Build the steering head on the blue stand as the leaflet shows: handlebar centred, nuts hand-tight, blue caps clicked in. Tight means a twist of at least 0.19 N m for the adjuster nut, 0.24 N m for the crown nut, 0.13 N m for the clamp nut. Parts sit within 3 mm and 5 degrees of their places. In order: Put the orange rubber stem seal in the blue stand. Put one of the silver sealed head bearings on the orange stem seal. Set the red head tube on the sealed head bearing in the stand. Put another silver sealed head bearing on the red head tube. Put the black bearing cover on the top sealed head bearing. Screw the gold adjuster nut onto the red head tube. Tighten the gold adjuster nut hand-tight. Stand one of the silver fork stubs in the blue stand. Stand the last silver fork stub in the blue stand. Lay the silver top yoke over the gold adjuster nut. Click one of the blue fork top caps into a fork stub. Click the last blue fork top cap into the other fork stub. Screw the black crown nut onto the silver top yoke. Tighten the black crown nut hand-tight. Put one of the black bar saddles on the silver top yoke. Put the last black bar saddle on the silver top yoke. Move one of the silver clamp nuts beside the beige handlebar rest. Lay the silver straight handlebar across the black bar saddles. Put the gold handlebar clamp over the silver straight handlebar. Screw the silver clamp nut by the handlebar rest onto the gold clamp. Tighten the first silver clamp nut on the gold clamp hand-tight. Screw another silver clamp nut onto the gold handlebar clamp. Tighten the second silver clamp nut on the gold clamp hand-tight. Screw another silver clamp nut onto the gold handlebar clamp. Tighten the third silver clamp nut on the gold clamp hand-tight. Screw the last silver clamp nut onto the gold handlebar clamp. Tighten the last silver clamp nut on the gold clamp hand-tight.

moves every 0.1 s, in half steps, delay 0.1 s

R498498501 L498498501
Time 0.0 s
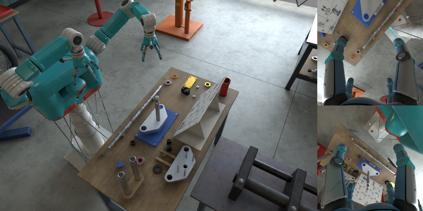C549 R405684465499600500562500579126t500427623i572500623m500572623r428500623e355645414 L482706534500600500438500421126t500573623i573500623m500427623r427500623e451666598

R498492501e513510494 L498492501
R498478501e531518486 L499478503e511504503
R498464501e539514485 L499462503e520502502
R501452502e537504490 L499452503e517490501
R499444503e533496498 L499442503e514480498
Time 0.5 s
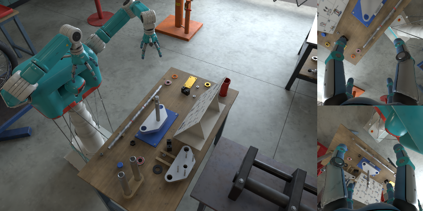C549 R405677465499600500562500579126t500427623i572500623m500572623r428500623e362647412 L482699534499600500438500421126t500573623i573500623m500427623r427500623e454665598

R496450501e525490500 L498448501499500498500e511476496
R498458501e519486500 L500456500e510476497
R500460500e519486500 L500458500e511478496
R500464500e519488500 L500464500e511480496
R498478501e518496498 L498478501e512490498
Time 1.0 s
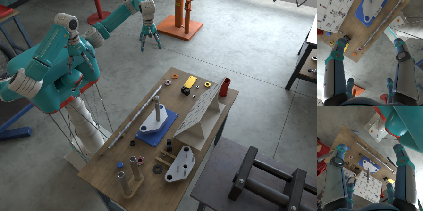C549 R405665465499600500562500579126t500427623i572500623m500572623r428500623e368643412 L482687534500600499438500421126t500573623i573500623m500427623r427500623e457659598

Le510504497
hold
hold
L498494501500500500500
hold
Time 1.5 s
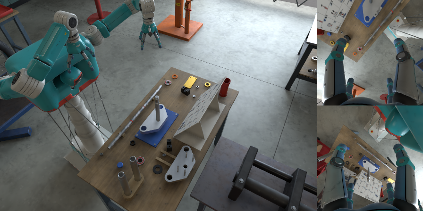C549 R405664465499600500562500579126t500427623i572500623m500572623r428500623e370644411 L482686534500600500438500421126t500573623i573500623m500427623r427500623e458659597

B500500501
B500500505
B500500512
R499498503 B500500521
B500501528
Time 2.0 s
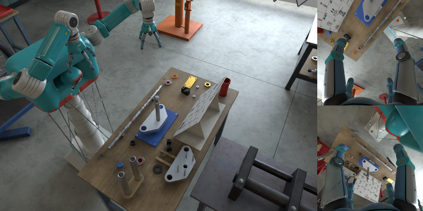C549 R406665466499600500559500581126t500427623i572500623m500572623r428500623e372644412 L481686537500600500441500420126t500573623i573500623m500427623r427500623e455659600

L497498505 B500502533
B500503539
B500504544
R500498502 B500505549
B500507554
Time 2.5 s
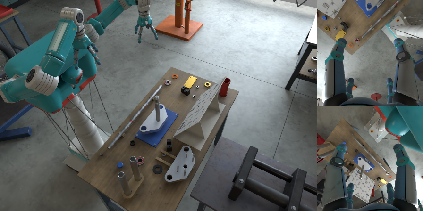C549 R411665476499600500544500590126t500427623i572500623m500572623r428500623e386644416 L473687559500600500455500410126t500573623i573500623m500427623r427500623e438659615

L498496502500498500500 B500508559
B500510563
B501512566
L500498502 B501515570
R500498502 B501517571
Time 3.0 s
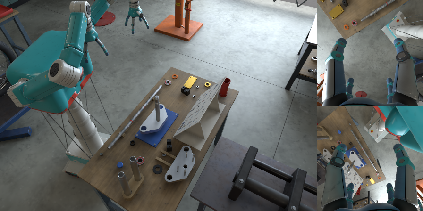C549 R416665489499600500523500597126t500427623i572500623m500572623r428500623e406644426 L457686585500600500478500402126t500573623i573500623m500427623r427500623e408659632

B501519575
B502521579
B504524581
B505526579
B505528570
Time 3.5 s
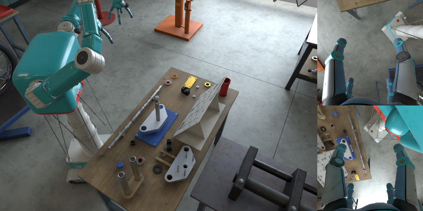C549 R417665512499600499488500599126t500427623i572500623m500572623r428500623e429644447 L423687615500600499513499401126t500573623i573500623m500427623r427500623e364659642

B505531567
B504533567
B504536562
B503538563
R500496500 B503540561
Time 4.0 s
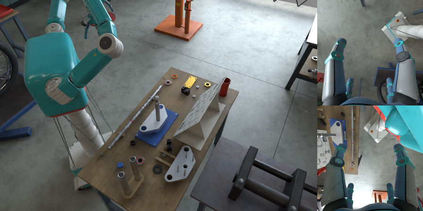C549 R414665531499600499458500591126t500427623i572500623m500572623r428500623e445644473 L388686631500600500543500410126t500573623i573500623m500427623r427500623e324659639

B503543555
B502545549
L501498502 B501547546
B502550542
L500498500 B501552537
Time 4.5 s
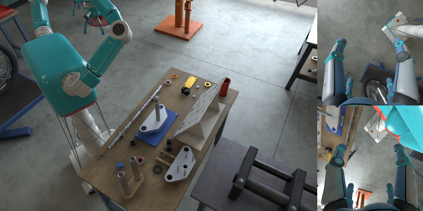C549 R408664546500600499436500577126t500427623i572500623m500572623r428500623e453644498 L357686636500600500564500423126t500573623i573500623m500427623r427500623e292659627

B500553532
B500555528
B500557520
L501498502 B499558513
B498560508
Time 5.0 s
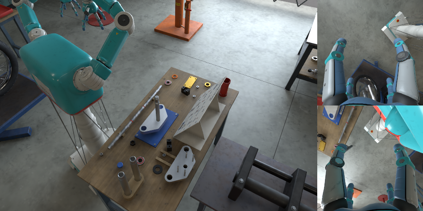C549 R404664555500600499426500567126t500427623i572500623m500572623r428500623e455644515 L341687637500600500575499434126t500573623i573500623m500427623r427500623e276659616

B497561505
B496561504
B496562503
R499498498
L500498500 B498562491
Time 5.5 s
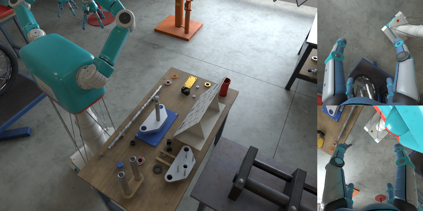C549 R403664556500600499424500565126t500427623i572500623m500572623r428500623e455644518 L338686636500600500576500436126t500573623i573500623m500427623r427500623e273659614

L501498497500502500500 B501562481
B504562464
L502498499 B506562448
R501498497 B509561435
L502498499 B511559427
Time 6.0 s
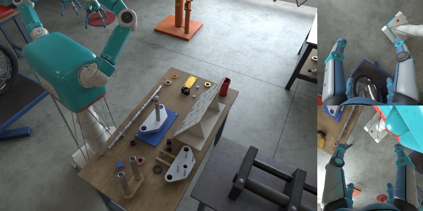C549 R410664557500600499429500570126t500427623i572500623m500572623r428500623e459644518 L351686642501600500571499430126t500573623i573500623m500427623r427500623e282659623

L503498503 B513557420
L503498501 B515555414
B518552407
R502498499 B520549402
R504498500500502500500 B521546398
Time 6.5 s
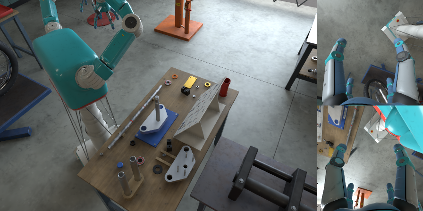C549 R426664553500600499444500583126t500427623i572500623m500572623r428500623e466644504 L385686649500600500556499417126t500573623i573500623m500427623r427500623e317659645

R502498499 L502498499 B523543394
B525539393
B526536391
R501498499 L501498499 B527532388
B528529387
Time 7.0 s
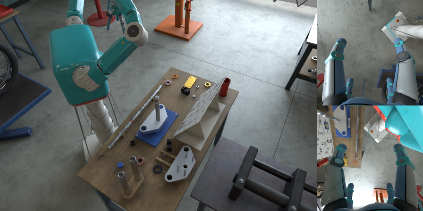C549 R447664543499600499472500596126t500427623i572500623m500572623r428500623e471644483 L436686646500600499529499404126t500573623i573500623m500427623r427500623e370659662

B528525390
B528521393
R498498499 B528518395
B527515398
B527512402
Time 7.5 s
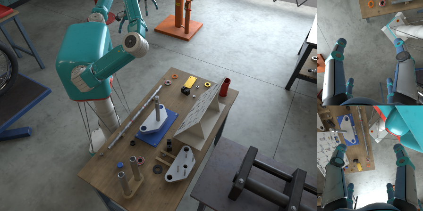C549 R464664527499600500501500600126t500427623i572500623m500572623r428500623e470644463 L484687629500600499500499400126t500573623i573500623m500427623r427500623e425659664

B526509408
B524506413
L499498498 B522504421
B521502434
L496496501 B519500447
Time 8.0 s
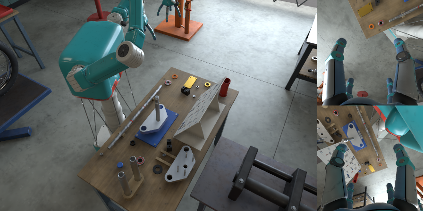C549 R474664511499600500525500597126t500427623i572500623m500572623r428500623e464644448 L517686605500600500476500403126t500573623i573500623m500427623r427500623e469659653

B515499457
R498498500500498500500 L498498502 B511497469
B508496481
hold
R496496504 L494496504
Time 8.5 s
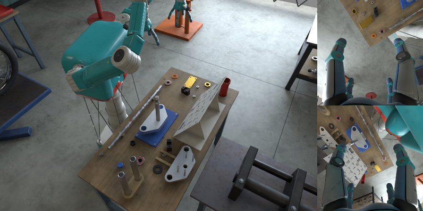C549 R478665504499600500533500594126t500427623i572500623m500572623r428500623e462644442 L530687593500600500467500406126t500573623i573500623m500427623r427500623e486659646

hold
hold
hold
B500500500 E495500
E474501
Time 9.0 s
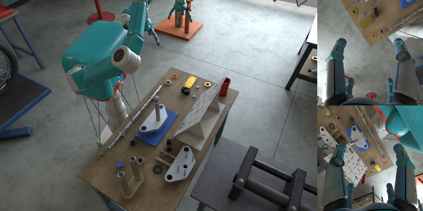C549 R478664504499600500533500594126t500427623i572500623m500572623r428500623e462644442 L530686594500600500467500406126t500573623i573500623m500427623r427500623e486659646

E442502
E410503
E390503
E388503
E405503
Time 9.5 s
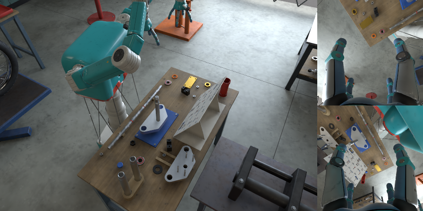C549 R478664504499600500533500594126t500427623i572500623m500572623r428500623e462644442 L529686594500600500467500406126t500573623i573500623m500427623r427500623e486659646

E437502
hold
hold
hold
hold
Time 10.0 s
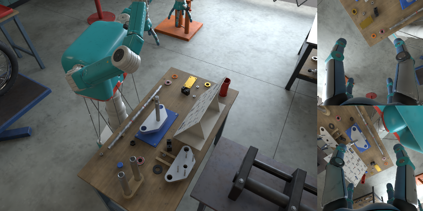C549 R478664504499600500533500594126t500427623i572500623m500572623r428500623e462644442 L529686594500600500467500406126t500573623i573500623m500427623r427500623e486659646

hold
hold
hold
Lt500490504i494500503m500506503r506500503
Lt500463509i484500506m500516506r516500506
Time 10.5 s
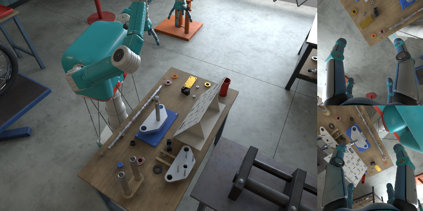C549 R478664504499600500533500594126t500427623i572500623m500572623r428500623e462644442 L529686594500600500467500406126t500571624i572500623m500428623r428500623e486659646

Lt500436504i465500509m500535509r535500509
Lt500420487i456500506m500544506r544500506
Lt500437480i458500502m500542502r542500502
Lt500464482
Li492500500m500508500r508500500
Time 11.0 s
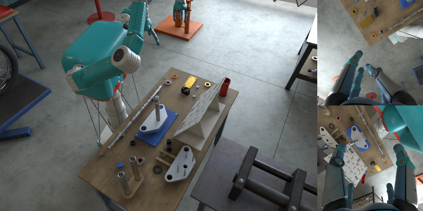C549 R478664504499600500533500594126t500427623i572500623m500572623r428500623e462644442 L529686594500600500467500406000t500482615i524500631m500476631r476500631e486659646

Lt500496497i495500498m500505498r505500498
Lt500503502i494500490m500510490r506500490
Lt500511506i493500475m500510474r508500475
Lt500518509i500500466m500504464r500500466
Lt500517508i506500471m500502466r494500471
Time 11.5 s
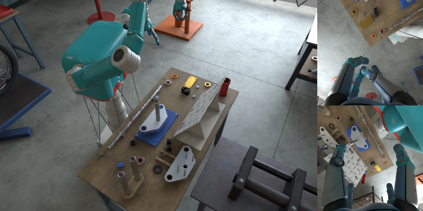C549 R478664504499600500533500594126t500427623i572500623m500572623r428500623e462644442 L529686594500600500467500406000t500491620i513500604m500481608r487500604e486659646

Li507500482m500505476r492500482
Lt500505501m500497491r495500492
Lt500502501i503500496m500498497r497500496
Li496500501m500504501
Li493500502m500507502
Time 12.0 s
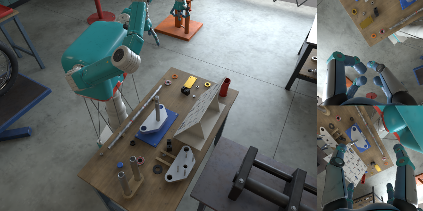C549 R478664504499600500533500594126t500427623i572500623m500572623r428500623e462644442 L529686594500600500467500406004t500500623i517500592m500482593r481500591e486659646

Li499500505m500500505
Li508500507m500492507
Li510500508m500490508
Li509500507m500492507
Li506500506m500495506
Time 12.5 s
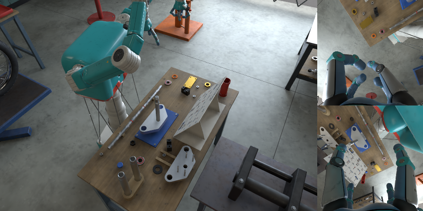C549 R478664504499600500533500594126t500427623i572500623m500572623r428500623e462644442 L529686594500600500467500406011t500500624i524500602m500476603r480500591e486659646

Li504500505m500496505
Li504500505m500496505
Li504500505m500496505
Li504500505m500496505
Li504500504m500496504
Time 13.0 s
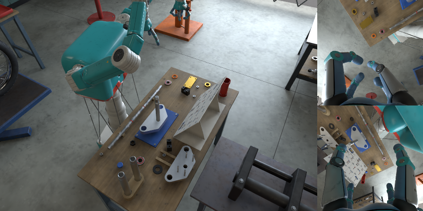C549 R478664504499600500533500594126t500427623i572500623m500572623r428500623e462644442 L529686594500600500467500406016t500500624i529500609m500471610r480500591e486659646

Li504500504m500495504
Li504500504m500495504
Li504500504m500495504
L497496500i505500504m500495504
L496494501i505500503m500495503
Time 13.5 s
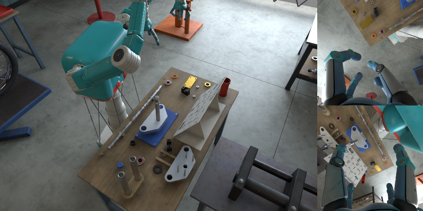C549 R478664504499600500533500594126t500427623i572500623m500572623r428500623e462644442 L529686594500600500467500406024t500500624i536500616m500463616r480500591e486659646

Li505500503m500495503
Li505500503m500495503
Li505500503m500495503
Li505500503m500495503
Lt500484485i505500503m500495502
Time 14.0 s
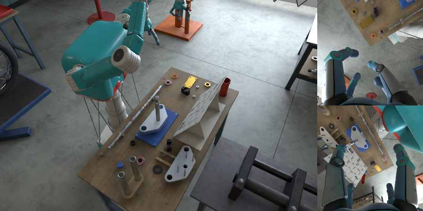C549 R478664504499600500533500594126t500427623i572500623m500572623r428500623e462644442 L529686594500600500467500406030t500500624i543500620m500456620r480500591e486659646

Lt500482483i505500502m500494502
Lt500483482i506500502m500494502
Lt500489481i506500502m500494502
Lt500493482i505500501
Lt500497484i503500501
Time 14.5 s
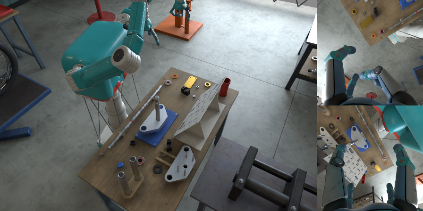C549 R478664504499600500533500594126t500427623i572500623m500572623r428500623e462644442 L529686594500600500467500406016t500477596i551500623m500448623r480500591e486659646

hold
Lt500500494
hold
Lt500500498
Lt500500499
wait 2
R493502485e491494479 L496514501502502499500
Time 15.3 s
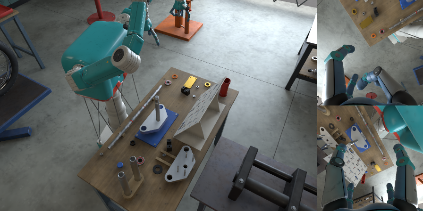C549 R478664504499600500533500594126t500427623i572500623m500572623r428500623e462644442 L529686594500600500467500406016t500476585i553500623m500447623r480500591e486659646

R484510464e480488452 L494536499502506496500
R475518433e463486420 L489564496502510493500
R468528408e441484396 L483590495504512492500
R463532394e425486388 L481606495504514489500
R459534390e426508390 L481614495504516489500
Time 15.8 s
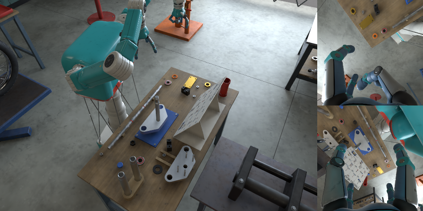C549 R472670487499600500533500594126t500427623i572500623m500572623r428500623e449640419 L527704593505600502459504409016t500476585i553500623m500447623r480500591e481662651

R458536388500500500500e433534395 L481616495504518489500
R461536386e428542401 L483620495503518488500
R462534387e417542410 L482616496503516488500
R461536388e406542422 L479616496503516488500
R460536387 L481618495503518488500
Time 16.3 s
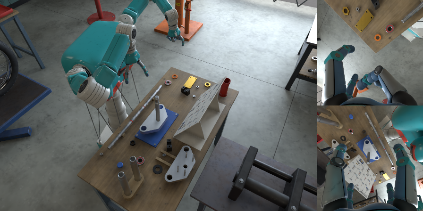C549 R460682453500600501533500594126t500427623i572500623m500572623r428500623e426651393 L521740592518598504445513417016t500476585i553500623m500447623r480500591e481668653

R461534386 L482618496501518489500
R461534386 L482618496500518487500
R460536387 L482616496502516486500
R461536388 L483614498502516486500
R461534388499500498500 L485612497500516487500
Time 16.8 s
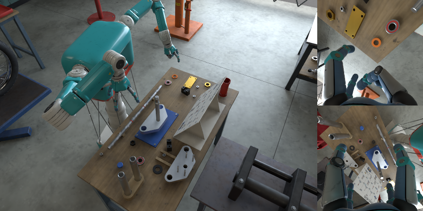C549 R451691424499600501533499594126t500427623i572500623m500572623r428500623e392660382 L517770590528596502435520426016t500476585i553500623m500447623r480500591e488685651

R463532392 L488602497500514490500e517568486
R466530402 L492582499499510493500e510558487
R475522426 L497560500
R483512455 L498540501
R491504479 L498520501
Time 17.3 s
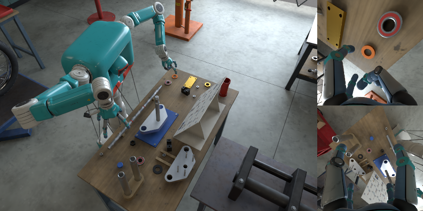C549 R442700398500600501533499594126t500427623i572500623m500572623r428500623e371658387 L514795590534594498430524432016t500476585i553500623m500447623r480500591e490700648

hold
R500498500
hold
hold
hold
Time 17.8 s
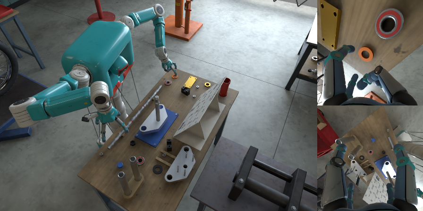C549 R441700397500600501533500594126t500427623i572500623m500572623r428500623e370658387 L514796590534594498430524432016t500476585i553500623m500447623r480500591e490701648

hold
hold
R498496501 L503498500
hold
hold
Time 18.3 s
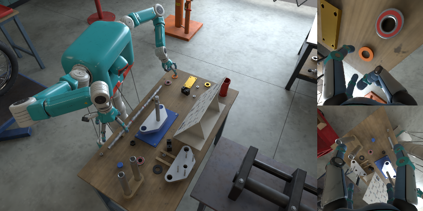C549 R441700397500600500533500594126t500427623i572500623m500572623r428500623e370658387 L515795590534594498430524432016t500476585i553500623m500447623r480500591e490700648

hold
L499506498
L496518495
L495532494502500499500
L498538494
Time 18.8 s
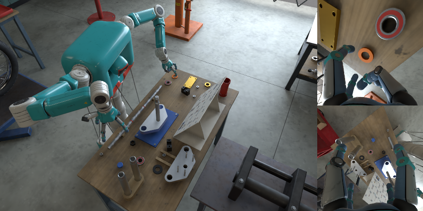C549 R441700397500600500533500594126t500427623i572500623m500572623r428500623e370658387 L514800589534594499431525432016t500476585i553500623m500447623r480500591e491704647

L498534497
L499528498
L500522500
L500516500
L500508500
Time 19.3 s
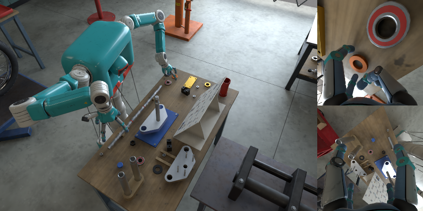C549 R441700397500600500533500594126t500427623i572500623m500572623r428500623e370658387 L514807588535594499431525432016t500476585i553500623m500447623r480500591e491710645

hold
hold
L498498501
L498492501
L500490500
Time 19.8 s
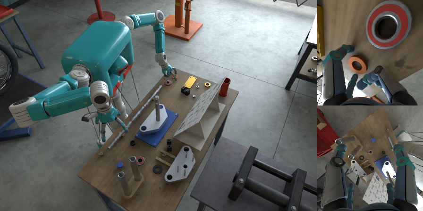C549 R441700397500600500533500594126t500427623i572500623m500572623r428500623e370658387 L514807588535594498431525432016t500476585i554500623m500447623r480500591e490710645

hold
hold
hold
Li491500500m500508500
Lm500509500
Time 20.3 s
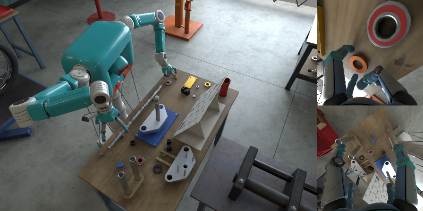C549 R441700397500600500533500594126t500427623i572500623m500572623r428500623e370658387 L514806588534594499431525432013t500476585i549500623m500450623r480500591e491710645

Li491500500m500509500
Li491500500m500509500
Li492500500m500508500
Li491500499m500508500
Li491500499m500508500
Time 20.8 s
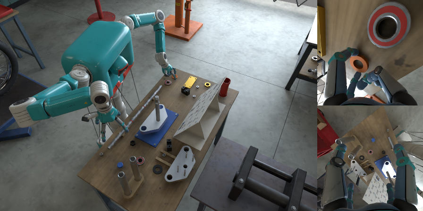C549 R441700397500600500533500594126t500427623i572500623m500572623r428500623e370658387 L514806588535594499431525432003t500476585i542500623m500460624r480500591e491710645

Li491500499m500508499
Li491500499m500509499
hold
hold
L497490500m500507499
L497480500
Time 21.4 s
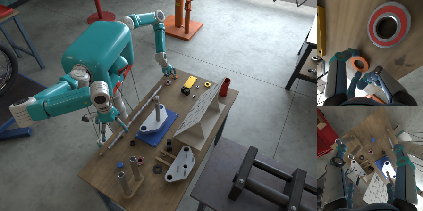C549 R441700397500600500533500594126t500427623i572500623m500572623r428500623e370658387 L514806588535594499431525432001t500476585i540500623m500462624r480500591e491709645

L502474499
L500476500
Lm500504499
hold
hold
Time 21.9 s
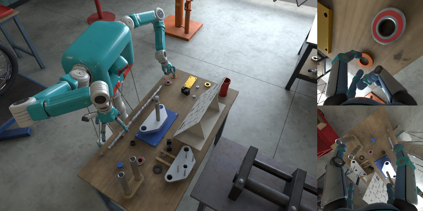C549 R441700397500600500533500594126t500427623i572500623m500572623r428500623e370658387 L514802588534594499431525432000t500476585i532500622m500469622r480500591e490706646

hold
Li506500500m500494501
L500496500i509500501m500491501
Li509500501m500491501
Li509500501m500491501
Li509500500m500491501
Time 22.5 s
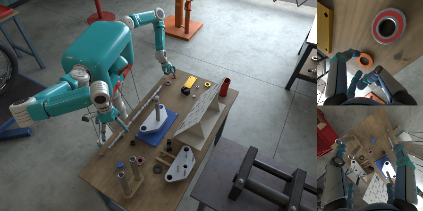C549 R441700397500600500533500594126t500427623i572500623m500572623r428500623e370658387 L514801588534594499431525432003t500476585i541500623m500460624r480500591e491706646

Li509500500m500491500
Li509500500m500492500
Lm500493499
Lm500494499
hold
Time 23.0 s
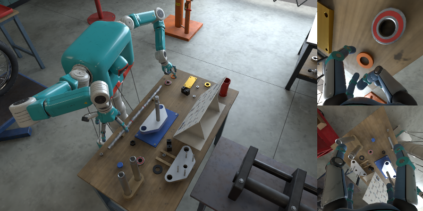C549 R441700397500600500533500594126t500427623i572500623m500572623r428500623e370658387 L514801588534594499431525432014t500476585i552500623m500449624r480500591e491706646

hold
L498480501500506500500
L500460503500514500500
L501450512500540500500
L502452516501562502500
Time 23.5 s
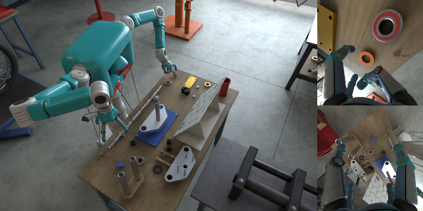C549 R441700397500600500533500594126t500427623i572500623m500572623r428500623e370658387 L514796589534594496425525439016t500476585i552500623m500447623r480500591e489699649

L501484512501544502500e496458508
L499518506e506500495
L501520502e502518496
Le498508501
hold
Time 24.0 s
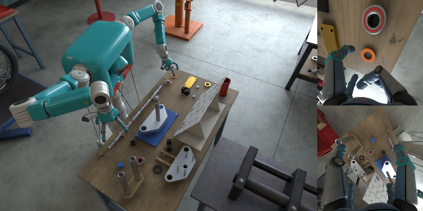C549 R442700397500600500533500594126t500427623i572500623m500572623r428500623e370658387 L515795591532594488412525460016t500476585i552500623m500447623r480500591e488695650

hold
hold
hold
hold
L497508500
L493520501
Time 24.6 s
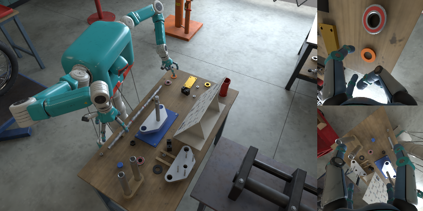C549 R441700397500600500533500594126t500427623i572500623m500572623r428500623e370659387 L514797591532594488412525460016t500476585i552500623m500447623r480500591e489696650

L491532502497502500500
L491540502
L491536502500500500500
L496528501
L500522500
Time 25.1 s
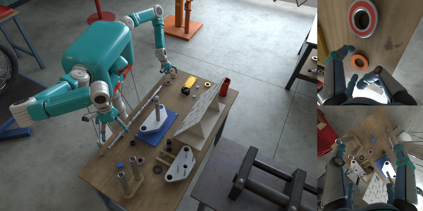C549 R441700397500600500533500594126t500427623i572500623m500572623r428500623e370659387 L513806591532594487411524460016t500476585i552500623m500447623r480500591e488703649

L499516498
L500508500
L498506501
hold
hold
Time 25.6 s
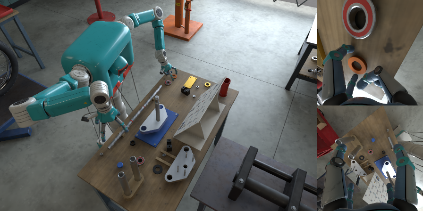C549 R441700397500600500533500594126t500427623i572500623m500572623r428500623e370659387 L513807591532593485412524460016t500476585i554500623m500447623r480500591e488705649

L500498500
L500492500
L500490500i499500500
hold
hold
hold
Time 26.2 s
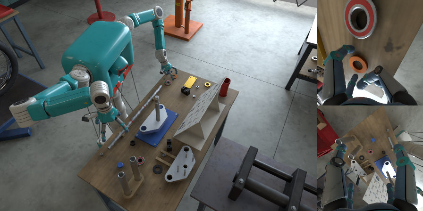C549 R441700397500600500533500594126t500427623i572500623m500572623r428500623e370659387 L513806591532594487411524460016t500476585i553500623m500447623r480500591e488704649

Li491500500m500508500
Lm500509500
Li491500500m500509500
Li493500500m500508500
Li493500500m500507500
Li493500500m500507500
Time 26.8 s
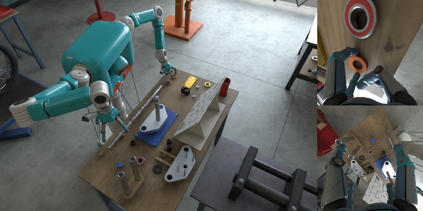C549 R441700397500600500533500594126t500427623i572500623m500572623r428500623e370659387 L513806591532594487411524460005t500476585i543500623m500458623r480500591e488704649

Li493500500m500506500
L498500501i493500500m500506500
Li493500499m500506500
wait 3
L498490501
L498480501i494500500
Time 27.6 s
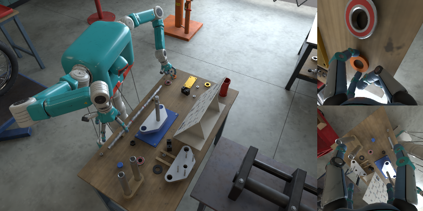C549 R441700397500600500533500594126t500427623i572500623m500572623r428500623e370659387 L513806591532594487411524460002t500476585i539500623m500461624r480500591e488703649

L500476500m501505499
L499476498i496500500m501505499
L500484500m501505499
hold
hold
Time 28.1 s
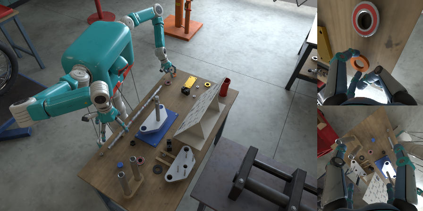C549 R441700397500600500533500594126t500427623i572500623m500572623r428500623e370659387 L513801591532594487411524460001t500476585i539500623m500462624r480500591e488700650

L499482496
L499464486
L496448460500502500500e517480489
L495436432
L496428414500502500500
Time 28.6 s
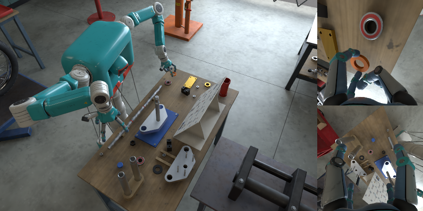C549 R441700397500600500533500594126t500427623i572500623m500572623r428500623e370658387 L512791582532594486411524461001t500476585i539500623m500462624r480500591e491697648

L494426408500504500500
L494424405500504500500
L494424405500504500500e556498438
L494422405500504500500e557496427
L494422405500504500500e557488420
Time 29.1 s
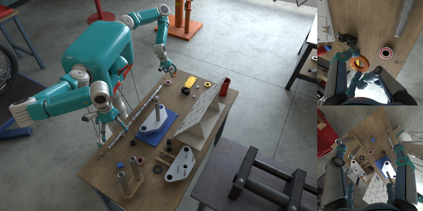C549 R441700397500600500533500594126t500427623i572500623m500572623r428500623e370659387 L511770557531594485410524465001t500476585i539500623m500462623r480500591e505697633

L494424405498504501500
L494424405498504501500
L493422404500504500500
L494422405499504498500
L494424405
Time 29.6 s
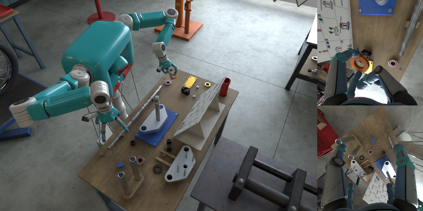C549 R441700397500600500533500594126t500427623i572500623m500572623r428500623e370658387 L509752533530594484408524468001t500476585i539500623m500462623r480500591e517691607

L493424407500504500500
L490424406500504500500
L486426404500504500500
L472438403500504500500
L456452402497504500500
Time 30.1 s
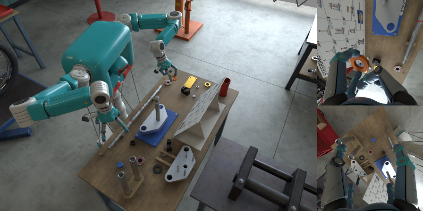C549 R441700397500600500533500594126t500427623i572500623m500572623r428500623e370658387 L507732507530594483407524472001t500476585i539500623m500462623r480500591e520681579

L438468404497504500500
L427482410500506500500
L422492416
L428498427499504498500
L450508453
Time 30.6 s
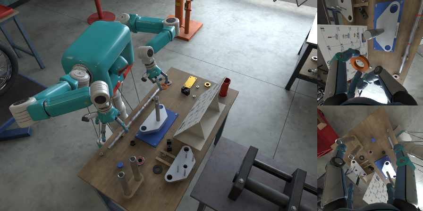C549 R441700397500600500533500594126t500427623i572500623m500572623r428500623e370658387 L488726482529594482406524476001t500476585i539500623m500462623r480500591e511677550

L476518479
L492512493
hold
hold
L498498501
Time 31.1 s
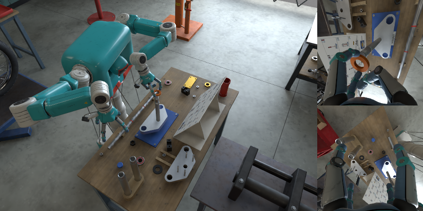C549 R441700397500600500533500594126t500427623i572500623m500572623r428500623e370658387 L483729477529594481406525476001t500476585i539500623m500462623r480500591e509679547

hold
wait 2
L495504494504500499500
L495510487506500498500
L495514487506500498500
L496514488505500496500
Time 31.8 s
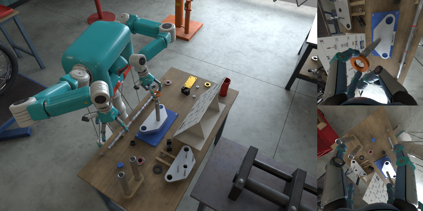C549 R441700397500600500533500594126t500427623i572500623m500572623r428500623e370658387 L483731475530594484406526477001t500476585i539500623m500462623r480500591e507679544

L497516492503500498500
L498524497
L498538501
L498548501
L498554501
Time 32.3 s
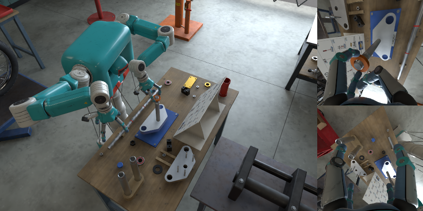C549 R441700397500600500533500594126t500427623i572500623m500572623r428500623e370658387 L482741474531594486407528478000t500476585i537500623m500465623r480500591e506684542

L500550500
L500540500
L498528501
L498520501
L498514501
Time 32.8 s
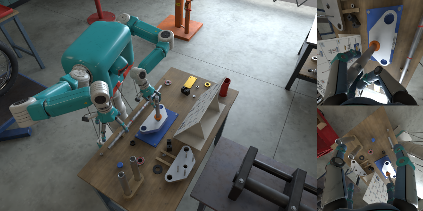C549 R441700397500600500533500594126t500427623i572500623m500572623r428500623e370658387 L482752474531594486407527477000t500476585i536500623m500466623r480500591e505690541

L498506501
hold
hold
hold
Li509500501m500491501
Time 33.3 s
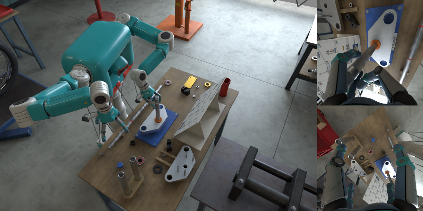C549 R441700397500600500533500594126t500427623i572500623m500572623r428500623e370658387 L482753474531594486407527477000t500476585i536500623m500466623r480500591e505690541

hold
Li509500501
Li508500500m500491500
Li508500500m500491500
Li507500499m500492500
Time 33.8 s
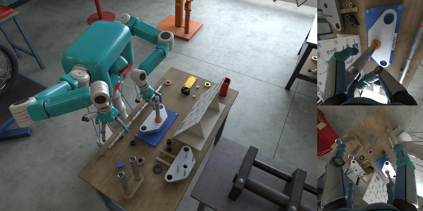C549 R441700397500600500533500594126t500427623i572500623m500572623r428500623e370658387 L482753474531594486407527477009t500476585i547500624m500454624r480500591e505690541

Li506500499m500493499
hold
hold
Li499500500m500501500
Lm500501500
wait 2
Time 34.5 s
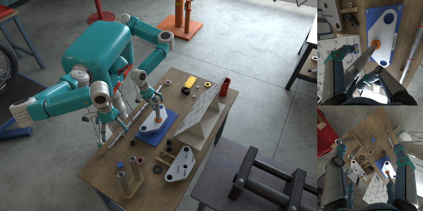C549 R441700397500600500533500594126t500427623i572500623m500572623r428500623e370658387 L482753474531594486407527477015t500476585i552500623m500448623r480500591e505690541

hold
hold
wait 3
Rt500505502i498500501m500498501r502500501
Rt500524508i487500505m500487505r513500505
Rt500551508i468500509m500468509r532500509
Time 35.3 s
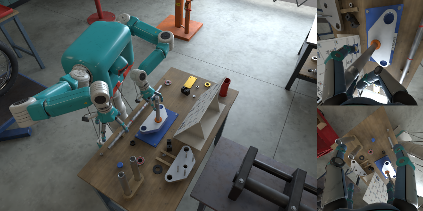C549 R441700397500600500533500594126t500430624i572500624m500572624r428500624e370658387 L482753474531594486407527477015t500476585i552500623m500448623r480500591e505690541

Rt500573496i457500507m500457507r543500507
Rt500576479i459500504m500459504r541500504
hold
hold
Rt500507494i493500498m500493498r507500498
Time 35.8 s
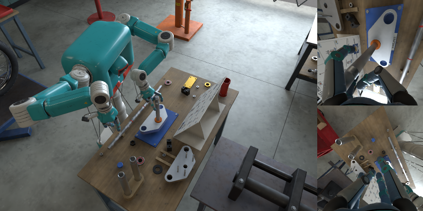C549 R441700397500600500533500594000t500520614i524500632m500527632r476500632e370658387 L482753474531594486407527477015t500476585i552500623m500448623r480500591e505690541

Rt500499501i492500493m500486492r511500492
Rt500489506i493500480m500488479r507500479
Rt500486507i497500466m500494465r501500466
Rt500479510i505500466m500499467r494500470
Rt500484508i507500480m500497472
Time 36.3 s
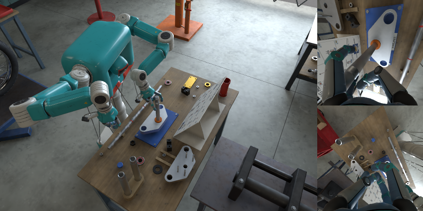C549 R441700397500600500533500594000t500515615i512500607m500523615r488500607e370658387 L482753474531594486407527477015t500476585i552500623m500448623r480500591e505690541

Rt500492503m500501488
Rt500497501i503500498m500502497r496500498
Ri502500497m500501497r498500497
Rt500499501i493500502m500493502
Ri496500504m500496503
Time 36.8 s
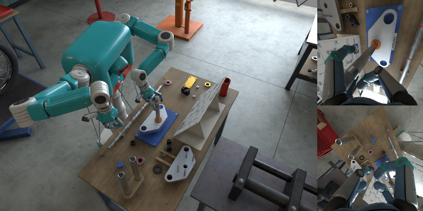C549 R441700397500600500533500594006t500500623i518500592m500519593r481500592e370658387 L482753474531594486407527477015t500476585i552500623m500448623r480500591e505690541

Ri506500506m500505506
Ri511500508m500509507
Ri511500507m500509507
Ri507500506m500506506
Ri505500505m500504505
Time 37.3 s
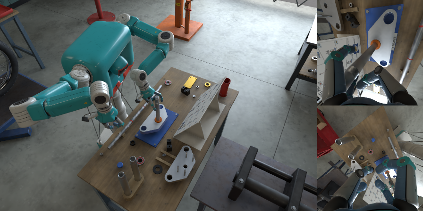C549 R441700397500600500533500594012t500500623i526500603m500525603r480500592e370658387 L482753474531594486407527477015t500476585i552500623m500448623r480500591e505690541

Ri504500505m500504505
Ri503500505m500504505
Ri503500504m500504505
Ri504500504m500504504
Ri504500504m500504504
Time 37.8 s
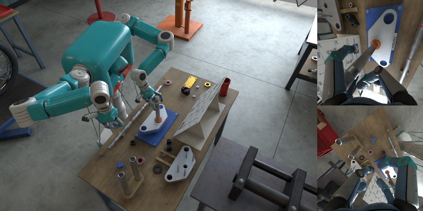C549 R441700397500600500533500594018t500500623i531500609m500531610r480500592e370658387 L482753474531594486407527477015t500476585i552500623m500448623r480500591e505690541

Ri504500504m500505504
Rt500517484i498500504m500500504
Ri504500504m500505504
Rt500515484i505500504m500505503
Rt500508486i508500503m500507503
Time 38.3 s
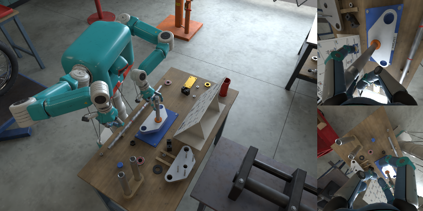C549 R441700397500600500533500594007t500516608i535500616m500537616r480500592e370658387 L482753474531594486407527477015t500476585i552500623m500448623r480500591e505690541

Rt500506487i507500503m500506503
Rt500505487i506500503m500506503
Rt500503487i506500503m500506503
Rt500502489i506500502m500506502
Ri506500502m500506502
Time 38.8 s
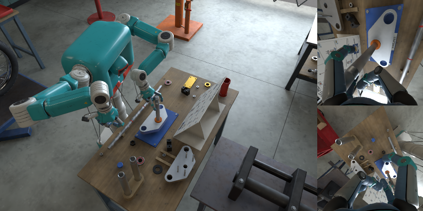C549 R441700397500600500533500594010t500523587i546500620m500546620r480500592e370658387 L482753474531594486407527477015t500476585i552500623m500448623r480500591e505690541

Ri506500502m500506502
Ri505500502m500505502
Ri505500502m500506502
Ri506500501m500505501
R498506501500504500500i504500501 L494492502
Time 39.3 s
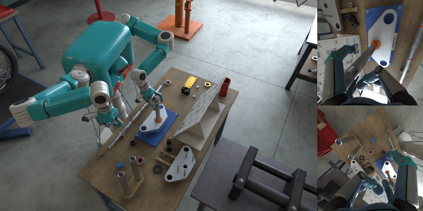C549 R441700397500600500533500594018t500523585i554500623m500554623r480500592e370658387 L482753474531594486407527477015t500476585i552500623m500448623r480500591e505690541

R498522501501514502500 L485480510
R500548500504528502500 L472462517
R500578500510544503500 L462444522
R499600498514558502500 L468424520501500502500
R499612498513564500500 L485402510504500505500
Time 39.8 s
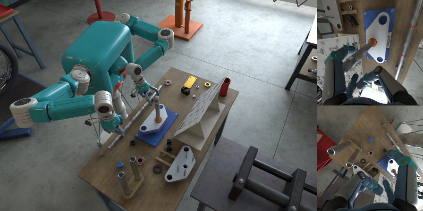C549 R441717397499600507562495578019t500524585i556500623m500556623r480500592e370659387 L475741478531594486406527478015t500476585i551500623m500448623r480500591e506683541

R503616500513566497500 L505396519505500506500
R507618505513568497500 L523404548505500509500
R512616509513568495500 L530428581505500509500e538448577
R517614512512568493500 L532456602503500508500e542460599
R518614514512568493500 L532472612503498508500
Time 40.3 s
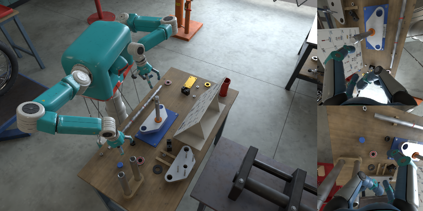C549 R444750399510598517596486524019t500524585i556500623m500556623r480500592e374665384 L481719494524596489405521479015t500476585i551500623m500448623r480500591e513670557

R522614516511568491500 L534478615505498509500
R526610517509566488500 L534478615505500506500
R528606519507564487500 L532480612505500506500
R525598519506558488500 L532480612506500508500
R517586515504544492500 L533478614505500509500
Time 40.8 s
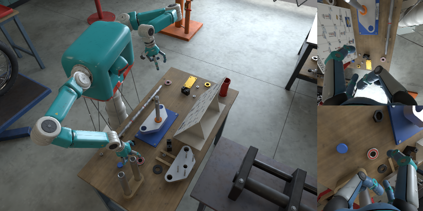C549 R452784404530595513589477460019t500524585i556500623m500556623r480500592e384683379 L491713529516598493403514479015t500476585i551500623m500448623r480500591e518670592

R510568510502528496500 L534478615503498508500
R505550503500512497500 L533476617505498506500
R500530500 L532476615505500506500
R499512498 L533478614506500508500
L533478617506500508500
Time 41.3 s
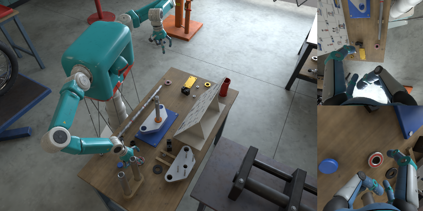C549 R453794405532594511585476453019t500524585i556500623m500556623r480500592e387694378 L500708557510599496403509479015t500476585i551500623m500448623r480500591e505669630

L533476617503500508500e397480611
L533474617503500508500e388470593
L533474617505500506500e389466572
L532478612505500506500
L531478605505500506500
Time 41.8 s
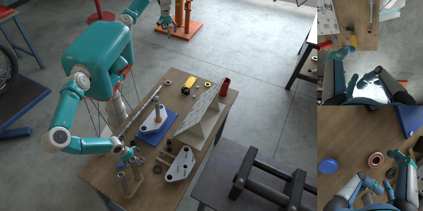C549 R453794405532594510585476453019t500524585i556500623m500556623r480500592e387694378 L511701592503600499402502479015t500476585i551500623m500448623r480500591e476662654

L526480589505500506500
L518486562
L510492535501500502500
L504496515
hold
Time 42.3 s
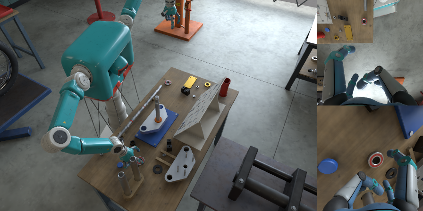C549 R453794405532594510585476453019t500524585i556500623m500556623r480500592e387694378 L514699604500600500402500479015t500476585i551500623m500448623r480500591e465658656

hold
hold
hold
R500512503
R500526503
R501538504
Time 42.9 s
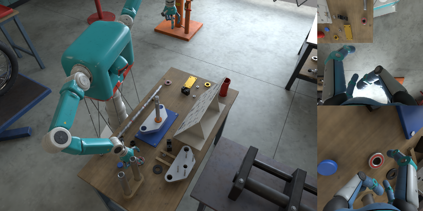C549 R453797405532594510585476453019t500524585i556500623m500556623r480500592e387697378 L515699604500600500402500479015t500476585i551500623m500448623r480500591e465658656

R500546503
R500540503
R498528501
R500512500
R500502500
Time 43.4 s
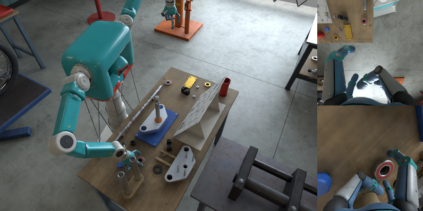C549 R453806406532594511585476453019t500524585i556500623m500556623r480500592e389704379 L515699604500600500402500479015t500476585i551500623m500448623r480500591e465658656

hold
hold
Ri489500501m500489501
hold
Ri489500500m500489500
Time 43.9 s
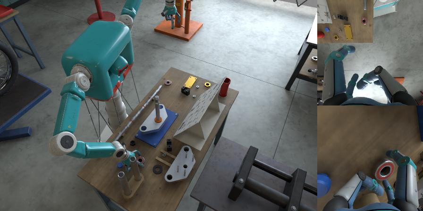C549 R453806406532594510585476453012t500524585i550500624m500549624r480500592e389704380 L515699604500600500402500479015t500476585i551500623m500448623r480500591e465658656

Ri489500500m500489500
Ri490500499m500490499
Ri489500499m500489499
Ri489500499m500489499
hold
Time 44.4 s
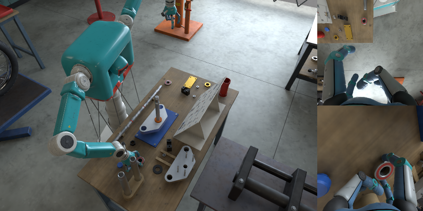C549 R453806406532594510585476453006t500524585i543500624m500543624r480500592e389704379 L515699604500600500402500479015t500476585i551500623m500448623r480500591e465658656

hold
R498484501
R500466503
R509440508
R519420518
R533408533502496499500
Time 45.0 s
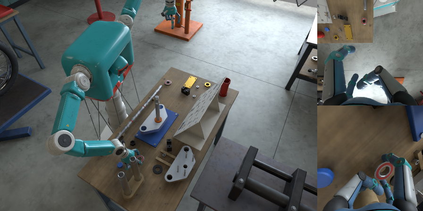C549 R455795408532594510585476453006t500524585i542500624m500543624r480500592e388697378 L515699604500600500402500479015t500476585i551500623m500448623r480500591e465658656

R545404544
R550402547500496500500
R548404549500494500500
R548404549500494500500
R548402549500494500500e547478501
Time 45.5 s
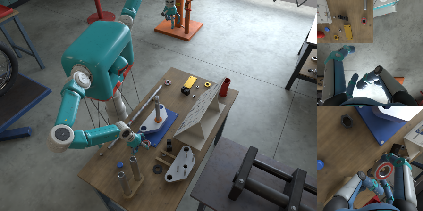C549 R468769420532594512587476457006t500524585i542500624m500543624r480500592e395690378 L515699604500600500402500479015t500476585i551500623m500448623r480500591e465658656

R548402549500494500500e554476504
R548404549500494500500e554480504
R550402547e558480506
R548404549502496499500e561478510 Le497496500
R545406551502494499500
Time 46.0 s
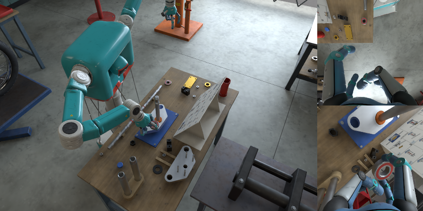C549 R481745432531594513589476461006t500524585i542500624m500543624r480500592e411683379 L515699604501600500402501479015t500476585i551500623m500448623r480500591e465657656

R541408559500494500500
R522426577500494500500
R498450595500494500500
R479474600500494500500
R472492591500496497500
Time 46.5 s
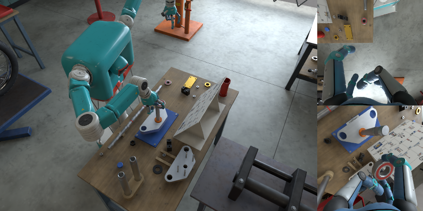C549 R486726456530594515591476466006t500524585i542500624m500543624r480500592e431680387 L515699604500600500402500479015t500476585i551500623m500448623r480500591e465657656

R477508561
R488518530500498500500
R495512509501498502500
hold
hold
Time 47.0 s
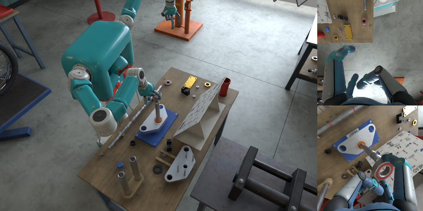C549 R483729464530594516592476468006t500523585i542500624m500543624r480500592e437682390 L515699604500600500402500479015t500476585i551500623m500448623r480500591e465657656

hold
hold
R498504507
R495512514
R494516515
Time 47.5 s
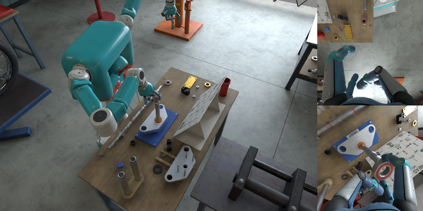C549 R483731466530594516592476468006t500524585i542500624m500543624r480500592e438683391 L515699604500600500402500479015t500476585i551500623m500448623r480500591e465657656

R494516512
R495516509
R497520505
R498536501e499520498
R500548500e499524498
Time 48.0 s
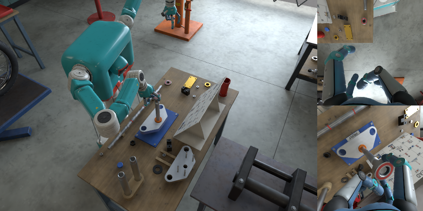C549 R482740468530594516592476468006t500524585i542500624m500543624r480500592e440687392 L515699604500600500402500479015t500476585i551500623m500448623r480500591e465657656

R500552500
R500550500
R497540500
R497528500
R498518501
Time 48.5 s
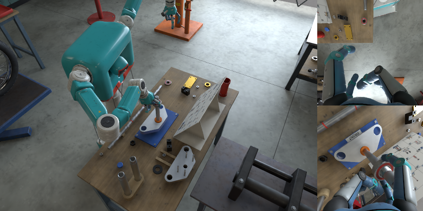C549 R482751467530594516592476468006t500524585i542500624m500543624r480500592e439695392 L515699604500600500402500479015t500476585i551500623m500448623r480500591e465658656

R498514501
R498506501
hold
hold
R500506500
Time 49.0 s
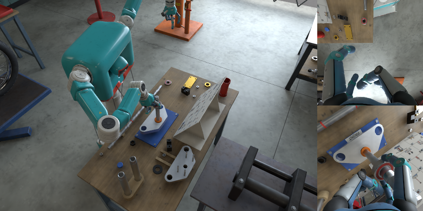C549 R482753467530594516592476468006t500524585i542500624m500543624r480500592e439697392 L515699604500600500402500479015t500476585i551500623m500448623r480500591e465658656

R500518500
R502532499
R502542499
R502546499
R502548499
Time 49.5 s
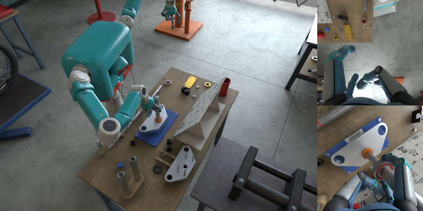C549 R482763467530594516592476468005t500524585i542500624m500542624r480500592e438703393 L515699604500600500402500479015t500476585i551500623m500448623r480500591e465658656

R502548499
R503548500
R503548500e496526508
R502548499e496524508
R502546499
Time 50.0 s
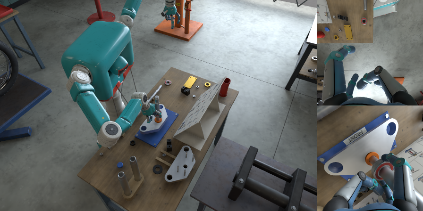C549 R482778467530594516592476468005t500524585i543500624m500542624r480500592e437711394 L514699604500600500402500479015t500476585i551500623m500448623r480500591e465658656

R502546499
R502536499
R502528499
R502520499
R502514499
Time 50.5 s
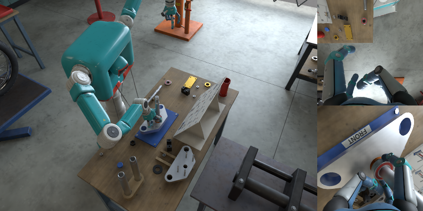C549 R483787467530594516592476468004t500523585i543500624m500541624r480500592e435718396 L514699604500600500402500479015t500476585i551500623m500448623r480500591e465658656

R502506499
hold
hold
hold
Ri511500500m500511500
hold
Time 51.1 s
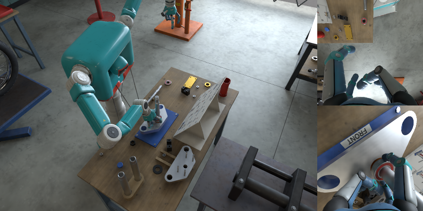C549 R483788467531594516591475468006t500523585i547500624m500543624r480500592e435718396 L514699604500600500402500479015t500476585i551500623m500448623r480500591e465658656

Ri511500499m500511500
Ri509500499m500511499
Ri503500499m500506500
Ri500500499
Ri498500500
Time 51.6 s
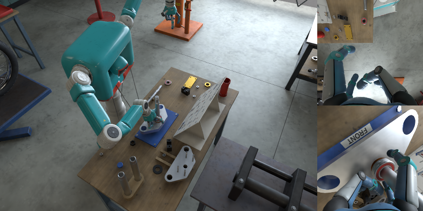C549 R483788467530594516592476468018t500524585i555500623m500555624r480500592e435718396 L515699604500600500402500479015t500476585i551500623m500448623r480500591e465658656

Rm500499500
hold
hold
R489486496
R479472489
R464456477 L497496500
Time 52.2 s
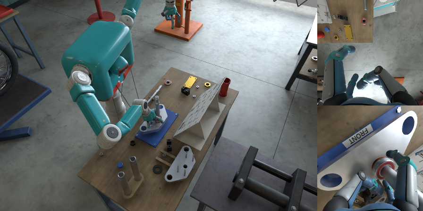C549 R481785466530594516592476468018t500524585i555500623m500555623r480500592e434716394 L515699604500600500402500479015t500476585i551500623m500448623r480500591e465658656

R457442468
R469428448498500504500e465428459
R486420427496500508500e464408460
R497416418495500509500e455404462
R499414414495500509500e447406468
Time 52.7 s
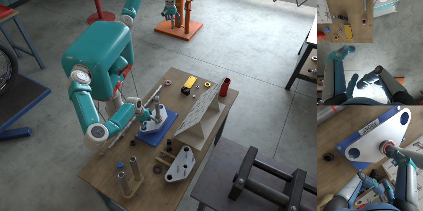C549 R474764447525596513593480468017t500524585i555500623m500554623r480500592e423696383 L515699604500600500402500479015t500476585i551500623m500448623r480500591e465657656

R498414413495500509500
R493414414493500511500
R486410417494500512500
R476410420496500511500
R465410426495500509500
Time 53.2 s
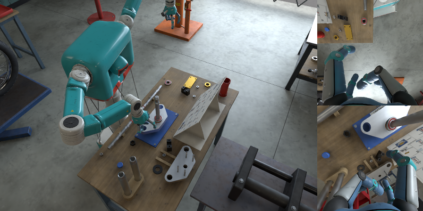C549 R470740424516598508594487469018t500523585i555500623m500554623r480500592e405675379 L515699604500600500402500479015t500476585i551500623m500448623r480500591e465657656

R454410432493500511500
R443410438494500512500
R437412443496500511500
R432414446495500509500
R429416449493500511500
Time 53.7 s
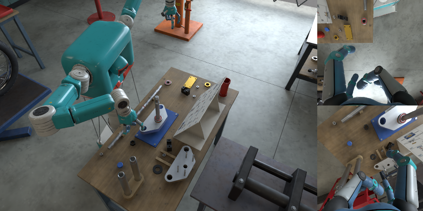C549 R455718409508600504595493470017t500524585i555500623m500554623r480500592e383663383 L514699604500600500402500479015t500476585i551500623m500448623r480500591e465657656

R435420452496500511500
R441424454497502510500
R456444466496502508500
R471466479497500505500
R485484491
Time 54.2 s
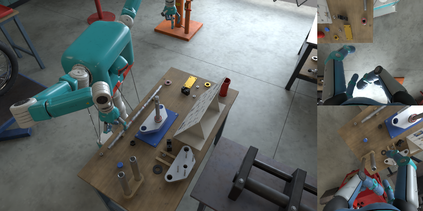C549 R441701398501600500595499469017t500524585i555500623m500554623r480500592e370659387 L514699604500600500402500479015t500476585i551500623m500448623r480500591e465657656

R496494498
hold
hold
B500500497
B502500487
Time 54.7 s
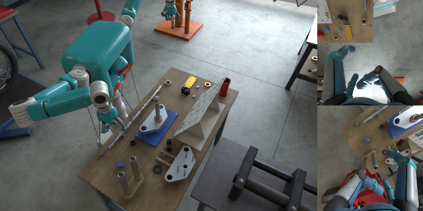C549 R441701398500600500595500469018t500524585i555500623m500554623r480500592e370659387 L515699604500600500402500479015t500476585i551500623m500448623r480500591e465657656

B504500472
B505499458
R499498498 L502498499 B506499446
R497498500 L500498497 B508498437
L500498497 B509497432
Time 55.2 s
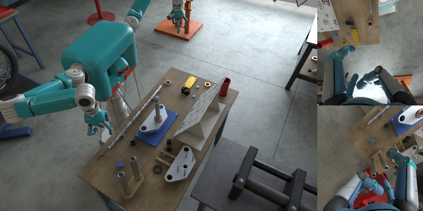C549 R423700394500600500589500454017t500524585i555500623m500554623r480500592e351659395 L529699585500600500400500495015t500476585i551500623m500448623r480500591e489658645

B509495430
R498498499 B509494430
B509492435
B509490445
B507489452
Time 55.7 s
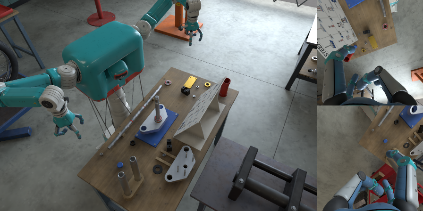C549 R392701394500600500573500432017t500524585i555500623m500554623r480500592e324659415 L547699549500600500402500522015t500476585i551500623m500448623r480500591e525658618

R502498501 B506488462
B504487471
L499498502 B503486483
hold
R499496502 L498498506
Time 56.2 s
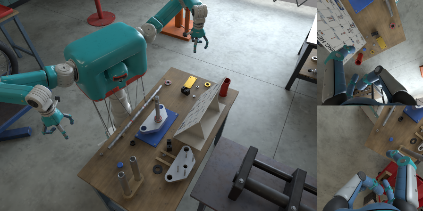C549 R384701396500600500567500426018t500524585i555500623m500554623r480500592e317659422 L550699538500600500405500530015t500476585i551500623m500448623r480500591e534658608

hold
hold
L500498500
hold
hold
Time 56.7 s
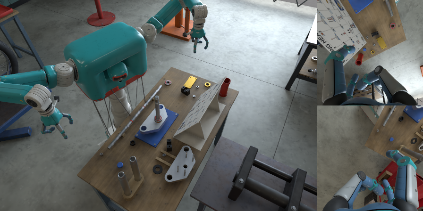C549 R383701396500600500567500426018t500523585i555500623m500554623r480500592e316659423 L550699538500600500405500531015t500476585i551500623m500448623r480500591e534657608

hold
hold
B500500500
Lt500505510i502500501m500498501r498500507
Lt500526532i508500501m500492501r487500523
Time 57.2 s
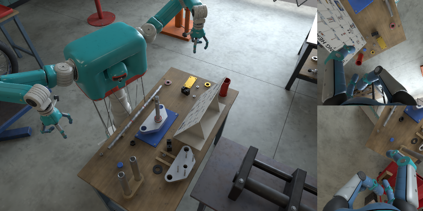C549 R381700398501600500566499425017t500524585i555500623m500554623r480500592e315659424 L549699538501600500405501531018t500479590i553500624m500447623r480500594e534657608

R503498499 L499498502t500562542i516500501m500485501r465500533
L503500499t500585528i518500499m500482499r451500525
Li514500499m500486499r461500512
R499496504 L498496506t500540497
Lt500518495r491500498
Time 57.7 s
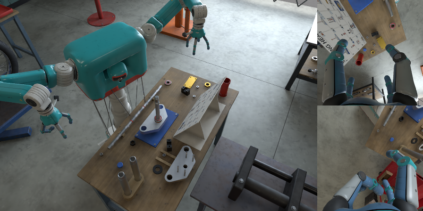C549 R383701397500600500566500425017t500524585i555500623m500554623r480500592e316659423 L550699538500600500405500531123t500564626i572500623m500428623r432500624e534657608

hold
Lr497500499
R497498501 L497498501
L504502501t500491501i492500500m500508500r508500500
R497498501 L522510500t500486500i488500500m500512500r513500500
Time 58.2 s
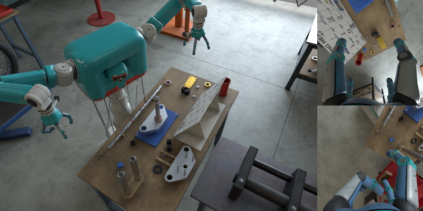C549 R383701396500600500567500426018t500523585i555500623m500554623r480500592e317659423 L550699538500600500405500531126t500571623i571500624m500429623r429500623e534657608

R497498501 L546524499m500511500r512500500
L574542499t500492499i491500499m500510499r511500499
L594556503t500495500i490500499m500511500r511500500
L604560505t500496500i489500500m500511500r512500500
L606564503t500496500i489500500m500512500r511500500
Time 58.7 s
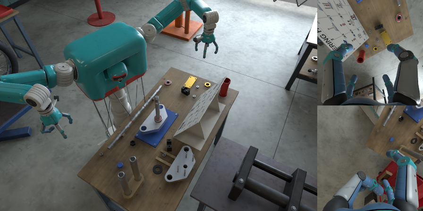C549 R383701396500600500567500426017t500524585i555500623m500554623r480500592e316659423 L571712538500600500405500531096t500556623i554500623m500447623r448500623e540663604

L606568503t500494500i495500500m500504500r505500500
L602574504t500493500i496500500m500504500r504500500
L592582502500500500500t500492500i496500500m500503500
L581592502t500500501i493500500m500508500r508500500
L572600503t500501500i498500500m500502500r501500500
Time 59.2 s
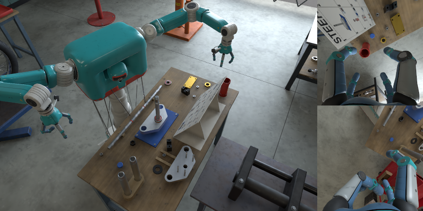C549 R383701396500600500567500426017t500524585i555500623m500554623r480500592e316659423 L600737539499600500405499531079t500548624i545500623m500456623r457500623e550678593

L559602502t500499500i497500500m500503500r502500500
L542592502501500498500t500491499i490500499m500510499r509500499
L525576501t500500499i499500500m500499500r499500500
L513554501t500499500i502500500m500497500r497500500
L504532500
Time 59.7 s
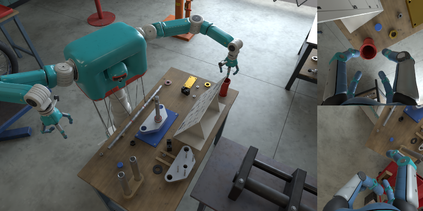C549 R383701396500600500567500426018t500524585i555500623m500554623r480500592e316659423 L608758539499600500405499531074t500546623i541500623m500459623r459500623e553691585

L500514500
Li502500500
hold
hold
hold
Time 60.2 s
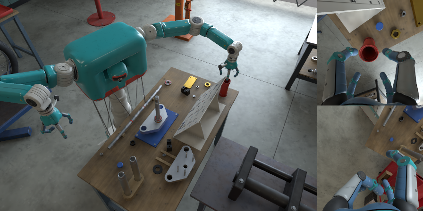C549 R383701396500600500567500426018t500524585i555500623m500554623r480500592e316659423 L609760539500600500405500531076t500545623i544500623m500456623r456500623e553692584

L498504499
L497516497
L494530493
L495538491
L498536495
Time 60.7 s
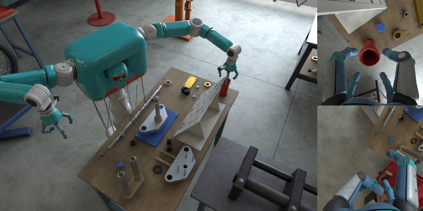C549 R383701396500600500567500426017t500524585i555500623m500554623r480500592e316659423 L608767537500600500405500530076t500545623i544500623m500456623r456500623e554695583

L499532497
L498524499
L498518499
hold
L499500502
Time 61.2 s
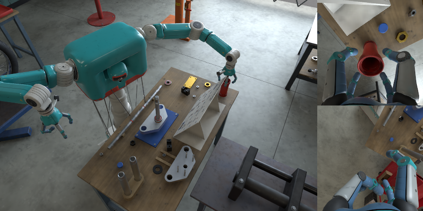C549 R383701396500600500567500426017t500524585i555500623m500554623r480500592e316659423 L607773537500600500405500530076t500545623i544500623m500456623r456500623e554699581

hold
hold
Lt500496500i496500500m500504500r504500500
Lt500495500i495500500m500505500r505500500
Lt500495500i495500500m500505500r505500500
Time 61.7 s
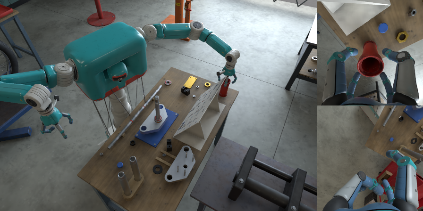C549 R383701396500600500567500426018t500524585i555500623m500554623r480500592e316659423 L607773537500600500405500530069t500541623i541500623m500459623r459500623e554699581

Lt500495500i495500500m500505500r505500500
Lt500495500i495500500m500505500r505500500
Lt500495500i495500500m500505500r505500500
Lt500495500i495500500m500505500r505500500
Lt500495500i495500500m500505500r501500500
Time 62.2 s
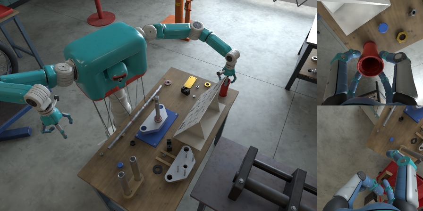C549 R383701396500600500567500426017t500524585i555500623m500554623r480500592e316659423 L607773537500600500405500530058t500535623i536500623m500464623r464500623e554699581

Lt500495500i495500500m500505500
Lt500500499i495500500m500501500r499500500
Lt500494498i492500498m500509498r509500498
Lt500481493i475500490m500527489r528500490
Lt500469486i461500478m500541477r541500479
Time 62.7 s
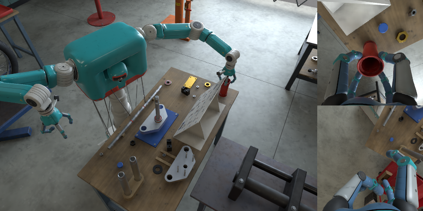C549 R383701396500600500567500426017t500524585i555500623m500554623r480500592e316659423 L607773537500600500405500530052t500533623i531500623m500467623r466500623e554699581

Lt500467483i458500473m500544473r544500474
hold
hold
Li459500474
L500494500
L500492500
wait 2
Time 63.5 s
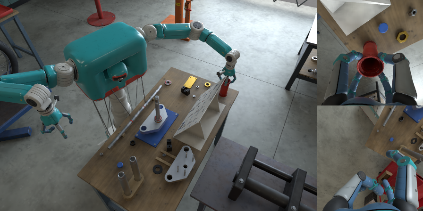C549 R383701396500600500567500426017t500524585i555500623m500554623r480500592e316659423 L607773537500600500405500531051t500532622i531500622m500468623r466500623e554699581

L498476499
L498454499
L500424500
L497396501
L497376501
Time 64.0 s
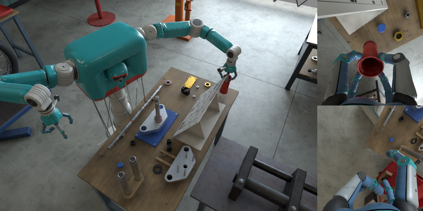C549 R383701396500600500567500426017t500524585i555500623m500554623r480500592e316659423 L608760537500600500405500531051t500532622i531500622m500468623r466500623e554692584

L497370501
L496370500
L497370501
L497370501500498500500
L496370500
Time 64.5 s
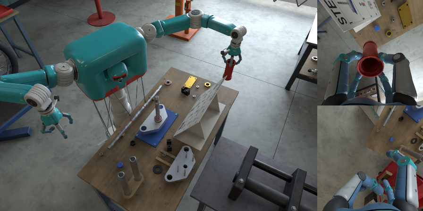C549 R383701396500600500567500426018t500524585i555500623m500554623r480500592e316659423 L608722537500600500405500530051t500532622i531500622m500468623r466500623e553679585

L487370495
L475378488
L450392474
L428412460e488460504
L410440451e487464510
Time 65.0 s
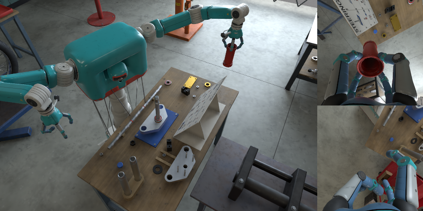C549 R383701396500600500567500426018t500524585i555500623m500554623r480500592e316659423 L595694530501600500405500530051t500532622i531500622m500468623r466500623e552669582

L397464444e489476511
L393484440e494484504
L391492439498500499500
L389496439
L391494437
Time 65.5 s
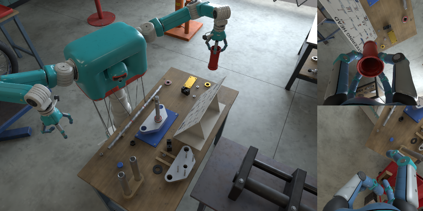C549 R383701396500600500567500426017t500524585i555500623m500554623r480500592e316658423 L565692514501600500405501530051t500532622i531500622m500468623r466500623e551664581

L391494437e507488460
L391494437e506482453
L389494439e507486440
L389494439e507488429
L393494440
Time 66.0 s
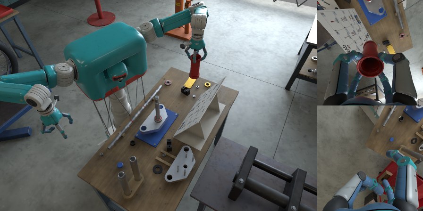C549 R383700396500600500567500426017t500524585i555500623m500554623r480500592e316659423 L535692497501600500405501530051t500532622i531500622m500468623r466500623e553661566

L391492437
L391494439
L391494439497500501500e480480404
L390492441
L392492442
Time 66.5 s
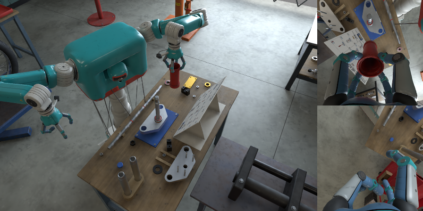C549 R383701396500600500567500426018t500524585i555500623m500554623r480500592e316659423 L508693482500600500405500530051t500532622i531500622m500468623r466500623e549657539

L397494444
L408496450
L436504466
L467512485
L489508496
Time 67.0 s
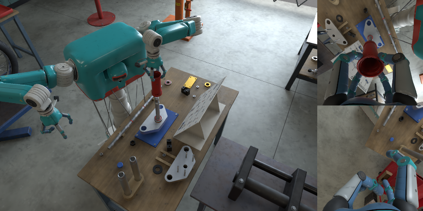C549 R383701396500600500567500426017t500524585i555500623m500554623r480500592e316659423 L488695471500600500405500530051t500532622i531500622m500468623r466500623e540655520

hold
hold
hold
hold
hold
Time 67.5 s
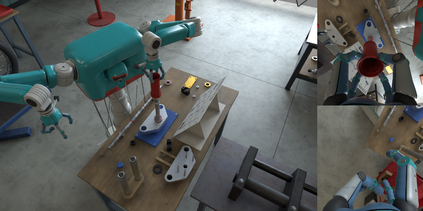C549 R383701396500600500567500426017t500524585i555500623m500554623r480500592e316659423 L488696470500600500405500530051t500532622i531500622m500468623r466500623e540655519

hold
hold
L499494504
hold
hold
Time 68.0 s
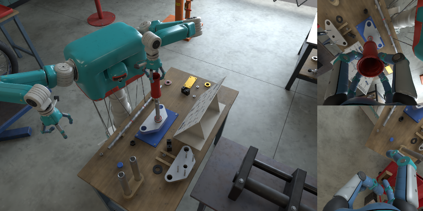C549 R383701396500600500567500426018t500523585i555500623m500554623r480500592e316659423 L488696471500600500405500530051t500532622i531500622m500468623r466500623e540656520

hold
L499508504
L502526505e506510502
L503544503e510520502
L502558501e510530497
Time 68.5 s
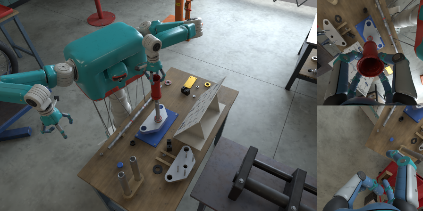C549 R383701396500600500567500426017t500524585i555500623m500554623r480500592e316659423 L488702471500600500405500530051t500532622i531500622m500468623r467500623e541658520

L499568502e510538496
L499570502e507540492
L497570501e507542492
L497570501e507540494
L499570502e506540496
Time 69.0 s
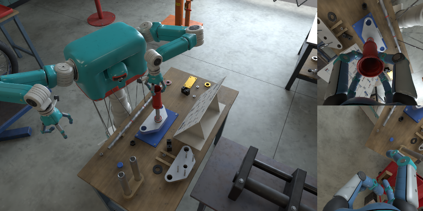C549 R383701396500600500567500426017t500524585i555500623m500554623r480500592e316659423 L488724471500600500405500530051t500532622i531500622m500468623r466500623e544670518

L499570502e504538495
L499570502
L499566502
L499552502
L499534502
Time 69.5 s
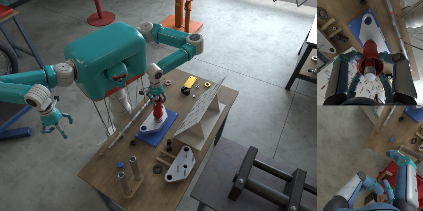C549 R383701396500600500567500426018t500524585i555500623m500554623r480500592e316659423 L488744471500600500405500530051t500532622i531500622m500468623r466500623e544681517

L499512502
L499498502501500498500
hold
hold
hold
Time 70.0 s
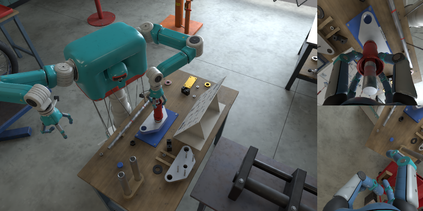C549 R383701396500600500567500426018t500524585i555500623m500554623r480500592e316659423 L488747471500600500405500530051t500532622i531500622m500468623r467500623e544683516

L497498501
L496504500
L496508500
L497508501
L499508502
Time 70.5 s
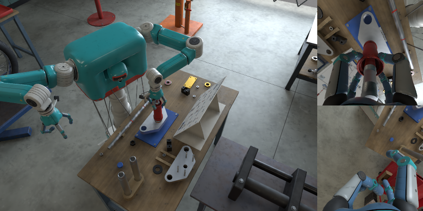C549 R383701396500600500567500426017t500524585i555500623m500554623r480500592e316659423 L488750471500600500405500530051t500532622i531500622m500468623r467500623e544685516

L499506502
Lt500469484m499543473
Li459499474m499543473r543499474
Li459499474m499543473r543499474
Li459499474m499543473r543499474
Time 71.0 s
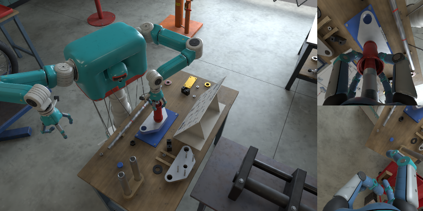C549 R383701396500600500567500426017t500524585i555500623m500554623r480500592e316659423 L488751471500600500405500530051t500532622i531500622m500468623r467500623e544686516

L499498502t500476490i467499483m499535483r535499483
Lt500491498i487500497m500513497r513500497
L497496501t500501500i501500500m500499500r499500500
Lt500502500i502500500m500498500r498500500
Lt500503500i503500500m500497500r497500500
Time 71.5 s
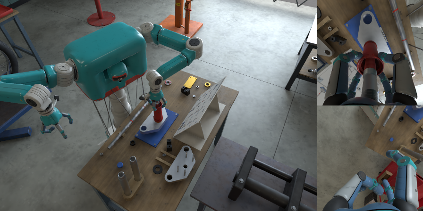C549 R383701396500600500567500426018t500523585i555500623m500554623r480500592e316659423 L488751471500600500405500530055t500534623i533500623m500465623r464500623e544686516

Lt500504500i503500500m500497500r497500500
Lt500508500i509500500m500492500r492500500
Lr494500500
Lm500495500r496500500
hold
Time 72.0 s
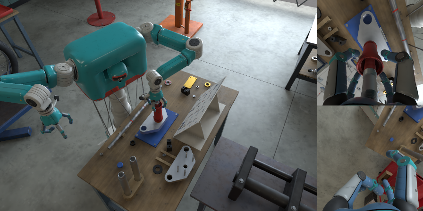C549 R383701396500600500567500426017t500524585i555500623m500554623r480500592e316659423 L488751471500600500405500530071t500542623i541500623m500458623r458500623e544686516

hold
hold
L499482502
L499464502
L499442502
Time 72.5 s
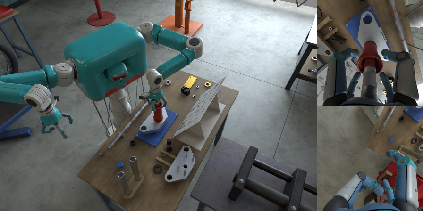C549 R383701396500600500567500426017t500524585i555500623m500554623r480500592e316659423 L488748471500600500405500530071t500542623i542500623m500457623r457500623e544684516

L500422500
L499414502
L499414502
L499410502
L498404499
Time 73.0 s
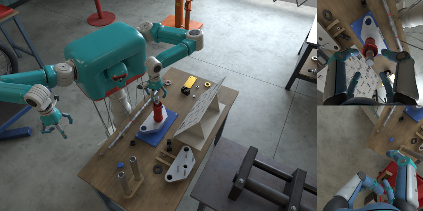C549 R383701396500600500567500426017t500524585i555500623m500554623r480500592e316659423 L488723471501600500405500530071t500542623i542500623m500457623r457500623e544671518

L497400501
L499402502
L499426502499500502500e492458510
L499454502
L499476502
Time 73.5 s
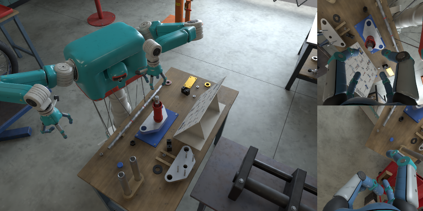C549 R383701396500600500567500426018t500524585i555500623m500554623r480500592e316659423 L488704471500600500405500530071t500542623i542500623m500457623r457500623e542659520

hold
hold
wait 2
B500500501
B498500509
B494500524
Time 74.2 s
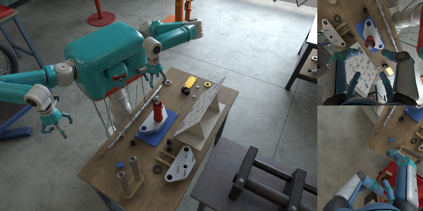C549 R384701396500600500567500426018t500524585i555500623m500554623r480500592e317659423 L488703471500600500404500530071t500542623i542500623m500457623r457500623e541659521

B490500541
R498496504 B487501554
B485502563
R503498499 L502500501 B484503571
R502498501 B485505572
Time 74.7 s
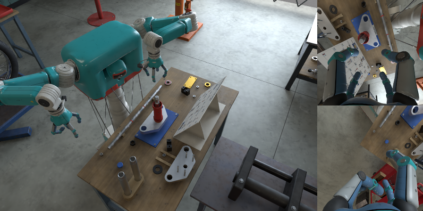C549 R398701396500600500578500438017t500524585i555500623m500554623r480500592e330659410 L489703486500600500401500514071t500542623i542500623m500457623r457500623e533659546

B486507568
B489508561
B492510548
R500498500 B496511528
hold
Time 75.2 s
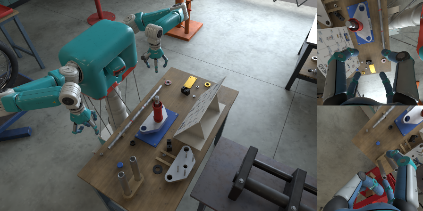C549 R416701397500600500587500452017t500524585i555500623m500554623r480500592e345659400 L490703502500600500400500497071t500542623i542500623m500457623r457500623e524659567

R496498499 L498496496
hold
L496496502
hold
hold
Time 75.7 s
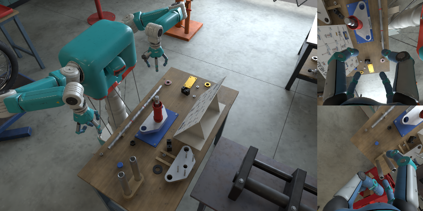C549 R417700397500600500588500453018t500523585i555500623m500554623r480500592e345659400 L490703503500600500400500496071t500542623i542500623m500457623r457500623e524659567

hold
hold
hold
L500514508t500499500i499500500m500502500r502500500 B500500500
L502534515t500495500i493500499m500507499r507500499
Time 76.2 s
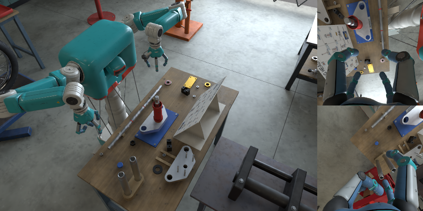C549 R417701397500600500588500453017t500524585i555500623m500554623r480500592e345659399 L490703503500600500400500496071t500542623i542500623m500457623r458500623e524659568

L506564529t500499500i499500500m500502500r502500500
L509590541t500493500i490500499m500509499r509500499
L513606549t500501500i502500500m500498500r498500500
L513608554
L514606563i505500501
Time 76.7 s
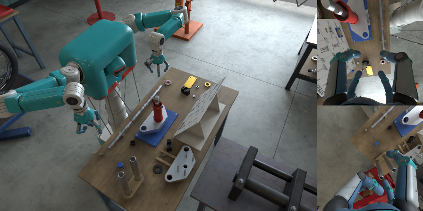C549 R417701397500600500588500453017t500524585i555500623m500554623r480500592e345659399 L493729515500600500400500496064t500539623i538500622m500462623r462500623e529674578

L515602570e505554569
Re501496501 L517596577e499546577
L517590583
L519584590501500499500
L522578595
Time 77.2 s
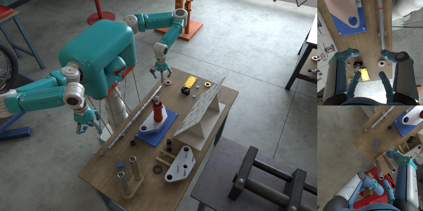C549 R417701397500600500588500453018t500524585i555500623m500554623r480500592e345658400 L498756536500600500400500496067t500540623i541500623m500460623r460500623e528687601

L523574598
L523574598
L523574598
L521572594
L517570580
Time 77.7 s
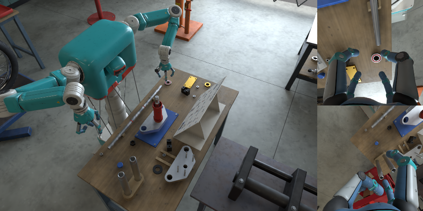C549 R417701397500600500588500453018t500524585i555500623m500554623r480500592e345658400 L505778563500600500400500495067t500540623i541500623m500460623r460500623e517691627

L513566557
L509556532e493518507
L502540513
L500518503
L499504501
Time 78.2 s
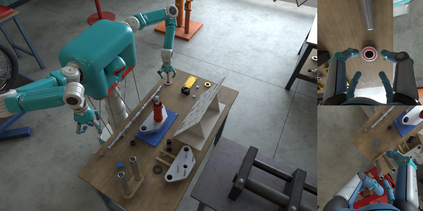C549 R417701397500600500588500453017t500524585i555500623m500554623r480500592e345658400 L507791571500600499400500495067t500540623i541500623m500460623r460500623e514695630

hold
hold
hold
hold
hold
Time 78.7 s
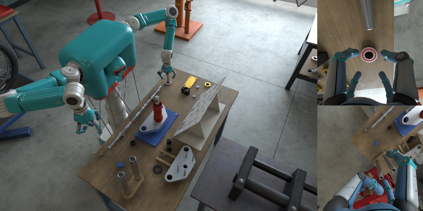C549 R417701397500600500588500453017t500524585i555500623m500554623r480500592e345658400 L507791571500600499400500495067t500540623i541500623m500460623r460500623e514695630

L501498499
hold
hold
hold
L499510499501500501500
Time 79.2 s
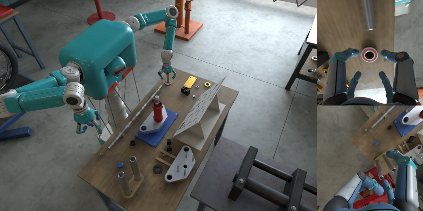C549 R417701397500600500588500453018t500523585i555500623m500554623r480500592e345658400 L507791571500600499400500495067t500540623i541500623m500460623r460500623e514695630

L498524496
L500534494
L501540496
L501536499501500499500
L500526500
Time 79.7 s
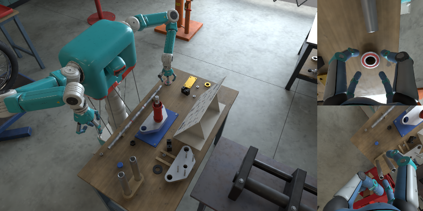C549 R417701397500600500588500453017t500524585i555500623m500554623r480500592e345658400 L507800570500600500400500495067t500540623i541500623m500460623r460500623e515702626

L497512500
L499502501
L500498500
hold
Lt500496501i496500500m500504501r504500501
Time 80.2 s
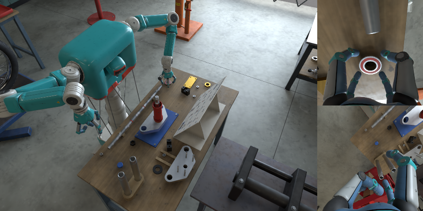C549 R417701397500600500588500453017t500524585i555500623m500554623r480500592e345658400 L507803570500600501400500495067t500540623i541500623m500460623r460500623e515704626

Li495500500m500505501r505500501
Lt500495500m500505500
Lt500495500i495500500m500505500r505500500
Lt500494500i495500500m500506500r506500500
Lt500495500i494500500r506500500
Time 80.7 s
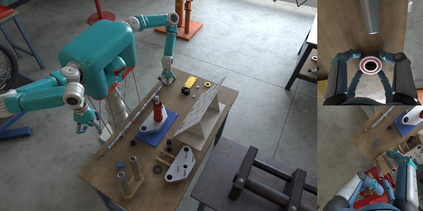C549 R417701397500600500588500453018t500524585i555500623m500554623r480500592e345658400 L507803570500600501400500495056t500534623i536500623m500465623r465500623e515704626

Lt500494500i494500500m500506500r506500500
Lt500499500i494500500m500506500r500500499
Li494500500m500501500
Lt500492497i490500496m500511496r512500496
Lt500478491i474500488m500528487r530500488
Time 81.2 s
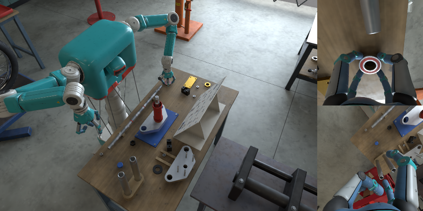C549 R417701397500600500588500453018t500524585i555500623m500554623r480500592e345658400 L507803570500600501400500495049t500531624i530500624m500469624r467500623e515704626

Lt500468483i461500475m500541474r543500475
Lt500467482i459500473m500542472r544500472
Lt500468482
hold
hold
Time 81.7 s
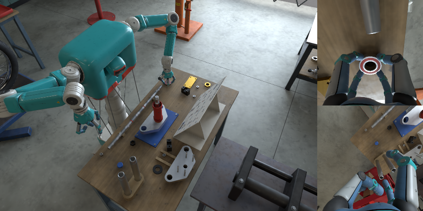C549 R417701397500600500588500453017t500524585i555500623m500554623r480500592e345658400 L507803570500600501400500495044t500528623i528500622m500471622r470500622e515704626

L500480500
L498462496
L496442480
L492424464
L489416440e525472466
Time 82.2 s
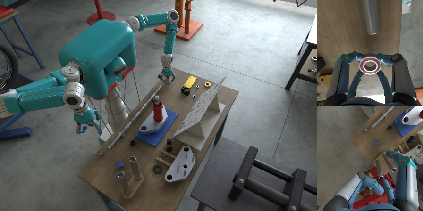C549 R417701397500600500588500453017t500524585i555500623m500554623r480500592e345658400 L506791565500600501400500495044t500528623i528500622m500471622r470500622e517698626

L487416421
L484414413
L484416413
L484416416
L485416414499500501500
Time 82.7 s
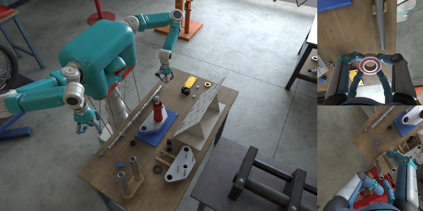C549 R417701397500600500588500453018t500523585i555500623m500554623r480500592e345658400 L503770545500600501400500496044t500528623i528500622m500471622r470500622e526693608

L485416414
L484414413e519460412
L484414413
L484414413499498499500m499541473
L484414416m499541473
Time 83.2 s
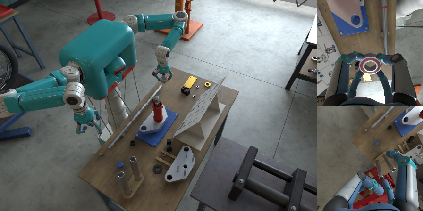C549 R417701397500600500588500453017t500524585i555500623m500554623r480500592e345658400 L498748521500600501400500496044t500528623i528500622m500471622r470500622e530683584

L484416416m499541473
L484418413i460501474m499541473
L483424407i460501474m498541473r542501473
L480442399i460501474m498541473r542501473
L478462392i460501474m498541473r542501473
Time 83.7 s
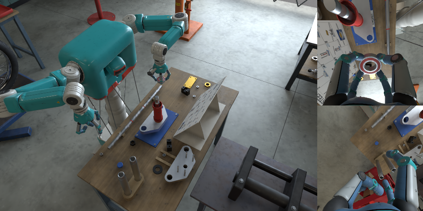C549 R417701397500600500588500453017t500524585i555500623m500554623r480500592e345658400 L493725493500600501400500495044t500528623i528500622m500471622r470500622e525673559

L481480392i460501474m498541473r543501473
L483494402i460501474m498541473r543501473
L488510436i460501474m498541473r542501473
L494518471i460501474m498541473r542501473
L500512492i460501474m498541473r542501473
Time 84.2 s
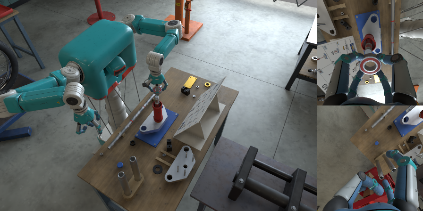C549 R417701397500600500588500453018t500524585i555500623m500554623r480500592e345658400 L489725472500600501400500495044t500528623i528500622m500471622r470500622e516674540

Li460501474m498541473r542501473
Li460501474m498541473r542501473
L499498501i460501474m498541473r542501473
Li460501474m498541473r542501473
Li460501474m498541473r542501473
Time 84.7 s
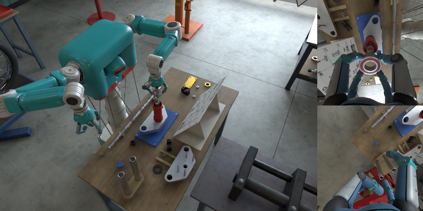C549 R417701397500600500588500453018t500524585i555500623m500554623r480500592e345658400 L489726472500600501400500495044t500528623i528500622m500471622r470500622e516674539

Li460501474m498541473r542501473
Li460501474m498541473r542501473
L499498499i460501474m498541473r542501473
L496504496i460501474m497541473r542501473
L491512495i460501474m497541473r542501473
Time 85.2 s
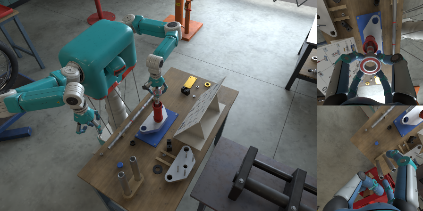C549 R417701397500600500588500453017t500524585i555500623m500554623r480500592e345658400 L489727471500600501400500495044t500528623i528500622m500471622r470500622e515674539

L491524495i460501474m497541473r542501473
L493534493i460501474m497541473r542501473
L496542496i460501474m497541473r542501473
L497548500i460501474m497541473r543501473
L497550500t500468482i460501474m497541473r543501473
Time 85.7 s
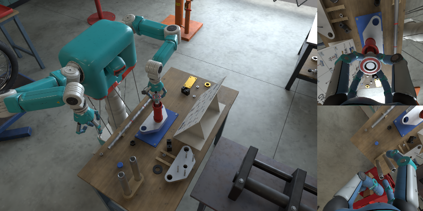C549 R417701397500600500588500453017t500524585i555500623m500554623r480500592e345658400 L488736470500600501400500495044t500528623i528500622m500471622r470500622e515680537

L499544501i460501474m497541473r543501473
L499534501i460501474m497541473r543501473
L497524500i460501474m497541473r543501473
L499516499i460501474m497541473r543501473
L500510500i460501474m497541473r543501473
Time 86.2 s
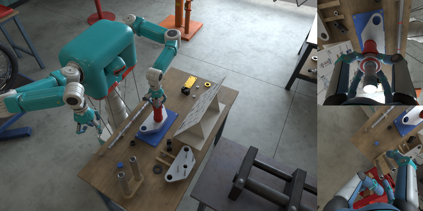C549 R417701397500600500588500453018t500523585i555500623m500554623r480500592e345658400 L488747470500600501400500495044t500528623i528500622m500471622r470500622e515686537

L497504500i461501474m497541473r543501472
L497504500t500468481i461501474m497541473r542501473
Li461501474m497541473r542501473
Li461501475m497541473r542501474
Lt500469482i461501475m497541473r542501474
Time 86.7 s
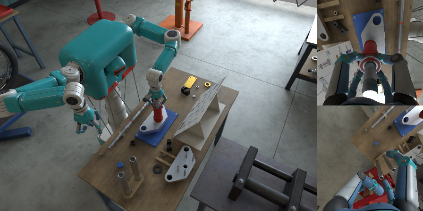C549 R417701397500600500588500453017t500524585i555500623m500554623r480500592e345658400 L488748470500600500400500495044t500528622i528500622m500471622r470500622e515686537

L500502500i461501475m497541473r542501474
L501502501i461501475m497541473r542501474
Li461501475m497541473r542501473
Li461501475m497541473r542501473
L497502500i461501475m497541473r542501474
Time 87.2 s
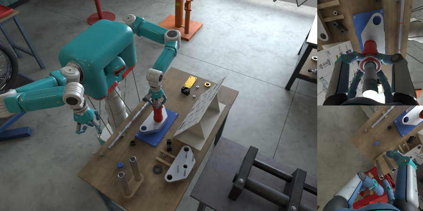C549 R417701397500600500588500453017t500524585i555500623m500554623r480500592e345658400 L488748470500600500400500495044t500528622i528500622m500471622r470500622e515686537

L496502499i461501475m497541473r542501474
Li461501475m497541473r542501473
Li461501475m496541473r542501473
L499502499i461501475m496541473r542501473
L500502497i461501475m496541473r542501473
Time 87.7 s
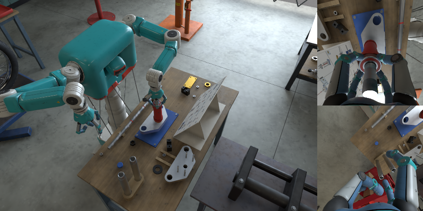C549 R417700397500600500588500453018t500524585i555500623m500554623r480500592e345658400 L488748470500600500400500495044t500528622i528500622m500471622r470500622e515686537

Li461501475m496541473r542501473
Li462501475m496541473r542501473
L499502501i462501476m496541473r542501474
L497502503i462501475m496541473r542501473
Li462501475m496541473r542501473
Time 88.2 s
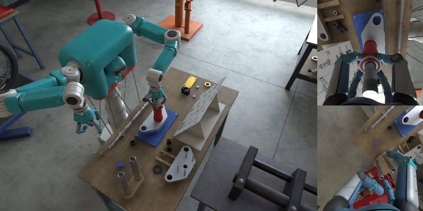C549 R417701397500600500588500453018t500524585i555500623m500554623r480500592e345658400 L488748470500600500400500495044t500528622i528500622m500471622r470500622e515686537

Li462501475m496541473r542501473
L499502501i462501475m496541473r542501473
L500504500i462501475m496541473r542501473
Li462501476m496541473r542501474
Li462501476m496541473r542501474
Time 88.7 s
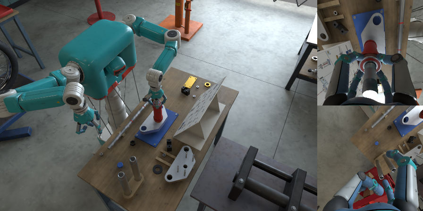C549 R417700397500600500588500453017t500524585i555500623m500554623r480500592e345658400 L488748470500600500400500495044t500528622i528500622m500471622r470500622e515686537

Li462501476m496541473r542501474
Li462501476m496541473r542501474
Li462502476m496541473r542501473
Li462502476m496541473r542501473
L500502503i462502476m496541473r542501473
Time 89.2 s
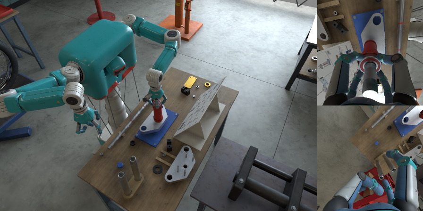C549 R417701397500600500588500453017t500524585i555500623m500554623r480500592e345658400 L488748470500600500400500495044t500528622i528500622m500471622r470500622e515686537

Li462502476m496541473r542501473
Li462502476m496541473r542501473
L499502499i462502476m496541473r542501473
L497502497i462502476m496541473r542501473
Li462502476m496541473r542502473
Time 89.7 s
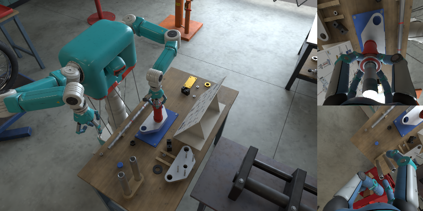C549 R417700397500600500588500453018t500523585i555500623m500554623r480500592e345658400 L488748470500600500400500495044t500528622i528500622m500471622r470500622e515686537

Li462502476m496541473r542502473
L499502499i462502476m496541473r542502473
L501502499t499468481i462502476m495541473r542502473
Li463502477m495541474r542502474
Li463502477m495541474r542502474
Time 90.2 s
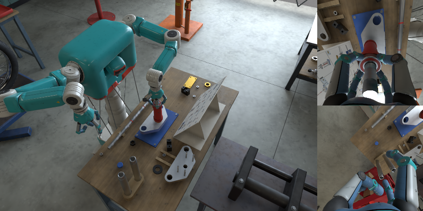C549 R417700397500600500588500453017t500524585i555500623m500554623r480500592e345658400 L488748470500600501400500495044t500528622i528500622m500471622r470500622e515686537

L499502501i463502477m495541474r542502474
L496502502i463502477m495541473r542502473
Li463502477m495541473r542502474
Li463502477m495541473r542502474
L497502500i463502477m495541473r542502473
L500504500i463502477m495541473r542502473
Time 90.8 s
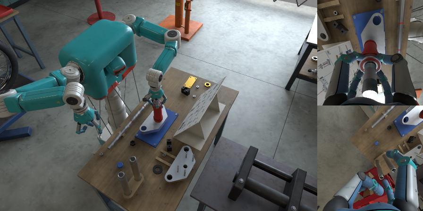C549 R417701397500600500588500453017t500524585i555500623m500554623r480500592e345658400 L488748470500600500400500495044t500528622i528500622m500471622r470500622e515686537

Li463502477m495541473r542502473
Li463502477m495541473r542502473
Li463502477m495541473r542502473
Li463502477m495541473r542502473
Li463502477m495541473r542502473
L500502500i463502477m495541473r542502473
L503502500i463502478m495541474r542502474
Li463502478m495541474r542502474
L501502501i463502478m495541474r542502474
L497502500i463502478m495541474r542502474
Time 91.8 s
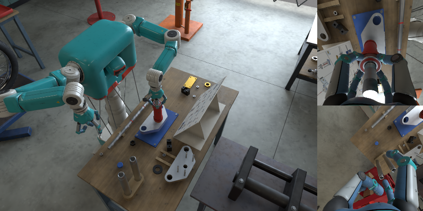C549 R417701397500600500588500453018t500524585i555500623m500554623r480500592e345658400 L488748470500600500400500495044t500528622i528500622m500471622r470500622e515686537

L496502499i463502478m495541474r542502474
Li463502478m495541474r542502474
L496502499i463502478m495541474r542502474
L497502497i463502478m495541474r542502474
L500502497t499469481i463502478m495541473r542502473
Lt499469481i464502478m495541473r542502473
Li464502478m494541473r542502473
L500502500i464502478m494541473r542502473
L497502503t499469482i464502479m494541474r542502474
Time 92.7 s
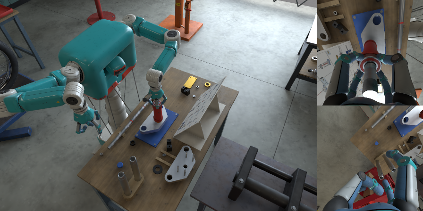C549 R417700397500600500588500453017t500524585i555500623m500554623r480500592e345658400 L488748470500600500400500495044t500528622i528500622m500471622r470500622e515686537

Lt499469482i464502479m494541474r542502474
L497502503t499469482i464502478m494541473r542502474
L499502501t499469482i464502478m494541473r542502474
L500504500t499469482i464502479m494541474r542502474
Lt499469482i464502479m494541474r542502474
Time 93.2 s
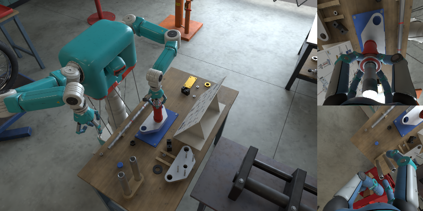C549 R417700397500600500588500453018t500524585i555500623m500554623r480500592e345658400 L488748470500600500400500495044t500528622i528500622m500471622r470500622e515686537

Lt499469482i464502479m494541474r542502474
Lt499469482i464502479m494541474r542502474
Lt499469482i464502479m494541474r542502474
Lt499469482i464502479m494541474r542502474
L500502500t499469482i464502479m494541473r542502474
L503502500t499469482i464502479m494541473r542502474
Lt499469482i464502479m494541473r542502474
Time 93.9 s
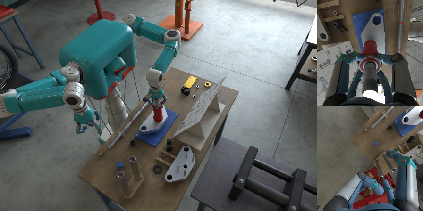C549 R417700397500600500588500453018t500524585i555500623m500554623r480500592e345658400 L488748470500600500400500495044t500528622i528500622m500471622r470500622e515686537

L501502501t499469482i464502479m494541473r542502474
L497502500t499469482i464502479m494541473r542502474
L496502499t499469482i464502479m494541473r542502474
L496502499t499469482i464502479m494541473r542502474
Lt499469482i464502479m494541473r542502474
L497502497t499469482i464502479m494541473r542502474
L500502497t499469482i464502479m494541473r542502474
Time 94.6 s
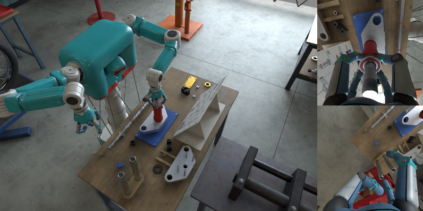C549 R417700397500600500588500453018t500523585i555500623m500554623r480500592e345658400 L488748470500600500400500495044t500528622i528500622m500471622r470500622e515686537

Lt499469482i465502479m494541473r542502474
Lt499469482i465502480m494541474r542502474
L500502500t499469482i465502480m494541474r542502474
L497502503t499469482i465502480m494541474r542502474
Lt499469482i465502480m494541474r542502474
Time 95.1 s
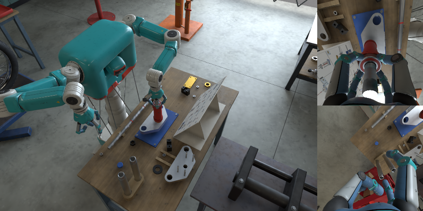C549 R417701397500600500588500453017t500524585i555500623m500554623r480500592e345658400 L488748470500600500400500495044t500528622i528500622m500471622r470500622e515686537

L497502503t499469482i465502480m494541474r542502474
L499502501t499469482i465502480m493541474r542502474
L500504500t499469482i465502480m493541473r542502474
Lt499469482i465502480m493541473r542502474
Lt499469482i465502480m493541473r542502474
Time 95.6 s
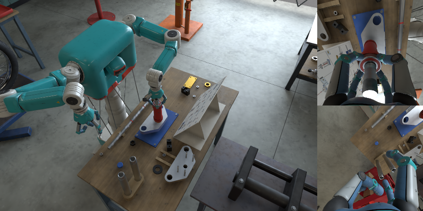C549 R417700397500600500588500453017t500524585i555500623m500554623r480500592e345658400 L488748470500600500400500495044t500528622i528500622m500471622r470500622e515686537

Lt499469482i465502480m493541473r542502474
Lt499469482i465502480m493541473r542502474
Lt499469482i465502480m493541473r542502474
L499502501t499469482i465502480m493541473r542502474
L500502503t499469482i465502480m493541473r542502474
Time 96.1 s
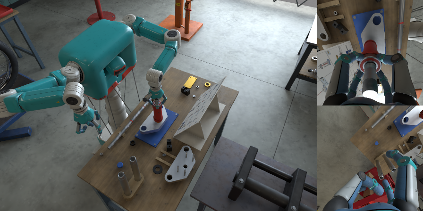C549 R417701397500600500588500453018t500524585i555500623m500554623r480500592e345658400 L488748470500600500400500495044t500528622i528500622m500471622r470500622e515686537

Lt499469482i465502480m493541473r542502474
Lt499469482i465502480m493541473r542502474
L499502499t499469482i465502480m493541473r542502474
L496502496t499469482i465502480m493541473r542502474
Lt499469482i465502480m493541473r542502474
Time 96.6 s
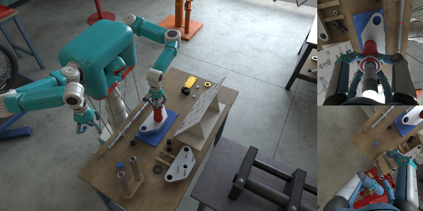C549 R417700397500600500588500453018t500524585i555500623m500554623r480500592e345658400 L488748470500600500400500495044t500528622i528500622m500471622r470500622e515686537

L497502497t499469482i465502480m493541473r542502474
L500502497t499469482i465502480m493541473r542502474
L503502497t499469482i466502480m493541473r542502474
Lt499469482i466502481m493541474r542502474
L501502499t499469482i466502481m493541474r542502474
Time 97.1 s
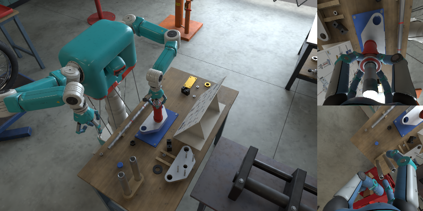C549 R417700397500600500588500453017t500524585i555500623m500554623r480500592e345658400 L488748470500600501400500495044t500528622i528500622m500471622r470500622e515686537

L497502500t499469482i466502481m493541473r542502474
L496502502t499469482i466502481m493541473r542502474
L496502502t499469482i466502481m493541473r542502474
Lt499469482i466502481m493541473r542502474
L497502500t499469482i466502481m493541473r542502474
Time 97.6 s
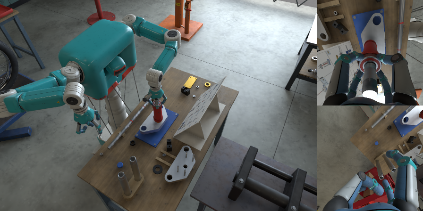C549 R417701397500600500588500453017t500524585i555500623m500554623r480500592e345658400 L488748470500600500400500495044t500528622i528500622m500471622r470500622e515686537

L499504499t499469482i466502481m493541473r542502474
Lt499469482i466502481m493541473r542502474
Lt499469482i466502481m493541473r542502474
Lt499469482i466502481m493541473r542502474
Lt499469482i466502481m492541473r542502474
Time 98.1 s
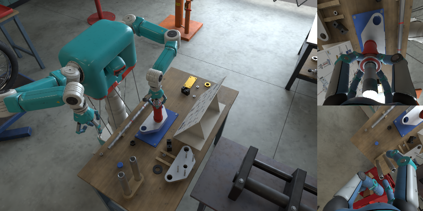C549 R417700397500600500588500453018t500523585i555500623m500554623r480500592e345658400 L488748470500600500400500495044t500528622i528500622m500471622r470500622e515686537

L499502499t499469482i466502481m492541473r542502474
L499492499t499469482i466502481m492541473r542502474
L499480499t499469482i466502481m492541473r542502474
L499468499t499469482i466502481m492541473r544502471
L497462500t499469482i466502481m492541473r544502471
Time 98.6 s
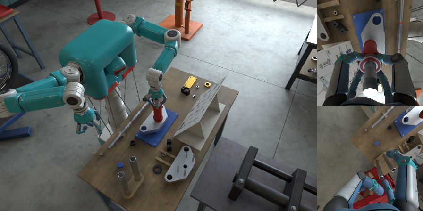C549 R417701397500600500588500453017t500524585i555500623m500554623r480500592e345658400 L488746470500600501400500495044t500528622i528500622m500471622r470500622e515684537

L497460500t499469482i466502481m492541473r544502471
L499460499t499469482i466502481m492541473r543502472
L499460499t499469482i466502481m492541473r543502472
L499462501t499469482i466502481m492541473r543502472
L499462501t499469482i466502481m492541473r543502472
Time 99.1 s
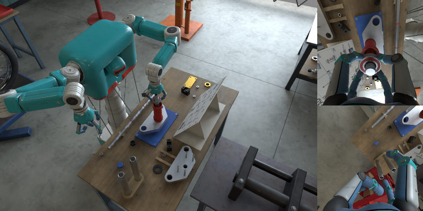C549 R417701397500600500588500453017t500524585i555500623m500554623r480500592e345658400 L488735470500600500400500495044t500528622i528500622m500471622r471500622e515679537

L499464501t499469482i466502481m492541473r543502472
L500470503t499469482i466502481m492541473r543502472
L502476504t499469482i466502481m492541473r543502472
L506478508t499469482i466502481m492541473r543502472
L509478511t499469482i466502481m492541473r543502472
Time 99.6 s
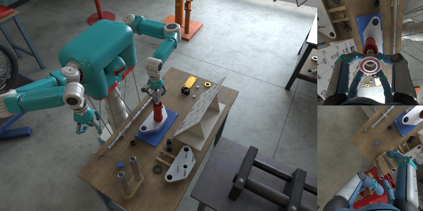C549 R417701397500600500588500453018t500524585i555500623m500554623r480500592e345658400 L488728471500600501400500495044t500528622i528500622m500471622r471500622e515675538

L506484508t499469482i466502481m492541473r543502472
Lt499469482i466502481m492541473r543502472
Lt499469482i466502481m492541473r543502472
Lt499469482i466502481m492540473r543502472
Lt499469482i466502481m492540473r543502472
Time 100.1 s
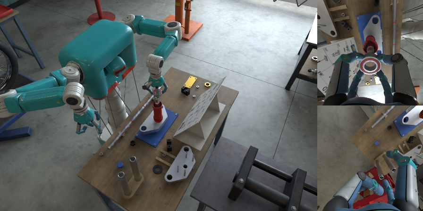C549 R417701397500600500588500453018t500524585i555500623m500554623r480500592e345658400 L490726472500600501400500495044t500528622i528500622m500471622r471500622e516674539

Lt499469482i466502481m492540473r543502472
Lt499469482i466502481m492540473r543502472
Lt499469482i466502481m492540473r543502472
L497498500t499469482i466502481m492540473r543502472
L494506498t499469482i466502481m492540473r543502472
L491518495t499469482i466502481m492540473r543502472
L491536495t499469482i466502481m492540473r543502472
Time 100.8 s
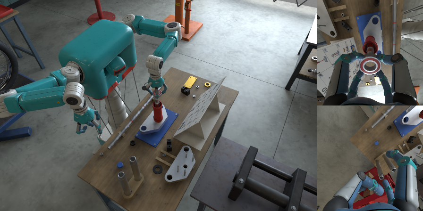C549 R417701397500600500588500453018t500524585i555500623m500554623r480500592e345658400 L489729471500600501400500495044t500528622i528500622m500471622r471500622e515675539

L493550496t499469482i466502481m492540473r543502472
L497556500t499469482i466502481m492540473r543502472
L500556500t499469482i466502481m492540473r543502472
L499548501t499469482i466502481m492540473r543502472
L499534501t499469482i466502482m492540474r543502472
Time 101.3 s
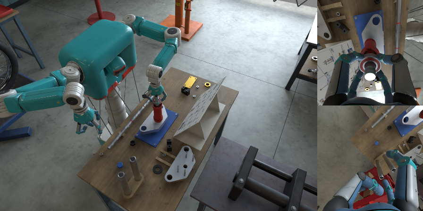C549 R417701397500600500588500453017t500524585i555500623m500554623r480500592e345658400 L488744470500600501400500495044t500528622i528500622m500471622r471500622e515683537

L499524501t499469482i466502481m492540473r544502471
L499516501t499469482i466502481m492540473r543502471
L499506501t499469482i466502481m492540473r543502472
Lt499469482i466502481m492540473r542502473
Lt499469482i466502481m492540473r542502473
Lt499469482i466502481m492540473r542502473
L499502501t499475488i473502488m496535481r534502483
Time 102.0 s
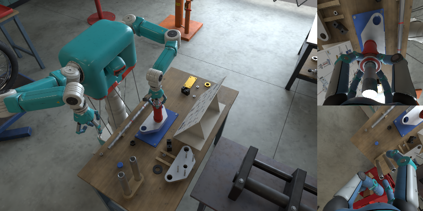C549 R417701397500600500588500453017t500524585i555500623m500554623r480500592e345658400 L488747470500600500400500495044t500528622i528500622m500471622r471500622e515686537

Lt500491497i490501497m497512496r513501496
Lt500501500i501500500m500499500r499500500
Lt500502500i502500500m500498500r498500500
Lt500503500i503500501m500497500r498500500
Lt500503500i503500500m500497500r497500500
Lt500508500i509500500m500493500r493500500
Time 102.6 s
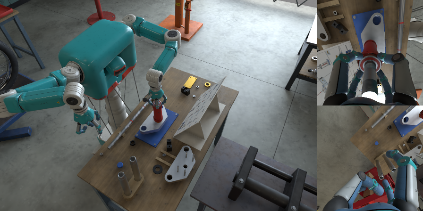C549 R417701397500600500588500453017t500524585i555500623m500554623r480500592e345658400 L488748470500600500400500495051t500532623i531500623m500468623r468500623e515686537

Lt500506500i510500500r494500500
Li507500500
Li502500500
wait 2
Rt500498505i502500500m500501500r498500504
Rt500483525i513500499m500506501r486500520
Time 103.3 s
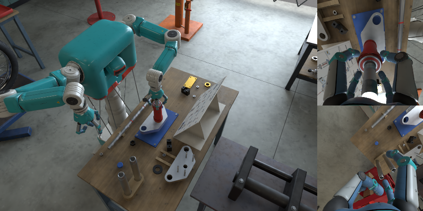C549 R417701397500600500588500453018t500523586i555500623m500555623r480500592e345658400 L488748470500600501400500495063t500538623i539500623m500461623r462500623e515686537

Rt500445542i525500495m500512501r456500529
Rt500416534i534500489m500516500r435500518
Rt500427516i531500486m500513499r438500500
Rt500452498m500507499
Rt500477494r482500490
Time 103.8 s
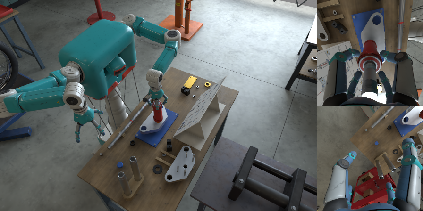C549 R417701397500600500588500453121t500438627i593500611m500572623r411500614e345658400 L488748470500600501400500495063t500538623i539500623m500461623r462500623e515686537

Rr493500494
hold
Rr499500499
R507502501500498500500t500510500m500492500 L499488501
R521512500500496500500t500513500m500488500 L499472501
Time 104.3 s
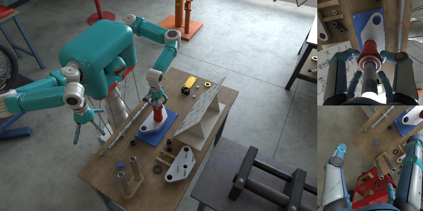C549 R418701397500600500589500454126t500429623i596500609m500571624r406500611e346658399 L488747471500600501400500495063t500538623i539500623m500461623r462500623e515685537

R545526497500492500500t500512500 L500450500
R572544497500486500500t500508499m500490499 L500428500
R592556496500482500500t500506500m500490500e590528457 L502416504
R602562494500480500500t500505500m500489500 L502416513
R606562495499478499500t500505500m500488500 L511428539
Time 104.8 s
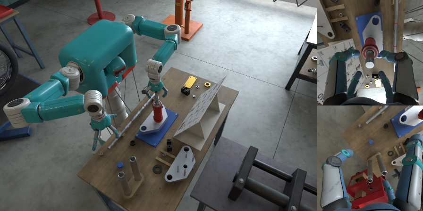C549 R441716396500600501595501468094t500445623i596500609m500552623r406500610e367665389 L489727473500600500400500495063t500538623i539500623m500461623r462500623e516675539

R605564497499480499500t500506500m500489499 L523450577
R605562497499480499500t500507500m500489496 L533466604
R605562497499480499500t500508500m500492496 L535474614
R602566497499478499500t500508500m500494496 L535474614
R596574494499478499500t500507497m500497497 L535472614501500501500
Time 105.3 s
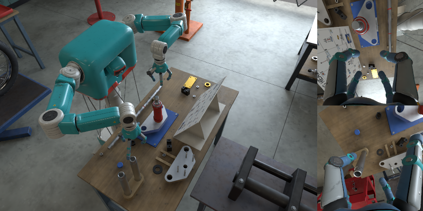C549 R468733395499600500599501486071t500455623i596500609m500539619r405500610e396678386 L497719498500600500400500495063t500538623i539500623m500461623r462500623e526670565

R585582495499478499500 L536472615e514484622
R569596497499478499500t500505496 L536474615e503484626
R551608497500476497500t500503500m500496499 L534474616e492486627
R530616497500478497500t500508499i498500501m500490497r501500500 L532474614
R513618498499478499500t500502499i500500499m500498500r498500498e525558517 L535472614
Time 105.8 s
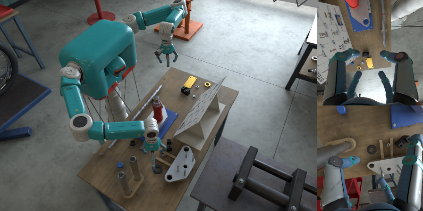C549 R485761394500600500600500507058t500463620i595500609m500534617r406500610e414694391 L508712530500600500400500495063t500538623i539500623m500461623r462500623e526666600

R501622499499478499500t500500498i501500499m500503501e519560517 L535472617
R500612500499482499500t500498498e517560520 L534472616
R497598500500488500500e515554522 L535472614
R499574499500492500500r497500497 L535472614
R499554499r497500497 L534472616501500501500
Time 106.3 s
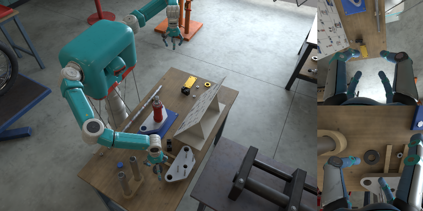C549 R486790394499600500597501522060t500463618i597500608m500537618r406500611e419709397 L518705561500600500400500495063t500538623i539500623m500461623r462500623e508663633

R497530500 L533474613
R499510501r498500498 L532474606
R500498500 L525478586
L518484558
L510492531
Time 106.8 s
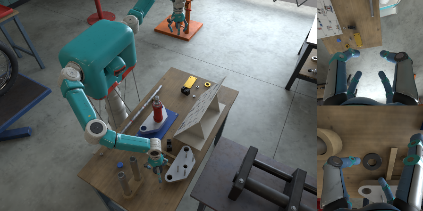C549 R486795394499600500597501522060t500463618i596500608m500537618r407500611e420711399 L527699587500600500400500495063t500538623i539500623m500461623r462500623e488659647

Rr498500498 L503496511
hold
hold
R500510503500500497500r498500498
R502526504
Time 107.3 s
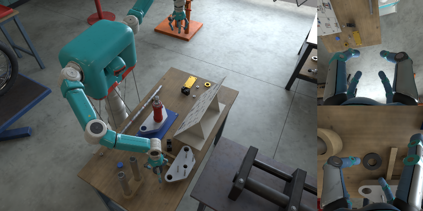C549 R486796394500600500597500522060t500463618i596500608m500537618r408500612e420712399 L527699588500600500400500495063t500538623i539500623m500461623r462500623e487659648

R503538505r498500498 L499498501
R504544504r498500498
R503538503r498500498
R499528501
R499512501
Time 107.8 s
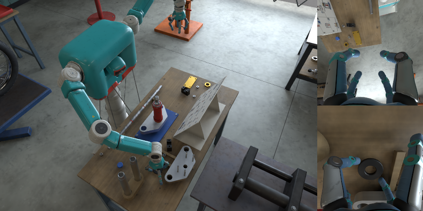C549 R487806394500600500597500522060t500463617i596500608m500537618r410500614e423718404 L527699588500600500400500495063t500538623i539500623m500461623r462500623e487659648

R499506501
Rt500499501r496500497
hold
Rt500502500m500496496r494500495
Rt500505495m500495495
hold
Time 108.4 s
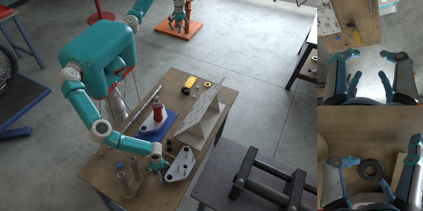C549 R486806394500600500597500522056t500464616i596500608m500534615r405500610e423719404 L527699588500600500400500495063t500538623i539500623m500461623r462500623e487659648

Rm500496496
Rt500504501i499500501m500494499
Rt500508501i495500504m500487497r503500502
Rt500512499m500481494r506500505
Rt500513497i495500504
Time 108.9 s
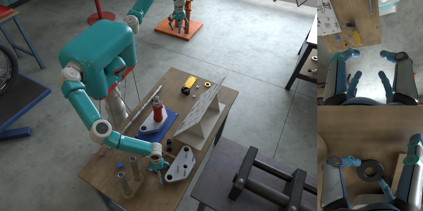C549 R487806395500600500597500522051t500466615i594500610m500531613r406500610e423719404 L527699588500600500400500495063t500538623i539500623m500461623r462500623e487659648

Rt500514493i495500504m500483491r505500504
Ri495500504r505500504
Ri494500504r506500504
R499498501t500513494i494500504r506500504
R499484501i494500504
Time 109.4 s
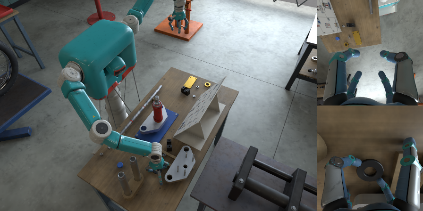C549 R487807395501600500597499522051t500467614i587500616m500531612r413500616e423719404 L527699588500600500400500495063t500538623i539500623m500461623r462500623e487659648

R497466503i494500503r505500503
R495438514i494500503
R491416532i495500503e478448464
R485406553i495500503r503500501e475442465
R479404569e476446470
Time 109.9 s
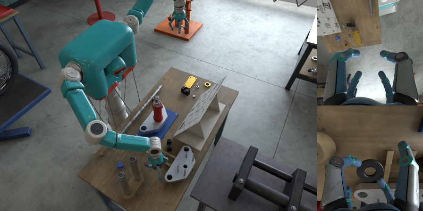C549 R485789402501600500597499522050t500467614i579500621m500531613r419500620e418708396 L527699588500600500400500495063t500538623i539500623m500461623r462500623e487658648

R477404574e480450477
R479402575t500512496i499500500r504500502e486450482
R479402575
R479402575
R478402576
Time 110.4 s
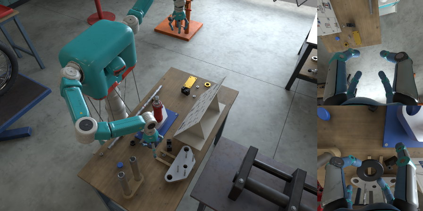C549 R480766420501600499597499522050t500467614i576500622m500531613r424500622e414695392 L527699588500600500400500495063t500538623i539500623m500461623r462500623e487659648

R478402576
R479402575
R479404575
R482406578e531450517 Le499500501
R490410580e543448527
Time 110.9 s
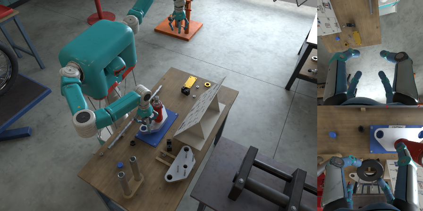C549 R474737443501600500597499522050t500467614i576500621m500531613r425500622e420682394 L527699588500600500400500495063t500538623i539500623m500461623r462500623e487659648

R518428588 Le500500500
R545450591
R565472587
R567494575
R548508551
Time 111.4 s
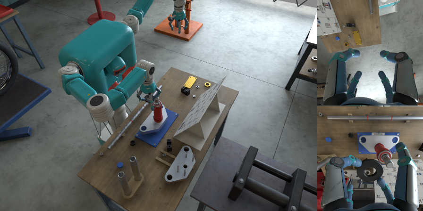C549 R486726466500600500597500522050t500467614i576500621m500531613r425500622e440676410 L527700588500600500400500495063t500538623i539500623m500461623r462500623e487659648

R524516524
R507512507
hold
hold
hold
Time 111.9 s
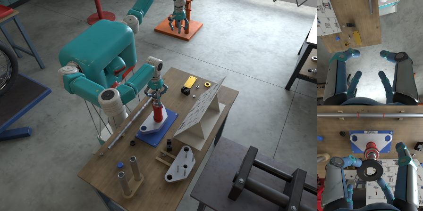C549 R489728469501600500597500522050t500467614i576500621m500531613r425500622e443677413 L527699588500600500400500495063t500538623i539500623m500461623r462500623e487659648

hold
R499508504504500496500
R499520510507500493500
R499532507504500493500
R498542506502500494500
R499550504
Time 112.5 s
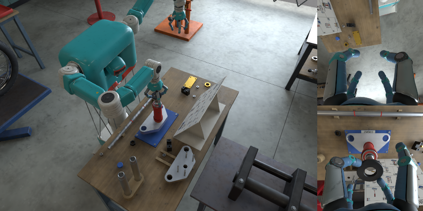C549 R489734470505600503597494522050t500467614i576500621m500531613r425500622e442682412 L527699588500600500400500495063t500538623i539500623m500461623r462500623e487659648

R500552503
R500542500
R500530500
R499522501
R499516501
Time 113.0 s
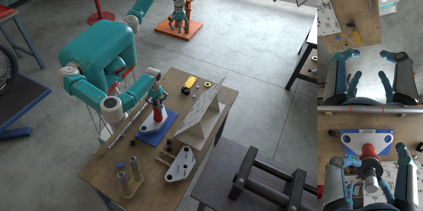C549 R490747471506600504597493522050t500467614i576500621m500531613r425500622e442689412 L527699588500600500400500495063t500538623i539500623m500461623r462500623e487659648

R499506501
R499500501
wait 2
Rt500507498m500491497
Rt500501500m500499500
Rt500499501m500501502
Rt500498502m500503503
R500500500t500496504m500504505
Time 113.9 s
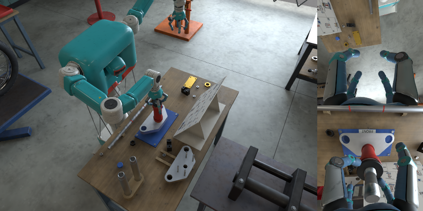C549 R489748471506600504597493522054t500465615i576500621m500532614r425500622e442689412 L527699588500600500400500495063t500538623i539500623m500461623r462500623e487659648

Rt500494506i506500497m500508508r494500497
Rt500495505i513500493m500508507r488500494
Ri514500492m500505504r487500492
Rt500500501i512500492r489500493
Ri508500494
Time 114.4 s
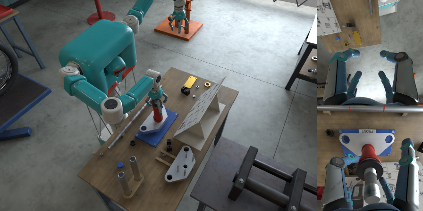C549 R490748471506600504597493522068t500460622i589500614m500541622r413500616e442690412 L527699588500600500400500495063t500538623i539500623m500461623r462500623e487659648

Rt500500499i506500495r495500496
Ri504500496
Rt500499500
Ri503500497r497500497
Ri502500498
Ri502500498
Ri502500498r496500497
R499488501i502500498
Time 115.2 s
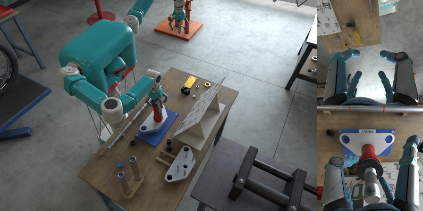C549 R490748471506600504597493522069t500459621i592500612m500541622r411500615e442690412 L527699588500600500400500495063t500538623i539500623m500461623r462500623e487659648

R499472501i502500498
R497448500r497500497
R497424500i502500498r497500497
R493414496r497500497
R485416487r496500496
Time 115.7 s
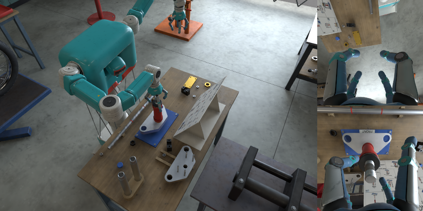C549 R489733470506600504597493522069t500459621i590500614m500541622r408500612e442681411 L527699588500600500400500495063t500538623i539500623m500461623r462500623e487659648

R464430465e466454469
R437450436499500501500e436468443
R419464417500500503500e412480430
R413470412500500503500e400484432
R414468413497500503500
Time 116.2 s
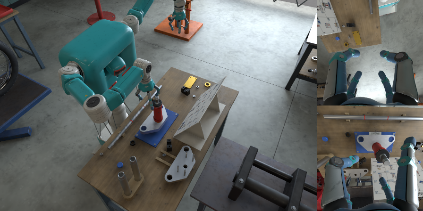C549 R475720455505600504597494522069t500459621i590500614m500541622r408500612e423673396 L527699588500600500400500495063t500538623i539500623m500461623r462500623e487659648

R413468412
R414468410
R414468410499500504500
R414468413
R414468413497500503500
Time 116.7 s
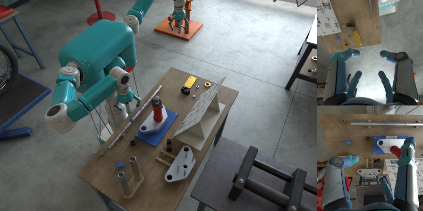C549 R451712430503600502597496522069t500459621i590500614m500541622r408500612e387668386 L527699588500600500400500495063t500538623i539500623m500461623r462500623e487658648

R414468413497500503500
R416468411
R417468413497500503500
R420468418
R434474433
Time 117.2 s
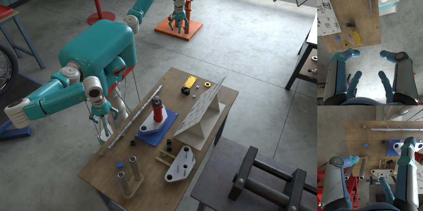C549 R428704406501600501597498522069t500459621i590500614m500541622r408500612e354661394 L527699588500600500400500495063t500538623i539500623m500461623r462500623e487658648

R453482453499500501500
R474490475
R491494489
hold
hold
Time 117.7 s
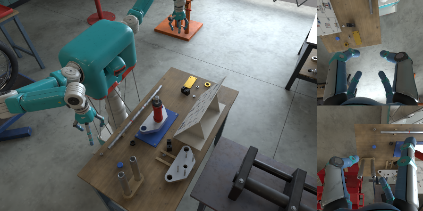C549 R419700397501600500597499523069t500459621i590500614m500541622r408500612e347659399 L527699588500600500400500495063t500538623i539500623m500461623r462500623e487658648

hold
B500500495
B500500481
B500500462
R496498502 L498496499 B500499451
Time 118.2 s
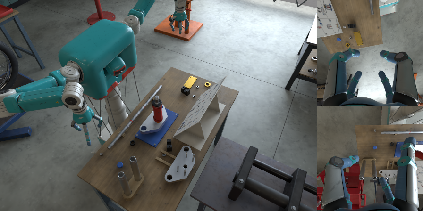C549 R412700397501600500598499517069t500459621i590500614m500541622r408500612e340659402 L530699582500600500400500500063t500538623i539500623m500461623r462500623e493658644

R497500500 B500498449
L501498498 B500497456
B500496472
L499498502
R502496501 L498498503
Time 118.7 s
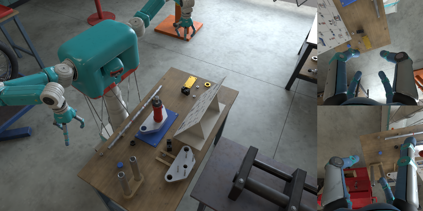C549 R397701398501600500600499505069t500459621i590500614m500541622r408500612e326658413 L537699567500600500401500513063t500538623i539500623m500461623r462500623e508659633

hold
hold
R500498500
hold
hold
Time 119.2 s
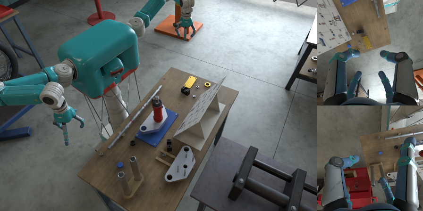C549 R397701398501600500600499505069t500459621i590500614m500541622r408500612e326659412 L536699567500600500401500513063t500538623i539500623m500461623r462500623e507658633

hold
L506510501t500498500i497500500m500504500r504500500 B500500500
L516528501t500494499i490500498m500510498r510500498
L529552499500498500500t500498500i496500500m500504500r504500500
L541574495500496500500t500501501i501500501m500498501r498500501
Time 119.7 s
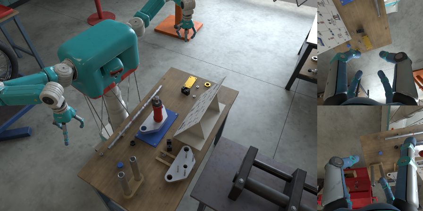C549 R396701398501600500600499505069t500459621i590500614m500541622r408500612e326659412 L541708567500600500401500511054t500535622i533500622m500467622r467500622e508659633

L550590495500496500500m500495501
L553598498500496500500
L553600498t500501500i502500500r498500500
L554600496499496497500
L554598496499496497500
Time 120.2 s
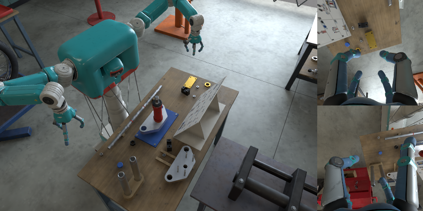C549 R397701398501600500600499505069t500459621i590500614m500541622r408500612e326659412 L556736566499600500400499507062t500537623i538500623m500463623r463500623e517667627

L553598498501496498500
L553598498500496500500
L554598496498496499500e538550462
L554598496499496497500e535552458
L553598498
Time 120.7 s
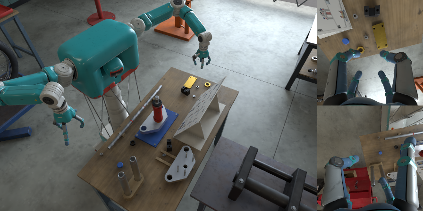C549 R397701398501600500600499505069t500459621i590500614m500541622r408500612e326658412 L571765564499600500400499504062t500538623i538500623m500463623r462500623e528680617

L551598497500496500500
L549594497
L536584499499498497500
L524570499499498497500
L513552498
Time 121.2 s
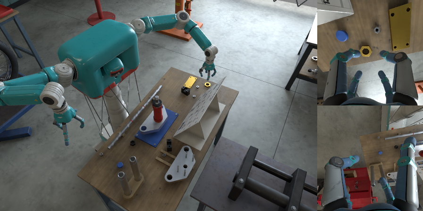C549 R397701398501600500600499505069t500459621i590500614m500541622r408500612e326659412 L581787564500600500400500501062t500538623i538500623m500463623r462500623e533698606

L503536499
L500516500
hold
hold
hold
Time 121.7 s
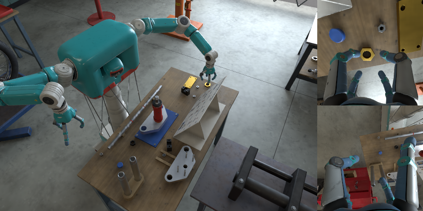C549 R397701398501600500600499505069t500459621i590500614m500541622r408500612e326659412 L581792564500600500400500501062t500538623i538500623m500463623r462500623e533701604

hold
L501510498
L504524493
L505536489
L505542489
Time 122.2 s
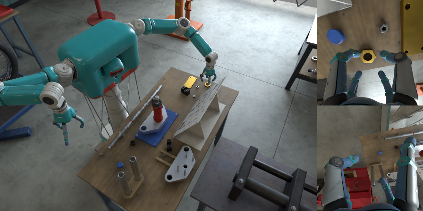C549 R397701398501600500600499505069t500459621i590500614m500541622r408500612e326659412 L582797562500600500400500501062t500538623i538500623m500463623r462500623e533705600

L501538494
L501526498
L500512500
hold
L499498502
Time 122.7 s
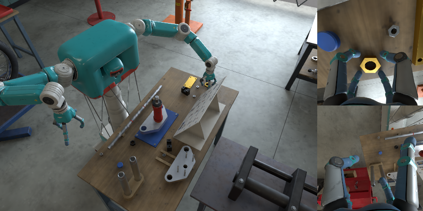C549 R397701398501600500600499505069t500459621i590500614m500541622r408500612e326659412 L583804561500600500400500501062t500538623i538500623m500463623r462500623e533710597

hold
hold
hold
Lt500495500i495500500m500505500r505500500
hold
Lt500495500i495500500m500505500r505500500
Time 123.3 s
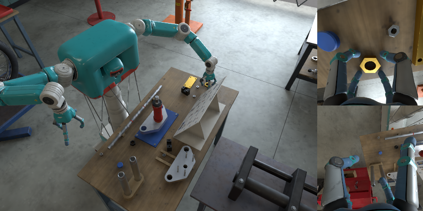C549 R397701398501600500600499505069t500459621i590500614m500541622r408500612e326659412 L583804561500600500400500501058t500536623i536500623m500464623r464500623e533710597

Lt500495500i495500500m500505500r506500500
Lt500495500i495500500m500505500r505500500
Lt500495500i495500500m500505500r505500500
Lt500495500i495500500m500505500r506500500
Lt500495500i495500500m500505500r506500500
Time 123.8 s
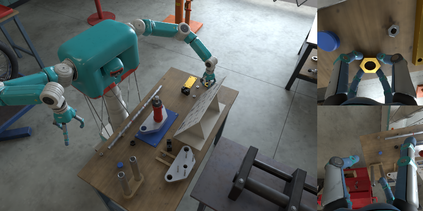C549 R397701398501600500600499505069t500459621i590500614m500541622r408500612e326659412 L583804561500600500400500501043t500528623i529500623m500471623r471500623e533710597

Lt500499500i495500500m500501500r501500500
Lt500498499i499500499m500502499r503500499
Lt500486494i482500492m500519492r520500491
Lt500475488i468500482m500533482r534500481
Lt500476488m500533482r533500481
hold
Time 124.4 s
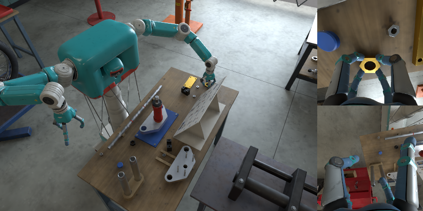C549 R397701398501600500600499505069t500459621i590500614m500541622r408500612e326659412 L583804561500600500400500501038t500525623i526500622m500474622r475500623e533710597

hold
hold
L500478500
L497458498
L483438482
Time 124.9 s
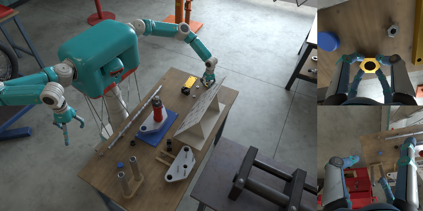C549 R397701398501600500600499505069t500459621i590500614m500541622r408500612e326659412 L582800561500600500400500501037t500525623i526500622m500474622r475500623e534707599

L463424465t500476487i468500481m500533481r534500480
L444420447500498500500t500474485i464500478m500537477r537500476
L432420435t500471483i461500474m500540473r540500472
L428422430500498500500t500470481i460500472m500541471r541500470
L426422429e507462488
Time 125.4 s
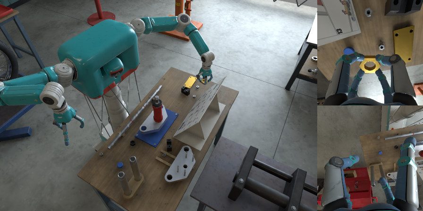C549 R397701398501600500600499505069t500459621i590500614m500541622r408500612e326659412 L569781548500600500400500500037t500524623i525500622m500474622r475500623e534694603

L426422429500498500500e508466484
L428422430e509468477
L426422429499498502500
L426422429
L426422429500498500500
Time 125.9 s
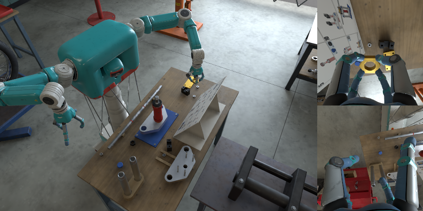C549 R397701398501600500600499505069t500459621i590500614m500541622r408500612e326659412 L547758526500600500400500499037t500524622i525500622m500474622r475500623e537685596

L428422430500496500500
L426422429
L426422429
L426422429499498502500
L425424428
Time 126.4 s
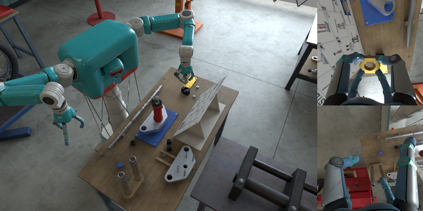C549 R397701398501600500600499505069t500459621i590500614m500541622r408500612e326659412 L526737507500600500400500496037t500524622i525500622m500474622r475500623e539680579

L422430424500498500500e492466406
L419442422
L413460416
L411476415499498502500
L415488417
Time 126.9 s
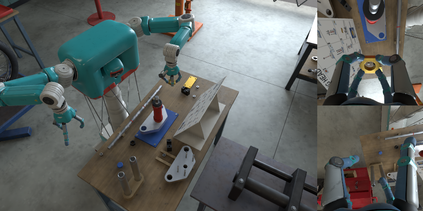C549 R397701398501600500600499505069t500459621i590500614m500541622r408500612e326659412 L504724485500600501400500495037t500524622i525500622m500474622r475500623e534673550

L420496425
L443510448498498499500
L471518475
L491512492
L498502499
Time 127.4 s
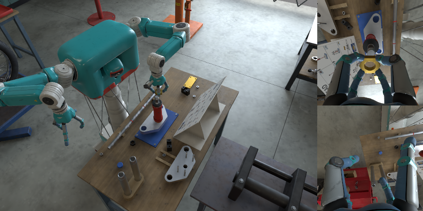C549 R397701398501600500600499505069t500459621i590500614m500541622r408500612e326659412 L491727473500600500400500494037t500524622i525500622m500474622r475500623e527674535

hold
hold
hold
hold
hold
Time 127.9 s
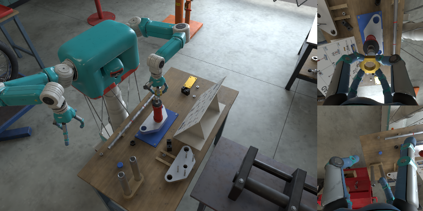C549 R397701398501600500600499505069t500459621i590500614m500541622r408500612e326659412 L491727472500600500400500494037t500524622i525500622m500474622r475500623e527674535

L492504498
L487510494
L485512493
L488512493
L493514496
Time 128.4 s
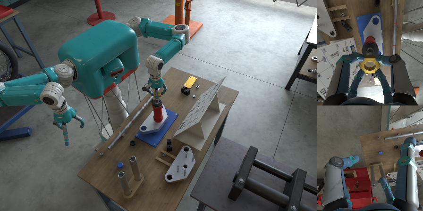C549 R397701398501600500600499505069t500459621i590500614m500541622r408500612e326659412 L488729471500600500400500494037t500524622i525500622m500474622r475500623e526676533

L496520500
L499532502
L499540502
L499536502
L499524502
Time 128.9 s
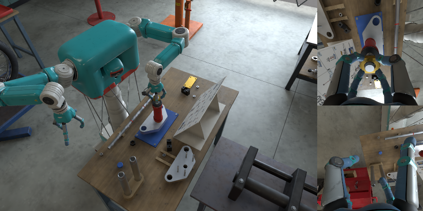C549 R397701398501600500600499505069t500459621i590500614m500541622r408500612e326659412 L488738471500600500400500494037t500524622i525500622m500474622r475500623e526681533

L499516502
L499514502
hold
L499500502t500471482i460499472r541499471
Li460499472r540499471
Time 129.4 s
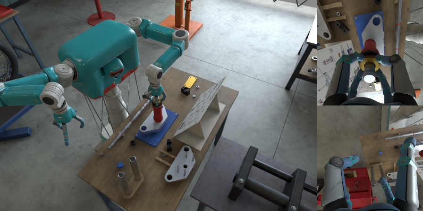C549 R397701398501600500600499505069t500459621i590500614m500541622r408500612e326659412 L488742471500600500400500494037t500524622i525500622m500474622r475500622e526683533

Li460499472r540499471
L499502502t500477488i467499481m500534480r533499480
Lt500492497i488500496m500513496r513500496
Lt500501500i501500500m500499500r499500500
Lt500502500i502500500m500498500r498500500
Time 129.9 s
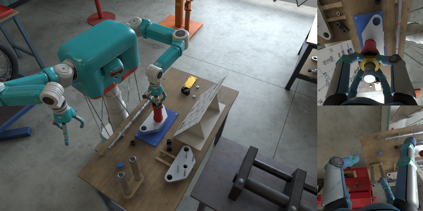C549 R397701398501600500600499505069t500459621i590500614m500541622r408500612e326659412 L488742471500600500400500494038t500525622i526500623m500473623r474500623e526683532

Lt500503500i503500500m500497500r497500500
Lt500504500i503500500m500497500r497500500
Lt500509500i508500500m500492500r492500500
Lt500507500i506500500m500494500
hold
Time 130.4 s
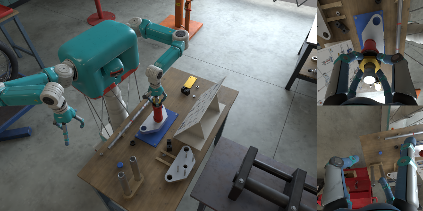C549 R397701398501600500600499505069t500459621i590500614m500541622r408500612e326659412 L488743471500600500400500494052t500532623i532500623m500467623r468500623e526683533

hold
hold
hold
L499480502
L499462502
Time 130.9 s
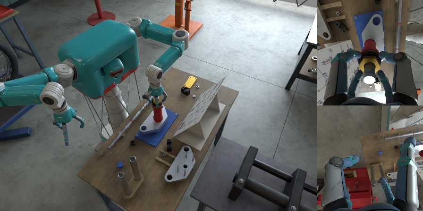C549 R397701398501600500600499505069t500459621i590500614m500541622r408500612e326659412 L488742471500600500400500494057t500535623i535500623m500464623r465500623e526683533

L498440499
L497428501
L499436502
L499456502
L500476500
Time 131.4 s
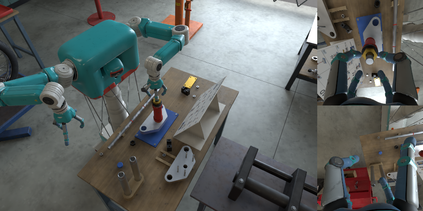C549 R397701398501600500600499505069t500459621i590500614m500541622r408500612e326659412 L488727471500600500400500494057t500535623i535500623m500464623r464500623e526674533

hold
hold
hold
hold
hold
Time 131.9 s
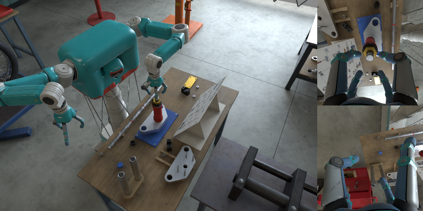C549 R397701398501600500600499505069t500459621i590500614m500541622r408500612e326659412 L488725471500600500400500494057t500535623i535500623m500464623r464500623e526674533

L496498502
hold
L499498502
hold
hold
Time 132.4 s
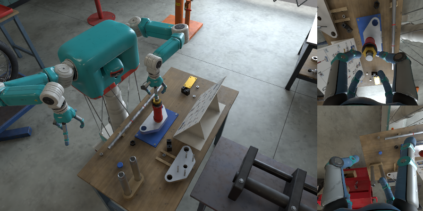C549 R397701398501600500600499505069t500459621i590500614m500541622r408500612e326659412 L488725471500600500400500494057t500535623i535500623m500464623r464500623e526674533

Lt500505501i504500501m500496501r496500501
Lt500523502i523500502m500478502r477500502
Lt500549494i549500494m500452494r451500494
Lt500558481i561500479m500439479r439500479
Lt500547476i550500473m500449473r450500473
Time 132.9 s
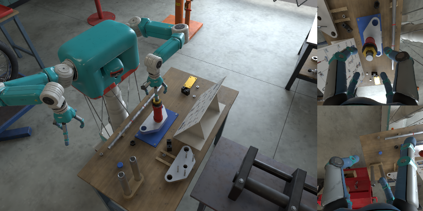C549 R397701398501600500600499505069t500459621i590500614m500541622r408500612e326659412 L488725471500600500400500494120t500568623i566500624m500435624r434500624e526674533

Lt500525480
Lt500511489
hold
hold
hold
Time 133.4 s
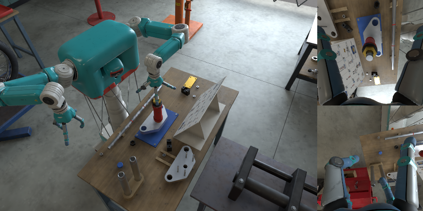C549 R397701398501600500600499505069t500459621i590500614m500541622r408500612e326659412 L488725471500600500400500494126t500604601i602500603m500396600r396500600e526674533

L492492502501506517500
L485486505501512536500
L479482508503516556500
L471478508505522571500
L468476506506524579500
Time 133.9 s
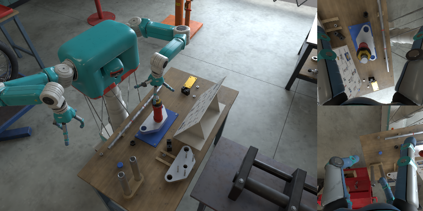C549 R397701398501600500600499505069t500459621i590500614m500541622r408500612e326659412 L483722472468595504405468503126t500604600i602500603m500396600r396500600e529683537

L468480506505522576500
L475496506504516554500
L485510505504510531500
L492508502502504513500
hold
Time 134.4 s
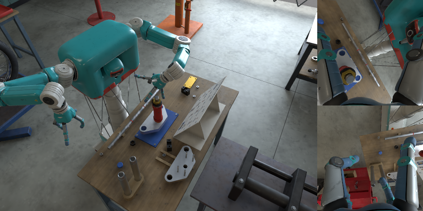C549 R397701398501600500600499505069t500459621i590500614m500541622r408500612e326659412 L476720473427567515434426513126t500604600i602500603m500396600r396500600e527697536

L499498502500500500500
L499498502
hold
hold
L499512502
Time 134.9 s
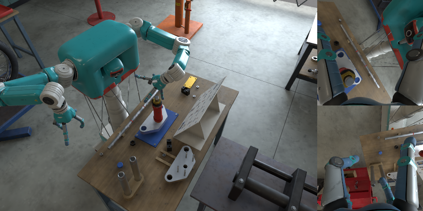C549 R397701398501600500600499505069t500459621i590500614m500541622r408500612e326659412 L476720473427567515435426514126t500605599i602500603m500396600r396500600e527697536

L500526500
L502532501
L497528498
L476516483
L452504471
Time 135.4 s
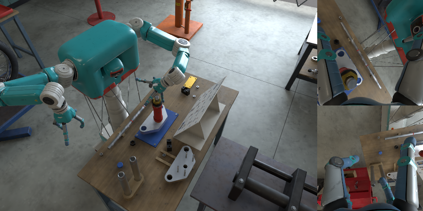C549 R397701398501600500600499505069t500459621i590500614m500541622r408500612e326659412 L476727472427567515435426514126t500605599i602500603m500396600r396500600e526701535

L441498482
L437498506
L450498535
L474498554
L507498561m500498497e529502548
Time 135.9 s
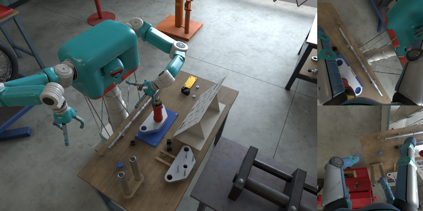C549 R396701398501600500600499505069t500459621i590500614m500541622r408500612e326659412 L461728474427567516435426515126t500605599i602500603m500398603r396500600e525703534

L534498552m500496494
L553498525m500494492
L558498498m500491489
L548496468m500488485
L529496445m500487484
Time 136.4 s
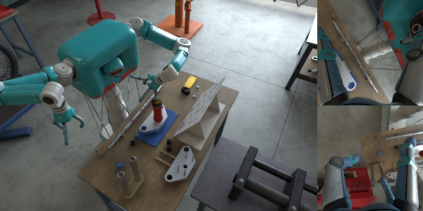C549 R396700399501600500600499505069t500459621i590500614m500541622r408500612e326658412 L472728480427566515435425512126t500605599i602500603m500400605r396500600e529702540

L496496441m500491487
L466496453
L445496478
L440498505
L450498535
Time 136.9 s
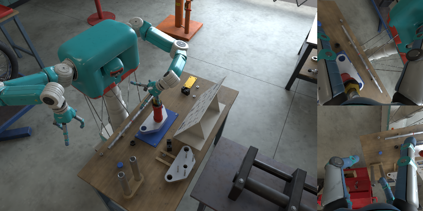C549 R397701398501600500600499505069t500459621i590500614m500541622r408500612e326658412 L465728469428567515434426514126t500605599i602500603m500395599r396500600e523700531

L473498556
L509498562
L538498552
L555498525m500491487
L561498496m500489485
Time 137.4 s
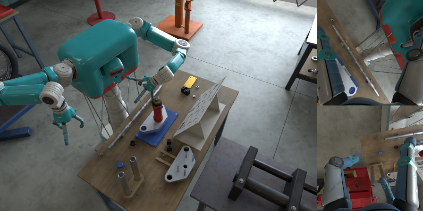C549 R396700399501600500600499505069t500459621i590500614m500541622r408500612e326658412 L465727481427566516436425514126t500605599i602500603m500399603r396500600e529703541

L549498467m500489483
L528496447
L494494445
L465496455m500492487
L447496479
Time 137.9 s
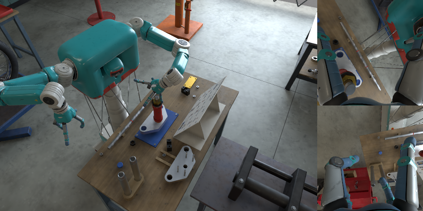C549 R397701398501600500600499505069t500459621i590500614m500541622r408500612e326658412 L473728471427567515434426512126t500605599i602500602m500395598r396500600e524700532

L440496505
L453498534
L473498556
L506500563e532502550
L537500554e533496553
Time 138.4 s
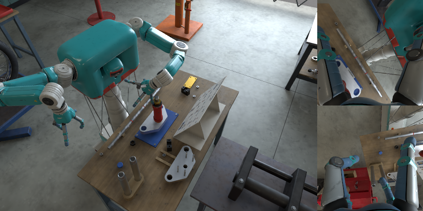C549 R396701398501600500600499505069t500459621i590500614m500541622r408500612e326659412 L462727478427566516435425516126t500605599i602500602m500396600r396500600e527702537

L558498524
L564496495m500489483
L552496466m500489483
L529496452m500491485
L509496466m500491485
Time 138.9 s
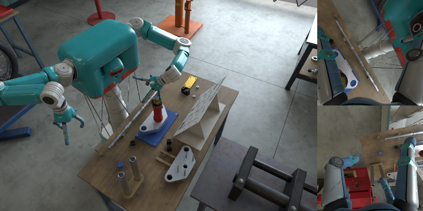C549 R397701398501600500600499505069t500459621i590500614m500541622r408500612e326659412 L475728475427566515435425512126t500605599i602500602m500395599r396500600e528701538

L500496488
hold
hold
L486498484
L473498472
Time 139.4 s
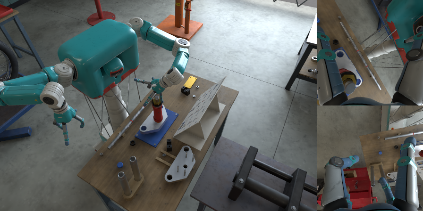C549 R397701398501600500600499505069t500459621i590500614m500541622r408500612e326659412 L475728473427567515434426513126t500605599i602500602m500395599r396500600e526700535

L463498477
L457498490
L455498508
L459498524
L472498537m500492486
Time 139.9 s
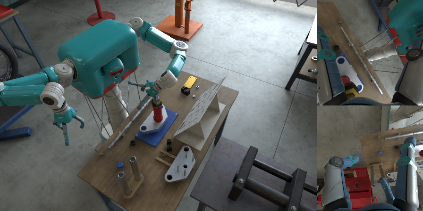C549 R397701398501600500600499505069t500459621i590500614m500541622r408500612e326659412 L465728470428567515434426515126t500605599i602500602m500395598r396500600e524701531

L489498548
L510498548
L529500541
L541500525m500490484
L549498512
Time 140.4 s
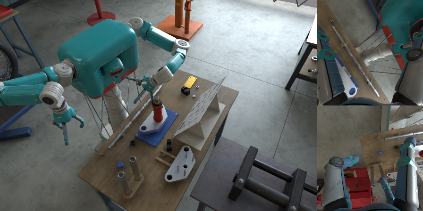C549 R396700398501600500600499505069t500459621i590500614m500541622r408500612e326659412 L464727480426566516436425515126t500605599i602500602m500397602r396500600e528703540

L551498494m500488481
L542498477m500489482
L527496465
L511496460m500490483
L494496461
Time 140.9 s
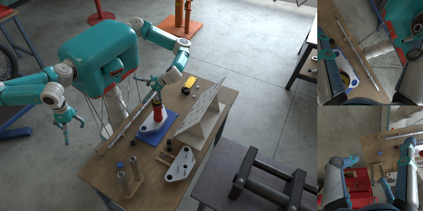C549 R397701398501600500600499505069t500459621i590500614m500541622r408500612e326659412 L474728476427567515435425512126t500605599i602500602m500395599r396500600e527701537

L478498463
L465498473m500491484
L455498489m500491484
L455498508m500491484
L456498525
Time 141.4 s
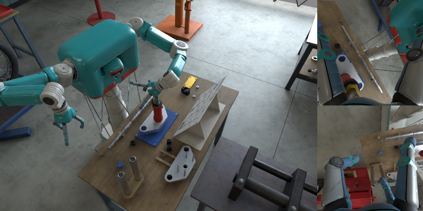C549 R397701398501600500600499505069t500459621i590500614m500541622r408500612e326659412 L468728468428568515433427514126t500605599i603500602m500394598r396500600e523700531

L460498541m500492485
L470498557
L493498564m500492486
L496494510500500500500m500492487r499500499
L492496505504494498500
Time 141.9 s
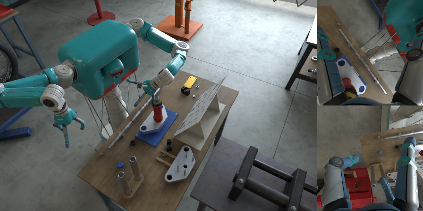C549 R397701397500600501600499505069t500459621i590500614m500541622r408500612e326658413 L465728472429569516436428527126t500605599i603500602m500394598r396500600e524701532

Lm500495492
Lm500499498
Lm500500499
L500496500504494500500
L490496496509492501500
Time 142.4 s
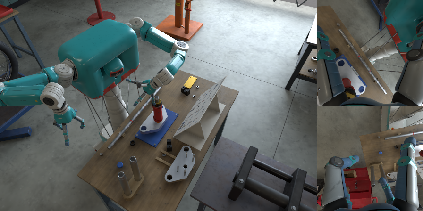C549 R397701398501600500600499505069t500459621i590500614m500541622r408500612e326659412 L464727472429569514434428523126t500605599i603500602m500397601r396500600e525701533

L487496490514488504500m500497496
L491492488512490503500m500497496
L497484493508494502500m500497497
L506470501503496502500
L525462506
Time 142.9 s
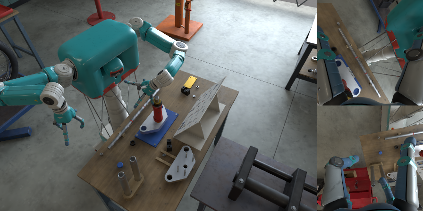C549 R397701398501600500600499505069t500459621i590500614m500541622r408500612e326659412 L462725470427566515435425511126t500605599i603500602m500397601r396500600e523700531

L555472510
L573486515
L569496517
L551498517m500495494
L521498508m500498497
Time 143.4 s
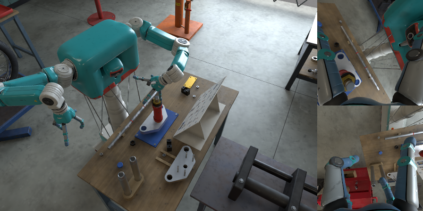C549 R397700399501600500600499505069t500459621i590500614m500541622r408500612e326659412 L478721473426566514435425512126t500605599i603500601m500396601r396500600e528697536

hold
L498496499m500499499
hold
Li502500498
hold
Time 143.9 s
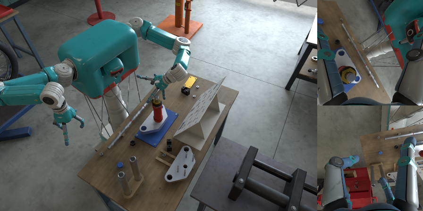C549 R397701398501600500600499505069t500459621i590500614m500541622r408500612e326659412 L479720473426566514435425511126t500605599i603500601m500396601r396500600e528697536

hold
L499498502
hold
Rt500495502i501500500m500505502r500500499
Rt500484504i494500504m500515503r507500505
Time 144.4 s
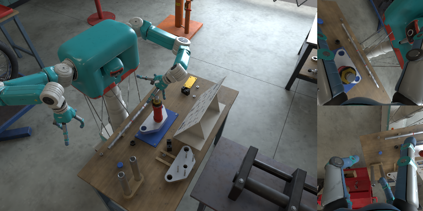C549 R397701398501600500600499505069t500459621i590500614m500541622r408500612e326659412 L479720473426566514435425511126t500605599i604500600m500396600r396500600e528697536

Rt500474503i486500508m500525502r515500509
Rt500477501i484500509m500526500r516500509
Rt500486499m500519498r511500505
Rt500491498i493500503r504500501
Rr500500498
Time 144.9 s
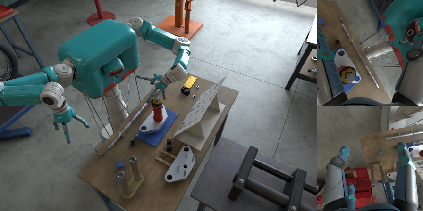C549 R397701398501600500600499505126t500431625i575500623m500571624r429500625e326659412 L479720473426566514435425511126t500605599i604500600m500396600r396500600e528697536

Rt500497499r497500498
R502498501t500505500i495500500m500495500r503500498 L500496504
R514502497t500513500i488500500m500488500r509500498 L508494517500500496500
R531508491500502500500m500488500r510500499 L518490535499498490500
R557516484500506500500t500509499i490500499m500489500r509500499 L533482560498496485500
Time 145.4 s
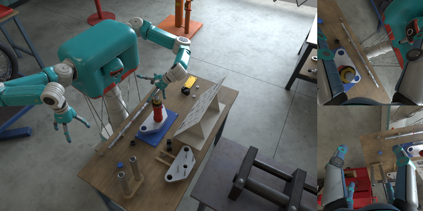C549 R399701398501600500600499505116t500436624i565500624m500565624r436500624e329660409 L480720475428568514433427511126t500605599i604500600m500396600r396500600e530696540

R577522477500506500500t500506499i490500499m500489499r510500499 L546478582498496480500
R592526472500506500500t500506500i489500500m500489500r511500500 L553474596499496476500
R601528470500508500500t500506500i488500500m500488500r511500500 L554472604500496474500e531458602
R602530471498508499500t500506500i488500500m500488500r512500500e602534460 L554472606500496474500e523458608
R601528470498508499500t500507500i488500500m500488500r512500500 L555472605499494476500e512462606
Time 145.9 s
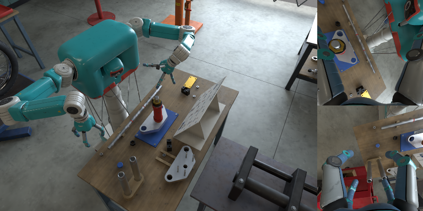C549 R423709390500600501600500498089t500446623i549500623m500549623r450500623e355671395 L494715500444582510418443509126t500605599i604500600m500396600r396500600e539687567

R602528469498508499500t500508500i488500500m500488500r512500500 L555472605499494476500e503462610
R601530470500508500500t500508500i488500500m500488500r512500500 L555472605500496474500e493462611
R601528470498508499500t500508500i495500500m500495500r505500500 L554472604500496474500e483462612
R595532472498508499500t500511500i495500500m500495500r505500500 L553474605500496474500e471460611
R575536478498506499500t500512500i497500500r504500500 L555472605499496476500
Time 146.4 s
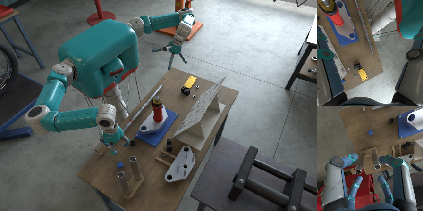C549 R451718382500600501600500491063t500458623i535500623m500534623r465500623e384677392 L511708528466594505406465505126t500605599i604500600m500396600r396500600e535676599

R550542484498504499500t500504499i491500498m500491498r509500498 L554472604499494476500
R525538490t500514496i476500492m500476492r524500492 L554472604500494474500
R507530497t500505499i494500498m500494498r507500498 L552474603500496474500
Rt500515496i485500494m500486494r515500494 L549474600499496476500
Rt500496502i513500504m500513504r487500504 L544476588499496478500
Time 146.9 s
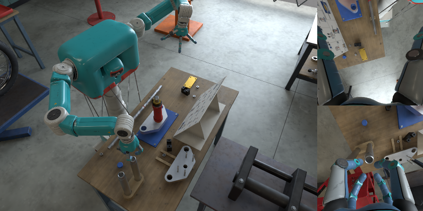C549 R461729379500600500599501488034t500472621i520500619m500519619r480500619e391682393 L527702557489599502401489501126t500605599i604500600m500396600r396500600e515662628

R497496501 L533482565501496484500
L521488539502498489500
L510494518
hold
Rr499500500
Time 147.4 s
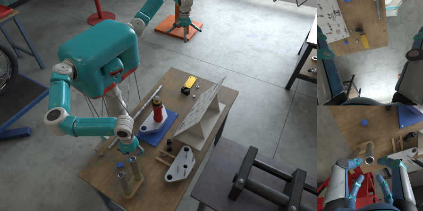C549 R461729378500600500599500488049t500469623i531500623m500531623r469500623e390682393 L534699569500600502400500499126t500605599i604500600m500396600r396500600e505656634

hold
R499500502
R499510502
R497520501
R496534500
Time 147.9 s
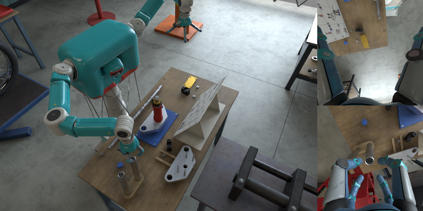C549 R461730379500600500599500488050t500468623i532500623m500531623r468500623e390683393 L534699569500600502400500499126t500605599i604500600m500396600r396500600e505656634

R496544500
R498542499
R498534499
R499526502
R499520502
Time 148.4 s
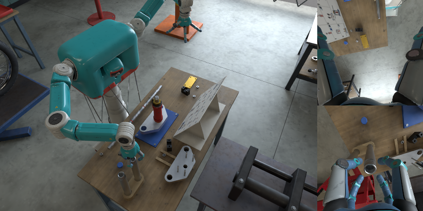C549 R460741378500600500599500488050t500468623i532500623m500531623r468500623e389689393 L534699569500600502400500499126t500605599i604500600m500396600r396500600e505656634

R499510502
hold
hold
R498496499t500501500i499500500m500499500r501500500
Rt500505500i495500500m500495500r505500500
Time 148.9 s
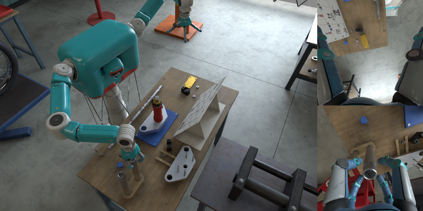C549 R460744379500600500599500488050t500468623i532500623m500531623r468500623e389690393 L534699569500600502400500499126t500605599i604500600m500396600r396500600e505656634

hold
Rt500505500i495500500m500495500r505500500
Rt500505500i495500500m500495500r505500500
Rt500505500i495500500m500495500r505500500
Rt500505500i495500500m500495500r505500500
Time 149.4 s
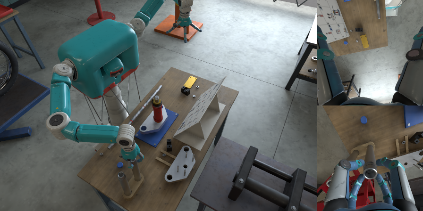C549 R460744378500600500599500488036t500475623i525500623m500525623r474500623e389690393 L534699569500600502400500499126t500605599i604500600m500396600r396500600e505656634

Rt500505500i495500500m500495500r505500500
Rt500505500i495500500m500495500r505500500
Rt500505500i495500500m500495500r505500500
Rt500499500i499500500m500499500r505500500
Rt500508496i489500495m500489495r511500495
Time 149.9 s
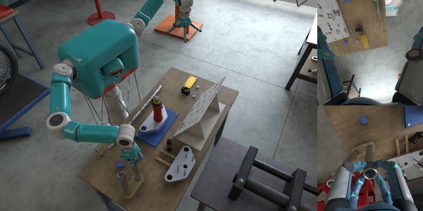C549 R460743378500600500599500488027t500480624i521500624m500521624r480500624e389690393 L534699569500600502400500499126t500605599i604500600m500396600r396500600e505656634

Rt500520489i473500484m500473484r526500484
Rt500528482i463500472m500463472r536500472
Rt500522487i469500480m500469480r530500480
Rr529500481
hold
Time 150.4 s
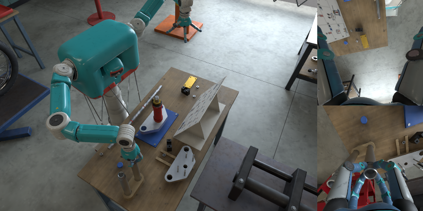C549 R460744378500600500599500488023t500482622i519500623m500518623r482500622e389690393 L534699569500600502400500499126t500605599i604500600m500396600r396500600e505656634

hold
R499482502
R499462502
R499432502t500523486i468500478m500468478r530500479
R498408508t500525484i465500474m500465474r534500475 L498496503498500499500
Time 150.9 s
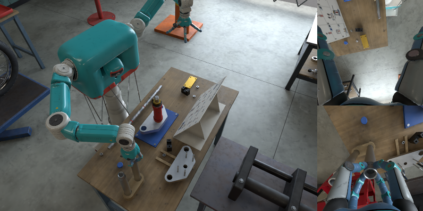C549 R460737378500600500599500488023t500482623i519500623m500518623r482500622e389687393 L534699569500600502400500499126t500605599i604500600m500396600r396500600e505656634

R488414530t500528481i462500470m500462470r536500471e488460497
R478434555500498500500t500529480i461500468m500461468r538500469e474466496 Le500500500
R473450570500498500500e472474497
R473456578e473480498
R478458578e484480499
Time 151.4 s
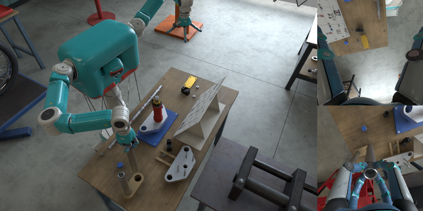C549 R456722390500600500599500489023t500482622i518500622m500518622r483500622e384678392 L534699569500600502400500499126t500605599i604500600m500396600r396500600e505656634

R481462580500498500500
R486468583
R494474586
R505480588
R512484587502498501500
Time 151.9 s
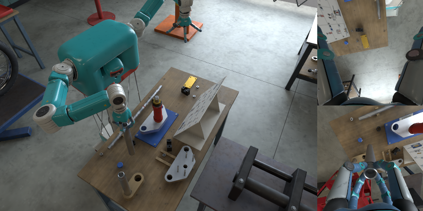C549 R453715413500600499599500490023t500482622i518500622m500518622r483500622e386675393 L534698569500600501400500499126t500605599i604500600m500396600r396500600e505656634

R517488586
R520494585500498500500
R522494586
R520494585
R522494586501498498500
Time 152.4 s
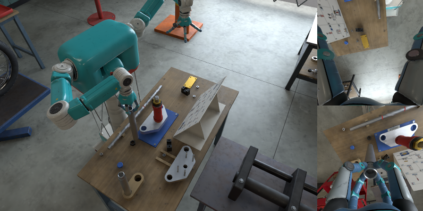C549 R459714439500600499600500491022t500482622i518500622m500518622r483500622e402674397 L534699569500600501400500499126t500605599i604500600m500396600r396500600e505656634

R522494586
R521492584
R520494585500498500500
R522494586
R526494584e561486549
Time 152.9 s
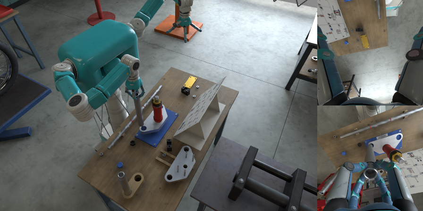C549 R465714462500600500600500493022t500482622i518500622m500518622r483500622e420673408 L534699569500600501400500499126t500605599i604500600m500396600r396500600e505656634

R530496582e557486552
R533498579500498500500e555492555
R543500576e555496562
R550502571e552498565
R556504565501498498500e548502567
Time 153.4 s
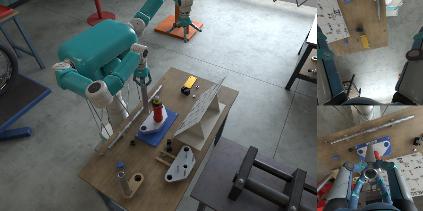C549 R477715483499600500600501494022t500482622i518500622m500518622r483500622e436671425 L534698569500600501400500499126t500605599i604500600m500396600r396500600e505656634

R560506558e542500568
R562508555
R559508553
R542514538
R521518520
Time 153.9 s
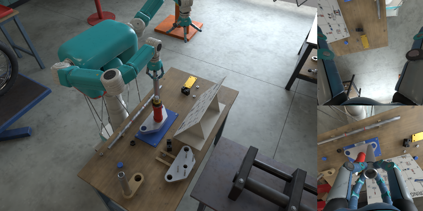C549 R493720498500600500600500495022t500482622i518500622m500518622r483500622e445672443 L534699569500600501400500499126t500605599i604500600m500396600r396500600e505656634

R506510506
R500498500500498500500
hold
hold
hold
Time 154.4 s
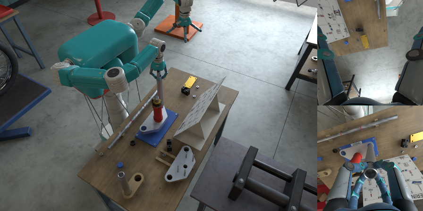C549 R494722498500600500600500496022t500482622i518500622m500518622r483500622e446674444 L534699569500600501400500499126t500605599i604500600m500396600r396500600e505656634

hold
Rm501461468
Rm501461468
R496500500499500497500m501461468
R493508500500500496500m501461468
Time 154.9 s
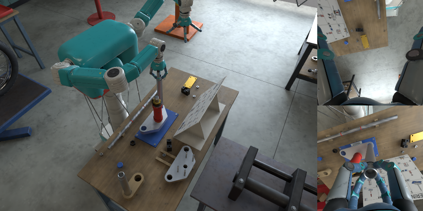C549 R493722498501600500600499496022t500482622i518500622m500518622r483500622e446674444 L534699569500600501400500499126t500605599i604500600m500396600r396500600e505656634

R493512500499500497500m501461468
R496512500m501461468
R497510501m501461468
R497508501m501461468
Rm502461468
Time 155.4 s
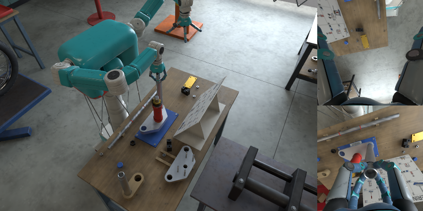C549 R492727498502600499600498496022t500482622i518500622m500518622r483500622e446676442 L534699569500600501400500499126t500605599i604500600m500396600r396500600e505656634

R499496502m502461468
Rm502461468
Rm502461468
Rm502461468
R500502500m502461468
R499514502m502461468
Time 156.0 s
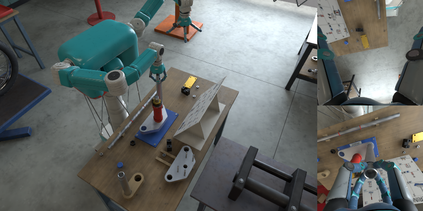C549 R493729498502600500600498496022t500482622i518500622m500518622r483500622e446677442 L534699569500600501400500499126t500605599i604500600m500396600r396500600e505656634

R497526501m502461468
R498534499499500497500m502461468
R500530500m502461468
R499522502m502461468
R499518502500500500500m502461468
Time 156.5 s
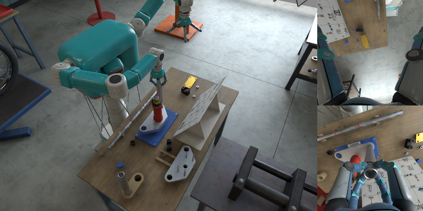C549 R493738498502600499600498496022t500482622i518500622m500518622r483500622e446682442 L534699569500600501400500499126t500605599i604500600m500396600r396500600e505656634

R499512502m502461468
Rm502461468
R497496501m502461468
Rm502461468
Rm502461468
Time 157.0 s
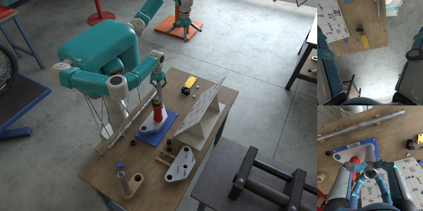C549 R493740498502600500600498496022t500482622i518500622m500518622r483500622e446684442 L534699569500600501400500499126t500605599i604500600m500396600r396500600e505656634

R500496500t500522486i468500478m502468478r530500479
Rt500508497i488500495m501488495r512500495
Rt500499500i501500500m500501500r499500500
Rt500498500i502500500m500502500r498500500
R497498501t500497499i503500499m500503499r497500499
Rt500496499i503500499m500503499r497500499
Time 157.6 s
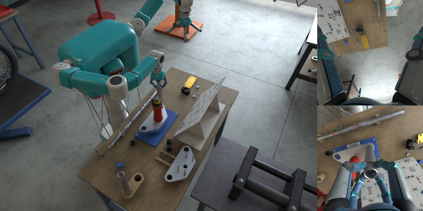C549 R493740498502600500600498496028t500480623i521500623m500521623r480500623e446684442 L534699569500600501400500499126t500605599i604500600m500396600r396500600e505656634

Rt500491500i508500500m500508500r491500500
hold
Rt500495501
hold
hold
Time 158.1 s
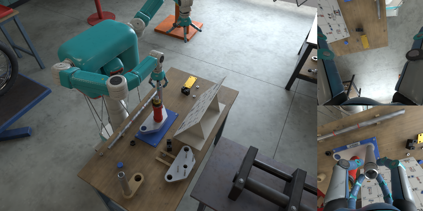C549 R493740498502600500600498496044t500471623i529500623m500529623r472500623e446684442 L534699569500600501400500499126t500605599i604500600m500396600r396500600e505656634

hold
R499482502t500497500i503500500m500503500r497500500
R498464499
R494446487i502500500m500502500e494466487 Le499500502
R487436468e484458469
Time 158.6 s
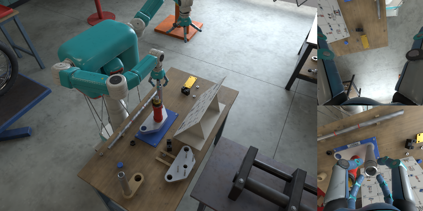C549 R492733497502600500600498496050t500469623i532500623m500532623r469500623e445680441 L534699569500600501400500499126t500605599i604500600m500396600r396500600e505656634

R475446433500502500500
R466464404
R463474388501502503500
R463476388
R462480390499502502500
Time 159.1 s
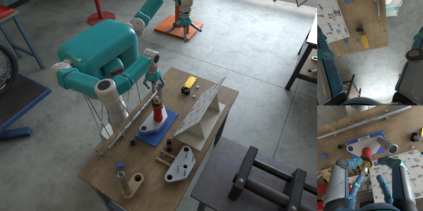C549 R485724474502600500600498494050t500468623i532500623m500532623r468500623e432675420 L534699569500600501400500499126t500605599i604500600m500396600r396500600e505656634

R461484389
R461490389500502500500
R462494387
R462496387499502502500e419496448
R462496387499504502500
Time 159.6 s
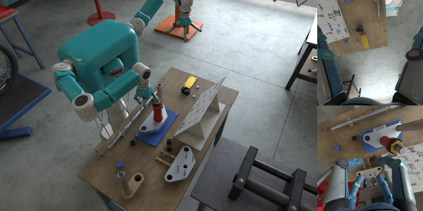C549 R473722440502600500600498492050t500468623i532500623m500532623r468500623e411676402 L534699569500600501400500499126t500605599i604500600m500396600r396500600e505656634

R462496387
R463498388500502500500
R462498387
R461498389499502502500
R462496387
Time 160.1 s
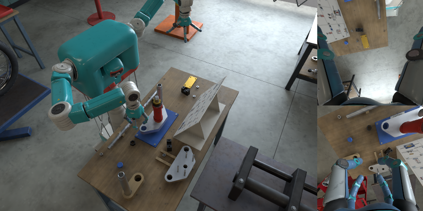C549 R463722408501600500600499490050t500468623i532500623m500532623r468500623e392677394 L534698569500600501400500499126t500605599i604500600m500396600r396500600e505656634

R462496387500502500500
R462498387
R463498388499502502500e472494497
R463498388
R464498391498502499500
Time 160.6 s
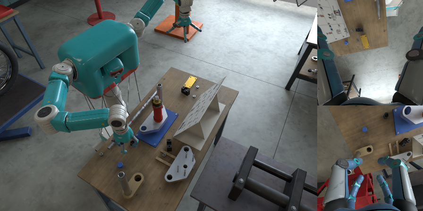C549 R454722380500600501599500489050t500468623i532500623m500532623r468500623e382676392 L534698569500600501400500499126t500605599i604500600m500396600r396500600e505656634

R466512406
R474522428498502499500
R486530458
R495530485
R498518499499500502500
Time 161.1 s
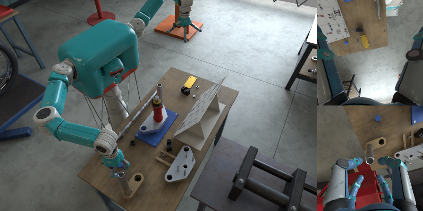C549 R447727360501600500599499487050t500468623i532500623m500532623r468500623e382680392 L534699569500600501400500499126t500605599i604500600m500396600r396500600e505656634

hold
hold
hold
hold
R500508500
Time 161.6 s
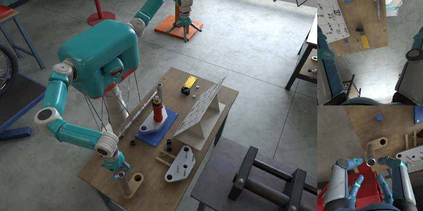C549 R447729360500600500599500487050t500468623i532500623m500532623r468500623e382680392 L534699569500600501400500499126t500605599i604500600m500396600r396500600e505656634

R503520499
R506532499
R507540497
R504540498
R500534500
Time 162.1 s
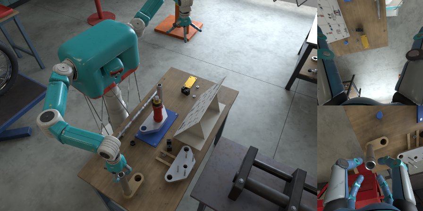C549 R448738359500600500599500487050t500468623i532500623m500532623r468500623e383685392 L534699569500600501400500499126t500605599i604500600m500396600r396500600e505656634

R500526500
R499522502
hold
hold
hold
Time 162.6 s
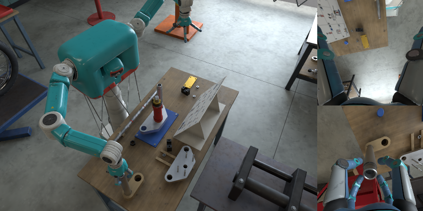C549 R448744359500600500599500487050t500468623i532500623m500532623r468500623e383687392 L534699569500600501400500499126t500605599i604500600m500396600r396500600e505656634

R498498499
Rt500504500i496500500m500496500r504500500
R499498502t500505500i495500500m500495500
Rt500505500m500495500r504500500
Rt500505500i495500500m500495500r504500500
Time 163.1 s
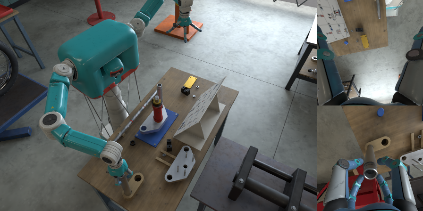C549 R448744359500600500599500487042t500473623i528500623m500528623r471500623e383687392 L534699569500600501400500499126t500605599i604500600m500396600r396500600e505656634

Rt500505500i495500500m500495500r504500500
Rt500505500i495500500m500495500r504500500
Rt500505500i495500500m500495500r504500500
Rt500505500i495500500m500495500r504500500
Rt500505500i495500500m500495500r504500500
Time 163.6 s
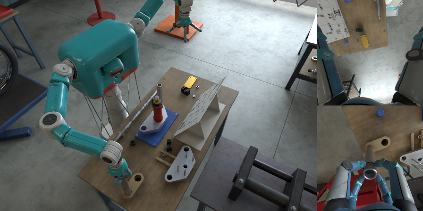C549 R448744359500600500599500487028t500480623i521500623m500521623r477500623e383687392 L534699569500600501400500499126t500605599i604500600m500396600r396500600e505656634

Rt500500499i495500500m500494500r504500500
Rt500499500i500500499m500499500r504500501
Ri500500499m500500499r505500500
Rt500508497i489500495m500488495r509500496
Rt500520490i473500485m500472484r524500485
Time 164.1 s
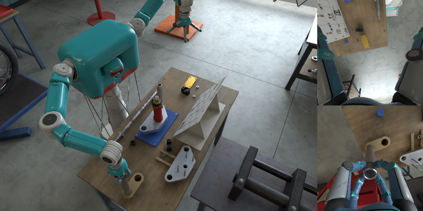C549 R448744359500600500599500487027t500480623i520500623m500520624r480500624e383687392 L534699569500600501400500499126t500605599i604500600m500396600r396500600e505656634

Rt500524486i467500479m500466478r530500479
hold
Rt500522487r528500481
hold
hold
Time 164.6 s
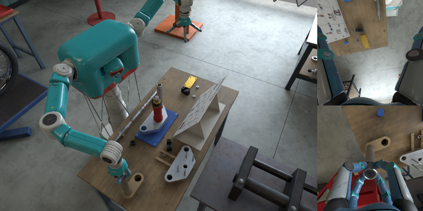C549 R448744359500600500599500487023t500482622i518500622m500518623r482500622e383687392 L534699569500600501400500499126t500605599i604500600m500396600r396500600e505656634

R499480502e497484501
R499460502
R500430500t500523486i467500478m500467477r530500480
R499412509t500526484i464500474m500464473r533500476
R504426535t500528481i462500469m500461468r536500471
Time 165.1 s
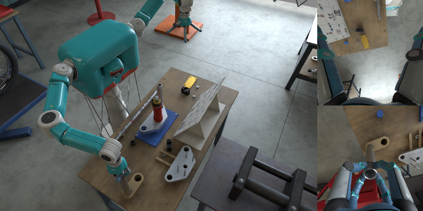C549 R448734359500600500599500487023t500482622i518500623m500518623r482500622e383681392 L534699569500600501400500499126t500605599i604500600m500396600r396500600e505656634

R509454565t500529480i461500467m500460466r537500470
R513474581500502500500
R515482587
R514486588500502500500
R515486587e506490501
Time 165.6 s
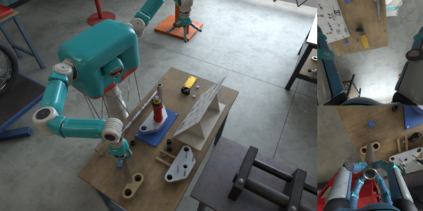C549 R452726381500600499599500486023t500482622i518500623m500518623r482500622e381679392 L534699569500600501400500499126t500605599i604500600m500396600r396500600e505656634

R515484587500502500500e508488502
R515484587e515494502
R514486588502502501500e520498503
R514486588503502499500e521494504
R515486587e529492506
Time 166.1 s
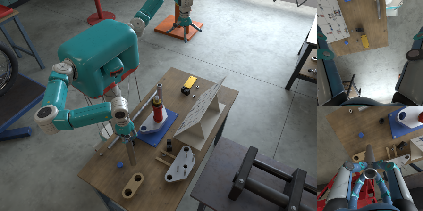C549 R456724405500600500599500484023t500482622i518500623m500518623r482500622e385677393 L534699569500600501400500499126t500605599i604500600m500396600r396500600e505656634

R516484585500502500500
R515486587
R514486588500502500500
R514486588
R513484586500502500500
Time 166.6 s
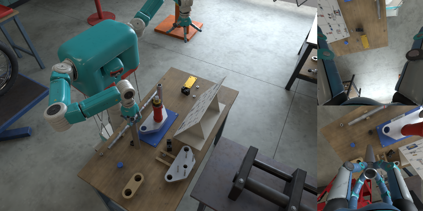C549 R461721428500600500598500483023t500482622i518500623m500518623r482500622e397675396 L534698569500600501400500499126t500605599i604500600m500396600r396500600e505656634

R515486587i461500466m499460466r536500472
R513486586
R513486586501502498500
R513490581
R509500557
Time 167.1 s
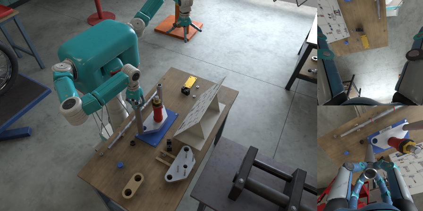C549 R465719451501600500598499481022t500482622i518500622m500518623r482500622e412674403 L534699569500600501400500499126t500605599i604500600m500396600r396500600e505656634

R503510533
R501506514m499460466
Rm499460465
R499494502500502500500
hold
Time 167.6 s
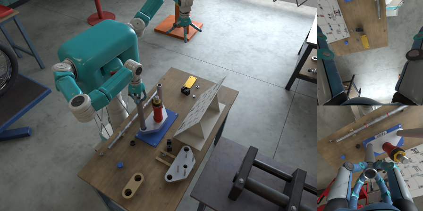C549 R466722456501600500598499480022t500482622i518500622m500518623r482500622e415675404 L534699569500600501400500499126t500605599i604500600m500396600r396500600e505656634

R498494499m499460465
Rm499460465
Rm499460465
Rm499460465
Rm499460465
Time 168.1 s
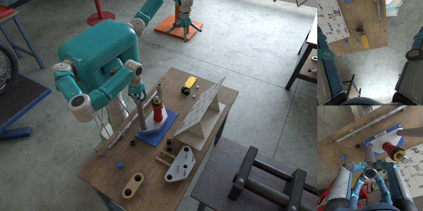C549 R466722456500600500598500480022t500482622i518500622m500518623r482500622e415675404 L534699569500600501400500499126t500605599i604500600m500396600r396500600e505656634

R499502502m498460465
R499510502m498460465
R498514503m498460465
R499514502m498460465r536501473e500502500
R499512502m498460465
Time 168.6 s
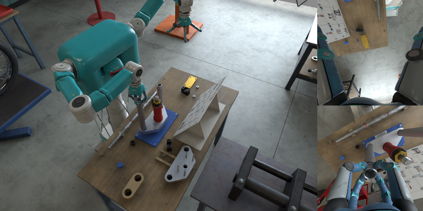C549 R466726456500600500598500480022t500482622i518500622m500518623r482500622e415677404 L534699569500600501400500499126t500605599i604500600m500396600r396500600e505656634

R499506502m498460465r536501473
R499502502m498460465r536501473
Rm498460465r536501473
Rm498460465r536501473
Rm498460465r536501473
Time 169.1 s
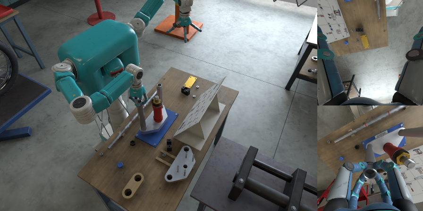C549 R466728456501600500598499480022t500482622i518500622m500518623r482500622e415678404 L534699569500600501400500499126t500605599i604500600m500396600r396500600e505656634

R497494501i461501466m498460465r536501473
R497502501i461501466m498460465r536501473
R499514502i461501466m498460465r536501473
R499526502t499529480i461501466m498460465r536501473
R497532501t499529480i461501466m498460465r536501473
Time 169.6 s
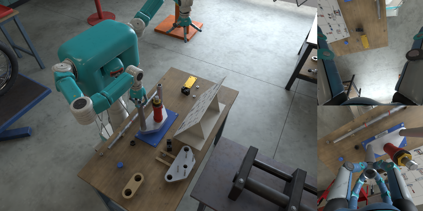C549 R466733456500600500598500480022t500482622i517500622m500518623r482500622e415680404 L534699569500600501400500499126t500605599i604500600m500396600r396500600e505656634

R497530501t499529480m498460465r536501473
R499524502m498460464r536501473
R499516502t499529480m498460465r536501473
R499510502t499529480i461501466m498460465r536501473
R499504502m498460464r536501473
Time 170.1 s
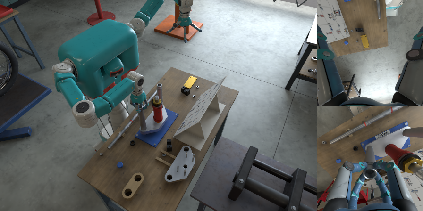C549 R466740456501600500598499480022t500482622i517500622m500518623r482500622e415685404 L534699569500600501400500499126t500605599i604500600m500396600r396500600e505656634

Rm498460464r536501473
Rt499529480i461501466m498460465
R497496501t499529480i461501466m497460465
R497500501t499523486i467501477m498466476r529501482
Rt500508496i487500494m499487494r511500495
Rt500499500i501500500m500501500r499500500
Rt500498500i502500500m500502500r498500500
Rt500497500i503500500m500503500r497500500
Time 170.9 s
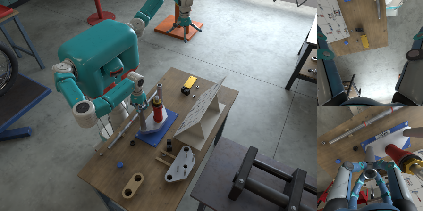C549 R466740456501600500598499480028t500480623i520500623m500521623r479500623e415685404 L534699569500600501400500499126t500605599i604500600m500396600r396500600e505656634

Rt500496500i503500500m500503500r497500500
Rt500491500i509500500m500509499r491500500
Rt500493500m500510499r493500500
Rm500508499
Rm500503500
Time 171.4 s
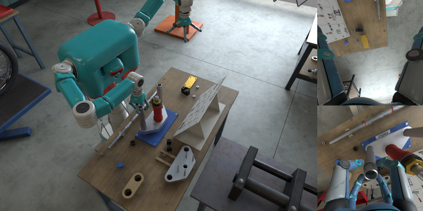C549 R466740456501600500598499480045t500472623i528500623m500530623r472500623e415685404 L534699569500600501400500499126t500605599i604500600m500396600r396500600e505656634

hold
Rm500499500
hold
Rm500499500
hold
R499494502
R499484502
R499468502
R498448499
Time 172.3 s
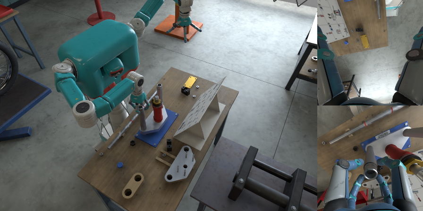C549 R466737456501600500598499480045t500471623i529500623m500529623r471500623e415683404 L534699569500600501400500499126t500605599i604500600m500396600r396500600e505656634

R500428500
R499412502
R499400502
R497400501
R497410501
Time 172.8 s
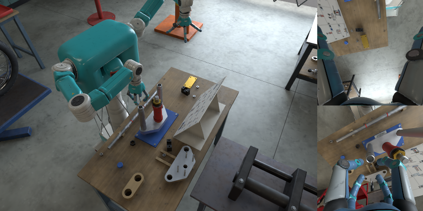C549 R466716456501600500598499480045t500471623i529500623m500529623r471500623e415670405 L534699569500600501400500499126t500605599i604500600m500396600r396500600e505656634

R499432502
R499458502
R499480502
hold
hold
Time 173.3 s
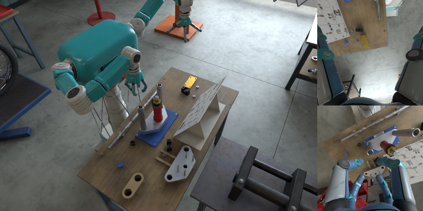C549 R466704456501600500598499480045t500471623i529500623m500529623r471500623e415665407 L534699569500600501400500499126t500605599i604500600m500396600r396500600e505656634

B500500501
B501500507
B503500520
B504500535
L498498503 B506501548
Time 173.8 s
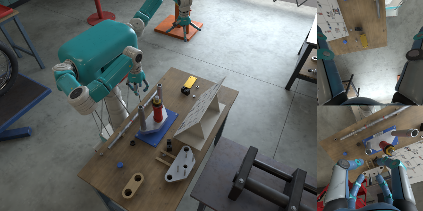C549 R471704459501600500599499487045t500471623i529500623m500529623r471500623e422665406 L531698576500600501400500492126t500605599i604500600m500396600r396500600e499656638

R502498501 L498498503 B507503557
R504498501500498500500 B508504564
L499498502 B509506568
L499498501500498500500 B510508566
B510511562
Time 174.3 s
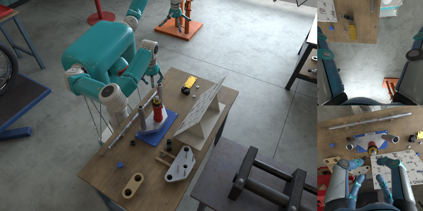C549 R490704472501600500599499513045t500471623i529500623m500529623r471500623e457665409 L518698601500600501406500467126t500605599i604500600m500396600r396500600e470656653

B509513556
B508514550
B507517541
B506518532
B505519522
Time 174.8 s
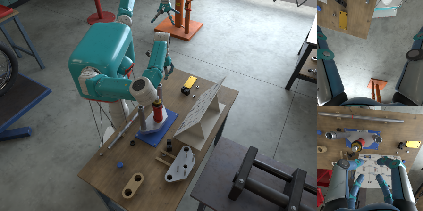C549 R502704485501600500595499532045t500471623i529500623m500529623r471500623e482665417 L505699617499600501414500449126t500605599i604500600m500396600r396500600e448656659

R497498499 L500498500 B504520512
L497496499
R496496500 L497496499500502500500
hold
L500498500
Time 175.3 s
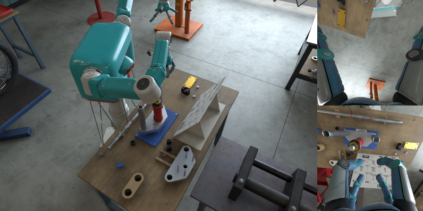C549 R503704486501600500594499533045t500471623i529500623m500529623r471500623e484665418 L504699618499600501414500449126t500605599i604500600m500396600r396500600e446656659

hold
hold
hold
hold
Rt500499501i501500501m500501501r498500501 B500500500
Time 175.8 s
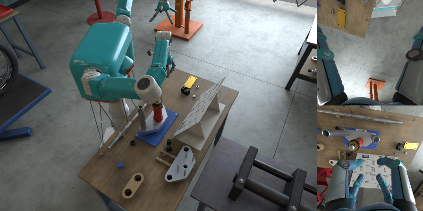C549 R503704486501600500594499533045t500471623i529500623m500529623r471500623e484665418 L504699618499600501414500448126t500605599i604500600m500396600r396500600e446656659

Rt500491503i513500503m500508503r487500503
Rt500476504i533500503m500523504r467500503
R499498498t500464501i553500493m500536501r447500493 L502498499
Rt500466498i549500488m500536498r451500488 L507498496
R499498498i533500487r467500487
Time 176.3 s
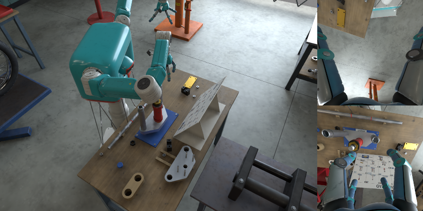C549 R503704486500600500594499534110t500438626i575500622m500561626r425500622e484665418 L504699618499600501415500448126t500605599i604500600m500396600r396500600e445657659

Rt500489497m500512497r484500491
Ri508500494r489500492
Ri505500496r492500493
R498500496500502500500r494500495 L498498501
R496510484500504500500i503500497 L496498502
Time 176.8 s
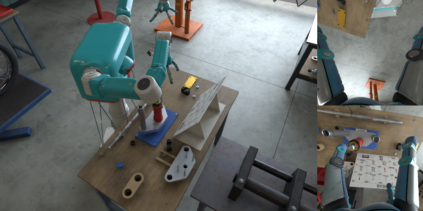C549 R503704485501600500595499532126t500427623i592500612m500573623r404500609e484665417 L504699618499600501414500448126t500605599i604500600m500396600r396500600e446657659

R493524465500508500500i503500497
R491544439500516500500i503500497 L496498500
R488562418500522500500i506500495
R486570405500526500500
R486572401500526500500i503500497
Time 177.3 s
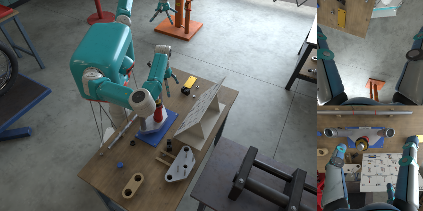C549 R500720465501600500599499514126t500427623i595500609m500573623r403500608e475673401 L504699618499600501414500448126t500605599i604500600m500396600r396500600e446656659

R486572401500526500500i502500498
R488574400500526500500
R498574402500526500500i503500497
R507576401500528500500
R517574405500528500500
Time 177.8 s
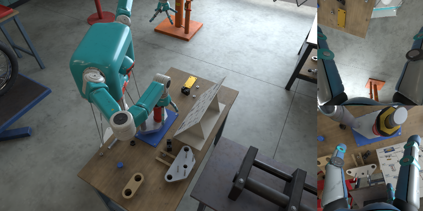C549 R499741437500600501599500488126t500427623i594500610m500573623r403500608e455683383 L504699618499600501414500448126t500605599i604500600m500396600r396500600e446656659

R529574405500528500500
R538574410500526500500e476524488
R545574410498526501500e491526496
R550574415497526499500e504532503 L498498501
R553574416499526498500e510534506
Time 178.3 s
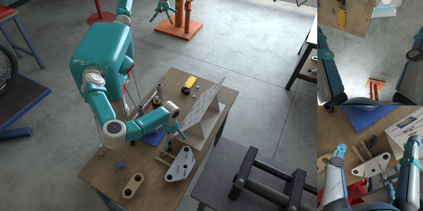C549 R511763413500600500593500464126t500427623i594500610m500573623r403500608e449691380 L504699618499600501414500448126t500605599i604500600m500396600r396500600e446656659

R557570415501526497500
R551572421500526500500
R542570437500522500500
R529564457499514498500
R516550478499506498500
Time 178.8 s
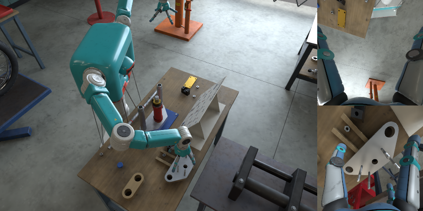C549 R522781396499600500585501447126t500427623i594500610m500573623r403500608e455702384 L504699618499600501414500448126t500605599i604500600m500396600r396500600e446657659

R505536493
R500516500
R498502501
hold
hold
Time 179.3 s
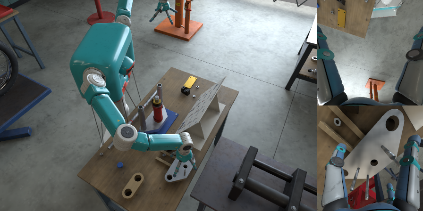C549 R523786395500600500585500447126t500427623i594500610m500573623r403500608e456705386 L504699618499600501414500448126t500605599i604500600m500396600r396500600e446657659

hold
R501506502
R501518502
R500532504
R500540504499502498500
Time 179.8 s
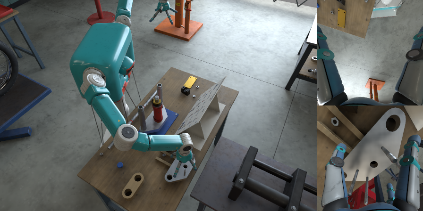C549 R523791395500600500584500446126t500427623i594500610m500573623r403500608e457708387 L504699618499600501414500448126t500605599i604500600m500396600r396500600e446657659

R502538504
R498534501i504500497
R496532505
R496522502i505500496
R496510502i501500499
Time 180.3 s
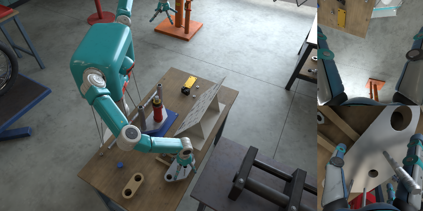C549 R524800396500600500584500446126t500427623i599500606m500573623r403500608e459713390 L504699618499600501414500448126t500605599i604500600m500396600r396500600e446657659

Ri499500501r501500501
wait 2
Rt500506500m500495500r501500501
hold
Rt500505500
Rt500504500m500497499
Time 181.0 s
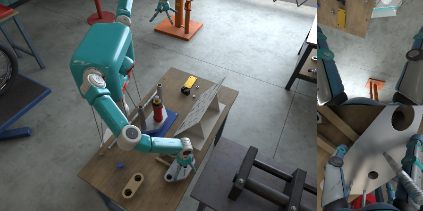C549 R524800396500600500584500446121t500432623i597500608m500566623r403500608e459713391 L504699618499600501414500448126t500605599i604500600m500396600r396500600e446657659

Rt500499500m500496499
hold
Rm500495500
Rm500495500
Rm500494500
Rm500495500
Rm500494500
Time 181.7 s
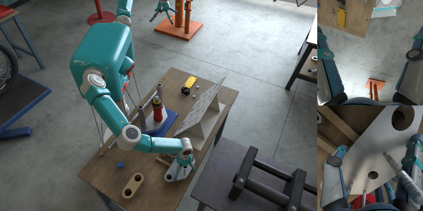C549 R524800396500600500584500446114t500431623i597500608m500558623r403500608e459713391 L504699618499600501414500448126t500605599i604500600m500396600r396500600e446657659

Rm500494500
Rm500494500
Rm500494500
Rt500503500m500498500
Rt500518502i498500501m500479499r502500502
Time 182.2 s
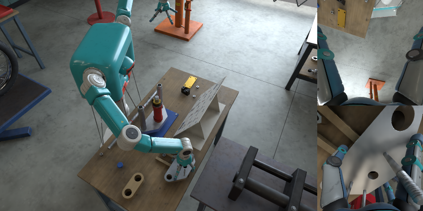C549 R524800396500600500584500446108t500432623i597500608m500553623r403500608e459713391 L504699618499600501414500448126t500605599i604500600m500396600r396500600e446657659

Rt500533502i496500504m500460492r505500504
Rt500542498i493500505m500448482r506500505
R496502500i492500506
Rt500542496i494500505m500447480
Rt500542497i495500504
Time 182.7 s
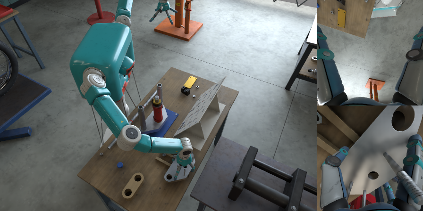C549 R524800396500600500584500446103t500435623i595500610m500552623r404500608e459713391 L504699618499600501414500448126t500605599i604500600m500396600r396500600e446657659

hold
hold
Ri503500497r498500498
Ri505500496r497500497
Ri504500497r496500496
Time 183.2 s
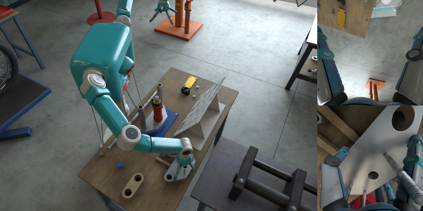C549 R524800396500600500584500446103t500435622i598500607m500552623r402500606e459713391 L504699618499600501414500448126t500605599i604500600m500396600r396500600e446657659

Ri501500499
hold
Ri498500502r500500501
hold
hold
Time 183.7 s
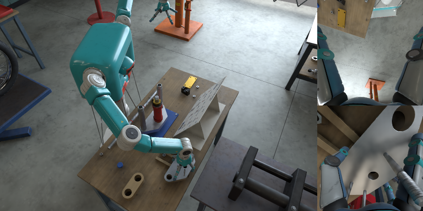C549 R524800396500600500584500446103t500435622i597500608m500552623r400500605e459713391 L504699618499600501414500448126t500605599i604500600m500396600r396500600e446657659

hold
R496484500
R496464500
R493434504e488456477
R489408508
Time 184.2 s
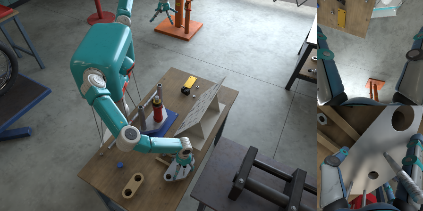C549 R522792396501600500584499446103t500435623i596500608m500552623r402500607e457709388 L504698618499600501414500448126t500605599i604500600m500396600r396500600e446656659

R477396512
R471402513
R471406513
R469408514
R469408514
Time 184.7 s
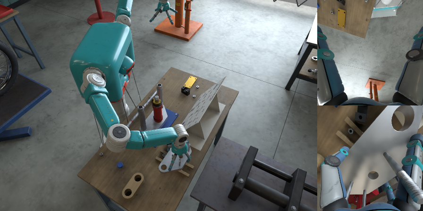C549 R515768400501600499584499446103t500435623i596500608m500552623r402500607e448695380 L504699618499600501414500448126t500605599i604500600m500396600r396500600e446656659

R467410515
R467410515501500502500
R470410516
R470410516e476456493
R468410517e474454493
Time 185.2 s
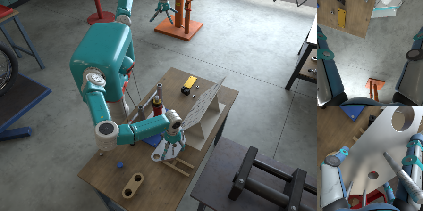C549 R507745404501600500584499446103t500435623i596500608m500552623r402500607e441683376 L504699618499600501414500448126t500605599i604500600m500396600r396500600e446656659

R467414524e478458496
R468418533e484462499
R467426545
R468434555
R470446568
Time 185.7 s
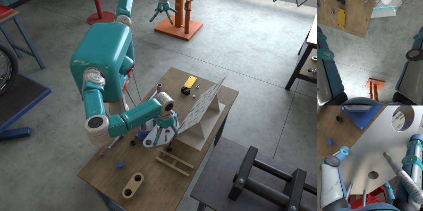C549 R498727415501600499584499446103t500435623i596500608m500552623r402500607e437674376 L504699618499600501414500448126t500605599i604500600m500396600r396500600e446656659

R474458575
R478470582
R480480585
R480488585
R481492585
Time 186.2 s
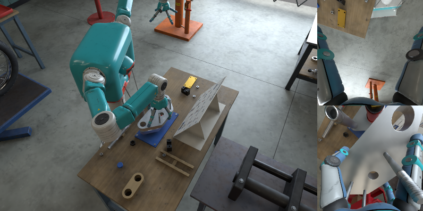C549 R493723436501600499584499446103t500435623i596500608m500552623r402500607e447673380 L504699618499600501414500448126t500605599i604500600m500396600r396500600e446656659

R482492586
R482492586
R482492586e566500544
R482492586e567494553
R482490586e565496554
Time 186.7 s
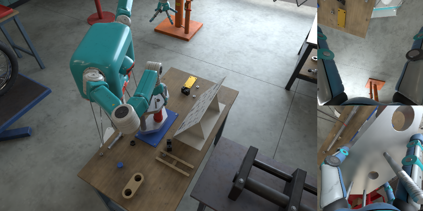C549 R489723459501600499584499446103t500435623i596500608m500552623r402500607e465674391 L504699618499600501414500448126t500605599i604500600m500396600r396500600e446656659

R484492581e560498559
R488502558e542504541
R492512531e522510520
R494508510e506504508
hold
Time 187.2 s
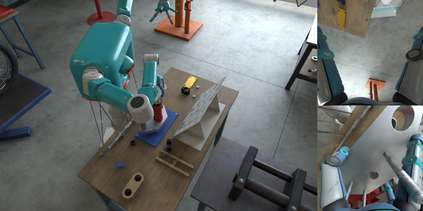C549 R486726472501600499584499446103t500435623i596500608m500552623r402500607e476675401 L504699618499600501414500448126t500605599i604500600m500396600r396500600e446656659

hold
hold
hold
R502500499503498501500
R504508500
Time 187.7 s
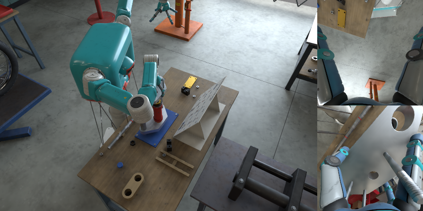C549 R486727472501600500584500446103t500435623i596500608m500552623r402500607e475676401 L504699618499600501414500448126t500605599i604500600m500396600r396500600e446657659

R504512498501498502500
R500512500
R498512501
R498512501
R498510501
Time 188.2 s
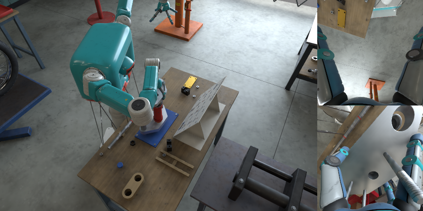C549 R487733472500600501585500447103t500435623i596500608m500552623r402500607e475680400 L504699618499600501414500448126t500605599i604500600m500396600r396500600e446657659

R498506501
hold
R498494501
hold
hold
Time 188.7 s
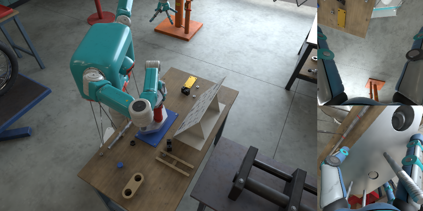C549 R487735472500600501585500447103t500435623i596500608m500552623r402500607e476681400 L504699618499600501414500448126t500605599i604500600m500396600r396500600e446657659

R498496501
R498502501
R498506501
R498508501
R498506501
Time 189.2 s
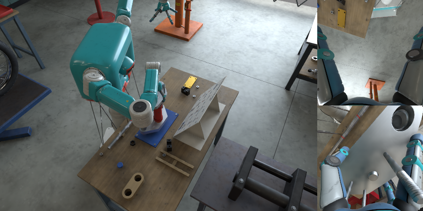C549 R487738472500600501585500447103t500435623i596500608m500552623r402500607e476683401 L504699618499600501414500448126t500605599i604500600m500396600r396500600e446657659

R498502501
R498498501
hold
hold
Rt500509503i502500498m500491501r500500499
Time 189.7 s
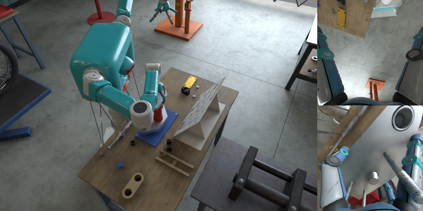C549 R487739472500600501585500447103t500435623i596500608m500552623r402500607e476684401 L504699618499600501414500448126t500605599i604500600m500396600r396500600e446657659

Rt500496500m500505501r499500498
Rt500498501i503500497r498500498
Rt500499501m500505501r496500496
Rt500499501m500505501r496500496
Rt500498501i499500500m500506501r499500498
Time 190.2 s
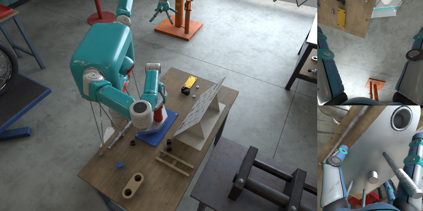C549 R487739472500600501585501447114t500431623i599500606m500558624r400500605e476684400 L504699618499600501414500448126t500605599i604500600m500396600r396500600e446657659

Rt500496499i498500502m500506500
hold
hold
R497498499500500500500
hold
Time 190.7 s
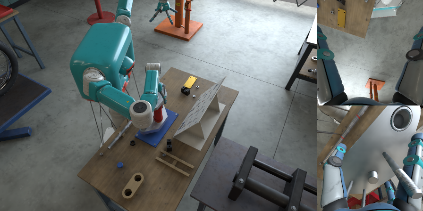C549 R487739472499600501585501447123t500427622i597500608m500564624r404500608e476684400 L504699618499600501414500448126t500605599i604500600m500396600r396500600e446657659

hold
R498480501
R498458501
R498434501
R497416499
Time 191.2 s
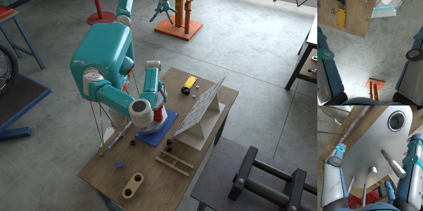C549 R487731472499600501585501447124t500426622i597500608m500564624r404500608e475679400 L504699618499600501414500448126t500605599i604500600m500396600r396500600e446657659

R497414499t500491496i501500499m500506499r498500499
R497418499t500493497r498500498
R498432501t500495498m500507499
R500452500m500506499
R499472498t500501501m500506499r499500499
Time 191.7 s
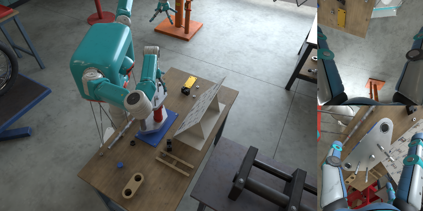C549 R487711472500600501585501447126t500420620i598500607m500572623r404500608e474668401 L504699618499600501414500448126t500605599i604500600m500396600r396500600e446657659

Ri500500499
hold
hold
Ri501500499 B500500496
B500500484
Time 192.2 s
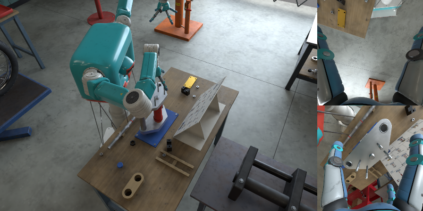C549 R487710472500600501585501447126t500421620i596500608m500575623r403500607e473667401 L504699618499600501414500448126t500605599i604500600m500396600r396500600e446657659

R498498501 B500500466
R497498499 L499498498 B500499451
B500498441
B500497434
B500495433
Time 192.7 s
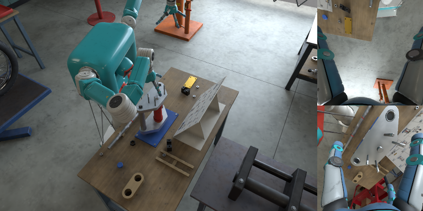C549 R478710461500600501574501433126t500421620i597500607m500575623r403500607e452667394 L521699602499600501407500464126t500605599i604500600m500396600r396500600e471657653

R497498500 L499496498 B500494438
B500491448
R500498500 L500498500 B500490461
B499489478
L499498504
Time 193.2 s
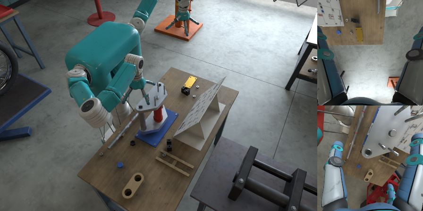C549 R468711453500600501561501421126t500421620i597500607m500575623r403500607e431667391 L534699584499600502402500481126t500605599i604500600m500396600r396500600e494657643

R499496504
L495496503
hold
hold
hold
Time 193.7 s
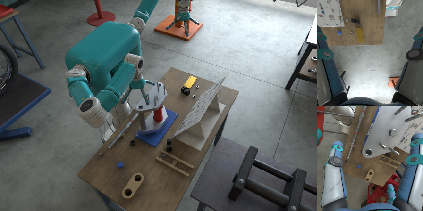C549 R468710453500600501561501421126t500421620i597500607m500575623r403500607e431667392 L534699584499600501402500481126t500605599i604500600m500396600r396500600e494657643

hold
Rt500501500i500500501r499500500 B500500500
Rt500502501i495500505m500499500r505500505
Rt500504501i485500511m500498500r515500511
Rt500505503i478500515r522500515
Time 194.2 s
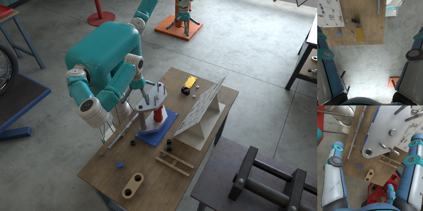C549 R468710453500600501561501421126t500423621i593500611m500574623r407500611e431667392 L534699584499600501402500481126t500605599i604500600m500396600r396500600e494657643

Rt500505502i479500512m500499500r521500512
hold
hold
hold
hold
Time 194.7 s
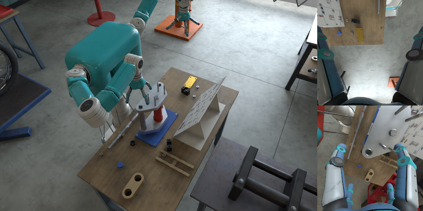C549 R468710453500600501561501421126t500428623i573500623m500573623r427500623e431667392 L534699584500600501402500481126t500605599i604500600m500396600r396500600e494657643

R492512490t500508500i491500500m500491500r509500500
R483528477t500512500i487500500m500487500r513500500
R471552458500498500500t500512500i488500500m500488500r512500500
R462574444t500509500i488500500m500489500r511500500
R455586436500496500500t500506500i488500500m500488500r512500500
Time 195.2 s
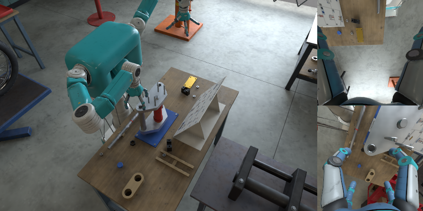C549 R461724443500600501562501422103t500442623i557500623m500558623r442500623e420674385 L534699584499600501402500481126t500605599i604500600m500396600r396500600e494657643

R452590430t500505500i488500500m500488500r512500500
R452590430499496499500t500505500i488500500m500488500r512500500
R451592429t500506500i488500500m500488500r512500500
R451592429499498501500t500507500i488500500m500488500r512500500
R451592429499496501500t500508500i488500500m500488500r512500500
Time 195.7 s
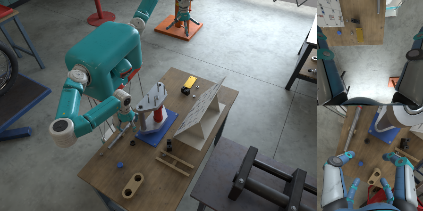C549 R449748425500600501564501424079t500450624i541500623m500542623r458500623e394684379 L534698584499600501402500481126t500605599i604500600m500396600r396500600e494657643

R452590430499496499500t500509500i494500500m500490500r507500500
R452592430t500509500i495500500m500495500r505500500
R454592429499498499500t500511500i496500500m500496500r504500500
R454590432499496499500t500503500i498500500r502500500
R462584444t500509498i485500496m500485496r515500496
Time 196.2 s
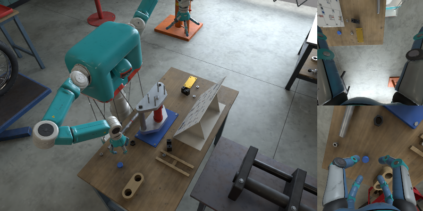C549 R434777404500600500567500426056t500463624i533500623m500532623r467500623e376688381 L534698584500600501402500481126t500605599i604500600m500396600r396500600e494657643

R474574460500498500500t500504500i499500500m500499500r501500500e496520502
R486558479t500509498i489500497m500490497r511500497
R495542493t500502501i505500502m500506502r495500502
R499522499m500505501
hold
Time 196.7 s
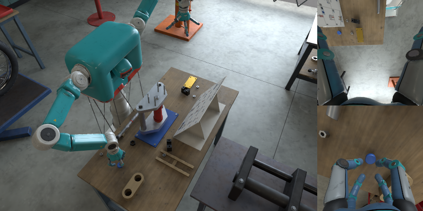C549 R432789400500600500568500426047t500469623i529500623m500529623r471500623e376693381 L534698584500600501402500481126t500605599i604500600m500396600r396500600e494657643

Rt500499500
Rr498500500
hold
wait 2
R499512501
R499528504
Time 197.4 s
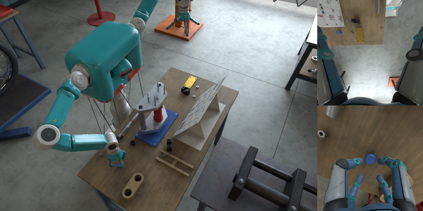C549 R432791400500600500568500426050t500468623i531500624m500531623r468500623e376694381 L534699584500600501402500481126t500605599i604500600m500396600r396500600e494657643

R500540506
R502544504
R499538504499500501500
R499528501
R499514499
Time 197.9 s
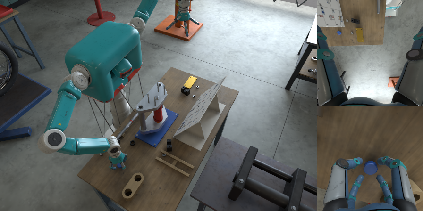C549 R432801401499600500568500426050t500468623i531500624m500531623r468500623e379702381 L534698584500600501402500481126t500605599i604500600m500396600r396500600e494657643

hold
R500498500
hold
hold
hold
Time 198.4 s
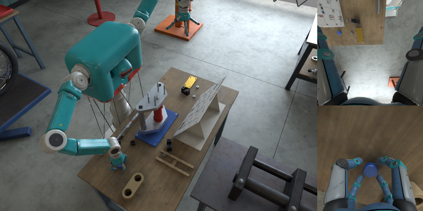C549 R432802401499600500568500426050t500468623i531500624m500531623r468500623e379703381 L534698584500600501402500481126t500605599i604500600m500396600r396500600e494657643

Rt500505500i494500500m500495500r506500500
hold
Rt500505500i494500500
Rt500505500i494500500m500495500r506500500
Rt500505500i494500500m500495500r506500500
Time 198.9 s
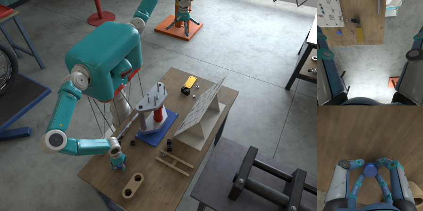C549 R432802401499600500568500426038t500475623i524500624m500526623r475500624e379703381 L534698584500600501402500481126t500605599i604500600m500396600r396500600e494657643

Rt500505500i494500500m500495500r506500500
Rt500505500i494500499m500495500r506500499
Rt500503500i499500499m500495500r501500499
Rt500504498i492500497m500494498r508500497
Rt500513494i479500490m500482492r520500491
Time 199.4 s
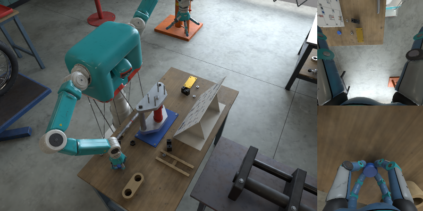C549 R432802401499600500568500426030t500478623i521500624m500522623r478500623e379703381 L534699584500600501402500481126t500605599i604500600m500396600r396500600e494657643

Rt500520489i469500482m500472484r530500483
R499498501t500522488i467500479m500470481r532500480
hold
hold
hold
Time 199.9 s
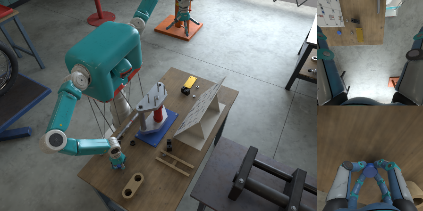C549 R432802401499600500568500426027t500480623i520500623m500520623r479500623e379703381 L534698584500600501402500481126t500605599i604500600m500396600r396500600e494657643

R500482500
R500464503
R506440511500496500500
R514422523500492500500
R525410538500486500500
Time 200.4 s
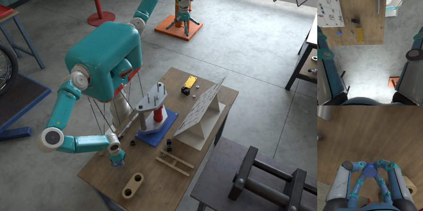C549 R434787405500600500571500429027t500480623i520500623m500520623r479500623e378696381 L534698584500600501402500481126t500605599i604500600m500396600r396500600e494657643

R532404551500482500500
R538400556500480500500
R538402556500480500500e542474495
R537404558500480500500e546472493
R537402558500480500500
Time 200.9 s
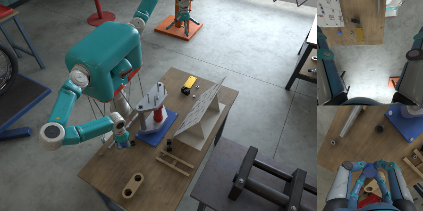C549 R445761420500600499583499444027t500480623i520500623m500520623r479500623e387688379 L534699584500600501402500481126t500605599i604500600m500396600r396500600e494657643

R537402558501480501500
R537402558501480501500
R537404555500480500500
R537404558500480500500
R540410563500478500500
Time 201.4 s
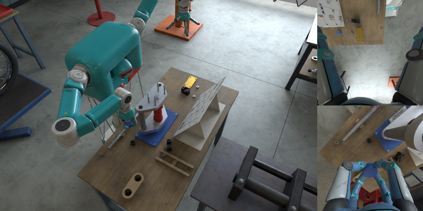C549 R456734436500600499592500462027t500480623i520500623m500520623r479500623e406681380 L534698584500600501402500481126t500605599i604500600m500396600r396500600e494657643

R546420568500478500500
R551450575501480501500e602480536
R551482578501484501500e600492541
R535506553500490500500
R517516526500494500500
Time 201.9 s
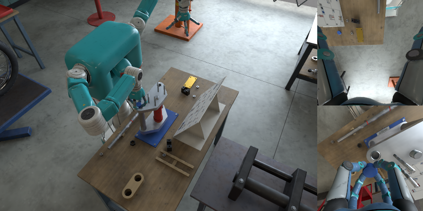C549 R467727452499600499597501475027t500480623i520500623m500520623r479500623e431677390 L534699585500600501402500481126t500605599i604500600m500396600r396500600e493656643

R505512510
hold
hold
hold
hold
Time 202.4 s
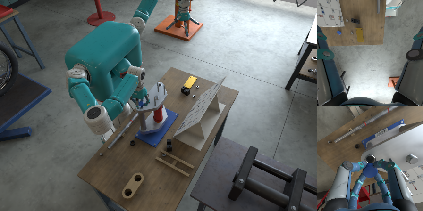C549 R468728453499600500597501477027t500480623i520500623m500520623r479500623e433678391 L534699584500600501402500481126t500605599i604500600m500396600r396500600e493656643

R496504504
R493510510
R492512512
R493512510
R496512507
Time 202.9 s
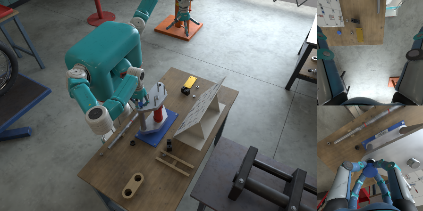C549 R467732456499600500597501477027t500480623i520500623m500520623r479500623e434680391 L534698584500600501402500481126t500605599i604500600m500396600r396500600e493656643

R497512503
R499514501
R500512500
R500506500
hold
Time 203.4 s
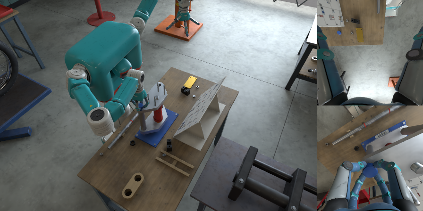C549 R467735456499600500597501477027t500480623i520500623m500520622r479500623e434682391 L534698584500600501402500481126t500605599i604500600m500396600r396500600e493656643

hold
Rt500511495i483500492m500484492r517500492
Rt500500501i499500500m500499500r501500500
Rt500498500i501500500m500501500r499500500
Rt500497500i503500500m500502500r498500500
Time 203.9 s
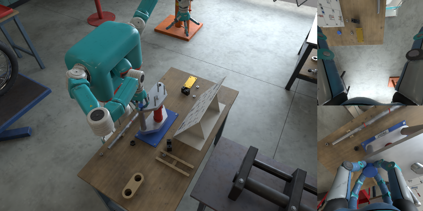C549 R467735456499600500597501477031t500478624i521500624m500522623r477500624e434682391 L534698584500600501402500481126t500605599i604500600m500396600r396500600e493656643

Rt500497499i503500500m500503500r497500500
Rt500494500i508500500m500506500r494500500
Rt500496500i508500500r494500500
Rt500497500i509500500r493500500
hold
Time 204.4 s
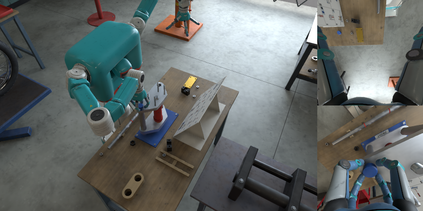C549 R467735456499600500597501477043t500472623i529500623m500528623r471500623e434682391 L534699584500600501402500481126t500605599i604500600m500396600r396500600e493656643

Ri505500500
Ri503500500r501500500
hold
Ri501500500
Ri499500500
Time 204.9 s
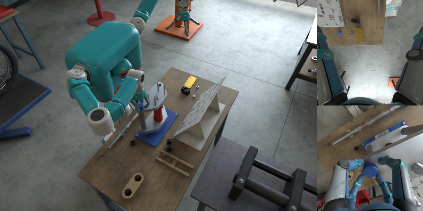C549 R467735456499600500597501477043t500472623i532500623m500528623r471500623e434682391 L534699584500600501402500481126t500605599i604500600m500396600r396500600e493656643

hold
R497492500i498500500
R497482500i498500500
R499474499i498500500
R499472499
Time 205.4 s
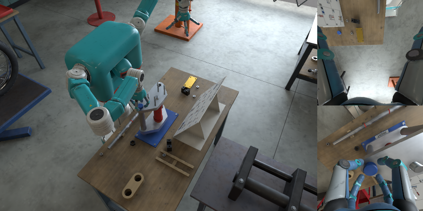C549 R466732456499600500597500477043t500472623i530500623m500528623r471500623e434680391 L534699584500600501402500481126t500605599i604500600m500396600r396500600e493656643

R497478500
hold
R500496500
hold
hold
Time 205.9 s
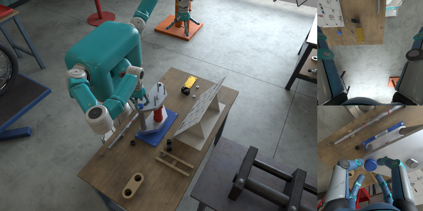C549 R466729455499600500597501477043t500472623i529500623m500528623r471500623e434679391 L534699584500600501402500481126t500605599i604500600m500396600r396500600e493656643

Rt500508500i493500500m500492500r509500500
Rt500511500i489500500m500488500r512500500
Rt500511500i489500500m500488500r512500500
Rt500505500i493500500m500494500r506500500
Rt500503500i495500500m500496500r504500500
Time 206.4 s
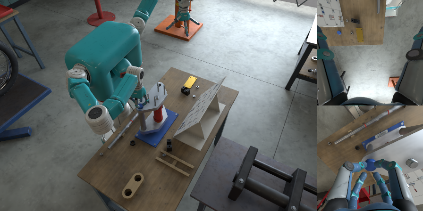C549 R466729455499600500597501477021t500483623i519500623m500518623r482500624e434679391 L534699584500600501402500481126t500605599i604500600m500396600r396500600e493656643

Rt500502499i497500499m500496498r504500498
Rt500509496i488500495m500487494r514500494
Rt500502499i497500499m500496498r504500498
Rt500506498i491500496m500491496r510500496
Rt500496502i504500503m500506503r494500503
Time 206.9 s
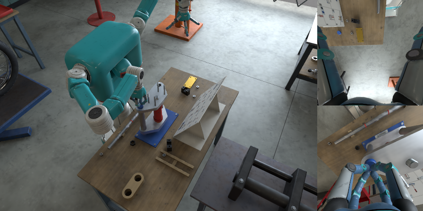C549 R466729455499600500597501477008t500488621i512500621m500510620r491500620e434679391 L534699584500600501402500481126t500605599i604500600m500396600r396500600e493656643

hold
hold
R499502501t500498501
R499510501
R499516501
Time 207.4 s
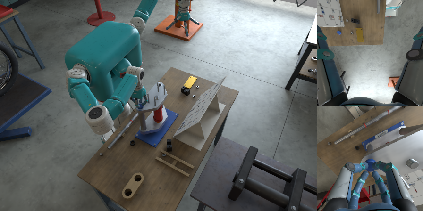C549 R466731456499600500597501477017t500484623i515500623m500515623r485500623e434680391 L534699584500600501402500481126t500605599i604500600m500396600r396500600e493656643

R500514500
R499516499
R499522499500500500500
R499524499m500501501
Ri502500501
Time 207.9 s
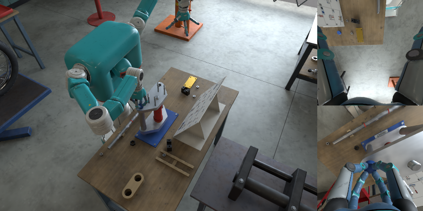C549 R466732456501600500597499477017t500484623i515500622m500515622r485500622e434680391 L533698585500600501402500481126t500605599i604500600m500396600r396500600e493656643

hold
Ri502500502r499500502
Rm500502502
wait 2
R499506499i503500503r499500503
R499492499
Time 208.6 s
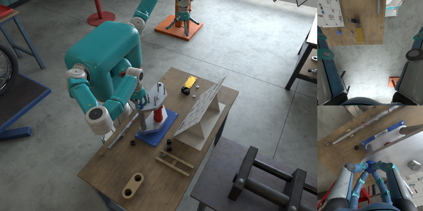C549 R466732456500600500597500477017t500484623i515500623m500515623r485500623e434680391 L534699585500600501402500481126t500605599i604500600m500396600r396500600e493656643

R499478499
R500468500
R499476501i499500499m500499499r500500499
Rr501500498
hold
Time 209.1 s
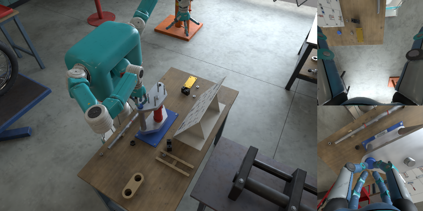C549 R466727456500600500597500477018t500484623i517500624m500516624r484500624e434677391 L534698584500600501402500481126t500605599i604500600m500396600r396500600e493656643

Ri499500499
Lt500500501
Lt500496505i497500503m500503503r503500503
Lt500487513i487500512m500513512r513500512
Lt500477518i476500519m500524519r524500519
Lt500473519i474500518m500526518r526500518
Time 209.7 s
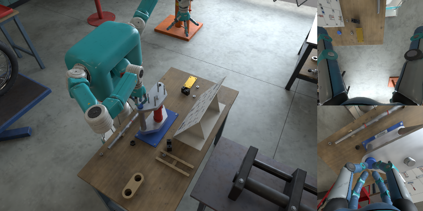C549 R466727455500600500597500477018t500484623i515500623m500515623r485500623e434677391 L534698584500600501402500481126t500593611i591500613m500409613r409500613e493656643

Lt500480512i481500511m500519511r519500511
Li491500504m500509504r509500504
Li498500500m500502500r502500500
Li502500498m500498498r498500498
R499496499 L500500500t500495500i499500497m500501497r501500497
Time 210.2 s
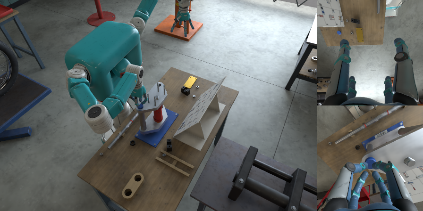C549 R466727455500600500597500477018t500484623i515500623m500515623r485500623e434677391 L534699584500600501402500481126t500573623i569500626m500431626r431500626e493656643

R492492488 L510512498500492500500t500488500i492500497m500508497r508500497
R483486474 L524528494500484500500
R471478452 L548550489500470500500t500490499
R458470433 L569572484499458499500t500492500i492500499m500508499r508500499
R452464419 L577586480499452499500i490500499m500510499r510500499
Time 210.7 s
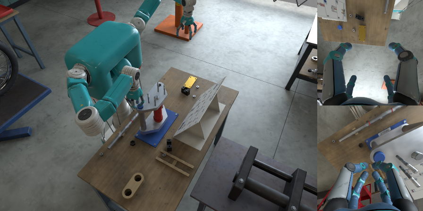C549 R460723445500600500597500477018t500484623i515500623m500515623r485500623e421675385 L544710582499600501408499460104t500558623i559500623m500441623r441500623e502662640

R447460412 L581590479500448497500t500494500i489500500m500511500r511500500
R444460409 L579592475500446497500t500494500i489500500m500511500r511500500
R444460409 L576594469500446497500t500493500i488500500m500512500r512500500
R446458411499500499500 L570596461500446497500t500493500i488500500m500512500r512500500
R446458411 L564596453500446497500t500493500i488500500m500512500r512500500
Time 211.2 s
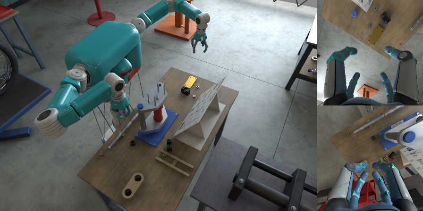C549 R446712420501600500597499477018t500484623i515500623m500515623r485500623e385667382 L565736573499600500439500420078t500549623i542500623m500458623r458500623e520681630

R444460409 L555596445500444497500t500492500i490500500m500511500r510500500
R444460409 L548596435498444496500t500492500i495500500m500505500r505500500
R447462415 L539594427498446496500t500489500i496500500m500504500r504500500
R456466426 L533592422500448497500t500496499i493500498m500506498r507500498
R467476447 L533590419500448497500t500487496i478500492m500522492r522500492
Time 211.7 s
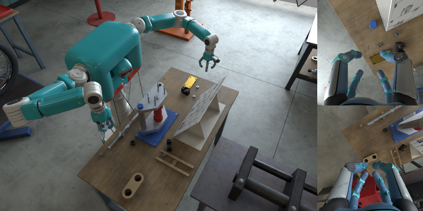C549 R431701395501600500597499476018t500484623i515500623m500515623r485500623e360659392 L578766553499600500492500400054t500536623i531500623m500469623r469500623e531700610

R480484466 L531588420500450497500t500497500i498500500m500502500r502500500
R489490485 L523584435500458497500t500487497i487500496m500514496r513500496
R496496496500500500500 L517576454500468497500t500501502i511500504m500489504r489500504
L510558474500482497500
L502540491m500489503
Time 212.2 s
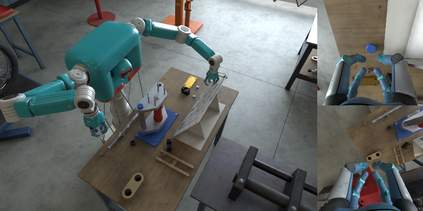C549 R429700392501600500597499477018t500484623i515500623m500515623r485500623e357658394 L583787539500600500522501402045t500530623i529500623m500472623r471500623e534713589

L500520500499500499500i505500501
L500504500r498500500
hold
hold
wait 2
L501512499
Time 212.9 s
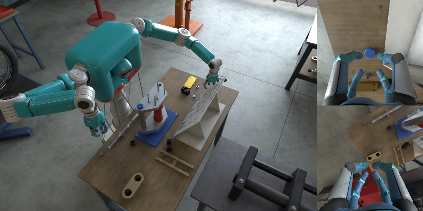C549 R429700392501600500597499477018t500484623i515500623m500515623r485500623e357658393 L583789539500600500522500402049t500531623i531500623m500469623r468500623e533715588

L504528498
L504540496
L505544497
L501538499
L500528500
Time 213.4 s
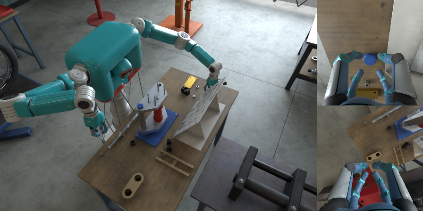C549 R429700392501600500597499477018t500484623i515500623m500515623r485500623e357658393 L585799539500600500522500402049t500531623i531500623m500469623r468500623e532720581

L500514500
hold
hold
hold
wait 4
Lt500495500i495500500m500505500r505500500
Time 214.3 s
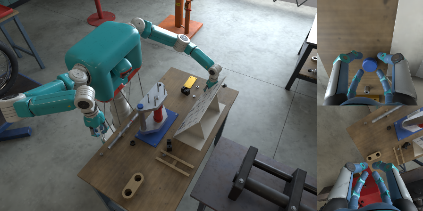C549 R429700392501600500597499477018t500484623i515500623m500515623r485500623e357658393 L585802538500600500522500402048t500531623i531500623m500469623r469500623e531721580

hold
Lt500495500i495500500m500505500r505500500
Lt500495500i494500500m500506500r505500500
Lt500495500i494500500m500505500r505500500
Lt500495500i494500500m500505500r505500500
Lt500495500i494500500m500506500r505500500
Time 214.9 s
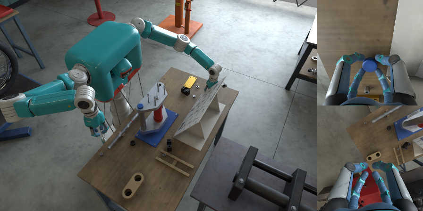C549 R429700392501600500597499477018t500484623i515500623m500515623r485500623e357658393 L585802538500600500522500402033t500523623i523500623m500476623r476500623e531721580

Lt500495500i494500500m500506500r505500500
Lt500496498i494500497m500506497r506500498
Lt500487493i482500490m500519490r518500491
Lt500480488i471500482m500529482r528500483
Lt500478487i469500480m500531480r531500480
Lr530500481
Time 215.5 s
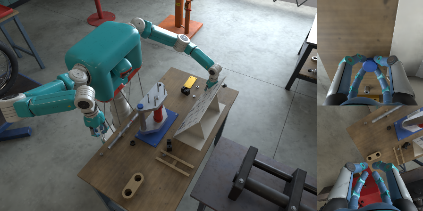C549 R429700392501600500597499477018t500484623i515500623m500515623r485500623e357658393 L585802538500600500522500402027t500520623i520500623m500479623r479500623e531721580

Lt500484492i477500487m500523487r522500488
Lt500485493i478500489m500522489r521500489
hold
Li478500488
L500486500
L500470500
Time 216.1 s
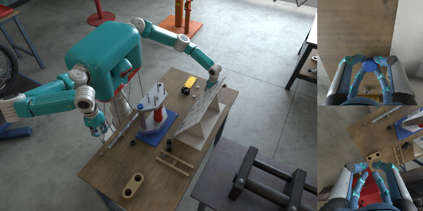C549 R429700392501600500597499477018t500484623i515500623m500515623r485500623e357658393 L585801538500600500522500402028t500520623i520500623m500479623r479500623e531720580

L496446507500498500500
L490420520500496500500
L484402536500494500500
L478392548500494500500t500484492i476500487m500524487r523500488
L476386554500492500500t500482490i473500485m500527485r526500485
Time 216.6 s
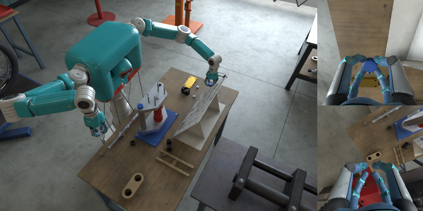C549 R429700392501600500597499477018t500484623i515500623m500515623r485500623e357658393 L581776547501600500526500403028t500520623i520500623m500479623r479500623e533709598

L475386555500490500500t500480488i471500482m500529482r528500483
L473386557500490500500t500479488i470500481m500530481r530500482
L473388557500492503500
L473386554500492503500
L469384550499490501500
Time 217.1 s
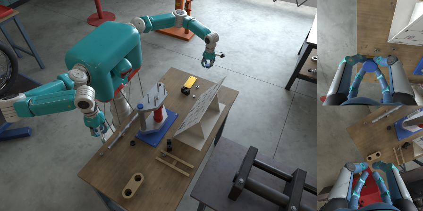C549 R429700392501600500597499477018t500484623i515500623m500515623r485500623e357658393 L574745562500600500535500406027t500520622i520500623m500479623r479500623e529692617

L455390532500488500500
L434400508500488500500
L418424475500488500500
L409454445499488501500
L405478426500490503500
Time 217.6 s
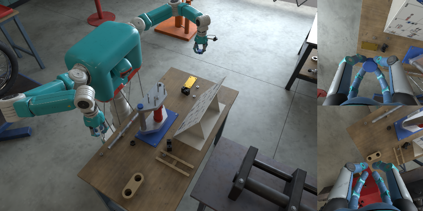C549 R429700392501600500597499477018t500484623i515500623m500515623r485500623e357658393 L556725559501600500544500410027t500520622i520500623m500479623r479500623e524680624

L406490416501492501500
L406498413500490500500t500482490i473500484m500527484r526500485
Re500502500 L408500414497490500500t500485493i478500489m500522489r521500489e536510433
L409498413499492501500
L409498413499490501500i478500488
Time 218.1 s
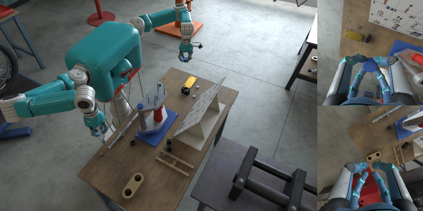C549 R429700392501600500597499477018t500484623i515500623m500515623r485500623e357659393 L530725536500600500551500414028t500520623i520500623m500479623r479500623e534684607

L407498411499490501500e533496395
L406498413500490500500e522480388
L405496414499490499500t500484492i476500487m500524487r523500488e515488379
L408498414497492500500t500485492i478500488m500522488r522500489e503496374
L409500416499492501500
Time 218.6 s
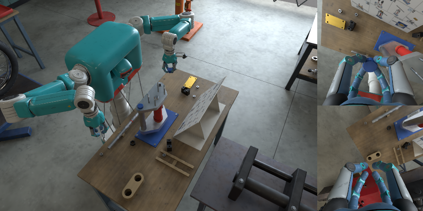C549 R429700392501600500597499477018t500484623i515500623m500515623r485500623e357659393 L502725510500600500559500419028t500520623i520500623m500479623r479500623e539682575

L415498421499492501500t500484492i476500487m500524488r523500488
L432504438500492500500t500485492i478500488m500522488r522500488
L458514463
L481514483
L494506495497500500500
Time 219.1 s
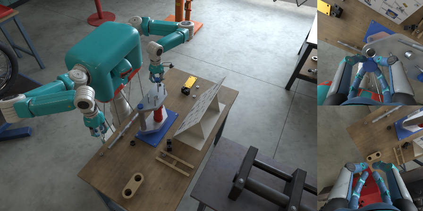C549 R429700392501600500597499477018t500484623i515500623m500515623r485500623e357659393 L489728498500600501562500422028t500520623i520500623m500479623r479500623e535682553

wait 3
L499498501
hold
hold
L507504501
L514512502
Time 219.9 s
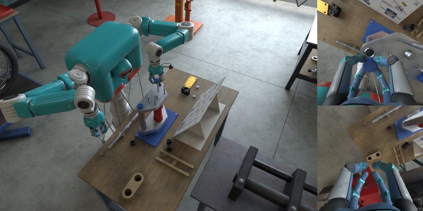C549 R429700392501600500597499477018t500484623i515500623m500515623r485500623e357659393 L489728498500600500562500422028t500520623i520500623m500479623r479500623e535683554

L514514502
L513514501
L507512501
L501514501
L499514501
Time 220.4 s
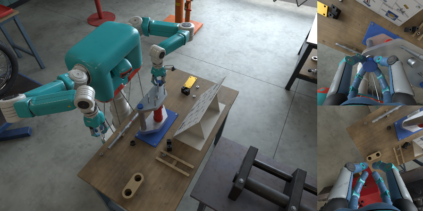C549 R429700392501600500597499477018t500484623i515500623m500515623r485500623e357659393 L492733498500600500562500422028t500520623i520500623m500479623r479500623e536686556

L499512501
L499508501t500485493m501522489
Lm501522489
Lt500484492i476500487m501524487r523500487
Lt500482490i474500485m501526485r526500485
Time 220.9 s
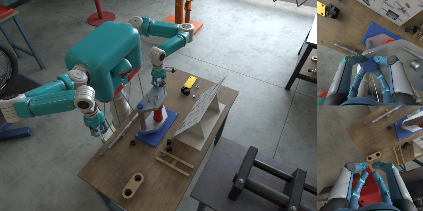C549 R429700392501600500597499477018t500484623i515500623m500515623r485500623e357659393 L492735498500600500562500422028t500520623i520500623m500479623r479500623e536687556

Lt500485493i478500489m500522489r521500489
Lt500495498i492500497m500508497r508500497
Lt500501500i501500500m500499500r499500500
Lt500502500i502500500m500498500r498500500
Lt500503500i503500500m500497500r497500500
Lt500504500i504500500m500496500r496500500
Lt500506500i507500500m500493500r493500500
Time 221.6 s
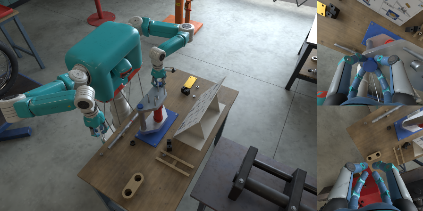C549 R429700392501600500597499477018t500484623i515500623m500515623r485500623e357659393 L492735498500600500562500422033t500523623i523500623m500477623r477500623e536687556

Li508500500m500492501r493500501
Lt500503500i507500500m500493501r493500501
Li504500500m500494501r494500501
Li499500500m500498500
Li498500500m500501500r495500501
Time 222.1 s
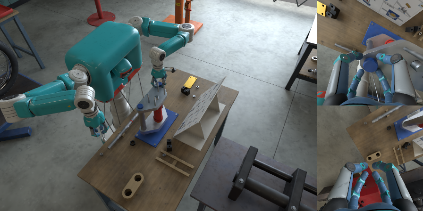C549 R429700392501600500597499477018t500484623i515500623m500515623r485500623e357659393 L492735498500600500562500422047t500529623i531500623m500469623r471500622e536687556

Lm500503500
hold
hold
L499488499
L499476499r497500502
L497472500r501500501
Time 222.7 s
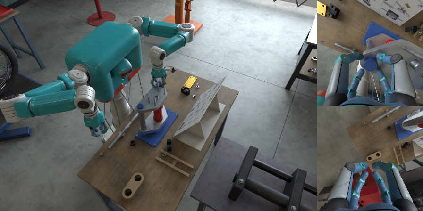C549 R429700392501600500597499477018t500484623i515500623m500515623r485500623e357659393 L492732498500600500562500422044t500529623i529500623m500471623r467500624e536685556

L499474501r503500500
L499482501r504500499
hold
hold
hold
Lt500492500i492500500m500509500r509500500
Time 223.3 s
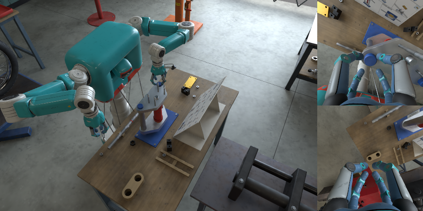C549 R429700392501600500597499477018t500484623i515500623m500515623r485500623e357659393 L492729498500600500562500422044t500529623i529500623m500472623r471500623e536683556

Lt500488500i488500500m500512500r512500500
Lt500488500i488500500m500512500r512500500
Lt500496498i493500497m500507497r507500497
Lt500486493i479500489m500521489r521500489
Lt500496499i494500498m500506498r506500498
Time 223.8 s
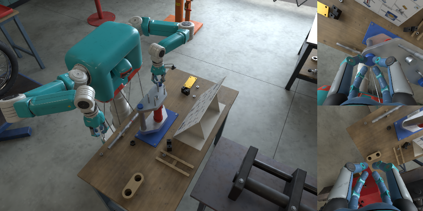C549 R429700392501600500597499477018t500484623i515500623m500515623r485500623e357659393 L492729498500600500562500422008t500512620i510500618m500491619r490500619e536683556

Lt500488495i485500493m500516492r516500492
Lt500484490i479500485m500522484r521500485
Lt500506503i508500504m500492504r492500504
Li510500506
hold
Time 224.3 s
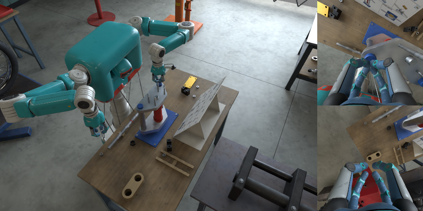C549 R429700392501600500597499477018t500484623i515500623m500515623r485500623e357659393 L492729498500600500562500422013t500514622i512500622m500487622r488500621e536683556

hold
L500502500m500498501
L500510500
L499516501
L497516500
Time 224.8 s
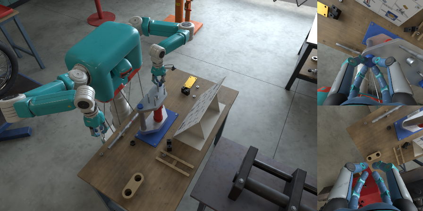C549 R429700392501600500597499477018t500484623i515500623m500515623r485500623e357659393 L492731498500600500562500422018t500516623i516500623m500484623r484500622e536685556

L500516500r500500501
L500522500
L500522500
Li499500500r499500502
Lt500497499i495500498m500504499r502500500
Lt500494498i490500496m500508497r506500498
hold
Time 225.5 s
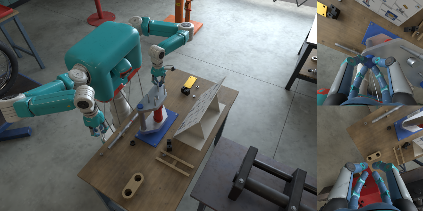C549 R428700392501600500597499477018t500484623i515500623m500515623r485500623e357659393 L492732498500600499562499422018t500515623i517500623m500483623r485500622e536685556

hold
hold
L501506501
L501492501
L500476500
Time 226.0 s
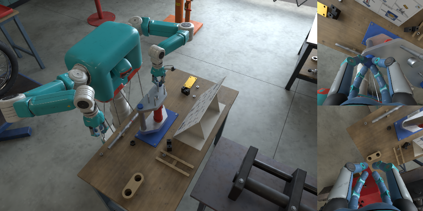C549 R429700392501600500597499477018t500484623i515500623m500515623r485500623e357659393 L492731498500600500562500422017t500514623i515500623m500484623r491500620e536685556

L497466500m500506498r501500500
L496476502t500505502i507500503m500495502r493500503
Lm500494503
Lr494500503
hold
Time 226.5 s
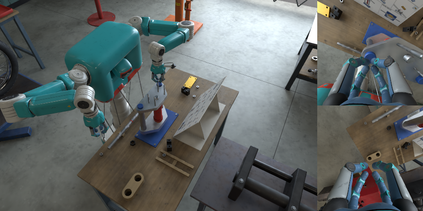C549 R429700392501600500597499477018t500484623i515500623m500515623r485500623e357659393 L492727498500600500562500422016t500515623i514500623m500486623r485500623e536682555

R499500501t500496500i505500500m500505500r495500500 L500496503
R500512506500498500500t500487500i513500500m500513500r487500500 L508494515
R503530511500494500500t500484500i517500500m500517500r483500500 L516488533
R508558518500488500500t500487500 L529480561
R510584525500484500500 L540472584
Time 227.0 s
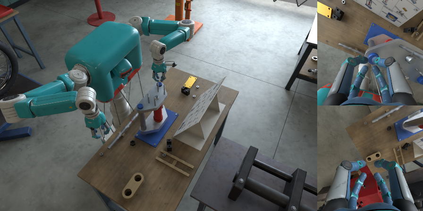C549 R430706393501600500598499480042t500472623i527500623m500527623r473500623e357659393 L495725503500600500562500422018t500516623i516500623m500485623r484500623e538681564

R513600530499482499500 L546468598
R515606535499480499500 L549466604501500501500
R516606539500478500500 L551464605
R519604544500478500500 L552464606
R521602551500480500500e558552466 L552466606
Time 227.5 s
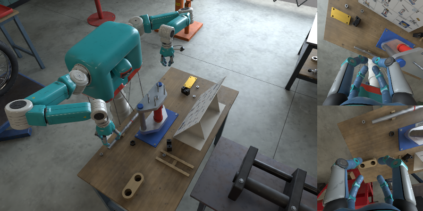C549 R434737404500600500600500501052t500467623i533500623m500533623r467500623e366668386 L510716533500600500562500422018t500516623i516500623m500485623r484500623e535676600

R523598558500480500500e563562465 L550466606
R526590561499478499500 L550464606
R528590565499480499500 L552464606503500500500
R529588569500480500500 L552464606
R529586572500480500500 L551464605
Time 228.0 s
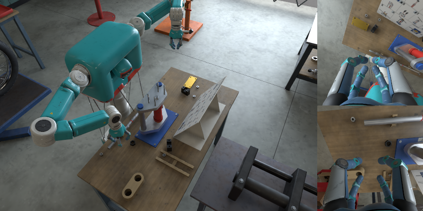C549 R442764421500600500598500520052t500467623i533500623m500533623r467500623e386690379 L525707562500600500563500422018t500516623i516500623m500485623r484500623e514667633

R529584572499480499500 L546466601
R528582568499480499500 L542468591
R523576553500484500500 L532476566
R516568536500490500500 L521486543
R508554518 L508492521
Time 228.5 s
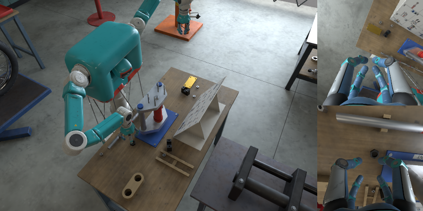C549 R449786437500600500593500536052t500467623i533500623m500533623r467500623e403714384 L536700583500600500562500422018t500516623i516500623m500485623r484500623e495658643

R502536507500498500500
R499518501
L500498500
hold
hold
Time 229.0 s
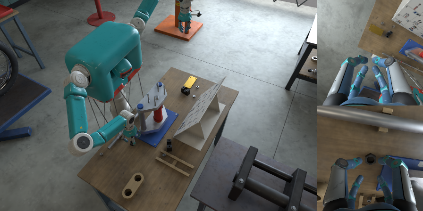C549 R449792438500600500593500536052t500467623i533500623m500533623r467500623e404717386 L536700584500600500562500422018t500516623i516500623m500485623r484500623e495657643

hold
R499510501
R497526503e502512504
R495538503e500520508
R495542503e498522509
R496538502
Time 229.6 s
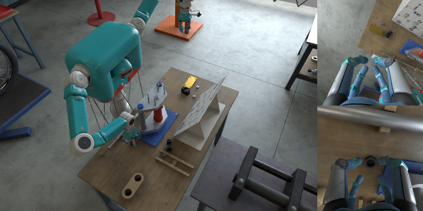C549 R448800439500600500593500536052t500467623i533500623m500533623r467500623e404721387 L536700584500600500562500422018t500516623i516500623m500485623r484500623e495657643

R499528501
R499514501
hold
hold
Rt500504500i496500500m500496500r504500500
Rt500505500i495500500m500495500r505500500
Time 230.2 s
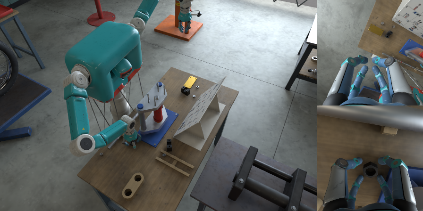C549 R448804439500600500593500536049t500469623i531500623m500531623r468500623e404723388 L536700584500600500562500422018t500516623i516500623m500485623r484500623e495657643

Rt500505500i495500500
Rt500505500i495500500m500495500r505500500
Rt500505500i495500500m500495500r505500500
Rt500505500i495500500m500495500r505500500
Rt500505500i495500500m500495500r505500500
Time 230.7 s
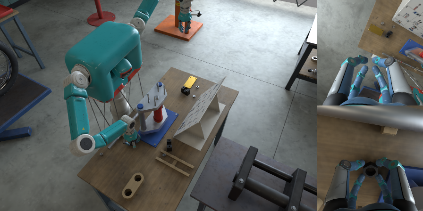C549 R448804439500600500593500536034t500477623i524500623m500524623r475500623e404723388 L536700584500600500562500422018t500516623i516500623m500485623r484500623e495657643

Rt500505500i495500500m500495500r505500500
Rt500505500i495500500m500495500r505500500
Rt500500499i499500500m500500499r503500500
Rt500512494i483500492m500483492r517500492
Rt500523486i468500479m500468479r532500479
Rt500530479i459500467m500459468r540500467
Rt500529480i460500468m500461469r539500469
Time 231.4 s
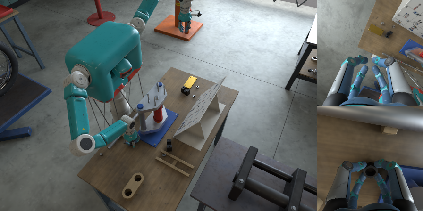C549 R448804439500600500593500536026t500481622i520500622m500521622r480500622e404723388 L536700584500600500562500422018t500516623i516500623m500485623r484500623e495657643

Ri461500469m500461470r538500470
Rt500528481
hold
R500494500
R500482500
R500464500
R507438495500498500500
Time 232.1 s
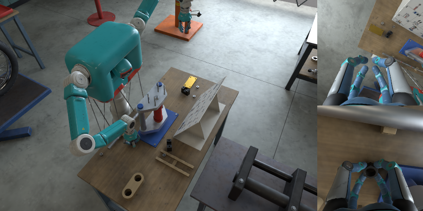C549 R448800439500600500593500536026t500481622i520500622m500521622r480500622e404721387 L536700584500600500562500422018t500516623i516500623m500485623r484500623e495657643

R515416489500496500500
R527400482500492500500
R536392475500488500500
R540388474500486500500
R540390474500486500500
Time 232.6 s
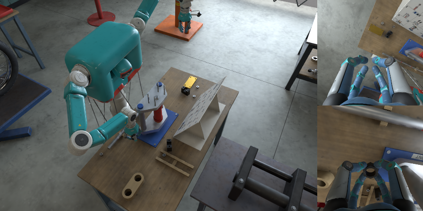C549 R455776434501600500590499543026t500481622i520500622m500521622r480500622e407704382 L536700584500600500562500422018t500516623i516500623m500485623r484500623e495657643

R540388474500486500500
R541388472500488500500
R541390472500488500500e513430498
R538390472500486500500e514434502
R540388474500486500500
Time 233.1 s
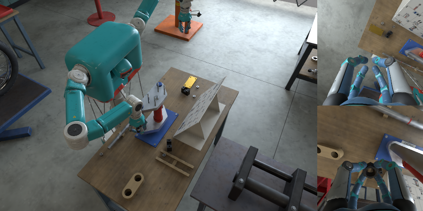C549 R468743426501600500583499556026t500481622i520500622m500521622r480500622e410685381 L536700584500600500562500422018t500516623i516500623m500485623r484500623e495658643

R541388475500486500500
R543388488500486500500
R543392506499484501500
R546406539499482501500
R543428571500482500500
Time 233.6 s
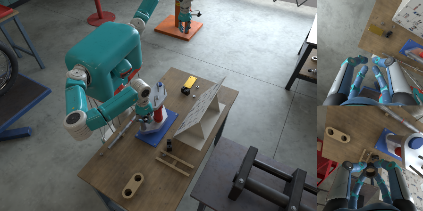C549 R480714426500600500574500568026t500481622i520500622m500521622r480500622e421673386 L536700584500600500562500422018t500516623i516500623m500485623r484500623e495658643

R536456597500484500500
R530478610499486499500
R526492618499486499500e581484557
R523498618500486500500
R520506615500486500500
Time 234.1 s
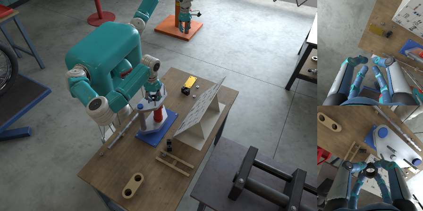C549 R489708455500600500563500577026t500481622i520500622m500521622r480500622e444668401 L536700584500600500562500422018t500516623i516500623m500485623r484500623e495657643

R518522605501486499500
R514554569501486499500
R506580529500488500500
R500572506500492500500
R499544499
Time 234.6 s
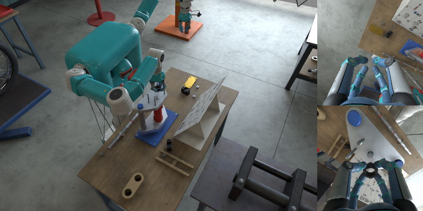C549 R492722471500600500554500584026t500481622i520500622m500521622r480500622e454676410 L536700584500600500562500422018t500516623i516500623m500485623r484500623e495657643

R499518501
R499504501501500499500
hold
hold
hold
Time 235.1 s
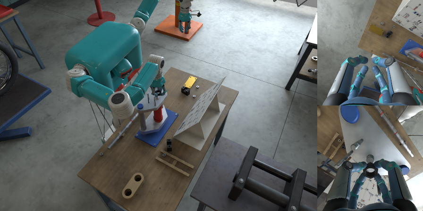C549 R492726471501600500554499584026t500481622i520500622m500521622r480500622e454678409 L536700584500600500562500422018t500516623i516500623m500485623r484500623e495657643

R492504500
R484512497
R484514494
R488514495
R493514499
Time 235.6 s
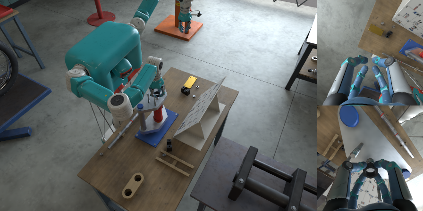C549 R489729470501600500554499584026t500481622i520500622m500521622r480500622e453680407 L536700584500600500562500422018t500516623i516500623m500485623r484500623e495657643

R497516500
R499516501
R497514500
R497508500
hold
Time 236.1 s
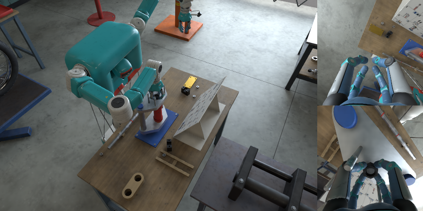C549 R489734471501600500554499584026t500481622i520500622m500521622r480500622e453683407 L536700584500600500562500422018t500516623i516500623m500485623r484500623e495657643

hold
Rt500515493i477500488m500477489r523500488
Rt500499500i499500500m500499500r501500500
Rt500498500i501500500m500501500r499500500
Rt500498500i502500500m500502500r498500500
Rt500497500i503500500m500503500r497500500
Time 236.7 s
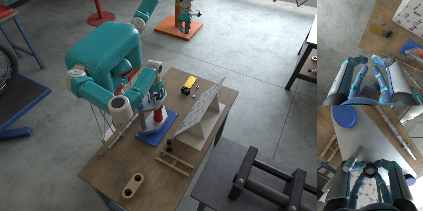C549 R489734470501600500554499584032t500478622i523500623m500524623r477500623e453683407 L536700584500600500562500422018t500516623i516500623m500485623r484500623e495657643

Rt500494500i506500500m500505500r494500500
Rt500494501i507500500m500506500r493500500
Rt500495501i505500500r495500500
Rm500502500
Rt500498500
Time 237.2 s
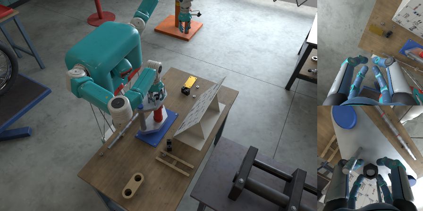C549 R489734470501600500554499584045t500471623i529500623m500530623r471500623e453683407 L536700584500600500562500422018t500516623i516500623m500485623r484500623e495657643

hold
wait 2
R500484500
R500468500
R499448501e497464500
R497430500
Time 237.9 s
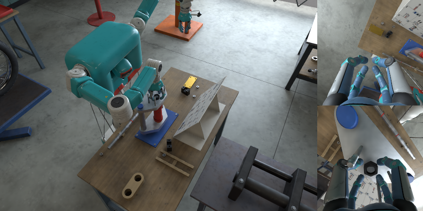C549 R489730470501600500554499584046t500471623i529500623m500530623r470500623e453678407 L536700584500600500562500422018t500516623i516500623m500485623r484500623e495658643

R497422500
R499426501
R499442501
R499460501
R497480500
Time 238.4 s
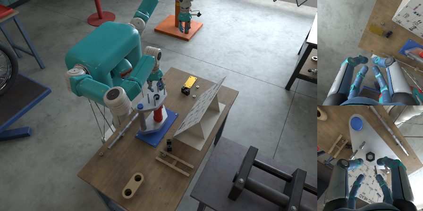C549 R489712470501600500554499584046t500471623i529500623m500530623r470500623e452669409 L536700584500600500562500422018t500516623i516500623m500485623r484500623e495658643

hold
R500498500
hold
R499498501t500499500i501500500m500501500r499500500
Rt500488503i513500503m500512503r488500503
Rt500461501i539500501m500539501r461500501
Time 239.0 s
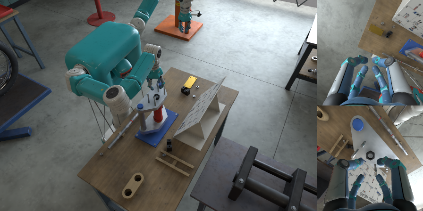C549 R489710470501600500554499584046t500470623i530500623m500530623r470500623e452669409 L536700584500600500562500422018t500516623i516500623m500485623r484500623e495658643

Rt500441489i560500489m500560489r441500489
Rt500440476i563500474m500563474r437500474
Ri544500473m500544473r456500473
Rt500480482
hold
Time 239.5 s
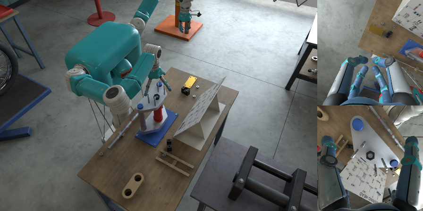C549 R489710470501600500554499584126t500400605i600500605m500600605r400500604e452669409 L536700584500600500562500422018t500516623i516500623m500485623r484500623e495658643

hold
R499490501493488505500
R497480503485472508500e510462528
R497472506474456508500e507424544
R497468506465444509500e504410558
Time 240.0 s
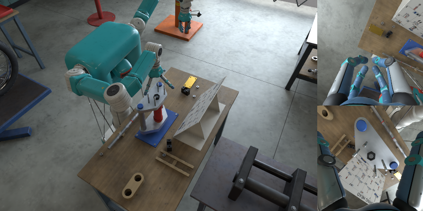C549 R489708470498600492541508591126t500397601i602500602m500604600r396500601e453660415 L536700584500600500562500422018t500516623i516500623m500485623r484500623e495658643

R500472503462438506500e498410562
R505482497460436502500e495428557
R512492489459436498500e493442547
R516502485460436494500e495462533
R520512481463436491500e497484516
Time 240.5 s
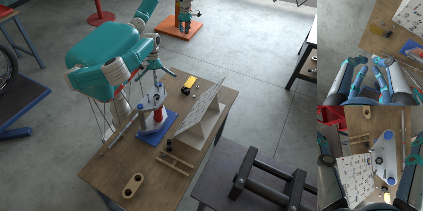C549 R492704468514588455479547586126t500397601i603500602m500604600r396500600e452642428 L536700584500600500562500422018t500516623i516500623m500485623r484500623e495657643

R523518478463436488500
R524520476465436482500
R521522476468440479500
R513524485481460485500
R508524494493482493500
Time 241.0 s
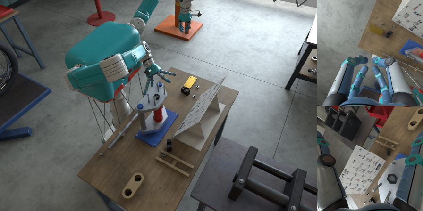C549 R498709462551569449451572549126t500397601i603500602m500604600r396500600e451642426 L536700584500600500562500422018t500516623i516500623m500485623r484500623e495658643

R503514497497494497500
hold
hold
hold
hold
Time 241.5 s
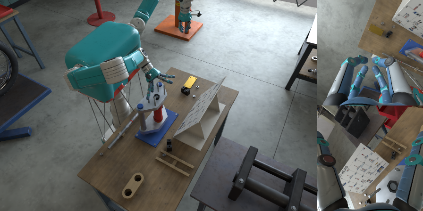C549 R499712461555567450450574545126t500397601i603500601m500604600r396500600e452643426 L536700584500600500562500422018t500516623i516500623m500485623r484500623e495658643

R500512500
R499526501
R499532501
R503528503
R524516506
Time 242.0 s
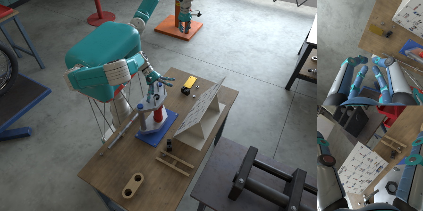C549 R500718461555567450450574545126t500397601i603500601m500604600r396500600e455647426 L536700584500600500562500422018t500516623i516500623m500485623r484500623e495658643

R546504506
R548498492
R540496474
R519496458m500501498
R496498451
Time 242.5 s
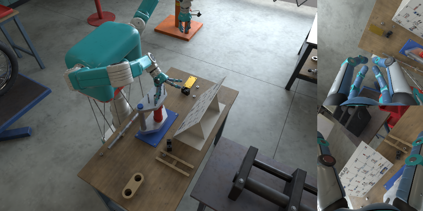C549 R510719458555567450451574546126t500397601i603500601m500604600r396500600e455650425 L536700584500600500562500422018t500516623i516500623m500485623r484500623e495658643

R472498459m500502497
R453498477
R451496504m500506493e490486496
R460498526m500507491e504486517
R478498545m500510488
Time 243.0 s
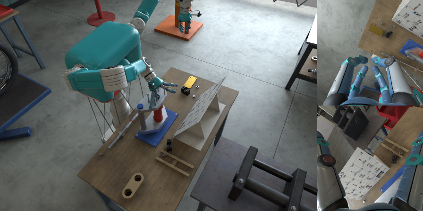C549 R501719453555567450450575544126t500397601i603500601m500599606r396500600e452647421 L536700583500600500562500422018t500516623i516500623m500485623r484500623e495657643

R500496554m500511486
R525494547m500509488
R544496526
R548498497
R540498474
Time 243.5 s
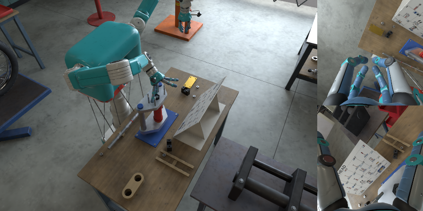C549 R508719461554568450450574545126t500397601i604500601m500605599r396500600e456649428 L536700584500600500562500422018t500516623i516500623m500485623r484500623e495657643

R520496456
R499496450m500506491
R471498458
R451500477
R448498504
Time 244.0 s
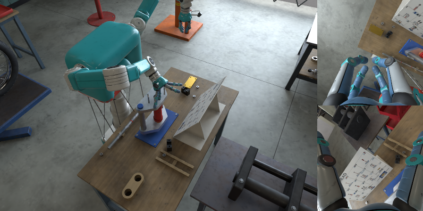C549 R505719451555567449451575546126t500397601i604500601m500602603r396500600e452649420 L536700583500600500562500422018t500516623i516500623m500485623r484500623e495657643

R456498531m500509486
R476498548m500510486
R500496554m500509487
R526494543
R542496522
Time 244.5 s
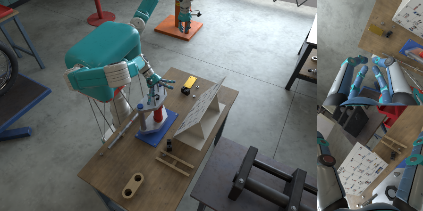C549 R502719461555567450449574544126t500397601i604500601m500605599r396500600e455648426 L536700584500600500562500422018t500516623i516500623m500485623r484500623e495657643

R547496496
R540496474
R522496458
R499498450
R471500458m500508488
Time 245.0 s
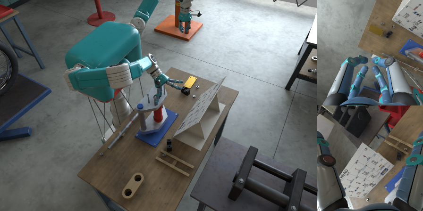C549 R510719455555567450452574546126t500397601i604500601m500604600r396500600e454650423 L537700584500600500562500422018t500516623i516500623m500485623r484500623e495657643

R449500476e476486476
R446498506
R455496532m500510484
R477496549
R500496551
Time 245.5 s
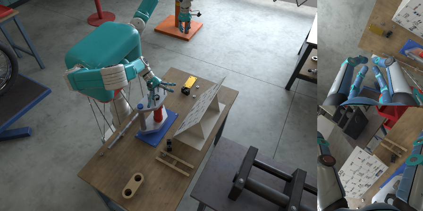C549 R500719458555567450450574544126t500397601i604500600m500605599r396500600e453648423 L536700584500600500562500422018t500516623i516500623m500485623r484500623e495657643

R521496540
R530496524m500508486
R522498509
Rm500505493
Rm500502497
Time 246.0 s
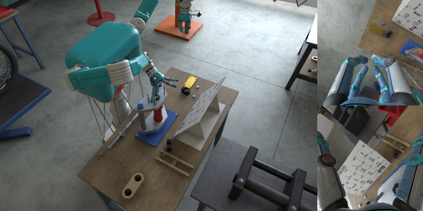C549 R504719462555567450450574545126t500397601i604500600m500605599r396500600e456649428 L536700584500600500562500422018t500516623i516500623m500485623r484500623e495658643

R499496501m500502497
R503496500
R514498496m500502498
R525498490
R526498480
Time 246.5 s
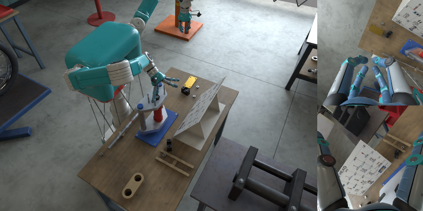C549 R507719462555568450450574545126t500397601i604500600m500604600r396500600e456649427 L536700584500600500562500422018t500516623i516500623m500485623r484500623e495657643

R521498468
R505498461
R490498464
R473498470m500503495
R464498481
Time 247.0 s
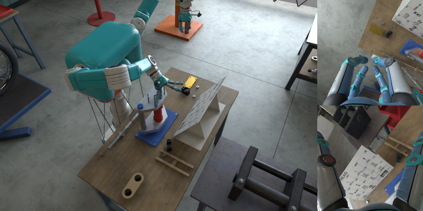C549 R508719453555567450451574546126t500397601i604500600m500602603r396500600e453649421 L536700584500600500562500422018t500516623i516500623m500485623r484500623e495657643

R461498495m500506492
R462498509m500507490
R467498524m500509488
R476498535m500511486
R492498541m500511485
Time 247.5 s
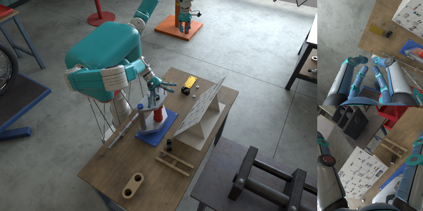C549 R500719455555567450450574544126t500397601i604500600m500603602r396500600e452648421 L536700584500600500562500422018t500516623i516500623m500485623r484500623e495657643

R506496541m500509487
R520496532m500507489
R529496521e514500526
R534496507
R536496492
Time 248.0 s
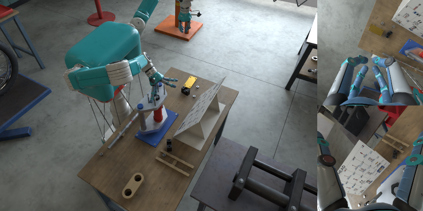C549 R505719462554568450450574545126t500397601i604500600m500605598r396500600e456648428 L536700584500600500562500422018t500516623i516500623m500485623r484500623e495657643

R529498477
R518498468
R505498464
R491498462
R473500467
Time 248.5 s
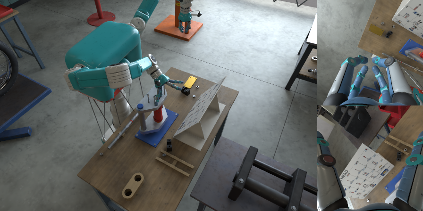C549 R510719455555567450452574547126t500397601i604500600m500605600r396500600e454649423 L537700584500600500562500422018t500516623i516500623m500485623r484500623e495657643

R461500478
R457500497
R460498512m500509486
R463498526m500512482
R466498534m500515478
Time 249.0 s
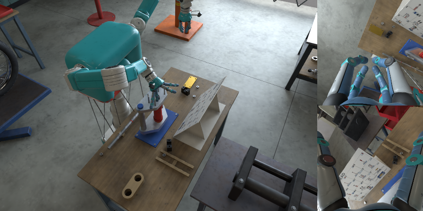C549 R501719453555566449451575544126t500397601i604500600m500601604r396500600e452648421 L536700583500600500562500422018t500516623i516500623m500485623r484500623e495657643

R478496537m500513480
R483494533m500513479
R489486515m500505493
R493478502m500502498
R497468506m500501499
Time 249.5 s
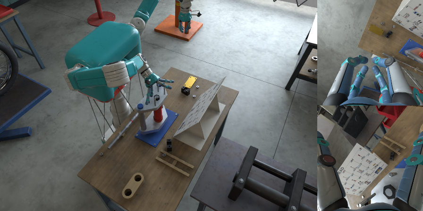C549 R498717458555567450450574545126t500397601i604500600m500604600r396500600e452646423 L536700584500600500562500422018t500516623i516500623m500485623r484500623e495657643

R499462516
R500472521
R500488521m500502498
hold
hold
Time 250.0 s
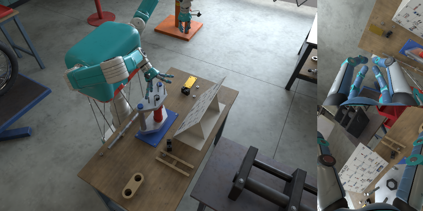C549 R498712462555567450450574545126t500397601i604500600m500603601r396500600e452643426 L536700584500600500562500422018t500516623i516500623m500485623r484500623e495657643

R499498501
hold
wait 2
Rt500499499i500500499m500499500r500500499
Rt500506506i493500507m500493507r507500507
Rt500518516i482500516m500482516r518500516
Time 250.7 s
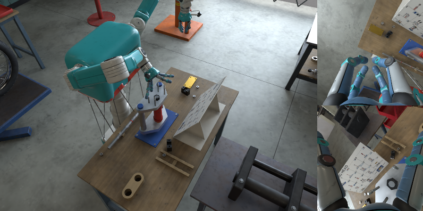C549 R498712463555567450450574545126t500397602i602500603m500601603r398500603e452643427 L536700584500600500562500422018t500516623i516500623m500485623r484500623e495657643

Rt500526520i474500519m500474519r526500519
Rt500522515i477500514m500477514r523500514
Rt500513507i486500507m500486507r514500507
Ri495500501m500495501r505500501
Rt500502500i500500499m500500499r500500499
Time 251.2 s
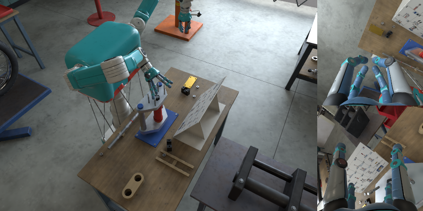C549 R498712463555567450450574545126t500426623i570500626m500570626r430500626e452643426 L536700584500600500562500422018t500516623i516500623m500485623r484500623e495657643

Rt500501500i503500498m500503498r497500498
R496492502506498505500t500509500i495500497m500495497r505500497
R492480506516496515500t500512500i492500497m500492497r508500497
R486474512528492528500t500511500
R480474517539486543500t500509499i496500497m500496497r504500497
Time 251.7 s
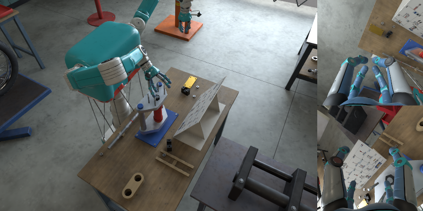C549 R495709465544582464437557553108t500439624i560500624m500560624r440500624e448643421 L536700584500600500562500422018t500516623i516500623m500485623r484500623e495657643

R477488520545484554500t500507500i492500499m500492499r508500499
R478508521546484560500t500506500i489500500m500490500r511500500
R483522519537486555500t500506500i489500500m500489500r511500500e510548477
R487526515525490541500t500507500i489500500m500489500r511500500e515540489
R491520510515492525500t500507500i489500500m500489500r511500500e512530495
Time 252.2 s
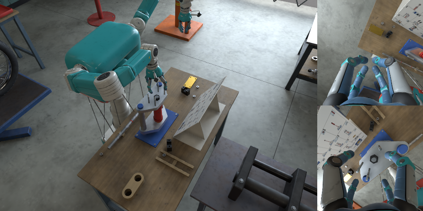C549 R490712470505600497417506555087t500448623i548500623m500548623r452500623e448653411 L536700584500600500562500422018t500516623i516500623m500485623r484500623e495657643

R496508504506496511500t500507500i489500500m500489500r512500500
R497500500t500507500i488500500m500488500r512500500
Rt500508500i495500500m500495500r505500500
Rt500510500i494500500m500494500r506500500
Rt500505500i498500500m500498500r502500500
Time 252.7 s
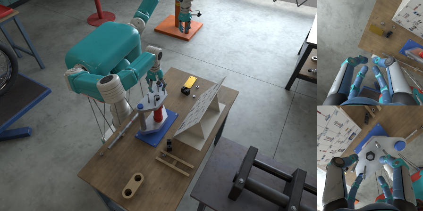C549 R489714471500600500416500554063t500459624i536500624m500536624r464500624e448655411 L536700584500600500562500422018t500516623i516500623m500485623r484500623e495658643

Rt500508498i484500496m500484496r516500496
Rt500504500i498500500m500498500r502500500
Rt500509498i488500497m500488497r512500497
R499506501t500502500i502500501m500502501r498500501
R500522500t500502500i497500500m500497500r503500500
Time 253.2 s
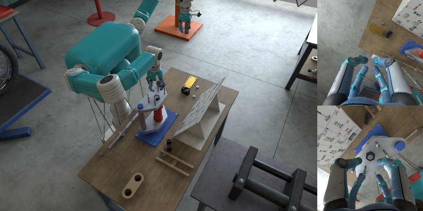C549 R490714471500600500416500554043t500469622i526500622m500526622r475500622e448655411 L536700584500600500562500422018t500516623i516500623m500485623r484500623e495658643

R500540500t500510497i487500495m500486495r513500495
R500554500t500502501i503500501m500503501r497500501
R499560501
R499558501500496500500
R499548501500486500500e508524500
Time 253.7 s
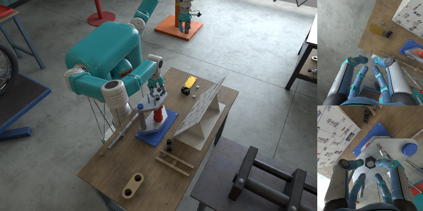C549 R490731470500600500414500551044t500471623i528500623m500528623r472500623e451663410 L536700584500600500562500422018t500516623i516500623m500485623r484500623e495658643

R500534500500476500500
R500520500500478500500
R499508501500488500500
hold
hold
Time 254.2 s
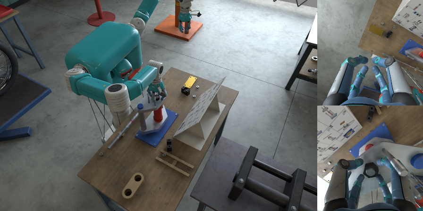C549 R490735471500600500408500540045t500471623i529500623m500529623r471500623e452667410 L536700584500600500562500422018t500516623i516500623m500485623r484500623e495658643

hold
Rt500505500i495500500m500495500r505500500
hold
Rt500505500i495500500m500495500r505500500
Rt500505500i495500500m500495500r505500500
R500496500501502499500t500505500i495500500m500499500r505500500
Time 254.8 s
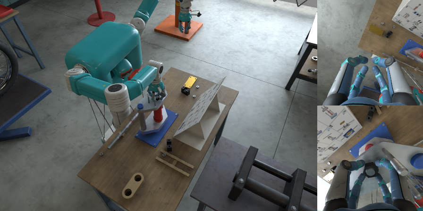C549 R490735471500600500408500540036t500476623i524500623m500526624r476500623e452666410 L536700584500600500562500422018t500516623i516500623m500485623r484500623e495658643

Rt500505500i495500500r505500500
Rt500500499i495500500r505500500
R499498501500502500500t500506497i492500497m500490496r508500497
R497498500500510500500t500518490i475500486m500472486r524500486
R497498500500516500500t500529482i463500472m500460473r537500472
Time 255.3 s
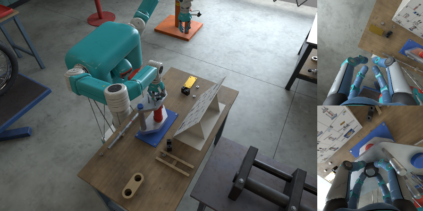C549 R490735471500600501410500544032t500479623i520500623m500524623r480500623e452666410 L536700584500600500562500422018t500516623i516500623m500485623r484500623e495658643

R499498501500522500500t500531479i460500467m500458468r539500467
R499496501500526500500t500530480i461500468m500459469r539500468
R497496500500530500500m500460470r538500469
R499496501500530500500
R499496501500518500500
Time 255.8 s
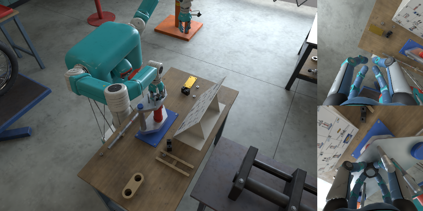C549 R490735470500600501424500565029t500481622i520500622m500523622r481500622e452666410 L536700584500600500562500422018t500516623i516500623m500485623r484500623e495658643

R499496501500508500500
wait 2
Rt500523487i468500479m500467480r532500479
Rt500508497i488500495m500487496r512500495
R499496501500500500500t500499500i501500500m500501500r499500500
R499496501500498500500t500498500i502500500m500502500r498500500
R499496501500488500500t500497500i502500500m500503500r497500500
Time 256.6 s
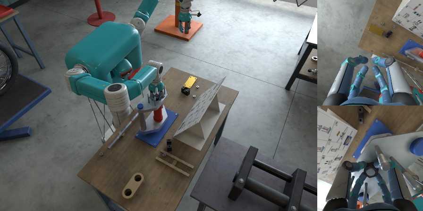C549 R490735471500600501425500566033t500479623i522500623m500525623r479500623e452666410 L536700584500600500562500422018t500516623i516500623m500485623r484500623e495658643

R499498501500476500500t500497499i503500499m500503499r497500499
R497498500500464500500t500496500i505500500m500504500r495500500e500500500
R499498499499456499500t500496500m500503500r495500500
R500498500499470499500m500500501
R499498501m500499500
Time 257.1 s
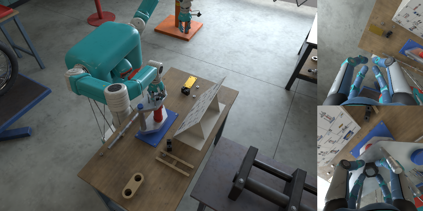C549 R490735470500600500409500542042t500474623i527500623m500529623r474500623e452666410 L536700584500600500562500422018t500516623i516500623m500485623r484500623e495658643

hold
R499496501500500500500
Rt500503500i496500500m500496500r503500500
Rt500504500i495500500m500495500r504500500
hold
Rt500504500i495500500m500495500r504500500
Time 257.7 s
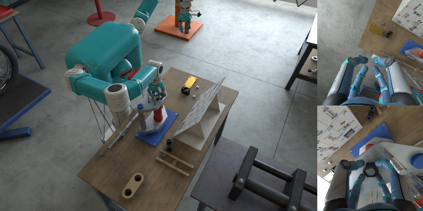C549 R490735471500600500408500540035t500476623i523500623m500525623r476500623e452666410 L536700584500600500562500422018t500516623i516500623m500485623r484500623e495658643

Rt500504500i495500500m500499500r504500500
R500498500i497500500m500500499r504500501
Rt500500501i500500499m500501499r504500500
R500498500500502500500t500505498i490500496m500490496r507500497
R500498500500504500500t500517491i473500485m500472486r524500486
R497498500500510500500t500522487i467500479m500466480r531500479
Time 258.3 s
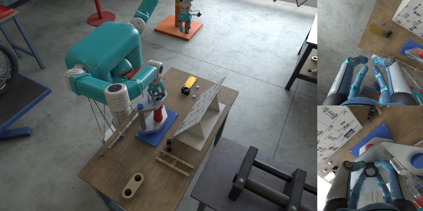C549 R490735471500600500409500541030t500480622i521500623m500523622r480500623e452666410 L536700584500600500562500422018t500516623i516500623m500485623r484500623e495658643

R500498500500516500500i468500480m500468481r530500480
R500496500500522500500t500523486i466500477m500466478r533500478
R499496501500528500500t500525484i463500473m500462474r535500474
R499496501500532500500t500527482i460500469m500460470r538500470
R500496500500530500500
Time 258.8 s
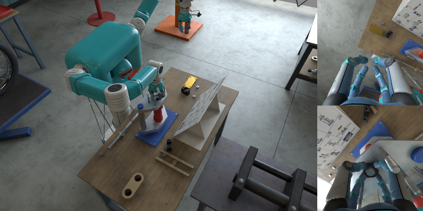C549 R490735470500600500418500557028t500481622i520500622m500522622r481500622e452666410 L536700584500600500562500422018t500516623i516500623m500485623r484500623e495658643

R499496501501520499500
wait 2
Rt500521488i468500479m500467480r531500480
Rt500508497i488500495m500487495r512500495
R500496500500502500500t500499500i501500500m500501500r499500500
R500496500500500500500t500498500i502500500m500502500r498500500
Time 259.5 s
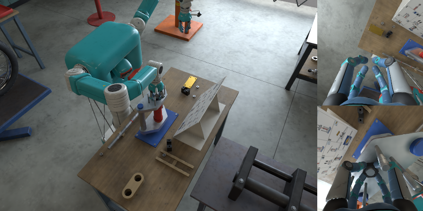C549 R490735470500600501425500566029t500480622i521500623m500523623r480500623e452666410 L536700584500600500562500422018t500516623i516500623m500485623r484500623e495658643

R499498501500490500500t500497500i503500500m500503500r497500500
R499498501500476500500t500497500i503500500m500503500r497500500e502496504
R499498501499462499500t500497500
R499498501499456499500m500500499
R497498500500472500500
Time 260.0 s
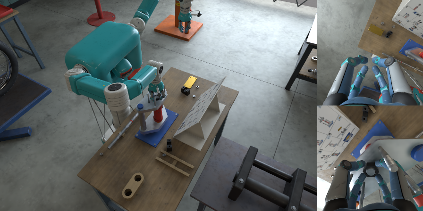C549 R490735471500600500410500544038t500475622i525500623m500527623r476500623e452666410 L536700584500600500562500422018t500516623i516500623m500485623r484500623e495657643

R499498499500490500500m500499500
Ri501500500r499500500
hold
Rt500502501i496500500m500498501r504500500
Rt500503501i495500500m500496500
Rt500504500i495500500m500496500
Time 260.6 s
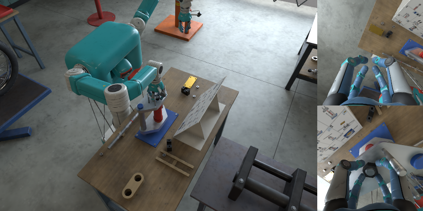C549 R490735470500600500408500540036t500476623i524500623m500526623r476500623e452666410 L536700584500600500562500422018t500516623i516500623m500485623r484500623e495657643

Rt500505500i499500500m500495500r499500500
Rt500505500m500498500
Rt500505500i500500499m500501500
R499498501500502500500t500506497i488500495m500490496r512500496
R499498501t500517490i471500485m500473485r528500486
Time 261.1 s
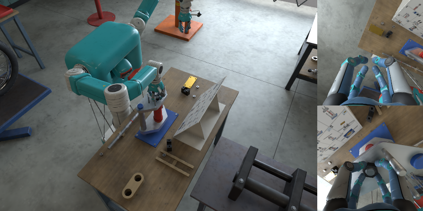C549 R490735470500600500409500541029t500481624i523500623m500523623r476500623e452666410 L536700584500600500562500422018t500516623i516500623m500485623r484500623e495657643

R499498501500502500500t500526481i460500471m500460471r539500472
R499496501500508500500t500528480i459500468m500459468r540500470
R499496501500516500500m500459468r539500470
R497496503500524500500t500526482
R497494503500528500500
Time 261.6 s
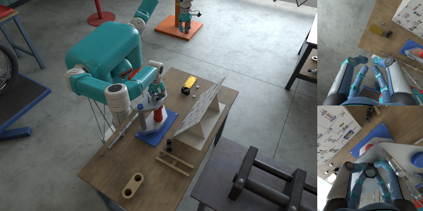C549 R490735470500600500414500550026t500483622i521500622m500522623r480500622e452666410 L536700584500600500562500422018t500516623i516500623m500485623r484500623e495657643

R497494503500532500500
R497496503501532499500
R497496503501520499500
R499496501500510500500t500527481i460501469m501460469r537501471
hold
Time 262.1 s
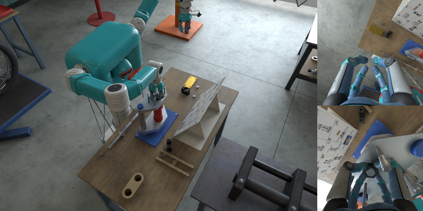C549 R490735470500600500424500565026t500483622i521500622m500522622r480500622e452666410 L536700584500600500562500422018t500516623i516500623m500485623r484500623e495657643

hold
Rt500515492i477501488m501476488r522501489
Rt500499500i499500500m500499500r501500500
Rt500499500i501500500m500501500r499500500
R499496501t500498500i502500500m500502500r498500500
Rt500498499i503500499m500503499r497500499
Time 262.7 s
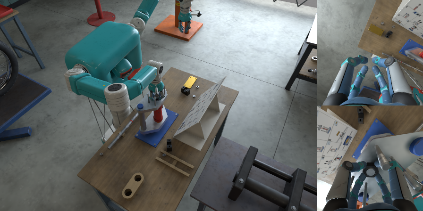C549 R490735471500600500425500566031t500480623i524500623m500524623r478500623e452666410 L536700584500600500562500422018t500516623i516500623m500485623r484500623e495657643

Rt500492500i506500500m500506500r493500500
Rt500491500i506500500m500507500r493500500
Rt500493501m500504501
Ri502500500m500501500
hold
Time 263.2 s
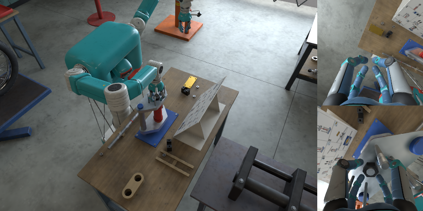C549 R490735471500600500425500567046t500470623i530500623m500530623r470500623e452666410 L536700584500600500562500422018t500516623i516500623m500485623r484500623e495657643

hold
Rr499500501
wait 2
R500484500500484500500
R499470501500472500500
R499464501500478500500
R497464500500488500500e493478502
R499476501
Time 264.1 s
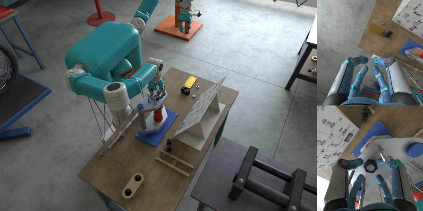C549 R490729471500600500416500555046t500470623i530500623m500530623r470500624e451662410 L536700584500600500562500422018t500516623i516500623m500485623r484500623e495658643

hold
hold
hold
R497480500 L498512493500496500500t500508500i508500500m500491500r492500500
R497458500 L501530484500490500500t500517500i517500500m500483500r484500500
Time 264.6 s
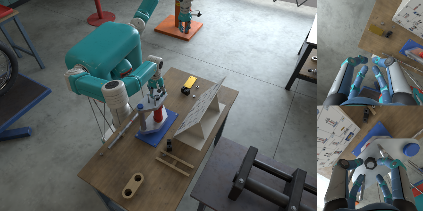C549 R489724471500600501416500554046t500470623i530500623m500530623r470500624e451661410 L536702583500600500564500423024t500519623i518500623m500482623r482500623e495658643

R499434499 L504554471500480500500t500521500i521500500m500479500r479500500
R493422493 L505576459500472500500
R471436463 L505590453500468500500m500490500
R447460431e430478443 L504598447499466499500
R430476410e408488428 L504600445499466499500e558554471
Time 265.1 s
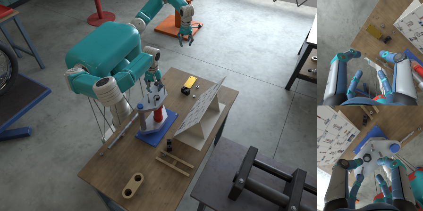C549 R482709460500600501416500554046t500470623i530500623m500530623r470500624e440654404 L538726570499600500583501444062t500538623i537500623m500463623r463500623e508668638

R423484404e396498428 L504600447499466499500e555560466
R421488402e385506434 L504600447500466497500e557568460
R421486399e377510443 L504602447500464497500
R421484399e370510456 L504600447499464499500
R421486402e368510470 L504600447499464499500
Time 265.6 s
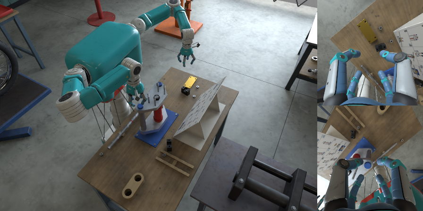C549 R462706435500600501416500554046t500470623i530500623m500530623r470500624e407655387 L539752557499600500596501472062t500538623i537500623m500462623r463500623e523687627

R421486402e365512483 L506600449501464499500
R422486401 L506598452501468499500
R422486401 L504586463499476499500
R423484401 L500572479499482499500
R426484406497500500500 L498554490
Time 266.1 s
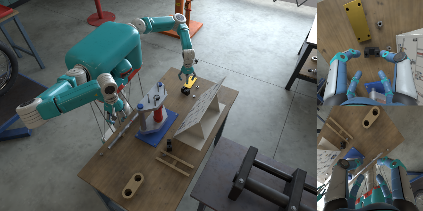C549 R439702404500600501416500554046t500470623i530500623m500530623r470500624e371659387 L540779545499600501600501499062t500538623i537500623m500462623r463500623e528706615

R432488414 L498536496
R450490436 L501516499
R468492461
R485496481 L499498501
hold
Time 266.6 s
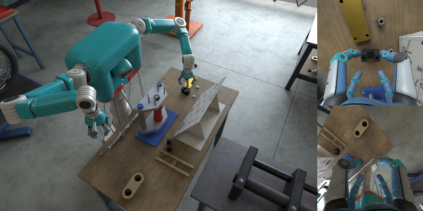C549 R429701392500600500416500554046t500470623i530500623m500530623r470500624e357660393 L540783545500600500600500499062t500538623i537500623m500462623r463500623e528709614

hold
hold
L499508499
L496520496500498500500
L494532495
L493542493499498499500
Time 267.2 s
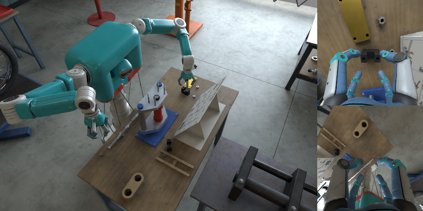C549 R429701392500600500416500554046t500470623i530500623m500530623r470500624e357660393 L539787544500600501600500500062t500538623i537500623m500462623r463500623e527712612

L494542495499498499500
L499536499
L500532500
L499532501
L499526501
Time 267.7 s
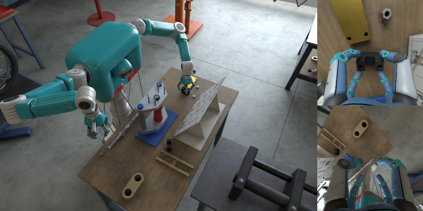C549 R429701392500600500416500554046t500470623i530500623m500530623r470500624e358660393 L539798543500600500600500501062t500538623i537500623m500462623r463500623e526718610

L499520499
L500510500
hold
hold
hold
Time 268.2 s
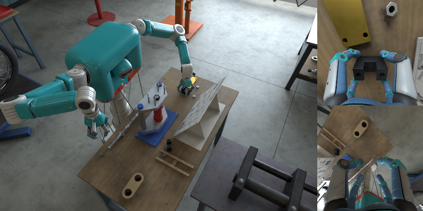C549 R429701392500600500416500554046t500470623i530500623m500530623r470500624e358660393 L539801543500600500600500501062t500538623i537500623m500462623r463500623e525720610

Lt500495500i496500500m500504500r505500500
Li495500500m500505500
Lt500495500m500505500r506500500
Lt500494500i495500500m500505500r506500500
Lt500495500i495500500m500505500r506500500
Lt500494500i495500500m500505500r506500500
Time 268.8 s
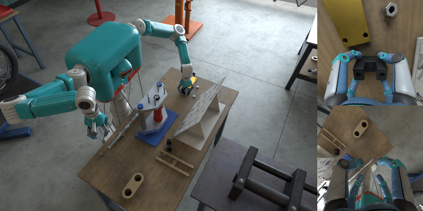C549 R429701392500600500416500554046t500470623i530500623m500530623r470500624e358660393 L539801543500600500600500501048t500530623i531500623m500469623r470500623e525720610

Lt500494500i495500500m500505500r506500500
Lt500494500i495500500m500505500r503500500
Lt500500499i495500500m500505500r500500499
Lt500493497i492500497m500509497r511500496
Lt500480491i475500488m500526487r528500486
Lt500470483i463500475m500538474r541500473
Lt500469481i460500472m500541471r542500470
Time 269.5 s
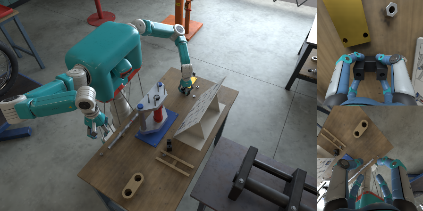C549 R429701392500600500416500554046t500470623i530500623m500530623r470500624e358660393 L539801543500600500600500501037t500525623i525500622m500475623r475500623e525720610

Lm500540472
hold
hold
L499478499
L497458497
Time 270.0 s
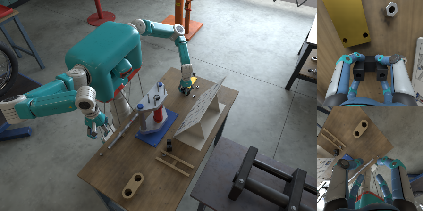C549 R429701392500600500416500554046t500470623i530500623m500530623r470500624e358660393 L539800543500600500600500501036t500524622i525500622m500475622r475500623e526719610

L491432486500498500500
L479410470500496500500e518464492
L468398455500496500500e523464478
L460394445500494500500e525470463
L459394441500494500500e526472453
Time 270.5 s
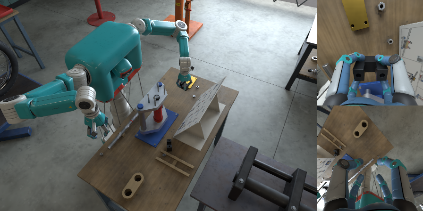C549 R429701392500600500416500554046t500470623i530500623m500530623r470500624e358660393 L532776534500600500600500505036t500524622i525500622m500475622r475500623e530711606

L459392441500494500500
L457392440500494500500
L457394440500494500500
L458392438499494501500
L459392441499494501500e520430424
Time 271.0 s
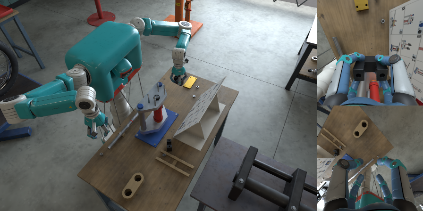C549 R429701392500600500416500554046t500470623i530500623m500530623r470500624e357660393 L520744516500600500599500511036t500524622i525500622m500475622r475500623e537702588

L459392441500494500500e516410423
L457390440500492500500e506406419
Re500502500 L457392440e496398427
L457396440499494501500e486404429
L451402432499492501500e476416419
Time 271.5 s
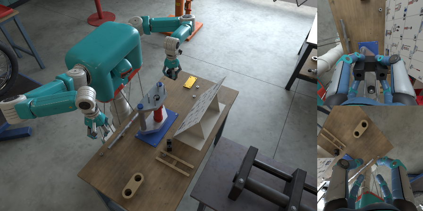C549 R429701392500600500416500554046t500470623i530500623m500530623r470500624e357660393 L509718501500600500599500516035t500523622i524500622m500475622r475500623e538675567

L445416424500494500500m499540471e467424414
L439448415500494500500e461446409
L440480414499494501500e460474410
L458504438
L477518469499498499500
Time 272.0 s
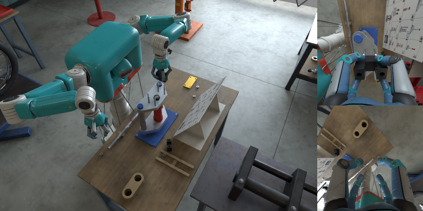C549 R429701392500600500416500554046t500470623i530500623m500530623r470500624e357660393 L494708479500600501598500522035t500523622i524500622m500475622r475500623e528664544

L491512492
L497502500
Lt500472483m499540471
Lm499540471
Lm499540471
Lm499540471
Lm498540471
Lm498540471
L499498501m498540471
L502504507499500499500m498540471
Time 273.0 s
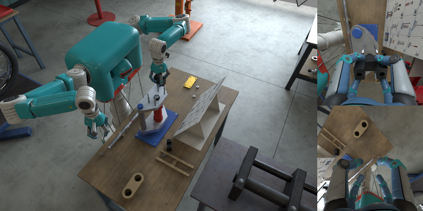C549 R429701392500600500416500554046t500470623i530500623m500530623r470500624e357660393 L494709479500600500598500522035t500523622i524500622m500475622r475500623e528664543

L504512514496502499500m498540471
L504512514494502497500m498540471
L503510508m498540471
L502512504m498540471
L499514501m498540471
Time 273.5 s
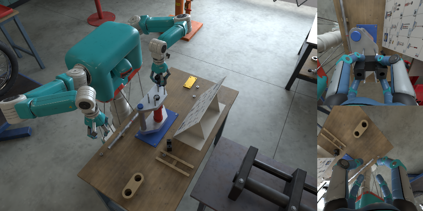C549 R429701392500600500416500554046t500470623i530500623m500530623r470500624e357660393 L495714481502600497598499521035t500523622i524500622m500475622r475500623e530667546

L499508501m498540470
Lm498540470
Lm498540470
Lm498540470
Lm498540470
L499502501m498540470
L499508501m498540470
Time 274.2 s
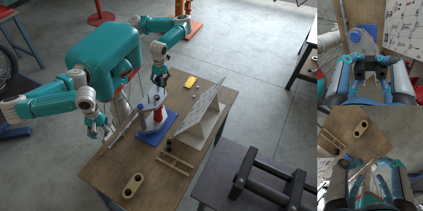C549 R429701392500600500416500554046t500470623i530500623m500530623r470500624e357660393 L495715481502600497598499521035t500523622i524500622m500475622r475500623e530668546

L499512501i461500472m498540470
L499514499m498540470
L499514499m498540470
L499510501m498540470
L499504501m498540470
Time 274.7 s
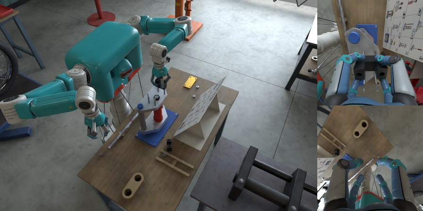C549 R429701392500600500416500554046t500470623i530500623m500530623r470500624e357660393 L495720481501600497598499521035t500523622i524500622m500475622r475500623e531670546

Lm498540470
Lm497540470
Lm497540470
L499498501m497540471
L499506501m497540471
L499516501m497540471
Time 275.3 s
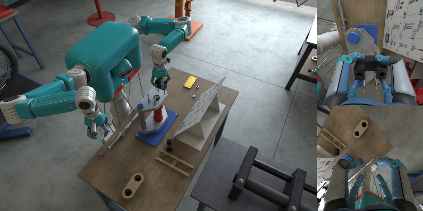C549 R429701392500600500416500554046t500470623i530500623m500530623r470500624e357660393 L495721481501600497598499521035t500523622i524500622m500475622r475500623e531671546

L497528500m497540470
L499534499t500472484m497540470
L499532501m497540470
L499526501m497540470
L497520500m497540470
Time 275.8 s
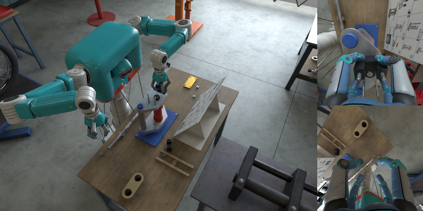C549 R429701392500600500416500554046t500470623i530500623m500530623r470500624e357660393 L495730481501600497598499521035t500523622i524500622m500475622r475500623e531676546

L497514500m497540470
Lm497540470
Lm497540470
Lm497540470
Lm497540470
L499500501t500478489i469499481m498533480r534499480
Lt500492497i488500495m499513495r513500495
Lt500501500i501500500m500499500r499500500
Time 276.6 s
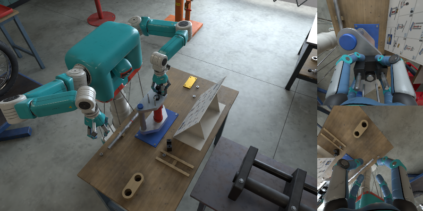C549 R429701392500600500416500554046t500470623i530500623m500530623r470500624e357660393 L495732481501600497598500521036t500524622i525500622m500475622r475500623e532677546

Lt500502500i502500500m500498500r498500500
Lt500503500i503500500m500497500r497500500
Lt500503500i504500500m500496500r497500500
L500498500t500507500i507500500m500494500r494500500
Lt500507500i507500501m500493500r494500500
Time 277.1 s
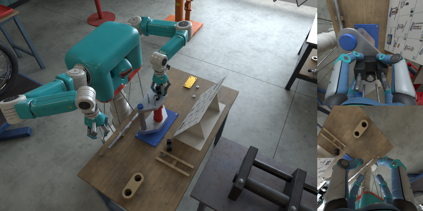C549 R429701392500600500416500554046t500470623i530500623m500530623r470500624e357660393 L495732481501600497598499521046t500529623i530500622m500470623r470500623e532677545

Lt500505500i504500501m500496500r496500500
Lm500499500
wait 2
R509506505500506500500t500492500i508500500m500508500r492500499 L497482500
R523520513500516500500 L497462500
R544542523500530500500r493500500 L500440500
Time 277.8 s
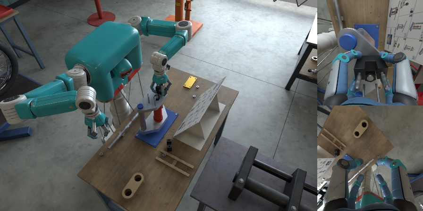C549 R431702393500600500418500557052t500467623i532500623m500532623r467500623e360660391 L495729481501600497598499521055t500534623i534500623m500466623r466500623e531675545

R561558531501540499500r497500500 L500424503
R573568536501548499500 L505420512
R577574540500552500500e589512470 L510426528
R579574541500554500500 L523450561
R580572542500554500500 L536474594
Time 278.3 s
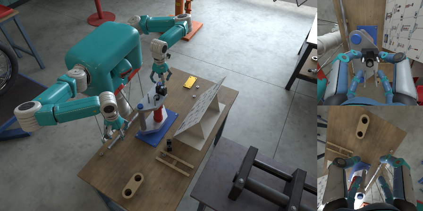C549 R449721402500600500448500586062t500462623i537500623m500537623r462500623e382663383 L497711486502600497598499521055t500534623i534500623m500466623r466500623e532665553

R579574541500554500500 L541486610501500501500
R579574541500554497500 L541488613
R577574540500554497500 L541488610
R577574540501554499500 L541486610503500500500
R580574540500554500500e600544517 L541486613
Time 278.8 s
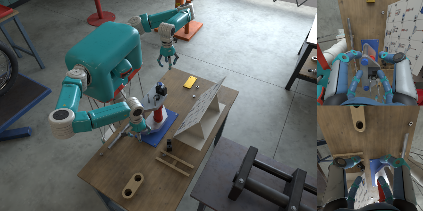C549 R474745414500600501502499600062t500462623i538500623m500537623r462500623e411674382 L510707518501600497598499521055t500534623i534500623m500466623r466500623e536665586

R580574540500554500500e598544526 L541486613
R579572541500554497500e592548532 L543486611501500501500
R577574540500554497500 L541486613503500503500
R577574540500554500500 L540486611
R574572537500550500500 L541486610503500500500
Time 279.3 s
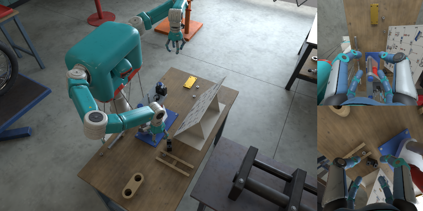C549 R494764424500600501547500588062t500462623i538500623m500537623r462500623e436688392 L521704546500600498598500521055t500534623i534500623m500466623r466500623e523665621

R558570531500540497500 L541486613
R538564521500530497500 L540486611503500500500
R519550509 L537484603
R507536504499504499500 L535486593
R501516501 L526490569501500501500
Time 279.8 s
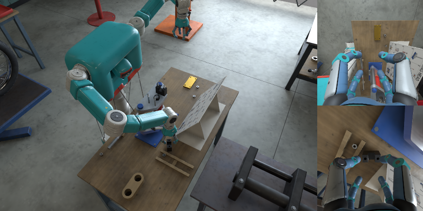C549 R506782430500600500570500572062t500462623i538500623m500537623r462500623e446700401 L534701578500600499598500521055t500534623i534500623m500466623r466500623e499660641

L517494544
R499498499 L505496521
L500496506501500499500
hold
hold
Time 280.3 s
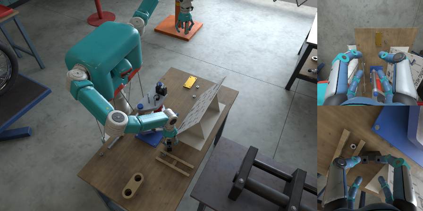C549 R506783430500600500570500572062t500462623i538500623m500537623r462500623e445701401 L536700584500600500598500521055t500534623i534500623m500466623r466500623e495658643

R499508501
R496518504
R495532506e502516507
R493540505e505520510
R495540503
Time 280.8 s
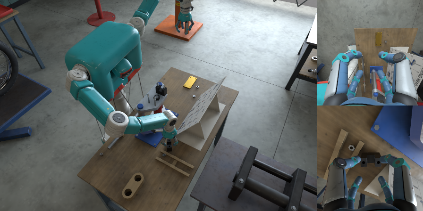C549 R505789431500600500570500572062t500462623i538500623m500537623r462500623e446704403 L536700584500600500598500521055t500534623i534500623m500466623r466500623e495659643

R499536501
R499534501
R499532501
R500526500
R500518500
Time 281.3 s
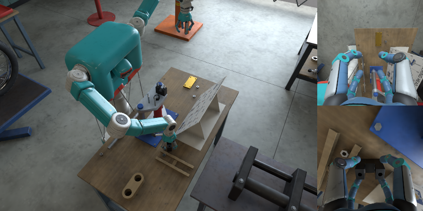C549 R505799431500600500570500572062t500462623i538500623m500537623r462500623e447711406 L536700584500600500598500521055t500534623i534500623m500466623r466500623e495659643

R499510501
hold
hold
hold
Rt500505500i495500500m500495500r505500500
hold
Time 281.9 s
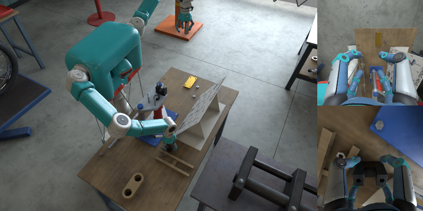C549 R505802431500600500570500572058t500465623i536500623m500536623r464500623e447712407 L536700584500600500598500521055t500534623i534500623m500466623r466500623e496659643

Rt500505500m500495500r505500500
Rt500505500i495500500m500495500r505500500
Rt500505500i495500500m500495500r505500500
Rt500505500i495500500m500495500r505500500
Rt500505500i495500500m500495500r505500500
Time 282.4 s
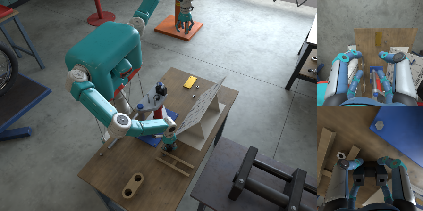C549 R505802431500600500570500572043t500472623i529500623m500529623r471500623e447712407 L536700584500600500598500521055t500534623i534500623m500466623r466500623e496659643

Rt500505500i495500500m500495500r505500500
Rt500499500i498500500m500495500r501500500
Rt500511495i484500493m500484493r517500493
Rt500523488i468500482m500468482r532500482
Rt500532481i459500471m500460471r541500471
Rt500530482r539500473
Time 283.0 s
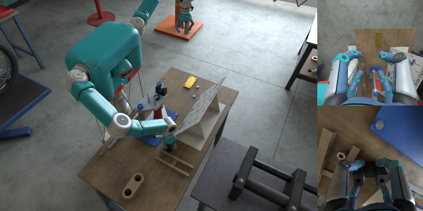C549 R505802431500600500570500572036t500476622i525500622m500525622r475500622e447712407 L536700584500600500598500521055t500534623i534500623m500466623r466500623e496659643

Ri461500473
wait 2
R500478500
R499458501501498501500
R495430506503492500500
R491406510500486500500e493438472
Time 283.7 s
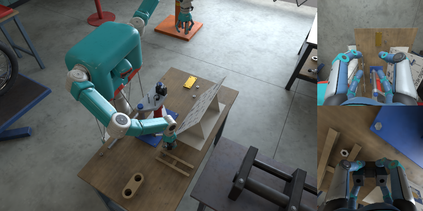C549 R504794431500600501568499573035t500476622i525500622m500525622r475500622e446707404 L536700584500600500598500521055t500534623i534500623m500466623r466500623e496659643

R489386515499478499500e494424473
R486380522500470500500e493424478
R483376522500466500500
R483374522500466500500
R484376523499468501500
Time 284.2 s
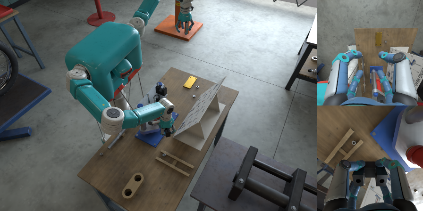C549 R501761436501600501545499589035t500476622i525500622m500525622r475500622e443686397 L536700584500600500598500521055t500534623i534500623m500466623r466500623e496659643

R484378523499468501500
R484376523501466501500e492434500
R483376522501466501500e489430503
R483376522500468500500
R482378526500468500500
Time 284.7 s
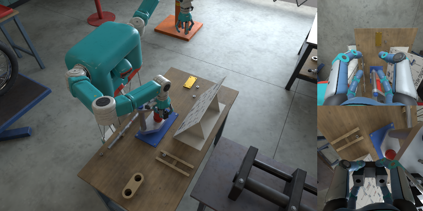C549 R497727442500600501515499599035t500476622i525500622m500525622r475500622e440668397 L536700584500600500598500521055t500534623i534500623m500466623r466500623e496659643

R476384535500464500500
R466400550500462500500
R453438570499466501500e505460521
R448476582499470501500
R461502562500480500500
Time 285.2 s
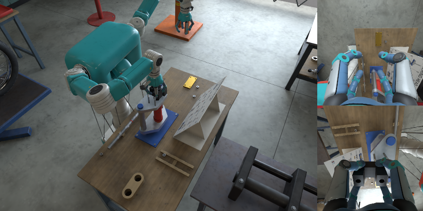C549 R487707458500600500482500598035t500476622i525500622m500525622r475500622e441657402 L536700584500600500598500521055t500534623i534500623m500466623r466500623e496659643

R479516529500490500500
R492514509
hold
hold
hold
hold
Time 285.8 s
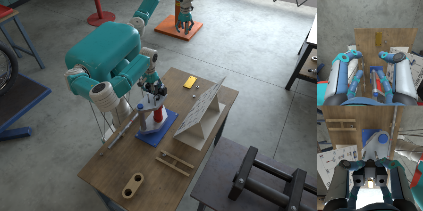C549 R484709462500600500478500598035t500476622i525500622m500525622r475500622e442657403 L536700584500600500598500521055t500534623i534500623m500466623r466500623e496659643

R497504497
R495512493
R492518490
R493520493
R496516496
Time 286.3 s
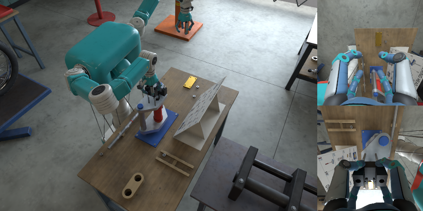C549 R483714460500600500478500598035t500476622i525500622m500525622r475500622e441660401 L536700584500600500598500521055t500534623i534500623m500466623r466500623e496659643

R499512499
R499506501
hold
hold
R499502501
R499508501
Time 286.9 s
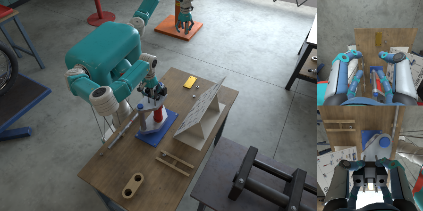C549 R483716460500600500478500598035t500476622i525500622m500525622r475500622e441661401 L536700584500600500598500521055t500534623i534500623m500466623r466500623e496659643

R499512501
R497514500
R497512500
R500510500
hold
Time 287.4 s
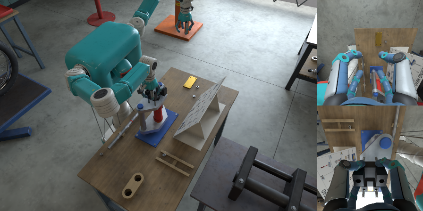C549 R483720460500600500478500598035t500476622i525500622m500525622r475500622e442664401 L536700584500600500598500521055t500534623i534500623m500466623r466500623e496659643

hold
hold
R499506501
R499518501
R499530501
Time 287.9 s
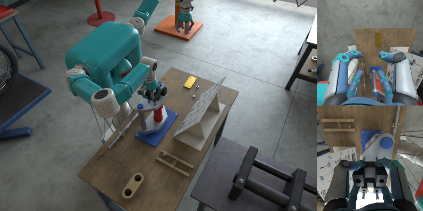C549 R483722460500600500478500598035t500476622i525500622m500525622r475500622e442665400 L536700584500600500598500521055t500534623i534500623m500466623r466500623e496659643

R500534500e504514498
R499532501e503514497
R499524501e503514497
R499520501e504512501
R500514500e501508499
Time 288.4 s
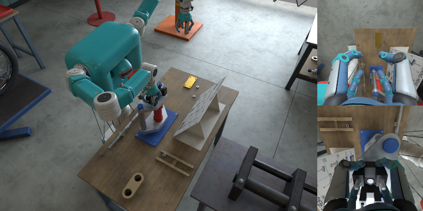C549 R483732460500600500478500598035t500476622i525500622m500525622r475500622e443669400 L536700584500600500598500521055t500534623i534500623m500466623r466500623e495658643

L499498501
R499498501
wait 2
R499498501t500515494i477500490m501477489r522500490
Rt500501500i499500500m500499500r501500500
Rt500499500i501500500m500501500r499500500
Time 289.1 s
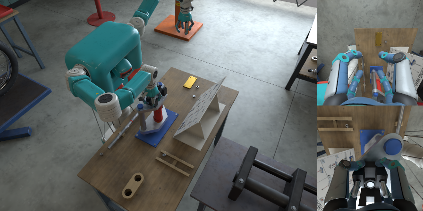C549 R483733460500600500478500598038t500474623i526500623m500526623r474500622e444670400 L536700584500600500598500521055t500534623i534500623m500466623r466500623e495658643

Rt500498500i503500500m500503500r497500500
Rt500497500i503500500m500503500r497500500
Rt500495500i505500500m500506500r495500500
R500498500t500494500i506500500m500507500r494500500
Rt500495500i504500500m500505500
Rt500498500
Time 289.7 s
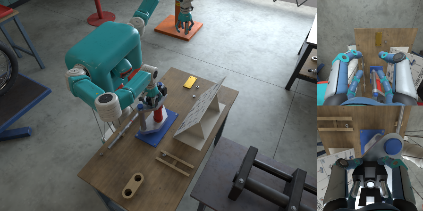C549 R483733460500600500478500598053t500467623i533500623m500533623r467500623e444670400 L536700584500600500598500521055t500534623i534500623m500466623r466500623e495658643

hold
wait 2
R499486501
R499472501
R497450500
R497434500
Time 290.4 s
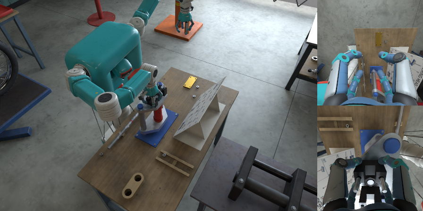C549 R483729460500600500478500598054t500466623i534500623m500534623r466500623e443667400 L536700584500600500598500521055t500534623i534500623m500466623r466500623e495658643

R499428501
R499430501
R500446500
R499464499
R497482500
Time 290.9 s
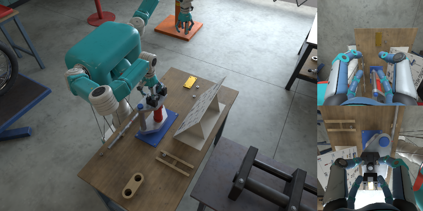C549 R483712460500600500478500598054t500466623i534500623m500534623r466500623e441659401 L536700584500600500598500521055t500534623i534500623m500466623r466500623e495658643

hold
R499498501
hold
Rt500500501i501500501r500500501
Rt500494502i510500503m500506502r493500502
Rt500482504i529500502m500518504r474500503
Rt500470502i545500496m500531502r456500496
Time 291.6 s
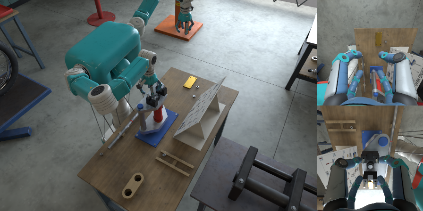C549 R483711460500600500478500598066t500460625i543500626m500539625r459500625e441659401 L536700584500600500598500521055t500534623i534500623m500466623r466500623e495658643

Rt500470499i547500488m500533498r448500486
Rt500477496i537500484r461500484
Rt500487497r481500490
Rr490500492
Rt500498500i505500496
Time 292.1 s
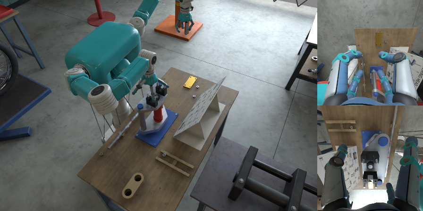C549 R483711460500600500478500598126t500427623i593500611m500572623r408500612e441659401 L536700584500600500598500521055t500534623i534500623m500466623r466500623e495658643

R500496497t500505500m500496500
R505498483500496500500t500513500m500488500e490496493
R511500464500490500500m500488500
R519510434500478500500t500510499m500489500
R528524409500468500500t500507500m500489500
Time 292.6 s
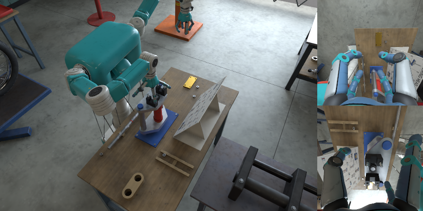C549 R486712452500600500469500595107t500440623i595500609m500560623r404500608e437661398 L536700584500600500598500521055t500534623i534500623m500466623r466500623e495658643

R530550404500462500500t500506500m500488500
R528576412499460499500t500505500m500489500
R520596432499460499500t500506500m500489500
R516608450499462499500t500507500m500488500e491558484
R514616461499464499500t500508500m500488500e500560492
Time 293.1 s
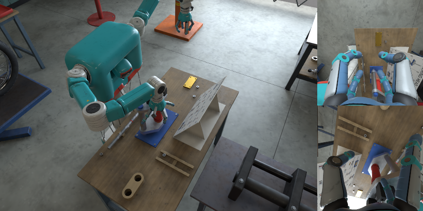C549 R493738429500600500435499576078t500450623i595500609m500542623r404500608e432676391 L536700584500600500598500521055t500534623i534500623m500466623r466500623e495659643

R511618464500464500500t500508500m500488500e501562496
R511616464500464500500t500508500m500488500e501564499
R512616463500466497500t500508500m500487500e501564501
R511618464500466497500t500512500m500487500e503560505
R510614466499466499500t500512500m500489500
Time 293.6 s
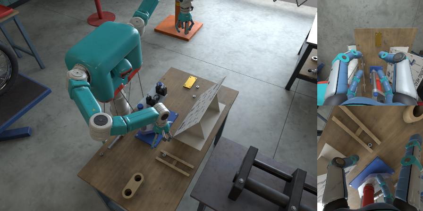C549 R496769420500600501415499552051t500462624i595500609m500526624r404500608e433693391 L536700584500600500598500521055t500534623i534500623m500466623r466500623e495659643

R508602473499472499500t500513500m500494500
R506586481499480499500t500513500m500496500
R504564490t500504499m500494498
R500542497t500512494i499500501m500480490r501500501
R499520499t500503499i501500499m500497499r499500500
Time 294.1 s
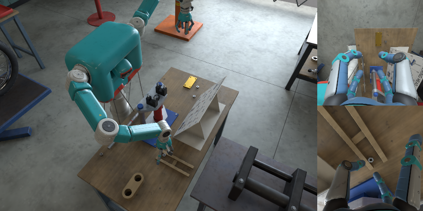C549 R497791416500600500408500539024t500477622i595500609m500515621r404500608e435706394 L536700584500600500598500521055t500534623i534500623m500466623r466500623e495659643

R499504501500500500500t500512496i499500501m500487494r501500501
Rt500516492i497500503m500483488r504500504
Rt500498502i501500499m500508503r500500501
Rt500493505m500515507r499500499
hold
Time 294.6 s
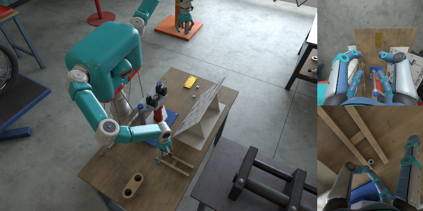C549 R497791416500600501408500539017t500483622i595500610m500513621r405500610e435707395 L536700584500600500598500521055t500534623i534500623m500466623r466500623e495659643

Rr498500498
hold
R497498500t500498500m500503500
R497510500
R494522500
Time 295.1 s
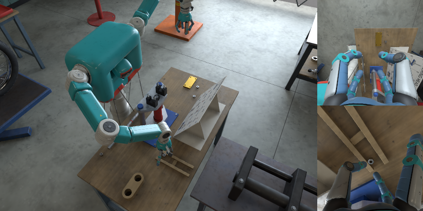C549 R497792416500600501408500539027t500480623i596500609m500520623r405500610e435707395 L536700584500600500598500521055t500534623i534500623m500466623r466500623e495659643

R494530500
R494532500
R496528502
R500522500
R500518500
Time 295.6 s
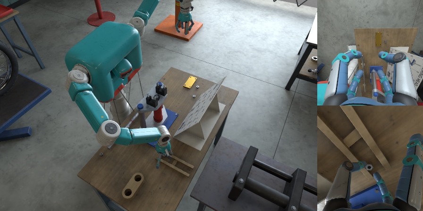C549 R496801416500600501408500539028t500479623i596500609m500521623r405500610e435712397 L536700584500600500598500521055t500534623i534500623m500466623r466500623e495659643

R499516501
R499508501
hold
hold
Rt500505500m500496500r499500499
Rm500495500
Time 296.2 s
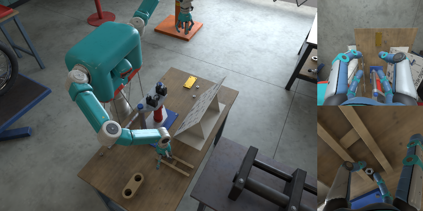C549 R496803416500600501408500539027t500480623i596500609m500520623r405500610e436714398 L536700584500600500598500521055t500534623i534500623m500466623r466500623e495659643

Rt500506500m500495500
Rt500506500m500495500r498500498
Rt500505500m500495500
Rt500506500m500495500
Rt500503498m500495498r498500498
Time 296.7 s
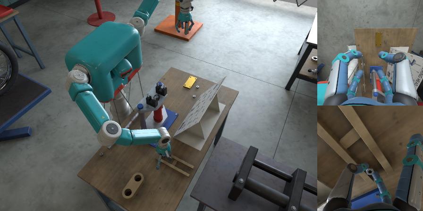C549 R496803416500600501408500539015t500487624i596500609m500515624r406500611e436714398 L536700584500600500598500521055t500534623i534500623m500466623r466500623e495659643

Rt500507496i497500502m500489494r500500499
Rt500511493i495500504m500483490r503500502
Ri495500504m500483490r505500504
Rt500512493i495500504r505500503
Ri495500504r503500502
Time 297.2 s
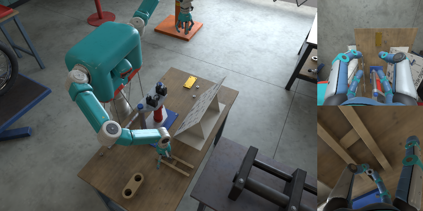C549 R496803416500600501408500539012t500488623i591500613m500513623r413500616e436714398 L536700584500600500598500521055t500534623i534500623m500466623r466500623e495659643

Ri494500504r502500501
Ri494500504
Ri494500504m500483491
R500494500i494500503
R500484500i494500503r497500498
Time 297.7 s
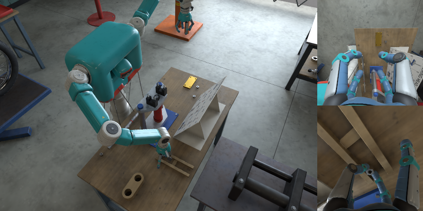C549 R496803416500600501408500539012t500488623i583500618m500514623r419500620e436714398 L536700584500600500598500521055t500534623i534500623m500466623r466500623e495659643

R497470500
R497464500i495500503
R499468501
R499480501
hold
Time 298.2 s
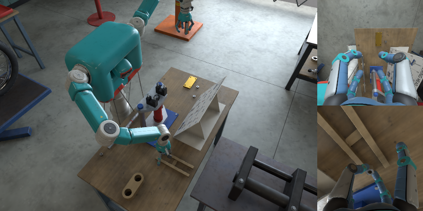C549 R496796416500600500408500539012t500488623i576500622m500514623r419500620e435710395 L536700584500600500598500521055t500534623i534500623m500466623r466500623e495659643

hold
R493486499
R479474497e488476484
R446480489500498500500
R411494485500496500500
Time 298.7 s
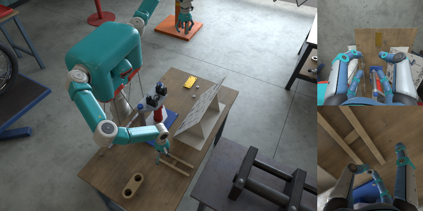C549 R488793414500600500407500538012t500488623i576500622m500514623r418500620e430706391 L536700584500600500598500521055t500534623i534500623m500466623r466500623e495658643

R390502485500496500500
R383500492500494500500
R383498513500494500500
R391496537500494500500
R401494562
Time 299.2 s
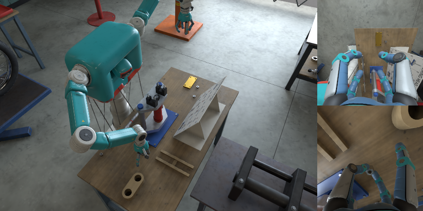C549 R460793416501600500406501533012t500488623i576500622m500514623r418500620e408701382 L536700584500600500598500521055t500534623i534500623m500466623r466500623e495658643

R414494578501496501500
R426498582501494501500
R437504576
R462516549500498500500
R483524519
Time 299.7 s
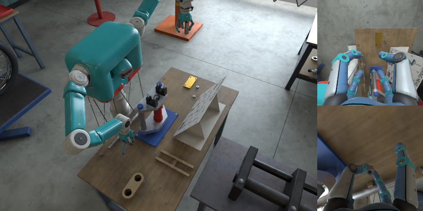C549 R441795436501600500405500530012t500488623i576500622m500514623r418500619e404708382 L536700584500600500598500521055t500534623i534500623m500466623r466500623e495658643

R496516504
hold
hold
hold
R499506499
R500514500
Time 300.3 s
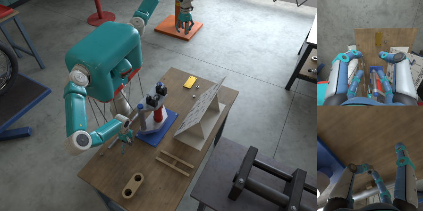C549 R441797436500600500405500530012t500488623i576500622m500514623r418500619e404710383 L536700584500600500598500521055t500534623i534500623m500466623r466500623e495658643

R499520501
R499522501
R499520501
R500516500
R499508499
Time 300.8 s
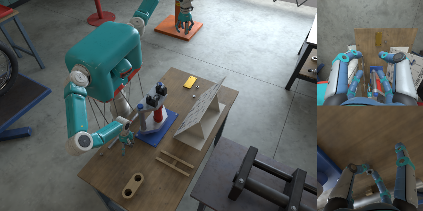C549 R441803436500600501405500530012t500488623i576500622m500514623r418500619e404713384 L536700584500600500598500521055t500534623i534500623m500466623r466500623e495658643

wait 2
Rt500506498m500491496r499500499
Rt500501500m500499500r499500500
Rt500499500m500501500
Rt500498499m500503500r499500499
Rt500496499m500504499
Rt500493500i506500497m500507500r496500497
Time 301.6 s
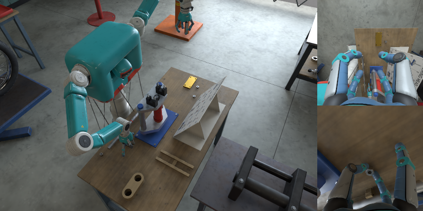C549 R441804436500600501405500530016t500486623i576500622m500516623r418500619e404714384 L536700584500600500598500521055t500534623i534500623m500466623r466500623e495658643

Rt500493500i511500494m500505500r491500494
Ri514500491r489500492
Rt500498500i513500491r490500493
Ri509500493
Ri508500494
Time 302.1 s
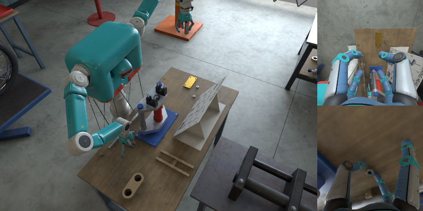C549 R441804436500600501405500530029t500479623i590500614m500521623r408500612e404714384 L536700584500600500598500521055t500534623i534500623m500466623r466500623e495658643

Rr497500497
hold
Ri501500499
hold
R500492500
R500480500i501500499
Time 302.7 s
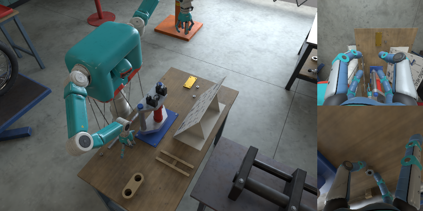C549 R441803436500600501405500530029t500479623i595500610m500521623r404500608e404713384 L536700584500600500598500521055t500534623i534500623m500466623r466500623e495658643

R499462501i502500498
R499442501
R499428501
R499424501
R499436501
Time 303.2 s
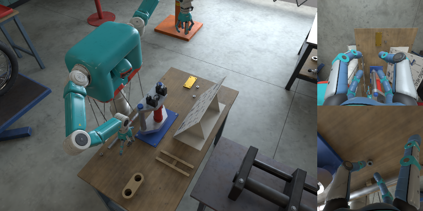C549 R441790436501600500405500530029t500479623i595500610m500521623r404500608e403704381 L536700584500600500598500521055t500534623i534500623m500466623r466500623e495658643

R500454500
R500472500
hold
hold
hold
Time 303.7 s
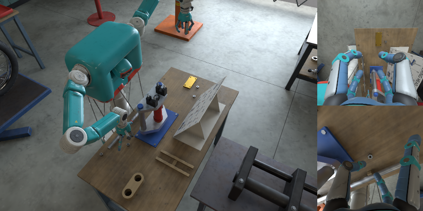C549 R441781436500600500405500530029t500479623i595500610m500521623r404500608e403699381 L536700584500600500598500521055t500534623i534500623m500466623r466500623e495658643

B496500500
B484500500
B469500500
B458500501
B455500501
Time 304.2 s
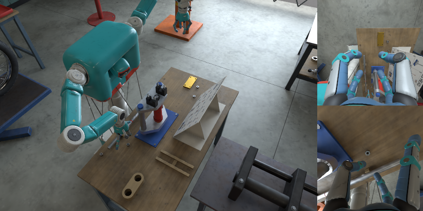C549 R433781441500600501405500530029t500479623i595500610m500521623r404500608e392700387 L528700588500600500598500521055t500534623i534500623m500466623r466500623e484658649

B460500501
B471500501
B486500501
hold
hold
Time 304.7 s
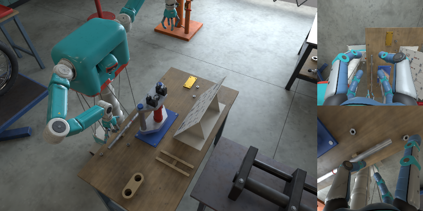C549 R419781448500600500405500530029t500479623i595500610m500521623r404500608e381700393 L514700596500600500598500521055t500534623i534500623m500466623r466500623e474658655

hold
hold
hold
hold
hold
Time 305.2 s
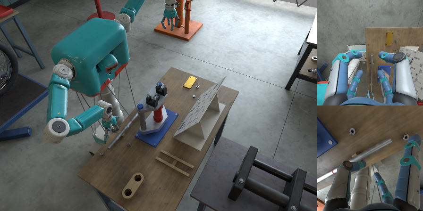C549 R419781448500600500405500530029t500479623i595500610m500521623r404500608e381700393 L514700596500600500598500521055t500534623i534500623m500466623r466500623e474658655

hold
hold
hold
Rt500493503i499500501m500507503r503500503
Rt500476505i492500506m500524505r510500508
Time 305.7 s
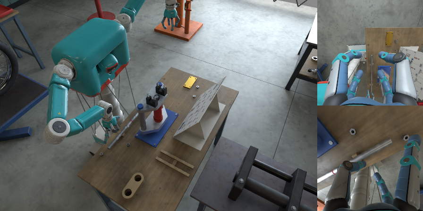C549 R419781448500600501404500530029t500479623i595500610m500521623r404500608e381700393 L514700596500600500598500522055t500534623i534500623m500466623r466500623e474658655

Rt500462503i483500511m500541502r518500512
Rt500457497i480500511m500544497r521500512
Ri485500508m500532495
Rt500483496r509500504
hold
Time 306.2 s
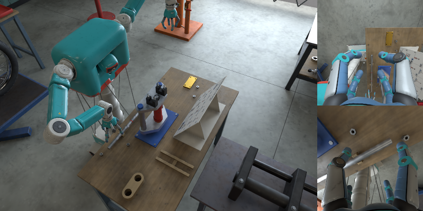C549 R420781448500600501404500530124t500431624i575500622m500568625r425500622e381700393 L514700596500600500598500522055t500534623i534500623m500466623r466500623e473658655

Rm500503499
hold
R500498503500502500500t500505500i495500500m500496500r505500500
R509496514500510500500t500513500i488500500m500488500r513500500
R524496530500520500500i488500500r512500500
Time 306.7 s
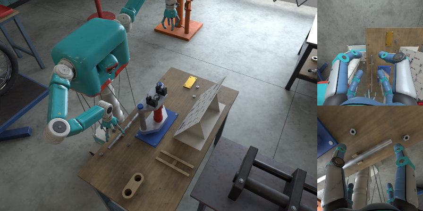C549 R420781449500600500405500531126t500430624i570500623m500570623r430500623e383700393 L514700596500600500598500522055t500534623i534500623m500466623r466500623e473658655

R545494554500538500500t500510500i489500500m500489500r512500500 L500498500
R564492579500556500500t500506500i489500500m500489500r512500500
R574492594500564500500t500505500i489500500m500489500r512500500
R577492597500568500500t500505500i489500500m500489500r512500500
R577490599500570500500t500506500i489500500m500489500r512500500
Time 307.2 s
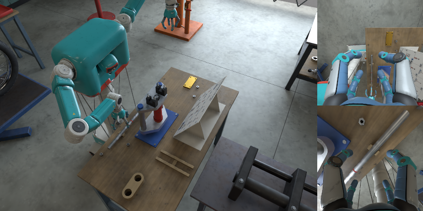C549 R436780468500600500429500570095t500444624i552500623m500552624r449500623e407715406 L514700596500600500598500522055t500534623i534500623m500466623r466500623e474659655

R576492598500568500500t500507500i489500500m500489500r512500500
R568504586500562500500t500508500i488500500m500489500r512500500
R554518568501552499500t500509500i488500500m500488500r506500500
R530528541501530499500t500509500i495500500m500495500r505500500
R511530515t500510500i495500500m500494500r504500500
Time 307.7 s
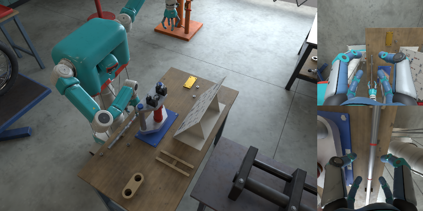C549 R454782490499600500477500597068t500455624i537500624m500537624r463500623e423726425 L514700596500600500598500522055t500534623i534500623m500466623r466500623e474659655

R500520503t500505499i498500499m500498499r502500499
R499506501t500509498i484500496m500484496r514500497
Rt500504500i498500500m500499500r501500500
Rt500509498i489500497m500489497r511500497
Rt500502500i506500501m500506501r495500501
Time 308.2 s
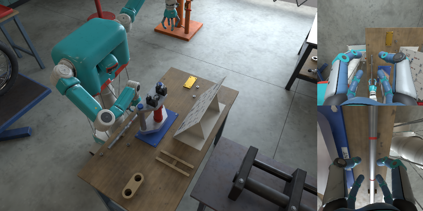C549 R454786491500600500478500598048t500466623i528500622m500528622r471500622e423727426 L514700596500600500598500522055t500534623i534500623m500466623r466500623e474659655

Ri505500501r496500501
Rt500498501
hold
R500500500
R499506501
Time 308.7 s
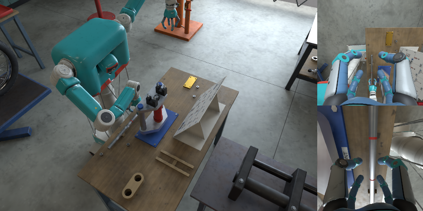C549 R454786491500600500478500598052t500467623i532500623m500532623r468500623e422727426 L514700596500600500598500522055t500534623i534500623m500466623r466500623e474659655

R497516506
R496530510
R495540512499500499500
R496538507
R499532504
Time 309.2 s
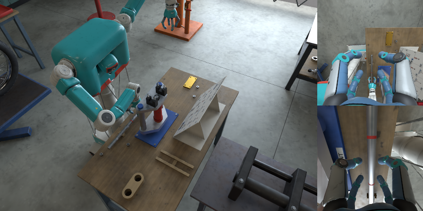C549 R454794493500600500478500598052t500467623i533500623m500533623r468500623e422731429 L514700596500600500598500522055t500534623i534500623m500466623r466500623e474659655

R497528500
R497520500
R499508501
hold
R500498500
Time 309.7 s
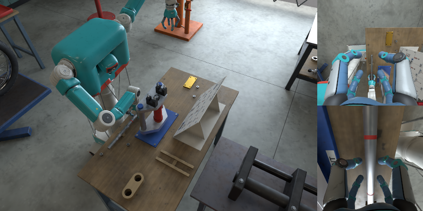C549 R453800493500600500478501598052t500467623i533500623m500533623r468500623e420733430 L514700596500600500598500522055t500534623i534500623m500466623r466500623e474659655

hold
Rt500504500i496500500m500497500r504500500
Ri495500500m500496500r505500500
Rt500504500i495500500
Rt500504500i495500500m500496500r505500500
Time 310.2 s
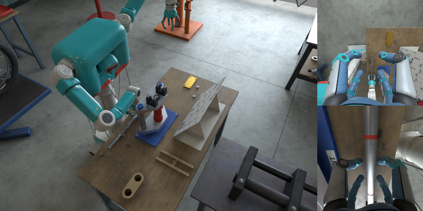C549 R453800493500600500478500598046t500471623i529500623m500530623r471500623e421733430 L514700596500600500598500522055t500534623i534500623m500466623r466500623e474659655

Rt500504500i495500500m500496500r505500500
Rt500504500i495500500m500496500r505500500
Rt500504500i495500500m500496500r505500500
Rt500504500i500500499m500496500r505500500
Rt500504500i500500499m500496500r505500500
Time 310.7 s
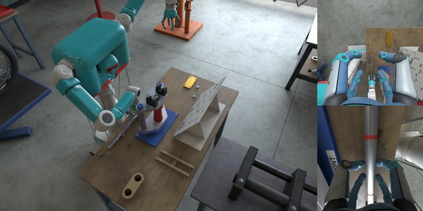C549 R453800493500600500478500598035t500477623i525500624m500525623r478500623e420733430 L514700596500600500598500522055t500534623i534500623m500466623r466500623e474659655

Rt500504500i501500500m500501500r501500500
Rt500502499i494500498m500496498r505500498
Rt500508496i484500494m500486494r514500493
Rt500514493i476500489m500477489r522500488
Rt500515492i475500488m500475488r523500487
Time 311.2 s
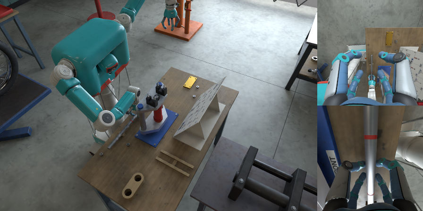C549 R453800493500600500478500598030t500480622i523500622m500524622r480500623e420733430 L514700596500600500598500522055t500534623i534500623m500466623r466500623e474659655

Rt500514493i477500488m500477489
hold
hold
hold
hold
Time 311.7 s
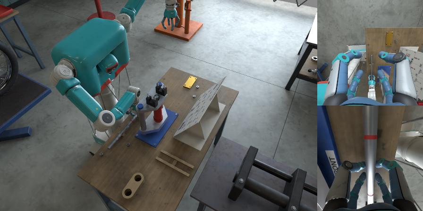C549 R453800493500600500478500598028t500481622i522500622m500522622r481500622e420733430 L514700596500600500598500522055t500534623i534500623m500466623r466500623e474659655

hold
hold
R500480500
R500460500
R501436501
R503414500
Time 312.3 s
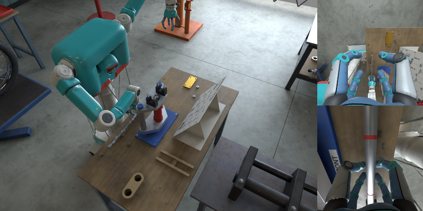C549 R454795493500600500478500598029t500480622i522500622m500522622r481500622e422730429 L514700596500600500598500522055t500534623i534500623m500466623r466500623e474659655

R504406496
R507408495
R508410497
R508410494
R508410494
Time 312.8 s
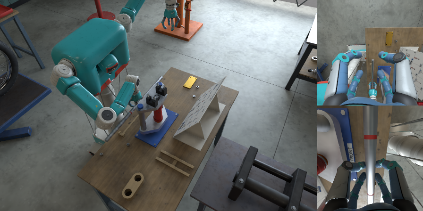C549 R456771492500600500478501598028t500480622i522500622m500522622r481500622e427719425 L514700596500600500598500522055t500534623i534500623m500466623r466500623e474659655

R507410495
R507410495e521434489
R507410495e521422489
R508410494e518410489
R507412495e514418494
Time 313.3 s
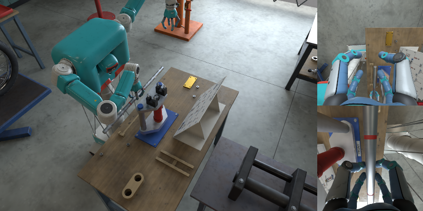C549 R458745490500600500478501598028t500480622i522500622m500522622r481500622e432700423 L514700596500600500598500522055t500534623i534500623m500466623r466500623e474658655

R507410495e507430493
R508410494e503418494
R510412492e500422497 Le499496499
R512412492e497434500
R521416486e493432499
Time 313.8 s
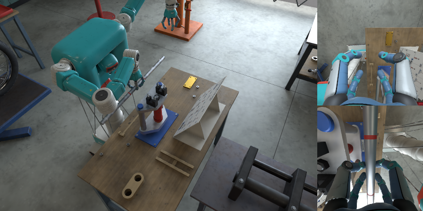C549 R461722487500600499478501598028t500480622i522500622m500522622r481500622e433680422 L514700596500600500598500522055t500534623i534500623m500466623r466500623e473658655

R532422480i478501488r522501488e490436499
R547438469i478501488r522501488e492456500
R557456460i478501488r522501488e494482497
R564474453i478501489r522501489e499496499
R567486453i478501489r522501489e502496504
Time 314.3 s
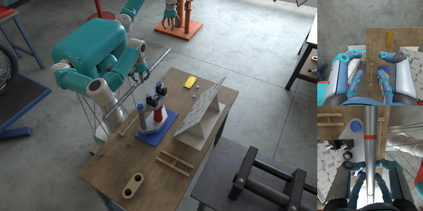C549 R475709478500600500478500598028t500480622i522500622m500522622r481500622e432670422 L515700596500600500598500522055t500534623i534500623m500466623r466500623e473658655

R568492454i478501489r522501489e505502507
R562496459i478501489r522501488e509504511
R544504469i478501489r522501488e506502508
R522514485i478501489r522501488
R507508495i478501489r522501488
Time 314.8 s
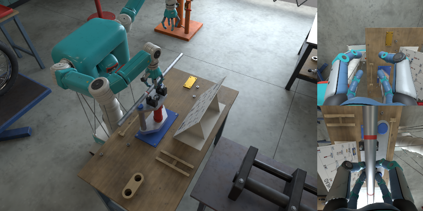C549 R489711468500600500478500598028t500480622i522500622m500522622r481500623e434671425 L515700596500600500598500522055t500534623i534500623m500466623r466500623e473659655

Ri478501489r522501488
R499494501501500499500i478501489r522501488
Ri478501489r522501488
Ri478501489r522501488
Ri478501489r522501488
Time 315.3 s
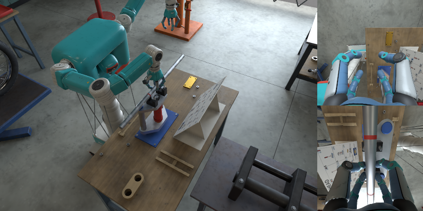C549 R490712468500600500478500598029t500480622i522500622m500522622r481500623e434672424 L515700596500600500598500522055t500534623i534500623m500466623r466500623e473659655

Ri478501489r522501488
Ri478502489r522502488
Ri478502489r522502488
Ri478502489r522502488
R496494502i478502489r522502488
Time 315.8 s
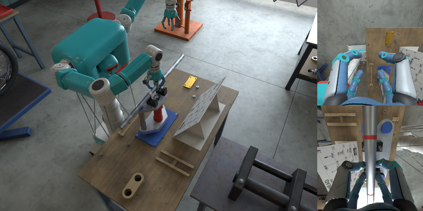C549 R490712468500600500478500598029t500480622i522500622m500522622r481500623e434672424 L515700596500600500598500522055t500534623i534500623m500466623r466500623e473659655

R494494503i478502489r522502488
Ri478502489r522502488
Ri478502489m500477488r522502488
Ri478502489r522502488
Ri478502489r522502488
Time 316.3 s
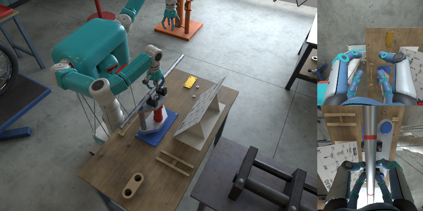C549 R489712468500600500478500598028t500480622i522500622m500522622r481500623e434672424 L515700596500600500598500522055t500534623i534500623m500466623r466500623e473659655

R497498503i478502489r522502487
R499508504i478502489r522502487
R499520507i478502489r522502487
R499530510i478502489r522502488
R499534510i478502489r522502488
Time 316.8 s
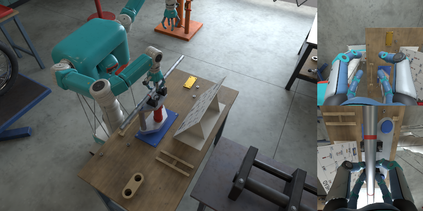C549 R489716469500600500478500598028t500480622i522500622m500522622r481500622e434675424 L515700596500600500598500522055t500534623i534500623m500466623r466500623e473659655

R499536507i478502489r522502488
R499534504i478502489r522502488
R499526501i478502489r522502488
R497520500i478502489r522502488
R497514500i478502489r522502488
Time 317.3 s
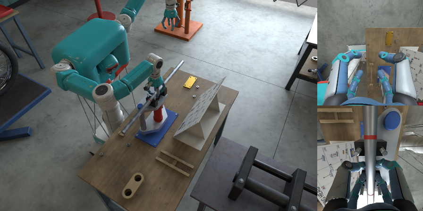C549 R490727470500600500478500598028t500480622i522500622m500522622r481500622e435681424 L515700596500600500598500522055t500534623i534500623m500466623r466500623e473659655

R499508501i478502489r522502488
Ri478502489r522502488
Ri478502489r522502488
Ri478502489r522502488
Ri478502489r522502488
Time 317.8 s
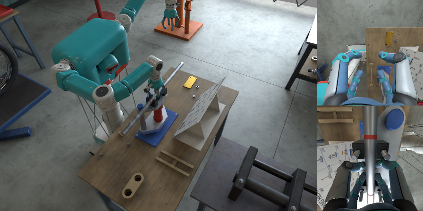C549 R490729470500600500478500598028t500480622i522500622m500522622r481500622e435681424 L514700596500600500598500522055t500534623i534500623m500466623r466500623e473659655

R499502501t500507497i488501495m500488495r512501495
Rt500501500i499500500m500499500r501500500
Rt500498500i501500500m500501500r499500500
Rt500497500i502500500m500502500r498500500
Rt500496500i503500500m500503500r497500500
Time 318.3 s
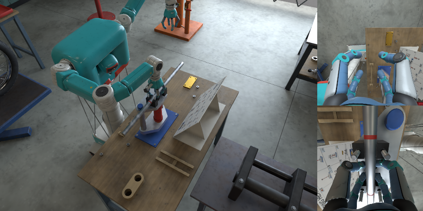C549 R490729470501600500478500598032t500479622i524500623m500524623r479500623e435682424 L514700596500600500598500522055t500534623i534500623m500466623r466500623e473659655

Rt500494500i506500500m500506500r492500500
Rt500494500i507500500m500507500r491500499
Ri508500501r493500500
Rt500498501i507500501m500506501
Rt500499501i508500501m500506501
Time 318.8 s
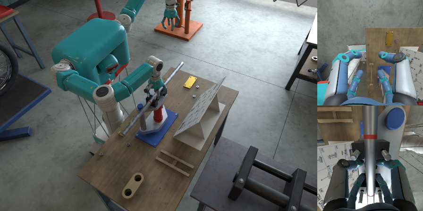C549 R490729470500600500478500598043t500471622i527500622m500528622r472500622e435682424 L514700596500600500598500522055t500534623i534500623m500466623r466500623e473659655

Ri509500501m500507501r496500501
Ri510500501m500507501
Ri511500502m500508502r496500501
Ri512500502
Rm500509502
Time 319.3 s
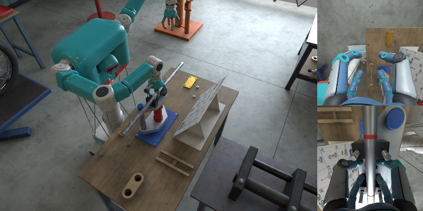C549 R490729470500600500479500598045t500470623i527500622m500529623r471500623e435682424 L514700596500600500598500522055t500534623i534500623m500466623r466500623e473659655

R497488500i513500502m500509501 L501504499t500509500i509500500m500491500r491500500
R497474500m500510501 L508518494t500517500i518500500m500482500r483500500
R497450500i513500502r497500501 L516540488t500521500i522500500m500478500r478500500
R499428501i503500500m500501500r501500500 L527564479t500515500
R485424492i494500499m500494499e491456495 L537582474m500491500
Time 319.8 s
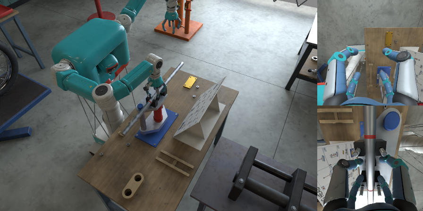C549 R489722470500600500478500598054t500470623i539500625m500537624r468500624e435677424 L517707594500600500598500522089t500552623i551500624m500449623r449500624e478661654

R465438473i491500499m500493499e470462470 L542592471
R440456454m500494499e451472447 L541596467r499500500e553542475
R416474435e426472430 L542598465501498499500e554546470
R406482428e411478425 L544594467
R403488428m500499500e406490431 L541598470
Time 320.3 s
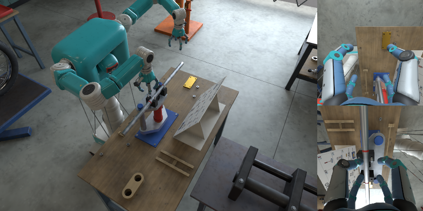C549 R475709458501600500478500598047t500470623i531500624m500530623r470500623e418668409 L529734585499600501597500522099t500556623i556500623m500444623r443500623e493673646

R404486430 L542598471499498499500
R404486427 L544598469
R403486426 L542598468
R403486426 L544598467
R403486426 L544598469
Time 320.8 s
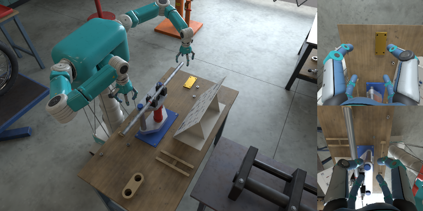C549 R445705436501600500478500598046t500470623i530500624m500530623r470500623e387667395 L543765575499600500597501523100t500556623i557500623m500444623r443500623e505691634

R404486427 L542594471
R404486427 L534590474501498499500
R404486427 L525578482
R407486430 L514562491
R412486434 L506542497
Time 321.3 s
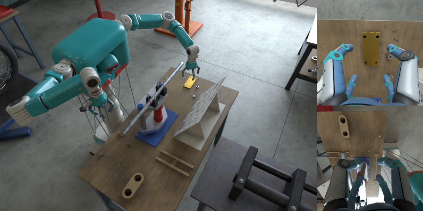C549 R422703417501600500478500598046t500470623i530500624m500530623r470500623e350663398 L551787569499600501597501524100t500556623i557500623m500444623r443500623e509706621

R428488446 L501524499
R450492463499500501500 L500510500
R473496479
hold
R497498500
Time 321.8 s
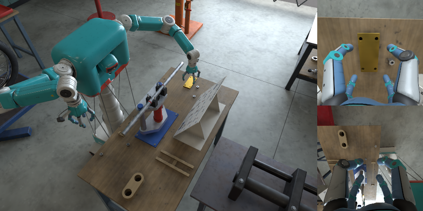C549 R408701407500600500478500598046t500470623i530500624m500530623r470500623e336659405 L551792568500600500597500524100t500556623i557500623m500444623r443500623e509709620

hold
hold
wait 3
R500498500
hold
hold
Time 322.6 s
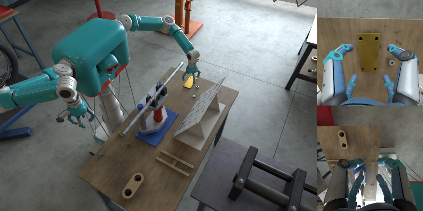C549 R408701407500600500478500598046t500470623i530500624m500530623r470500623e336659405 L551792569500600500597500524100t500556623i557500623m500444623r443500623e509708620

hold
L497510503
L496524504
L496536504
L497542503
L496538502499500499500
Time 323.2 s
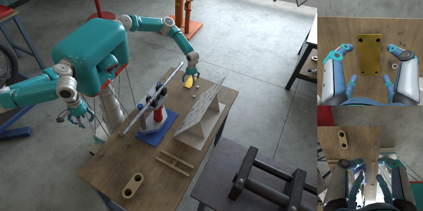C549 R408701407500600500478500598046t500470623i530500624m500530623r470500623e336659405 L551799569500600500597500525100t500556623i557500623m500444623r443500623e508713618

L497526503
L499512501
L500502500
hold
hold
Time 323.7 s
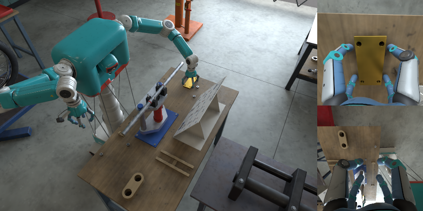C549 R408701407500600500478500598046t500470623i530500624m500530623r470500623e336659405 L551804569500600500597500524100t500556623i556500623m500443623r443500623e508715617

Lt500494500i496500500m500505500r505500500
hold
Li496500500m500505500
Li496500500m500505500r505500500
Li496500500m500505500r505500500
Lt500499500i496500500m500505500r505500500
Lt500498500i495500500m500506500r505500500
Lt500497500i495500500m500506500r505500500
Li501500500r501500500
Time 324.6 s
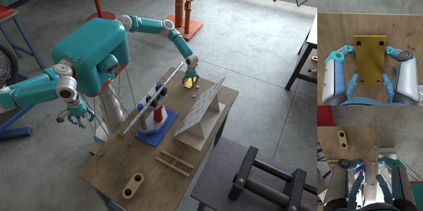C549 R408701407500600500478500598046t500470623i530500624m500530623r470500623e336659405 L550804569500600500597500525084t500549623i550500623m500452623r451500623e508715617

Lt500501500i499500500m500502500r502500500
Lt500488499i479500497m500521497r521500497
Lt500474495i460500489m500539489r539500489
Lt500465490i451500480m500549480r550500480
Li454500481m500547481
Lr548500481
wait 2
L500482500
L497462497
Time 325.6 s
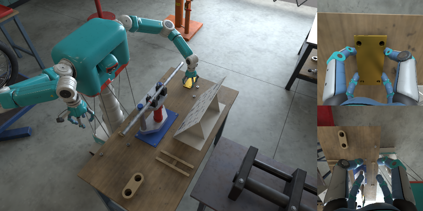C549 R408701407500600500478500598046t500470623i530500624m500530623r470500623e336659405 L550804569500600500597500525078t500546622i545500623m500455623r454500623e508714618

L484436488e507460519
L463420478e505450524
L443414465
L431414454
L425416451
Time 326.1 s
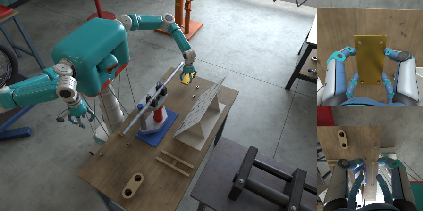C549 R408701407500600500478500598046t500470623i530500624m500530623r470500623e336659405 L539783562501600500597499524078t500546622i545500623m500455623r454500623e509703623

L422416449
L422416449
L424416450
L424416450
L422416449499502501500
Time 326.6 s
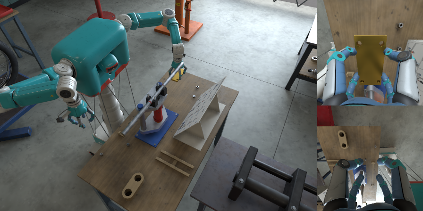C549 R408701407500600500478500598046t500470623i530500624m500530623r470500623e336659405 L518761548500600500597500524078t500546622i545500623m500455623r454500623e511695620

L422414449e518470459
L424416450e519470449
L424416450500500500500e518468438
L424416450
L421416450
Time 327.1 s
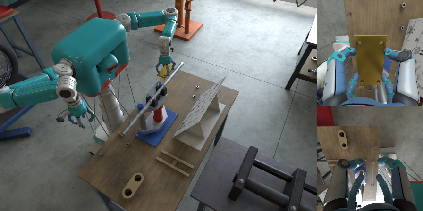C549 R408701407500600500478500598046t500470623i530500624m500530623r470500623e336659405 L499740536501600500597499523078t500546622i545500623m500455623r454500623e516687605

L422414449
L425418446499502501500
L429418438
L442424426
L457434410e475436402
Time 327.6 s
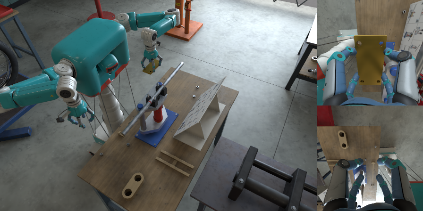C549 R408701407500600500478500598046t500470623i530500624m500530623r470500623e336659405 L479718521500600500597500523078t500546622i545500623m500455623r454500623e516674579

L481452396e468440410
L503466387
L521480384
R500498500 L532492386499502499500
L534496391
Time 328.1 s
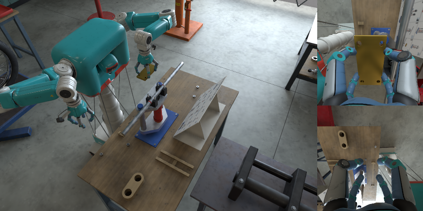C549 R408701406500600500478500598046t500470623i530500624m500530623r470500623e336659405 L479709487500600500598500522078t500546622i545500623m500455623r454500623e506666554

L530498404
L522508437
L513518468
L507512490
hold
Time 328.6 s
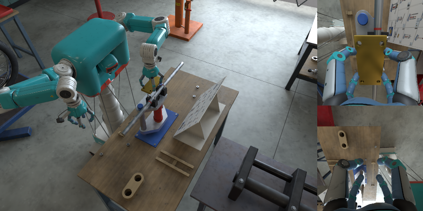C549 R408701406500600500478500598046t500470623i530500624m500530623r470500623e336659405 L483712472500600500598500522078t500546622i545500623m500455623r454500623e498668542

Li454501481m499546481r547501481
Li454501481m499546481r547501481
Li454501481m499546481r547501481
Li454501481m499546481r547501481
Li454501481m499546481r547501481
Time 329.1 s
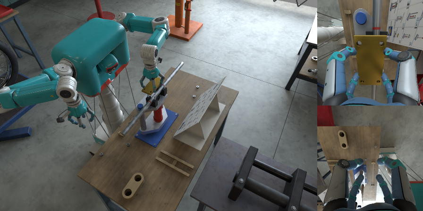C549 R408701406500600500478500598046t500470623i530500624m500530623r470500623e336659405 L484712472500600500598500522078t500546622i545500623m500455623r454500623e499668543

Li454501481m499546481r547501481
Li454501481m498546481r547501481
Li454501481m498546481r547501481
Li454501481m498546481r547501481
Li454501481m498546481r547501481
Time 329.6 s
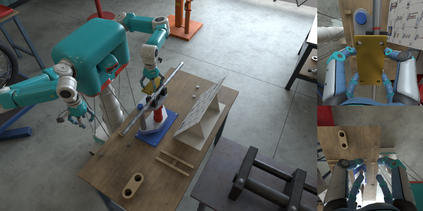C549 R408701406500600500478500598046t500470623i530500624m500530623r470500623e336659405 L484712472500600500598500522078t500546622i545500623m500455623r454500623e499668543

Li454501481m498546481r547501481
Li454501481m498546481r547501481
Li454501481m498546481r547501481
Li454501481m498546481r547501481
L500500500i454501481m498546481r547501481
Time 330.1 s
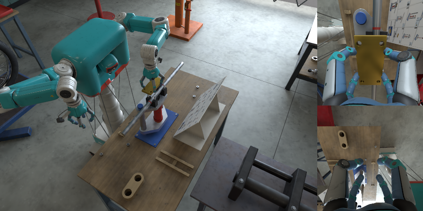C549 R408701406500600500478500598046t500470623i530500624m500530623r470500623e336659405 L484712472500600500598500522078t500546622i545500623m500455623r454500623e499668543

L507506498i454501481m498546481r547501481
L514510496501500501500i454501481m498546481r547501481
L519512493503500500500i454501481m498546481r547501481
L515512495i454501481m498546481r547501481
L507510498i454501481m498546481r547501481
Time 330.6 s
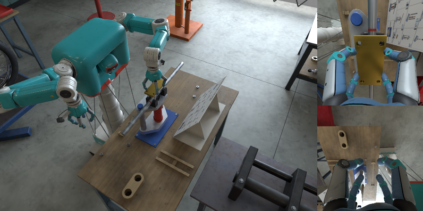C549 R408701406500600500478500598046t500470623i530500624m500530623r470500623e336659405 L488715470500600501598499522078t500546622i545500623m500455623r454500623e498670542

L501508501i454501481m498546481r547501481
L499508501i454501481m498546481r547501481
L497508500i454501481m498546481r547501481
Li454501481m498546481r547501481
Li454501481m498546481r547501481
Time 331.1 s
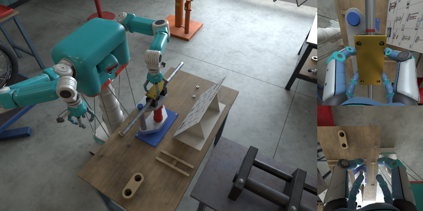C549 R408701406500600500478500598046t500470623i530500624m500530623r470500623e336659405 L488718470501600501598499522078t500546622i545500623m500455623r454500623e499671542

Li454501481m498546481r547501481
Li454501481m498546481r547501481
L499498501i454501481m498546481r547501481
L499504501i454501481m498546481r547501481
L499510501i454501481m498546481r547501481
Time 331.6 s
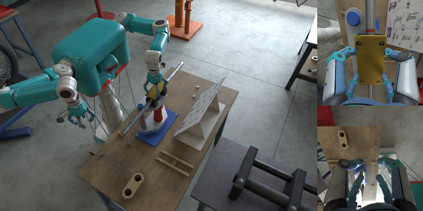C549 R408701406500600500478500598046t500470623i530500624m500530623r470500623e336659405 L488720470501600501598499522078t500546622i545500623m500455623r454500623e499672542

L499512501i454501481m498546481r547501481
L499512501i454502481m498546481r547501481
L497510500i454502481m498546481r547502481
L497506500i454502481m498546481r547502481
L499502501i454502481m497546481r547502481
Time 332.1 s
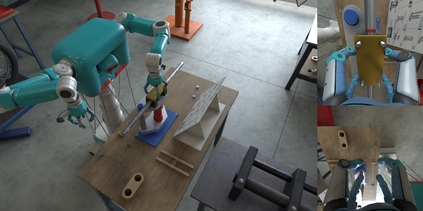C549 R408701406500600500478500598046t500470623i530500624m500530623r470500623e336659405 L488723470500600501598499522078t500546622i545500623m500455622r454500623e499674542

L499498501i454502481m497546481r547502481
Li454502481m497546481r547502481
Li454502481m497546481r547502481
L499498501t500483498i475501495m498526495r526501495
Lt500501500i500500501m500500501r500500501
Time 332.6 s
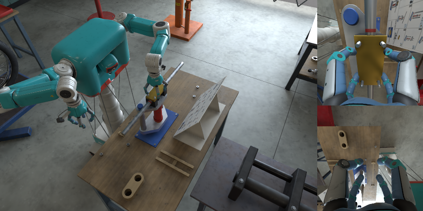C549 R408701406500600500478500598046t500470623i530500624m500530623r470500623e336659405 L488723470500600501598500522078t500546623i545500623m500455623r454500623e499674542

Lt500501500i501500500m500499500r499500500
Lt500502500i502500500m500498500r498500500
L499500501t500503500i503500500m500497500r498500500
Lt500506500i507500500m500494500r494500500
Lt500506500i507500500m500493500r494500500
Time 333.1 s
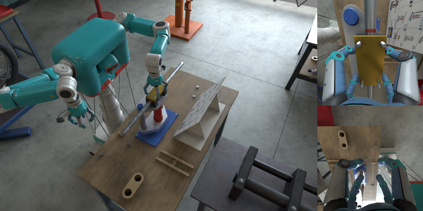C549 R408701406500600500478500598046t500470623i530500624m500530623r470500623e336659405 L488723470500600501598499522090t500553623i551500623m500449623r448500623e499674542

Lt500503500i505500500m500495500
Li501500500m500498500r499500500
Lt500499500
Lr501500500
hold
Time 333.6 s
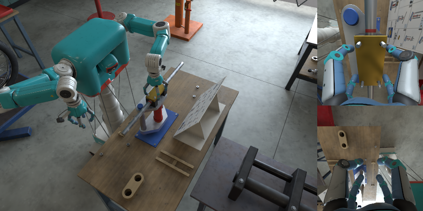C549 R408701406500600500478500598046t500470623i530500624m500530623r470500623e336659405 L488723470501600501598499522095t500554623i554500623m500446623r446500623e499674542

hold
R505512507500498500500t500505500i495500500m500496501r505500500 L499480501
R514532515500496500500i494500500m500495501r506500500 L500460503
R525562523500492500500t500506500i494500500m500495500 L502442513
R534586531500488500500t500504499i494500498m500494498r505500498 L503434532
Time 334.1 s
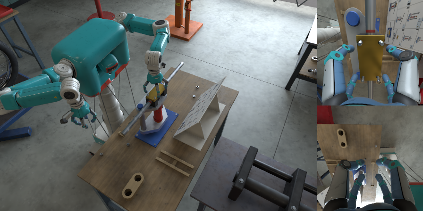C549 R411709409500600500475500597037t500475623i526500624m500526624r474500624e339661403 L488716472501600501598499522095t500554623i554500623m500446623r446500623e499670543

R540598536500486500500t500512495i482500493m500482493r517500493 L512452570
R545604540500486500500t500504499i494500498m500494498r506500498 L519474604
R546608542499486499500t500508497i488500495m500488495r512500495e571552467 L526486620
R545606540499486499500t500494502i508500503m500507503r493500503 L523488623
R542606540501484499500 L522488625
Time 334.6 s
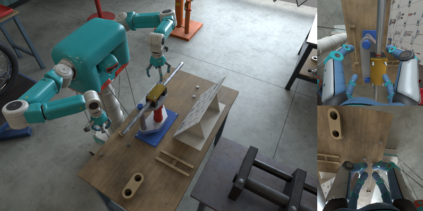C549 R423739420500600500462500592017t500484621i514500619m500514619r486500619e357674394 L494708498501600500598499522095t500554623i554500623m500446623r446500623e512666568

R542608540501484499500t500494503m500509504 L522488625
R545606540499486499500r496500502 L523490623
R545606540499486499500 L523488623
R545608540499486499500 L523488623
R542606538499486499500 L522488625501500501500
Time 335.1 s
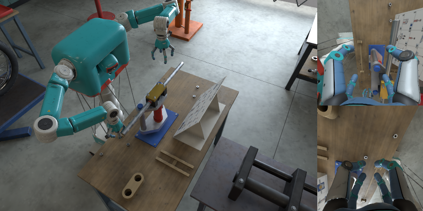C549 R437773432500600500448500585031t500478624i523500623m500522623r477500623e377698392 L502705536501600500598499522095t500554623i554500623m500446623r446500623e514666602

R533596529500488500500 L522488625
R522580520500492500500 L522488622
R511560512499496499500 L522486622501500501500
R503540506 L520486624
R501520501 L520488624
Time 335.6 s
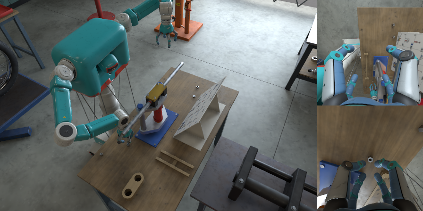C549 R441790436500600500443500582031t500478624i523500623m500522623r477500623e386712397 L508703566500600500598500522095t500554623i554500623m500446623r446500623e499665637

L522488622
R497498500 L521486616
L520488607
L514492580501500501500
L508494551
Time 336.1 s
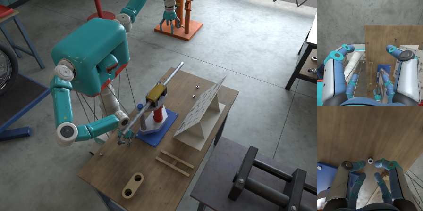C549 R441791436500600500443500582031t500478624i523500623m500522623r477500623e386713397 L514700597499600500598501522095t500554623i554500623m500446623r446500623e474659655

L504496522
hold
hold
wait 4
L500498500
hold
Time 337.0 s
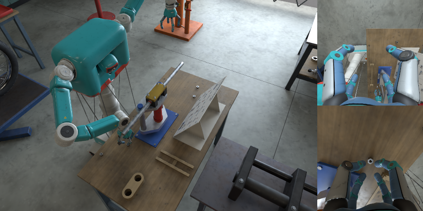C549 R441791436500600500443500582031t500478624i523500623m500522623r477500623e386713397 L514700598500600500598500522095t500554623i554500623m500446623r446500623e472658656

hold
hold
R500510500501502499500
R499526499501504499500
R497538500500504500500
R499542501500506500500
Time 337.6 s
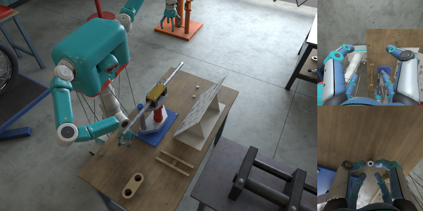C549 R441798436500600500446500584031t500478624i523500623m500522623r477500623e385716398 L514700598500600500598500522095t500554623i554500623m500446623r446500623e472658656

R497538500
R497528500
R499514501
hold
hold
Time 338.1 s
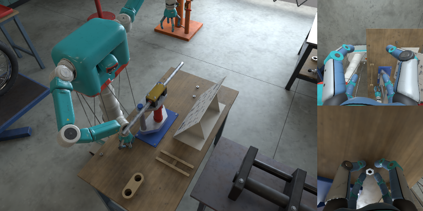C549 R441803436500600500447500585031t500478624i523500623m500522623r477500623e386720400 L514700598500600500598500522095t500554623i554500623m500446623r446500623e472658656

Rt500505500i497500501m500496500r504500500
Rt500506500i496500501m500495500r505500500
Rt500506500i495500500m500495500r505500500
Rt500506500i494500500m500495500r505500500
Rt500506500i494500500m500495500r505500500
Rt500506500i494500500m500495500r505500500
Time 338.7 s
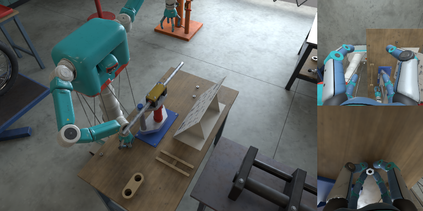C549 R441803436500600500447500585017t500486624i517500624m500516623r484500623e386720400 L514700598500600500598500522095t500554623i554500623m500446623r446500623e472658656

Rt500506500i494500500m500494500r506500500
Rt500501499i494500499m500499499r501500499
Rt500509495i489500494m500488494r510500494
Rt500520486i474500481m500472481r526500482
Rt500529478i463500467m500461467r538500468
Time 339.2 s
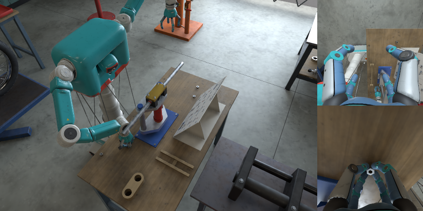C549 R441803436500600500447500585012t500489623i512500623m500515623r486500623e386720400 L514700598500600500598500522095t500554623i554500623m500446623r446500623e472658656

Rt500530476i462500464m500460463r539500465
Rt500528477
Rt500524480i464500466r536500467
Rt500524481m500458462
Ri464501466
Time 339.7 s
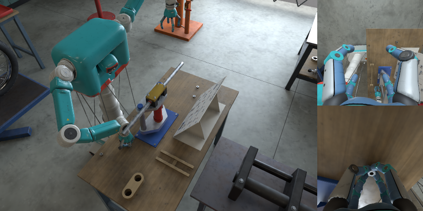C549 R441803436500600500447500585010t500493621i511500622m500517624r488500622e386720400 L514700598500600500598500522095t500554623i554500623m500446623r446500623e472658656

hold
Rt500519487i470501477m500464474r530501477
Rt500507496i488500494m500486494r512500494
Rt500499500i501500500m500501500r499500500
Rt500498500i502500500m500502500r498500500
Rt500497500i503500500m500502499r497500500
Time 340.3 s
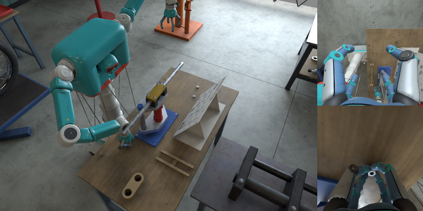C549 R441803436500600500447500585015t500491622i513500623m500519625r486500623e386720400 L514700598500600500598500522095t500554623i554500623m500446623r446500623e472658656

Rt500496500i504500500m500503499r496500500
Rt500489500i510500500m500506498r490500500
Rt500489501i508500500m500505499
Rt500491501m500502499r495500500
Ri503500501m500499500r498500501
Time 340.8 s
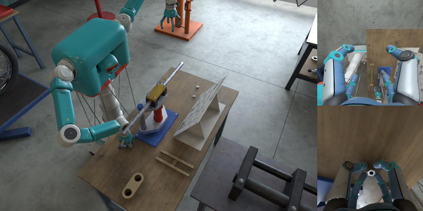C549 R441803436500600500447500585031t500480622i521500622m500524623r478500622e386720400 L514700598500600500598500522095t500554623i554500623m500446623r446500623e472658656

Rt500498501
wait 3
R497498503
R496498507
hold
hold
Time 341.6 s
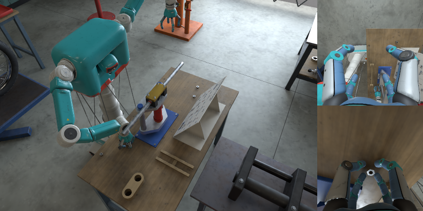C549 R441803437500600500447500585032t500478623i523500623m500523623r477500623e386720400 L514700598500600500598500522095t500554623i554500623m500446623r446500623e472658656

R499496501
hold
Rt500505500i495500500m500496500r504500500
Rm500495500r505500500
Rt500505500i494500500m500495500r505500500
Rt500505500i494500500m500495500r506500500
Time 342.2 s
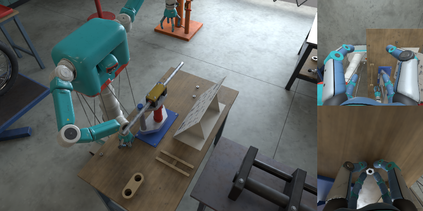C549 R440803437500600500447500585022t500483623i518500623m500518623r481500623e386720400 L514700598500600500598500522095t500554623i554500623m500446623r446500623e472658656

Rt500505500i494500500m500495500r506500500
Rt500505500i494500500m500495500r506500500
Rt500505500m500495500r504500500
Rt500501500i499500499m500494500r501500499
Rt500512493i481500489m500483490r519500489
Rt500522484i467500475m500469476r533500475
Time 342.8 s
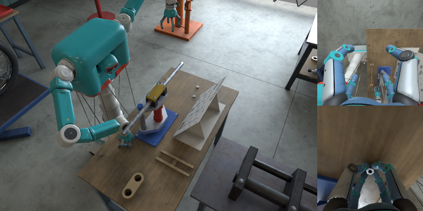C549 R440803437500600500447500585014t500487624i515500624m500514625r485500624e386720400 L514700598500600500598500522095t500554623i554500623m500446623r446500623e472658656

Rt500530475i459500461m500461461r541500462
Rt500528478i460500463m500461463r540500464
Rt500524481i462500465r537500466
Rt500522483m500459462
hold
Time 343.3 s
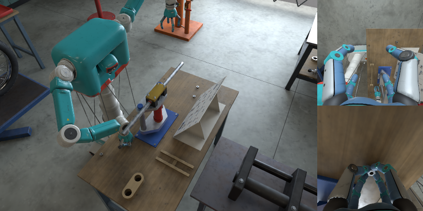C549 R440803437500600500447500585010t500493620i511500622m500516624r488500622e386720400 L514700598500600500598500522095t500554623i554500623m500446623r446500623e472658656

R500496500
R500484500
R497464500500498500500t500521484i463501466m500458461r537501467
R490440505500492500500i463501466r537501467
R482420511500484500500i463502466r537502467
R471402517500470500500i463502465m500458460r537502467
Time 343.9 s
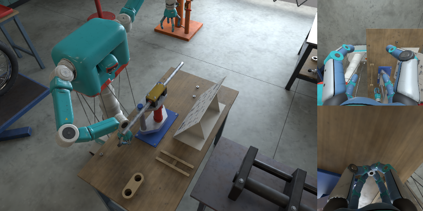C549 R439794438500600500443500582010t500493620i511500622m500516624r488500622e384713397 L514700598500600500598500522095t500554623i554500623m500446623r446500623e472658656

R463396523500460500500i463502465r537502467
R462392527500456500500i463502465r537502466
R466390529500454500500i463503465m500458459r537503466
R482390529500452503500i463503465r537503466e511428491
R503390530500450503500t500521485i463503466r537503467
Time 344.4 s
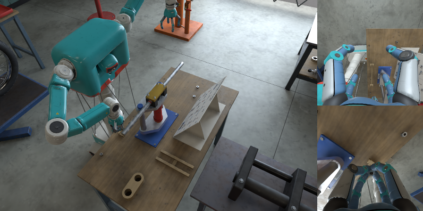C549 R430761445501600500413500550010t500493620i511500622m500516624r488500622e382694392 L514700598500600501598500522095t500554623i554500623m500446623r446500623e472658656

R528394531500450500500t500520485i463503466r537503467
R547398532500448500500i463503465m500458458r537503466
R564408531499452501500i463503465r537504466
R578416530500454500500t500520485i463504465r537504467
R584422530500456500500i463504466r537504467
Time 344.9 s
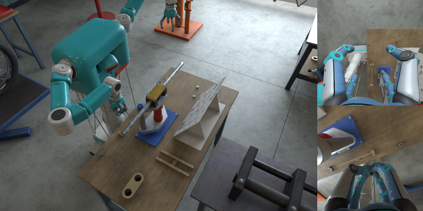C549 R445735453501600500400500504010t500493620i511500622m500516624r488500622e399681397 L514700598500600500598500522095t500554623i554500623m500446623r446500623e472658656

R584424530500456500500t500520486i463504466r537504467
R584424530500456500500i463504465m500458457r537504466
R582424528500456500500t500519486i463504466r537504467
R578426527499458499500i463504466r537504467
R568438523499464499500i463504465r537504466
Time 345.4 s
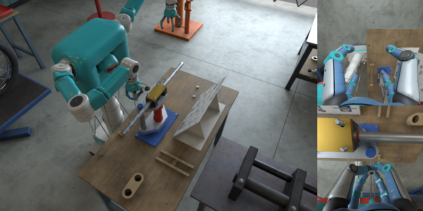C549 R466717460500600501406500467010t500492621i511500622m500516624r488500622e419673409 L514700598500600500598500522095t500554623i554500623m500446623r446500623e472658656

R548466516500474500500t500519486i463504465m500458456r537504466
R526494510501486499500t500519487i463504466r537505467
R510504504500494497500i463505466r537505467
Ri463505466r537505467
Rt500518487i463505466r537505467
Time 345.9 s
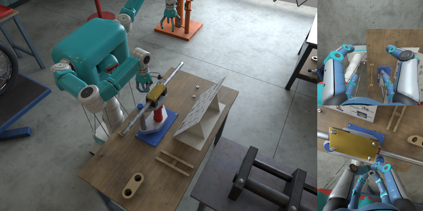C549 R476712463500600501413500451010t500492621i511500622m500516624r488500622e424672414 L514700598500600501598500522095t500554623i554500623m500446623r446500623e472658656

Ri463505466m500458455r537505467
Ri463505466r537505467
Ri463505466r537505467
Rt500518488i463505466r537505467
Ri463505466r537505467
Rt500517488i463505466r537506467
R506502500i463506466m500458454r537506467
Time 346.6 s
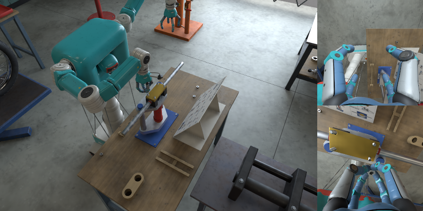C549 R476712463500600501413501451010t500492621i511500622m500516623r488500622e424672414 L514700598500600500598500522095t500554623i554500623m500446623r446500623e472658656

R511508499i463506466r537506467
R514514502i463506466r537506467
R516514501i463506466r537506467
R510512501t500517489i463506466r537506467
R503510500i463506466r537506467
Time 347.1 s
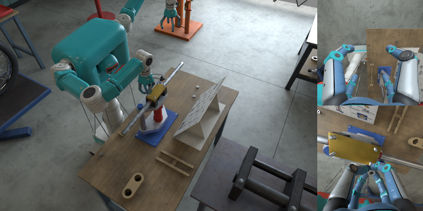C549 R479715463500600501413501451010t500492621i511500622m500516623r488500622e426674415 L514700598500600500598500522095t500554623i554500623m500446623r446500623e472658656

R500512500i463506466r537506467
R499510501t500516489i463506466m500458453r537506467
R499508501i463506466r537507467
Ri463506466r536507467
Ri463507466r536507467
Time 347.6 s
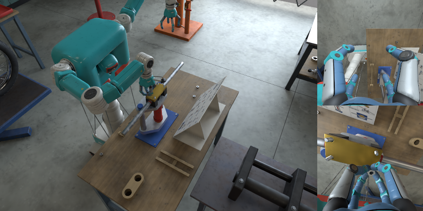C549 R479718463500600501413501451010t500492621i511500622m500515623r488500622e426676415 L514700598500600500598500522095t500554623i554500623m500446623r446500623e472658656

Ri463507466r536507467
Ri463507466r536507467
R499500501i463507466r536507467
R499504501t500516490i463507466r536507468
R500504500i463507466r536507468
Rt500515490i463507466r536507468
Ri463507467m500458454r536507468
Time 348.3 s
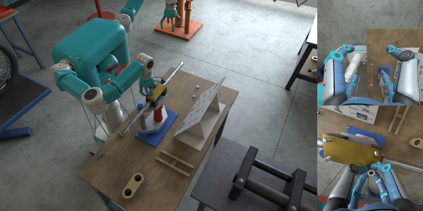C549 R479719463500600500413500451010t500491622i511500622m500515622r488500622e426676415 L514700598500600500598500522095t500554623i554500623m500446623r446500623e472658656

Ri463507467r536507468
R499498501500504500500i463507467r536508468
R499498501500516500500i463507467r536508468e499494499
R499500501500534500500i463508467r536508468 Le500500500
R499500501501564499500i463508467r536508468e497490500
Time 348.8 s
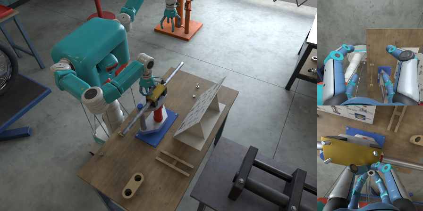C549 R479719463500600500407500464010t500491622i511500622m500515622r488500622e426675415 L514700598500600501598500522095t500554623i554500623m500446623r446500623e472658656

R499498501501590499500i463508466r536508468
R499498501500602500500t500515490i463508466r536508468
R499498504500604500500i463508466r536508468
R499498504501606499500i463508466r536508468
R499498507501606499500i463508466r536508468 L499498501
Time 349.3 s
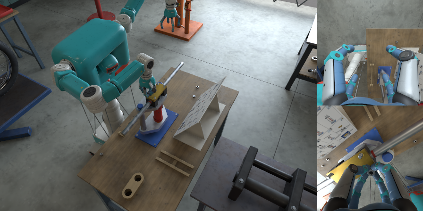C549 R479719462500600499421501562010t500491622i511500622m500515622r488500622e426673415 L514700598500600501598500522095t500554623i554500623m500446623r446500623e472659656

R499498507501606499500i463508466r536508468e500486503
R500498508501606499500i463508466r536509468
R502498510501606499500i463508466r536509468
R502498510501606499500t500515491i463508467r536509469
R505498510501604499500i463508466r536509469
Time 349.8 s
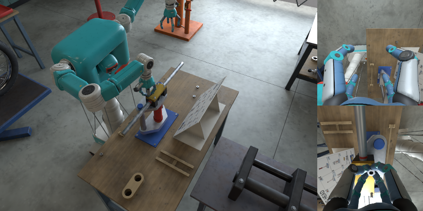C549 R478719462499600499500501600010t500491622i512500622m500515622r488500622e425670415 L514700598500600501598500522095t500554623i554500623m500446623r446500623e472658656

R506498511503604497500i463509466r536509469e502488504
R506498511503606497500i463509466r536509469e499482504
R508498510501606499500t500515490i463509466r536509469
R509498508501606499500i463509466r536509468
R509498508501606499500i463509466r536509468
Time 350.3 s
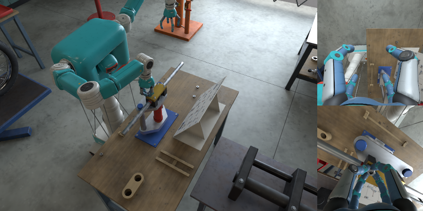C549 R478719463498600499584502554010t500491622i511500622m500515622r488500622e425667415 L514700598500600501598500522095t500554623i554500623m500446623r446500623e472659656

R510498507501606499500i463509466r536509468
R512498505500606497500i463509466r536509468e500484506
R512498505500606497500i463509466r536509468e499482504
R511498502500606497500i463509466r536509468e499484504
R511496502501606499500i463509466r536509468e499486504
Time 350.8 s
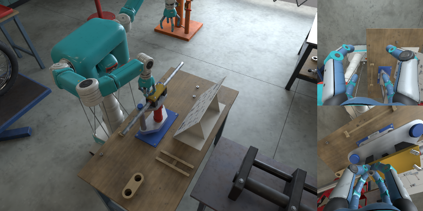C549 R478719463498600500591502458010t500491622i511500622m500515622r488500622e424663416 L514700598500600500598500522095t500554623i554500623m500446623r446500623e472658656

R510496501501606499500i463509466r536509468e497486503
R510498498500606497500i464509467r536509468e497486503
R510496498500606497500i464509467r536509468e496482504
R507496498500606497500i464509467r536509468e496482504
R507496498500606497500i464509467r536509468
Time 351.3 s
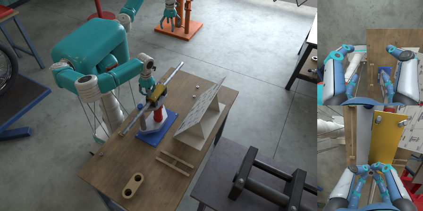C549 R478719464499600501514501401010t500491622i511500622m500515622r488500622e423659417 L514700598500600500598500522095t500554623i554500623m500446623r446500623e472658656

R506496497501606499500i464509467r536509468
R504496498501598499500i464509467m500458454r536509468e496480507
R503496497500562500500i464509467r536509468
R501496499499522499500i463509467r536509468
Ri464509467r536509468
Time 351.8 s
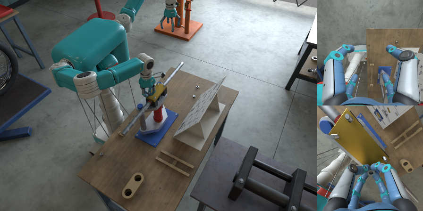C549 R479719464500600501449500414010t500491622i511500622m500515622r488500622e423655419 L514700598500600500598500522095t500554623i554500623m500446623r446500623e472658656

R501496499i464509467r536509468
Rt500511493i468506474m500464468r532506475
Rt500504498i488503494m500485492r511503494
R501494499t500499500i501500500m500500501r499500500
R501494499500496500500t500498500i502500500m500501500r498500500
R501496499500488500500t500497500i503500500m500502500r497500500
R499498499500470500500t500496500i504500500m500503499r497500500
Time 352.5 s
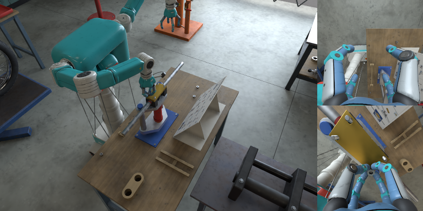C549 R479719464500600500452500412016t500489622i513500623m500518623r484500623e423655419 L514700598500600500598500522095t500554623i554500623m500446623r446500623e472658656

R499498499500450500500t500490500i509500500m500508499r493500499
R500496500500426500500t500490501r492500500
R499498501500408500500m500504501r493500500
R499498501500400500500m500499501r497500501e503516494
R499498501500396500500r501500500
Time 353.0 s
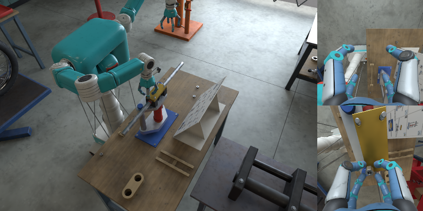C549 R479719463499600501523501403033t500478623i522500623m500525623r476500623e424660417 L514700598500600500598500522095t500554623i554500623m500446623r446500623e472658656

R497498500499398499500t500499500m500498500r501500500
R499498501499398499500r501500500e503514497
R500496500500396500500
R500496500500396500500
R497498500500398500500e501508499
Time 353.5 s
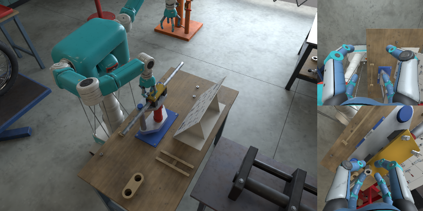C549 R479719463499600501594501465032t500477623i522500623m500523623r477500623e424664416 L514700598500600500598500522095t500554623i554500623m500446623r446500623e472658656

R497498500499396501500
R499496501499396499500
R499498501499398499500
R499498499500398500500
R500498500500396500500
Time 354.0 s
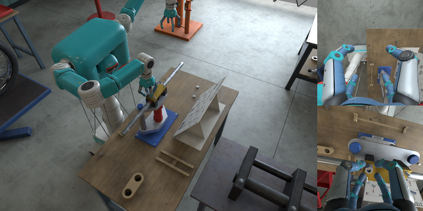C549 R479719463500600500575500567032t500477623i522500623m500523623r477500623e425668416 L514700598500600500598500522095t500554623i554500623m500446623r446500623e472658656

R499498501497396500500e503508500
R499498501497396500500
R499498501500398500500
R499498501500398500500
R497498500500398500500e499504499
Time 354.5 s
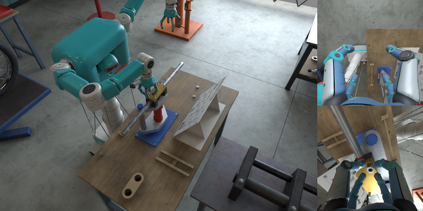C549 R479719463500600500495500600032t500477623i522500623m500523623r477500623e426671415 L514700598500600500598500522095t500554623i554500623m500446623r446500623e472658656

R499496501500398500500
R499496501499398499500
R499498501499396499500
R499498499500396500500
R499498499500398500500e500508497
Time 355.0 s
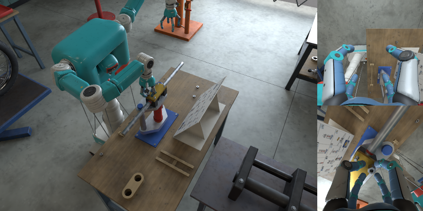C549 R479719463500600500410500543032t500477623i522500623m500523623r477500623e426674415 L514700598500600500598500522095t500554623i554500623m500446623r446500623e472659656

R499498501499396499500
R499498501499396499500
R499498501499398501500
R499496501500404500500e500502500
R499498501500440500500
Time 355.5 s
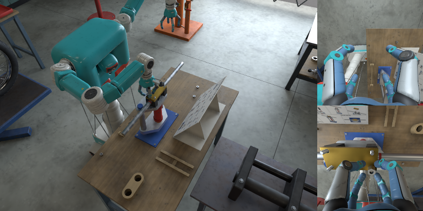C549 R479719464500600501409500459032t500477623i522500623m500523623r477500623e426675415 L514700598500600501598500522095t500554623i554500623m500446623r446500623e472658656

R497496500500480500500
hold
hold
R500498500t500504500i497500500m500495500r504500500
Ri496500500r505500500
Rt500505501m500494500r505500500
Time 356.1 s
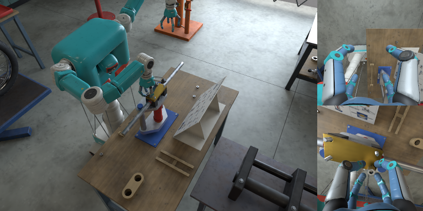C549 R479719463500600501413500451029t500479623i521500623m500521623r478500623e426675415 L514700598500600500598500522095t500554623i554500623m500446623r446500623e472658656

Rt500505501i496500501m500494500r506500500
Rt500505500i496500501m500499500r506500500
R499498501500502500500t500506499i496500500m500500499r506500500
R499498501500506500500t500506500i494500500r506500500
R499498501500510500500t500505500i494500500r502500500
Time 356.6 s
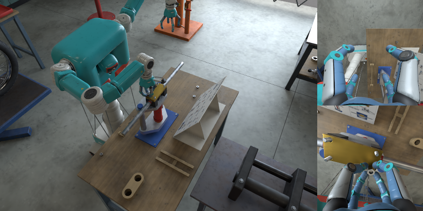C549 R479719463500600501412500453018t500488623i515500623m500519624r486500624e426675415 L514700598500600500598500522095t500554623i554500623m500446623r446500623e472658656

R500498500499528499500t500505500i494500500r501500499
R500498500500550500500t500506496i490500494m500489495r512500494
R497498500500574500500t500517488i475500482m500472484r529500481
R497498500500592500500t500520484i470500475m500467478r534500474
R496496502500600500500t500521484i468500473m500466475r534500472
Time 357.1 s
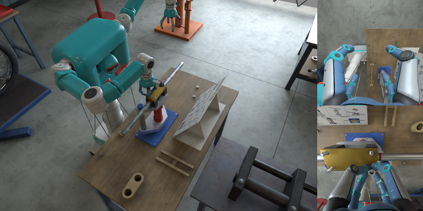C549 R480719463500600500400500506011t500493621i511500622m500518622r490500623e426675415 L515700598499600501598500522095t500554623i554500623m500446623r446500623e472658656

R494494503501604499500t500521483i465500469m500462470r535500468e497486500
R495494506501604499500t500523481i463500465m500460466r537500465
R495494509500602500500
R495494509501602501500i463501465r536501465
R496494510503602500500t500522482i463501464r536501465e500486503
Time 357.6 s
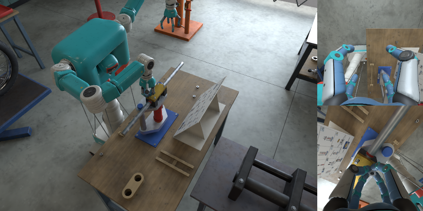C549 R479719462500600499442501581010t500494621i511500622m500518622r491500622e426672415 L514700598499600501598500522095t500554623i554500623m500446623r446500623e472658656

R498494514501602499500
R499492516501602499500i463501465r536501466
R502492515501602499500i463501465r536501465
R505492515501604499500i463501465r536501465
R507492517501602499500i463501465r536501465e502482507
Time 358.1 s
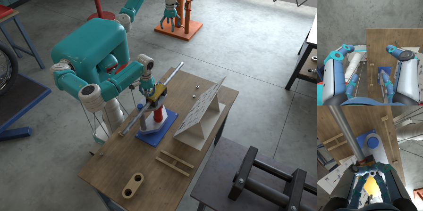C549 R478719462499600499545502589010t500494621i511500622m500518622r491500622e425670415 L514700598500600501598500522095t500554623i554500623m500446623r446500623e472658656

R508492515503602497500t500523480m500461467e502482507
R511492515501604496500e502484507
R513492512501604496500e502486507
R515492511503602497500e502486507
R516492509503604497500e502484507
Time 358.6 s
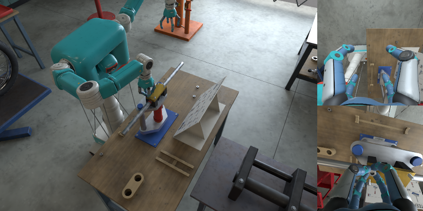C549 R477719463498600499599502513010t500494620i511500622m500518622r490500622e424666416 L514700598500600501598500522095t500554623i554500623m500446623r446500623e472658656

R516492506501604496500
R517492505501604496500
R517492502501604496500
R517492499500604497500
R515492498500604497500e497480506
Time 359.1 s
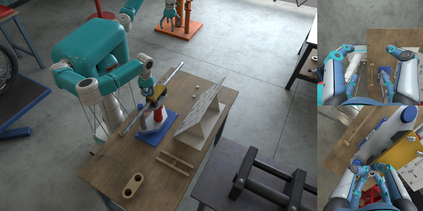C549 R477719464498600500566501425010t500494620i511500622m500518622r490500622e424662417 L514700598500600500598500522095t500554623i554500623m500446623r446500623e472658656

R514492496501606496500e495474506
R511492494501604496500
R510492492500604497500
R508492491500604497500
R505492491500598497500
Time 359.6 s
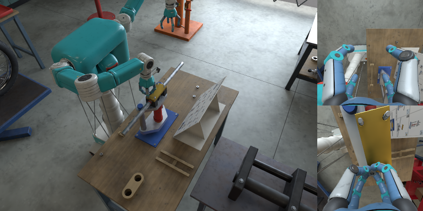C549 R479720464499600501483501401010t500494620i510500622m500518622r490500622e423658418 L514700598500600500598500522095t500554623i554500623m500446623r446500623e472658656

R502492491499560499500
R501492493
hold
R501492493500500497500
hold
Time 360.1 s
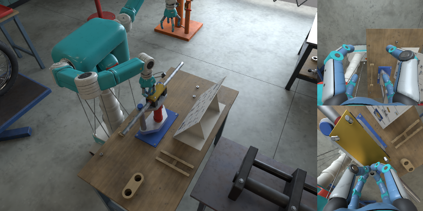C549 R479720464499600501449500414010t500494620i510500622m500518622r490500622e423657418 L514700598500600500598500522095t500554623i554500623m500446623r446500623e472658656

Rt500518487i471500476m500467478r531500475
Rt500506496i488500493m500487494r512500493
Rt500499500i501500500m500501500r499500500
R500492494500496500500t500498500i502500500m500502500r498500500
R500494494500488500500t500497500i503500500m500503500r498500500
R498496496499470499500t500497500i504500500m500503500r498500499
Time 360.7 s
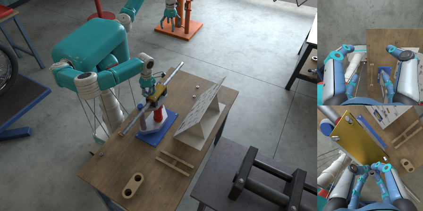C549 R479719464500600501450501413016t500491621i513500623m500520623r486500624e423657418 L514700598500600500598500522095t500554623i554500623m500446623r446500623e472658656

R498496496499450499500t500488501i509500500m500507500r491500499e499500499
R500496497500424500500t500488502m500505500r490500499
R500496500500406500500i507500501m500501500r491500499
R499498501500398500500m500497500r496500500
R499498501499396499500m500497500r500500501
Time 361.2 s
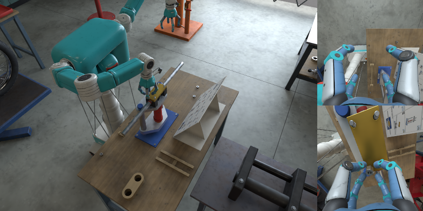C549 R479719463500600501513501401033t500479623i521500623m500525623r476500622e424660417 L514700598500600500598500522095t500554623i554500623m500446623r446500623e472658656

R497498500499396499500t500499500e503512497
R497498500499398501500
R500498500499398501500
R500498500500398500500
R497498500500396500500
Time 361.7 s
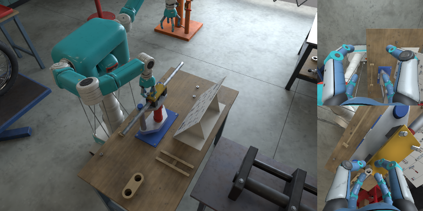C549 R479719463499600500590501456032t500478623i522500623m500523623r477500624e425664416 L514700598500600500598500522095t500554623i554500623m500446623r446500623e472658656

R499496501499396499500e501508499
R499496501499398499500
R499498501500398500500
R499498501499398501500
R500498500499396501500e503510500
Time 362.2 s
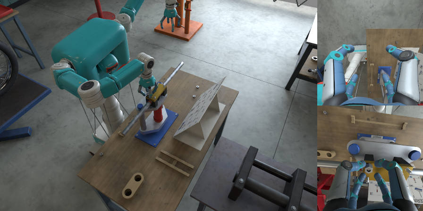C549 R479719463499600500586500550032t500478623i522500623m500523623r477500624e425668416 L514700598500600500598500522095t500554623i554500623m500446623r446500623e472658656

R499498501500396500500
R497498500499398499500
R497498500499398499500
R499496501500396500500e501508499
R499496501500396500500
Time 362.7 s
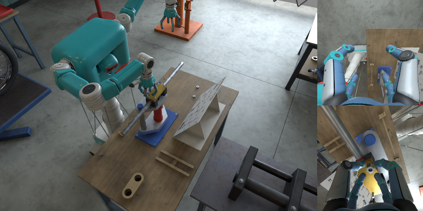C549 R479719463500600500506500600032t500478623i522500623m500523623r477500624e426671415 L514700598500600500598500522095t500554623i554500623m500446623r446500623e472658656

R500498500500398500500
R497500500500398500500
R497498500499398499500e500504500
R499496501499396499500
R499496501500396500500
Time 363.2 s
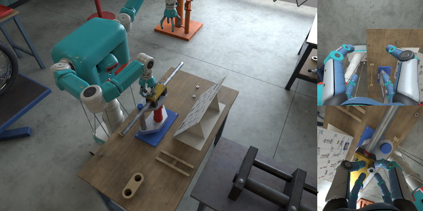C549 R479719463500600500420500560032t500478623i522500623m500523623r477500624e426673415 L514700598499600501598500522095t500554623i554500623m500446623r446500623e472658656

R500496500500396500500
R499498499499396499500
R499498501499398499500e500502500
R499498501500406500500
R499496501500442500500
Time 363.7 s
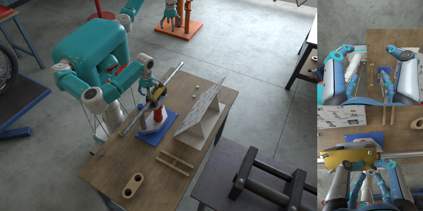C549 R479719463500600501409501460032t500478623i522500623m500523623r477500624e426675415 L514700598499600500598500522095t500554623i554500623m500446623r446500623e472659656

R499498501500478500500
hold
hold
Rt500504500i495500500m500496500r505500500
Rr506500500
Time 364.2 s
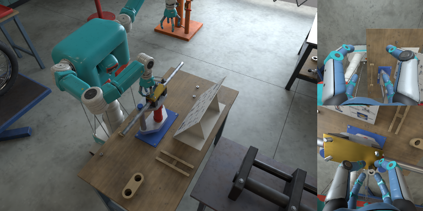C549 R479719463500600501413501451029t500479623i521500623m500521623r478500624e426676415 L514700598500600500598500522095t500554623i554500623m500446623r446500623e472659656

R499498499500502500500t500504500i494500499m500495500
Rt500504500i494500499m500495500r506500499
Rt500504500i495500500m500495500r506500499
R499496501t500504500i496500500m500501500r506500500
R499496501500504500500t500504500i496500500m500501499r505500500
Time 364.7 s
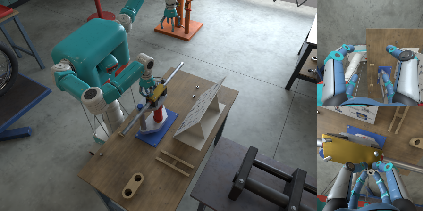C549 R479719463500600501412500452020t500485623i514500623m500518624r485500623e426676415 L514700598500600500598500522095t500554623i554500623m500446623r446500623e472659656

R500498503500512500500t500504500i495500500m500501499r499500500
R499498501500528500500t500504500i500500499r499500499
R499498501500548500500t500504500i500500499
R499498501500574500500t500502500i497500499r502500499
R499498501500594500500t500510494i480500490m500483492r518500491
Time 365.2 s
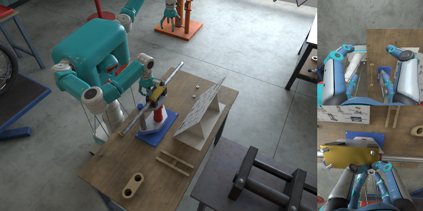C549 R479719463500600501401500488017t500489623i515500623m500520623r485500623e426675415 L514700598500600500598500522095t500554623i554500623m500446623r446500623e472659656

R497498500500602500500t500520485i466500475m500469479r532500477e497484500
R496496502500604500500t500526477i459500461m500461468r537500466
R496496504500602500500t500524480i460500462r535500468
R495494506501602499500
R495494509501602499500t500522482
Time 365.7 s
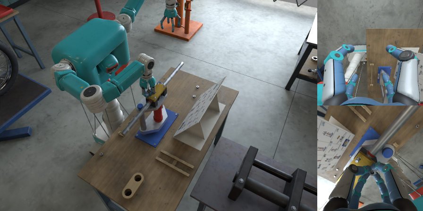C549 R480719462500600499434501576010t500494620i512500623m500517622r491500621e426672415 L514700598499600501598500522095t500554623i554500623m500446623r446500623e472658656

R496494510503602500500
R498494511503602500500e502486504
R499494513501604499500e502486504
R501494514501604499500e503488506
R504494514501602499500e502484507
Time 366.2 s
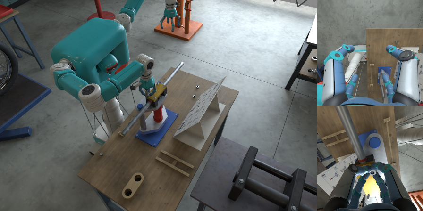C549 R478719462499600499536502593010t500493620i512500623m500517622r491500621e425670415 L514700598500600501598500522095t500554623i554500623m500446623r446500623e472658656

R505494515501602499500
R508494515503602497500
R509494514503602497500
R512494514503604497500
R513494512501604496500
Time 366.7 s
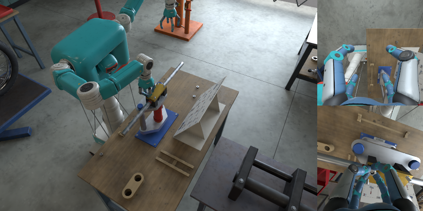C549 R477719462498600499595502532010t500493620i512500623m500517622r490500621e425667415 L514700598500600501598500522095t500554623i554500623m500446623r446500623e472658656

R515494511501604496500e502482507
R516494506503602497500e500476508
R517494505503602497500e499480507
R516492503500604497500e500486506
R516492501500606497500e499486504
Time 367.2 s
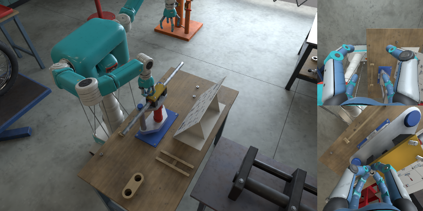C549 R477719464498600500579502439010t500493620i511500623m500517622r490500621e424663416 L514700598500600500598500522095t500554623i554500623m500446623r446500623e472658656

R514494499500606497500
R514492496500604497500
R512492495500604497500t500523481i462500464m500463469r535500467
R510492495500604497500
R508492494500604497500e493476505
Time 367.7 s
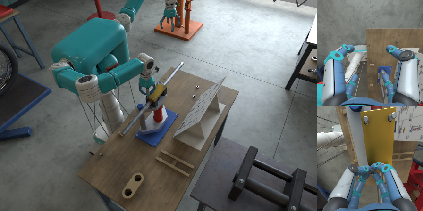C549 R478719464498600501493501400010t500494620i511500623m500517622r490500621e424659417 L514700598500600500598500522095t500554623i554500623m500446623r446500623e472658656

R505492494500596497500
R504492493499560499500
R503492494499522499500
hold
hold
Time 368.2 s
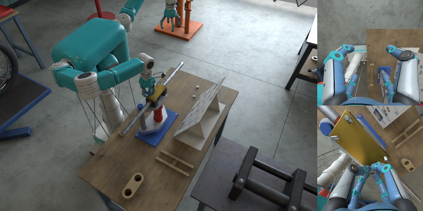C549 R479719464499600501448500414010t500494620i511500623m500517622r490500621e423656418 L514700598500600500598500522095t500554623i554500623m500446623r446500623e472658656

Rt500517487i468500475m500469479r529500477
Rt500506496i487500494m500488495r511500494
R501492493499494499500t500499500i501500500m500501500r499500500
R501492493499488499500t500498500i502500500m500502500r498500500
R501494496500472500500t500497499i503500499m500503499r498500499
R500496497500450500500t500497500i504500500m500503500r498500499
R498498496500424500500t500489501i509500500m500508500r493500499
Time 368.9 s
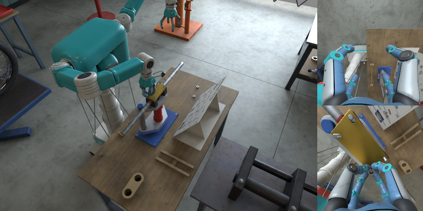C549 R479719464500600501462501407017t500490620i514500623m500520622r485500623e423657418 L514700598500600500598500522095t500554623i554500623m500446623r446500623e472658656

R498498496500404500500t500489502m500506501r492500500
R501498499499398499500t500491502m500503501r492500500e501512496
R499498501499396499500m500498501r496500501
R497496503500396500500t500498501i502500500r499500501
R499498501500398500500m500497500
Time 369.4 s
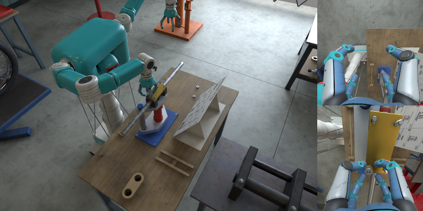C549 R479719463499600501559501419032t500479623i522500623m500524623r476500623e424662417 L514700598500600500598500522095t500554623i554500623m500446623r446500623e472658656

R500498500500398500500e504514498
R500498500500398500500t500499500r501500500
R497496500499396499500
R497498500499396499500
R499498501499398501500e503510500
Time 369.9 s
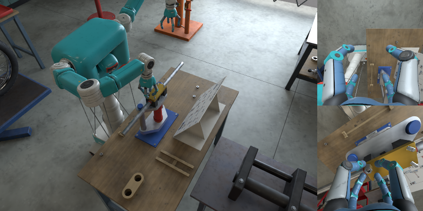C549 R479719463500600500600500494032t500477623i523500623m500523623r477500623e425666416 L514700598500600500598500522095t500554623i554500623m500446623r446500623e472658656

R499496501499398501500
R499498501499398499500
R499498501499398499500
R499498501500398500500e503508500
R500498500500396500500
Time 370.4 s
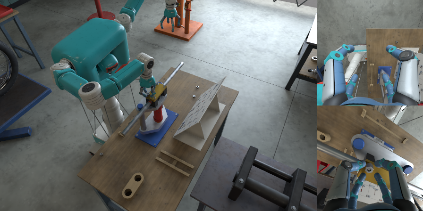C549 R479719463500600500552500585032t500477623i523500623m500523623r477500623e426669416 L514700598500600500598500522095t500554623i554500623m500446623r446500623e472658656

R499498499500396500500
R497498500497398500500
R499496501499398499500e501502501
R499496501500396500500
R497496500500396500500
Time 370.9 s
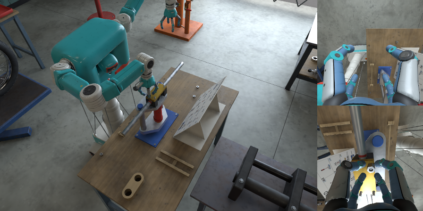C549 R479719463500600500458500591032t500477623i523500623m500523623r477500623e426671415 L514700598500600500598500522095t500554623i554500623m500446623r446500623e472658656

R497498500499396499500
R499498501499396499500
R500498500500398500500
R500498500499398501500e500502500
R499498501499398499500
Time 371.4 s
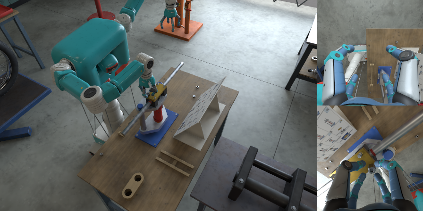C549 R479719463500600500403500525032t500477623i523500623m500523623r477500623e426674415 L514700598500600500598500522095t500554623i554500623m500446623r446500623e472658656

R499496501499396499500
R497498500500404500500
R499498501500440500500
R499498501500478500500
hold
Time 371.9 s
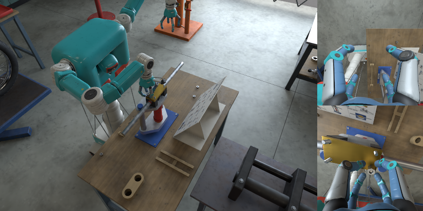C549 R479719463500600501412501452032t500477623i523500623m500523623r477500623e426676415 L514700598500600500598500522095t500554623i554500623m500446623r446500623e472658656

hold
R499496499500502500500t500504500i496500500m500496500r504500500
Rt500505500m500495500r505500500
Ri495500500m500495500r505500500
R499498501t500505500i495500500m500495500r505500500
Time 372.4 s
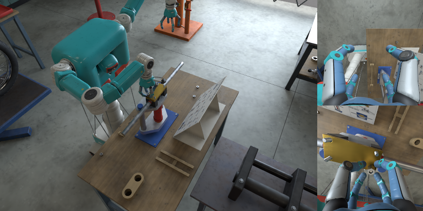C549 R479719463500600501413500452026t500481623i520500623m500520623r480500623e426676415 L514700598500600500598500522095t500554623i554500623m500446623r446500623e472658656

Rt500505500i495500500m500494500r505500500
R499498501500502500500t500505500i495500500m500499500r505500500
R499498501500506500500t500505500i495500500m500500499r506500500
R500498500500510500500t500505500i495500500r504500500
R500498500500528500500t500505500i497500500r500500499
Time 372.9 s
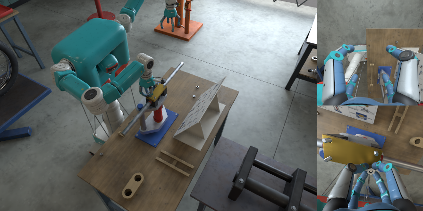C549 R479719463500600501411500454017t500488623i514500623m500519624r486500624e426676415 L514700598500600500598500522095t500554623i554500623m500446623r446500623e472658656

R499498501500550500500t500505497i492500496m500491496r510500495
R499498501500574500500t500515490i477500484m500475486r527500483e499488501
R499498501500594500500t500520485i469500475m500467478r533500475
R496496502500604500500t500521484i466500472m500465474r533500473
R494494503500606500500t500522483i464500468m500462470r534500470
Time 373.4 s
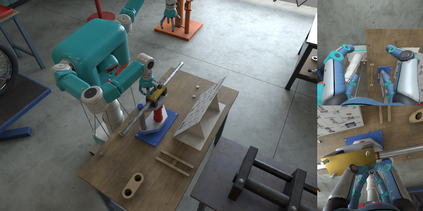C549 R480719463500600500404500528011t500493621i512500622m500517622r490500622e426674415 L515700598499600501598500522095t500554623i554500623m500446623r446500623e472659656

R496494504501606499500t500523481i462500464m500460466r537500466
R496494507501606499500
R496494510500606500500m500460465e500484503
R498494511501606499500r536501466e500482503
R498494511501604499500e500486503
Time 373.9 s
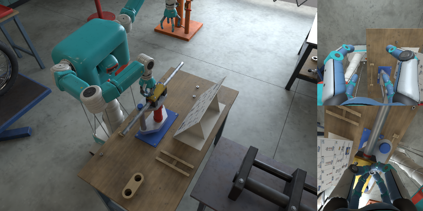C549 R479719462500600499473501596010t500493621i512500622m500517622r490500622e425671415 L514700598500600501598500522095t500554623i554500623m500446623r446500623e472658656

R501494514501604499500e502492504
R504494514501604499500e503492506
R504494514503606497500i462501465r536501467e500484506
R506494514503606497500i462501465r536501467
R509492514501604499500i462501464r536501467
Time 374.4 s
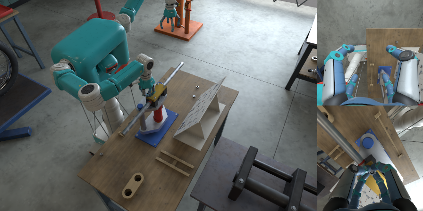C549 R478719462499600499567502575010t500493621i512500622m500517622r490500622e425668415 L514700598500600501598500522095t500554623i554500623m500446623r446500623e472659656

R511492512501606499500t500523480i463500465m500461467r537500465
R512494511503606497500
R513494509501606496500
R515492508501606496500e500482506
R516492506501606496500e499476507
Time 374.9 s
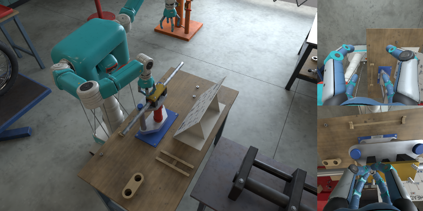C549 R477719463498600499600502494010t500493621i511500622m500517622r490500622e424665416 L514700598500600500598500522095t500554623i554500623m500446623r446500623e472658656

R516492503501606496500
R516492501501608496500
R514492499501606499500
R513492498501606499500
R511492497500600497500e496478504
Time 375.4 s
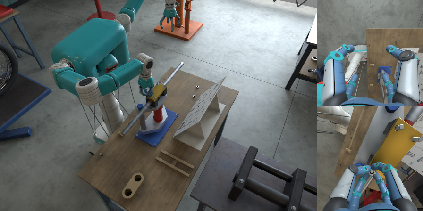C549 R478719464498600501548502412010t500493620i511500622m500517622r490500622e424662417 L514700598500600500598500522095t500554623i554500623m500446623r446500623e472658656

R510492495498562496500
R508492494500524497500
hold
hold
Rt500517487i470500476m500467477r531500475
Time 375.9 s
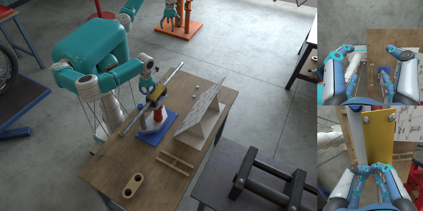C549 R478719464499600501512501401011t500494620i510500622m500518623r490500622e424660417 L514700598500600500598500522095t500554623i554500623m500446623r446500623e472658656

Rt500506496i488500493m500487494r512500493
Rt500499500i501500500m500501500r499500500
Rt500498500i502500500m500502500r498500500
Rt500497500i503500500m500503500r498500500
Rt500497500i504500500m500504500r498500499
Rt500489501i510500500m500506500r493500499
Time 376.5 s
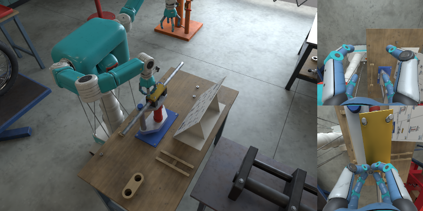C549 R479719464499600501511501401019t500489621i513500622m500521623r484500624e424659417 L514700598500600500598500522095t500554623i554500623m500446623r446500623e472658656

Rt500487501m500503500r492500498
Rt500489502i507500501m500501500r492500499
Rt500496501m500499500r496500500
Rr500500501
hold
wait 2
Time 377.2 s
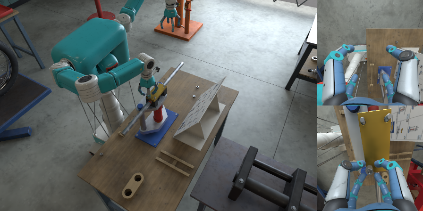C549 R479719463499600501512501401032t500477623i522500623m500523623r477500623e424659417 L514700598500600500598500522095t500554623i554500623m500446623r446500623e472658656

R499486501
R497474500
R497470500
R499472501
R500482500
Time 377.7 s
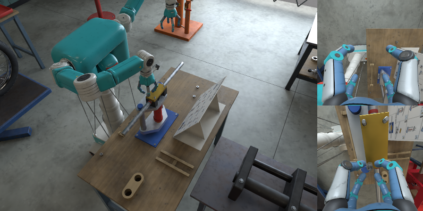C549 R479713463499600501512501401032t500477623i522500623m500523623r477500623e423657418 L514700598500600500598500522095t500554623i554500623m500446623r446500623e472658656

R500492500
hold
hold
R499498501500460500500
R499498501499422499500
R499498501499410499500
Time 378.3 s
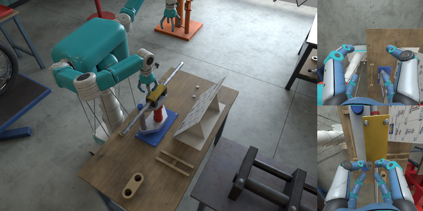C549 R479713463499600501532501405032t500477623i522500623m500523623r477500623e423658417 L514700598500600500598500522095t500554623i554500623m500446623r446500623e472658656

R497498500500410500500
R499496501500408500500e503508500
R500498500500416500500
R499498501500448500500
R497498500500482500500
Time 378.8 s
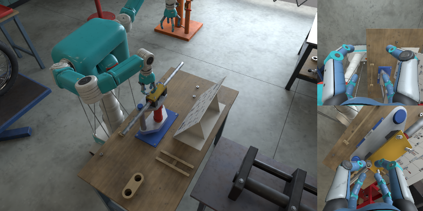C549 R479713464499600501591501460032t500477623i522500623m500523623r477500623e424662417 L514700598500600500598500522095t500554623i554500623m500446623r446500623e472658656

hold
hold
R500508500
R500520500
R499526501
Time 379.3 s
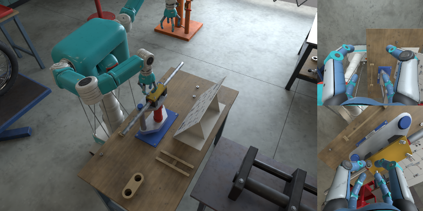C549 R479714463499600501592501461032t500477623i522500623m500523623r477500623e424663416 L514700598500600500598500522095t500554623i554500623m500446623r446500623e472658656

R499524501
R499512501
R499502501
hold
hold
Rt500504500i496500500m500496500r504500500
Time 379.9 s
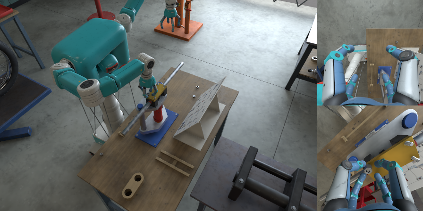C549 R479719464499600501592501461032t500478623i522500623m500523623r477500623e425665416 L514700598500600500598500522095t500554623i554500623m500446623r446500623e472658656

Ri495500500r505500500
Rt500504500i495500500m500495500r505500500
Rt500504500i495500500m500495500r505500500
Rt500504500i495500500m500495500r501500500
Rt500504500i495500500m500495500
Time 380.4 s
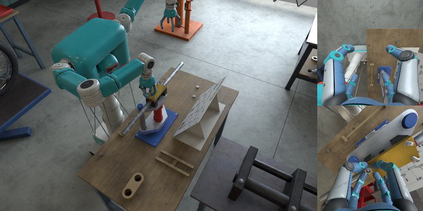C549 R479719463499600501592501461020t500483623i516500623m500517623r482500624e425665416 L514700598500600500598500522095t500554623i554500623m500446623r446500623e472658656

Rt500499500i495500500m500495500
Rt500499500i494500500m500495500
Ri494500500m500495500
Ri494500500m500495500
Ri499500499
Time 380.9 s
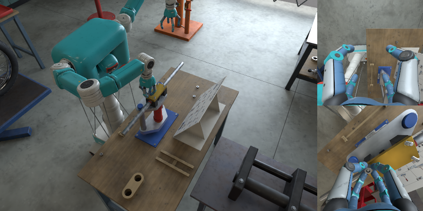C549 R479719464499600501592501461015t500482623i510500625m500511624r481500624e425665416 L514700598500600500598500522095t500554623i554500623m500446623r446500623e472658656

R497498500t500512494i482500489m500483490r518500491
Rt500523486i468500474m500470475r533500478
Rt500530478i461500460m500462461r540500465
Ri462500462m500464464r538500468
Ri463500463m500465466
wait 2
R496494502500516500500
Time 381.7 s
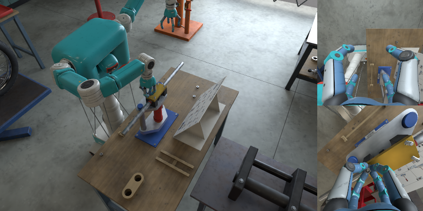C549 R480719463499600501592501461010t500484622i508500622m500508622r485500622e425665416 L515700598499600500598500522095t500554623i554500623m500446623r446500623e472658656

R496494502500532500500
R496494502500544500500
R496494502500554500500
R494494503500558500500
R494494503500554500500i464500465m500467468e497486503
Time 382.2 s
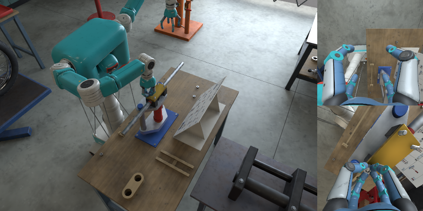C549 R480719463499600501572501431010t500483623i507500622m500507621r484500622e424664416 L515700598499600501598500522095t500554623i554500623m500446623r446500623e472658656

R490494505499534501500i467499468m500469470r539499467
Ri469499469m500472473r540499466
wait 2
Rt500516491i482499487m500484489r524499487
Rt500499500i499500500m500499500r501500500
Rt500499500i501500500m500501500r499500500
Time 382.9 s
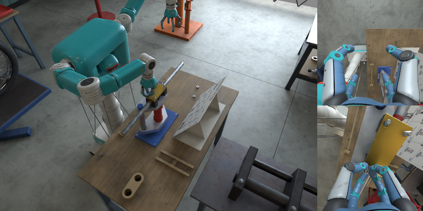C549 R481719463499600500558500418007t500484622i505500621m500504620r482500623e424662417 L515700598499600501598501522095t500554623i554500623m500446623r446500623e472658656

Rt500498500i502500500m500502500r498500500
Rt500496500i502500499m500502498r498500499
Rt500495500i508500499m500507498r497500499
Rt500498501i514500500m500510499r496500500
Ri514500500m500512500r499500500
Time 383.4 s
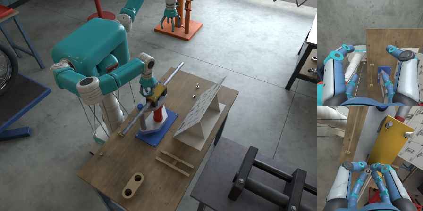C549 R480719463499600500557501418021t500479623i511500622m500513621r478500623e424662417 L514700598500600500598500522095t500554623i554500623m500446623r446500623e472658656

Ri508500501m500508501r501500500
Ri503500501m500503502r502500500
hold
Rt500499500
hold
hold
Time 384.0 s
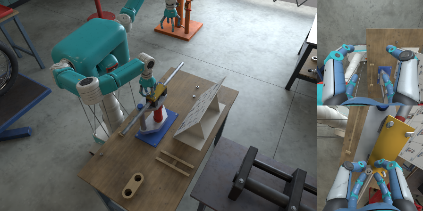C549 R479719463499600500557501418029t500479624i522500623m500521623r478500623e424662417 L514700598500600500598500522095t500554623i554500623m500446623r446500623e472658656

R499482501 L505510494t500492501i492500500m500509500r509500500
R494464497 L516528485t500488501i489500500m500512500r512500500
R476454481 L533554473t500489500i489500500m500512500r512500500
R453454463 L545574462i489500500m500512500r512500500
R428466443 L552586455t500497500i488500500m500512500r512500500
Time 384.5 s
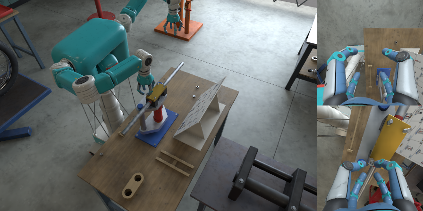C549 R474710459499600500557501418029t500479624i521500623m500521623r479500623e418658413 L521712592499600501598501522071t500542623i543500623m500458623r458500623e481662652

R409478431 L554592452499498499500t500495500i488500500m500512500r512500500
R403484426500500500500 L554596452t500489500i488500500m500512500r512500500
R403486426e384494452 L554594452t500488500i487500500m500512500r512500500e564550456
R404486427 L556594450t500488500i494500500m500505500r505500500e558554450
R403486426 L557594452t500490500i494500500m500505500r505500500e554558446
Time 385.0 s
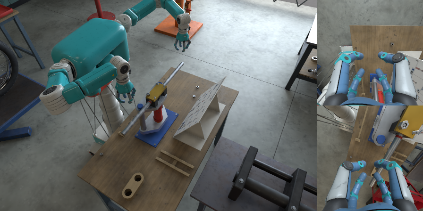C549 R446706437500600500557500418029t500479624i521500623m500521623r479500623e388657399 L538741577499600500597501523041t500528623i526500624m500474623r474500623e499677640

R403486426 L556594453501498499500t500495500m500503500r503500500
R404484424 L557594452t500497499i494500498m500505499r505500499
R403484426 L556594450t500489495i482500492m500517493r517500493
R404486427 L554594452t500495499i493500498m500506498r506500498
R410486430 L556594453t500491497i488500495m500512495r512500495
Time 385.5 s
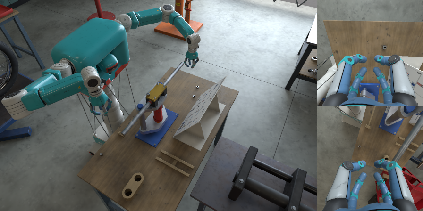C549 R419702416500600501557501418029t500479624i521500623m500521623r479500623e353658398 L553769563499600500597501524019t500518621i514500620m500485620r485500620e511694622

R417486436 L554592455499498499500t500505503i509500504m500492504r492500504
R440490454 L543584464r492500503
R462492471 L530574476
R481496485 L516558488m500495501
R494498497499500499500 L507538495
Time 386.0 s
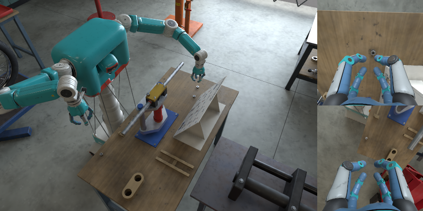C549 R408700407499600501557501418029t500479624i521500623m500521623r479500623e336659405 L562788556499600500597501525031t500523623i522500623m500478623r478500623e513709603

L501518499
R499496501
L499498501
hold
hold
hold
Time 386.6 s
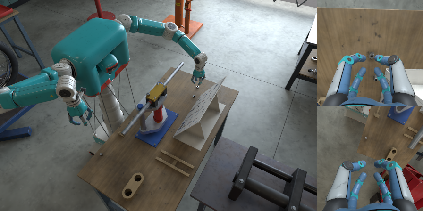C549 R408700407500600500557500418029t500479624i521500623m500521623r479500623e336659405 L562791556499600500597501525032t500523623i522500623m500477623r478500623e513711602

L500510500501498499500
L503524500501496499500
L504536498500496500500
L504542498499496499500
L501536499
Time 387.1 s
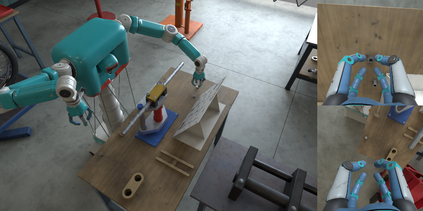C549 R408700407500600500557500418029t500479624i521500623m500521623r479500623e336659405 L563800556500600500596500528032t500523623i522500623m500477623r478500623e512715598

L500526500
L499512501
L499502501
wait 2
Lt500494500i495500500m500505500r504500500
hold
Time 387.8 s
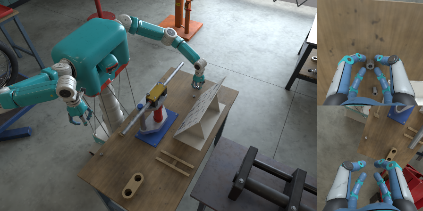C549 R408700407500600500557500418029t500479624i521500623m500521623r479500623e336659405 L563803555500600500596500528032t500523623i522500623m500477623r478500623e511718596

Lt500494500i495500500r504500500
Lt500494500i494500500m500505500r504500500
Lt500494500i495500500m500505500r504500500
Lt500494500i494500500m500505500r504500500
Lt500494500i494500500m500505500r505500500
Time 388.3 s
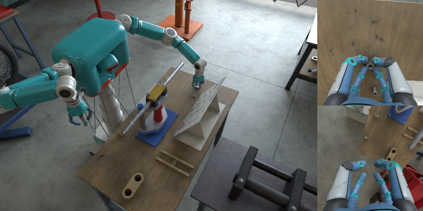C549 R408700407500600500557500418029t500479624i521500623m500521623r479500623e336659405 L563803555500600500596500528016t500513624i515500624m500484623r483500623e511718596

Lt500499499i494500499m500500499r500500501
Lt500492496i490500495m500511495r509500496
Lt500480487i475500482m500527482r526500483
Lt500471478i464500467m500538468r537500468
Lt500470475i463500463m500540463r539500464
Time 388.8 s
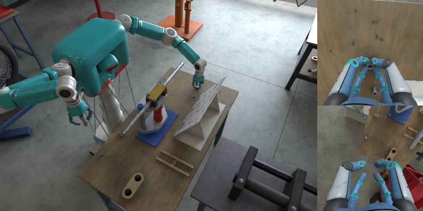C549 R408700407500600500557500418029t500479624i521500623m500521623r479500623e336659405 L563803556500600500596500528011t500511623i511500623m500486623r486500623e511718596

Lt500471476i463500464m500539464r538500465
Li464500465m500539465r538500466
Lt500472477
hold
hold
L500480500
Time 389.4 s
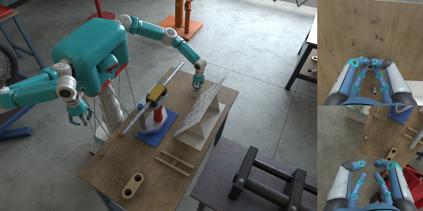C549 R408700407500600500557500418029t500479624i521500623m500521623r479500623e336659405 L563803556500600500596500528011t500510623i510500622m500486623r486500622e511718596

L497460497
L492438485500496500500
L483420465500492500500
L475410445500486500500
L467408432500482500500
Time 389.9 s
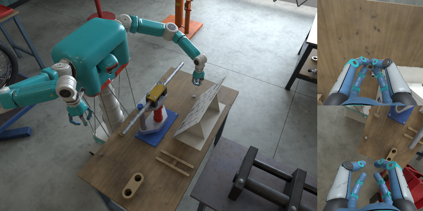C549 R408700407500600500557500418029t500479624i521500623m500521623r479500623e336659405 L559783546500600500593500536011t500510623i510500622m500486623r486500622e514708600

L464406427500482500500
L465408425500482500500
L464406424500482500500
L464406424500482500500
L464408424499482501500
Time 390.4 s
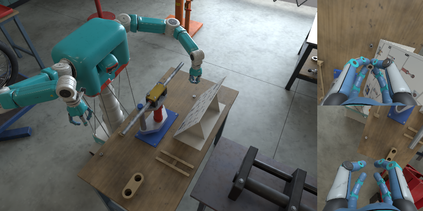C549 R408700407500600500557500418029t500479624i521500623m500521623r479500623e336659405 L549758525501600500586499551011t500510623i510500622m500486623r486500622e517697592

L462408425499484501500
L464408427500484500500
L465408425500482500500
L464406424500482500500
L462406425500482500500
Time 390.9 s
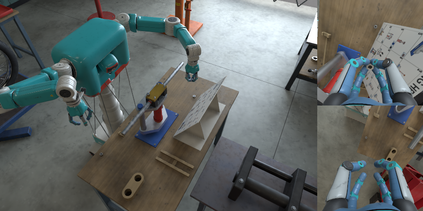C549 R408700407500600500557500418029t500479624i521500623m500521623r479500623e336659405 L539733504500600500576499565011t500510623i510500622m500486623r486500622e516686575

L464408427500482500500
L461410427500482500500
L448414426499482499500
L434426430499482499500
L415446439499480501500
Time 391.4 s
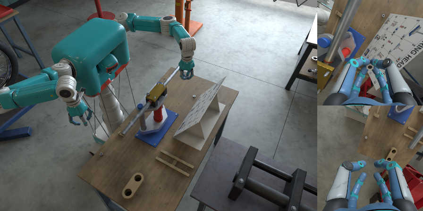C549 R408700407500600500557500418029t500479624i521500623m500521623r479500623e336659405 L527712486501600500565499576011t500510623i510500622m500486623r486500622e508673555

L398470449500480500500t499472478i464499466m499539465r538499466
L395486459499484499500t499472478i464499466m499539465r538499466
L401496467499486499500t499472478i464499466m499539465r538499466e482478478
L432510479500490500500t499472478i464499466m499539465r538499465e486482485
L466518490499494501500t499472478i464499466m499539465r538499465
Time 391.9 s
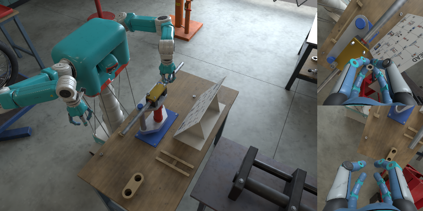C549 R407700407500600500557500418029t500479624i521500623m500521623r479500623e336660405 L501710476501600501553499585011t500510623i510500622m500486623r486500622e502668547

L487512496t499472478i464499466m498539465r538499465
Lt499472478i464499466m498539465r538499465
L499498501t499472478i464499466m498539465r538499465
Lt499472478i464499466m498539465r538499465
Lt499472478i464499466m498539465r538499465
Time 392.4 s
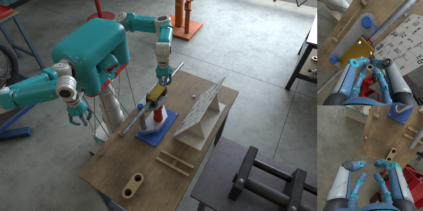C549 R408700407500600500557500418029t500479624i521500623m500521623r479500623e336659405 L500712475500600500552500585011t500510623i510500622m500486623r486500622e502669547

Lt499472478i464499466m498539465r538499465
Lt499472478i464499466m498539465r538499465
Lt499472478i464499466m498539465r538499465
Lt499472478i464499466m498539465r538499465
Lt499472478i464498466m498539464r538499465
L497500503t499472478i464498466m498539464r538498465
L496504510t499472478i464498466m498539464r538498465
L496510513t499472478i464498466m498539464r538498465
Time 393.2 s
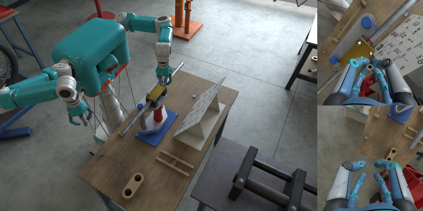C549 R408700407500600500557500418029t500479624i521500623m500521623r479500623e336659405 L500713476500600500552500585011t500510623i510500622m500486622r486500622e503669548

L495512514t499472478i464498466m498539464r538498465
L496512513t499472478i464498466m498539464r538498464
L499510507t499472478i464498466m498539464r538498464
L497510503t499472478i464498466m498539464r538498464
L497510500t499472478i464498466m498539464r538498464
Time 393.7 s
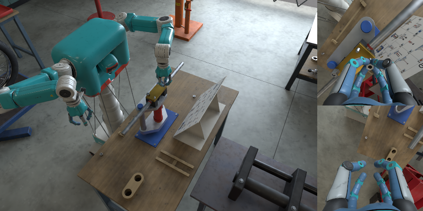C549 R408700407500600500557500418029t500479624i521500623m500521623r479500623e336659405 L499717478500600500552500585011t500510623i510500622m500486622r486500622e505671551

L499508501t499472478i464498466m498539464r538498464
Lt499473478i464498466m498539464r538498464
Lt499473478i464498466m498539464r538498464
Lt499473478i464498466m498539464r538498464
Lt499472478i464498466m498539464r538498464
L499500499t499472478i464498466m498539464r538498464
L500504500t499472478i464498466m498539464r538498464
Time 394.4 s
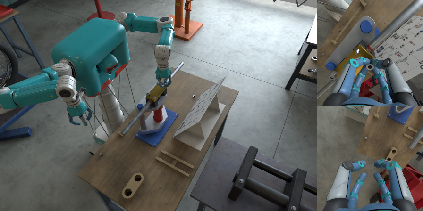C549 R408700407500600500557500418029t500479624i521500623m500521623r479500623e336659405 L499718478500600500552500585011t500510623i510500622m500486622r486500622e505672551

L499504501t499472478i464498466m498539464r538498464
Lt499472478i464498466m498539464r538498464
Lt499472478i464498467m498539464r538498465
Lt499472478i464498467m498539464r538498465
Lt499472478i464498467m498539464r538498464
L497500500501508499500t499472478i464498467m498539464r538498464
L497500500501522499500t499473478i464498467m498539464r538498464
L499500501500548500500t499472478i464498467m498539464r538498464
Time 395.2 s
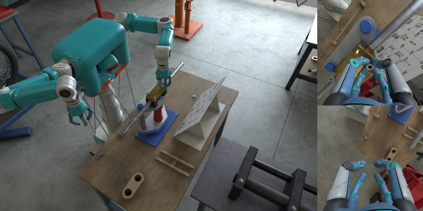C549 R408700407500600500557500418029t500479624i521500623m500521623r479500623e336659405 L499719478500600500556499583011t500510623i510500622m500486622r486500622e505672550

L499500501501580501500t499472478i465498467m498539464r538498464
L497500500501600501500t499472478i465498467m498539464r538498464
L497500500501606501500t499472478i465498467m498539464r538498464
L496500502501606501500t499472478i464498467m498539464r538498464
L496500502501606501500t499472478i465498467m498539464r538498464
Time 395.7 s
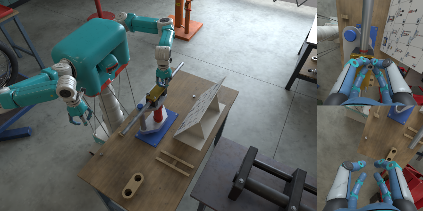C549 R408700407500600500557500418029t500479624i521500623m500521623r479500623e336659405 L500719478500600500600500506011t500510623i510500622m500486622r486500622e505673550

L496500502501606501500t499472478i465498467m498539464r538498464
L494500503501606501500t499472478i465498467m498539464r538498464
L494500503501606501500t499472478i465498467m498539464r538498464
L494500503501606501500t499472478i465498467m498539464r538498464
L493500505501608501500t499472478i465498467m498539464r538498464
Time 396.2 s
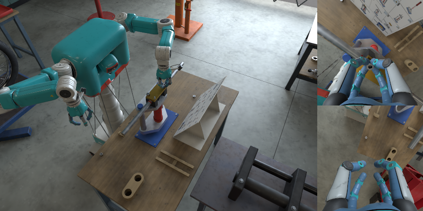C549 R408701407500600500557500418029t500479624i521500623m500521623r479500623e336659405 L500719478500600500567500426011t500510623i510500622m500486622r486500622e505674550

L493500505503606500500t499472478i465498467m497539464r538498464
L495498506503606500500t499472478i464498467m497539464r538498464
L495498506501608501500t499472478i464498467m497539464r538498464
L495500506501606501500t499472478i464498467m497539464r538498464
L496498507501606501500t499472478i464498467m497539464r538498464
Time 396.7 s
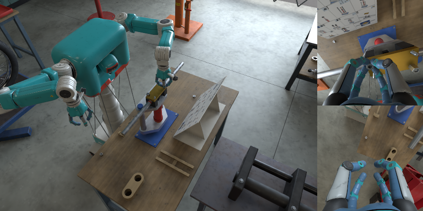C549 R408701407500600500557500418029t500479624i521500623m500521623r479500623e336659405 L500719478500600500464500407011t500511623i511500622m500486622r486500622e505675550

L496498507503606500500t499472478i464498467m497539464r538498464
L496498507503606500500t499472478i464498467m497539464r538498464
L498498509504606501500t499472478i464498467m497539464r538498464
L498498509504606501500t499472478i464498467m497539464r538498464
L499498507503606500500t499472478i464498467m497539464r538498464
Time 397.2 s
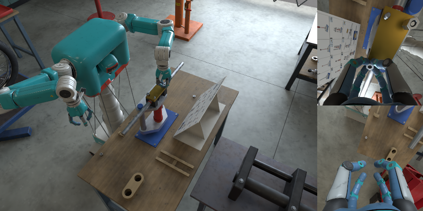C549 R408701406500600500557500418029t500479624i521500623m500521623r479500623e336659405 L499719478500600500402500479011t500510623i511500622m500486622r486500622e505675550

L499498507503606500500t499472478i464498467m497539465r538498464
L499498507503604500500t499472478i464498467m497538465r538498464
L500498506503604500500t499472478i464498467m497538465r538498464e501510501
L500498506501606501500t499472478i464498467m497539465r538498464
L500498506501604501500t499472478i464498467m497539465r538498464
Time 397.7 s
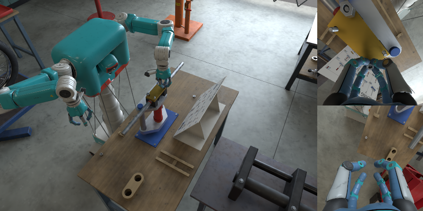C549 R408701407500600500557500418029t500479624i521500623m500521623r479500623e336660405 L499719478500600500423500563011t500510623i511500622m500486622r486500622e505677550

L502498504503606500500t499473478i464498467m497539465r538498464
L500498503503606500500t499473479i464498467m497539466r538498465
L500498503501582499500t499472478i464498467m497538465r538498464
L500498503500540500500t499473479i464498467m497538465r538498465
Lt499473479i464498467m497539465r538498465
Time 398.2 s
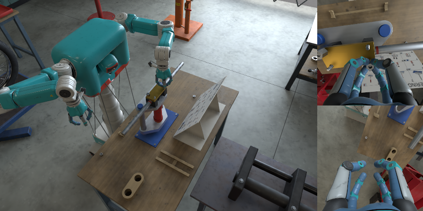C549 R408700407500600500557500418029t500479624i521500623m500521623r479500623e336660405 L499719478500600500498500600011t500510623i510500622m500486622r486500622e505677550

Lt499473478i464498467m497539465r538498465
Lt499473479i464498467m497539465r538498465
Lt499485491i479499486m498523486r523499485
L500496503t500500501i499500500m500501500r501500500
L500496503501496499500t500502500i501500500m500499500r499500500
L499496501500492500500t500503500i502500500m500498500r498500500
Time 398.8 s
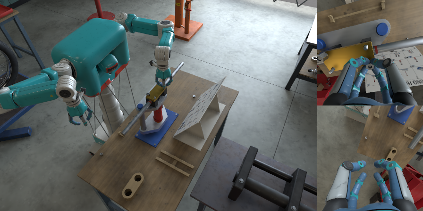C549 R408700407500600500557500418029t500479624i521500623m500521623r479500623e336660405 L499719478500600501497499600016t500512624i513500623m500484623r484500623e505677550

L499498501499480499500t500503499i503500499m500498499r497500499
L499498501499462499500t500509499i509500499m500493499r493500499
L499498501499440499500t500509500i511500500m500491500r491500500
L500496500499416499500i508500500m500494500r495500501
L500496500499402499500i504500501m500498501r499500501
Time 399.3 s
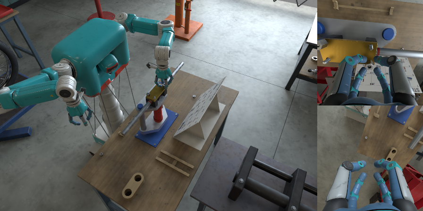C549 R408700407500600500557500418029t500479624i521500623m500521623r479500623e336660405 L499719478501600500453500588032t500522623i522500623m500476623r477500622e505676550

L497498500499398499500m500501500
L497498500497396500500
L499496501497396500500m500501500
L499496501500396500500
L499498501500398500500
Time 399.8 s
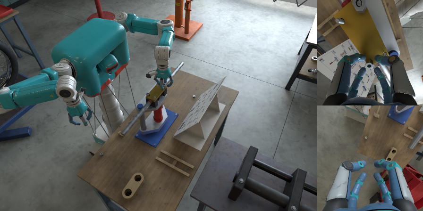C549 R408700407500600500557500418029t500479624i521500623m500521623r479500623e336660405 L499718478500600501400500510032t500523623i523500623m500477623r478500623e505675550

L499498501499398499500e501508501
L499498501499396499500
L499498501499398499500
L497498500499396499500
L499496499499396499500
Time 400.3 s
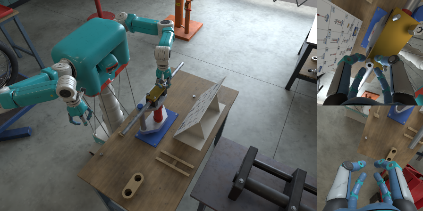C549 R408700407500600500557500418029t500479624i521500623m500521623r479500623e336659405 L499719478500600501437501423032t500523623i523500623m500477623r478500623e505676550

L500496500499398499500
L499498501499398499500
L499498501499396499500
L499496501499396499500
L499496501499396499500
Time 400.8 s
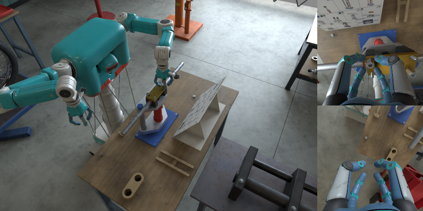C549 R408700407500600500557500418029t500479624i521500623m500521623r479500623e336659405 L499719478500600500529500404032t500523623i523500623m500477623r478500623e505675550

L499498501499398499500
L499498501499396499500
L499496501499396499500
L497496500499398499500
L499498499499398499500
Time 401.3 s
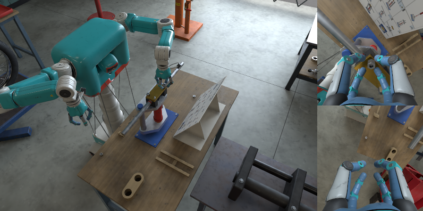C549 R408700407500600500557500418029t500479624i521500623m500521623r479500623e336659405 L499719478500600500598500481032t500523623i523500623m500477623r478500623e505674550

L500498500497398500500
L499498501497398500500
L499498501500398500500
L497496500500398500500
L497496500499398499500
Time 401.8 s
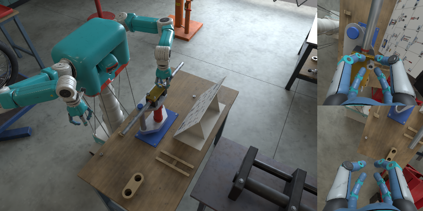C549 R408700407500600500557500418029t500479624i521500623m500521623r479500623e336659405 L499719478500600500571500571032t500523623i523500623m500477623r478500623e505672550

L499498501499420499500
L499498501500460500500
hold
hold
hold
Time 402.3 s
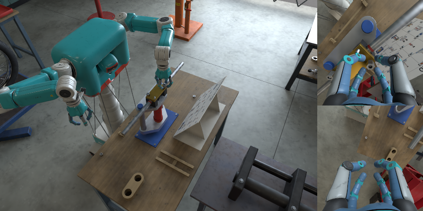C549 R408700407500600500557500418029t500479624i521500623m500521623r479500623e336659405 L499719478500600501549499587032t500523623i523500623m500477623r478500623e505672550

Lt500495500i495500500m500505500r504500500
hold
Lt500495500i495500500m500505500r504500500
Lt500495500i494500500m500505500r505500500
L499498501500502500500t500495500i494500500m500505500
Lt500495500i494500500m500505500r505500500
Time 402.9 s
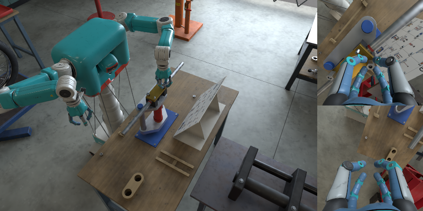C549 R408700407500600500557500418029t500479624i521500623m500521623r479500623e336659405 L499719478500600501550499587017t500515623i515500624m500484623r483500623e505672550

L499496501500504500500t500495500i494500500m500506500r503500500
L499496501500510500500t500500499i494500500m500501500r500500499
L499498501500528500500t500498499i497500499m500503499r503500499
L499498501500550500500t500487492i481500488m500520488r520500489
L500498500500574500500t500477485i469500475m500533475r533500477
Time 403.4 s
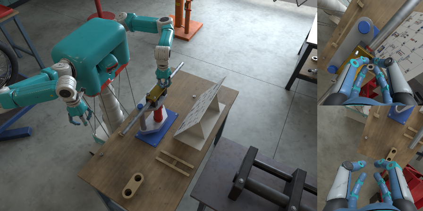C549 R408700407500600500557500418029t500479624i521500623m500521623r479500623e336659405 L499719479500600500573500569013t500512623i511500623m500487623r485500623e505672551

L500498500500592500500r533500476
L497496500501602501500t500478486i470500476
L497496500501604501500t500478485i470500475m500531476r532500476
L497496500500604500500t500476483i468500473m500533473r534500473
L496494502500604500500t500474481i465500468m500536469r537500469
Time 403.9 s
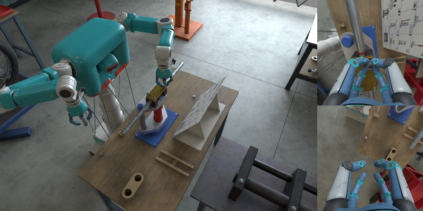C549 R408700407500600500557500418029t500479624i521500623m500521623r479500623e336659405 L500719478500600500599500489011t500512622i511500623m500487623r486500623e505673551

L494494500501604501500t500472478i463500464m500538465r539500465
L494496500503604500500
L493494502501604501500
L493494502501602501500
L493494505501604501500
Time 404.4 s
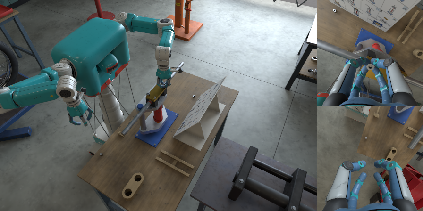C549 R408701407500600500557500418029t500479624i521500623m500521623r479500623e336659405 L500719478500600500546500411011t500512622i511500623m500488623r486500622e505674550

L493494505501604501500e500508497
L493494505501604501500e500508497
L493494505501604501500e500504500
L493494507503604500500e502504504
L493494507503604500500
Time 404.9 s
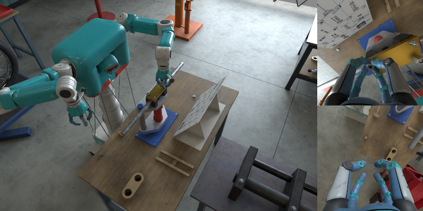C549 R408700406500600500557500418029t500479624i521500623m500521623r479500623e336659405 L500719478500600500443500418011t500512622i511500623m500488623r486500622e505676550

L495494509501602501500
L495494509501604501500
L496494507503604500500
L498494509503604500500
L498494509503602500500
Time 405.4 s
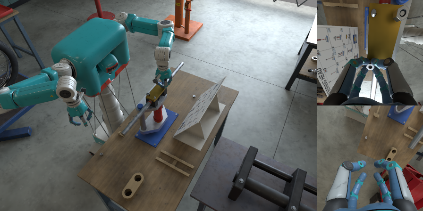C549 R408701406500600500557500418029t500479624i521500623m500521623r479500623e336659405 L499719477500600500400500492011t500511622i511500623m500487623r486500622e505676550

L498494509503604500500
L499494507503604500500
L500494508501602501500
L502494507501602501500
L500494506503604500500
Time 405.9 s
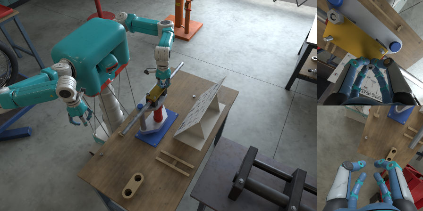C549 R408701407500600500557500418029t500479624i521500623m500521623r479500623e336659405 L499719478500600500439500579011t500511622i511500623m500487623r486500622e505677550

L500494506501602499500
L502494504501596499500
L502494504503560500500
L500494503500520500500
hold
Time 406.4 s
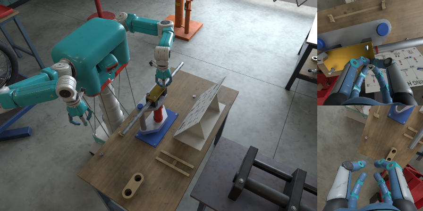C549 R408701407500600500557500418029t500479624i521500623m500521623r479500623e336659405 L499719478500600500500500600011t500511622i511500623m500487623r486500622e506677550

hold
Lt500478486i469501475m499531476r532501477
L500494503501498499500t500492496i488500493m500512494r512500494
L500494503501494499500t500501500i501500500m500499500r499500500
L500494503500488500500t500502500i502500500m500498500r498500500
L500494503500472500500t500503499i502500499m500498499r497500499
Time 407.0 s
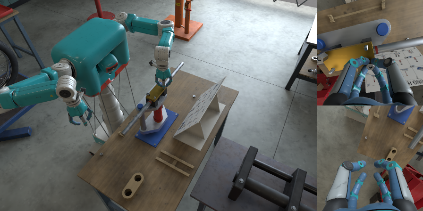C549 R408700407500600500557500418029t500479624i521500623m500521623r479500623e336659405 L499719478500600500497500600015t500513623i513500623m500485624r484500623e505676550

L501496501500450500500t500504499i503500499m500497499r497500499
L499498501499426499500t500508500i510500499m500493499r494500500e500504497
L499498501499408499500t500507501i511500500m500493500
L499498501499400499500i507500501m500495500
L499496501499396499500
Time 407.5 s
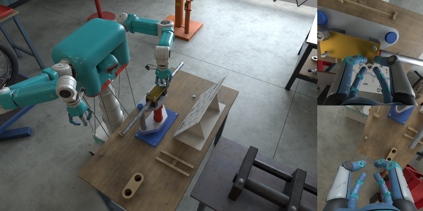C549 R408700407500600500557500418029t500479624i521500623m500521623r479500623e336660405 L499719478501600500430500572031t500522623i523500623m500477623r478500623e505676550

L499498501499396499500
L500498500499398499500m500501500
L500498500497398500500
L497496500497396500500
L499496501499396499500
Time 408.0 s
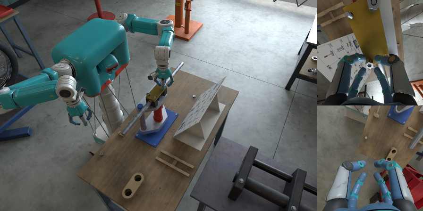C549 R408700407500600500557500418029t500479624i521500623m500521623r479500623e336660405 L499719478500600500402500481031t500522623i523500623m500477623r478500623e505676550

L499498501500398500500
L499498501500398500500e500504500
L499498501499396499500
L497498500499396499500
L499498501499398499500
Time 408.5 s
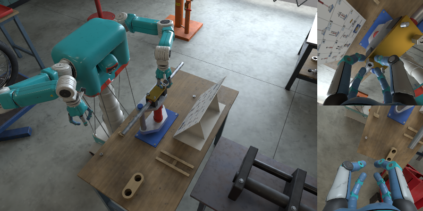C549 R408700407500600500557500418029t500479624i521500623m500521623r479500623e336660405 L499719478500600501452501412031t500522623i523500623m500478623r478500623e505675550

L499496501499398499500
L499496501499398499500
L499496501499396499500
L497498500499396499500
L499498499499398499500
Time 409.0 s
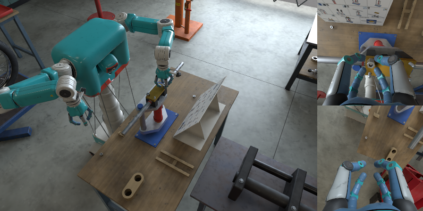C549 R408700407500600500557500418029t500479624i521500623m500521623r479500623e336660405 L499719479500600501547500412031t500522623i523500623m500478623r478500623e505674550

L500496500499398499500
L499496501499398499500
L499498501499396499500
L499498501499396499500
L499498501497396500500e501502499
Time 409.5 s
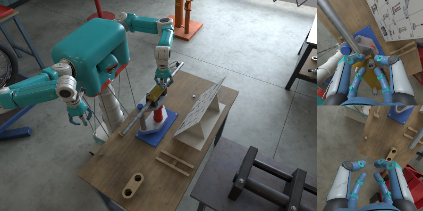C549 R408700407500600500557500418029t500479624i521500623m500521623r479500623e336660405 L499719478501600500600499499031t500522623i523500623m500478623r478500623e505673550

L497496500497396500500
L499498501500398500500
L499498501500398500500
L497496500499404499500
L499496501499440499500
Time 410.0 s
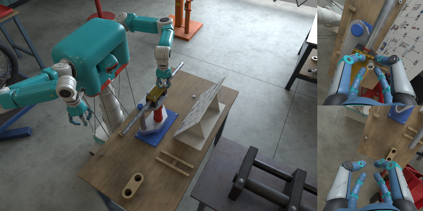C549 R408700407500600500557500418029t500479624i521500623m500521623r479500623e336660405 L499719478500600500564500577031t500522623i523500623m500478623r478500623e505672551

hold
hold
hold
Lt500496500i494500499m500504500r505500500
hold
Lt500496500i494500500m500505500
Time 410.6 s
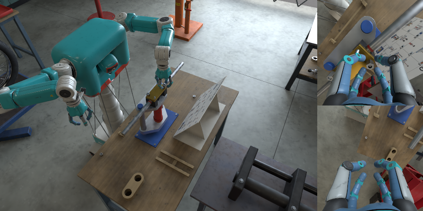C549 R408700407500600500557500418029t500479624i521500623m500521623r479500623e336660405 L499719479500600500550500587028t500520623i521500623m500479623r479500623e505672551

Lt500496500i496500500m500505500r505500500
Lt500496500i496500500m500505500r505500500
L499498499500502500500t500496500i495500500m500505500r505500500
L497498500500504500500t500496500i495500500m500500499r500500499
L499498501500510500500t500496500i495500500m500499499r499500499
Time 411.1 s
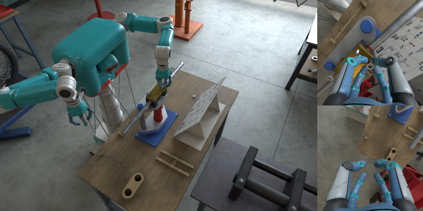C549 R408700407500600500557500418029t500479624i521500623m500521623r479500623e336660405 L499719478500600500551500586017t500515623i514500623m500484624r484500624e505672551

L499496501500528500500t500501500i495500500
L499496501500550500500t500495498i492500497m500508497r509500497
L499498501501574501500t500486491i479500486m500522488r522500488
L500498500501592501500t500480487i474500480m500528483r528500482
L499498499500602500500t500479485i472500477m500528480r531500478
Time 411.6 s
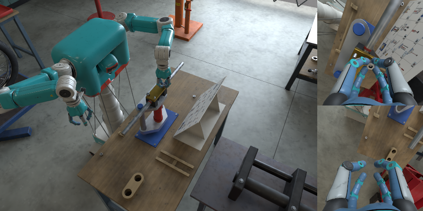C549 R408700407500600500557500418029t500479624i521500623m500521623r479500623e336660405 L499719479500600501589500546012t500512622i509500622m500487622r485500623e505673551

L499496499500604500500t500479485i472500477m500529479r532500476
L497496497501604501500t500476483i470500474m500531476r536500472
L496496499501604501500t500474480i467500469m500534471r538500467
L496494499500602500500t500473479i466500467m500535469r539500465
L493494499500604500500
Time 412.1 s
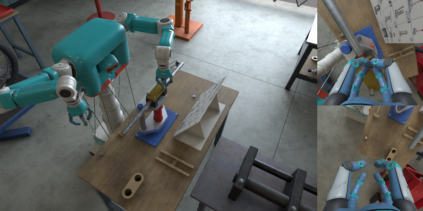C549 R408700407500600500557500418029t500479624i521500623m500521623r479500623e336660405 L500719479500600500592500460010t500511622i508500622m500488621r485500622e505674551

L493494499501604501500
L492494500503604500500
L490494502503604500500
L490494502501604501500
L490494505501604501500
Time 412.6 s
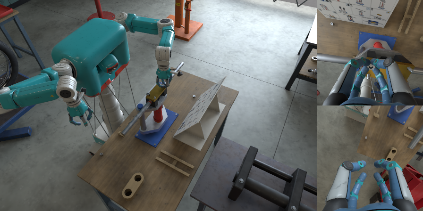C549 R408701406500600500557500418029t500479624i521500623m500521623r479500623e336660405 L500719478500600501508501400010t500511622i508500622m500488621r485500622e505674550

L490494505501604501500
L489494506501604501500i467501468m499534470r539501465
R496496504 L490494508501604501500e501510499
L492494509503604500500
L493494510503604500500
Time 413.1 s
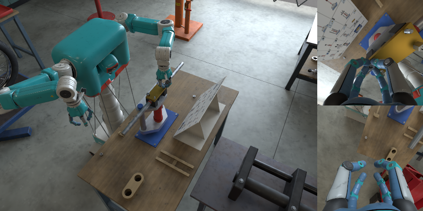C549 R408701406500600500557500418029t500479624i521500623m500521623r479500623e336659405 L500719477500600500428500430010t500511622i509500622m500488621r485500622e505676550

L493494510503604500500i466501469m499535470r539501465
L495494512503604500500i466501469m499535470r539501465
L498494511503604500500i466501469m499535470r539501465
L498494511503604500500i466501468m499535469r539501464
L501494511503602500500t499474480i467501468m498535469r539501464
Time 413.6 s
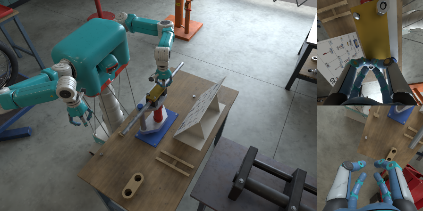C549 R408701406500600500557500418029t500479624i521500623m500521623r479500623e336659405 L499719477501600500405501532010t500511621i509500622m500487621r485500622e505676549

L501494511501602501500t499474480i467501468m498535469r539501464
L502494510503602500500t499474480i467502469m498535469r539501464
L503494508503602500500t499474480i467502469m498535469r540502464
L503494508503602500500t499474480i467502469m498535469r540502464
L505494507501596501500t499474480i467502469m498535469r540502464
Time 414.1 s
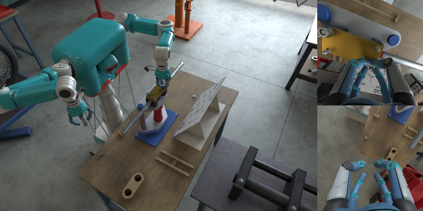C549 R408701407500600500557500418029t500479624i521500623m500521623r479500623e336659405 L499719478500600500473500596010t500511622i508500622m500487621r485500622e505677550

L504494504500560500500t499474480i467502469m498535469r540502464
L504494504501520499500t499474480i467502469m498535469r540502464
Lt499474480i467502469m498535469r540502464
Lt499474480i467502470m498535469r540502464
Lt499480486i473502479m498529479r533502475
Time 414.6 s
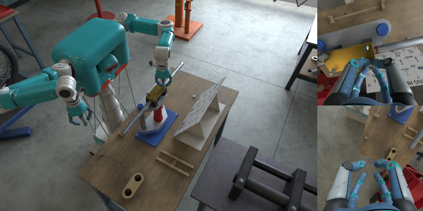C549 R408701407500600500557500418029t500479624i521500623m500521623r479500623e336659405 L499719478500600500501500600010t500511622i509500622m500487621r485500622e505677550

Lt500493496i490501494m499511494r513501494
L504494504500496500500t500501500i501500500m500499500r499500500
L504494504500492500500t500502500i502500500m500498500r498500500
L503494503500488500500t500503500i502500500m500498500r497500500
L503496503499470499500t500504499i503500499m500497499r497500499
L501496501499448499500t500508500i511500500m500493500r494500500
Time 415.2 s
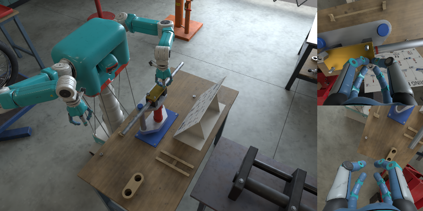C549 R408700407500600500557500418029t500479624i521500623m500521623r479500623e336659405 L499719478500600500489500599019t500515622i513500623m500483622r482500623e506676550

L500498503500424500500t500507501i512500500m500492500r496500500
L499498501500406500500m500494501r497500501e500506500
L500496500499400499500t500503501i504500501m500498501
L497496500499398499500m500501501
L497498500499396499500
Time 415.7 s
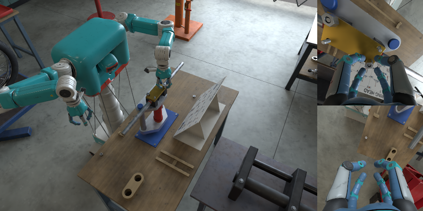C549 R408700407500600500557500418029t500479624i521500623m500521623r479500623e336659405 L499719478500600500417500556033t500522623i524500623m500476623r477500623e505677550

L499498501499398499500i499500500m500501500
L499498501499398499500
L499496501499396499500
L499496501499396499500
L499496501499398499500
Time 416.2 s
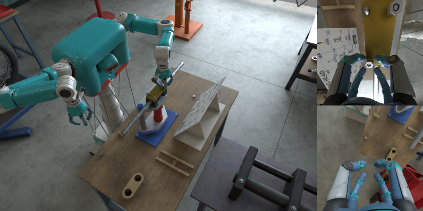C549 R408700407500600500557500418029t500479624i521500623m500521623r479500623e336659405 L499719479501600501411501454032t500523623i523500623m500477623r477500623e505676550

L500498500497398500500
L500498500497396500500
L499498501499396499500
L499496501499396499500
L497496500499398499500
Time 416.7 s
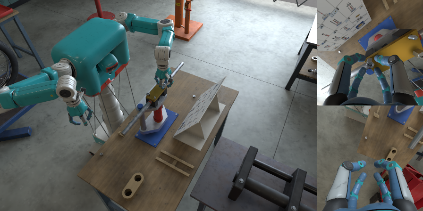C549 R408700407500600500557500418029t500479624i521500623m500521623r479500623e336659405 L499719478500600500480500402032t500523623i523500623m500477623r477500623e505675550

L499498501500398500500
L499498501500396500500
L499498501499396499500
L499496501499398499500
L497496500499396499500
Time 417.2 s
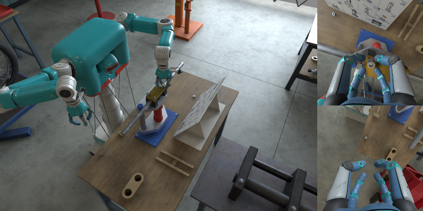C549 R408700407500600500557500418029t500479624i521500623m500521623r479500623e336659405 L499719479500600501570501429032t500523623i523500623m500477623r477500623e505674550

L499496499499396499500
L500498500499398499500e500504500
L499498501499398499500
L499498501499398499500
L499496501499398499500
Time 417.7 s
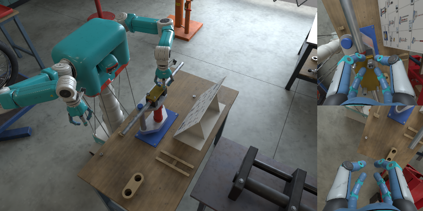C549 R408700407500600500557500418029t500479624i521500623m500521623r479500623e336660405 L499719478500600500598500519032t500523623i523500623m500477623r477500623e505674550

L499498501500396500500
L497498500497396500500
L497498500499404499500
L499496501500442500500
L499496501500480500500
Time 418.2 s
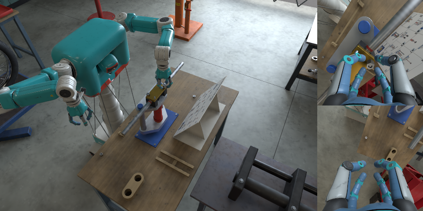C549 R408700407500600500557500418029t500479624i521500623m500521623r479500623e336660405 L499719478500600501551499586032t500523623i523500623m500477623r477500623e505672551

hold
hold
Lt500495500i495500500m500505500r505500500
hold
Lt500495500i495500500m500505500r505500500
Lt500495500i495500500m500505500r506500500
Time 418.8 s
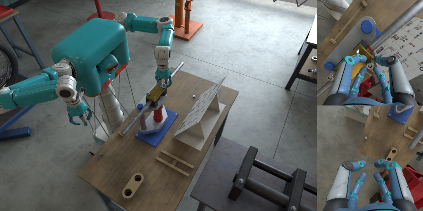C549 R408700407500600500557500418029t500479624i521500623m500521623r479500623e336660405 L499719479500600500550500587023t500518623i519500623m500481623r481500623e505672551

Lt500495500i495500500m500505500r505500500
L499498499500502500500t500495500i495500500m500505500r506500500
L497498500500504500500t500495500i494500500r501500499
L499498501500510500500t500495500i494500500m500500499r500500499
L499498501500528500500t500494497i491500495m500510495r512500494
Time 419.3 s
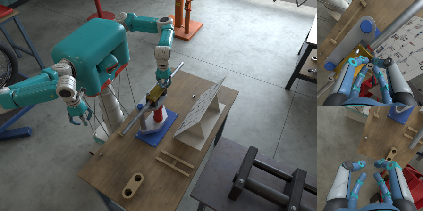C549 R408700407500600500557500418029t500479624i521500623m500521623r479500623e336660405 L499719478500600500553500585014t500512624i514500624m500485624r483500624e505672550

L499498501500550500500t500484489i476500483m500526483r529500483
L497498500500572500500t500480485i470500476m500534476r535500476
L497496500501590501500i472500478
L494496500501600501500t500480485i469500475m500536472r535500473
L494494500501600501500t500478483i467500471m500539467r537500469
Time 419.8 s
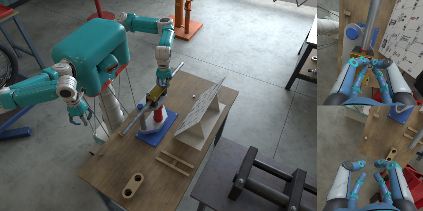C549 R408701407500600500557500418029t500479624i521500623m500521623r479500623e336660405 L500719478500600500595500530011t500509621i511500622m500485623r486500623e505673551

L493494502501600501500t500476480i464500466m500541462r540500464
L493494502500600500500
L492494503501600501500i465499466r539499464
L490494505503600500500i465499466m499540464r539499464
L490494505503602500500
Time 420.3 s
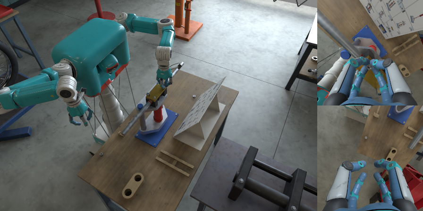C549 R408701406500600500557500418029t500479624i521500623m500521623r479500623e336660405 L500719478500600500580500440010t500509621i511500622m500485623r487500623e505674550

L492494506503602500500i465499467m499540464r539499465
L490494508501600501500i465499467m499541463r539499465
L492494509501600501500t500477482i465499467r539499465
L493494510501600499500i464499466m499541462r539499464
L493494510501600499500i464498467m499541463r539498465
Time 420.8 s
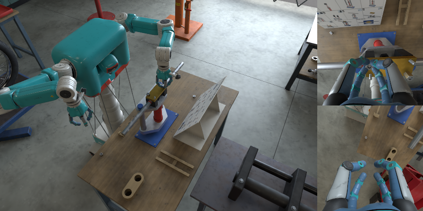C549 R408701406500600500557500418029t500479624i521500623m500521623r479500623e336660405 L500719477501600500487500401010t500509621i511500622m500485623r487500623e505675550

L496494510501600501500i464498467m499541463r539498465
L496494510501598501500i464498466m499540463r538498465
L498494511503600500500i464498466m499540463r538498465
L499494510503600500500i464498466m499540463r538498465
L501494511503598500500i464498466m499540463r538498465
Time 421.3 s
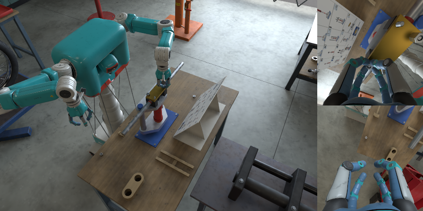C549 R408701406500600500557500418029t500479624i521500623m500521623r479500623e336660405 L499719477500600500412500452010t500509621i511500622m500485623r487500622e505675550

L502494510501600501500i464498466m499541463r538498465
L503494508501600501500i464497466m499541463r538497465e503508503
L503494508500592500500i464497466m499541462r538497465e503508500
L505494507501558499500i464497466m499541462r538497466
Li464497466m499542462r538497466
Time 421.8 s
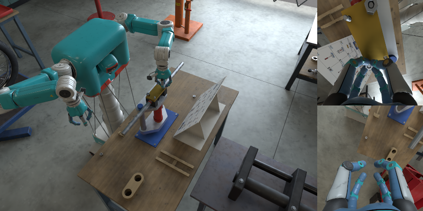C549 R408701407500600500557500418029t500479624i521500623m500521623r479500623e336660405 L499719478500600501403500523011t500509621i511500622m500485623r487500623e505677550

Li464497466m499541462r538497465
L504494504500502500500i464497466m499541462r538497465
Lt500478483i464497466m499541461r538497465
Li464497466m499541461r538497465
Lt500482488i470498476m499535473r532498476
Lt500494497i488499494m500514494r512499494
Lt500501500i501500500m500499500r499500500
Lt500502500i501500500m500498500r498500500
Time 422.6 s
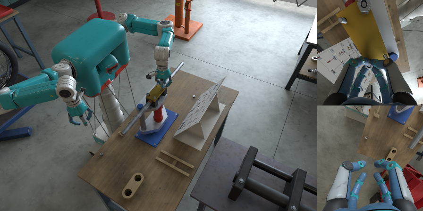C549 R408700407500600500557500418029t500479624i521500623m500521623r479500623e336660405 L499719478500600501403500523014t500511622i513500623m500484624r486500623e505677550

Lt500502499i502500499m500497499r497500499
Lt500503499i502500499m500496499r496500499
Lt500507500i506500499m500495499r494500500
Lt500508501i507500500m500497500
hold
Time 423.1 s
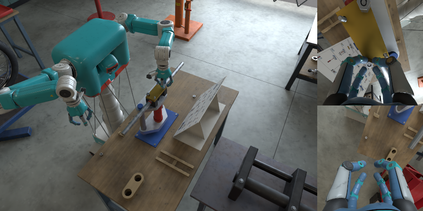C549 R408700407500600500557500418029t500479624i521500623m500521623r479500623e336660405 L499719478500600501403500524028t500520622i520500622m500479623r480500623e505676550

Lt500503501i503500501
hold
Li499500500
Li499500500
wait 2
L499498499
L497498497
L497496497
hold
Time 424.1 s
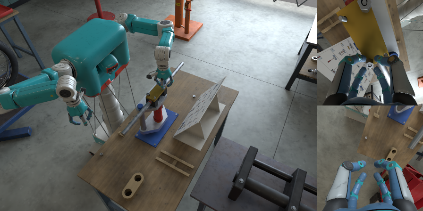C549 R408700407500600500557500418029t500479624i521500623m500521623r479500623e336660405 L499719478500600501403500523030t500522623i521500623m500479623r479500623e505676549

hold
hold
Lt500495500i495500500m500505500r504500500
hold
Lt500495500i495500500m500505500r505500500
Lt500495500i495500500m500505500r505500500
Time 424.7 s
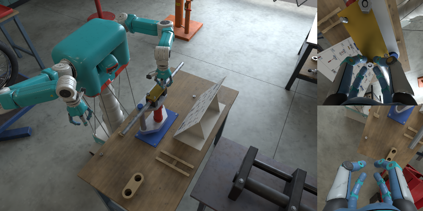C549 R408700407500600500557500418029t500479624i521500623m500521623r479500623e336660405 L499719478500600501403500524021t500517623i517500623m500483623r482500623e505676549

Lt500495500i495500500m500505500r505500500
Lt500495500i495500500m500505500r505500500
Lt500499500i494500500m500500499r501500500
Lt500494497i491500496m500510495r509500496
Lt500483489i475500483m500527482r525500483
Lt500474480i465500468m500537469r536500469
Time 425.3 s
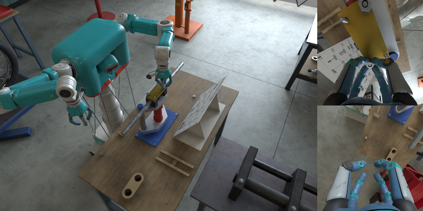C549 R408701407500600500557500418029t500479624i521500623m500521623r479500623e336660405 L499719478500600501403500523013t500512623i512500624m500486623r486500623e505676549

Lt500479485i470500476m500531477r530500477
Lt500480486i471500477m500530478r530500478
Lt500478484i468500474m500533474r533500474
Lt500475482i465500469m500536470r535500470
Lt500473479i463500464m500539465r538500465
hold
Li463500465
L497494503
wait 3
L497494503500512500500
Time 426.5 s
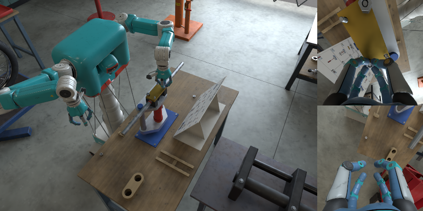C549 R408701407500600500557500418029t500479624i521500623m500521623r479500623e336660405 L499719478500600501403500523011t500511622i511500623m500487622r487500622e505676549

L497494503500526500500
L497494503500544500500
L497494503500554500500
L499494504500538500500
Li467500468
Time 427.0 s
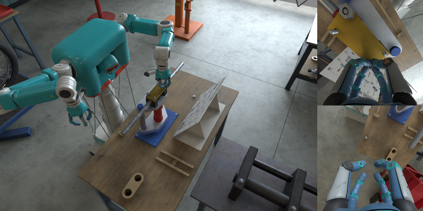C549 R408701407500600500557500418029t500479624i521500623m500521623r479500623e336660405 L499719477500600500416500554010t500510621i508500621m500487622r485500623e505677549

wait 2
Lt500486492i481500487m499523486r524500486
Lt500501500i499500500m500501500r501500500
Lt500501500i501500500m500499500r499500500
Lt500502500i502500500m500498500r498500500
Lt500502499i502500499m500497499r497500499
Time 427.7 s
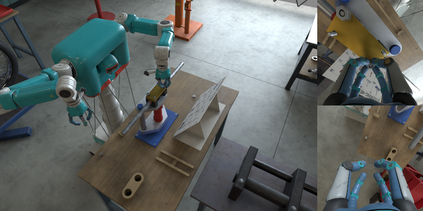C549 R408701407500600500557500418029t500479624i521500623m500521623r479500623e336660405 L499718478500600500417501555016t500513623i512500623m500484624r483500624e505676550

Lt500506499i507500499m500495499r495500499
Lt500507500i509500500m500494499r496500500
Lt500506501i509500500m500496500
Li505500501
Li501500501
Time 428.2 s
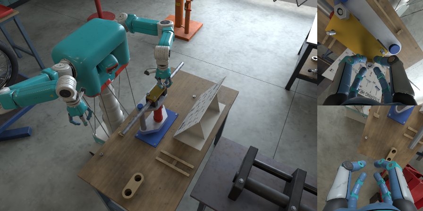C549 R408700407500600500557500418029t500479624i521500623m500521623r479500623e336660405 L499718478500600500417500555029t500521623i522500623m500479623r479500623e505676550

hold
hold
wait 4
R497512503500498500500t500499500i501500500m500501500r499500500 L497482500
R496532507500494500500 L499464504
R495560512500490500500 L502454531e511464529
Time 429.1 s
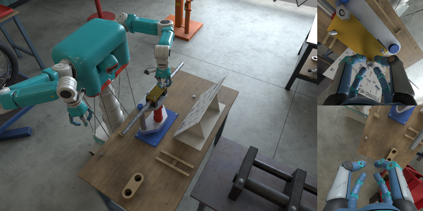C549 R407704407500600500559500419030t500478624i522500623m500522623r478500623e336660405 L499715478500600500417500555029t500521623i521500623m500479623r479500623e505675550

R492586515500484500500m500501500 L505454563e526462558
R491600519500482500500 L511466596e534462590
R493608520500480500500 L513482614e535472610
R493610520499478499500 L513486623e530484619
R491612519499478499500 L512490627501500501500
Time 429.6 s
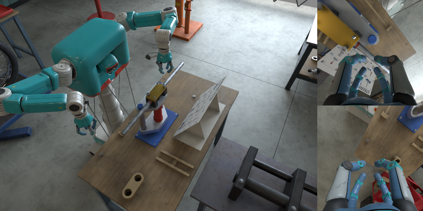C549 R406733412500600500572500431032t500478624i522500623m500523623r478500623e335662404 L502707504501600500417501555029t500521623i521500623m500479623r479500623e513666575

R491610519500480500500 L512488627
R491612519500480500500 L512488624
R491612519500480500500 L512488624
R491610519500480500500e548542471 L513488625
R491608519499480499500e554548473 L512488624
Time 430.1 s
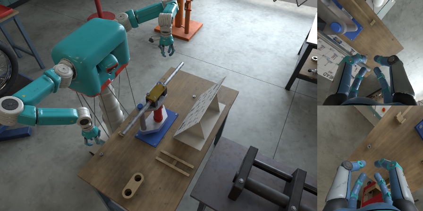C549 R403764417499600501584501446032t500478624i522500623m500523623r478500623e346671397 L506705538501600500417501555029t500521623i521500623m500479623r479500623e512666610

R492606517499480499500e551558476 L512488624
R494592513500484500500 L513488623
R495576509500490500500 L512486624
R497556506 L511486625
R499536501 L510488623501500501500
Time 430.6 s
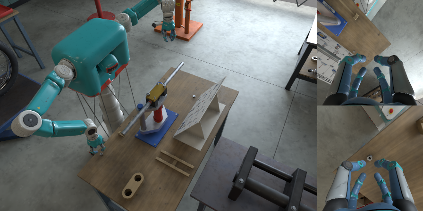C549 R402788421499600500590501457032t500478624i522500623m500523623r478500623e357686392 L510702573501600499417501555029t500521623i521500623m500479623r479500623e493663642

R500516500 L512488618
L511488607
R500498500 L507492579
L504494549
L503496524503500500500
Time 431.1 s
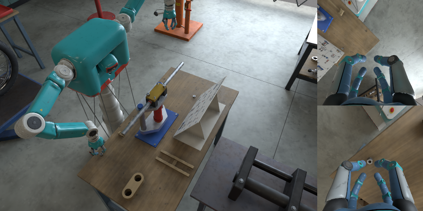C549 R402791421499600500590501457032t500478624i522500623m500523623r478500623e358687392 L513700598500600500417500555029t500521623i521500623m500479623r479500623e471658656

hold
hold
hold
R499510499
R499526499500502497500
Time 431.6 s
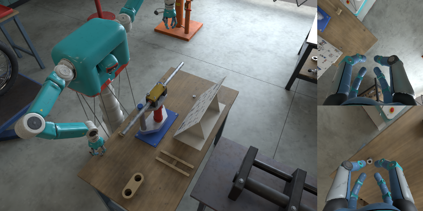C549 R402792421499600500590501457032t500478624i522500623m500523623r478500623e358688392 L513700598500600501417500555029t500521623i521500623m500479623r479500623e471658656

R499538499
R497544497499502499500
R497538500
R499528501
R500514500
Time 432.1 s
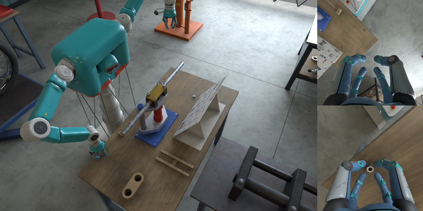C549 R401803420501600500589499455032t500478624i522500623m500523623r478500623e361696392 L513700598500600501417500555029t500521623i521500623m500479623r479500623e471658656

hold
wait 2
Rt500506500i496500500m500494500r505500500
hold
Rt500506500i496500500r505500500
Rt500506499i495500500m500494499r505500500
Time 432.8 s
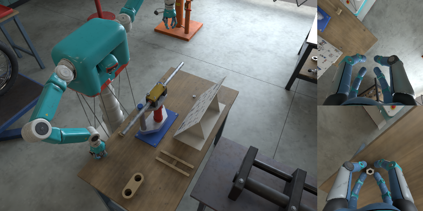C549 R401803420501600500589499455023t500482624i520500623m500519624r481500623e361696392 L513700598500600501417500555029t500521623i521500623m500479623r479500623e471658656

Rt500506500i495500500m500494500r505500500
Rt500506500i495500500r505500500
Rt500500499i495500500m500499500r505500500
Rt500499499i497500500m500500499r501500500
Rt500514493i484500491m500481489r517500490
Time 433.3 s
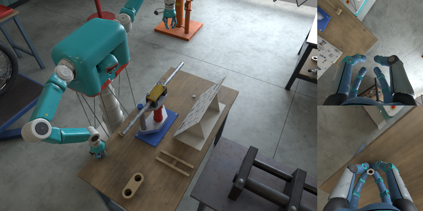C549 R401803420501600500589499455016t500486624i515500624m500515624r486500624e361696392 L513700598500600501417500555029t500521623i521500623m500479623r479500623e471658656

Rt500525484i470500477m500466475r531500476
Rt500531476i462500464m500459463r539500463
Ri463500466r538500465
Rt500529477m500461464
Ri464500467r537500466
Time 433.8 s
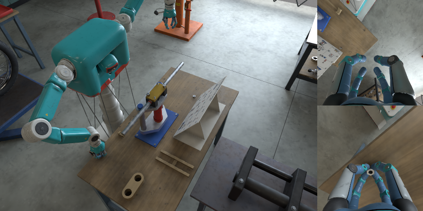C549 R401803420501600500589499455011t500489622i512500622m500513623r488500622e361696392 L513700598500600501417500555029t500521623i521500623m500479623r479500623e471658656

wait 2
R499482501
R501462501500498500500
R512440505500482500500
R525426511500464500500
R536422519500444500500e518456498 Le499500501
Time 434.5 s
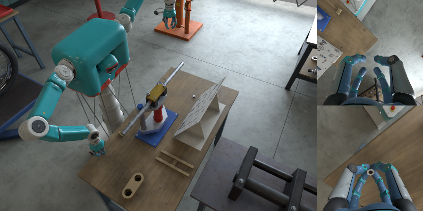C549 R404792422501600500595499468011t500489622i512500622m500513623r488500622e359689392 L513700598500600501417500555029t500521623i521500623m500479623r479500623e471658656

R548424524499428501500e532460497
R552424526499422501500e538468499
R552424526499422501500e534468498
R552424526500422500500e537466501
R552424528500420500500e541462502
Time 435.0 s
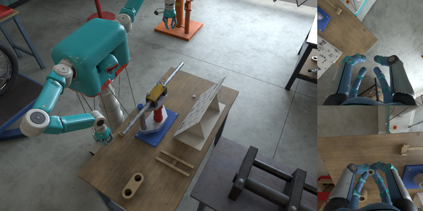C549 R418771428501600500592499539011t500489622i512500622m500513623r488500622e369678392 L513700598500600501417500555029t500521623i521500623m500479623r479500623e471658656

R551426527499422501500
R552424526499422501500
R552424526500422500500
R552424526500422500500
R552424526499422499500
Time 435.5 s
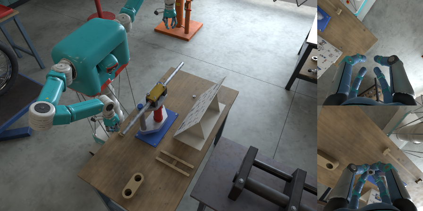C549 R432752435500600500547500588011t500489622i512500622m500513623r488500622e380669394 L513700598500600501417500555029t500521623i521500623m500479623r479500623e471658656

R552424526499420499500
R551424524499420501500
R552424526499420501500e545466519
R551424527500422500500e545470522
R551424527500422500500e542472522
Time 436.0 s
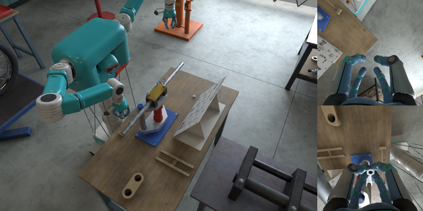C549 R448730442500600500467500594011t500489622i512500622m500513623r488500622e392661398 L513700598500600501417500555029t500521623i521500623m500479623r479500623e471658656

R552424526499422499500
R552426526499422499500
R555434528500422500500
R560444530500422500500
R567460533499420499500e563492538
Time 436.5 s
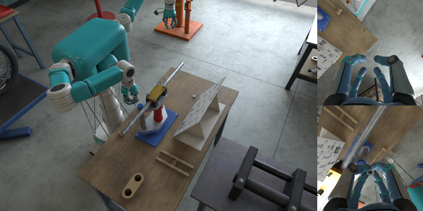C549 R462713449500600500415500553011t500489622i512500622m500513623r488500622e406656406 L513700598500600501417500555029t500521623i521500623m500479623r479500623e471658656

R573474536499422499500
R577486537497422500500
R575498536499426499500
R554510527499448499500
R526516513499474499500
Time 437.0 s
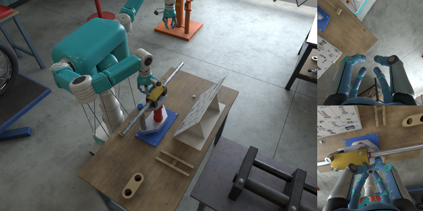C549 R483710459500600500402500482011t500489622i512500622m500513623r488500622e424659417 L514700598500600501417500555029t500521623i521500623m500479623r479500623e471658656

R507510504
hold
hold
R499498501
hold
hold
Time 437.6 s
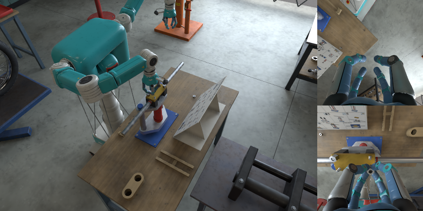C549 R484711459501600500402501478011t500489622i512500622m500513623r488500622e425661418 L513700598500600501417500555029t500521623i521500623m500479623r479500623e471658656

R504504498
R510510495
R512514492
R512516492
R508514497
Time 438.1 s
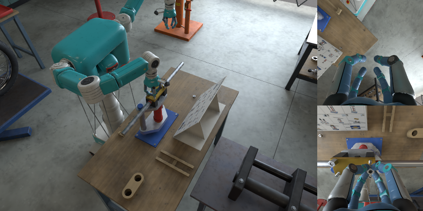C549 R487715458500600500402500478011t500489622i512500622m500513623r488500622e426663418 L513700598500600501417500555029t500521623i521500623m500479623r479500623e471658656

R504510498
R500510500
R497510500e499500499
R497506500
hold
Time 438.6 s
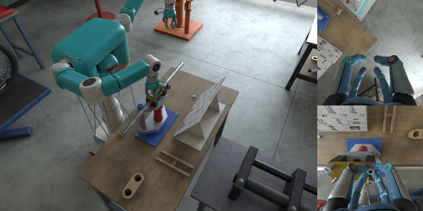C549 R487718458501600500402501478011t500489622i512500622m500513623r488500622e426664418 L513700598500600501417500555029t500521623i521500623m500479623r479500623e471658656

hold
hold
R499502501
R499506501
hold
hold
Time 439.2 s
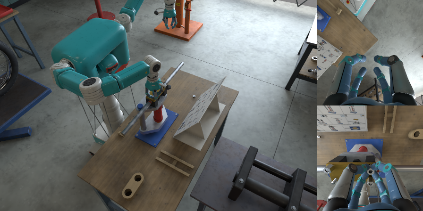C549 R488719458501600500402501478011t500489622i512500622m500513623r488500622e426664418 L513700598500600501417500555029t500521623i521500623m500479623r479500623e471658656

R499502501500514500500
R499502501501534501500
R499502501501564501500
R499502501500590500500e499488504
R499502501500602500500
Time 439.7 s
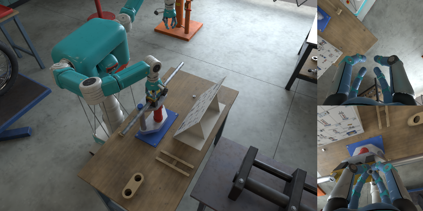C549 R488719457500600500406500533011t500489622i512500622m500513623r488500622e426663419 L513700598500600501417500555029t500521623i521500623m500479623r479500623e471658656

R497502503500604500500
R497502503501604501500e500486506
R497502503501602501500
R497502503500604500500
R499502504500604500500e499484507
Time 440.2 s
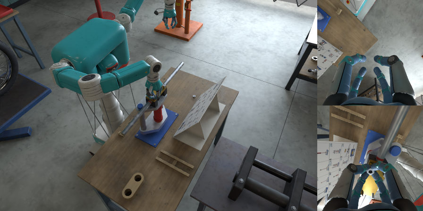C549 R487719457500600500465500594011t500489622i512500622m500513623r488500622e426659420 L513700598500600501417500555029t500521623i521500623m500479623r479500623e471658656

R499502504501604501500
R499502504501604501500
R499500504501604501500e499486507
R500500506500604500500
R500502506500604500500e501482511
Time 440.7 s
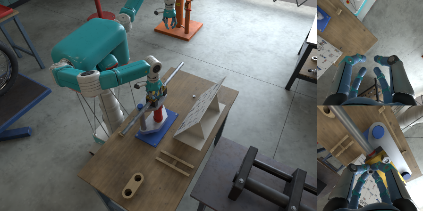C549 R487719457499600500559501581011t500489623i512500622m500513623r488500622e425655422 L513700598500600501417500555029t500521623i521500623m500479623r479500623e471658656

R500500506503604500500t500529478m499461465
R502500504503602500500e499482510 L501498501
R502500504500602500500
R502500504500604500500
R502500504501604499500e499480513
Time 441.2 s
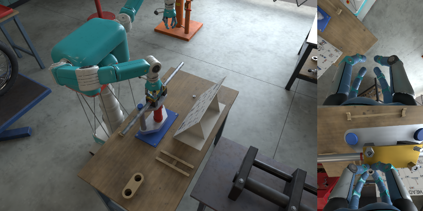C549 R487719457499600500600501497011t500489623i512500622m500513623r488500622e425650424 L513700598500600501417500555029t500521623i521500623m500479623r479500623e471658656

R502500504503604500500
R503500503503604500500e499480516
R503500503501604499500
R503500503500604500500
R503500503500604500500e500476521
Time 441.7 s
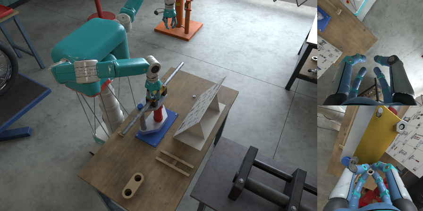C549 R487719457500600501553501415011t500489623i512500622m500513623r488500622e424644428 L513700598500600501417500555029t500521623i521500623m500479623r479500623e471658656

R501500501501604499500
R501500501501604499500e498476523
R501500501500604500500
R501500501500602500500e500478530
R501500501501596499500
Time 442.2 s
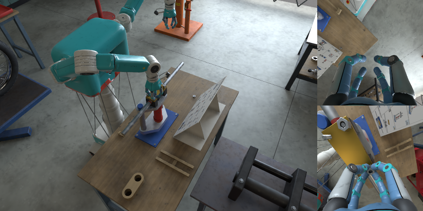C549 R487719458500600500459500409011t500489622i512500622m500513623r488500622e424637435 L513700598500600501417500555029t500521623i521500623m500479623r479500623e471658656

R500500500501560499500
R500500500500520500500i464501468m499461465r537501465
R500500500500504500500i464501468m499461465
Ri464501468m499461465r537501465
Rt500522485i471501478m499468476r531501476
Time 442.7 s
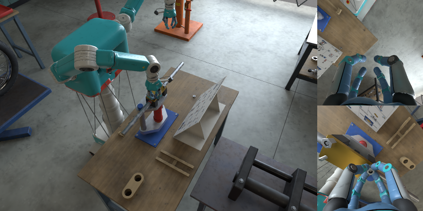C549 R487719458501600500436501423011t500489623i513500622m500513623r488500622e424636437 L513700598500600501417500555029t500521623i521500623m500479623r479500623e471658656

R500498500t500508496i488500494m499487494r512500494
R500498500500498500500t500499500i501500500m500501500r499500500
R500498500500494500500t500498500i502500500m500502500r498500500
R500498500500488500500t500497500i503500500m500503500r497500500
R500498500499472499500t500496499i503500499m500503499r497500499
R497498500499450499500t500491499i508500500m500507499r492500500e499506489
R497498500500424500500t500492500i506500500m500507499r492500500
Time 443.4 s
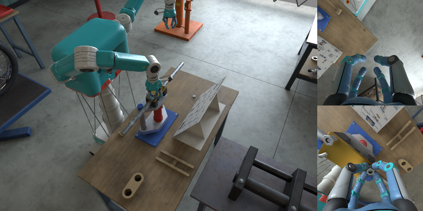C549 R487719457501600500455501411022t500483622i517500622m500518623r483500622e424637435 L513700598500600501417500555029t500521623i521500623m500479623r479500623e471658656

R499498501500402500500i505500501m500505500r495500501e500522476
R500498500500394500500m500502501
R500496500499392499500e502524477
R500496500499392499500
R497498500500390500500e503522481
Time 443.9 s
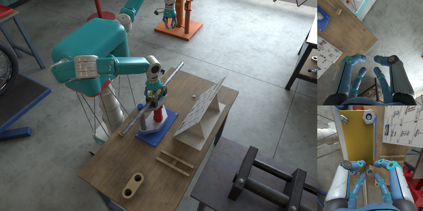C549 R488719457501600501540501408033t500477623i522500623m500523623r478500623e424644428 L513700598500600501417500555029t500521623i521500623m500479623r479500623e471658656

R497498500500390500500
R499498501499392499500
R499498501499392499500e504522487
R500498500500390500500
R500498500499392501500
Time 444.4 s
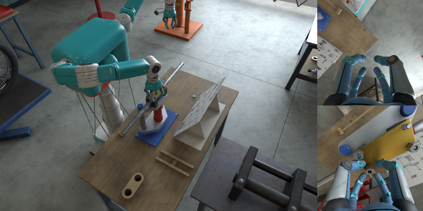C549 R487719457500600501599500489032t500477623i522500623m500523623r478500623e425650424 L513700598500600501417500555029t500521623i521500623m500479623r479500623e471658656

R499498499499392499500e502516491
R499498501499392499500
R497496503499390499500
R499496501500392500500e504518493
R499498499500392500500
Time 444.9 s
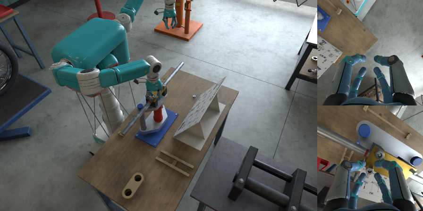C549 R487719458499600501560500580032t500477623i522500623m500523623r478500623e425655421 L513700598500600501417500555029t500521623i521500623m500479623r479500623e471658656

R499498501499390499500
R499498501499390499500e503516494
R499498501497392500500
R499498501499392499500
R497498500500392500500e500512494
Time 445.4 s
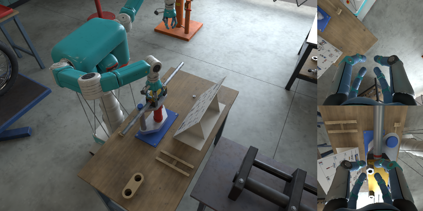C549 R487719458500600500453500588032t500477623i522500623m500523623r478500623e426660419 L513700598500600501417500555029t500521623i521500623m500479623r479500623e471658656

R499498499500390500500
R499496501499390499500
R497498500499398499500e501512496
R497498500500438500500
R499498501500478500500
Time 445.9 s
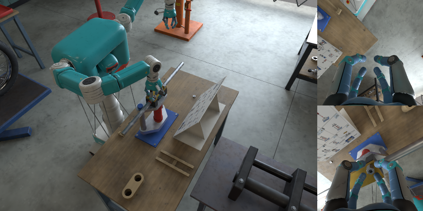C549 R487719457500600500402500521032t500477623i522500623m500522623r478500623e426663418 L513700598500600501417500555029t500521623i521500623m500479623r479500623e471658656

hold
hold
Rt500504500i497500500m500496500r504500500
Ri496500500m500495500r505500500
Rt500504500m500495500r505500500
R499496499500502500500t500504500i496500500m500494500r505500500
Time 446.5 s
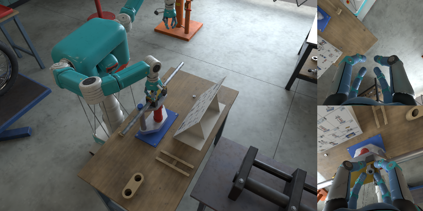C549 R487719458500600500401500516026t500480623i520500623m500519623r481500623e426663418 L513700598500600501417500555029t500521623i521500623m500479623r479500623e471658656

Rt500504500i496500500m500494500r505500500
R499498501t500504500i496500500m500494500r505500500
R499498501500504500500t500504500i496500500m500494499r505500500
R499498501500512500500t500504500i496500500m500499499r506500499
R500498500500528500500t500501500i499500500m500496499r502500499
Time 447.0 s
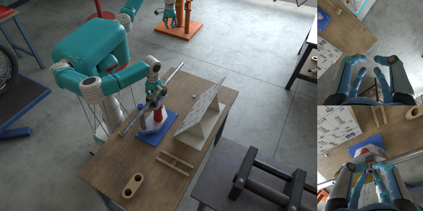C549 R487719458500600500402500521015t500486623i515500623m500514624r486500624e426663418 L513700598500600501417500555029t500521623i521500623m500479623r479500623e471658656

R500498500500550500500t500511493i482500490m500480488r519500489
R499498501500576500500t500522485i468500476m500466474r532500475e499488504
R499498501500598500500t500528478i461500464m500460462r539500463
R500496500500608500500i463500466m500461463r538500464
R499494501500610500500m500462464r537500465e497482506
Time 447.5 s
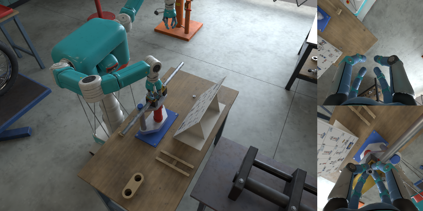C549 R487719457500600500436500577011t500488622i513500622m500512623r488500622e426661419 L513700598500600501417500555029t500521623i521500623m500479623r479500623e471658656

R499494501500608500500t500526480
R499494501500608500500e495480506
R499494501501610499500
R499494501501610499500e497484506
R499494501501608501500
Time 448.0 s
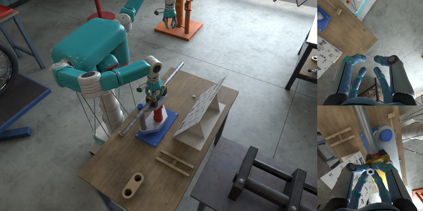C549 R487719457500600500533500594011t500488622i513500622m500512623r488500622e426656421 L513700598500600501417500555029t500521623i521500623m500479623r479500623e471658656

R499494501501610501500e498476511
R497494503500610500500
R497494503500608500500
R500494503503608500500e496480510
R500494503501610499500
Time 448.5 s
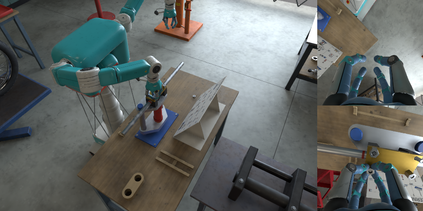C549 R487720457499600501598501519011t500488622i513500622m500512623r488500622e425651424 L514700598500600501417500555029t500521623i521500623m500479623r479500623e471658656

R500494503500610500500
R500494503501608501500e498478514
R500494503501610499500
R500494503501610499500
R500494503500610500500e498476520
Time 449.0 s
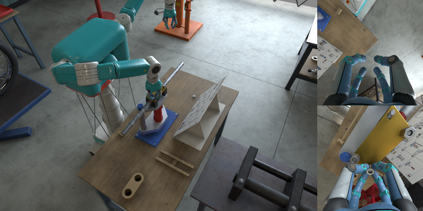C549 R487720457500600501557501418011t500488622i513500622m500512623r488500622e424645427 L513700598500600501417500555029t500521623i521500623m500479623r479500623e471658656

R500494503500610500500
R500494503501608499500e498472526
R500494503501608499500
R501494501501610499500
R501494501501602499500e500476530
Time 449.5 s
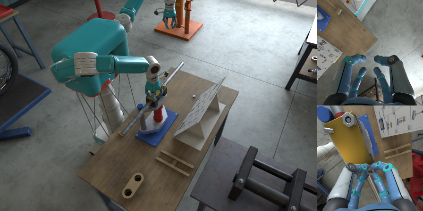C549 R487720457500600500468501405011t500488622i513500622m500512623r488500622e424638434 L513700598500600501417500555029t500521623i521500623m500479623r479500623e471658656

R501492501500564500500
R501492501500522500500
hold
hold
Rt500521486i470500477m500468476r531500476
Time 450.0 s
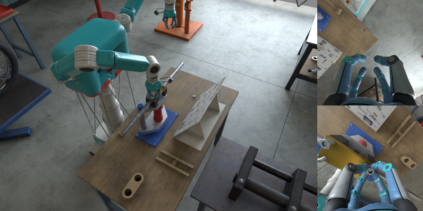C549 R487720457500600500434500425011t500488622i513500622m500512623r488500622e424636437 L513700598500600501417500555029t500521623i521500623m500479623r479500623e471658656

Rt500507496i488500494m500488494r512500494
R501494501499494499500t500499500i501500500m500501500r499500500
R501494501499486499500t500498500i502500500m500502500r498500500
R501494501501470499500t500497499i503500499m500502499r498500499
R500496500500450500500t500496500i504500500m500502499r497500499
R499498499500422500500t500493501i506500501m500507499r492500500
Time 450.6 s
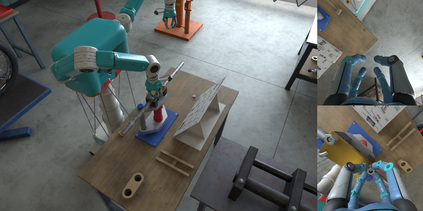C549 R487719458501600500453501412019t500484622i516500622m500517624r485500623e424637435 L513700598500600501417500555029t500521623i521500623m500479623r479500623e471658656

R497500500500400500500i506500501m500508499r492500500e500522476
R497500500499392499500t500495501
R499498501499392499500m500502500r497500500
R499498499499392501500e505524480
R499498499499392501500
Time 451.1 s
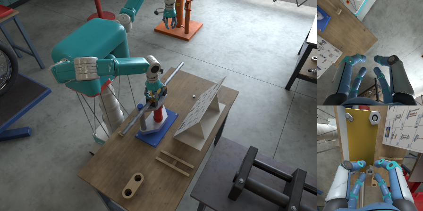C549 R487719457500600501548501413033t500478623i522500623m500524623r477500623e424644428 L513700598500600501417500555029t500521623i521500623m500479623r479500623e471658656

R499498501499392499500
R499498501499392499500e502522486
R497496500500392500500
R499496501500392500500e504520490
R500498500499390499500
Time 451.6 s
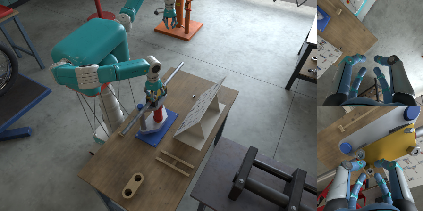C549 R487719457500600501600500497032t500477623i522500623m500523623r477500623e425650424 L513700598500600501417500555029t500521623i521500623m500479623r479500623e471658656

R499498501497390500500
R497498500499392501500e504518493
R500498500500392500500
R499498501499392499500
R497498500499390499500e501514493
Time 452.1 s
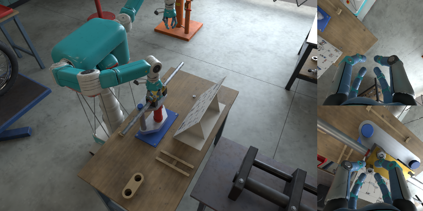C549 R488719457499600500553500585032t500477623i522500623m500523623r477500623e426656421 L513700598500600501417500555029t500521623i521500623m500479623r479500623e471658656

R497498500500392500500
R499496501500392500500
R499498501499392499500e504516496
R500498500499392499500
R499496501499390499500e501512496
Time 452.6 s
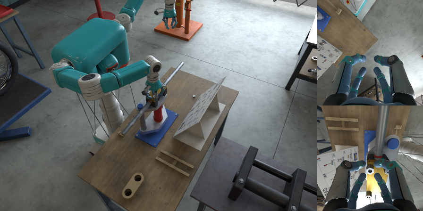C549 R487719457500600500454500589032t500477623i522500623m500523623r477500623e426660419 L513700598500600501417500555029t500521623i521500623m500479623r479500623e471658656

R499498501500392500500
R497498500500390500500
R497498500499398499500e501510496
R497498500499438499500
hold
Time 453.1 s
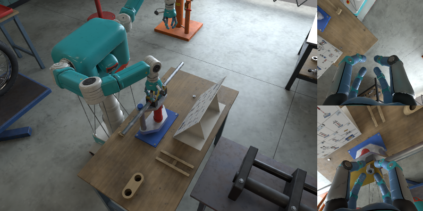C549 R487719457500600500402500520031t500477623i522500623m500522623r477500623e426663418 L513700598500600501417500555029t500521623i521500623m500479623r479500623e471658656

hold
R500498500500500500500
hold
hold
R499496501t500504500i497500500m500497500r503500500
Rt500505500i496500500m500496500r504500500
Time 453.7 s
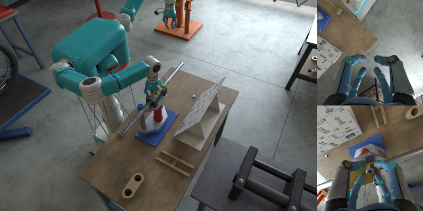C549 R487719457500600500402500519031t500478623i522500623m500522623r478500623e426663418 L513700598500600501417500555029t500521623i521500623m500479623r479500623e471658656

Ri496500500m500496500
Rt500505500i495500500m500496500r504500500
Rt500505500i495500500m500496500r504500500
R499498501500502500500i495500500m500496500r504500500
R499498501500506500500t500505500i495500500m500495500r504500500
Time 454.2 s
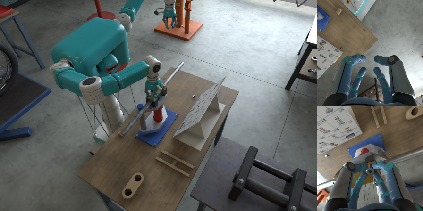C549 R487719457500600500402500520017t500486623i515500623m500516623r484500623e426663418 L513700598500600501417500555029t500521623i521500623m500479623r479500623e471658656

R497498500500510500500t500499500i499500500m500495500r504500500
R497498500500528500500t500499500m500495500r504500500
R499498501500550500500t500502499i497500499m500499499r501500500
R499498501500576500500t500514493i480500489m500483490r517500490e499488504
R500498500500598500500t500523486i469500478m500471478r528500479
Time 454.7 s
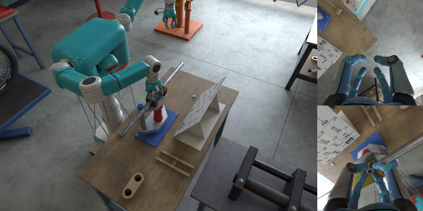C549 R487719457500600499422500563012t500487623i514500623m500513623r486500623e426662419 L513700598500600501417500555029t500521623i521500623m500479623r479500623e471658656

R500496500500606500500t500523485i468500476m500470477r530500477
R499494501500608500500i469500477m500471478r528500479e497484506
R499494501501608499500t500524483i467500473m500468474r531500476
R499494501503610500500t500521486i470500478m500471479r527500480e497482506
R499494501503610500500t500523485i468500476m500470477r529500479
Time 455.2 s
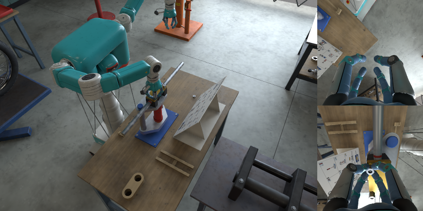C549 R487720457499600500514500599011t500488622i513500623m500512622r487500622e426658420 L513700598500600501417500555029t500521623i521500623m500479623r479500623e471658656

R499494501500610500500t500522486i469500478m500471479r528500480
R499494501500608500500t500524483i467500474m500468475r530500476e498480509
R499494501500608500500t500526480i464500469m500465470r534500472
R499494501501608499500t500522485i469501477m500471478r528501480e496476510
R500494503501610499500t500521486i470501478m500472479r527501481
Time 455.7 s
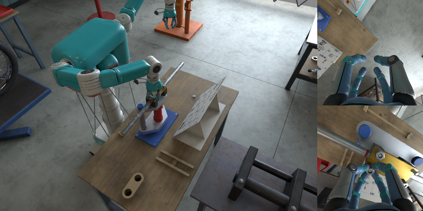C549 R487720457499600501593500538011t500488622i513500623m500512622r487500622e425653422 L513700598500600501417500555029t500521623i521500623m500479623r479500623e471658656

R500494503503608500500t500524483i467501474m500468475r530501477
R500494503501608501500t500523484i468501476m500470477r529501478e498480511
R500494503500608500500t500525482i465501472m500467473r532501474
R500494503500608500500t500528479i463501467m500464469r535501470
R500494503501608499500t500529478i462501465m500463467r536501468e495476514
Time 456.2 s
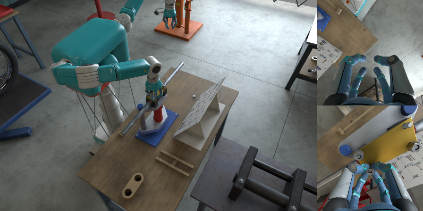C549 R487720457499600501586501449011t500488622i513500623m500512622r487500622e425648425 L513700598500600501417500555029t500521623i521500623m500479623r479500623e471658656

R500492503501610499500i462501465r536501468
R500492503500608500500t500528477i462501465r536501468e495472520
R500492503500608500500e498472523
R500492503500610500500e498474523
R500492503501610499500e497474524
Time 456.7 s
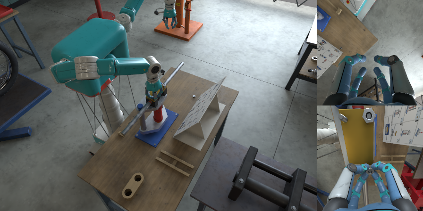C549 R487720457500600501499501400010t500489622i513500622m500512622r488500622e424641431 L513700598500600501417500555029t500521623i521500623m500479623r479500623e471658656

R500492503501608499500e497474527
R500492503500602500500e499476528
R500492503500562500500t500528478i462501465r536501469
R499492501500520500500i462501465r535501469
Ri462501465r535501469
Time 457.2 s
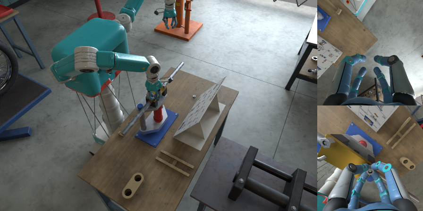C549 R487720457500600501435501424010t500489622i513500622m500512622r488500622e424637436 L514700598500600501417500555029t500521623i521500623m500479623r479500623e471658656

Ri462501465r535501469
Rt500521486i470501478m499472480r527501481
Rt500508496i488501494m500489495r510501495
Rt500499500i501500500m500501500r499500500
R500494503500496500500t500498500i502500500m500502500r498500500
R499494501500490500500t500497499i503500499m500503499r498500499
R497498500500472500500t500496499i503500499m500502499r497500499
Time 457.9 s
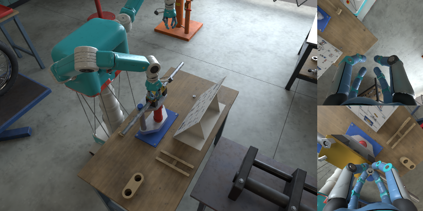C549 R488719458501600501437501422016t500486623i515500623m500516623r485500623e424637435 L513700598500600501417500555029t500521623i521500623m500479623r479500623e471658656

R497498500499450499500t500493500i507500499m500506499r492500500
R497500500499424499500t500493501i506500500m500507500e500516482
R499500499500402500500m500505501r495500501
R500498500499394501500e502524477
R500498500497392500500i501500501
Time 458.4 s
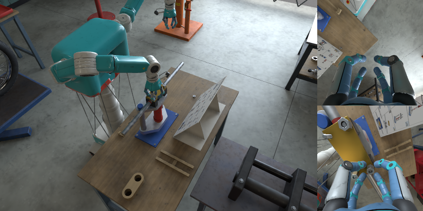C549 R487719457501600501499501400030t500478623i522500623m500522623r478500622e424642430 L513700598500600501417500555029t500521623i521500623m500479623r479500623e471658656

R499498501499392499500
R497498500500392500500e502524480
R497498500500390500500
R499496501500390500500e504520487
R500498500499392499500
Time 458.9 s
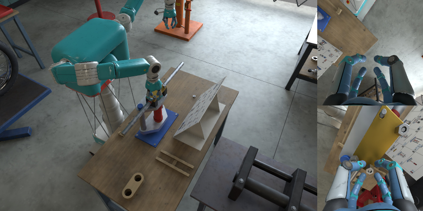C549 R487719458500600502591501458031t500478623i523500623m500523623r477500623e424648425 L513700598500600501417500555029t500521623i521500623m500479623r479500623e471658656

R500498500499392499500
R497498500499392501500e505522491
R497496500500392500500
R499496501499390499500e504518493
R500498500499390499500
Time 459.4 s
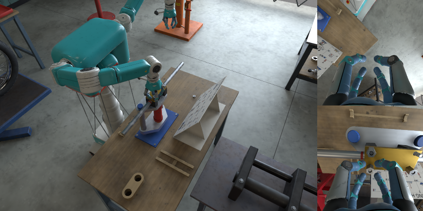C549 R487719457499600501588500548031t500478623i523500623m500523623r477500623e425654422 L513700598500600501417500555029t500521623i521500623m500479623r479500623e471658656

R499498501500390500500e504516496
R499498501500392500500
R499498501499392499500i501500500
R499498501499390499500e503514494
R497498500499390499500
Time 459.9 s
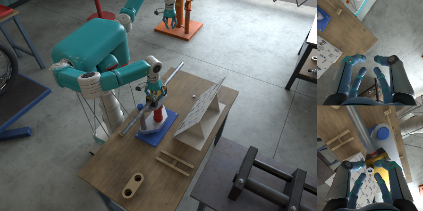C549 R487719457499600500503500600031t500478623i522500623m500523623r477500623e426659420 L513700598500600501417500555029t500521623i521500623m500479623r479500623e471658656

R499496501499392499500
R499498501499392499500e501514496
R499498501499392499500
R499496499497392500500
R497498500499398501500m500501500e501514496
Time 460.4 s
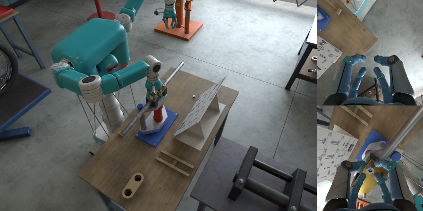C549 R488719457500600499416501554030t500478623i523500623m500522623r477500623e426663419 L513700598500600501417500555029t500521623i521500623m500479623r479500623e471658656

R497498500500436500500
hold
hold
hold
Rt500505500i495500500m500495500r504500500
hold
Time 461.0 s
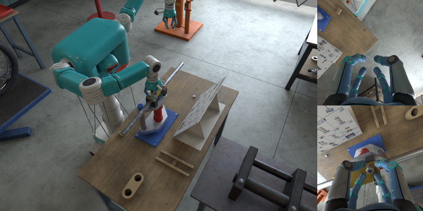C549 R487719457500600500402500518031t500478623i523500623m500523623r478500623e426664418 L513700598500600501417500555029t500521623i521500623m500479623r479500623e471658656

Rt500505500i495500500m500495500r504500500
Rt500505500i494500500m500495500r504500500
Rt500505500i494500500m500495500r504500500
R499498501500502500500t500505500i494500500m500495500r504500500
R499498501500504500500t500503500i494500500m500495500r505500500
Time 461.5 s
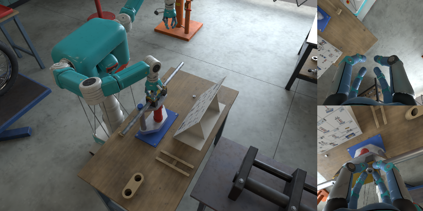C549 R487719457500600500402500518016t500486623i515500624m500515623r483500623e426664418 L513700598500600501417500555029t500521623i521500623m500479623r479500623e471658656

R499498501500510500500t500499500i499500499m500499500r505500500
R499498501500528500500r505500500
R499498501500550500500t500513493i481500489m500482490r515500491e502492504
R500498500500576500500t500524485i467500477m500468477r528500479
R500496500500598500500t500524484i467500476m500468476r528500478e500488506
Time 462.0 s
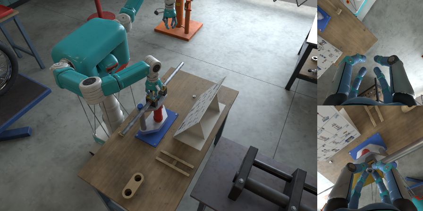C549 R487719457500600499411500547013t500487623i513500623m500513623r487500623e426663419 L513700598500600501417500555029t500521623i521500623m500479623r479500623e471658656

R499496501501608499500t500523485i469500477
R499496501501608499500i469500478e497482506
R499494501501608501500t500524484i467500476m500468475r529500478
R499494501501610501500t500523485i469500477m500469476r528500479
R499494501500608500500t500522485m500470477r527500479e499482507
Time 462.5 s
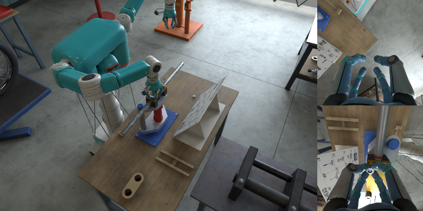C549 R487719457499600500503500600012t500488623i512500623m500513623r488500622e426659420 L514700598500600501417500555029t500521623i521500623m500479623r479500623e471658656

R499494501500608500500t500524484i467500475m500468475r529500477
R499496501501610499500t500523485i469500477m500469476r528500479e496478507
R499494501501610499500t500522485m500470477r527500479
R499494501500610500500t500525483i466500474m500466473r530500476
R499494501500608500500t500527480i463500469m500464468r533500471e498482509
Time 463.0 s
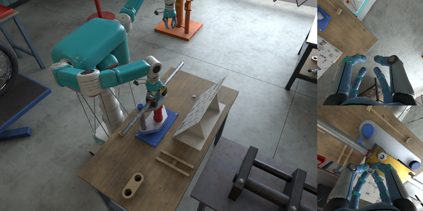C549 R487719457499600501582501557012t500487623i512500623m500513623r488500622e425654422 L513700598500600501417500555029t500521623i521500623m500479623r479500623e471658656

R499494501501608499500t500525483i466500474m501466473r530500476
R499494501501608499500t500524484i467500475m501468475r529500477e495474512
R500494503500608500500t500525483i466500474m501467473r530500475
R500494503500610500500t500522485i469500478m501470477r527500479
R500494503501610499500t500525483i466500474m501466473r531500475e496478513
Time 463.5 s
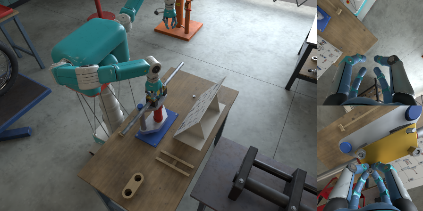C549 R487719457499600501591501458012t500488623i512500623m500513623r488500622e425648425 L513700598500600501417500555029t500521623i521500623m500479623r479500623e471658656

R500494503501610499500t500527480i464500469m501464468r534500471
R500494503500608500500t500530477i461500464m501461464r536500466e498474520
R500494503501608501500m501461464
R500494503501608499500m501461464e498474523
R500494503501608499500m501461464
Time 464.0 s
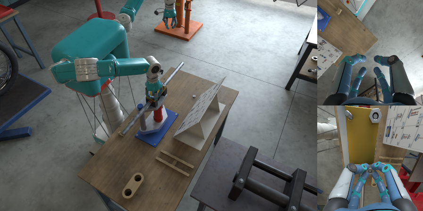C549 R487720457500600501509501400011t500488623i512500623m500513623r488500622e424642430 L513700598500600501417500555029t500521623i521500623m500479623r479500623e471658656

R500494503500608500500
R500494503500600500500e500476530
R500494503500564500500
hold
hold
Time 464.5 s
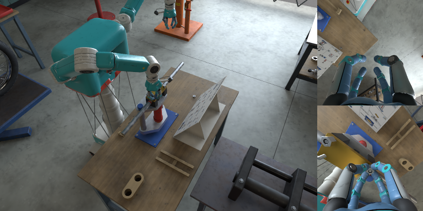C549 R487720457501600500435501424011t500488623i512500623m500513623r488500622e424637435 L513700598500600501417500555029t500521623i521500623m500479623r479500623e471658656

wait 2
Rt500516490i477500485m501476485r521500486
Rt500499500i499500500m500499500r501500500
R500494503500496500500t500498500i501500500m500501500r499500500
R500494503500488500500t500498500i502500500m500502500r498500500
R499496501500470500500t500497499i503500499m500502499r497500499
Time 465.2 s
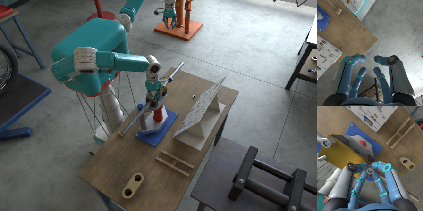C549 R488719457501600500438501421017t500486623i515500624m500516624r485500623e424637435 L513700598500600501417500555029t500521623i521500623m500479623r479500623e471658656

R497498500500450500500t500493500i508500499m500507499r492500500
R497498500500432500500t500493500i509500499m500508499r491500500e501514484
R499498499500420500500i507500500m500506500r494500501
R500498500500416500500t500497500i503500500
R497500500499414501500
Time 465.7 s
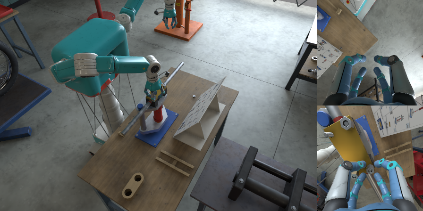C549 R488719458501600501498501400031t500478623i523500623m500523623r477500623e424642430 L513700598500600501417500555029t500521623i521500623m500479623r479500623e471658656

R497498500499414499500e502516486
R500498500499414499500
R499498501500414500500
R497498500500420500500e502516489
R499496499500452500500
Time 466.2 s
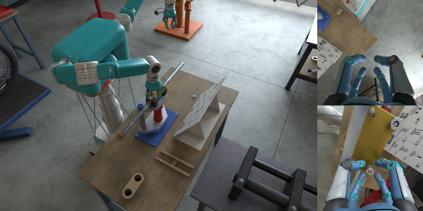C549 R487719457500600501574501433032t500477623i523500623m500523623r477500623e424647426 L514700598500600501417500555029t500521623i521500623m500479623r479500623e471658656

R499496501500484500500
hold
hold
Rt500503500i496500500m500496500r505500500
Rt500504500m500495500
Rt500504500i496500500m500495500r506500500
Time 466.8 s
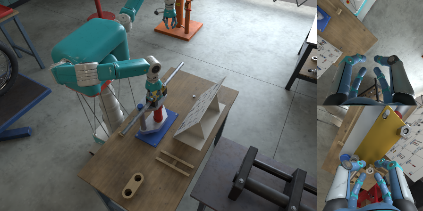C549 R487719457500600502576501435026t500480623i520500623m500520623r481500623e424647426 L513700598500600501417500555029t500521623i521500623m500479623r479500623e471658656

Rt500504500i495500500m500494500r506500500
Rt500504500m500495500r506500500
Rt500504500i495500500m500494499r506500499
Rt500504500i495500500m500494499r501500499
Rt500504500i495500500m500494500
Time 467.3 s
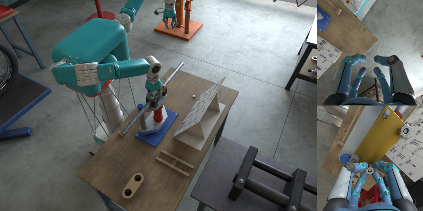C549 R487719457500600502576501435015t500485623i515500623m500514623r485500624e424647426 L513700598500600501417500555029t500521623i521500623m500479623r479500623e471658656

Ri499500500m500500499
R499498501t500510494i484500491m500483490r519500490
Rt500519487i472500480m500471478r532500479
Rt500520486i470500478m500469477r533500477
Rr531500478
Rt500521485i468500475m500468474r533500474
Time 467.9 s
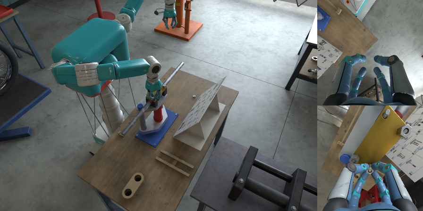C549 R487719457500600501576501435011t500488622i512500622m500512622r487500622e424647426 L513700598500600501417500555029t500521623i521500623m500479623r479500623e471658656

Rt500524483i466500471m500465470r536500470
Rt500526479i463500466m500463465r539500465
hold
Rt500526480r538500466
hold
R499494501
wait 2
R499494501500516500500
R499494501500532500500
R499494501500546500500
R499494501500558500500
R499494501500562500500
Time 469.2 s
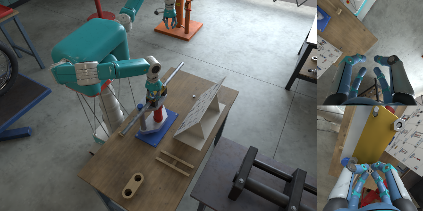C549 R487719457500600501556501417010t500488622i512500622m500512622r487500622e424646427 L513700598500600501417500555029t500521623i521500623m500479623r479500623e471658656

R499494501500560500500e498482514
R499494501501538499500
hold
hold
R499494501500502500500t500520486i469500476m499469476r532500476
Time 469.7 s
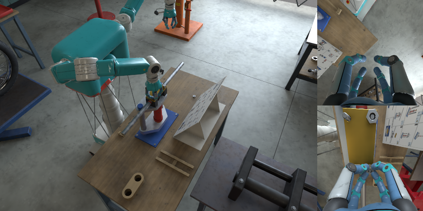C549 R487719457501600501526501403010t500488622i513500622m500512622r487500623e424643428 L513700598500600501417500555029t500521623i521500623m500479623r479500623e471658656

Rt500507496i488500494m500488494r512500494
Rt500499500i501500500m500501500r499500500
Rt500498500i502500500m500502500r498500500
Rt500497500i503500500m500503500r498500500
R499496501t500496499i503500499m500503499r497500499
Rt500494501i506500500m500506500r495500500
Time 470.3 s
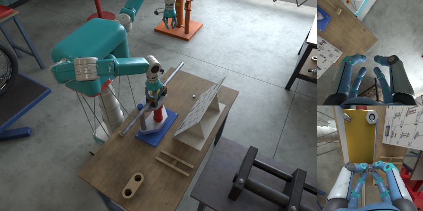C549 R487719457501600501525501403017t500485622i516500623m500515623r483500623e424643429 L513700598500600501417500555029t500521623i521500623m500479623r479500623e471658656

Ri505500500r496500500
hold
hold
hold
Rt500499500
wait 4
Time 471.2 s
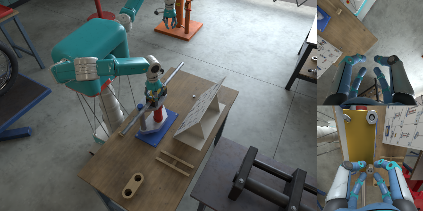C549 R487719457501600501525501403029t500479623i521500623m500521623r479500623e424643429 L513700598500600501417500555029t500521623i521500623m500479623r479500623e471658656

R497500500
hold
hold
hold
R499480501t500498500i502500500m500502500r498500500
R496464502500496500500
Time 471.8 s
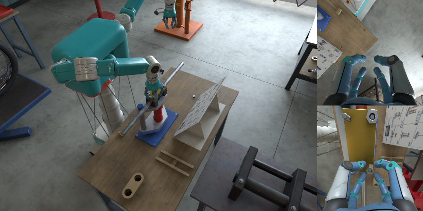C549 R487717458501600501526501403030t500478623i521500623m500522623r478500623e423643429 L514700598500600501417500555029t500521623i521500623m500479623r479500623e471658656

R482466511500472500500
R467478521500448500500
R462490525499436499500e484492488
R463500523499436499500e487496488
R475512515500460500500
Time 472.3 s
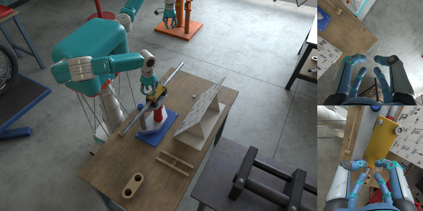C549 R480713462501600501565500424033t500477623i523500623m500523623r477500623e419640426 L513700598500600501417500555029t500521623i521500623m500479623r479500623e471658656

R488524508
R496526502
R497522500499500501500
R499512501
hold
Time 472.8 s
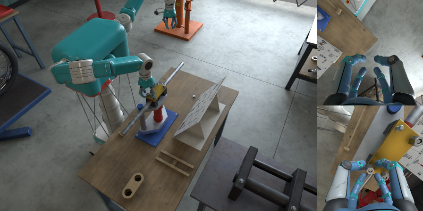C549 R478719463500600501570501428033t500477623i523500623m500523623r477500623e420643425 L513700598500600501417500555029t500521623i521500623m500479623r479500623e471658656

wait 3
R499498499
R500498497
hold
R499498499
hold
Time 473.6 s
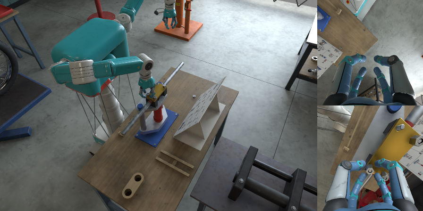C549 R478719463500600501570501428032t500477623i523500623m500522623r477500623e420643425 L513700598500600501417500555029t500521623i521500623m500479623r479500623e471658656

hold
Rt500504501i497500501m500497501r505500500
Rt500504500i496500500m500496500
Rt500505500i495500500m500496500r505500500
Rt500506500i494500500m500494500r506500500
Ri495500500m500495500r506500500
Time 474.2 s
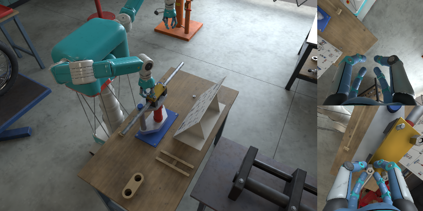C549 R478720463500600501570501428023t500482623i518500623m500518623r482500623e420643425 L513700598500600501417500555029t500521623i521500623m500479623r479500623e471658656

Rt500505500i495500500m500495500r506500500
Rt500505500i494500500m500494500r506500500
Rt500501500i499500500m500495500r506500500
Rt500506497i491500496m500492496r510500495
Rt500518489i475500483m500475483r526500482
Rt500528479i463500468m500464468r537500466
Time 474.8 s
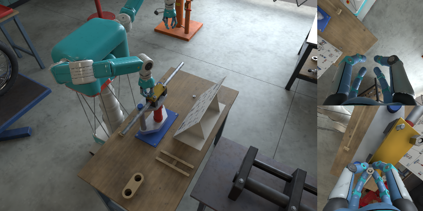C549 R478719463500600501570501428014t500486624i515500624m500513624r488500624e420643425 L513700598500600501417500555029t500521623i521500623m500479623r479500623e471658656

Rt500529477i461500464m500462464r539500462
Rm500463465r538500463
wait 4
R501492501
hold
hold
R501492501501512499500
R501492501501526499500
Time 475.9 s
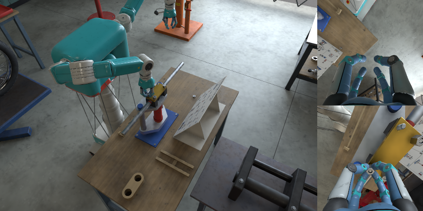C549 R478720463500600501567501426011t500488622i513500622m500512622r489500623e420643425 L513700598500600501417500555029t500521623i521500623m500479623r479500623e471658656

R501492501501542499500
R501492501500554500500e496482513
R501492501500538500500e498484514
R506492503500514497500t500527479r534500468
R506492503
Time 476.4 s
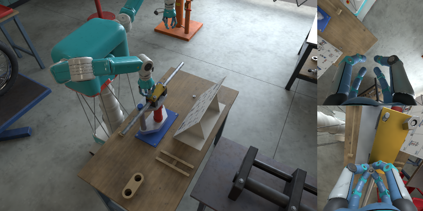C549 R478720462500600501542501409010t500488622i515500623m500512622r492500621e420641426 L513700598500600501417500555029t500521623i521500623m500479623r479500623e471658656

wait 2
Rt500521485i467500475m501470476r527500478
Rt500508496i487500494m500488494r511500494
Rt500499500i501500500m500501500r499500500
Rt500498500i502500500m500502500r498500500
Rt500497499i503500499m500503499r497500499
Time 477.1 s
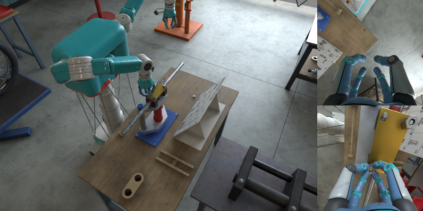C549 R478719462500600501541501409016t500484623i517500623m500514623r488500623e420640427 L513700598500600501417500555029t500521623i521500623m500479623r479500623e471658656

R503496503500502500500t500497499i504500500m500503499r498500499
Rt500495499i504500500m500506500r492500499
Rt500494500m500506501r492500500
Rt500497501r492500500
Rr496500501
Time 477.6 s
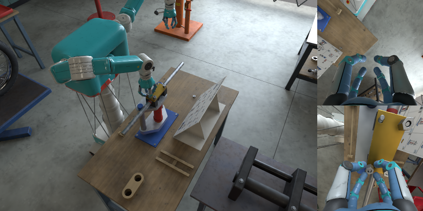C549 R479719463500600501541501409028t500479622i521500623m500520623r479500622e420640427 L513700598500600501417500555029t500521623i521500623m500479623r479500623e471658656

Rr499500501
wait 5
R497500500
hold
hold
hold
R499480501 L507512498500496500500t500502500i502500500m500499500r498500500
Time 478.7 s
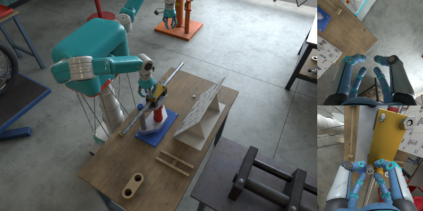C549 R478720463500600501541501409029t500479623i521500623m500521623r478500623e420640427 L513700598500600501417500555029t500521623i521500623m500479623r479500623e471658656

R496464499 L518530495500492500500
R479452484 L535556491500488500500
R457450467 L550578486499482499500
R431462445 L557592482499478499500
R413478429e407486445 L560598479500476500500
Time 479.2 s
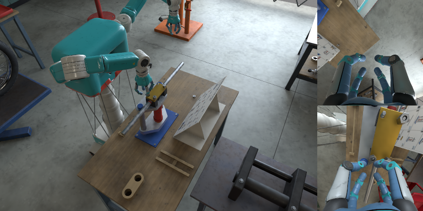C549 R469709455501600501541501409029t500479623i521500623m500521623r478500623e408636420 L524718595500600500410500543032t500523623i523500623m500478623r477500623e480663653

R405486423 L558598472501474499500
R406486426 L555598460500474497500
R404486427499500501500 L551594446500474497500e566556454
R404486424 L546588434500474497500e566554441
R404486424 L538582422500476497500
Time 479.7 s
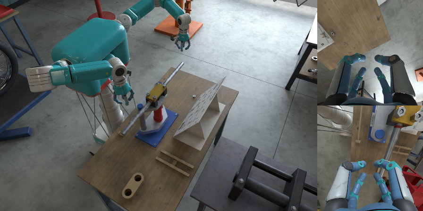C549 R446706436501600501541501409029t500479623i521500623m500521623r478500623e377639406 L538743584500600501402499522032t500523623i523500623m500478623r477500623e499677641

R406486426 L532574413499476499500
R404486424 L529570408499476499500
R404486424 L526568405500476497500
R411486428 L523566403500476497500
R420486436 L523566403499476499500
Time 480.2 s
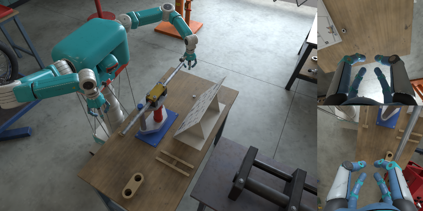C549 R417702414501600501541501409029t500479623i521500623m500521623r478500623e345654403 L547766556500600501400500496032t500523623i523500623m500478623r477500623e512694617

R441488452 L525566404499476499500
R462492468 L525566407500476497500
R482496484 L520564424500482497500
R496496496499500501500 L514560445499488499500
R499496501 L507552471499492499500
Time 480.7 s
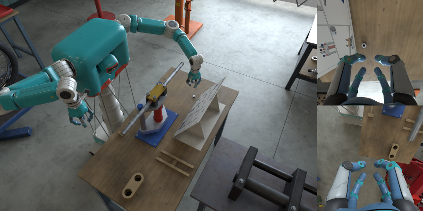C549 R408701406500600501541501409029t500479623i521500623m500521623r478500623e337660404 L552783535500600501402500478032t500523623i523500623m500478623r477500623e514708591

L501538490
L500518497
hold
hold
hold
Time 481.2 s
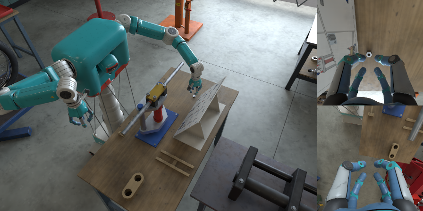C549 R408701406500600501541501409029t500479623i521500623m500521623r478500623e337660404 L553790532500600500403500476032t500523623i523500623m500478623r477500623e513711588

hold
L500512500
L500526497
L498540496
L501546496
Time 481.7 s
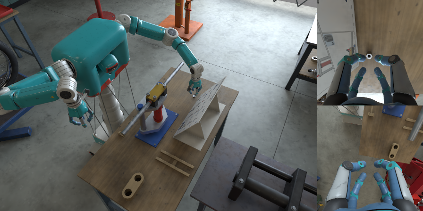C549 R408701406500600501541501409029t500479623i521500623m500521623r478500623e337660404 L553795532500600500403500476032t500523623i523500623m500478623r477500623e512714585

L501540499500500500500
L500528500
L499514501
hold
hold
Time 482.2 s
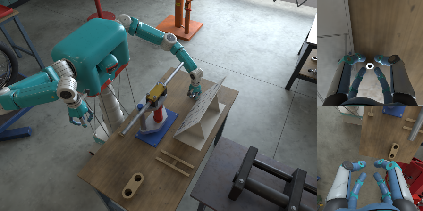C549 R408701406500600501541501409029t500479623i521500623m500521623r478500623e337660404 L553803531500600500403500476032t500523623i523500623m500478623r477500623e510719581

Lt500497500i496500500m500503500r504500500
Lt500496500i495500500m500504500r505500500
Lt500496500i495500500r505500500
Lt500496500i495500500m500504500r506500500
Lt500496500i495500500m500504500r506500500
Lt500496500i495500500m500504500r506500500
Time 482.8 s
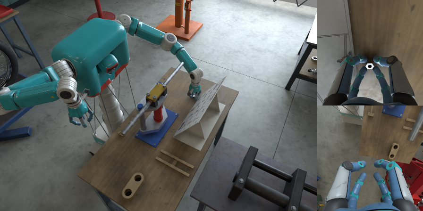C549 R408701406500600501541501409029t500479623i521500623m500521623r478500623e337660404 L553803531500600500403500476023t500518623i517500623m500482623r483500623e510719581

Lt500496500i494500499m500504500r506500499
Lt500496500i494500499m500505500
Lt500496500i499500499m500503500r501500499
Lt500495497i491500495m500508496r510500495
Lt500484490i474500483m500524484r526500483
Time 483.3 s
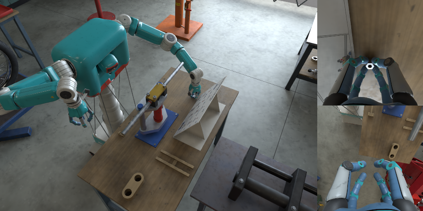C549 R408701406500600501541501409029t500479623i521500623m500521623r478500623e337660404 L553803531500600500403500476014t500513623i514500623m500486623r487500623e510718581

Lt500475481i463500468m500536469r538500468
Lt500473479i461500464m500538465r540500463
Lm500537466
Li462500465m500537467
Lr538500464
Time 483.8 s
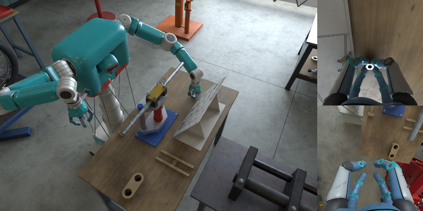C549 R408701406500600501541501409029t500479623i521500623m500521623r478500623e337660404 L553803531500600500403500476011t500512621i512500622m500487622r488500623e510719581

hold
L499494499
L499480499
L500462500500498500500
L500438494500484500500
L496414486500464500500
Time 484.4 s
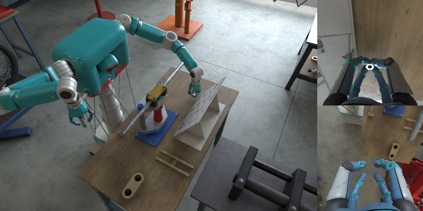C549 R408701406500600501541501409029t500479623i521500623m500521623r478500623e337660404 L553793530500600500405500467011t500512621i512500622m500487622r488500623e512714584

L495398476500444500500
L493396472499430499500
L493394469499424499500
L493392469500420500500
L493392466500420500500
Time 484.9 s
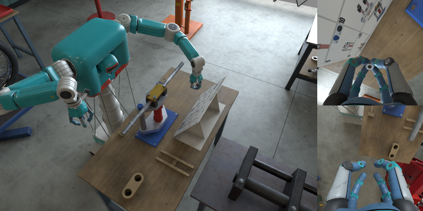C549 R408701406500600501541501409029t500479623i521500623m500521623r478500623e337660404 L552767523500600500441500419011t500512621i512500622m500487622r488500623e516700585

L494392468500420500500
L494392468499420499500
L491394468499422499500
L491394468500422500500
L491394468500422500500
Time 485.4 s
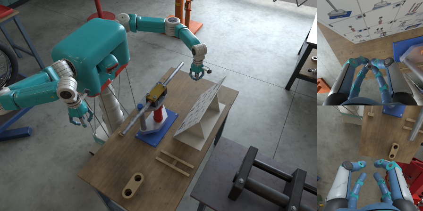C549 R408701406500600501541501409029t500479623i521500623m500521623r478500623e337660404 L550735513500600500520500402011t500512621i512500622m500487622r488500623e516686578

L487400467500422500500
L478410467499422499500
L469422466500422497500
L459432465500422500500
L444444463500422500500
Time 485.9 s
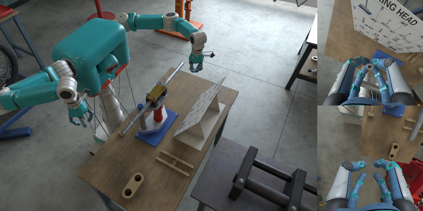C549 R408701406500600501541501409029t500479623i521500623m500521623r478500623e337660404 L544715504500600500576500436011t500512621i512500622m500487622r488500623e514674569

L434458462500422500500
L423470460499422499500
L413482459499422499500e491480483
L406490458500422500500e486472482
L403496458500420500500e486482474
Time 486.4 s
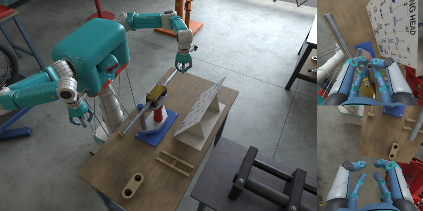C549 R408701406500600501541501409029t500479623i521500623m500521623r478500623e337660404 L519708492500600500599500512011t500512621i512500622m500487622r488500623e511668564

L399498457500420500500
L399496457499422499500
L400498458499424499500
L410500462499430501500
L438510476499450501500
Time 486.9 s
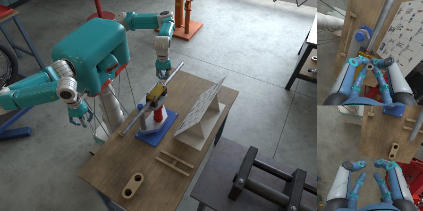C549 R408701406500600501541501409029t500479623i521500623m500521623r478500623e337660404 L495709482500600501573500569011t500512621i512500622m500487622r488500623e505665553

L468516487500474500500
L490512496500490500500
hold
L499498501
hold
hold
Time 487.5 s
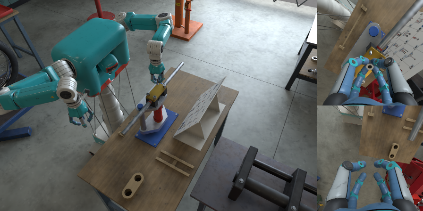C549 R408701406500600501541501409029t500479623i521500623m500521623r478500623e337660404 L490712480500600501564499577011t500512621i512500622m500487622r488500623e504666551

hold
L499502507
L499508513
L499514516
L499516516
L498512511
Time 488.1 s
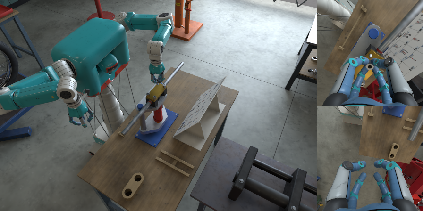C549 R408701406500600501541501409029t500479623i521500623m500521623r478500623e337660404 L491714483500600501564500577011t500512621i512500622m500487622r488500623e506668554

L497510506
L499510501
L500510500
hold
L497500500
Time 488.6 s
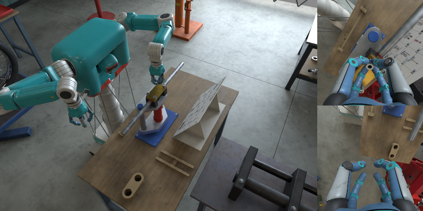C549 R408701406500600501541501409029t500479623i521500623m500521623r478500623e337660404 L491718484500600501564500577011t500512621i512500622m500487622r488500623e507669554

hold
Li462499466m500537466
L499498501
L499502501
L499506501
hold
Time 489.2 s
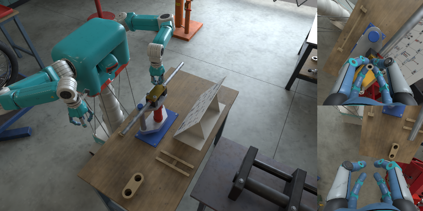C549 R408701406500600501541501409029t500479623i521500623m500521623r478500623e337660404 L491719484500600501564500577011t500512622i512500622m500487622r488500623e507670554

hold
L499500501500516500500
L499500501500536500500
L497500500500564500500
L497500500501590499500
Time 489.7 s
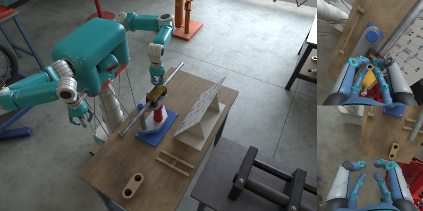C549 R408701406500600501541501409029t500479623i521500623m500521623r478500623e337660404 L491719484500600500582500557011t500512621i512500622m500487622r488500622e507670555

L499500501503604500500
L499500501503608500500
L499500501501606499500
L499500501501606499500
L499500501503606500500
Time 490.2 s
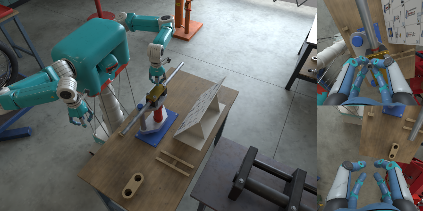C549 R408701406500600501541501409029t500479623i521500623m500521623r478500623e337660404 L491719484501600500596499472011t500512622i512500622m500487622r488500622e507672554

L499500501503606500500
L499500501500606500500
L499500501500606500500
L499500501501606499500
L499500501501606499500
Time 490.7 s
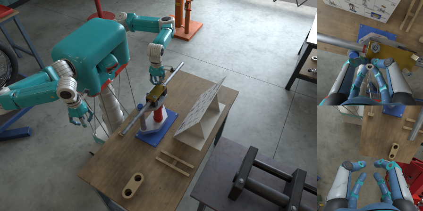C549 R408701406500600501541501409029t500479623i521500623m500521623r478500623e337660404 L491719484500600499519499402011t500512621i512500622m500487622r488500622e508674554

L500500503501606499500
L500500503503606500500
L500500503503606500500
L500500503500604500500
L500500503500606500500
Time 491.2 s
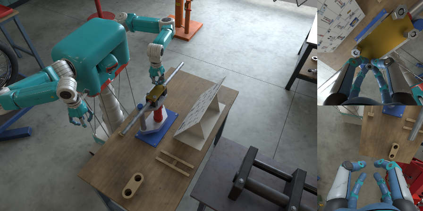C549 R408701406500600501541501409029t500479623i521500623m500521623r478500623e337660404 L490719484500600499435499424011t500512621i512500622m500487622r488500622e508675554

L499500501501606499500
L499500501501606499500
L499500501501606501500
L500500500501606501500
L499500501501606499500
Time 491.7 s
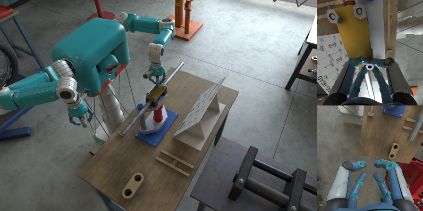C549 R408701406500600501541501409029t500479623i521500623m500521623r478500623e337660404 L490719484499600499403499523011t500512621i512500622m500487622r488500622e508676554

L499500501501606499500
L500500500503606500500
L500498500501604501500
L499498501501606501500e500512497
L499500501500606500500
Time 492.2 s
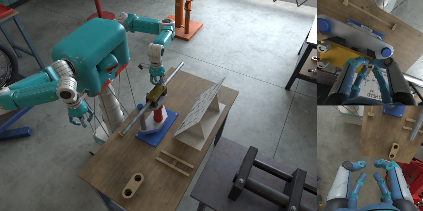C549 R408701406500600501541501409029t500479623i521500623m500521623r478500623e337660404 L491719484499600500457500590011t500512621i512500622m500487622r488500622e508678554

L499498501500598500500
L499498501501560499500
L499498501501520499500
hold
hold
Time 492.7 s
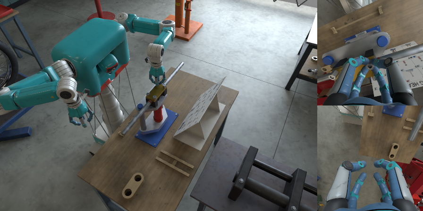C549 R408701406500600501541501409029t500479623i521500623m500521623r478500623e337660404 L491719484500600500513500599011t500512621i512500622m500487622r488500622e508678553

Lt500480486i469499477m500530477r532499475
Lt500493496i488500494m500512494r513500494
L497498500500496500500t500501500i501500500m500499500r499500500
L497498500500488500500t500502500i502500500m500498500r498500500
L497500500500472500500t500503500i503500500m500497500r497500500
L497500500500452500500t500503500i504500500m500497500r497500500
L499498501500426500500t500508500i507500500m500493500r492500499
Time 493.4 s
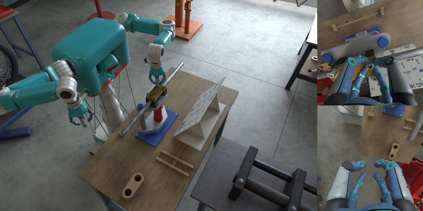C549 R408701406500600501541501409029t500479623i521500623m500521623r478500623e337660404 L490719484500600500492500600019t500516622i516500623m500484622r484500623e508678553

L499496501497406500500
L499496501497398500500t500505501r494500500
L499498501500396500500m500498501
L500498500500398500500
L500498500499396499500i501500500
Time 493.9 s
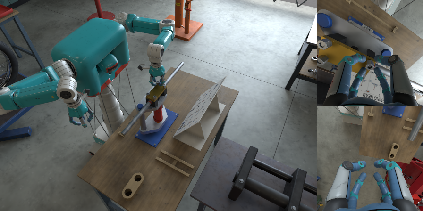C549 R408701406500600501541501409029t500479623i521500623m500521623r478500623e337660404 L490719484499600500420499560030t500523623i522500623m500479622r477500623e508677554

L500498503497396500500m500497501
L499498501497396500500
L497498500500396500500m500499500
L497496500500396500500
L499496501497398500500
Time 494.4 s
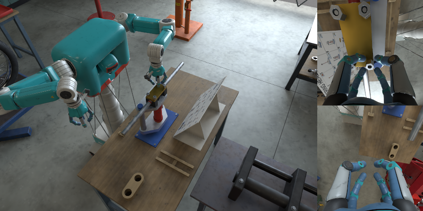C549 R408701406500600501541501409029t500479623i521500623m500521623r478500623e337660404 L490719484500600500410500457032t500523623i522500623m500477623r477500623e508676554

L499498501497398500500
L500498500499396499500
L500496500499396499500
L501498501500396500500i502500501
L499498501499398501500
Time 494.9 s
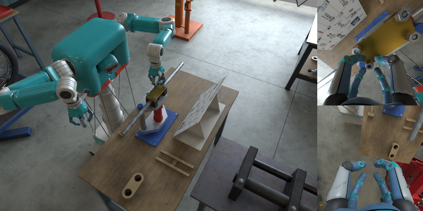C549 R408701406500600501541501409029t500479623i521500623m500521623r478500623e337660404 L490719484501600499476499403032t500523623i522500623m500477623r477500623e508674554

L497498500497398500500
L499496501499396499500e500502500
L499496501500396500500
L497498500499398501500
L497498500499398499500
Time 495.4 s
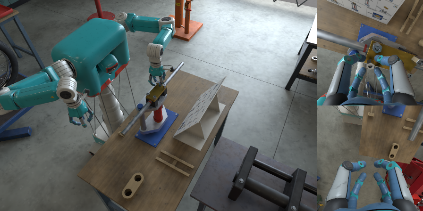C549 R408701406500600501541501409029t500479623i521500623m500521623r478500623e337660404 L490719484500600500568500426032t500523623i523500623m500477623r477500623e507674554

L499498501499396499500
L500496500499398501500
L500496500499396501500
L499498501500396500500
L499498501499398499500
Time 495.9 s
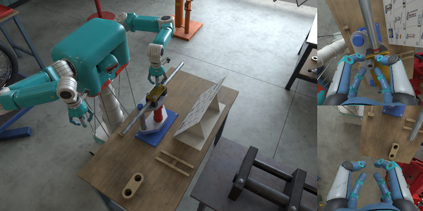C549 R408701406500600501541501409029t500479623i521500623m500521623r478500623e337660404 L490719484500600500599500516032t500523623i523500623m500477623r477500623e507671554

L499498501499398499500
L499496501499404501500
L497496500499440501500
L499498501500480500500
hold
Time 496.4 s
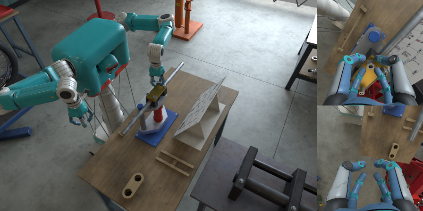C549 R408701406500600501541501409029t500479623i521500623m500521623r478500623e337660404 L490719484500600500561500579032t500523623i523500623m500477623r478500623e507670555

hold
Lt500496500i496500500m500504500r503500501
Lt500495500i495500500m500505500r504500500
Lt500495500i495500500m500505500r504500500
Lt500495500i495500500m500505500r505500500
Lt500495500i495500500m500505500r505500500
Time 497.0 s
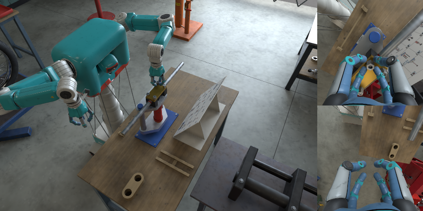C549 R408701406500600501541501409029t500479623i521500623m500521623r478500623e337660404 L490719484500600500561500579022t500517623i518500623m500482623r482500623e507670555

Lt500495500i495500500m500505500r505500500
L499498499500504500500t500495500i494500500m500506500r505500500
L497498500500512500500t500499500i494500500m500501500r500500499
L497498500500528500500t500498499i498500499m500503499r503500499
L499498501500548500500t500486492i482500489m500519488r519500489
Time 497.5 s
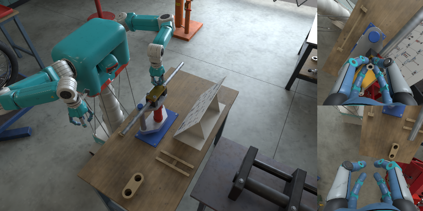C549 R408701406500600501541501409029t500479623i521500623m500521623r478500623e337660404 L490719484500600500567500575016t500514624i513500624m500485624r484500624e507670555

L500498500501574499500t500476484i470500476m500533475r533500476
L500496500501594499500m500532476r532500477
L499496499500602500500i472500479m500531477r530500478
L499496499500604500500t500477484i471500477m500532475r532500476
L497494500500604500500t500475482i469500474m500534473r534500473
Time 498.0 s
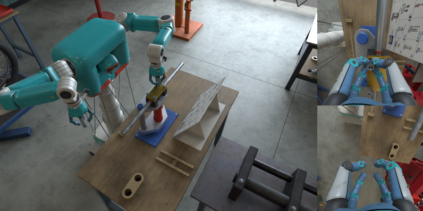C549 R408701406500600501541501409029t500479623i521500623m500521623r478500623e337660404 L491719484500600500600500504012t500512623i511500622m500487623r487500623e507672554

L497494500501604499500t500473479i466500470m500537468r537500469
L497494500501602499500t500471477i464500466m500538465r538500465
L496494499501604501500
L496494499501604501500i464500467
L494494500500604500500
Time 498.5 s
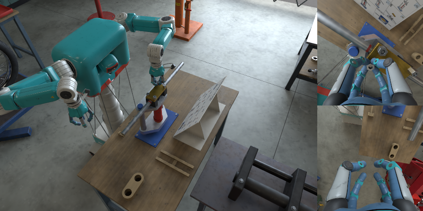C549 R408701406500600501541501409029t500479623i521500623m500521623r478500623e337660404 L491719484500600500551500414012t500512622i511500622m500487623r487500622e508674554

L494494500501604499500
L496494502501604499500
L496494502500602500500
L496494502501604501500
L494494503503604500500
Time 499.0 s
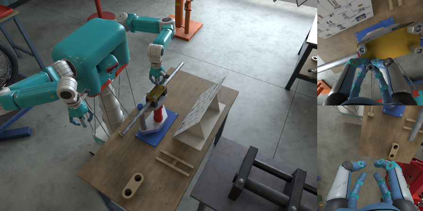C549 R408701406500600501541501409029t500479623i521500623m500521623r478500623e337660404 L491720483500600499456499410012t500512622i511500622m500487623r487500622e508675554

L494494503501604499500
L496494504500602500500
L496494504501602501500
L497494503503604500500
L497494503501604499500
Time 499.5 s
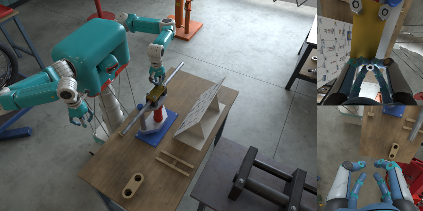C549 R408701406500600501541501409029t500479623i521500623m500521623r478500623e337660404 L491720483499600499403499477011t500512622i511500622m500487623r487500622e508676554

L497494503500602500500
L499494504500604500500
L499494504501604499500
L499494504501602499500
L499494504503602500500
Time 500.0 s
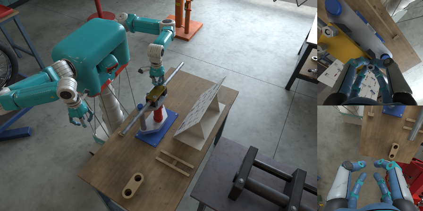C549 R408701406500600501541501409029t500479623i521500623m500521623r478500623e337660404 L490720483499600499427500568011t500512622i511500622m500487623r487500622e508677554

L500494503503604500500m499539465
L500494503501604499500
L500494503500596500500
L500494503500558500500m499539464r538500466
L499494501500520500500m499539465
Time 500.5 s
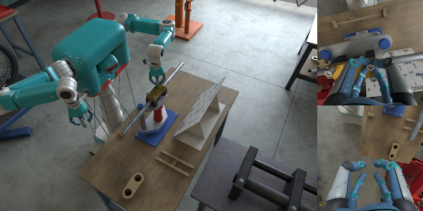C549 R408701406500600501541501409029t500479623i521500623m500521623r478500623e337660404 L490720484499600500512500599011t500512622i511500622m500487623r487500622e508678554

Lm499539464
Lm499539465
Lt500478484i471500477m499532475r531500476
Lt500492496i489500494m499513494r512500494
L499494501500498500500t500501500i501500500m500499500r499500500
L499496501500494500500t500502500i502500500m500498500r498500500
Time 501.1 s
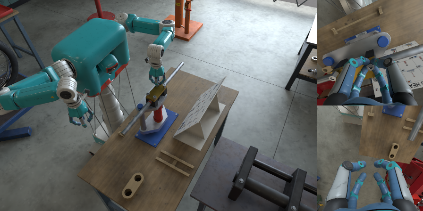C549 R408701406500600501541501409029t500479623i521500623m500521623r478500623e337660404 L490719484499600500513500599015t500514623i513500623m500485624r485500623e508678553

L499496501500488500500t500503500i503500500m500497500r497500500
L499496501500472500500t500503499i503500499m500497499r497500499
L499498501499452499500t500508500i509500500m500493500r493500500e501508501
L499498501499426499500m500494500
L499498501500406500500r496500501
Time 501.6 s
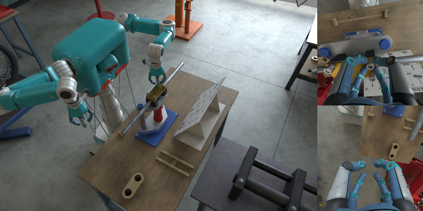C549 R408701406500600501541501409029t500479623i521500623m500521623r478500623e337660404 L490719484500600500467500594030t500522623i521500623m500479623r478500623e508679554

L500498500500400500500
L500498500500398500500
L499498501497396500500
L500498503499396499500
L501500501500398500500
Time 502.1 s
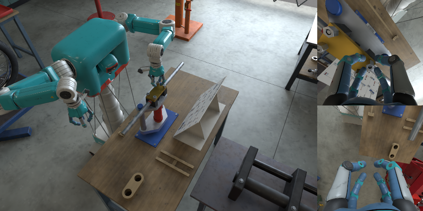C549 R408701406500600501541501409029t500479623i521500623m500521623r478500623e337660404 L490719484500600500406500534031t500523623i523500623m500479623r478500623e508678554

L499498499499396501500
L497496500497398500500
L497496503499396499500
L499498501499396499500
L499498501497398500500
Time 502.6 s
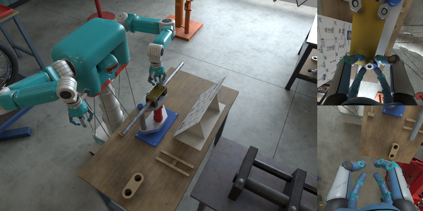C549 R408701406500600501541501409029t500479623i521500623m500521623r478500623e337660404 L490719484500600499420500441032t500523623i523500623m500478623r478500623e508676554

L499498501499398501500
L500498500500396500500
L501498501500396500500i502500501
L500496500499398499500
L499496501499398499500
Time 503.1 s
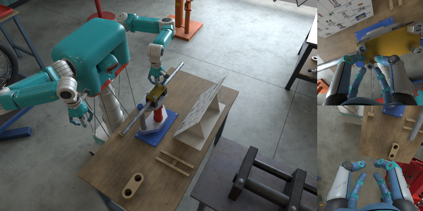C549 R408701406500600501541501409029t500479623i521500623m500521623r478500623e337660404 L491719484501600499505499400032t500523623i523500623m500478623r478500623e508675554

L496498502497396500500
L499498501499396501500
L500498500500398500500
L500496500499396499500
L497496500499396499500
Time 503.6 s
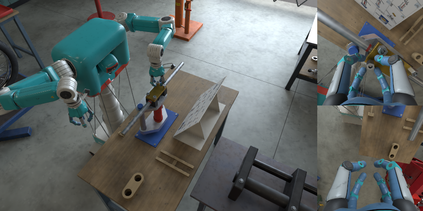C549 R408701406500600501541501409029t500479623i521500623m500521623r478500623e337660404 L490719484501600500586499449032t500523623i523500623m500478623r478500623e507673554

L499498501499396501500
L499498501499398501500
L499496501499398499500
L497498500499396499500
L497498500499396501500
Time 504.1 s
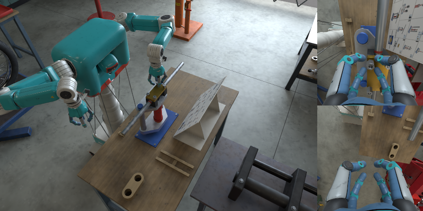C549 R408701406500600501541501409029t500479623i521500623m500521623r478500623e337660404 L490719484501600500590499543032t500523623i523500623m500478623r478500623e507671554

L500496500499404501500
L500496500500442500500
L499498501500480500500
Lr498500500
L501500501500500500500
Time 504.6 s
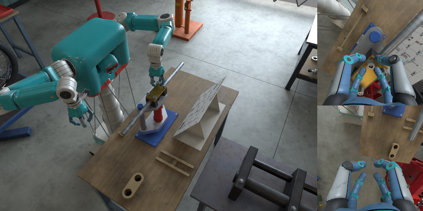C549 R408701406500600501541501409029t500479623i521500623m500521623r478500623e337660404 L490719484500600500561500579032t500523623i523500623m500478623r479500623e507669555

Lt500496500i496500500m500504500r503500500
Li495500500m500505500r503500500
Lt500496500i495500500m500505500r503500501
L499498501t500495500i495500500m500505500r504500500
Li495500500m500505500r504500500
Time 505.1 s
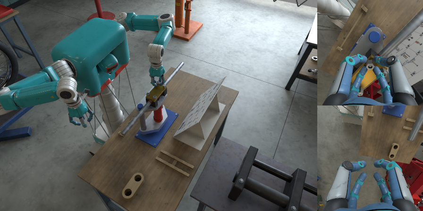C549 R408701406500600501541501409029t500479623i521500623m500521623r478500623e337660404 L490719484500600500561500579021t500517623i517500623m500483623r483500623e507669555

Lt500496500i495500500m500505500r505500500
L499496501500502500500t500495500i495500500m500505500r500500501
L499496501500506500500i495500500m500506500r499500500
L499498501500510500500t500499500i498500499m500503499r503500499
L499498501500528500500t500489493i482500489m500519488r521500488
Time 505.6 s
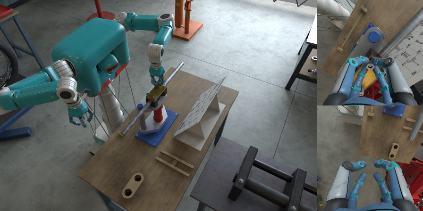C549 R408701406500600501541501409029t500479623i521500623m500521623r478500623e337660404 L490719484500600500567500574014t500514624i514500624m500486624r484500624e507670555

L500498500500550500500t500478484i469500475m500532474r534500475
L499498501501574499500r533500476
L499496501501592499500i470500477m500531476
L497496500500600500500m500531475r532500476
L497496500500602500500t500479485i470500476m500532474
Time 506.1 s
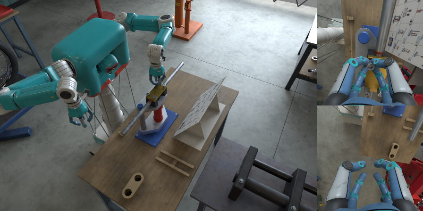C549 R408701406500600501541501409029t500479623i521500623m500521623r478500623e337660404 L491720484500600500599500514011t500512622i512500622m500488623r486500622e507671555

L497496500501604499500t500477484i468500474m500533472r534500473e501514499
L497496500501604499500t500476482i466500471m500535469r536500470
L497494500501604501500t500474481i464500469m500537467r537500468
L497494500503602500500t500473479i463500466m500538464r538500465
L497494500501602499500r538500466
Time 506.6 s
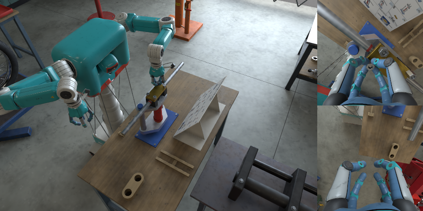C549 R408701406500600501541501409029t500479623i521500623m500521623r478500623e337660404 L491720484500600500567500425011t500512622i512500622m500488623r487500622e507674554

L496494502500604500500
L496494502500602500500
L496494502500602500500
L496494502501604499500
L496494502501604499500
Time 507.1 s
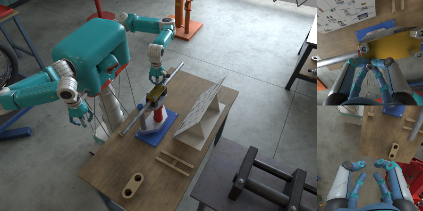C549 R408701406500600501541501409029t500479623i521500623m500521623r478500623e337660404 L491720484500600499475499403011t500512622i512500622m500488623r487500622e508675554

L496494502501604501500
L497494503501604501500
L497494503501604499500
L497494503501604499500
L497494503500604500500
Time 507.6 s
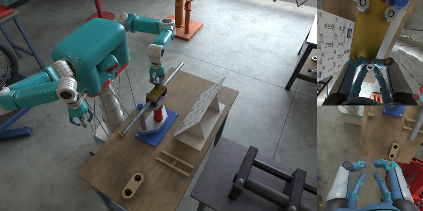C549 R408701406500600501541501409029t500479623i521500623m500521623r478500623e337660404 L491720483500600499405500468011t500512622i512500622m500488623r487500622e508677554

L497494503500604500500
L497494503501602499500
L497494503503602500500
L497494503501602501500
L497494503500602500500
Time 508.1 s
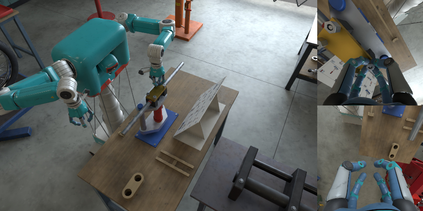C549 R408701406500600501541501409029t500479623i521500623m500521623r478500623e337660404 L490720483499600500421499561011t500512622i512500622m500488623r487500622e508678554

L497494503501602499500
L497494503501604499500
L499494501500604500500
L499494501501598501500
L499494501501560499500
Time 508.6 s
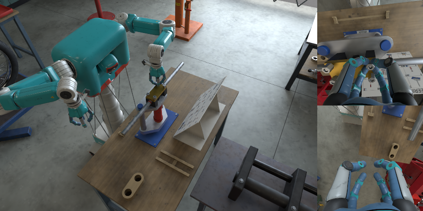C549 R408701406500600501541501409029t500479623i521500623m500521623r478500623e337660404 L490720484499600500505500600011t500512622i512500622m500488623r487500622e508678553

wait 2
L499494501500500500500
hold
Lt500479486i470500477m499532475r531500477
Lt500492496i488500494m500513493r512500494
Lt500501500i501500500m500499500r499500500
L499496501500496500500t500502500i502500500m500498500r498500500
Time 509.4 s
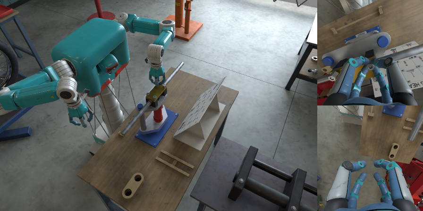C549 R408701406500600501541501409029t500479623i521500623m500521623r478500623e337660404 L490720484500600500513500599013t500513622i513500623m500487623r485500623e508678553

L499496501500488500500t500503499i503500499m500497499r498500499
L499498501500470500500t500503499i503500499m500497499r497500499
L499498501500450500500t500508500i508500500m500491500r493500500e500506497
L499498501500424500500t500506501m500492500r494500501
L499498501499404499500m500494500
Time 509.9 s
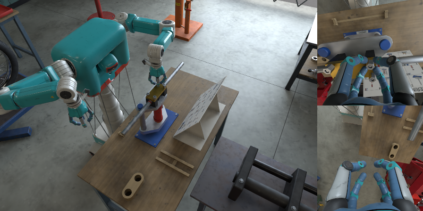C549 R408701406500600501541501409029t500479623i521500623m500521623r478500623e337659404 L490719484499600500465500594030t500521622i521500622m500478623r479500623e508678553

L499500501499394499500i503500501m500498500
L499498501497390500500
L499496501499392501500t500501500
L501498501500390500500
L501500501499390499500m500498501
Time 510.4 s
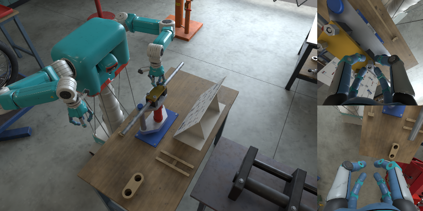C549 R408701406500600501541501409029t500479623i521500623m500521623r478500623e337659404 L490720484500600500402500518031t500523623i523500623m500478623r478500623e508678554

L500498500497392500500
L497496500497390500500
L499496501499392501500
L499498501500392500500
L499498501500392500500
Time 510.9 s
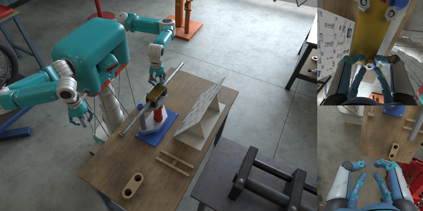C549 R408701406500600501541501409029t500479623i521500623m500521623r478500623e337659404 L490720484500600499427499432032t500523623i522500623m500477623r478500623e508676554

L497498500499390499500
L501500501499390499500
L501498501497392500500
L499496501497392500500
L497496500500390500500
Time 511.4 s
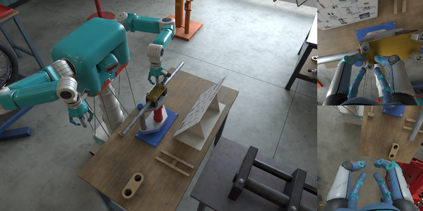C549 R408701406500600501541501409029t500479623i521500623m500521623r478500623e337659404 L490720484501600499522499402032t500523623i522500623m500477623r478500623e508675554

L499498501500390500500
L499498501497392500500
L499496501497392500500
L499496501500390500500
L500498500500390500500
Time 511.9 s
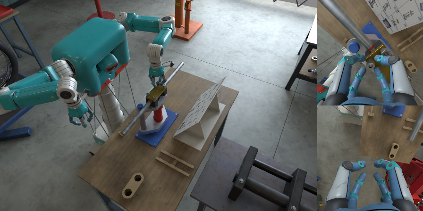C549 R408701406500600501541501409029t500479623i521500623m500521623r478500623e337659404 L490719484501600500598499480032t500523623i522500623m500477623r478500623e507673554

L499498499497392500500
L499496501497400500500
L499496501500436500500
hold
hold
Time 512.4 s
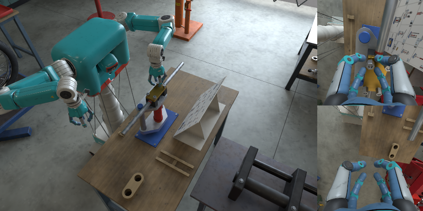C549 R408701406500600501541501409029t500479623i521500623m500521623r478500623e337659404 L490719484500600500593500538032t500523623i522500623m500477623r478500623e507671554

hold
L499498501t500497501i496500500m500504500r504500500
Lt500496501i495500500m500505500r505500500
Lt500496500i495500500m500505500r505500500
Lt500494500i494500500m500505500r506500500
L499498501t500494500i495500500m500505500r505500500
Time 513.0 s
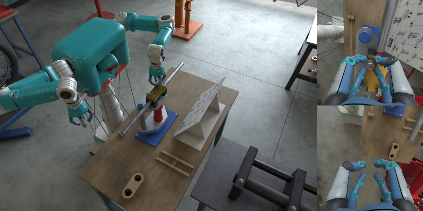C549 R408701406500600501541501409029t500479623i521500623m500521623r478500623e337659404 L490719484500600500593500538021t500517623i517500623m500483623r484500624e507671554

L499498501500502500500t500495500i494500500m500505500r506500500
L499498501500504500500t500494500i494500500m500505500r501500500
L499498501500510500500t500500499i498500499m500506499
L499498501500528500500t500494497i491500495m500508496r511500495
L497498500500550500500t500483489i476500484m500523485r527500483
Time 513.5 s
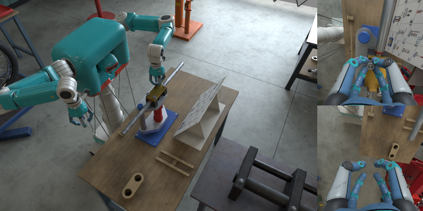C549 R408701406500600501541501409029t500479623i521500623m500521623r478500623e337659404 L490720484500600500596500527014t500514624i514500624m500487624r484500624e507672554

L499498501500574500500t500476484i468500476m500530476r535500474
L499496501500594500500t500477485i469500477m500529478r533500476
L497496500501604499500t500478486i470500478
L497496500501606499500
L497496500503606500500
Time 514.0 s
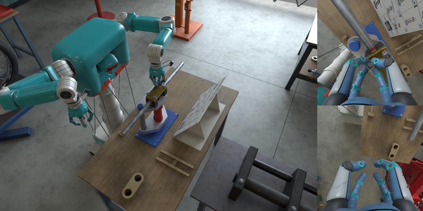C549 R408701406500600501541501409029t500479623i521500623m500521623r478500623e337659404 L491720484501600500577499436011t500513623i512500623m500488622r487500623e508673554

L497496500503606500500
L497496500500604500500t500477485i468500476m500530477r533500475e501514499
L497496500500604500500t500475482i465500471m500533472r536500470
L497494500500606500500t500473479i463500466m500536467r538500465
L496494502501606499500t500471477i462500464m500537465r539500463
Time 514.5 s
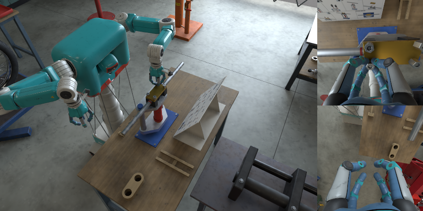C549 R408701406500600501541501409029t500479623i521500623m500521623r478500623e337660404 L491720484500600499498499400011t500512622i512500623m500488622r487500623e508676554

L496494502501606499500t500474481i464500469m500535470r537500468
L496494502503604500500t500472478i462500464m500537465r539500464
L497494503501606501500
L497494503501606501500
L497494503500604500500
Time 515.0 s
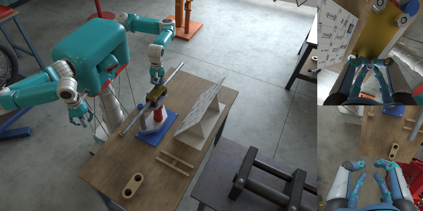C549 R408701406500600501541501409029t500479623i521500623m500521623r478500623e337660404 L491720484500600499414499448011t500512622i512500623m500488622r487500623e508677554

L497494503501604499500
L497494503501606499500
L497494503503606500500
L497494503503606500500
L497494503500598500500
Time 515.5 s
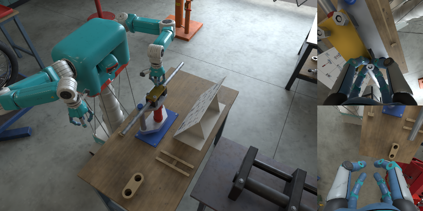C549 R408701406500600501541501409029t500479623i521500623m500521623r478500623e337660404 L491720484499600500410500544010t500512622i512500623m500488622r487500623e508678554

L497494503500562500500
hold
Lt500474481i461500464
hold
hold
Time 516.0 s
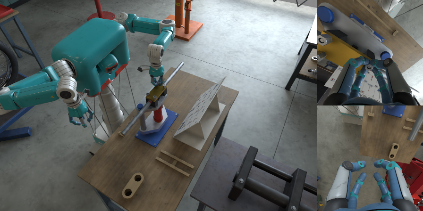C549 R408701406500600501541501409029t500479623i521500623m500521623r478500623e337660404 L490720484499600500425500566010t500509621i512500622m500485623r488500623e508678554

Lt500477482m500540463
L503494497500502500500t500482487i468500475m500534474r532500475
Lt500493497i487500494m500513494r512500494
Lt500501500i501500500m500499500r499500500
Lt500502500i502500500m500498500r498500500
Lt500502499i503500499m500497500r498500499
Lt500503499i503500499m500496500r498500499
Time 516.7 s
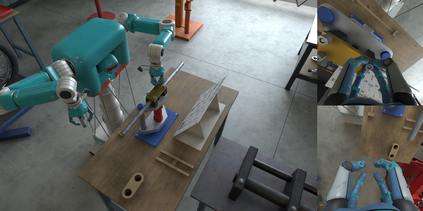C549 R408701406500600501541501409029t500479623i521500623m500521623r478500623e337660404 L490720484499600500426500567016t500512622i515500623m500483624r485500624e508678554

Lt500507500i507500499m500495500r494500499
Lt500509501i506500500r494500500
Lt500507501m500496500
Lt500503501i502500501r498500500
Lm500496500
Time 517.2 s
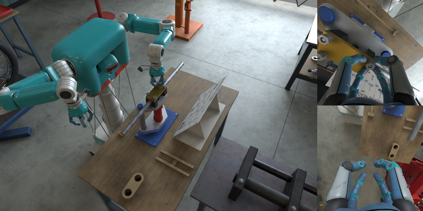C549 R408701406500600501541501409029t500479623i521500623m500521623r478500623e337660404 L490719484499600500426500567028t500522623i522500623m500480622r479500623e508678554

hold
Lm500496501
hold
Lm500496502
L499496501t500501500i501500500m500494502r498500501
L499486501
L501472499500496500500m500494501r499500500
L507466495500484500500m500498500e494464500
L514470491500470500500m500502499
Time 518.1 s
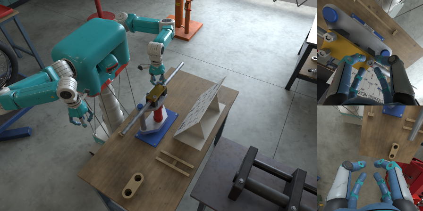C549 R408701406500600501541501409029t500479623i521500623m500521623r478500623e337660404 L492714483500600500420500560035t500522623i522500623m500474624r478500623e507673554

L528480484500450500500
L536494478500438500500
L532502480499444499500m500502500
L521506486499458499500
L508514494499478499500
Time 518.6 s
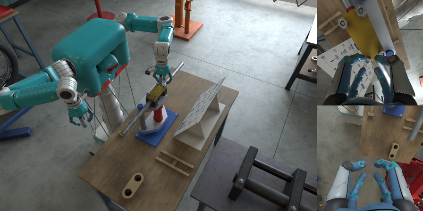C549 R408701406500600501541501409029t500479623i521500623m500521623r478500623e337660404 L499714478500600500402500520032t500522623i522500623m500477623r478500623e505671550

L501522499
L500524500
L499520501
L499510501
hold
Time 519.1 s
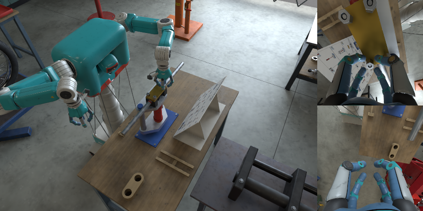C549 R408701406500600501541501409029t500479623i521500623m500521623r478500623e337660404 L499720478500600499402500517032t500522623i522500623m500477623r478500623e505674551

hold
hold
L497498500
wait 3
Lt500495500i494500500m500505500r504500500
hold
Lt500495500m500505500r504500500
Lt500495500i494500500m500506500r505500500
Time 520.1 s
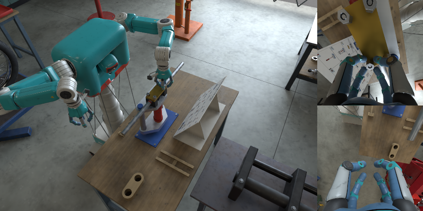C549 R408701406500600501541501409029t500479623i521500623m500521623r478500623e337660404 L499720478500600499402500517022t500517623i517500623m500482623r481500623e505674550

Lt500495500i494500500m500505500
Lt500495500i494500500m500506500r505500500
Lt500495500i494500499m500506499r505500500
Lt500500499i499500499m500501499r505500500
Lt500493496i488500494m500511494r509500495
Lt500482488i472500481m500527482r525500483
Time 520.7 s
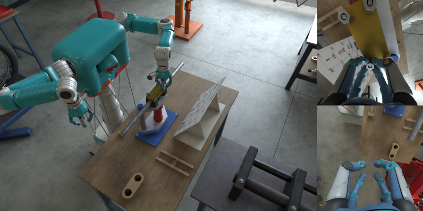C549 R408701406500600501541501409029t500479623i521500623m500521623r478500623e337660404 L499720478500600499402500517015t500514623i514500624m500485624r486500624e505674550

Lt500473481i462500468m500537469r535500470
Lt500479486i468500476m500531477r529500478
Lr528500479
Lm500530478
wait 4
L499494501
hold
hold
L499494501500512500500
L499494501500526500500
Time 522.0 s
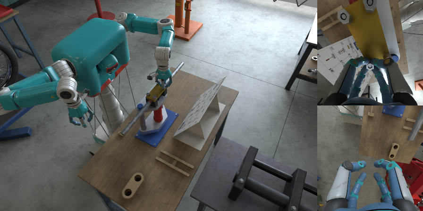C549 R408701406500600501541501409029t500479623i521500623m500521623r478500623e337660404 L499720478500600499402500521012t500512622i512500623m500487623r487500622e505674551

L499494501501542501500t500478485i467500474m500532476r530500477
L499494501501552501500t500476483i465500470m500535472r533500473
L499494501500538500500t500473479i463500465m500538466r536500468
Lt500473479m500539465r539500464
Li466500467m500538465
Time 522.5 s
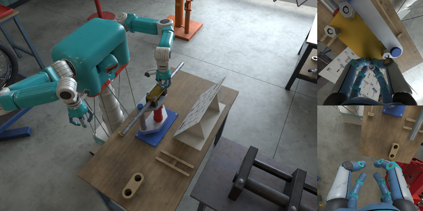C549 R408701406500600501541501409029t500479623i521500623m500521623r478500623e337660404 L499720477499600499413500550010t500511622i508500622m500488623r485500623e505675550

Li466500468
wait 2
Lt500485491i480500486m500523485r524500485
Lt500499500i499500500m500501500r501500500
Lt500501500i501500500m500499500r499500500
Lt500502500i502500500m500498500r498500500
Lt500503499i503500499m500497499r497500499
Lt500506499i508500499m500494499r494500499
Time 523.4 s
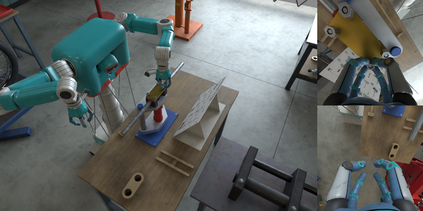C549 R408701406500600501541501409029t500479623i521500623m500521623r478500623e337660404 L499719478499600499413500550018t500516623i513500623m500484623r482500623e505675550

Lt500507500i510500500m500493500r496500500
Li509500500m500495500
Lt500502501i505500501
hold
hold
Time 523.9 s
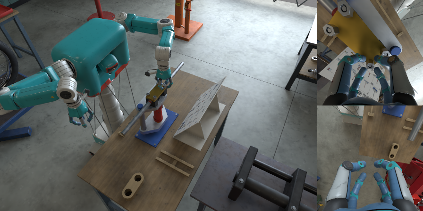C549 R408701406500600501541501409029t500479623i521500623m500521623r478500623e337660404 L499719478499600499413500550029t500521623i521500623m500478623r478500623e505675550

Li499500500
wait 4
L499498501
hold
hold
Lt500496500i496500500m500503500r504500500
Lt500495500m500504500r505500500
Lt500495500i495500500m500504500r505500500
Lt500495500i495500500m500504500r505500500
Lt500495500i495500500m500504500r505500500
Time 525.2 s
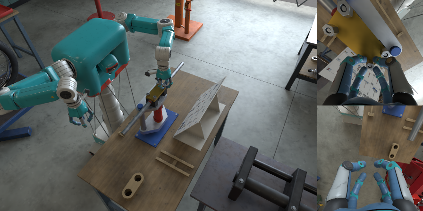C549 R408701406500600501541501409029t500479623i521500623m500521623r478500623e337660404 L499719478499600499413500550021t500516623i517500623m500482623r482500623e505675550

Lt500495500i495500500m500504500r505500500
Lt500500499i495500500m500505500r505500500
Lt500498499i499500499m500501499r502500499
Lt500486492i483500489m500518490r518500489
Lt500475484i469500476m500531477r532500475
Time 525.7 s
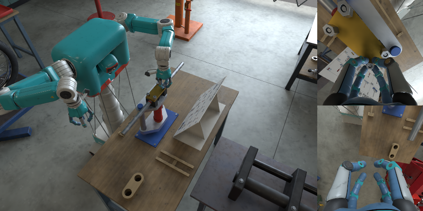C549 R408701406500600501541501409029t500479623i521500623m500521623r478500623e337660404 L499719478499600499413500550015t500514623i513500623m500485623r487500623e505675550

Lt500469476i462500465m500538466r539500464
Lr538500465
Li464500467
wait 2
L500496500500514500500
L500496500500526500500
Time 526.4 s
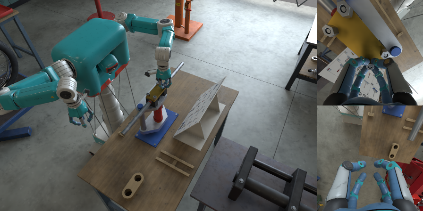C549 R408701406500600501541501409029t500479623i521500623m500521623r478500623e337660404 L499720478499600500416499554012t500512623i511500622m500487622r487500622e505675550

L500496500500530500500
L500496500500530500500
L499496501499520499500t500472478m500536469
hold
hold
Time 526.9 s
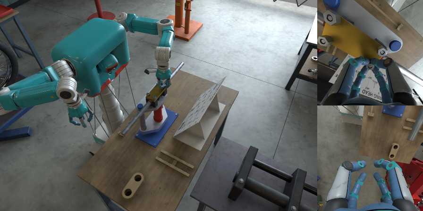C549 R408701406500600501541501409029t500479623i521500623m500521623r478500623e337660404 L499720478499600499427500569012t500512622i512500622m500487622r487500623e506675550

Lt500478485i470500477m500529478r531500476
Lt500492496i488500494m500511494r512500494
Lt500501500i501500500m500499500r499500500
Lt500502500i502500500m500498500r498500500
Lt500503500i502500500m500497500r497500500
Lt500504499i503500499m500497499r497500499
Lt500507500i506500500m500494501r494500500
Lt500505500i506500500m500496501
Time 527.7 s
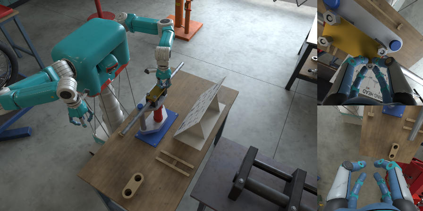C549 R408701406500600501541501409029t500479623i521500623m500521623r478500623e337660404 L499720478500600499428500569020t500516622i516500622m500483622r483500623e506675550

Lm500497501
hold
Lt500501500
hold
hold
L499480499t500509500i509500500m500490500r491500500
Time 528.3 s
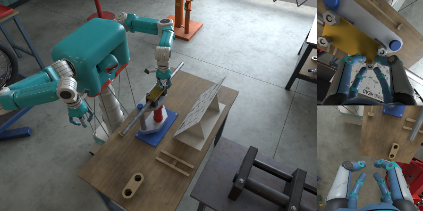C549 R408701406500600501541501409029t500479623i521500623m500521623r478500623e337660404 L499720478499600499428500569028t500521623i521500623m500480623r479500623e506675550

L499462504t500517500i517500500m500482500r483500500
L501450528t500524500i525500500m500475500r476500500
L504448558t500527500i528500500m500472500r472500500
L510462590t500521500i522500500m500478500r478500500e534478582
L511480613e537474609
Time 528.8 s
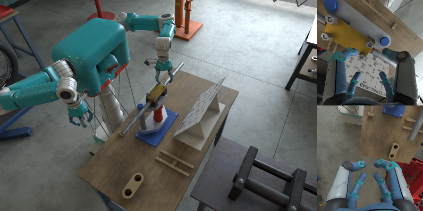C549 R408701406500600501541501409029t500479623i521500623m500521623r478500623e337660404 L501708493500600499428501569093t500554623i553500623m500447623r447500624e510669561

L512490624e532482620
L511490625
L512490627
L513488625
L511488625
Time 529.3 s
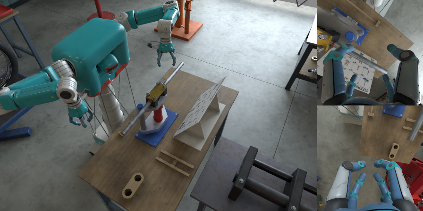C549 R408701406500600501541501409029t500479623i521500623m500521623r478500623e337660404 L505706524500600499428501569100t500557623i556500623m500444623r444500623e515667595

L512488627
L512488627503500500500
L512488624e451488620
L512488624e437488621
L511488625e422486616
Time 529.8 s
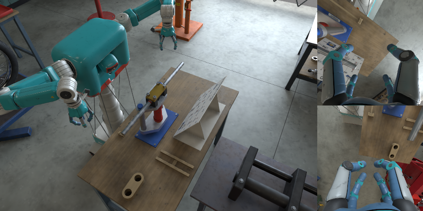C549 R408701406500600501541501409029t500479623i521500623m500521623r478500623e337660404 L509703559500600499428501569100t500557623i556500623m500444623r444500623e503665630

L512488624
L512488624
L510488620
L510488609
L508492580
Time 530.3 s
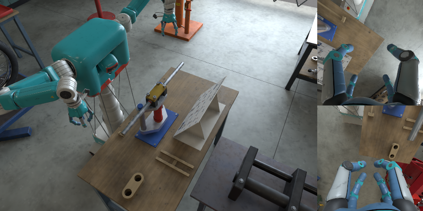C549 R408701406500600501541501409029t500479623i521500623m500521623r478500623e337660404 L512701591500600499428501569100t500557623i556500623m500444623r444500623e476659654

L505494551
L504496525
hold
hold
hold
hold
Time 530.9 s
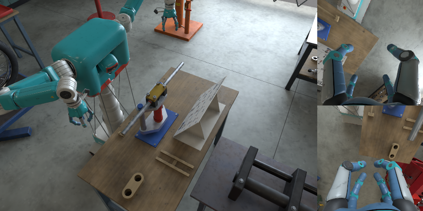C549 R408701406500600501541501409029t500479623i521500623m500521623r478500623e337660404 L513700598500600499428501569100t500557623i556500623m500444623r444500623e470658657

Rt500495500i504500500m500504500r496500500
Rt500487500i513500500m500513500r488500500
Rt500479500i521500500m500521500r480500500
Rt500475500i526500500m500526500r474500500
Rt500476500i526500500m500526500r474500500
hold
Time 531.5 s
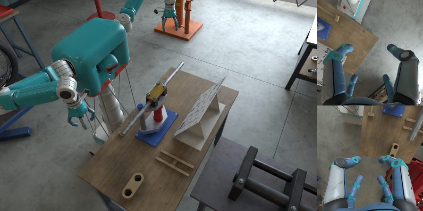C549 R408701406500600501541501409081t500452624i546500624m500546624r454500624e337660404 L513700598500600499428501569100t500557623i556500623m500444623r444500623e470658657

hold
hold
hold
Rt500499500
hold
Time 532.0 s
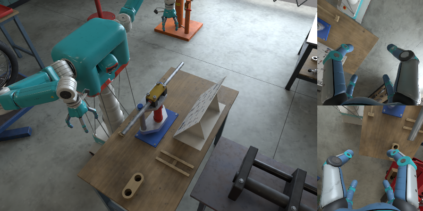C549 R408701406500600501541501409099t500444623i556500623m500556623r444500623e337660404 L513700598500600499428501569100t500557623i556500623m500444623r444500623e470658657

hold
hold
hold
hold
hold
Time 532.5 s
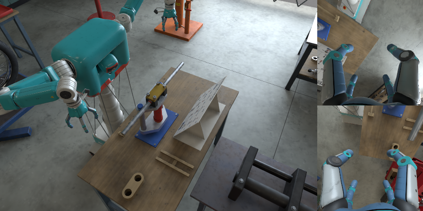C549 R408701406500600501541501409100t500443623i556500623m500556623r444500623e337660404 L513700598500600499428501569100t500557623i556500623m500444623r444500623e470658657

done
